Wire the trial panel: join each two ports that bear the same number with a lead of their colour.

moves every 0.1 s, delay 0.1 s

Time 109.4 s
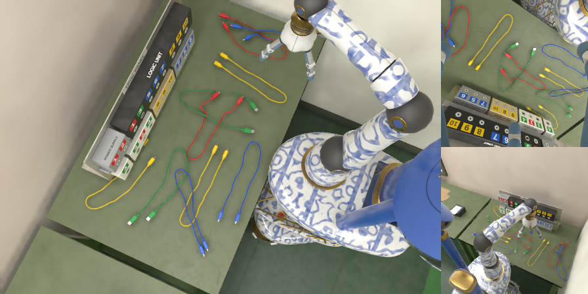C577 R549773380500600500461501408142t500418647i571541647m429541647e605725322

hold
R494501498t500506500i495497500m505497500
R485504496499501501500t500512500i490494500m510494500
R474507494498502502500t500511500i490494500m510494500
R466509492498503503500t500509499i491495499m509495499
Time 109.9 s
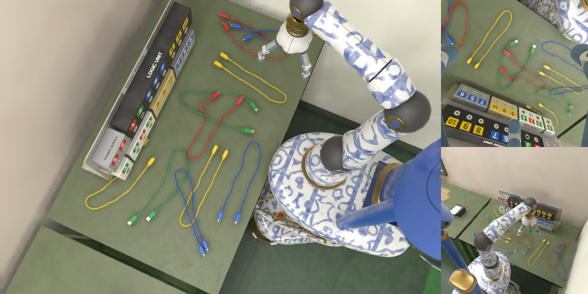C577 R544774378499600499460499408126t500429647i561535647m439535647e602724322

R462511490498503503500t500506500i491495500m509495500
R462512489497503503500t500505500i490495500m510495500
R463513489497503503500t500506500i490494500m510494500
R463513489497504504500t500507500i490494500m510494500
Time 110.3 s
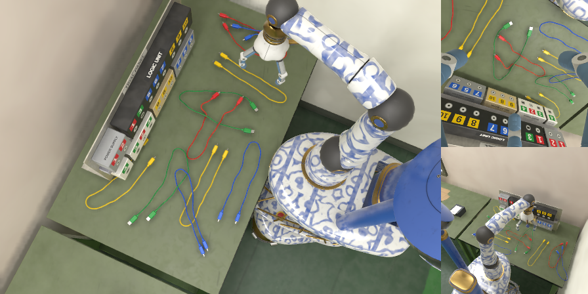C577 R528780373495600495456494411103t500437647i550529647m450529647e592723322

R464515488496504504500t500508500i490494500m510494500
R465516488495504503500t500508500i490494500m510494500
R465517488495505503500t500508500i490494500m510494500
R465518487495505503500t500508500i490494500m510494500
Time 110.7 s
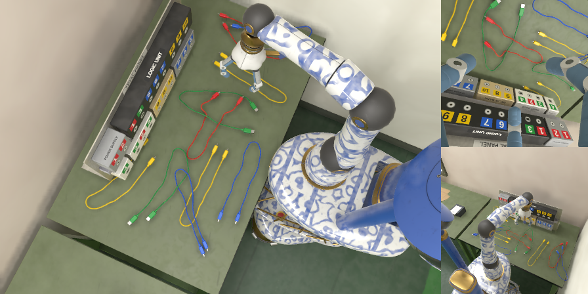C577 R513787368491599489450486414078t500447647i538522647m462522647e581724323

R466519487495505503500t500508500i489494500m511494500
R467519487494505503500t500511500i489494500m511494500
R468520487494506503500t500512500i489494500m511494500
R468522486494506502500t500512500i495497500m505497500
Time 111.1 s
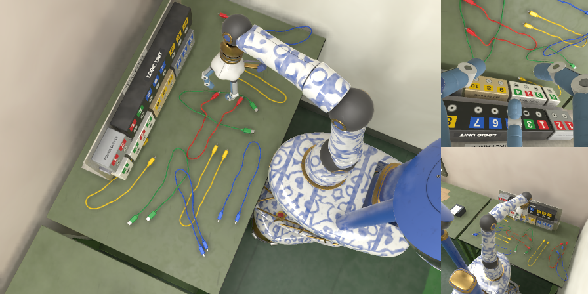C577 R499795362487597482445478420051t500459647i526515647m474515647e570725322

R469523486493507502500t500512500i495497500m505497500
R469523486493507502500t500513500
R471524486492508502500t500504499i493496498m507496498
R471525485492508502500t500514494i479488490m521488490
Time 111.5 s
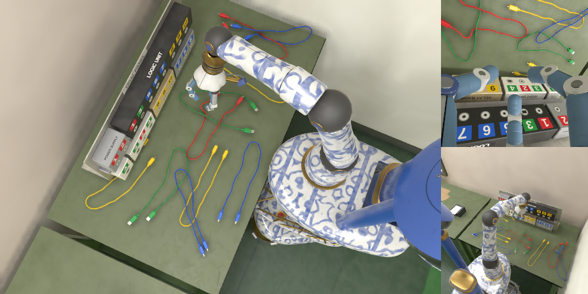C577 R485805355483595473437469429033t500473647i520512647m480512647e559729323

R472526486492509501500t500502499i498499499m502499499
R473526485492509501500t500510497i491495495m509495495
R474527485491510501500t500497503i511506505m489506505
R474528485491510500500e475514500
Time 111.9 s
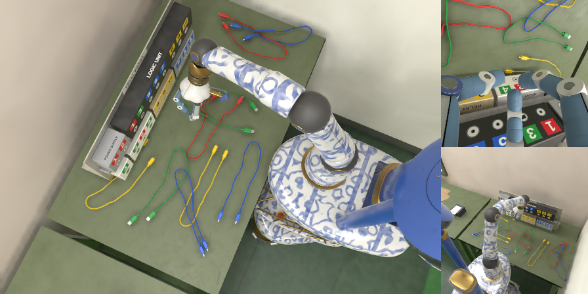C577 R473818348478590463428460444019t500479645i514508644m486508644e549733324

R475529485490511500500i509505504m491505504e474515500
R475529485490512499500
R477530485490512499500
R477531486490513499500
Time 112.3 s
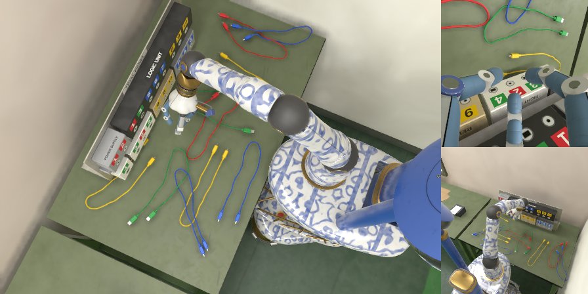C577 R464829342474586456420455460030t500476646i520512647m480512647e538740324

R478531486489514498500
R479532486488515498500
R481533486488515497500
R482534486488516496500
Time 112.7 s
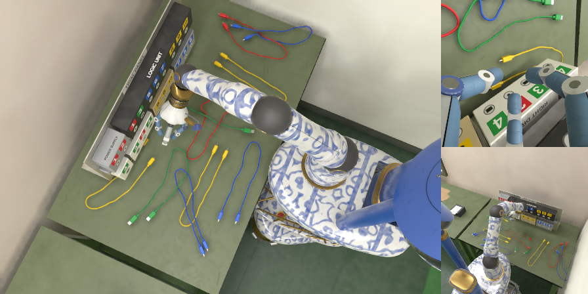C577 R455842335468579448412455486030t500476647i520512647m480512647e530748327

R483535486488516495500
R484536486487517495500e481523503
R486531489489516496500
R490524492491512496500
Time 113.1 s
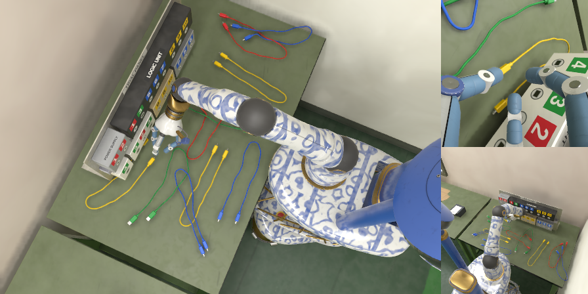C577 R448856330461573443409462514030t500476647i520512647m480512647e522757328

R494514495495508498500
hold
R500501499500501500500
hold
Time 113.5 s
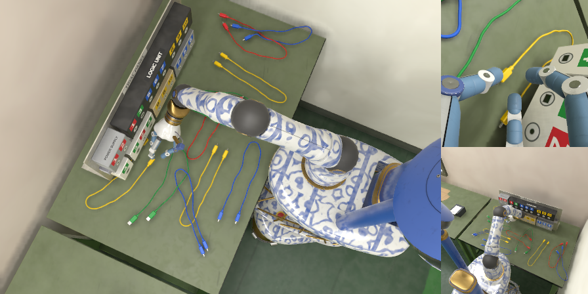C577 R446860328458571443409465522030t500476647i520512647m480512647e520760329

hold
R498504499
R495511497502501499500
R492517496503503497500
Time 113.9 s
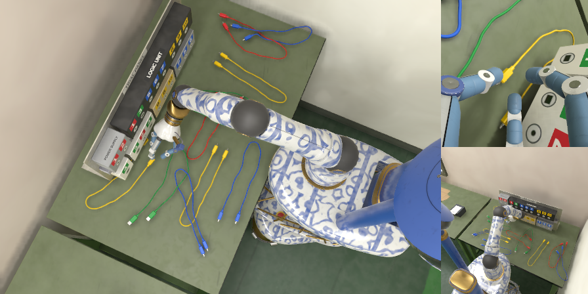C577 R445862328459572444409465522030t500476647i520512647m480512647e519761328

R492519496504504497500
R494521497504504497500
R495521498503503498500
R496519498502502499500
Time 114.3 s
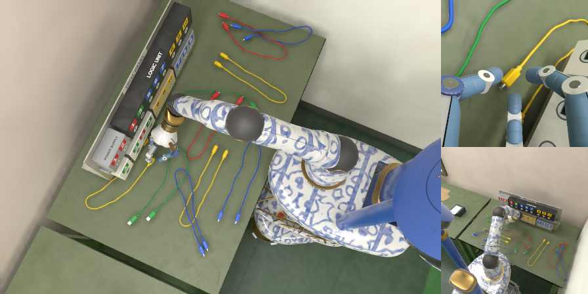C577 R442872326459576450409468525030t500476647i520512647m480512647e516766326

R498513499
R500507500
hold
Rt500501501i497498500m503498500
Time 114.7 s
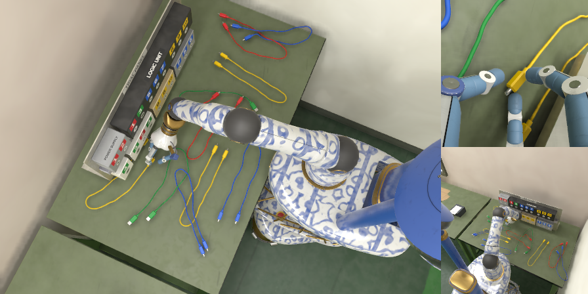C577 R442874326459576450409468526029t500479645i520512647m480512647e515767326

Rt500502501i496497500m504497500
Rt500502501i495497500
Rt500502501i495497500m504497500
Rt500502501i495498500m504497500
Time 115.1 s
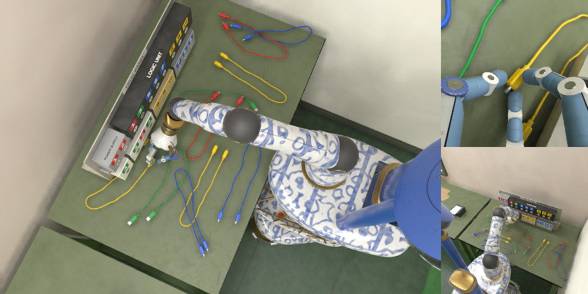C577 R442874326459576450409468526019t500483645i515509647m485510647e515767326

Rt500502501i495497500m504497500
Rt500503501i495497500m504497500
Rt500503501i495497500m504497500
Rt500498501i495497500m500499500
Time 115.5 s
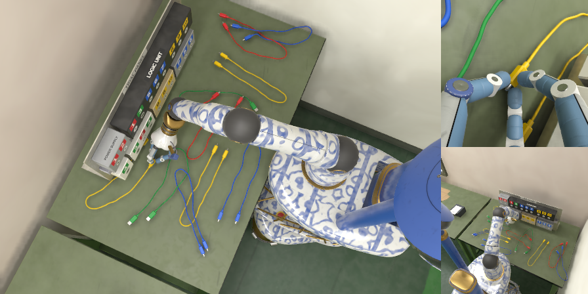C577 R442875326459576450409468526009t500487646i510505648m488508648e515768326

Rt500499500i498499499m502498499
Rt500505498i492496495m508494495
Ri492496495
R501500500t500505498
R503496499
R506490497e505490493
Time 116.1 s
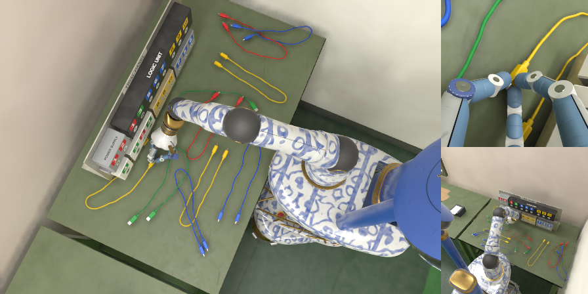C577 R442874326459576450409468526002t500489646i506503645m492505645e515767326

R515483493
R524480489t500503499i495498498m506498498
R528481488t500499502i501501502m500502502
R525486489t500502502i499500502m501500502
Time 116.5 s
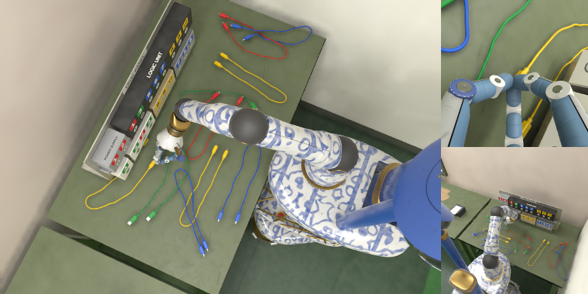C577 R451867323459577451409467526001t500490646i506503645m492504646e521757323

R515492493t500503501i498499501m503499501
Rt500505500i497499500m504498500
Rt500503499i497499499m503499499
Rt500508496i490495494m509495494
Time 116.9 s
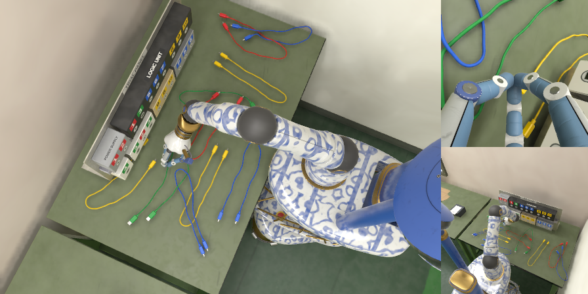C577 R454865321459577451409468526000t500492647i506503647m493504647e524754322

Rt500505497i493496496m507496496
Rm506497497
R497499500499499500500t500501499i497498498m503499498
R494497501497497501500t500494500i505503499m495503499
R490495503496495502500t500487500i513508500m488507500
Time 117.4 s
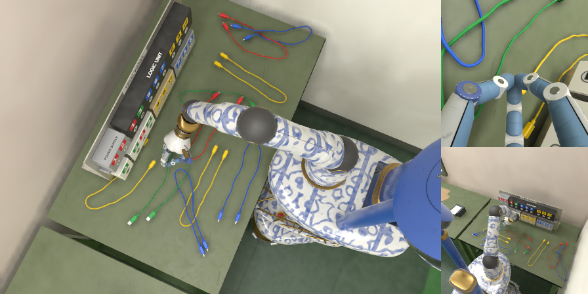C577 R454864321459576449409468525000t500491647i506503647m493504647e523755323

R488492505496494503500t500486500i514508500m487508500
R488492505496495503500
R491493505497497503500
R495496503
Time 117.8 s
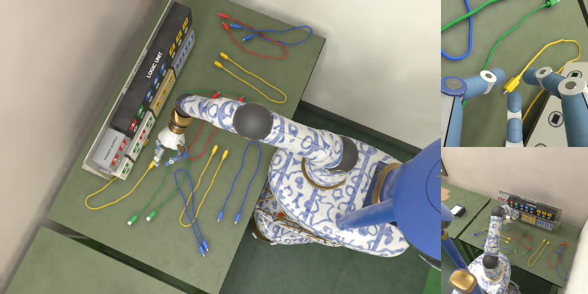C577 R449861322461572442408466520029t500477647i519511647m481511647e521758327

hold
R500499500
hold
hold
R496504500
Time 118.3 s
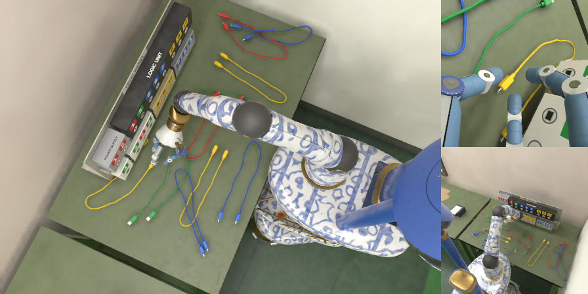C577 R448861323460571442409465520031t500476647i520512647m479512647e521758327

R490511499
R486517499
R486520499500501500500
R488521499
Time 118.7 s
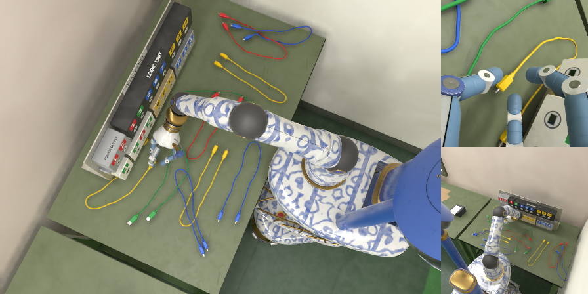C577 R443867322460571442409465520031t500476647i520512647m479512647e517764328

R490522500
R493518500
R497512500
R499506499
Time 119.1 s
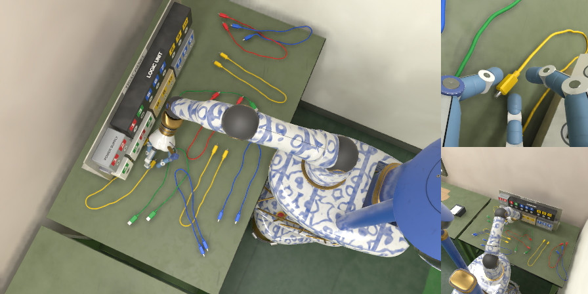C577 R440874322460570442409465521030t500477646i520512647m479512647e514770329

R500505500
Rt500502501i496498500m503497500
Rt500503501i495497500m504497500
hold
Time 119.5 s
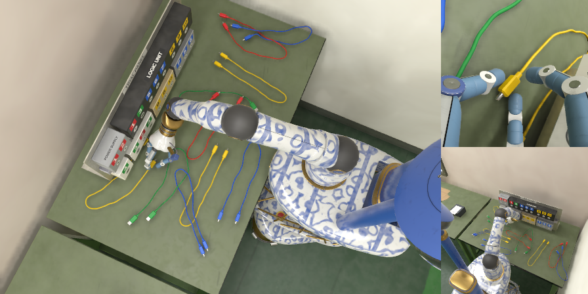C577 R440874322460570441409465521023t500482645i518510647m483511646e514771329

Rt500503501i495497500m503497500
Rt500502501i495497499m503497500
Rt500503501i495497499m503497500
Rt500498501i495497500m501498500
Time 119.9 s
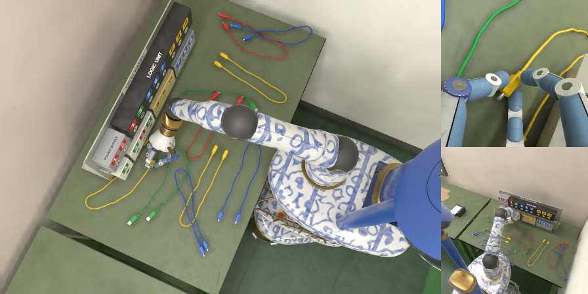C577 R440875322460570442409465521014t500486646i513507647m486509646e514771329

Ri496498500m499500500
Ri496498500
Ri495498500
Ri496498500
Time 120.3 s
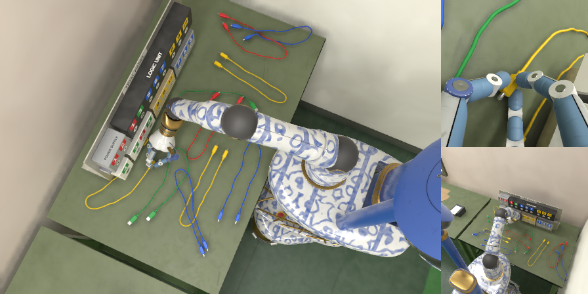C577 R440875322460570442409465521011t500486646i508505647m486509646e514771330

Rt500499501i498499499m501498500
Rt500504498i493496495m507495496
hold
R501500499m506496497
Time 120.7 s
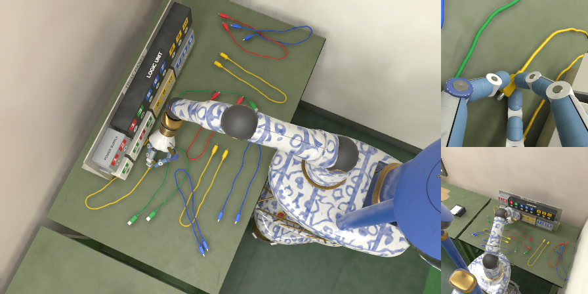C577 R440875322459570442409465521009t500486646i508504647m487508646e514771330

R503496499i492496496
R508490497t500504499i492496496m506495497e505488493
R517482493t500505498m508494496e511478490
R525479488t500507497i495497497m509494495
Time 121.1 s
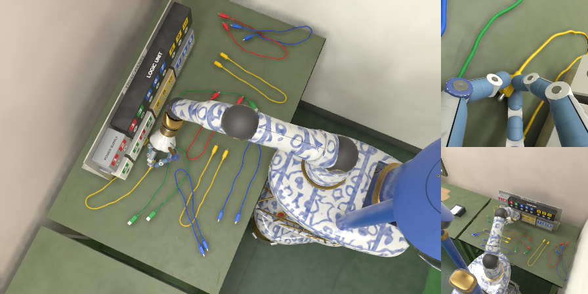C577 R442872321459571442409465521006t500486646i504502645m487508646e516766327

R527481488t500508496i495497497m511493494
R524487490500500500500t500509496i494496497m511492494
R514493494t500510495i493496496m512491493
hold
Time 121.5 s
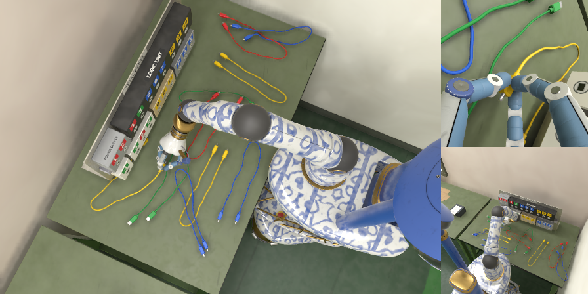C577 R453865317459571442409464521005t500487645i503502645m488508646e522757325

Ri494496496m511491493
hold
Ri495496496
R508493500m511490493
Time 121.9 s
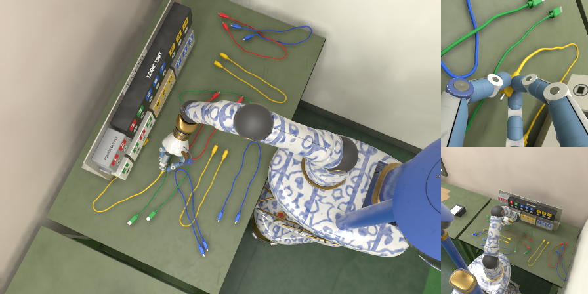C577 R453865317459571442409465521004t500487645i503502645m488508646e522757325

R518484500
R529473501
R536466501m512489492
R539462501t499512494i493495496m513488491
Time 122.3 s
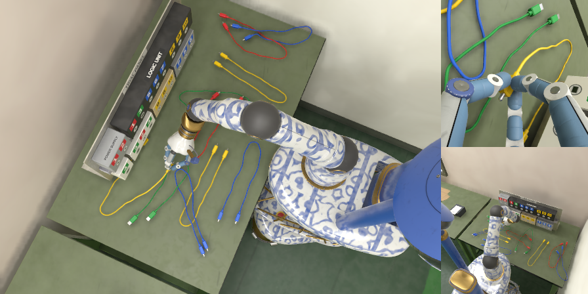C577 R461857317459571442409464521004t500487645i503501644m488508646e531746325

R540461501t499513493i491494494m515487489
R540461502500499500500t499514492m516487488
R539460502500498501500t499514492
R538459502502496502500t499514492
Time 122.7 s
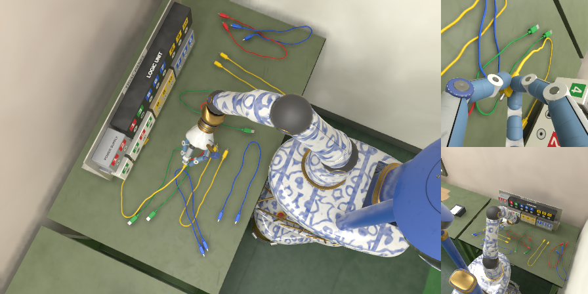C577 R478841318458571443409463521004t500487645i503501644m488507645e550733323

R537459502503495503500
R537459503503495503500
R537458503503494504500t499514492m515486488
R536458504503494504500
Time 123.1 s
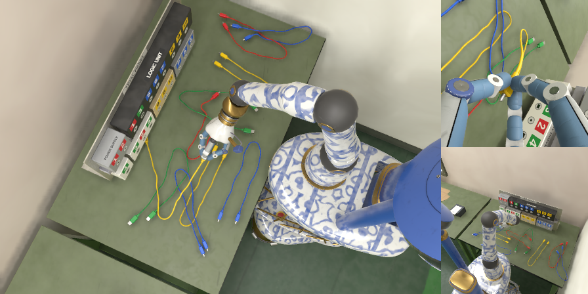C577 R493824320458571444410458514003t500487645i503501644m488507645e575725322

R536458504503494505500
R535457504503494505500t499514492i493495495m515485488
R535456504503494505500e559503496
R534457504503494505500
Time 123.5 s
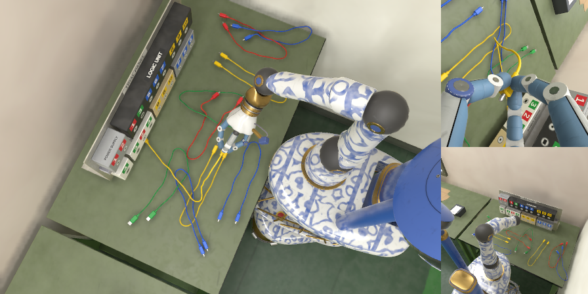C577 R510804322456570444414449503003t500487645i503501644m488507645e600724320

R534457504502494505500
R534456505502494504500
R533455505502495504500t499514492i494496496
R533455505502495504500
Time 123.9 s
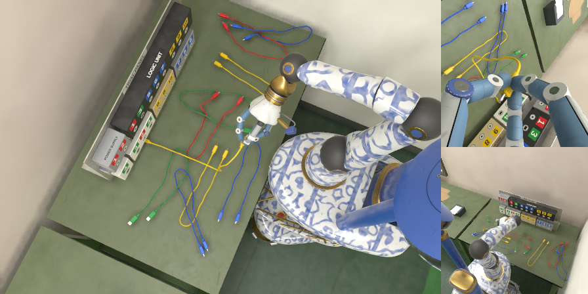C577 R524786324455569443418443495003t500487645i503501644m488507645e620729316

R533456505501496503500
R527463505500497502500t499514492i495496497
R519473504500498501500t499514492
R510485503t499514492m516484488
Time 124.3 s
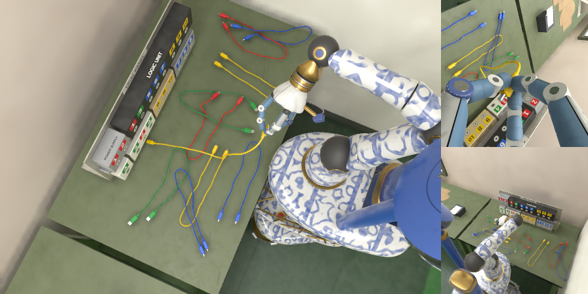C577 R534772325455569443420440492004t500487645i503501644m488507645e629733314

R503494501500499500500t499514492
Rt499514492i496497497
Rt499514492
R500500500t499514492
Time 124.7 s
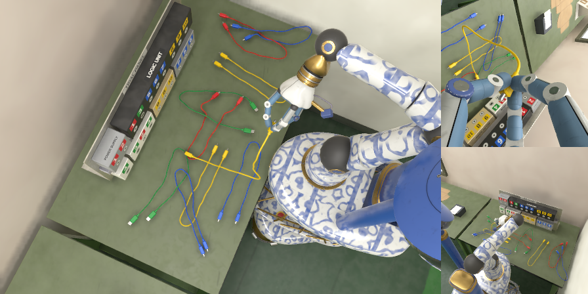C577 R536769326455569443420440491004t500487645i503501645m488507645e629733314

Rt499515492i496497498
Rt498515492
Rt498515492i497497498m515484488
Rt498515492
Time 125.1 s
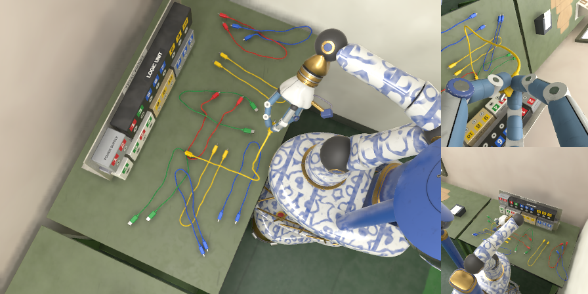C577 R536769326455569442420440491004t500487645i503501645m488507645e629733314

Rt498515492m516484487
Rt498515492
Rt499515492
Rt499515492m515483487
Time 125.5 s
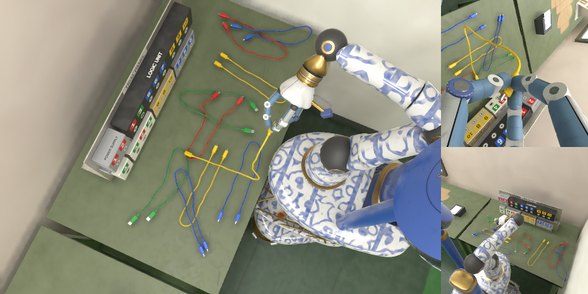C577 R536769326455569442420440491004t500487645i503501645m488507645e629733314

Rt499515492
Rt499515492
Rt499515492
Rt499515492
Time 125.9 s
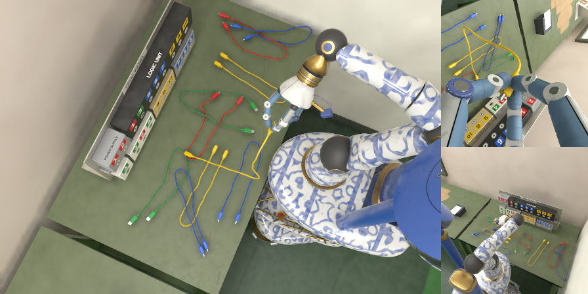C577 R536769326455569442420440491004t500487645i503501645m488507645e629733314

R498500501t499515492
R489501506500499499500t499515492
R477503512499499498500t499515492
R466510518498498496500t499515492
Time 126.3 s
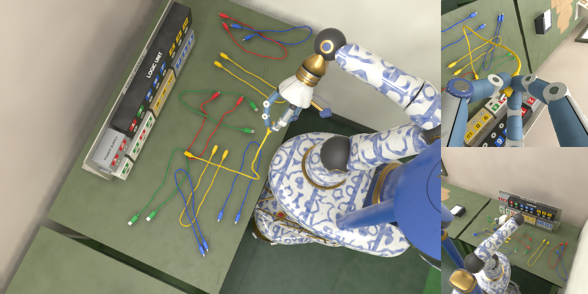C577 R533769327457569442420441490004t500487645i503501645m488507645e624730316

R460516521498497495500t499512493i498498498m513486490
R458523521499496495500t499514492i497497498m514485488
R460528520499497495500t499515492i496497498m516484487
R463533518498497495500t499515492
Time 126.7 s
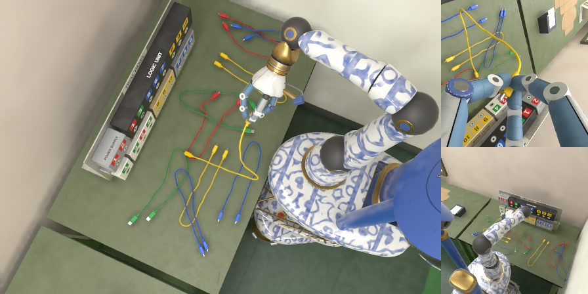C577 R517777335465570438416447487004t500487645i503501645m488507645e597723322

R465536517498497495500t499515492m515484488
R467539516499497495500t499515492
R470540515499497495500t499515492
R472542514499497496500t499515492
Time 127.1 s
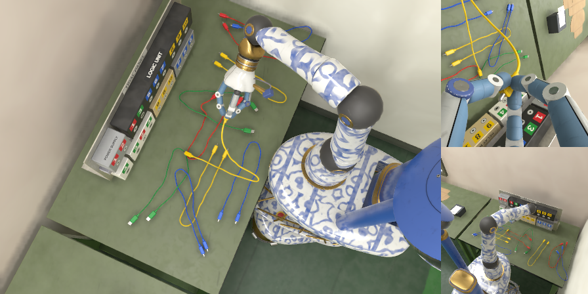C577 R503793342474571434413453484004t500487645i503501645m488507645e567726325

R473543513499498496500t499515492
R475544512499498496500t499515491
R476544512500498497500t499515491m515483487
R476545512500498497500t499515492i497497498
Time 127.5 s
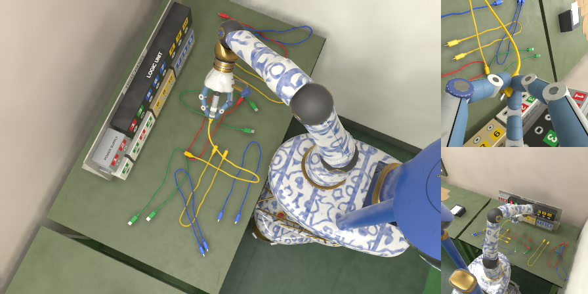C577 R492811347481571432411459481004t500487645i503501645m488507645e546736330

R477546511500499497500t499515492
R478546510500499497500t499515492m515484488
R479546509500499498500t499515492
R480547509500499498500t499515492e470535514
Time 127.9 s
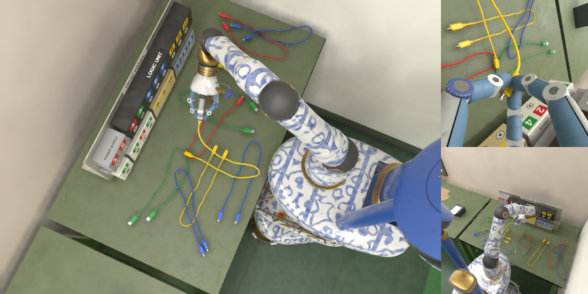C577 R482830352487571431410463479004t500487645i503501645m488507645e531749337

R481546509t499515492e473536513
R484539508500500499500t499515491m515483487e480531511
R488530506t499515491e486524509
R493517503t499515492
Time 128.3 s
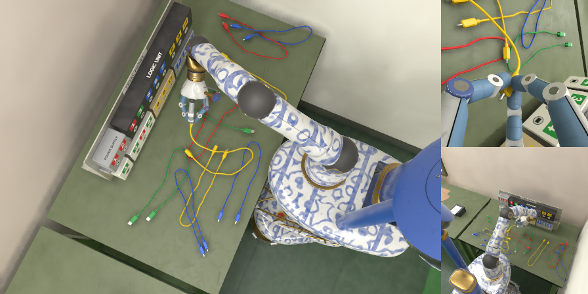C577 R475848355489570430409465478004t500487645i503501645m488507645e522763342

Rt499512493i498498498m512486490
Rt499510495i499499499m510489493
Rt499510495m511488492
Rt499512494
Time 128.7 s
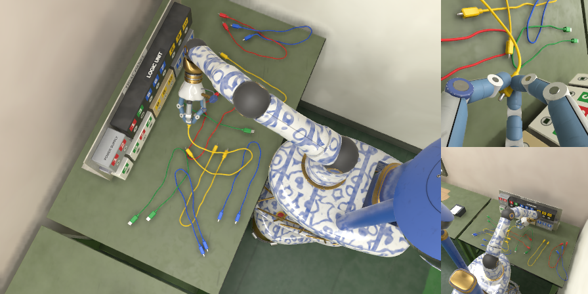C577 R474851355489571430409464479004t500487645i503501645m488507645e521764343

Rt499512494
R500504502
R498513507
R497523512
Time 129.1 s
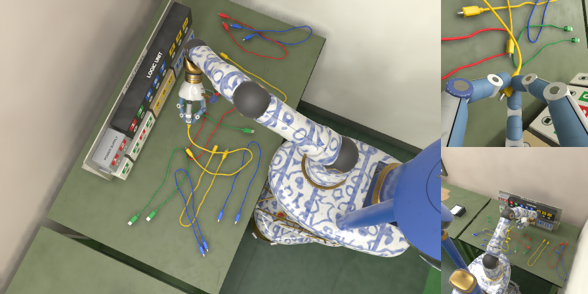C577 R473855357489571430409464479004t500487645i503501645m488507645e521766344

R496530515
R496535514
R496538512t499512494m512487491
R498533508t499514492i497498498m514486489
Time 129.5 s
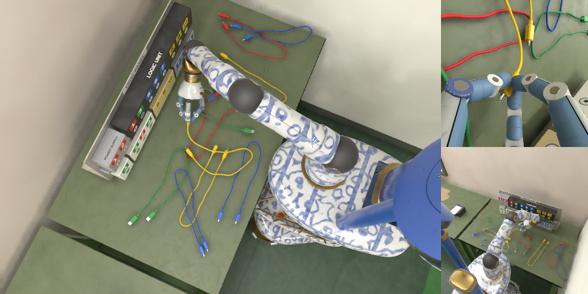C577 R472870362489570430409464479004t500487645i503501645m488507645e517777351

R499522504501500500500t499515492i495497497m515485488e495517504
R500510502t499508496i498498499m508492495e496509500
R500503500t500499500i501500500m500500501
R500500500500500500500t500499500m499500500
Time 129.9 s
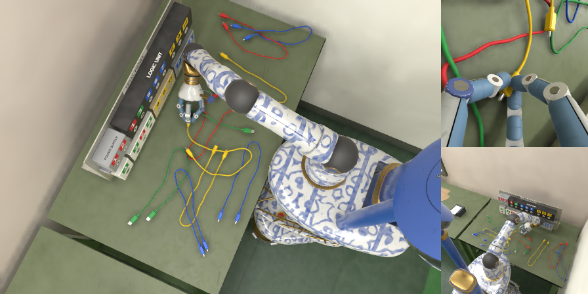C577 R472874363489571430409465478006t500485646i504501645m487508646e516782352

Rt500498500i502501500m499500499
Rt500498500i502502500m498500499
Rt500498499i503502500m498501499
Rt500491500i512507501m492504500
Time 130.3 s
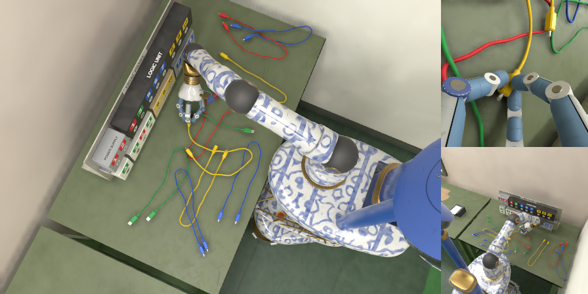C577 R472874363489571430409465478011t500483646i506503644m485508646e516782352

Rt500492501i514508502m493504501
Ri512507502
Rt500499501m499501501
R501498500i503502500
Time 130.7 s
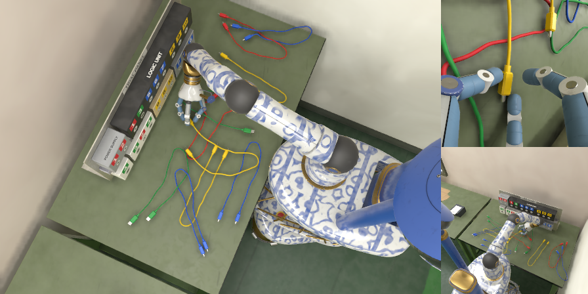C577 R472874363489571430409465478030t500476646i519510646m479512646e516782352

R501493500
R504486501i501501500
R509478504
R514476506
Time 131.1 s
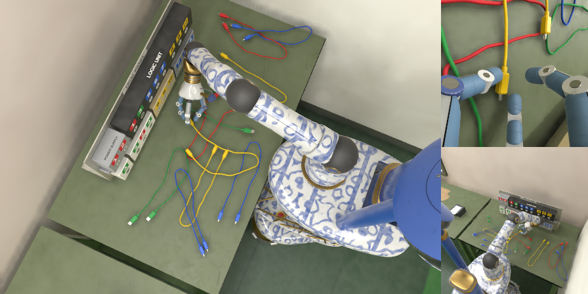C577 R473868364489571430409465478031t500476647i520511646m479512647e518778351

R517479508
R515486507
R508493503
hold
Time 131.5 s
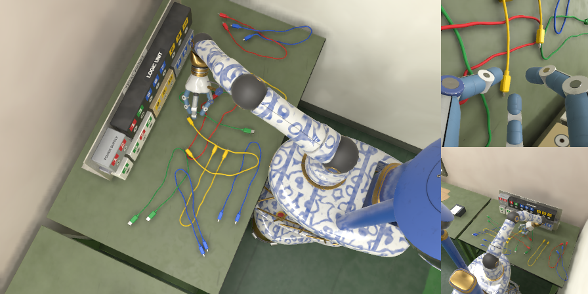C577 R479862366489571430409465478031t500476647i520511646m479512647e520772352

hold
hold
R502500500500500499500
R509501498502498495500
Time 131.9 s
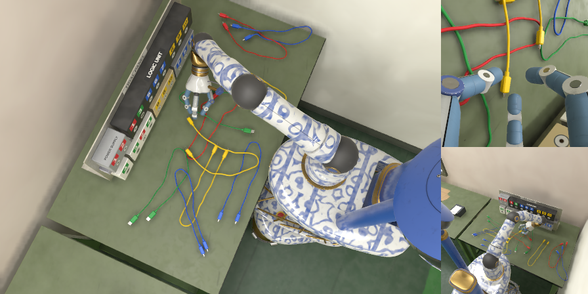C577 R479862366490571430409465478031t500476647i520511646m479512647e520772352

R522502496504496489500e501492493
R536501495508493482500e504485491
R548498497511490477500e507479488
R554495500515487475500e507477486
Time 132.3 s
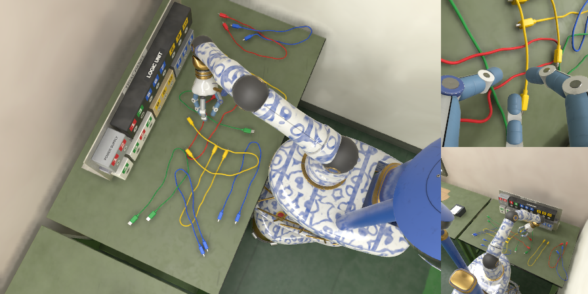C577 R494863365513578438406489467031t500476647i520511646m479512647e522767348

R553492505516486476500e508478485
R546489510516486479500e508481487
R534489511514488484500e507485489
R521492508510491490500e504490492
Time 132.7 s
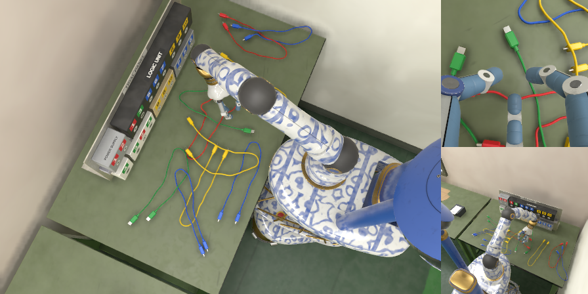C577 R514859370546581463416526451031t500476647i520511646m479512647e525758343

R510496504505495495500e501496496
hold
hold
hold
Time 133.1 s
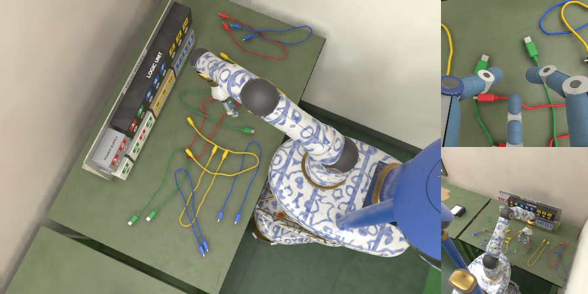C577 R516858370549580467419529450031t500476647i520511646m479512647e526757342

hold
R503500501501499498500
R508501504504497496500e500499499
R513502508507494494500e501498498
R517501512510490493500e502496496
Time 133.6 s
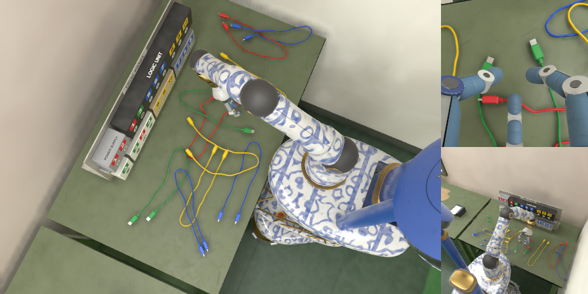C577 R519859372555579473422536448031t500476647i520511646m479512647e526757341

R519501516513487491500e502495493
R520499521516483491500e502494492
R517498527517479491500e502494491
R511496530519475492500e502493490
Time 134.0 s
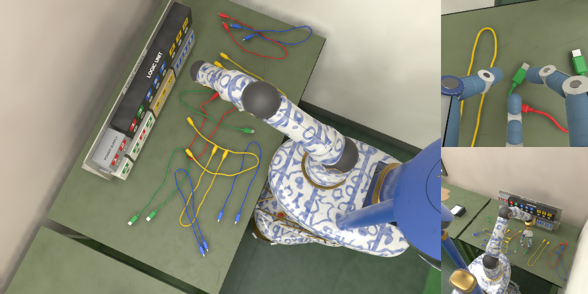C577 R527859382566575503441555441031t500476647i520511646m479512647e527754339

R501495532520471494500e503492488
R488494530518467498500e504491487
R475495526516464500500e504491487
R463497518514461503500e505491487
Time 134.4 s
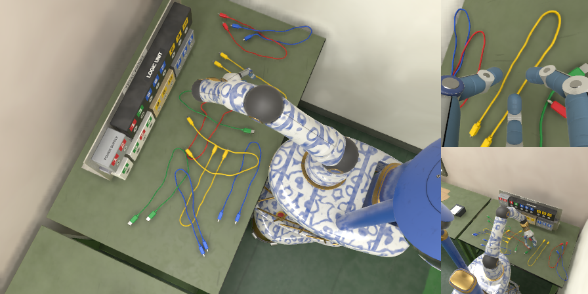C577 R523857396557566550471573438031t500476647i520511646m479512647e528751334

R453500507510459505500e506491487
R447503493505459506500e506490487
R445506480501459506500e506491488
R447509468498461506500e506491489
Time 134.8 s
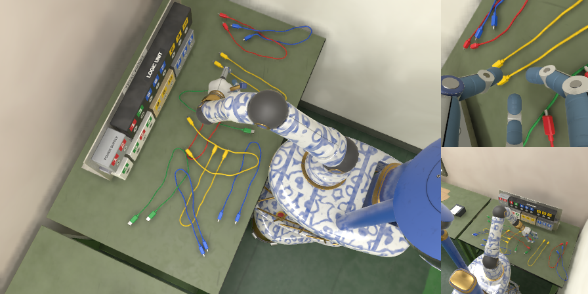C577 R501858395514563576501577436031t500476647i520511646m479512647e530748330

R453511459495464505500e507492490
R461512453493467504500e507492491
R470512452492471502500
R479511456492475501500
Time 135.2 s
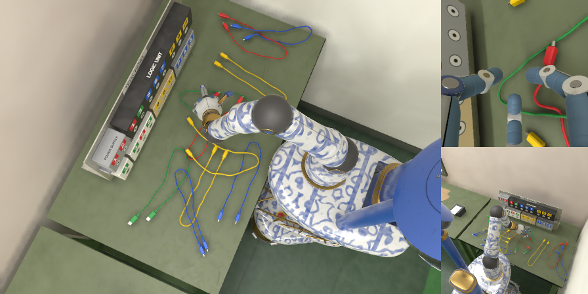C577 R484863376476569568528572437031t500476647i520512646m479512647e533745326

R486509462493480500500
R492506471494486500500
R495504481496491500500
R498502492
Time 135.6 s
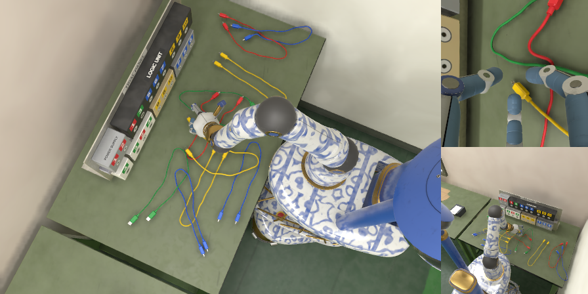C577 R479866363462574556541567439031t500476647i520512646m479512647e534744325

hold
hold
R494505499498499498500t500502500i499500500m501499500
R487511499496499497500t500503499i497499499m503498499
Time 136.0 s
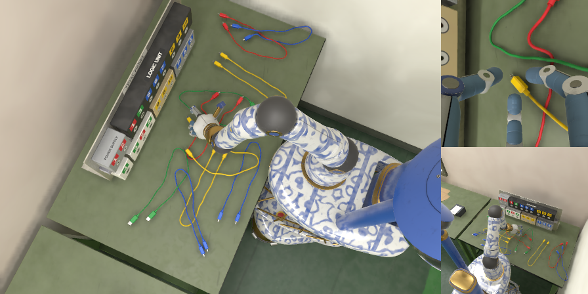C577 R477867362463576553544565438030t500477647i520512646m480512647e534744325

R486518499495499496500t500508497i491495496m510494496
R489519499495499497500t500501500i499500500m501500500
R494516499t500498501m498501501
R498510500i504502502
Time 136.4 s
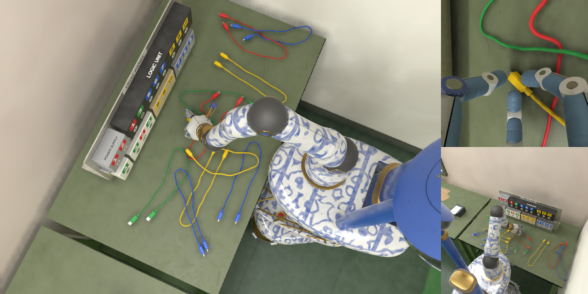C577 R474874362465580549546560435024t500480646i517510645m483510646e529749327

R500505500
Ri502501501
Rm498503501
Rt500503500i500501501m500501501
Rt500505500i498500501m503500501
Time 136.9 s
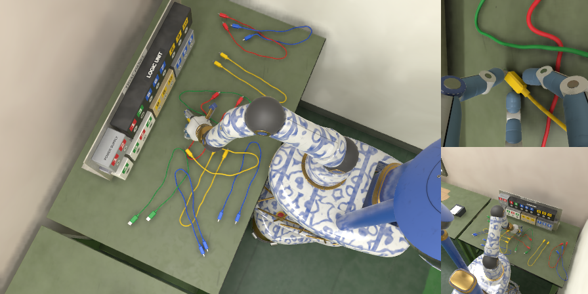C577 R474875361465580549546560435025t500478647i518509645m483509645e528750327

Rt500505500
Rt500505500i497500501m503500501
Rt500505500i497500501m504500501
Rt500505500i497500501m504500501
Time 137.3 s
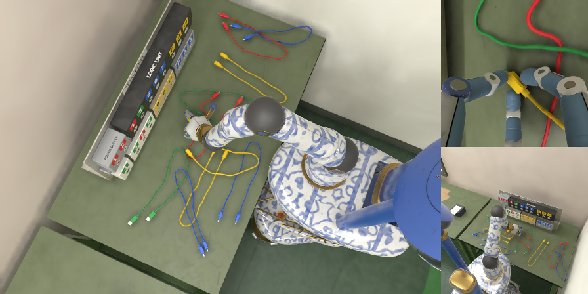C577 R474875362465580549546560435016t500484647i515507646m486507646e528750327

Rt500505500i496499501m504499501
Rt500505500i500502500m500502500
Rt500504498i495499498m506498497
Rt500510494i486494492m515493491
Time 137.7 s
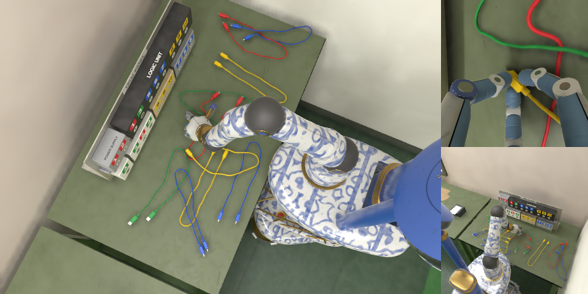C577 R473875362465580549546560435011t500489647i514507646m487506647e528750327

Rt500515490i478489486m522488485
Rt500516490i478489485m522488485
R500500500
R501495500m522491485
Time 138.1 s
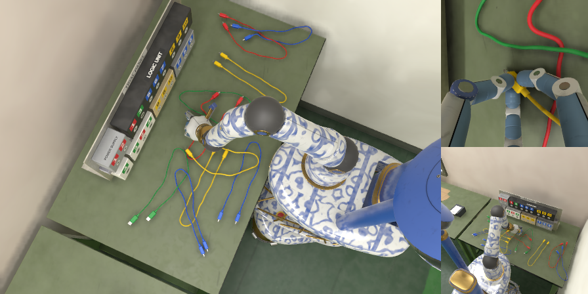C577 R473875362465579549546561435006t500491645i512504645m489504645e528750327

R501487500t500513493m522491486
R502473500i478491486m523491485
R503461499
R505455500
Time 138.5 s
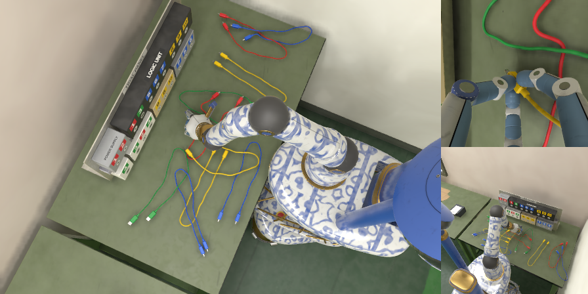C577 R474867362465580549546560435005t500493644i512504645m489504645e535743325

R507456500499501499500
R509460500
R509466500t500510494i477492486m523491485
R506480500
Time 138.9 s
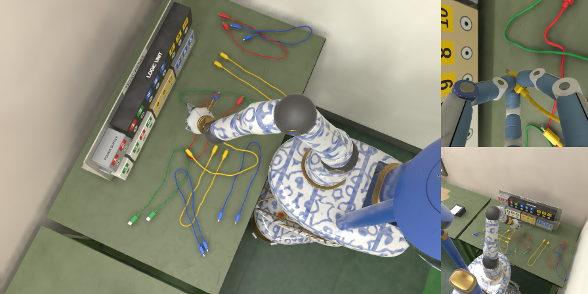C577 R477849362465580549546560435005t500493644i512505645m489504645e549733323

R502493500
hold
Ri477492485m524492484
hold
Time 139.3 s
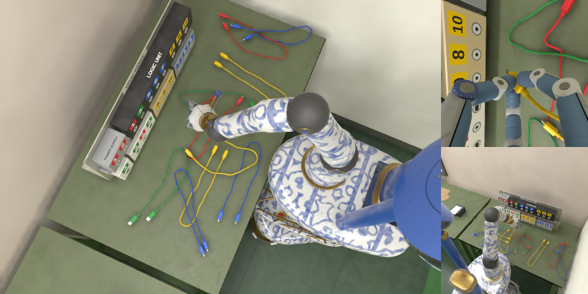C577 R478846362466580549546560435005t500493644i512505645m489504645e551732323

R500501501501499500500
R501503504502498499500
R501506509504495498500e495502505
R501509514506492497500t500509495i476493485m525492484e493504511
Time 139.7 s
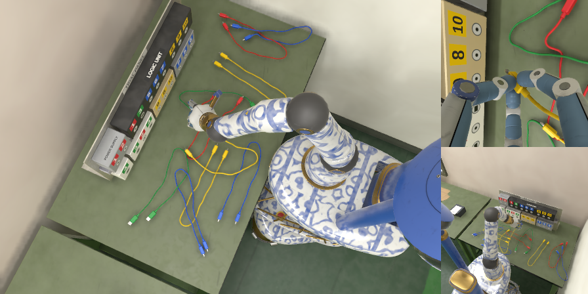C577 R478847363465580550548561437005t500493644i512505645m489504645e550733324

R500511518509489496500e491507517
R497513520513486495500e488511524
R491514521516482496500m524493485e486514530
R484514518518479496500e485519535
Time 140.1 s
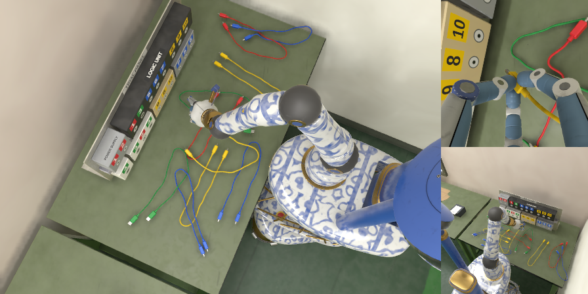C577 R477852370461574555562565456005t500493644i512505645m489505645e545737333

R477512512519477497500e485522537
R473508506518478499500t500508496i475493485e486523535
R474503500515481501500e490520528
R482500498511486501500m525493484e494514519
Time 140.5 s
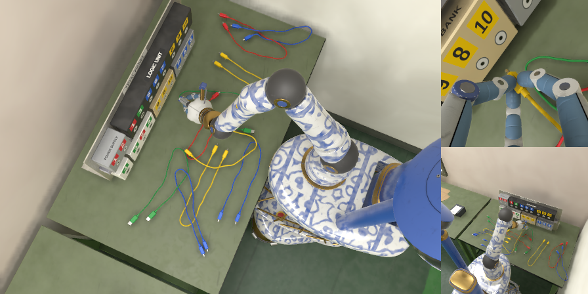C577 R467856375445561558571570494005t500494644i512505645m489505646e539746346

R491500498
R498500499502498501500t500507496
hold
Rm525494484
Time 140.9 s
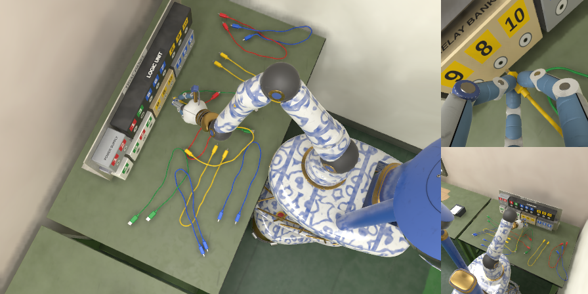C577 R463856374439556557571571506005t500494644i512506645m489505646e538748349

Ri475493484
hold
R496502501499500499500t500506497
R490505504499500498500
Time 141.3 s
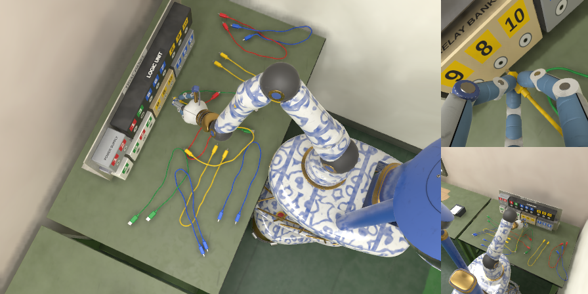C577 R463856374439556557571571506005t500494644i512506645m489505646e538748349

R487506505499500497500
R490504504m526494484
R493501503499500499500i475494484
R495500502
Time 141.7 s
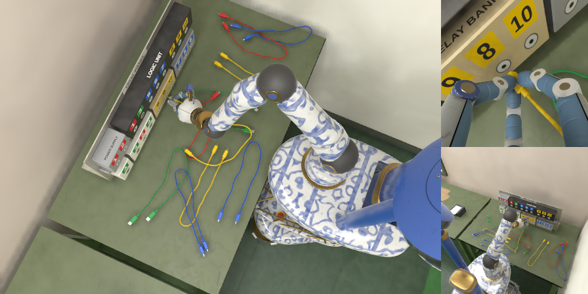C577 R458858376441559556573568505005t500494644i512506645m489505646e536750349

R496500502t500505497
R496500502m526494483
hold
hold
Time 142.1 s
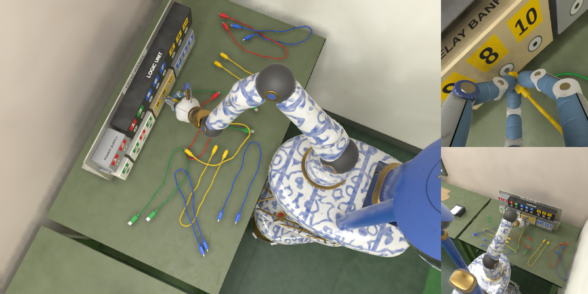C577 R457858376441559556573568504005t500494644i512506645m489506646e535751349

Rt500504498
Ri474493484
hold
R497500501
R493500503t500503498
R491500505
R489501506t500502499m527493483
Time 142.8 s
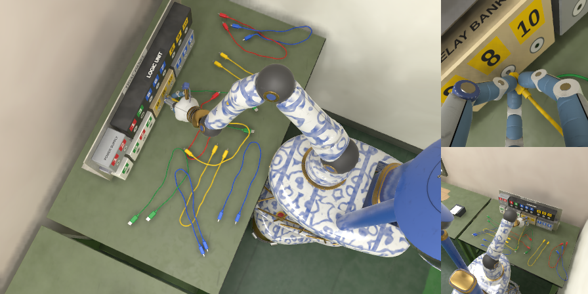C577 R456858377442559556573568504005t500495643i511508645m489507646e535751349

R489501506i474492483
R490500505t500509494i480486486m521486485
R493500503
R498500501
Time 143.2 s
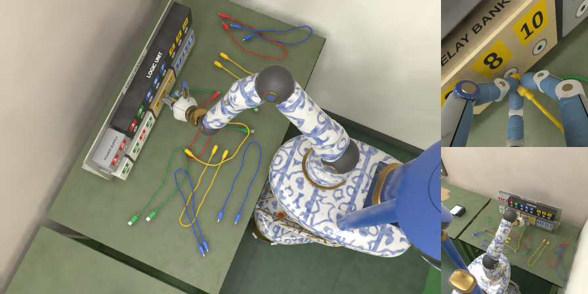C577 R455858377442559556573568504004t500497642i512508645m489507645e535751349

R500500501m521487486
R500500501i479489487
Rt500509495m521490487
R499500501
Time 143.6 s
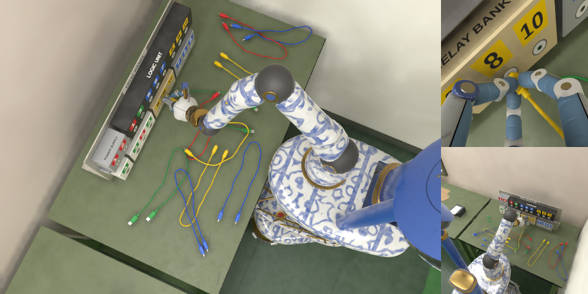C577 R456858377441559556573568505004t500496642i512506645m489506645e535751349

hold
R497500502
R494501503
R492502504
R490502506
R490502506
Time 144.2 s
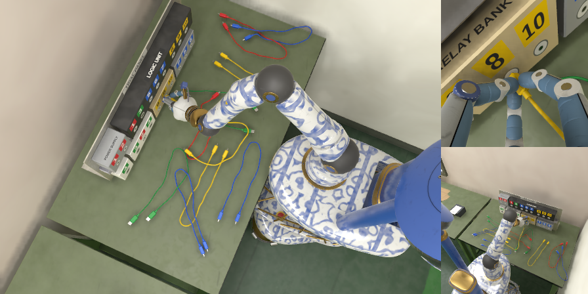C577 R455858377442559556573568504004t500497642i512507645m489507645e534752349

Ri480487487m521487486
R494502504
R499501501
R502501500
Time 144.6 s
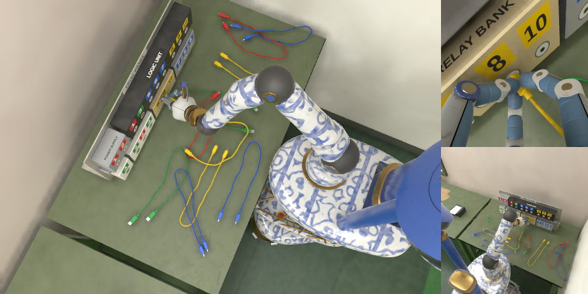C577 R455858377442559556573568504004t500497642i512508645m489507645e534751349

hold
hold
Rt500510494i479490487m521490486
hold
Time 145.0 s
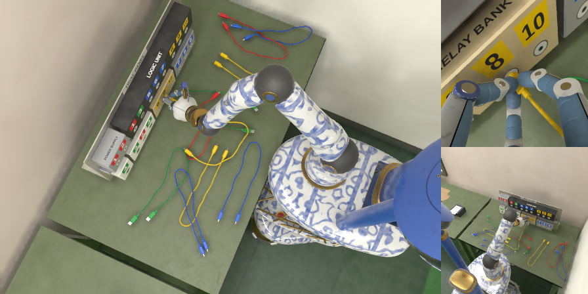C577 R455858377441559556573568505004t500496642i512506645m489506645e535751349

Rt500505497i489495494m511494494
R498500501t500499500i500499500m500499500
Ri501500500m499500500
Rt500498500i501500500m499500500
R499499501t500497500i501501499m499501499
R500497500t500496501i502501500m498501500
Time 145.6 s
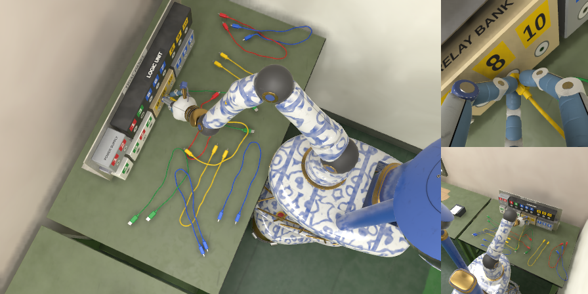C577 R455857377441559556573568505008t500494642i514507645m487506646e535751349

R502495499t500489502i506504500m494504500
R507492497t500488503i505504501m493505500
R518485492t500489503i503502501m495504501
R532476485m499501501e527473489
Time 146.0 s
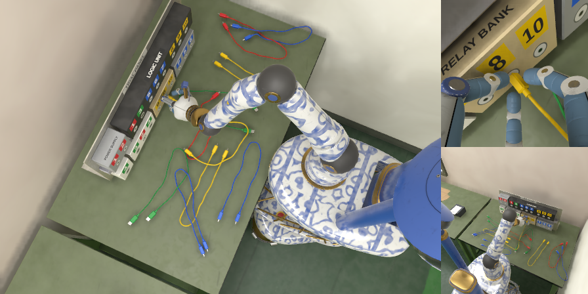C577 R458854376441559555573568505026t500482645i519511646m480511646e538747347

R540475475497502501500t500497501
R540485465492505503500
R531501456487508504500t500499500
R519516451483511505500i500501500
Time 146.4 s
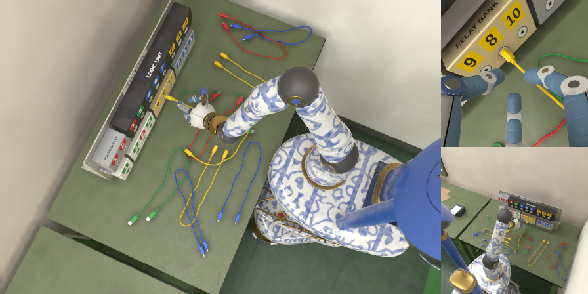C577 R473848362442562553570571494027t500479646i519510646m481511647e548737340

R512525449480513505500
R511529448480514505500
R512526454482513504500
R510520464486510503500
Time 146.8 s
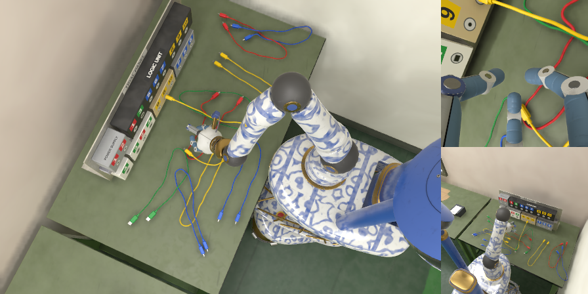C577 R480860340447572545560569459028t500478646i519511646m481511647e541741338

R506512477491506502500
R503505490
hold
hold
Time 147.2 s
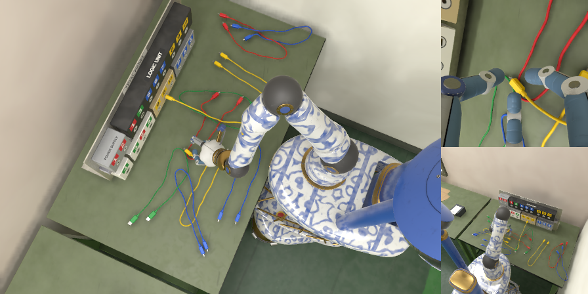C577 R481862335448574543557567453028t500478646i519511646m481511647e538743338

hold
R495505501499500499500
R490510501498500498500
R488514500497500497500e489512509
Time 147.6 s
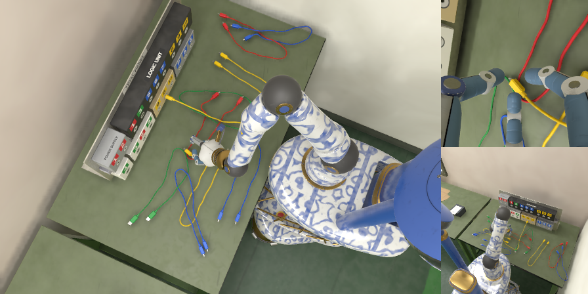C577 R479864336449575542558566452028t500478646i519511646m481511647e537745339

R490515498497500496500e489513509
R490513496498500497500
R490511493498500498500
R491507491
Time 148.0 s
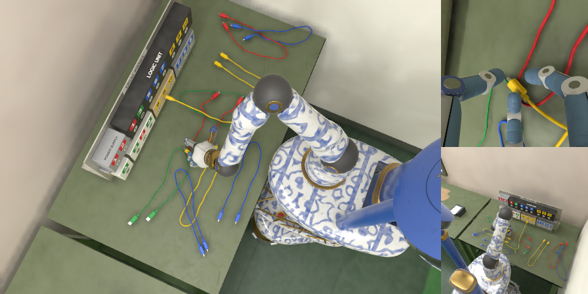C577 R475870334453579539561561450027t500478646i519511646m481510647e532750341

R494503493
R496501496m499502500
hold
hold
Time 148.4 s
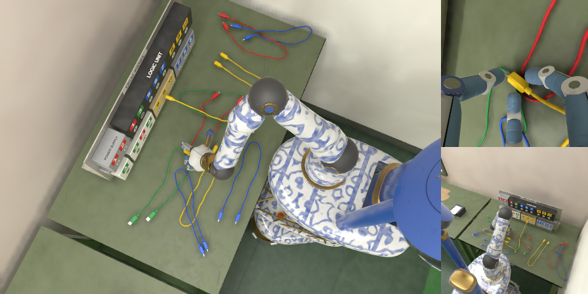C577 R473871332453579539561561450028t500478646i519511646m481511646e530751340

hold
hold
R501501500503495503500
R501502500505491505500
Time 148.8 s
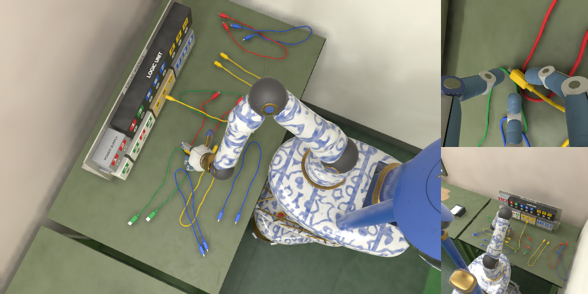C577 R473871332451578539561563452028t500478646i519511646m481511646e530751340

R501505500503493505500
R501507500501497503500
hold
R500501500
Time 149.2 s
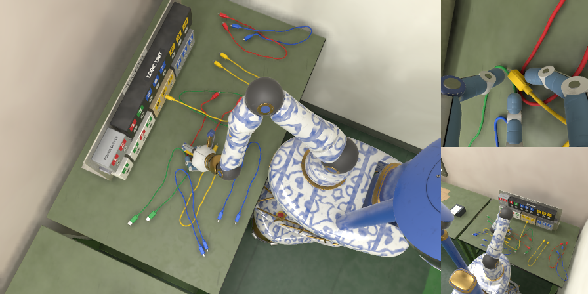C577 R473873332444574537561567458028t500478646i519511646m481511646e528754341

hold
hold
R500500502498498497500
R499501504496497494500
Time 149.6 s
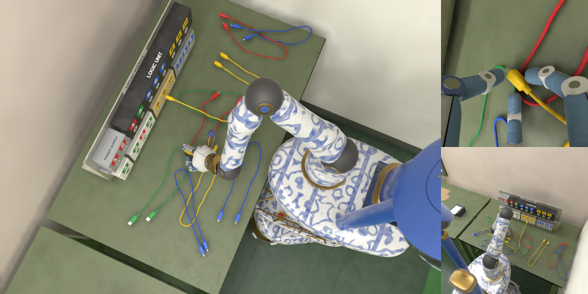C577 R473873332445575536563566458028t500478646i519511646m481511646e529753342

R500503503497497495500
R500505502m501500500
R500504500
Rm501502501
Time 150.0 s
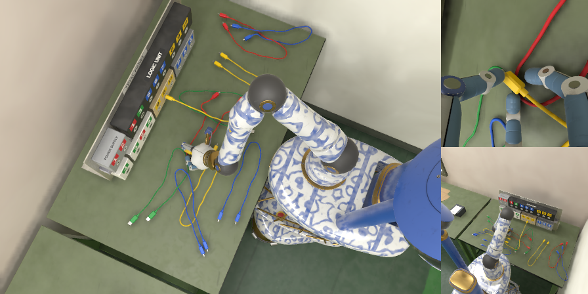C577 R473874332448579533566562458027t500478646i519511646m481509646e530753343

R500502501t500502500i498499500m502501501
R500502501t500504500i496498500m504500501
hold
Rt500504500i496498500m504500500
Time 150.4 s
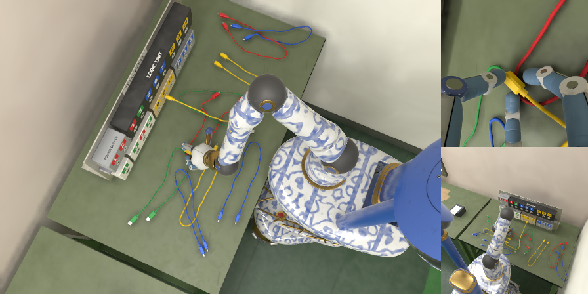C577 R473874332447579532567562458021t500481646i516509646m483507646e530753343

Rt500504500i496498500m505500500
Rt500499500i496498500
Ri496498500m505500500
Ri496498500m505500500
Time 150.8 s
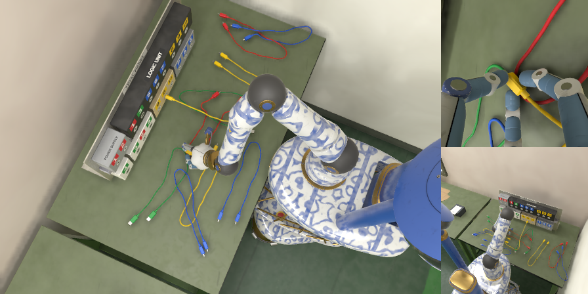C577 R473874333448579533567562458016t500481646i512507647m485506646e530753343

Rt500501500i500501500m501502500
Rt500508497i491496495m509498495
Rt500514494i483491489m518493490
Rt500518491i478488485m523489486
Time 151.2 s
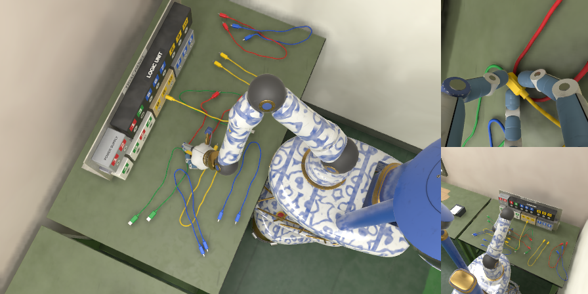C577 R473874333448579533567562458011t500486645i511506646m487505645e530753343

Rt500514492
R500497500t500513493i479489486
R500494500
R500491500
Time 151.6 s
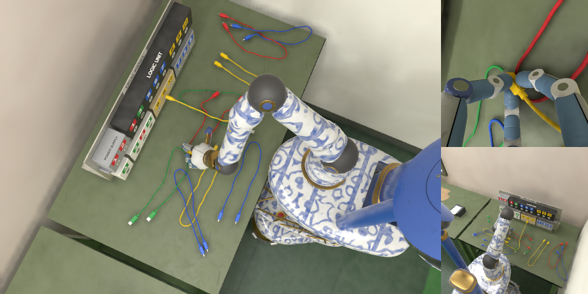C577 R473873333448579533566562458007t500489644i511504645m488503645e531752343

R500490500
R500493500
hold
hold
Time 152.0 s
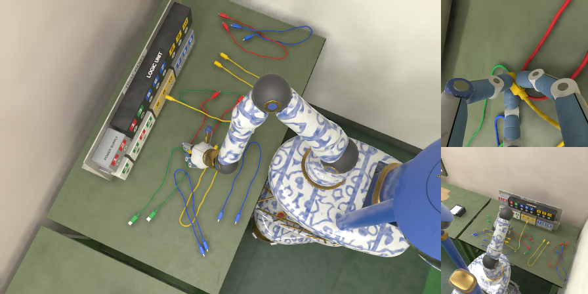C577 R473870333448579533567562458007t500489644i511504645m488503645e532750342

R500492500
R501483501
R503469504
R505458508
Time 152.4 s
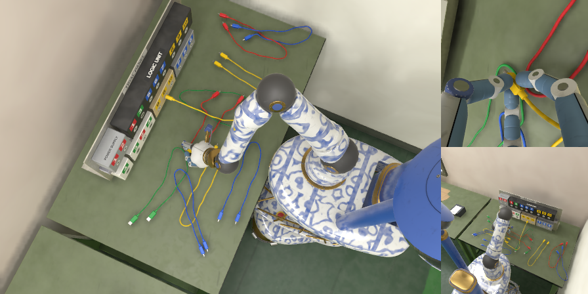C577 R473864333448579533567562458007t500489644i511504645m488503645e538744340

R508452512500501500500
R511454516
R512460519
R512468520
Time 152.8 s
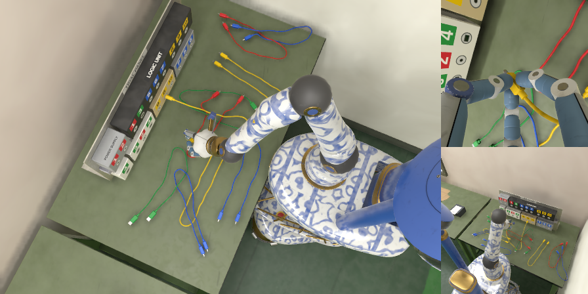C577 R477845340447578533566562458007t500489644i511504645m488503645e558731332

R508482513
R502493505
hold
hold
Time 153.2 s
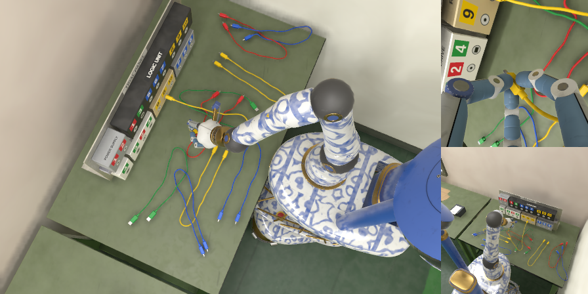C577 R479840343448579533566562458007t500489644i511504645m488503645e564728329

hold
R499499503
R496497513503498500500e500501508
R491491529508495501500e501502515
R486486548513492501500e503503521
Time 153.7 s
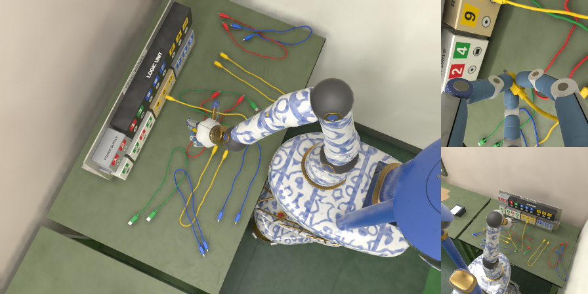C577 R478839347447577535567563461007t500489644i511504645m488503645e564728332

R486480564517491501500e506504525
R489476575520491501500e510505528
R495473579521491501500e513505528
R501473574521492500500e515505525
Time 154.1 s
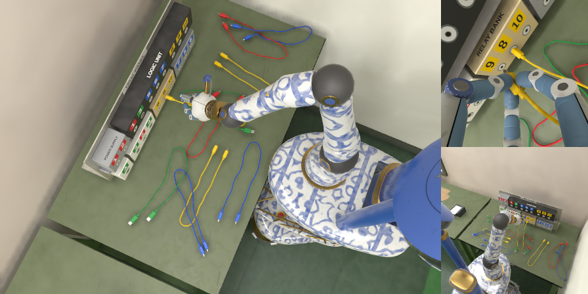C577 R472829378440565546570571490007t500489644i511504645m488503645e567730343

R505477561518495499500e514504521
R506484541513497499500e510503514
R503492521
R501497506
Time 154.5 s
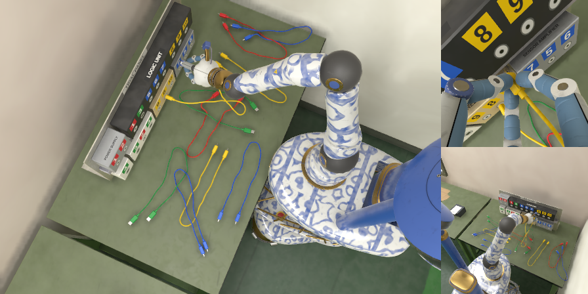C577 R473822397438557554570571507007t500489644i511504645m488503645e571732349

R500499500501500501500
hold
R500500500
hold
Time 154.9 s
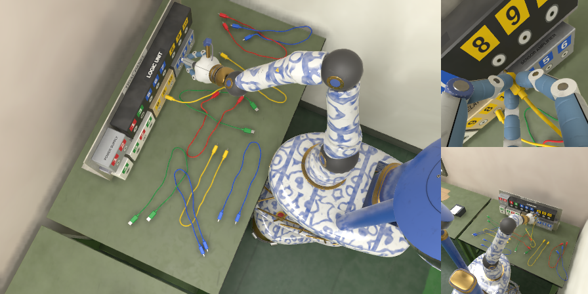C577 R473822397437555555570571508007t500489644i511504645m488503645e571732350

hold
R493503503499500498500
R486505506499500497500
R486504506
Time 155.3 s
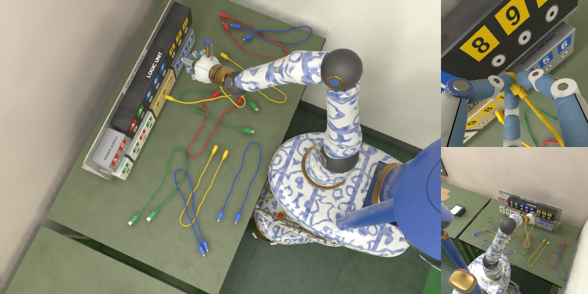C577 R471822398438557554571570508007t500489644i511504645m488503645e569733351

R492501504500501499500
R495499503
R495500502
R496500502
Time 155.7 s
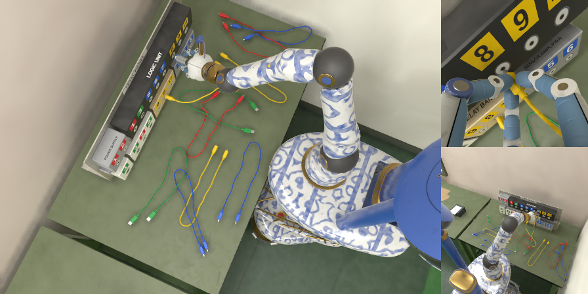C577 R468823400439558555572569507007t500489644i511504645m488503645e566734352

R497500502
hold
hold
hold
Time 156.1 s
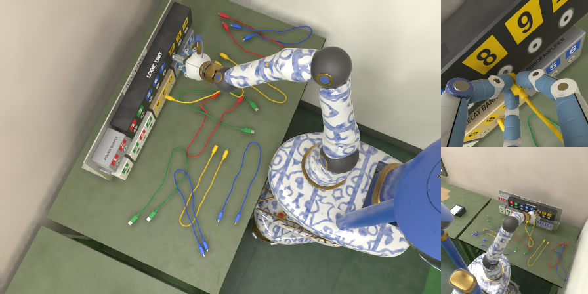C577 R467823400439558555572569507007t500490643i511504645m488503645e566734352

hold
hold
R496500502
R492501503
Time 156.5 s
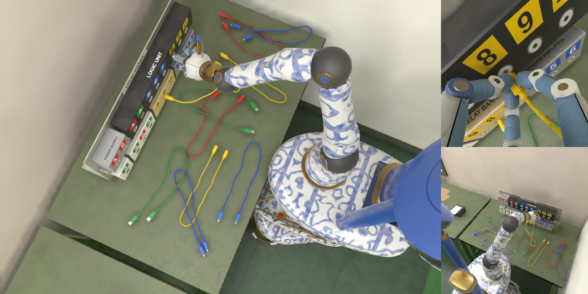C577 R466823400439558555572569507007t500490643i511505645m488503645e566735353

R489501505
R488501505
R490502505t500509495i479488485m522490485
R493502503t500509495i479488486m521490487
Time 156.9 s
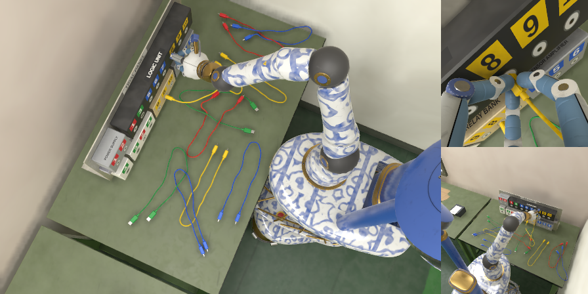C577 R465823401440558555572569507006t500491642i511506645m488505645e564736353

R498501502
R502501500
R502501499
hold
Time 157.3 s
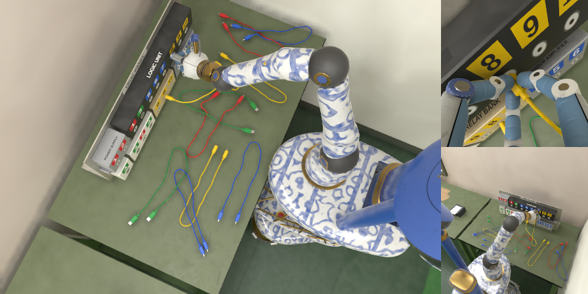C577 R465823401439558555572569507007t500491643i511505645m488504645e565735353

R500500500
hold
hold
hold
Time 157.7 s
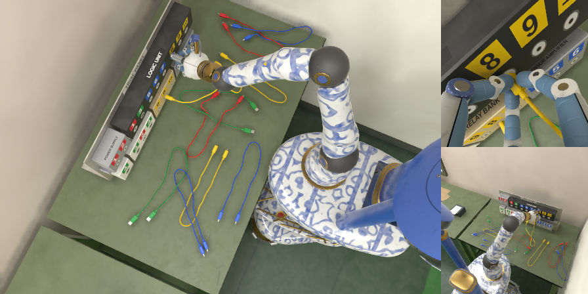C577 R465823401439558555572569507007t500490643i511505645m488504645e565735353

hold
hold
Ri480491487m520492488
Rt500505498i490495495m510496495
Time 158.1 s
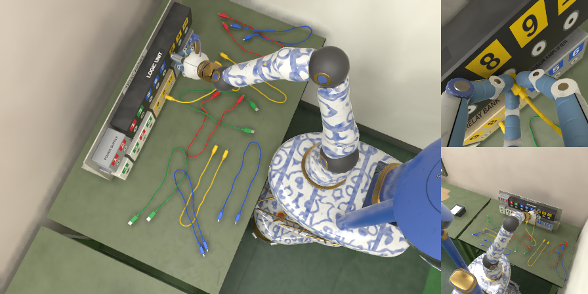C577 R465823401439558555572569507007t500490643i511505645m488504645e565735353

R499500500t500499500i500499500m500500501
R499499500i501500500m499500500
R499499501t500498500i501501500m499501500
R499498501t500498500i501501499m499501499
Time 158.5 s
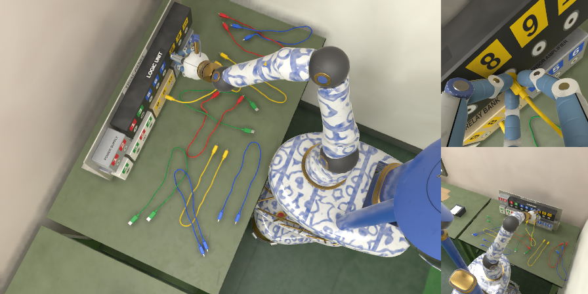C577 R465823401439558555572569507011t500489643i513506646m486505646e565735353

R501496500t500497500i502501499m498501499
R505491498t500494501i505504500m496504500
R513486495t500493502i505504501m496506500
R526478489t500494502m497506500
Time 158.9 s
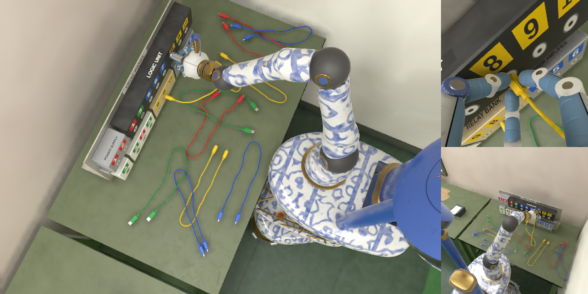C577 R466821400439558555572569507020t500484644i516508646m482507646e567733349

R537473484t500496502i502502501m498505500
R541473482m500501500
R537478484499500500500t500498501i501501500m501499501
R523488490
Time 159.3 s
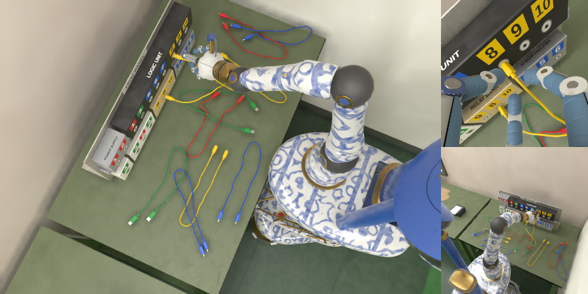C577 R481810394439557555572569507028t500479646i518510647m480512646e579724328

R508496496
hold
hold
R504508499495507503500
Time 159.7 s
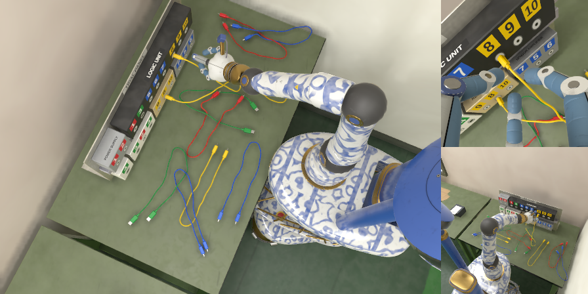C577 R485808393439558554572569507028t500478647i519511646m481511647e580724325

R508518499489515507500
R513527498484523510500
R517533497481528512500
R522537495481531512500
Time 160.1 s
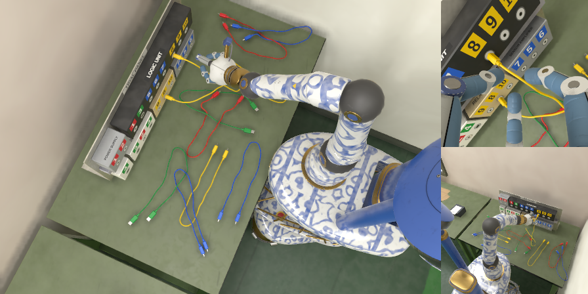C577 R489817392446562558562575478028t500478647i519511646m481511647e578725330

R526539494482533510500
R531540491484535509500e490507524
R535540489486535507500
R541539487488537505500
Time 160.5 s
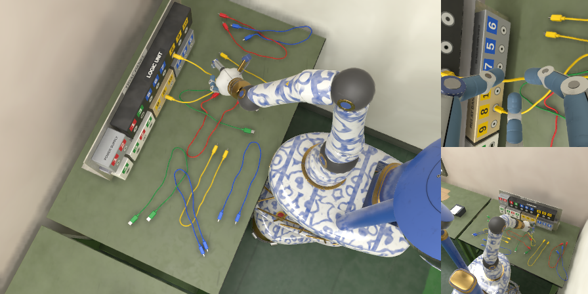C577 R503835389469571563524570433028t500478647i519511646m481511647e574728339

R543538485490538504500
R540537485493538501500
R531536487496538499500
R515537488499539496500
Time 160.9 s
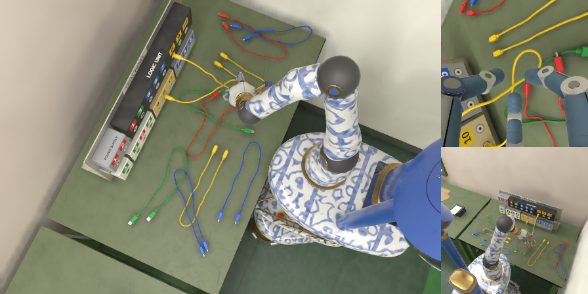C577 R519849384497577563487562423028t500478647i519511646m481511647e564734350

R501538490501538492500
R493534491501530491500
R493526493501521492500e462540519
R496514496501511496500
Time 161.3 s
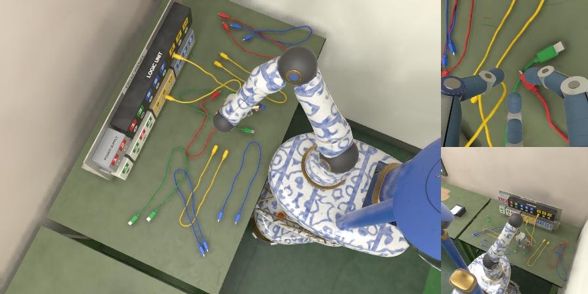C577 R520864379537575555457566438028t500478647i519511646m481511647e543752361

R498505499500504499500
R500500499
hold
R499501502
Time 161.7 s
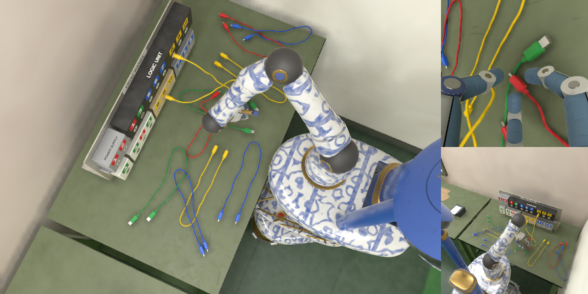C577 R520866378540574554456567440028t500478647i519511646m481511647e542754362

R497504509497499502500
R495508515494498504500
R496511513495498504500
R498511507
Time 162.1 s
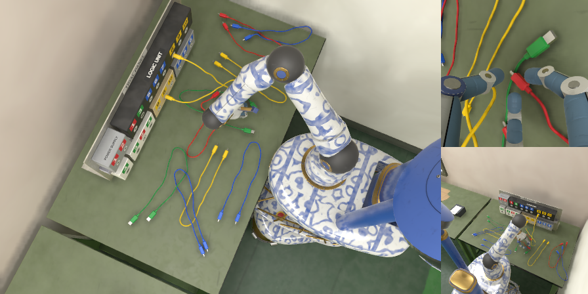C577 R519868382536578550455562436028t500478647i519511646m481511647e544755365

R499507502
hold
hold
hold
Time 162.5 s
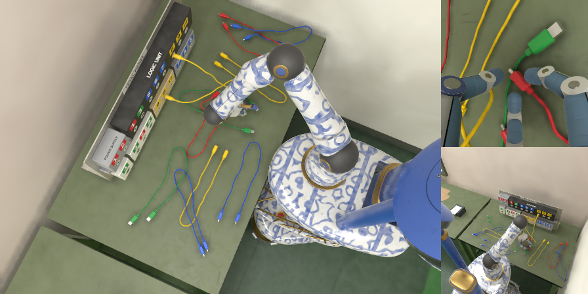C577 R518871383535579550454561435028t500478647i519511646m481511647e543756366

R500505501499500501500
R500510501498499501500
R500510501
R500507500
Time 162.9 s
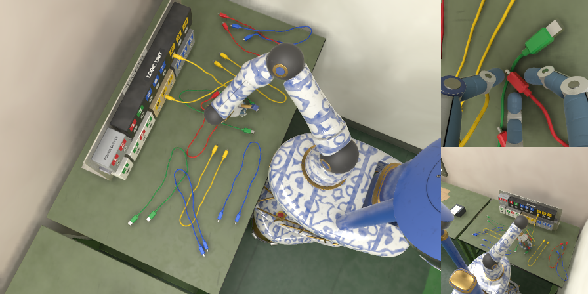C577 R518874383534580549455560434027t500478647i519510646m481510646e543758367

hold
hold
Rt500503500i498501501m502501501
Rt500505500i496500501m504500501
Rt500505500m504500501
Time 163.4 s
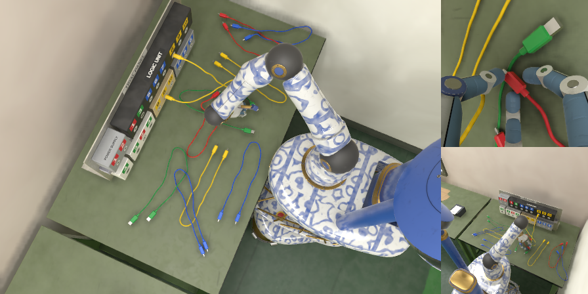C577 R518874383534580549454560434021t500482647i517508646m483507646e542758367

Rt500505500i496499500m505499500
Rt500505500i495499500m505499500
Rt500505500m505499500
Rt500505500i500502500m501501500
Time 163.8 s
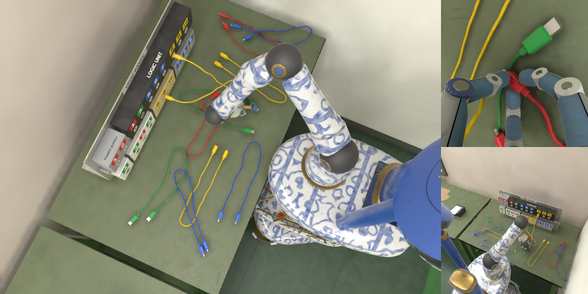C577 R518875383534580549454560434013t500486647i514506646m487506647e542758367

Rt500503498i495499498m505499498
Rt500509494i486494492m514494492
R500501500t500515491i479489487m522489486
R500499500t500515491i478489485m523488484
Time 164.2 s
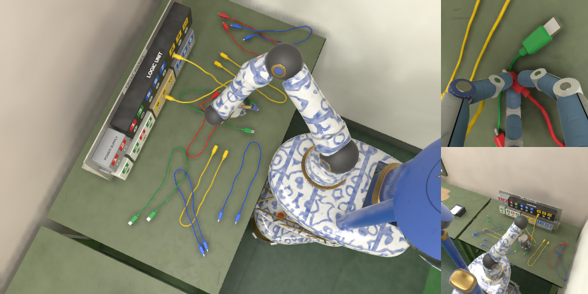C577 R518875383534580549455560434007t500490644i512504645m488505646e542758367

R500494500t500513493i479491487
R500486499i478492487m523490485
R498471497t500510494e513482492
R496459494i478492486m523490484e518475488
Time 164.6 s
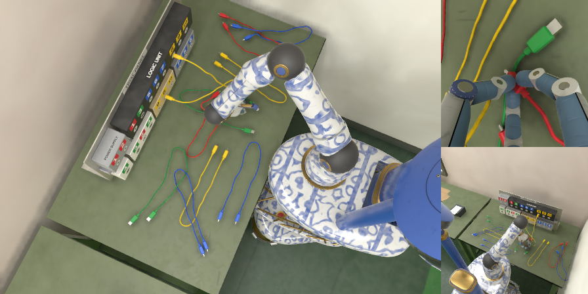C577 R518868383534580549455560434005t500492644i512504645m489504646e545754365

R494454490e517474484
R491455486e514476481
R487457482e510480480
R486460479t500509495i477493486m524491484e507484481
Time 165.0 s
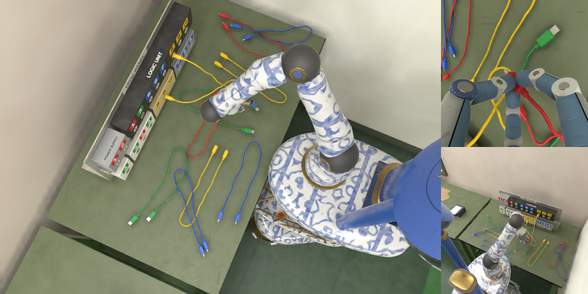C577 R514850377534580549455560434005t500492644i512504645m489504646e552744358

R484463477
R482465474
R480467472i477493486
R479470470i476494486m525491484
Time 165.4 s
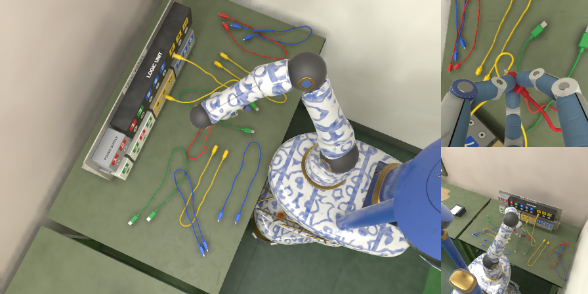C577 R507835366534580549455560434005t500492644i512504645m489504646e552739350

R480474471
R482479475m525492483
R489488485t500508496i476494485
R496496494
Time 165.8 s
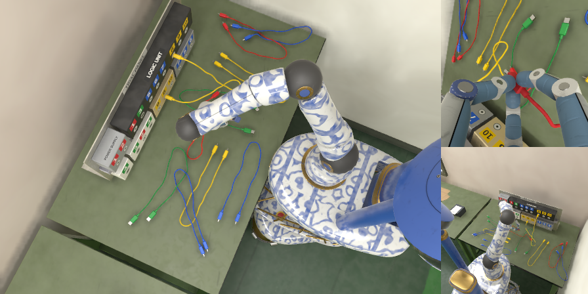C577 R500826356534580549455560434005t500493644i511505645m489505646e549739346

hold
hold
R497491490500496501500e502498497
R492481479500490501500t500507496
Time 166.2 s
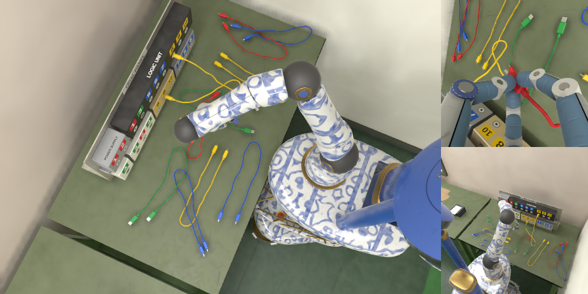C577 R499825355533580550456560433005t500493644i511505645m489505646e549739345

R488472467500482500500m526492483
R486467461500475499500i475494485
R486466459500471500500t500507497i475495485
R487467461500469500500t500506497i476495485m525492483
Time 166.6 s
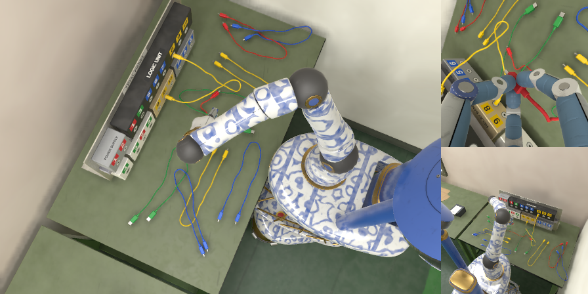C577 R494812340515580558480560422005t500493644i511505645m489505646e553733337

R487469463500468500500e520488484
R488470465500468500500e521489487
R488471467500469500500m526492483e524489486
R489471467500468500500i475495485e526489485
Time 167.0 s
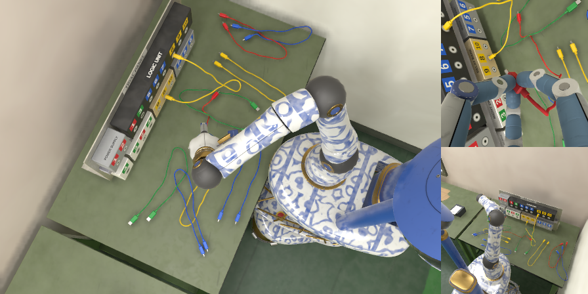C577 R487797323484580558521560423005t500493644i511505645m489505646e562728330

R488471466500468499500t500505497e527490485
R488471467500468499500e525492488
R486470465499468500500m526493483e519495496
R486469464499468500500t500505498e509499507
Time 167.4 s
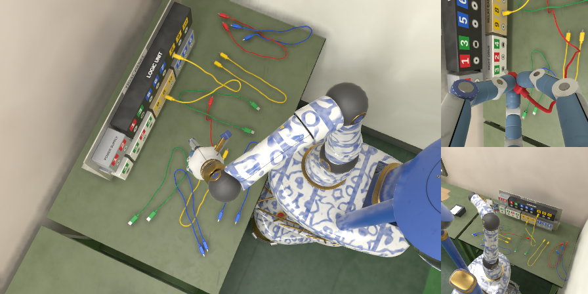C577 R482786310463580547550560438005t500493644i511505645m489505646e572725326

R485467462500469500500m526493482e498502513
R484466462500472500500t500504498
R486470465500479500500m527493482
R489477473500486500500
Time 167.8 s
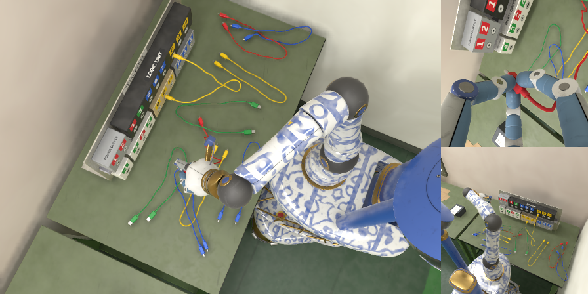C577 R476773294448580529571560462005t500493644i511505645m489505646e570726329

R494487485499492500500
R497495495i475496484
R499499500
R500500500500500501500t500503499
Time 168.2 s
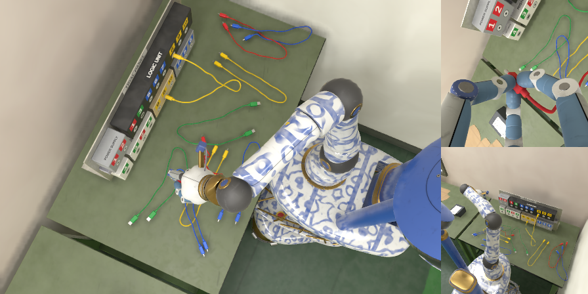C577 R474769290446581525573559466005t500493644i511505645m489505646e568727329

Ri474496485
hold
hold
hold
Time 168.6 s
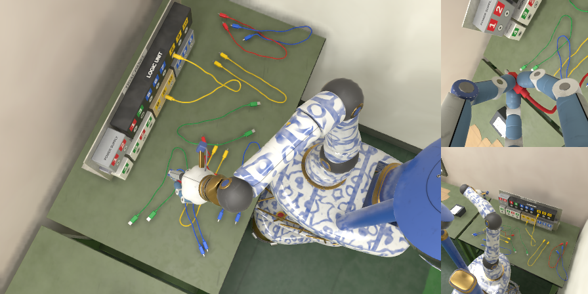C577 R474769290445580525573560467006t500492644i511506645m489505646e568726329

hold
Rt500502499i474496484
Rm528493481
hold
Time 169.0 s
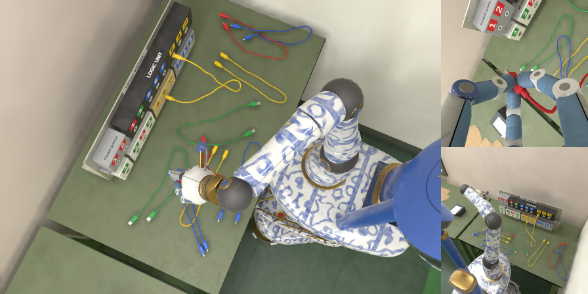C577 R474769290445580525573560467006t500492644i511506645m489505646e568726329

hold
hold
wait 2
R500500501
R496503506501501500500
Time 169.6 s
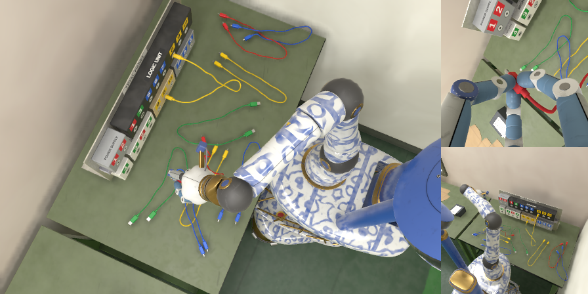C577 R474769290445580525573560467006t500492644i511506645m489505646e568726329

R488509517503503500500e489504505
R477519533505506500500e478509512
R465535551508509499500e467515519
R456557566512510499500e456523524
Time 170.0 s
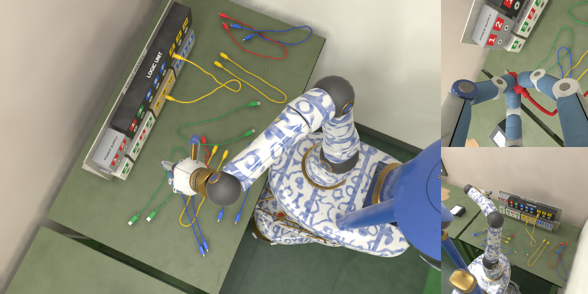C577 R465777303448578535570562465006t500492644i511506645m489505646e560730334

R453580572516507498500e449531525
R457599566518502498500e447537521
R467610552519496498500e449540515
R480610535518491499500
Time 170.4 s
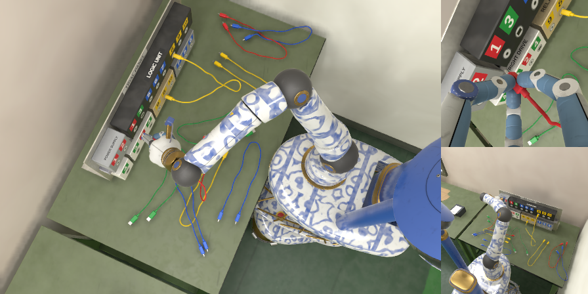C577 R446822332452567557572567481006t500492644i511506645m489505646e538745342

R492599520515488500500
R501581508511487500500
R505561502508488500500e478524496
R505540500505491500500e486516495
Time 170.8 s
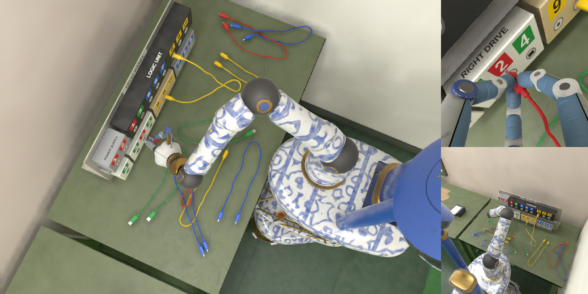C577 R446850336444559558573569501006t500492644i511506645m489505646e524759342

R504519499
hold
R501501500
hold
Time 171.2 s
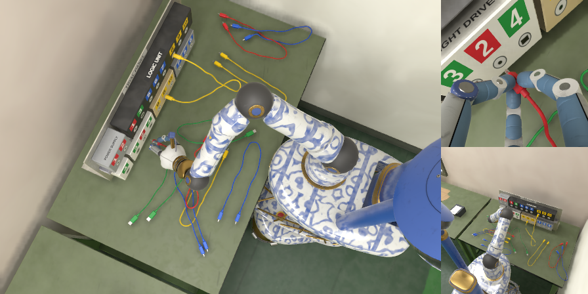C577 R447856335441558557573569505006t500492644i511506645m489505646e523761341

hold
R493503503
R488506505
R488506505
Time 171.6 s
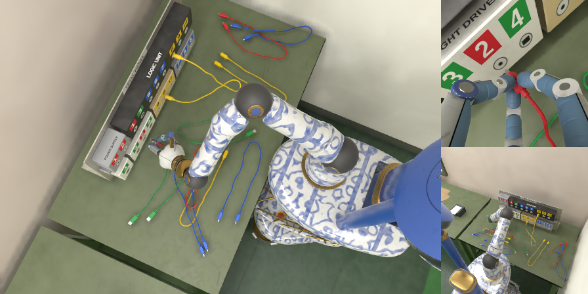C577 R444857336442558557573569505006t500492644i511506645m489505646e521763341

R492502503
R495500502
R496500502
R496499502
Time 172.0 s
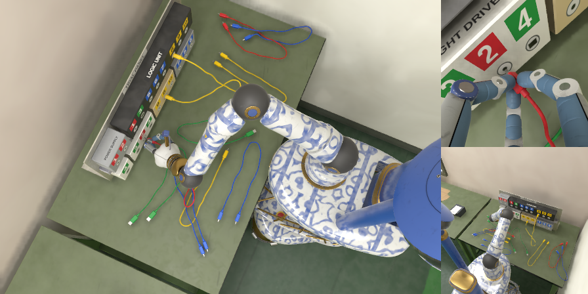C577 R441858337442558557573568505006t500492644i511506645m489505646e521764341

R496499502
hold
Ri474495484
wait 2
R496500502
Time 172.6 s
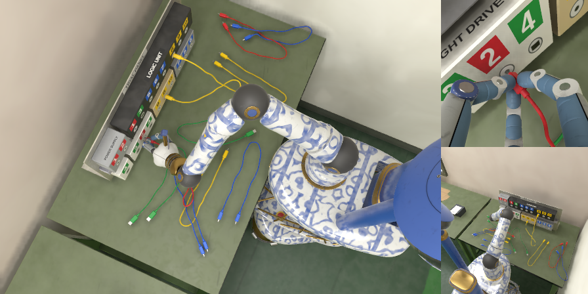C577 R441858338442558557573568505006t500493644i511506645m489505646e521764341

R492501504
R490501506
R489501507
hold
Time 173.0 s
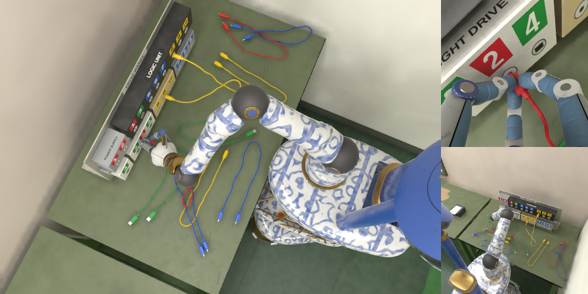C577 R438858339442558557573568505005t500494643i511508645m489507646e520765341

Rt500510494i480487487m521487486
R498500502
R502500500
R502500499i479489487
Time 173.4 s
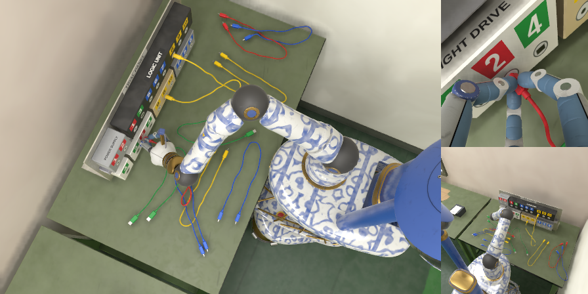C577 R439858339442558557573568505004t500495643i511506645m488505645e520765341

Rm522489486
Rt500510493i479491487m522490486
hold
Rt500508495i484493491m517493490
Rt500502499i494498497m506497497
Rt500499501i501500500m499500500
R499499500t500498501i501501500m499501500
Rt500498500i501501500m499501500
R500498501t500497500i501501500m499501500
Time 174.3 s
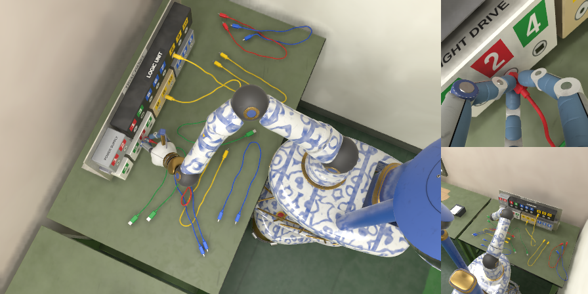C577 R439857338441558557573569505009t500493644i514506646m486506646e520765341

R501496500t500492501i505503500m495503500
R505493498t500488502i508505500m492505500e504495503
R512489495t500488502i506504501m493505500
R528479490499501500500i503503501m497503500
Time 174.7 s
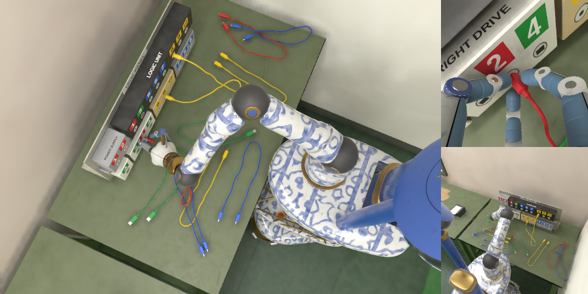C577 R440855338441558557573569505024t500483645i519510646m481510646e522762341

R543472485498503500500t500496501
R554478493495512501500e523471497
R555492506492523502500e517483502
R550505518489531503500t500499500e509494505
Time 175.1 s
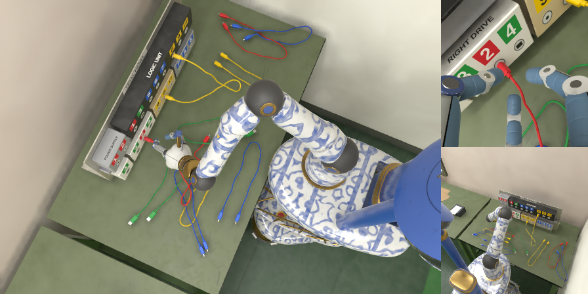C577 R459847335447560560571570494031t500477646i520512646m479512646e531751340

R544514524488536504500e503501509
R541517525488538505500e499506511
R541517522490539505500e498507512
R542515518492540505500e498507511
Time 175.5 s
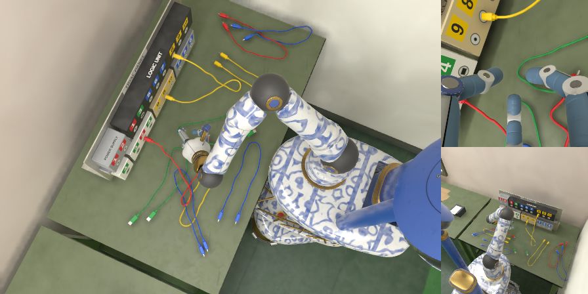C577 R477852344475568569553569450031t500476646i520512646m479512646e532752345

R542514514493540505500e499507511
R541513510495540506500e500506510
R541511506496540506500e501505510
R540509502498540505500e501505509
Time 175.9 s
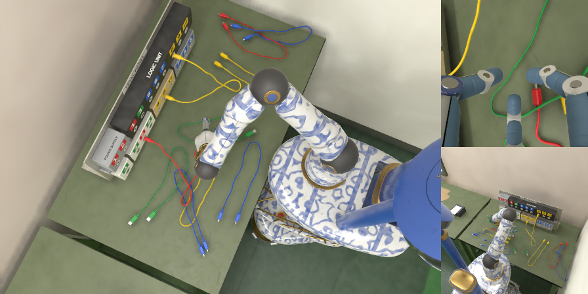C577 R498858350512575566505565425031t500476646i520512646m479512646e532754349

R539508499499541505500e501505509
R536507495501541504500e500505508
R535505492502540503500e501504508
R532503489504540503500e502503508
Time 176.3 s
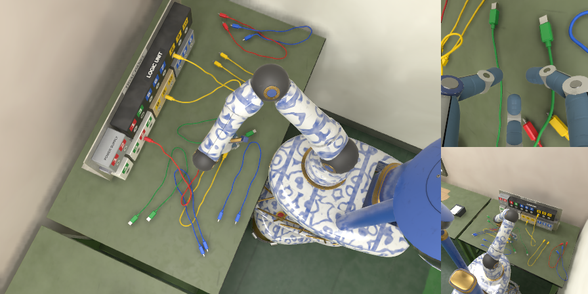C577 R512861348538576553465565432031t500476646i520512646m479512646e533755352

R530502487504539502500
R523502487504532501500
R516501490503524500500
R508500494502514500500
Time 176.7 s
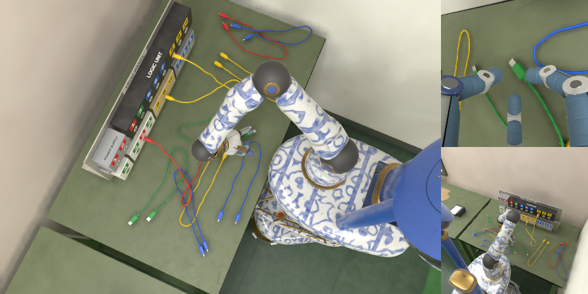C577 R524862343557575534436567461031t500476646i520512646m479512646e534755354

R503500498
hold
hold
R501506506499499501500
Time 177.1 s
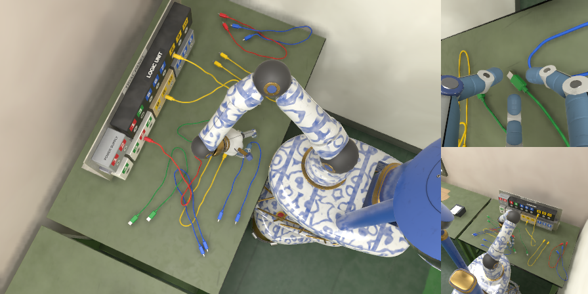C577 R525862342560574530433567467031t500476646i520512646m479512646e534755354

R502512512499499502500
R502516515498498503500
R502517514498498503500
R502519512499498503500
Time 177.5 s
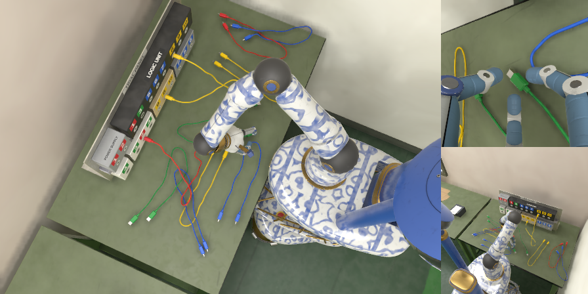C577 R526867347557576530432564465031t500476646i520512646m479512646e534757357

R501519510499499502500e498511510
R501516506
R500510503
R500505500500499501500
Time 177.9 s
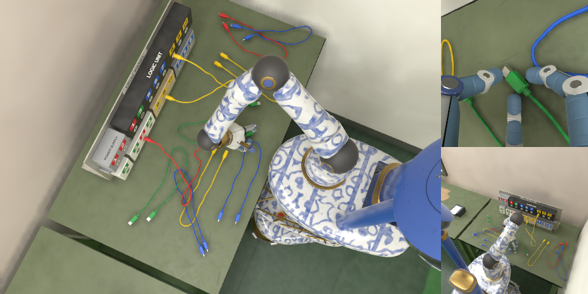C577 R526874350556578529431563463030t500476646i520510646m479510646e533761360

hold
Rt500504500i497501501m503502501
Rm503502501
Rt500504500i497502501m503502501
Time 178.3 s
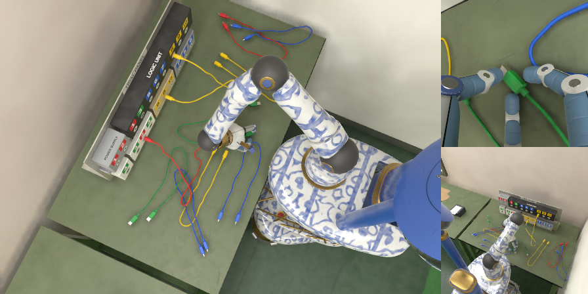C577 R526874350555578529431562463026t500478646i519507645m480508645e533761360

Rt500504500i496501501m503501501
Rt500504500m503501501
Rt500504500i496501501m504501501
Rt500504500i496501501m504501501
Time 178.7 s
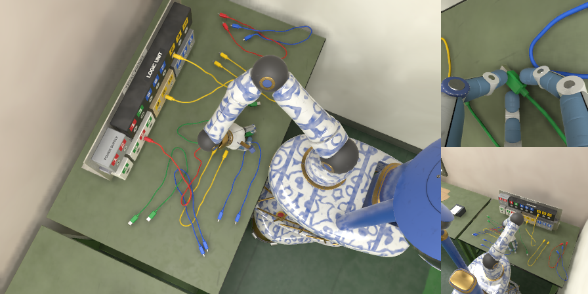C577 R526875350555578529431562463017t500484646i515506646m484506646e533761360

Rt500504500i496501501m504501501
Rt500504501i500503501m500504501
Rt500504500
Rt500502498i494500498m506500498
Rt500508495i485494493m515495493
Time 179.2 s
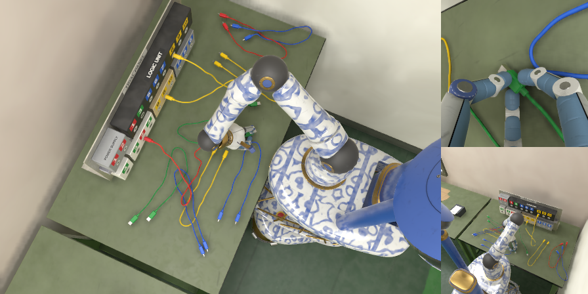C577 R526875350555578530431562463013t500488647i514505646m485506646e533761360

Rt500514491i478490487m522490487
Rt500516491i476489485m524489485
R500496500i477490485
R499489499t500514492m523491486
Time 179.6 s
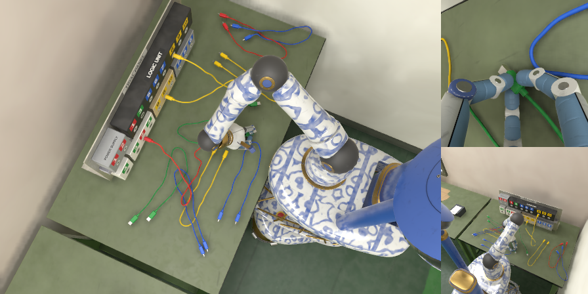C577 R526874350555578530431562463007t500492644i512503646m486504645e533761360

R496476497t500511494i476491485m524491486
R490460493m524491485
R483452487e513477487
R476453482e507483486
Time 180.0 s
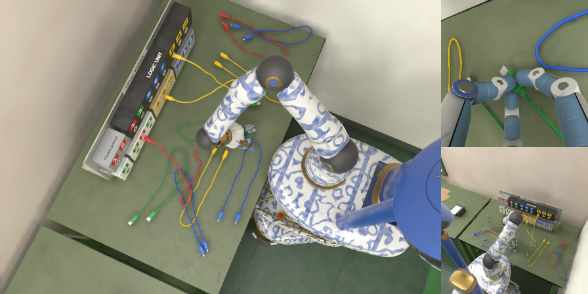C577 R522860347554579530431562462007t500493644i512504646m486504646e538752356

R470458479e499491485
R466462476
R465468474t500510494i475492484m525492485
R466474475
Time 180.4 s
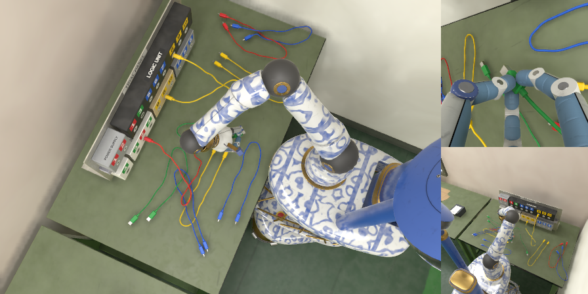C577 R511845339554579529431562463007t500493644i512504646m486504646e536750349

R474482481
R487492490
R497498497t500509495m526492484
Rm526493484
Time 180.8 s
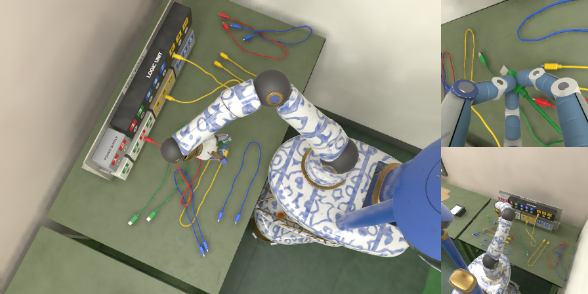C577 R502839333555578529431562463007t500493644i512504646m486504646e533751346

Ri475492484
R499501501m525493485
R495504506500496500500i475493484
R486510514501488499500
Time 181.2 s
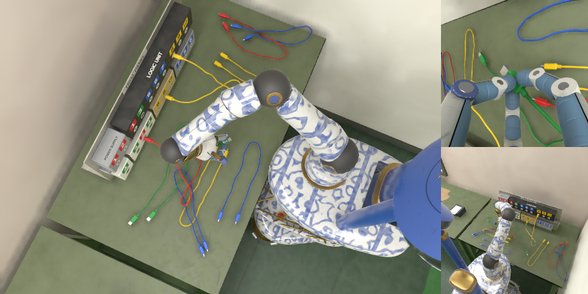C577 R502840333555578530431562462007t500493644i512504646m486505646e532752346

R476515522502479498500
R466516527502471498500t500508496m525494485e484513491
R456515530503462498500m526494485e485509485
R444511527504450498500i474493484e488503479
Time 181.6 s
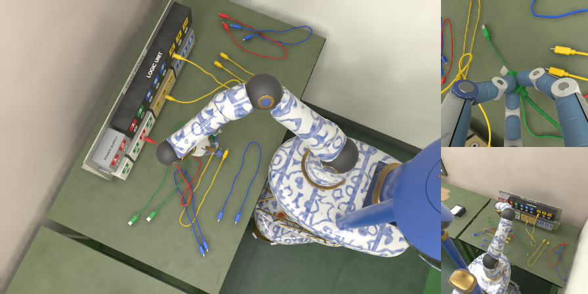C577 R490846343544576547449565444007t500493644i512504646m487505646e526757343

R431506517506437498500e495494475
R426500500507428499500e505483472
R432497481507428501500t500507496m526493484e513476474
R448498466506433503500i474494484e518475479
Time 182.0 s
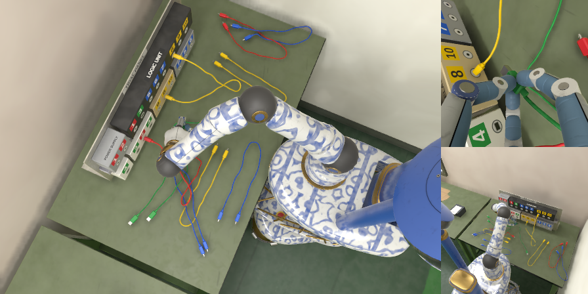C577 R457848346481570569519571433007t500493644i512504646m487505646e526753333

R465502460505442503500e518478485
R480505461503453503500e514484491
R490506467502464503500t500506497e510489496
R496506474501473502500e507493500
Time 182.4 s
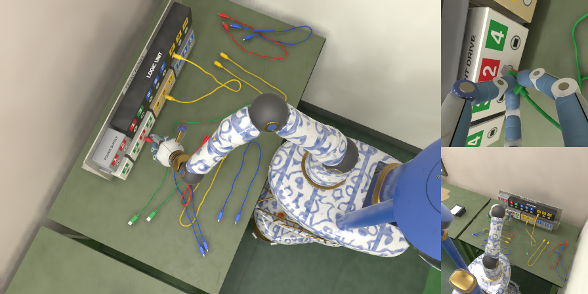C577 R446849332440565547552576460007t500493644i512505646m487505646e531746328

R499505481500480501500i473494483e504496502
R500504487500487501500e503498503
R501502493500492501500m527494484e502499502
R501501497t500505497
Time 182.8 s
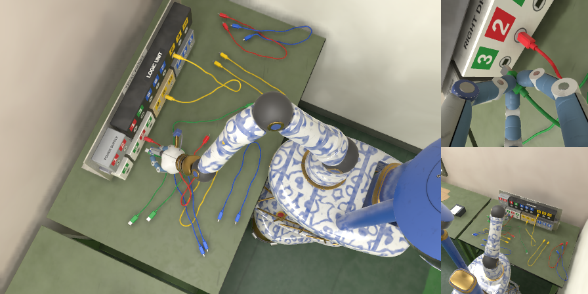C577 R445851324429563531558577475007t500493644i512505646m487505646e533746329

hold
R500500500
hold
R499501500t500505498
R496506501499500499500m527494483
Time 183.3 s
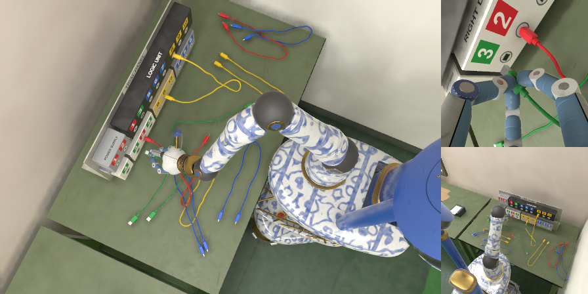C577 R445851324428563530558578476007t500493644i512505646m487505646e533746329

R492511503t500504498
R488513505499501499500
R487513506498501498500i472494483
R489509504
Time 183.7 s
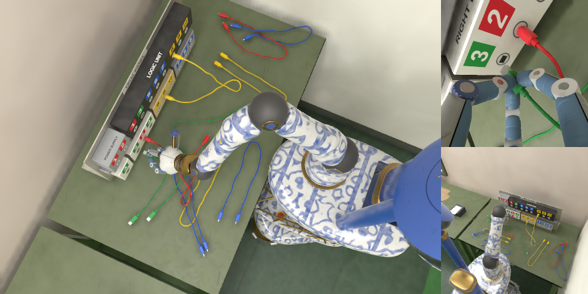C577 R442856325430565529559576474007t500493644i512505646m487505646e528750330

R492504503
R495501502i472494482
R496500502m528494483
R496500502t500503498
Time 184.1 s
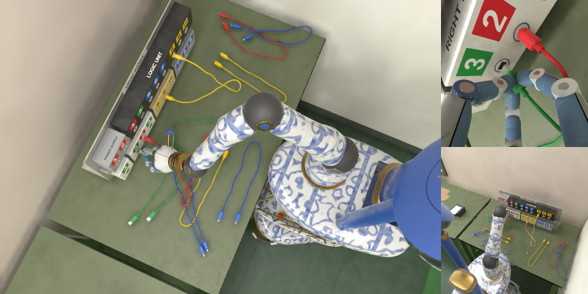C577 R438858326431566529560575473007t500493644i512505646m487505646e527752331

R496500502
hold
Rt500503499
hold
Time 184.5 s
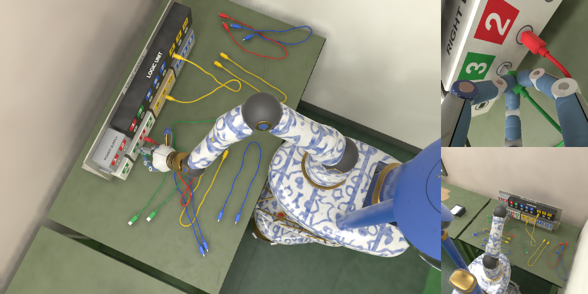C577 R437858327430566529560575474007t500493644i512505646m487505646e527752331

Ri472495482
hold
R497499502
R494500503t500502499m528494482
R492500505
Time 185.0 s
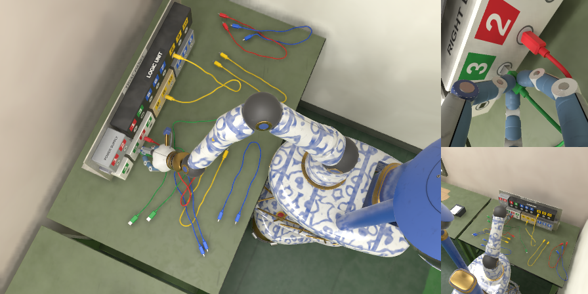C577 R437857327430566529560575474007t500493644i512505646m487506646e526752331

R491501505i471494482
R491501506
R489501506
R489501506t500510493i478487485m522488486
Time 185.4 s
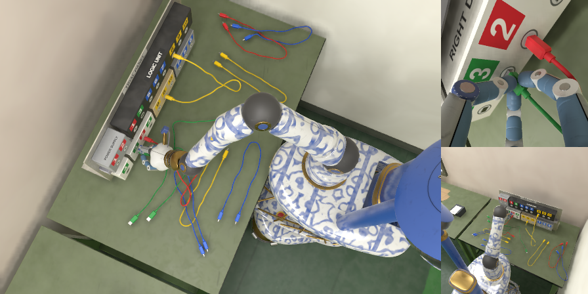C577 R435858328431566528561575474007t500495643i512507646m487508645e526753331

hold
R498501502t500509494
R502500499t500508495
R502500499
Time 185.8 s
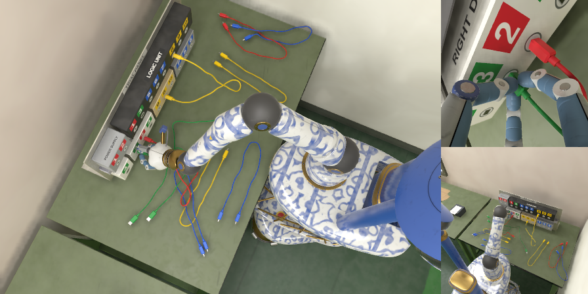C577 R434857328431566528561575473006t500496642i512506645m486506645e526753331

Ri478489486
hold
hold
hold
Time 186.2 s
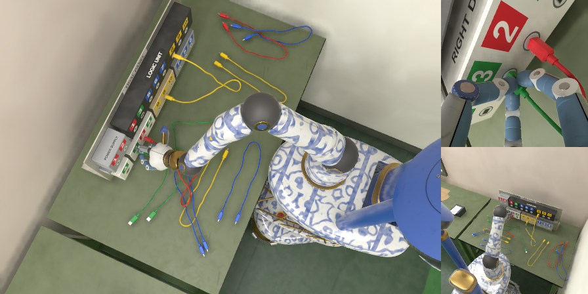C577 R435857328430566529560575473006t500496642i512505646m486505645e526753331

hold
hold
hold
hold
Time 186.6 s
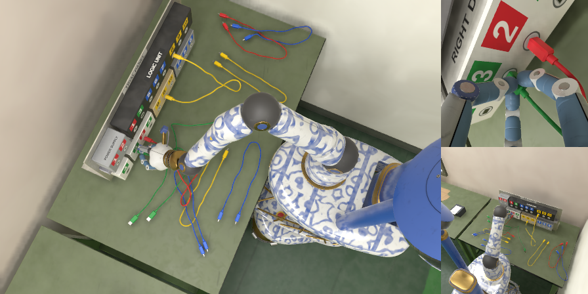C577 R435857328430566529560575474006t500495642i512505646m486505645e526753331

hold
hold
Ri477490486m524491487
hold
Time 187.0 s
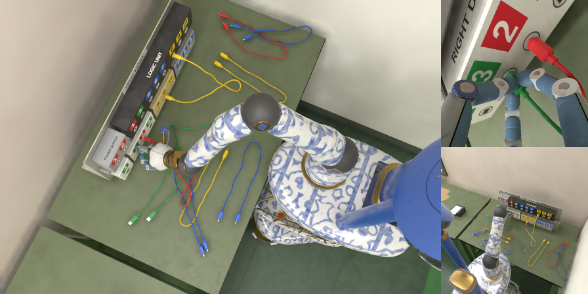C577 R435857328430566529560575474006t500495642i512505646m486505645e526753331

hold
Rm524491486
Ri477491485
hold
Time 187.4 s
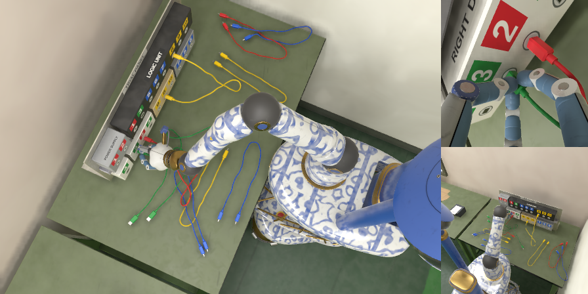C577 R435857328430566529560575473005t500495642i512505646m486505646e526753331

Rt500507496i482493490m518493490
Rt500502499i494497497m507498497
R499500501t500499500i501500500m499500500
Rt500499500i501501500m499501500
R499499501t500498500i501501500m499501500
R499498500t500497500i501501500m499501500
R500496500t500492501i505503499m496503499
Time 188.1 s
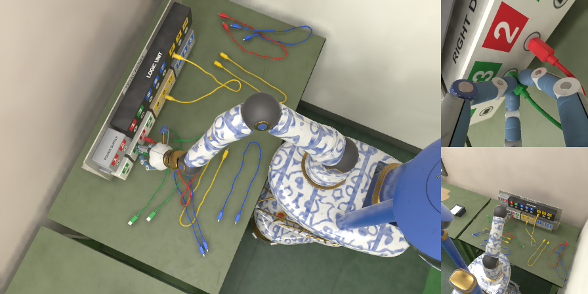C577 R435857328430566529560575473011t500493642i515506647m483507647e526753331

R505493498t500487503i506505500m493505500
R512488494t500488503m496505500
R526475487t500491503m499503501
R540464480
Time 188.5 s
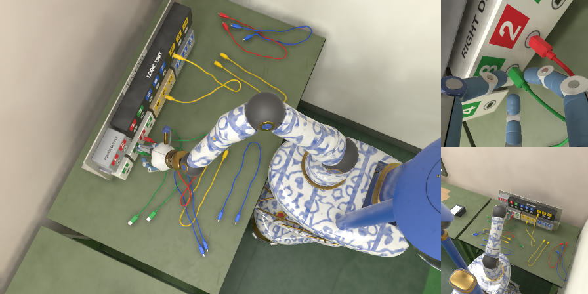C577 R440851325430566528560575474029t500479646i520511647m479512646e531747329

R548458474t500497501
R547458472499501499500i500501500
R545458470498502499500
R542460468496504499500
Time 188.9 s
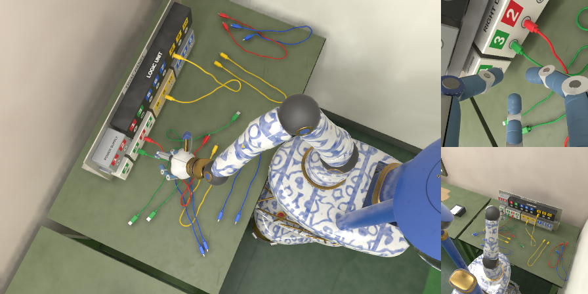C577 R459834314430566528560575472031t500477647i520512647m479512647e552731321

R532475473487513499500
R520492480478522498500
R510508488473528498500
R504516493472530498500
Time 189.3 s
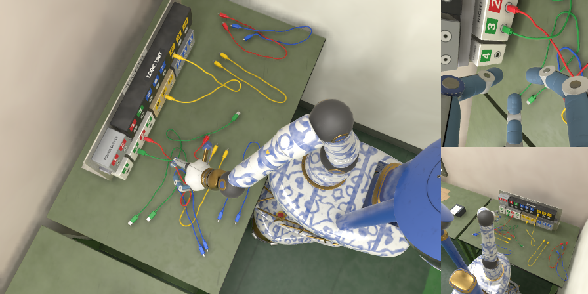C577 R469829306439574528549563439031t500477647i520512647m480512647e562728317

R502520495472531498500
R501520494473531498500
R500518493474531498500e482508510
R500517492475532497500
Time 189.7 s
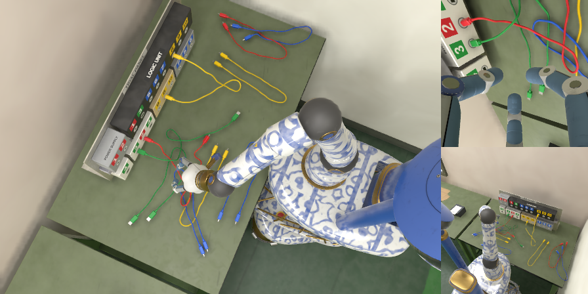C577 R470838302455587519509526404031t500477647i520512647m480512647e555730320

R499517490475532497500
R499516488476533497500
R498515488477533496500
R497514489479531496500
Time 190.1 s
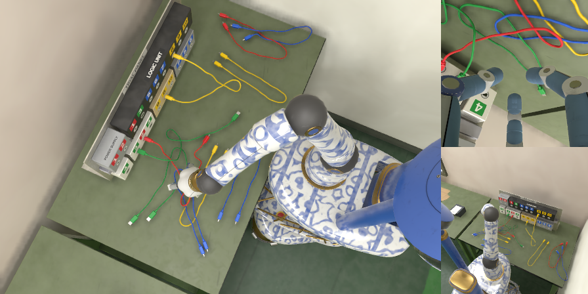C577 R470844298465593509468497405031t500477647i520512647m480512647e548734323

R498508493486520498500
R499502497
hold
hold
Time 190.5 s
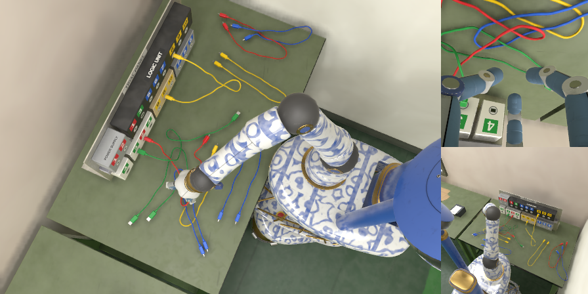C577 R470846296468595503451487414031t500477647i520512647m480512647e546735324

R498505495492514498500
R496510489483528495500
R493512486480534494500
R492511486480535494500
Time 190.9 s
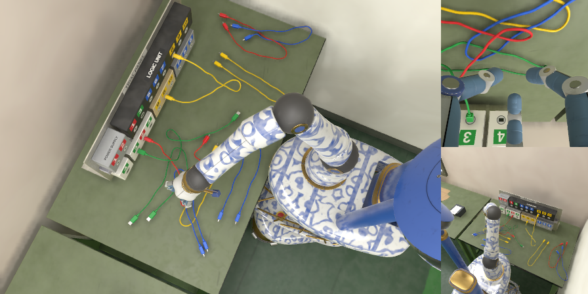C577 R468850291475597493422475443031t500477647i520512647m480512647e541738325

R491509486480535494500
R489509486480535493500
R488509487481535492500
R487508488482535492500
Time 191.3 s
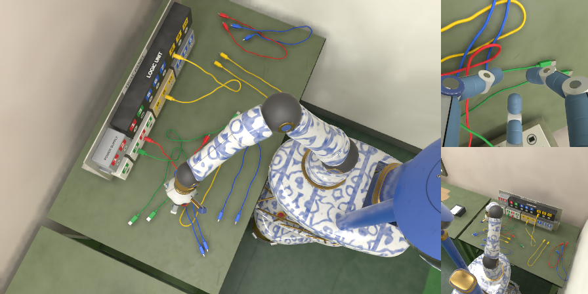C577 R464853285479596480403476490031t500477647i520512647m480512647e535743327

R486507489482535492500
R484507489482535491500
R483507490482535490500
R482506491483535490500
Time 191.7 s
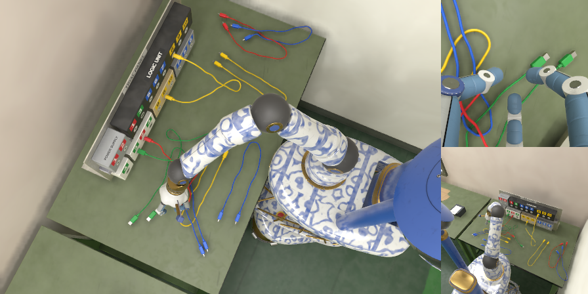C577 R458856280478592467410494543031t500477647i520512647m480512647e530748328

R482506492483535490500
R481506493483535490500
R480507495482535489500
R479506496482535489500
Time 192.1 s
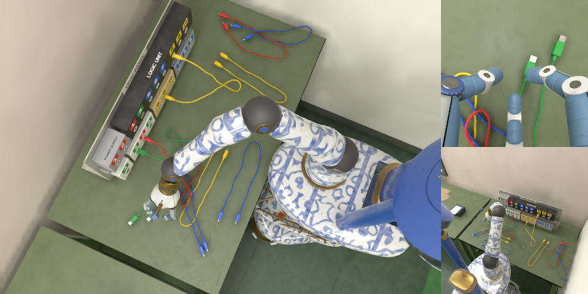C577 R449859277474586457444523580031t500477647i520512647m480512647e525754329

R478507498483534488500
R478507498483534488500e489516506
R478508500482534488500
R477508503482534488500
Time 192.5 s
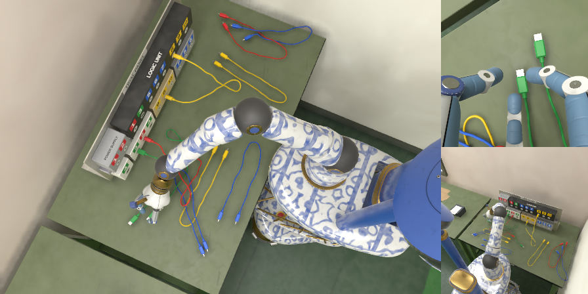C577 R440862276466580451495550586031t500477647i520512647m480512647e520760331

R477508504482534487500
R478508504482533487500
R482507504485527490500
R487506503490520493500
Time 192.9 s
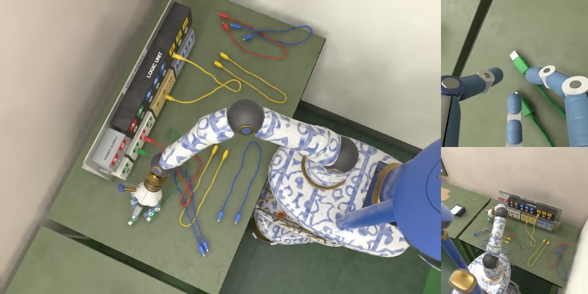C577 R430865278458575449541566563031t500477647i520512647m480512647e516766331

R493503502495511496500
hold
hold
hold
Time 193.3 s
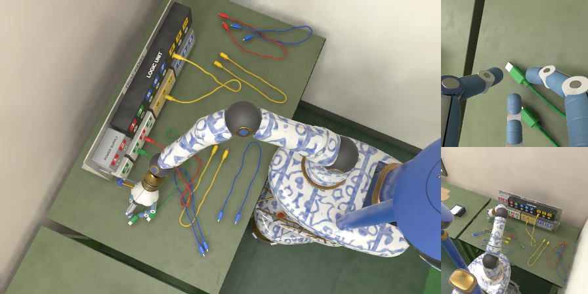C577 R429866278456575450549567556031t500477647i520512647m480512647e516767331

R498505494
R497511489
R496517488500501500500
R497519491
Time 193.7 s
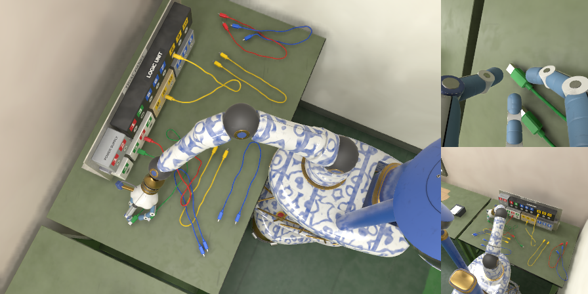C577 R428870275456575450550567556031t500477647i520512647m480512647e514771329

R499516496
R500510499500500501500
R501507500
Rt500505500i496499501m505502501
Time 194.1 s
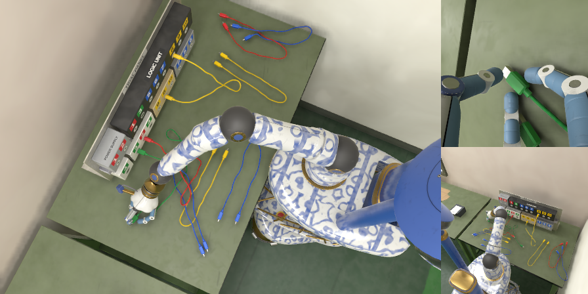C577 R427874274455574450550567555027t500477647i519509645m480505646e512774329

Ri497500501m505503501
Rt500505500i497501501m505502500
Rt500505500i496501501m506501501
Rt500505500i496501501m505501501
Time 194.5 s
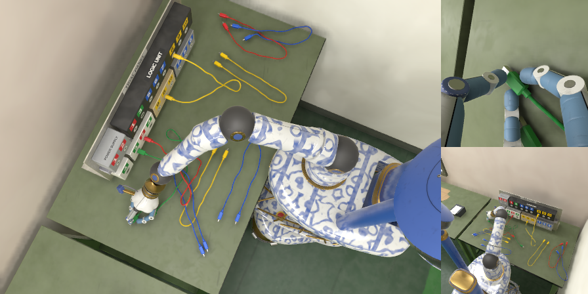C577 R427874274455574450549567555016t500484647i516505646m486504646e512774330

R500502500t500505500i496501501m505501501
Rt500505500i500504501m500504500
Rt500505500
Rt500501500i497502500m504502500
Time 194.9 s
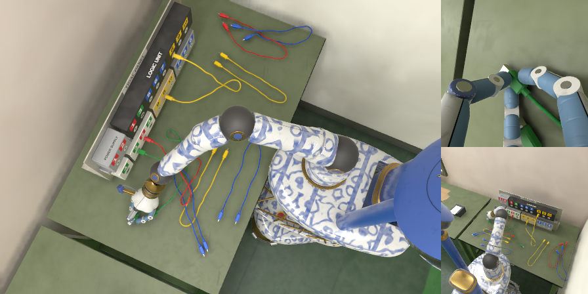C577 R427874274455574450549567555012t500488647i515505646m486504646e512774330

Rt500506496i489497496m513496495
Rt500512492i481492490m521491489
Rt500517490i476489485m525489484
R500497500i476490485
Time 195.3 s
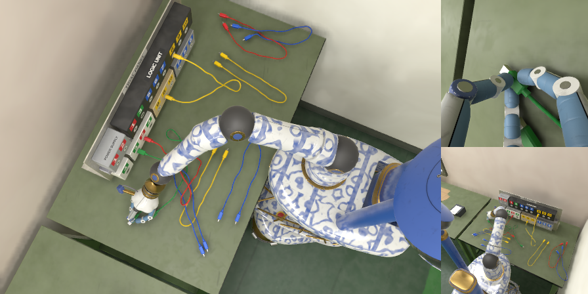C577 R427874274455574450549567555008t500491645i514504646m488503646e512775330

R500490500t500514492
R501476500t500512493i476491485m525491484
R502459501t500511494i475491485
R502448501
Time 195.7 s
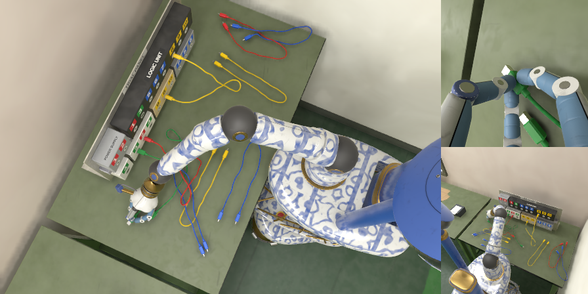C577 R427865274455574450549567556006t500493644i514504646m488503646e515767328

R503445502
R505445502
R506446503
R508446504t500510494i474492484m526491483
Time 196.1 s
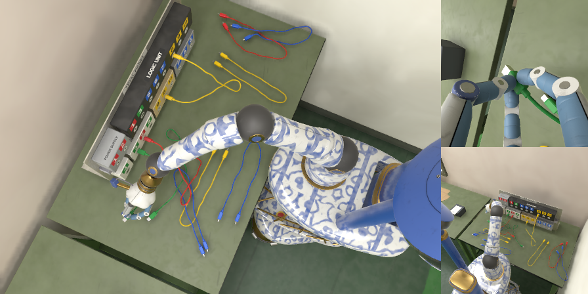C577 R429842275455574450549567556006t500493644i514504646m488503646e525753323

R510447505
R511450506
R512454505
R509466505
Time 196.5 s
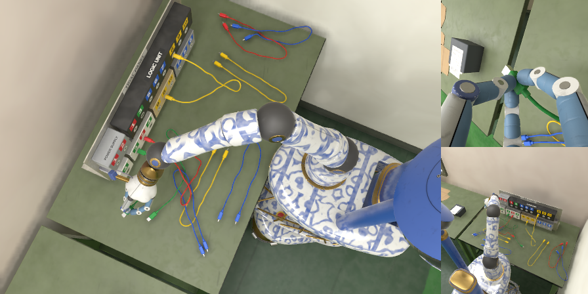C577 R434822277455574450549567556006t500493644i514504646m488503646e536742321

R505484502t500509495i475493485m526492484
hold
hold
Ri474493484m527492483
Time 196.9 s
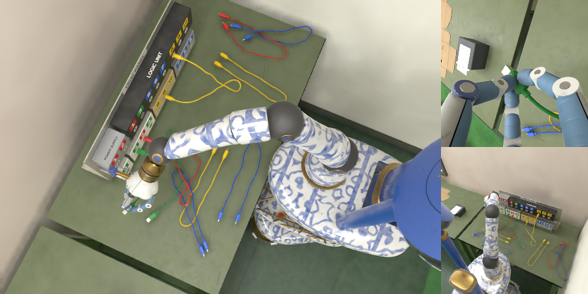C577 R435818278456574450549567556006t500493644i514505646m488503646e538740321

R500501501
R502505502505496502500m527493483
R505510504510490503500t500508495
R508515506515485505500
R508519509518482505500
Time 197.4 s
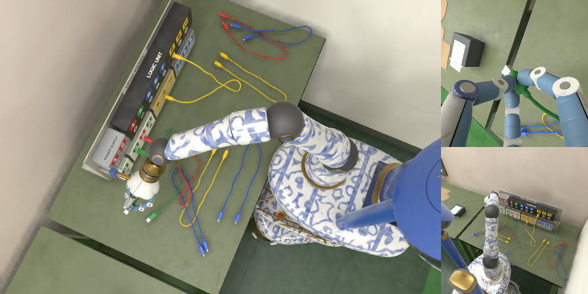C577 R436820279458578453541563566006t500494644i514505646m488504646e537740320

R509520510519481505500t500508496i474494484
R509519510519480505500t500507496
R508518511518479505500m527493482
R508517511518479505500
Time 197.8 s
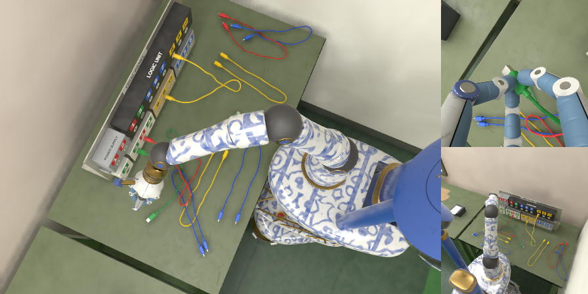C577 R440829283462585464514544589006t500494644i514505646m488504646e537741319

R508516511518479504500i473493483m528493482
R507514511518479504500t500506497
R506514512518479503500
R506513512517479503500
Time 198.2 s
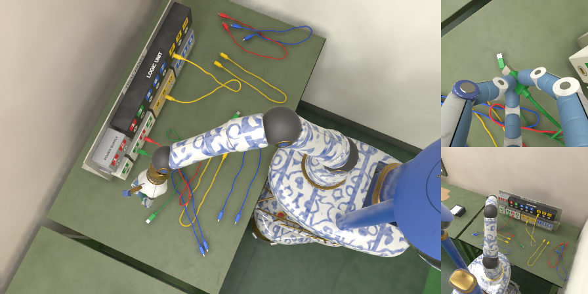C577 R443836288466591475483520596006t500494644i514505646m488504646e536742317

R506512512517478503500
R506511512517478502500
R505511512516478501500t500505497e498502500
R504510511516478501500e498502500
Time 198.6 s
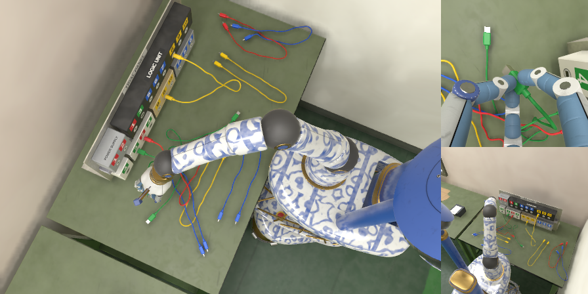C577 R445841294468594487452496588006t500494644i514505646m488504646e535742316

R504509512516478501500
R504508511516477501500t500505498i472494483
R503508511516477500500m529494481
R502507512516477500500
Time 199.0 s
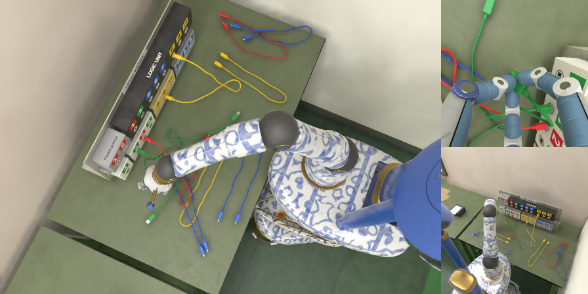C577 R447845299468595498427477564006t500493644i514505646m488504646e535743315

R502506511516478500500t500504498
R502505511516478499500
R501505510516477499500
R500505510515477498500i472494482
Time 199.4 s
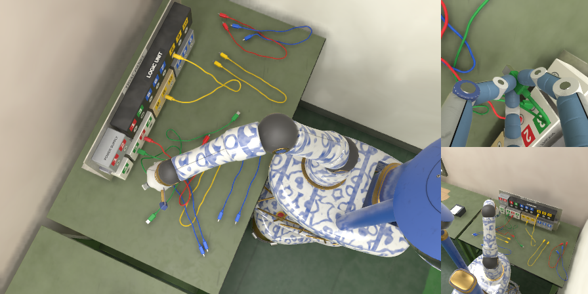C577 R448848304468594509411466530006t500493644i514505646m488504646e534743313

R500504509515477498500
R500503509515477498500t500503498
R499503508516477498500
R499502507514480498500
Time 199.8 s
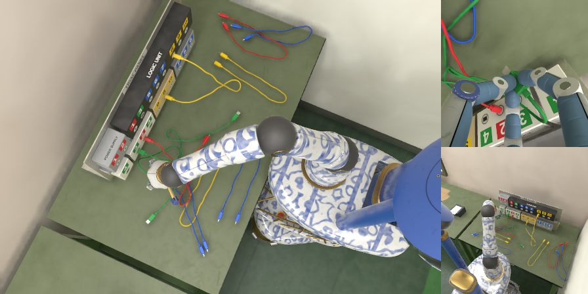C577 R447850308465592518406466491006t500493644i514505646m488504646e534744312

R499501504509488498500t500503499m530494481
hold
hold
R500500500501499500500
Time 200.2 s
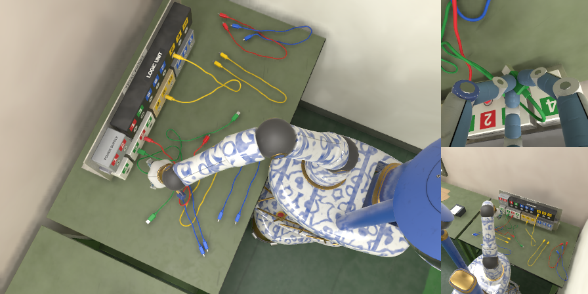C577 R447850310464590523408470474006t500493645i514505646m488504646e533744311

R500500502506491499500m530495480
R499501505511482498500
R498501506515478497500i471494482
R497501505516477496500
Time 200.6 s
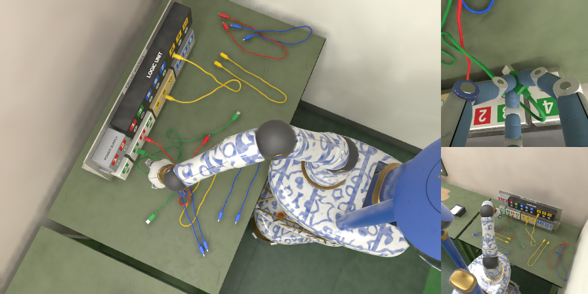C577 R446851311460588527416477451006t500493645i514505646m488504646e533744310

R497501504516477496500
R497500504515478496500
R497500503516478495500
R497500503516478495500
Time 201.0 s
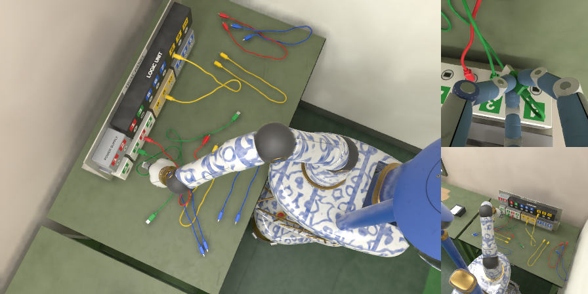C577 R445851313456584532433493426006t500493645i514505646m488504646e533745308

R496500502516478495500
R496499501516478496500
R496499500516478495500
R496499500516478495500
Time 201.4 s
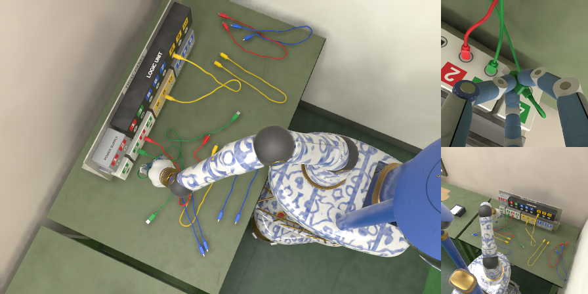C577 R443851314450579536461516409006t500493645i514505646m488504646e532745306

R496500499516478495500
R496500498516478495500
R496499497516479495500
R496499497517479495500
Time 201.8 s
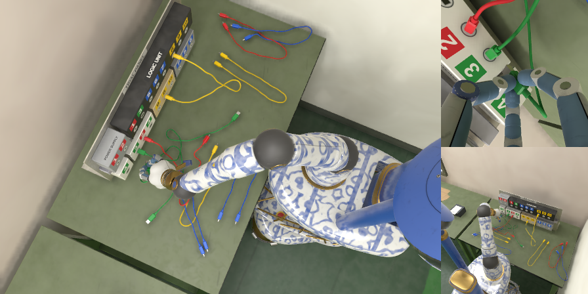C577 R441851313444575537493540408006t500493645i514505646m488504646e532746304

R496500496517479494500
R496500495517479494500
R496500495517479495500
R496500494516479495500
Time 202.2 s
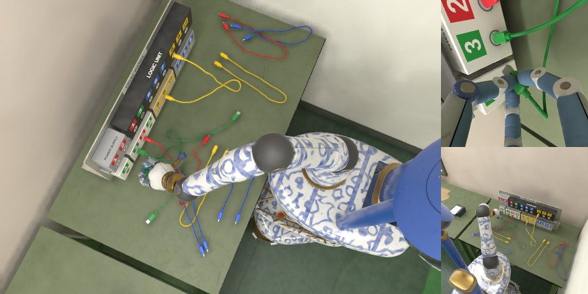C577 R439851311439570536523560423006t500493645i514505646m488504646e532747302

R497500493517479495500
R497500493517479495500
R497500492517479495500
R497500492517480495500
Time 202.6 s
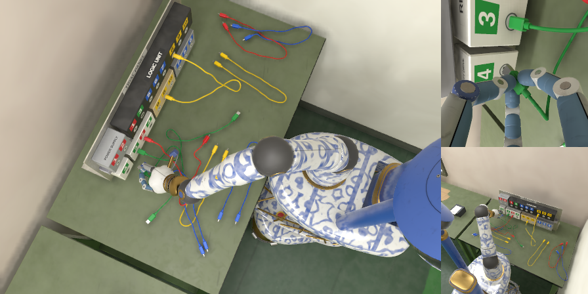C577 R438851308433566533548573451006t500493645i514505646m488504646e532747300

R498501493513484496500
R499501495509488497500
R500500497505494498500e499500503
hold
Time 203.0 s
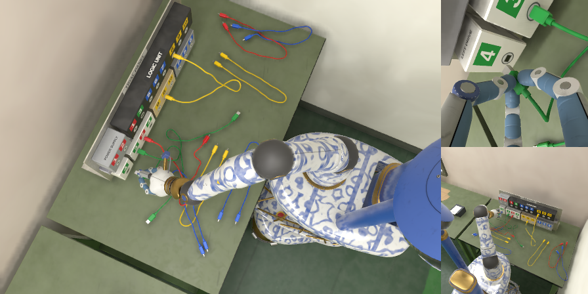C577 R437851306429564530560577477006t500493645i514505646m488504646e532747300

hold
R500500501
R500501501
R496506502
R492512504500499500500
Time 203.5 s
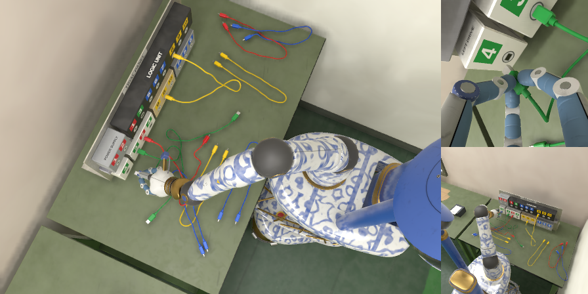C577 R437851306429564530560577477006t500493645i514505646m488504646e531748300

R488515505500499499500
R487514506500499498500
R490509505
R493504504
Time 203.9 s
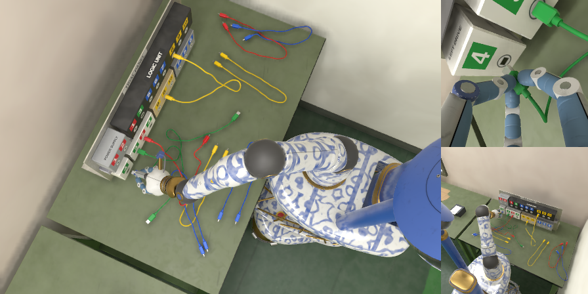C577 R432857308430566529562575478006t500493645i514505646m488504646e526753301

R495500502
R496500502
R496500502
R497499502
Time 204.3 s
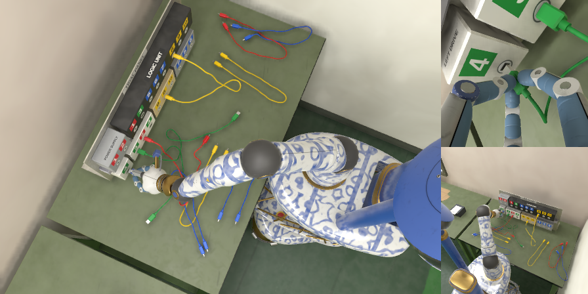C577 R430858309430566529562575477006t500493645i514505646m488504646e525754301

R498499501
hold
hold
R497500502
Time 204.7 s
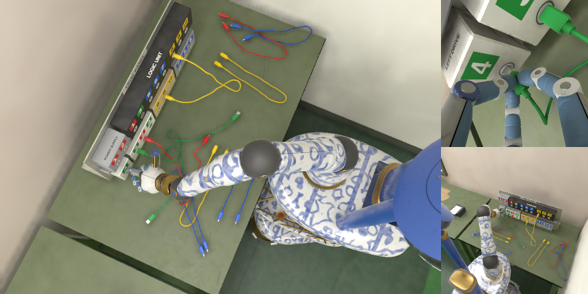C577 R429858309430566529562575477006t500494644i514505646m488504646e525754301

R494500503
R492500505
R491500506
R490499506
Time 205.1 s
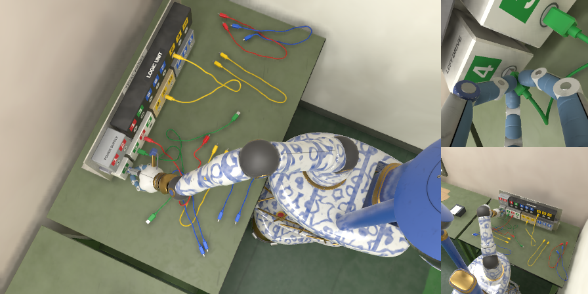C577 R427858310430566529562575477006t500495644i513507646m488506646e524755301

R489500507
Rm530492481
hold
R498500502t500510494i478487486m524487485
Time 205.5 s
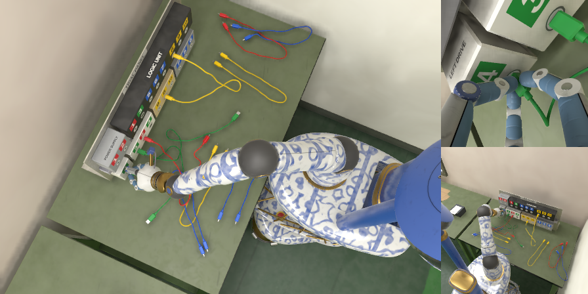C577 R426858310430566528562575477006t500496643i513508646m488506646e524756302

R502499499t500510493
Rt500509494
R501499500i477489486m525489484
Rt500508495
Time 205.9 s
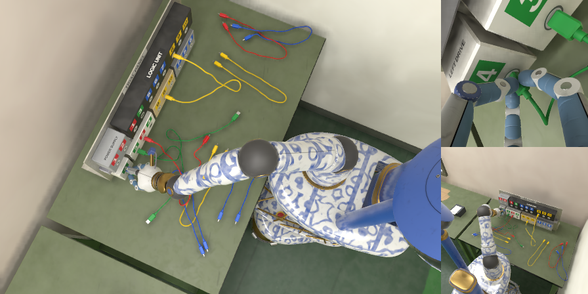C577 R427858310430566529562575477005t500497642i513506646m487504647e524755301

hold
Rt500506496i482492489m520492488
R500499501t500502499i494497497m507497497
R499499501t500499500i501500500m499500500
Rt500499500i501501500m499501500
R499498501t500498500i501501500m499501500
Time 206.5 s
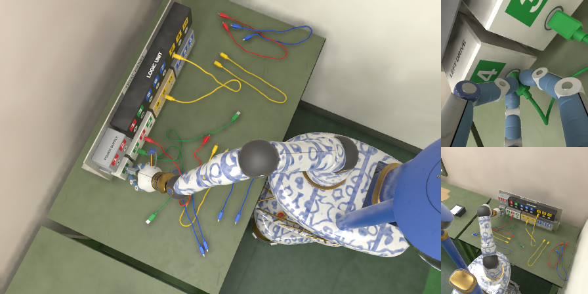C577 R426857310430566529562576477009t500496642i515507646m485506647e524755301

R500497500t500497500i501501499m499501499
R501496499t500491501i505503499m496502499
R505493498t500486503i507505500m493505499
R512489495t500486503m495505500
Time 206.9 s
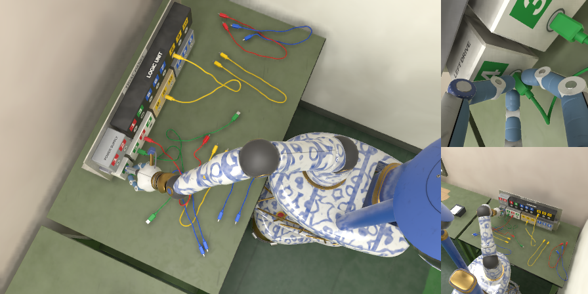C577 R427856310430565529562576477020t500487644i519510646m482508646e525754301

R526477488t500490502i502502501
R540465481t500495501
R547459478
R548460477t500499501i499500500
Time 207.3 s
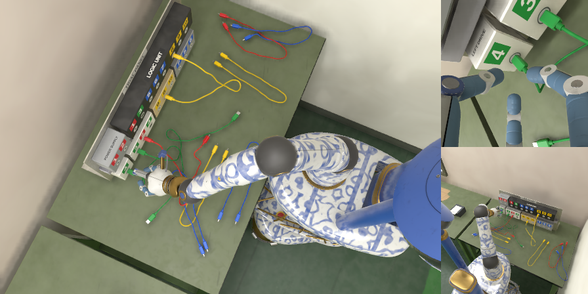C577 R441843303430565529561576478031t500477646i521512647m479512646e539741301

R547460476499502499500
R546461478497505499500
R541474487490514499500
R534491498483524498500
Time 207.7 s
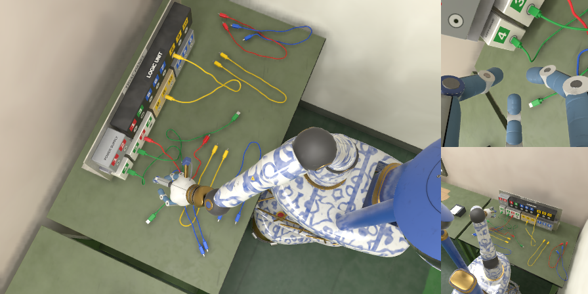C577 R460828295432567530559574468031t500477647i521512647m479512646e557731303

R524508507479531498500
R518518511478534498500
R515522512479535499500
R514521510480535499500
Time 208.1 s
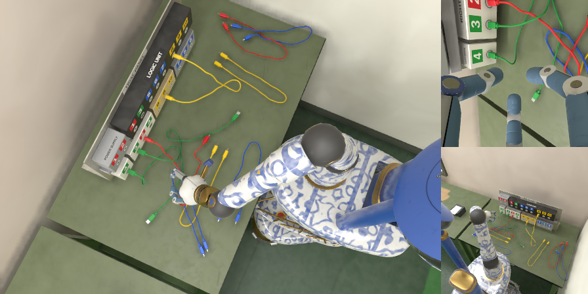C577 R469834299450578536535557425031t500477647i521512647m479512646e556731304

R515520508480535500500
R515520506481535500500
R514519503482535500500
R513518500483536500500
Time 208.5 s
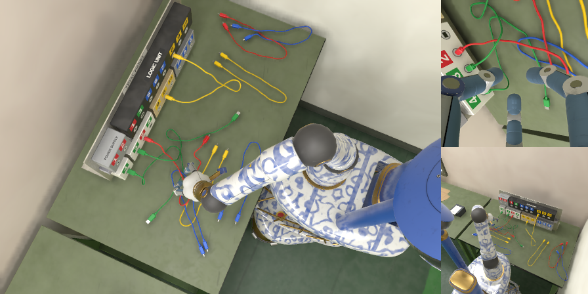C577 R476842302468588534490533406031t500477647i521512647m479512646e552732304

R513517499484536500500
R511515497485534501500
R507509498490521500500
R503503499496508500500
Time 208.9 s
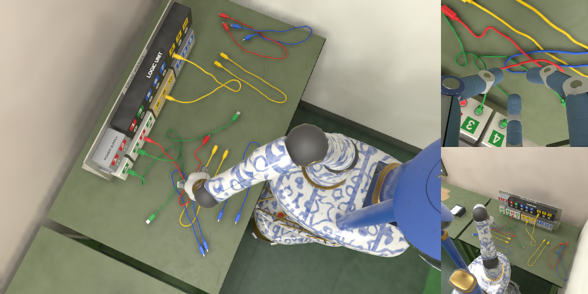C577 R481849301482594527449515415031t500477647i521512647m479512646e549734305

hold
hold
R503505497494514500500
R507511494489530500500
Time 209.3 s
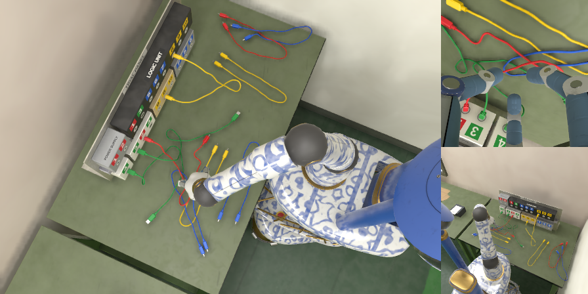C577 R481849300484595525442512419031t500477647i521512647m479512646e548734305

R507513492486537500500
R505512490486537500500
R503510489486537499500
R502509488486538499500
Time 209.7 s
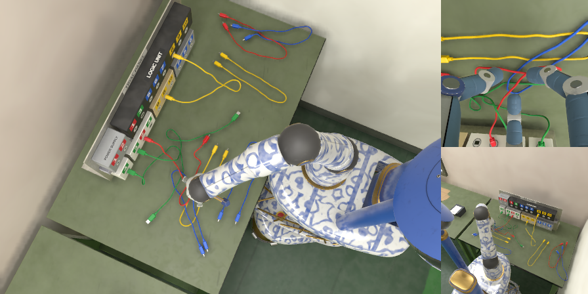C577 R484854296495599512408500460031t500477647i521512647m479512646e545736306

R500508487487538499500
R497507487487537498500
R494506486487537498500
R493505486487537498500
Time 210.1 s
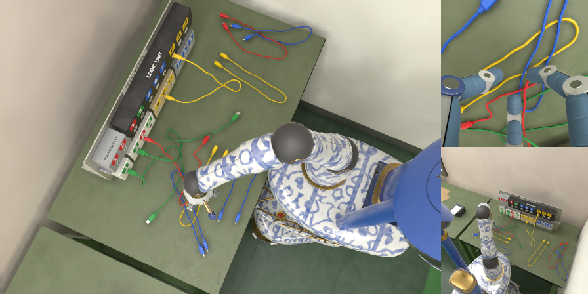C577 R483858289500600495401501514031t500477647i521512647m479512646e541738307

R490503487487537497500
R488502487487537497500
R485502488487537497500
R483500488487537496500
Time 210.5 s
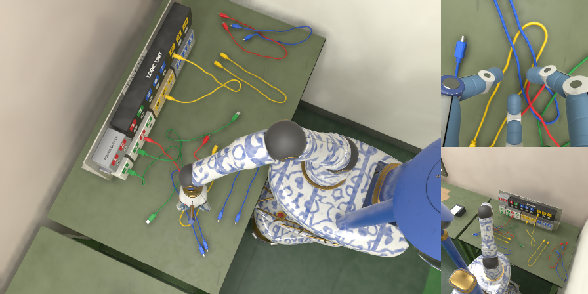C577 R478859283497597477423512563031t500477647i521512647m479512646e538740309

R481499490486537496500
R479498491486537496500
R477497493485536496500
R474496494485536496500
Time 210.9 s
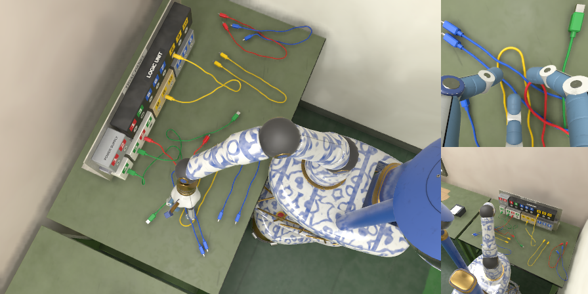C577 R469858279488592462466532589031t500477647i521512647m479512646e535743312

R472495496484536496500e494505506
R471493498483536496500
R470493501483535496500
R468495504482534496500
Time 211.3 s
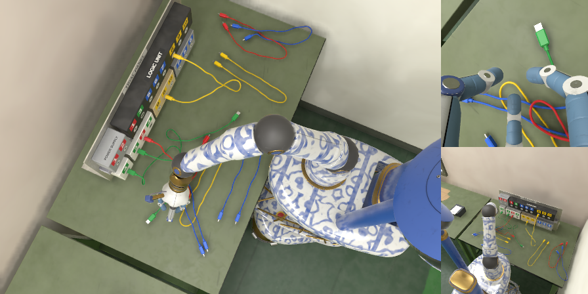C577 R457855278472583453516553583031t500477647i521512647m479512646e532745315

R466506507483532496500
R466520509484528497500
R474528508490518498500
R485528506496508500500
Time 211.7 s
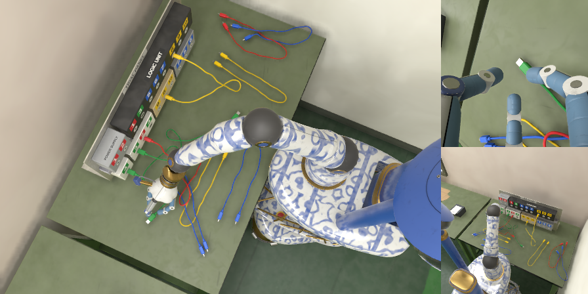C577 R443861281458575450548566558031t500477647i521512647m479512646e524753322

R493518502499502501500
hold
R500500500
hold
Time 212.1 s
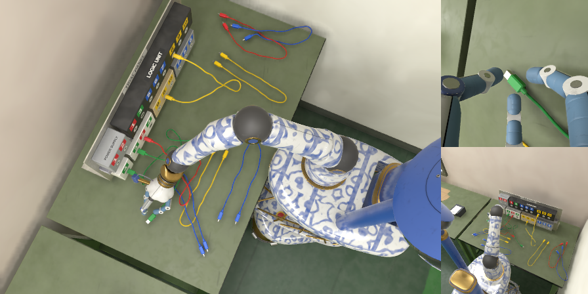C577 R441866281456574450549567556031t500477647i521512647m479512646e521757324

R501501499
R502505493
R503511488500499500500
R504516486
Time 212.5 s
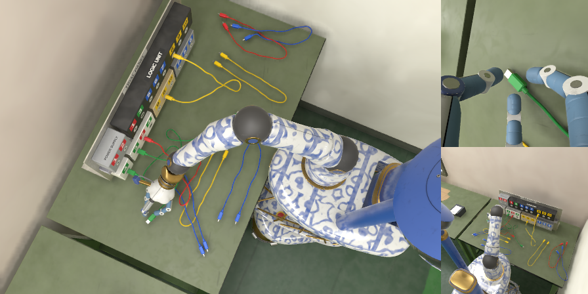C577 R442868278456574449549567556031t500477647i521512647m479512646e520759324

R503519489
R502516494
R500510498
R501505499
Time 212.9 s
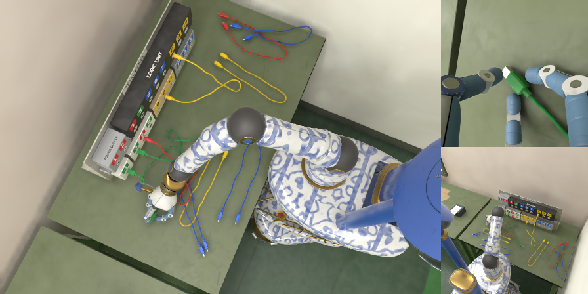C577 R443874276456574449548567556029t500477647i520510646m479509646e517763325

R500504499m500503501
Rt500505500i496501501m503501501
hold
Rt500506500i496501501m503501501
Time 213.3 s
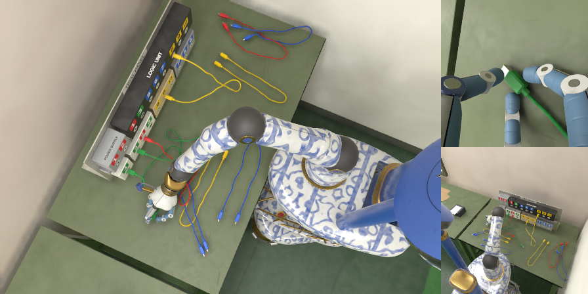C577 R443874275456574449548567556023t500480647i518507646m482507645e517763325

Rt500505500i496501501m503501501
Rt500505500i496501501m503501501
Rt500505500i496501501m504501501
Rt500505500i495501501m504501501
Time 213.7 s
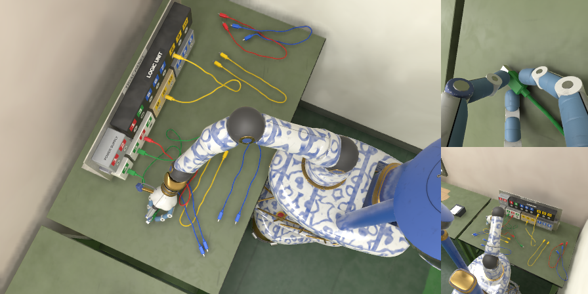C577 R443875275456574449548567556014t500486647i515505646m485505646e517763325

Rt500505500i500503501m499504501
Rt500503498i495501498m504501499
Rt500509495i487495493m513496494
Rt500515491i479490487m521491488
Rt500517490i477489485m523490486
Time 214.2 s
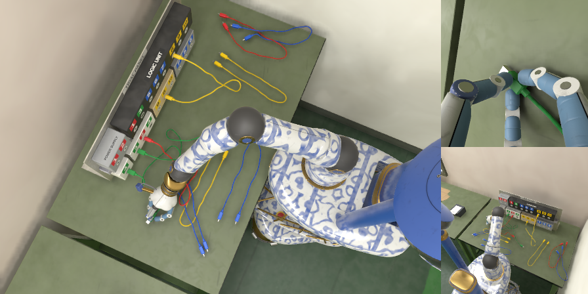C577 R443875275456574449548567556010t500490646i513505646m486505646e517763325

R500498501
R500492501t500515491
R502479503t500512493i477491485m522491486
R505464506i476491485m523491486
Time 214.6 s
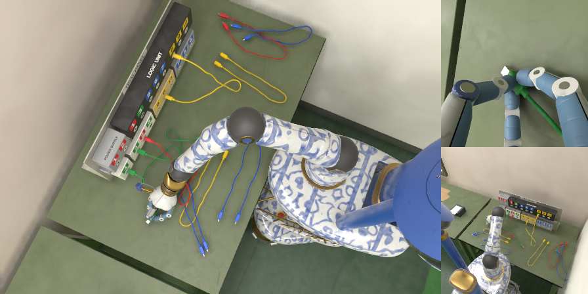C577 R443872275456574449548567556006t500494644i513504646m487504645e519760324

R509457512
R512459518
R515464521
R516469523
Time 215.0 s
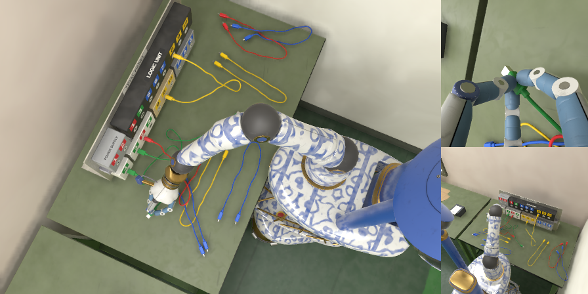C577 R447856281456574449548567557006t500494644i513504646m487504645e530747324

R513479518t500510494i475492484m524491485
R507490509
hold
hold
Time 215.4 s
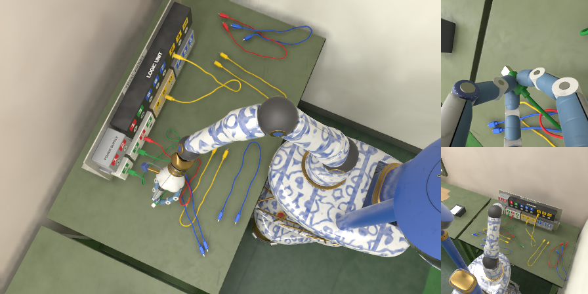C577 R451849287456574449548567557006t500494644i513504646m487504645e535743324

Rt500509495m524492485
R500501503500502499500
R500505515502509497500
R501510535505521494500m525493484e506496505
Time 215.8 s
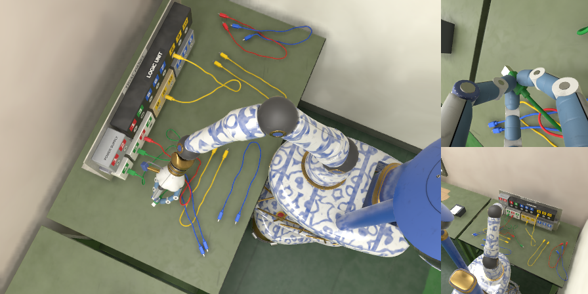C577 R451850290455576452552565555006t500494644i513504646m487504645e535743324

R503512551507531493500i474493484e509494510
R504509555507533495500e510493510
R504504542506526497500m524493485e508494506
R503501522503514499500t500508496i475493485e505497502
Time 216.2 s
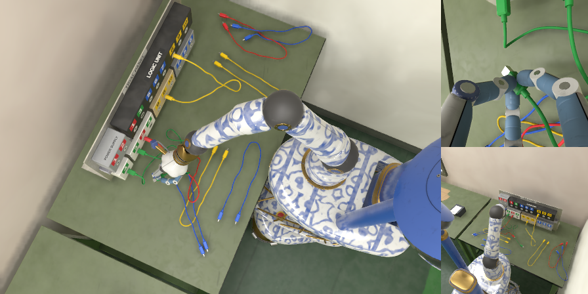C577 R452853310447582480576556533006t500494644i513505646m487505645e539740328

Re502499499
Rm525494485
Ri474493484
hold
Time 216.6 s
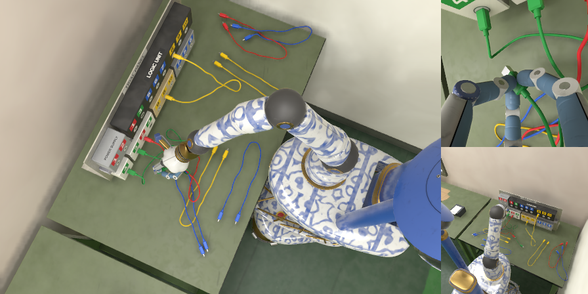C577 R452853312446583483577556530006t500494644i513505646m487505645e539740328

R500500505501503500500
R502499520502511501500t500507496i474494484
R504497539504523502500e507496507
R507493553505531505500m525494484e510494507
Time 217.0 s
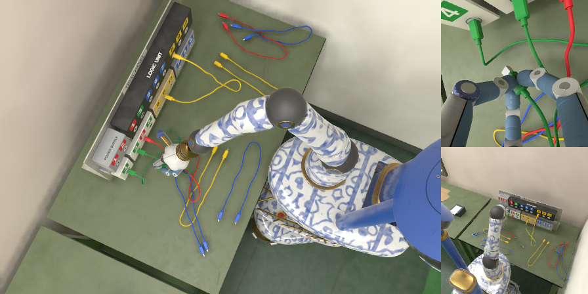C577 R452853321444582494580556519006t500494644i513505646m487505645e541739330

R507490549504531507500e510494505
R505490535503522507500t500506497m526494484e507496504
R503494518502511504500e503498501
Re500500499
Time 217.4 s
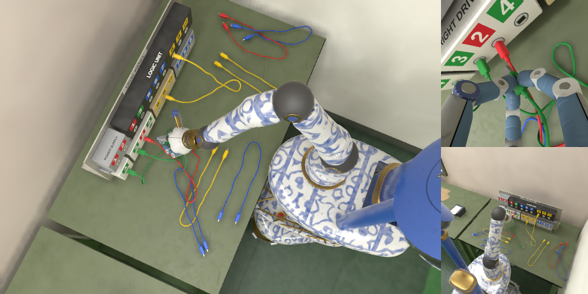C577 R454849337439577516578563496006t500494644i513505646m487505645e544737332

hold
hold
R500500500t500505497
R500502502500501501500
R501506507499504503500
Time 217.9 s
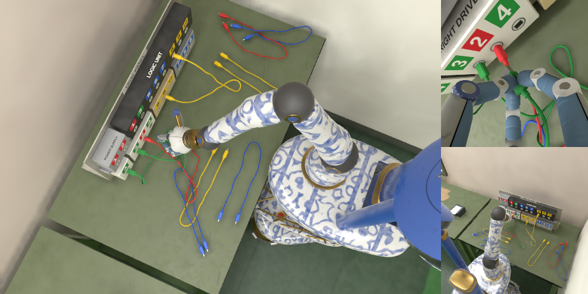C577 R454850337438577517578563496006t500494644i513505646m487505645e544738332

R502512515499509506500i473494483
R502515522498513511500t500505498m527494483e489515525
R499514522498515514500
R496508516499513514500t500504498
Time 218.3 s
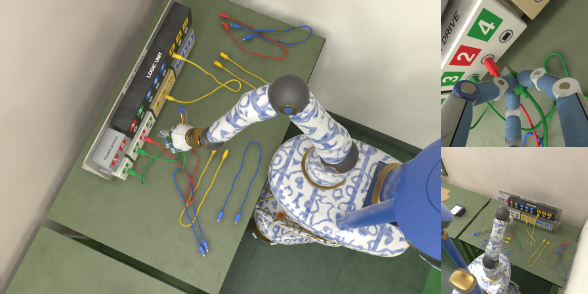C577 R454854344433570524568571483006t500494644i513505646m487505645e539743341

R497503508500509510500
R499500503
hold
hold
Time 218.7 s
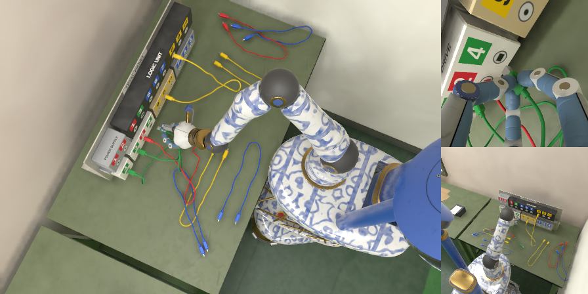C577 R453855347429563531558578476006t500494645i513505646m487505645e537746344

R500500500
R498501501
R492503504500500499500
R487504506499500498500
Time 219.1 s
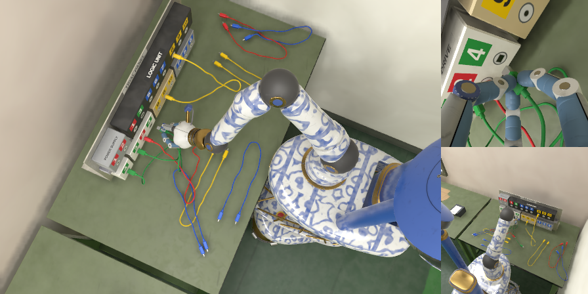C577 R452856348429563532558578476006t500494644i513505646m487505645e536747344

R489503505
R492501504t500503498m528495482
R495500503
R496500502
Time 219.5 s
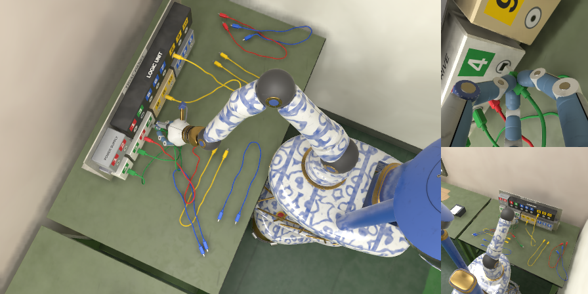C577 R448857350430564531559577475007t500493644i513505646m487505645e535749345

R496500501
R497500501
R498500501
Ri472494482m527495483
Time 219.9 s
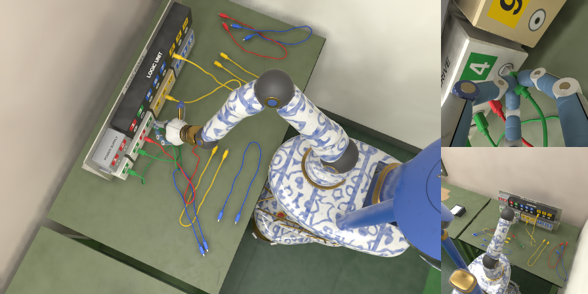C577 R446857350430564531559577475006t500494644i513505646m487505645e534749345

Rt500502499
hold
hold
hold
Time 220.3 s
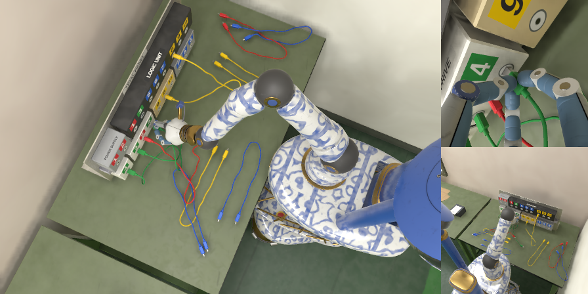C577 R446857350430564531559577475006t500494644i513506646m487504645e534749345

R504499498
R508499497
R506500497501502502500
R501500499501503504500
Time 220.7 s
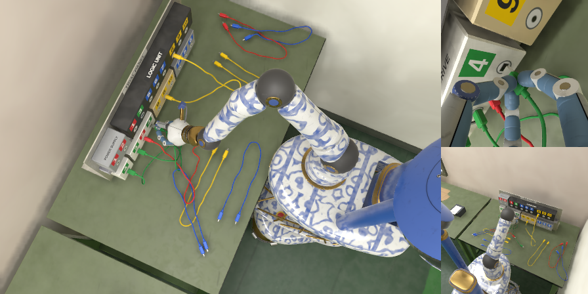C577 R448857349429563532558578475006t500494644i512506646m487504645e535749345

R498501499501502503500
R498500500m528497484
R498499501i472492482
R497499502m528498484
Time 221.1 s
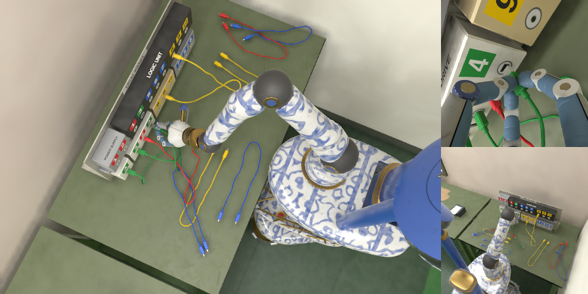C577 R448857349428561534556579475006t500494644i512507646m487503645e534750345

R496500502
R496500501
hold
Rt500502500i473490481
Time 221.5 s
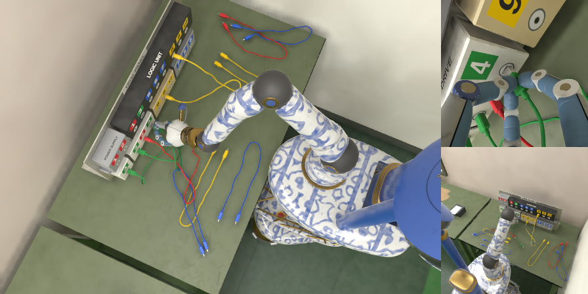C577 R446857350428561534556579475006t500495643i512507646m486503645e533750345

Rm528499484
hold
hold
R504500499
R507500498
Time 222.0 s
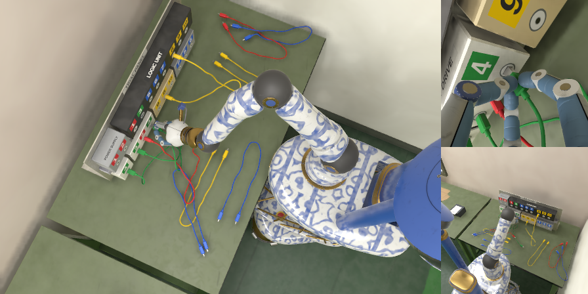C577 R447857350428561534556579475005t500495644i512507646m486503645e533750345

R506501498503498504500
R502501499506496507500i473489481
R500501500505497506500m528500484
R499500501
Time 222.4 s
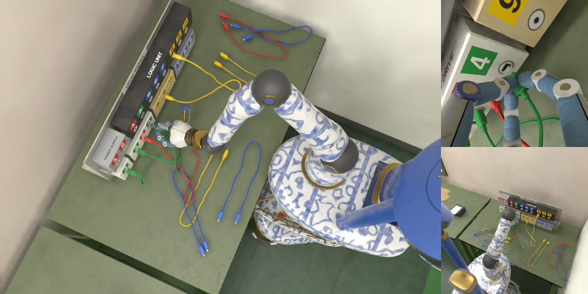C577 R448857349423554534551584481005t500495644i512507646m487503645e532752347

R498500501
R497500502
R496500502
R497500502i473489480
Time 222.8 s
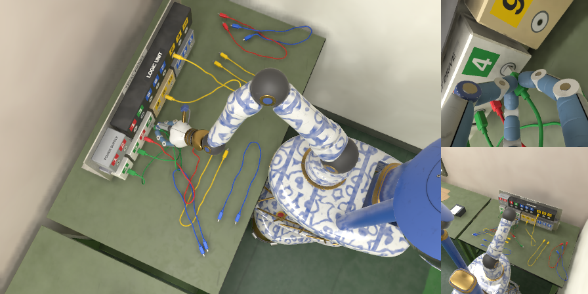C577 R447857350423554535550584482005t500495644i512507646m487503645e532753347

R498500501
hold
Rm528500485
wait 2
R496500502
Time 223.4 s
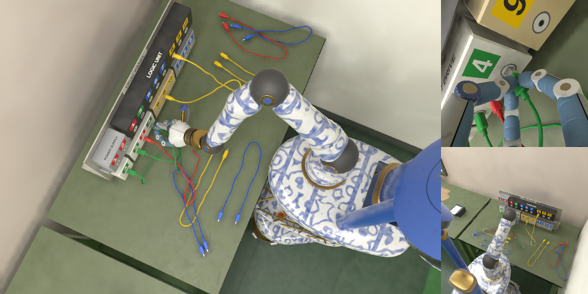C577 R446857350423554534550584481005t500495644i512507645m486503645e532753347

R493500504
R491499505
R490500505
R489500506
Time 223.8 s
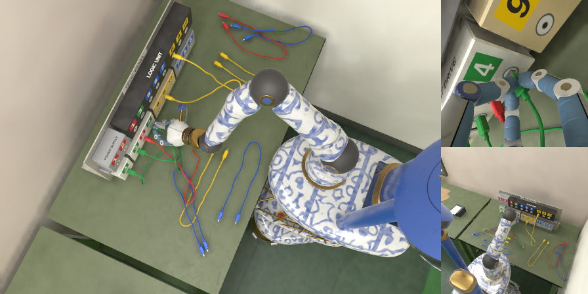C577 R445857351423554534551584481005t500496644i512507645m487504645e531753347

R488501507
R490501506t500510493i479487487m522491487
hold
R497500502
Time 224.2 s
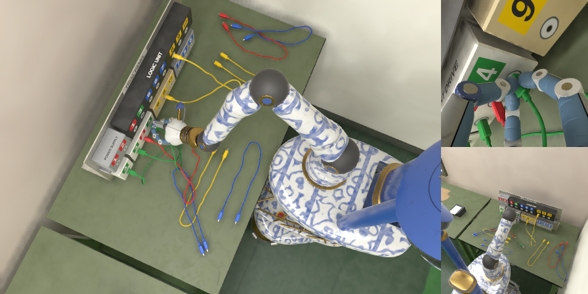C577 R444857351423554534551584481004t500498642i512507645m487504644e531754347

R501500500t500508495
R501500500
Rt500509494i479489487
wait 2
Rt500505497i489494494m512496495
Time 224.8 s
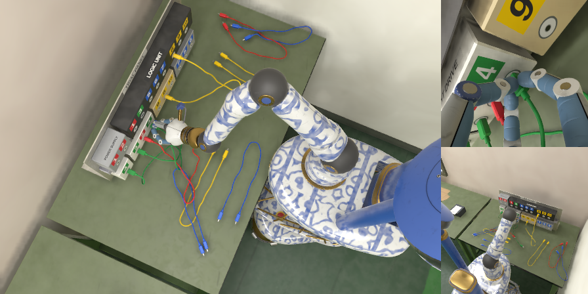C577 R444857351423554535550584481005t500497643i512506645m486503645e531753347

R498499501t500500501i499500500m501500500
Rt500499500i501500500m499500500
R498498501t500498500i501500500m499501500
R499498500t500497499i501500499m499501499
R500496500t500497500i502501499m498501499
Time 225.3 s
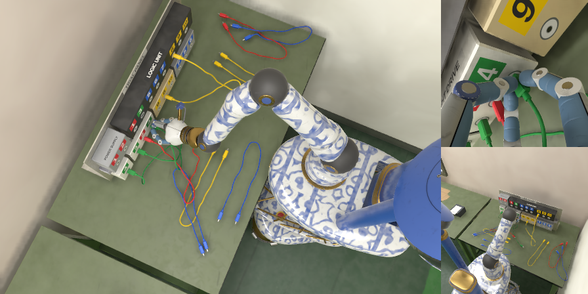C577 R444856351423554535550584481010t500494643i514507646m484505645e531753347

R505491498t500487502i507505500m493506500
R512487495t500486503i507505501m494507501
R523484490t500488502i504503501m497506501
R530484487t500494501i500501501m501502501
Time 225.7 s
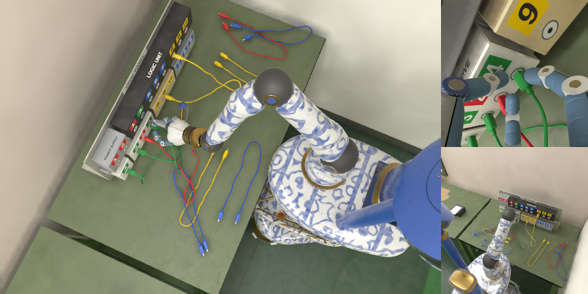C577 R449851349423553535550584482029t500480646i520511646m478511646e536748345

R522489490t500497501
hold
hold
hold
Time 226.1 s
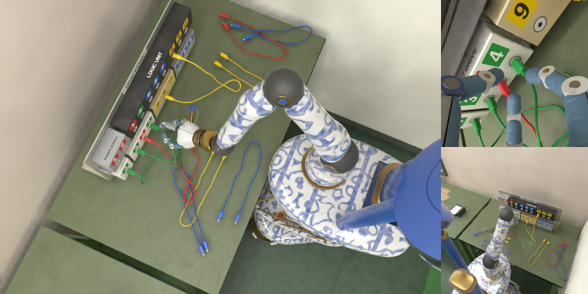C577 R454849347423553535550584482029t500477646i519511647m480511646e539744343

hold
R499500496501497498500
R498501486504489495500
R497501472509479490500
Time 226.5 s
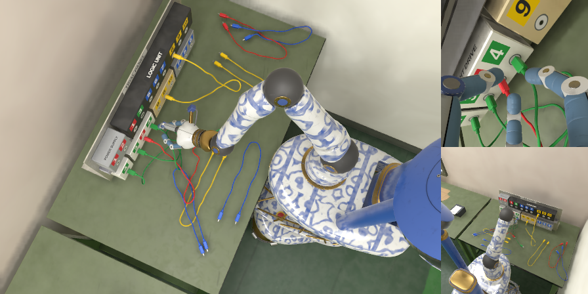C577 R454849344422555531554583487029t500477646i519511647m480511646e540744343

R498501459515468485500
R502502449520457482500
R510502444525448481500
R521502444528441480500
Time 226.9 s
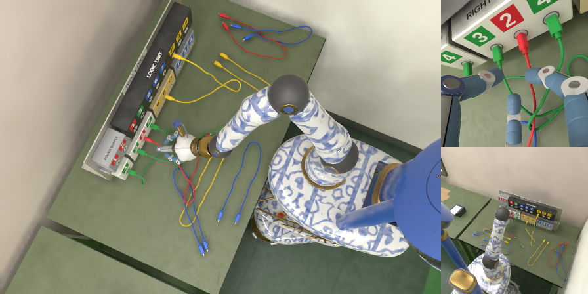C577 R455850324427568504562564544029t500477646i519511647m480511646e543739335

R531501448530438481500
R538500458529438483500
R542499470526441484500e517490489
R541498482523447486500
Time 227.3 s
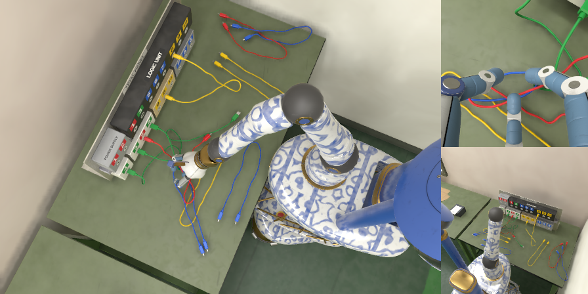C577 R471851306453587483506522597029t500477646i519511647m480511646e550733328

R535497489517457489500
R527497496513469491500
R516498499508481494500
R507499499503492497500
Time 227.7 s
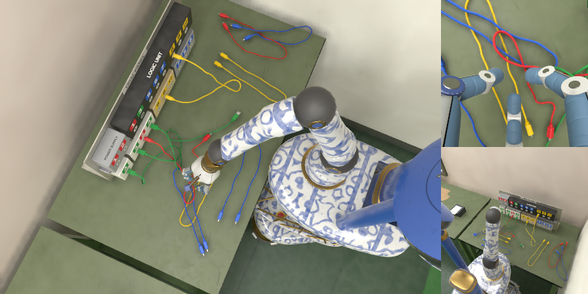C577 R483850303472595484460504592029t500477646i519511647m480511646e555731325

hold
hold
hold
R500500501500499499500
R499502502502495498500e496501498
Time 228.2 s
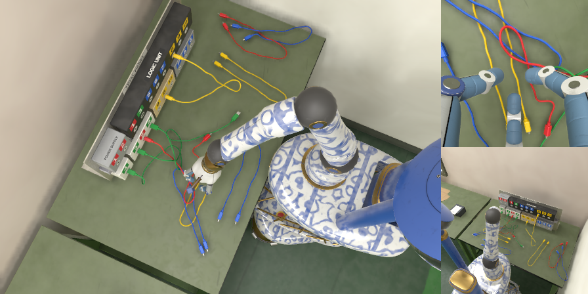C577 R483850303473595483460505592029t500477646i519511647m480511646e555731326

R499505503504487497500
R499509506507477494500e485507499
R500512512510468491500e479511499
R501515517512460488500e473515498
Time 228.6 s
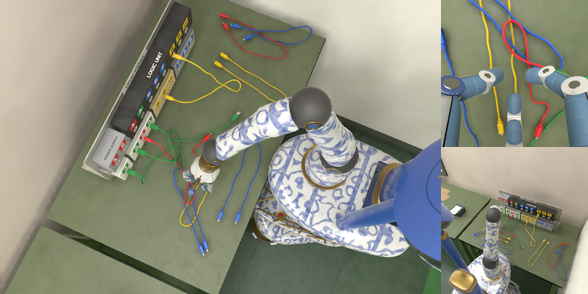C577 R484854305486598486434501575029t500477646i519511647m480511646e549734325

R501516524513454485500e469518497
R502515530513449482500e467522494
R503513536512447478500e466525491
R503508540511448475500e467527488
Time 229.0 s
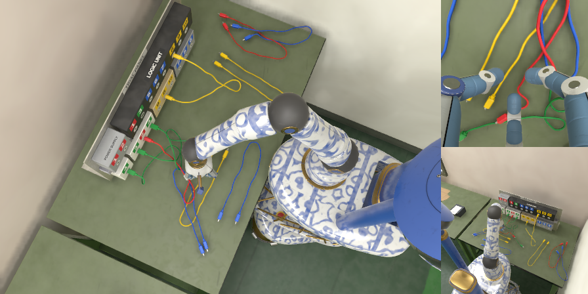C577 R485860316510599501403510524029t500477646i519511647m480511646e535742324

R502503541510451473500e469527486
R500497539509457472500e472527484
R499493535508463473500e476525484
R498491528507470475500e481522485
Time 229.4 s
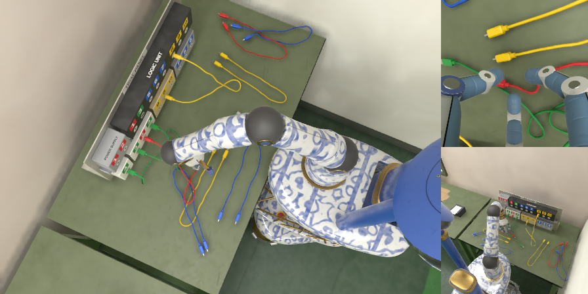C577 R486860333537588529419546464029t500477646i519511647m480511646e524753318

R498490521505478480500e486518488
R499492513504486486500e491512491
R500495507502493493500e496506495
hold
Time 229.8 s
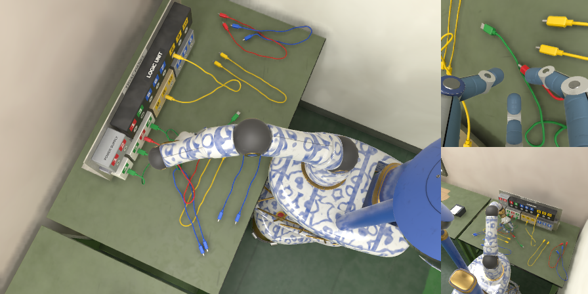C577 R486857342547575547446566448029t500477646i519511647m480511646e520758315

hold
hold
R503511498
R506521497
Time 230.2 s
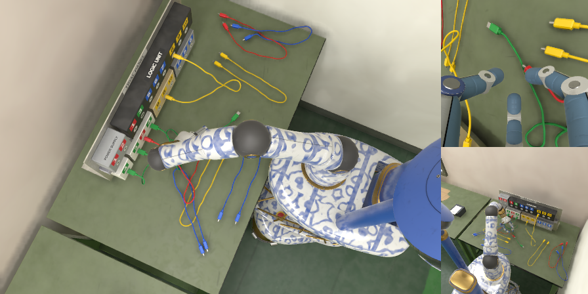C577 R486858342547575547447567447029t500477646i519511647m480511646e520759314

R507523497
R506519498500500500500
R504511499
hold
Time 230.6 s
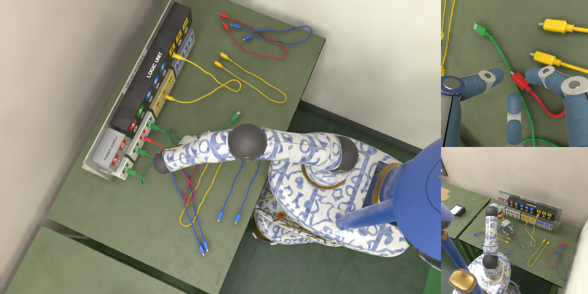C577 R489866341547574547447567448029t500477646i519511647m480511646e518762314

hold
R500500500
R500500500500499500500
R501498504500498500500
R501498507500497500500
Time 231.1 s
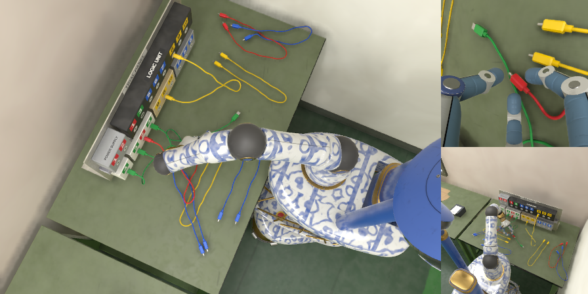C577 R489865342546574548448567447029t500477646i519511647m480511646e518762314

R500504509
R498511508500499500500
R497512506
R497509504
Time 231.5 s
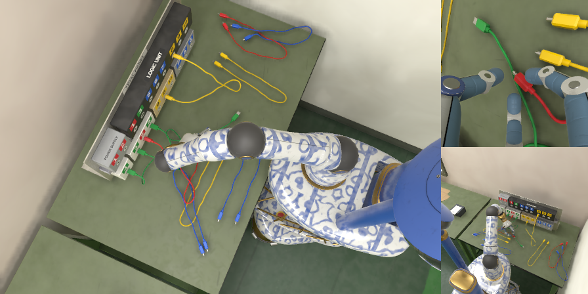C577 R488869345546574549449567446029t500477646i519511647m480511646e517764315

R497504502
R499501501
hold
hold
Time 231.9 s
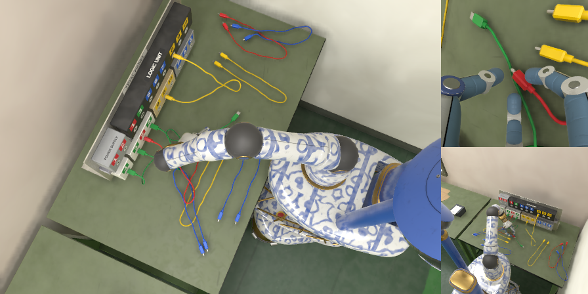C577 R487870345546574549449567446029t500477646i519511647m480511646e516765315

R500505501
R500511501m501500500
R500511501
R500507500
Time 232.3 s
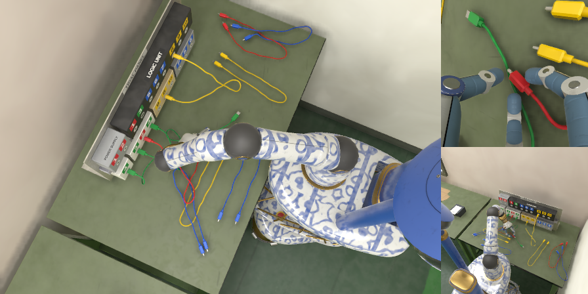C577 R487873345546574549449567446029t500477646i519511647m481511646e515767315

R500503500
hold
Rt500503500i498498500m501501501
Rt500505500i496497500m503499501
hold
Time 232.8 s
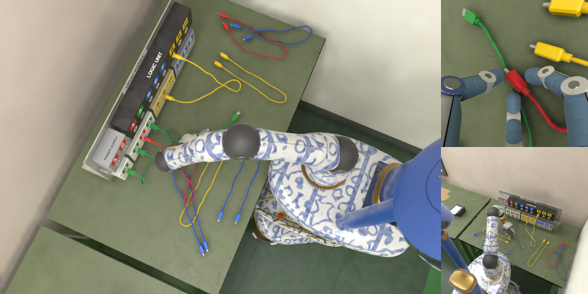C577 R487874345545575549449567446023t500481646i517510647m482509646e514767315

Rt500505500i496498500m504499500
Rt500505500i496498500m505499500
Rt500505500i496498500m505499500
Rt500505500i495497500m505499500
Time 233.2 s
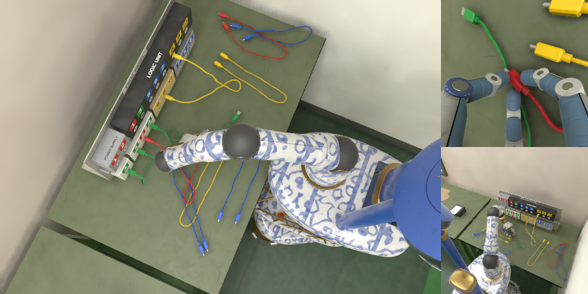C577 R487874345546575549449567446015t500486647i514508647m485507647e514767315

Rt500505500i499500500m500501500
Rt500505500
Rt500505500
Rt500505500
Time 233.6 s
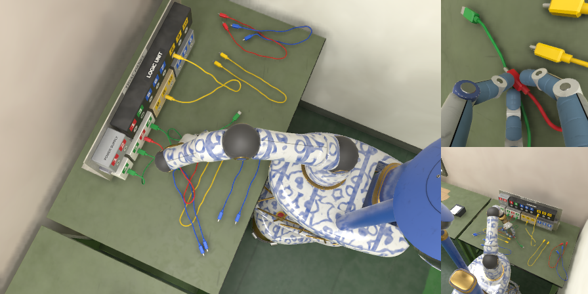C577 R487874345546574549449567446011t500492647i514508648m485507647e514767315

Rt500503498i493496497m506498498
Rt500505496i490494495m510496496
R500497500t500505497i490494495
R500494500t500505498i490495495m510496496
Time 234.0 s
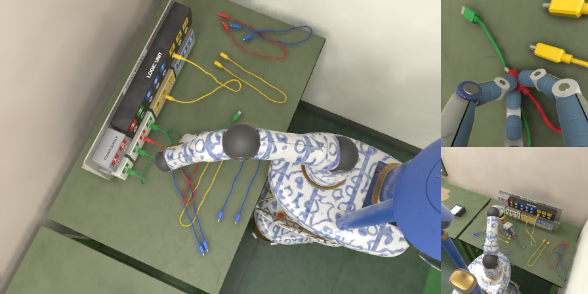C577 R487874345546574549449567446005t500495645i513506647m487506646e515767315

R500491500t500505498i488495494m510496495
R500490500t500505497i487494494m511495495
R501492500t500506497i486493493m512495494
Rt500507496i486493492m513495493
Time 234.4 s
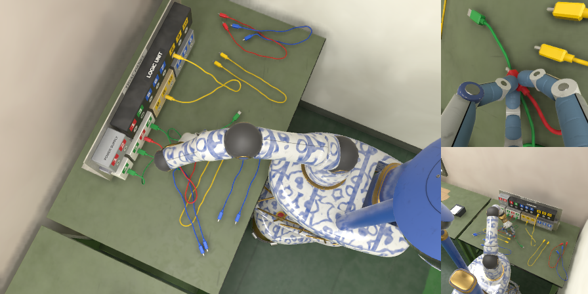C577 R487870345545575549449567446004t500496645i512506647m487505646e516765315

Ri485492491m514495492
Rt500508495i484492490m515494491
R499499500t500509495i483491490m516494492
R498495499t500510494i482491489m517494491
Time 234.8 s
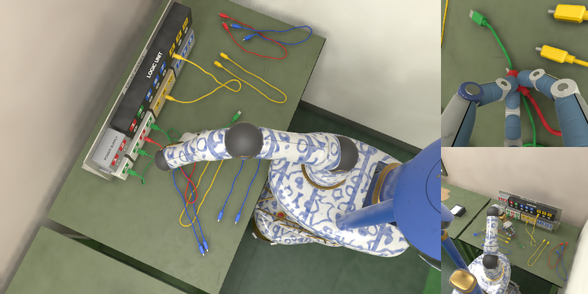C577 R487870345546574549449567446003t500497645i512505647m488504646e516765315

R497489496i481490488m518493490
R490485489t500511493i480490487m519493489
R483483482i479489486m520492488
R478486478t500512492i478489485m521492487
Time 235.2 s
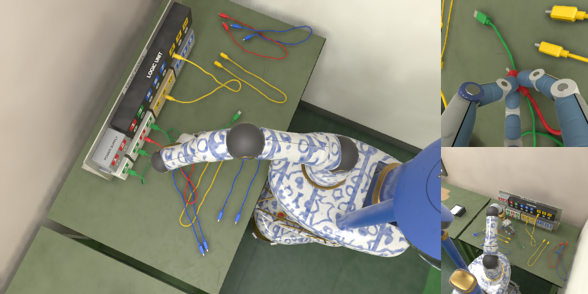C577 R483865341545575549449567446003t500497644i511505647m488504646e516764313

R479490478t500512492i477488484m522491486
R482494481
R487497487
R494499493
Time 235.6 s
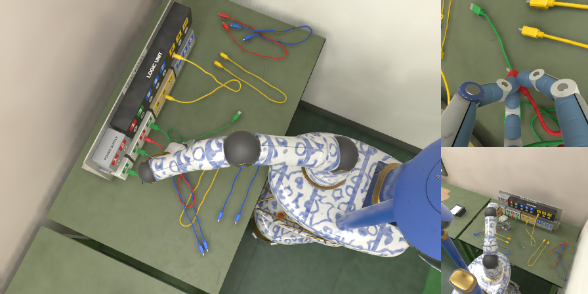C577 R476862333546574549449567446002t500498644i511505646m488504645e514768310

hold
hold
hold
R499499500i476488484m523492486
R498497501500497499500
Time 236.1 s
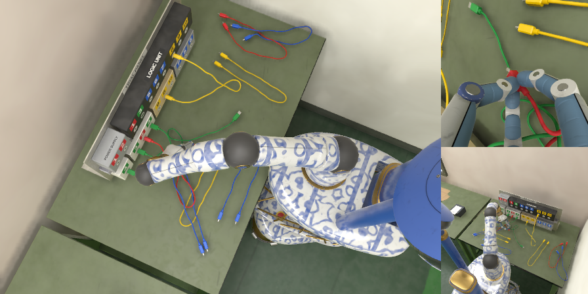C577 R475861333546574549449567446002t500498644i511505646m488504645e514769310

R493492503499490498500
R486483505499480496500
R479473506499469493500
R472464505500457491500e515477487
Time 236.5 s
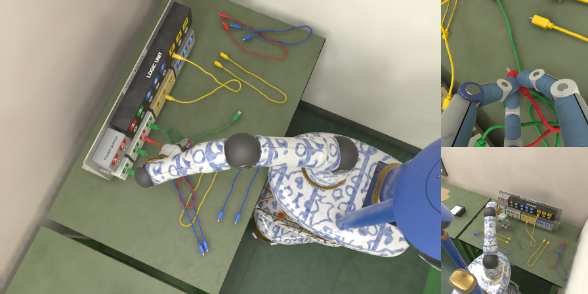C577 R470855335535573559469568434002t500498644i511505646m488504646e516766308

R466453501502447489500e523467483
R462443491505438488500e534458484
R463439480509433488500e544452488
R470441472511435491500e550452493
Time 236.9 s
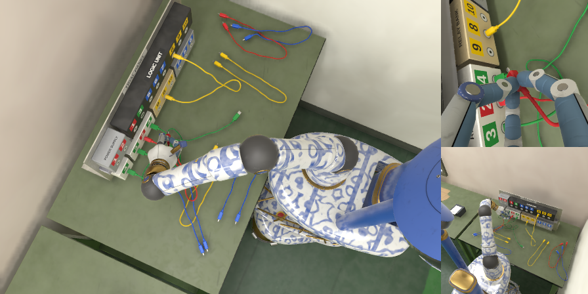C577 R453833332488566574538572442002t500498644i511505646m488504646e529749303

R479448467511442494500e551457498
R488458466510451496500e548466503
R494468469509461498500i476488483m524493486e540474505
R498478477506472500500e529483505
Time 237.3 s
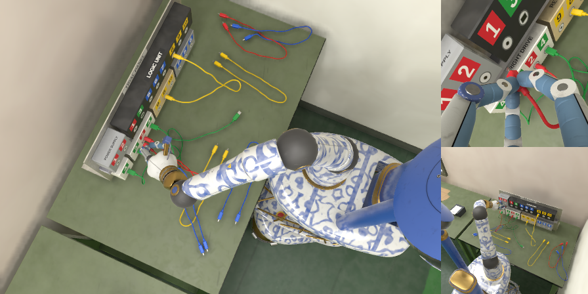C577 R446815318442558557568573494002t500498644i511505646m488504646e548735303

R500488486503484500500
hold
R500499499
hold
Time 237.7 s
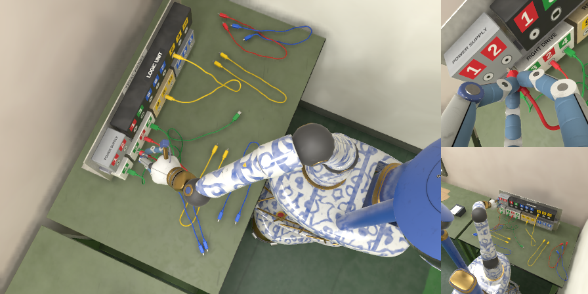C577 R445811314435557550568573505002t500498644i511505646m488504646e552732304

hold
Rt500511494
hold
R498502501
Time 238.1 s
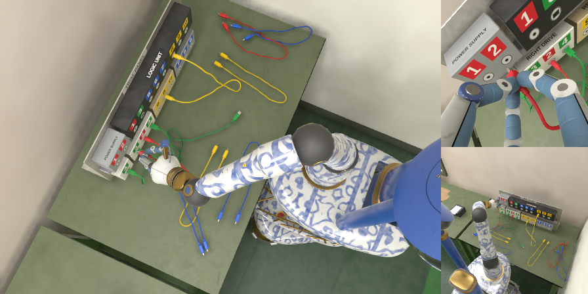C577 R445811314435557550568573505002t500498644i511505646m488504646e552732304

R493508503
R488514505
R486517506
R486516506499500499500
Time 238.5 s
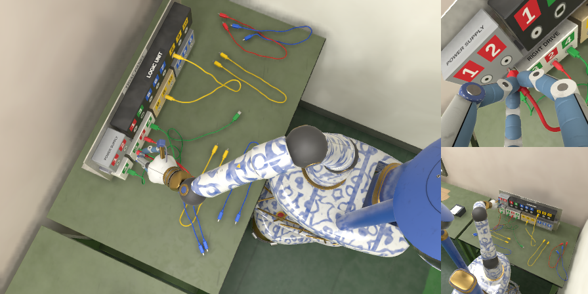C577 R441817316435557550568573505002t500498644i511505646m488504646e547735303

R485515506499501498500
R486513506i475488482m525493485
R489509505
R493503504500500500500
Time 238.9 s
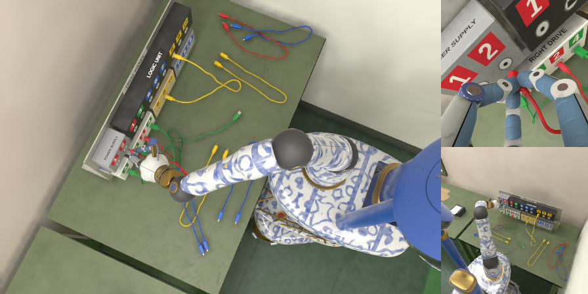C577 R435822318437559550570572503002t500498644i511505646m488505646e541739303

R495500502
R496500501
R496500502
hold
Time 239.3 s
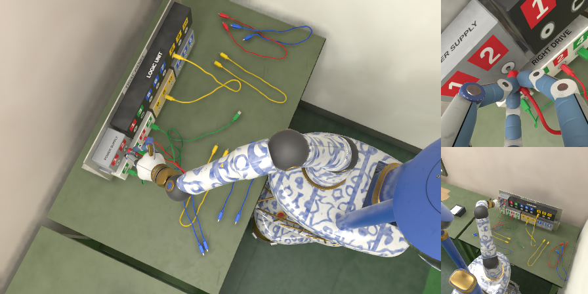C577 R434822319437559550570572504002t500498644i511506646m488505646e540740303

R498499501
hold
hold
R497500502
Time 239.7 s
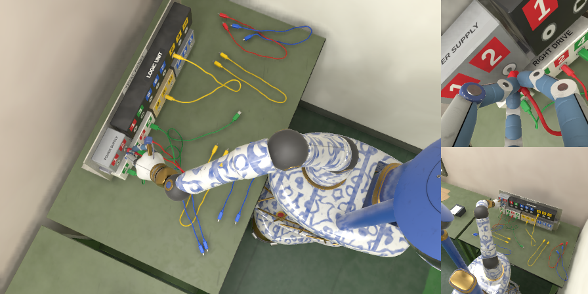C577 R433822319437559550570572503002t500499644i511506646m488505646e539740303

R495500504
R493500505t500509494m525493485
R492501505
R491502506
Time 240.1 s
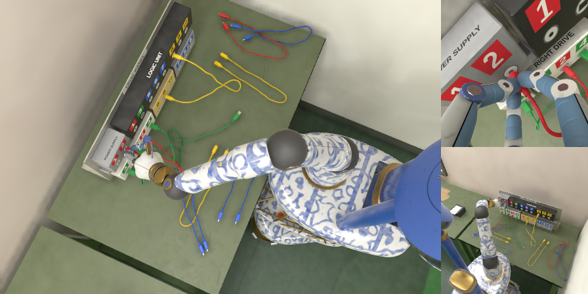C577 R432822319437559550570572503001t500500643i511506646m488506646e538741304

R490502507t500507496
R492501506
Rt500510493i477486484m522488485
R498500502
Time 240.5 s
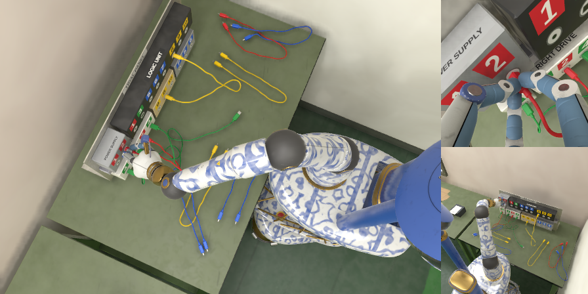C577 R431822320437559550570571503002t500500643i511507646m488507646e538741304

R501500499
R501500499m522489486
R501499500
hold
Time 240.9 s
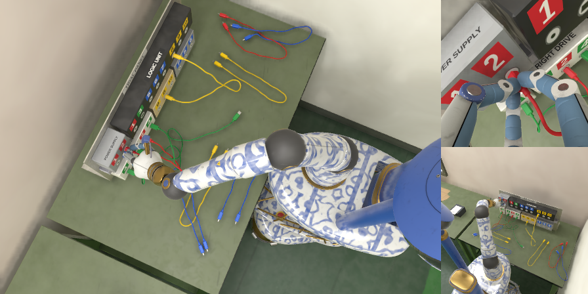C577 R431822320437559550570572503001t500500643i511506646m488505645e538741304

hold
R499499500t500506496i488494493m512495494
Rt500499500i499500500m501500500
R499499500i501500500m499500500
R499498500t500498500i501500500m499500500
R499497501t500498500i501500499m499500499
R501496500t500497500i502501499m498501499
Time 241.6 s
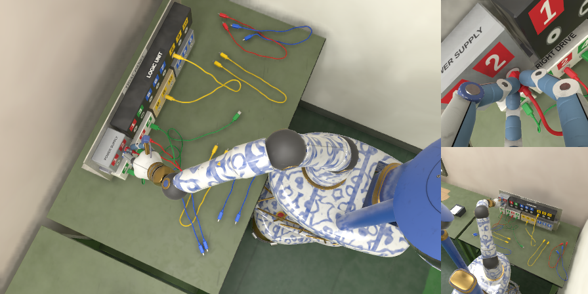C577 R431822320437559550570572504006t500497643i513507647m486506646e538741304

R505494498t500486502i507504500m492506500
R512490495t500482502i508505500m490508500
R529480489499501500500t500484502i505504500m493506501
R544474486498503500500i502502500m498502501
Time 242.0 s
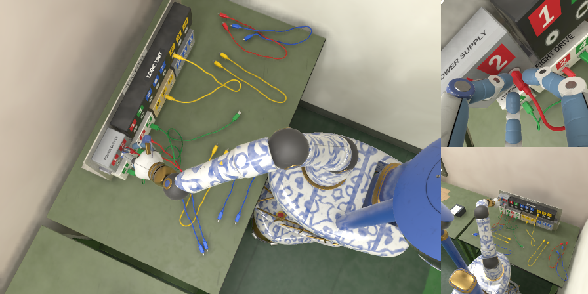C577 R435818318437559550570572503027t500483645i520511646m478511646e544737304

R551486496495511500500t500496501m502500501
R549508513491520500500
R539527527488527501500
R533537536487531502500
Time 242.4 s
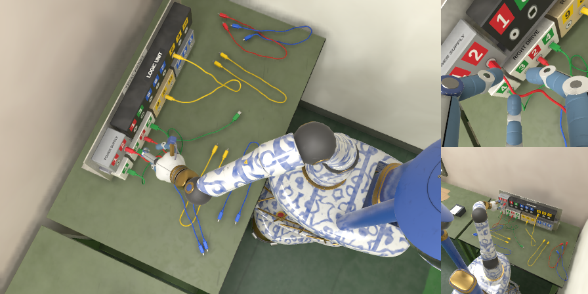C577 R455816319446563556567572484031t500477646i520512646m479512647e553732306

R532541539488533502500
R534541538489534502500
R538539536491535503500
R540537534492535503500
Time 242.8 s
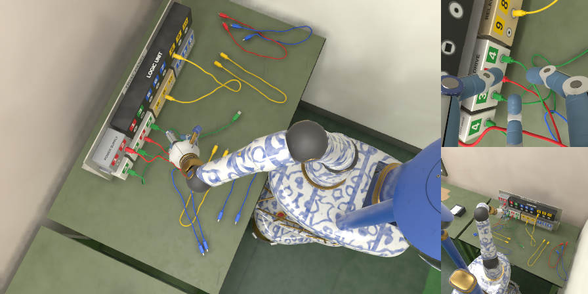C577 R469833336473572564547568444031t500477646i520512646m479512647e547735307

R543536531494536503500
R545534529496537504500
R549532526498538504500
R551530523499539503500
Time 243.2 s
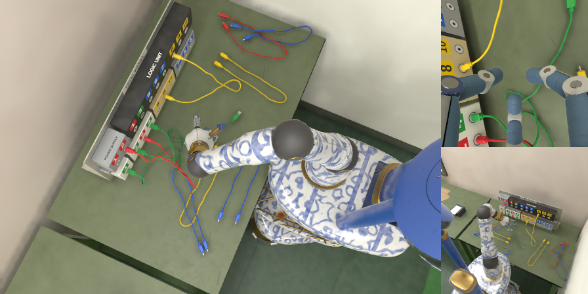C577 R488848349503576565507565424031t500477646i520512646m479512647e540739309

R553528519501539503500
R551525516503538502500
R543519511504531502500
R532513507503523501500
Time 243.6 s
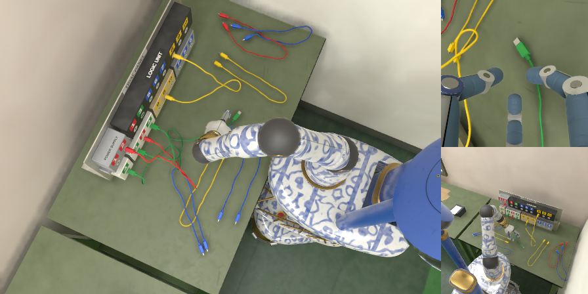C577 R511859357533575557464566434031t500477646i520512646m479512647e533744312

R517506503501512500500
R506502501
hold
R500500500500500500500
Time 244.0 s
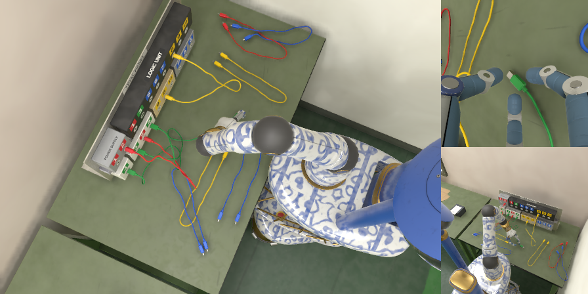C577 R517862358541574552454567442031t500477646i520512646m479512647e532745313

hold
R499500501
R497505507e494506499
R495512514
R494517517500499500500
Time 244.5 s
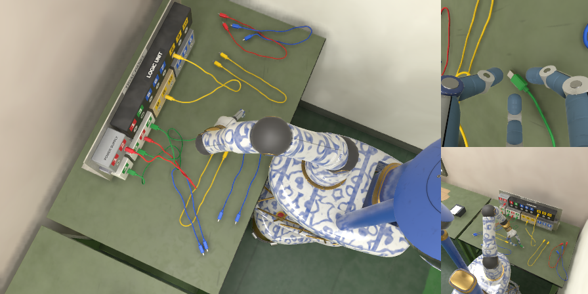C577 R516864361542574552454567442031t500477646i520512646m479512647e529747313

R495518517
R496516512
R498513507
hold
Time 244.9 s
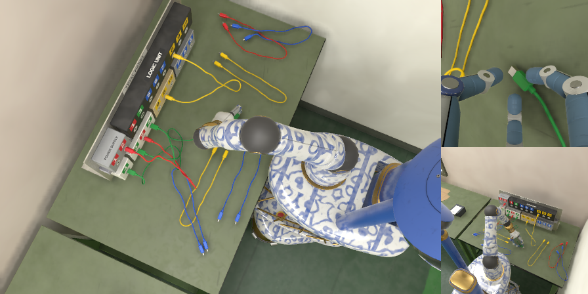C577 R514871366541574553454567441031t500477646i520512646m479512647e524753315

R500502501
R500500500
hold
R500501499
R500505500
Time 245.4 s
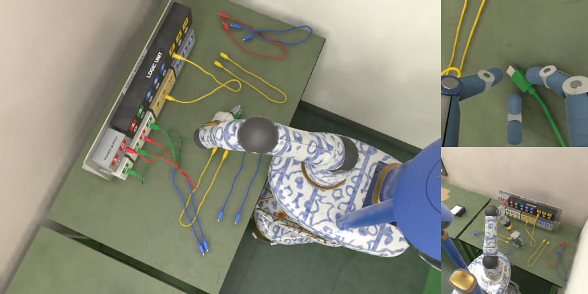C577 R514872366541574553454567441031t500477646i520512646m479512647e524753315

R500510500
R500510500
R500507500
hold
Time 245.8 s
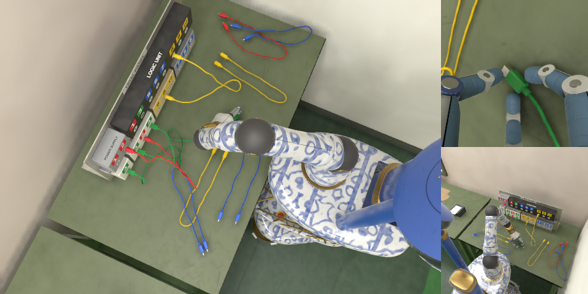C577 R514875366541574553454567441029t500477646i520509645m479509646e522756315

R501504501t500504500i497501501m504501501
hold
Rt500504500i497502501m504502501
Rt500504500i496502501m504502501
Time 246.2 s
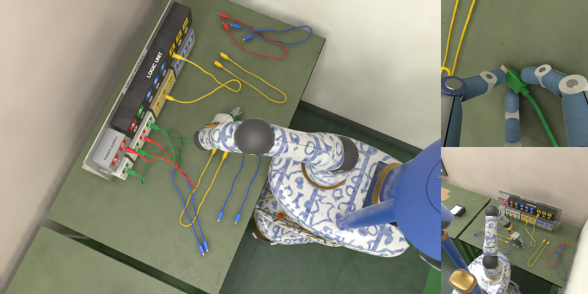C577 R514875366541574553454567441021t500480646i518506645m483506646e522756315

Rt500504500m504501501
Rt500504500i496502501m504501501
Rt500504500i496502501m504501501
Rt500504500i501504501m500504500
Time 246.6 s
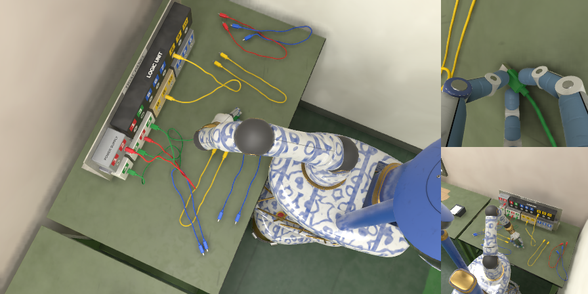C577 R514875366541574553454567441013t500486646i515505646m486504646e522756315

Rt500504500m500504500
Rt500504500
Rt500502499i496501500m505500499
Rt500508495i487496494m514495493
Rt500514491i479491488m522491487
Rt500516491i478491487m523490486
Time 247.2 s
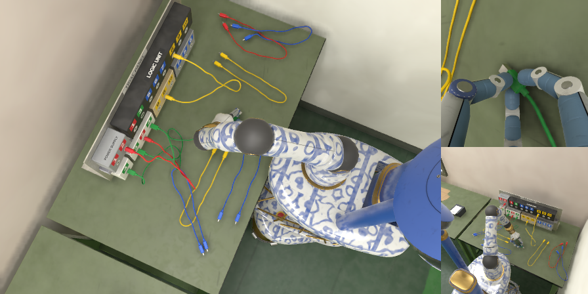C577 R514876366541574553454567441009t500490645i514505645m487504645e522756315

R500498500
R500491500t500513492
R499479499t500511493i478492487
R499464498t500510494
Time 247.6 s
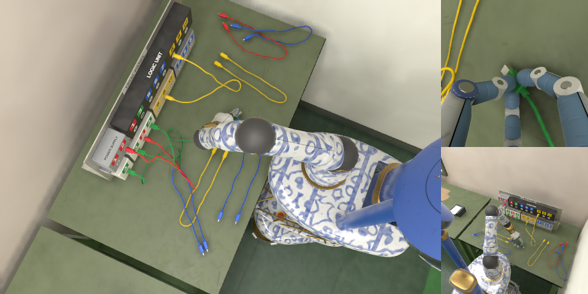C577 R514872366541574553454567441006t500494643i513504645m487504645e524753315

R498455497
R496453495t500509495i477491486m523491485
R494454493
R492454491
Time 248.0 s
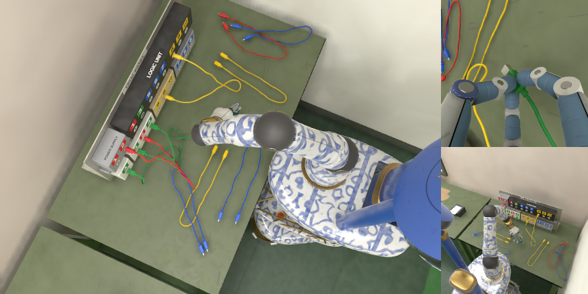C577 R512852364540575553454566441006t500493643i513504645m487504645e536742315

R490457489
R489461488i477492486m524492485
R490472491
R495486495
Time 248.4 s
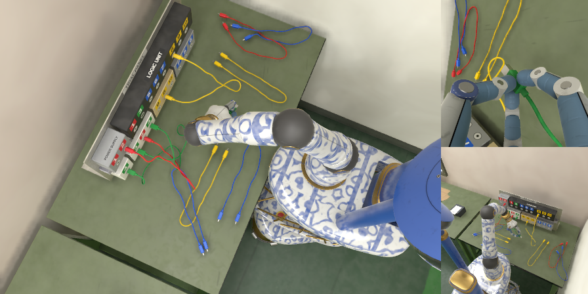C577 R508837359540575553454567441006t500494643i513504645m487504645e544736315

Rt500508496m524492485
Ri476493486
Rm524493485
hold
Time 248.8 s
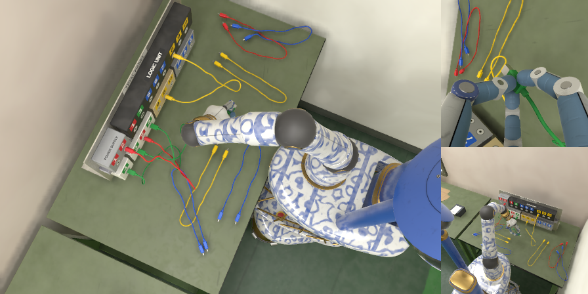C577 R508836359541574553454567441006t500494644i513505645m487504645e544736314

Ri476493485m525493485
R500500501t500507496
R497500504500497500500i475493485
R490500510501491499500m525493484
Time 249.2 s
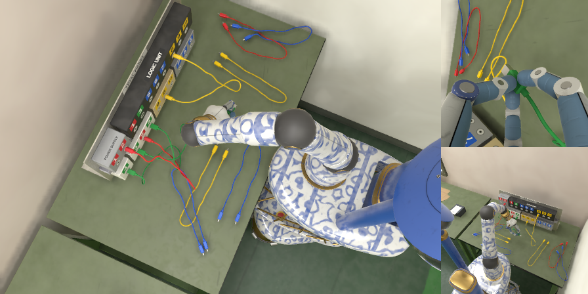C577 R507836360540574554455567441006t500494644i513505645m488504645e544736315

R481499516501483499500e499500509
R469498521502473499500i476493485e501499515
R459495523503465499500e504498517
R448490517504457499500e509496517
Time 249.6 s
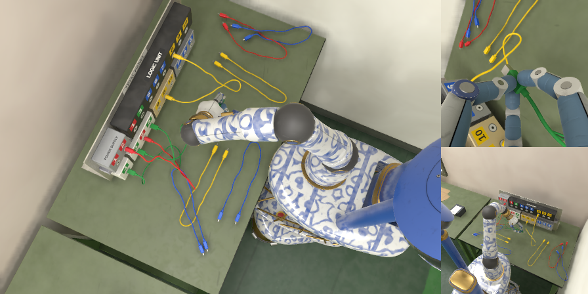C577 R495835368521572566479569431006t500494644i513505645m488504645e543736319

R439484506505450500500t500506497i475494485e515492518
R435477492506444501500e523488517
R437472475506440503500m526494484e531486515
R446470460505440504500e536485511
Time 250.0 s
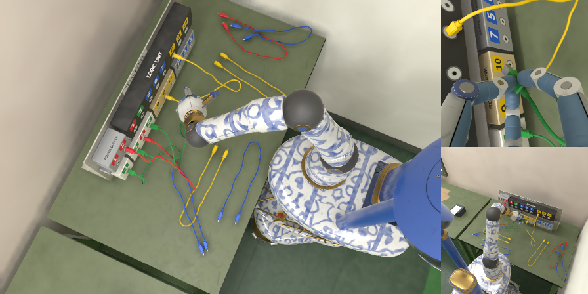C577 R467827365467567566530574440006t500494644i513505645m488505645e551732327

R460472453504445504500m525494484e535486507
R475479456503456503500t500505497e529489503
R488487466501468503500e521493501
R495492477500480502500e514495500
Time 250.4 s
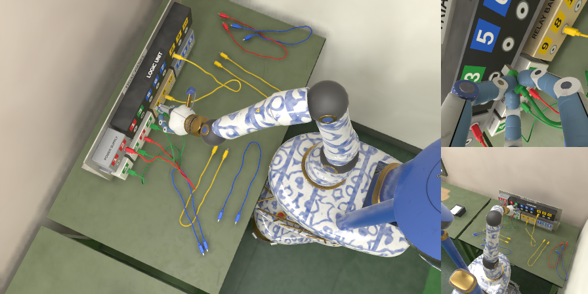C577 R454817347430562536555578472006t500494644i513505645m488505645e563728329

R498496487500489501500e508497500
Rt500505498m526494484e503499501
Rt500504498
hold
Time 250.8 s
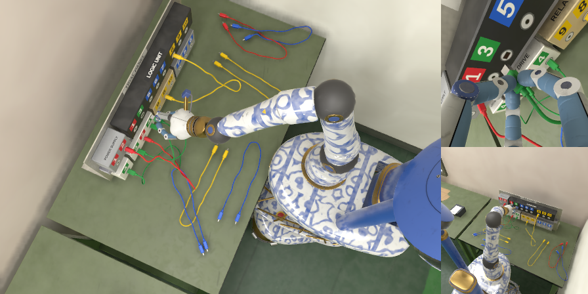C577 R454816344427562529557579477006t500494644i513505645m488505645e564728329

hold
R496505502499500500500i474494484
R491511504499500499500
R487513506498500498500
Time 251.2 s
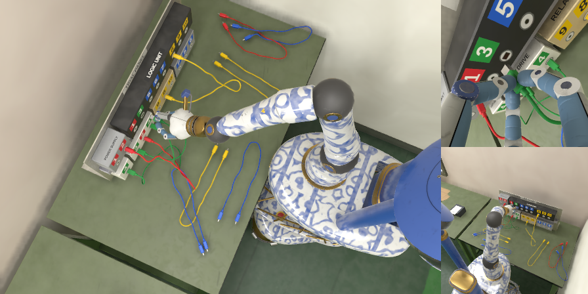C577 R452819345427562529558578477006t500494644i513505645m488505645e562729331

R486512506498500497500
R489507505t500503498
R493503503
R496500502500500500500t500503499i474495484
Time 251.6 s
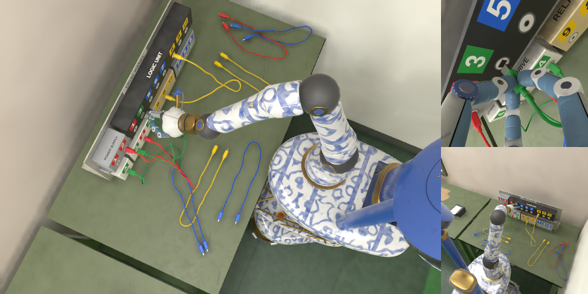C577 R447822347429565528560576475007t500493644i513505645m488505645e557731334

R496499502
R496500502m527494483
R496500502
hold
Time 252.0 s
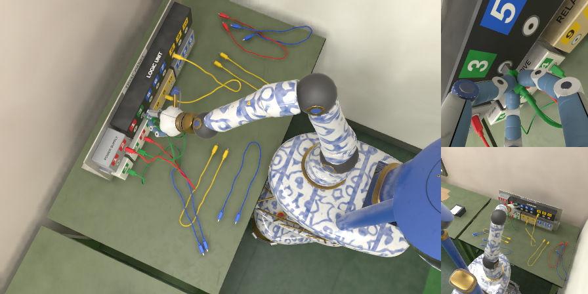C577 R446822347429565528560576475007t500493644i513505645m488505645e555732335

Rt500502499
hold
Rm527495483
Ri473495483
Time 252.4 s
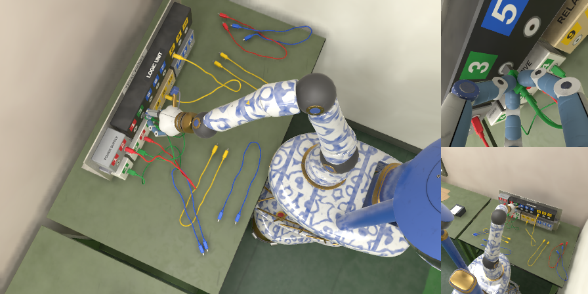C577 R446822347429565528560576475007t500493644i513505645m488505645e555732335

R497500502
R494500503
R492500504
R491500505
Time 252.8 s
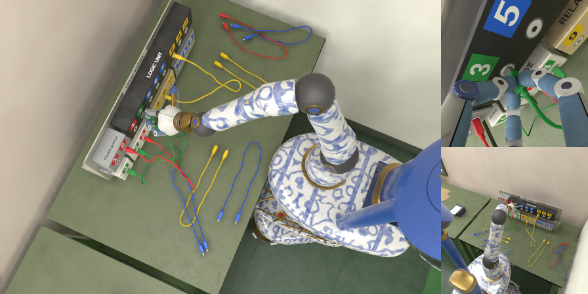C577 R444822348429565527560576475006t500494644i513506645m488506645e554733335

R490500505
R489501506
R490502505
hold
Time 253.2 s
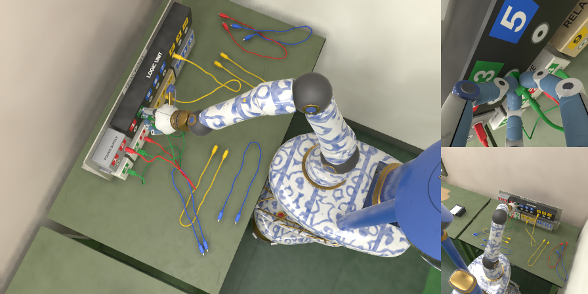C577 R443822349429565527560576475007t500496643i513508645m487507645e553734336

R498500501t500509494i480488488m521487487
R502499499
R502500499m522488487
Rt500507495i479490487m523490486
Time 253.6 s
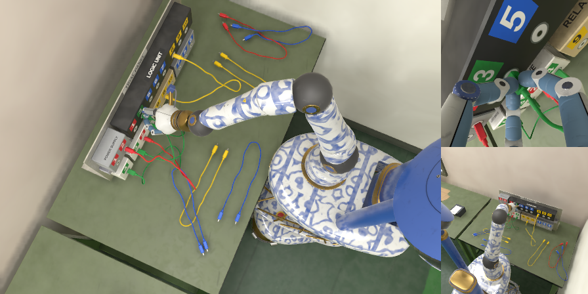C577 R443822348429565528560576475005t500497642i513506645m487505645e554733335

hold
Ri478491487
Rt500505497i483493491m518493490
Rt500502499i494498497m506498497
R499499500t500499500i501500500m499500500
Rt500499500i501501500m499501500
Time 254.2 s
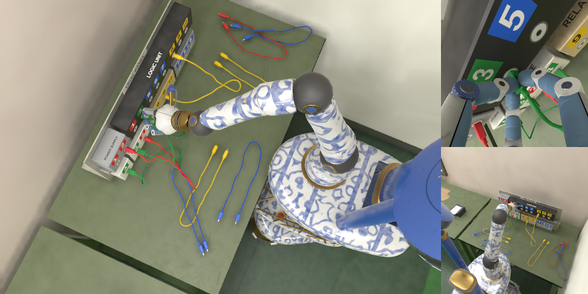C577 R443822348429565528560576475008t500495642i515507646m486506646e554733335

R499498500t500498500i501501500m499501500
R500497500t500497500i501501499m499501499
R501496500t500491502i504503500m496503500
R505493498t500488503i506504500m495504500
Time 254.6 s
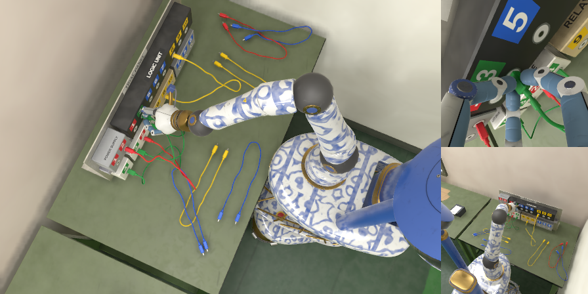C577 R443821348429565528560576475014t500491643i517508645m484507646e554733335

R511488496t500488503i505504501
R522479493t500492502i502502501m498502501
R533472492t500495502i499501501
R540470493
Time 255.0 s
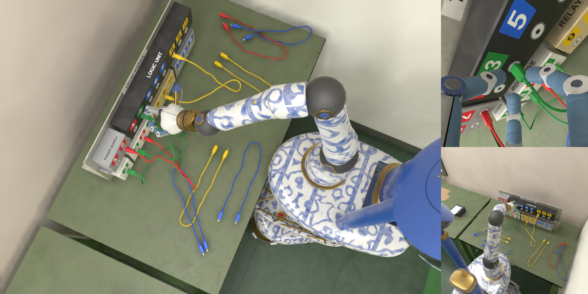C577 R451813346429564528560576475029t500479646i521512646m480511647e565727328

R541470495m500501500
R540471497t500499500
R539471498
R539470499499500499500
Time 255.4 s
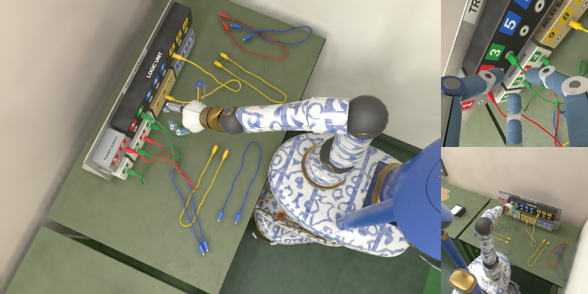C577 R468801345429564528559577476030t500477647i520512647m480511647e585723314

R539469500
R537471501
R533474502499500500500e543506501
R520484502e527505505
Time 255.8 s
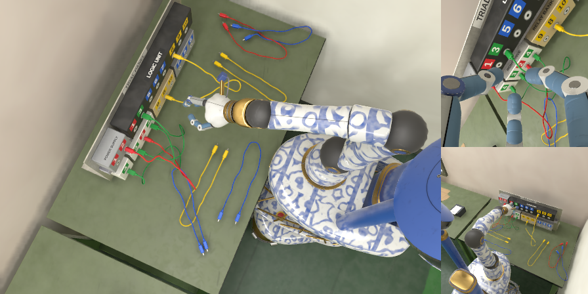C577 R485787345428564527559577475030t500477647i520512647m480512647e605725310

R508494501
hold
hold
hold
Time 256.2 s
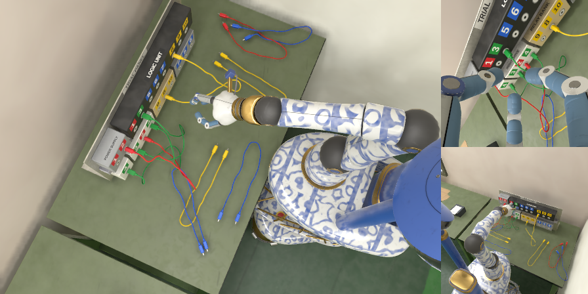C577 R486787345429565527560576475030t500477647i520512647m480512647e607725311

R500501503
R499505509502502498500
R499511518504504496500
R499518528506505494500
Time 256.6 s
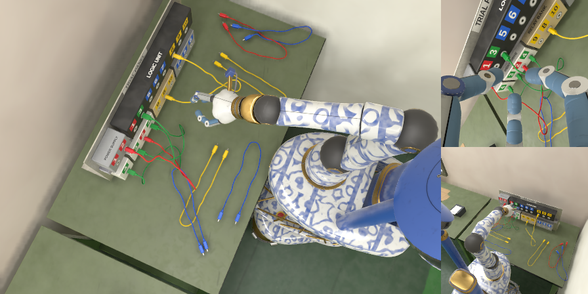C577 R485789349431566531561575476030t500477647i520512647m480512647e604725310

R501524537507506493500
R503529545508507491500
R506534552508508490500
R509539556507508489500
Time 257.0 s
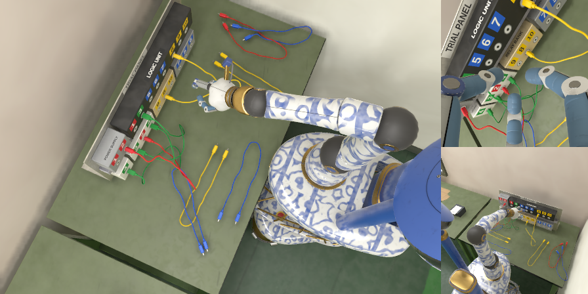C577 R486801368443570544568570477030t500477647i520512647m480512647e591723313

R513544558505507489500
R517548558503506490500
R521551556501504491500e471507545
R524552551498503493500e480510553
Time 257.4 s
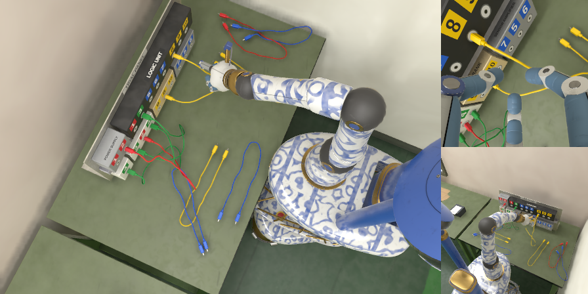C577 R493822391458575551576560474030t500477647i520512647m480512647e576725327

R526551546495503496500e491514557
R527550538493502499500e500517556
R527546531492502502500e510519554
R525539524492502504500e519520550
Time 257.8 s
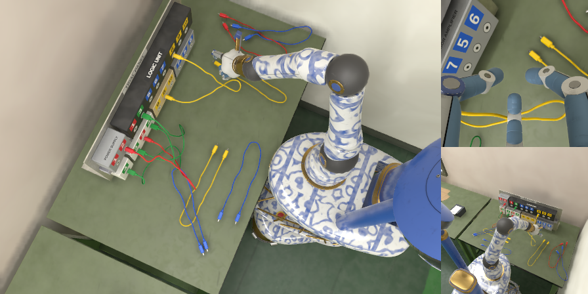C577 R504842408461580545576556466030t500477647i520512647m480512647e575732351

R522532519492501505500
R519525515492501506500
R516519512493501507500e530519531
R513513510495501507500e528517523
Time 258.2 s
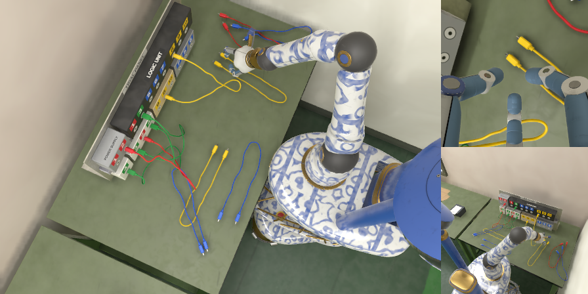C577 R512854415455582536570557458030t500477647i520512647m480512647e586740367

R510509507497501506500e523513517
R506506504498501504500e516509511
R503503502
hold
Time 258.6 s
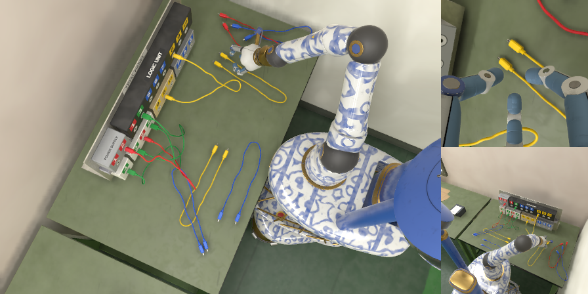C577 R514856417451580534566560455030t500477647i520512647m480512647e593744372

hold
hold
R497502502
R487509507500500501500
R476518512e479518519
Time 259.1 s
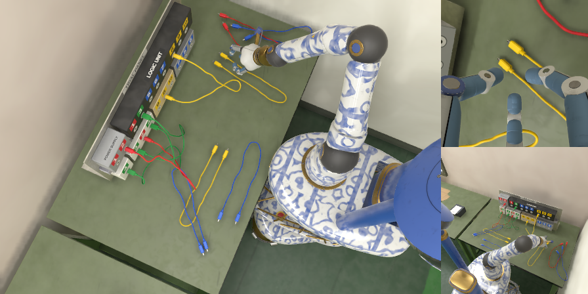C577 R512858418450580534566560455030t500477647i520512647m480512647e592746374

R471524514e470520519
R476521509500500499500e473517514
R488511504e486510508
R497503501e496503503
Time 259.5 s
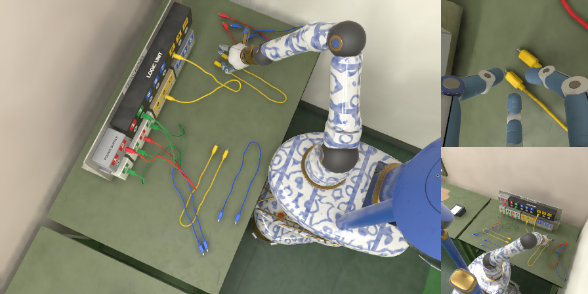C577 R503866422451580534566560455030t500477647i520512647m480512647e582752380

Re500501501
R500500500
hold
R494502498
R486506495500499500500
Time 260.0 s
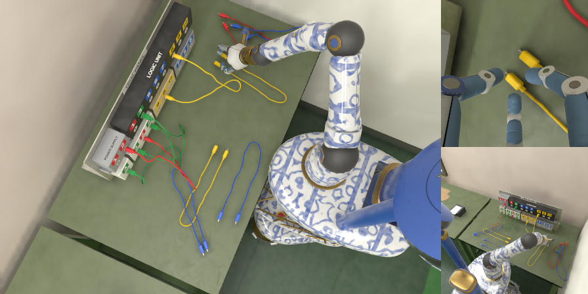C577 R502866422450580534566560455030t500477647i520512647m480512647e581753381

R485510495500498500500
R491511497
R497508498
hold
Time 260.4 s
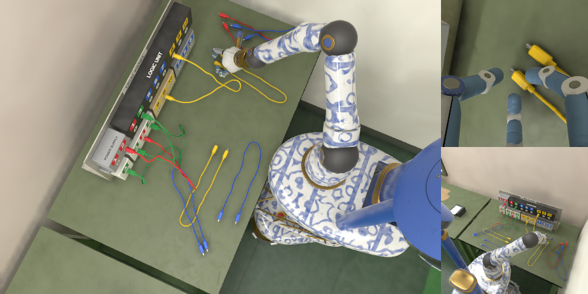C577 R498870420450580533567560456030t500477647i520512647m480512647e578757383

hold
hold
R500506500500501500500t500501500m501499500
R499511500
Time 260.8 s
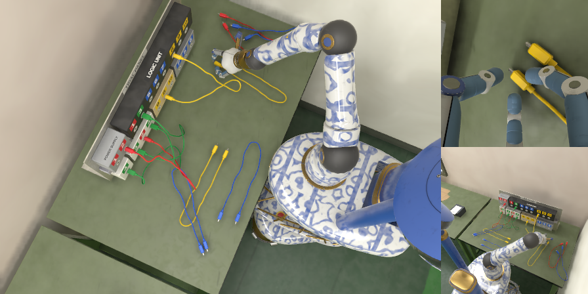C577 R498871420450580533567560456030t500477647i520512647m480512647e578757384

R499511500500501500500
R500507500
Ri500501501m500502501
hold
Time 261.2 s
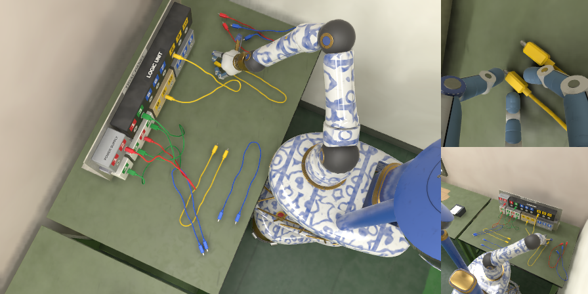C577 R498874420450580534566560455026t500478647i519508646m481508646e578760386

Rt500505500i496501501m504501501
Ri496500501
Rt500505500i496500501m504501501
Rt500505500i496500501m504501501
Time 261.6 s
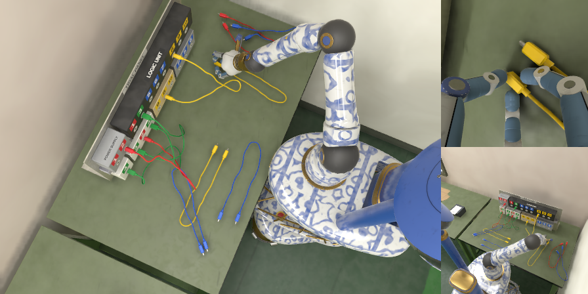C577 R498874420450580534566560455017t500483647i515506646m484506646e578760386

Rt500505500i496500501m504501501
Rt500505500i495500501m505500501
Rt500501500i499502500m501502500
Rt500507496i491497495m509498495
Rt500513492i483493489m517493489
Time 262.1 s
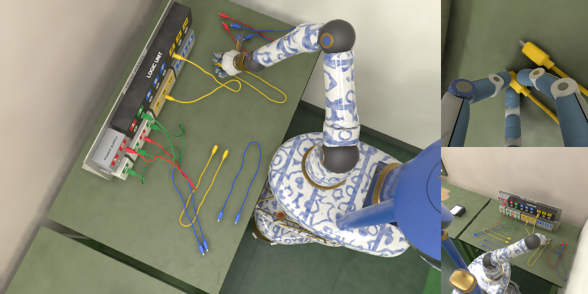C577 R498874420450580534566560455011t500487647i513505647m487505647e578760386

Rt500517490i477489485m523490485
R500497499i478490486m522490486
R501489499500500500500m521490487
R506477496
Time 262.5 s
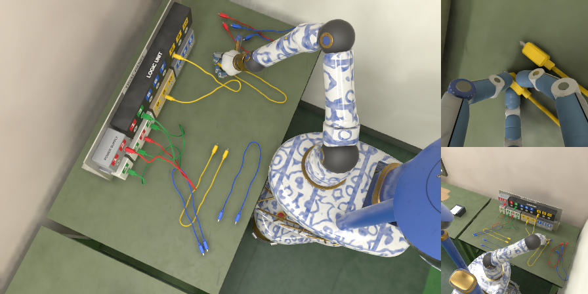C577 R498874420450580534566560455008t500489646i511504645m488504645e578759385

R515463492499500499500
R525458486498500497500
R532461482496500494500
R537466480494500492500
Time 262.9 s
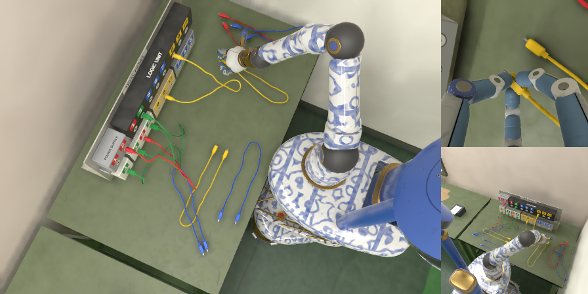C577 R505859416453582533568557454008t500489646i511504645m488504645e579741368

R539468478493501491500
R541471476494501492500
R543476476494500493500
R544482477495500494500
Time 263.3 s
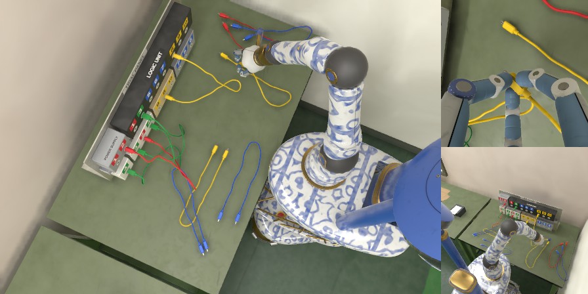C577 R522847406462589526573546450008t500489646i511504645m488504645e576729344

R541485477496500495500
R530490482497500496500
R515496492
hold
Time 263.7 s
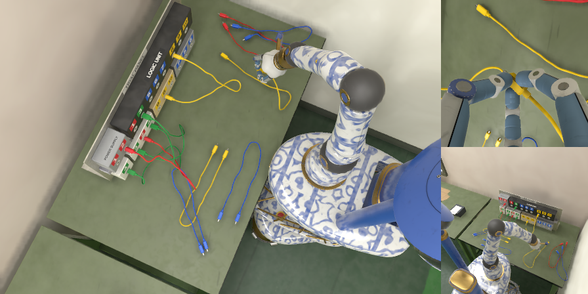C577 R537842399468592522576539448008t500489646i511504645m488504645e581725333

hold
hold
R498500499
R488500497503497501500
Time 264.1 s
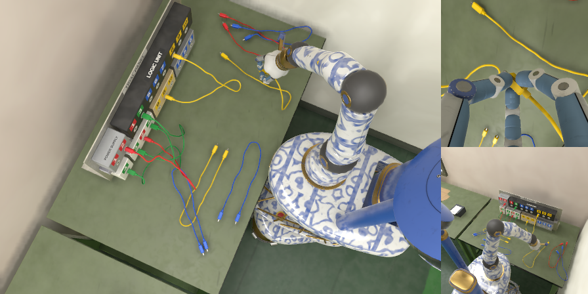C577 R537842399468592521576538448008t500489646i511504645m488504645e581725333

R473501493507493501500
R460502488510490502500
R454502482512489501500e487501496
R457503478513489500500e485501493
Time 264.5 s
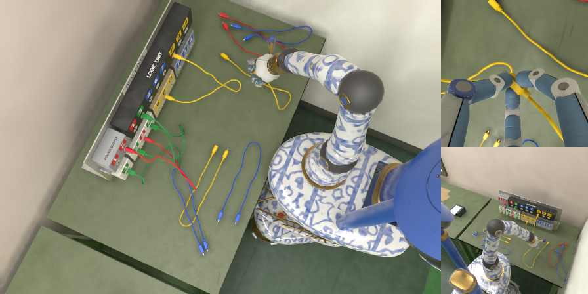C577 R522843394463589529581546463008t500489646i511504645m488504645e577725333

R465502477512490498500
R477502481509492497500
R487500488
R495500495502498500500
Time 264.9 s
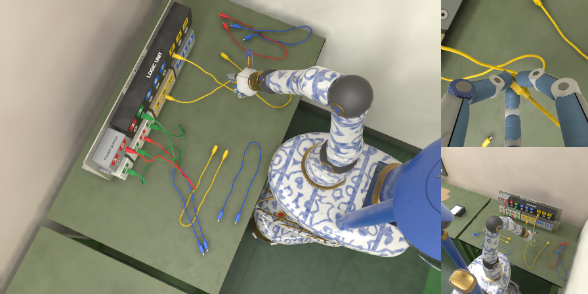C577 R512844387462585536586547478008t500489646i511504645m488504645e573726330

hold
hold
hold
R499500499
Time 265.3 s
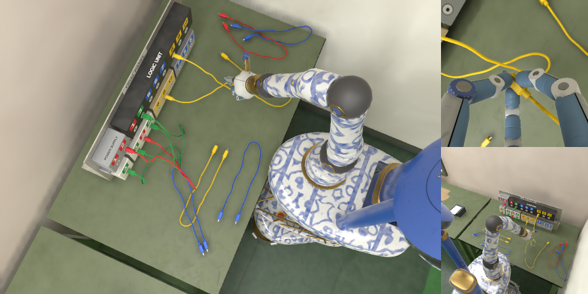C577 R511844386462585536586547480008t500489646i511504645m488504645e573726330

R497501496501499499500
R492502488505496497500
R486504477509493494500e491500493
R487506469512492491500
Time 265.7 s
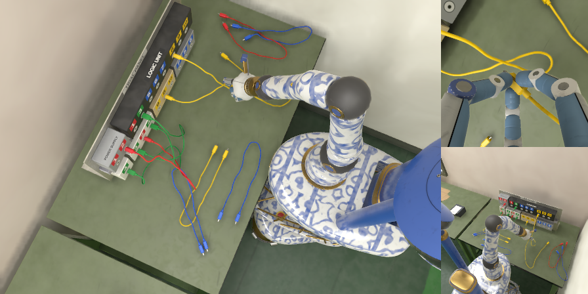C577 R509844383462584539588546485008t500489646i511504645m488504645e571726328

R494507466512491489500
R500506467511491488500
R503504476509494490500
R503503487505497494500
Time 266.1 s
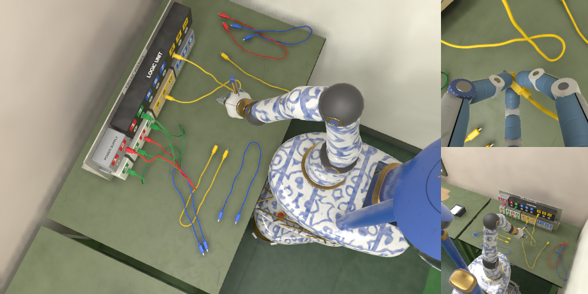C577 R507847369470582549594533503008t500489646i511504645m488504645e567726324

hold
hold
hold
R485503506503500502500
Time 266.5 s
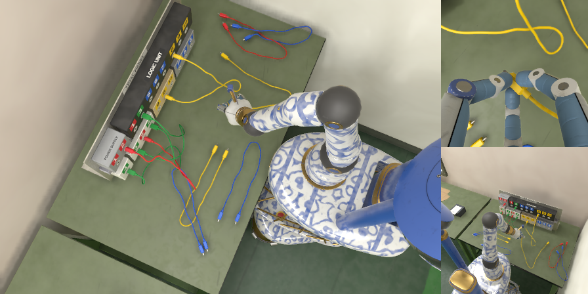C577 R508847368472581551595530505008t500489646i511504645m488504645e567726324

R470506513507500504500e468511505
R460509517511500505500
R458509518515500507500
R458509518516499509500
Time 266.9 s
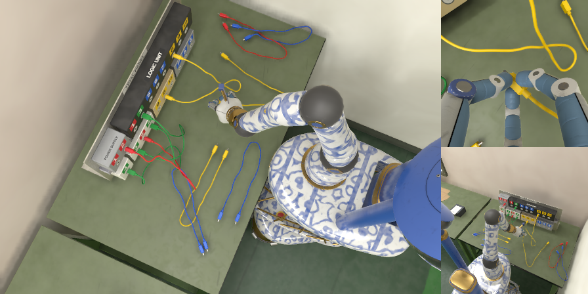C577 R496850373468574559594534509008t500489646i511504645m488504645e550733327

R458509517516499510500
R457509517516499510500
R457510517515499509500
R462509516512500507500
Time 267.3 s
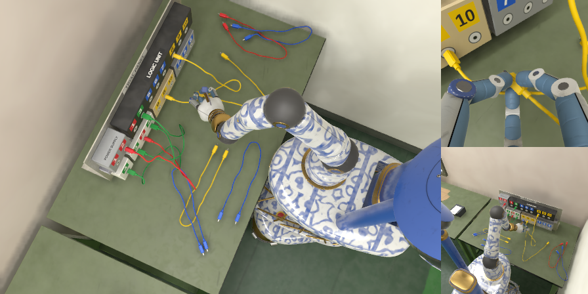C577 R478854381459554573589543518008t500489646i511504645m488504645e532746329

R471506512509500505500
R484503507
R494501503
hold
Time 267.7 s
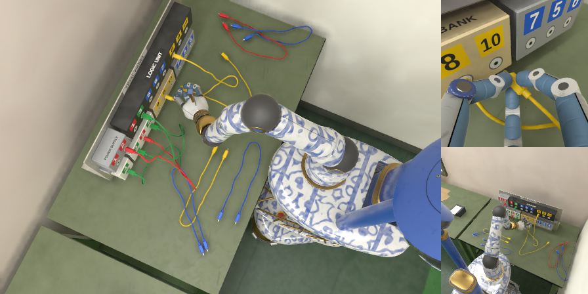C577 R467856385457545578586546522008t500489646i511504645m488504645e526753330

hold
hold
hold
hold
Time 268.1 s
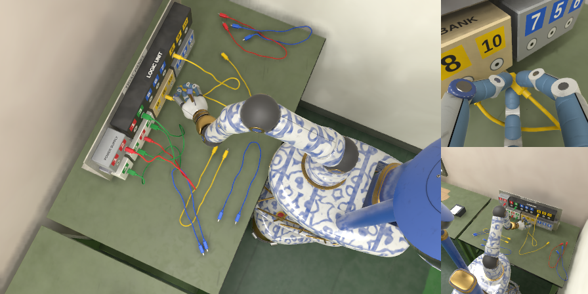C577 R467856385456544578586546522008t500489646i511504645m488504645e526753330

R493503504499503497500
R487507506498506494500
R487507505498506495500
R491503503
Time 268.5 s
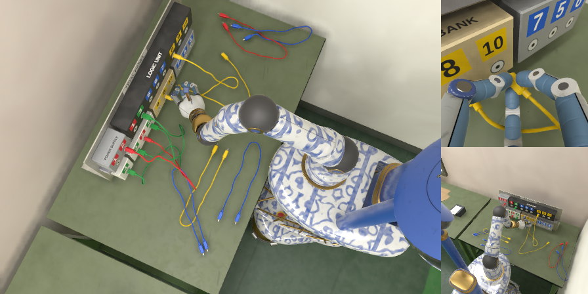C577 R464858387463548580589542517008t500489646i511504645m488504645e523755329

R494500502499501499500
R495500502
R496500502
R496499502
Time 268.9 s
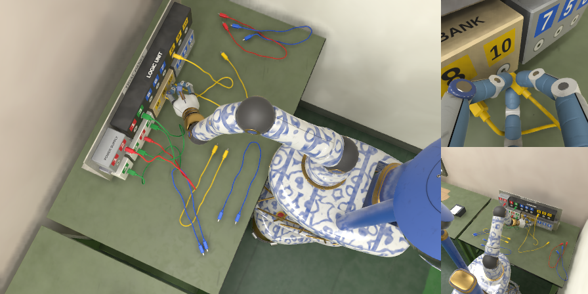C577 R462859387465549580590540515008t500489646i511504645m488504645e523756330

hold
hold
hold
hold
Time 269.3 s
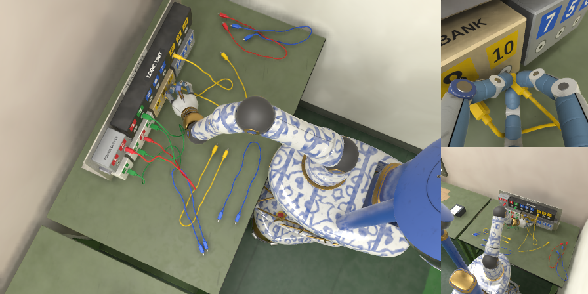C577 R461859388465549580590540515007t500489646i511504645m488504645e523756330

hold
R496500502
R494500503
R492500504
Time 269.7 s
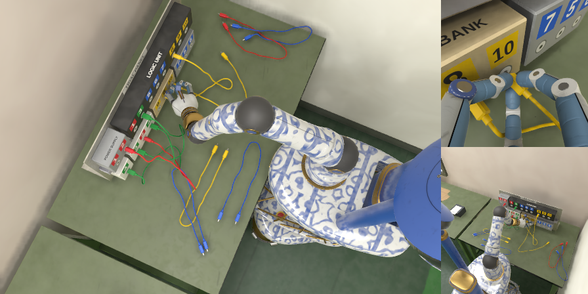C577 R461859388465549580590540515007t500490645i511505645m488505645e522757330

R491500504
R490500505
R490501505
R491501505
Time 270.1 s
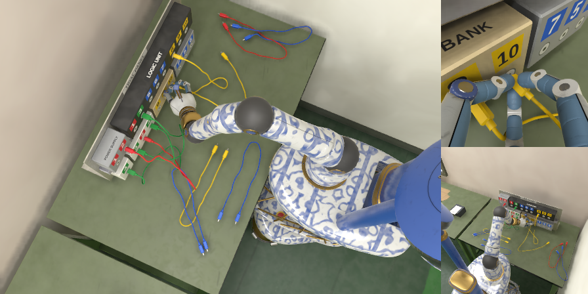C577 R459859388465549580590540515007t500492645i511507645m488507645e522758330

hold
R496500502
R500500500
R501500500
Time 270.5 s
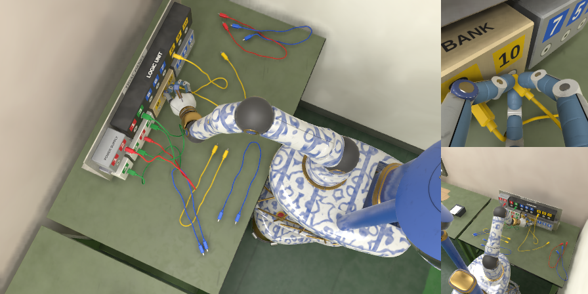C577 R459859388464549580590541516007t500491645i511507645m488507645e522757330

hold
R499499500
hold
hold
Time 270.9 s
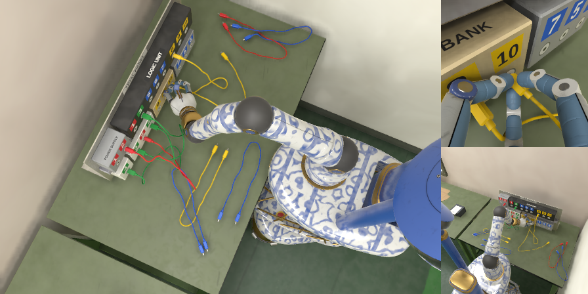C577 R460859388465549580590540515007t500490645i511505645m488505645e522757330

R499500500t500509494i485492491m515493491
R500500500t500497499i498500498m503500498
Rt500489501i507505501m494505501
R500499500500499501500t500488502i508506502m492506502
R501498499501496503500t500487503i508507502m492507502
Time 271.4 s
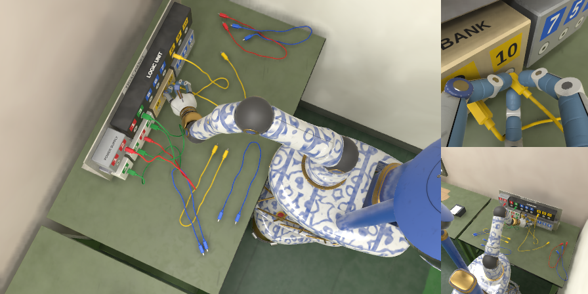C577 R460859388464549579590541516018t500485645i516509646m484509646e522757330

R502497498502494505500t500488503i504503501m494505501
R501497498502495504500t500488503i501501500m496503501
Rt500489503
Rt500490503m498500500
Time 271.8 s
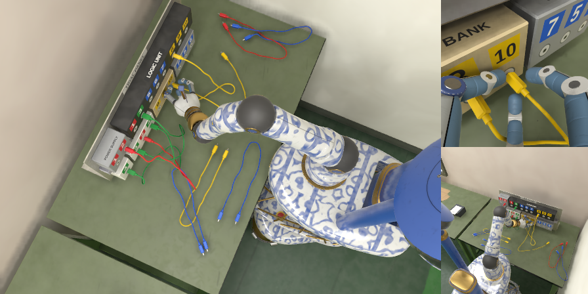C577 R461858388457545578587545522029t500480645i520512647m479513647e523756330

Rt500490503m499500500
Rt500489503m500499499
hold
Rt500489504m501499500
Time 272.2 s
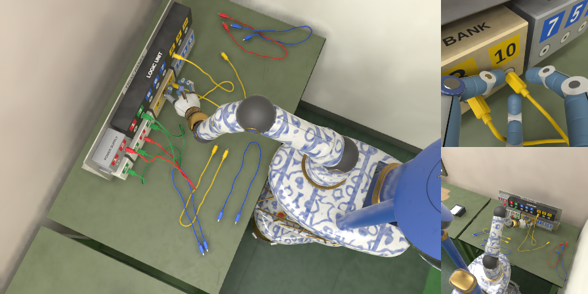C577 R461858388457545578587545522029t500479645i520512647m479512646e523756330

Rt500489504
Rt500488504m501499500
hold
Rt500488504m501499500
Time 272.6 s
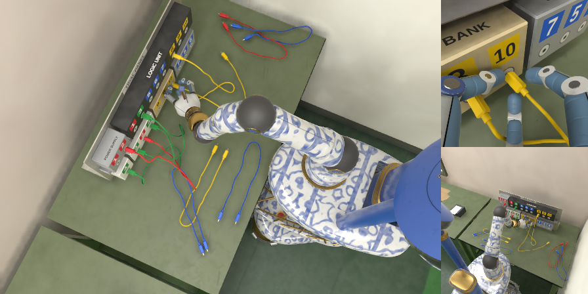C577 R461858388457545578587545522028t500479646i520512647m480512647e523756330

R498501501500499501500
R498502501500498501500
R497503501499497501500t500500502i495497500m504497500
Rt500503501m504497500
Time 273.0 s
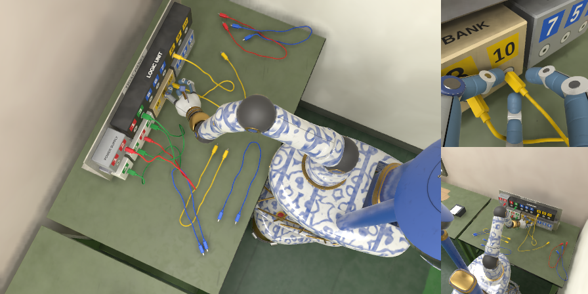C577 R461858388455545577586546524026t500479646i519511647m482511647e523756331

Rt500504501i495497500m504497500
Rt500504501i495497500m505497500
Rt500504501i495497500m505497500
Rt500505500i495497500m505497500
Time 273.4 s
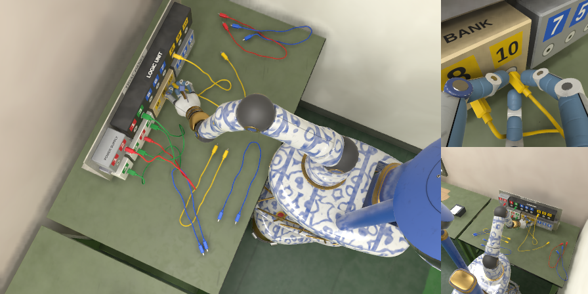C577 R461859388454545576585546524014t500485647i514508647m487508647e523756331

Rt500506499i499500499m501499499
Rt500506500
Rt500505500
Rt500505500
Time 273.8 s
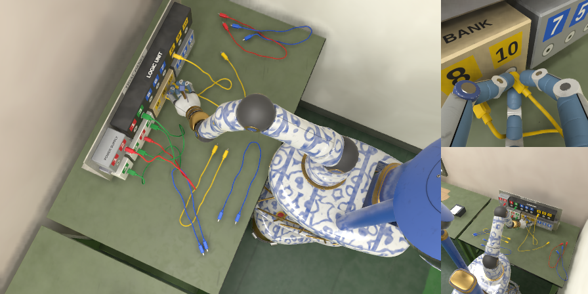C577 R460859388454545576586546524010t500492647i514508647m487508647e523756331

Rt500506497i491494496m509495496
Ri490494496
Rt500505496m509495496
Rt500506496i490494495m510495495
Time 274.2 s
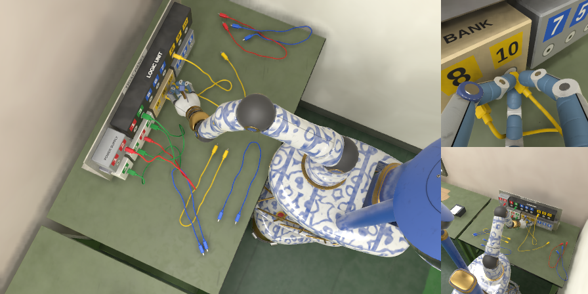C577 R461859388454545576585546524007t500493646i512507647m488506647e523756331

Rt500507496i489494494m511494495
Rt500507496i488494493m512494494
R500500500t500508496i487493493m513493493
Rt500509495i486493492m514493492
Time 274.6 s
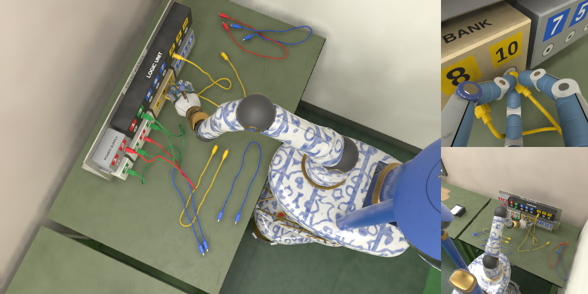C577 R461859388454545576585546524006t500494646i512506647m488506647e523756331

Ri485492492m515492492
Rt500510495i484492491m516492491
R499500501t500511494i483491490m517491490
R496500502t500512493i482491489m518491489
R494501504t500512493i481490488m519490488
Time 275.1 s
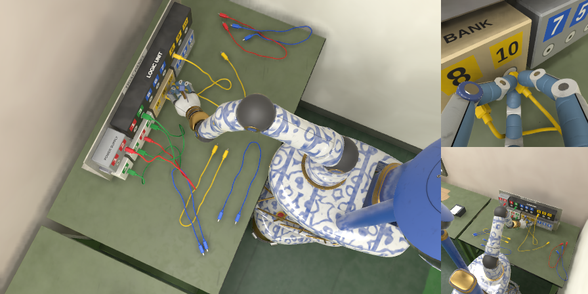C577 R460859388454545576585546524004t500495645i512506647m489506646e523756331

R492501505t500512493i480489488
R492501505t500512493i479488487m520488487
R493501505t500513492i478487486m521488486
R496501504t500513492i477487485m522487485
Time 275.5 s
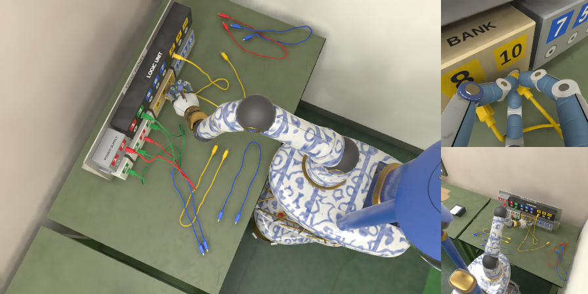C577 R459859388454545576586546524004t500497644i512507647m489507646e523757331

R501501501i477486484m523486484
R503501500
hold
hold
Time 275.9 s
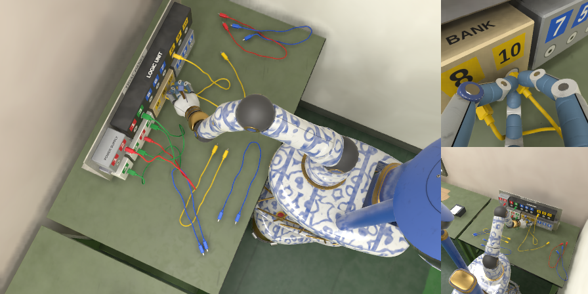C577 R460859388454545576585546524003t500496645i512506646m489505646e523756331

hold
hold
hold
hold
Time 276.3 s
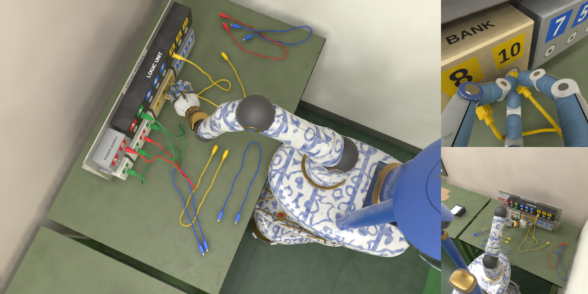C577 R460859388454545576585546524003t500496645i512506646m489505646e523756331

hold
hold
Rt500513492i478488485m522489486
R500500501t500503497i487494492m512494492
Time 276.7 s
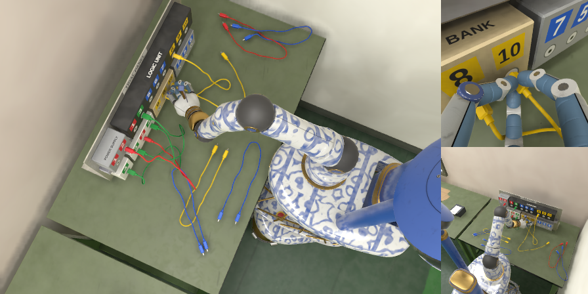C577 R460859388454545576585546524003t500496645i512506646m489505646e523756331

Rt500489501i500501498m499502498
R500499501t500482502i507505500m493506500
R500497500t500482503i508506501m492507501
R501496500t500490501i507506501m493506501
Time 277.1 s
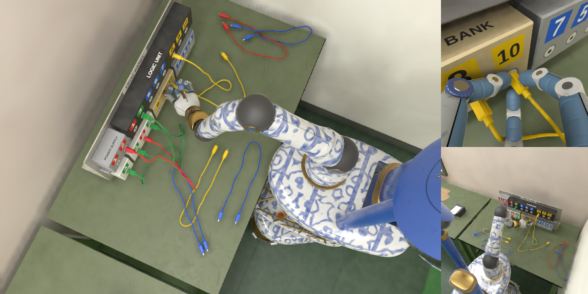C577 R460858388454546576586546524020t500484645i517509646m484510646e523756331

R504492498t500491502i503502500m494504501
R509488496t500491503
R522481491499500500500t500492502i499500500
R534476488497500499500t500499500i499500500m500499500
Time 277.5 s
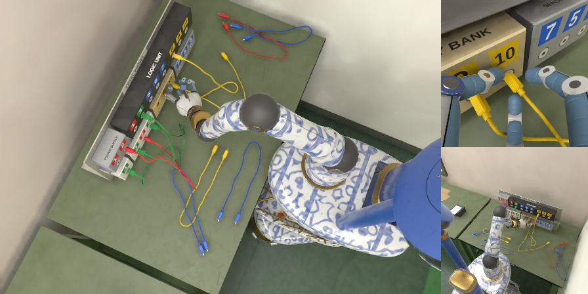C577 R466852385454546576585546524033t500474647i519511646m478513647e528751330

R541475487493501496500t500503499m502498500
R541478489488501492500
R538482491485501491500m502499500
R537486493484501490500t500501500
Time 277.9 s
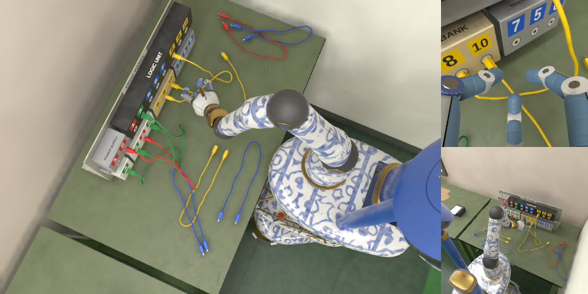C577 R481844381459560569589542518029t500477646i519511646m480512647e546736327

R537489494484501490500
R537491495484500491500
R538495498485500492500
R536499500487500493500
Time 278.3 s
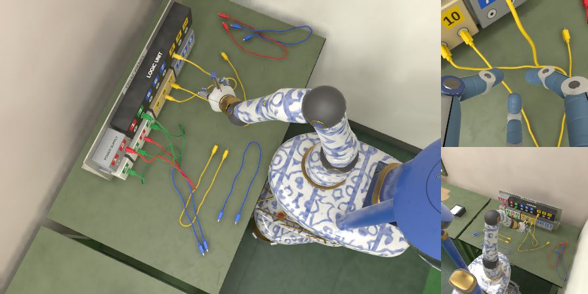C577 R497841379468578554594533510029t500478646i519511646m480511647e563727325

R522501501492500495500
R508501500497500498500
hold
hold
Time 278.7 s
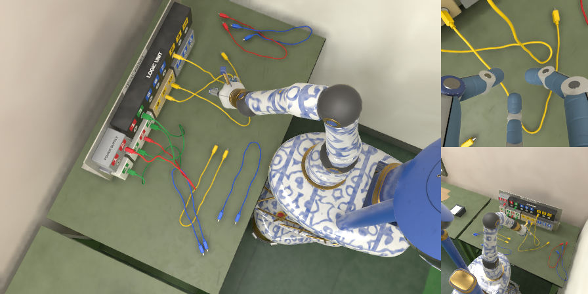C577 R502841379471582549595529508028t500478646i519511646m481511647e567726325

hold
hold
hold
hold
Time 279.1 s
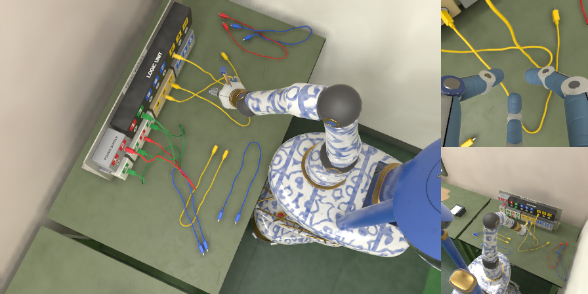C577 R503841379471582549595529508028t500478646i519511646m481511647e567726325

hold
hold
R501500501
R502501502
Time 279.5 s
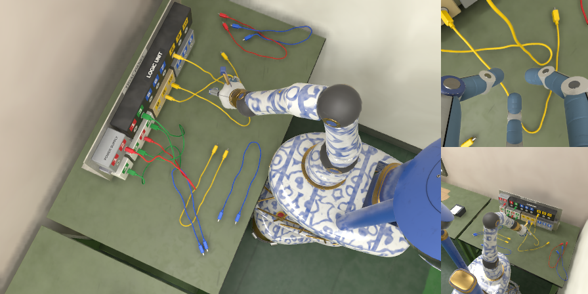C577 R503841379471582549595529508028t500478646i519511646m481511647e567726325

R503502504500502499500e500501506
R504503507499503498500e499502510
R506505509499503497500e499502512
R507506510499504497500e499502514
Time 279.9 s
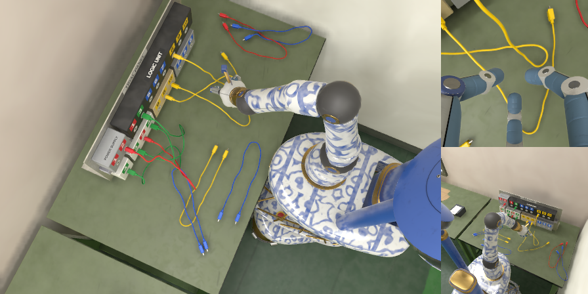C577 R504843382475583549596527504028t500478646i519511646m481511647e567727329

R509505512498505498500e501503516
R509505513498505498500e503503518
R510505513497506498500e506503520
R510503512497506498500e508503521
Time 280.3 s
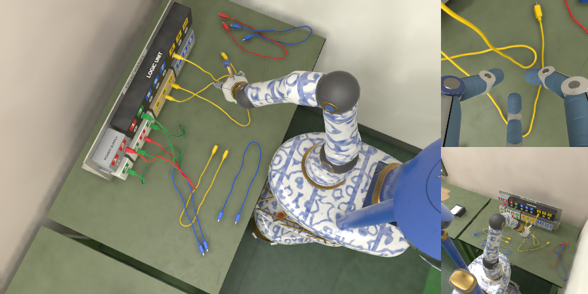C577 R508845387481586548597524496028t500478646i519511646m481511647e568728336

R510501512496506499500e511503521
R510499512496506500500e514503520
R509498512497506501500e516503518
R508496510497505502500e516502515
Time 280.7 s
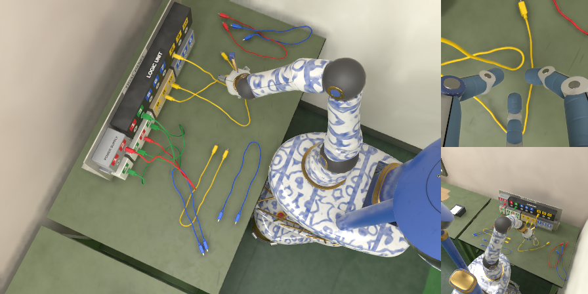C577 R512845392485588545596523486028t500478646i519511646m481511647e573729344

R507495509497504502500e515501512
R506495508498504501500e513501509
R504495506499503501500e510502506
R502497503e507501504
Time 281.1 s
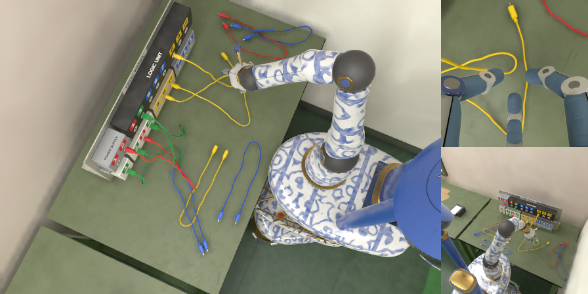C577 R515843395486589543595525480028t500478646i519511646m481511647e579730348

hold
hold
R500499500
hold
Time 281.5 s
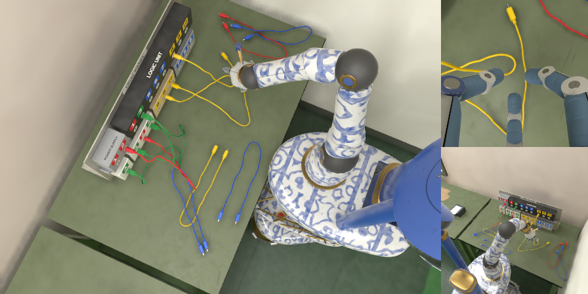C577 R515842395486589543595525480028t500478646i519511646m481511647e579730349

R500500500
R500502502500501500500
R502506507499503501500e502505511
R504512515499506504500e506510523
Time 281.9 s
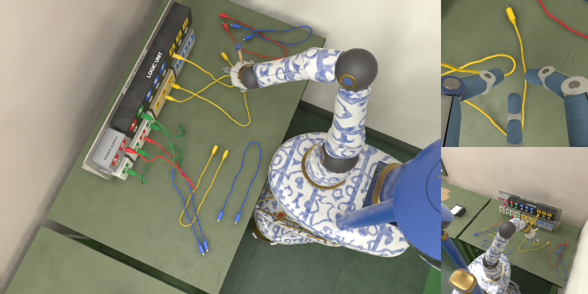C577 R515843397486589543594525478028t500478646i519511646m481511647e580731351

R506518522500509507500e511516534
R506522528500512510500e517523543
R505524532500514514500e524530547
R503523534500516519500e531536547
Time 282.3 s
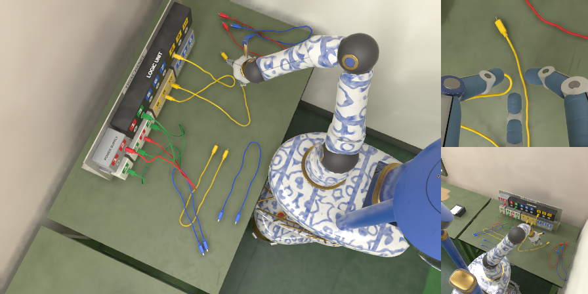C577 R517852408481587545585537463028t500478646i519511646m481511647e586740368

R501520534500517522500e536540543
R498514532500516523500e537541536
R498509528500514522500e535538527
R499505522500512520500
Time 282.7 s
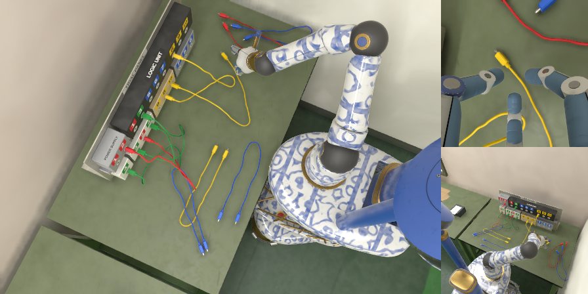C577 R516858422464579550556561444028t500478646i519511646m481511647e600756383

R499501515501509515500
R499500508501505508500
hold
R500500500
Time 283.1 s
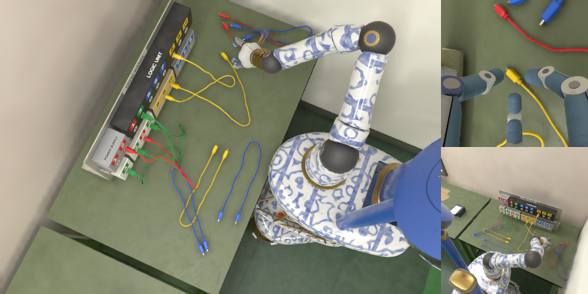C577 R516858426460574553545567441028t500478646i519511646m481511647e606763386

hold
hold
R494509503
R488517506
R485519506
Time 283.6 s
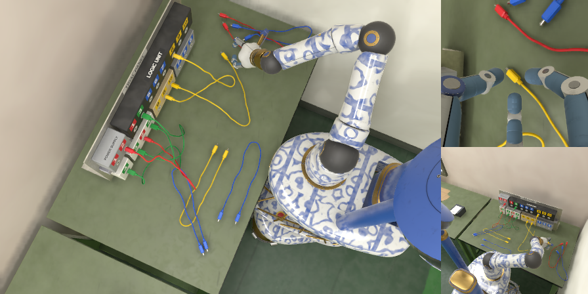C577 R514860426459574553545567441028t500478646i519511646m481511647e604766389

R488516505
R493509502
R498503501
hold
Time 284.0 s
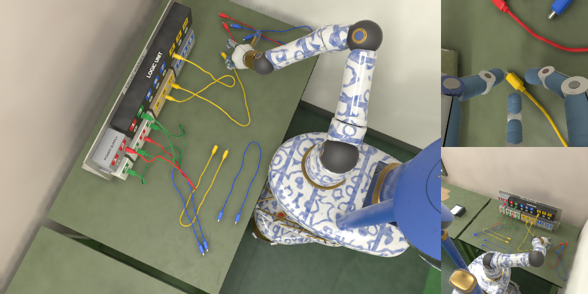C577 R510866428460575553545567441028t500478646i519511646m481511647e601771392

hold
R493504501500499500500
R487508501
R485514501500499500500
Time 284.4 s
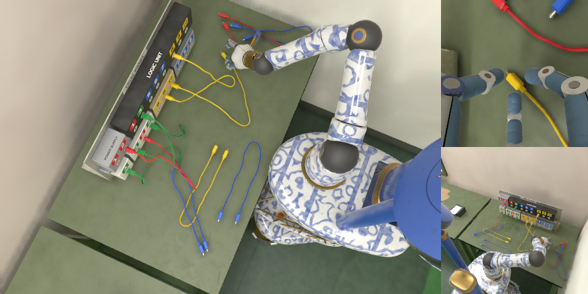C577 R508867428459575553546567441028t500478646i519511646m481511647e599772393

R489516501
R494514501
R498510499e500513505
R500505499e503508503
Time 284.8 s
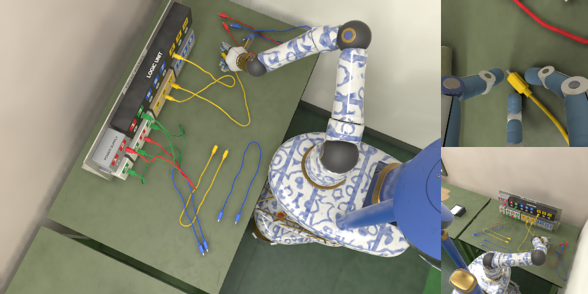C577 R504873429459574553546567441028t500478646i519511646m481510646e596778396

hold
Ri500503501
Rt500502500i498502501m502502501
Rt500505500i496500501m504501501
hold
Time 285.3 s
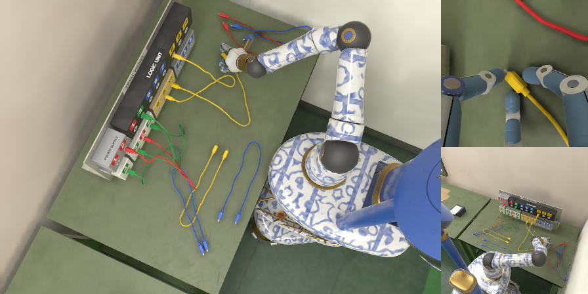C577 R504873428459574553546567441021t500481646i517507646m483507646e596779396

Rt500505500i496500501m504500501
Rt500505500i495500500m504500500
Rt500505500i495500500m504500500
Rt500505500i495499500m505500500
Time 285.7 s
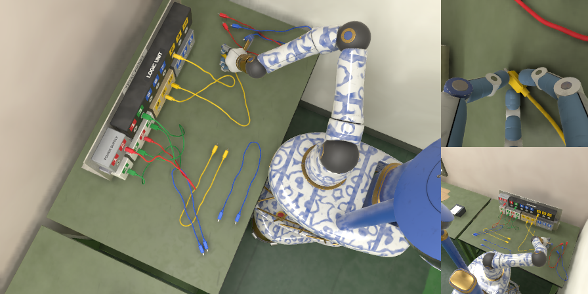C577 R504874428459574553546567441012t500486647i513506646m486506646e596779396

Rt500505500i500502500m500502500
Rt500505500
Rt500503498i494499498m505499498
Rt500507495i487494494m513494494
Rt500504497i490496496m509496496
R500499500t500504498m509497496
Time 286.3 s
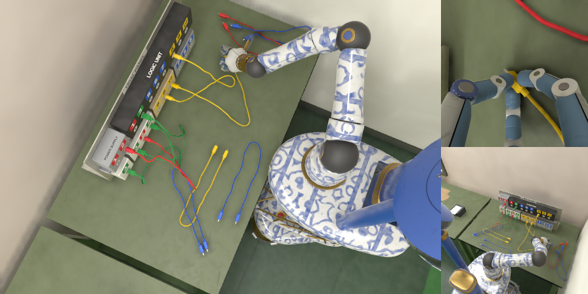C577 R504874429459574553546567441008t500490646i512505646m488505646e596779396

R500493500t500505498i490496496m510497496
R500485500t500506497i488496494m511496495
R501472499i487495493m513496494
R501460497t500505497i486495492m514495492e504465483
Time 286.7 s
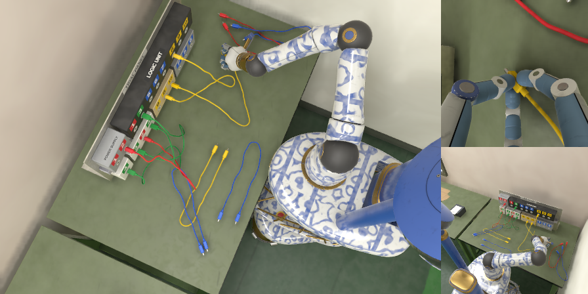C577 R504868428459574553546567441006t500492645i512505646m488505646e596773393

R502454495t500506497i485494492m515495492e506461479
R503455494i484494491m517494491
R504459492t500507496i483494490
R504465492i481493489m519494490
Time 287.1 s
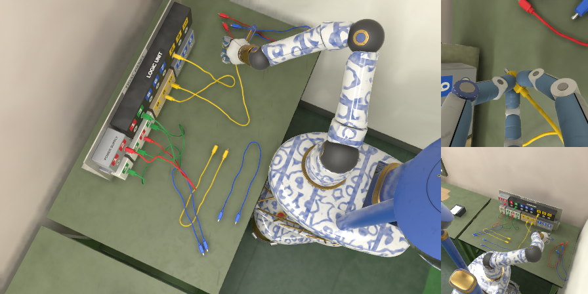C577 R506847425459574553546567442005t500493644i512504646m488504646e599757384

R502479494t500508496m520493489
Rt500508496i479492488m521493488
Rt500509496i478492487m522492487
Rt500509495i477491486m523492486
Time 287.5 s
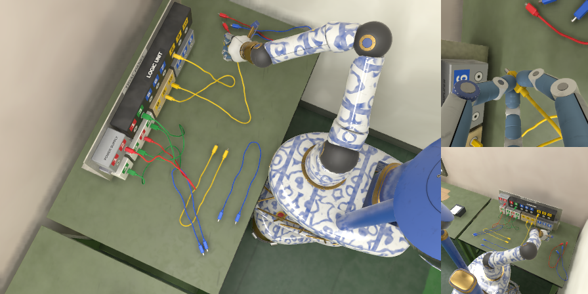C577 R506844424459574552546567442004t500494644i511504646m488504646e599752379

R499499500501499500500t500510494i476491484m524491485
R490490501505493498500i475491484m525491484
R471471500515479494500
R450451494527466490500i475491483
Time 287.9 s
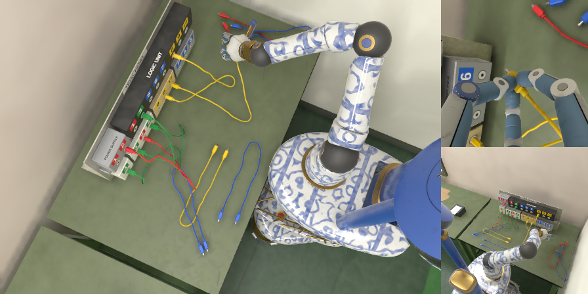C577 R501839424454571554556570455004t500494644i511504646m488504646e596749378

R443443487531462488500
R456455486525470491500
R479477492513485496500i474491483m526492483
R495494499504496499500
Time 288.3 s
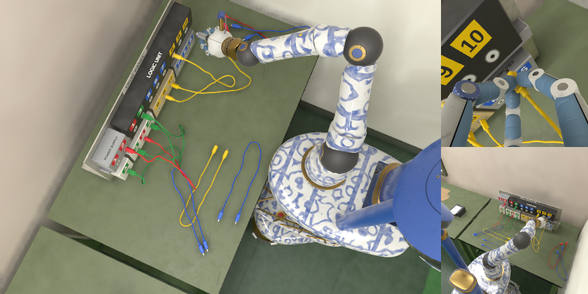C577 R483821420440559555573569506004t500494644i511504646m488504646e588741369

Ri474492483
R500500500t500509495i475492484m525492484
Rm525493484
R497501502m526493484
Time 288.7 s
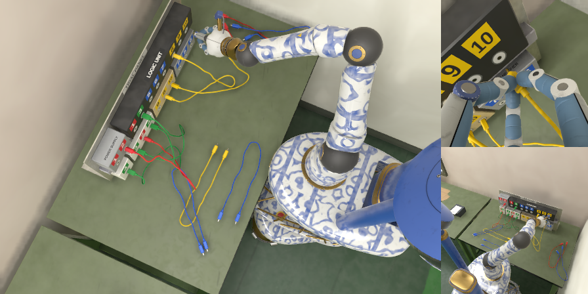C577 R483821420440559555573568506004t500494644i511505646m488505646e588741369

R490502506t500508495i474492483m526493483
R487502507i474493484m526493484
R489501505500500499500
R493500503t500508496
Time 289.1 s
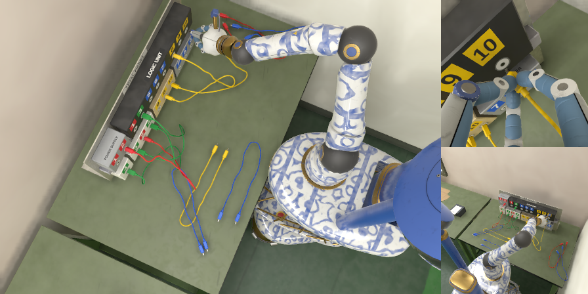C577 R479822422441559555573568506004t500495644i511505646m489505646e584743371

R495499502t500507496
R496499502
R497500502i474493483m526493483
R497500501
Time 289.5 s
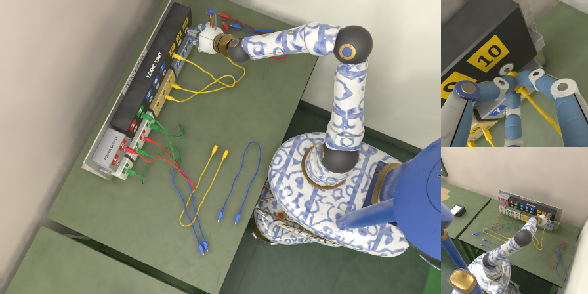C577 R477822423441559555573568506004t500495644i511505646m489505646e583744372

hold
Rt500506497
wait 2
R495500502m527493483
R492501503t500505497i473493483
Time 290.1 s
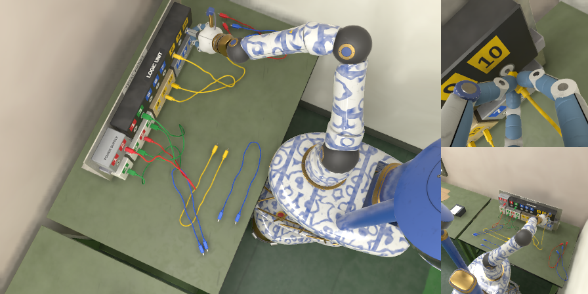C577 R476822423441559555573568506004t500495644i511505646m489505646e582744372

R489501504
R488501504t500504498
hold
Rt500510493i477487484m522487485
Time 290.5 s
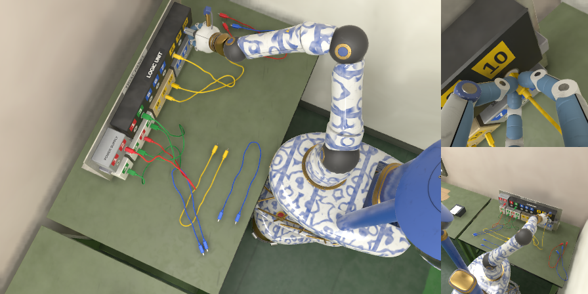C577 R474821424441559555574568506004t500496643i511507646m489507646e580745372

R498501501
R502501500t500509494i477487485
R502501500
R501500500i477489485m523490485
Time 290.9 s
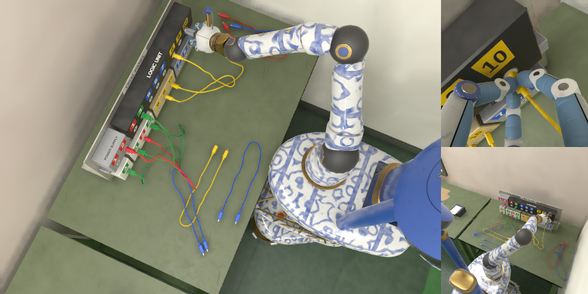C577 R475822423441559555573568506003t500496643i512505646m489505646e581744372

Ri477490485
hold
Rt500508496i482493490m518493490
Rt500503499i494497497m506497497
R499500500t500499500i501500500m499500500
R499499500t500499500i501501500m499501500
Rt500498499i501501499m499501499
R500498501t500497499i501501499m499501499
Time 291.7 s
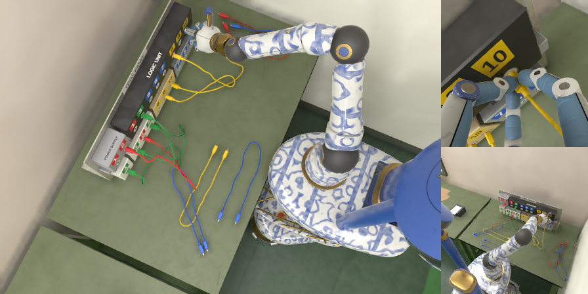C577 R475821423441559555573568506007t500495643i514506647m486506646e581744372

R501496500t500492501i504503500m496503500
R505491498t500488502i506504500m493505500
R512486495t500489503m493506500
R526478489t500492502i502503500m497503500e519478471
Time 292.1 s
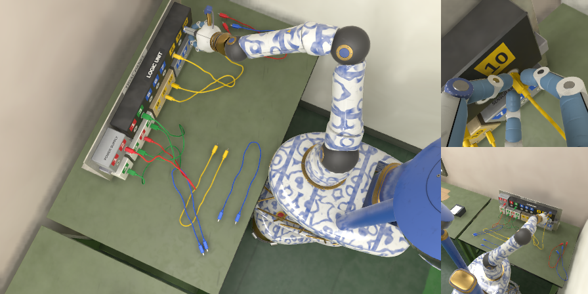C577 R476819423441559555573568506021t500485644i518509646m481509646e583741368

R538473484m500501501
R541473482t500497501m502499501
R536478483
R522488490499500500500
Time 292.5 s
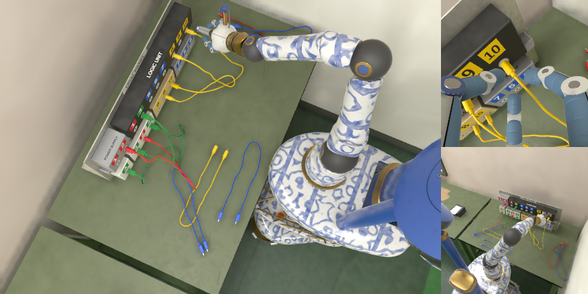C577 R491808417440559555573568507028t500479646i519511646m480511647e591729347

R509497497
hold
hold
hold
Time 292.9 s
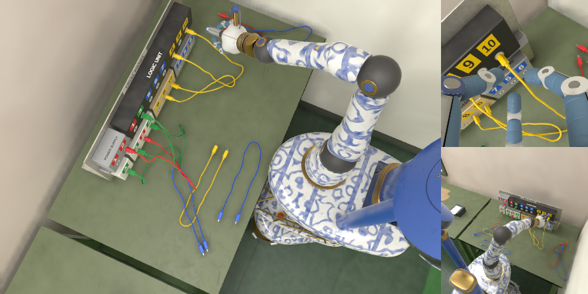C577 R495807415440559554573568506028t500478646i519511646m481511647e591727343

R501500501499502501500
R502500505496506504500
R504499511491511508500
R507499517486517513500
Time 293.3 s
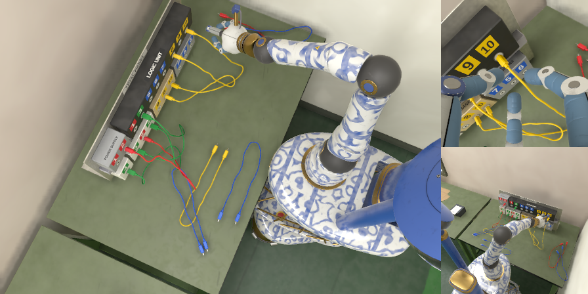C577 R495807416441559555571571499028t500478646i519511646m481511647e591728345

R510501523482524517500e502504512
R514503528478530521500e502506515
R516506531474536525500e502507516
R519510534470541529500e501509518
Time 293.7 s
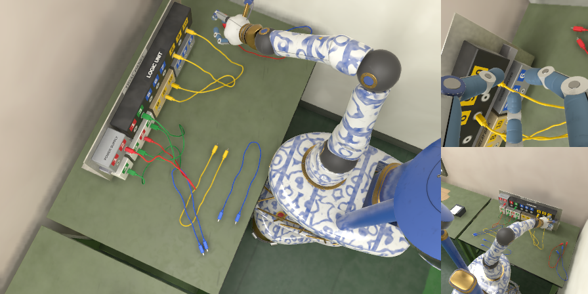C577 R500807427447561558542579456028t500478646i519511646m481511647e592730350

R522514535467546533500e500510520
R525519535464551535500e500511522
R527525534462556537500e498513524
R527531532461560538500e496515525
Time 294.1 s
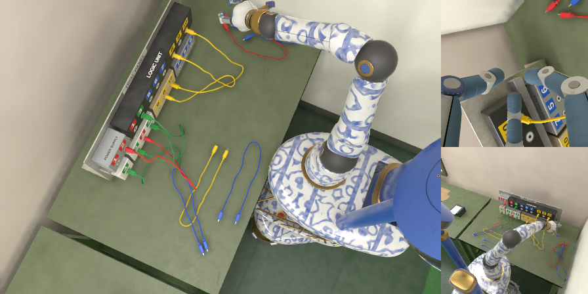C577 R510815442457569558463545419028t500478646i519511646m481511647e592735360

R526535528460564538500e494516526
R524538524460567538500e493518526
R522540520460570537500e491520525
R518542516460571535500e489521525
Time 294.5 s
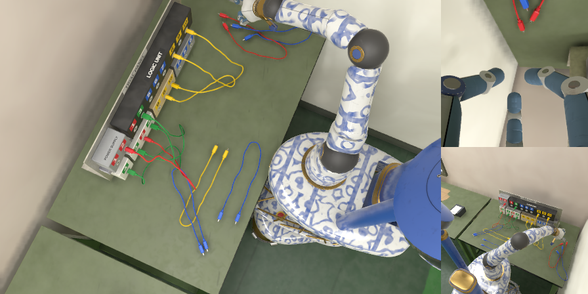C577 R520831453467581548406471484028t500478646i519511646m481511647e590743371

R514541513461572534500e488522524
R509539511463572532500e487523522
R505536510464572529500e485524521
R500532510465569527500e484523519
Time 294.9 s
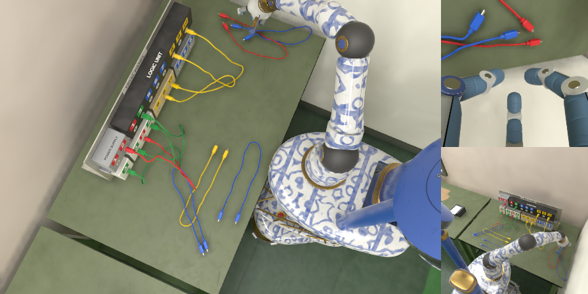C577 R526848458468590531467459585028t500478646i519511646m481511647e584753380

R496528511467566525500e484523517
R494524512469562524500e484523515
R492520513471558522500e485522513
R489516514473554520500e485521511
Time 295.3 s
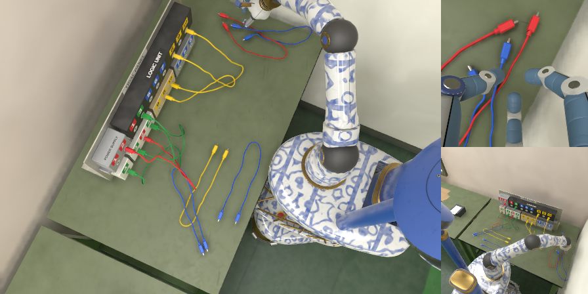C577 R524860462460589519559509580028t500478646i519511646m481511647e577762387

R488512514476548518500e486519509
R488509513478542517500e487518507
R489507513481537515500e489516506
R489505512484531513500e490513505
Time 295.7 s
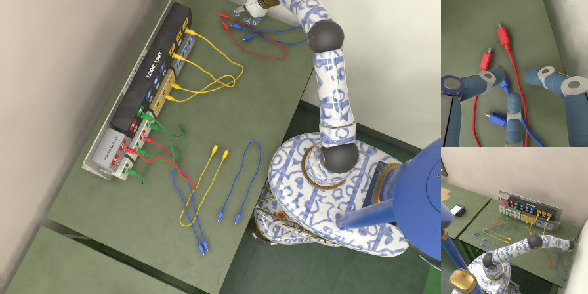C577 R519865468450585518586547517028t500478646i519511646m481511647e571770390

R490503510487525511500e491511504
R492502508490519509500e493509502
R494501506493514507500e495506501
R496500504495509505500
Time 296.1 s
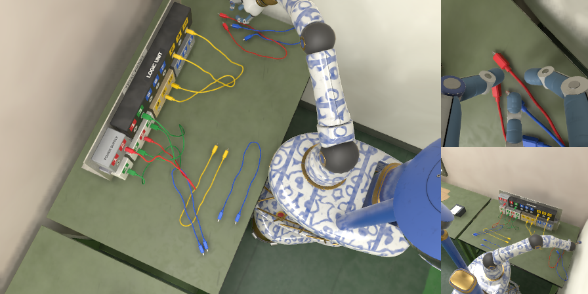C577 R515866472445581520578559479028t500478646i519511646m481511647e568774392

hold
hold
hold
hold
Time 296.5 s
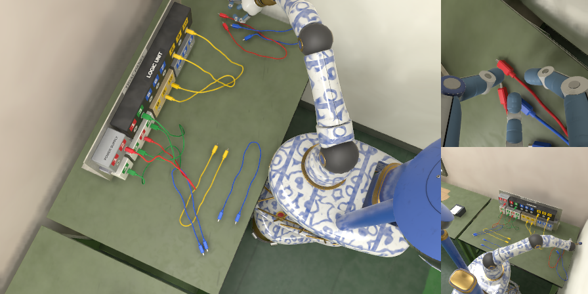C577 R514866473444580521575560473028t500478646i519511646m481511647e568774391

R491504501
R481509502499499501500
R476516502
R479519501
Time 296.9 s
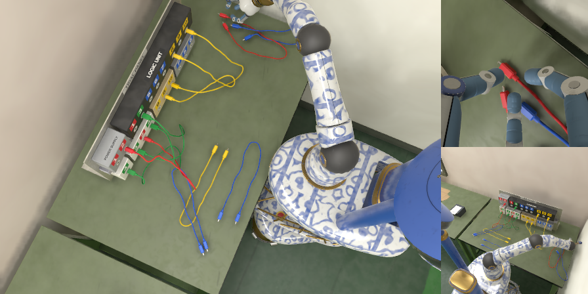C577 R509869473443580520575560473028t500478646i519511646m481511647e564779393

R487516500500499500500
R494512500
R499506500
hold
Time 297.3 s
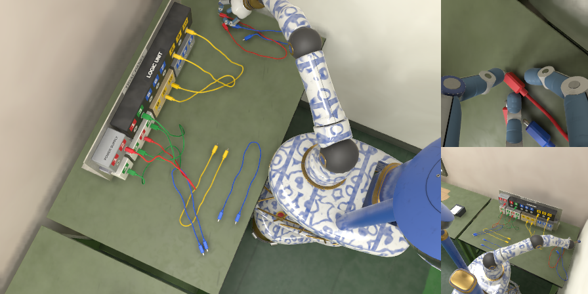C577 R504874474443580520576560474026t500478646i519510646m481509646e562784393

Ri501501501m499503500
Rt500502500i499501501m503501500
Rt500505500i497499501m504500500
Rm504500501
Rt500505500i496499501m504499501
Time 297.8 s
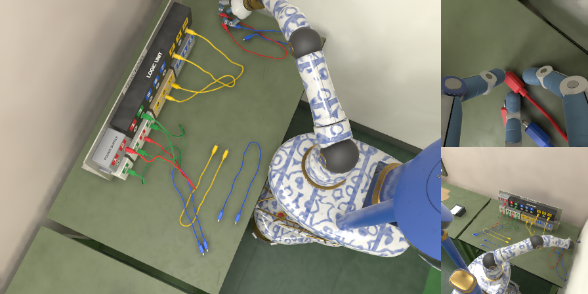C577 R504874473443580520575560474021t500481646i517508646m484508646e562784393

Rt500505500i496499500m504499500
Rt500505500i496499500m504499500
Rt500505500i495499500m505499500
Rt500505500i500502500m500502500
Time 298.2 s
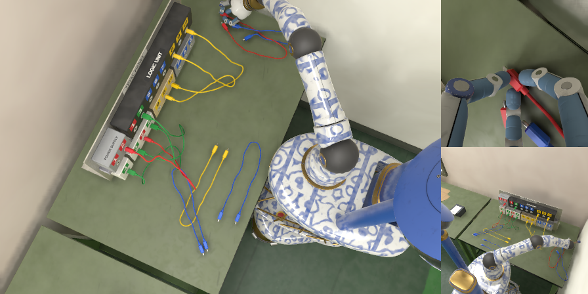C577 R504875473443580520575560474012t500487647i514506646m487506646e562784393

Rt500501500i498501500m502501500
Rt500506497i490496495m510496495
Rt500506496i488494494m512494494
R500498500t500507496
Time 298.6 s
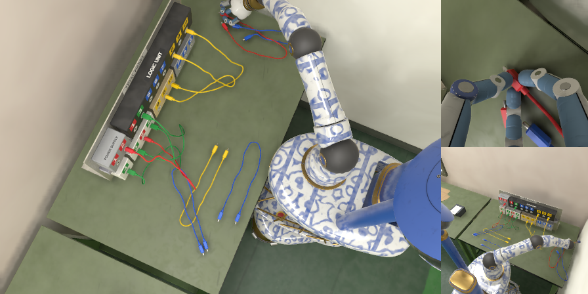C577 R504875473443580520575560474009t500489646i513506646m488505646e562784394

R500495500t500507496i487495493m512495493
R500491500t500506497i486495493m514495493
R500489499t500506497i485495492m515495492
R500492499i484494491m516494491
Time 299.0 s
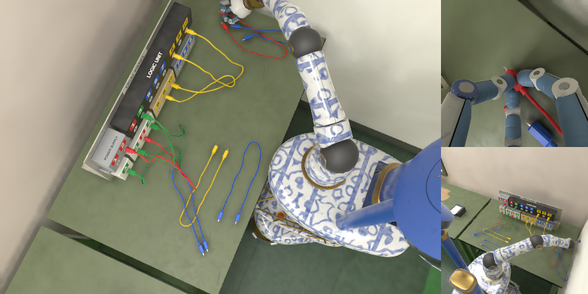C577 R504871473443580520575560474006t500493644i513505646m489504646e562782393

Rt500506496i482494490m517494490
Rt500507496i481493489m518493489
Rt500507496i480493488m519493488
R500499500t500507496i479493487m521493487
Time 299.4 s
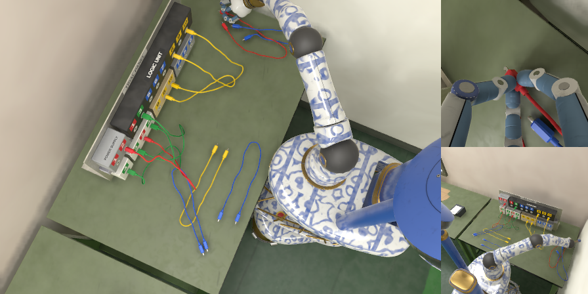C577 R504871473443580520576560474005t500494644i512505646m489504646e562782393

R500492499t500508496i478492487m522492487
R500483497i477492486m523492486
R498470490i476492485m524492485
R497460481t500509495i475491484m524491484
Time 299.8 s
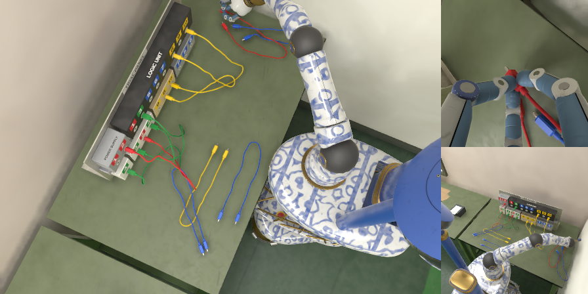C577 R504864472443580520575560474004t500494644i512505646m489504646e562776390

R495458472i475492484m524492484
R494462465t500508495m525492484
R493468459
R492472456499500500500i474492484
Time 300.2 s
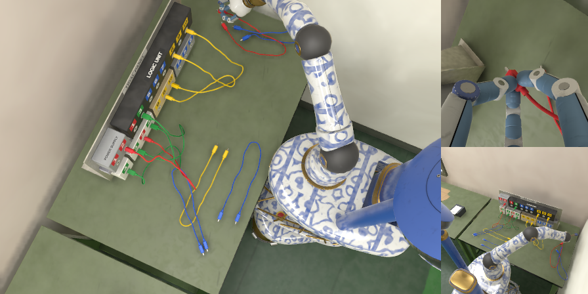C577 R501849458443580520576560474004t500495643i512505646m489504646e563757379

R492477457t500507496
R492482462m525492483
R496490477i474493483
Rm526492483
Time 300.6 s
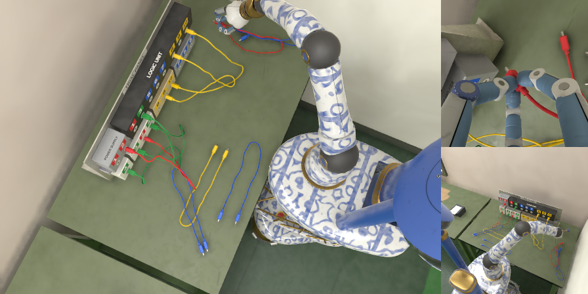C577 R499841443443580520575560474004t500495643i512505646m489504646e564746369

Rt500506497i474493484m525493484
hold
hold
R501492500t500505497
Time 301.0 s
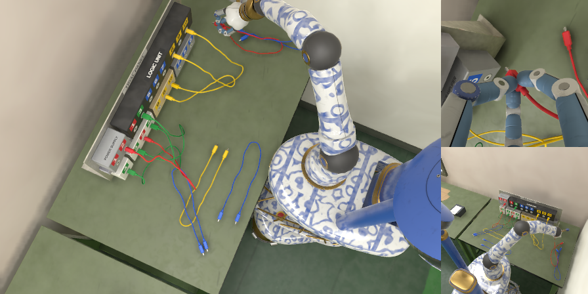C577 R499841443443580519576560474004t500495643i512505646m489505646e564746369

R504481499500501500500i474493483m526493483
R508468498500503500500
R511459498500504500500t500504498
R513453497500505500500i474494483
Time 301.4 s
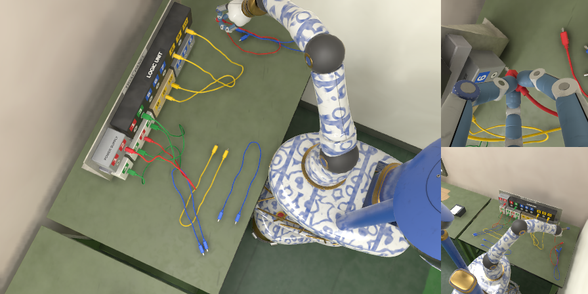C577 R502829443444580522575560471004t500495643i512505646m489505646e566741363

R514452496500506500500m526494483
R515453494500506500500i473494483
R516454493500507500500t500503498
R517455491499507500500t500503499
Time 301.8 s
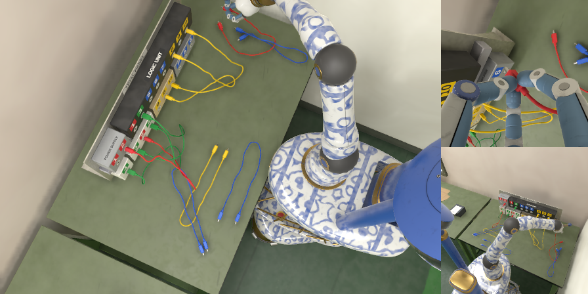C577 R508810441446580527572560465004t500495643i512505646m489505646e570733351

R518456490499508500500
R520457489500508500500
R521457487500509500500
R522459485500509500500t500503499
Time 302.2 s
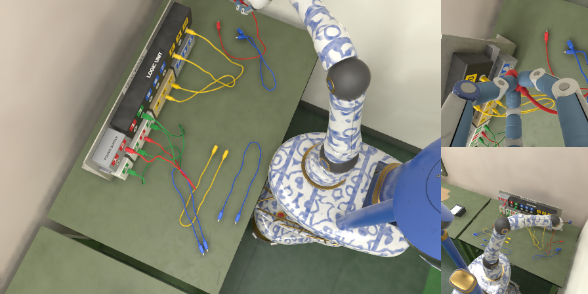C577 R516791436450580533567560457004t500494644i512505646m489505646e576727340

R523460484500509500500t500502499
R524461482499508500500m527494483
R525462481499508500500
R526464480500509500500i472495482
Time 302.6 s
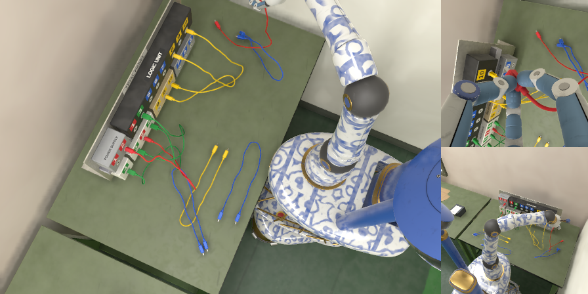C577 R527775429454580539561560448004t500494644i512505646m489505646e584724328

R527465479500509500500t500501499
R528466477499508499500m527494482
R528468476499507499500t500501500
R528470475499507500500
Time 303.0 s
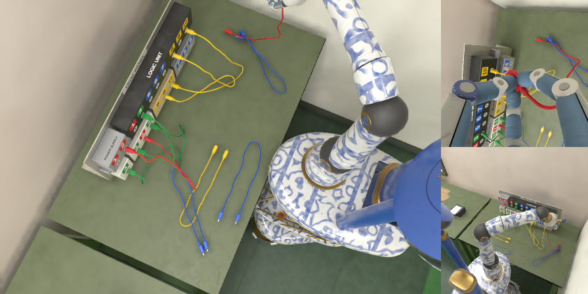C577 R539761420459580544554560441004t500494644i512505646m489505646e592723316

R529471474500506500500
R530473473500506499500
R531474472499505499500
R528478474499504500500
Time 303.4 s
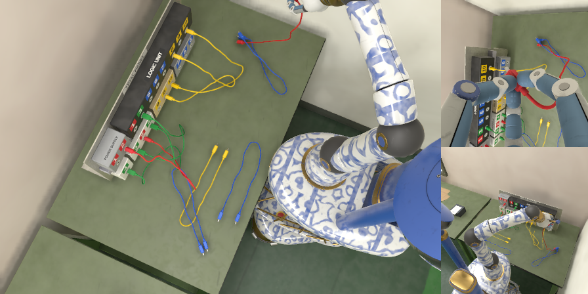C577 R552749409463580548549561437004t500494644i512505646m489505646e600725305

R523483479499503500500
R514490486
R506496494
hold
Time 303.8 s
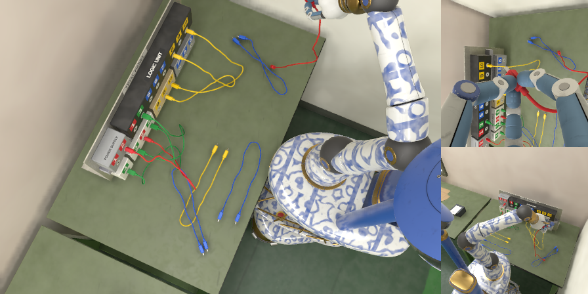C577 R558744403464580549547560435004t500494644i512505646m489505646e603726300

hold
hold
hold
hold
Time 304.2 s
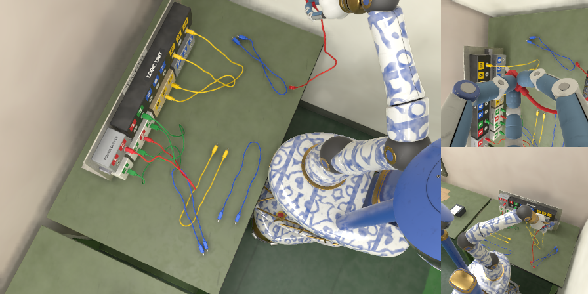C577 R558744403465580548547560435004t500494644i512505646m489505646e602726300

hold
hold
hold
hold
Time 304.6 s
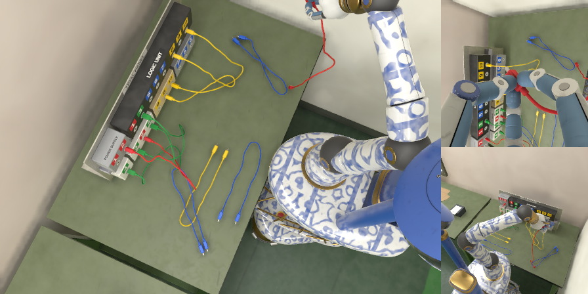C577 R558744403465580548547560435004t500494644i512505646m489505646e602726300

hold
hold
R492491495501498500500
R483482490502495501500
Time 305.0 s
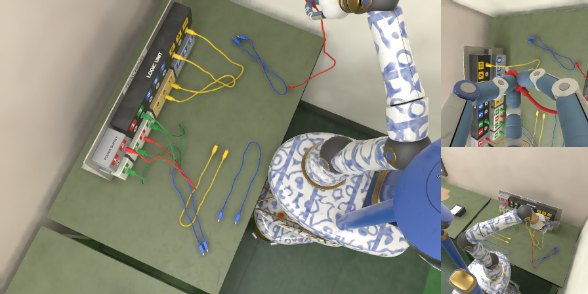C577 R557743402464580549547560436004t500494644i512505646m489505646e602726300

R472480481503492503500
R466484475504489504500
R462491469505487504500
R461499467505487504500
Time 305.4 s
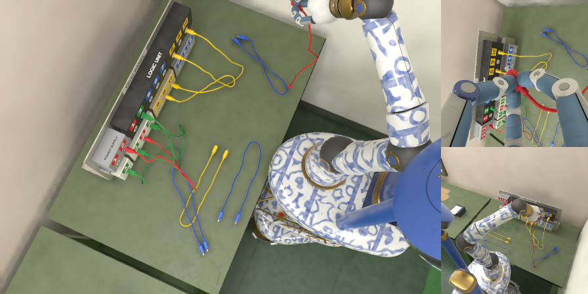C577 R544736392454575547553566447004t500494644i512505646m489505646e605727297

R461507467504487505500
R462512468503488505500
R463517468503489504500
R464520468502490504500
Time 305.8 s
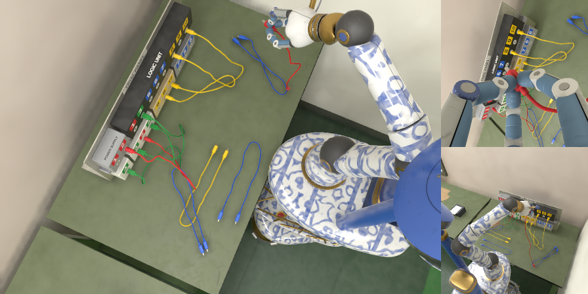C577 R528741378442570542557572460004t500494644i512505646m489505646e610730292

R466524469502492504500e505506486
R468526471501493503500
R473525476501495502500
R480520482500496502500
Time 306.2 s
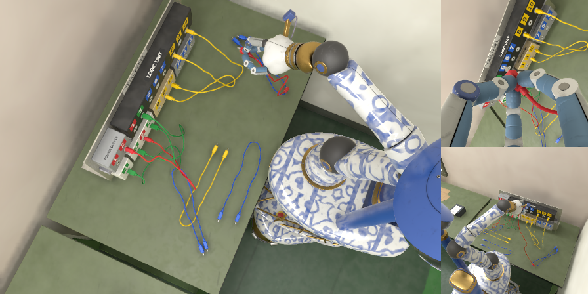C577 R514751366435566538558575467004t500494644i512505646m489505646e612732287

R489511490500498501500
hold
hold
hold
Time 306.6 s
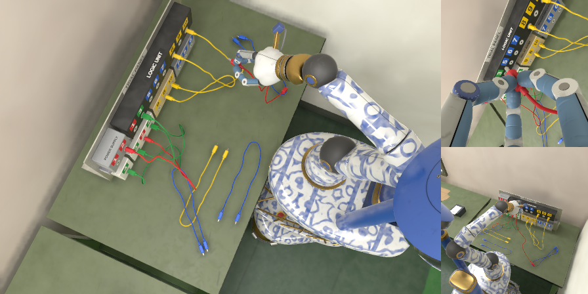C577 R512754363434566537558575468004t500494644i512505646m489505646e612732287

hold
hold
hold
hold
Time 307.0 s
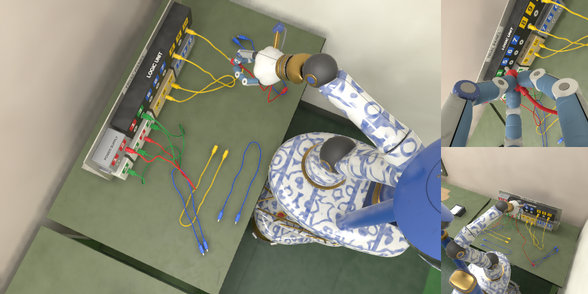C577 R512754363434566537558575468004t500494644i512505646m489505646e612732287

hold
hold
hold
hold
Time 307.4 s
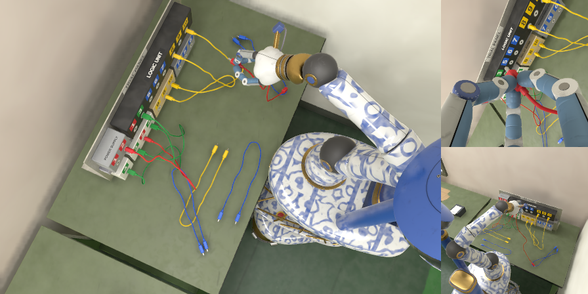C577 R512754363434566537558575468004t500494644i512505646m489505646e612732287

hold
hold
R499501500500499500500
R493503498499497501500
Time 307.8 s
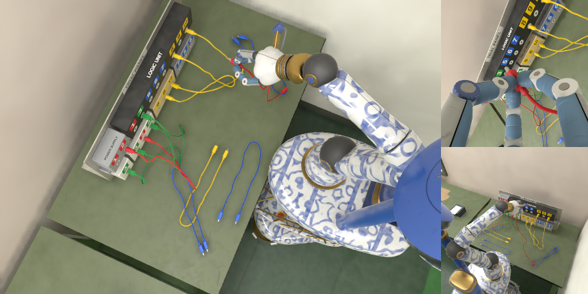C577 R511754363434566537558575469004t500494644i512505646m489505646e612732287

R484507494498493501500
R473511491497489502500
R464515487496486502500
R457517484495485503500
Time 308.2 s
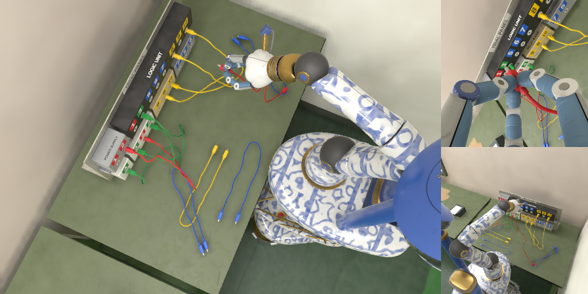C577 R499759358428566522561575475004t500494644i512505646m489505646e610729294

R453519482495485503500e484488536
R451522481494487503500e480489538
R452525482493490503500e476491537
R453527482493493503500e472493533
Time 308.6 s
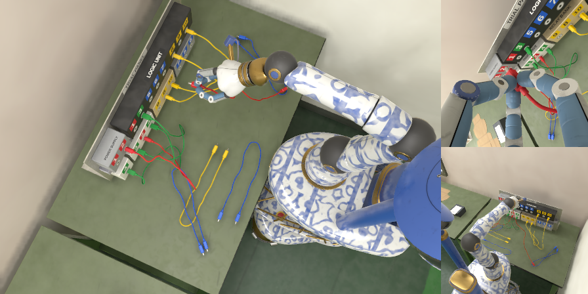C577 R481767350424564505562575478004t500494644i512505646m489505646e602724309

R455530484494496502500e469495528
R458534485494499502500e466498522
R461538485493501502500e465500516
R465540486493503503500e464501509
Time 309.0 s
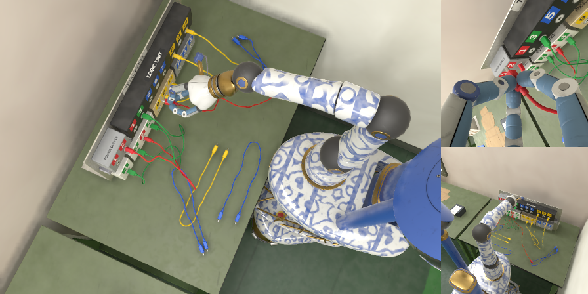C577 R464781343422563497561574473004t500494644i512505646m489505646e588723319

R470540488494504503500
R477538491495504502500
R483533492496504501500e471504493
R487528493497504501500e475504489
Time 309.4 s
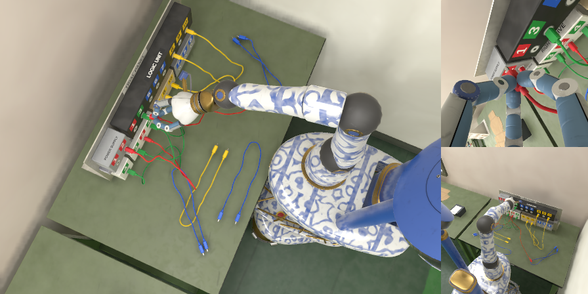C577 R453799338421561496558573464004t500494644i512505646m489505646e574724319

R489525493497504502500e478505488
R491524496497504502500e479505490
R493523496497504501500e480506489
R494522496497504501500e480506488
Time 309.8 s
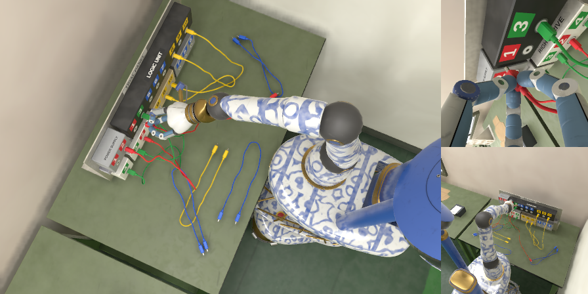C577 R450808337420559498555572458004t500494644i512505646m489505646e565727314

R494521496497503502500e481507487
R495521496497503502500e481508486
R497519497497503501500e483508486
R498516498498503501500
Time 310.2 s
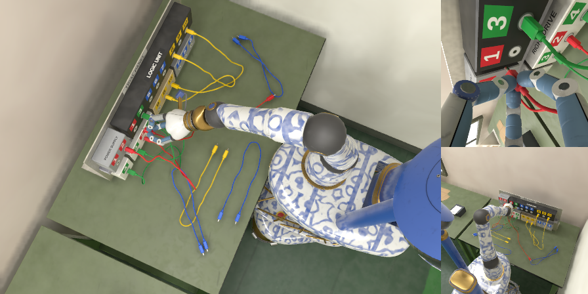C577 R448817335418558499552572453004t500494644i512505646m489505646e557730308

R499512499498503501500
R499508498
hold
hold
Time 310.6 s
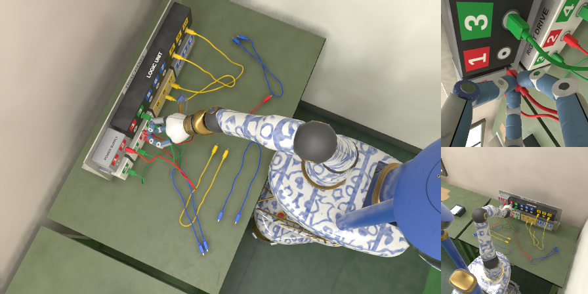C577 R447821334418557500550571450004t500494644i512505646m489505646e554731305

hold
R493503504500500499500
R487507507499499498500
R487507507499499498500
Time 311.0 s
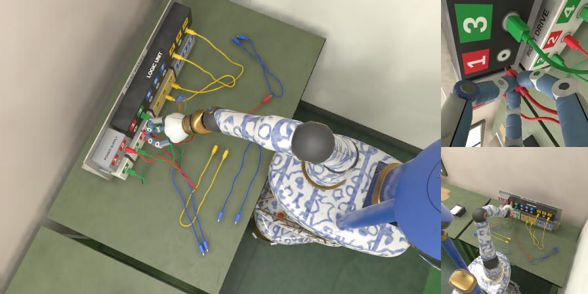C577 R444822336419558499551570450004t500494644i512505646m489505646e550733306

R491503505
R495500503t500512492i478489485m522489485
R495500502
R496499502
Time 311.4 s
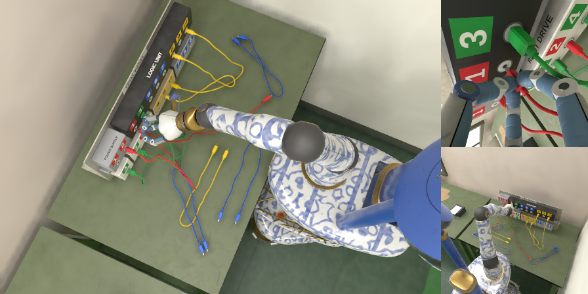C577 R441823337419559499552569450003t500496643i512504646m489504646e547734306

R497499502t500511494
hold
R498500501t500510494
hold
hold
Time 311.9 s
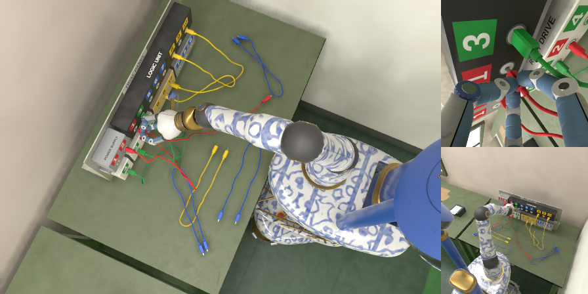C577 R441823337419559499552569450003t500496643i512505646m489504646e547735307

R495500503
R491501505
R488501506
R488501506
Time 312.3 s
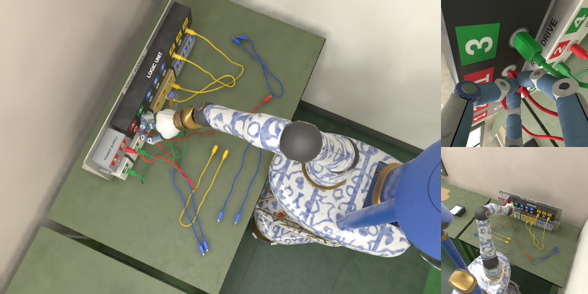C577 R440823338419559498552569450002t500498642i512506646m489506646e546735307

R489501505
hold
R497501501
R501500499
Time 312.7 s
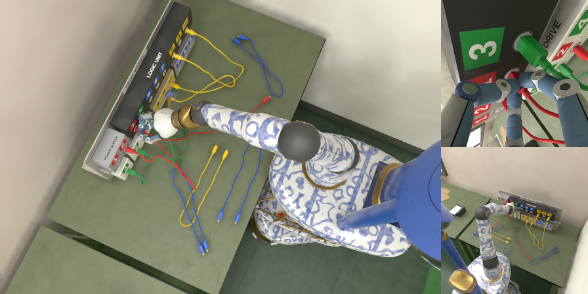C577 R439823338420559499552569450002t500498642i512507646m489506646e545736307

R501500500
hold
R500500501
hold
Rt500508495i478488486
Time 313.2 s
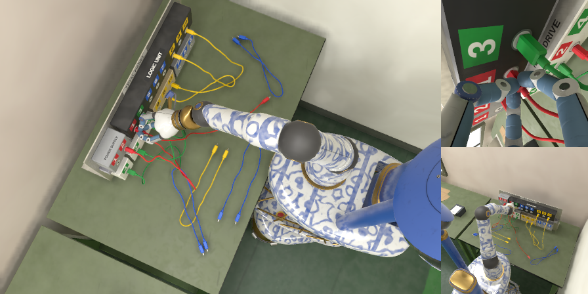C577 R439823338419559499552569450002t500498642i512506646m489505646e546735307

Rt500502498i484492490m516492490
R499500501t500490502i497500497m503500497
Rt500482504i506505500m494506500
R499498501t500481505i507506501m492507501
R500497501t500489503i508506502m492506502
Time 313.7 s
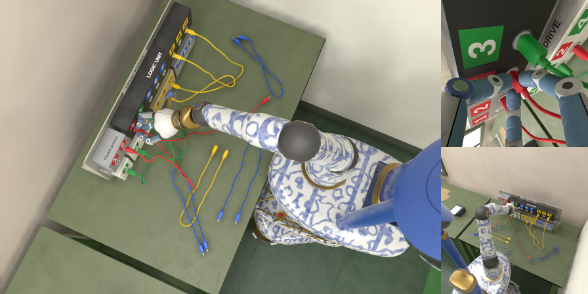C577 R439822338419559499552569450018t500484645i515508645m484509646e546735307

R501495500i507505502m496503501
R505492499t500493502i506504501m499500500e508496499
R512487495t500493502i505503501
R526480489t500494502
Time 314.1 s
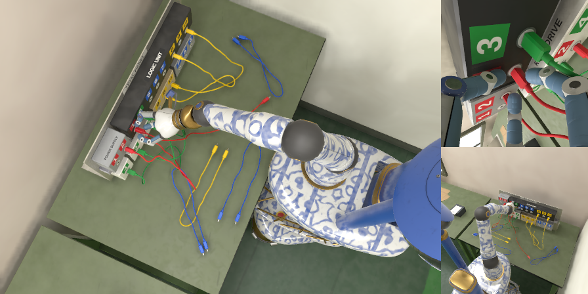C577 R442818337419559499552570450032t500476647i522513647m480511647e550733307

R537474484t500500501i500499500
R541474482t500502500i497498500
R537479483499500499500t500503499
R522489490
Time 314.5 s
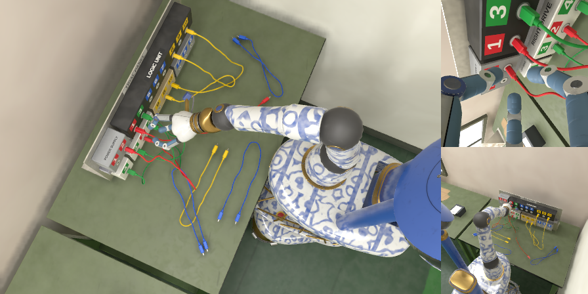C577 R457809331419559499551570450030t500477647i520512647m480511646e572725314

R508496496
hold
hold
hold
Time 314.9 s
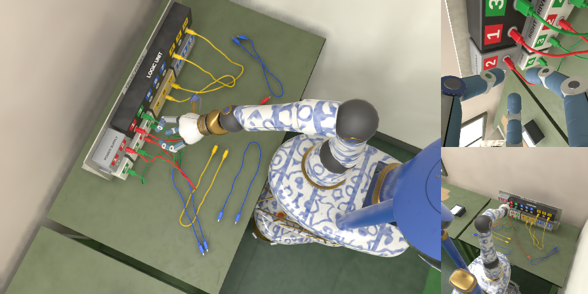C577 R459808330419559499552569450029t500478647i519512647m480511646e575724316

R500501499501498500500
R501504498505495499500
R502508497510491498500
R504512495515485497500
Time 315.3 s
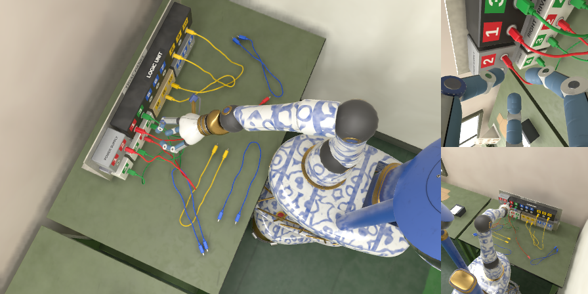C577 R459809329420560497556572458029t500478647i519512647m480511646e574724315

R505517494519480495500
R508522493523474494500
R512527492527469492500
R517533492530464491500e487503500
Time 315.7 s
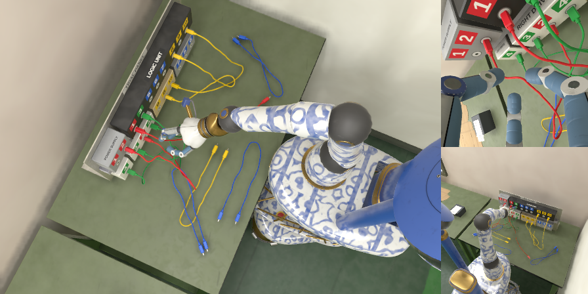C577 R463818326428568491568573505028t500478647i519512647m480511646e570725314

R522538493531458489500e485504502
R529542496531453487500e482505502
R536545499529449486500e481505502
R544547503528445484500e480506504
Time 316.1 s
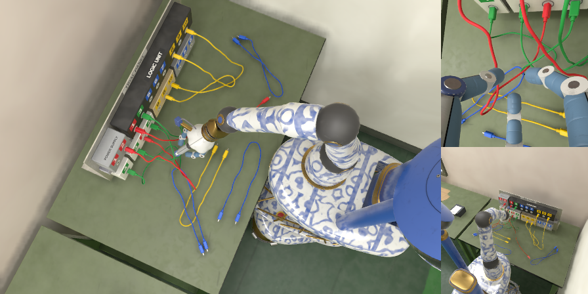C577 R475836324449585484549544575028t500478647i519512647m480511646e563727314

R551546509525442482500e479507506
R557543515522440480500e479508508
R561539521518438478500e479509509
R563533527514438477500e479510511
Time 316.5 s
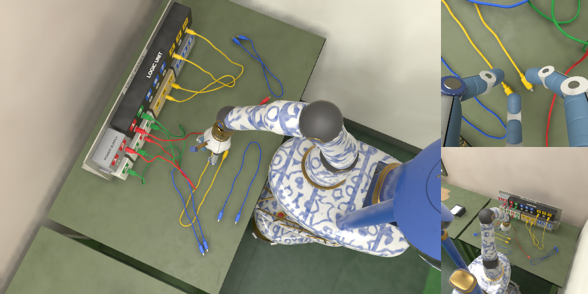C577 R499854330488598486476511597028t500478647i519512647m480511646e555730318

R563526532510438476500e480510513
R559518536506440475500e481510514
R553512540503443474500e482510515
R546506542501446474500e484511516
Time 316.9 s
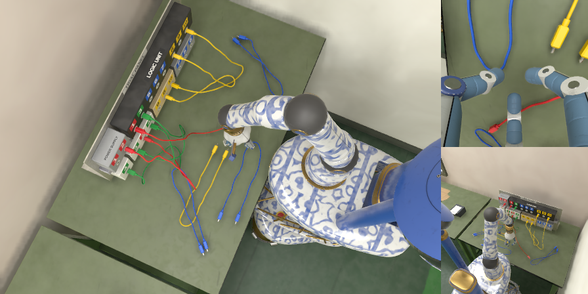C577 R527863348531595506411527538028t500478647i519512647m480511646e548734324

R539502542499450475500e487510516
R531500540497455477500e488510515
R523498537497460479500e490509514
R517497533497465481500e492508512
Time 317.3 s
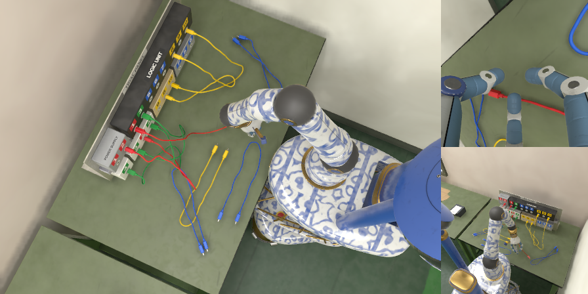C577 R540863365548583528419554479028t500478647i519512647m480511646e544738331

R512497528497471483500e493507511
R508498523498477486500e494506509
R504498517499483490500e496504507
R502498511499489494500
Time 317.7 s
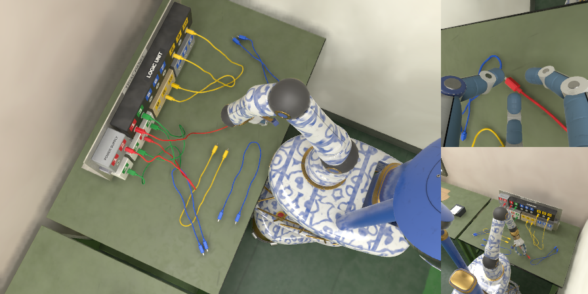C577 R543862373552576540438565456028t500478647i519512647m480511646e541740335

R501499506500494497500
hold
hold
hold
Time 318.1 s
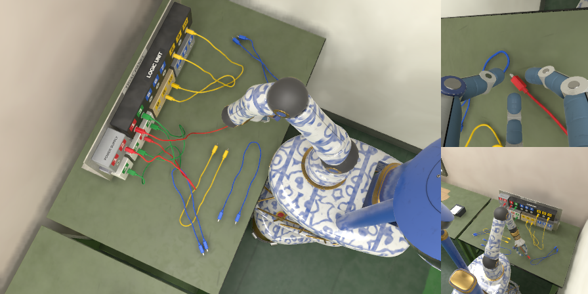C577 R543862375552574543442567453028t500478647i519512647m480511646e541740335

R499506506
R498512512
R498517515
R498518514
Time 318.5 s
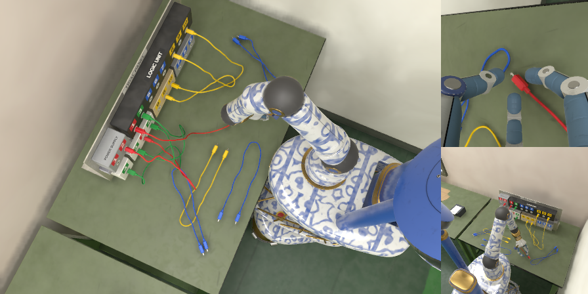C577 R542866379552574542442567453028t500478647i519512647m480511646e537744338

R498519512500500500500
R498520509
R499516506
R500510502
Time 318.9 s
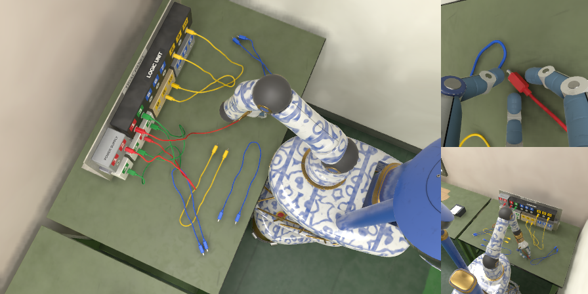C577 R541874383552574542443567453028t500478647i519511647m480511646e532750342

R500505500
hold
R501502501t500503500i498502501m502502501
Rt500505500i496501501m504501501
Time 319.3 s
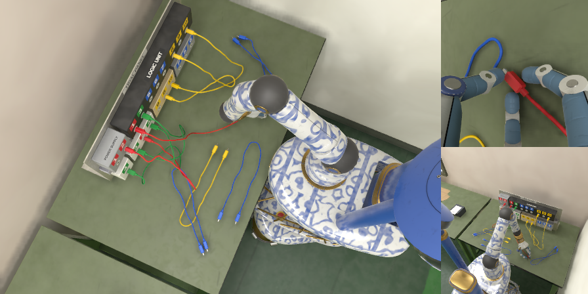C577 R541875382552574542442567453025t500479647i519507646m481508645e531751342

Rt500505500i496501501
Rt500505500i496501501m504501501
Rt500505500i495501501m504501501
Rt500505500i495500501m504501501
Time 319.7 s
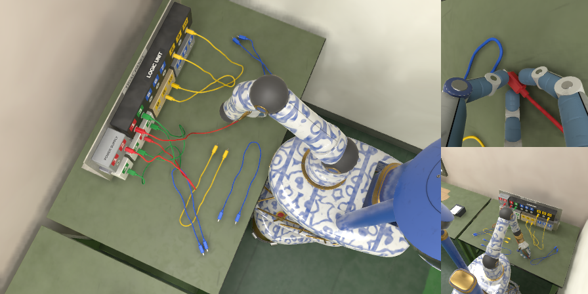C577 R541875383552574542442567453014t500485647i514505646m485506646e531751342

Rt500505500i495500501m505500501
Rt500505500i499502500m500503500
Rt500503498i494500497m505500498
Rt500509495i486495492m514495493
Rt500515491i478490486m522490487
Rt500517490i476488484m524489485
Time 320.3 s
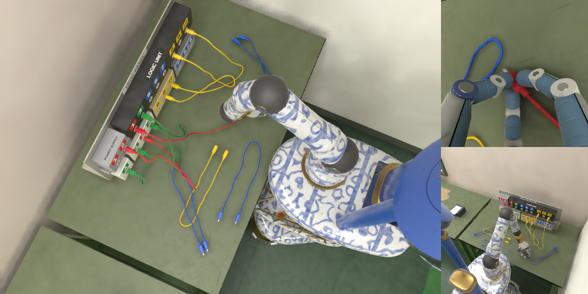C577 R541875383552574542442567453007t500490646i511504646m488504646e531751342

R500499500m523490485
R500493500t500515491i477490485
R500484499
R500467498t500512493i476490484
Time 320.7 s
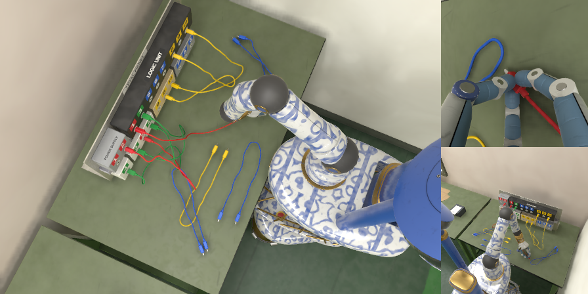C577 R541873383552574542442567453004t500493644i511503646m488504646e533749341

R499454497500501500500
R497447496
R495447494
R494447493m524491485
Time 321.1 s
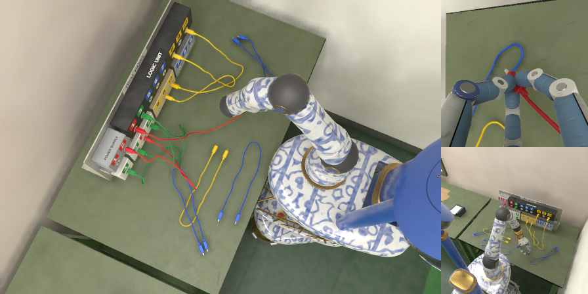C577 R540854382552574542442567453004t500493644i511503646m488504646e548736335

R493447492
R491448490
R490449487
R488449485i475491484m524492484
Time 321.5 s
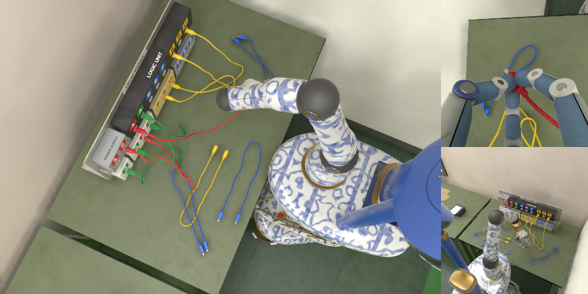C577 R537830377552574543442567454004t500493644i511503646m488504646e561729328

R486450484
R484452482
R483454481
R483458480
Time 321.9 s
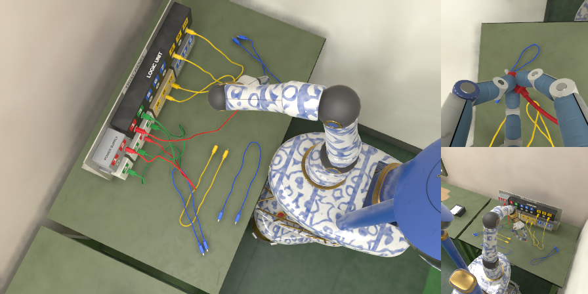C577 R531812371552574543442567454004t500493644i511504646m488504646e568726323

R484465482
R490479489t500510494i474491483m525492484
R496492495499500500500
hold
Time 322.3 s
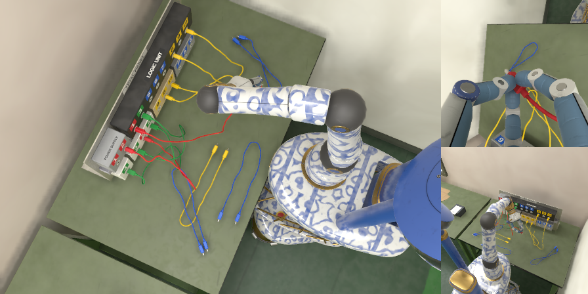C577 R526800365552574543442567454004t500493644i511504646m488504646e569725322

R500500500i475492484
hold
hold
Rm525493484
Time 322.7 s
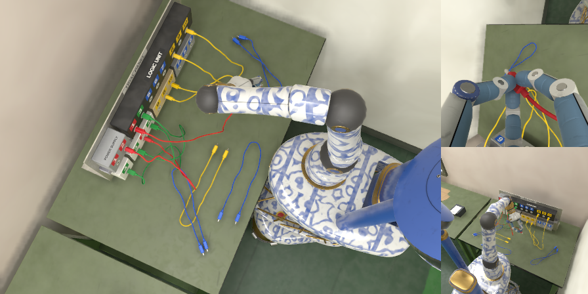C577 R526800365552575542442567453004t500493644i511504646m488504646e569725322

Ri474492483
R499500501t500510495i474493484
R488503504501492499500
R463508508501477498500t500509495
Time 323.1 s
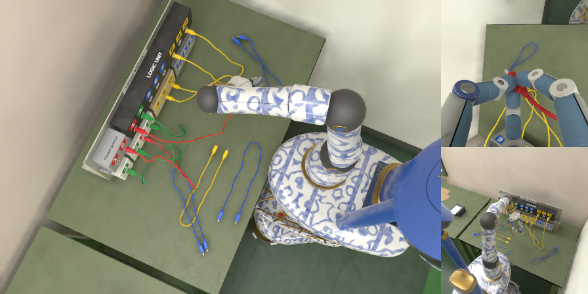C577 R526800365551574543443567453004t500494644i511504646m488505646e568726322

R430514507502458498500i474492483
R398519495504441498500e469511504
R375521469506427499500e468513503
R366522436506420500500e470513499
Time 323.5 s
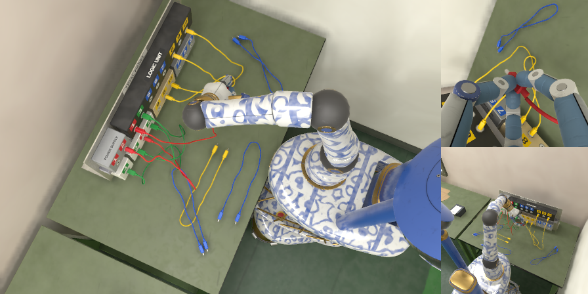C577 R485808363507570571495571430004t500494644i511504646m488505646e555730324

R375520405505419502500t500508495m526493484e474512495
R400517388504426504500e480510495
R431512390503437505500e486508497
R459507410501453504500t500508496e491505499
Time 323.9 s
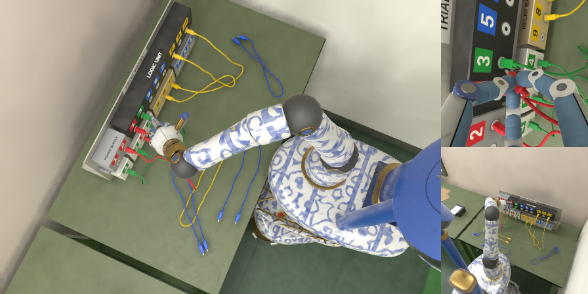C577 R444815326445566551550575456004t500494644i511504646m488505646e545736322

R480503444500471503500i473493483
R493500477t500507496
R499500495
Rm526493483
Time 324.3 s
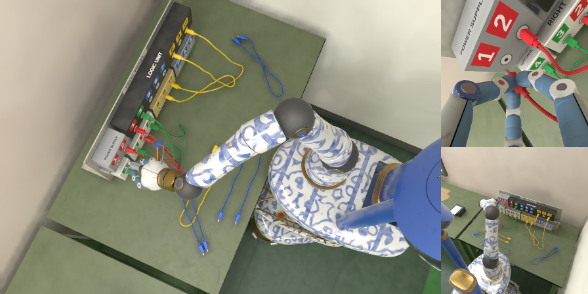C577 R436816306429564530559577476004t500494645i511504646m488505646e543736321

Ri473493482
R500499500500499500500
hold
R498503501
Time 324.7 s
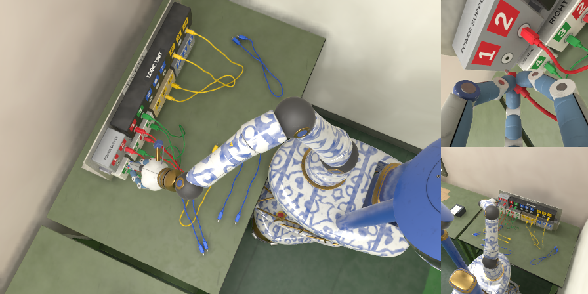C577 R436816306429564529559577476004t500494644i511504646m488505646e544736322

R494509503t500506497
R489513504499500499500
R486514505499500498500
R488510505499500498500m527493483
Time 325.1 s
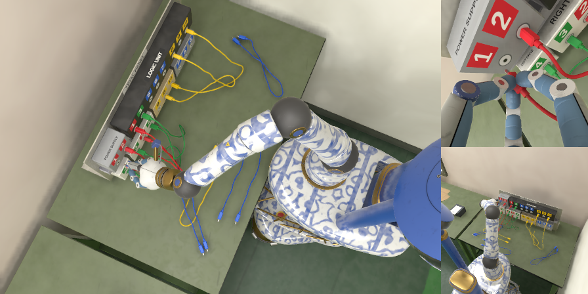C577 R433820307430565529560576476004t500494645i511504646m488505646e539739323

R491505504i472493482
R494502503
R495500502t500506497
R496500502
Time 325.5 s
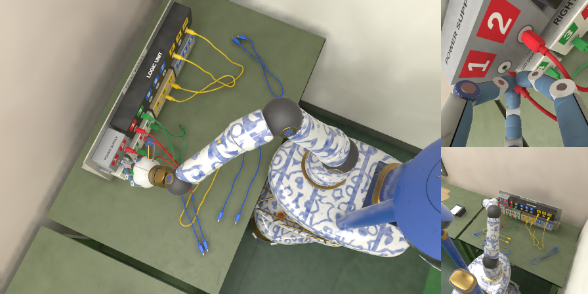C577 R429822308430566528561575475004t500494645i511504646m488505646e537741323

R497500502
R498500501t500505497
R498499501
hold
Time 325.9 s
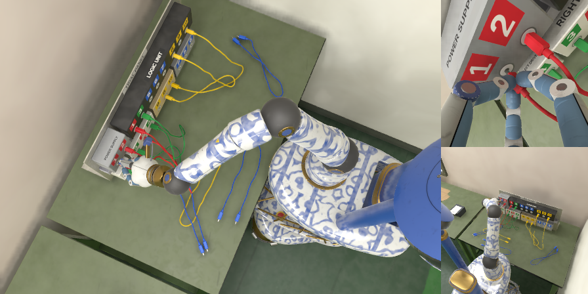C577 R428822309430566528561575475004t500494645i511504646m488505646e536742323

R499500501
Rt500504498i472493481m527493482
R501500500
R505500498
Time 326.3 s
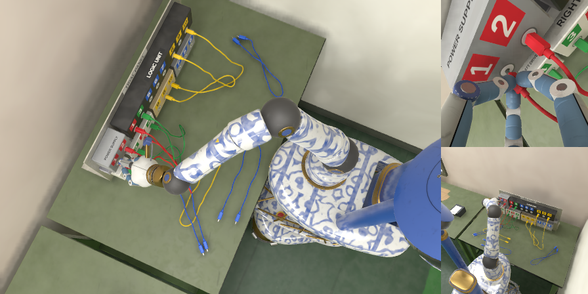C577 R428822309430566528561575475004t500494645i511504646m488505646e536742323

R506500498500501501500
R503500499501501503500
hold
R499500500
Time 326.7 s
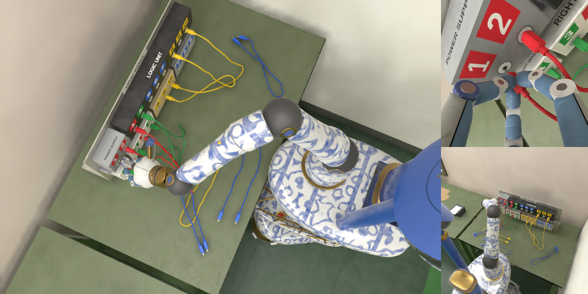C577 R430822308429564530559577475005t500493645i511504646m488505646e537741322

R498499501500500501500
R497500501t500504498i471493481
R496500502
R497500502m528494482
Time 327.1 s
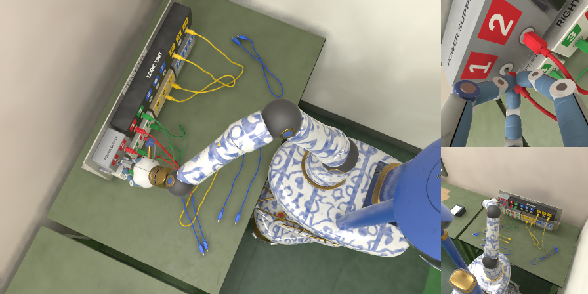C577 R429822308428563530558577475005t500493645i511504646m488505646e536741322

R497500502
hold
Ri471493481
hold
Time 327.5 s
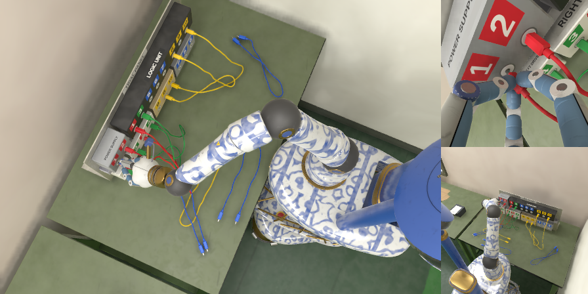C577 R428822309429563530558577475004t500494645i511505646m488506646e536742323

hold
R502500500
R505500498
R505500498500500499500
R502499499499500499500
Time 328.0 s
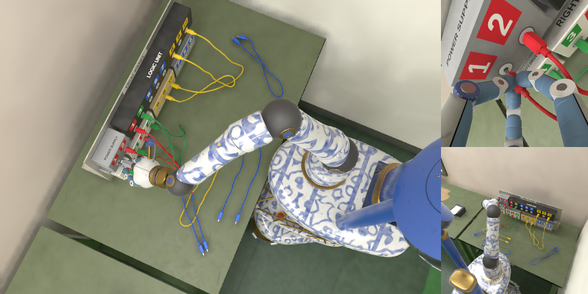C577 R430822308429564530559577475005t500493645i511504646m488506646e537741322

R499499501499500499500
R499500501
R498500501
R497500502
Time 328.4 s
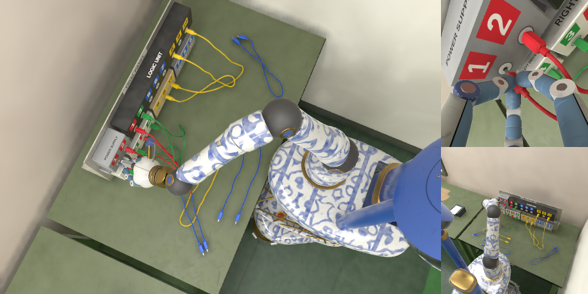C577 R429822308429565529559576475005t500493645i511504646m488506646e537741323

R496500502
R496500502
hold
hold
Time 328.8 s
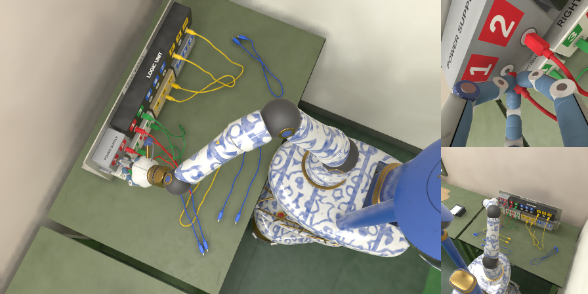C577 R428822309429565529560576475004t500494645i511505646m488506646e536742323

hold
R495500503
R492501505
R489501507
R489501507
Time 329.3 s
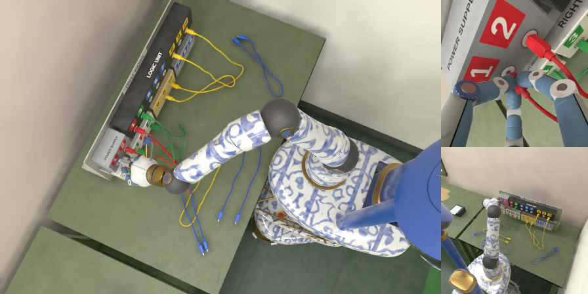C577 R427823309430565529560576475004t500495644i511506646m488507646e535742323

R490502507t500511493i477487484m522487485
R493502505
R497501502
R501501499m522488486
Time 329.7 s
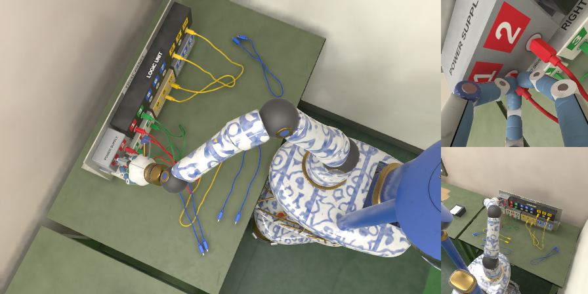C577 R426822310429565529560576475004t500496643i511506646m488506646e535743323

R501501499i477488485
hold
Rm523490486
hold
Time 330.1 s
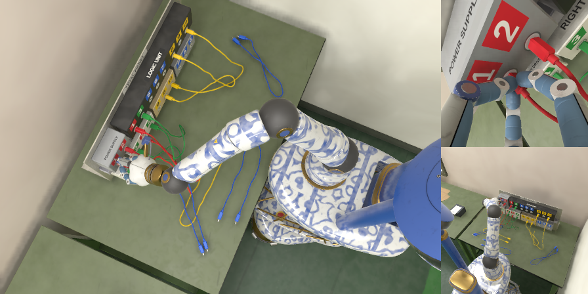C577 R427822310429565529559576475004t500495643i511504646m488505646e535742323

Rt500508495i482492489m518493490
Rt500503498i494497497m506497497
Rt500499500i501500500m499500500
R499499501t500499500i501501500m499501500
Rt500498500i501501500m499501500
R499498500t500498500i501501500m499501500
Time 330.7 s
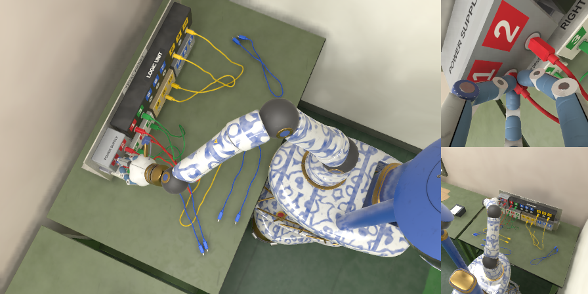C577 R427822310429565529559576475008t500493644i513506647m486507646e535742323

R500496500t500492501i504503500m496503500
R504493498t500488502i506505500m493505500
R511489495t500489502m495504500
R526479488t500493501m498502500
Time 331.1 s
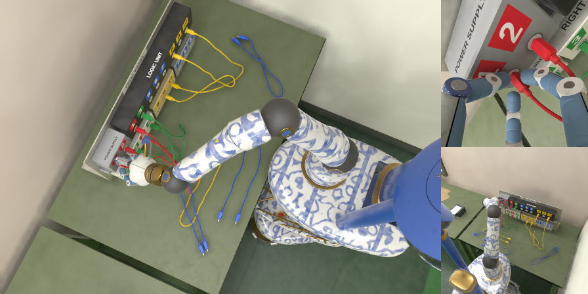C577 R428820309429565529559576475024t500482646i518510646m480510646e537741323

R540469483t500496501
R549466480499501499500m501500500
R550471481498503498500
R548492491494512496500
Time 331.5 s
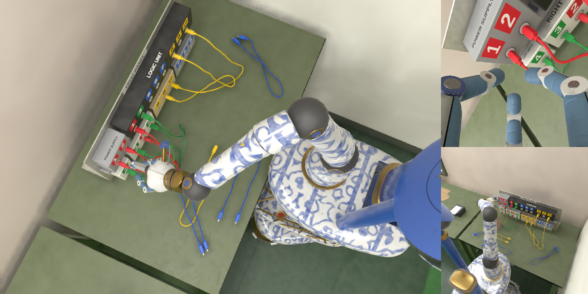C577 R447807302430565529559576473028t500478646i519511647m481511646e555730319

R543515503490521493500
R534536513487528491500e491504503
R528547519487531491500e476510507
R526552522490533491500
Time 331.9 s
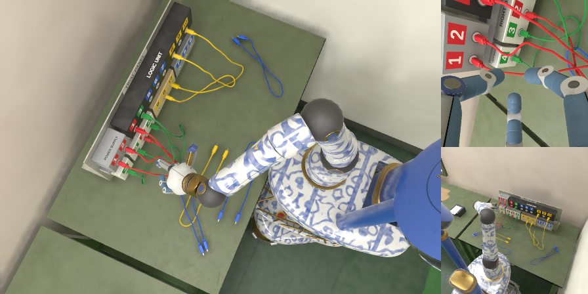C577 R462819306450577539551563442028t500478646i519511647m481511646e554730319

R529551522492534492500
R533548520495535493500
R536545519498536493500
R539541518501537494500
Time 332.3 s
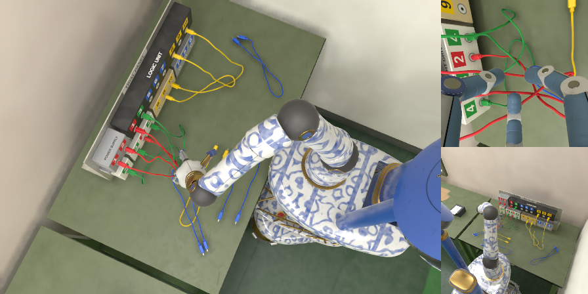C577 R477840315481584551521554418028t500478646i519511647m481511646e542737320

R541538517504537495500
R542532516508536496500
R541527515510535496500
R534520511509528497500
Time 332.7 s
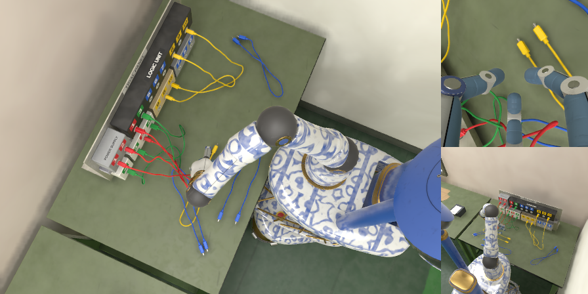C577 R497855323519578560478563425028t500478646i519511647m481511646e532745318

R525513508507520498500
R514506504504511499500
hold
R500500500500501500500
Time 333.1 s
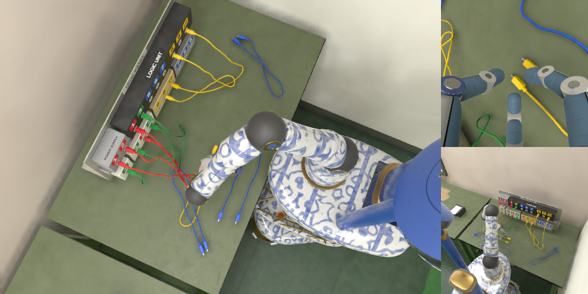C577 R502857325528574561469567432028t500478646i519511647m481511646e528748317

hold
R499501501
R496506506
R493512511
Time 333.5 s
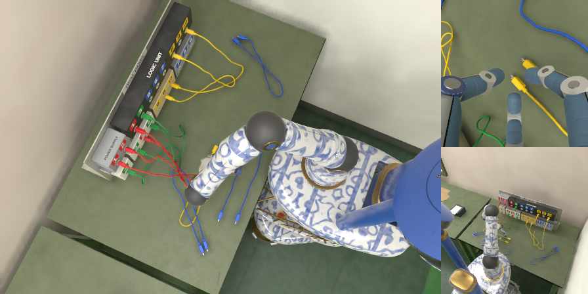C577 R502858326528574561469567433028t500478646i519511647m481511646e528749317

R491517514500499500500
R490518514
R491519514500499500500
R492519513
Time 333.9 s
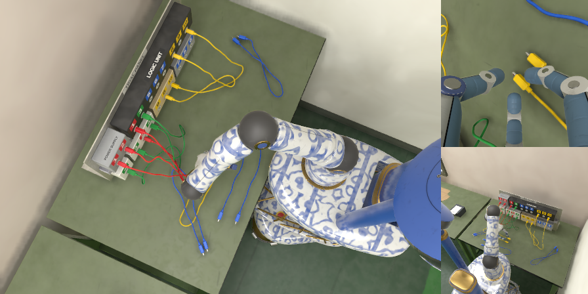C577 R497866331528574561469567432028t500478646i519511647m481511646e523754319

R494516509
R496512505
R498507502
hold
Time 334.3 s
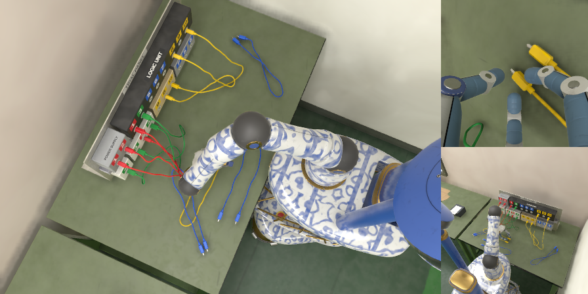C577 R496871334528574561469567432028t500478646i519511647m481511646e520758320

hold
R501499500
R501500500
R500505500
R500511501
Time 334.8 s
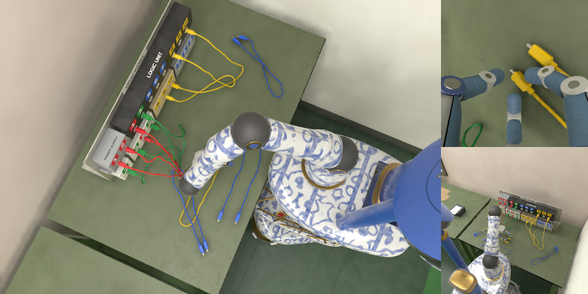C577 R496871334528574561469567432028t500478646i519511647m481511646e520759320

R500511501
R500507501
Rm500501501
R500503501i500503501m500503501
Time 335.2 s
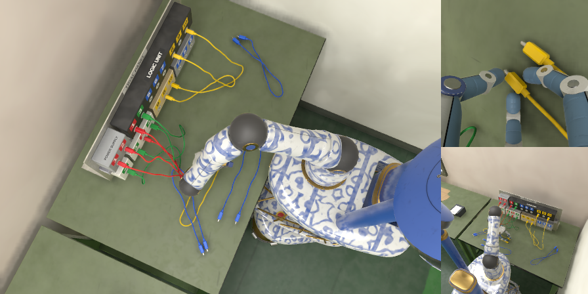C577 R496875334528574561469567432026t500478646i519508646m481509645e518761320

Rt500502500i498502501m501502501
R500502501t500505500i496501501m503501501
Ri496501501
Rt500505500i496501501m504501501
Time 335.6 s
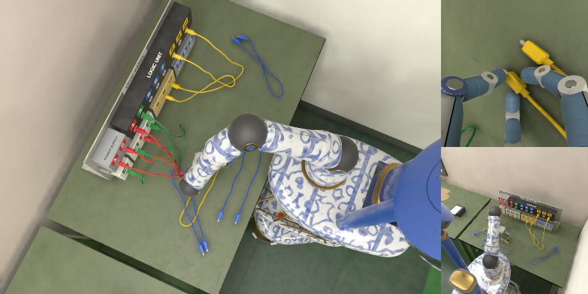C577 R496875334528574561469567432019t500482646i516506646m483507646e518761320

Rt500505500i495501501m504501501
Rt500505500i495500501m504501501
Rt500505500i495500500m504500500
Rt500505500i499502500m500502500
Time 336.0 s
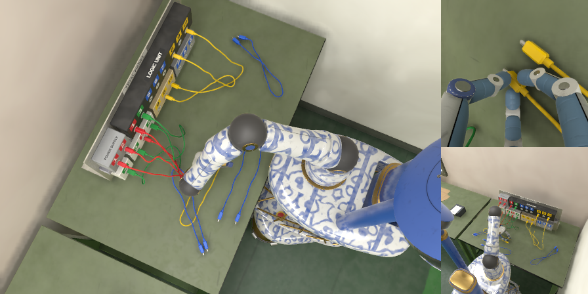C577 R496875334528574561469567432011t500488647i513505647m486505646e518761320

Rt500503500
Rt500506497i490497495m510497496
Rt500512492i481491489m518492490
Rt500516489i476488484m524488485
R500500500
R500495500t500514492m522490486
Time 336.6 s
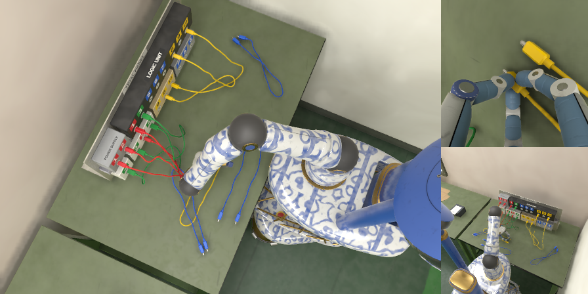C577 R496875334528574561469567432005t500492645i511503646m488504645e518761320

R500487500m522491486
R500473501t500511494i476490485m523491486
R500462502e518477506
R499457503e521475507
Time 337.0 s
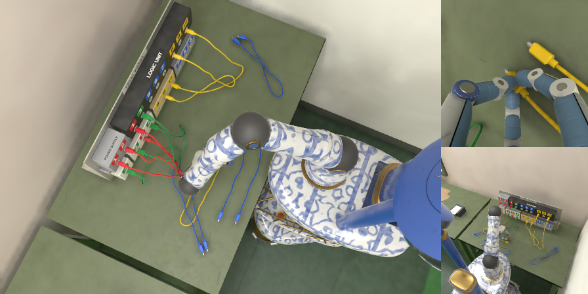C577 R496867335528574561469567432004t500494644i511503646m488504645e523754321

R498457505
R498460506i476491484m523491485
R498466507
R499479504
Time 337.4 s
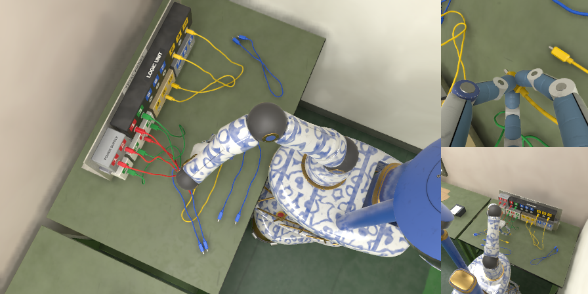C577 R495850337527575561469567432004t500494644i511503646m488504645e532745323

hold
Ri475491484m524492485
R500500501
R499499502501499500500
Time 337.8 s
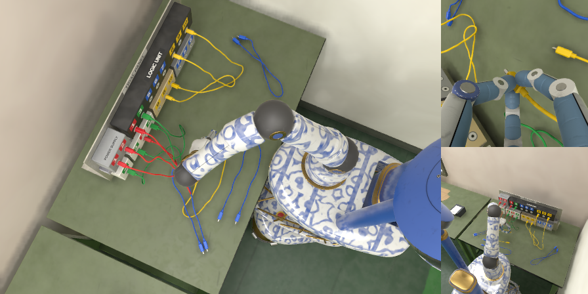C577 R494847337528574561470567432004t500494644i511503646m488504646e533744323

R496497507503493500500
R491494513505484500500
R487491519507476499500t500510494i474492483
R484488521509470498500
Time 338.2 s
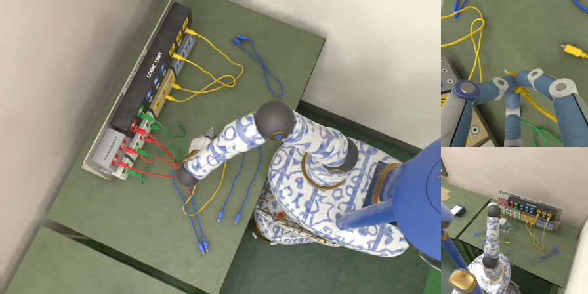C577 R491845342518571568480570432004t500494644i511503646m488504646e535742322

R483487519510468497500m525492484
R484487515510467496500t500509495i475492484
R485487510509467494500m525493485
R487488506509468492500
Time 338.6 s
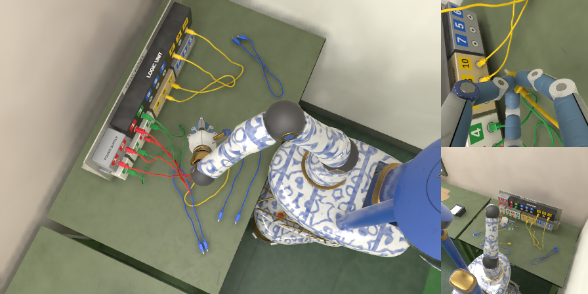C577 R483839349487561578514579440004t500494644i511504646m488504646e541738321

R490490501509468491500i474493483
R493492497509468490500m525493484
R496495494509469488500
R498498492509470487500
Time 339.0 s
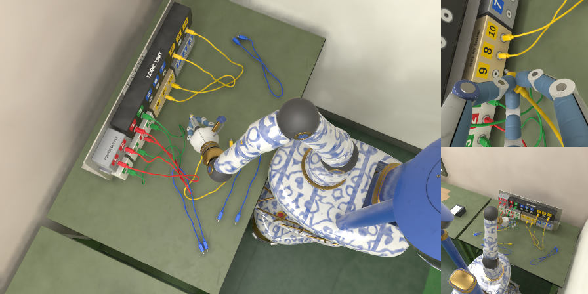C577 R479835349459555573547581465004t500494644i511504646m488505646e548733320

R497505493509470487500
R494512498508472487500t500508496
R484522511505480490500
R473530524503489495500e471520523
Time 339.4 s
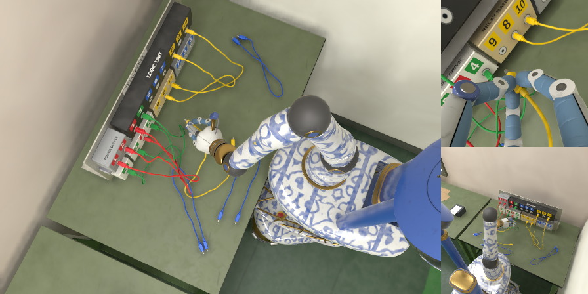C577 R475840348441556558570571502004t500494644i511504646m488505646e549733323

R466533532501496498500e463527527
R466532532t500507496m526494484
R473525526
R481519520500500501500
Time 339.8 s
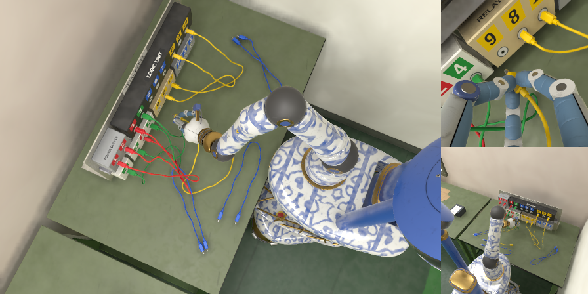C577 R463852359440557556572570505004t500494644i511504646m488505646e535744332

R489509511
R496503505
Ri473493482
hold
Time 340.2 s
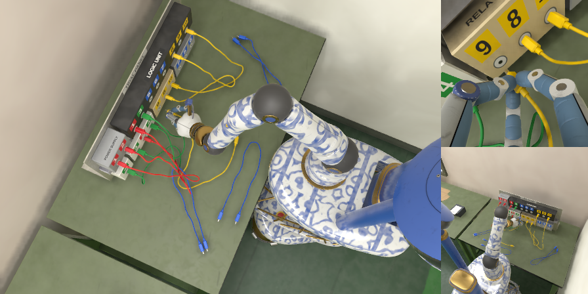C577 R459856363440557556571570505004t500494644i511504646m488505646e533747334

hold
Rt500506497
R499500500m526494483
R493503502499500499500
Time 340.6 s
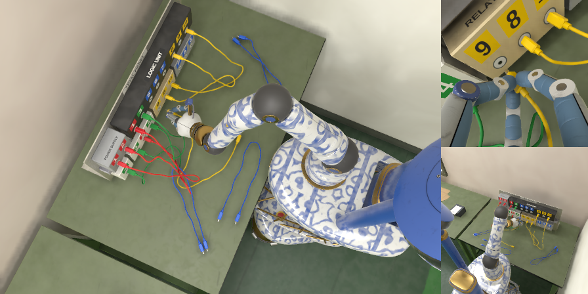C577 R459856363440557556571570505004t500494644i511504646m488505646e532747334

R488506505499500498500
R488506505
R491502503t500505497
R494500502
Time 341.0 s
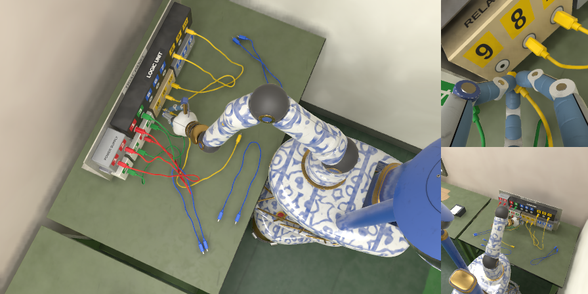C577 R455858364441558556572569504004t500494644i511504646m488505646e530749335

R496500502m527494483
R497500502
R497499502
R497499501500501500500t500505498i472494482
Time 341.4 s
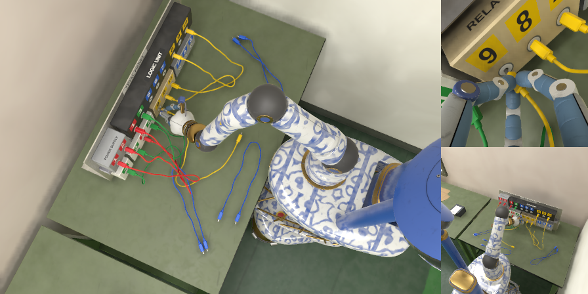C577 R453858365441558556572569504004t500494644i511504646m488505646e530750335

Rt500504498
R499500501500500500500
R499500501
hold
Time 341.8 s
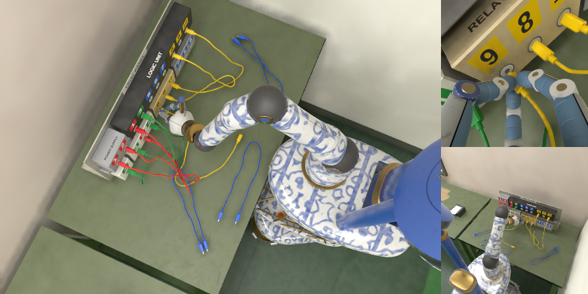C577 R453858365441558556572569504004t500494644i511504646m488505646e530750335

Ri472493481
R495500503
R492501505
R490502506t500503499
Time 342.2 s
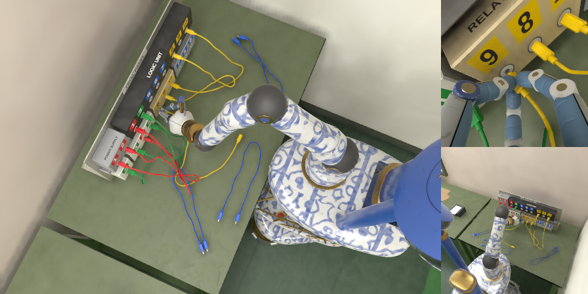C577 R452858365442559556573569504004t500495644i511505646m488506646e529750335

R489501506i472493481
R490501506t500501500m527492482
Rt500510493i478487485m521487486
R498501502t500510493
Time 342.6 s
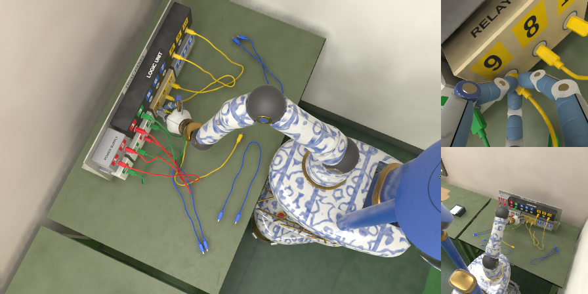C577 R450858366442559556573569504004t500496643i511506646m488507645e529751335

R502501500
R502501499i477488485m522489486
R501500500
Rt500511493i477490486m522491487
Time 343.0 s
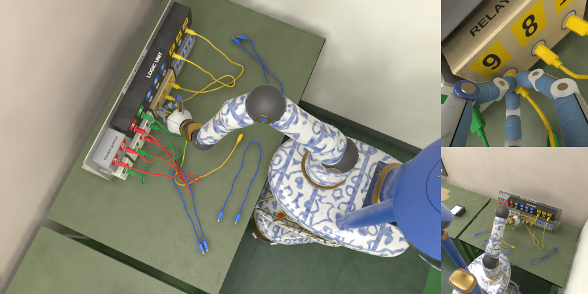C577 R451858366441558556572569504004t500495643i511504646m488505645e529751335

hold
Rt500509495i482493490m517493491
Rt500503498i494497497m506497497
R499500501t500499500i501500500m500500499
Rt500498500i501501500m499501500
R499499500t500498500i501501499m499501499
R499498500t500497500i501501499m499501499
R500496500t500492501i505503500m496503500
R505493498t500489502i506505500m493506501
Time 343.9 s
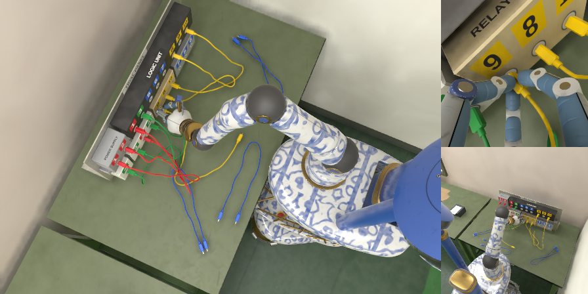C577 R451857366441558556572569504012t500490644i514506646m484507645e529750335

R512489495t500490502
R525479489t500493502m497503501
R538469483t500496501m501500500
R547465479499501500500i500501501m502499500
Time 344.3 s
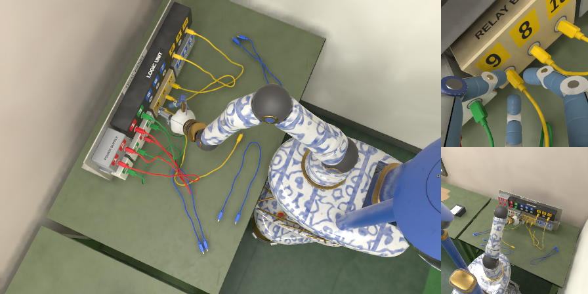C577 R458851363441558556572569504028t500480646i519510646m479512646e538741331

R550469479498504501500
R547481484494512503500
R543494488489521505500
R535509494486529507500
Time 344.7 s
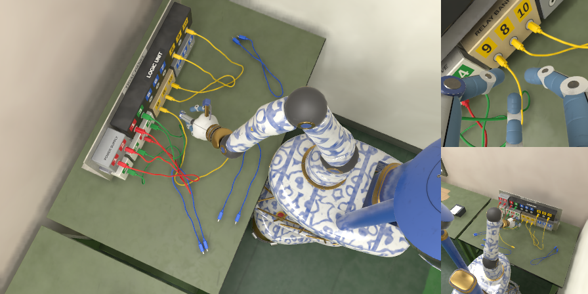C577 R480840355447561560568572487027t500478646i519511647m481511646e553731325

R527519497485532508500
R524525498486534507500
R526526497487536507500
R528525493489536507500
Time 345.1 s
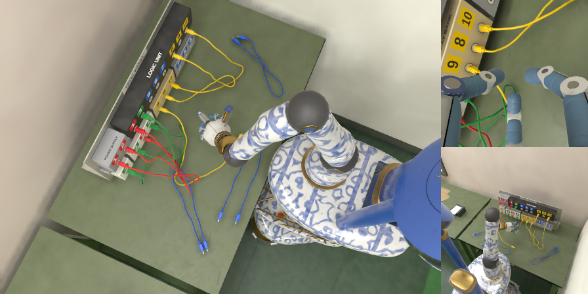C577 R490848355467568566548572450027t500478646i519511647m481511646e547734324

R530525490491536506500
R532524487494537505500
R534523485496537504500e478516503
R536520481498537503500
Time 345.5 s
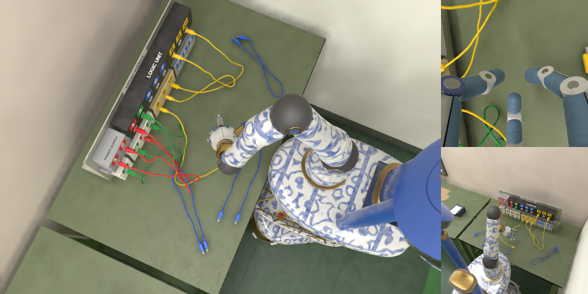C577 R504858350496574568508568427027t500478646i519511647m481511646e539740324

R536518480499537502500
R530514481500531501500
R522510486500522500500
R513505493500512500500
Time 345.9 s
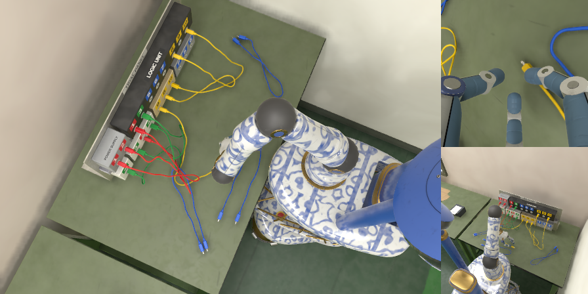C577 R520865342527574561470567432027t500478646i519511647m481511646e532745324

hold
hold
R500500500
R499501500
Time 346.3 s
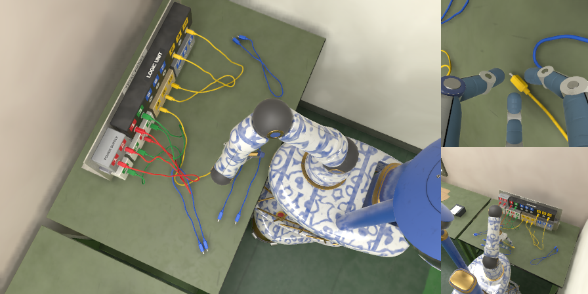C577 R521866341529574560467567433027t500478646i519511647m481511646e532745324

R496506505
R493512510
R493517511
R495519508500499500500
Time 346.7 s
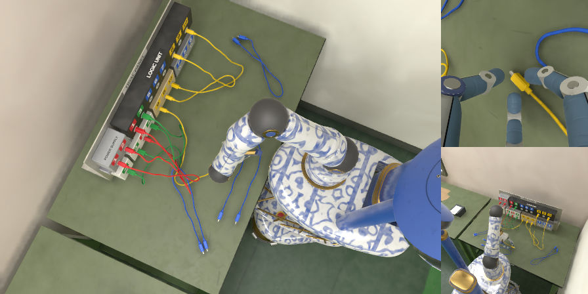C577 R519870344530574560467567433027t500478646i519511647m481511646e528749326

R497516505
R499511502
hold
Rm499503501
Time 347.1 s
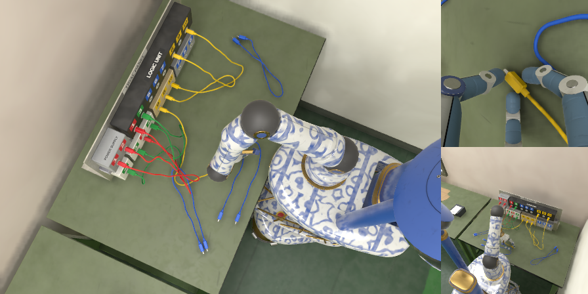C577 R518875345529574560468567433025t500478646i518507646m481508645e525752326

Rt500504500i496501501m503501501
hold
Rt500504500i496501501m503501501
Rt500504500i495501500m503501501
Rt500504500m503501501
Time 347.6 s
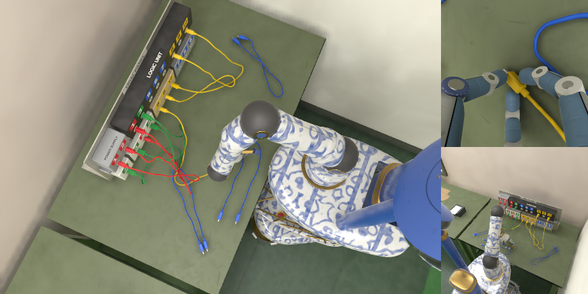C577 R518875345529575560468567433016t500483646i514505646m485506646e525753326

Rt500504500i496500500m504501501
Rt500504500i500503501m500503501
Rt500504501
Rt500504500
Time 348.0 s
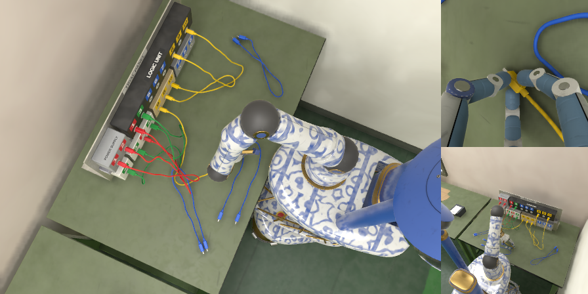C577 R518875345529575560467567433011t500488646i513505646m486505646e525753326

Rt500502499i496500499m505500499
Rt500508494i487494493m514495493
Rt500514491i479490487m521490487
R500497500t500516490i478489485m522490485
R500490500t500514492m522490487
R500478500i478491486m522491487
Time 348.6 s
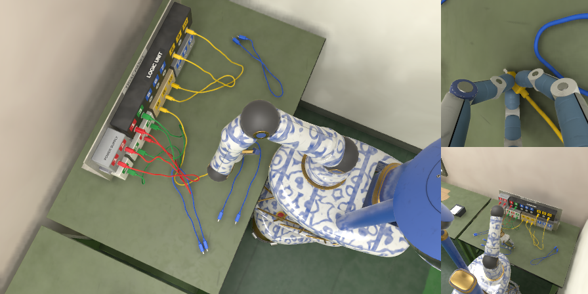C577 R518874345529574560468567433005t500493644i511503645m488504645e526751326

R501464501t500511494m522491486
R501455502t500510494i478491485
R500453505
R499453506
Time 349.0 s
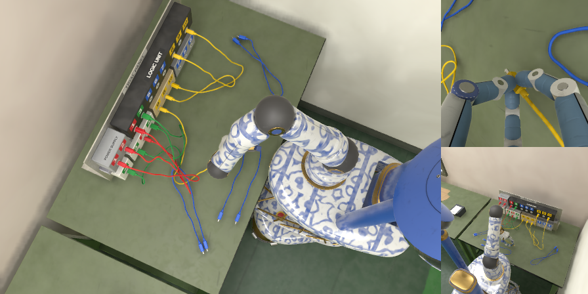C577 R518859346528575560467566433004t500493644i511504645m488504645e539740326

R499453508
R499453511i477491485m523492486
R499454513
R498457514
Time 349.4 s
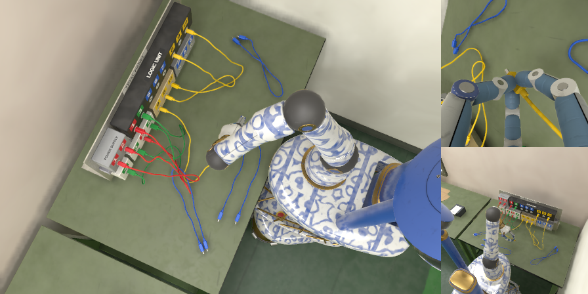C577 R517840350528575560468566433004t500494644i511504645m488504645e555731324

R498461515
R498472512
R499486506t500509495i476492484m523492485
hold
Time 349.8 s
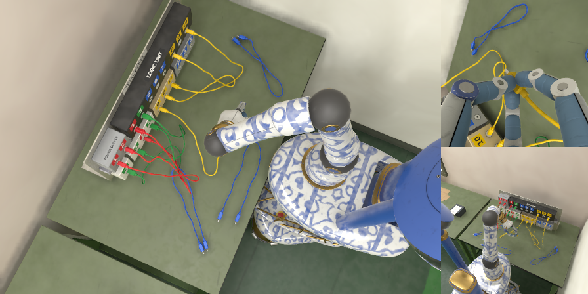C577 R516826355528575560468566433004t500494644i511504645m488504645e562728323

hold
hold
R499500502i476492484m524493485
R495500507500497499500
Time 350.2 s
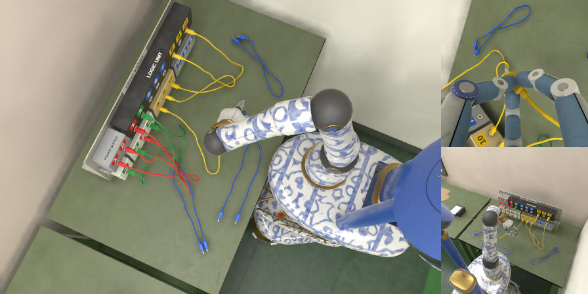C577 R516825356529574561468567433004t500494644i511504645m488504645e562728323

R488500517500492497500e495502510
R480500530499486495500t500508496i475493484e493504516
R471499542499479494500e493505521
R464497551500471492500m525493484e496506524
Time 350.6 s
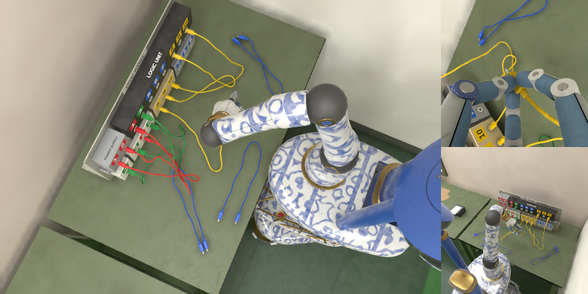C577 R508825367522574564485567428004t500494644i511504645m488504645e559729329

R458494558502463491500e500506527
R456490562504457490500m524494485e507504527
R457487560507451489500e515501525
R463485553510448490500e523498520
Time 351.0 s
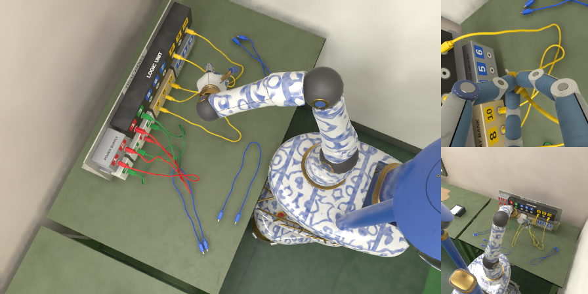C577 R489822392492569572536569437004t500494644i511504645m488505645e561731341

R472486542511447491500t500507496i476493484e528496513
R483489530511453494500m525493484e529495507
R493493519510463496500i475493484e525496505
R499497511508472498500e520498505
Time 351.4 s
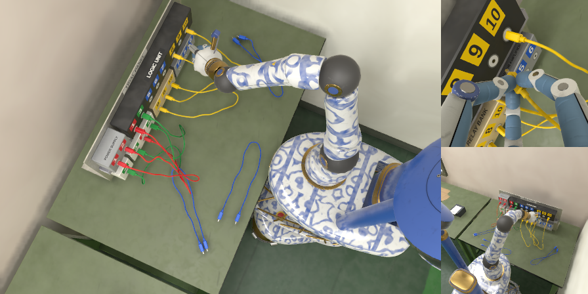C577 R479817405454561564570570484004t500494644i511504645m488505645e571730345

R501499507505479499500m525494485e516499506
R503500504503485500500t500506497e514500508
R502499503503490500500m525494484e512501509
R502500502502494500500
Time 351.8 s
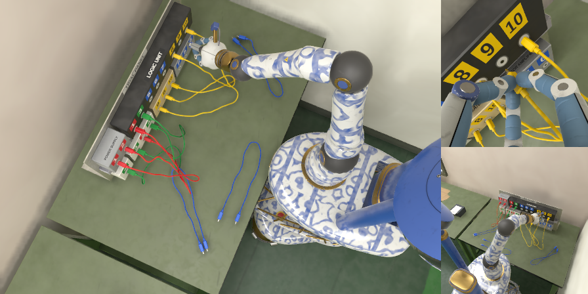C577 R480816408440558555572569506004t500494644i511504645m488505645e577730348

R501500501501497500500i475494484
R500500500
hold
Rt500505497
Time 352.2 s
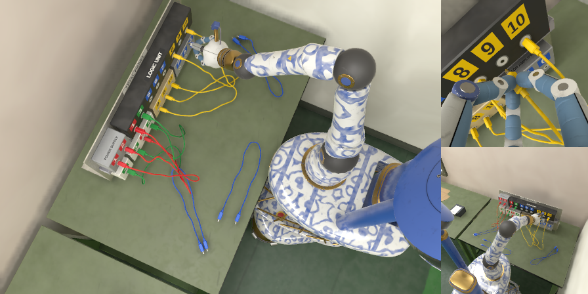C577 R480816408439558554572569507004t500494644i511505645m488505645e578730349

hold
hold
R495505502t500505498
R490510504499500499500i474494483
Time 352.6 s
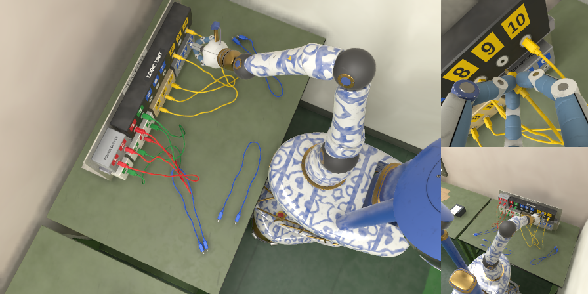C577 R479817408439557554572569507004t500493644i511505645m488505645e578731350

R486513506m526494484
R486512506499501498500
R489508505
R492503503
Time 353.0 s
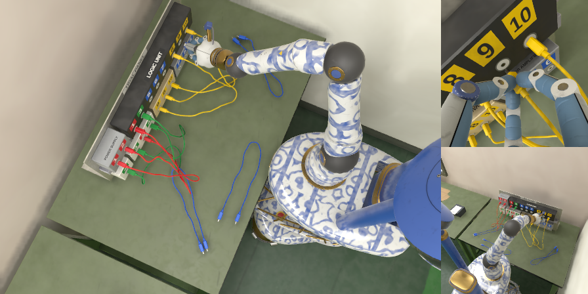C577 R474822410441560554573568506004t500494644i511505645m488505645e572734356

R495500503t500504498
R496500502
R496500502m526494483
R497499501
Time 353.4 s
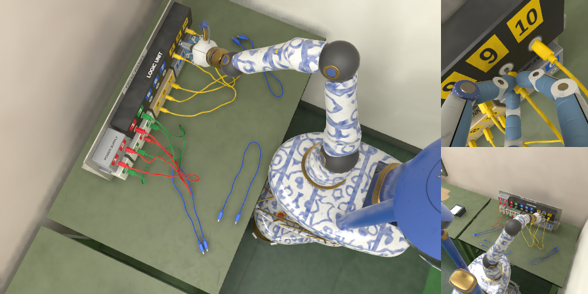C577 R472822411441560554573568506004t500494644i511505645m488505645e571735357

R498499501
Rt500503498
hold
hold
R495500502t500503499
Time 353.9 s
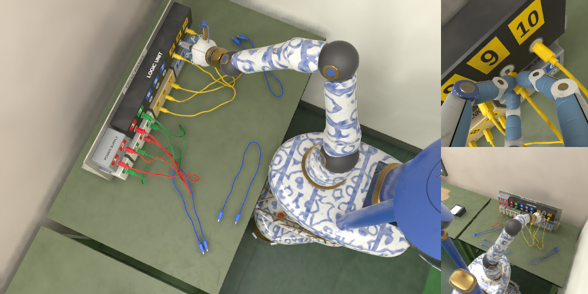C577 R472822411441560554573568506005t500494644i511505645m488505645e571735357

R491501503
R489501504
R489501505
R490501504t500511493i479487486m521488487
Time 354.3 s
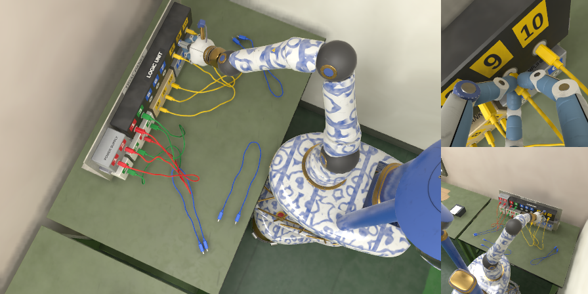C577 R469822412441560554573568506004t500495644i510506645m488507645e569736358

hold
R498501501
R502501499
R502501499
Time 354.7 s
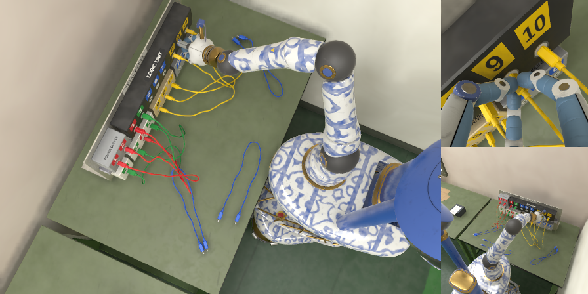C577 R470822412441560554573568506004t500496643i511505645m488505645e569736357

Rm522489486
R500500500
hold
hold
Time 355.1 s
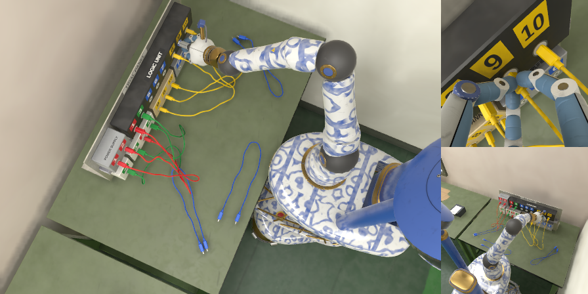C577 R470822412440560554573568506004t500495643i511504645m488505645e570736357

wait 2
Rt500509494i480490487m520491487
R499500500t500499499i490496494m511496494
R499499500t500488502i502503499m498503499
R499498500t500484503i508507501m493506501
R499497500t500485503i508507501m493507501
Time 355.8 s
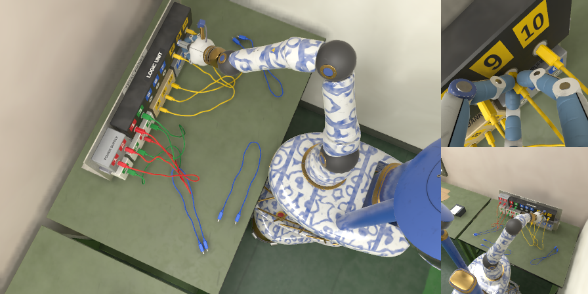C577 R470822412441560554573568506015t500485645i514507645m485507645e569736357

R501495500t500492502m493506502
R505491498t500492503i502502501
R511486495t500492503
R525479489m500499500
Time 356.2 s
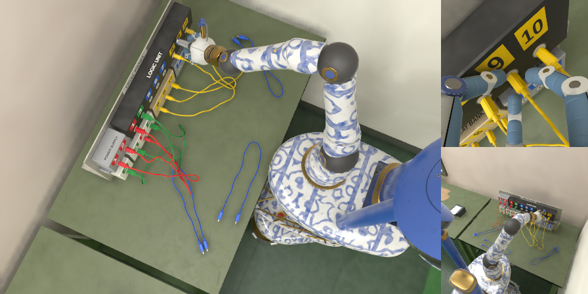C577 R472818411440560554573568506031t500477647i519512647m479513647e571733353

R537473484t500499500i500499500m502499500
R541473482t500502500
R537478483m501499500
R523489490t500502500
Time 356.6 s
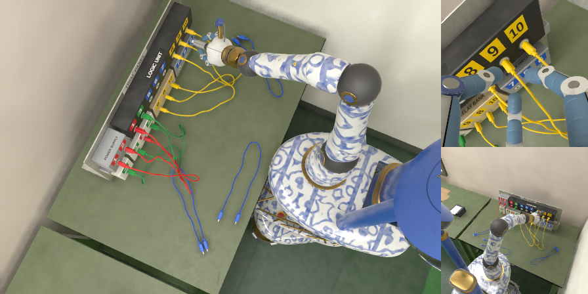C577 R487808404440559554573568506029t500477647i520511647m481512647e581725333

R510497497
hold
hold
hold
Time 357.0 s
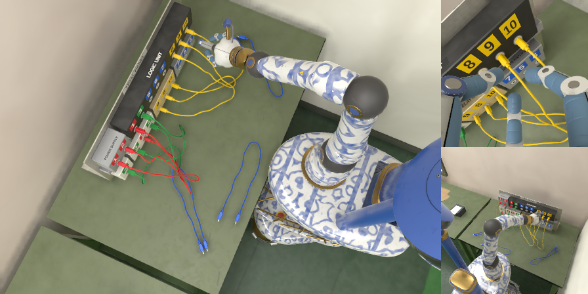C577 R489807404441560554573568506029t500478647i520511647m480511647e581724329

hold
hold
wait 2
R500501500499501501500
R500502499497503503500
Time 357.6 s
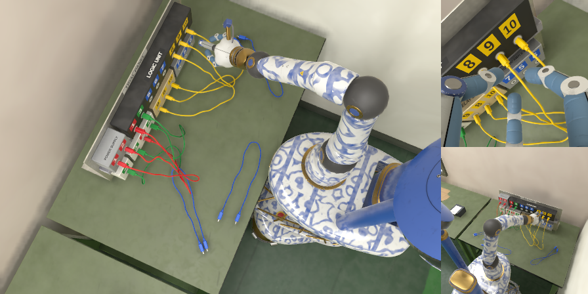C577 R490807404441560554573568505029t500478647i520511647m480511647e581724330

R499504497494506504500
R498506495490508506500
R498509494487511509500
R499511493484515511500
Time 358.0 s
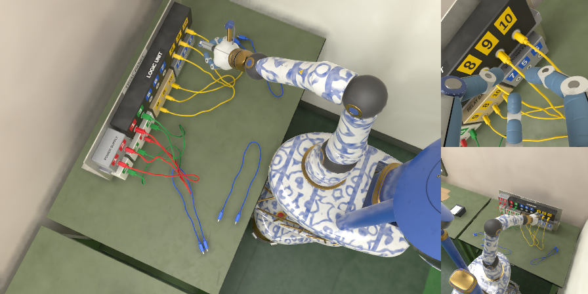C577 R489810402441562553567574488029t500478647i520511647m480511647e581724331

R500514491481518512500
R499518488478521513500
R500522486475524513500
R501525482473527513500
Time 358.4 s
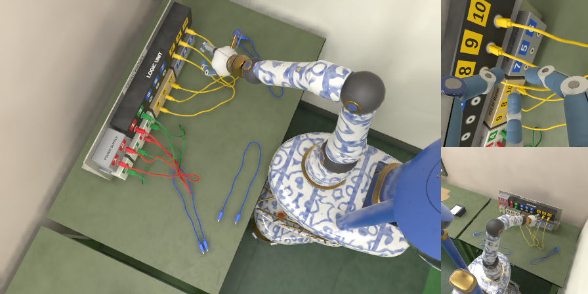C577 R489817397445568549543573447029t500478647i520511647m480511647e580725334

R502528479470530513500
R504530475469533513500e491503507
R505533471467536512500e489503506
R506535465466538510500e488504507
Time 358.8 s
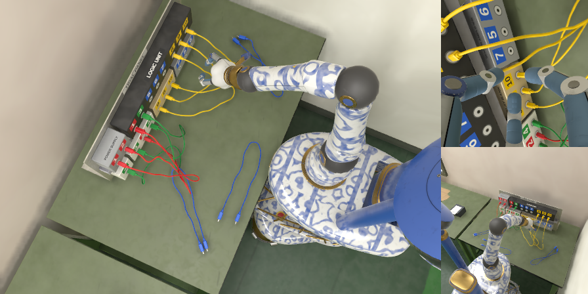C577 R491831385455580538490538408029t500478647i520511647m480511647e576726336

R508537461464541508500e487505509
R509537456464543505500e486505509
R509535450464545503500e485506508
R510533445464546500500e484506507
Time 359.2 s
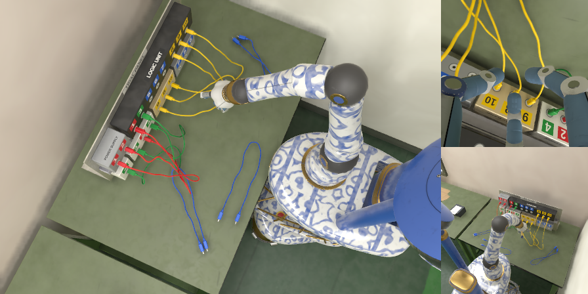C577 R495845368466592521439495421029t500478647i520511647m480511647e570728339

R511530442465547497500e483506506
R510527440466548494500e482507506
R509522438467548491500e481507504
R508518438468548489500e481507503
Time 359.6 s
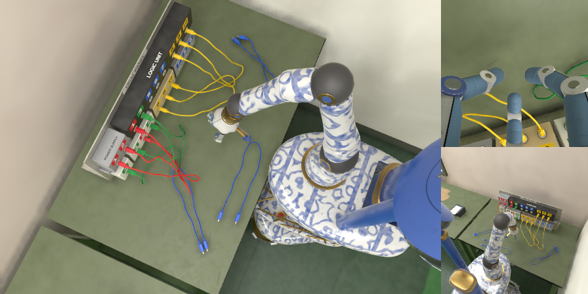C577 R500856342479598493403478486029t500478647i520511647m480511647e563731340

R507514439470547487500e481507502
R505510441471546485500e481508500
R502506444473545484500e482508498
R500503448475543483500e483507497
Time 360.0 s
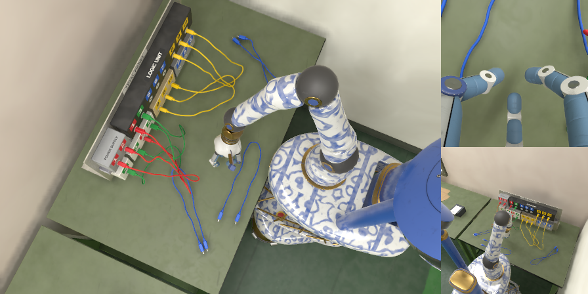C577 R503861317486593466416507554029t500478647i520511647m480511647e555733339

R498502453477540482500e483507497
R496501459480538482500e484507496
R494501464482536483500e485507495
R493500469484533485500e487506495
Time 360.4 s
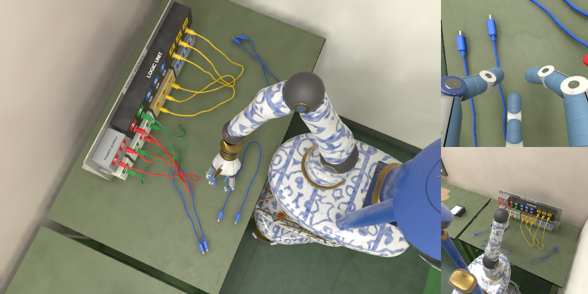C577 R502861298485584448463544582029t500478647i520511647m480511647e548736336

R493500474485530486500e488506495
R493500479487526487500e490505495
R493500483489522489500e491504495
R494500486491519490500e492503495
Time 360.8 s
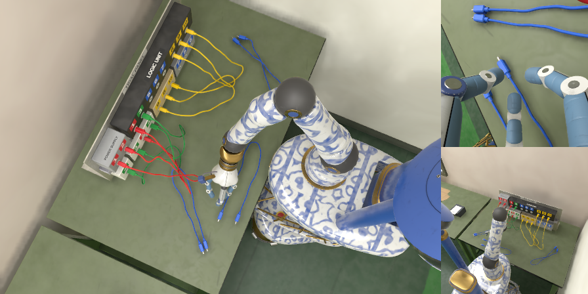C577 R499862289480577440506562578029t500478647i520511647m480511647e544738334

R495500490493516492500e494503496
R496501493495512494500e496502497
R497501496497508496500e497502498
R498500498498504498500e498501498
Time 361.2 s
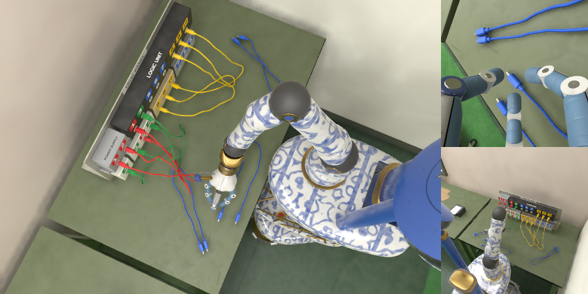C577 R497862285476575438527566570029t500478647i520511647m480511647e542739332

hold
hold
R505508492
R510517485
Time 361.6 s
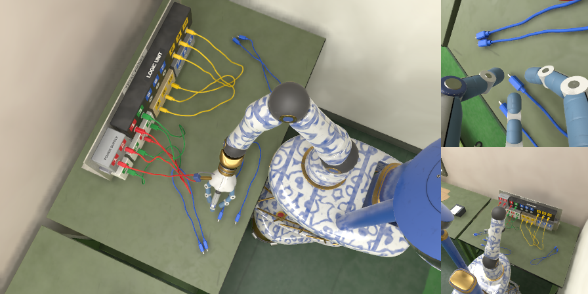C577 R497863284476574438528567569029t500478647i520511647m480511647e541740332

R511524484500499500500
R510525487
R506521492
R503514496
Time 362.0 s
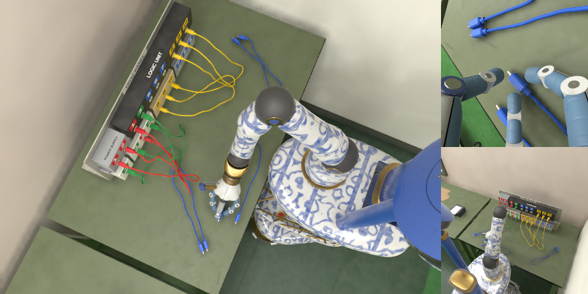C577 R501873278476574437527567569029t500478647i520511647m480511647e532747332

R501507499
Rt500500499
R500502499501499500500i499504501m499503501
Rt500506500i495501501m504501501
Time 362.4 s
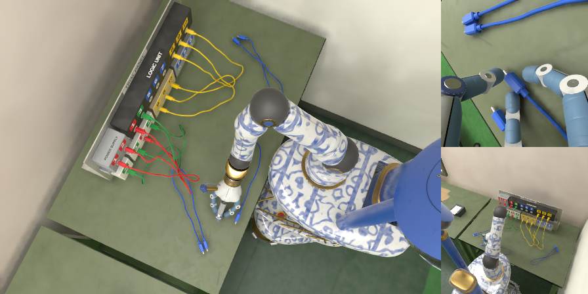C577 R502874278476574437527567569026t500478646i520508646m482508646e531748332

R499501499500500500500t500505500m504501501
Rt500505500i495501500m504501501
Rt500505500i495500500m504500501
Rt500505500i495500500m504500500
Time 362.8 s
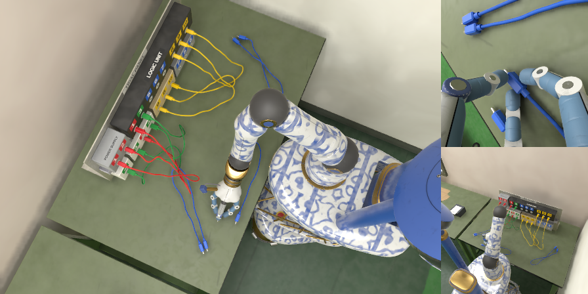C577 R502874278476574437527567569015t500484647i514506646m486506646e530748332

Rt500505500m505500500
R500500500t500505500i500502500m500502500
Rt500505500m500502500
Rt500503498i495499498m505499498
Rt500508495i487494494m513494494
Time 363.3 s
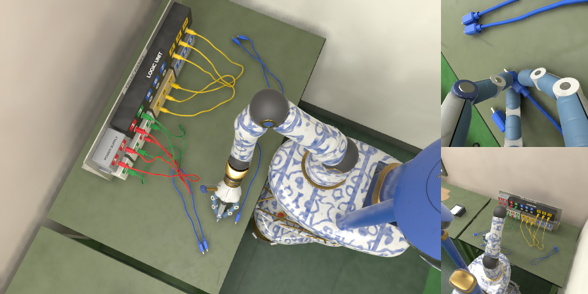C577 R502874278476574437526567569010t500490647i513506646m487506646e530748332

R500497501t500504497i491496496m509496496
R500490501t500504498i491497496m509497496
R500478503t500504498i490497495m510497495
R501465507t500505498i488496495m511496495
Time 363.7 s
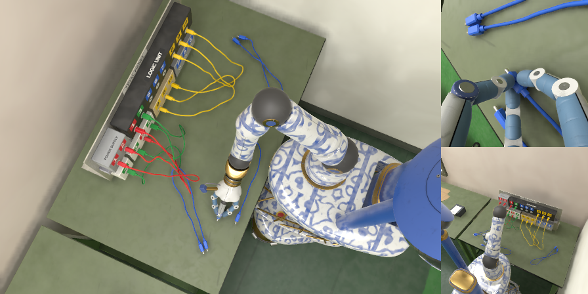C577 R502870279476574438527567569007t500491645i512505646m488505646e534745332

R501458514t500505497i487496494m513496494
R502458520t500506497i486495493m514495493
R501462526i485495492m515495492
R502466531t500506497i484494491m516494491
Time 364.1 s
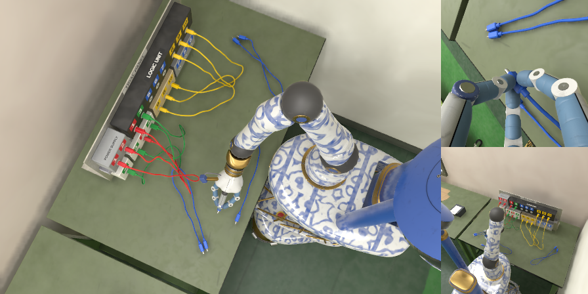C577 R502853287476575438526567570006t500493645i512505646m488505646e552732330

R502470534t500507496i483494490m517494490
R502475533i482493490m518493490
R501483525t500508496i481493489m519493489
R500492513t500508495i480492488m520493488
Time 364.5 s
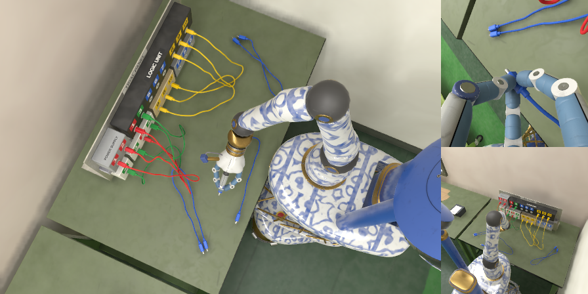C577 R503843299476574438526567570005t500493644i512505646m488504646e563728329

Rt500509495i479492487m521492487
Rt500509495i478492486m522492486
Rt500510495i477491485m524491485
R500500502499501499500t500510494i476491484m525491484
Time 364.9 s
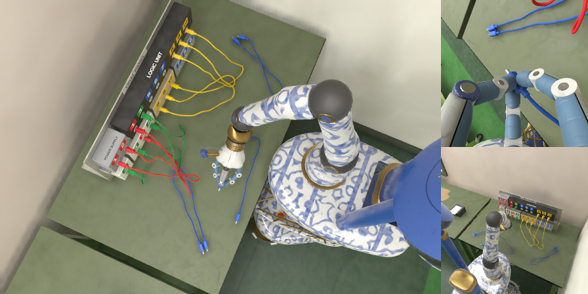C577 R503842300476575438526567570004t500494644i512505646m489504646e563728329

R497500512498508498500i475491484
R492501530496519496500
R489502552493532495500
R491503572490542494500t500509495e506503523
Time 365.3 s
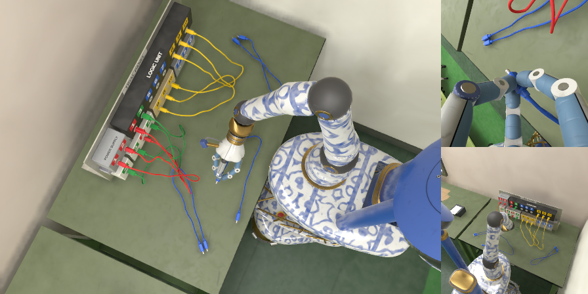C577 R498843316461572442551569551004t500494644i512505646m489504646e563729332

R497503588487550495500m525492484e510504529
R507504598485553497500i475492484e513506532
R519506602485554500500e516507533
R530506597486551502500i474492483e518508532
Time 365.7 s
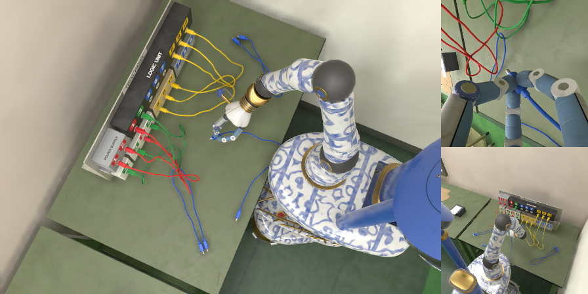C577 R500844352432565465570571496004t500495644i511505646m489505646e568731345

R538506586488546504500m526492483e520507529
R539506569491538505500t500508495e519507524
R533505550495528504500i475492484m525493484e515506517
R521503530498517502500i475493484
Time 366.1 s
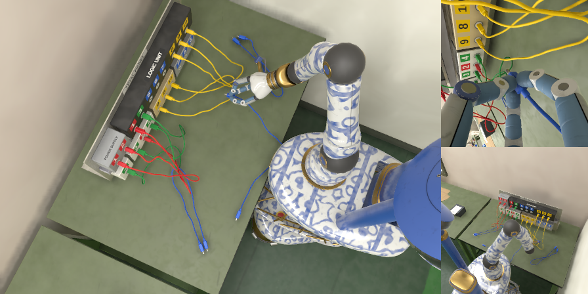C577 R514846383418558498551571451004t500495644i511505646m489505646e575734356

R509501512499507501500t500508496
R502500502i474493484
Rt500507496
Rm526493484
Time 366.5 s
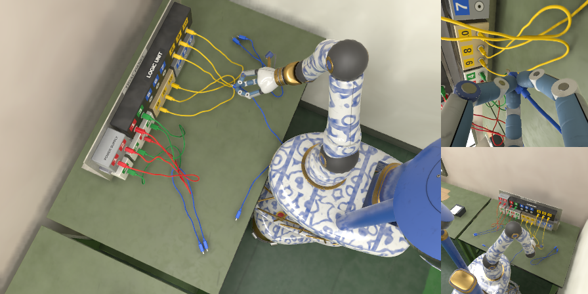C577 R516847386418557502547570447004t500495644i511505646m489505646e576734357

R497500501
R486503506
R472506512
R462508517i474493483
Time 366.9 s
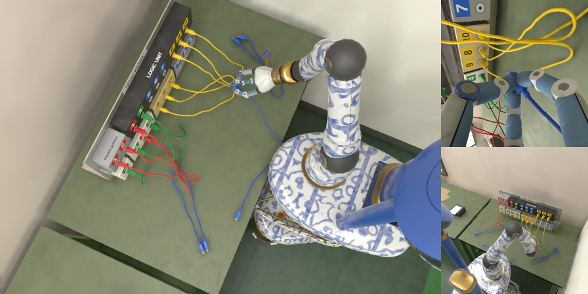C577 R511848388418557502547570447004t500495644i511505646m489505646e573736359

R458509519t500506497m526493483
R457509519
R456509519
R456509519t500512492i478488485m522489485
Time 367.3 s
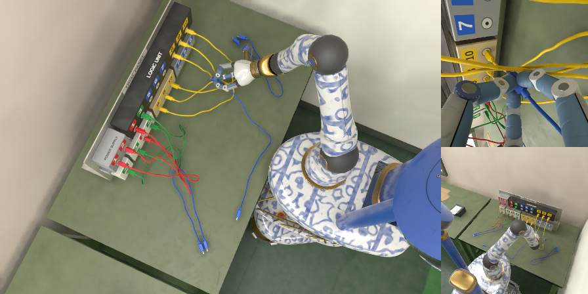C577 R493852396418557502547570447004t500494644i511505646m489505646e564743365

R457509519501501500500
R463507517
R472505513
R485503507
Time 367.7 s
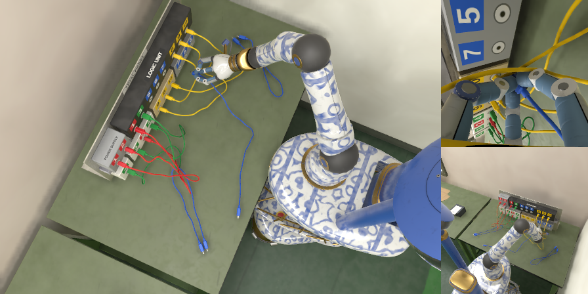C577 R477855403418557502547570447003t500495644i512504646m489504646e557750369

R494501502
hold
hold
hold
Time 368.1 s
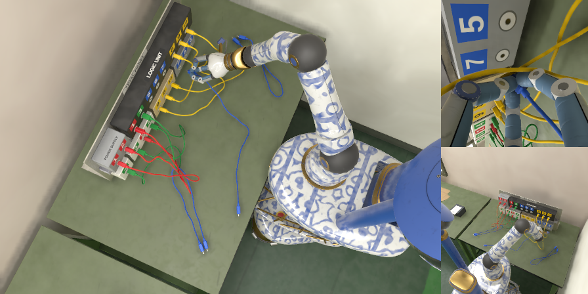C577 R476856403418557503547571447003t500495644i512504646m489504646e556750369

R499500501
R494503504501502501500
R488506506501504503500
R488505506501504503500
R491502504
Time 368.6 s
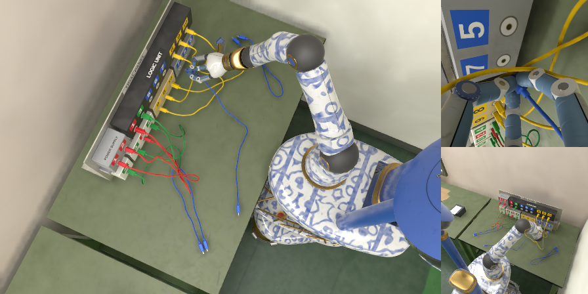C577 R472857405416554507542572446003t500495644i512504646m489504646e554753371

R494500502
R495500502
R496500502
R496500502
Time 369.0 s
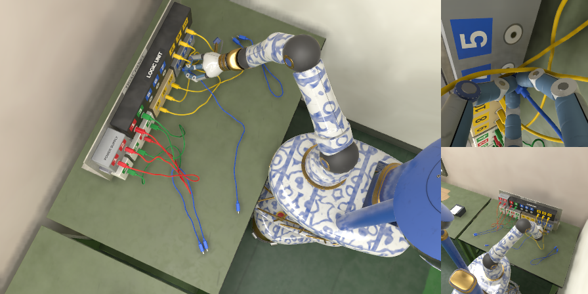C577 R470857406416554508542573446003t500495644i512504646m489504646e553754371

hold
hold
hold
hold
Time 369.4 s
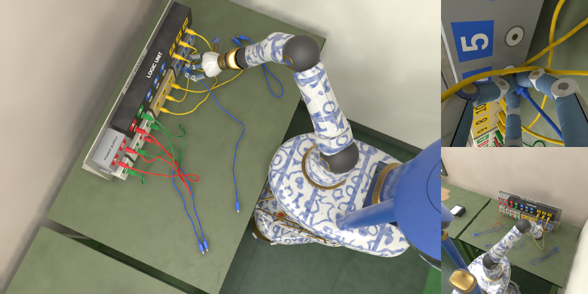C577 R470857406416554507542573446003t500496643i512504646m489504646e553754371

R495500502
R491501503
R488501503
R488501503
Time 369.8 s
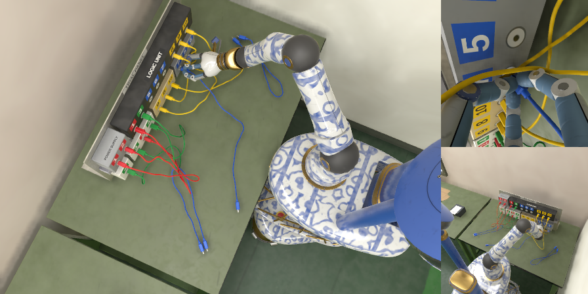C577 R469858407416554507542572446003t500496643i512505646m489505645e552755371

R489501503
hold
R497501501
R502500499
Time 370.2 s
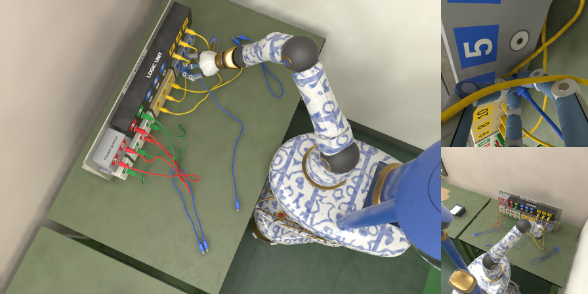C577 R468857407416554507542572446003t500496642i511505646m489505645e552755371

R502500499
hold
hold
Rt500509495i480491488m520491488
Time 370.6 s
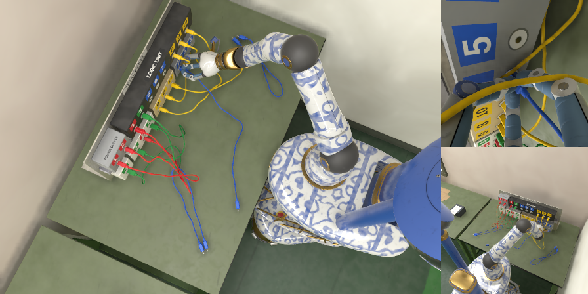C577 R468857407416554508542573446003t500495643i512504646m489504645e552754371

R499500500t500497500i491498495m508498495
R499499500t500485503i505505500m495505500
R499498501t500481503i509508501m490508501
R499497501t500481503i510509501m490509502
R501496500t500486502m493505501
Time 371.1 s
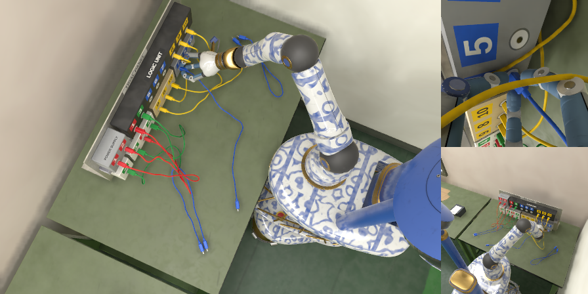C577 R468857407416554507542573446025t500482645i519511646m481511646e552754371

R503495500t500487502i503502500
R506494500t500488503m499500500
R510493499t500489503i499499500
R512492498m501500500
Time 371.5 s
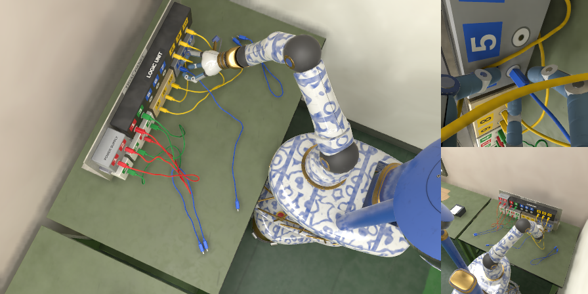C577 R471855407416554508542573446038t500470647i522513646m478513647e554752370

R513492498t500497501m501500500
R514493497t500501500
R515494497t500503500
R517494496t500504500
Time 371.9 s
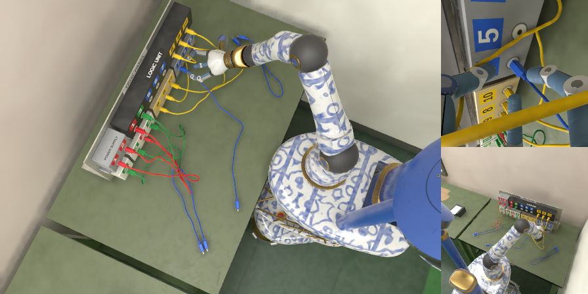C577 R476852406416554508542573446038t500469648i521512646m479513646e558748368

R525491493t500504499
R535489490t500504499
R542490487t500504499
R542493485
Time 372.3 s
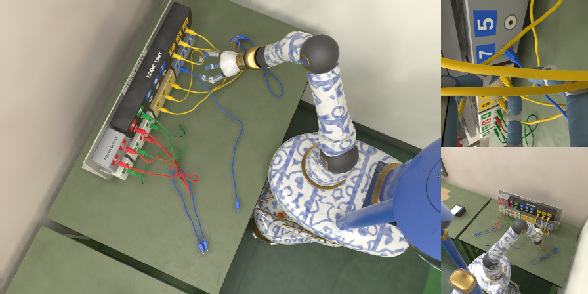C577 R490848402416554508542573446034t500474647i521512646m479513646e564742364

R538496485t500502500
R533498486t500501500
R520499492
R507500497
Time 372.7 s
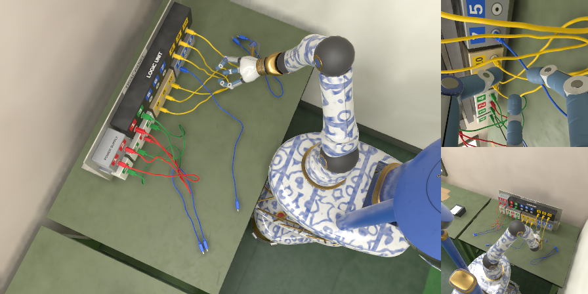C577 R503847397416554508542573446033t500476647i521512646m479513646e570738361

hold
hold
R500500500
hold
R507494496
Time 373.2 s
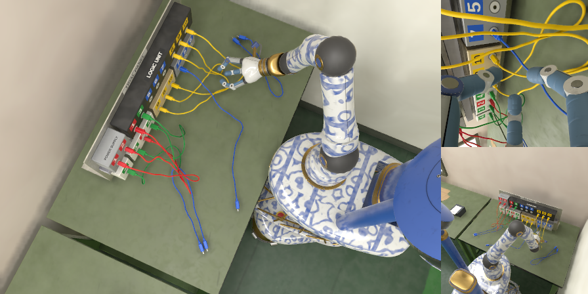C577 R503847397416554507542573446033t500476647i521512646m479513646e570738362

R517484490500499500500
R516481475502492499500
R506485459504483497500
R491496448506475496500
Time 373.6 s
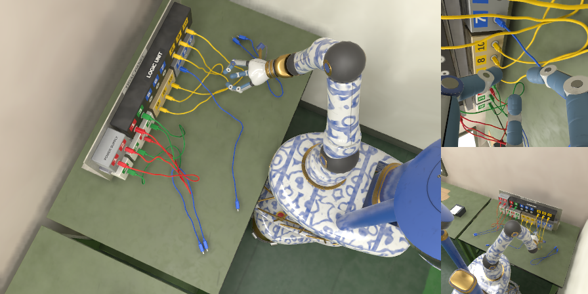C577 R508841387417556500549574453033t500476647i521512646m479513646e575733353

R480507445507470496500
R475514444508468497500
R476516443508467497500
R481516441508467498500
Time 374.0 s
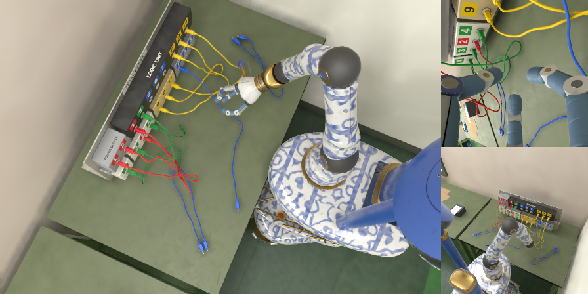C577 R500845363426561472566574488033t500476647i521512646m479513646e569733352

R485517439508466499500
R490516439508466500500
R494516439508465500500
R499516439507464501500
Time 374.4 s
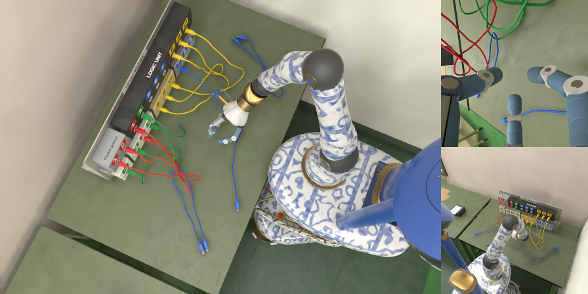C577 R496853333450567445559573534033t500476647i521512646m479513646e559736351

R503517439507463502500
R509517440507462503500
R513516442506462503500
R517516445505462504500
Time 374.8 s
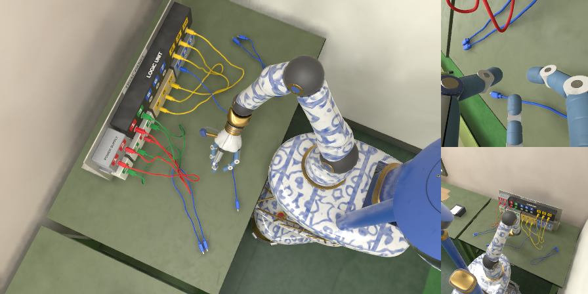C577 R501859311477571433533570563033t500476647i521512646m479513646e548740348

R520516448505462504500
R520514456504467504500
R517510467503474503500
R511506481501484502500
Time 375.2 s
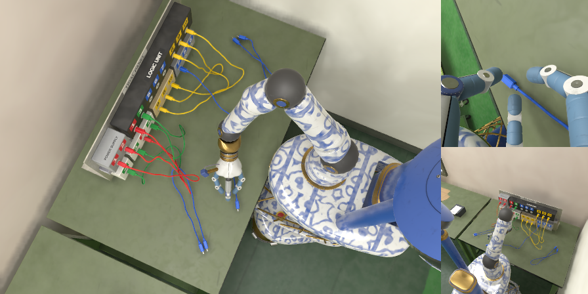C577 R510865292505574433495567574033t500476647i521512646m479513646e539744341

R504502492
R501500498500499500500
R500499500
hold
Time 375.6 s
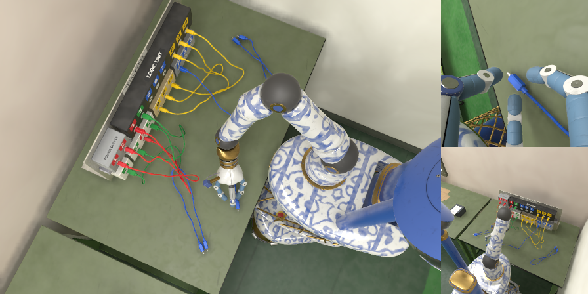C577 R511866290508574434490567574033t500476647i521512646m479513646e538744340

R503503498t500502499i498499499m502498499
R509508495t500508497i490494496m510494496
R512513494t500502499i497498499m503498499
R510517496t500507497i491495496m509495496e491513512
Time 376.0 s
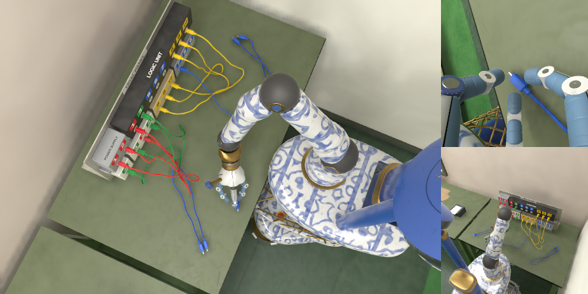C577 R514869288508574434490567574020t500481645i516509644m485509644e536746341

R506516497t500496502i504502502m496502502e490514511
R503512499500499500500t500502500i496498499m504498499e492511507
R501508499t500496502i505503503m492508505
Rt500500501i501501502m495509506
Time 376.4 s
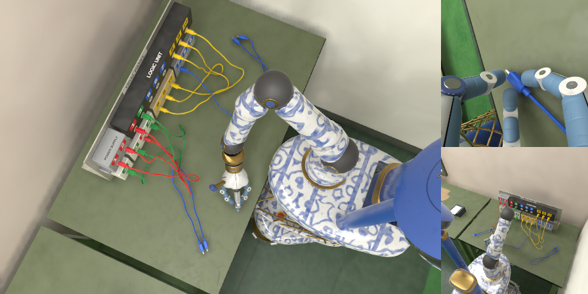C577 R516874288509574433490567573018t500480646i516509645m487501641e533750344

Rt500502501i500500502m497510507
Ri498500502m497505503
Rt500504500i498500501
Rt500504500i497499501
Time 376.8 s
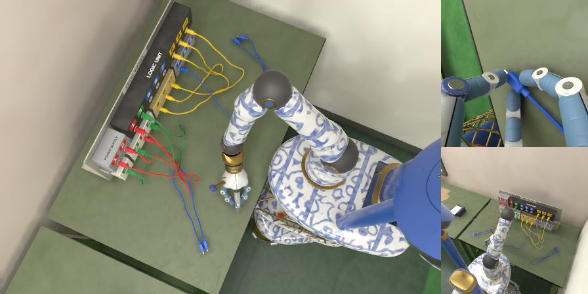C577 R515874288509574434490567574017t500483646i514507646m485507646e533750345

Rt500504500i496499501
Rt500504500
Rt500504500i499501500
Rt500504500
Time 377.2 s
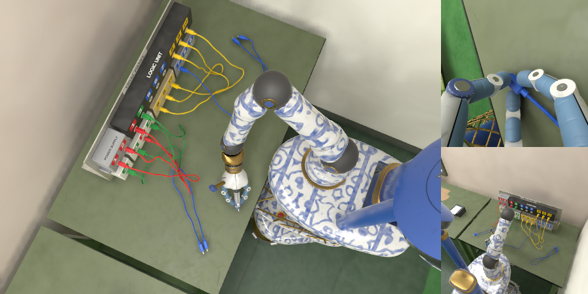C577 R515874288509574434490567574012t500488646i511505647m484507645e533750344

Rt500504500
Rt500500499i498500500m500502501
Rt500506496i489495494m508497496
Rt500513492i481490488m516492491
Rt500516491i478488484m521490487
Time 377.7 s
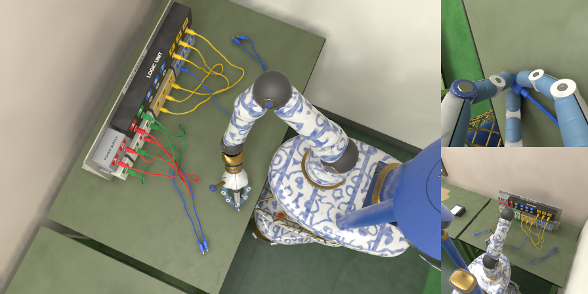C577 R516874287509574434490567574008t500491645i510505646m485507645e533751345

R500499500i479489486
R500492501i479490486
R500482503i479491486
R499466507t500511494m521492488
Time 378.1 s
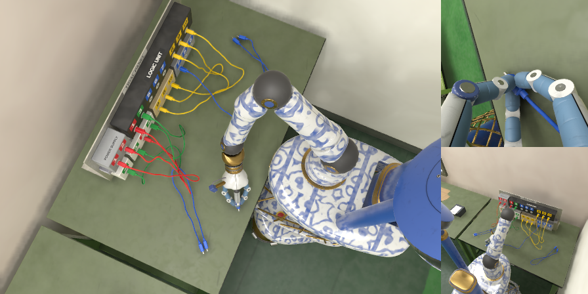C577 R516871288509574434490567574004t500494644i509503645m486505644e535747343

R497455512
R495452520
R494455527
R494462532
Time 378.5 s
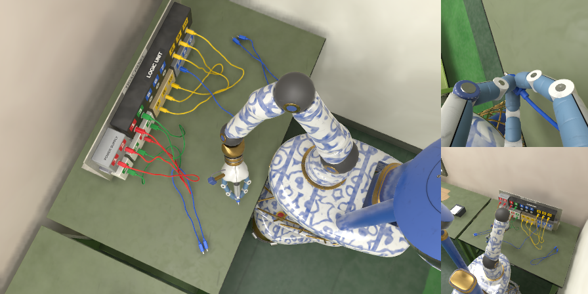C577 R514854294508575434490566574004t500494644i509503645m486506644e550735336

R494471529i478491485
R496484518
R498494507
hold
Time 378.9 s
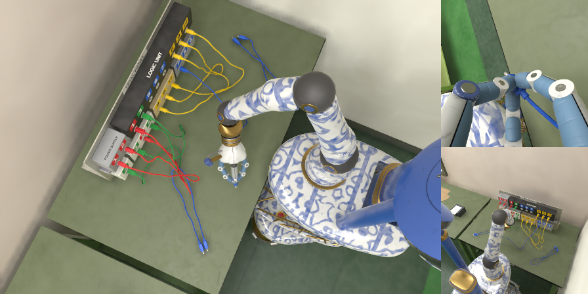C577 R512844304509575434490567574004t500494644i509504645m486506644e555732336

Rt500510494m522492487
R499500500500501499500
R493499502500506498500
R478496509499518497500i477492485
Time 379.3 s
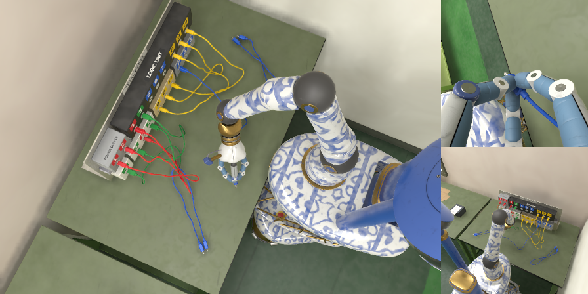C577 R512844304509574434491567574004t500494644i509504645m486506644e555733336

R459491522497535494500
R441485541494553491500
R430478563490568490500
R431470586486577492500m523493487
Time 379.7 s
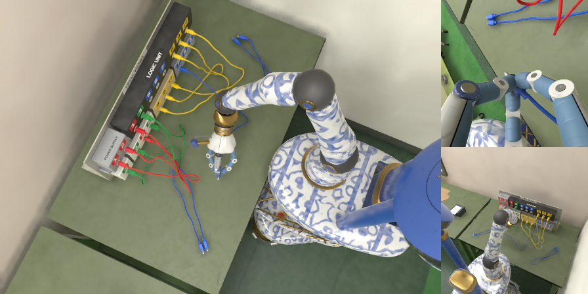C577 R491840316478571433539569561004t500494644i509504645m486506644e556733339

R443463604484580496500
R462460611484577500500t500509495
R482462603486568504500i476492484
R497468586490554506500i476493484m523492486
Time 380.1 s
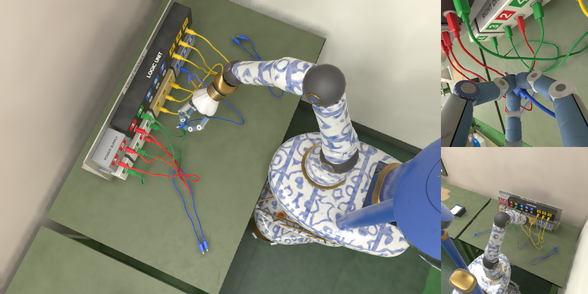C577 R468823363424562480565570470004t500494644i509504645m486506645e564730339

R504477563494539505500
R505485539497525503500
R503493518499513502500
hold
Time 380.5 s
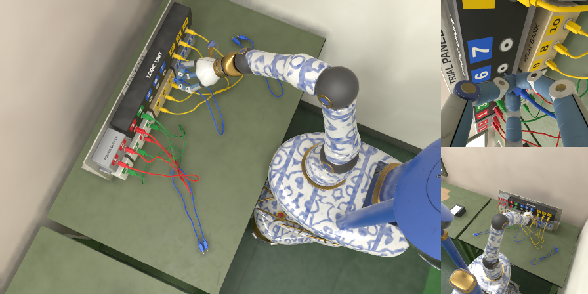C577 R469816382419558507544569443004t500495644i509504645m486506645e568728336

Rt500508495
R500500500m524493486
hold
Rt500508496i475493484
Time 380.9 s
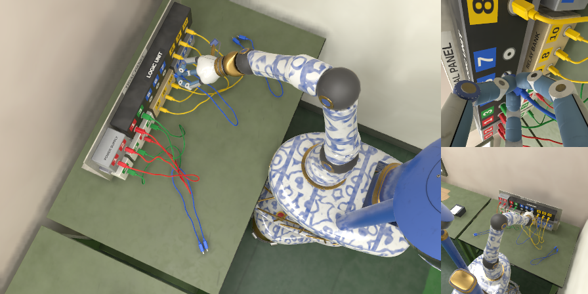C577 R469816383419557508543570443004t500495644i509504645m486507645e568728336

hold
R498503501
R494509504500500499500t500507496
R489513506499499498500i475493483
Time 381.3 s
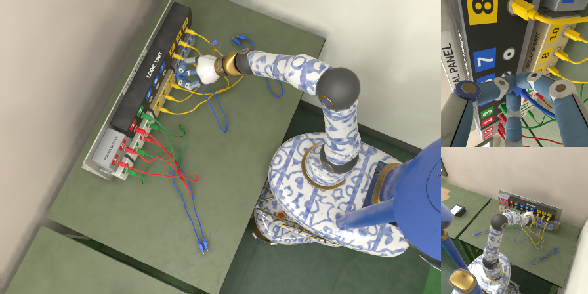C577 R468817383419558508543570443004t500495644i509504646m486507645e566729337

R486513508499499497500e482509510
R487510507499499498500
R490506505
R494502503500500499500
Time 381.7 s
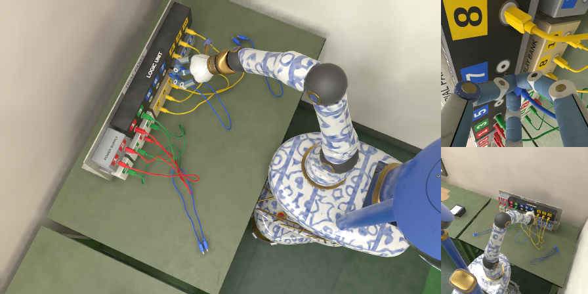C577 R463823385420560506546567442004t500495644i509504646m486507645e560732341

R496500502
R496500502t500506496
R496500502
hold
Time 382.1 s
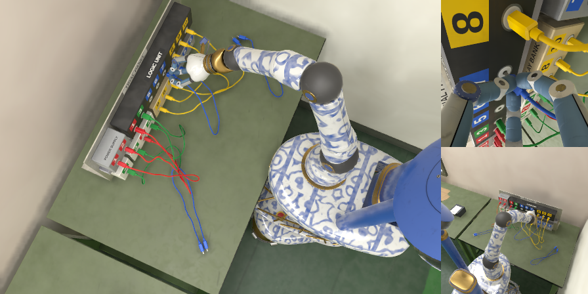C577 R461823386421561506547567443004t500495644i509504646m486507645e559733342

R498499501t500506497i475494484
hold
Rm524493486
Rt500505497
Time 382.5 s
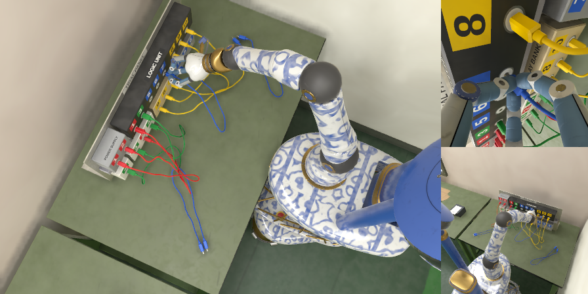C577 R461823387421561506547567443004t500495644i509505646m486507645e559733342

hold
Ri475494483
R497500501
R494500503
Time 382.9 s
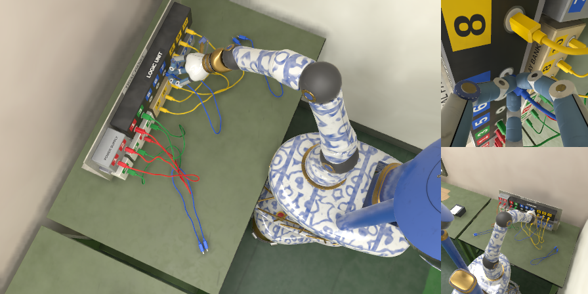C577 R461823387421561506547567443004t500495644i509505646m486507645e559733342

R490501504t499504498
R488501504m524492485
R488501504i474493483
hold
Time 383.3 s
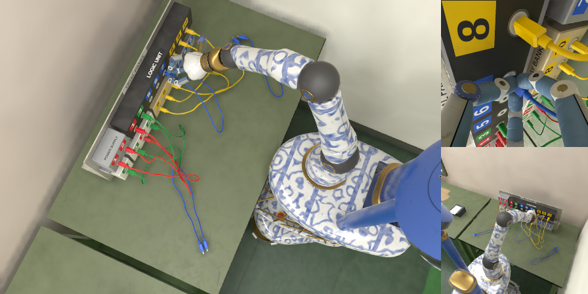C577 R459823388421561506547567443005t500496643i509507645m487510644e557734343

R495501502t500509494i479486486m519487489
R500501500
R502500499i479487486
Rm520489488
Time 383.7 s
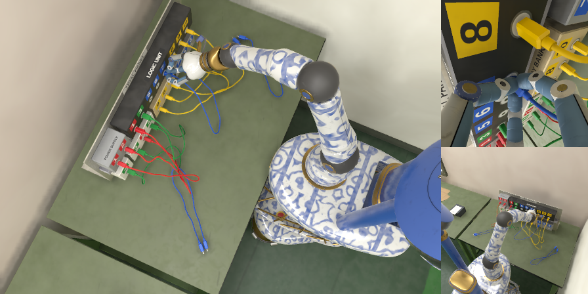C577 R459823387421561506547567443004t500496643i509504645m486508644e558733343

Rt500510494i479490486
Rm520491488
hold
Rt500505497i489495494m511495495
R499500501t500499500i500499500m500499500
Ri501500500m499500500
R498499501t500498500i501501500m499501500
R498498500t500498500i501501500m499501500
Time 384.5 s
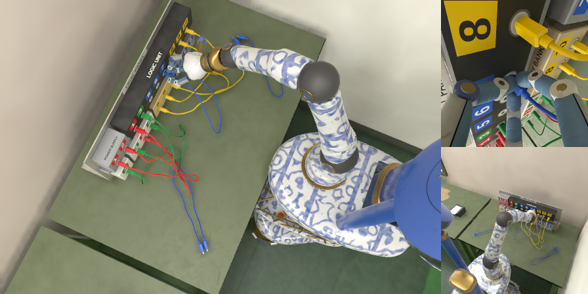C577 R459823387421561506547567443007t500495643i511505646m484508645e558733343

R499497500t500497500i502501499m498501499
R502496500t500487502i509506500m492505501
R506494499t500485503i511508500m492505501
R510493499t500487502i509506500
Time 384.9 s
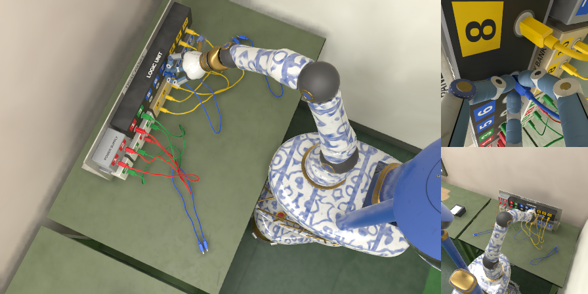C577 R459821388421561506547567443020t500486644i516508646m480511645e559733342

R512492498t500493502i504503501m499501501
R513492498m501500501
R513492498i499500500m502499500
R513493497t500499500m502499500
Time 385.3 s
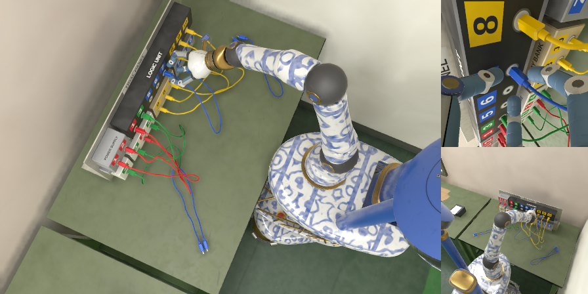C577 R464818387421561507547567443034t500476647i522513647m477513647e563730339

R513493497
R520492495m501500500
R531489492
R539488488499500500500
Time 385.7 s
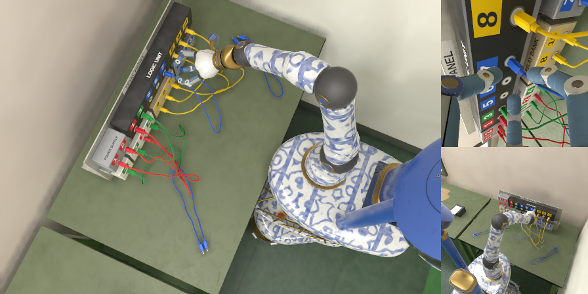C577 R474814385421561507547567443033t500476647i521513646m479512647e570727334

R541491486
R539494485
R536497485
R526499488
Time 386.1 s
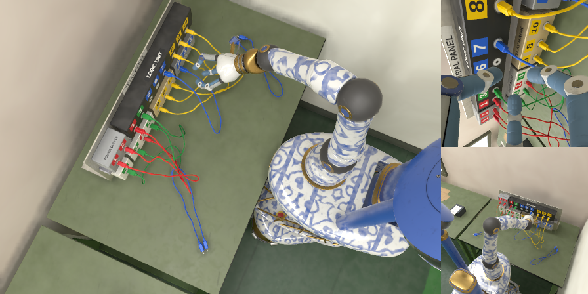C577 R488811380421561507546567442033t500476647i521513646m479512647e582724325

R513500494
hold
hold
hold
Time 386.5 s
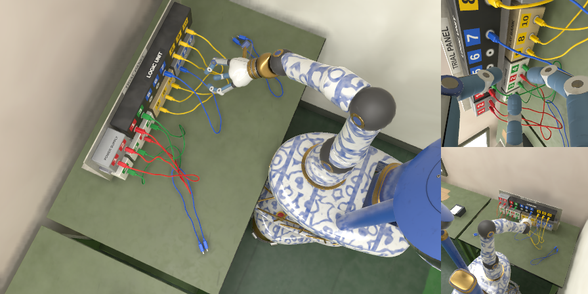C577 R494811377421561506547567442033t500476647i521513646m479512647e584723323

R500499500t500505500i496498500m504498500
R500498501
Rt500505500i496498500m504497500
R500498500t500505500i496497500m504497500
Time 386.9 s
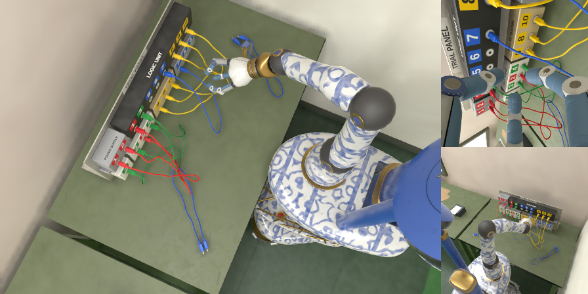C577 R494811378421561506547567442026t500480647i518511646m482511647e584723323

R500498500t500505500i496497500m504497500
R500498500t500505500i496497500m504498500
R500498500t500505500i496498500m505498500
R500498500t500505500i496498500m505498500
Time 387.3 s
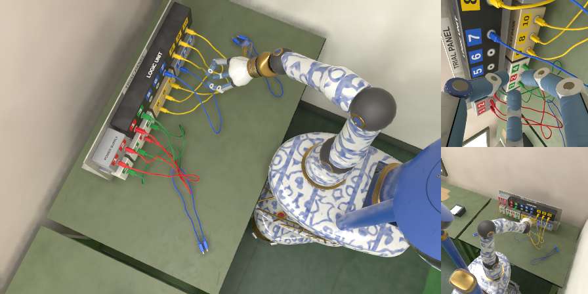C577 R494810378421561506547567442015t500486647i514508647m486508647e585723322

Rt500505500i496498500m505497500
Rt500505500i496497500m505497500
Rt500505500i496497500m505497500
Rt500505500i496497500m505497500
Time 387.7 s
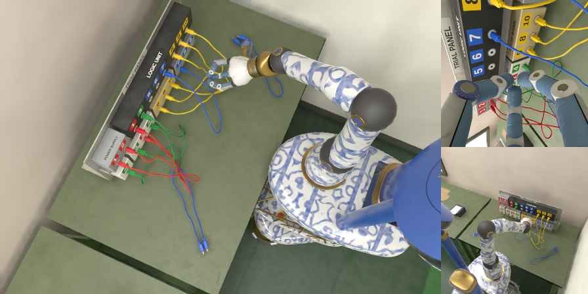C577 R494810378421561506547567442003t500492647i510505647m492505647e585723322

Ri495497500
R497501497501498500500t500503499i498499499m503498498
R490505489504492498500t500506497i494497497m507495496
R481512478509484496500
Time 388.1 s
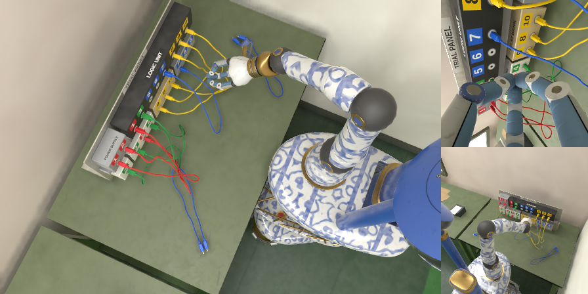C577 R493810377421561505548567444000t500494648i508504648m493505648e584723323

R472518465513476494500i494496497
R466523451517468493500
R463529437521460494500e469505509
R463534424524452495500e462507505
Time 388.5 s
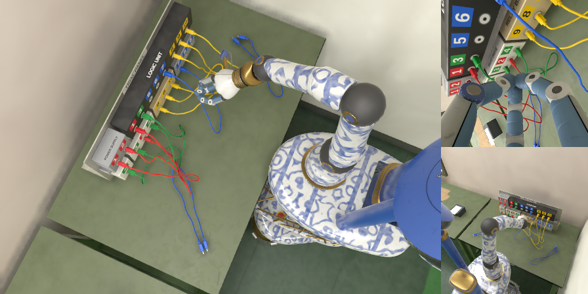C577 R481818359428568489569570482000t500494648i507504647m494504648e575725327

R466538412526446497500e457510499
R473541403526442500500m506496496e455513491
R483543395525439502500t500505497e454515483
R494543393524437505500e456517474
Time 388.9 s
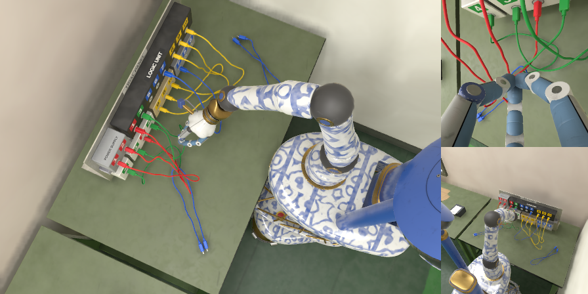C577 R469835321448579466553560559000t500494648i507504647m494504648e556730323

R505543395522438507500i495497497e461518467
R514541399519440508500e466519463
R521538409515444508500t500508496i491495495m510494495e473519461
R526533422512450508500t500515492i483490489m518489488e481518462
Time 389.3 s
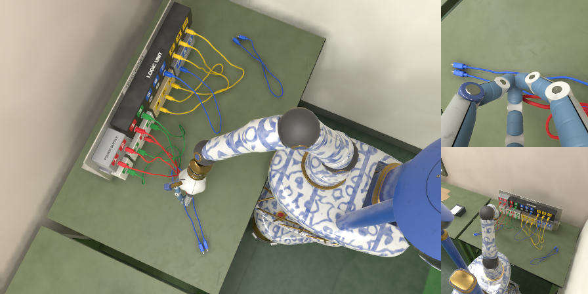C577 R474853278475587457477537590000t500494647i507504647m494504647e542738308

R527528436509458508500t500520488i476486482m524485481e487516466
R524522451506467506500t500517490i480488485m521487484e492512473
R518515468504477504500t500510494i488493492m513492491e495509481
R510508483502488502500t500503498i496498498m505497497e498505490
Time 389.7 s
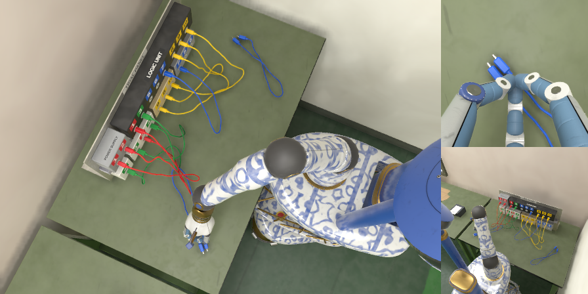C577 R485865253491590458428523566000t500495647i506504647m495504647e538743296

R504502494500496501500t500503498m504497497e499502497
Rm505497497
Ri496498497m505497497
hold
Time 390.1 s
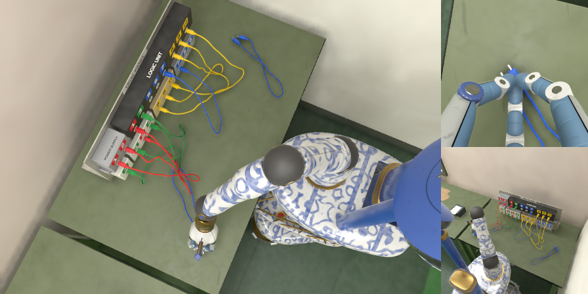C577 R487866250492591458423521561000t500494647i507505647m494505647e538744295

R500500500
R500503500t500503498
R500506501m505497497
R500507501
R500507501
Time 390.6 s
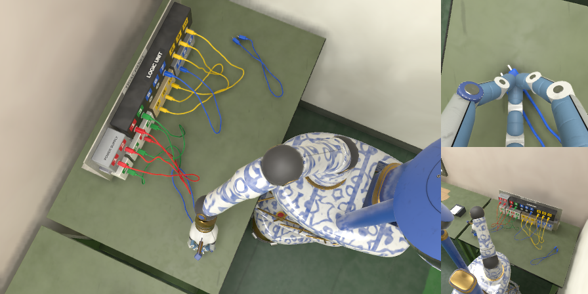C577 R487868250492591458424521561000t500493647i507505647m494505647e536745295

R500507501
R500507500m505498497
R501507500
R501507500i495498498
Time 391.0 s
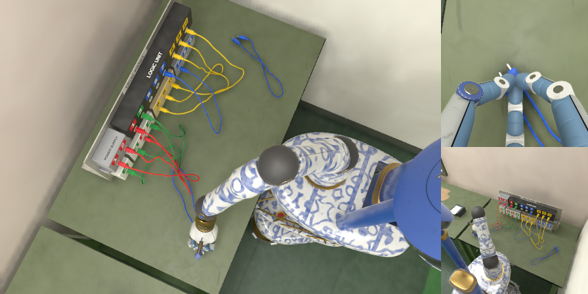C577 R487871250492591458424521561000t500493647i507504647m494505647e534746296

R500507501
R502506501
R508505503
R515504505t500505498i494498497m503498499
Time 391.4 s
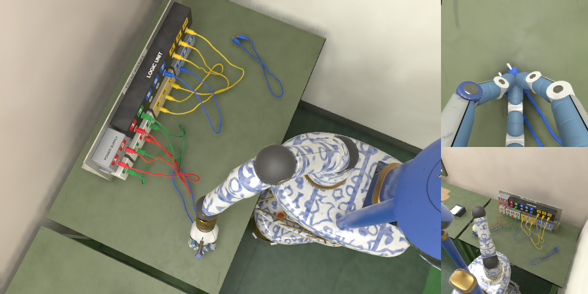C577 R487872251492590458424521561000t500493647i508504647m496504645e533747297

R523504507t500509495i488495493m508494495
R525504508t500512493i483492490m512491492
R521504506t500513494
R514503504
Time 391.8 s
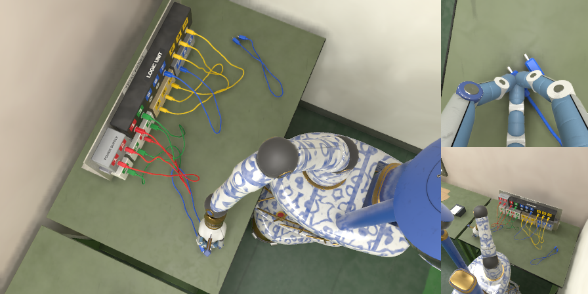C577 R495872254491590458424521561000t500494646i509504647m498504645e535744302

R505501501m511491493
R499497499m511490493
R495488498t500513494i482491490m512489493
R495479498
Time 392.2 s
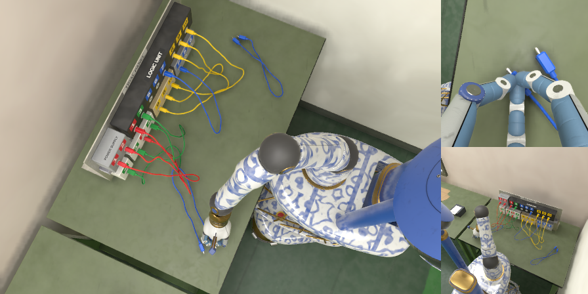C577 R497871254492591458424521561000t500495647i508504647m497505646e537743301

R499475500t500512493i484492490m513489491
R503478501t500511494i486493491m511490492
R503487501t500510494
R501496500t500512493i485492490m512490491
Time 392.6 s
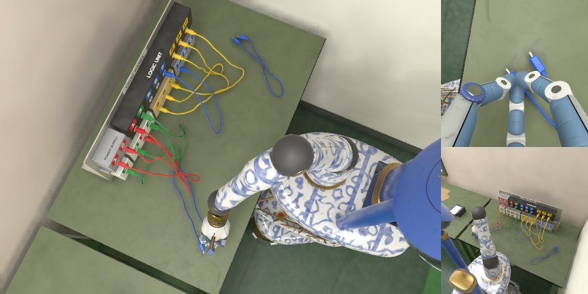C577 R496862254492591458423521561000t500495647i508503648m497505647e544738300

Rt500511494i485493491
Rt500505497i493497496m504495497
R499500500499501498500t500503498i495498497m502496498
R495502498497503493500t500497499i500501498m497500499
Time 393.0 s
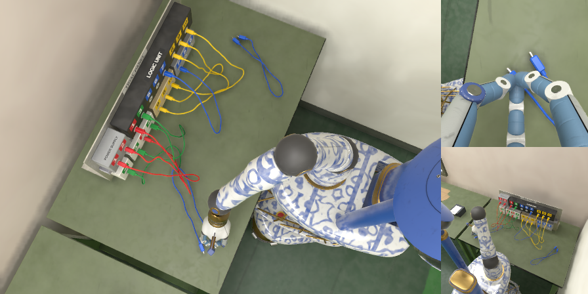C577 R497862254492591458424521561000t500494647i508503648m496505647e544738300

R491504498494505487500t500488499i507505499m489505500
R487506498492508480500t500484499i511507499m485507500
R486507501491510476500
R486507504492510474500
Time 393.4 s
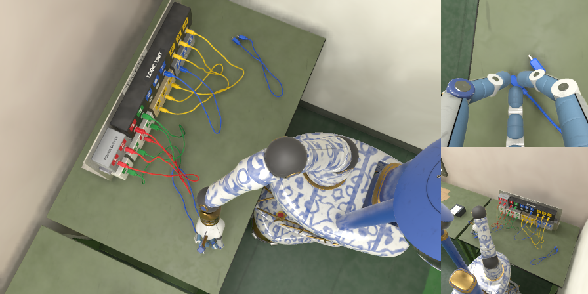C577 R493864253508587451436542565020t500481646i515508646m485510646e534746299

R488506507493509475500
R492505508495506479500m499500500
R495503507496504485500t500501500i500501500m500499500
hold
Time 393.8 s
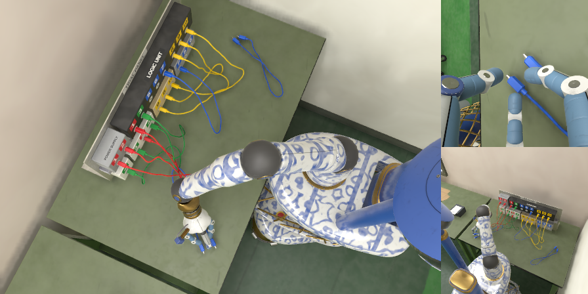C577 R489866255529576442462565566029t500477646i520510646m481512647e523757301

hold
R501500500500500500500
R500500500
hold
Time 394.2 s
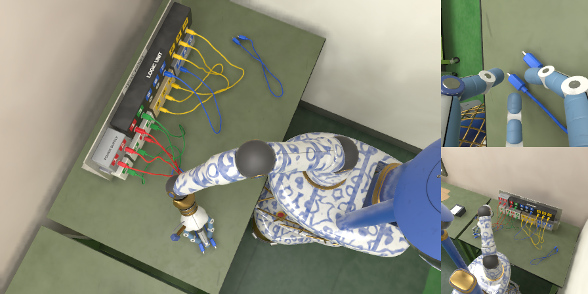C577 R489866256531574441465567566028t500478646i519511646m481511647e522757302

R502501500
R508506499500499500500
R513512498500497500500e499503494
R512517497500497500500
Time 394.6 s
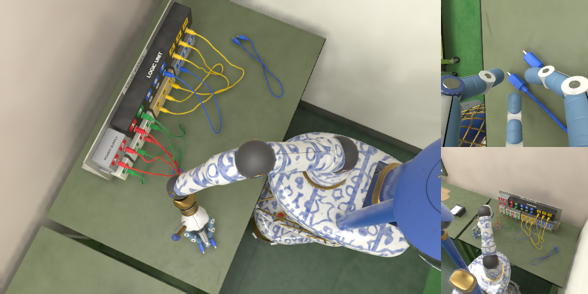C577 R491868255532574441465567565028t500478646i519511646m481511647e522758301

R509518498500498500500
R505514499
R502509500
hold
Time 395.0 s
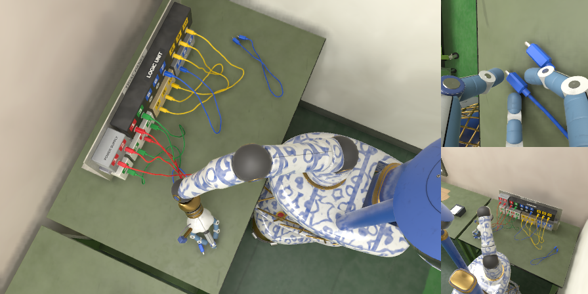C577 R494874255534574442463567564027t500478646i519510646m481510646e520761300

R500503499i500502501
Rm500503501
R501502499t500504500i497501501m504501501
Ri497501501
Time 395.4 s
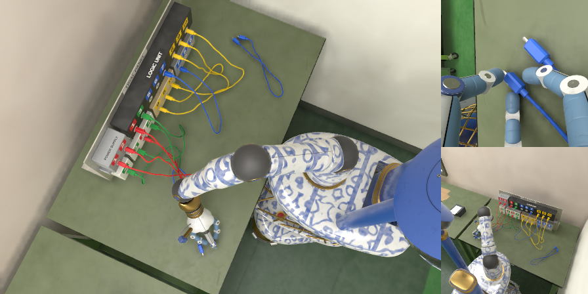C577 R494874255533574442463567564025t500478646i518508645m481508646e520761300

Rt500504500i497501501m504501501
Rt500504500i497500501m504500501
Rt500504501i497500501m504500501
Rt500504501i496500501m504500501
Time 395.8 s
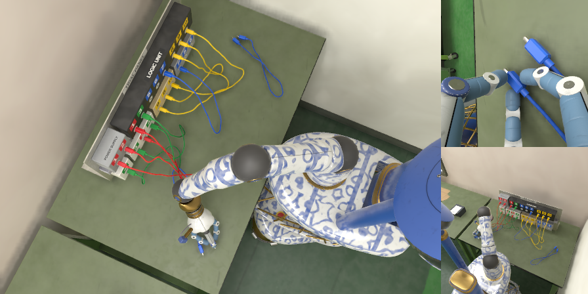C577 R494875255533574442463567564016t500484646i515506646m486506646e520761300

Rt500505500i496500501m505500500
Rt500506499i500503500m500502500
Rt500506500
Rt500502499i495500498m505500498
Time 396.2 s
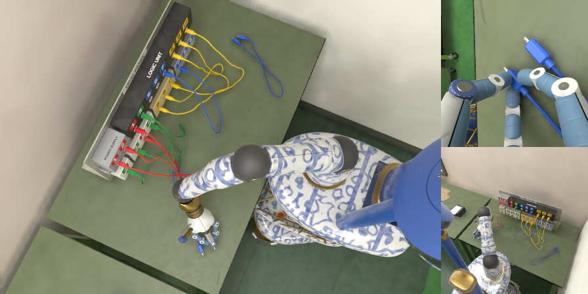C577 R494875255533574442463567564010t500489647i514505646m487505647e520761300

Rt500507495i486494494m514494493
Rt500504497i490496496m510496496
R500496500m510496496
R501490501t500505497i490497495m511497495
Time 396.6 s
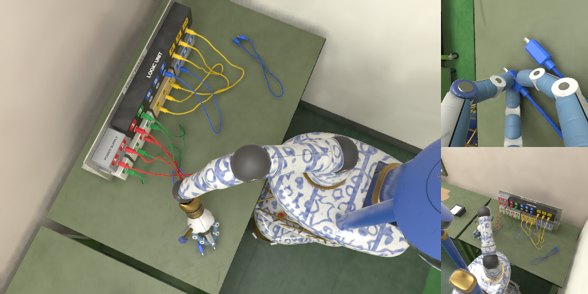C577 R494874255534574442463567564008t500491646i513505646m488504646e520761300

R505481506t500505497i488496495m513496494
R510473512t500505497i487495494m514495493
R514471516t500505498i485494493m515495492
R516476518t500505498i484494492m516494492
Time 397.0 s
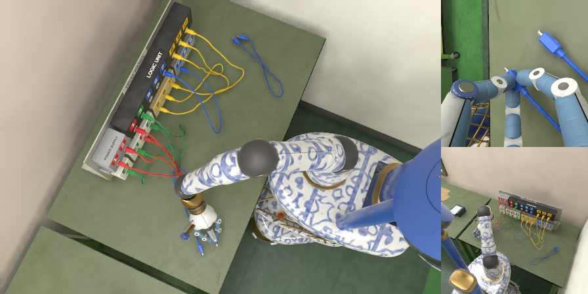C577 R498865259533574442463567564006t500492645i512504646m489504646e526752303

R512486514t500506497i483494491m517494491
R505494507t500507497i482494490m518494490
R501499502t500507496i481493489m519494489
Rt500508496i480493488m520493488
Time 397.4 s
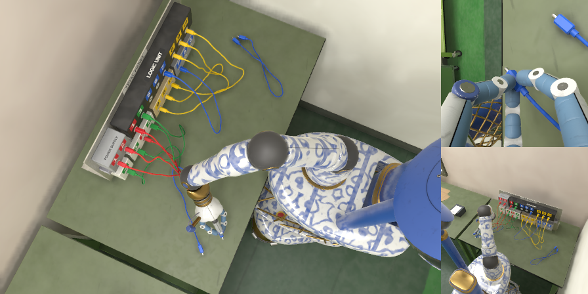C577 R501861263533574442463567564005t500493645i512504646m489504646e529749305

Rt500508495i478492487m522492487
R505500507500498500500t500509495i477492486m523492486
R511500517500495500500i476492485m524492485
R518499529500491500500t500510495i475491484m525491484
R523499537500487500500t500510494i474491483m526491483
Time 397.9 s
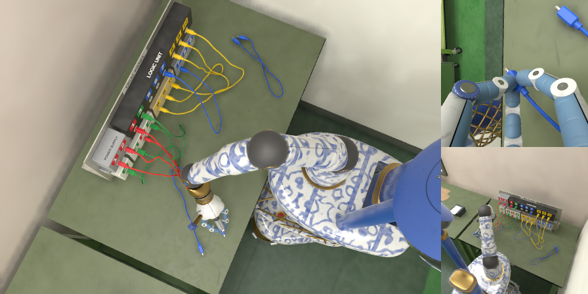C577 R504861268536574444460567563004t500494644i512504646m489504646e530748307

R525499542500485499500
R524498543500483499500
R523497544501481499500m526491482
R523497544501480499500t500509495e502498504
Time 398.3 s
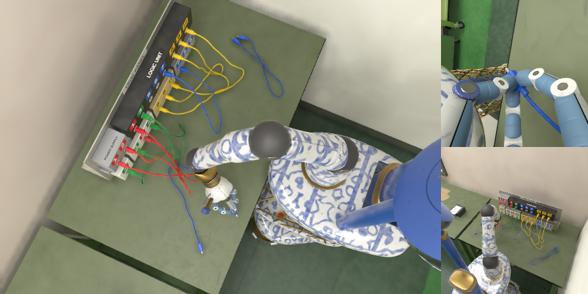C577 R515860288549574454445567550004t500494644i512504646m489504646e531746312

R523497544501479499500
R522497544500478499500i473492483m526492483
R522496545500478500500
R521495545501477500500
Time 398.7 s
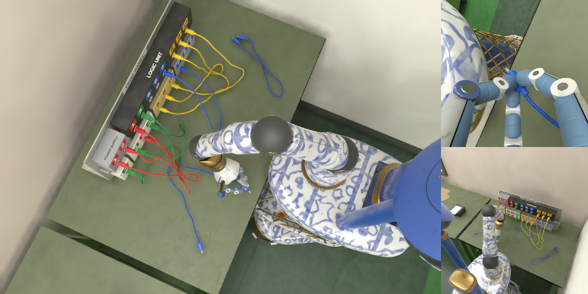C577 R523859304559574468434567534004t500494644i512504646m489504646e532745315

R521495545501477499500t500508495i474492483m526493483
R521495544501477499500
R520494545501477499500t500508496
R520494545501476499500i473493483
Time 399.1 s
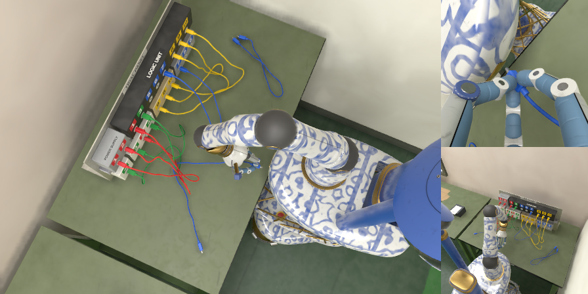C577 R532857324566574488427567512004t500494644i512504646m489504646e535742317

R520494545501477500500t500507496
R520493545501478500500
R521493545501478500500m527493482
R521493545501478499500
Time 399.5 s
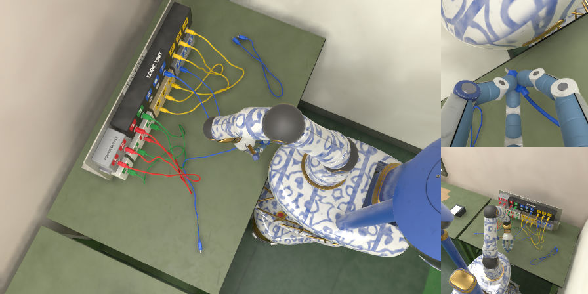C577 R541854345565575512427566486004t500494644i512505646m489504646e540738320

R521492545500479499500i473493482
R521491544500481500500t500506497
R521491544501482500500
R521491545501483500500i472493482
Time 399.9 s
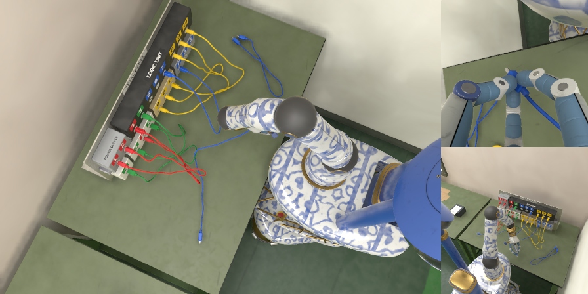C577 R550851365560575529433566466004t500494644i512505646m489504646e547734323

R521491545501484500500e515492504
R522490544501486500500t500506497e515493505
R519491538501488500500t500505497
R516493532501491500500
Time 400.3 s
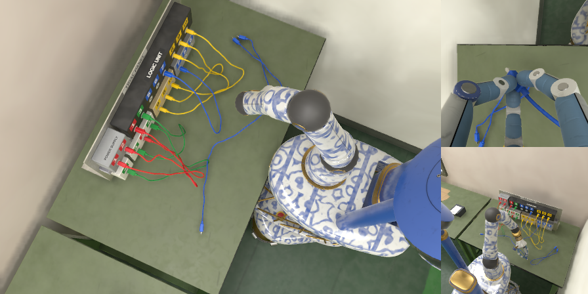C577 R558847383553575540441566454004t500494644i512505646m489504646e554731326

R510495521m528493482
R504497509501498499500t500505498
hold
hold
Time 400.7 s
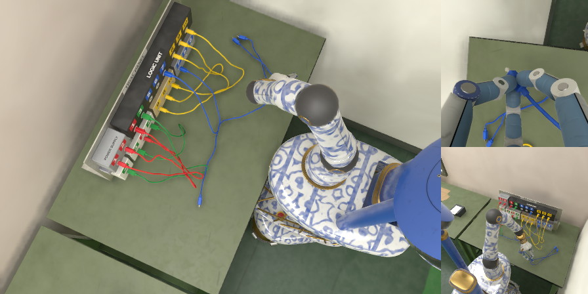C577 R560846388551574543443567452004t500494644i512505646m489504646e555730327

Rt500504498
hold
Ri471493481
Rm528493481
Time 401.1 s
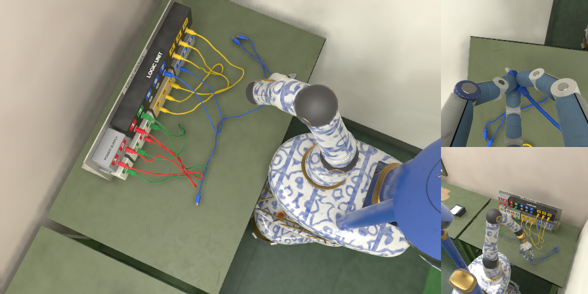C577 R560846388551574543443567452004t500494645i512505646m489504646e555731327

hold
hold
Rt500503498i471494481
hold
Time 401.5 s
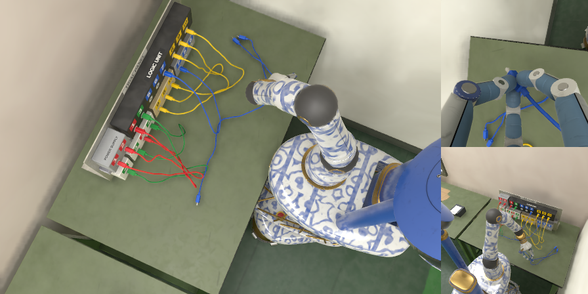C577 R560846388551574543444567452004t500494645i512505646m489504646e555731327

R503499503m529494481
R507496510500499501500t500503499
R512493518500497501500
R516490525500496500500
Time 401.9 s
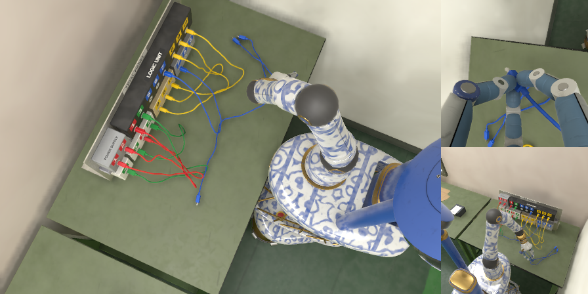C577 R562845391550575544443567451004t500494645i512505646m489504646e558730328

R518489528500495500500
R519488530500494500500
R519488530501493500500
R520488530501493499500
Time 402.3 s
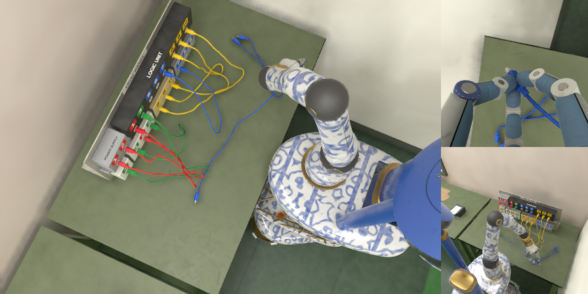C577 R569841403547575547447566447004t500494645i512505646m489504646e563728330

R519488530501493499500
R519488530501493500500
R519488529500493500500
R519488530500493500500
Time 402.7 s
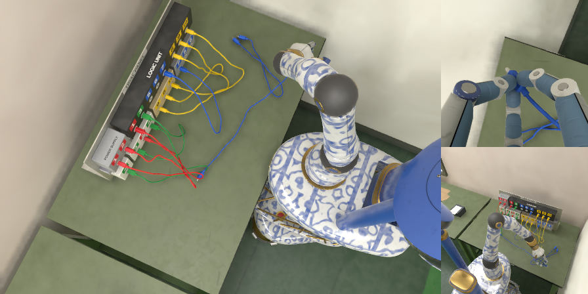C577 R577836416542575552453567442004t500494645i512505646m489504646e568727333

R518489528501495500500
R515491523501496500500
R510493516
R505496508
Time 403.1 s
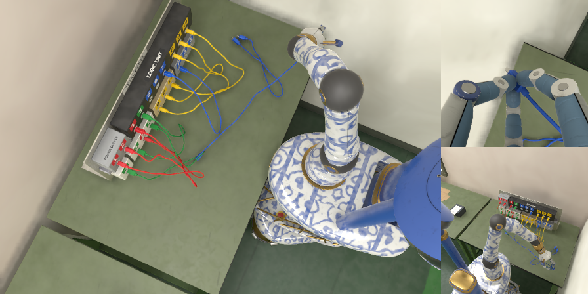C577 R584832427538575555457567439004t500494645i512505646m489504646e569727336

hold
hold
hold
hold
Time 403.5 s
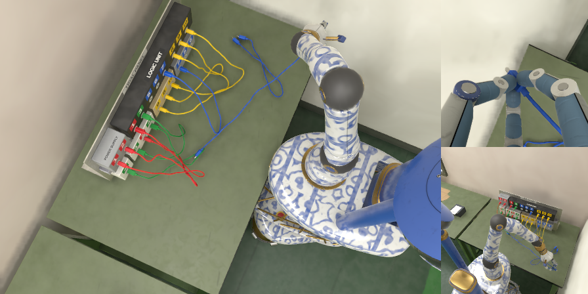C577 R584831428538574555458567439004t500494645i512505646m489504646e569727336

hold
hold
hold
R495490494500499500500
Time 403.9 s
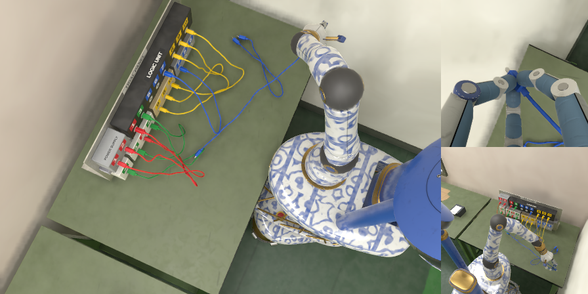C577 R584831428538574555458567439004t500494645i512505646m489504646e569727336

R490479487500498500500
R485469480500496500500
R482464477500495500500
R480461474499494500500
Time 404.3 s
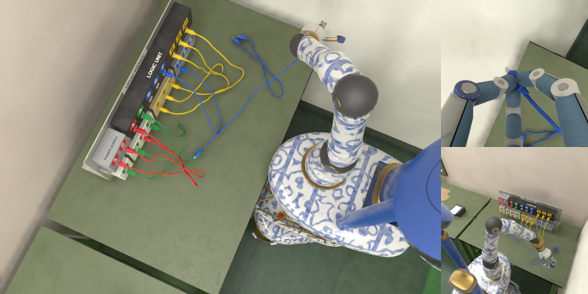C577 R579821422536574557460567438004t500494645i512505646m489504646e583724326

R480461473499494500500
R479462474499493500500
R478462474500492500500
R477462472500492500500
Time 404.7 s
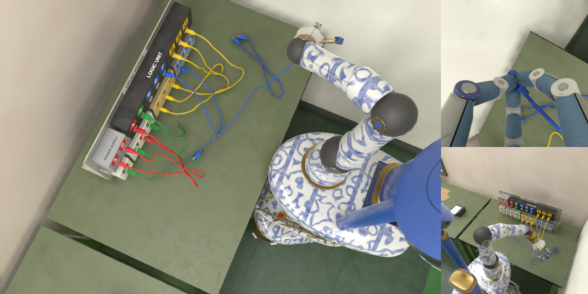C577 R571805411530574560466567434004t500494645i512505646m489504646e602724316

R477463472499492500500
R477464471499492500500
R476464471500491500500
R476465470500491500500
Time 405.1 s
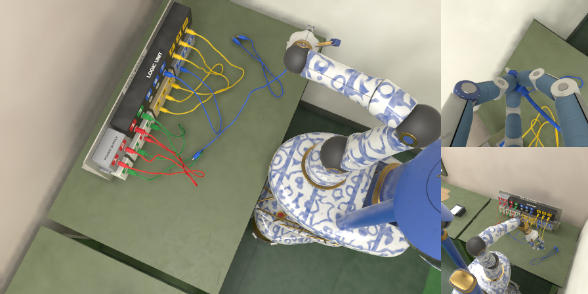C577 R560788397522574564475567430004t500494645i512505646m489504646e613727313

R475466470499491500500
R474467470499492500500
R474467469500492500500e503501505
R474468468500492500500
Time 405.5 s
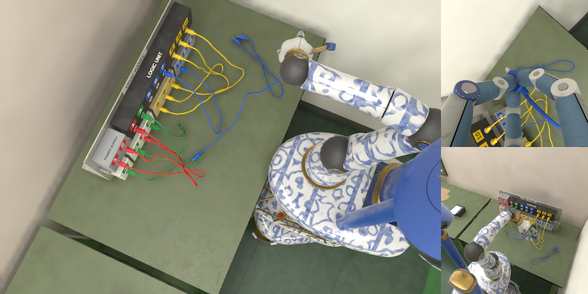C577 R551775386515574565483567428004t500494645i512505646m489504646e617728313

R473469468500492499500
R472470467500493499500
R472471467500494500500
R476476472499496500500
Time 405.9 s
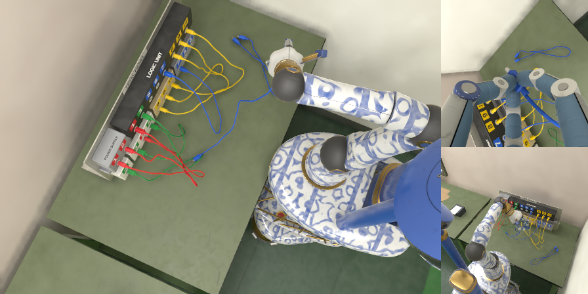C577 R540763372508574567491567427004t500494645i512505646m489504646e614727314

R481482478499497500500
R488491488
hold
R500499500
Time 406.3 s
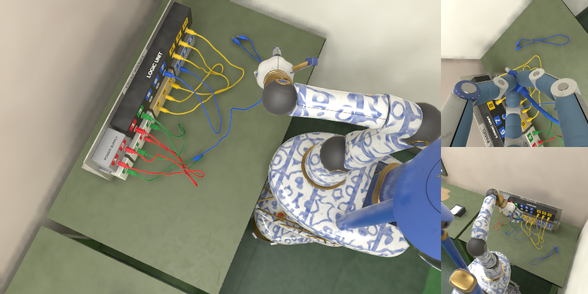C577 R534757364506574567494567426004t500494645i512505646m489504646e610726315

hold
hold
hold
hold
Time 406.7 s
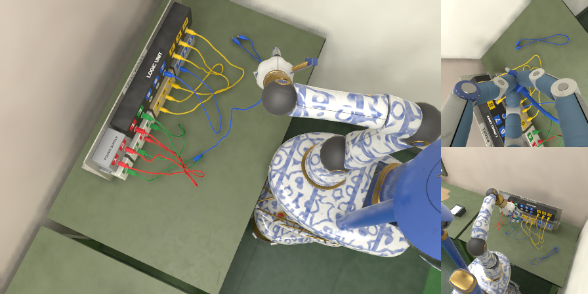C577 R534756364506574567494567426004t500494645i512505646m489504646e610726315

hold
hold
hold
R496492496500499500500
R492482491500497500500
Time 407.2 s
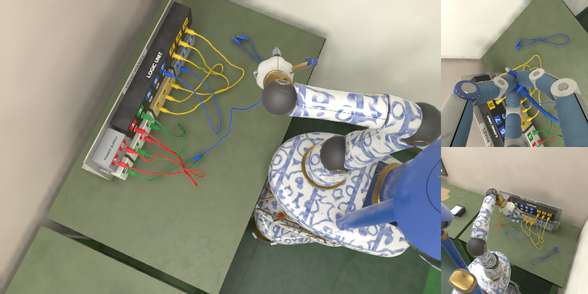C577 R534756364506574567494567426004t500494645i512505646m489504646e610726315

R491473486500494500500
R493469482500491500500
R502469479500487500500
R512473477500484500500
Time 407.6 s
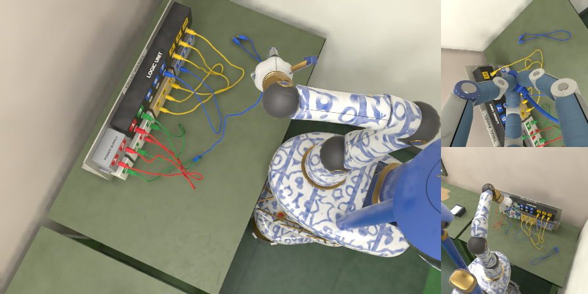C577 R531743356497575567504567426004t500494645i512505646m489504646e609725315

R525483480500484500500
R532494484500486500500
R532502489500491500500
R525505492500495500500
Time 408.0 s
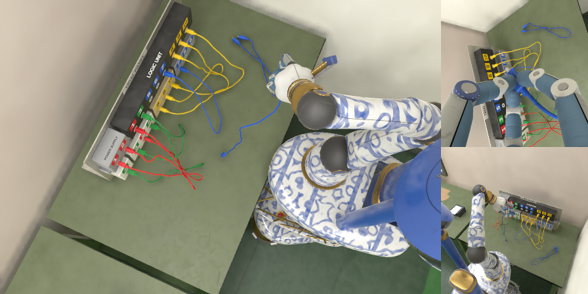C577 R541739350484574565517567428004t500494645i512505646m489504646e625731316

R514504496
hold
hold
hold
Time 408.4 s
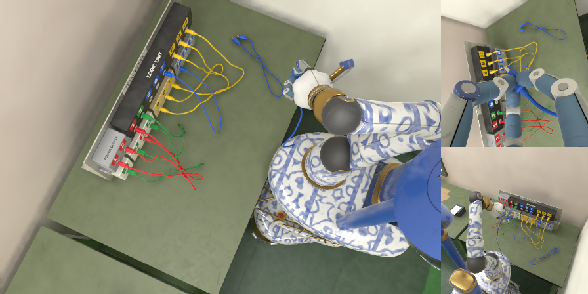C577 R546740348483574565519567428004t500494645i512505646m489504646e628733317

hold
hold
hold
R500500500
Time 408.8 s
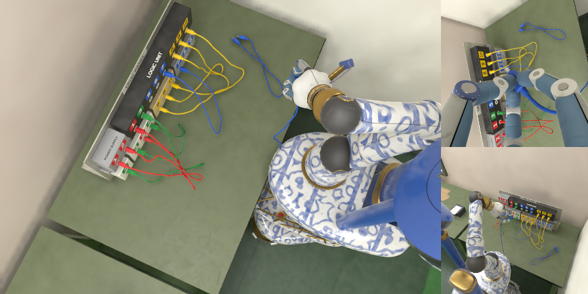C577 R546740348483574565519567428004t500494645i512505646m489504646e628733317

hold
hold
hold
hold
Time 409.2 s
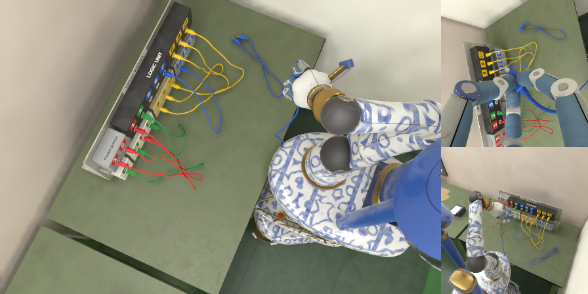C577 R546740348483574565519567428004t500494645i512505646m489504646e628733317

hold
hold
hold
hold
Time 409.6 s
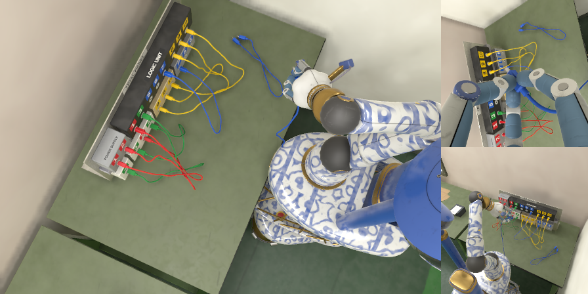C577 R546740348483574565519567428004t500494645i512505646m489504646e628733317

hold
hold
hold
hold
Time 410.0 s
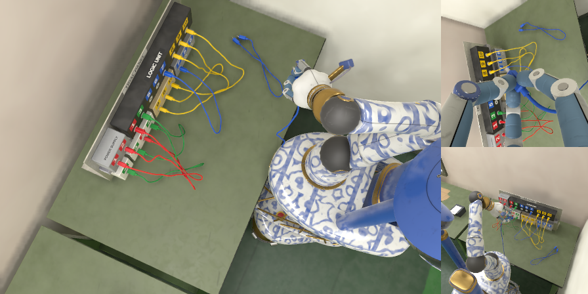C577 R546740348483574565519567428004t500494645i512505646m489504646e628733317

hold
R492496501500498500500
R483493501500497500500
R473492502500495500500
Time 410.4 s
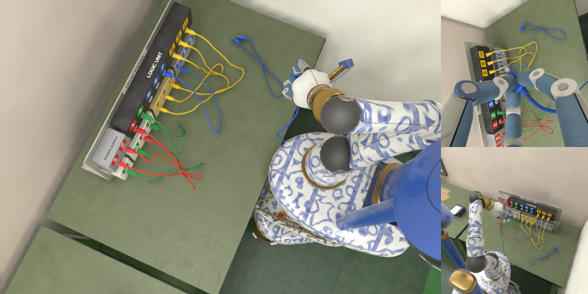C577 R543739349481574564521567429004t500494645i512505646m489504646e626731317

R467491503500493500500
R465493505500491500500
R465496507500490500500
R465500508500489501500
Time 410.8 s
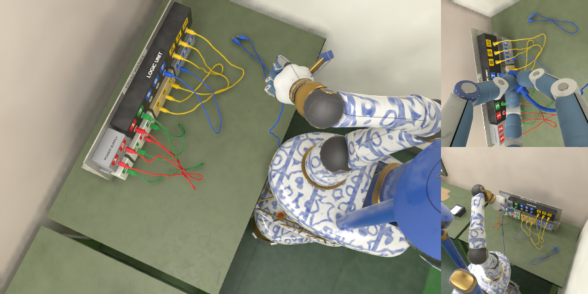C577 R530736350476575562528566431004t500494645i512505646m489504646e616728318

R465503510500488501500
R467508511501488501500
R469512512501487501500
R473518514500488501500
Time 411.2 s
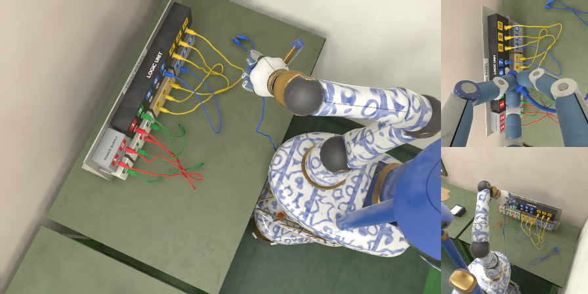C577 R515739353466574557539567436004t500494645i512505646m489504646e611726320

R477521515500489501500
R485522513500492501500
R492519510500494500500
R497511506
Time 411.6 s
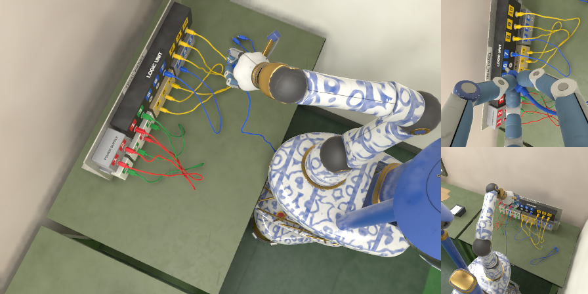C577 R507747359458574552547567442004t500494645i512505646m489504646e611726321

R499504503
hold
hold
hold
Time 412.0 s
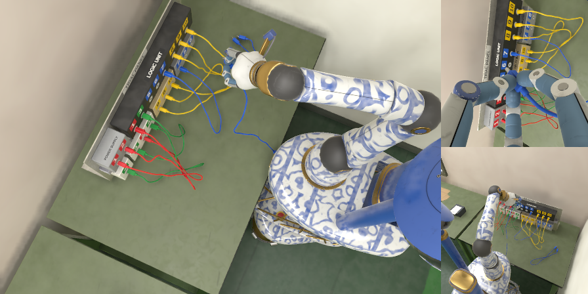C577 R506749360457574551548567443004t500494645i512505646m489504646e611726322

hold
hold
hold
hold
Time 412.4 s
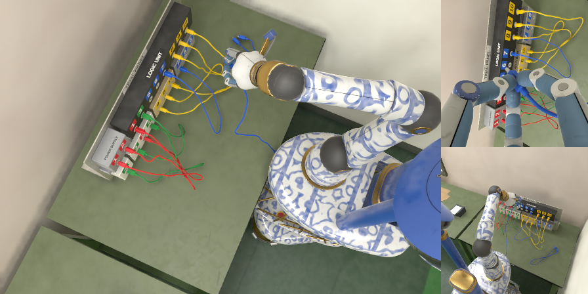C577 R506749360457574551548567443004t500494645i512505646m489504646e611726322

hold
R491495501500499501500
R482489503501498501500
R472487508502497501500
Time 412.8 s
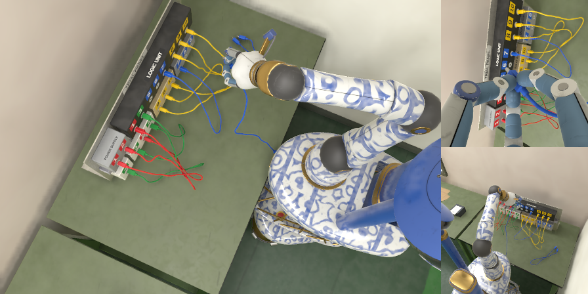C577 R504748360456574551548567444004t500494645i512505646m489504646e608725322

R468489514503496502500
R470497522504494503500
R477507527505493504500
R488519529505493505500
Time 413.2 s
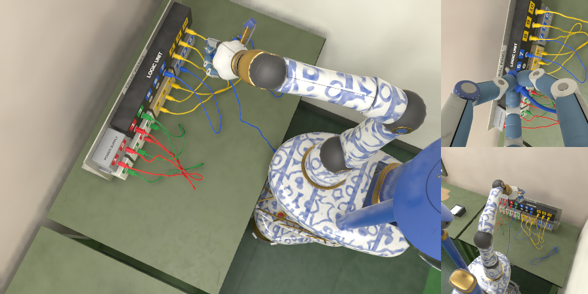C577 R490746369450570551550571451004t500494645i512505646m489504646e599724321

R497527529505493505500
R504532526504493504500
R509534523503494503500
R513536519503496503500
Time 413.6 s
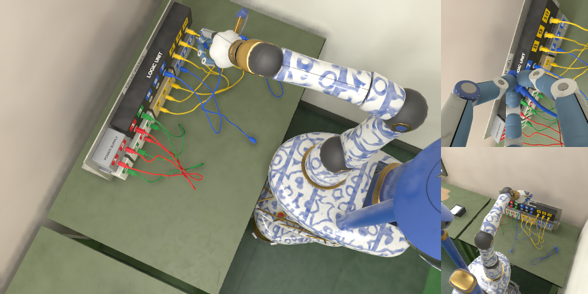C577 R490756378442565550550576459004t500494645i512505646m489504646e604725323

R515536516502496502500
R517536514502497502500
R518536513501497502500
R519535511501497501500
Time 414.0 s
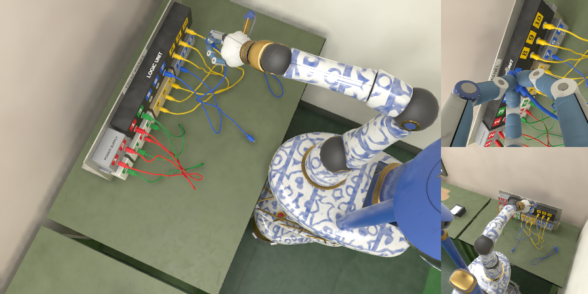C577 R496771386438561549549579464004t500494645i512505646m489504646e611726323

R520535510501498501500
R520535509501499501500
R519534507501499501500
R517530505500499500500
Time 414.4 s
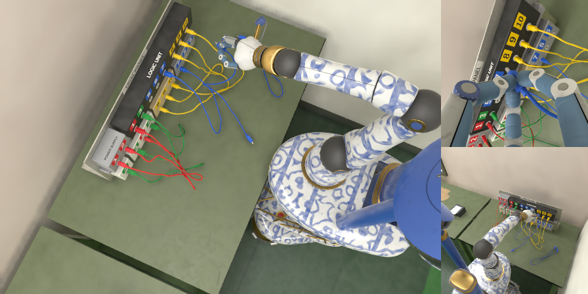C577 R505787390435559548549581467004t500494645i512505646m489504646e614727322

R514523504500499500500
R508513502
hold
hold
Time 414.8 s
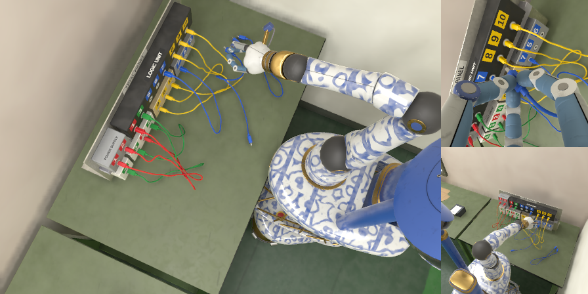C577 R509794391434558547549581468004t500494645i512505646m489504646e614727321

hold
hold
hold
hold
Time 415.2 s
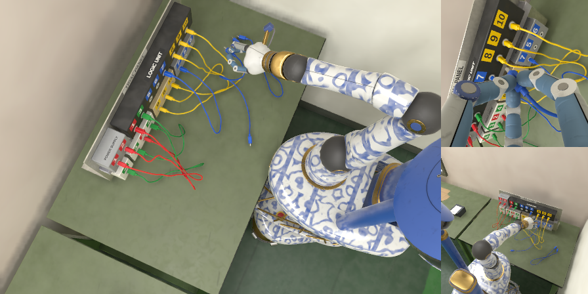C577 R509794391434559547549581468004t500494645i512505646m489504646e614727321

hold
hold
hold
hold
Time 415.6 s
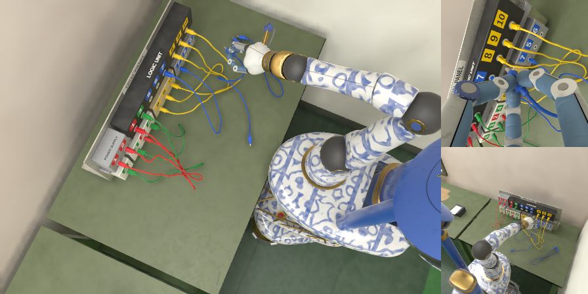C577 R509794391434559547549581468004t500494645i512505646m489504646e614727321

R501501500499502499500
R502502501499504498500
R502504501498506498500
R503507501498508497500
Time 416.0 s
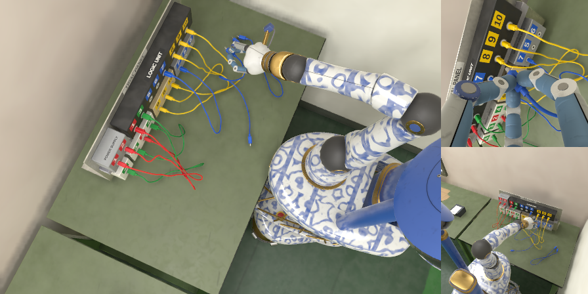C577 R509795391437560549549580465004t500494645i512505646m489504646e612726319

R504510501496511495500
R505513501494516494500
R507518502491523492500
R509523502488532491500
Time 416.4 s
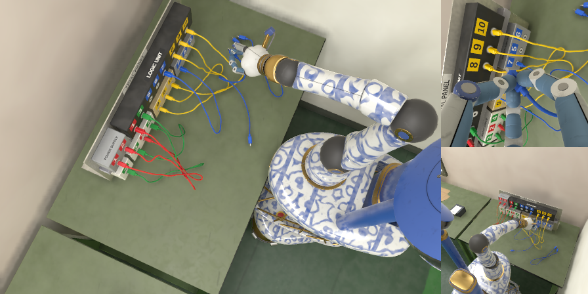C577 R512800392452568555546573450004t500494645i512505646m489504646e602724315

R511526502483542491500
R513528500477552492500
R514530497472559496500
R513529494471561502500e443509523
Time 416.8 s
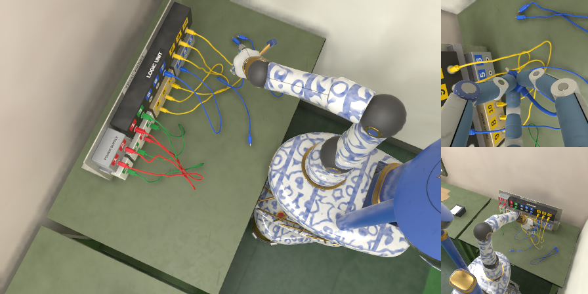C577 R518812392497587550508550414004t500494645i512505646m489504646e580724322

R512526493473560507500e453510516
R509522492477558512500e465510509
R508520493481557517500e479507505
R508520493485558522500e494502501
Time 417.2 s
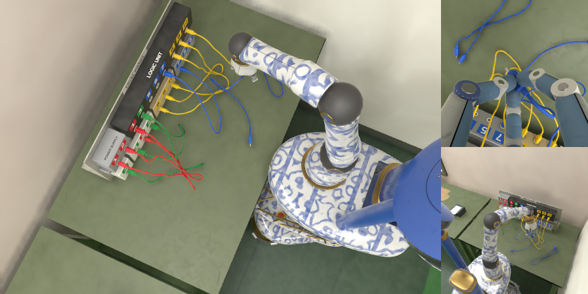C577 R523823388511599509431514429004t500494645i512505646m489504646e565727327

R507520493490560525500e513495498
R507519493495558525500e531492496
R506515494499549521500e539491495
R504511495501537516500
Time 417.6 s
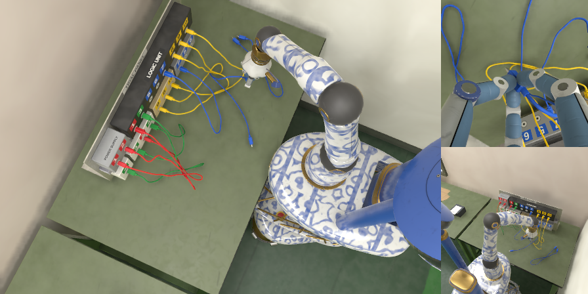C577 R525832385475597502404475511004t500494645i512505646m489504646e574725326

R502508496503527511500
R502506497503520507500
R501504497502514505500
R500502499502509503500
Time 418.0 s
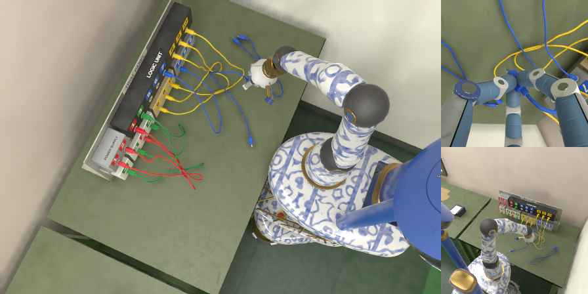C577 R526834384466593514415464538004t500494645i512505646m489504646e583723324

R500501500501505502500
hold
hold
hold
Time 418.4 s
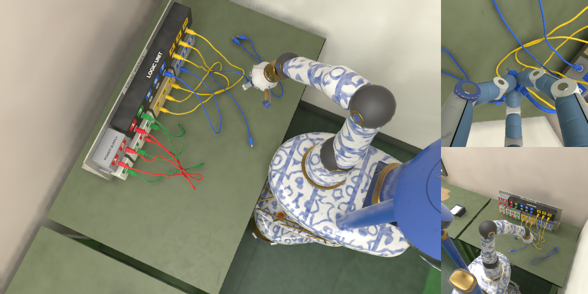C577 R526835384465592517419461543004t500494645i512505646m489504646e584723324

R500501499497505501500
R501504498494512502500
R501506498491518503500
R500506498489522504500
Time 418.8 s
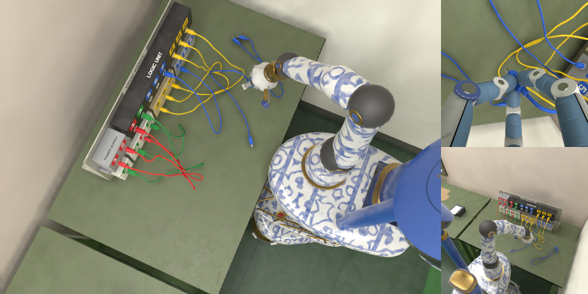C577 R526836384465592516425462554004t500494645i512505646m489504646e583724324

R500505498488524505500
R500505498487525505500
R499505498488524505500
R499505498488524504500
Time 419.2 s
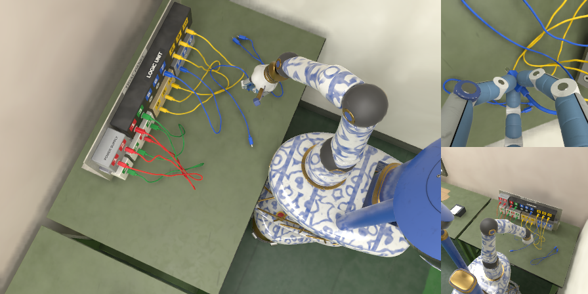C577 R526838383464593512451470582004t500494645i512505646m489504646e579724325

R499505499488524504500
R499505500488524505500
R498505500488524505500
R498504500488524505500
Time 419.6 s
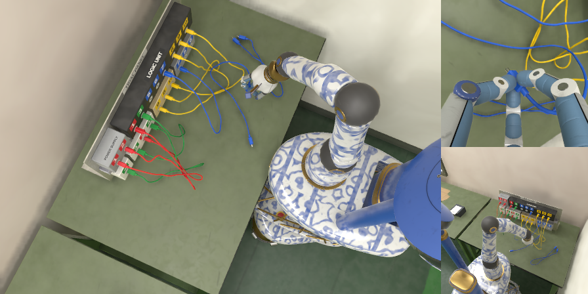C577 R525841382462592509485484598004t500494645i512505646m489504646e575725326

R498503501489525504500
R498503502489525504500
R498504502489524505500
R498504503488524505500
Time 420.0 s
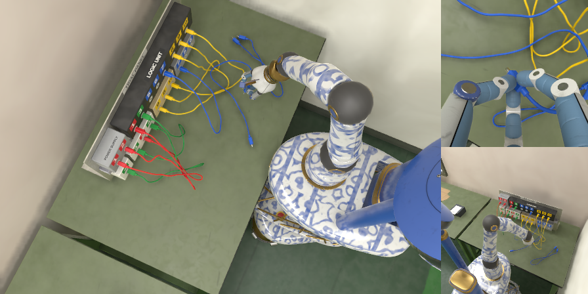C577 R524842383459591508521501598004t500494645i512505646m489504646e571725327

R497503503488524505500
R497502504489525505500
R498502504489525506500
R498503505489524506500
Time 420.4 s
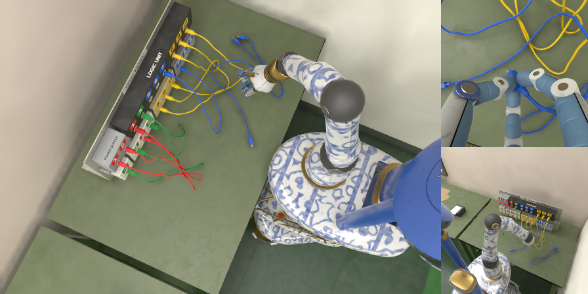C577 R523844384455589508553519583004t500494645i512505646m489504646e568726328

R498503506489524505500
R498502507489524505500
R498502507489524506500
R498502507489525506500
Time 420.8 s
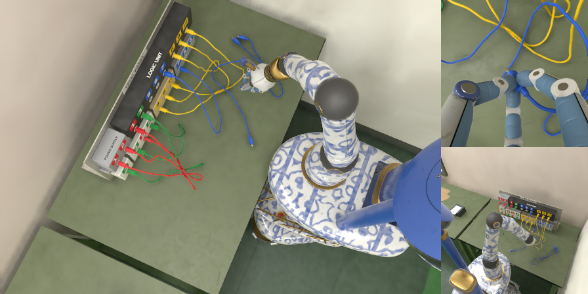C577 R522845387452587510576536555004t500494645i512505646m489504646e565728330

R498502508489525506500
R499502509489524507500
R500502510490524507500
R500501510490524507500
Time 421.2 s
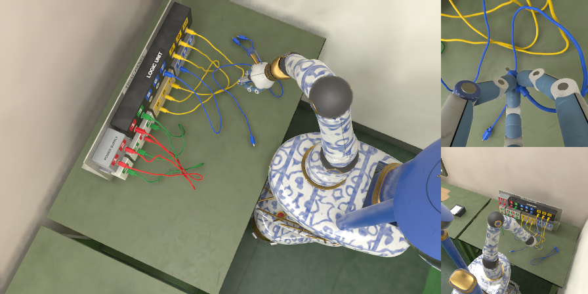C577 R521846390448584514585549518004t500494645i512505646m489504646e562729332

R500501511490524507500
R500501511490523507500e491504503
R500501509492519506500
R500500506494513505500
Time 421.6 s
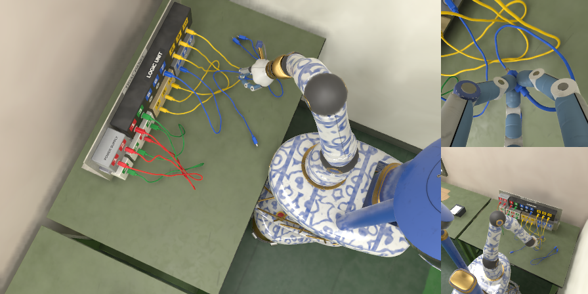C577 R521846395446582520580557482004t500494645i512505646m489504646e559730334

R501500504497507503500
hold
hold
hold
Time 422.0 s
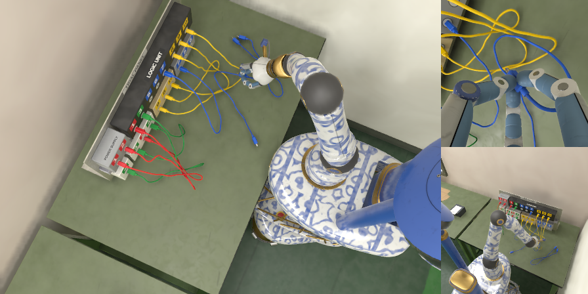C577 R521847396445581521576559473004t500494645i512505646m489504646e559730334

R486503506501500501500
R471506513502500503500
R461509517502500505500
R458508519503500507500
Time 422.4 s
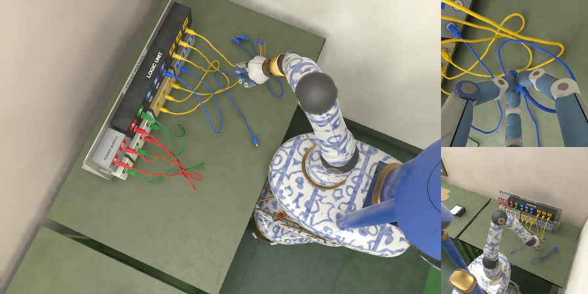C577 R513848400443579522574561473004t500494645i512505646m489504646e551735337

R457508520504500509500
R456509519505500510500
R457510519504500509500
R458509519504500508500t500514491i476488484m524488484e473526510
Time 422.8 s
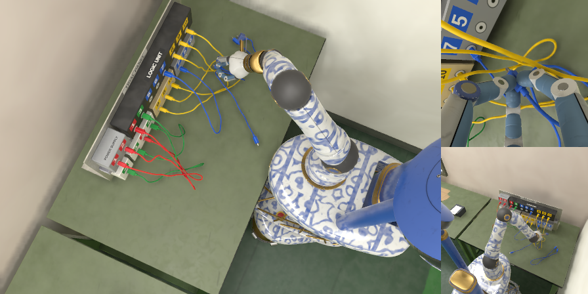C577 R495852407434571526566571476004t500494645i512505646m489504646e539744342

R463507517503500507500e477523507
R471505512502500505500t500513492
R484503507
R495501503501500501500
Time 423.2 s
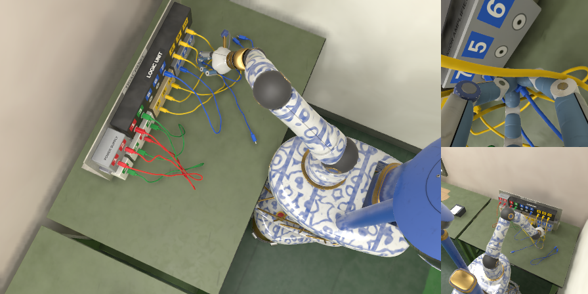C577 R481855413429564527561577478003t500495644i512504646m489503646e532752345

hold
hold
hold
hold
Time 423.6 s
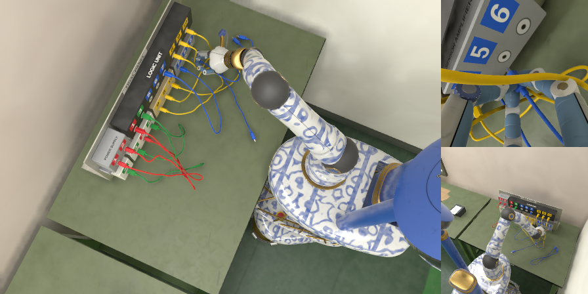C577 R481855413428564528560577479003t500495644i512504646m489503646e532752345

R493505504501500501500
R488509507501500502500
R488508507
R492503504
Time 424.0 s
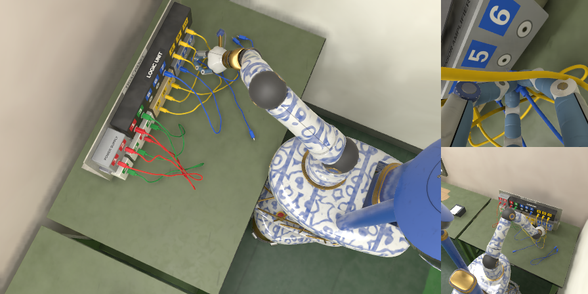C577 R477858415427563528559578479003t500495644i512504646m489503646e529755347

R494500502
R495500502
R496500502
R496500502
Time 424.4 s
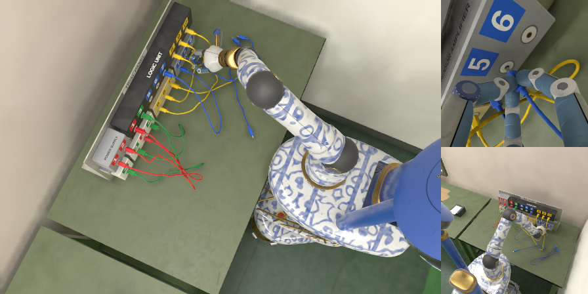C577 R475858416427562528559578479003t500495644i512504646m489503646e529756347

hold
hold
hold
R494501502
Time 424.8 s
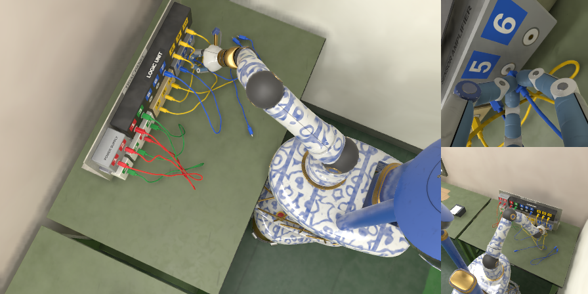C577 R475858417427562528559578479003t500495644i512504646m489503646e529756347

R491501503
R489501504
R487502504
R488502504
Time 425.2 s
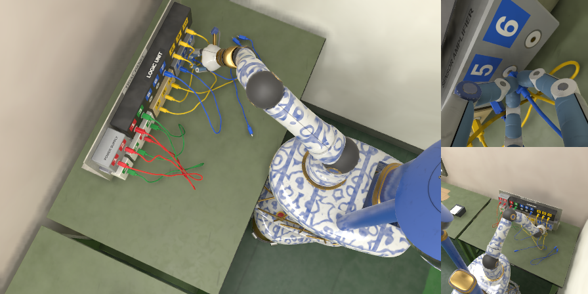C577 R473858417427562528559578479003t500496643i512505646m489504646e528757347

hold
R497501501
R501501499
R501500499
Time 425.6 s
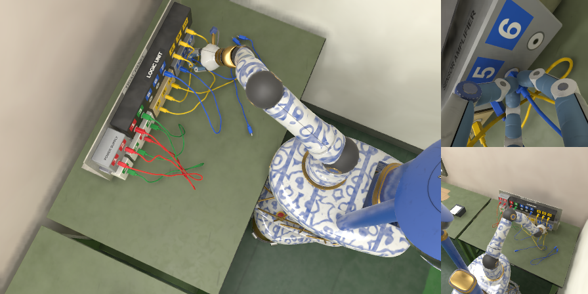C577 R473858417427562528559578479003t500496644i512505646m489504646e529756347

R500500500
R500500500
hold
Rt500511493i476489485m524489484
R499500500t500505496i483493490m517493490
Rt500492501i496501497m503501497
R499499500t500484503i506506500m493507500
Rt500483503i507507500m492508500
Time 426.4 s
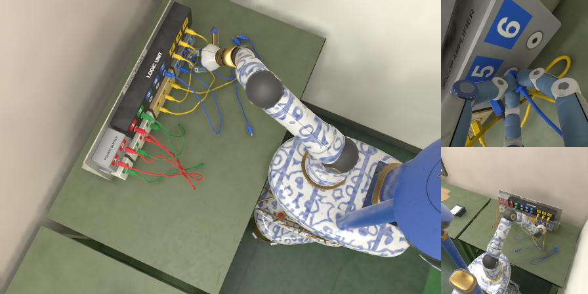C577 R473858417427562528559578479015t500485646i515507646m486507645e529756347

R500497500t500489502i507507501m492508501
R501496500t500494501i504503501m493506501
R504493498t500495502i501501501m495504501
R511489495t500495502i500499500
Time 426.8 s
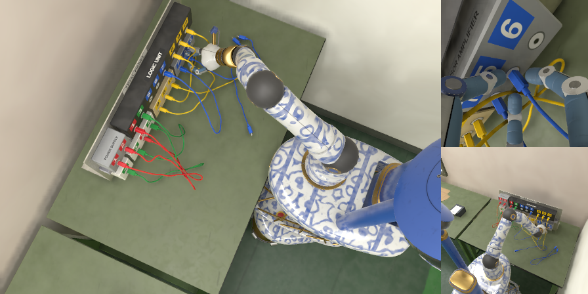C577 R474856417427562528559578479030t500479646i520512647m479513647e530755347

R527479487499500499500t500497501i499499500m500499500
R542470479498500497500t500501500m502498500e530464481
R550467474497500495500m503497500
R552469471496500492500
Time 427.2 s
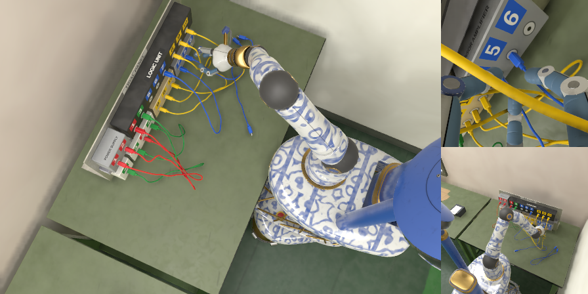C577 R489845409429565527561576478029t500477647i519511647m480512647e541742340

R553472470496500490500
R553475468496500490500
R552481464495498489500
R549489461494494488500
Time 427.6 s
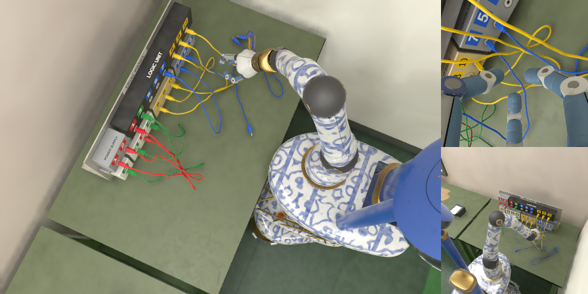C577 R511835396439575524571566475028t500478647i519511647m481511647e567727329

R537507461493485486500
R524525462491475483500
R512536465490468482500
R506538468489464485500
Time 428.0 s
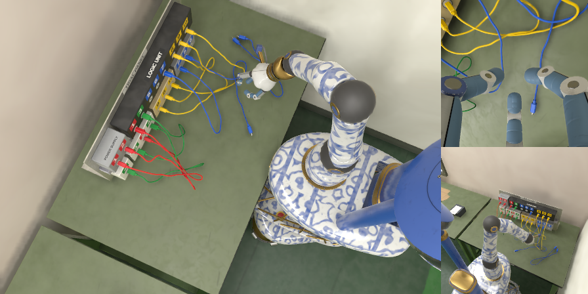C577 R523843380453588498588547495028t500478647i519511647m481511647e569726329

R504534470488463488500
R504530471487462491500
R504524472487462495500e457526521
R504519474487462499500e464525519
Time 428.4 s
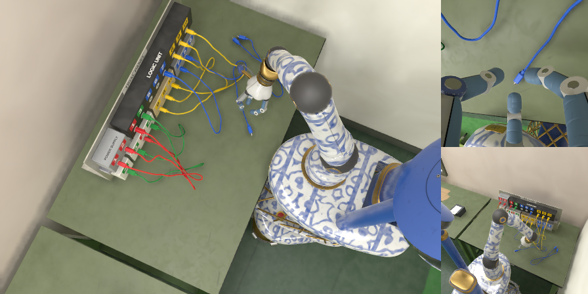C577 R525855366476590463585538536028t500478647i519511647m481511647e549736338

R503514477488462502500
R502510480488463504500
R500506484489463507500
R499502488490463510500
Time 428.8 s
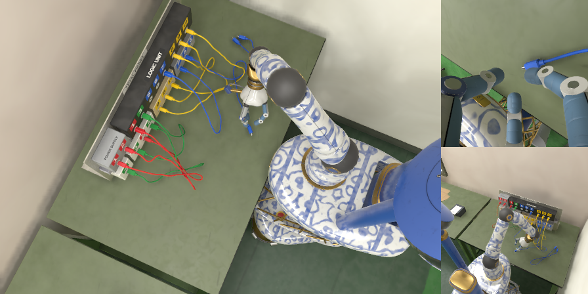C577 R527860357498581441554551568028t500478647i519511647m481511647e539745344

R497499493491464512500
R495497498491464514500
R491499503493465515500
R489503507494467516500
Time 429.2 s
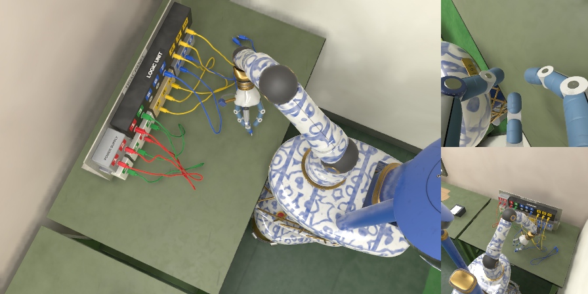C577 R525859355516574435503565576028t500478647i519511647m481511647e536749348

R489514507496475513500
R491522506498485508500
R495517504499494504500
R498507502
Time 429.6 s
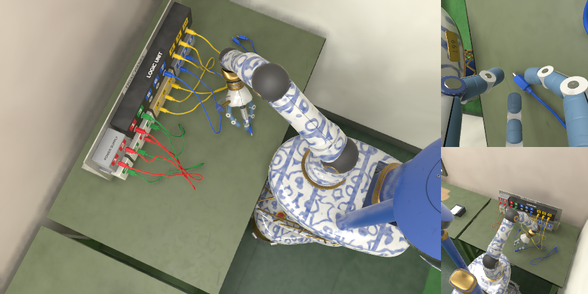C577 R521866358523574436475567570028t500478647i519511647m481511647e532756352

hold
R500500499501500500500
hold
hold
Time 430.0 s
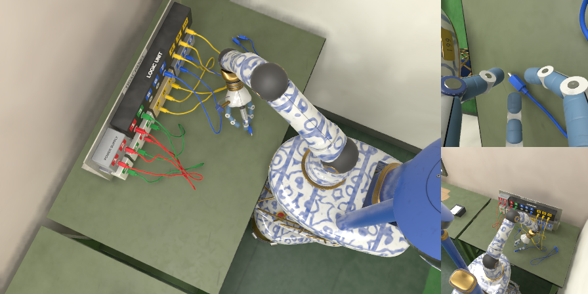C577 R521866358522574437475567570028t500478647i519511647m481511647e532756352

R507505499
R513511497
R513516497
R509518498
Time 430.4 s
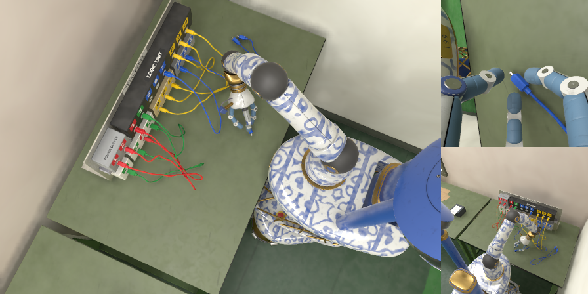C577 R525870357522574437475567570028t500478647i519511647m481511647e532757353

R505516499e493510503
R503511500
R501505500
hold
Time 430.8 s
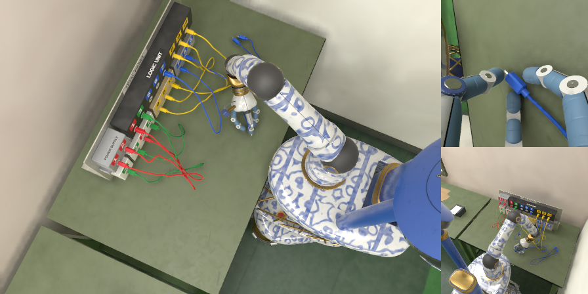C577 R527875357522574437475567570026t500478647i519508646m482508646e530760354

Rt500506500i495501501m504500501
Ri495501501
Rt500506500i495501501m504500501
Rt500506499i495500500m504500500
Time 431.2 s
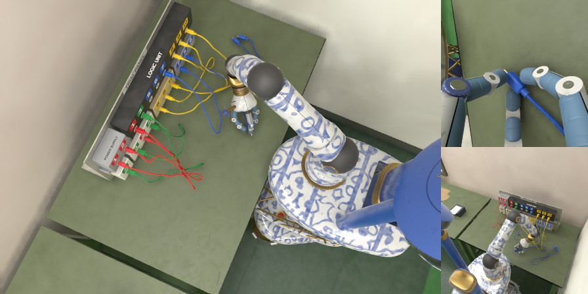C577 R527875357522574437475567570015t500484647i515506646m485506646e530760354

Rt500506499i495500500m505500500
Rt500506499i495500500m505500500
Rt500504500i500502500m500502500
Rt500502499i494499498m505499498
Rt500508495i486494492m514494492
Rt500514491i478490486m522490487
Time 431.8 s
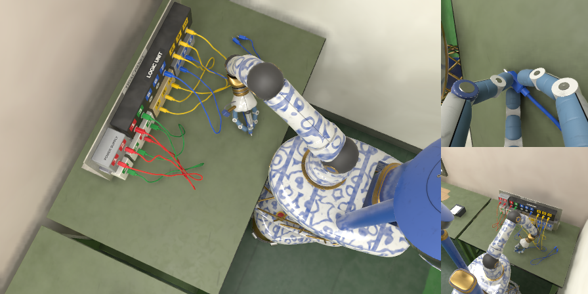C577 R527875357522574437475567570009t500490646i512505646m487505646e530760354

R500497500t500516490i477489484m523489485
R500490500i477490485
R499478499t500511494
R499464499m523491485
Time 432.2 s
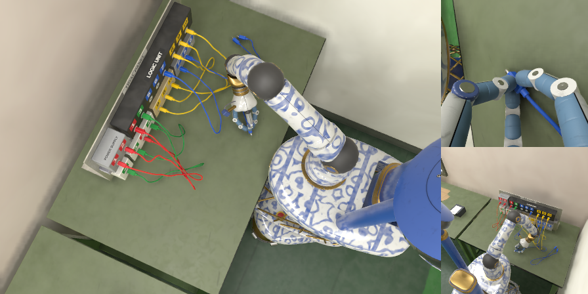C577 R527871357522574437475567570004t500494643i512504646m488504645e531757353

R498455499i476491485
R497453499
R495453498
R494453498
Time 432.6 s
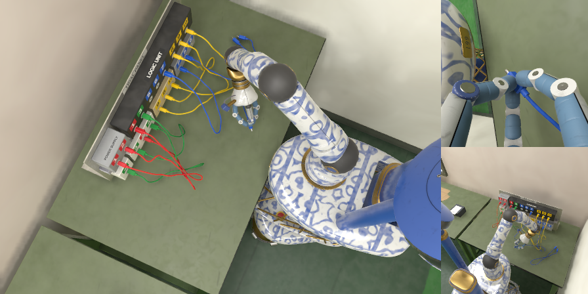C577 R526854356522575438475566571004t500494644i511504646m488504645e539745346

R492453498
R490454497
R489456497t500509495i475491484m524492485
R488460496
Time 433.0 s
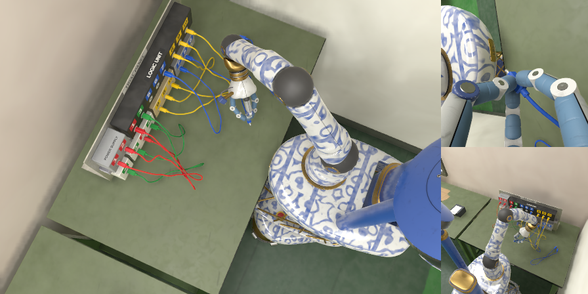C577 R522835355522575438475566571004t500494644i511504646m488504646e547738340

R490471497
R495486499
R499496500499500500500
Ri475492483m525492484
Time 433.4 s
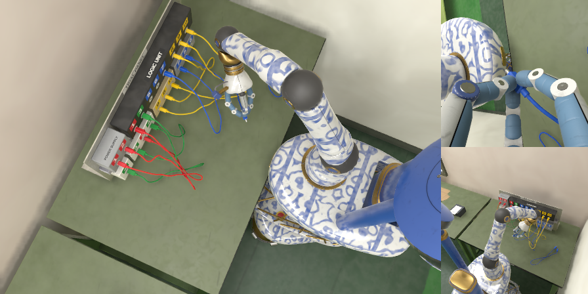C577 R519825354523575438475566570004t500494644i511504646m489504646e549736339

R500500500
R499500500500501500500
R494501498500503499500
R485503494500507498500
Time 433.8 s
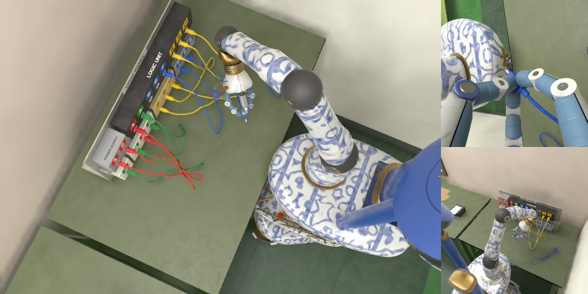C577 R517825354521574436478567571004t500494644i511504646m489504646e548736339

R474505490500511497500t500508496i474493484m525493484
R464506487499517496500
R455504484499523496500
R448500484498528495500t500507496e493506502
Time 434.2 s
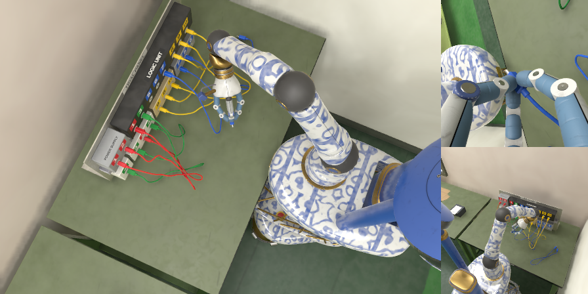C577 R504827349511573432497568573004t500495644i511505646m489505646e544739338

R442496486497533494500e497504503
R438491490496540494500e501501502
R435486494494547494500m525493484e507495500
R436481501492555494500t500506496i474493483e515489497
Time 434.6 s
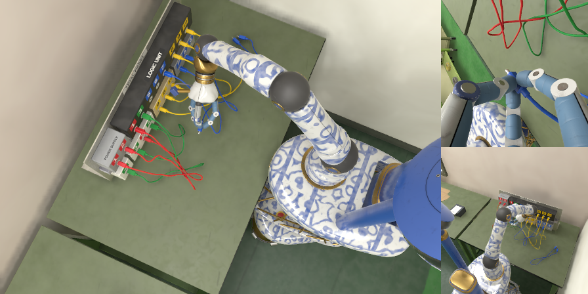C577 R478824343481569431541570558004t500495644i511505646m489505646e543740339

R441480511490561496500e524483494
R453482519489562498500t500506497e530480491
R470487523489559500500e532480489
R484495523490553502500t500506497e530483487
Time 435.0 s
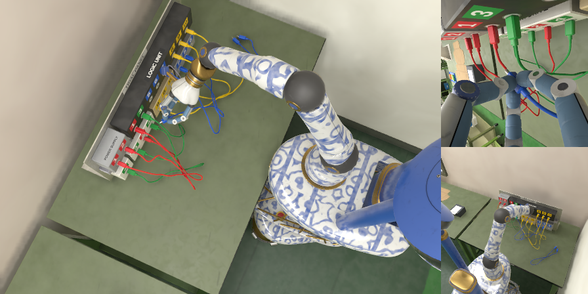C577 R456817350435563457571571497004t500494644i511504646m489505646e553734337

R495501520492545503500e525487488
R503505516495535503500t500505497e518491490
R506506511497525502500i473494483e512493492
R507507507498518501500m526493484
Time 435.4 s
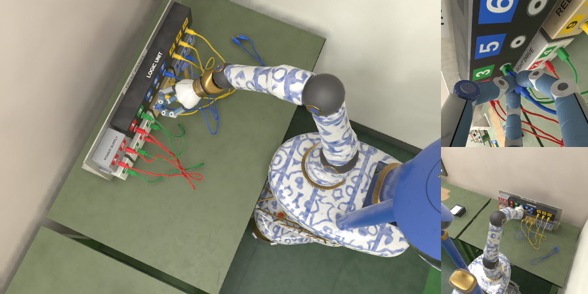C577 R455818358419558490556571457004t500494644i511504646m489505646e561730333

R505506505498513501500
R504504503498510501500t500505498
R504503502499508501500m526494483
R503502502500505500500t500504498
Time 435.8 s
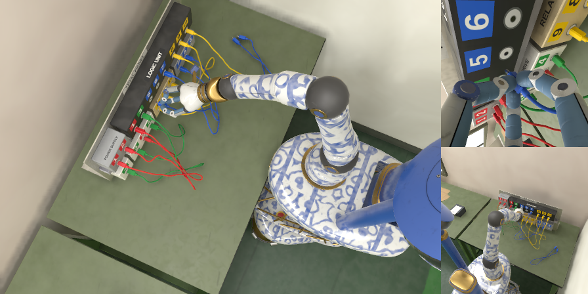C577 R457820360418557502547570446004t500494644i511505646m489505646e562729331

R502501501500503500500i473494482
hold
R500500500
hold
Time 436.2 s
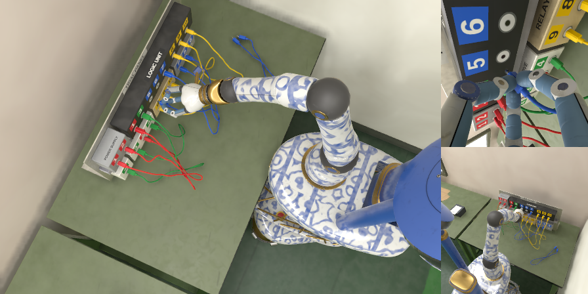C577 R457821360418557504546570445004t500494644i511505646m489505646e562729330

hold
Rt500503498i472494482
hold
R495502503500500499500
R489506506499499497500t500503499
R487507507m527494483
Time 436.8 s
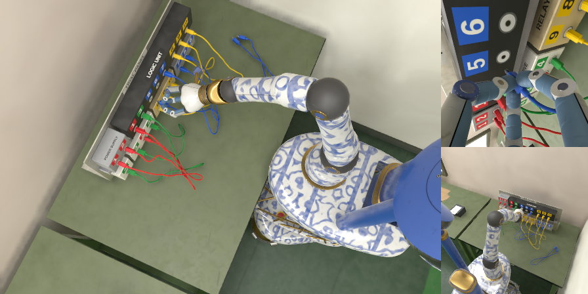C577 R456821361418557504546570445004t500494644i511504646m489505646e560730332

R490503505499500498500
R494500502
R496499502
R496500502t500502499
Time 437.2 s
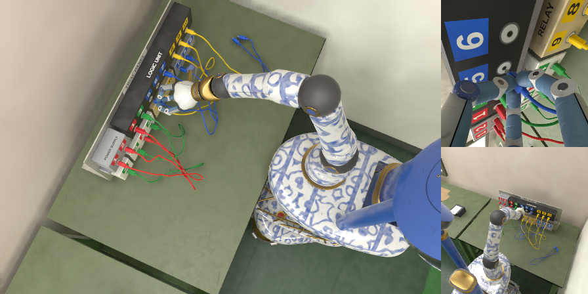C577 R452823362420560503548568445004t500494644i511504646m489505646e557731333

R496500502m527494482
hold
hold
R494500502
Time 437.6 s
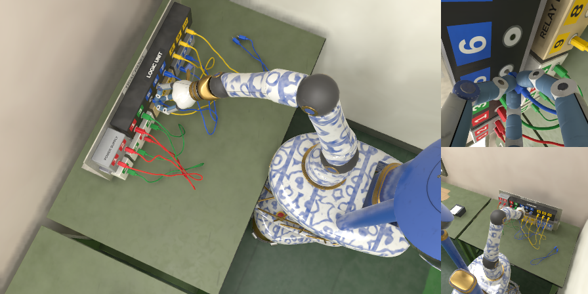C577 R451823363420560503549568445004t500494644i511505646m489505645e556731334

R491500504
R489500505
R488501505
R488501504t500510493i478487485m521487486
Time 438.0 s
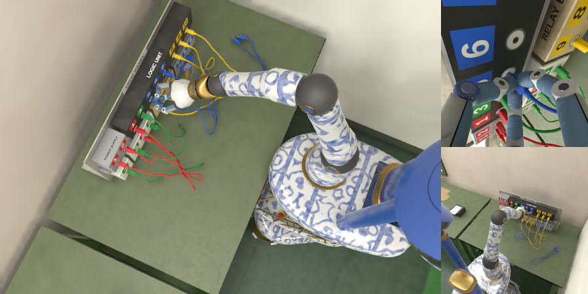C577 R450823364420560503549567445004t500496643i512507646m490508645e555732335

R490501503t500509494
R495500501
R500500500i477487485
R500500500m520486487
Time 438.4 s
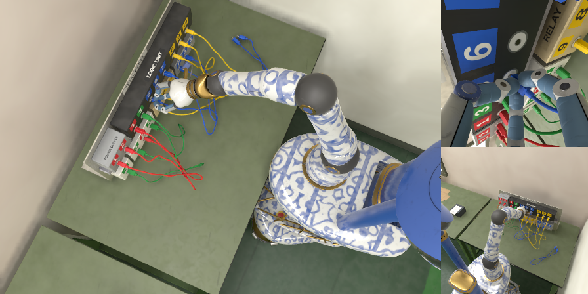C577 R450823364420560503549567445003t500497642i513505646m490507645e556732334

R498500500m520488487
hold
hold
R494501501
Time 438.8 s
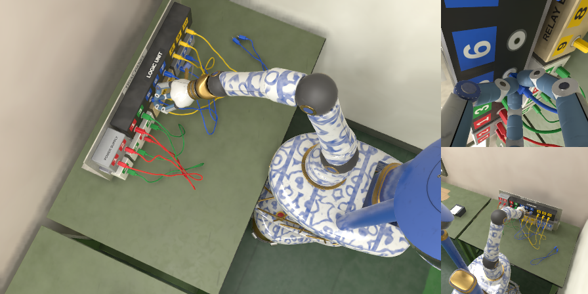C577 R450823364420560503548568444003t500497642i513505646m490507645e556732334

R490501502
R490501502
hold
hold
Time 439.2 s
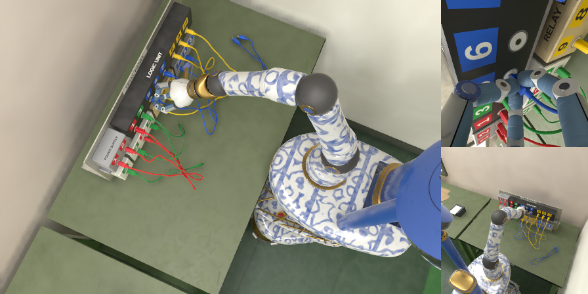C577 R450822364420560503549567444003t500498641i512506646m490508645e555732335

R489501501
R487501501
R489502501
hold
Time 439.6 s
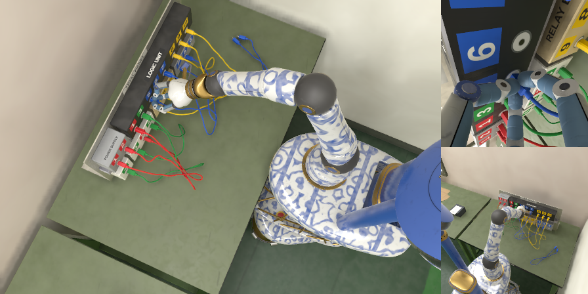C577 R448822364420560503549567444003t500498641i512506646m489508645e555732335

hold
R495501500
R499501499
R499500499
hold
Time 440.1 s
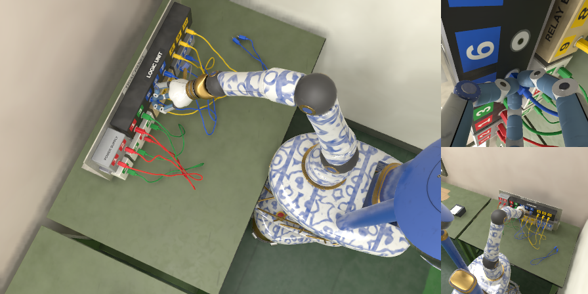C577 R449822364420560503548568444003t500497642i512505646m489506645e555732334

R498500500
hold
Rt500506496i482492490m516491491
Rt500502498i494497497m506497497
R497500500t500499500i501500500m500501500
Rt500499500i501501500m499501500
R498499500t500498501i501501500m498501500
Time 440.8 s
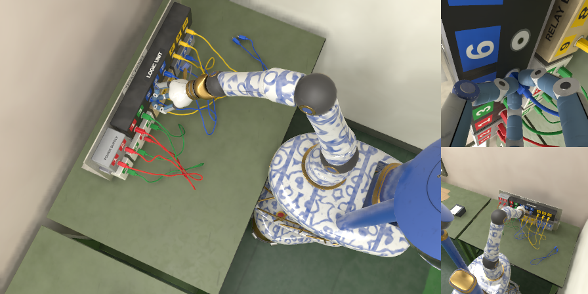C577 R449822364420560503548568445006t500496642i515506646m488507646e555732334

R499498500t500497501i501501500m498501500
R500496500t500490502i504503500m495503500
R505494499t500487503i505505500m494503501
R513490497t500488503i505505499
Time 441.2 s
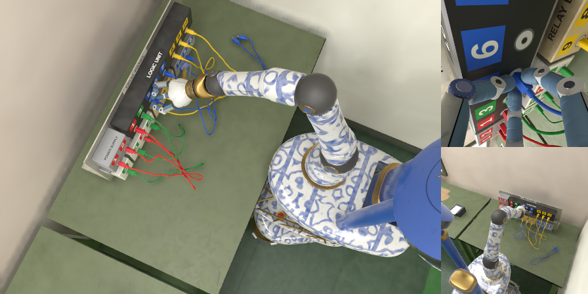C577 R449821363420560503548568445019t500487644i518509647m484510646e556731334

R531481494t500492502i502503500
R549475492i499500500
R560474493t500497501
R563479497
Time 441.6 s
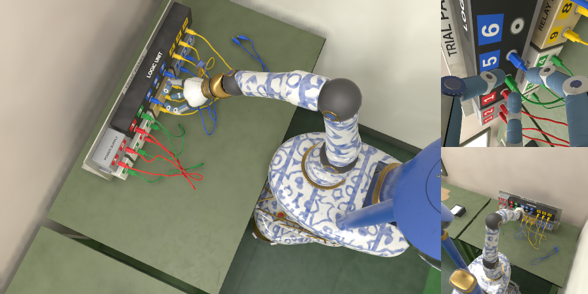C577 R467812361419559503548568445027t500479646i520511646m481511646e573725326

R563484505
R561489514501499498500
R544498532503499497500
R526507550506499495500
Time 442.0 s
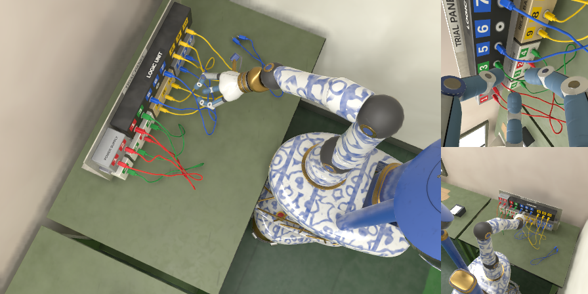C577 R490807368420560504549569447027t500478646i519511646m481511646e588723318

R511515561508498494500
R506519563508498495500
R506523562508498495500
R509525561508498495500
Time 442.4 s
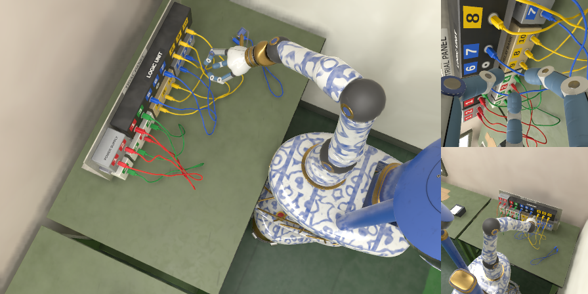C577 R494814393424565508556570456027t500478646i519511646m481511646e576725332

R513528559508498495500
R516529557507499496500
R519531555507499496500
R522533553507498496500
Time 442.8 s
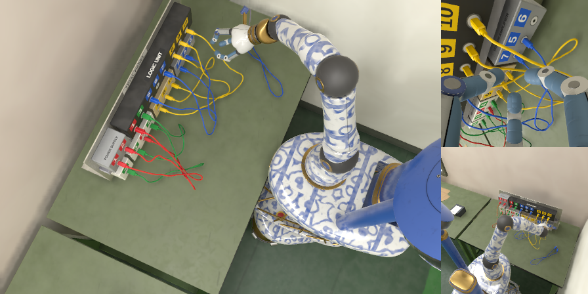C577 R500827417428569512561571465027t500478646i519511646m481511646e566733349

R526535550506498496500
R529537547505498496500
R531538544506498496500
R533539541506498496500
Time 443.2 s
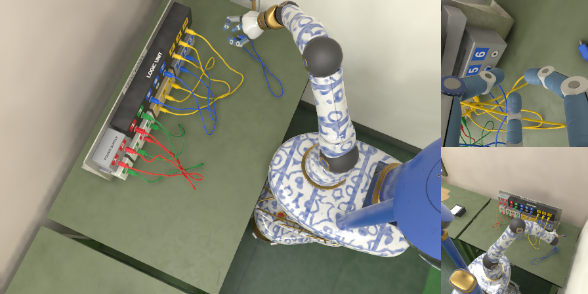C577 R511842438432572515567569473027t500478646i519511646m481511646e563744366

R535540538505498496500
R536540534504498496500
R531534526504498497500
R522524518503499498500
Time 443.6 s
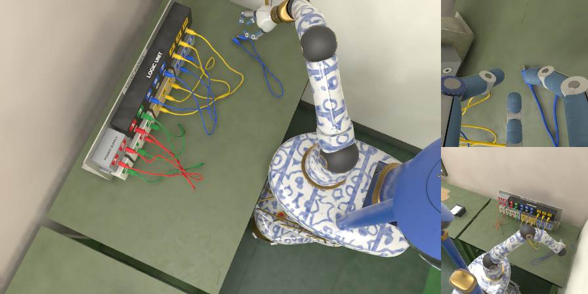C577 R527860453435574517571567480027t500478646i519511646m481511646e565757380

R512512509
R504504503501500499500
hold
hold
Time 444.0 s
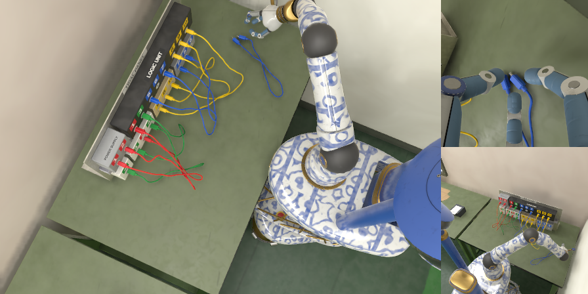C577 R529862454435574517572567481027t500478646i519511646m481511646e566760383

hold
R494497497
R488497494500499500500
R487504493
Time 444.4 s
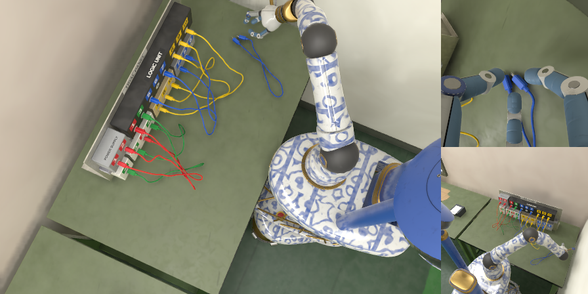C577 R526861453435574517572567481027t500478646i519511646m481511646e565759382

R490513494
R493518495
R495518494
R497515494
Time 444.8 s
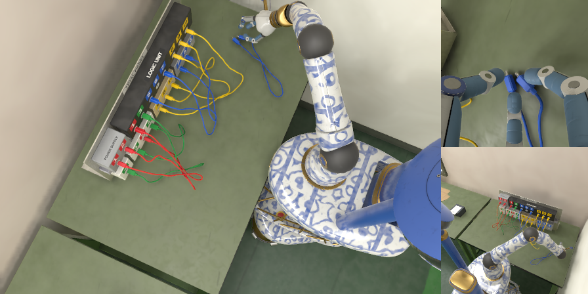C577 R523868450435574517572567481027t500478646i519511646m481511646e564762383

R498511495
R499506497500499500500
hold
R501500500500500500500
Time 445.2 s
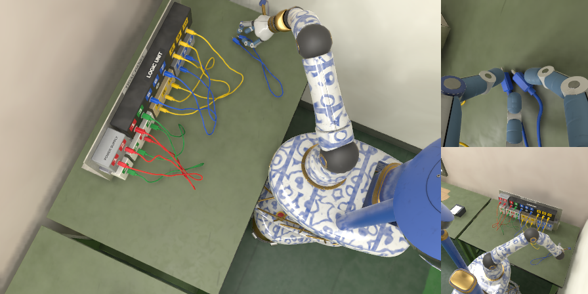C577 R522871449435574516572567482027t500478646i519511646m481511646e564763384

hold
R500501500
R499506500500501500500
R499512499500502500500
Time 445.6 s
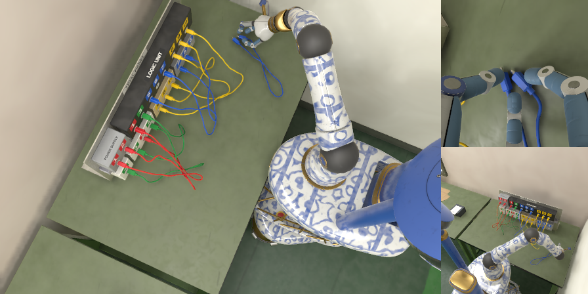C577 R522872449435574517572567481027t500478646i519511646m481511646e564764384

R500512499
R500508499
hold
R499503500i501502501m499503501
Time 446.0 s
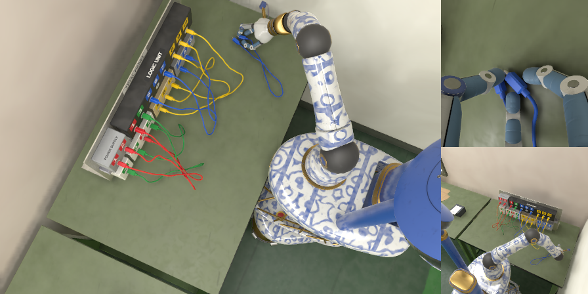C577 R522875449435574518572567480025t500478646i519508646m481508646e564765385

Rt500503500i498502501m502502501
Rt500505500i497501501m504501501
Rt500505500i496500501
Rt500505500i496500501m504501501
Rt500505500i496500501m504500501
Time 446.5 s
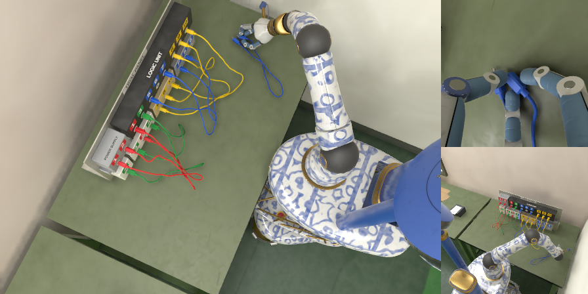C577 R522875449436574518572567480017t500484647i515506646m485506646e564765385

Rt500505500i496500501m504500501
Rt500505500i495500500m505500500
Rt500505500i500502500m500503500
Rt500501500i498501500m502502500
Rt500506496i489496495m511496495
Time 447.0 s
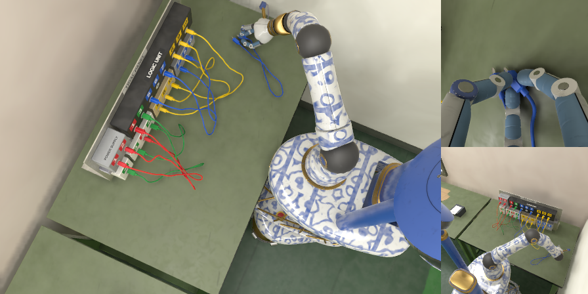C577 R522875449435574518572567480009t500490647i513505647m487505646e564765385

Rt500512492i481491489m519491489
Rt500517490i476488484m524488484
hold
R500499500t500514492i476490485m523490485
R500496500m523491485
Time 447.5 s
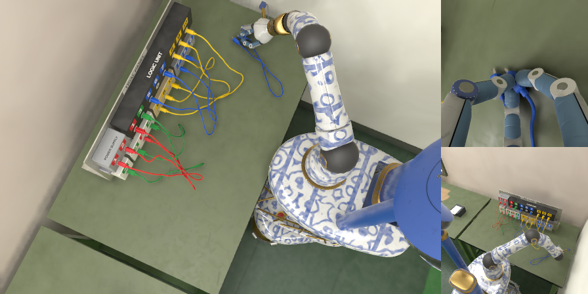C577 R522875449435574518571567480005t500492645i512503646m489503646e564765385

R500492499
R499489499
R500492500
hold
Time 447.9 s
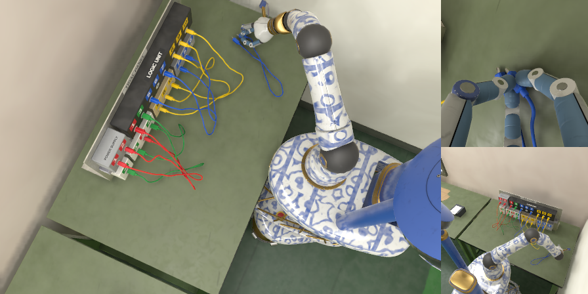C577 R522872449436574518572567480004t500493644i512503646m489503646e564763384

Rt500512493i476491484m524491484
hold
R500499500
R501494499
R505489498
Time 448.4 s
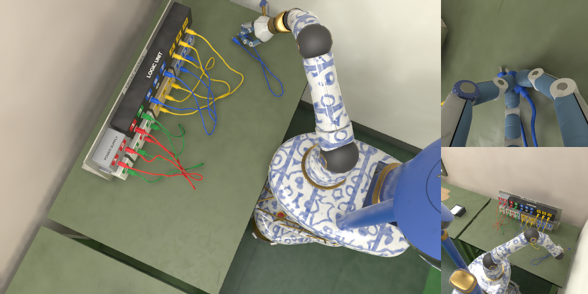C577 R522871449436574518572567480004t500493644i512504646m489503646e564762384

R514485496i475491483m525492484
R524484493
R530486491
R531490491t500510494i475492484
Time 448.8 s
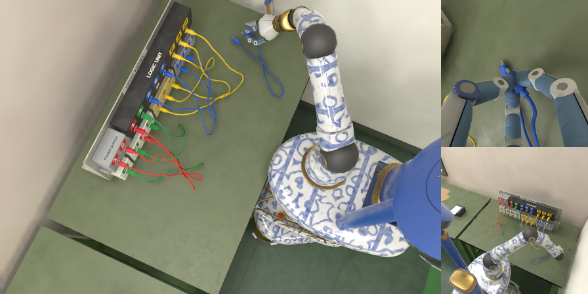C577 R531864446436574518572567481004t500494644i512504646m489504646e568756381

R525494493
R518496495
R509498497
hold
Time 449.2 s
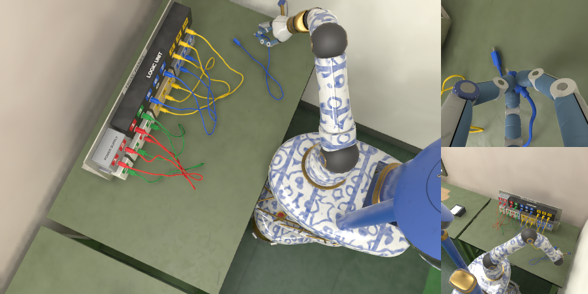C577 R539863444436574518572567481004t500494644i512504646m489504646e572754380

hold
Ri474493484m525493484
hold
R497497492497501502500i474493483
R490490475492504508500t500509495e510489492
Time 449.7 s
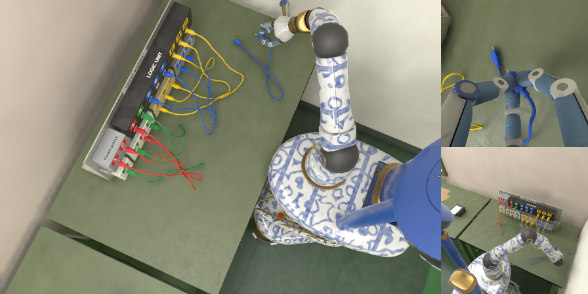C577 R539863444435574518572567480004t500494644i511504646m489504646e572754380

R482481454486506513500e518479484
R476473437482507517500e521473477
R474469431481506517500e520472474
R479472438483504513500e516477476
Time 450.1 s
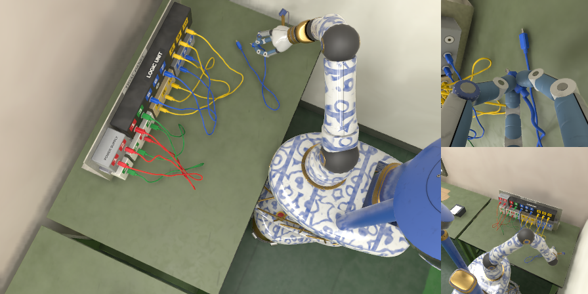C577 R531854423424564510556573460004t500494644i511504646m489504646e580743371

R487482459488501508500e510486485
R494492481t500508496i473493483m526493484
R498498496498499502500
hold
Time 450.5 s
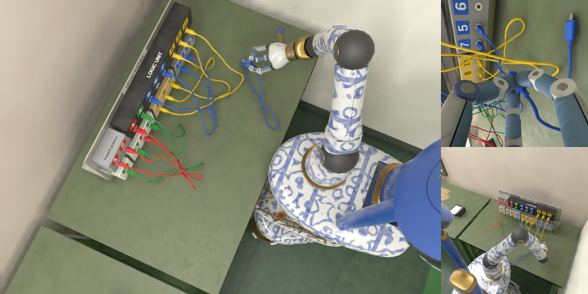C577 R526847409418557504548572449004t500494644i511504646m489504646e582740367

hold
R486503506m526493483
R471506512t500507496i473493482
R461509517
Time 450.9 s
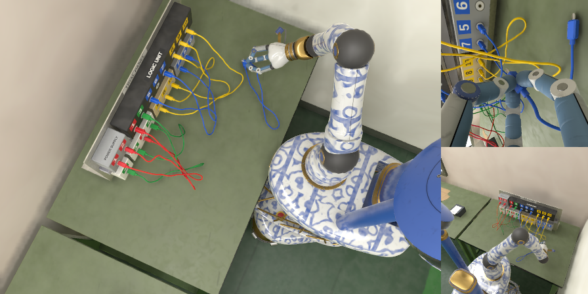C577 R520848411418557503548572449004t500494644i511504646m489504646e580742369

R458508519
R457509520
R456509520
R456509519t500506497m527493483
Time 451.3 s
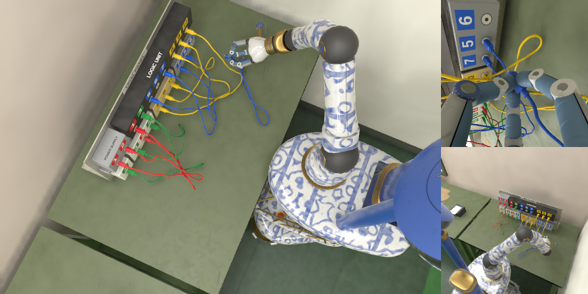C577 R505852418418557502548571449004t500494644i511505646m489504646e572749375

R457509519t500513492i477489485m523489485
R463508517
R471505513
R483502507
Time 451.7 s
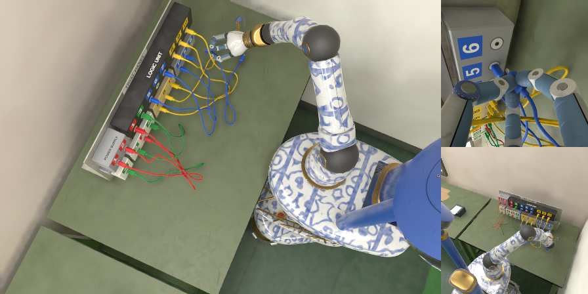C577 R488855425418557502548571449004t500494644i512504646m489504646e564756379

hold
hold
hold
hold
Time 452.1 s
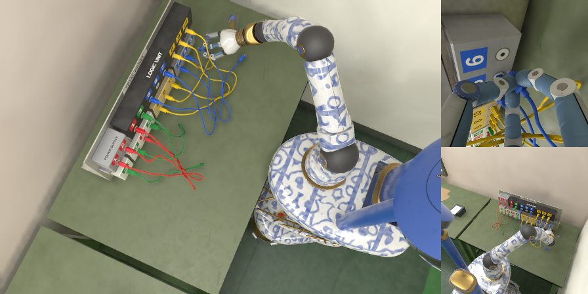C577 R486856426418557503547572449004t500494644i512504646m489504646e563757379

R494503505
R487506508
R487506507
R492502505
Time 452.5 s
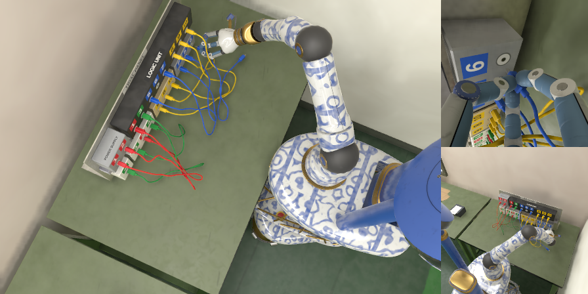C577 R482857428418557503547572449004t500494644i512504646m489504646e561760381

R495500503
R495500502
R496499501
R497499501
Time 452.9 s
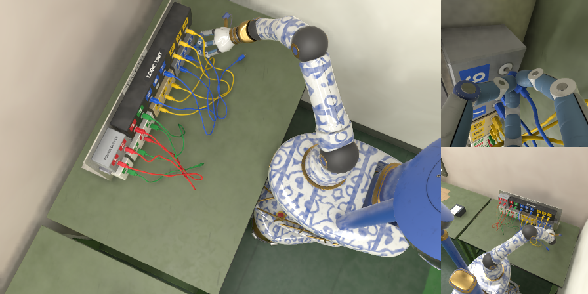C577 R480858429418557503547572449004t500494644i512504646m489504646e560761381

R497499501
hold
hold
R494500502
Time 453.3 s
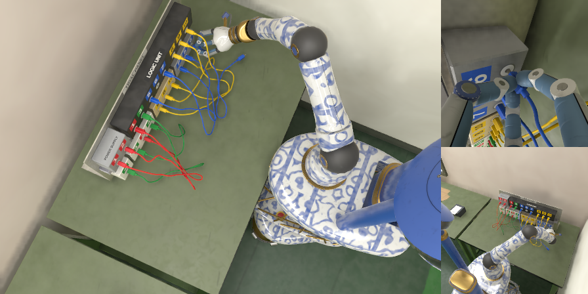C577 R480857429418557503547572449003t500495644i511504646m489504646e560761381

R490500503
R488501503
R487501503
R487501503
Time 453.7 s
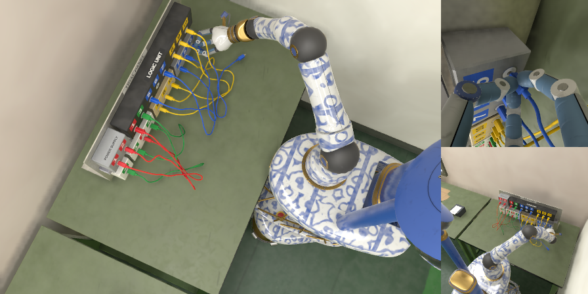C577 R478857430418557503547572449003t500497643i511506646m489506646e559762381

R491502501
R497502500
R501501499
R501501499
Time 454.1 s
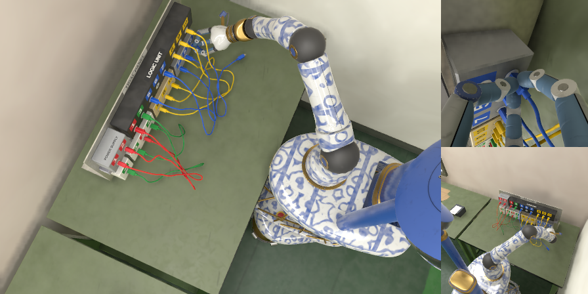C577 R478857430418557503547572449003t500496643i511505646m488505646e559762381

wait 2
R499500500t500506497i487494494m512494494
R498500500t500501500i499500500m501500500
Rt500499500i501500500m499500500
R498499500t500498499i501501499m499501499
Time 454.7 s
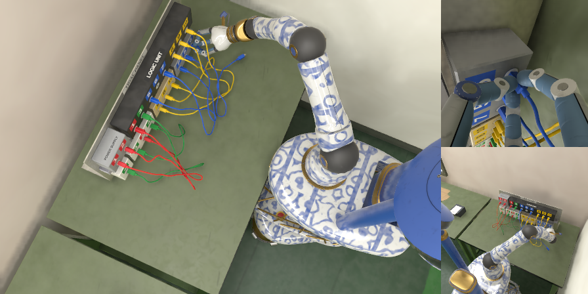C577 R478857430418557503547572449006t500495644i513506647m487505647e559761381

R499498500t500498499i501501499m499501499
R500496500t500497500i502501499m498501499
R505492498t500488502i506504500m493505500
R512487495t500487503i507506500m494505501
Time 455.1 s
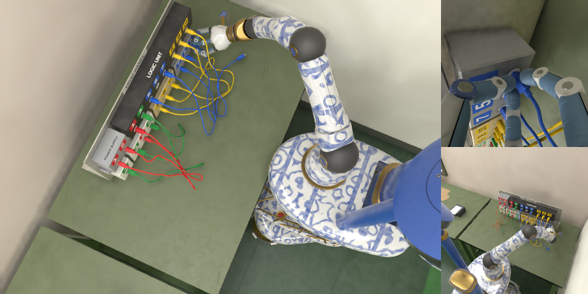C577 R478855430418557503547572449014t500490644i517508646m485507646e559760380

R525480489t500489503i507506500
R536475485t500494501i502502500
R543474482i499500500
R546477481t500498500
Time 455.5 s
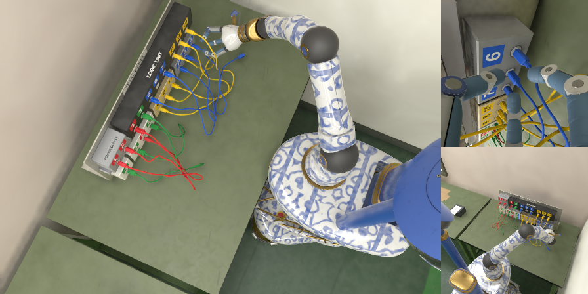C577 R492846425418556504547572449029t500478646i522512646m481510647e567749374

R548481482i498499500m500501500
R549485482
R546491483
R540497486
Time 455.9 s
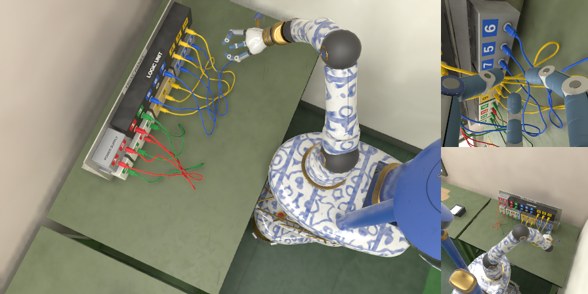C577 R511840417418556504547572449029t500478646i520511646m481511647e577740366

R525500492
R510501497
hold
R500500500499500500500
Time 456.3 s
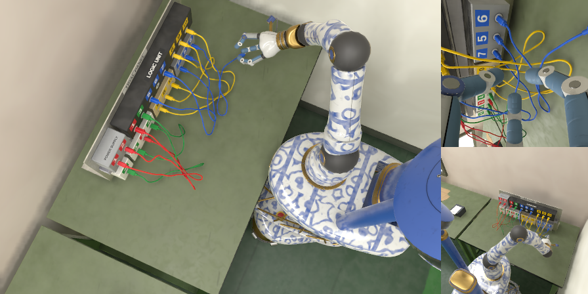C577 R518840415418557503547572449029t500478646i520511646m481511647e579739365

hold
hold
hold
R499501500502498499500
R498501498506493498500
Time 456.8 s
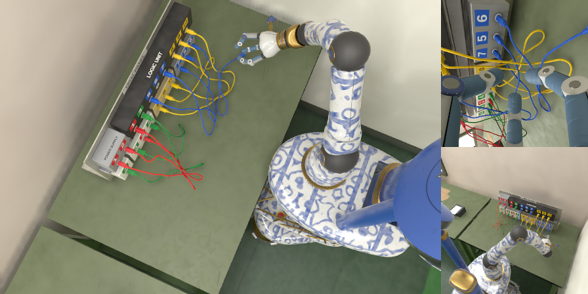C577 R518840415418557503548572450029t500478646i520511646m481511647e579739365

R496502495512486497500
R495504492518478496500
R495505490524470494500
R495506489529463493500
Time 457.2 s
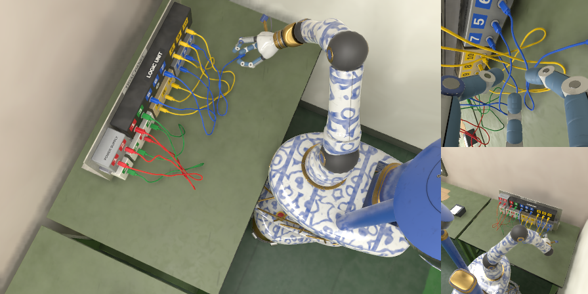C577 R516841412422562493562577485029t500478646i520511646m481511647e577740366

R496508489534456494500
R497509491537450495500
R500509493538445495500
R502509496539440495500e484504500
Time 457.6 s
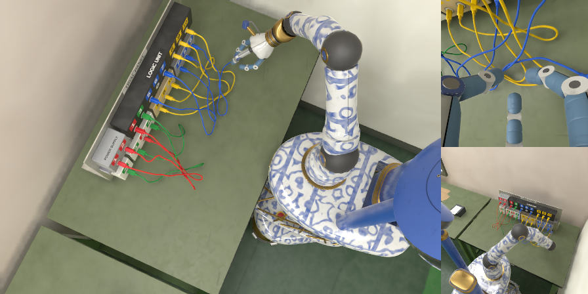C577 R515845408437575479548559565029t500478646i520511646m481511647e574741366

R504509501539436496500e483504500
R505508506537433496500e484504500
R507506511534433496500e486504500
R507503515530434496500e486504499
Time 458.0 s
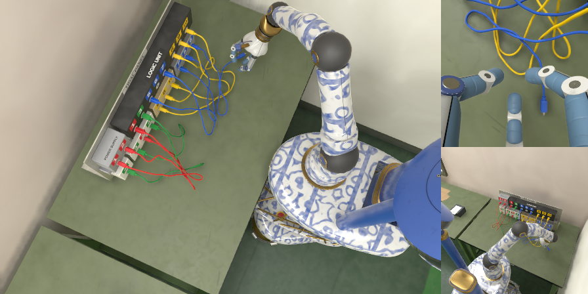C577 R518849410463590476466511593029t500478646i520511646m481511647e568742366

R506500518526436495500e486504498
R505498520523440493500e487504498
R503496521520445493500e488503498
R501494520516452493500e489502498
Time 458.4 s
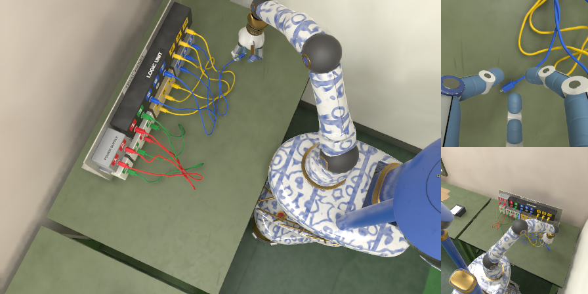C577 R521849420489599489403492525029t500478646i520511646m481511647e562744365

R501493518512460493500e491502498
R500494515509469494500
R499495511507478495500
R499497506504487497500
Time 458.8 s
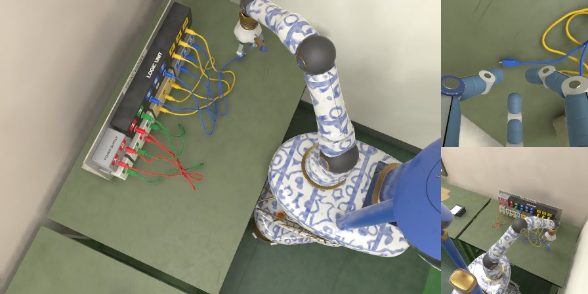C577 R521847425499600498401498485029t500478646i520511646m481511647e560745365

hold
hold
hold
hold
R500513500
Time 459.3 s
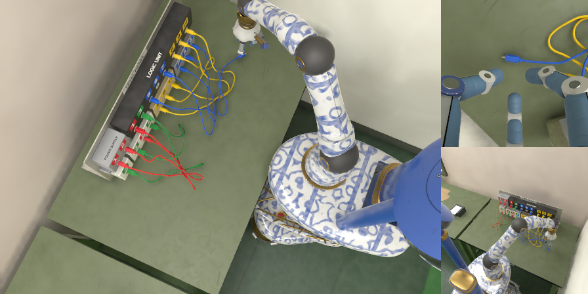C577 R521847426500600500402500481029t500478646i520511646m481511647e559745365

R500526500
R500535501
R500537500
R501533500
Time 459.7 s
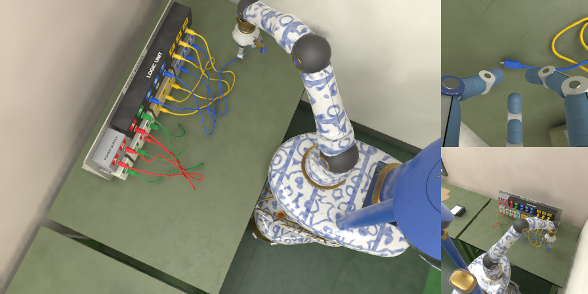C577 R521858426500600499402500481029t500478646i520511646m481511647e557750369

R500526500501500500500
R500514500
hold
hold
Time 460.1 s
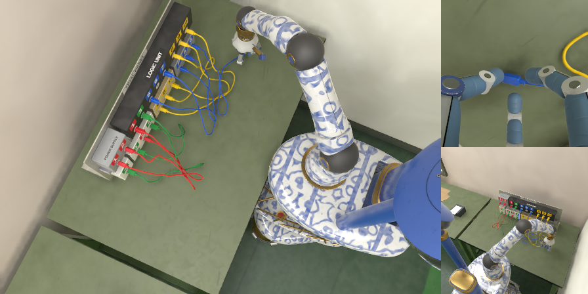C577 R521867426500600500402500481029t500478646i520511646m481511647e555753372

hold
hold
R500500504496500504500
R499501508492501509500
R500503509490501512500
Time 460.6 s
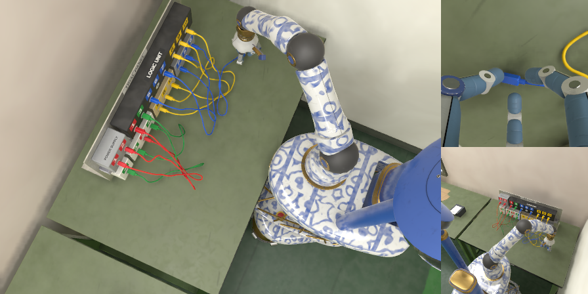C577 R521867427494600495402493482029t500478646i520511646m481511647e558754375

R500503507490501512500
R500504506490501512500
R500505506491501512500
R500507505493501509500
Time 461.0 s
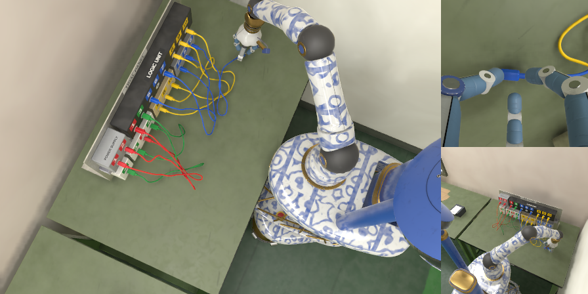C577 R520868429480596482404477485029t500478646i520511646m481511647e567761383

R500508503496501505500
hold
hold
R500500500
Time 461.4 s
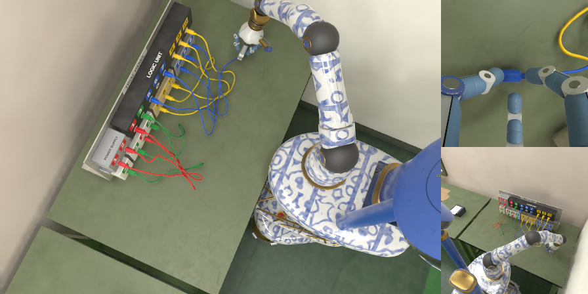C577 R520870430473594478405470488029t500478646i520511646m481511647e569764386

hold
R500501500t500497500i503502500m497501500
R500505501501501499500t500496500m497502500
R500509501502502498500m497502500
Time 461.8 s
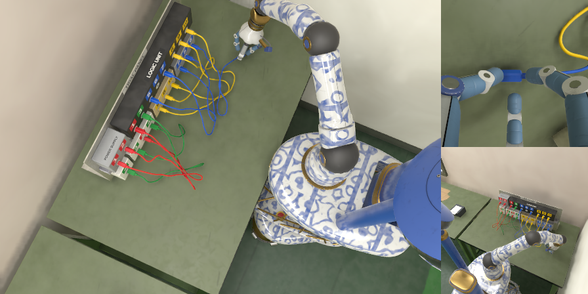C577 R520871431473594479405470488033t500475646i521512646m479512647e569764386

R499509501
R500507500
hold
hold
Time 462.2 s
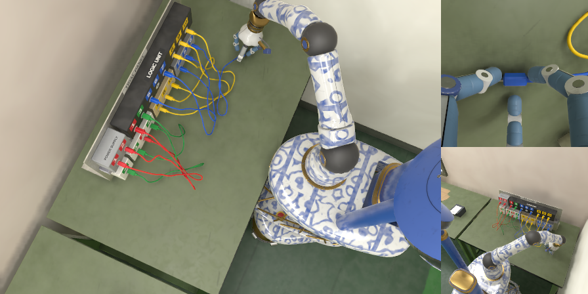C577 R520874431475595480405472489035t500476645i523513646m477513647e568765386

R499502500t500497502
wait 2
R499504500t500498502i499499500m501499500
R498503500t500503501i496497500m505497500
R498498499t500503501
R500490498t500504501i496498500m505497500
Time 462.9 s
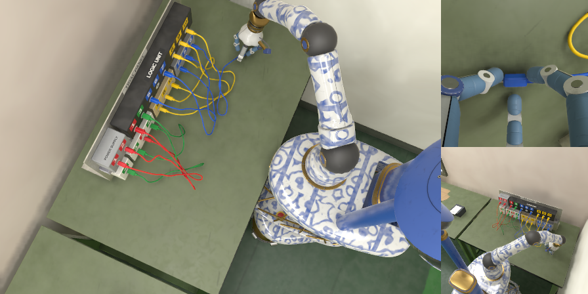C577 R520873431475595480405472489029t500478647i520512647m481511647e567765386

R508478496500501501500t500499500i501500500m505497500
R514472494i501501500m505497500
R511480496m505497500
Rm505497500
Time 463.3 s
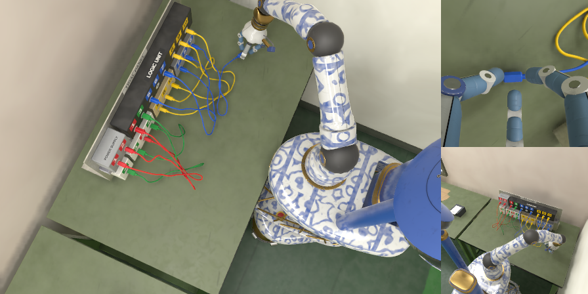C577 R524864429474595481405472490026t500477647i520512647m486508647e571757382

R500499500m505497500
Rm505497500
Rm505497500
Rm505497500
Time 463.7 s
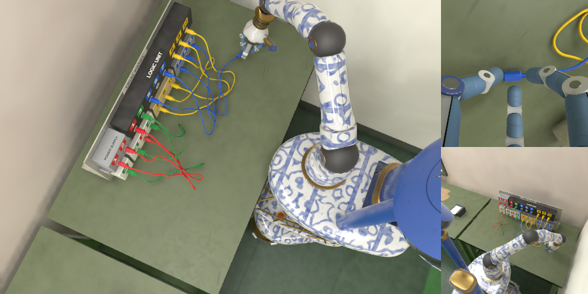C577 R524864429474595481405472490022t500477647i520512647m492505647e571757382

Rt500501500i498499500m502499499
R504500498t500507497i491495496m508495494
R514499494500499499500t500504500i497498500m503498500
R526498489501499498500t500504500i497498500m501499501
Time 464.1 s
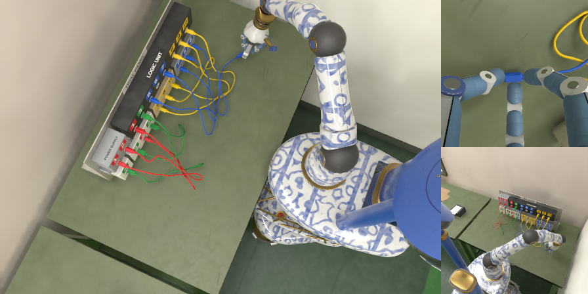C577 R526864428475595480405472489010t500481645i515509645m498501644e572756382

R536497485503499496500t500502501i499499501
R542498482505498493500t500504501i497498501
R544501480507497490500t500504500i497498500
R541508481509496488500t500505500i496498500
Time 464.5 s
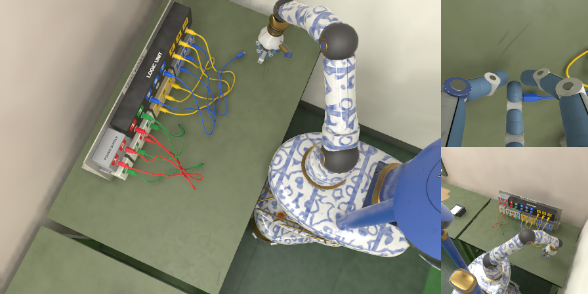C577 R545865421485598489403484484006t500485647i513508647m497502646e577747374

R534519484511496485500t500505500i496497500
R523525489510496486500t500505500i496498500
R511521495t500505500i496498500
R503513499502499497500t500497500i502501500m491505500
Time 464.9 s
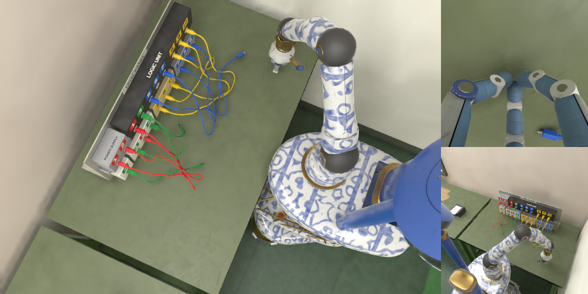C577 R554873417499600499402499479002t500490647i510506647m496503647e572745371

R501506500t500490500i507504500m487507500
Rt500485500i512507500m483509500
Rt500488500i511506500m487508500
Rm492505500
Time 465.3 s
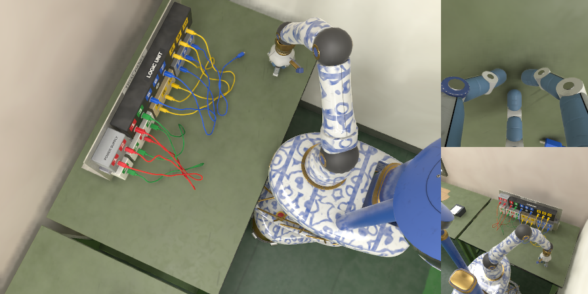C577 R554874417500600500402500479029t500476647i519511647m481511647e571746371

Ri504502500
hold
hold
R500498500
R500494500
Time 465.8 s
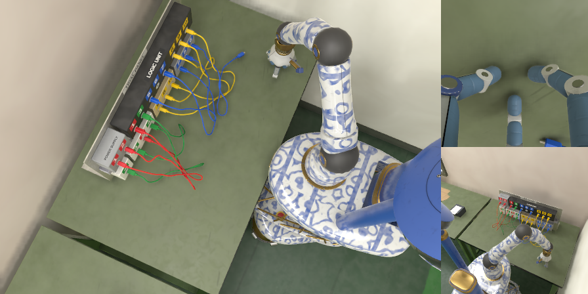C577 R554874417500600500402500479036t500474647i523513647m477513647e571746371

R502487498
R505479493
R509476488
R511479485
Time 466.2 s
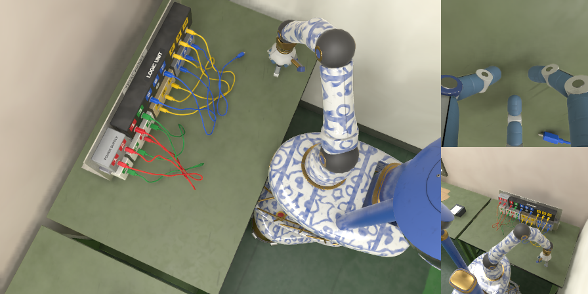C577 R555868415500600500402500479036t500474647i523513647m477513647e573740366

R510485487
R506492492
hold
hold
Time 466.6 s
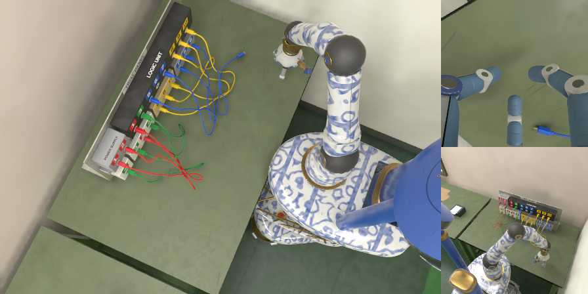C577 R559862411500600500402500479036t500474647i523513647m477513647e576737361

hold
R497501503500497500500
R486502512500488500500e491507508
R470503524500475500500e482514515
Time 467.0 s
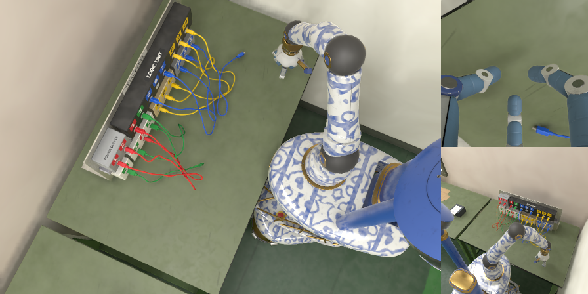C577 R555863414500600500405500467036t500474647i523513647m477513647e574738363

R455504533500464500500e475522521
R444506535500457500500e471527522
R442507531500456500500e470529520
R448507523501461500500e473526515
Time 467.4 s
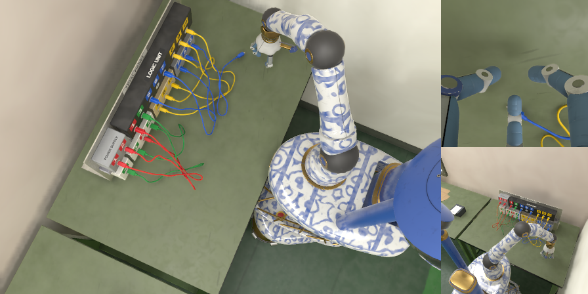C577 R535865426501600499434500425036t500474647i523513647m477513647e563749371

R463505514501472501500e481518509
R480502506501486501500
R494500502501496501500
hold
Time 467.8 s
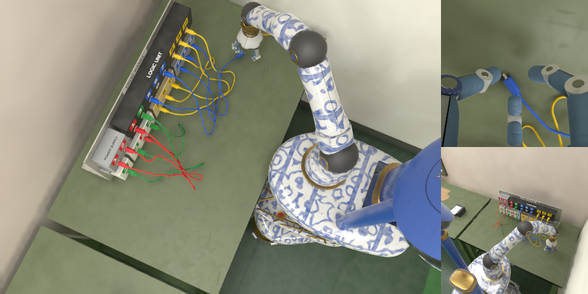C577 R525867430500600500456500410036t500474647i523513647m477513647e557754374

hold
R499501500500500500500
R494505500500499500500
R489511500500497500500
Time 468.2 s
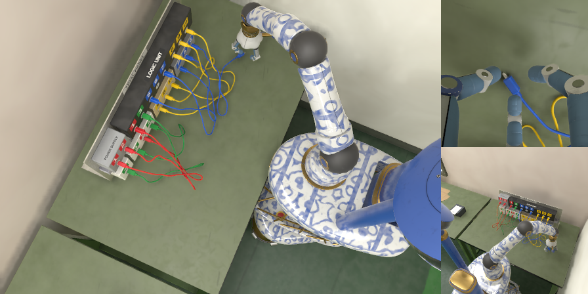C577 R525867430500600500456500410036t500474647i523513647m477513647e557754374

R487515500500496500500
R489516500500496500500
R493513500500497500500
R497509500
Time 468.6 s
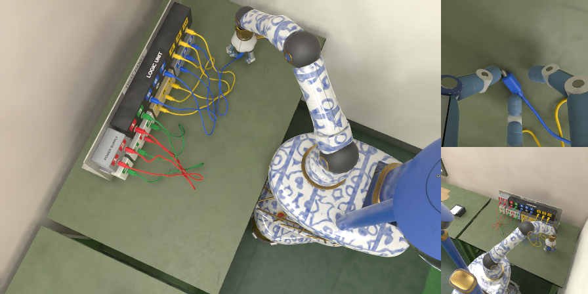C577 R520874429500600500461500408036t500474647i523513647m477513646e554759376

R500505499
hold
R500500500
Rt500504500i497498500m502498500
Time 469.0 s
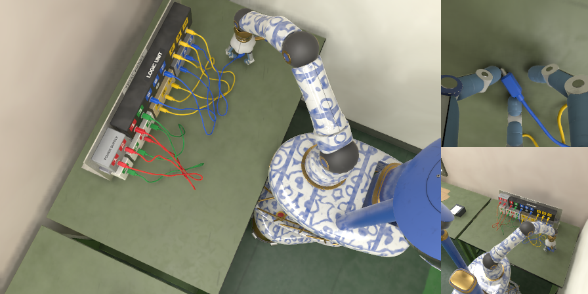C577 R520875429500600500461500408036t500474647i523513647m477513647e554759377

Rt500506500i495497500m504497500
Rt500506500
Rt500501500i495497500m505497500
Ri495497500m505497500
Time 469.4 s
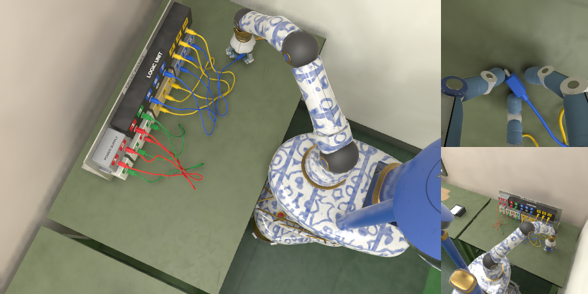C577 R520875429500600500461500408025t500479647i518510647m482510647e554760377

Ri495497500m505497500
Ri495497500m505497500
Ri495497500m505497500
Rt500503499i497499499m502499499
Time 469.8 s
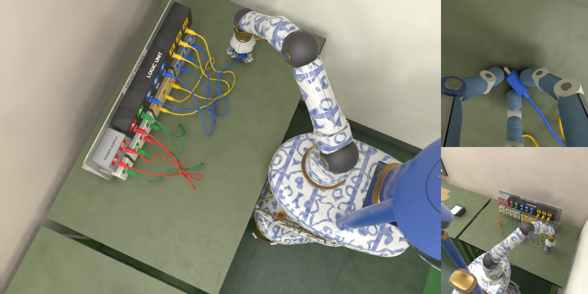C577 R520875429500600500461500408020t500478647i514507648m485508648e554760377

Rt500509497i491495495m509496495
Rt500514494i484492490m516492490
Rt500516493i480489487m519490488
R500499500t500509496i486491491m512495494
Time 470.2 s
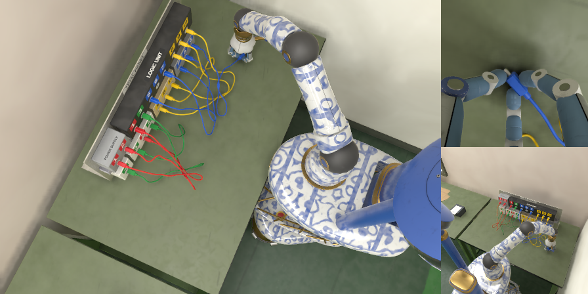C577 R520875429500600500461500408014t500482646i512508647m488504645e554760377

R501493499i486490491m510498495
R503485499i486488490m509502497
R509476496m509502497
R514472494
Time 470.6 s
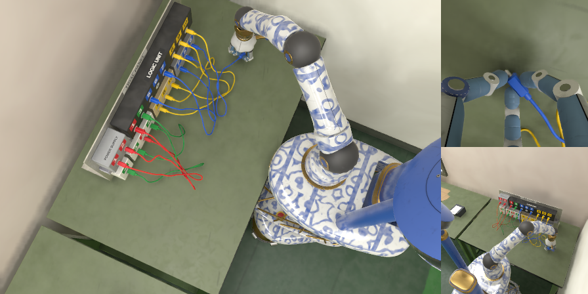C577 R521869429500600500461500408013t500483646i512509647m489503644e556756374

R511480496m510503497
Rt500508496i485486489m511503496
Ri486487490m510503497
Rt500507497m510503497
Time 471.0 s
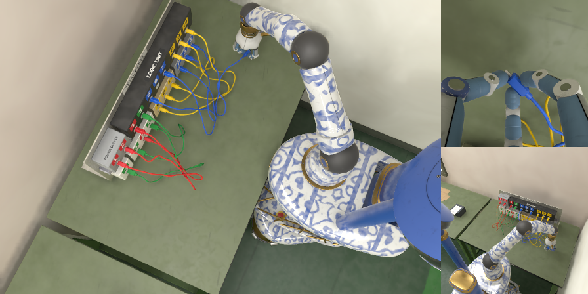C577 R524864428500600500461500408013t500483645i513508647m490504644e558752372

R502499498i485486489m510503497
R511499495
R522500491
R534500487500499500500m509504497
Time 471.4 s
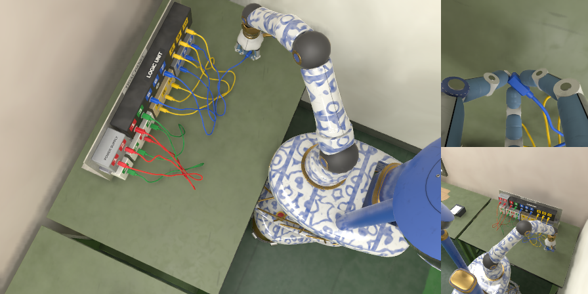C577 R530864425500600500462500408013t500483645i514508647m490505644e561750371

R542501484500498500500
R545502482500498500500i483486488
R544506482499497500500
R540515484499496500500t500508496i482486487
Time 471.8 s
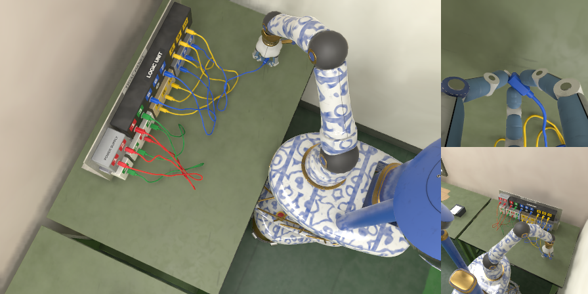C577 R546866419500600500465500406013t500483645i514508647m490505644e570743368

R533522487500495499500t501507497i483486488m508504498
R519521492500497499500
R507515497t500506497i487489491m505501498
R501507500t500502499i495496497m503501499
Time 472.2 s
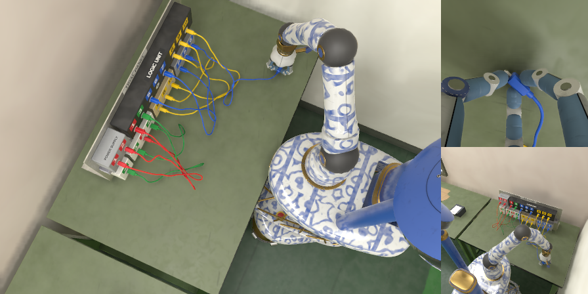C577 R555874416500600500469500405013t500483645i514508647m490505645e573745371

R500502500500500500500t500499500i501500500m500501500
Rt500499500i501500500m499501500
Rt500498500i501500500m498502500
Rt500497500i501500500m498502500
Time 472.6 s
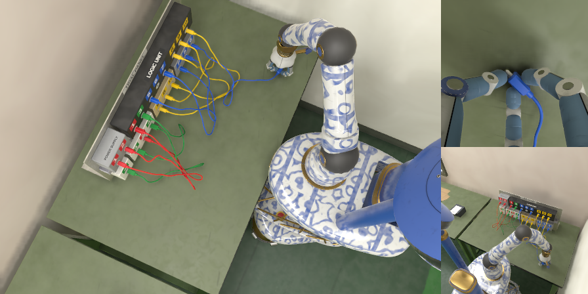C577 R555874416500600500469500405017t500481646i516509648m488505645e573745371

Rt500494500i506503499m493505500
Rt500493501i509505499m489508501
Rt500496501m488509502
Rt500498501i503502500m494505502
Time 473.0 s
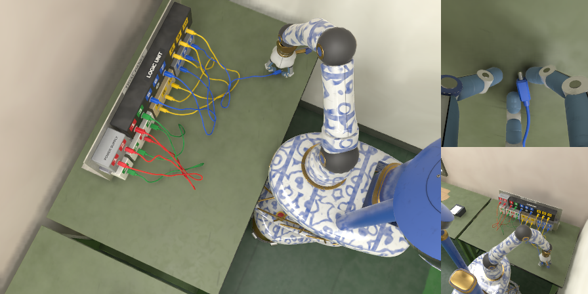C577 R555874416500600500469500405037t500474646i524514647m477513646e573745371

R500499500
R500495500m501500500
R502490501
R507482501
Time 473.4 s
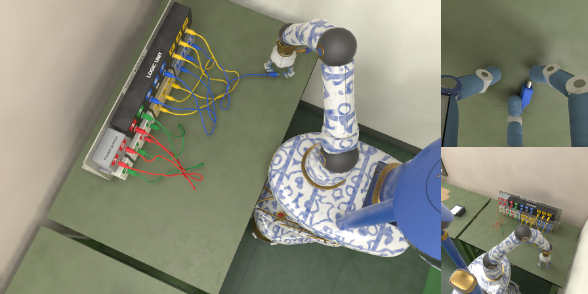C577 R556872416500600500469500405037t500474647i524514647m477514647e574744370

R513477501
R517477502
R518482502
R512491501
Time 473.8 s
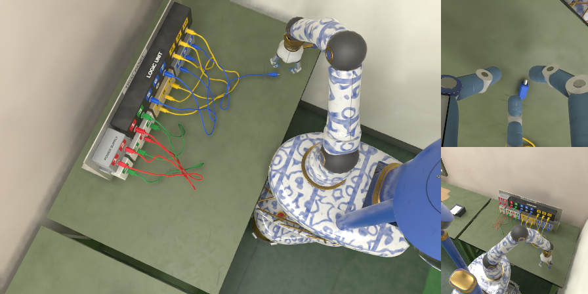C577 R563863417500600500469500405037t500474647i524514647m477514646e579739365

hold
R500500500
hold
hold
R499500499499501500500
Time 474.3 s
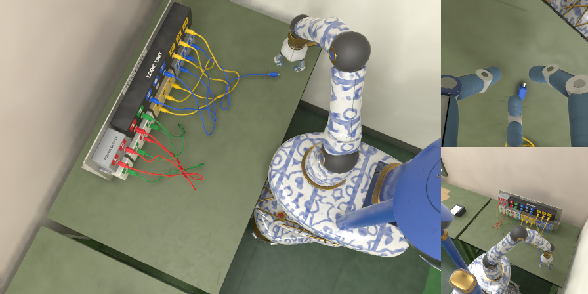C577 R563863417500600500469500405037t500474647i524514647m477514646e579739365

R496501498498503499500
R493501495497507497500
R489502492496511495500
R487503489496514492500e484505503
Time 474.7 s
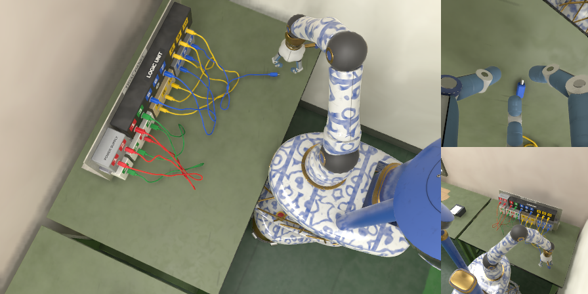C577 R560863414505600495458498409037t500474647i524514647m477514646e576740365

R485503488496517490500e482506504
R484502486497521487500e479507503
R484501486499523484500e476509502
R485499486501524482500e474510501
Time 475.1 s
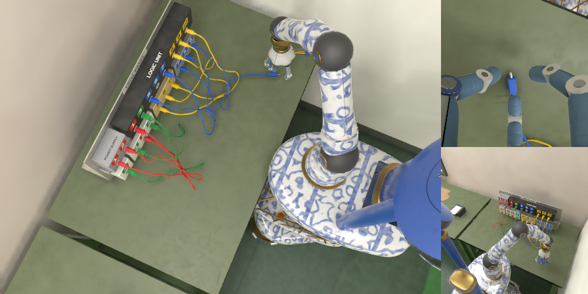C577 R555864409520597489436504424037t500474647i524514647m477514646e567743366

R485498487505524481500e473510500
R485496488509525479500e472510498
R486495489512524479500e472511496
R486493491515522480500e473511495
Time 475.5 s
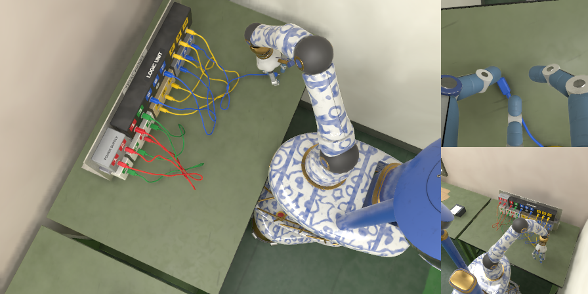C577 R549862403545588489418537456037t500474647i524514647m477514646e556747365

R487492493517520481500e474510494
R488492495518517484500e477509493
R489492496517514486500e480508493
R490493497515511489500e484507494
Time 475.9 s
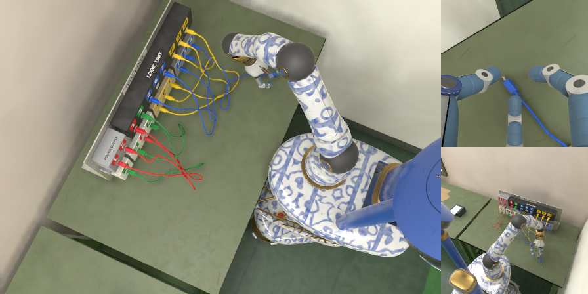C577 R545859401561579496422560484037t500474647i524514647m477514646e546750362

R493494498512508492500e488505495
R496496499509505496500e493503496
R498498499
R500500500501501499500
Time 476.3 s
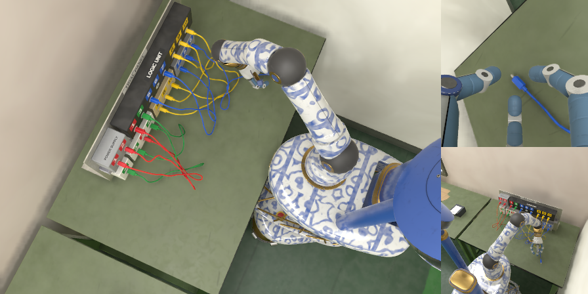C577 R543857401567575501425567499037t500474647i524514647m477514646e543752361

R500500500
hold
Rt500501500
R503505504t500502500i498499500m501499500
R506514510t500506498i493496498m506496498
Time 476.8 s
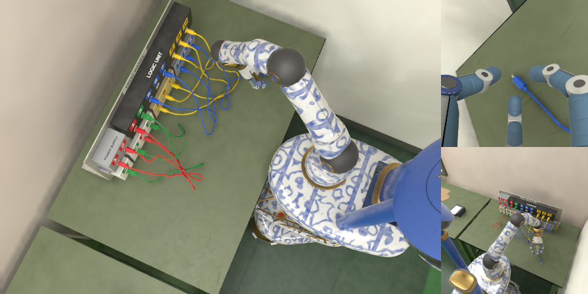C577 R543857401567574501426567499037t500474647i524514647m477514646e543753361

R509520514500499500500t500503500i498498500m502499500
R510523515t500503499i496498499m503498499
R509525514t500509497i489494495m511494495
R508527513500499501500t500502499i497499499m502499499
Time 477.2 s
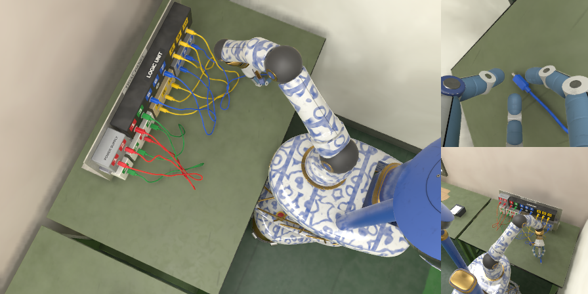C577 R547867407567574501426567498023t500481645i517510645m483510645e541759367

R505523510t500506498i492495497m508495497
R503516505t500494502i506503503m495503503
R501509501m494504504
R501505499t500496503i505503503m491509507
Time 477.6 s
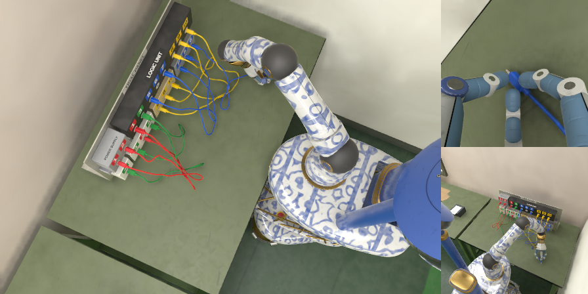C577 R548874410567574502426567498016t500481645i515509645m488501641e540764370

Rt500503501i498499501m497508506
R501503499500500500500m499509505
Rt500506500i496499501m499504501
Rt500505500i496499501
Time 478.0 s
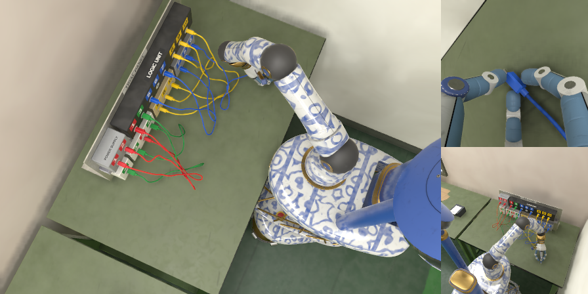C577 R549875410567574502426567498018t500482647i515507646m484508646e540764370

R500500500t500505500i496499501
Rt500505500i495498500
Rt500505500i495498500
Rt500505500i499500500m498502501
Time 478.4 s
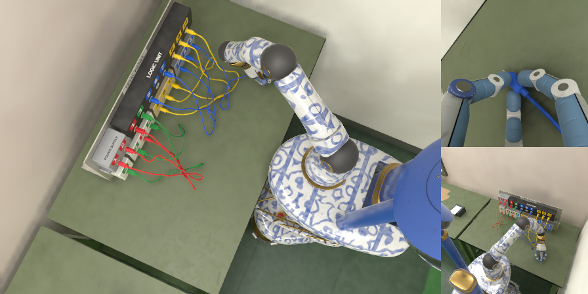C577 R549875410567574502426567498012t500489647i511506647m484508646e540764370

Rt500506500
Rt500505497i492496496m506498498
Ri490495494m508497497
Rt500505497i489494495m509496497
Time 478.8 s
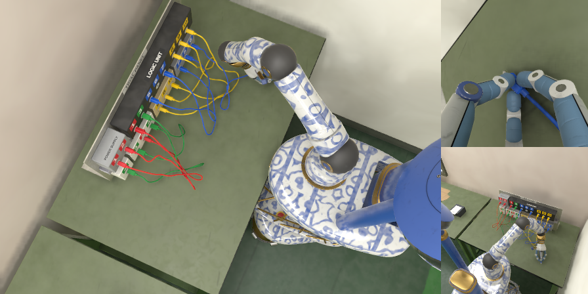C577 R549875410567574502426567498008t500492646i509505647m484508646e540764370

R500496500t500506497m509496497
R500488499t500507497i489495495m510496496
R498475498t500507497i487495494m511496495
R497461496t500507497i486494492m513495494
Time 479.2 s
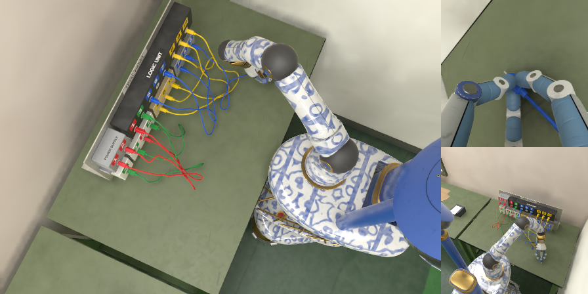C577 R548870409567574502426567498006t500494646i509504647m485507646e541760368

R494453494t500507496i485494491m514494493
R491451492t500507496i484493490m515494492
R487453488t500508495i483493489m516494491
R484455485i482493489m517493491
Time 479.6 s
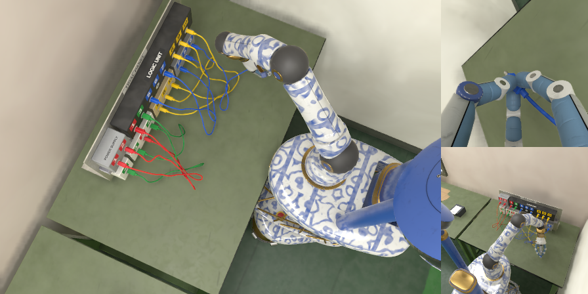C577 R545850406566575502425566498004t500495645i509504647m485507646e546749360

R482459483t500509495i480492488m518493490
R482464483i479492487m519492489
R486476487t500510494i478491486m520492488
R494489494i477491485m522491487
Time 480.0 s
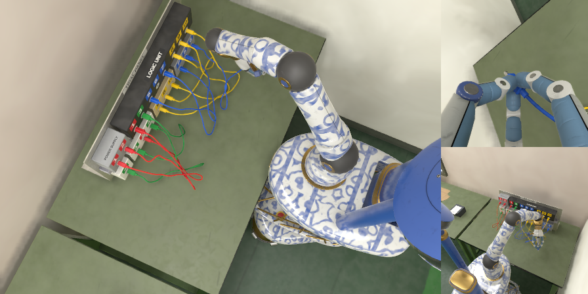C577 R538835399567575503425567498004t500495645i508504647m485507646e548743353

Rt500511494i476491484
Rt500512493i475490483m523491486
Ri474490482m524490485
Rm525490485
hold
R498500502499497500500
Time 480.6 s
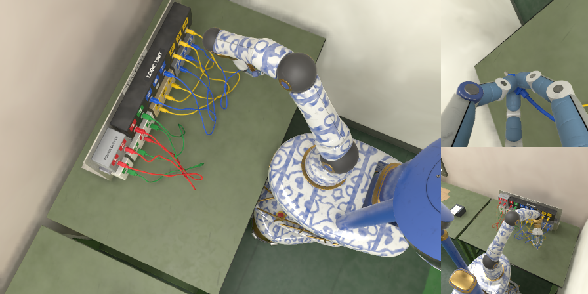C577 R538835399567574502426567498003t500496645i508504647m486507645e547743353

R495498507498489499500
R489495513497478498500
R481492518495467497500i473491481m525491484
R470488522494457495500e496496487
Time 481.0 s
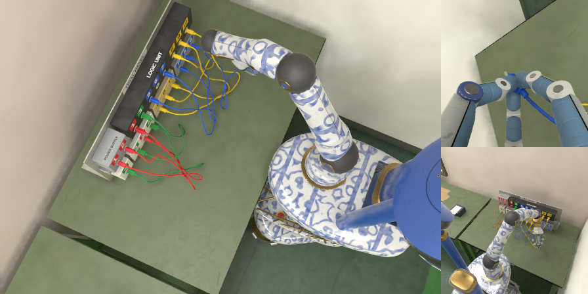C577 R534834403567573514429568480003t500496645i508504647m486507645e547743352

R454482521494445493500e495492478
R435476513495433490500e499486469
R415471497498420487500t500510494i473491482m525492485e507480460
R401470473502412485500e517476454
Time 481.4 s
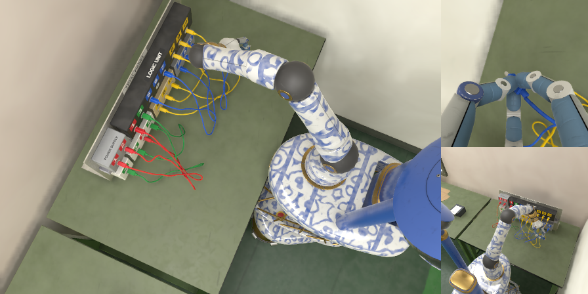C577 R512826411544570557478570432003t500496645i508504647m486507645e546738340

R402473446507413486500e526475455
R419481430509422490500i473492482e531477462
R442489429508437493500e530483472
R463496438506452496500t500509495e524488482
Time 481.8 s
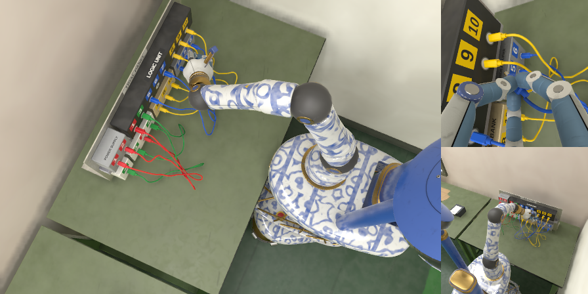C577 R471815386466560573564571472003t500496645i508504647m486508645e557730325

R478499453505467499500
R488501467503478500500
R493501479501486500500i472492481
R497501488500492500500m525491484
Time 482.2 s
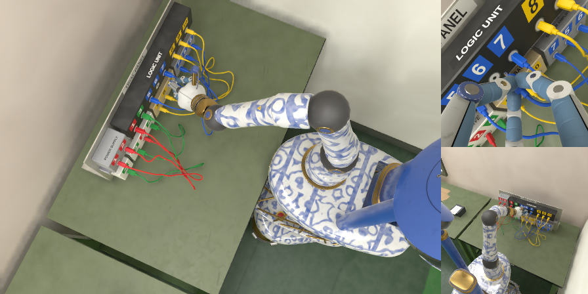C577 R464815370443557559571571500003t500496645i508504647m486508645e562727322

Rt500508495
hold
Rt500508496
Ri472493481
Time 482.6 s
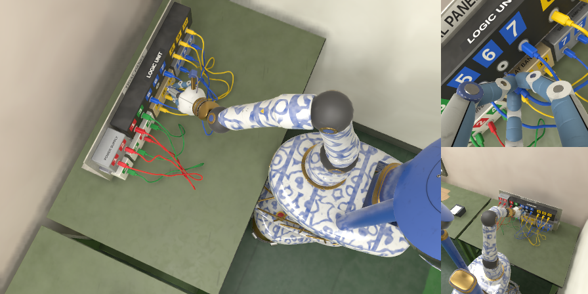C577 R464815369441557557570571502003t500496645i508504647m486508645e563727322

R498501501
R494507502500501500500t500507496
R490513504500502499500
R486515505500503499500m526491484
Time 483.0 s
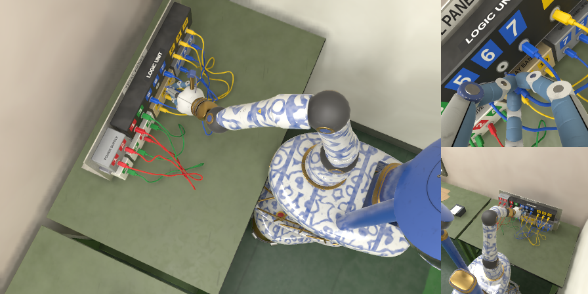C577 R461818370442557558571571501003t500496645i508504647m486508645e559729323

R486513505499504499500
R489508503i471493481
R493503502500501500500
R495500502t500506496
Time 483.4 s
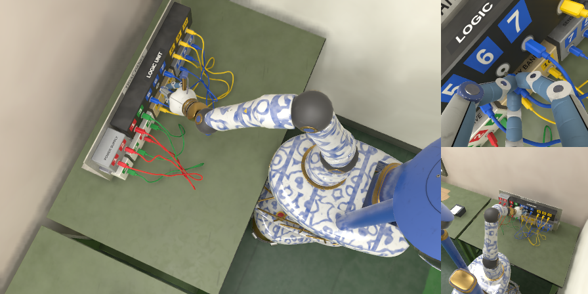C577 R457822372445558560571570498003t500496645i508504647m486508645e552732324

R496500502t500514491i476487483m522488487
R496500502
R497499502i476487482
hold
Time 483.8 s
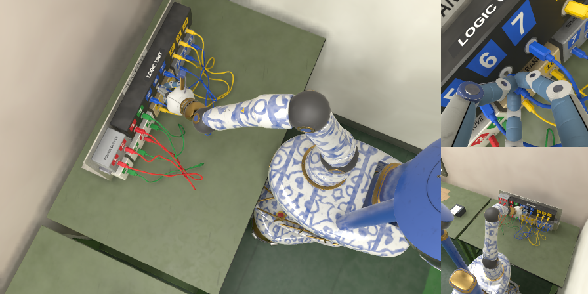C577 R455822372445558560571570498003t500497644i509503647m486508646e551732324

R498500501
hold
hold
R496500502
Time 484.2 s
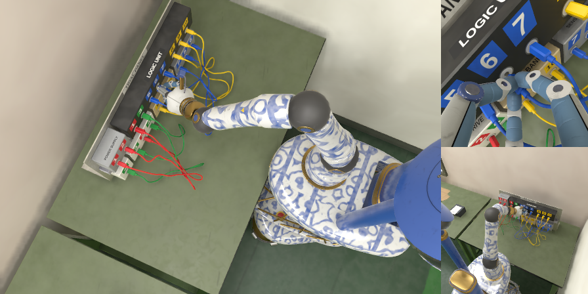C577 R455822372445558560571570498003t500497644i509503647m486508646e551732324

R494500503
R492501504
R491501504
R490502505
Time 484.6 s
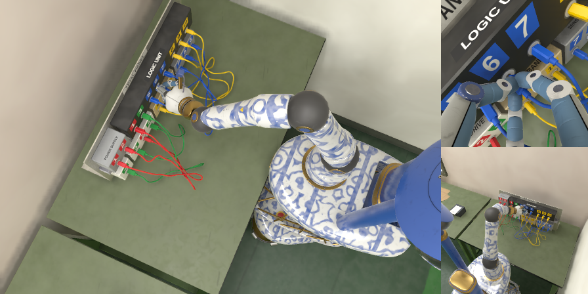C577 R454822373445558560571570498002t500498644i509504647m487509646e550733324

R489502506
R490502505
R493502504
R497502502
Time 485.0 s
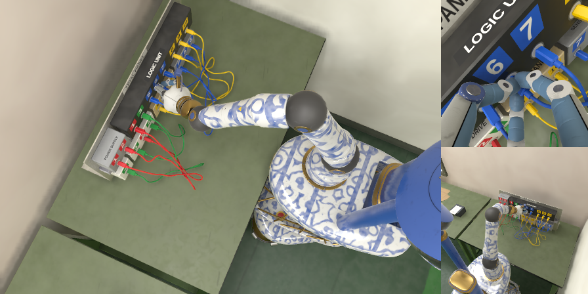C577 R453822373445558560572570498002t500500643i509504647m487511646e549733324

R501501499
R501501499
hold
R500500500
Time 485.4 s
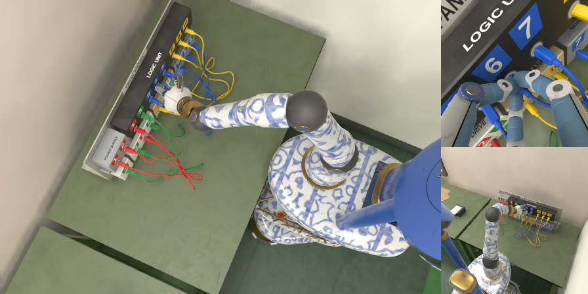C577 R453822373445558560571570498002t500498643i509502647m487509646e550733324

hold
Rt500511493i476489483m520487487
R499500501t500504496i483493489m515490491
Rt500490501i498502496m503496497
Rt500481503i508508500m495501501
R499498500t500480504i510510500m494502501
R499497500t500488502i510509501m494502501
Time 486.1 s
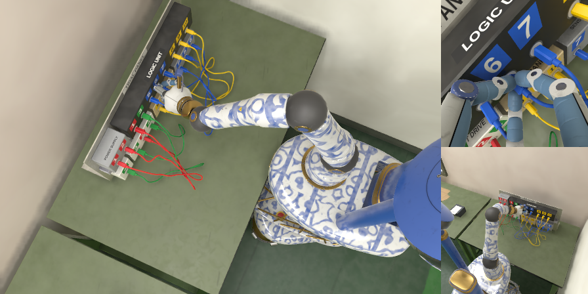C577 R453822373445558560571570498015t500486645i513506646m485510646e550733324

R500495500t500492502i505504501m495502501
R503492498t500492503m495502501
R511489495t500491503i499499500
R525487489497500498500t500492503
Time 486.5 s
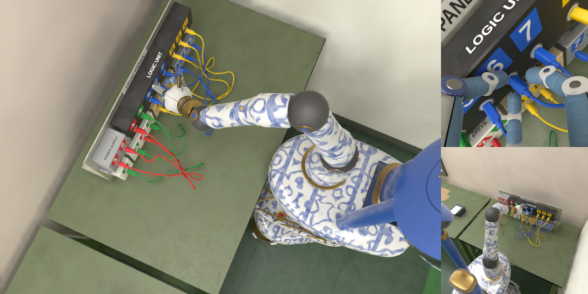C577 R455819372445558560571570498030t500477647i520512647m479512647e553731323

R538488484494500495500t500498501m501500500
R545492481492500493500t500502500m502499500
R546499480491501491500t500503499
R547504480491501491500t500503499
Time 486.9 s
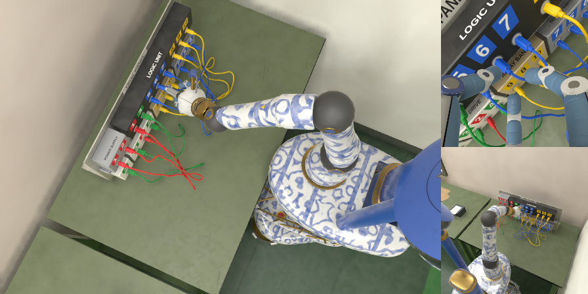C577 R472816365450568554577563492030t500476647i519511647m480511647e569725320

R546507480492500493500m501500500
R543509481494500495500
R537510484496500496500
R522507490
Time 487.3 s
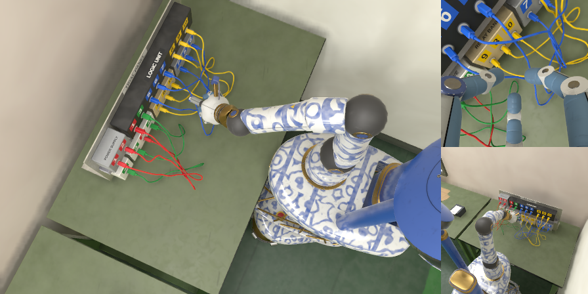C577 R490819357455575548581557487028t500478647i519511647m481511647e584723317

R509503496
hold
hold
hold
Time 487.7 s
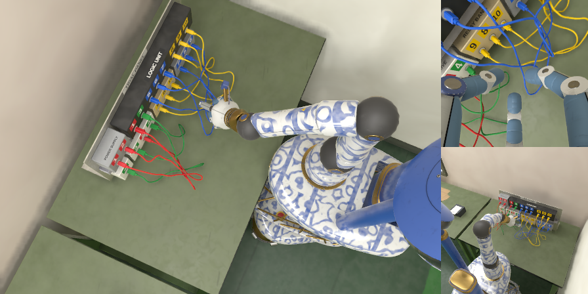C577 R492819356456576548582556487028t500478647i519511647m481511647e585723317

hold
hold
hold
hold
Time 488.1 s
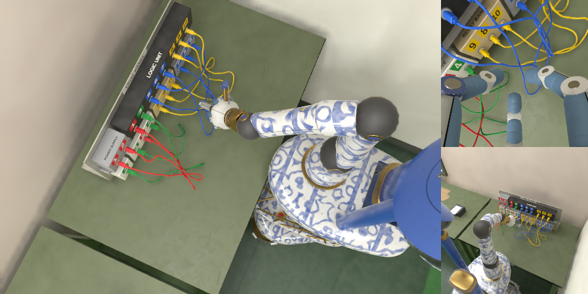C577 R493819356456576548582556487028t500478647i519511647m481511647e585723317

hold
hold
hold
hold
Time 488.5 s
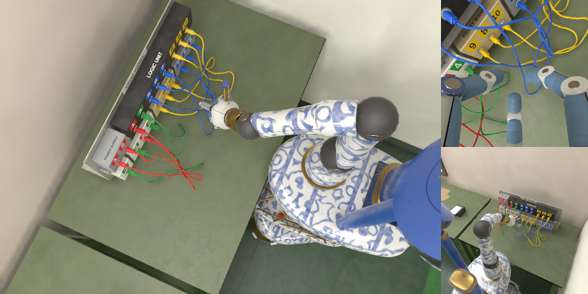C577 R493820356456576548582556487028t500478647i519511647m481511647e585723317

done
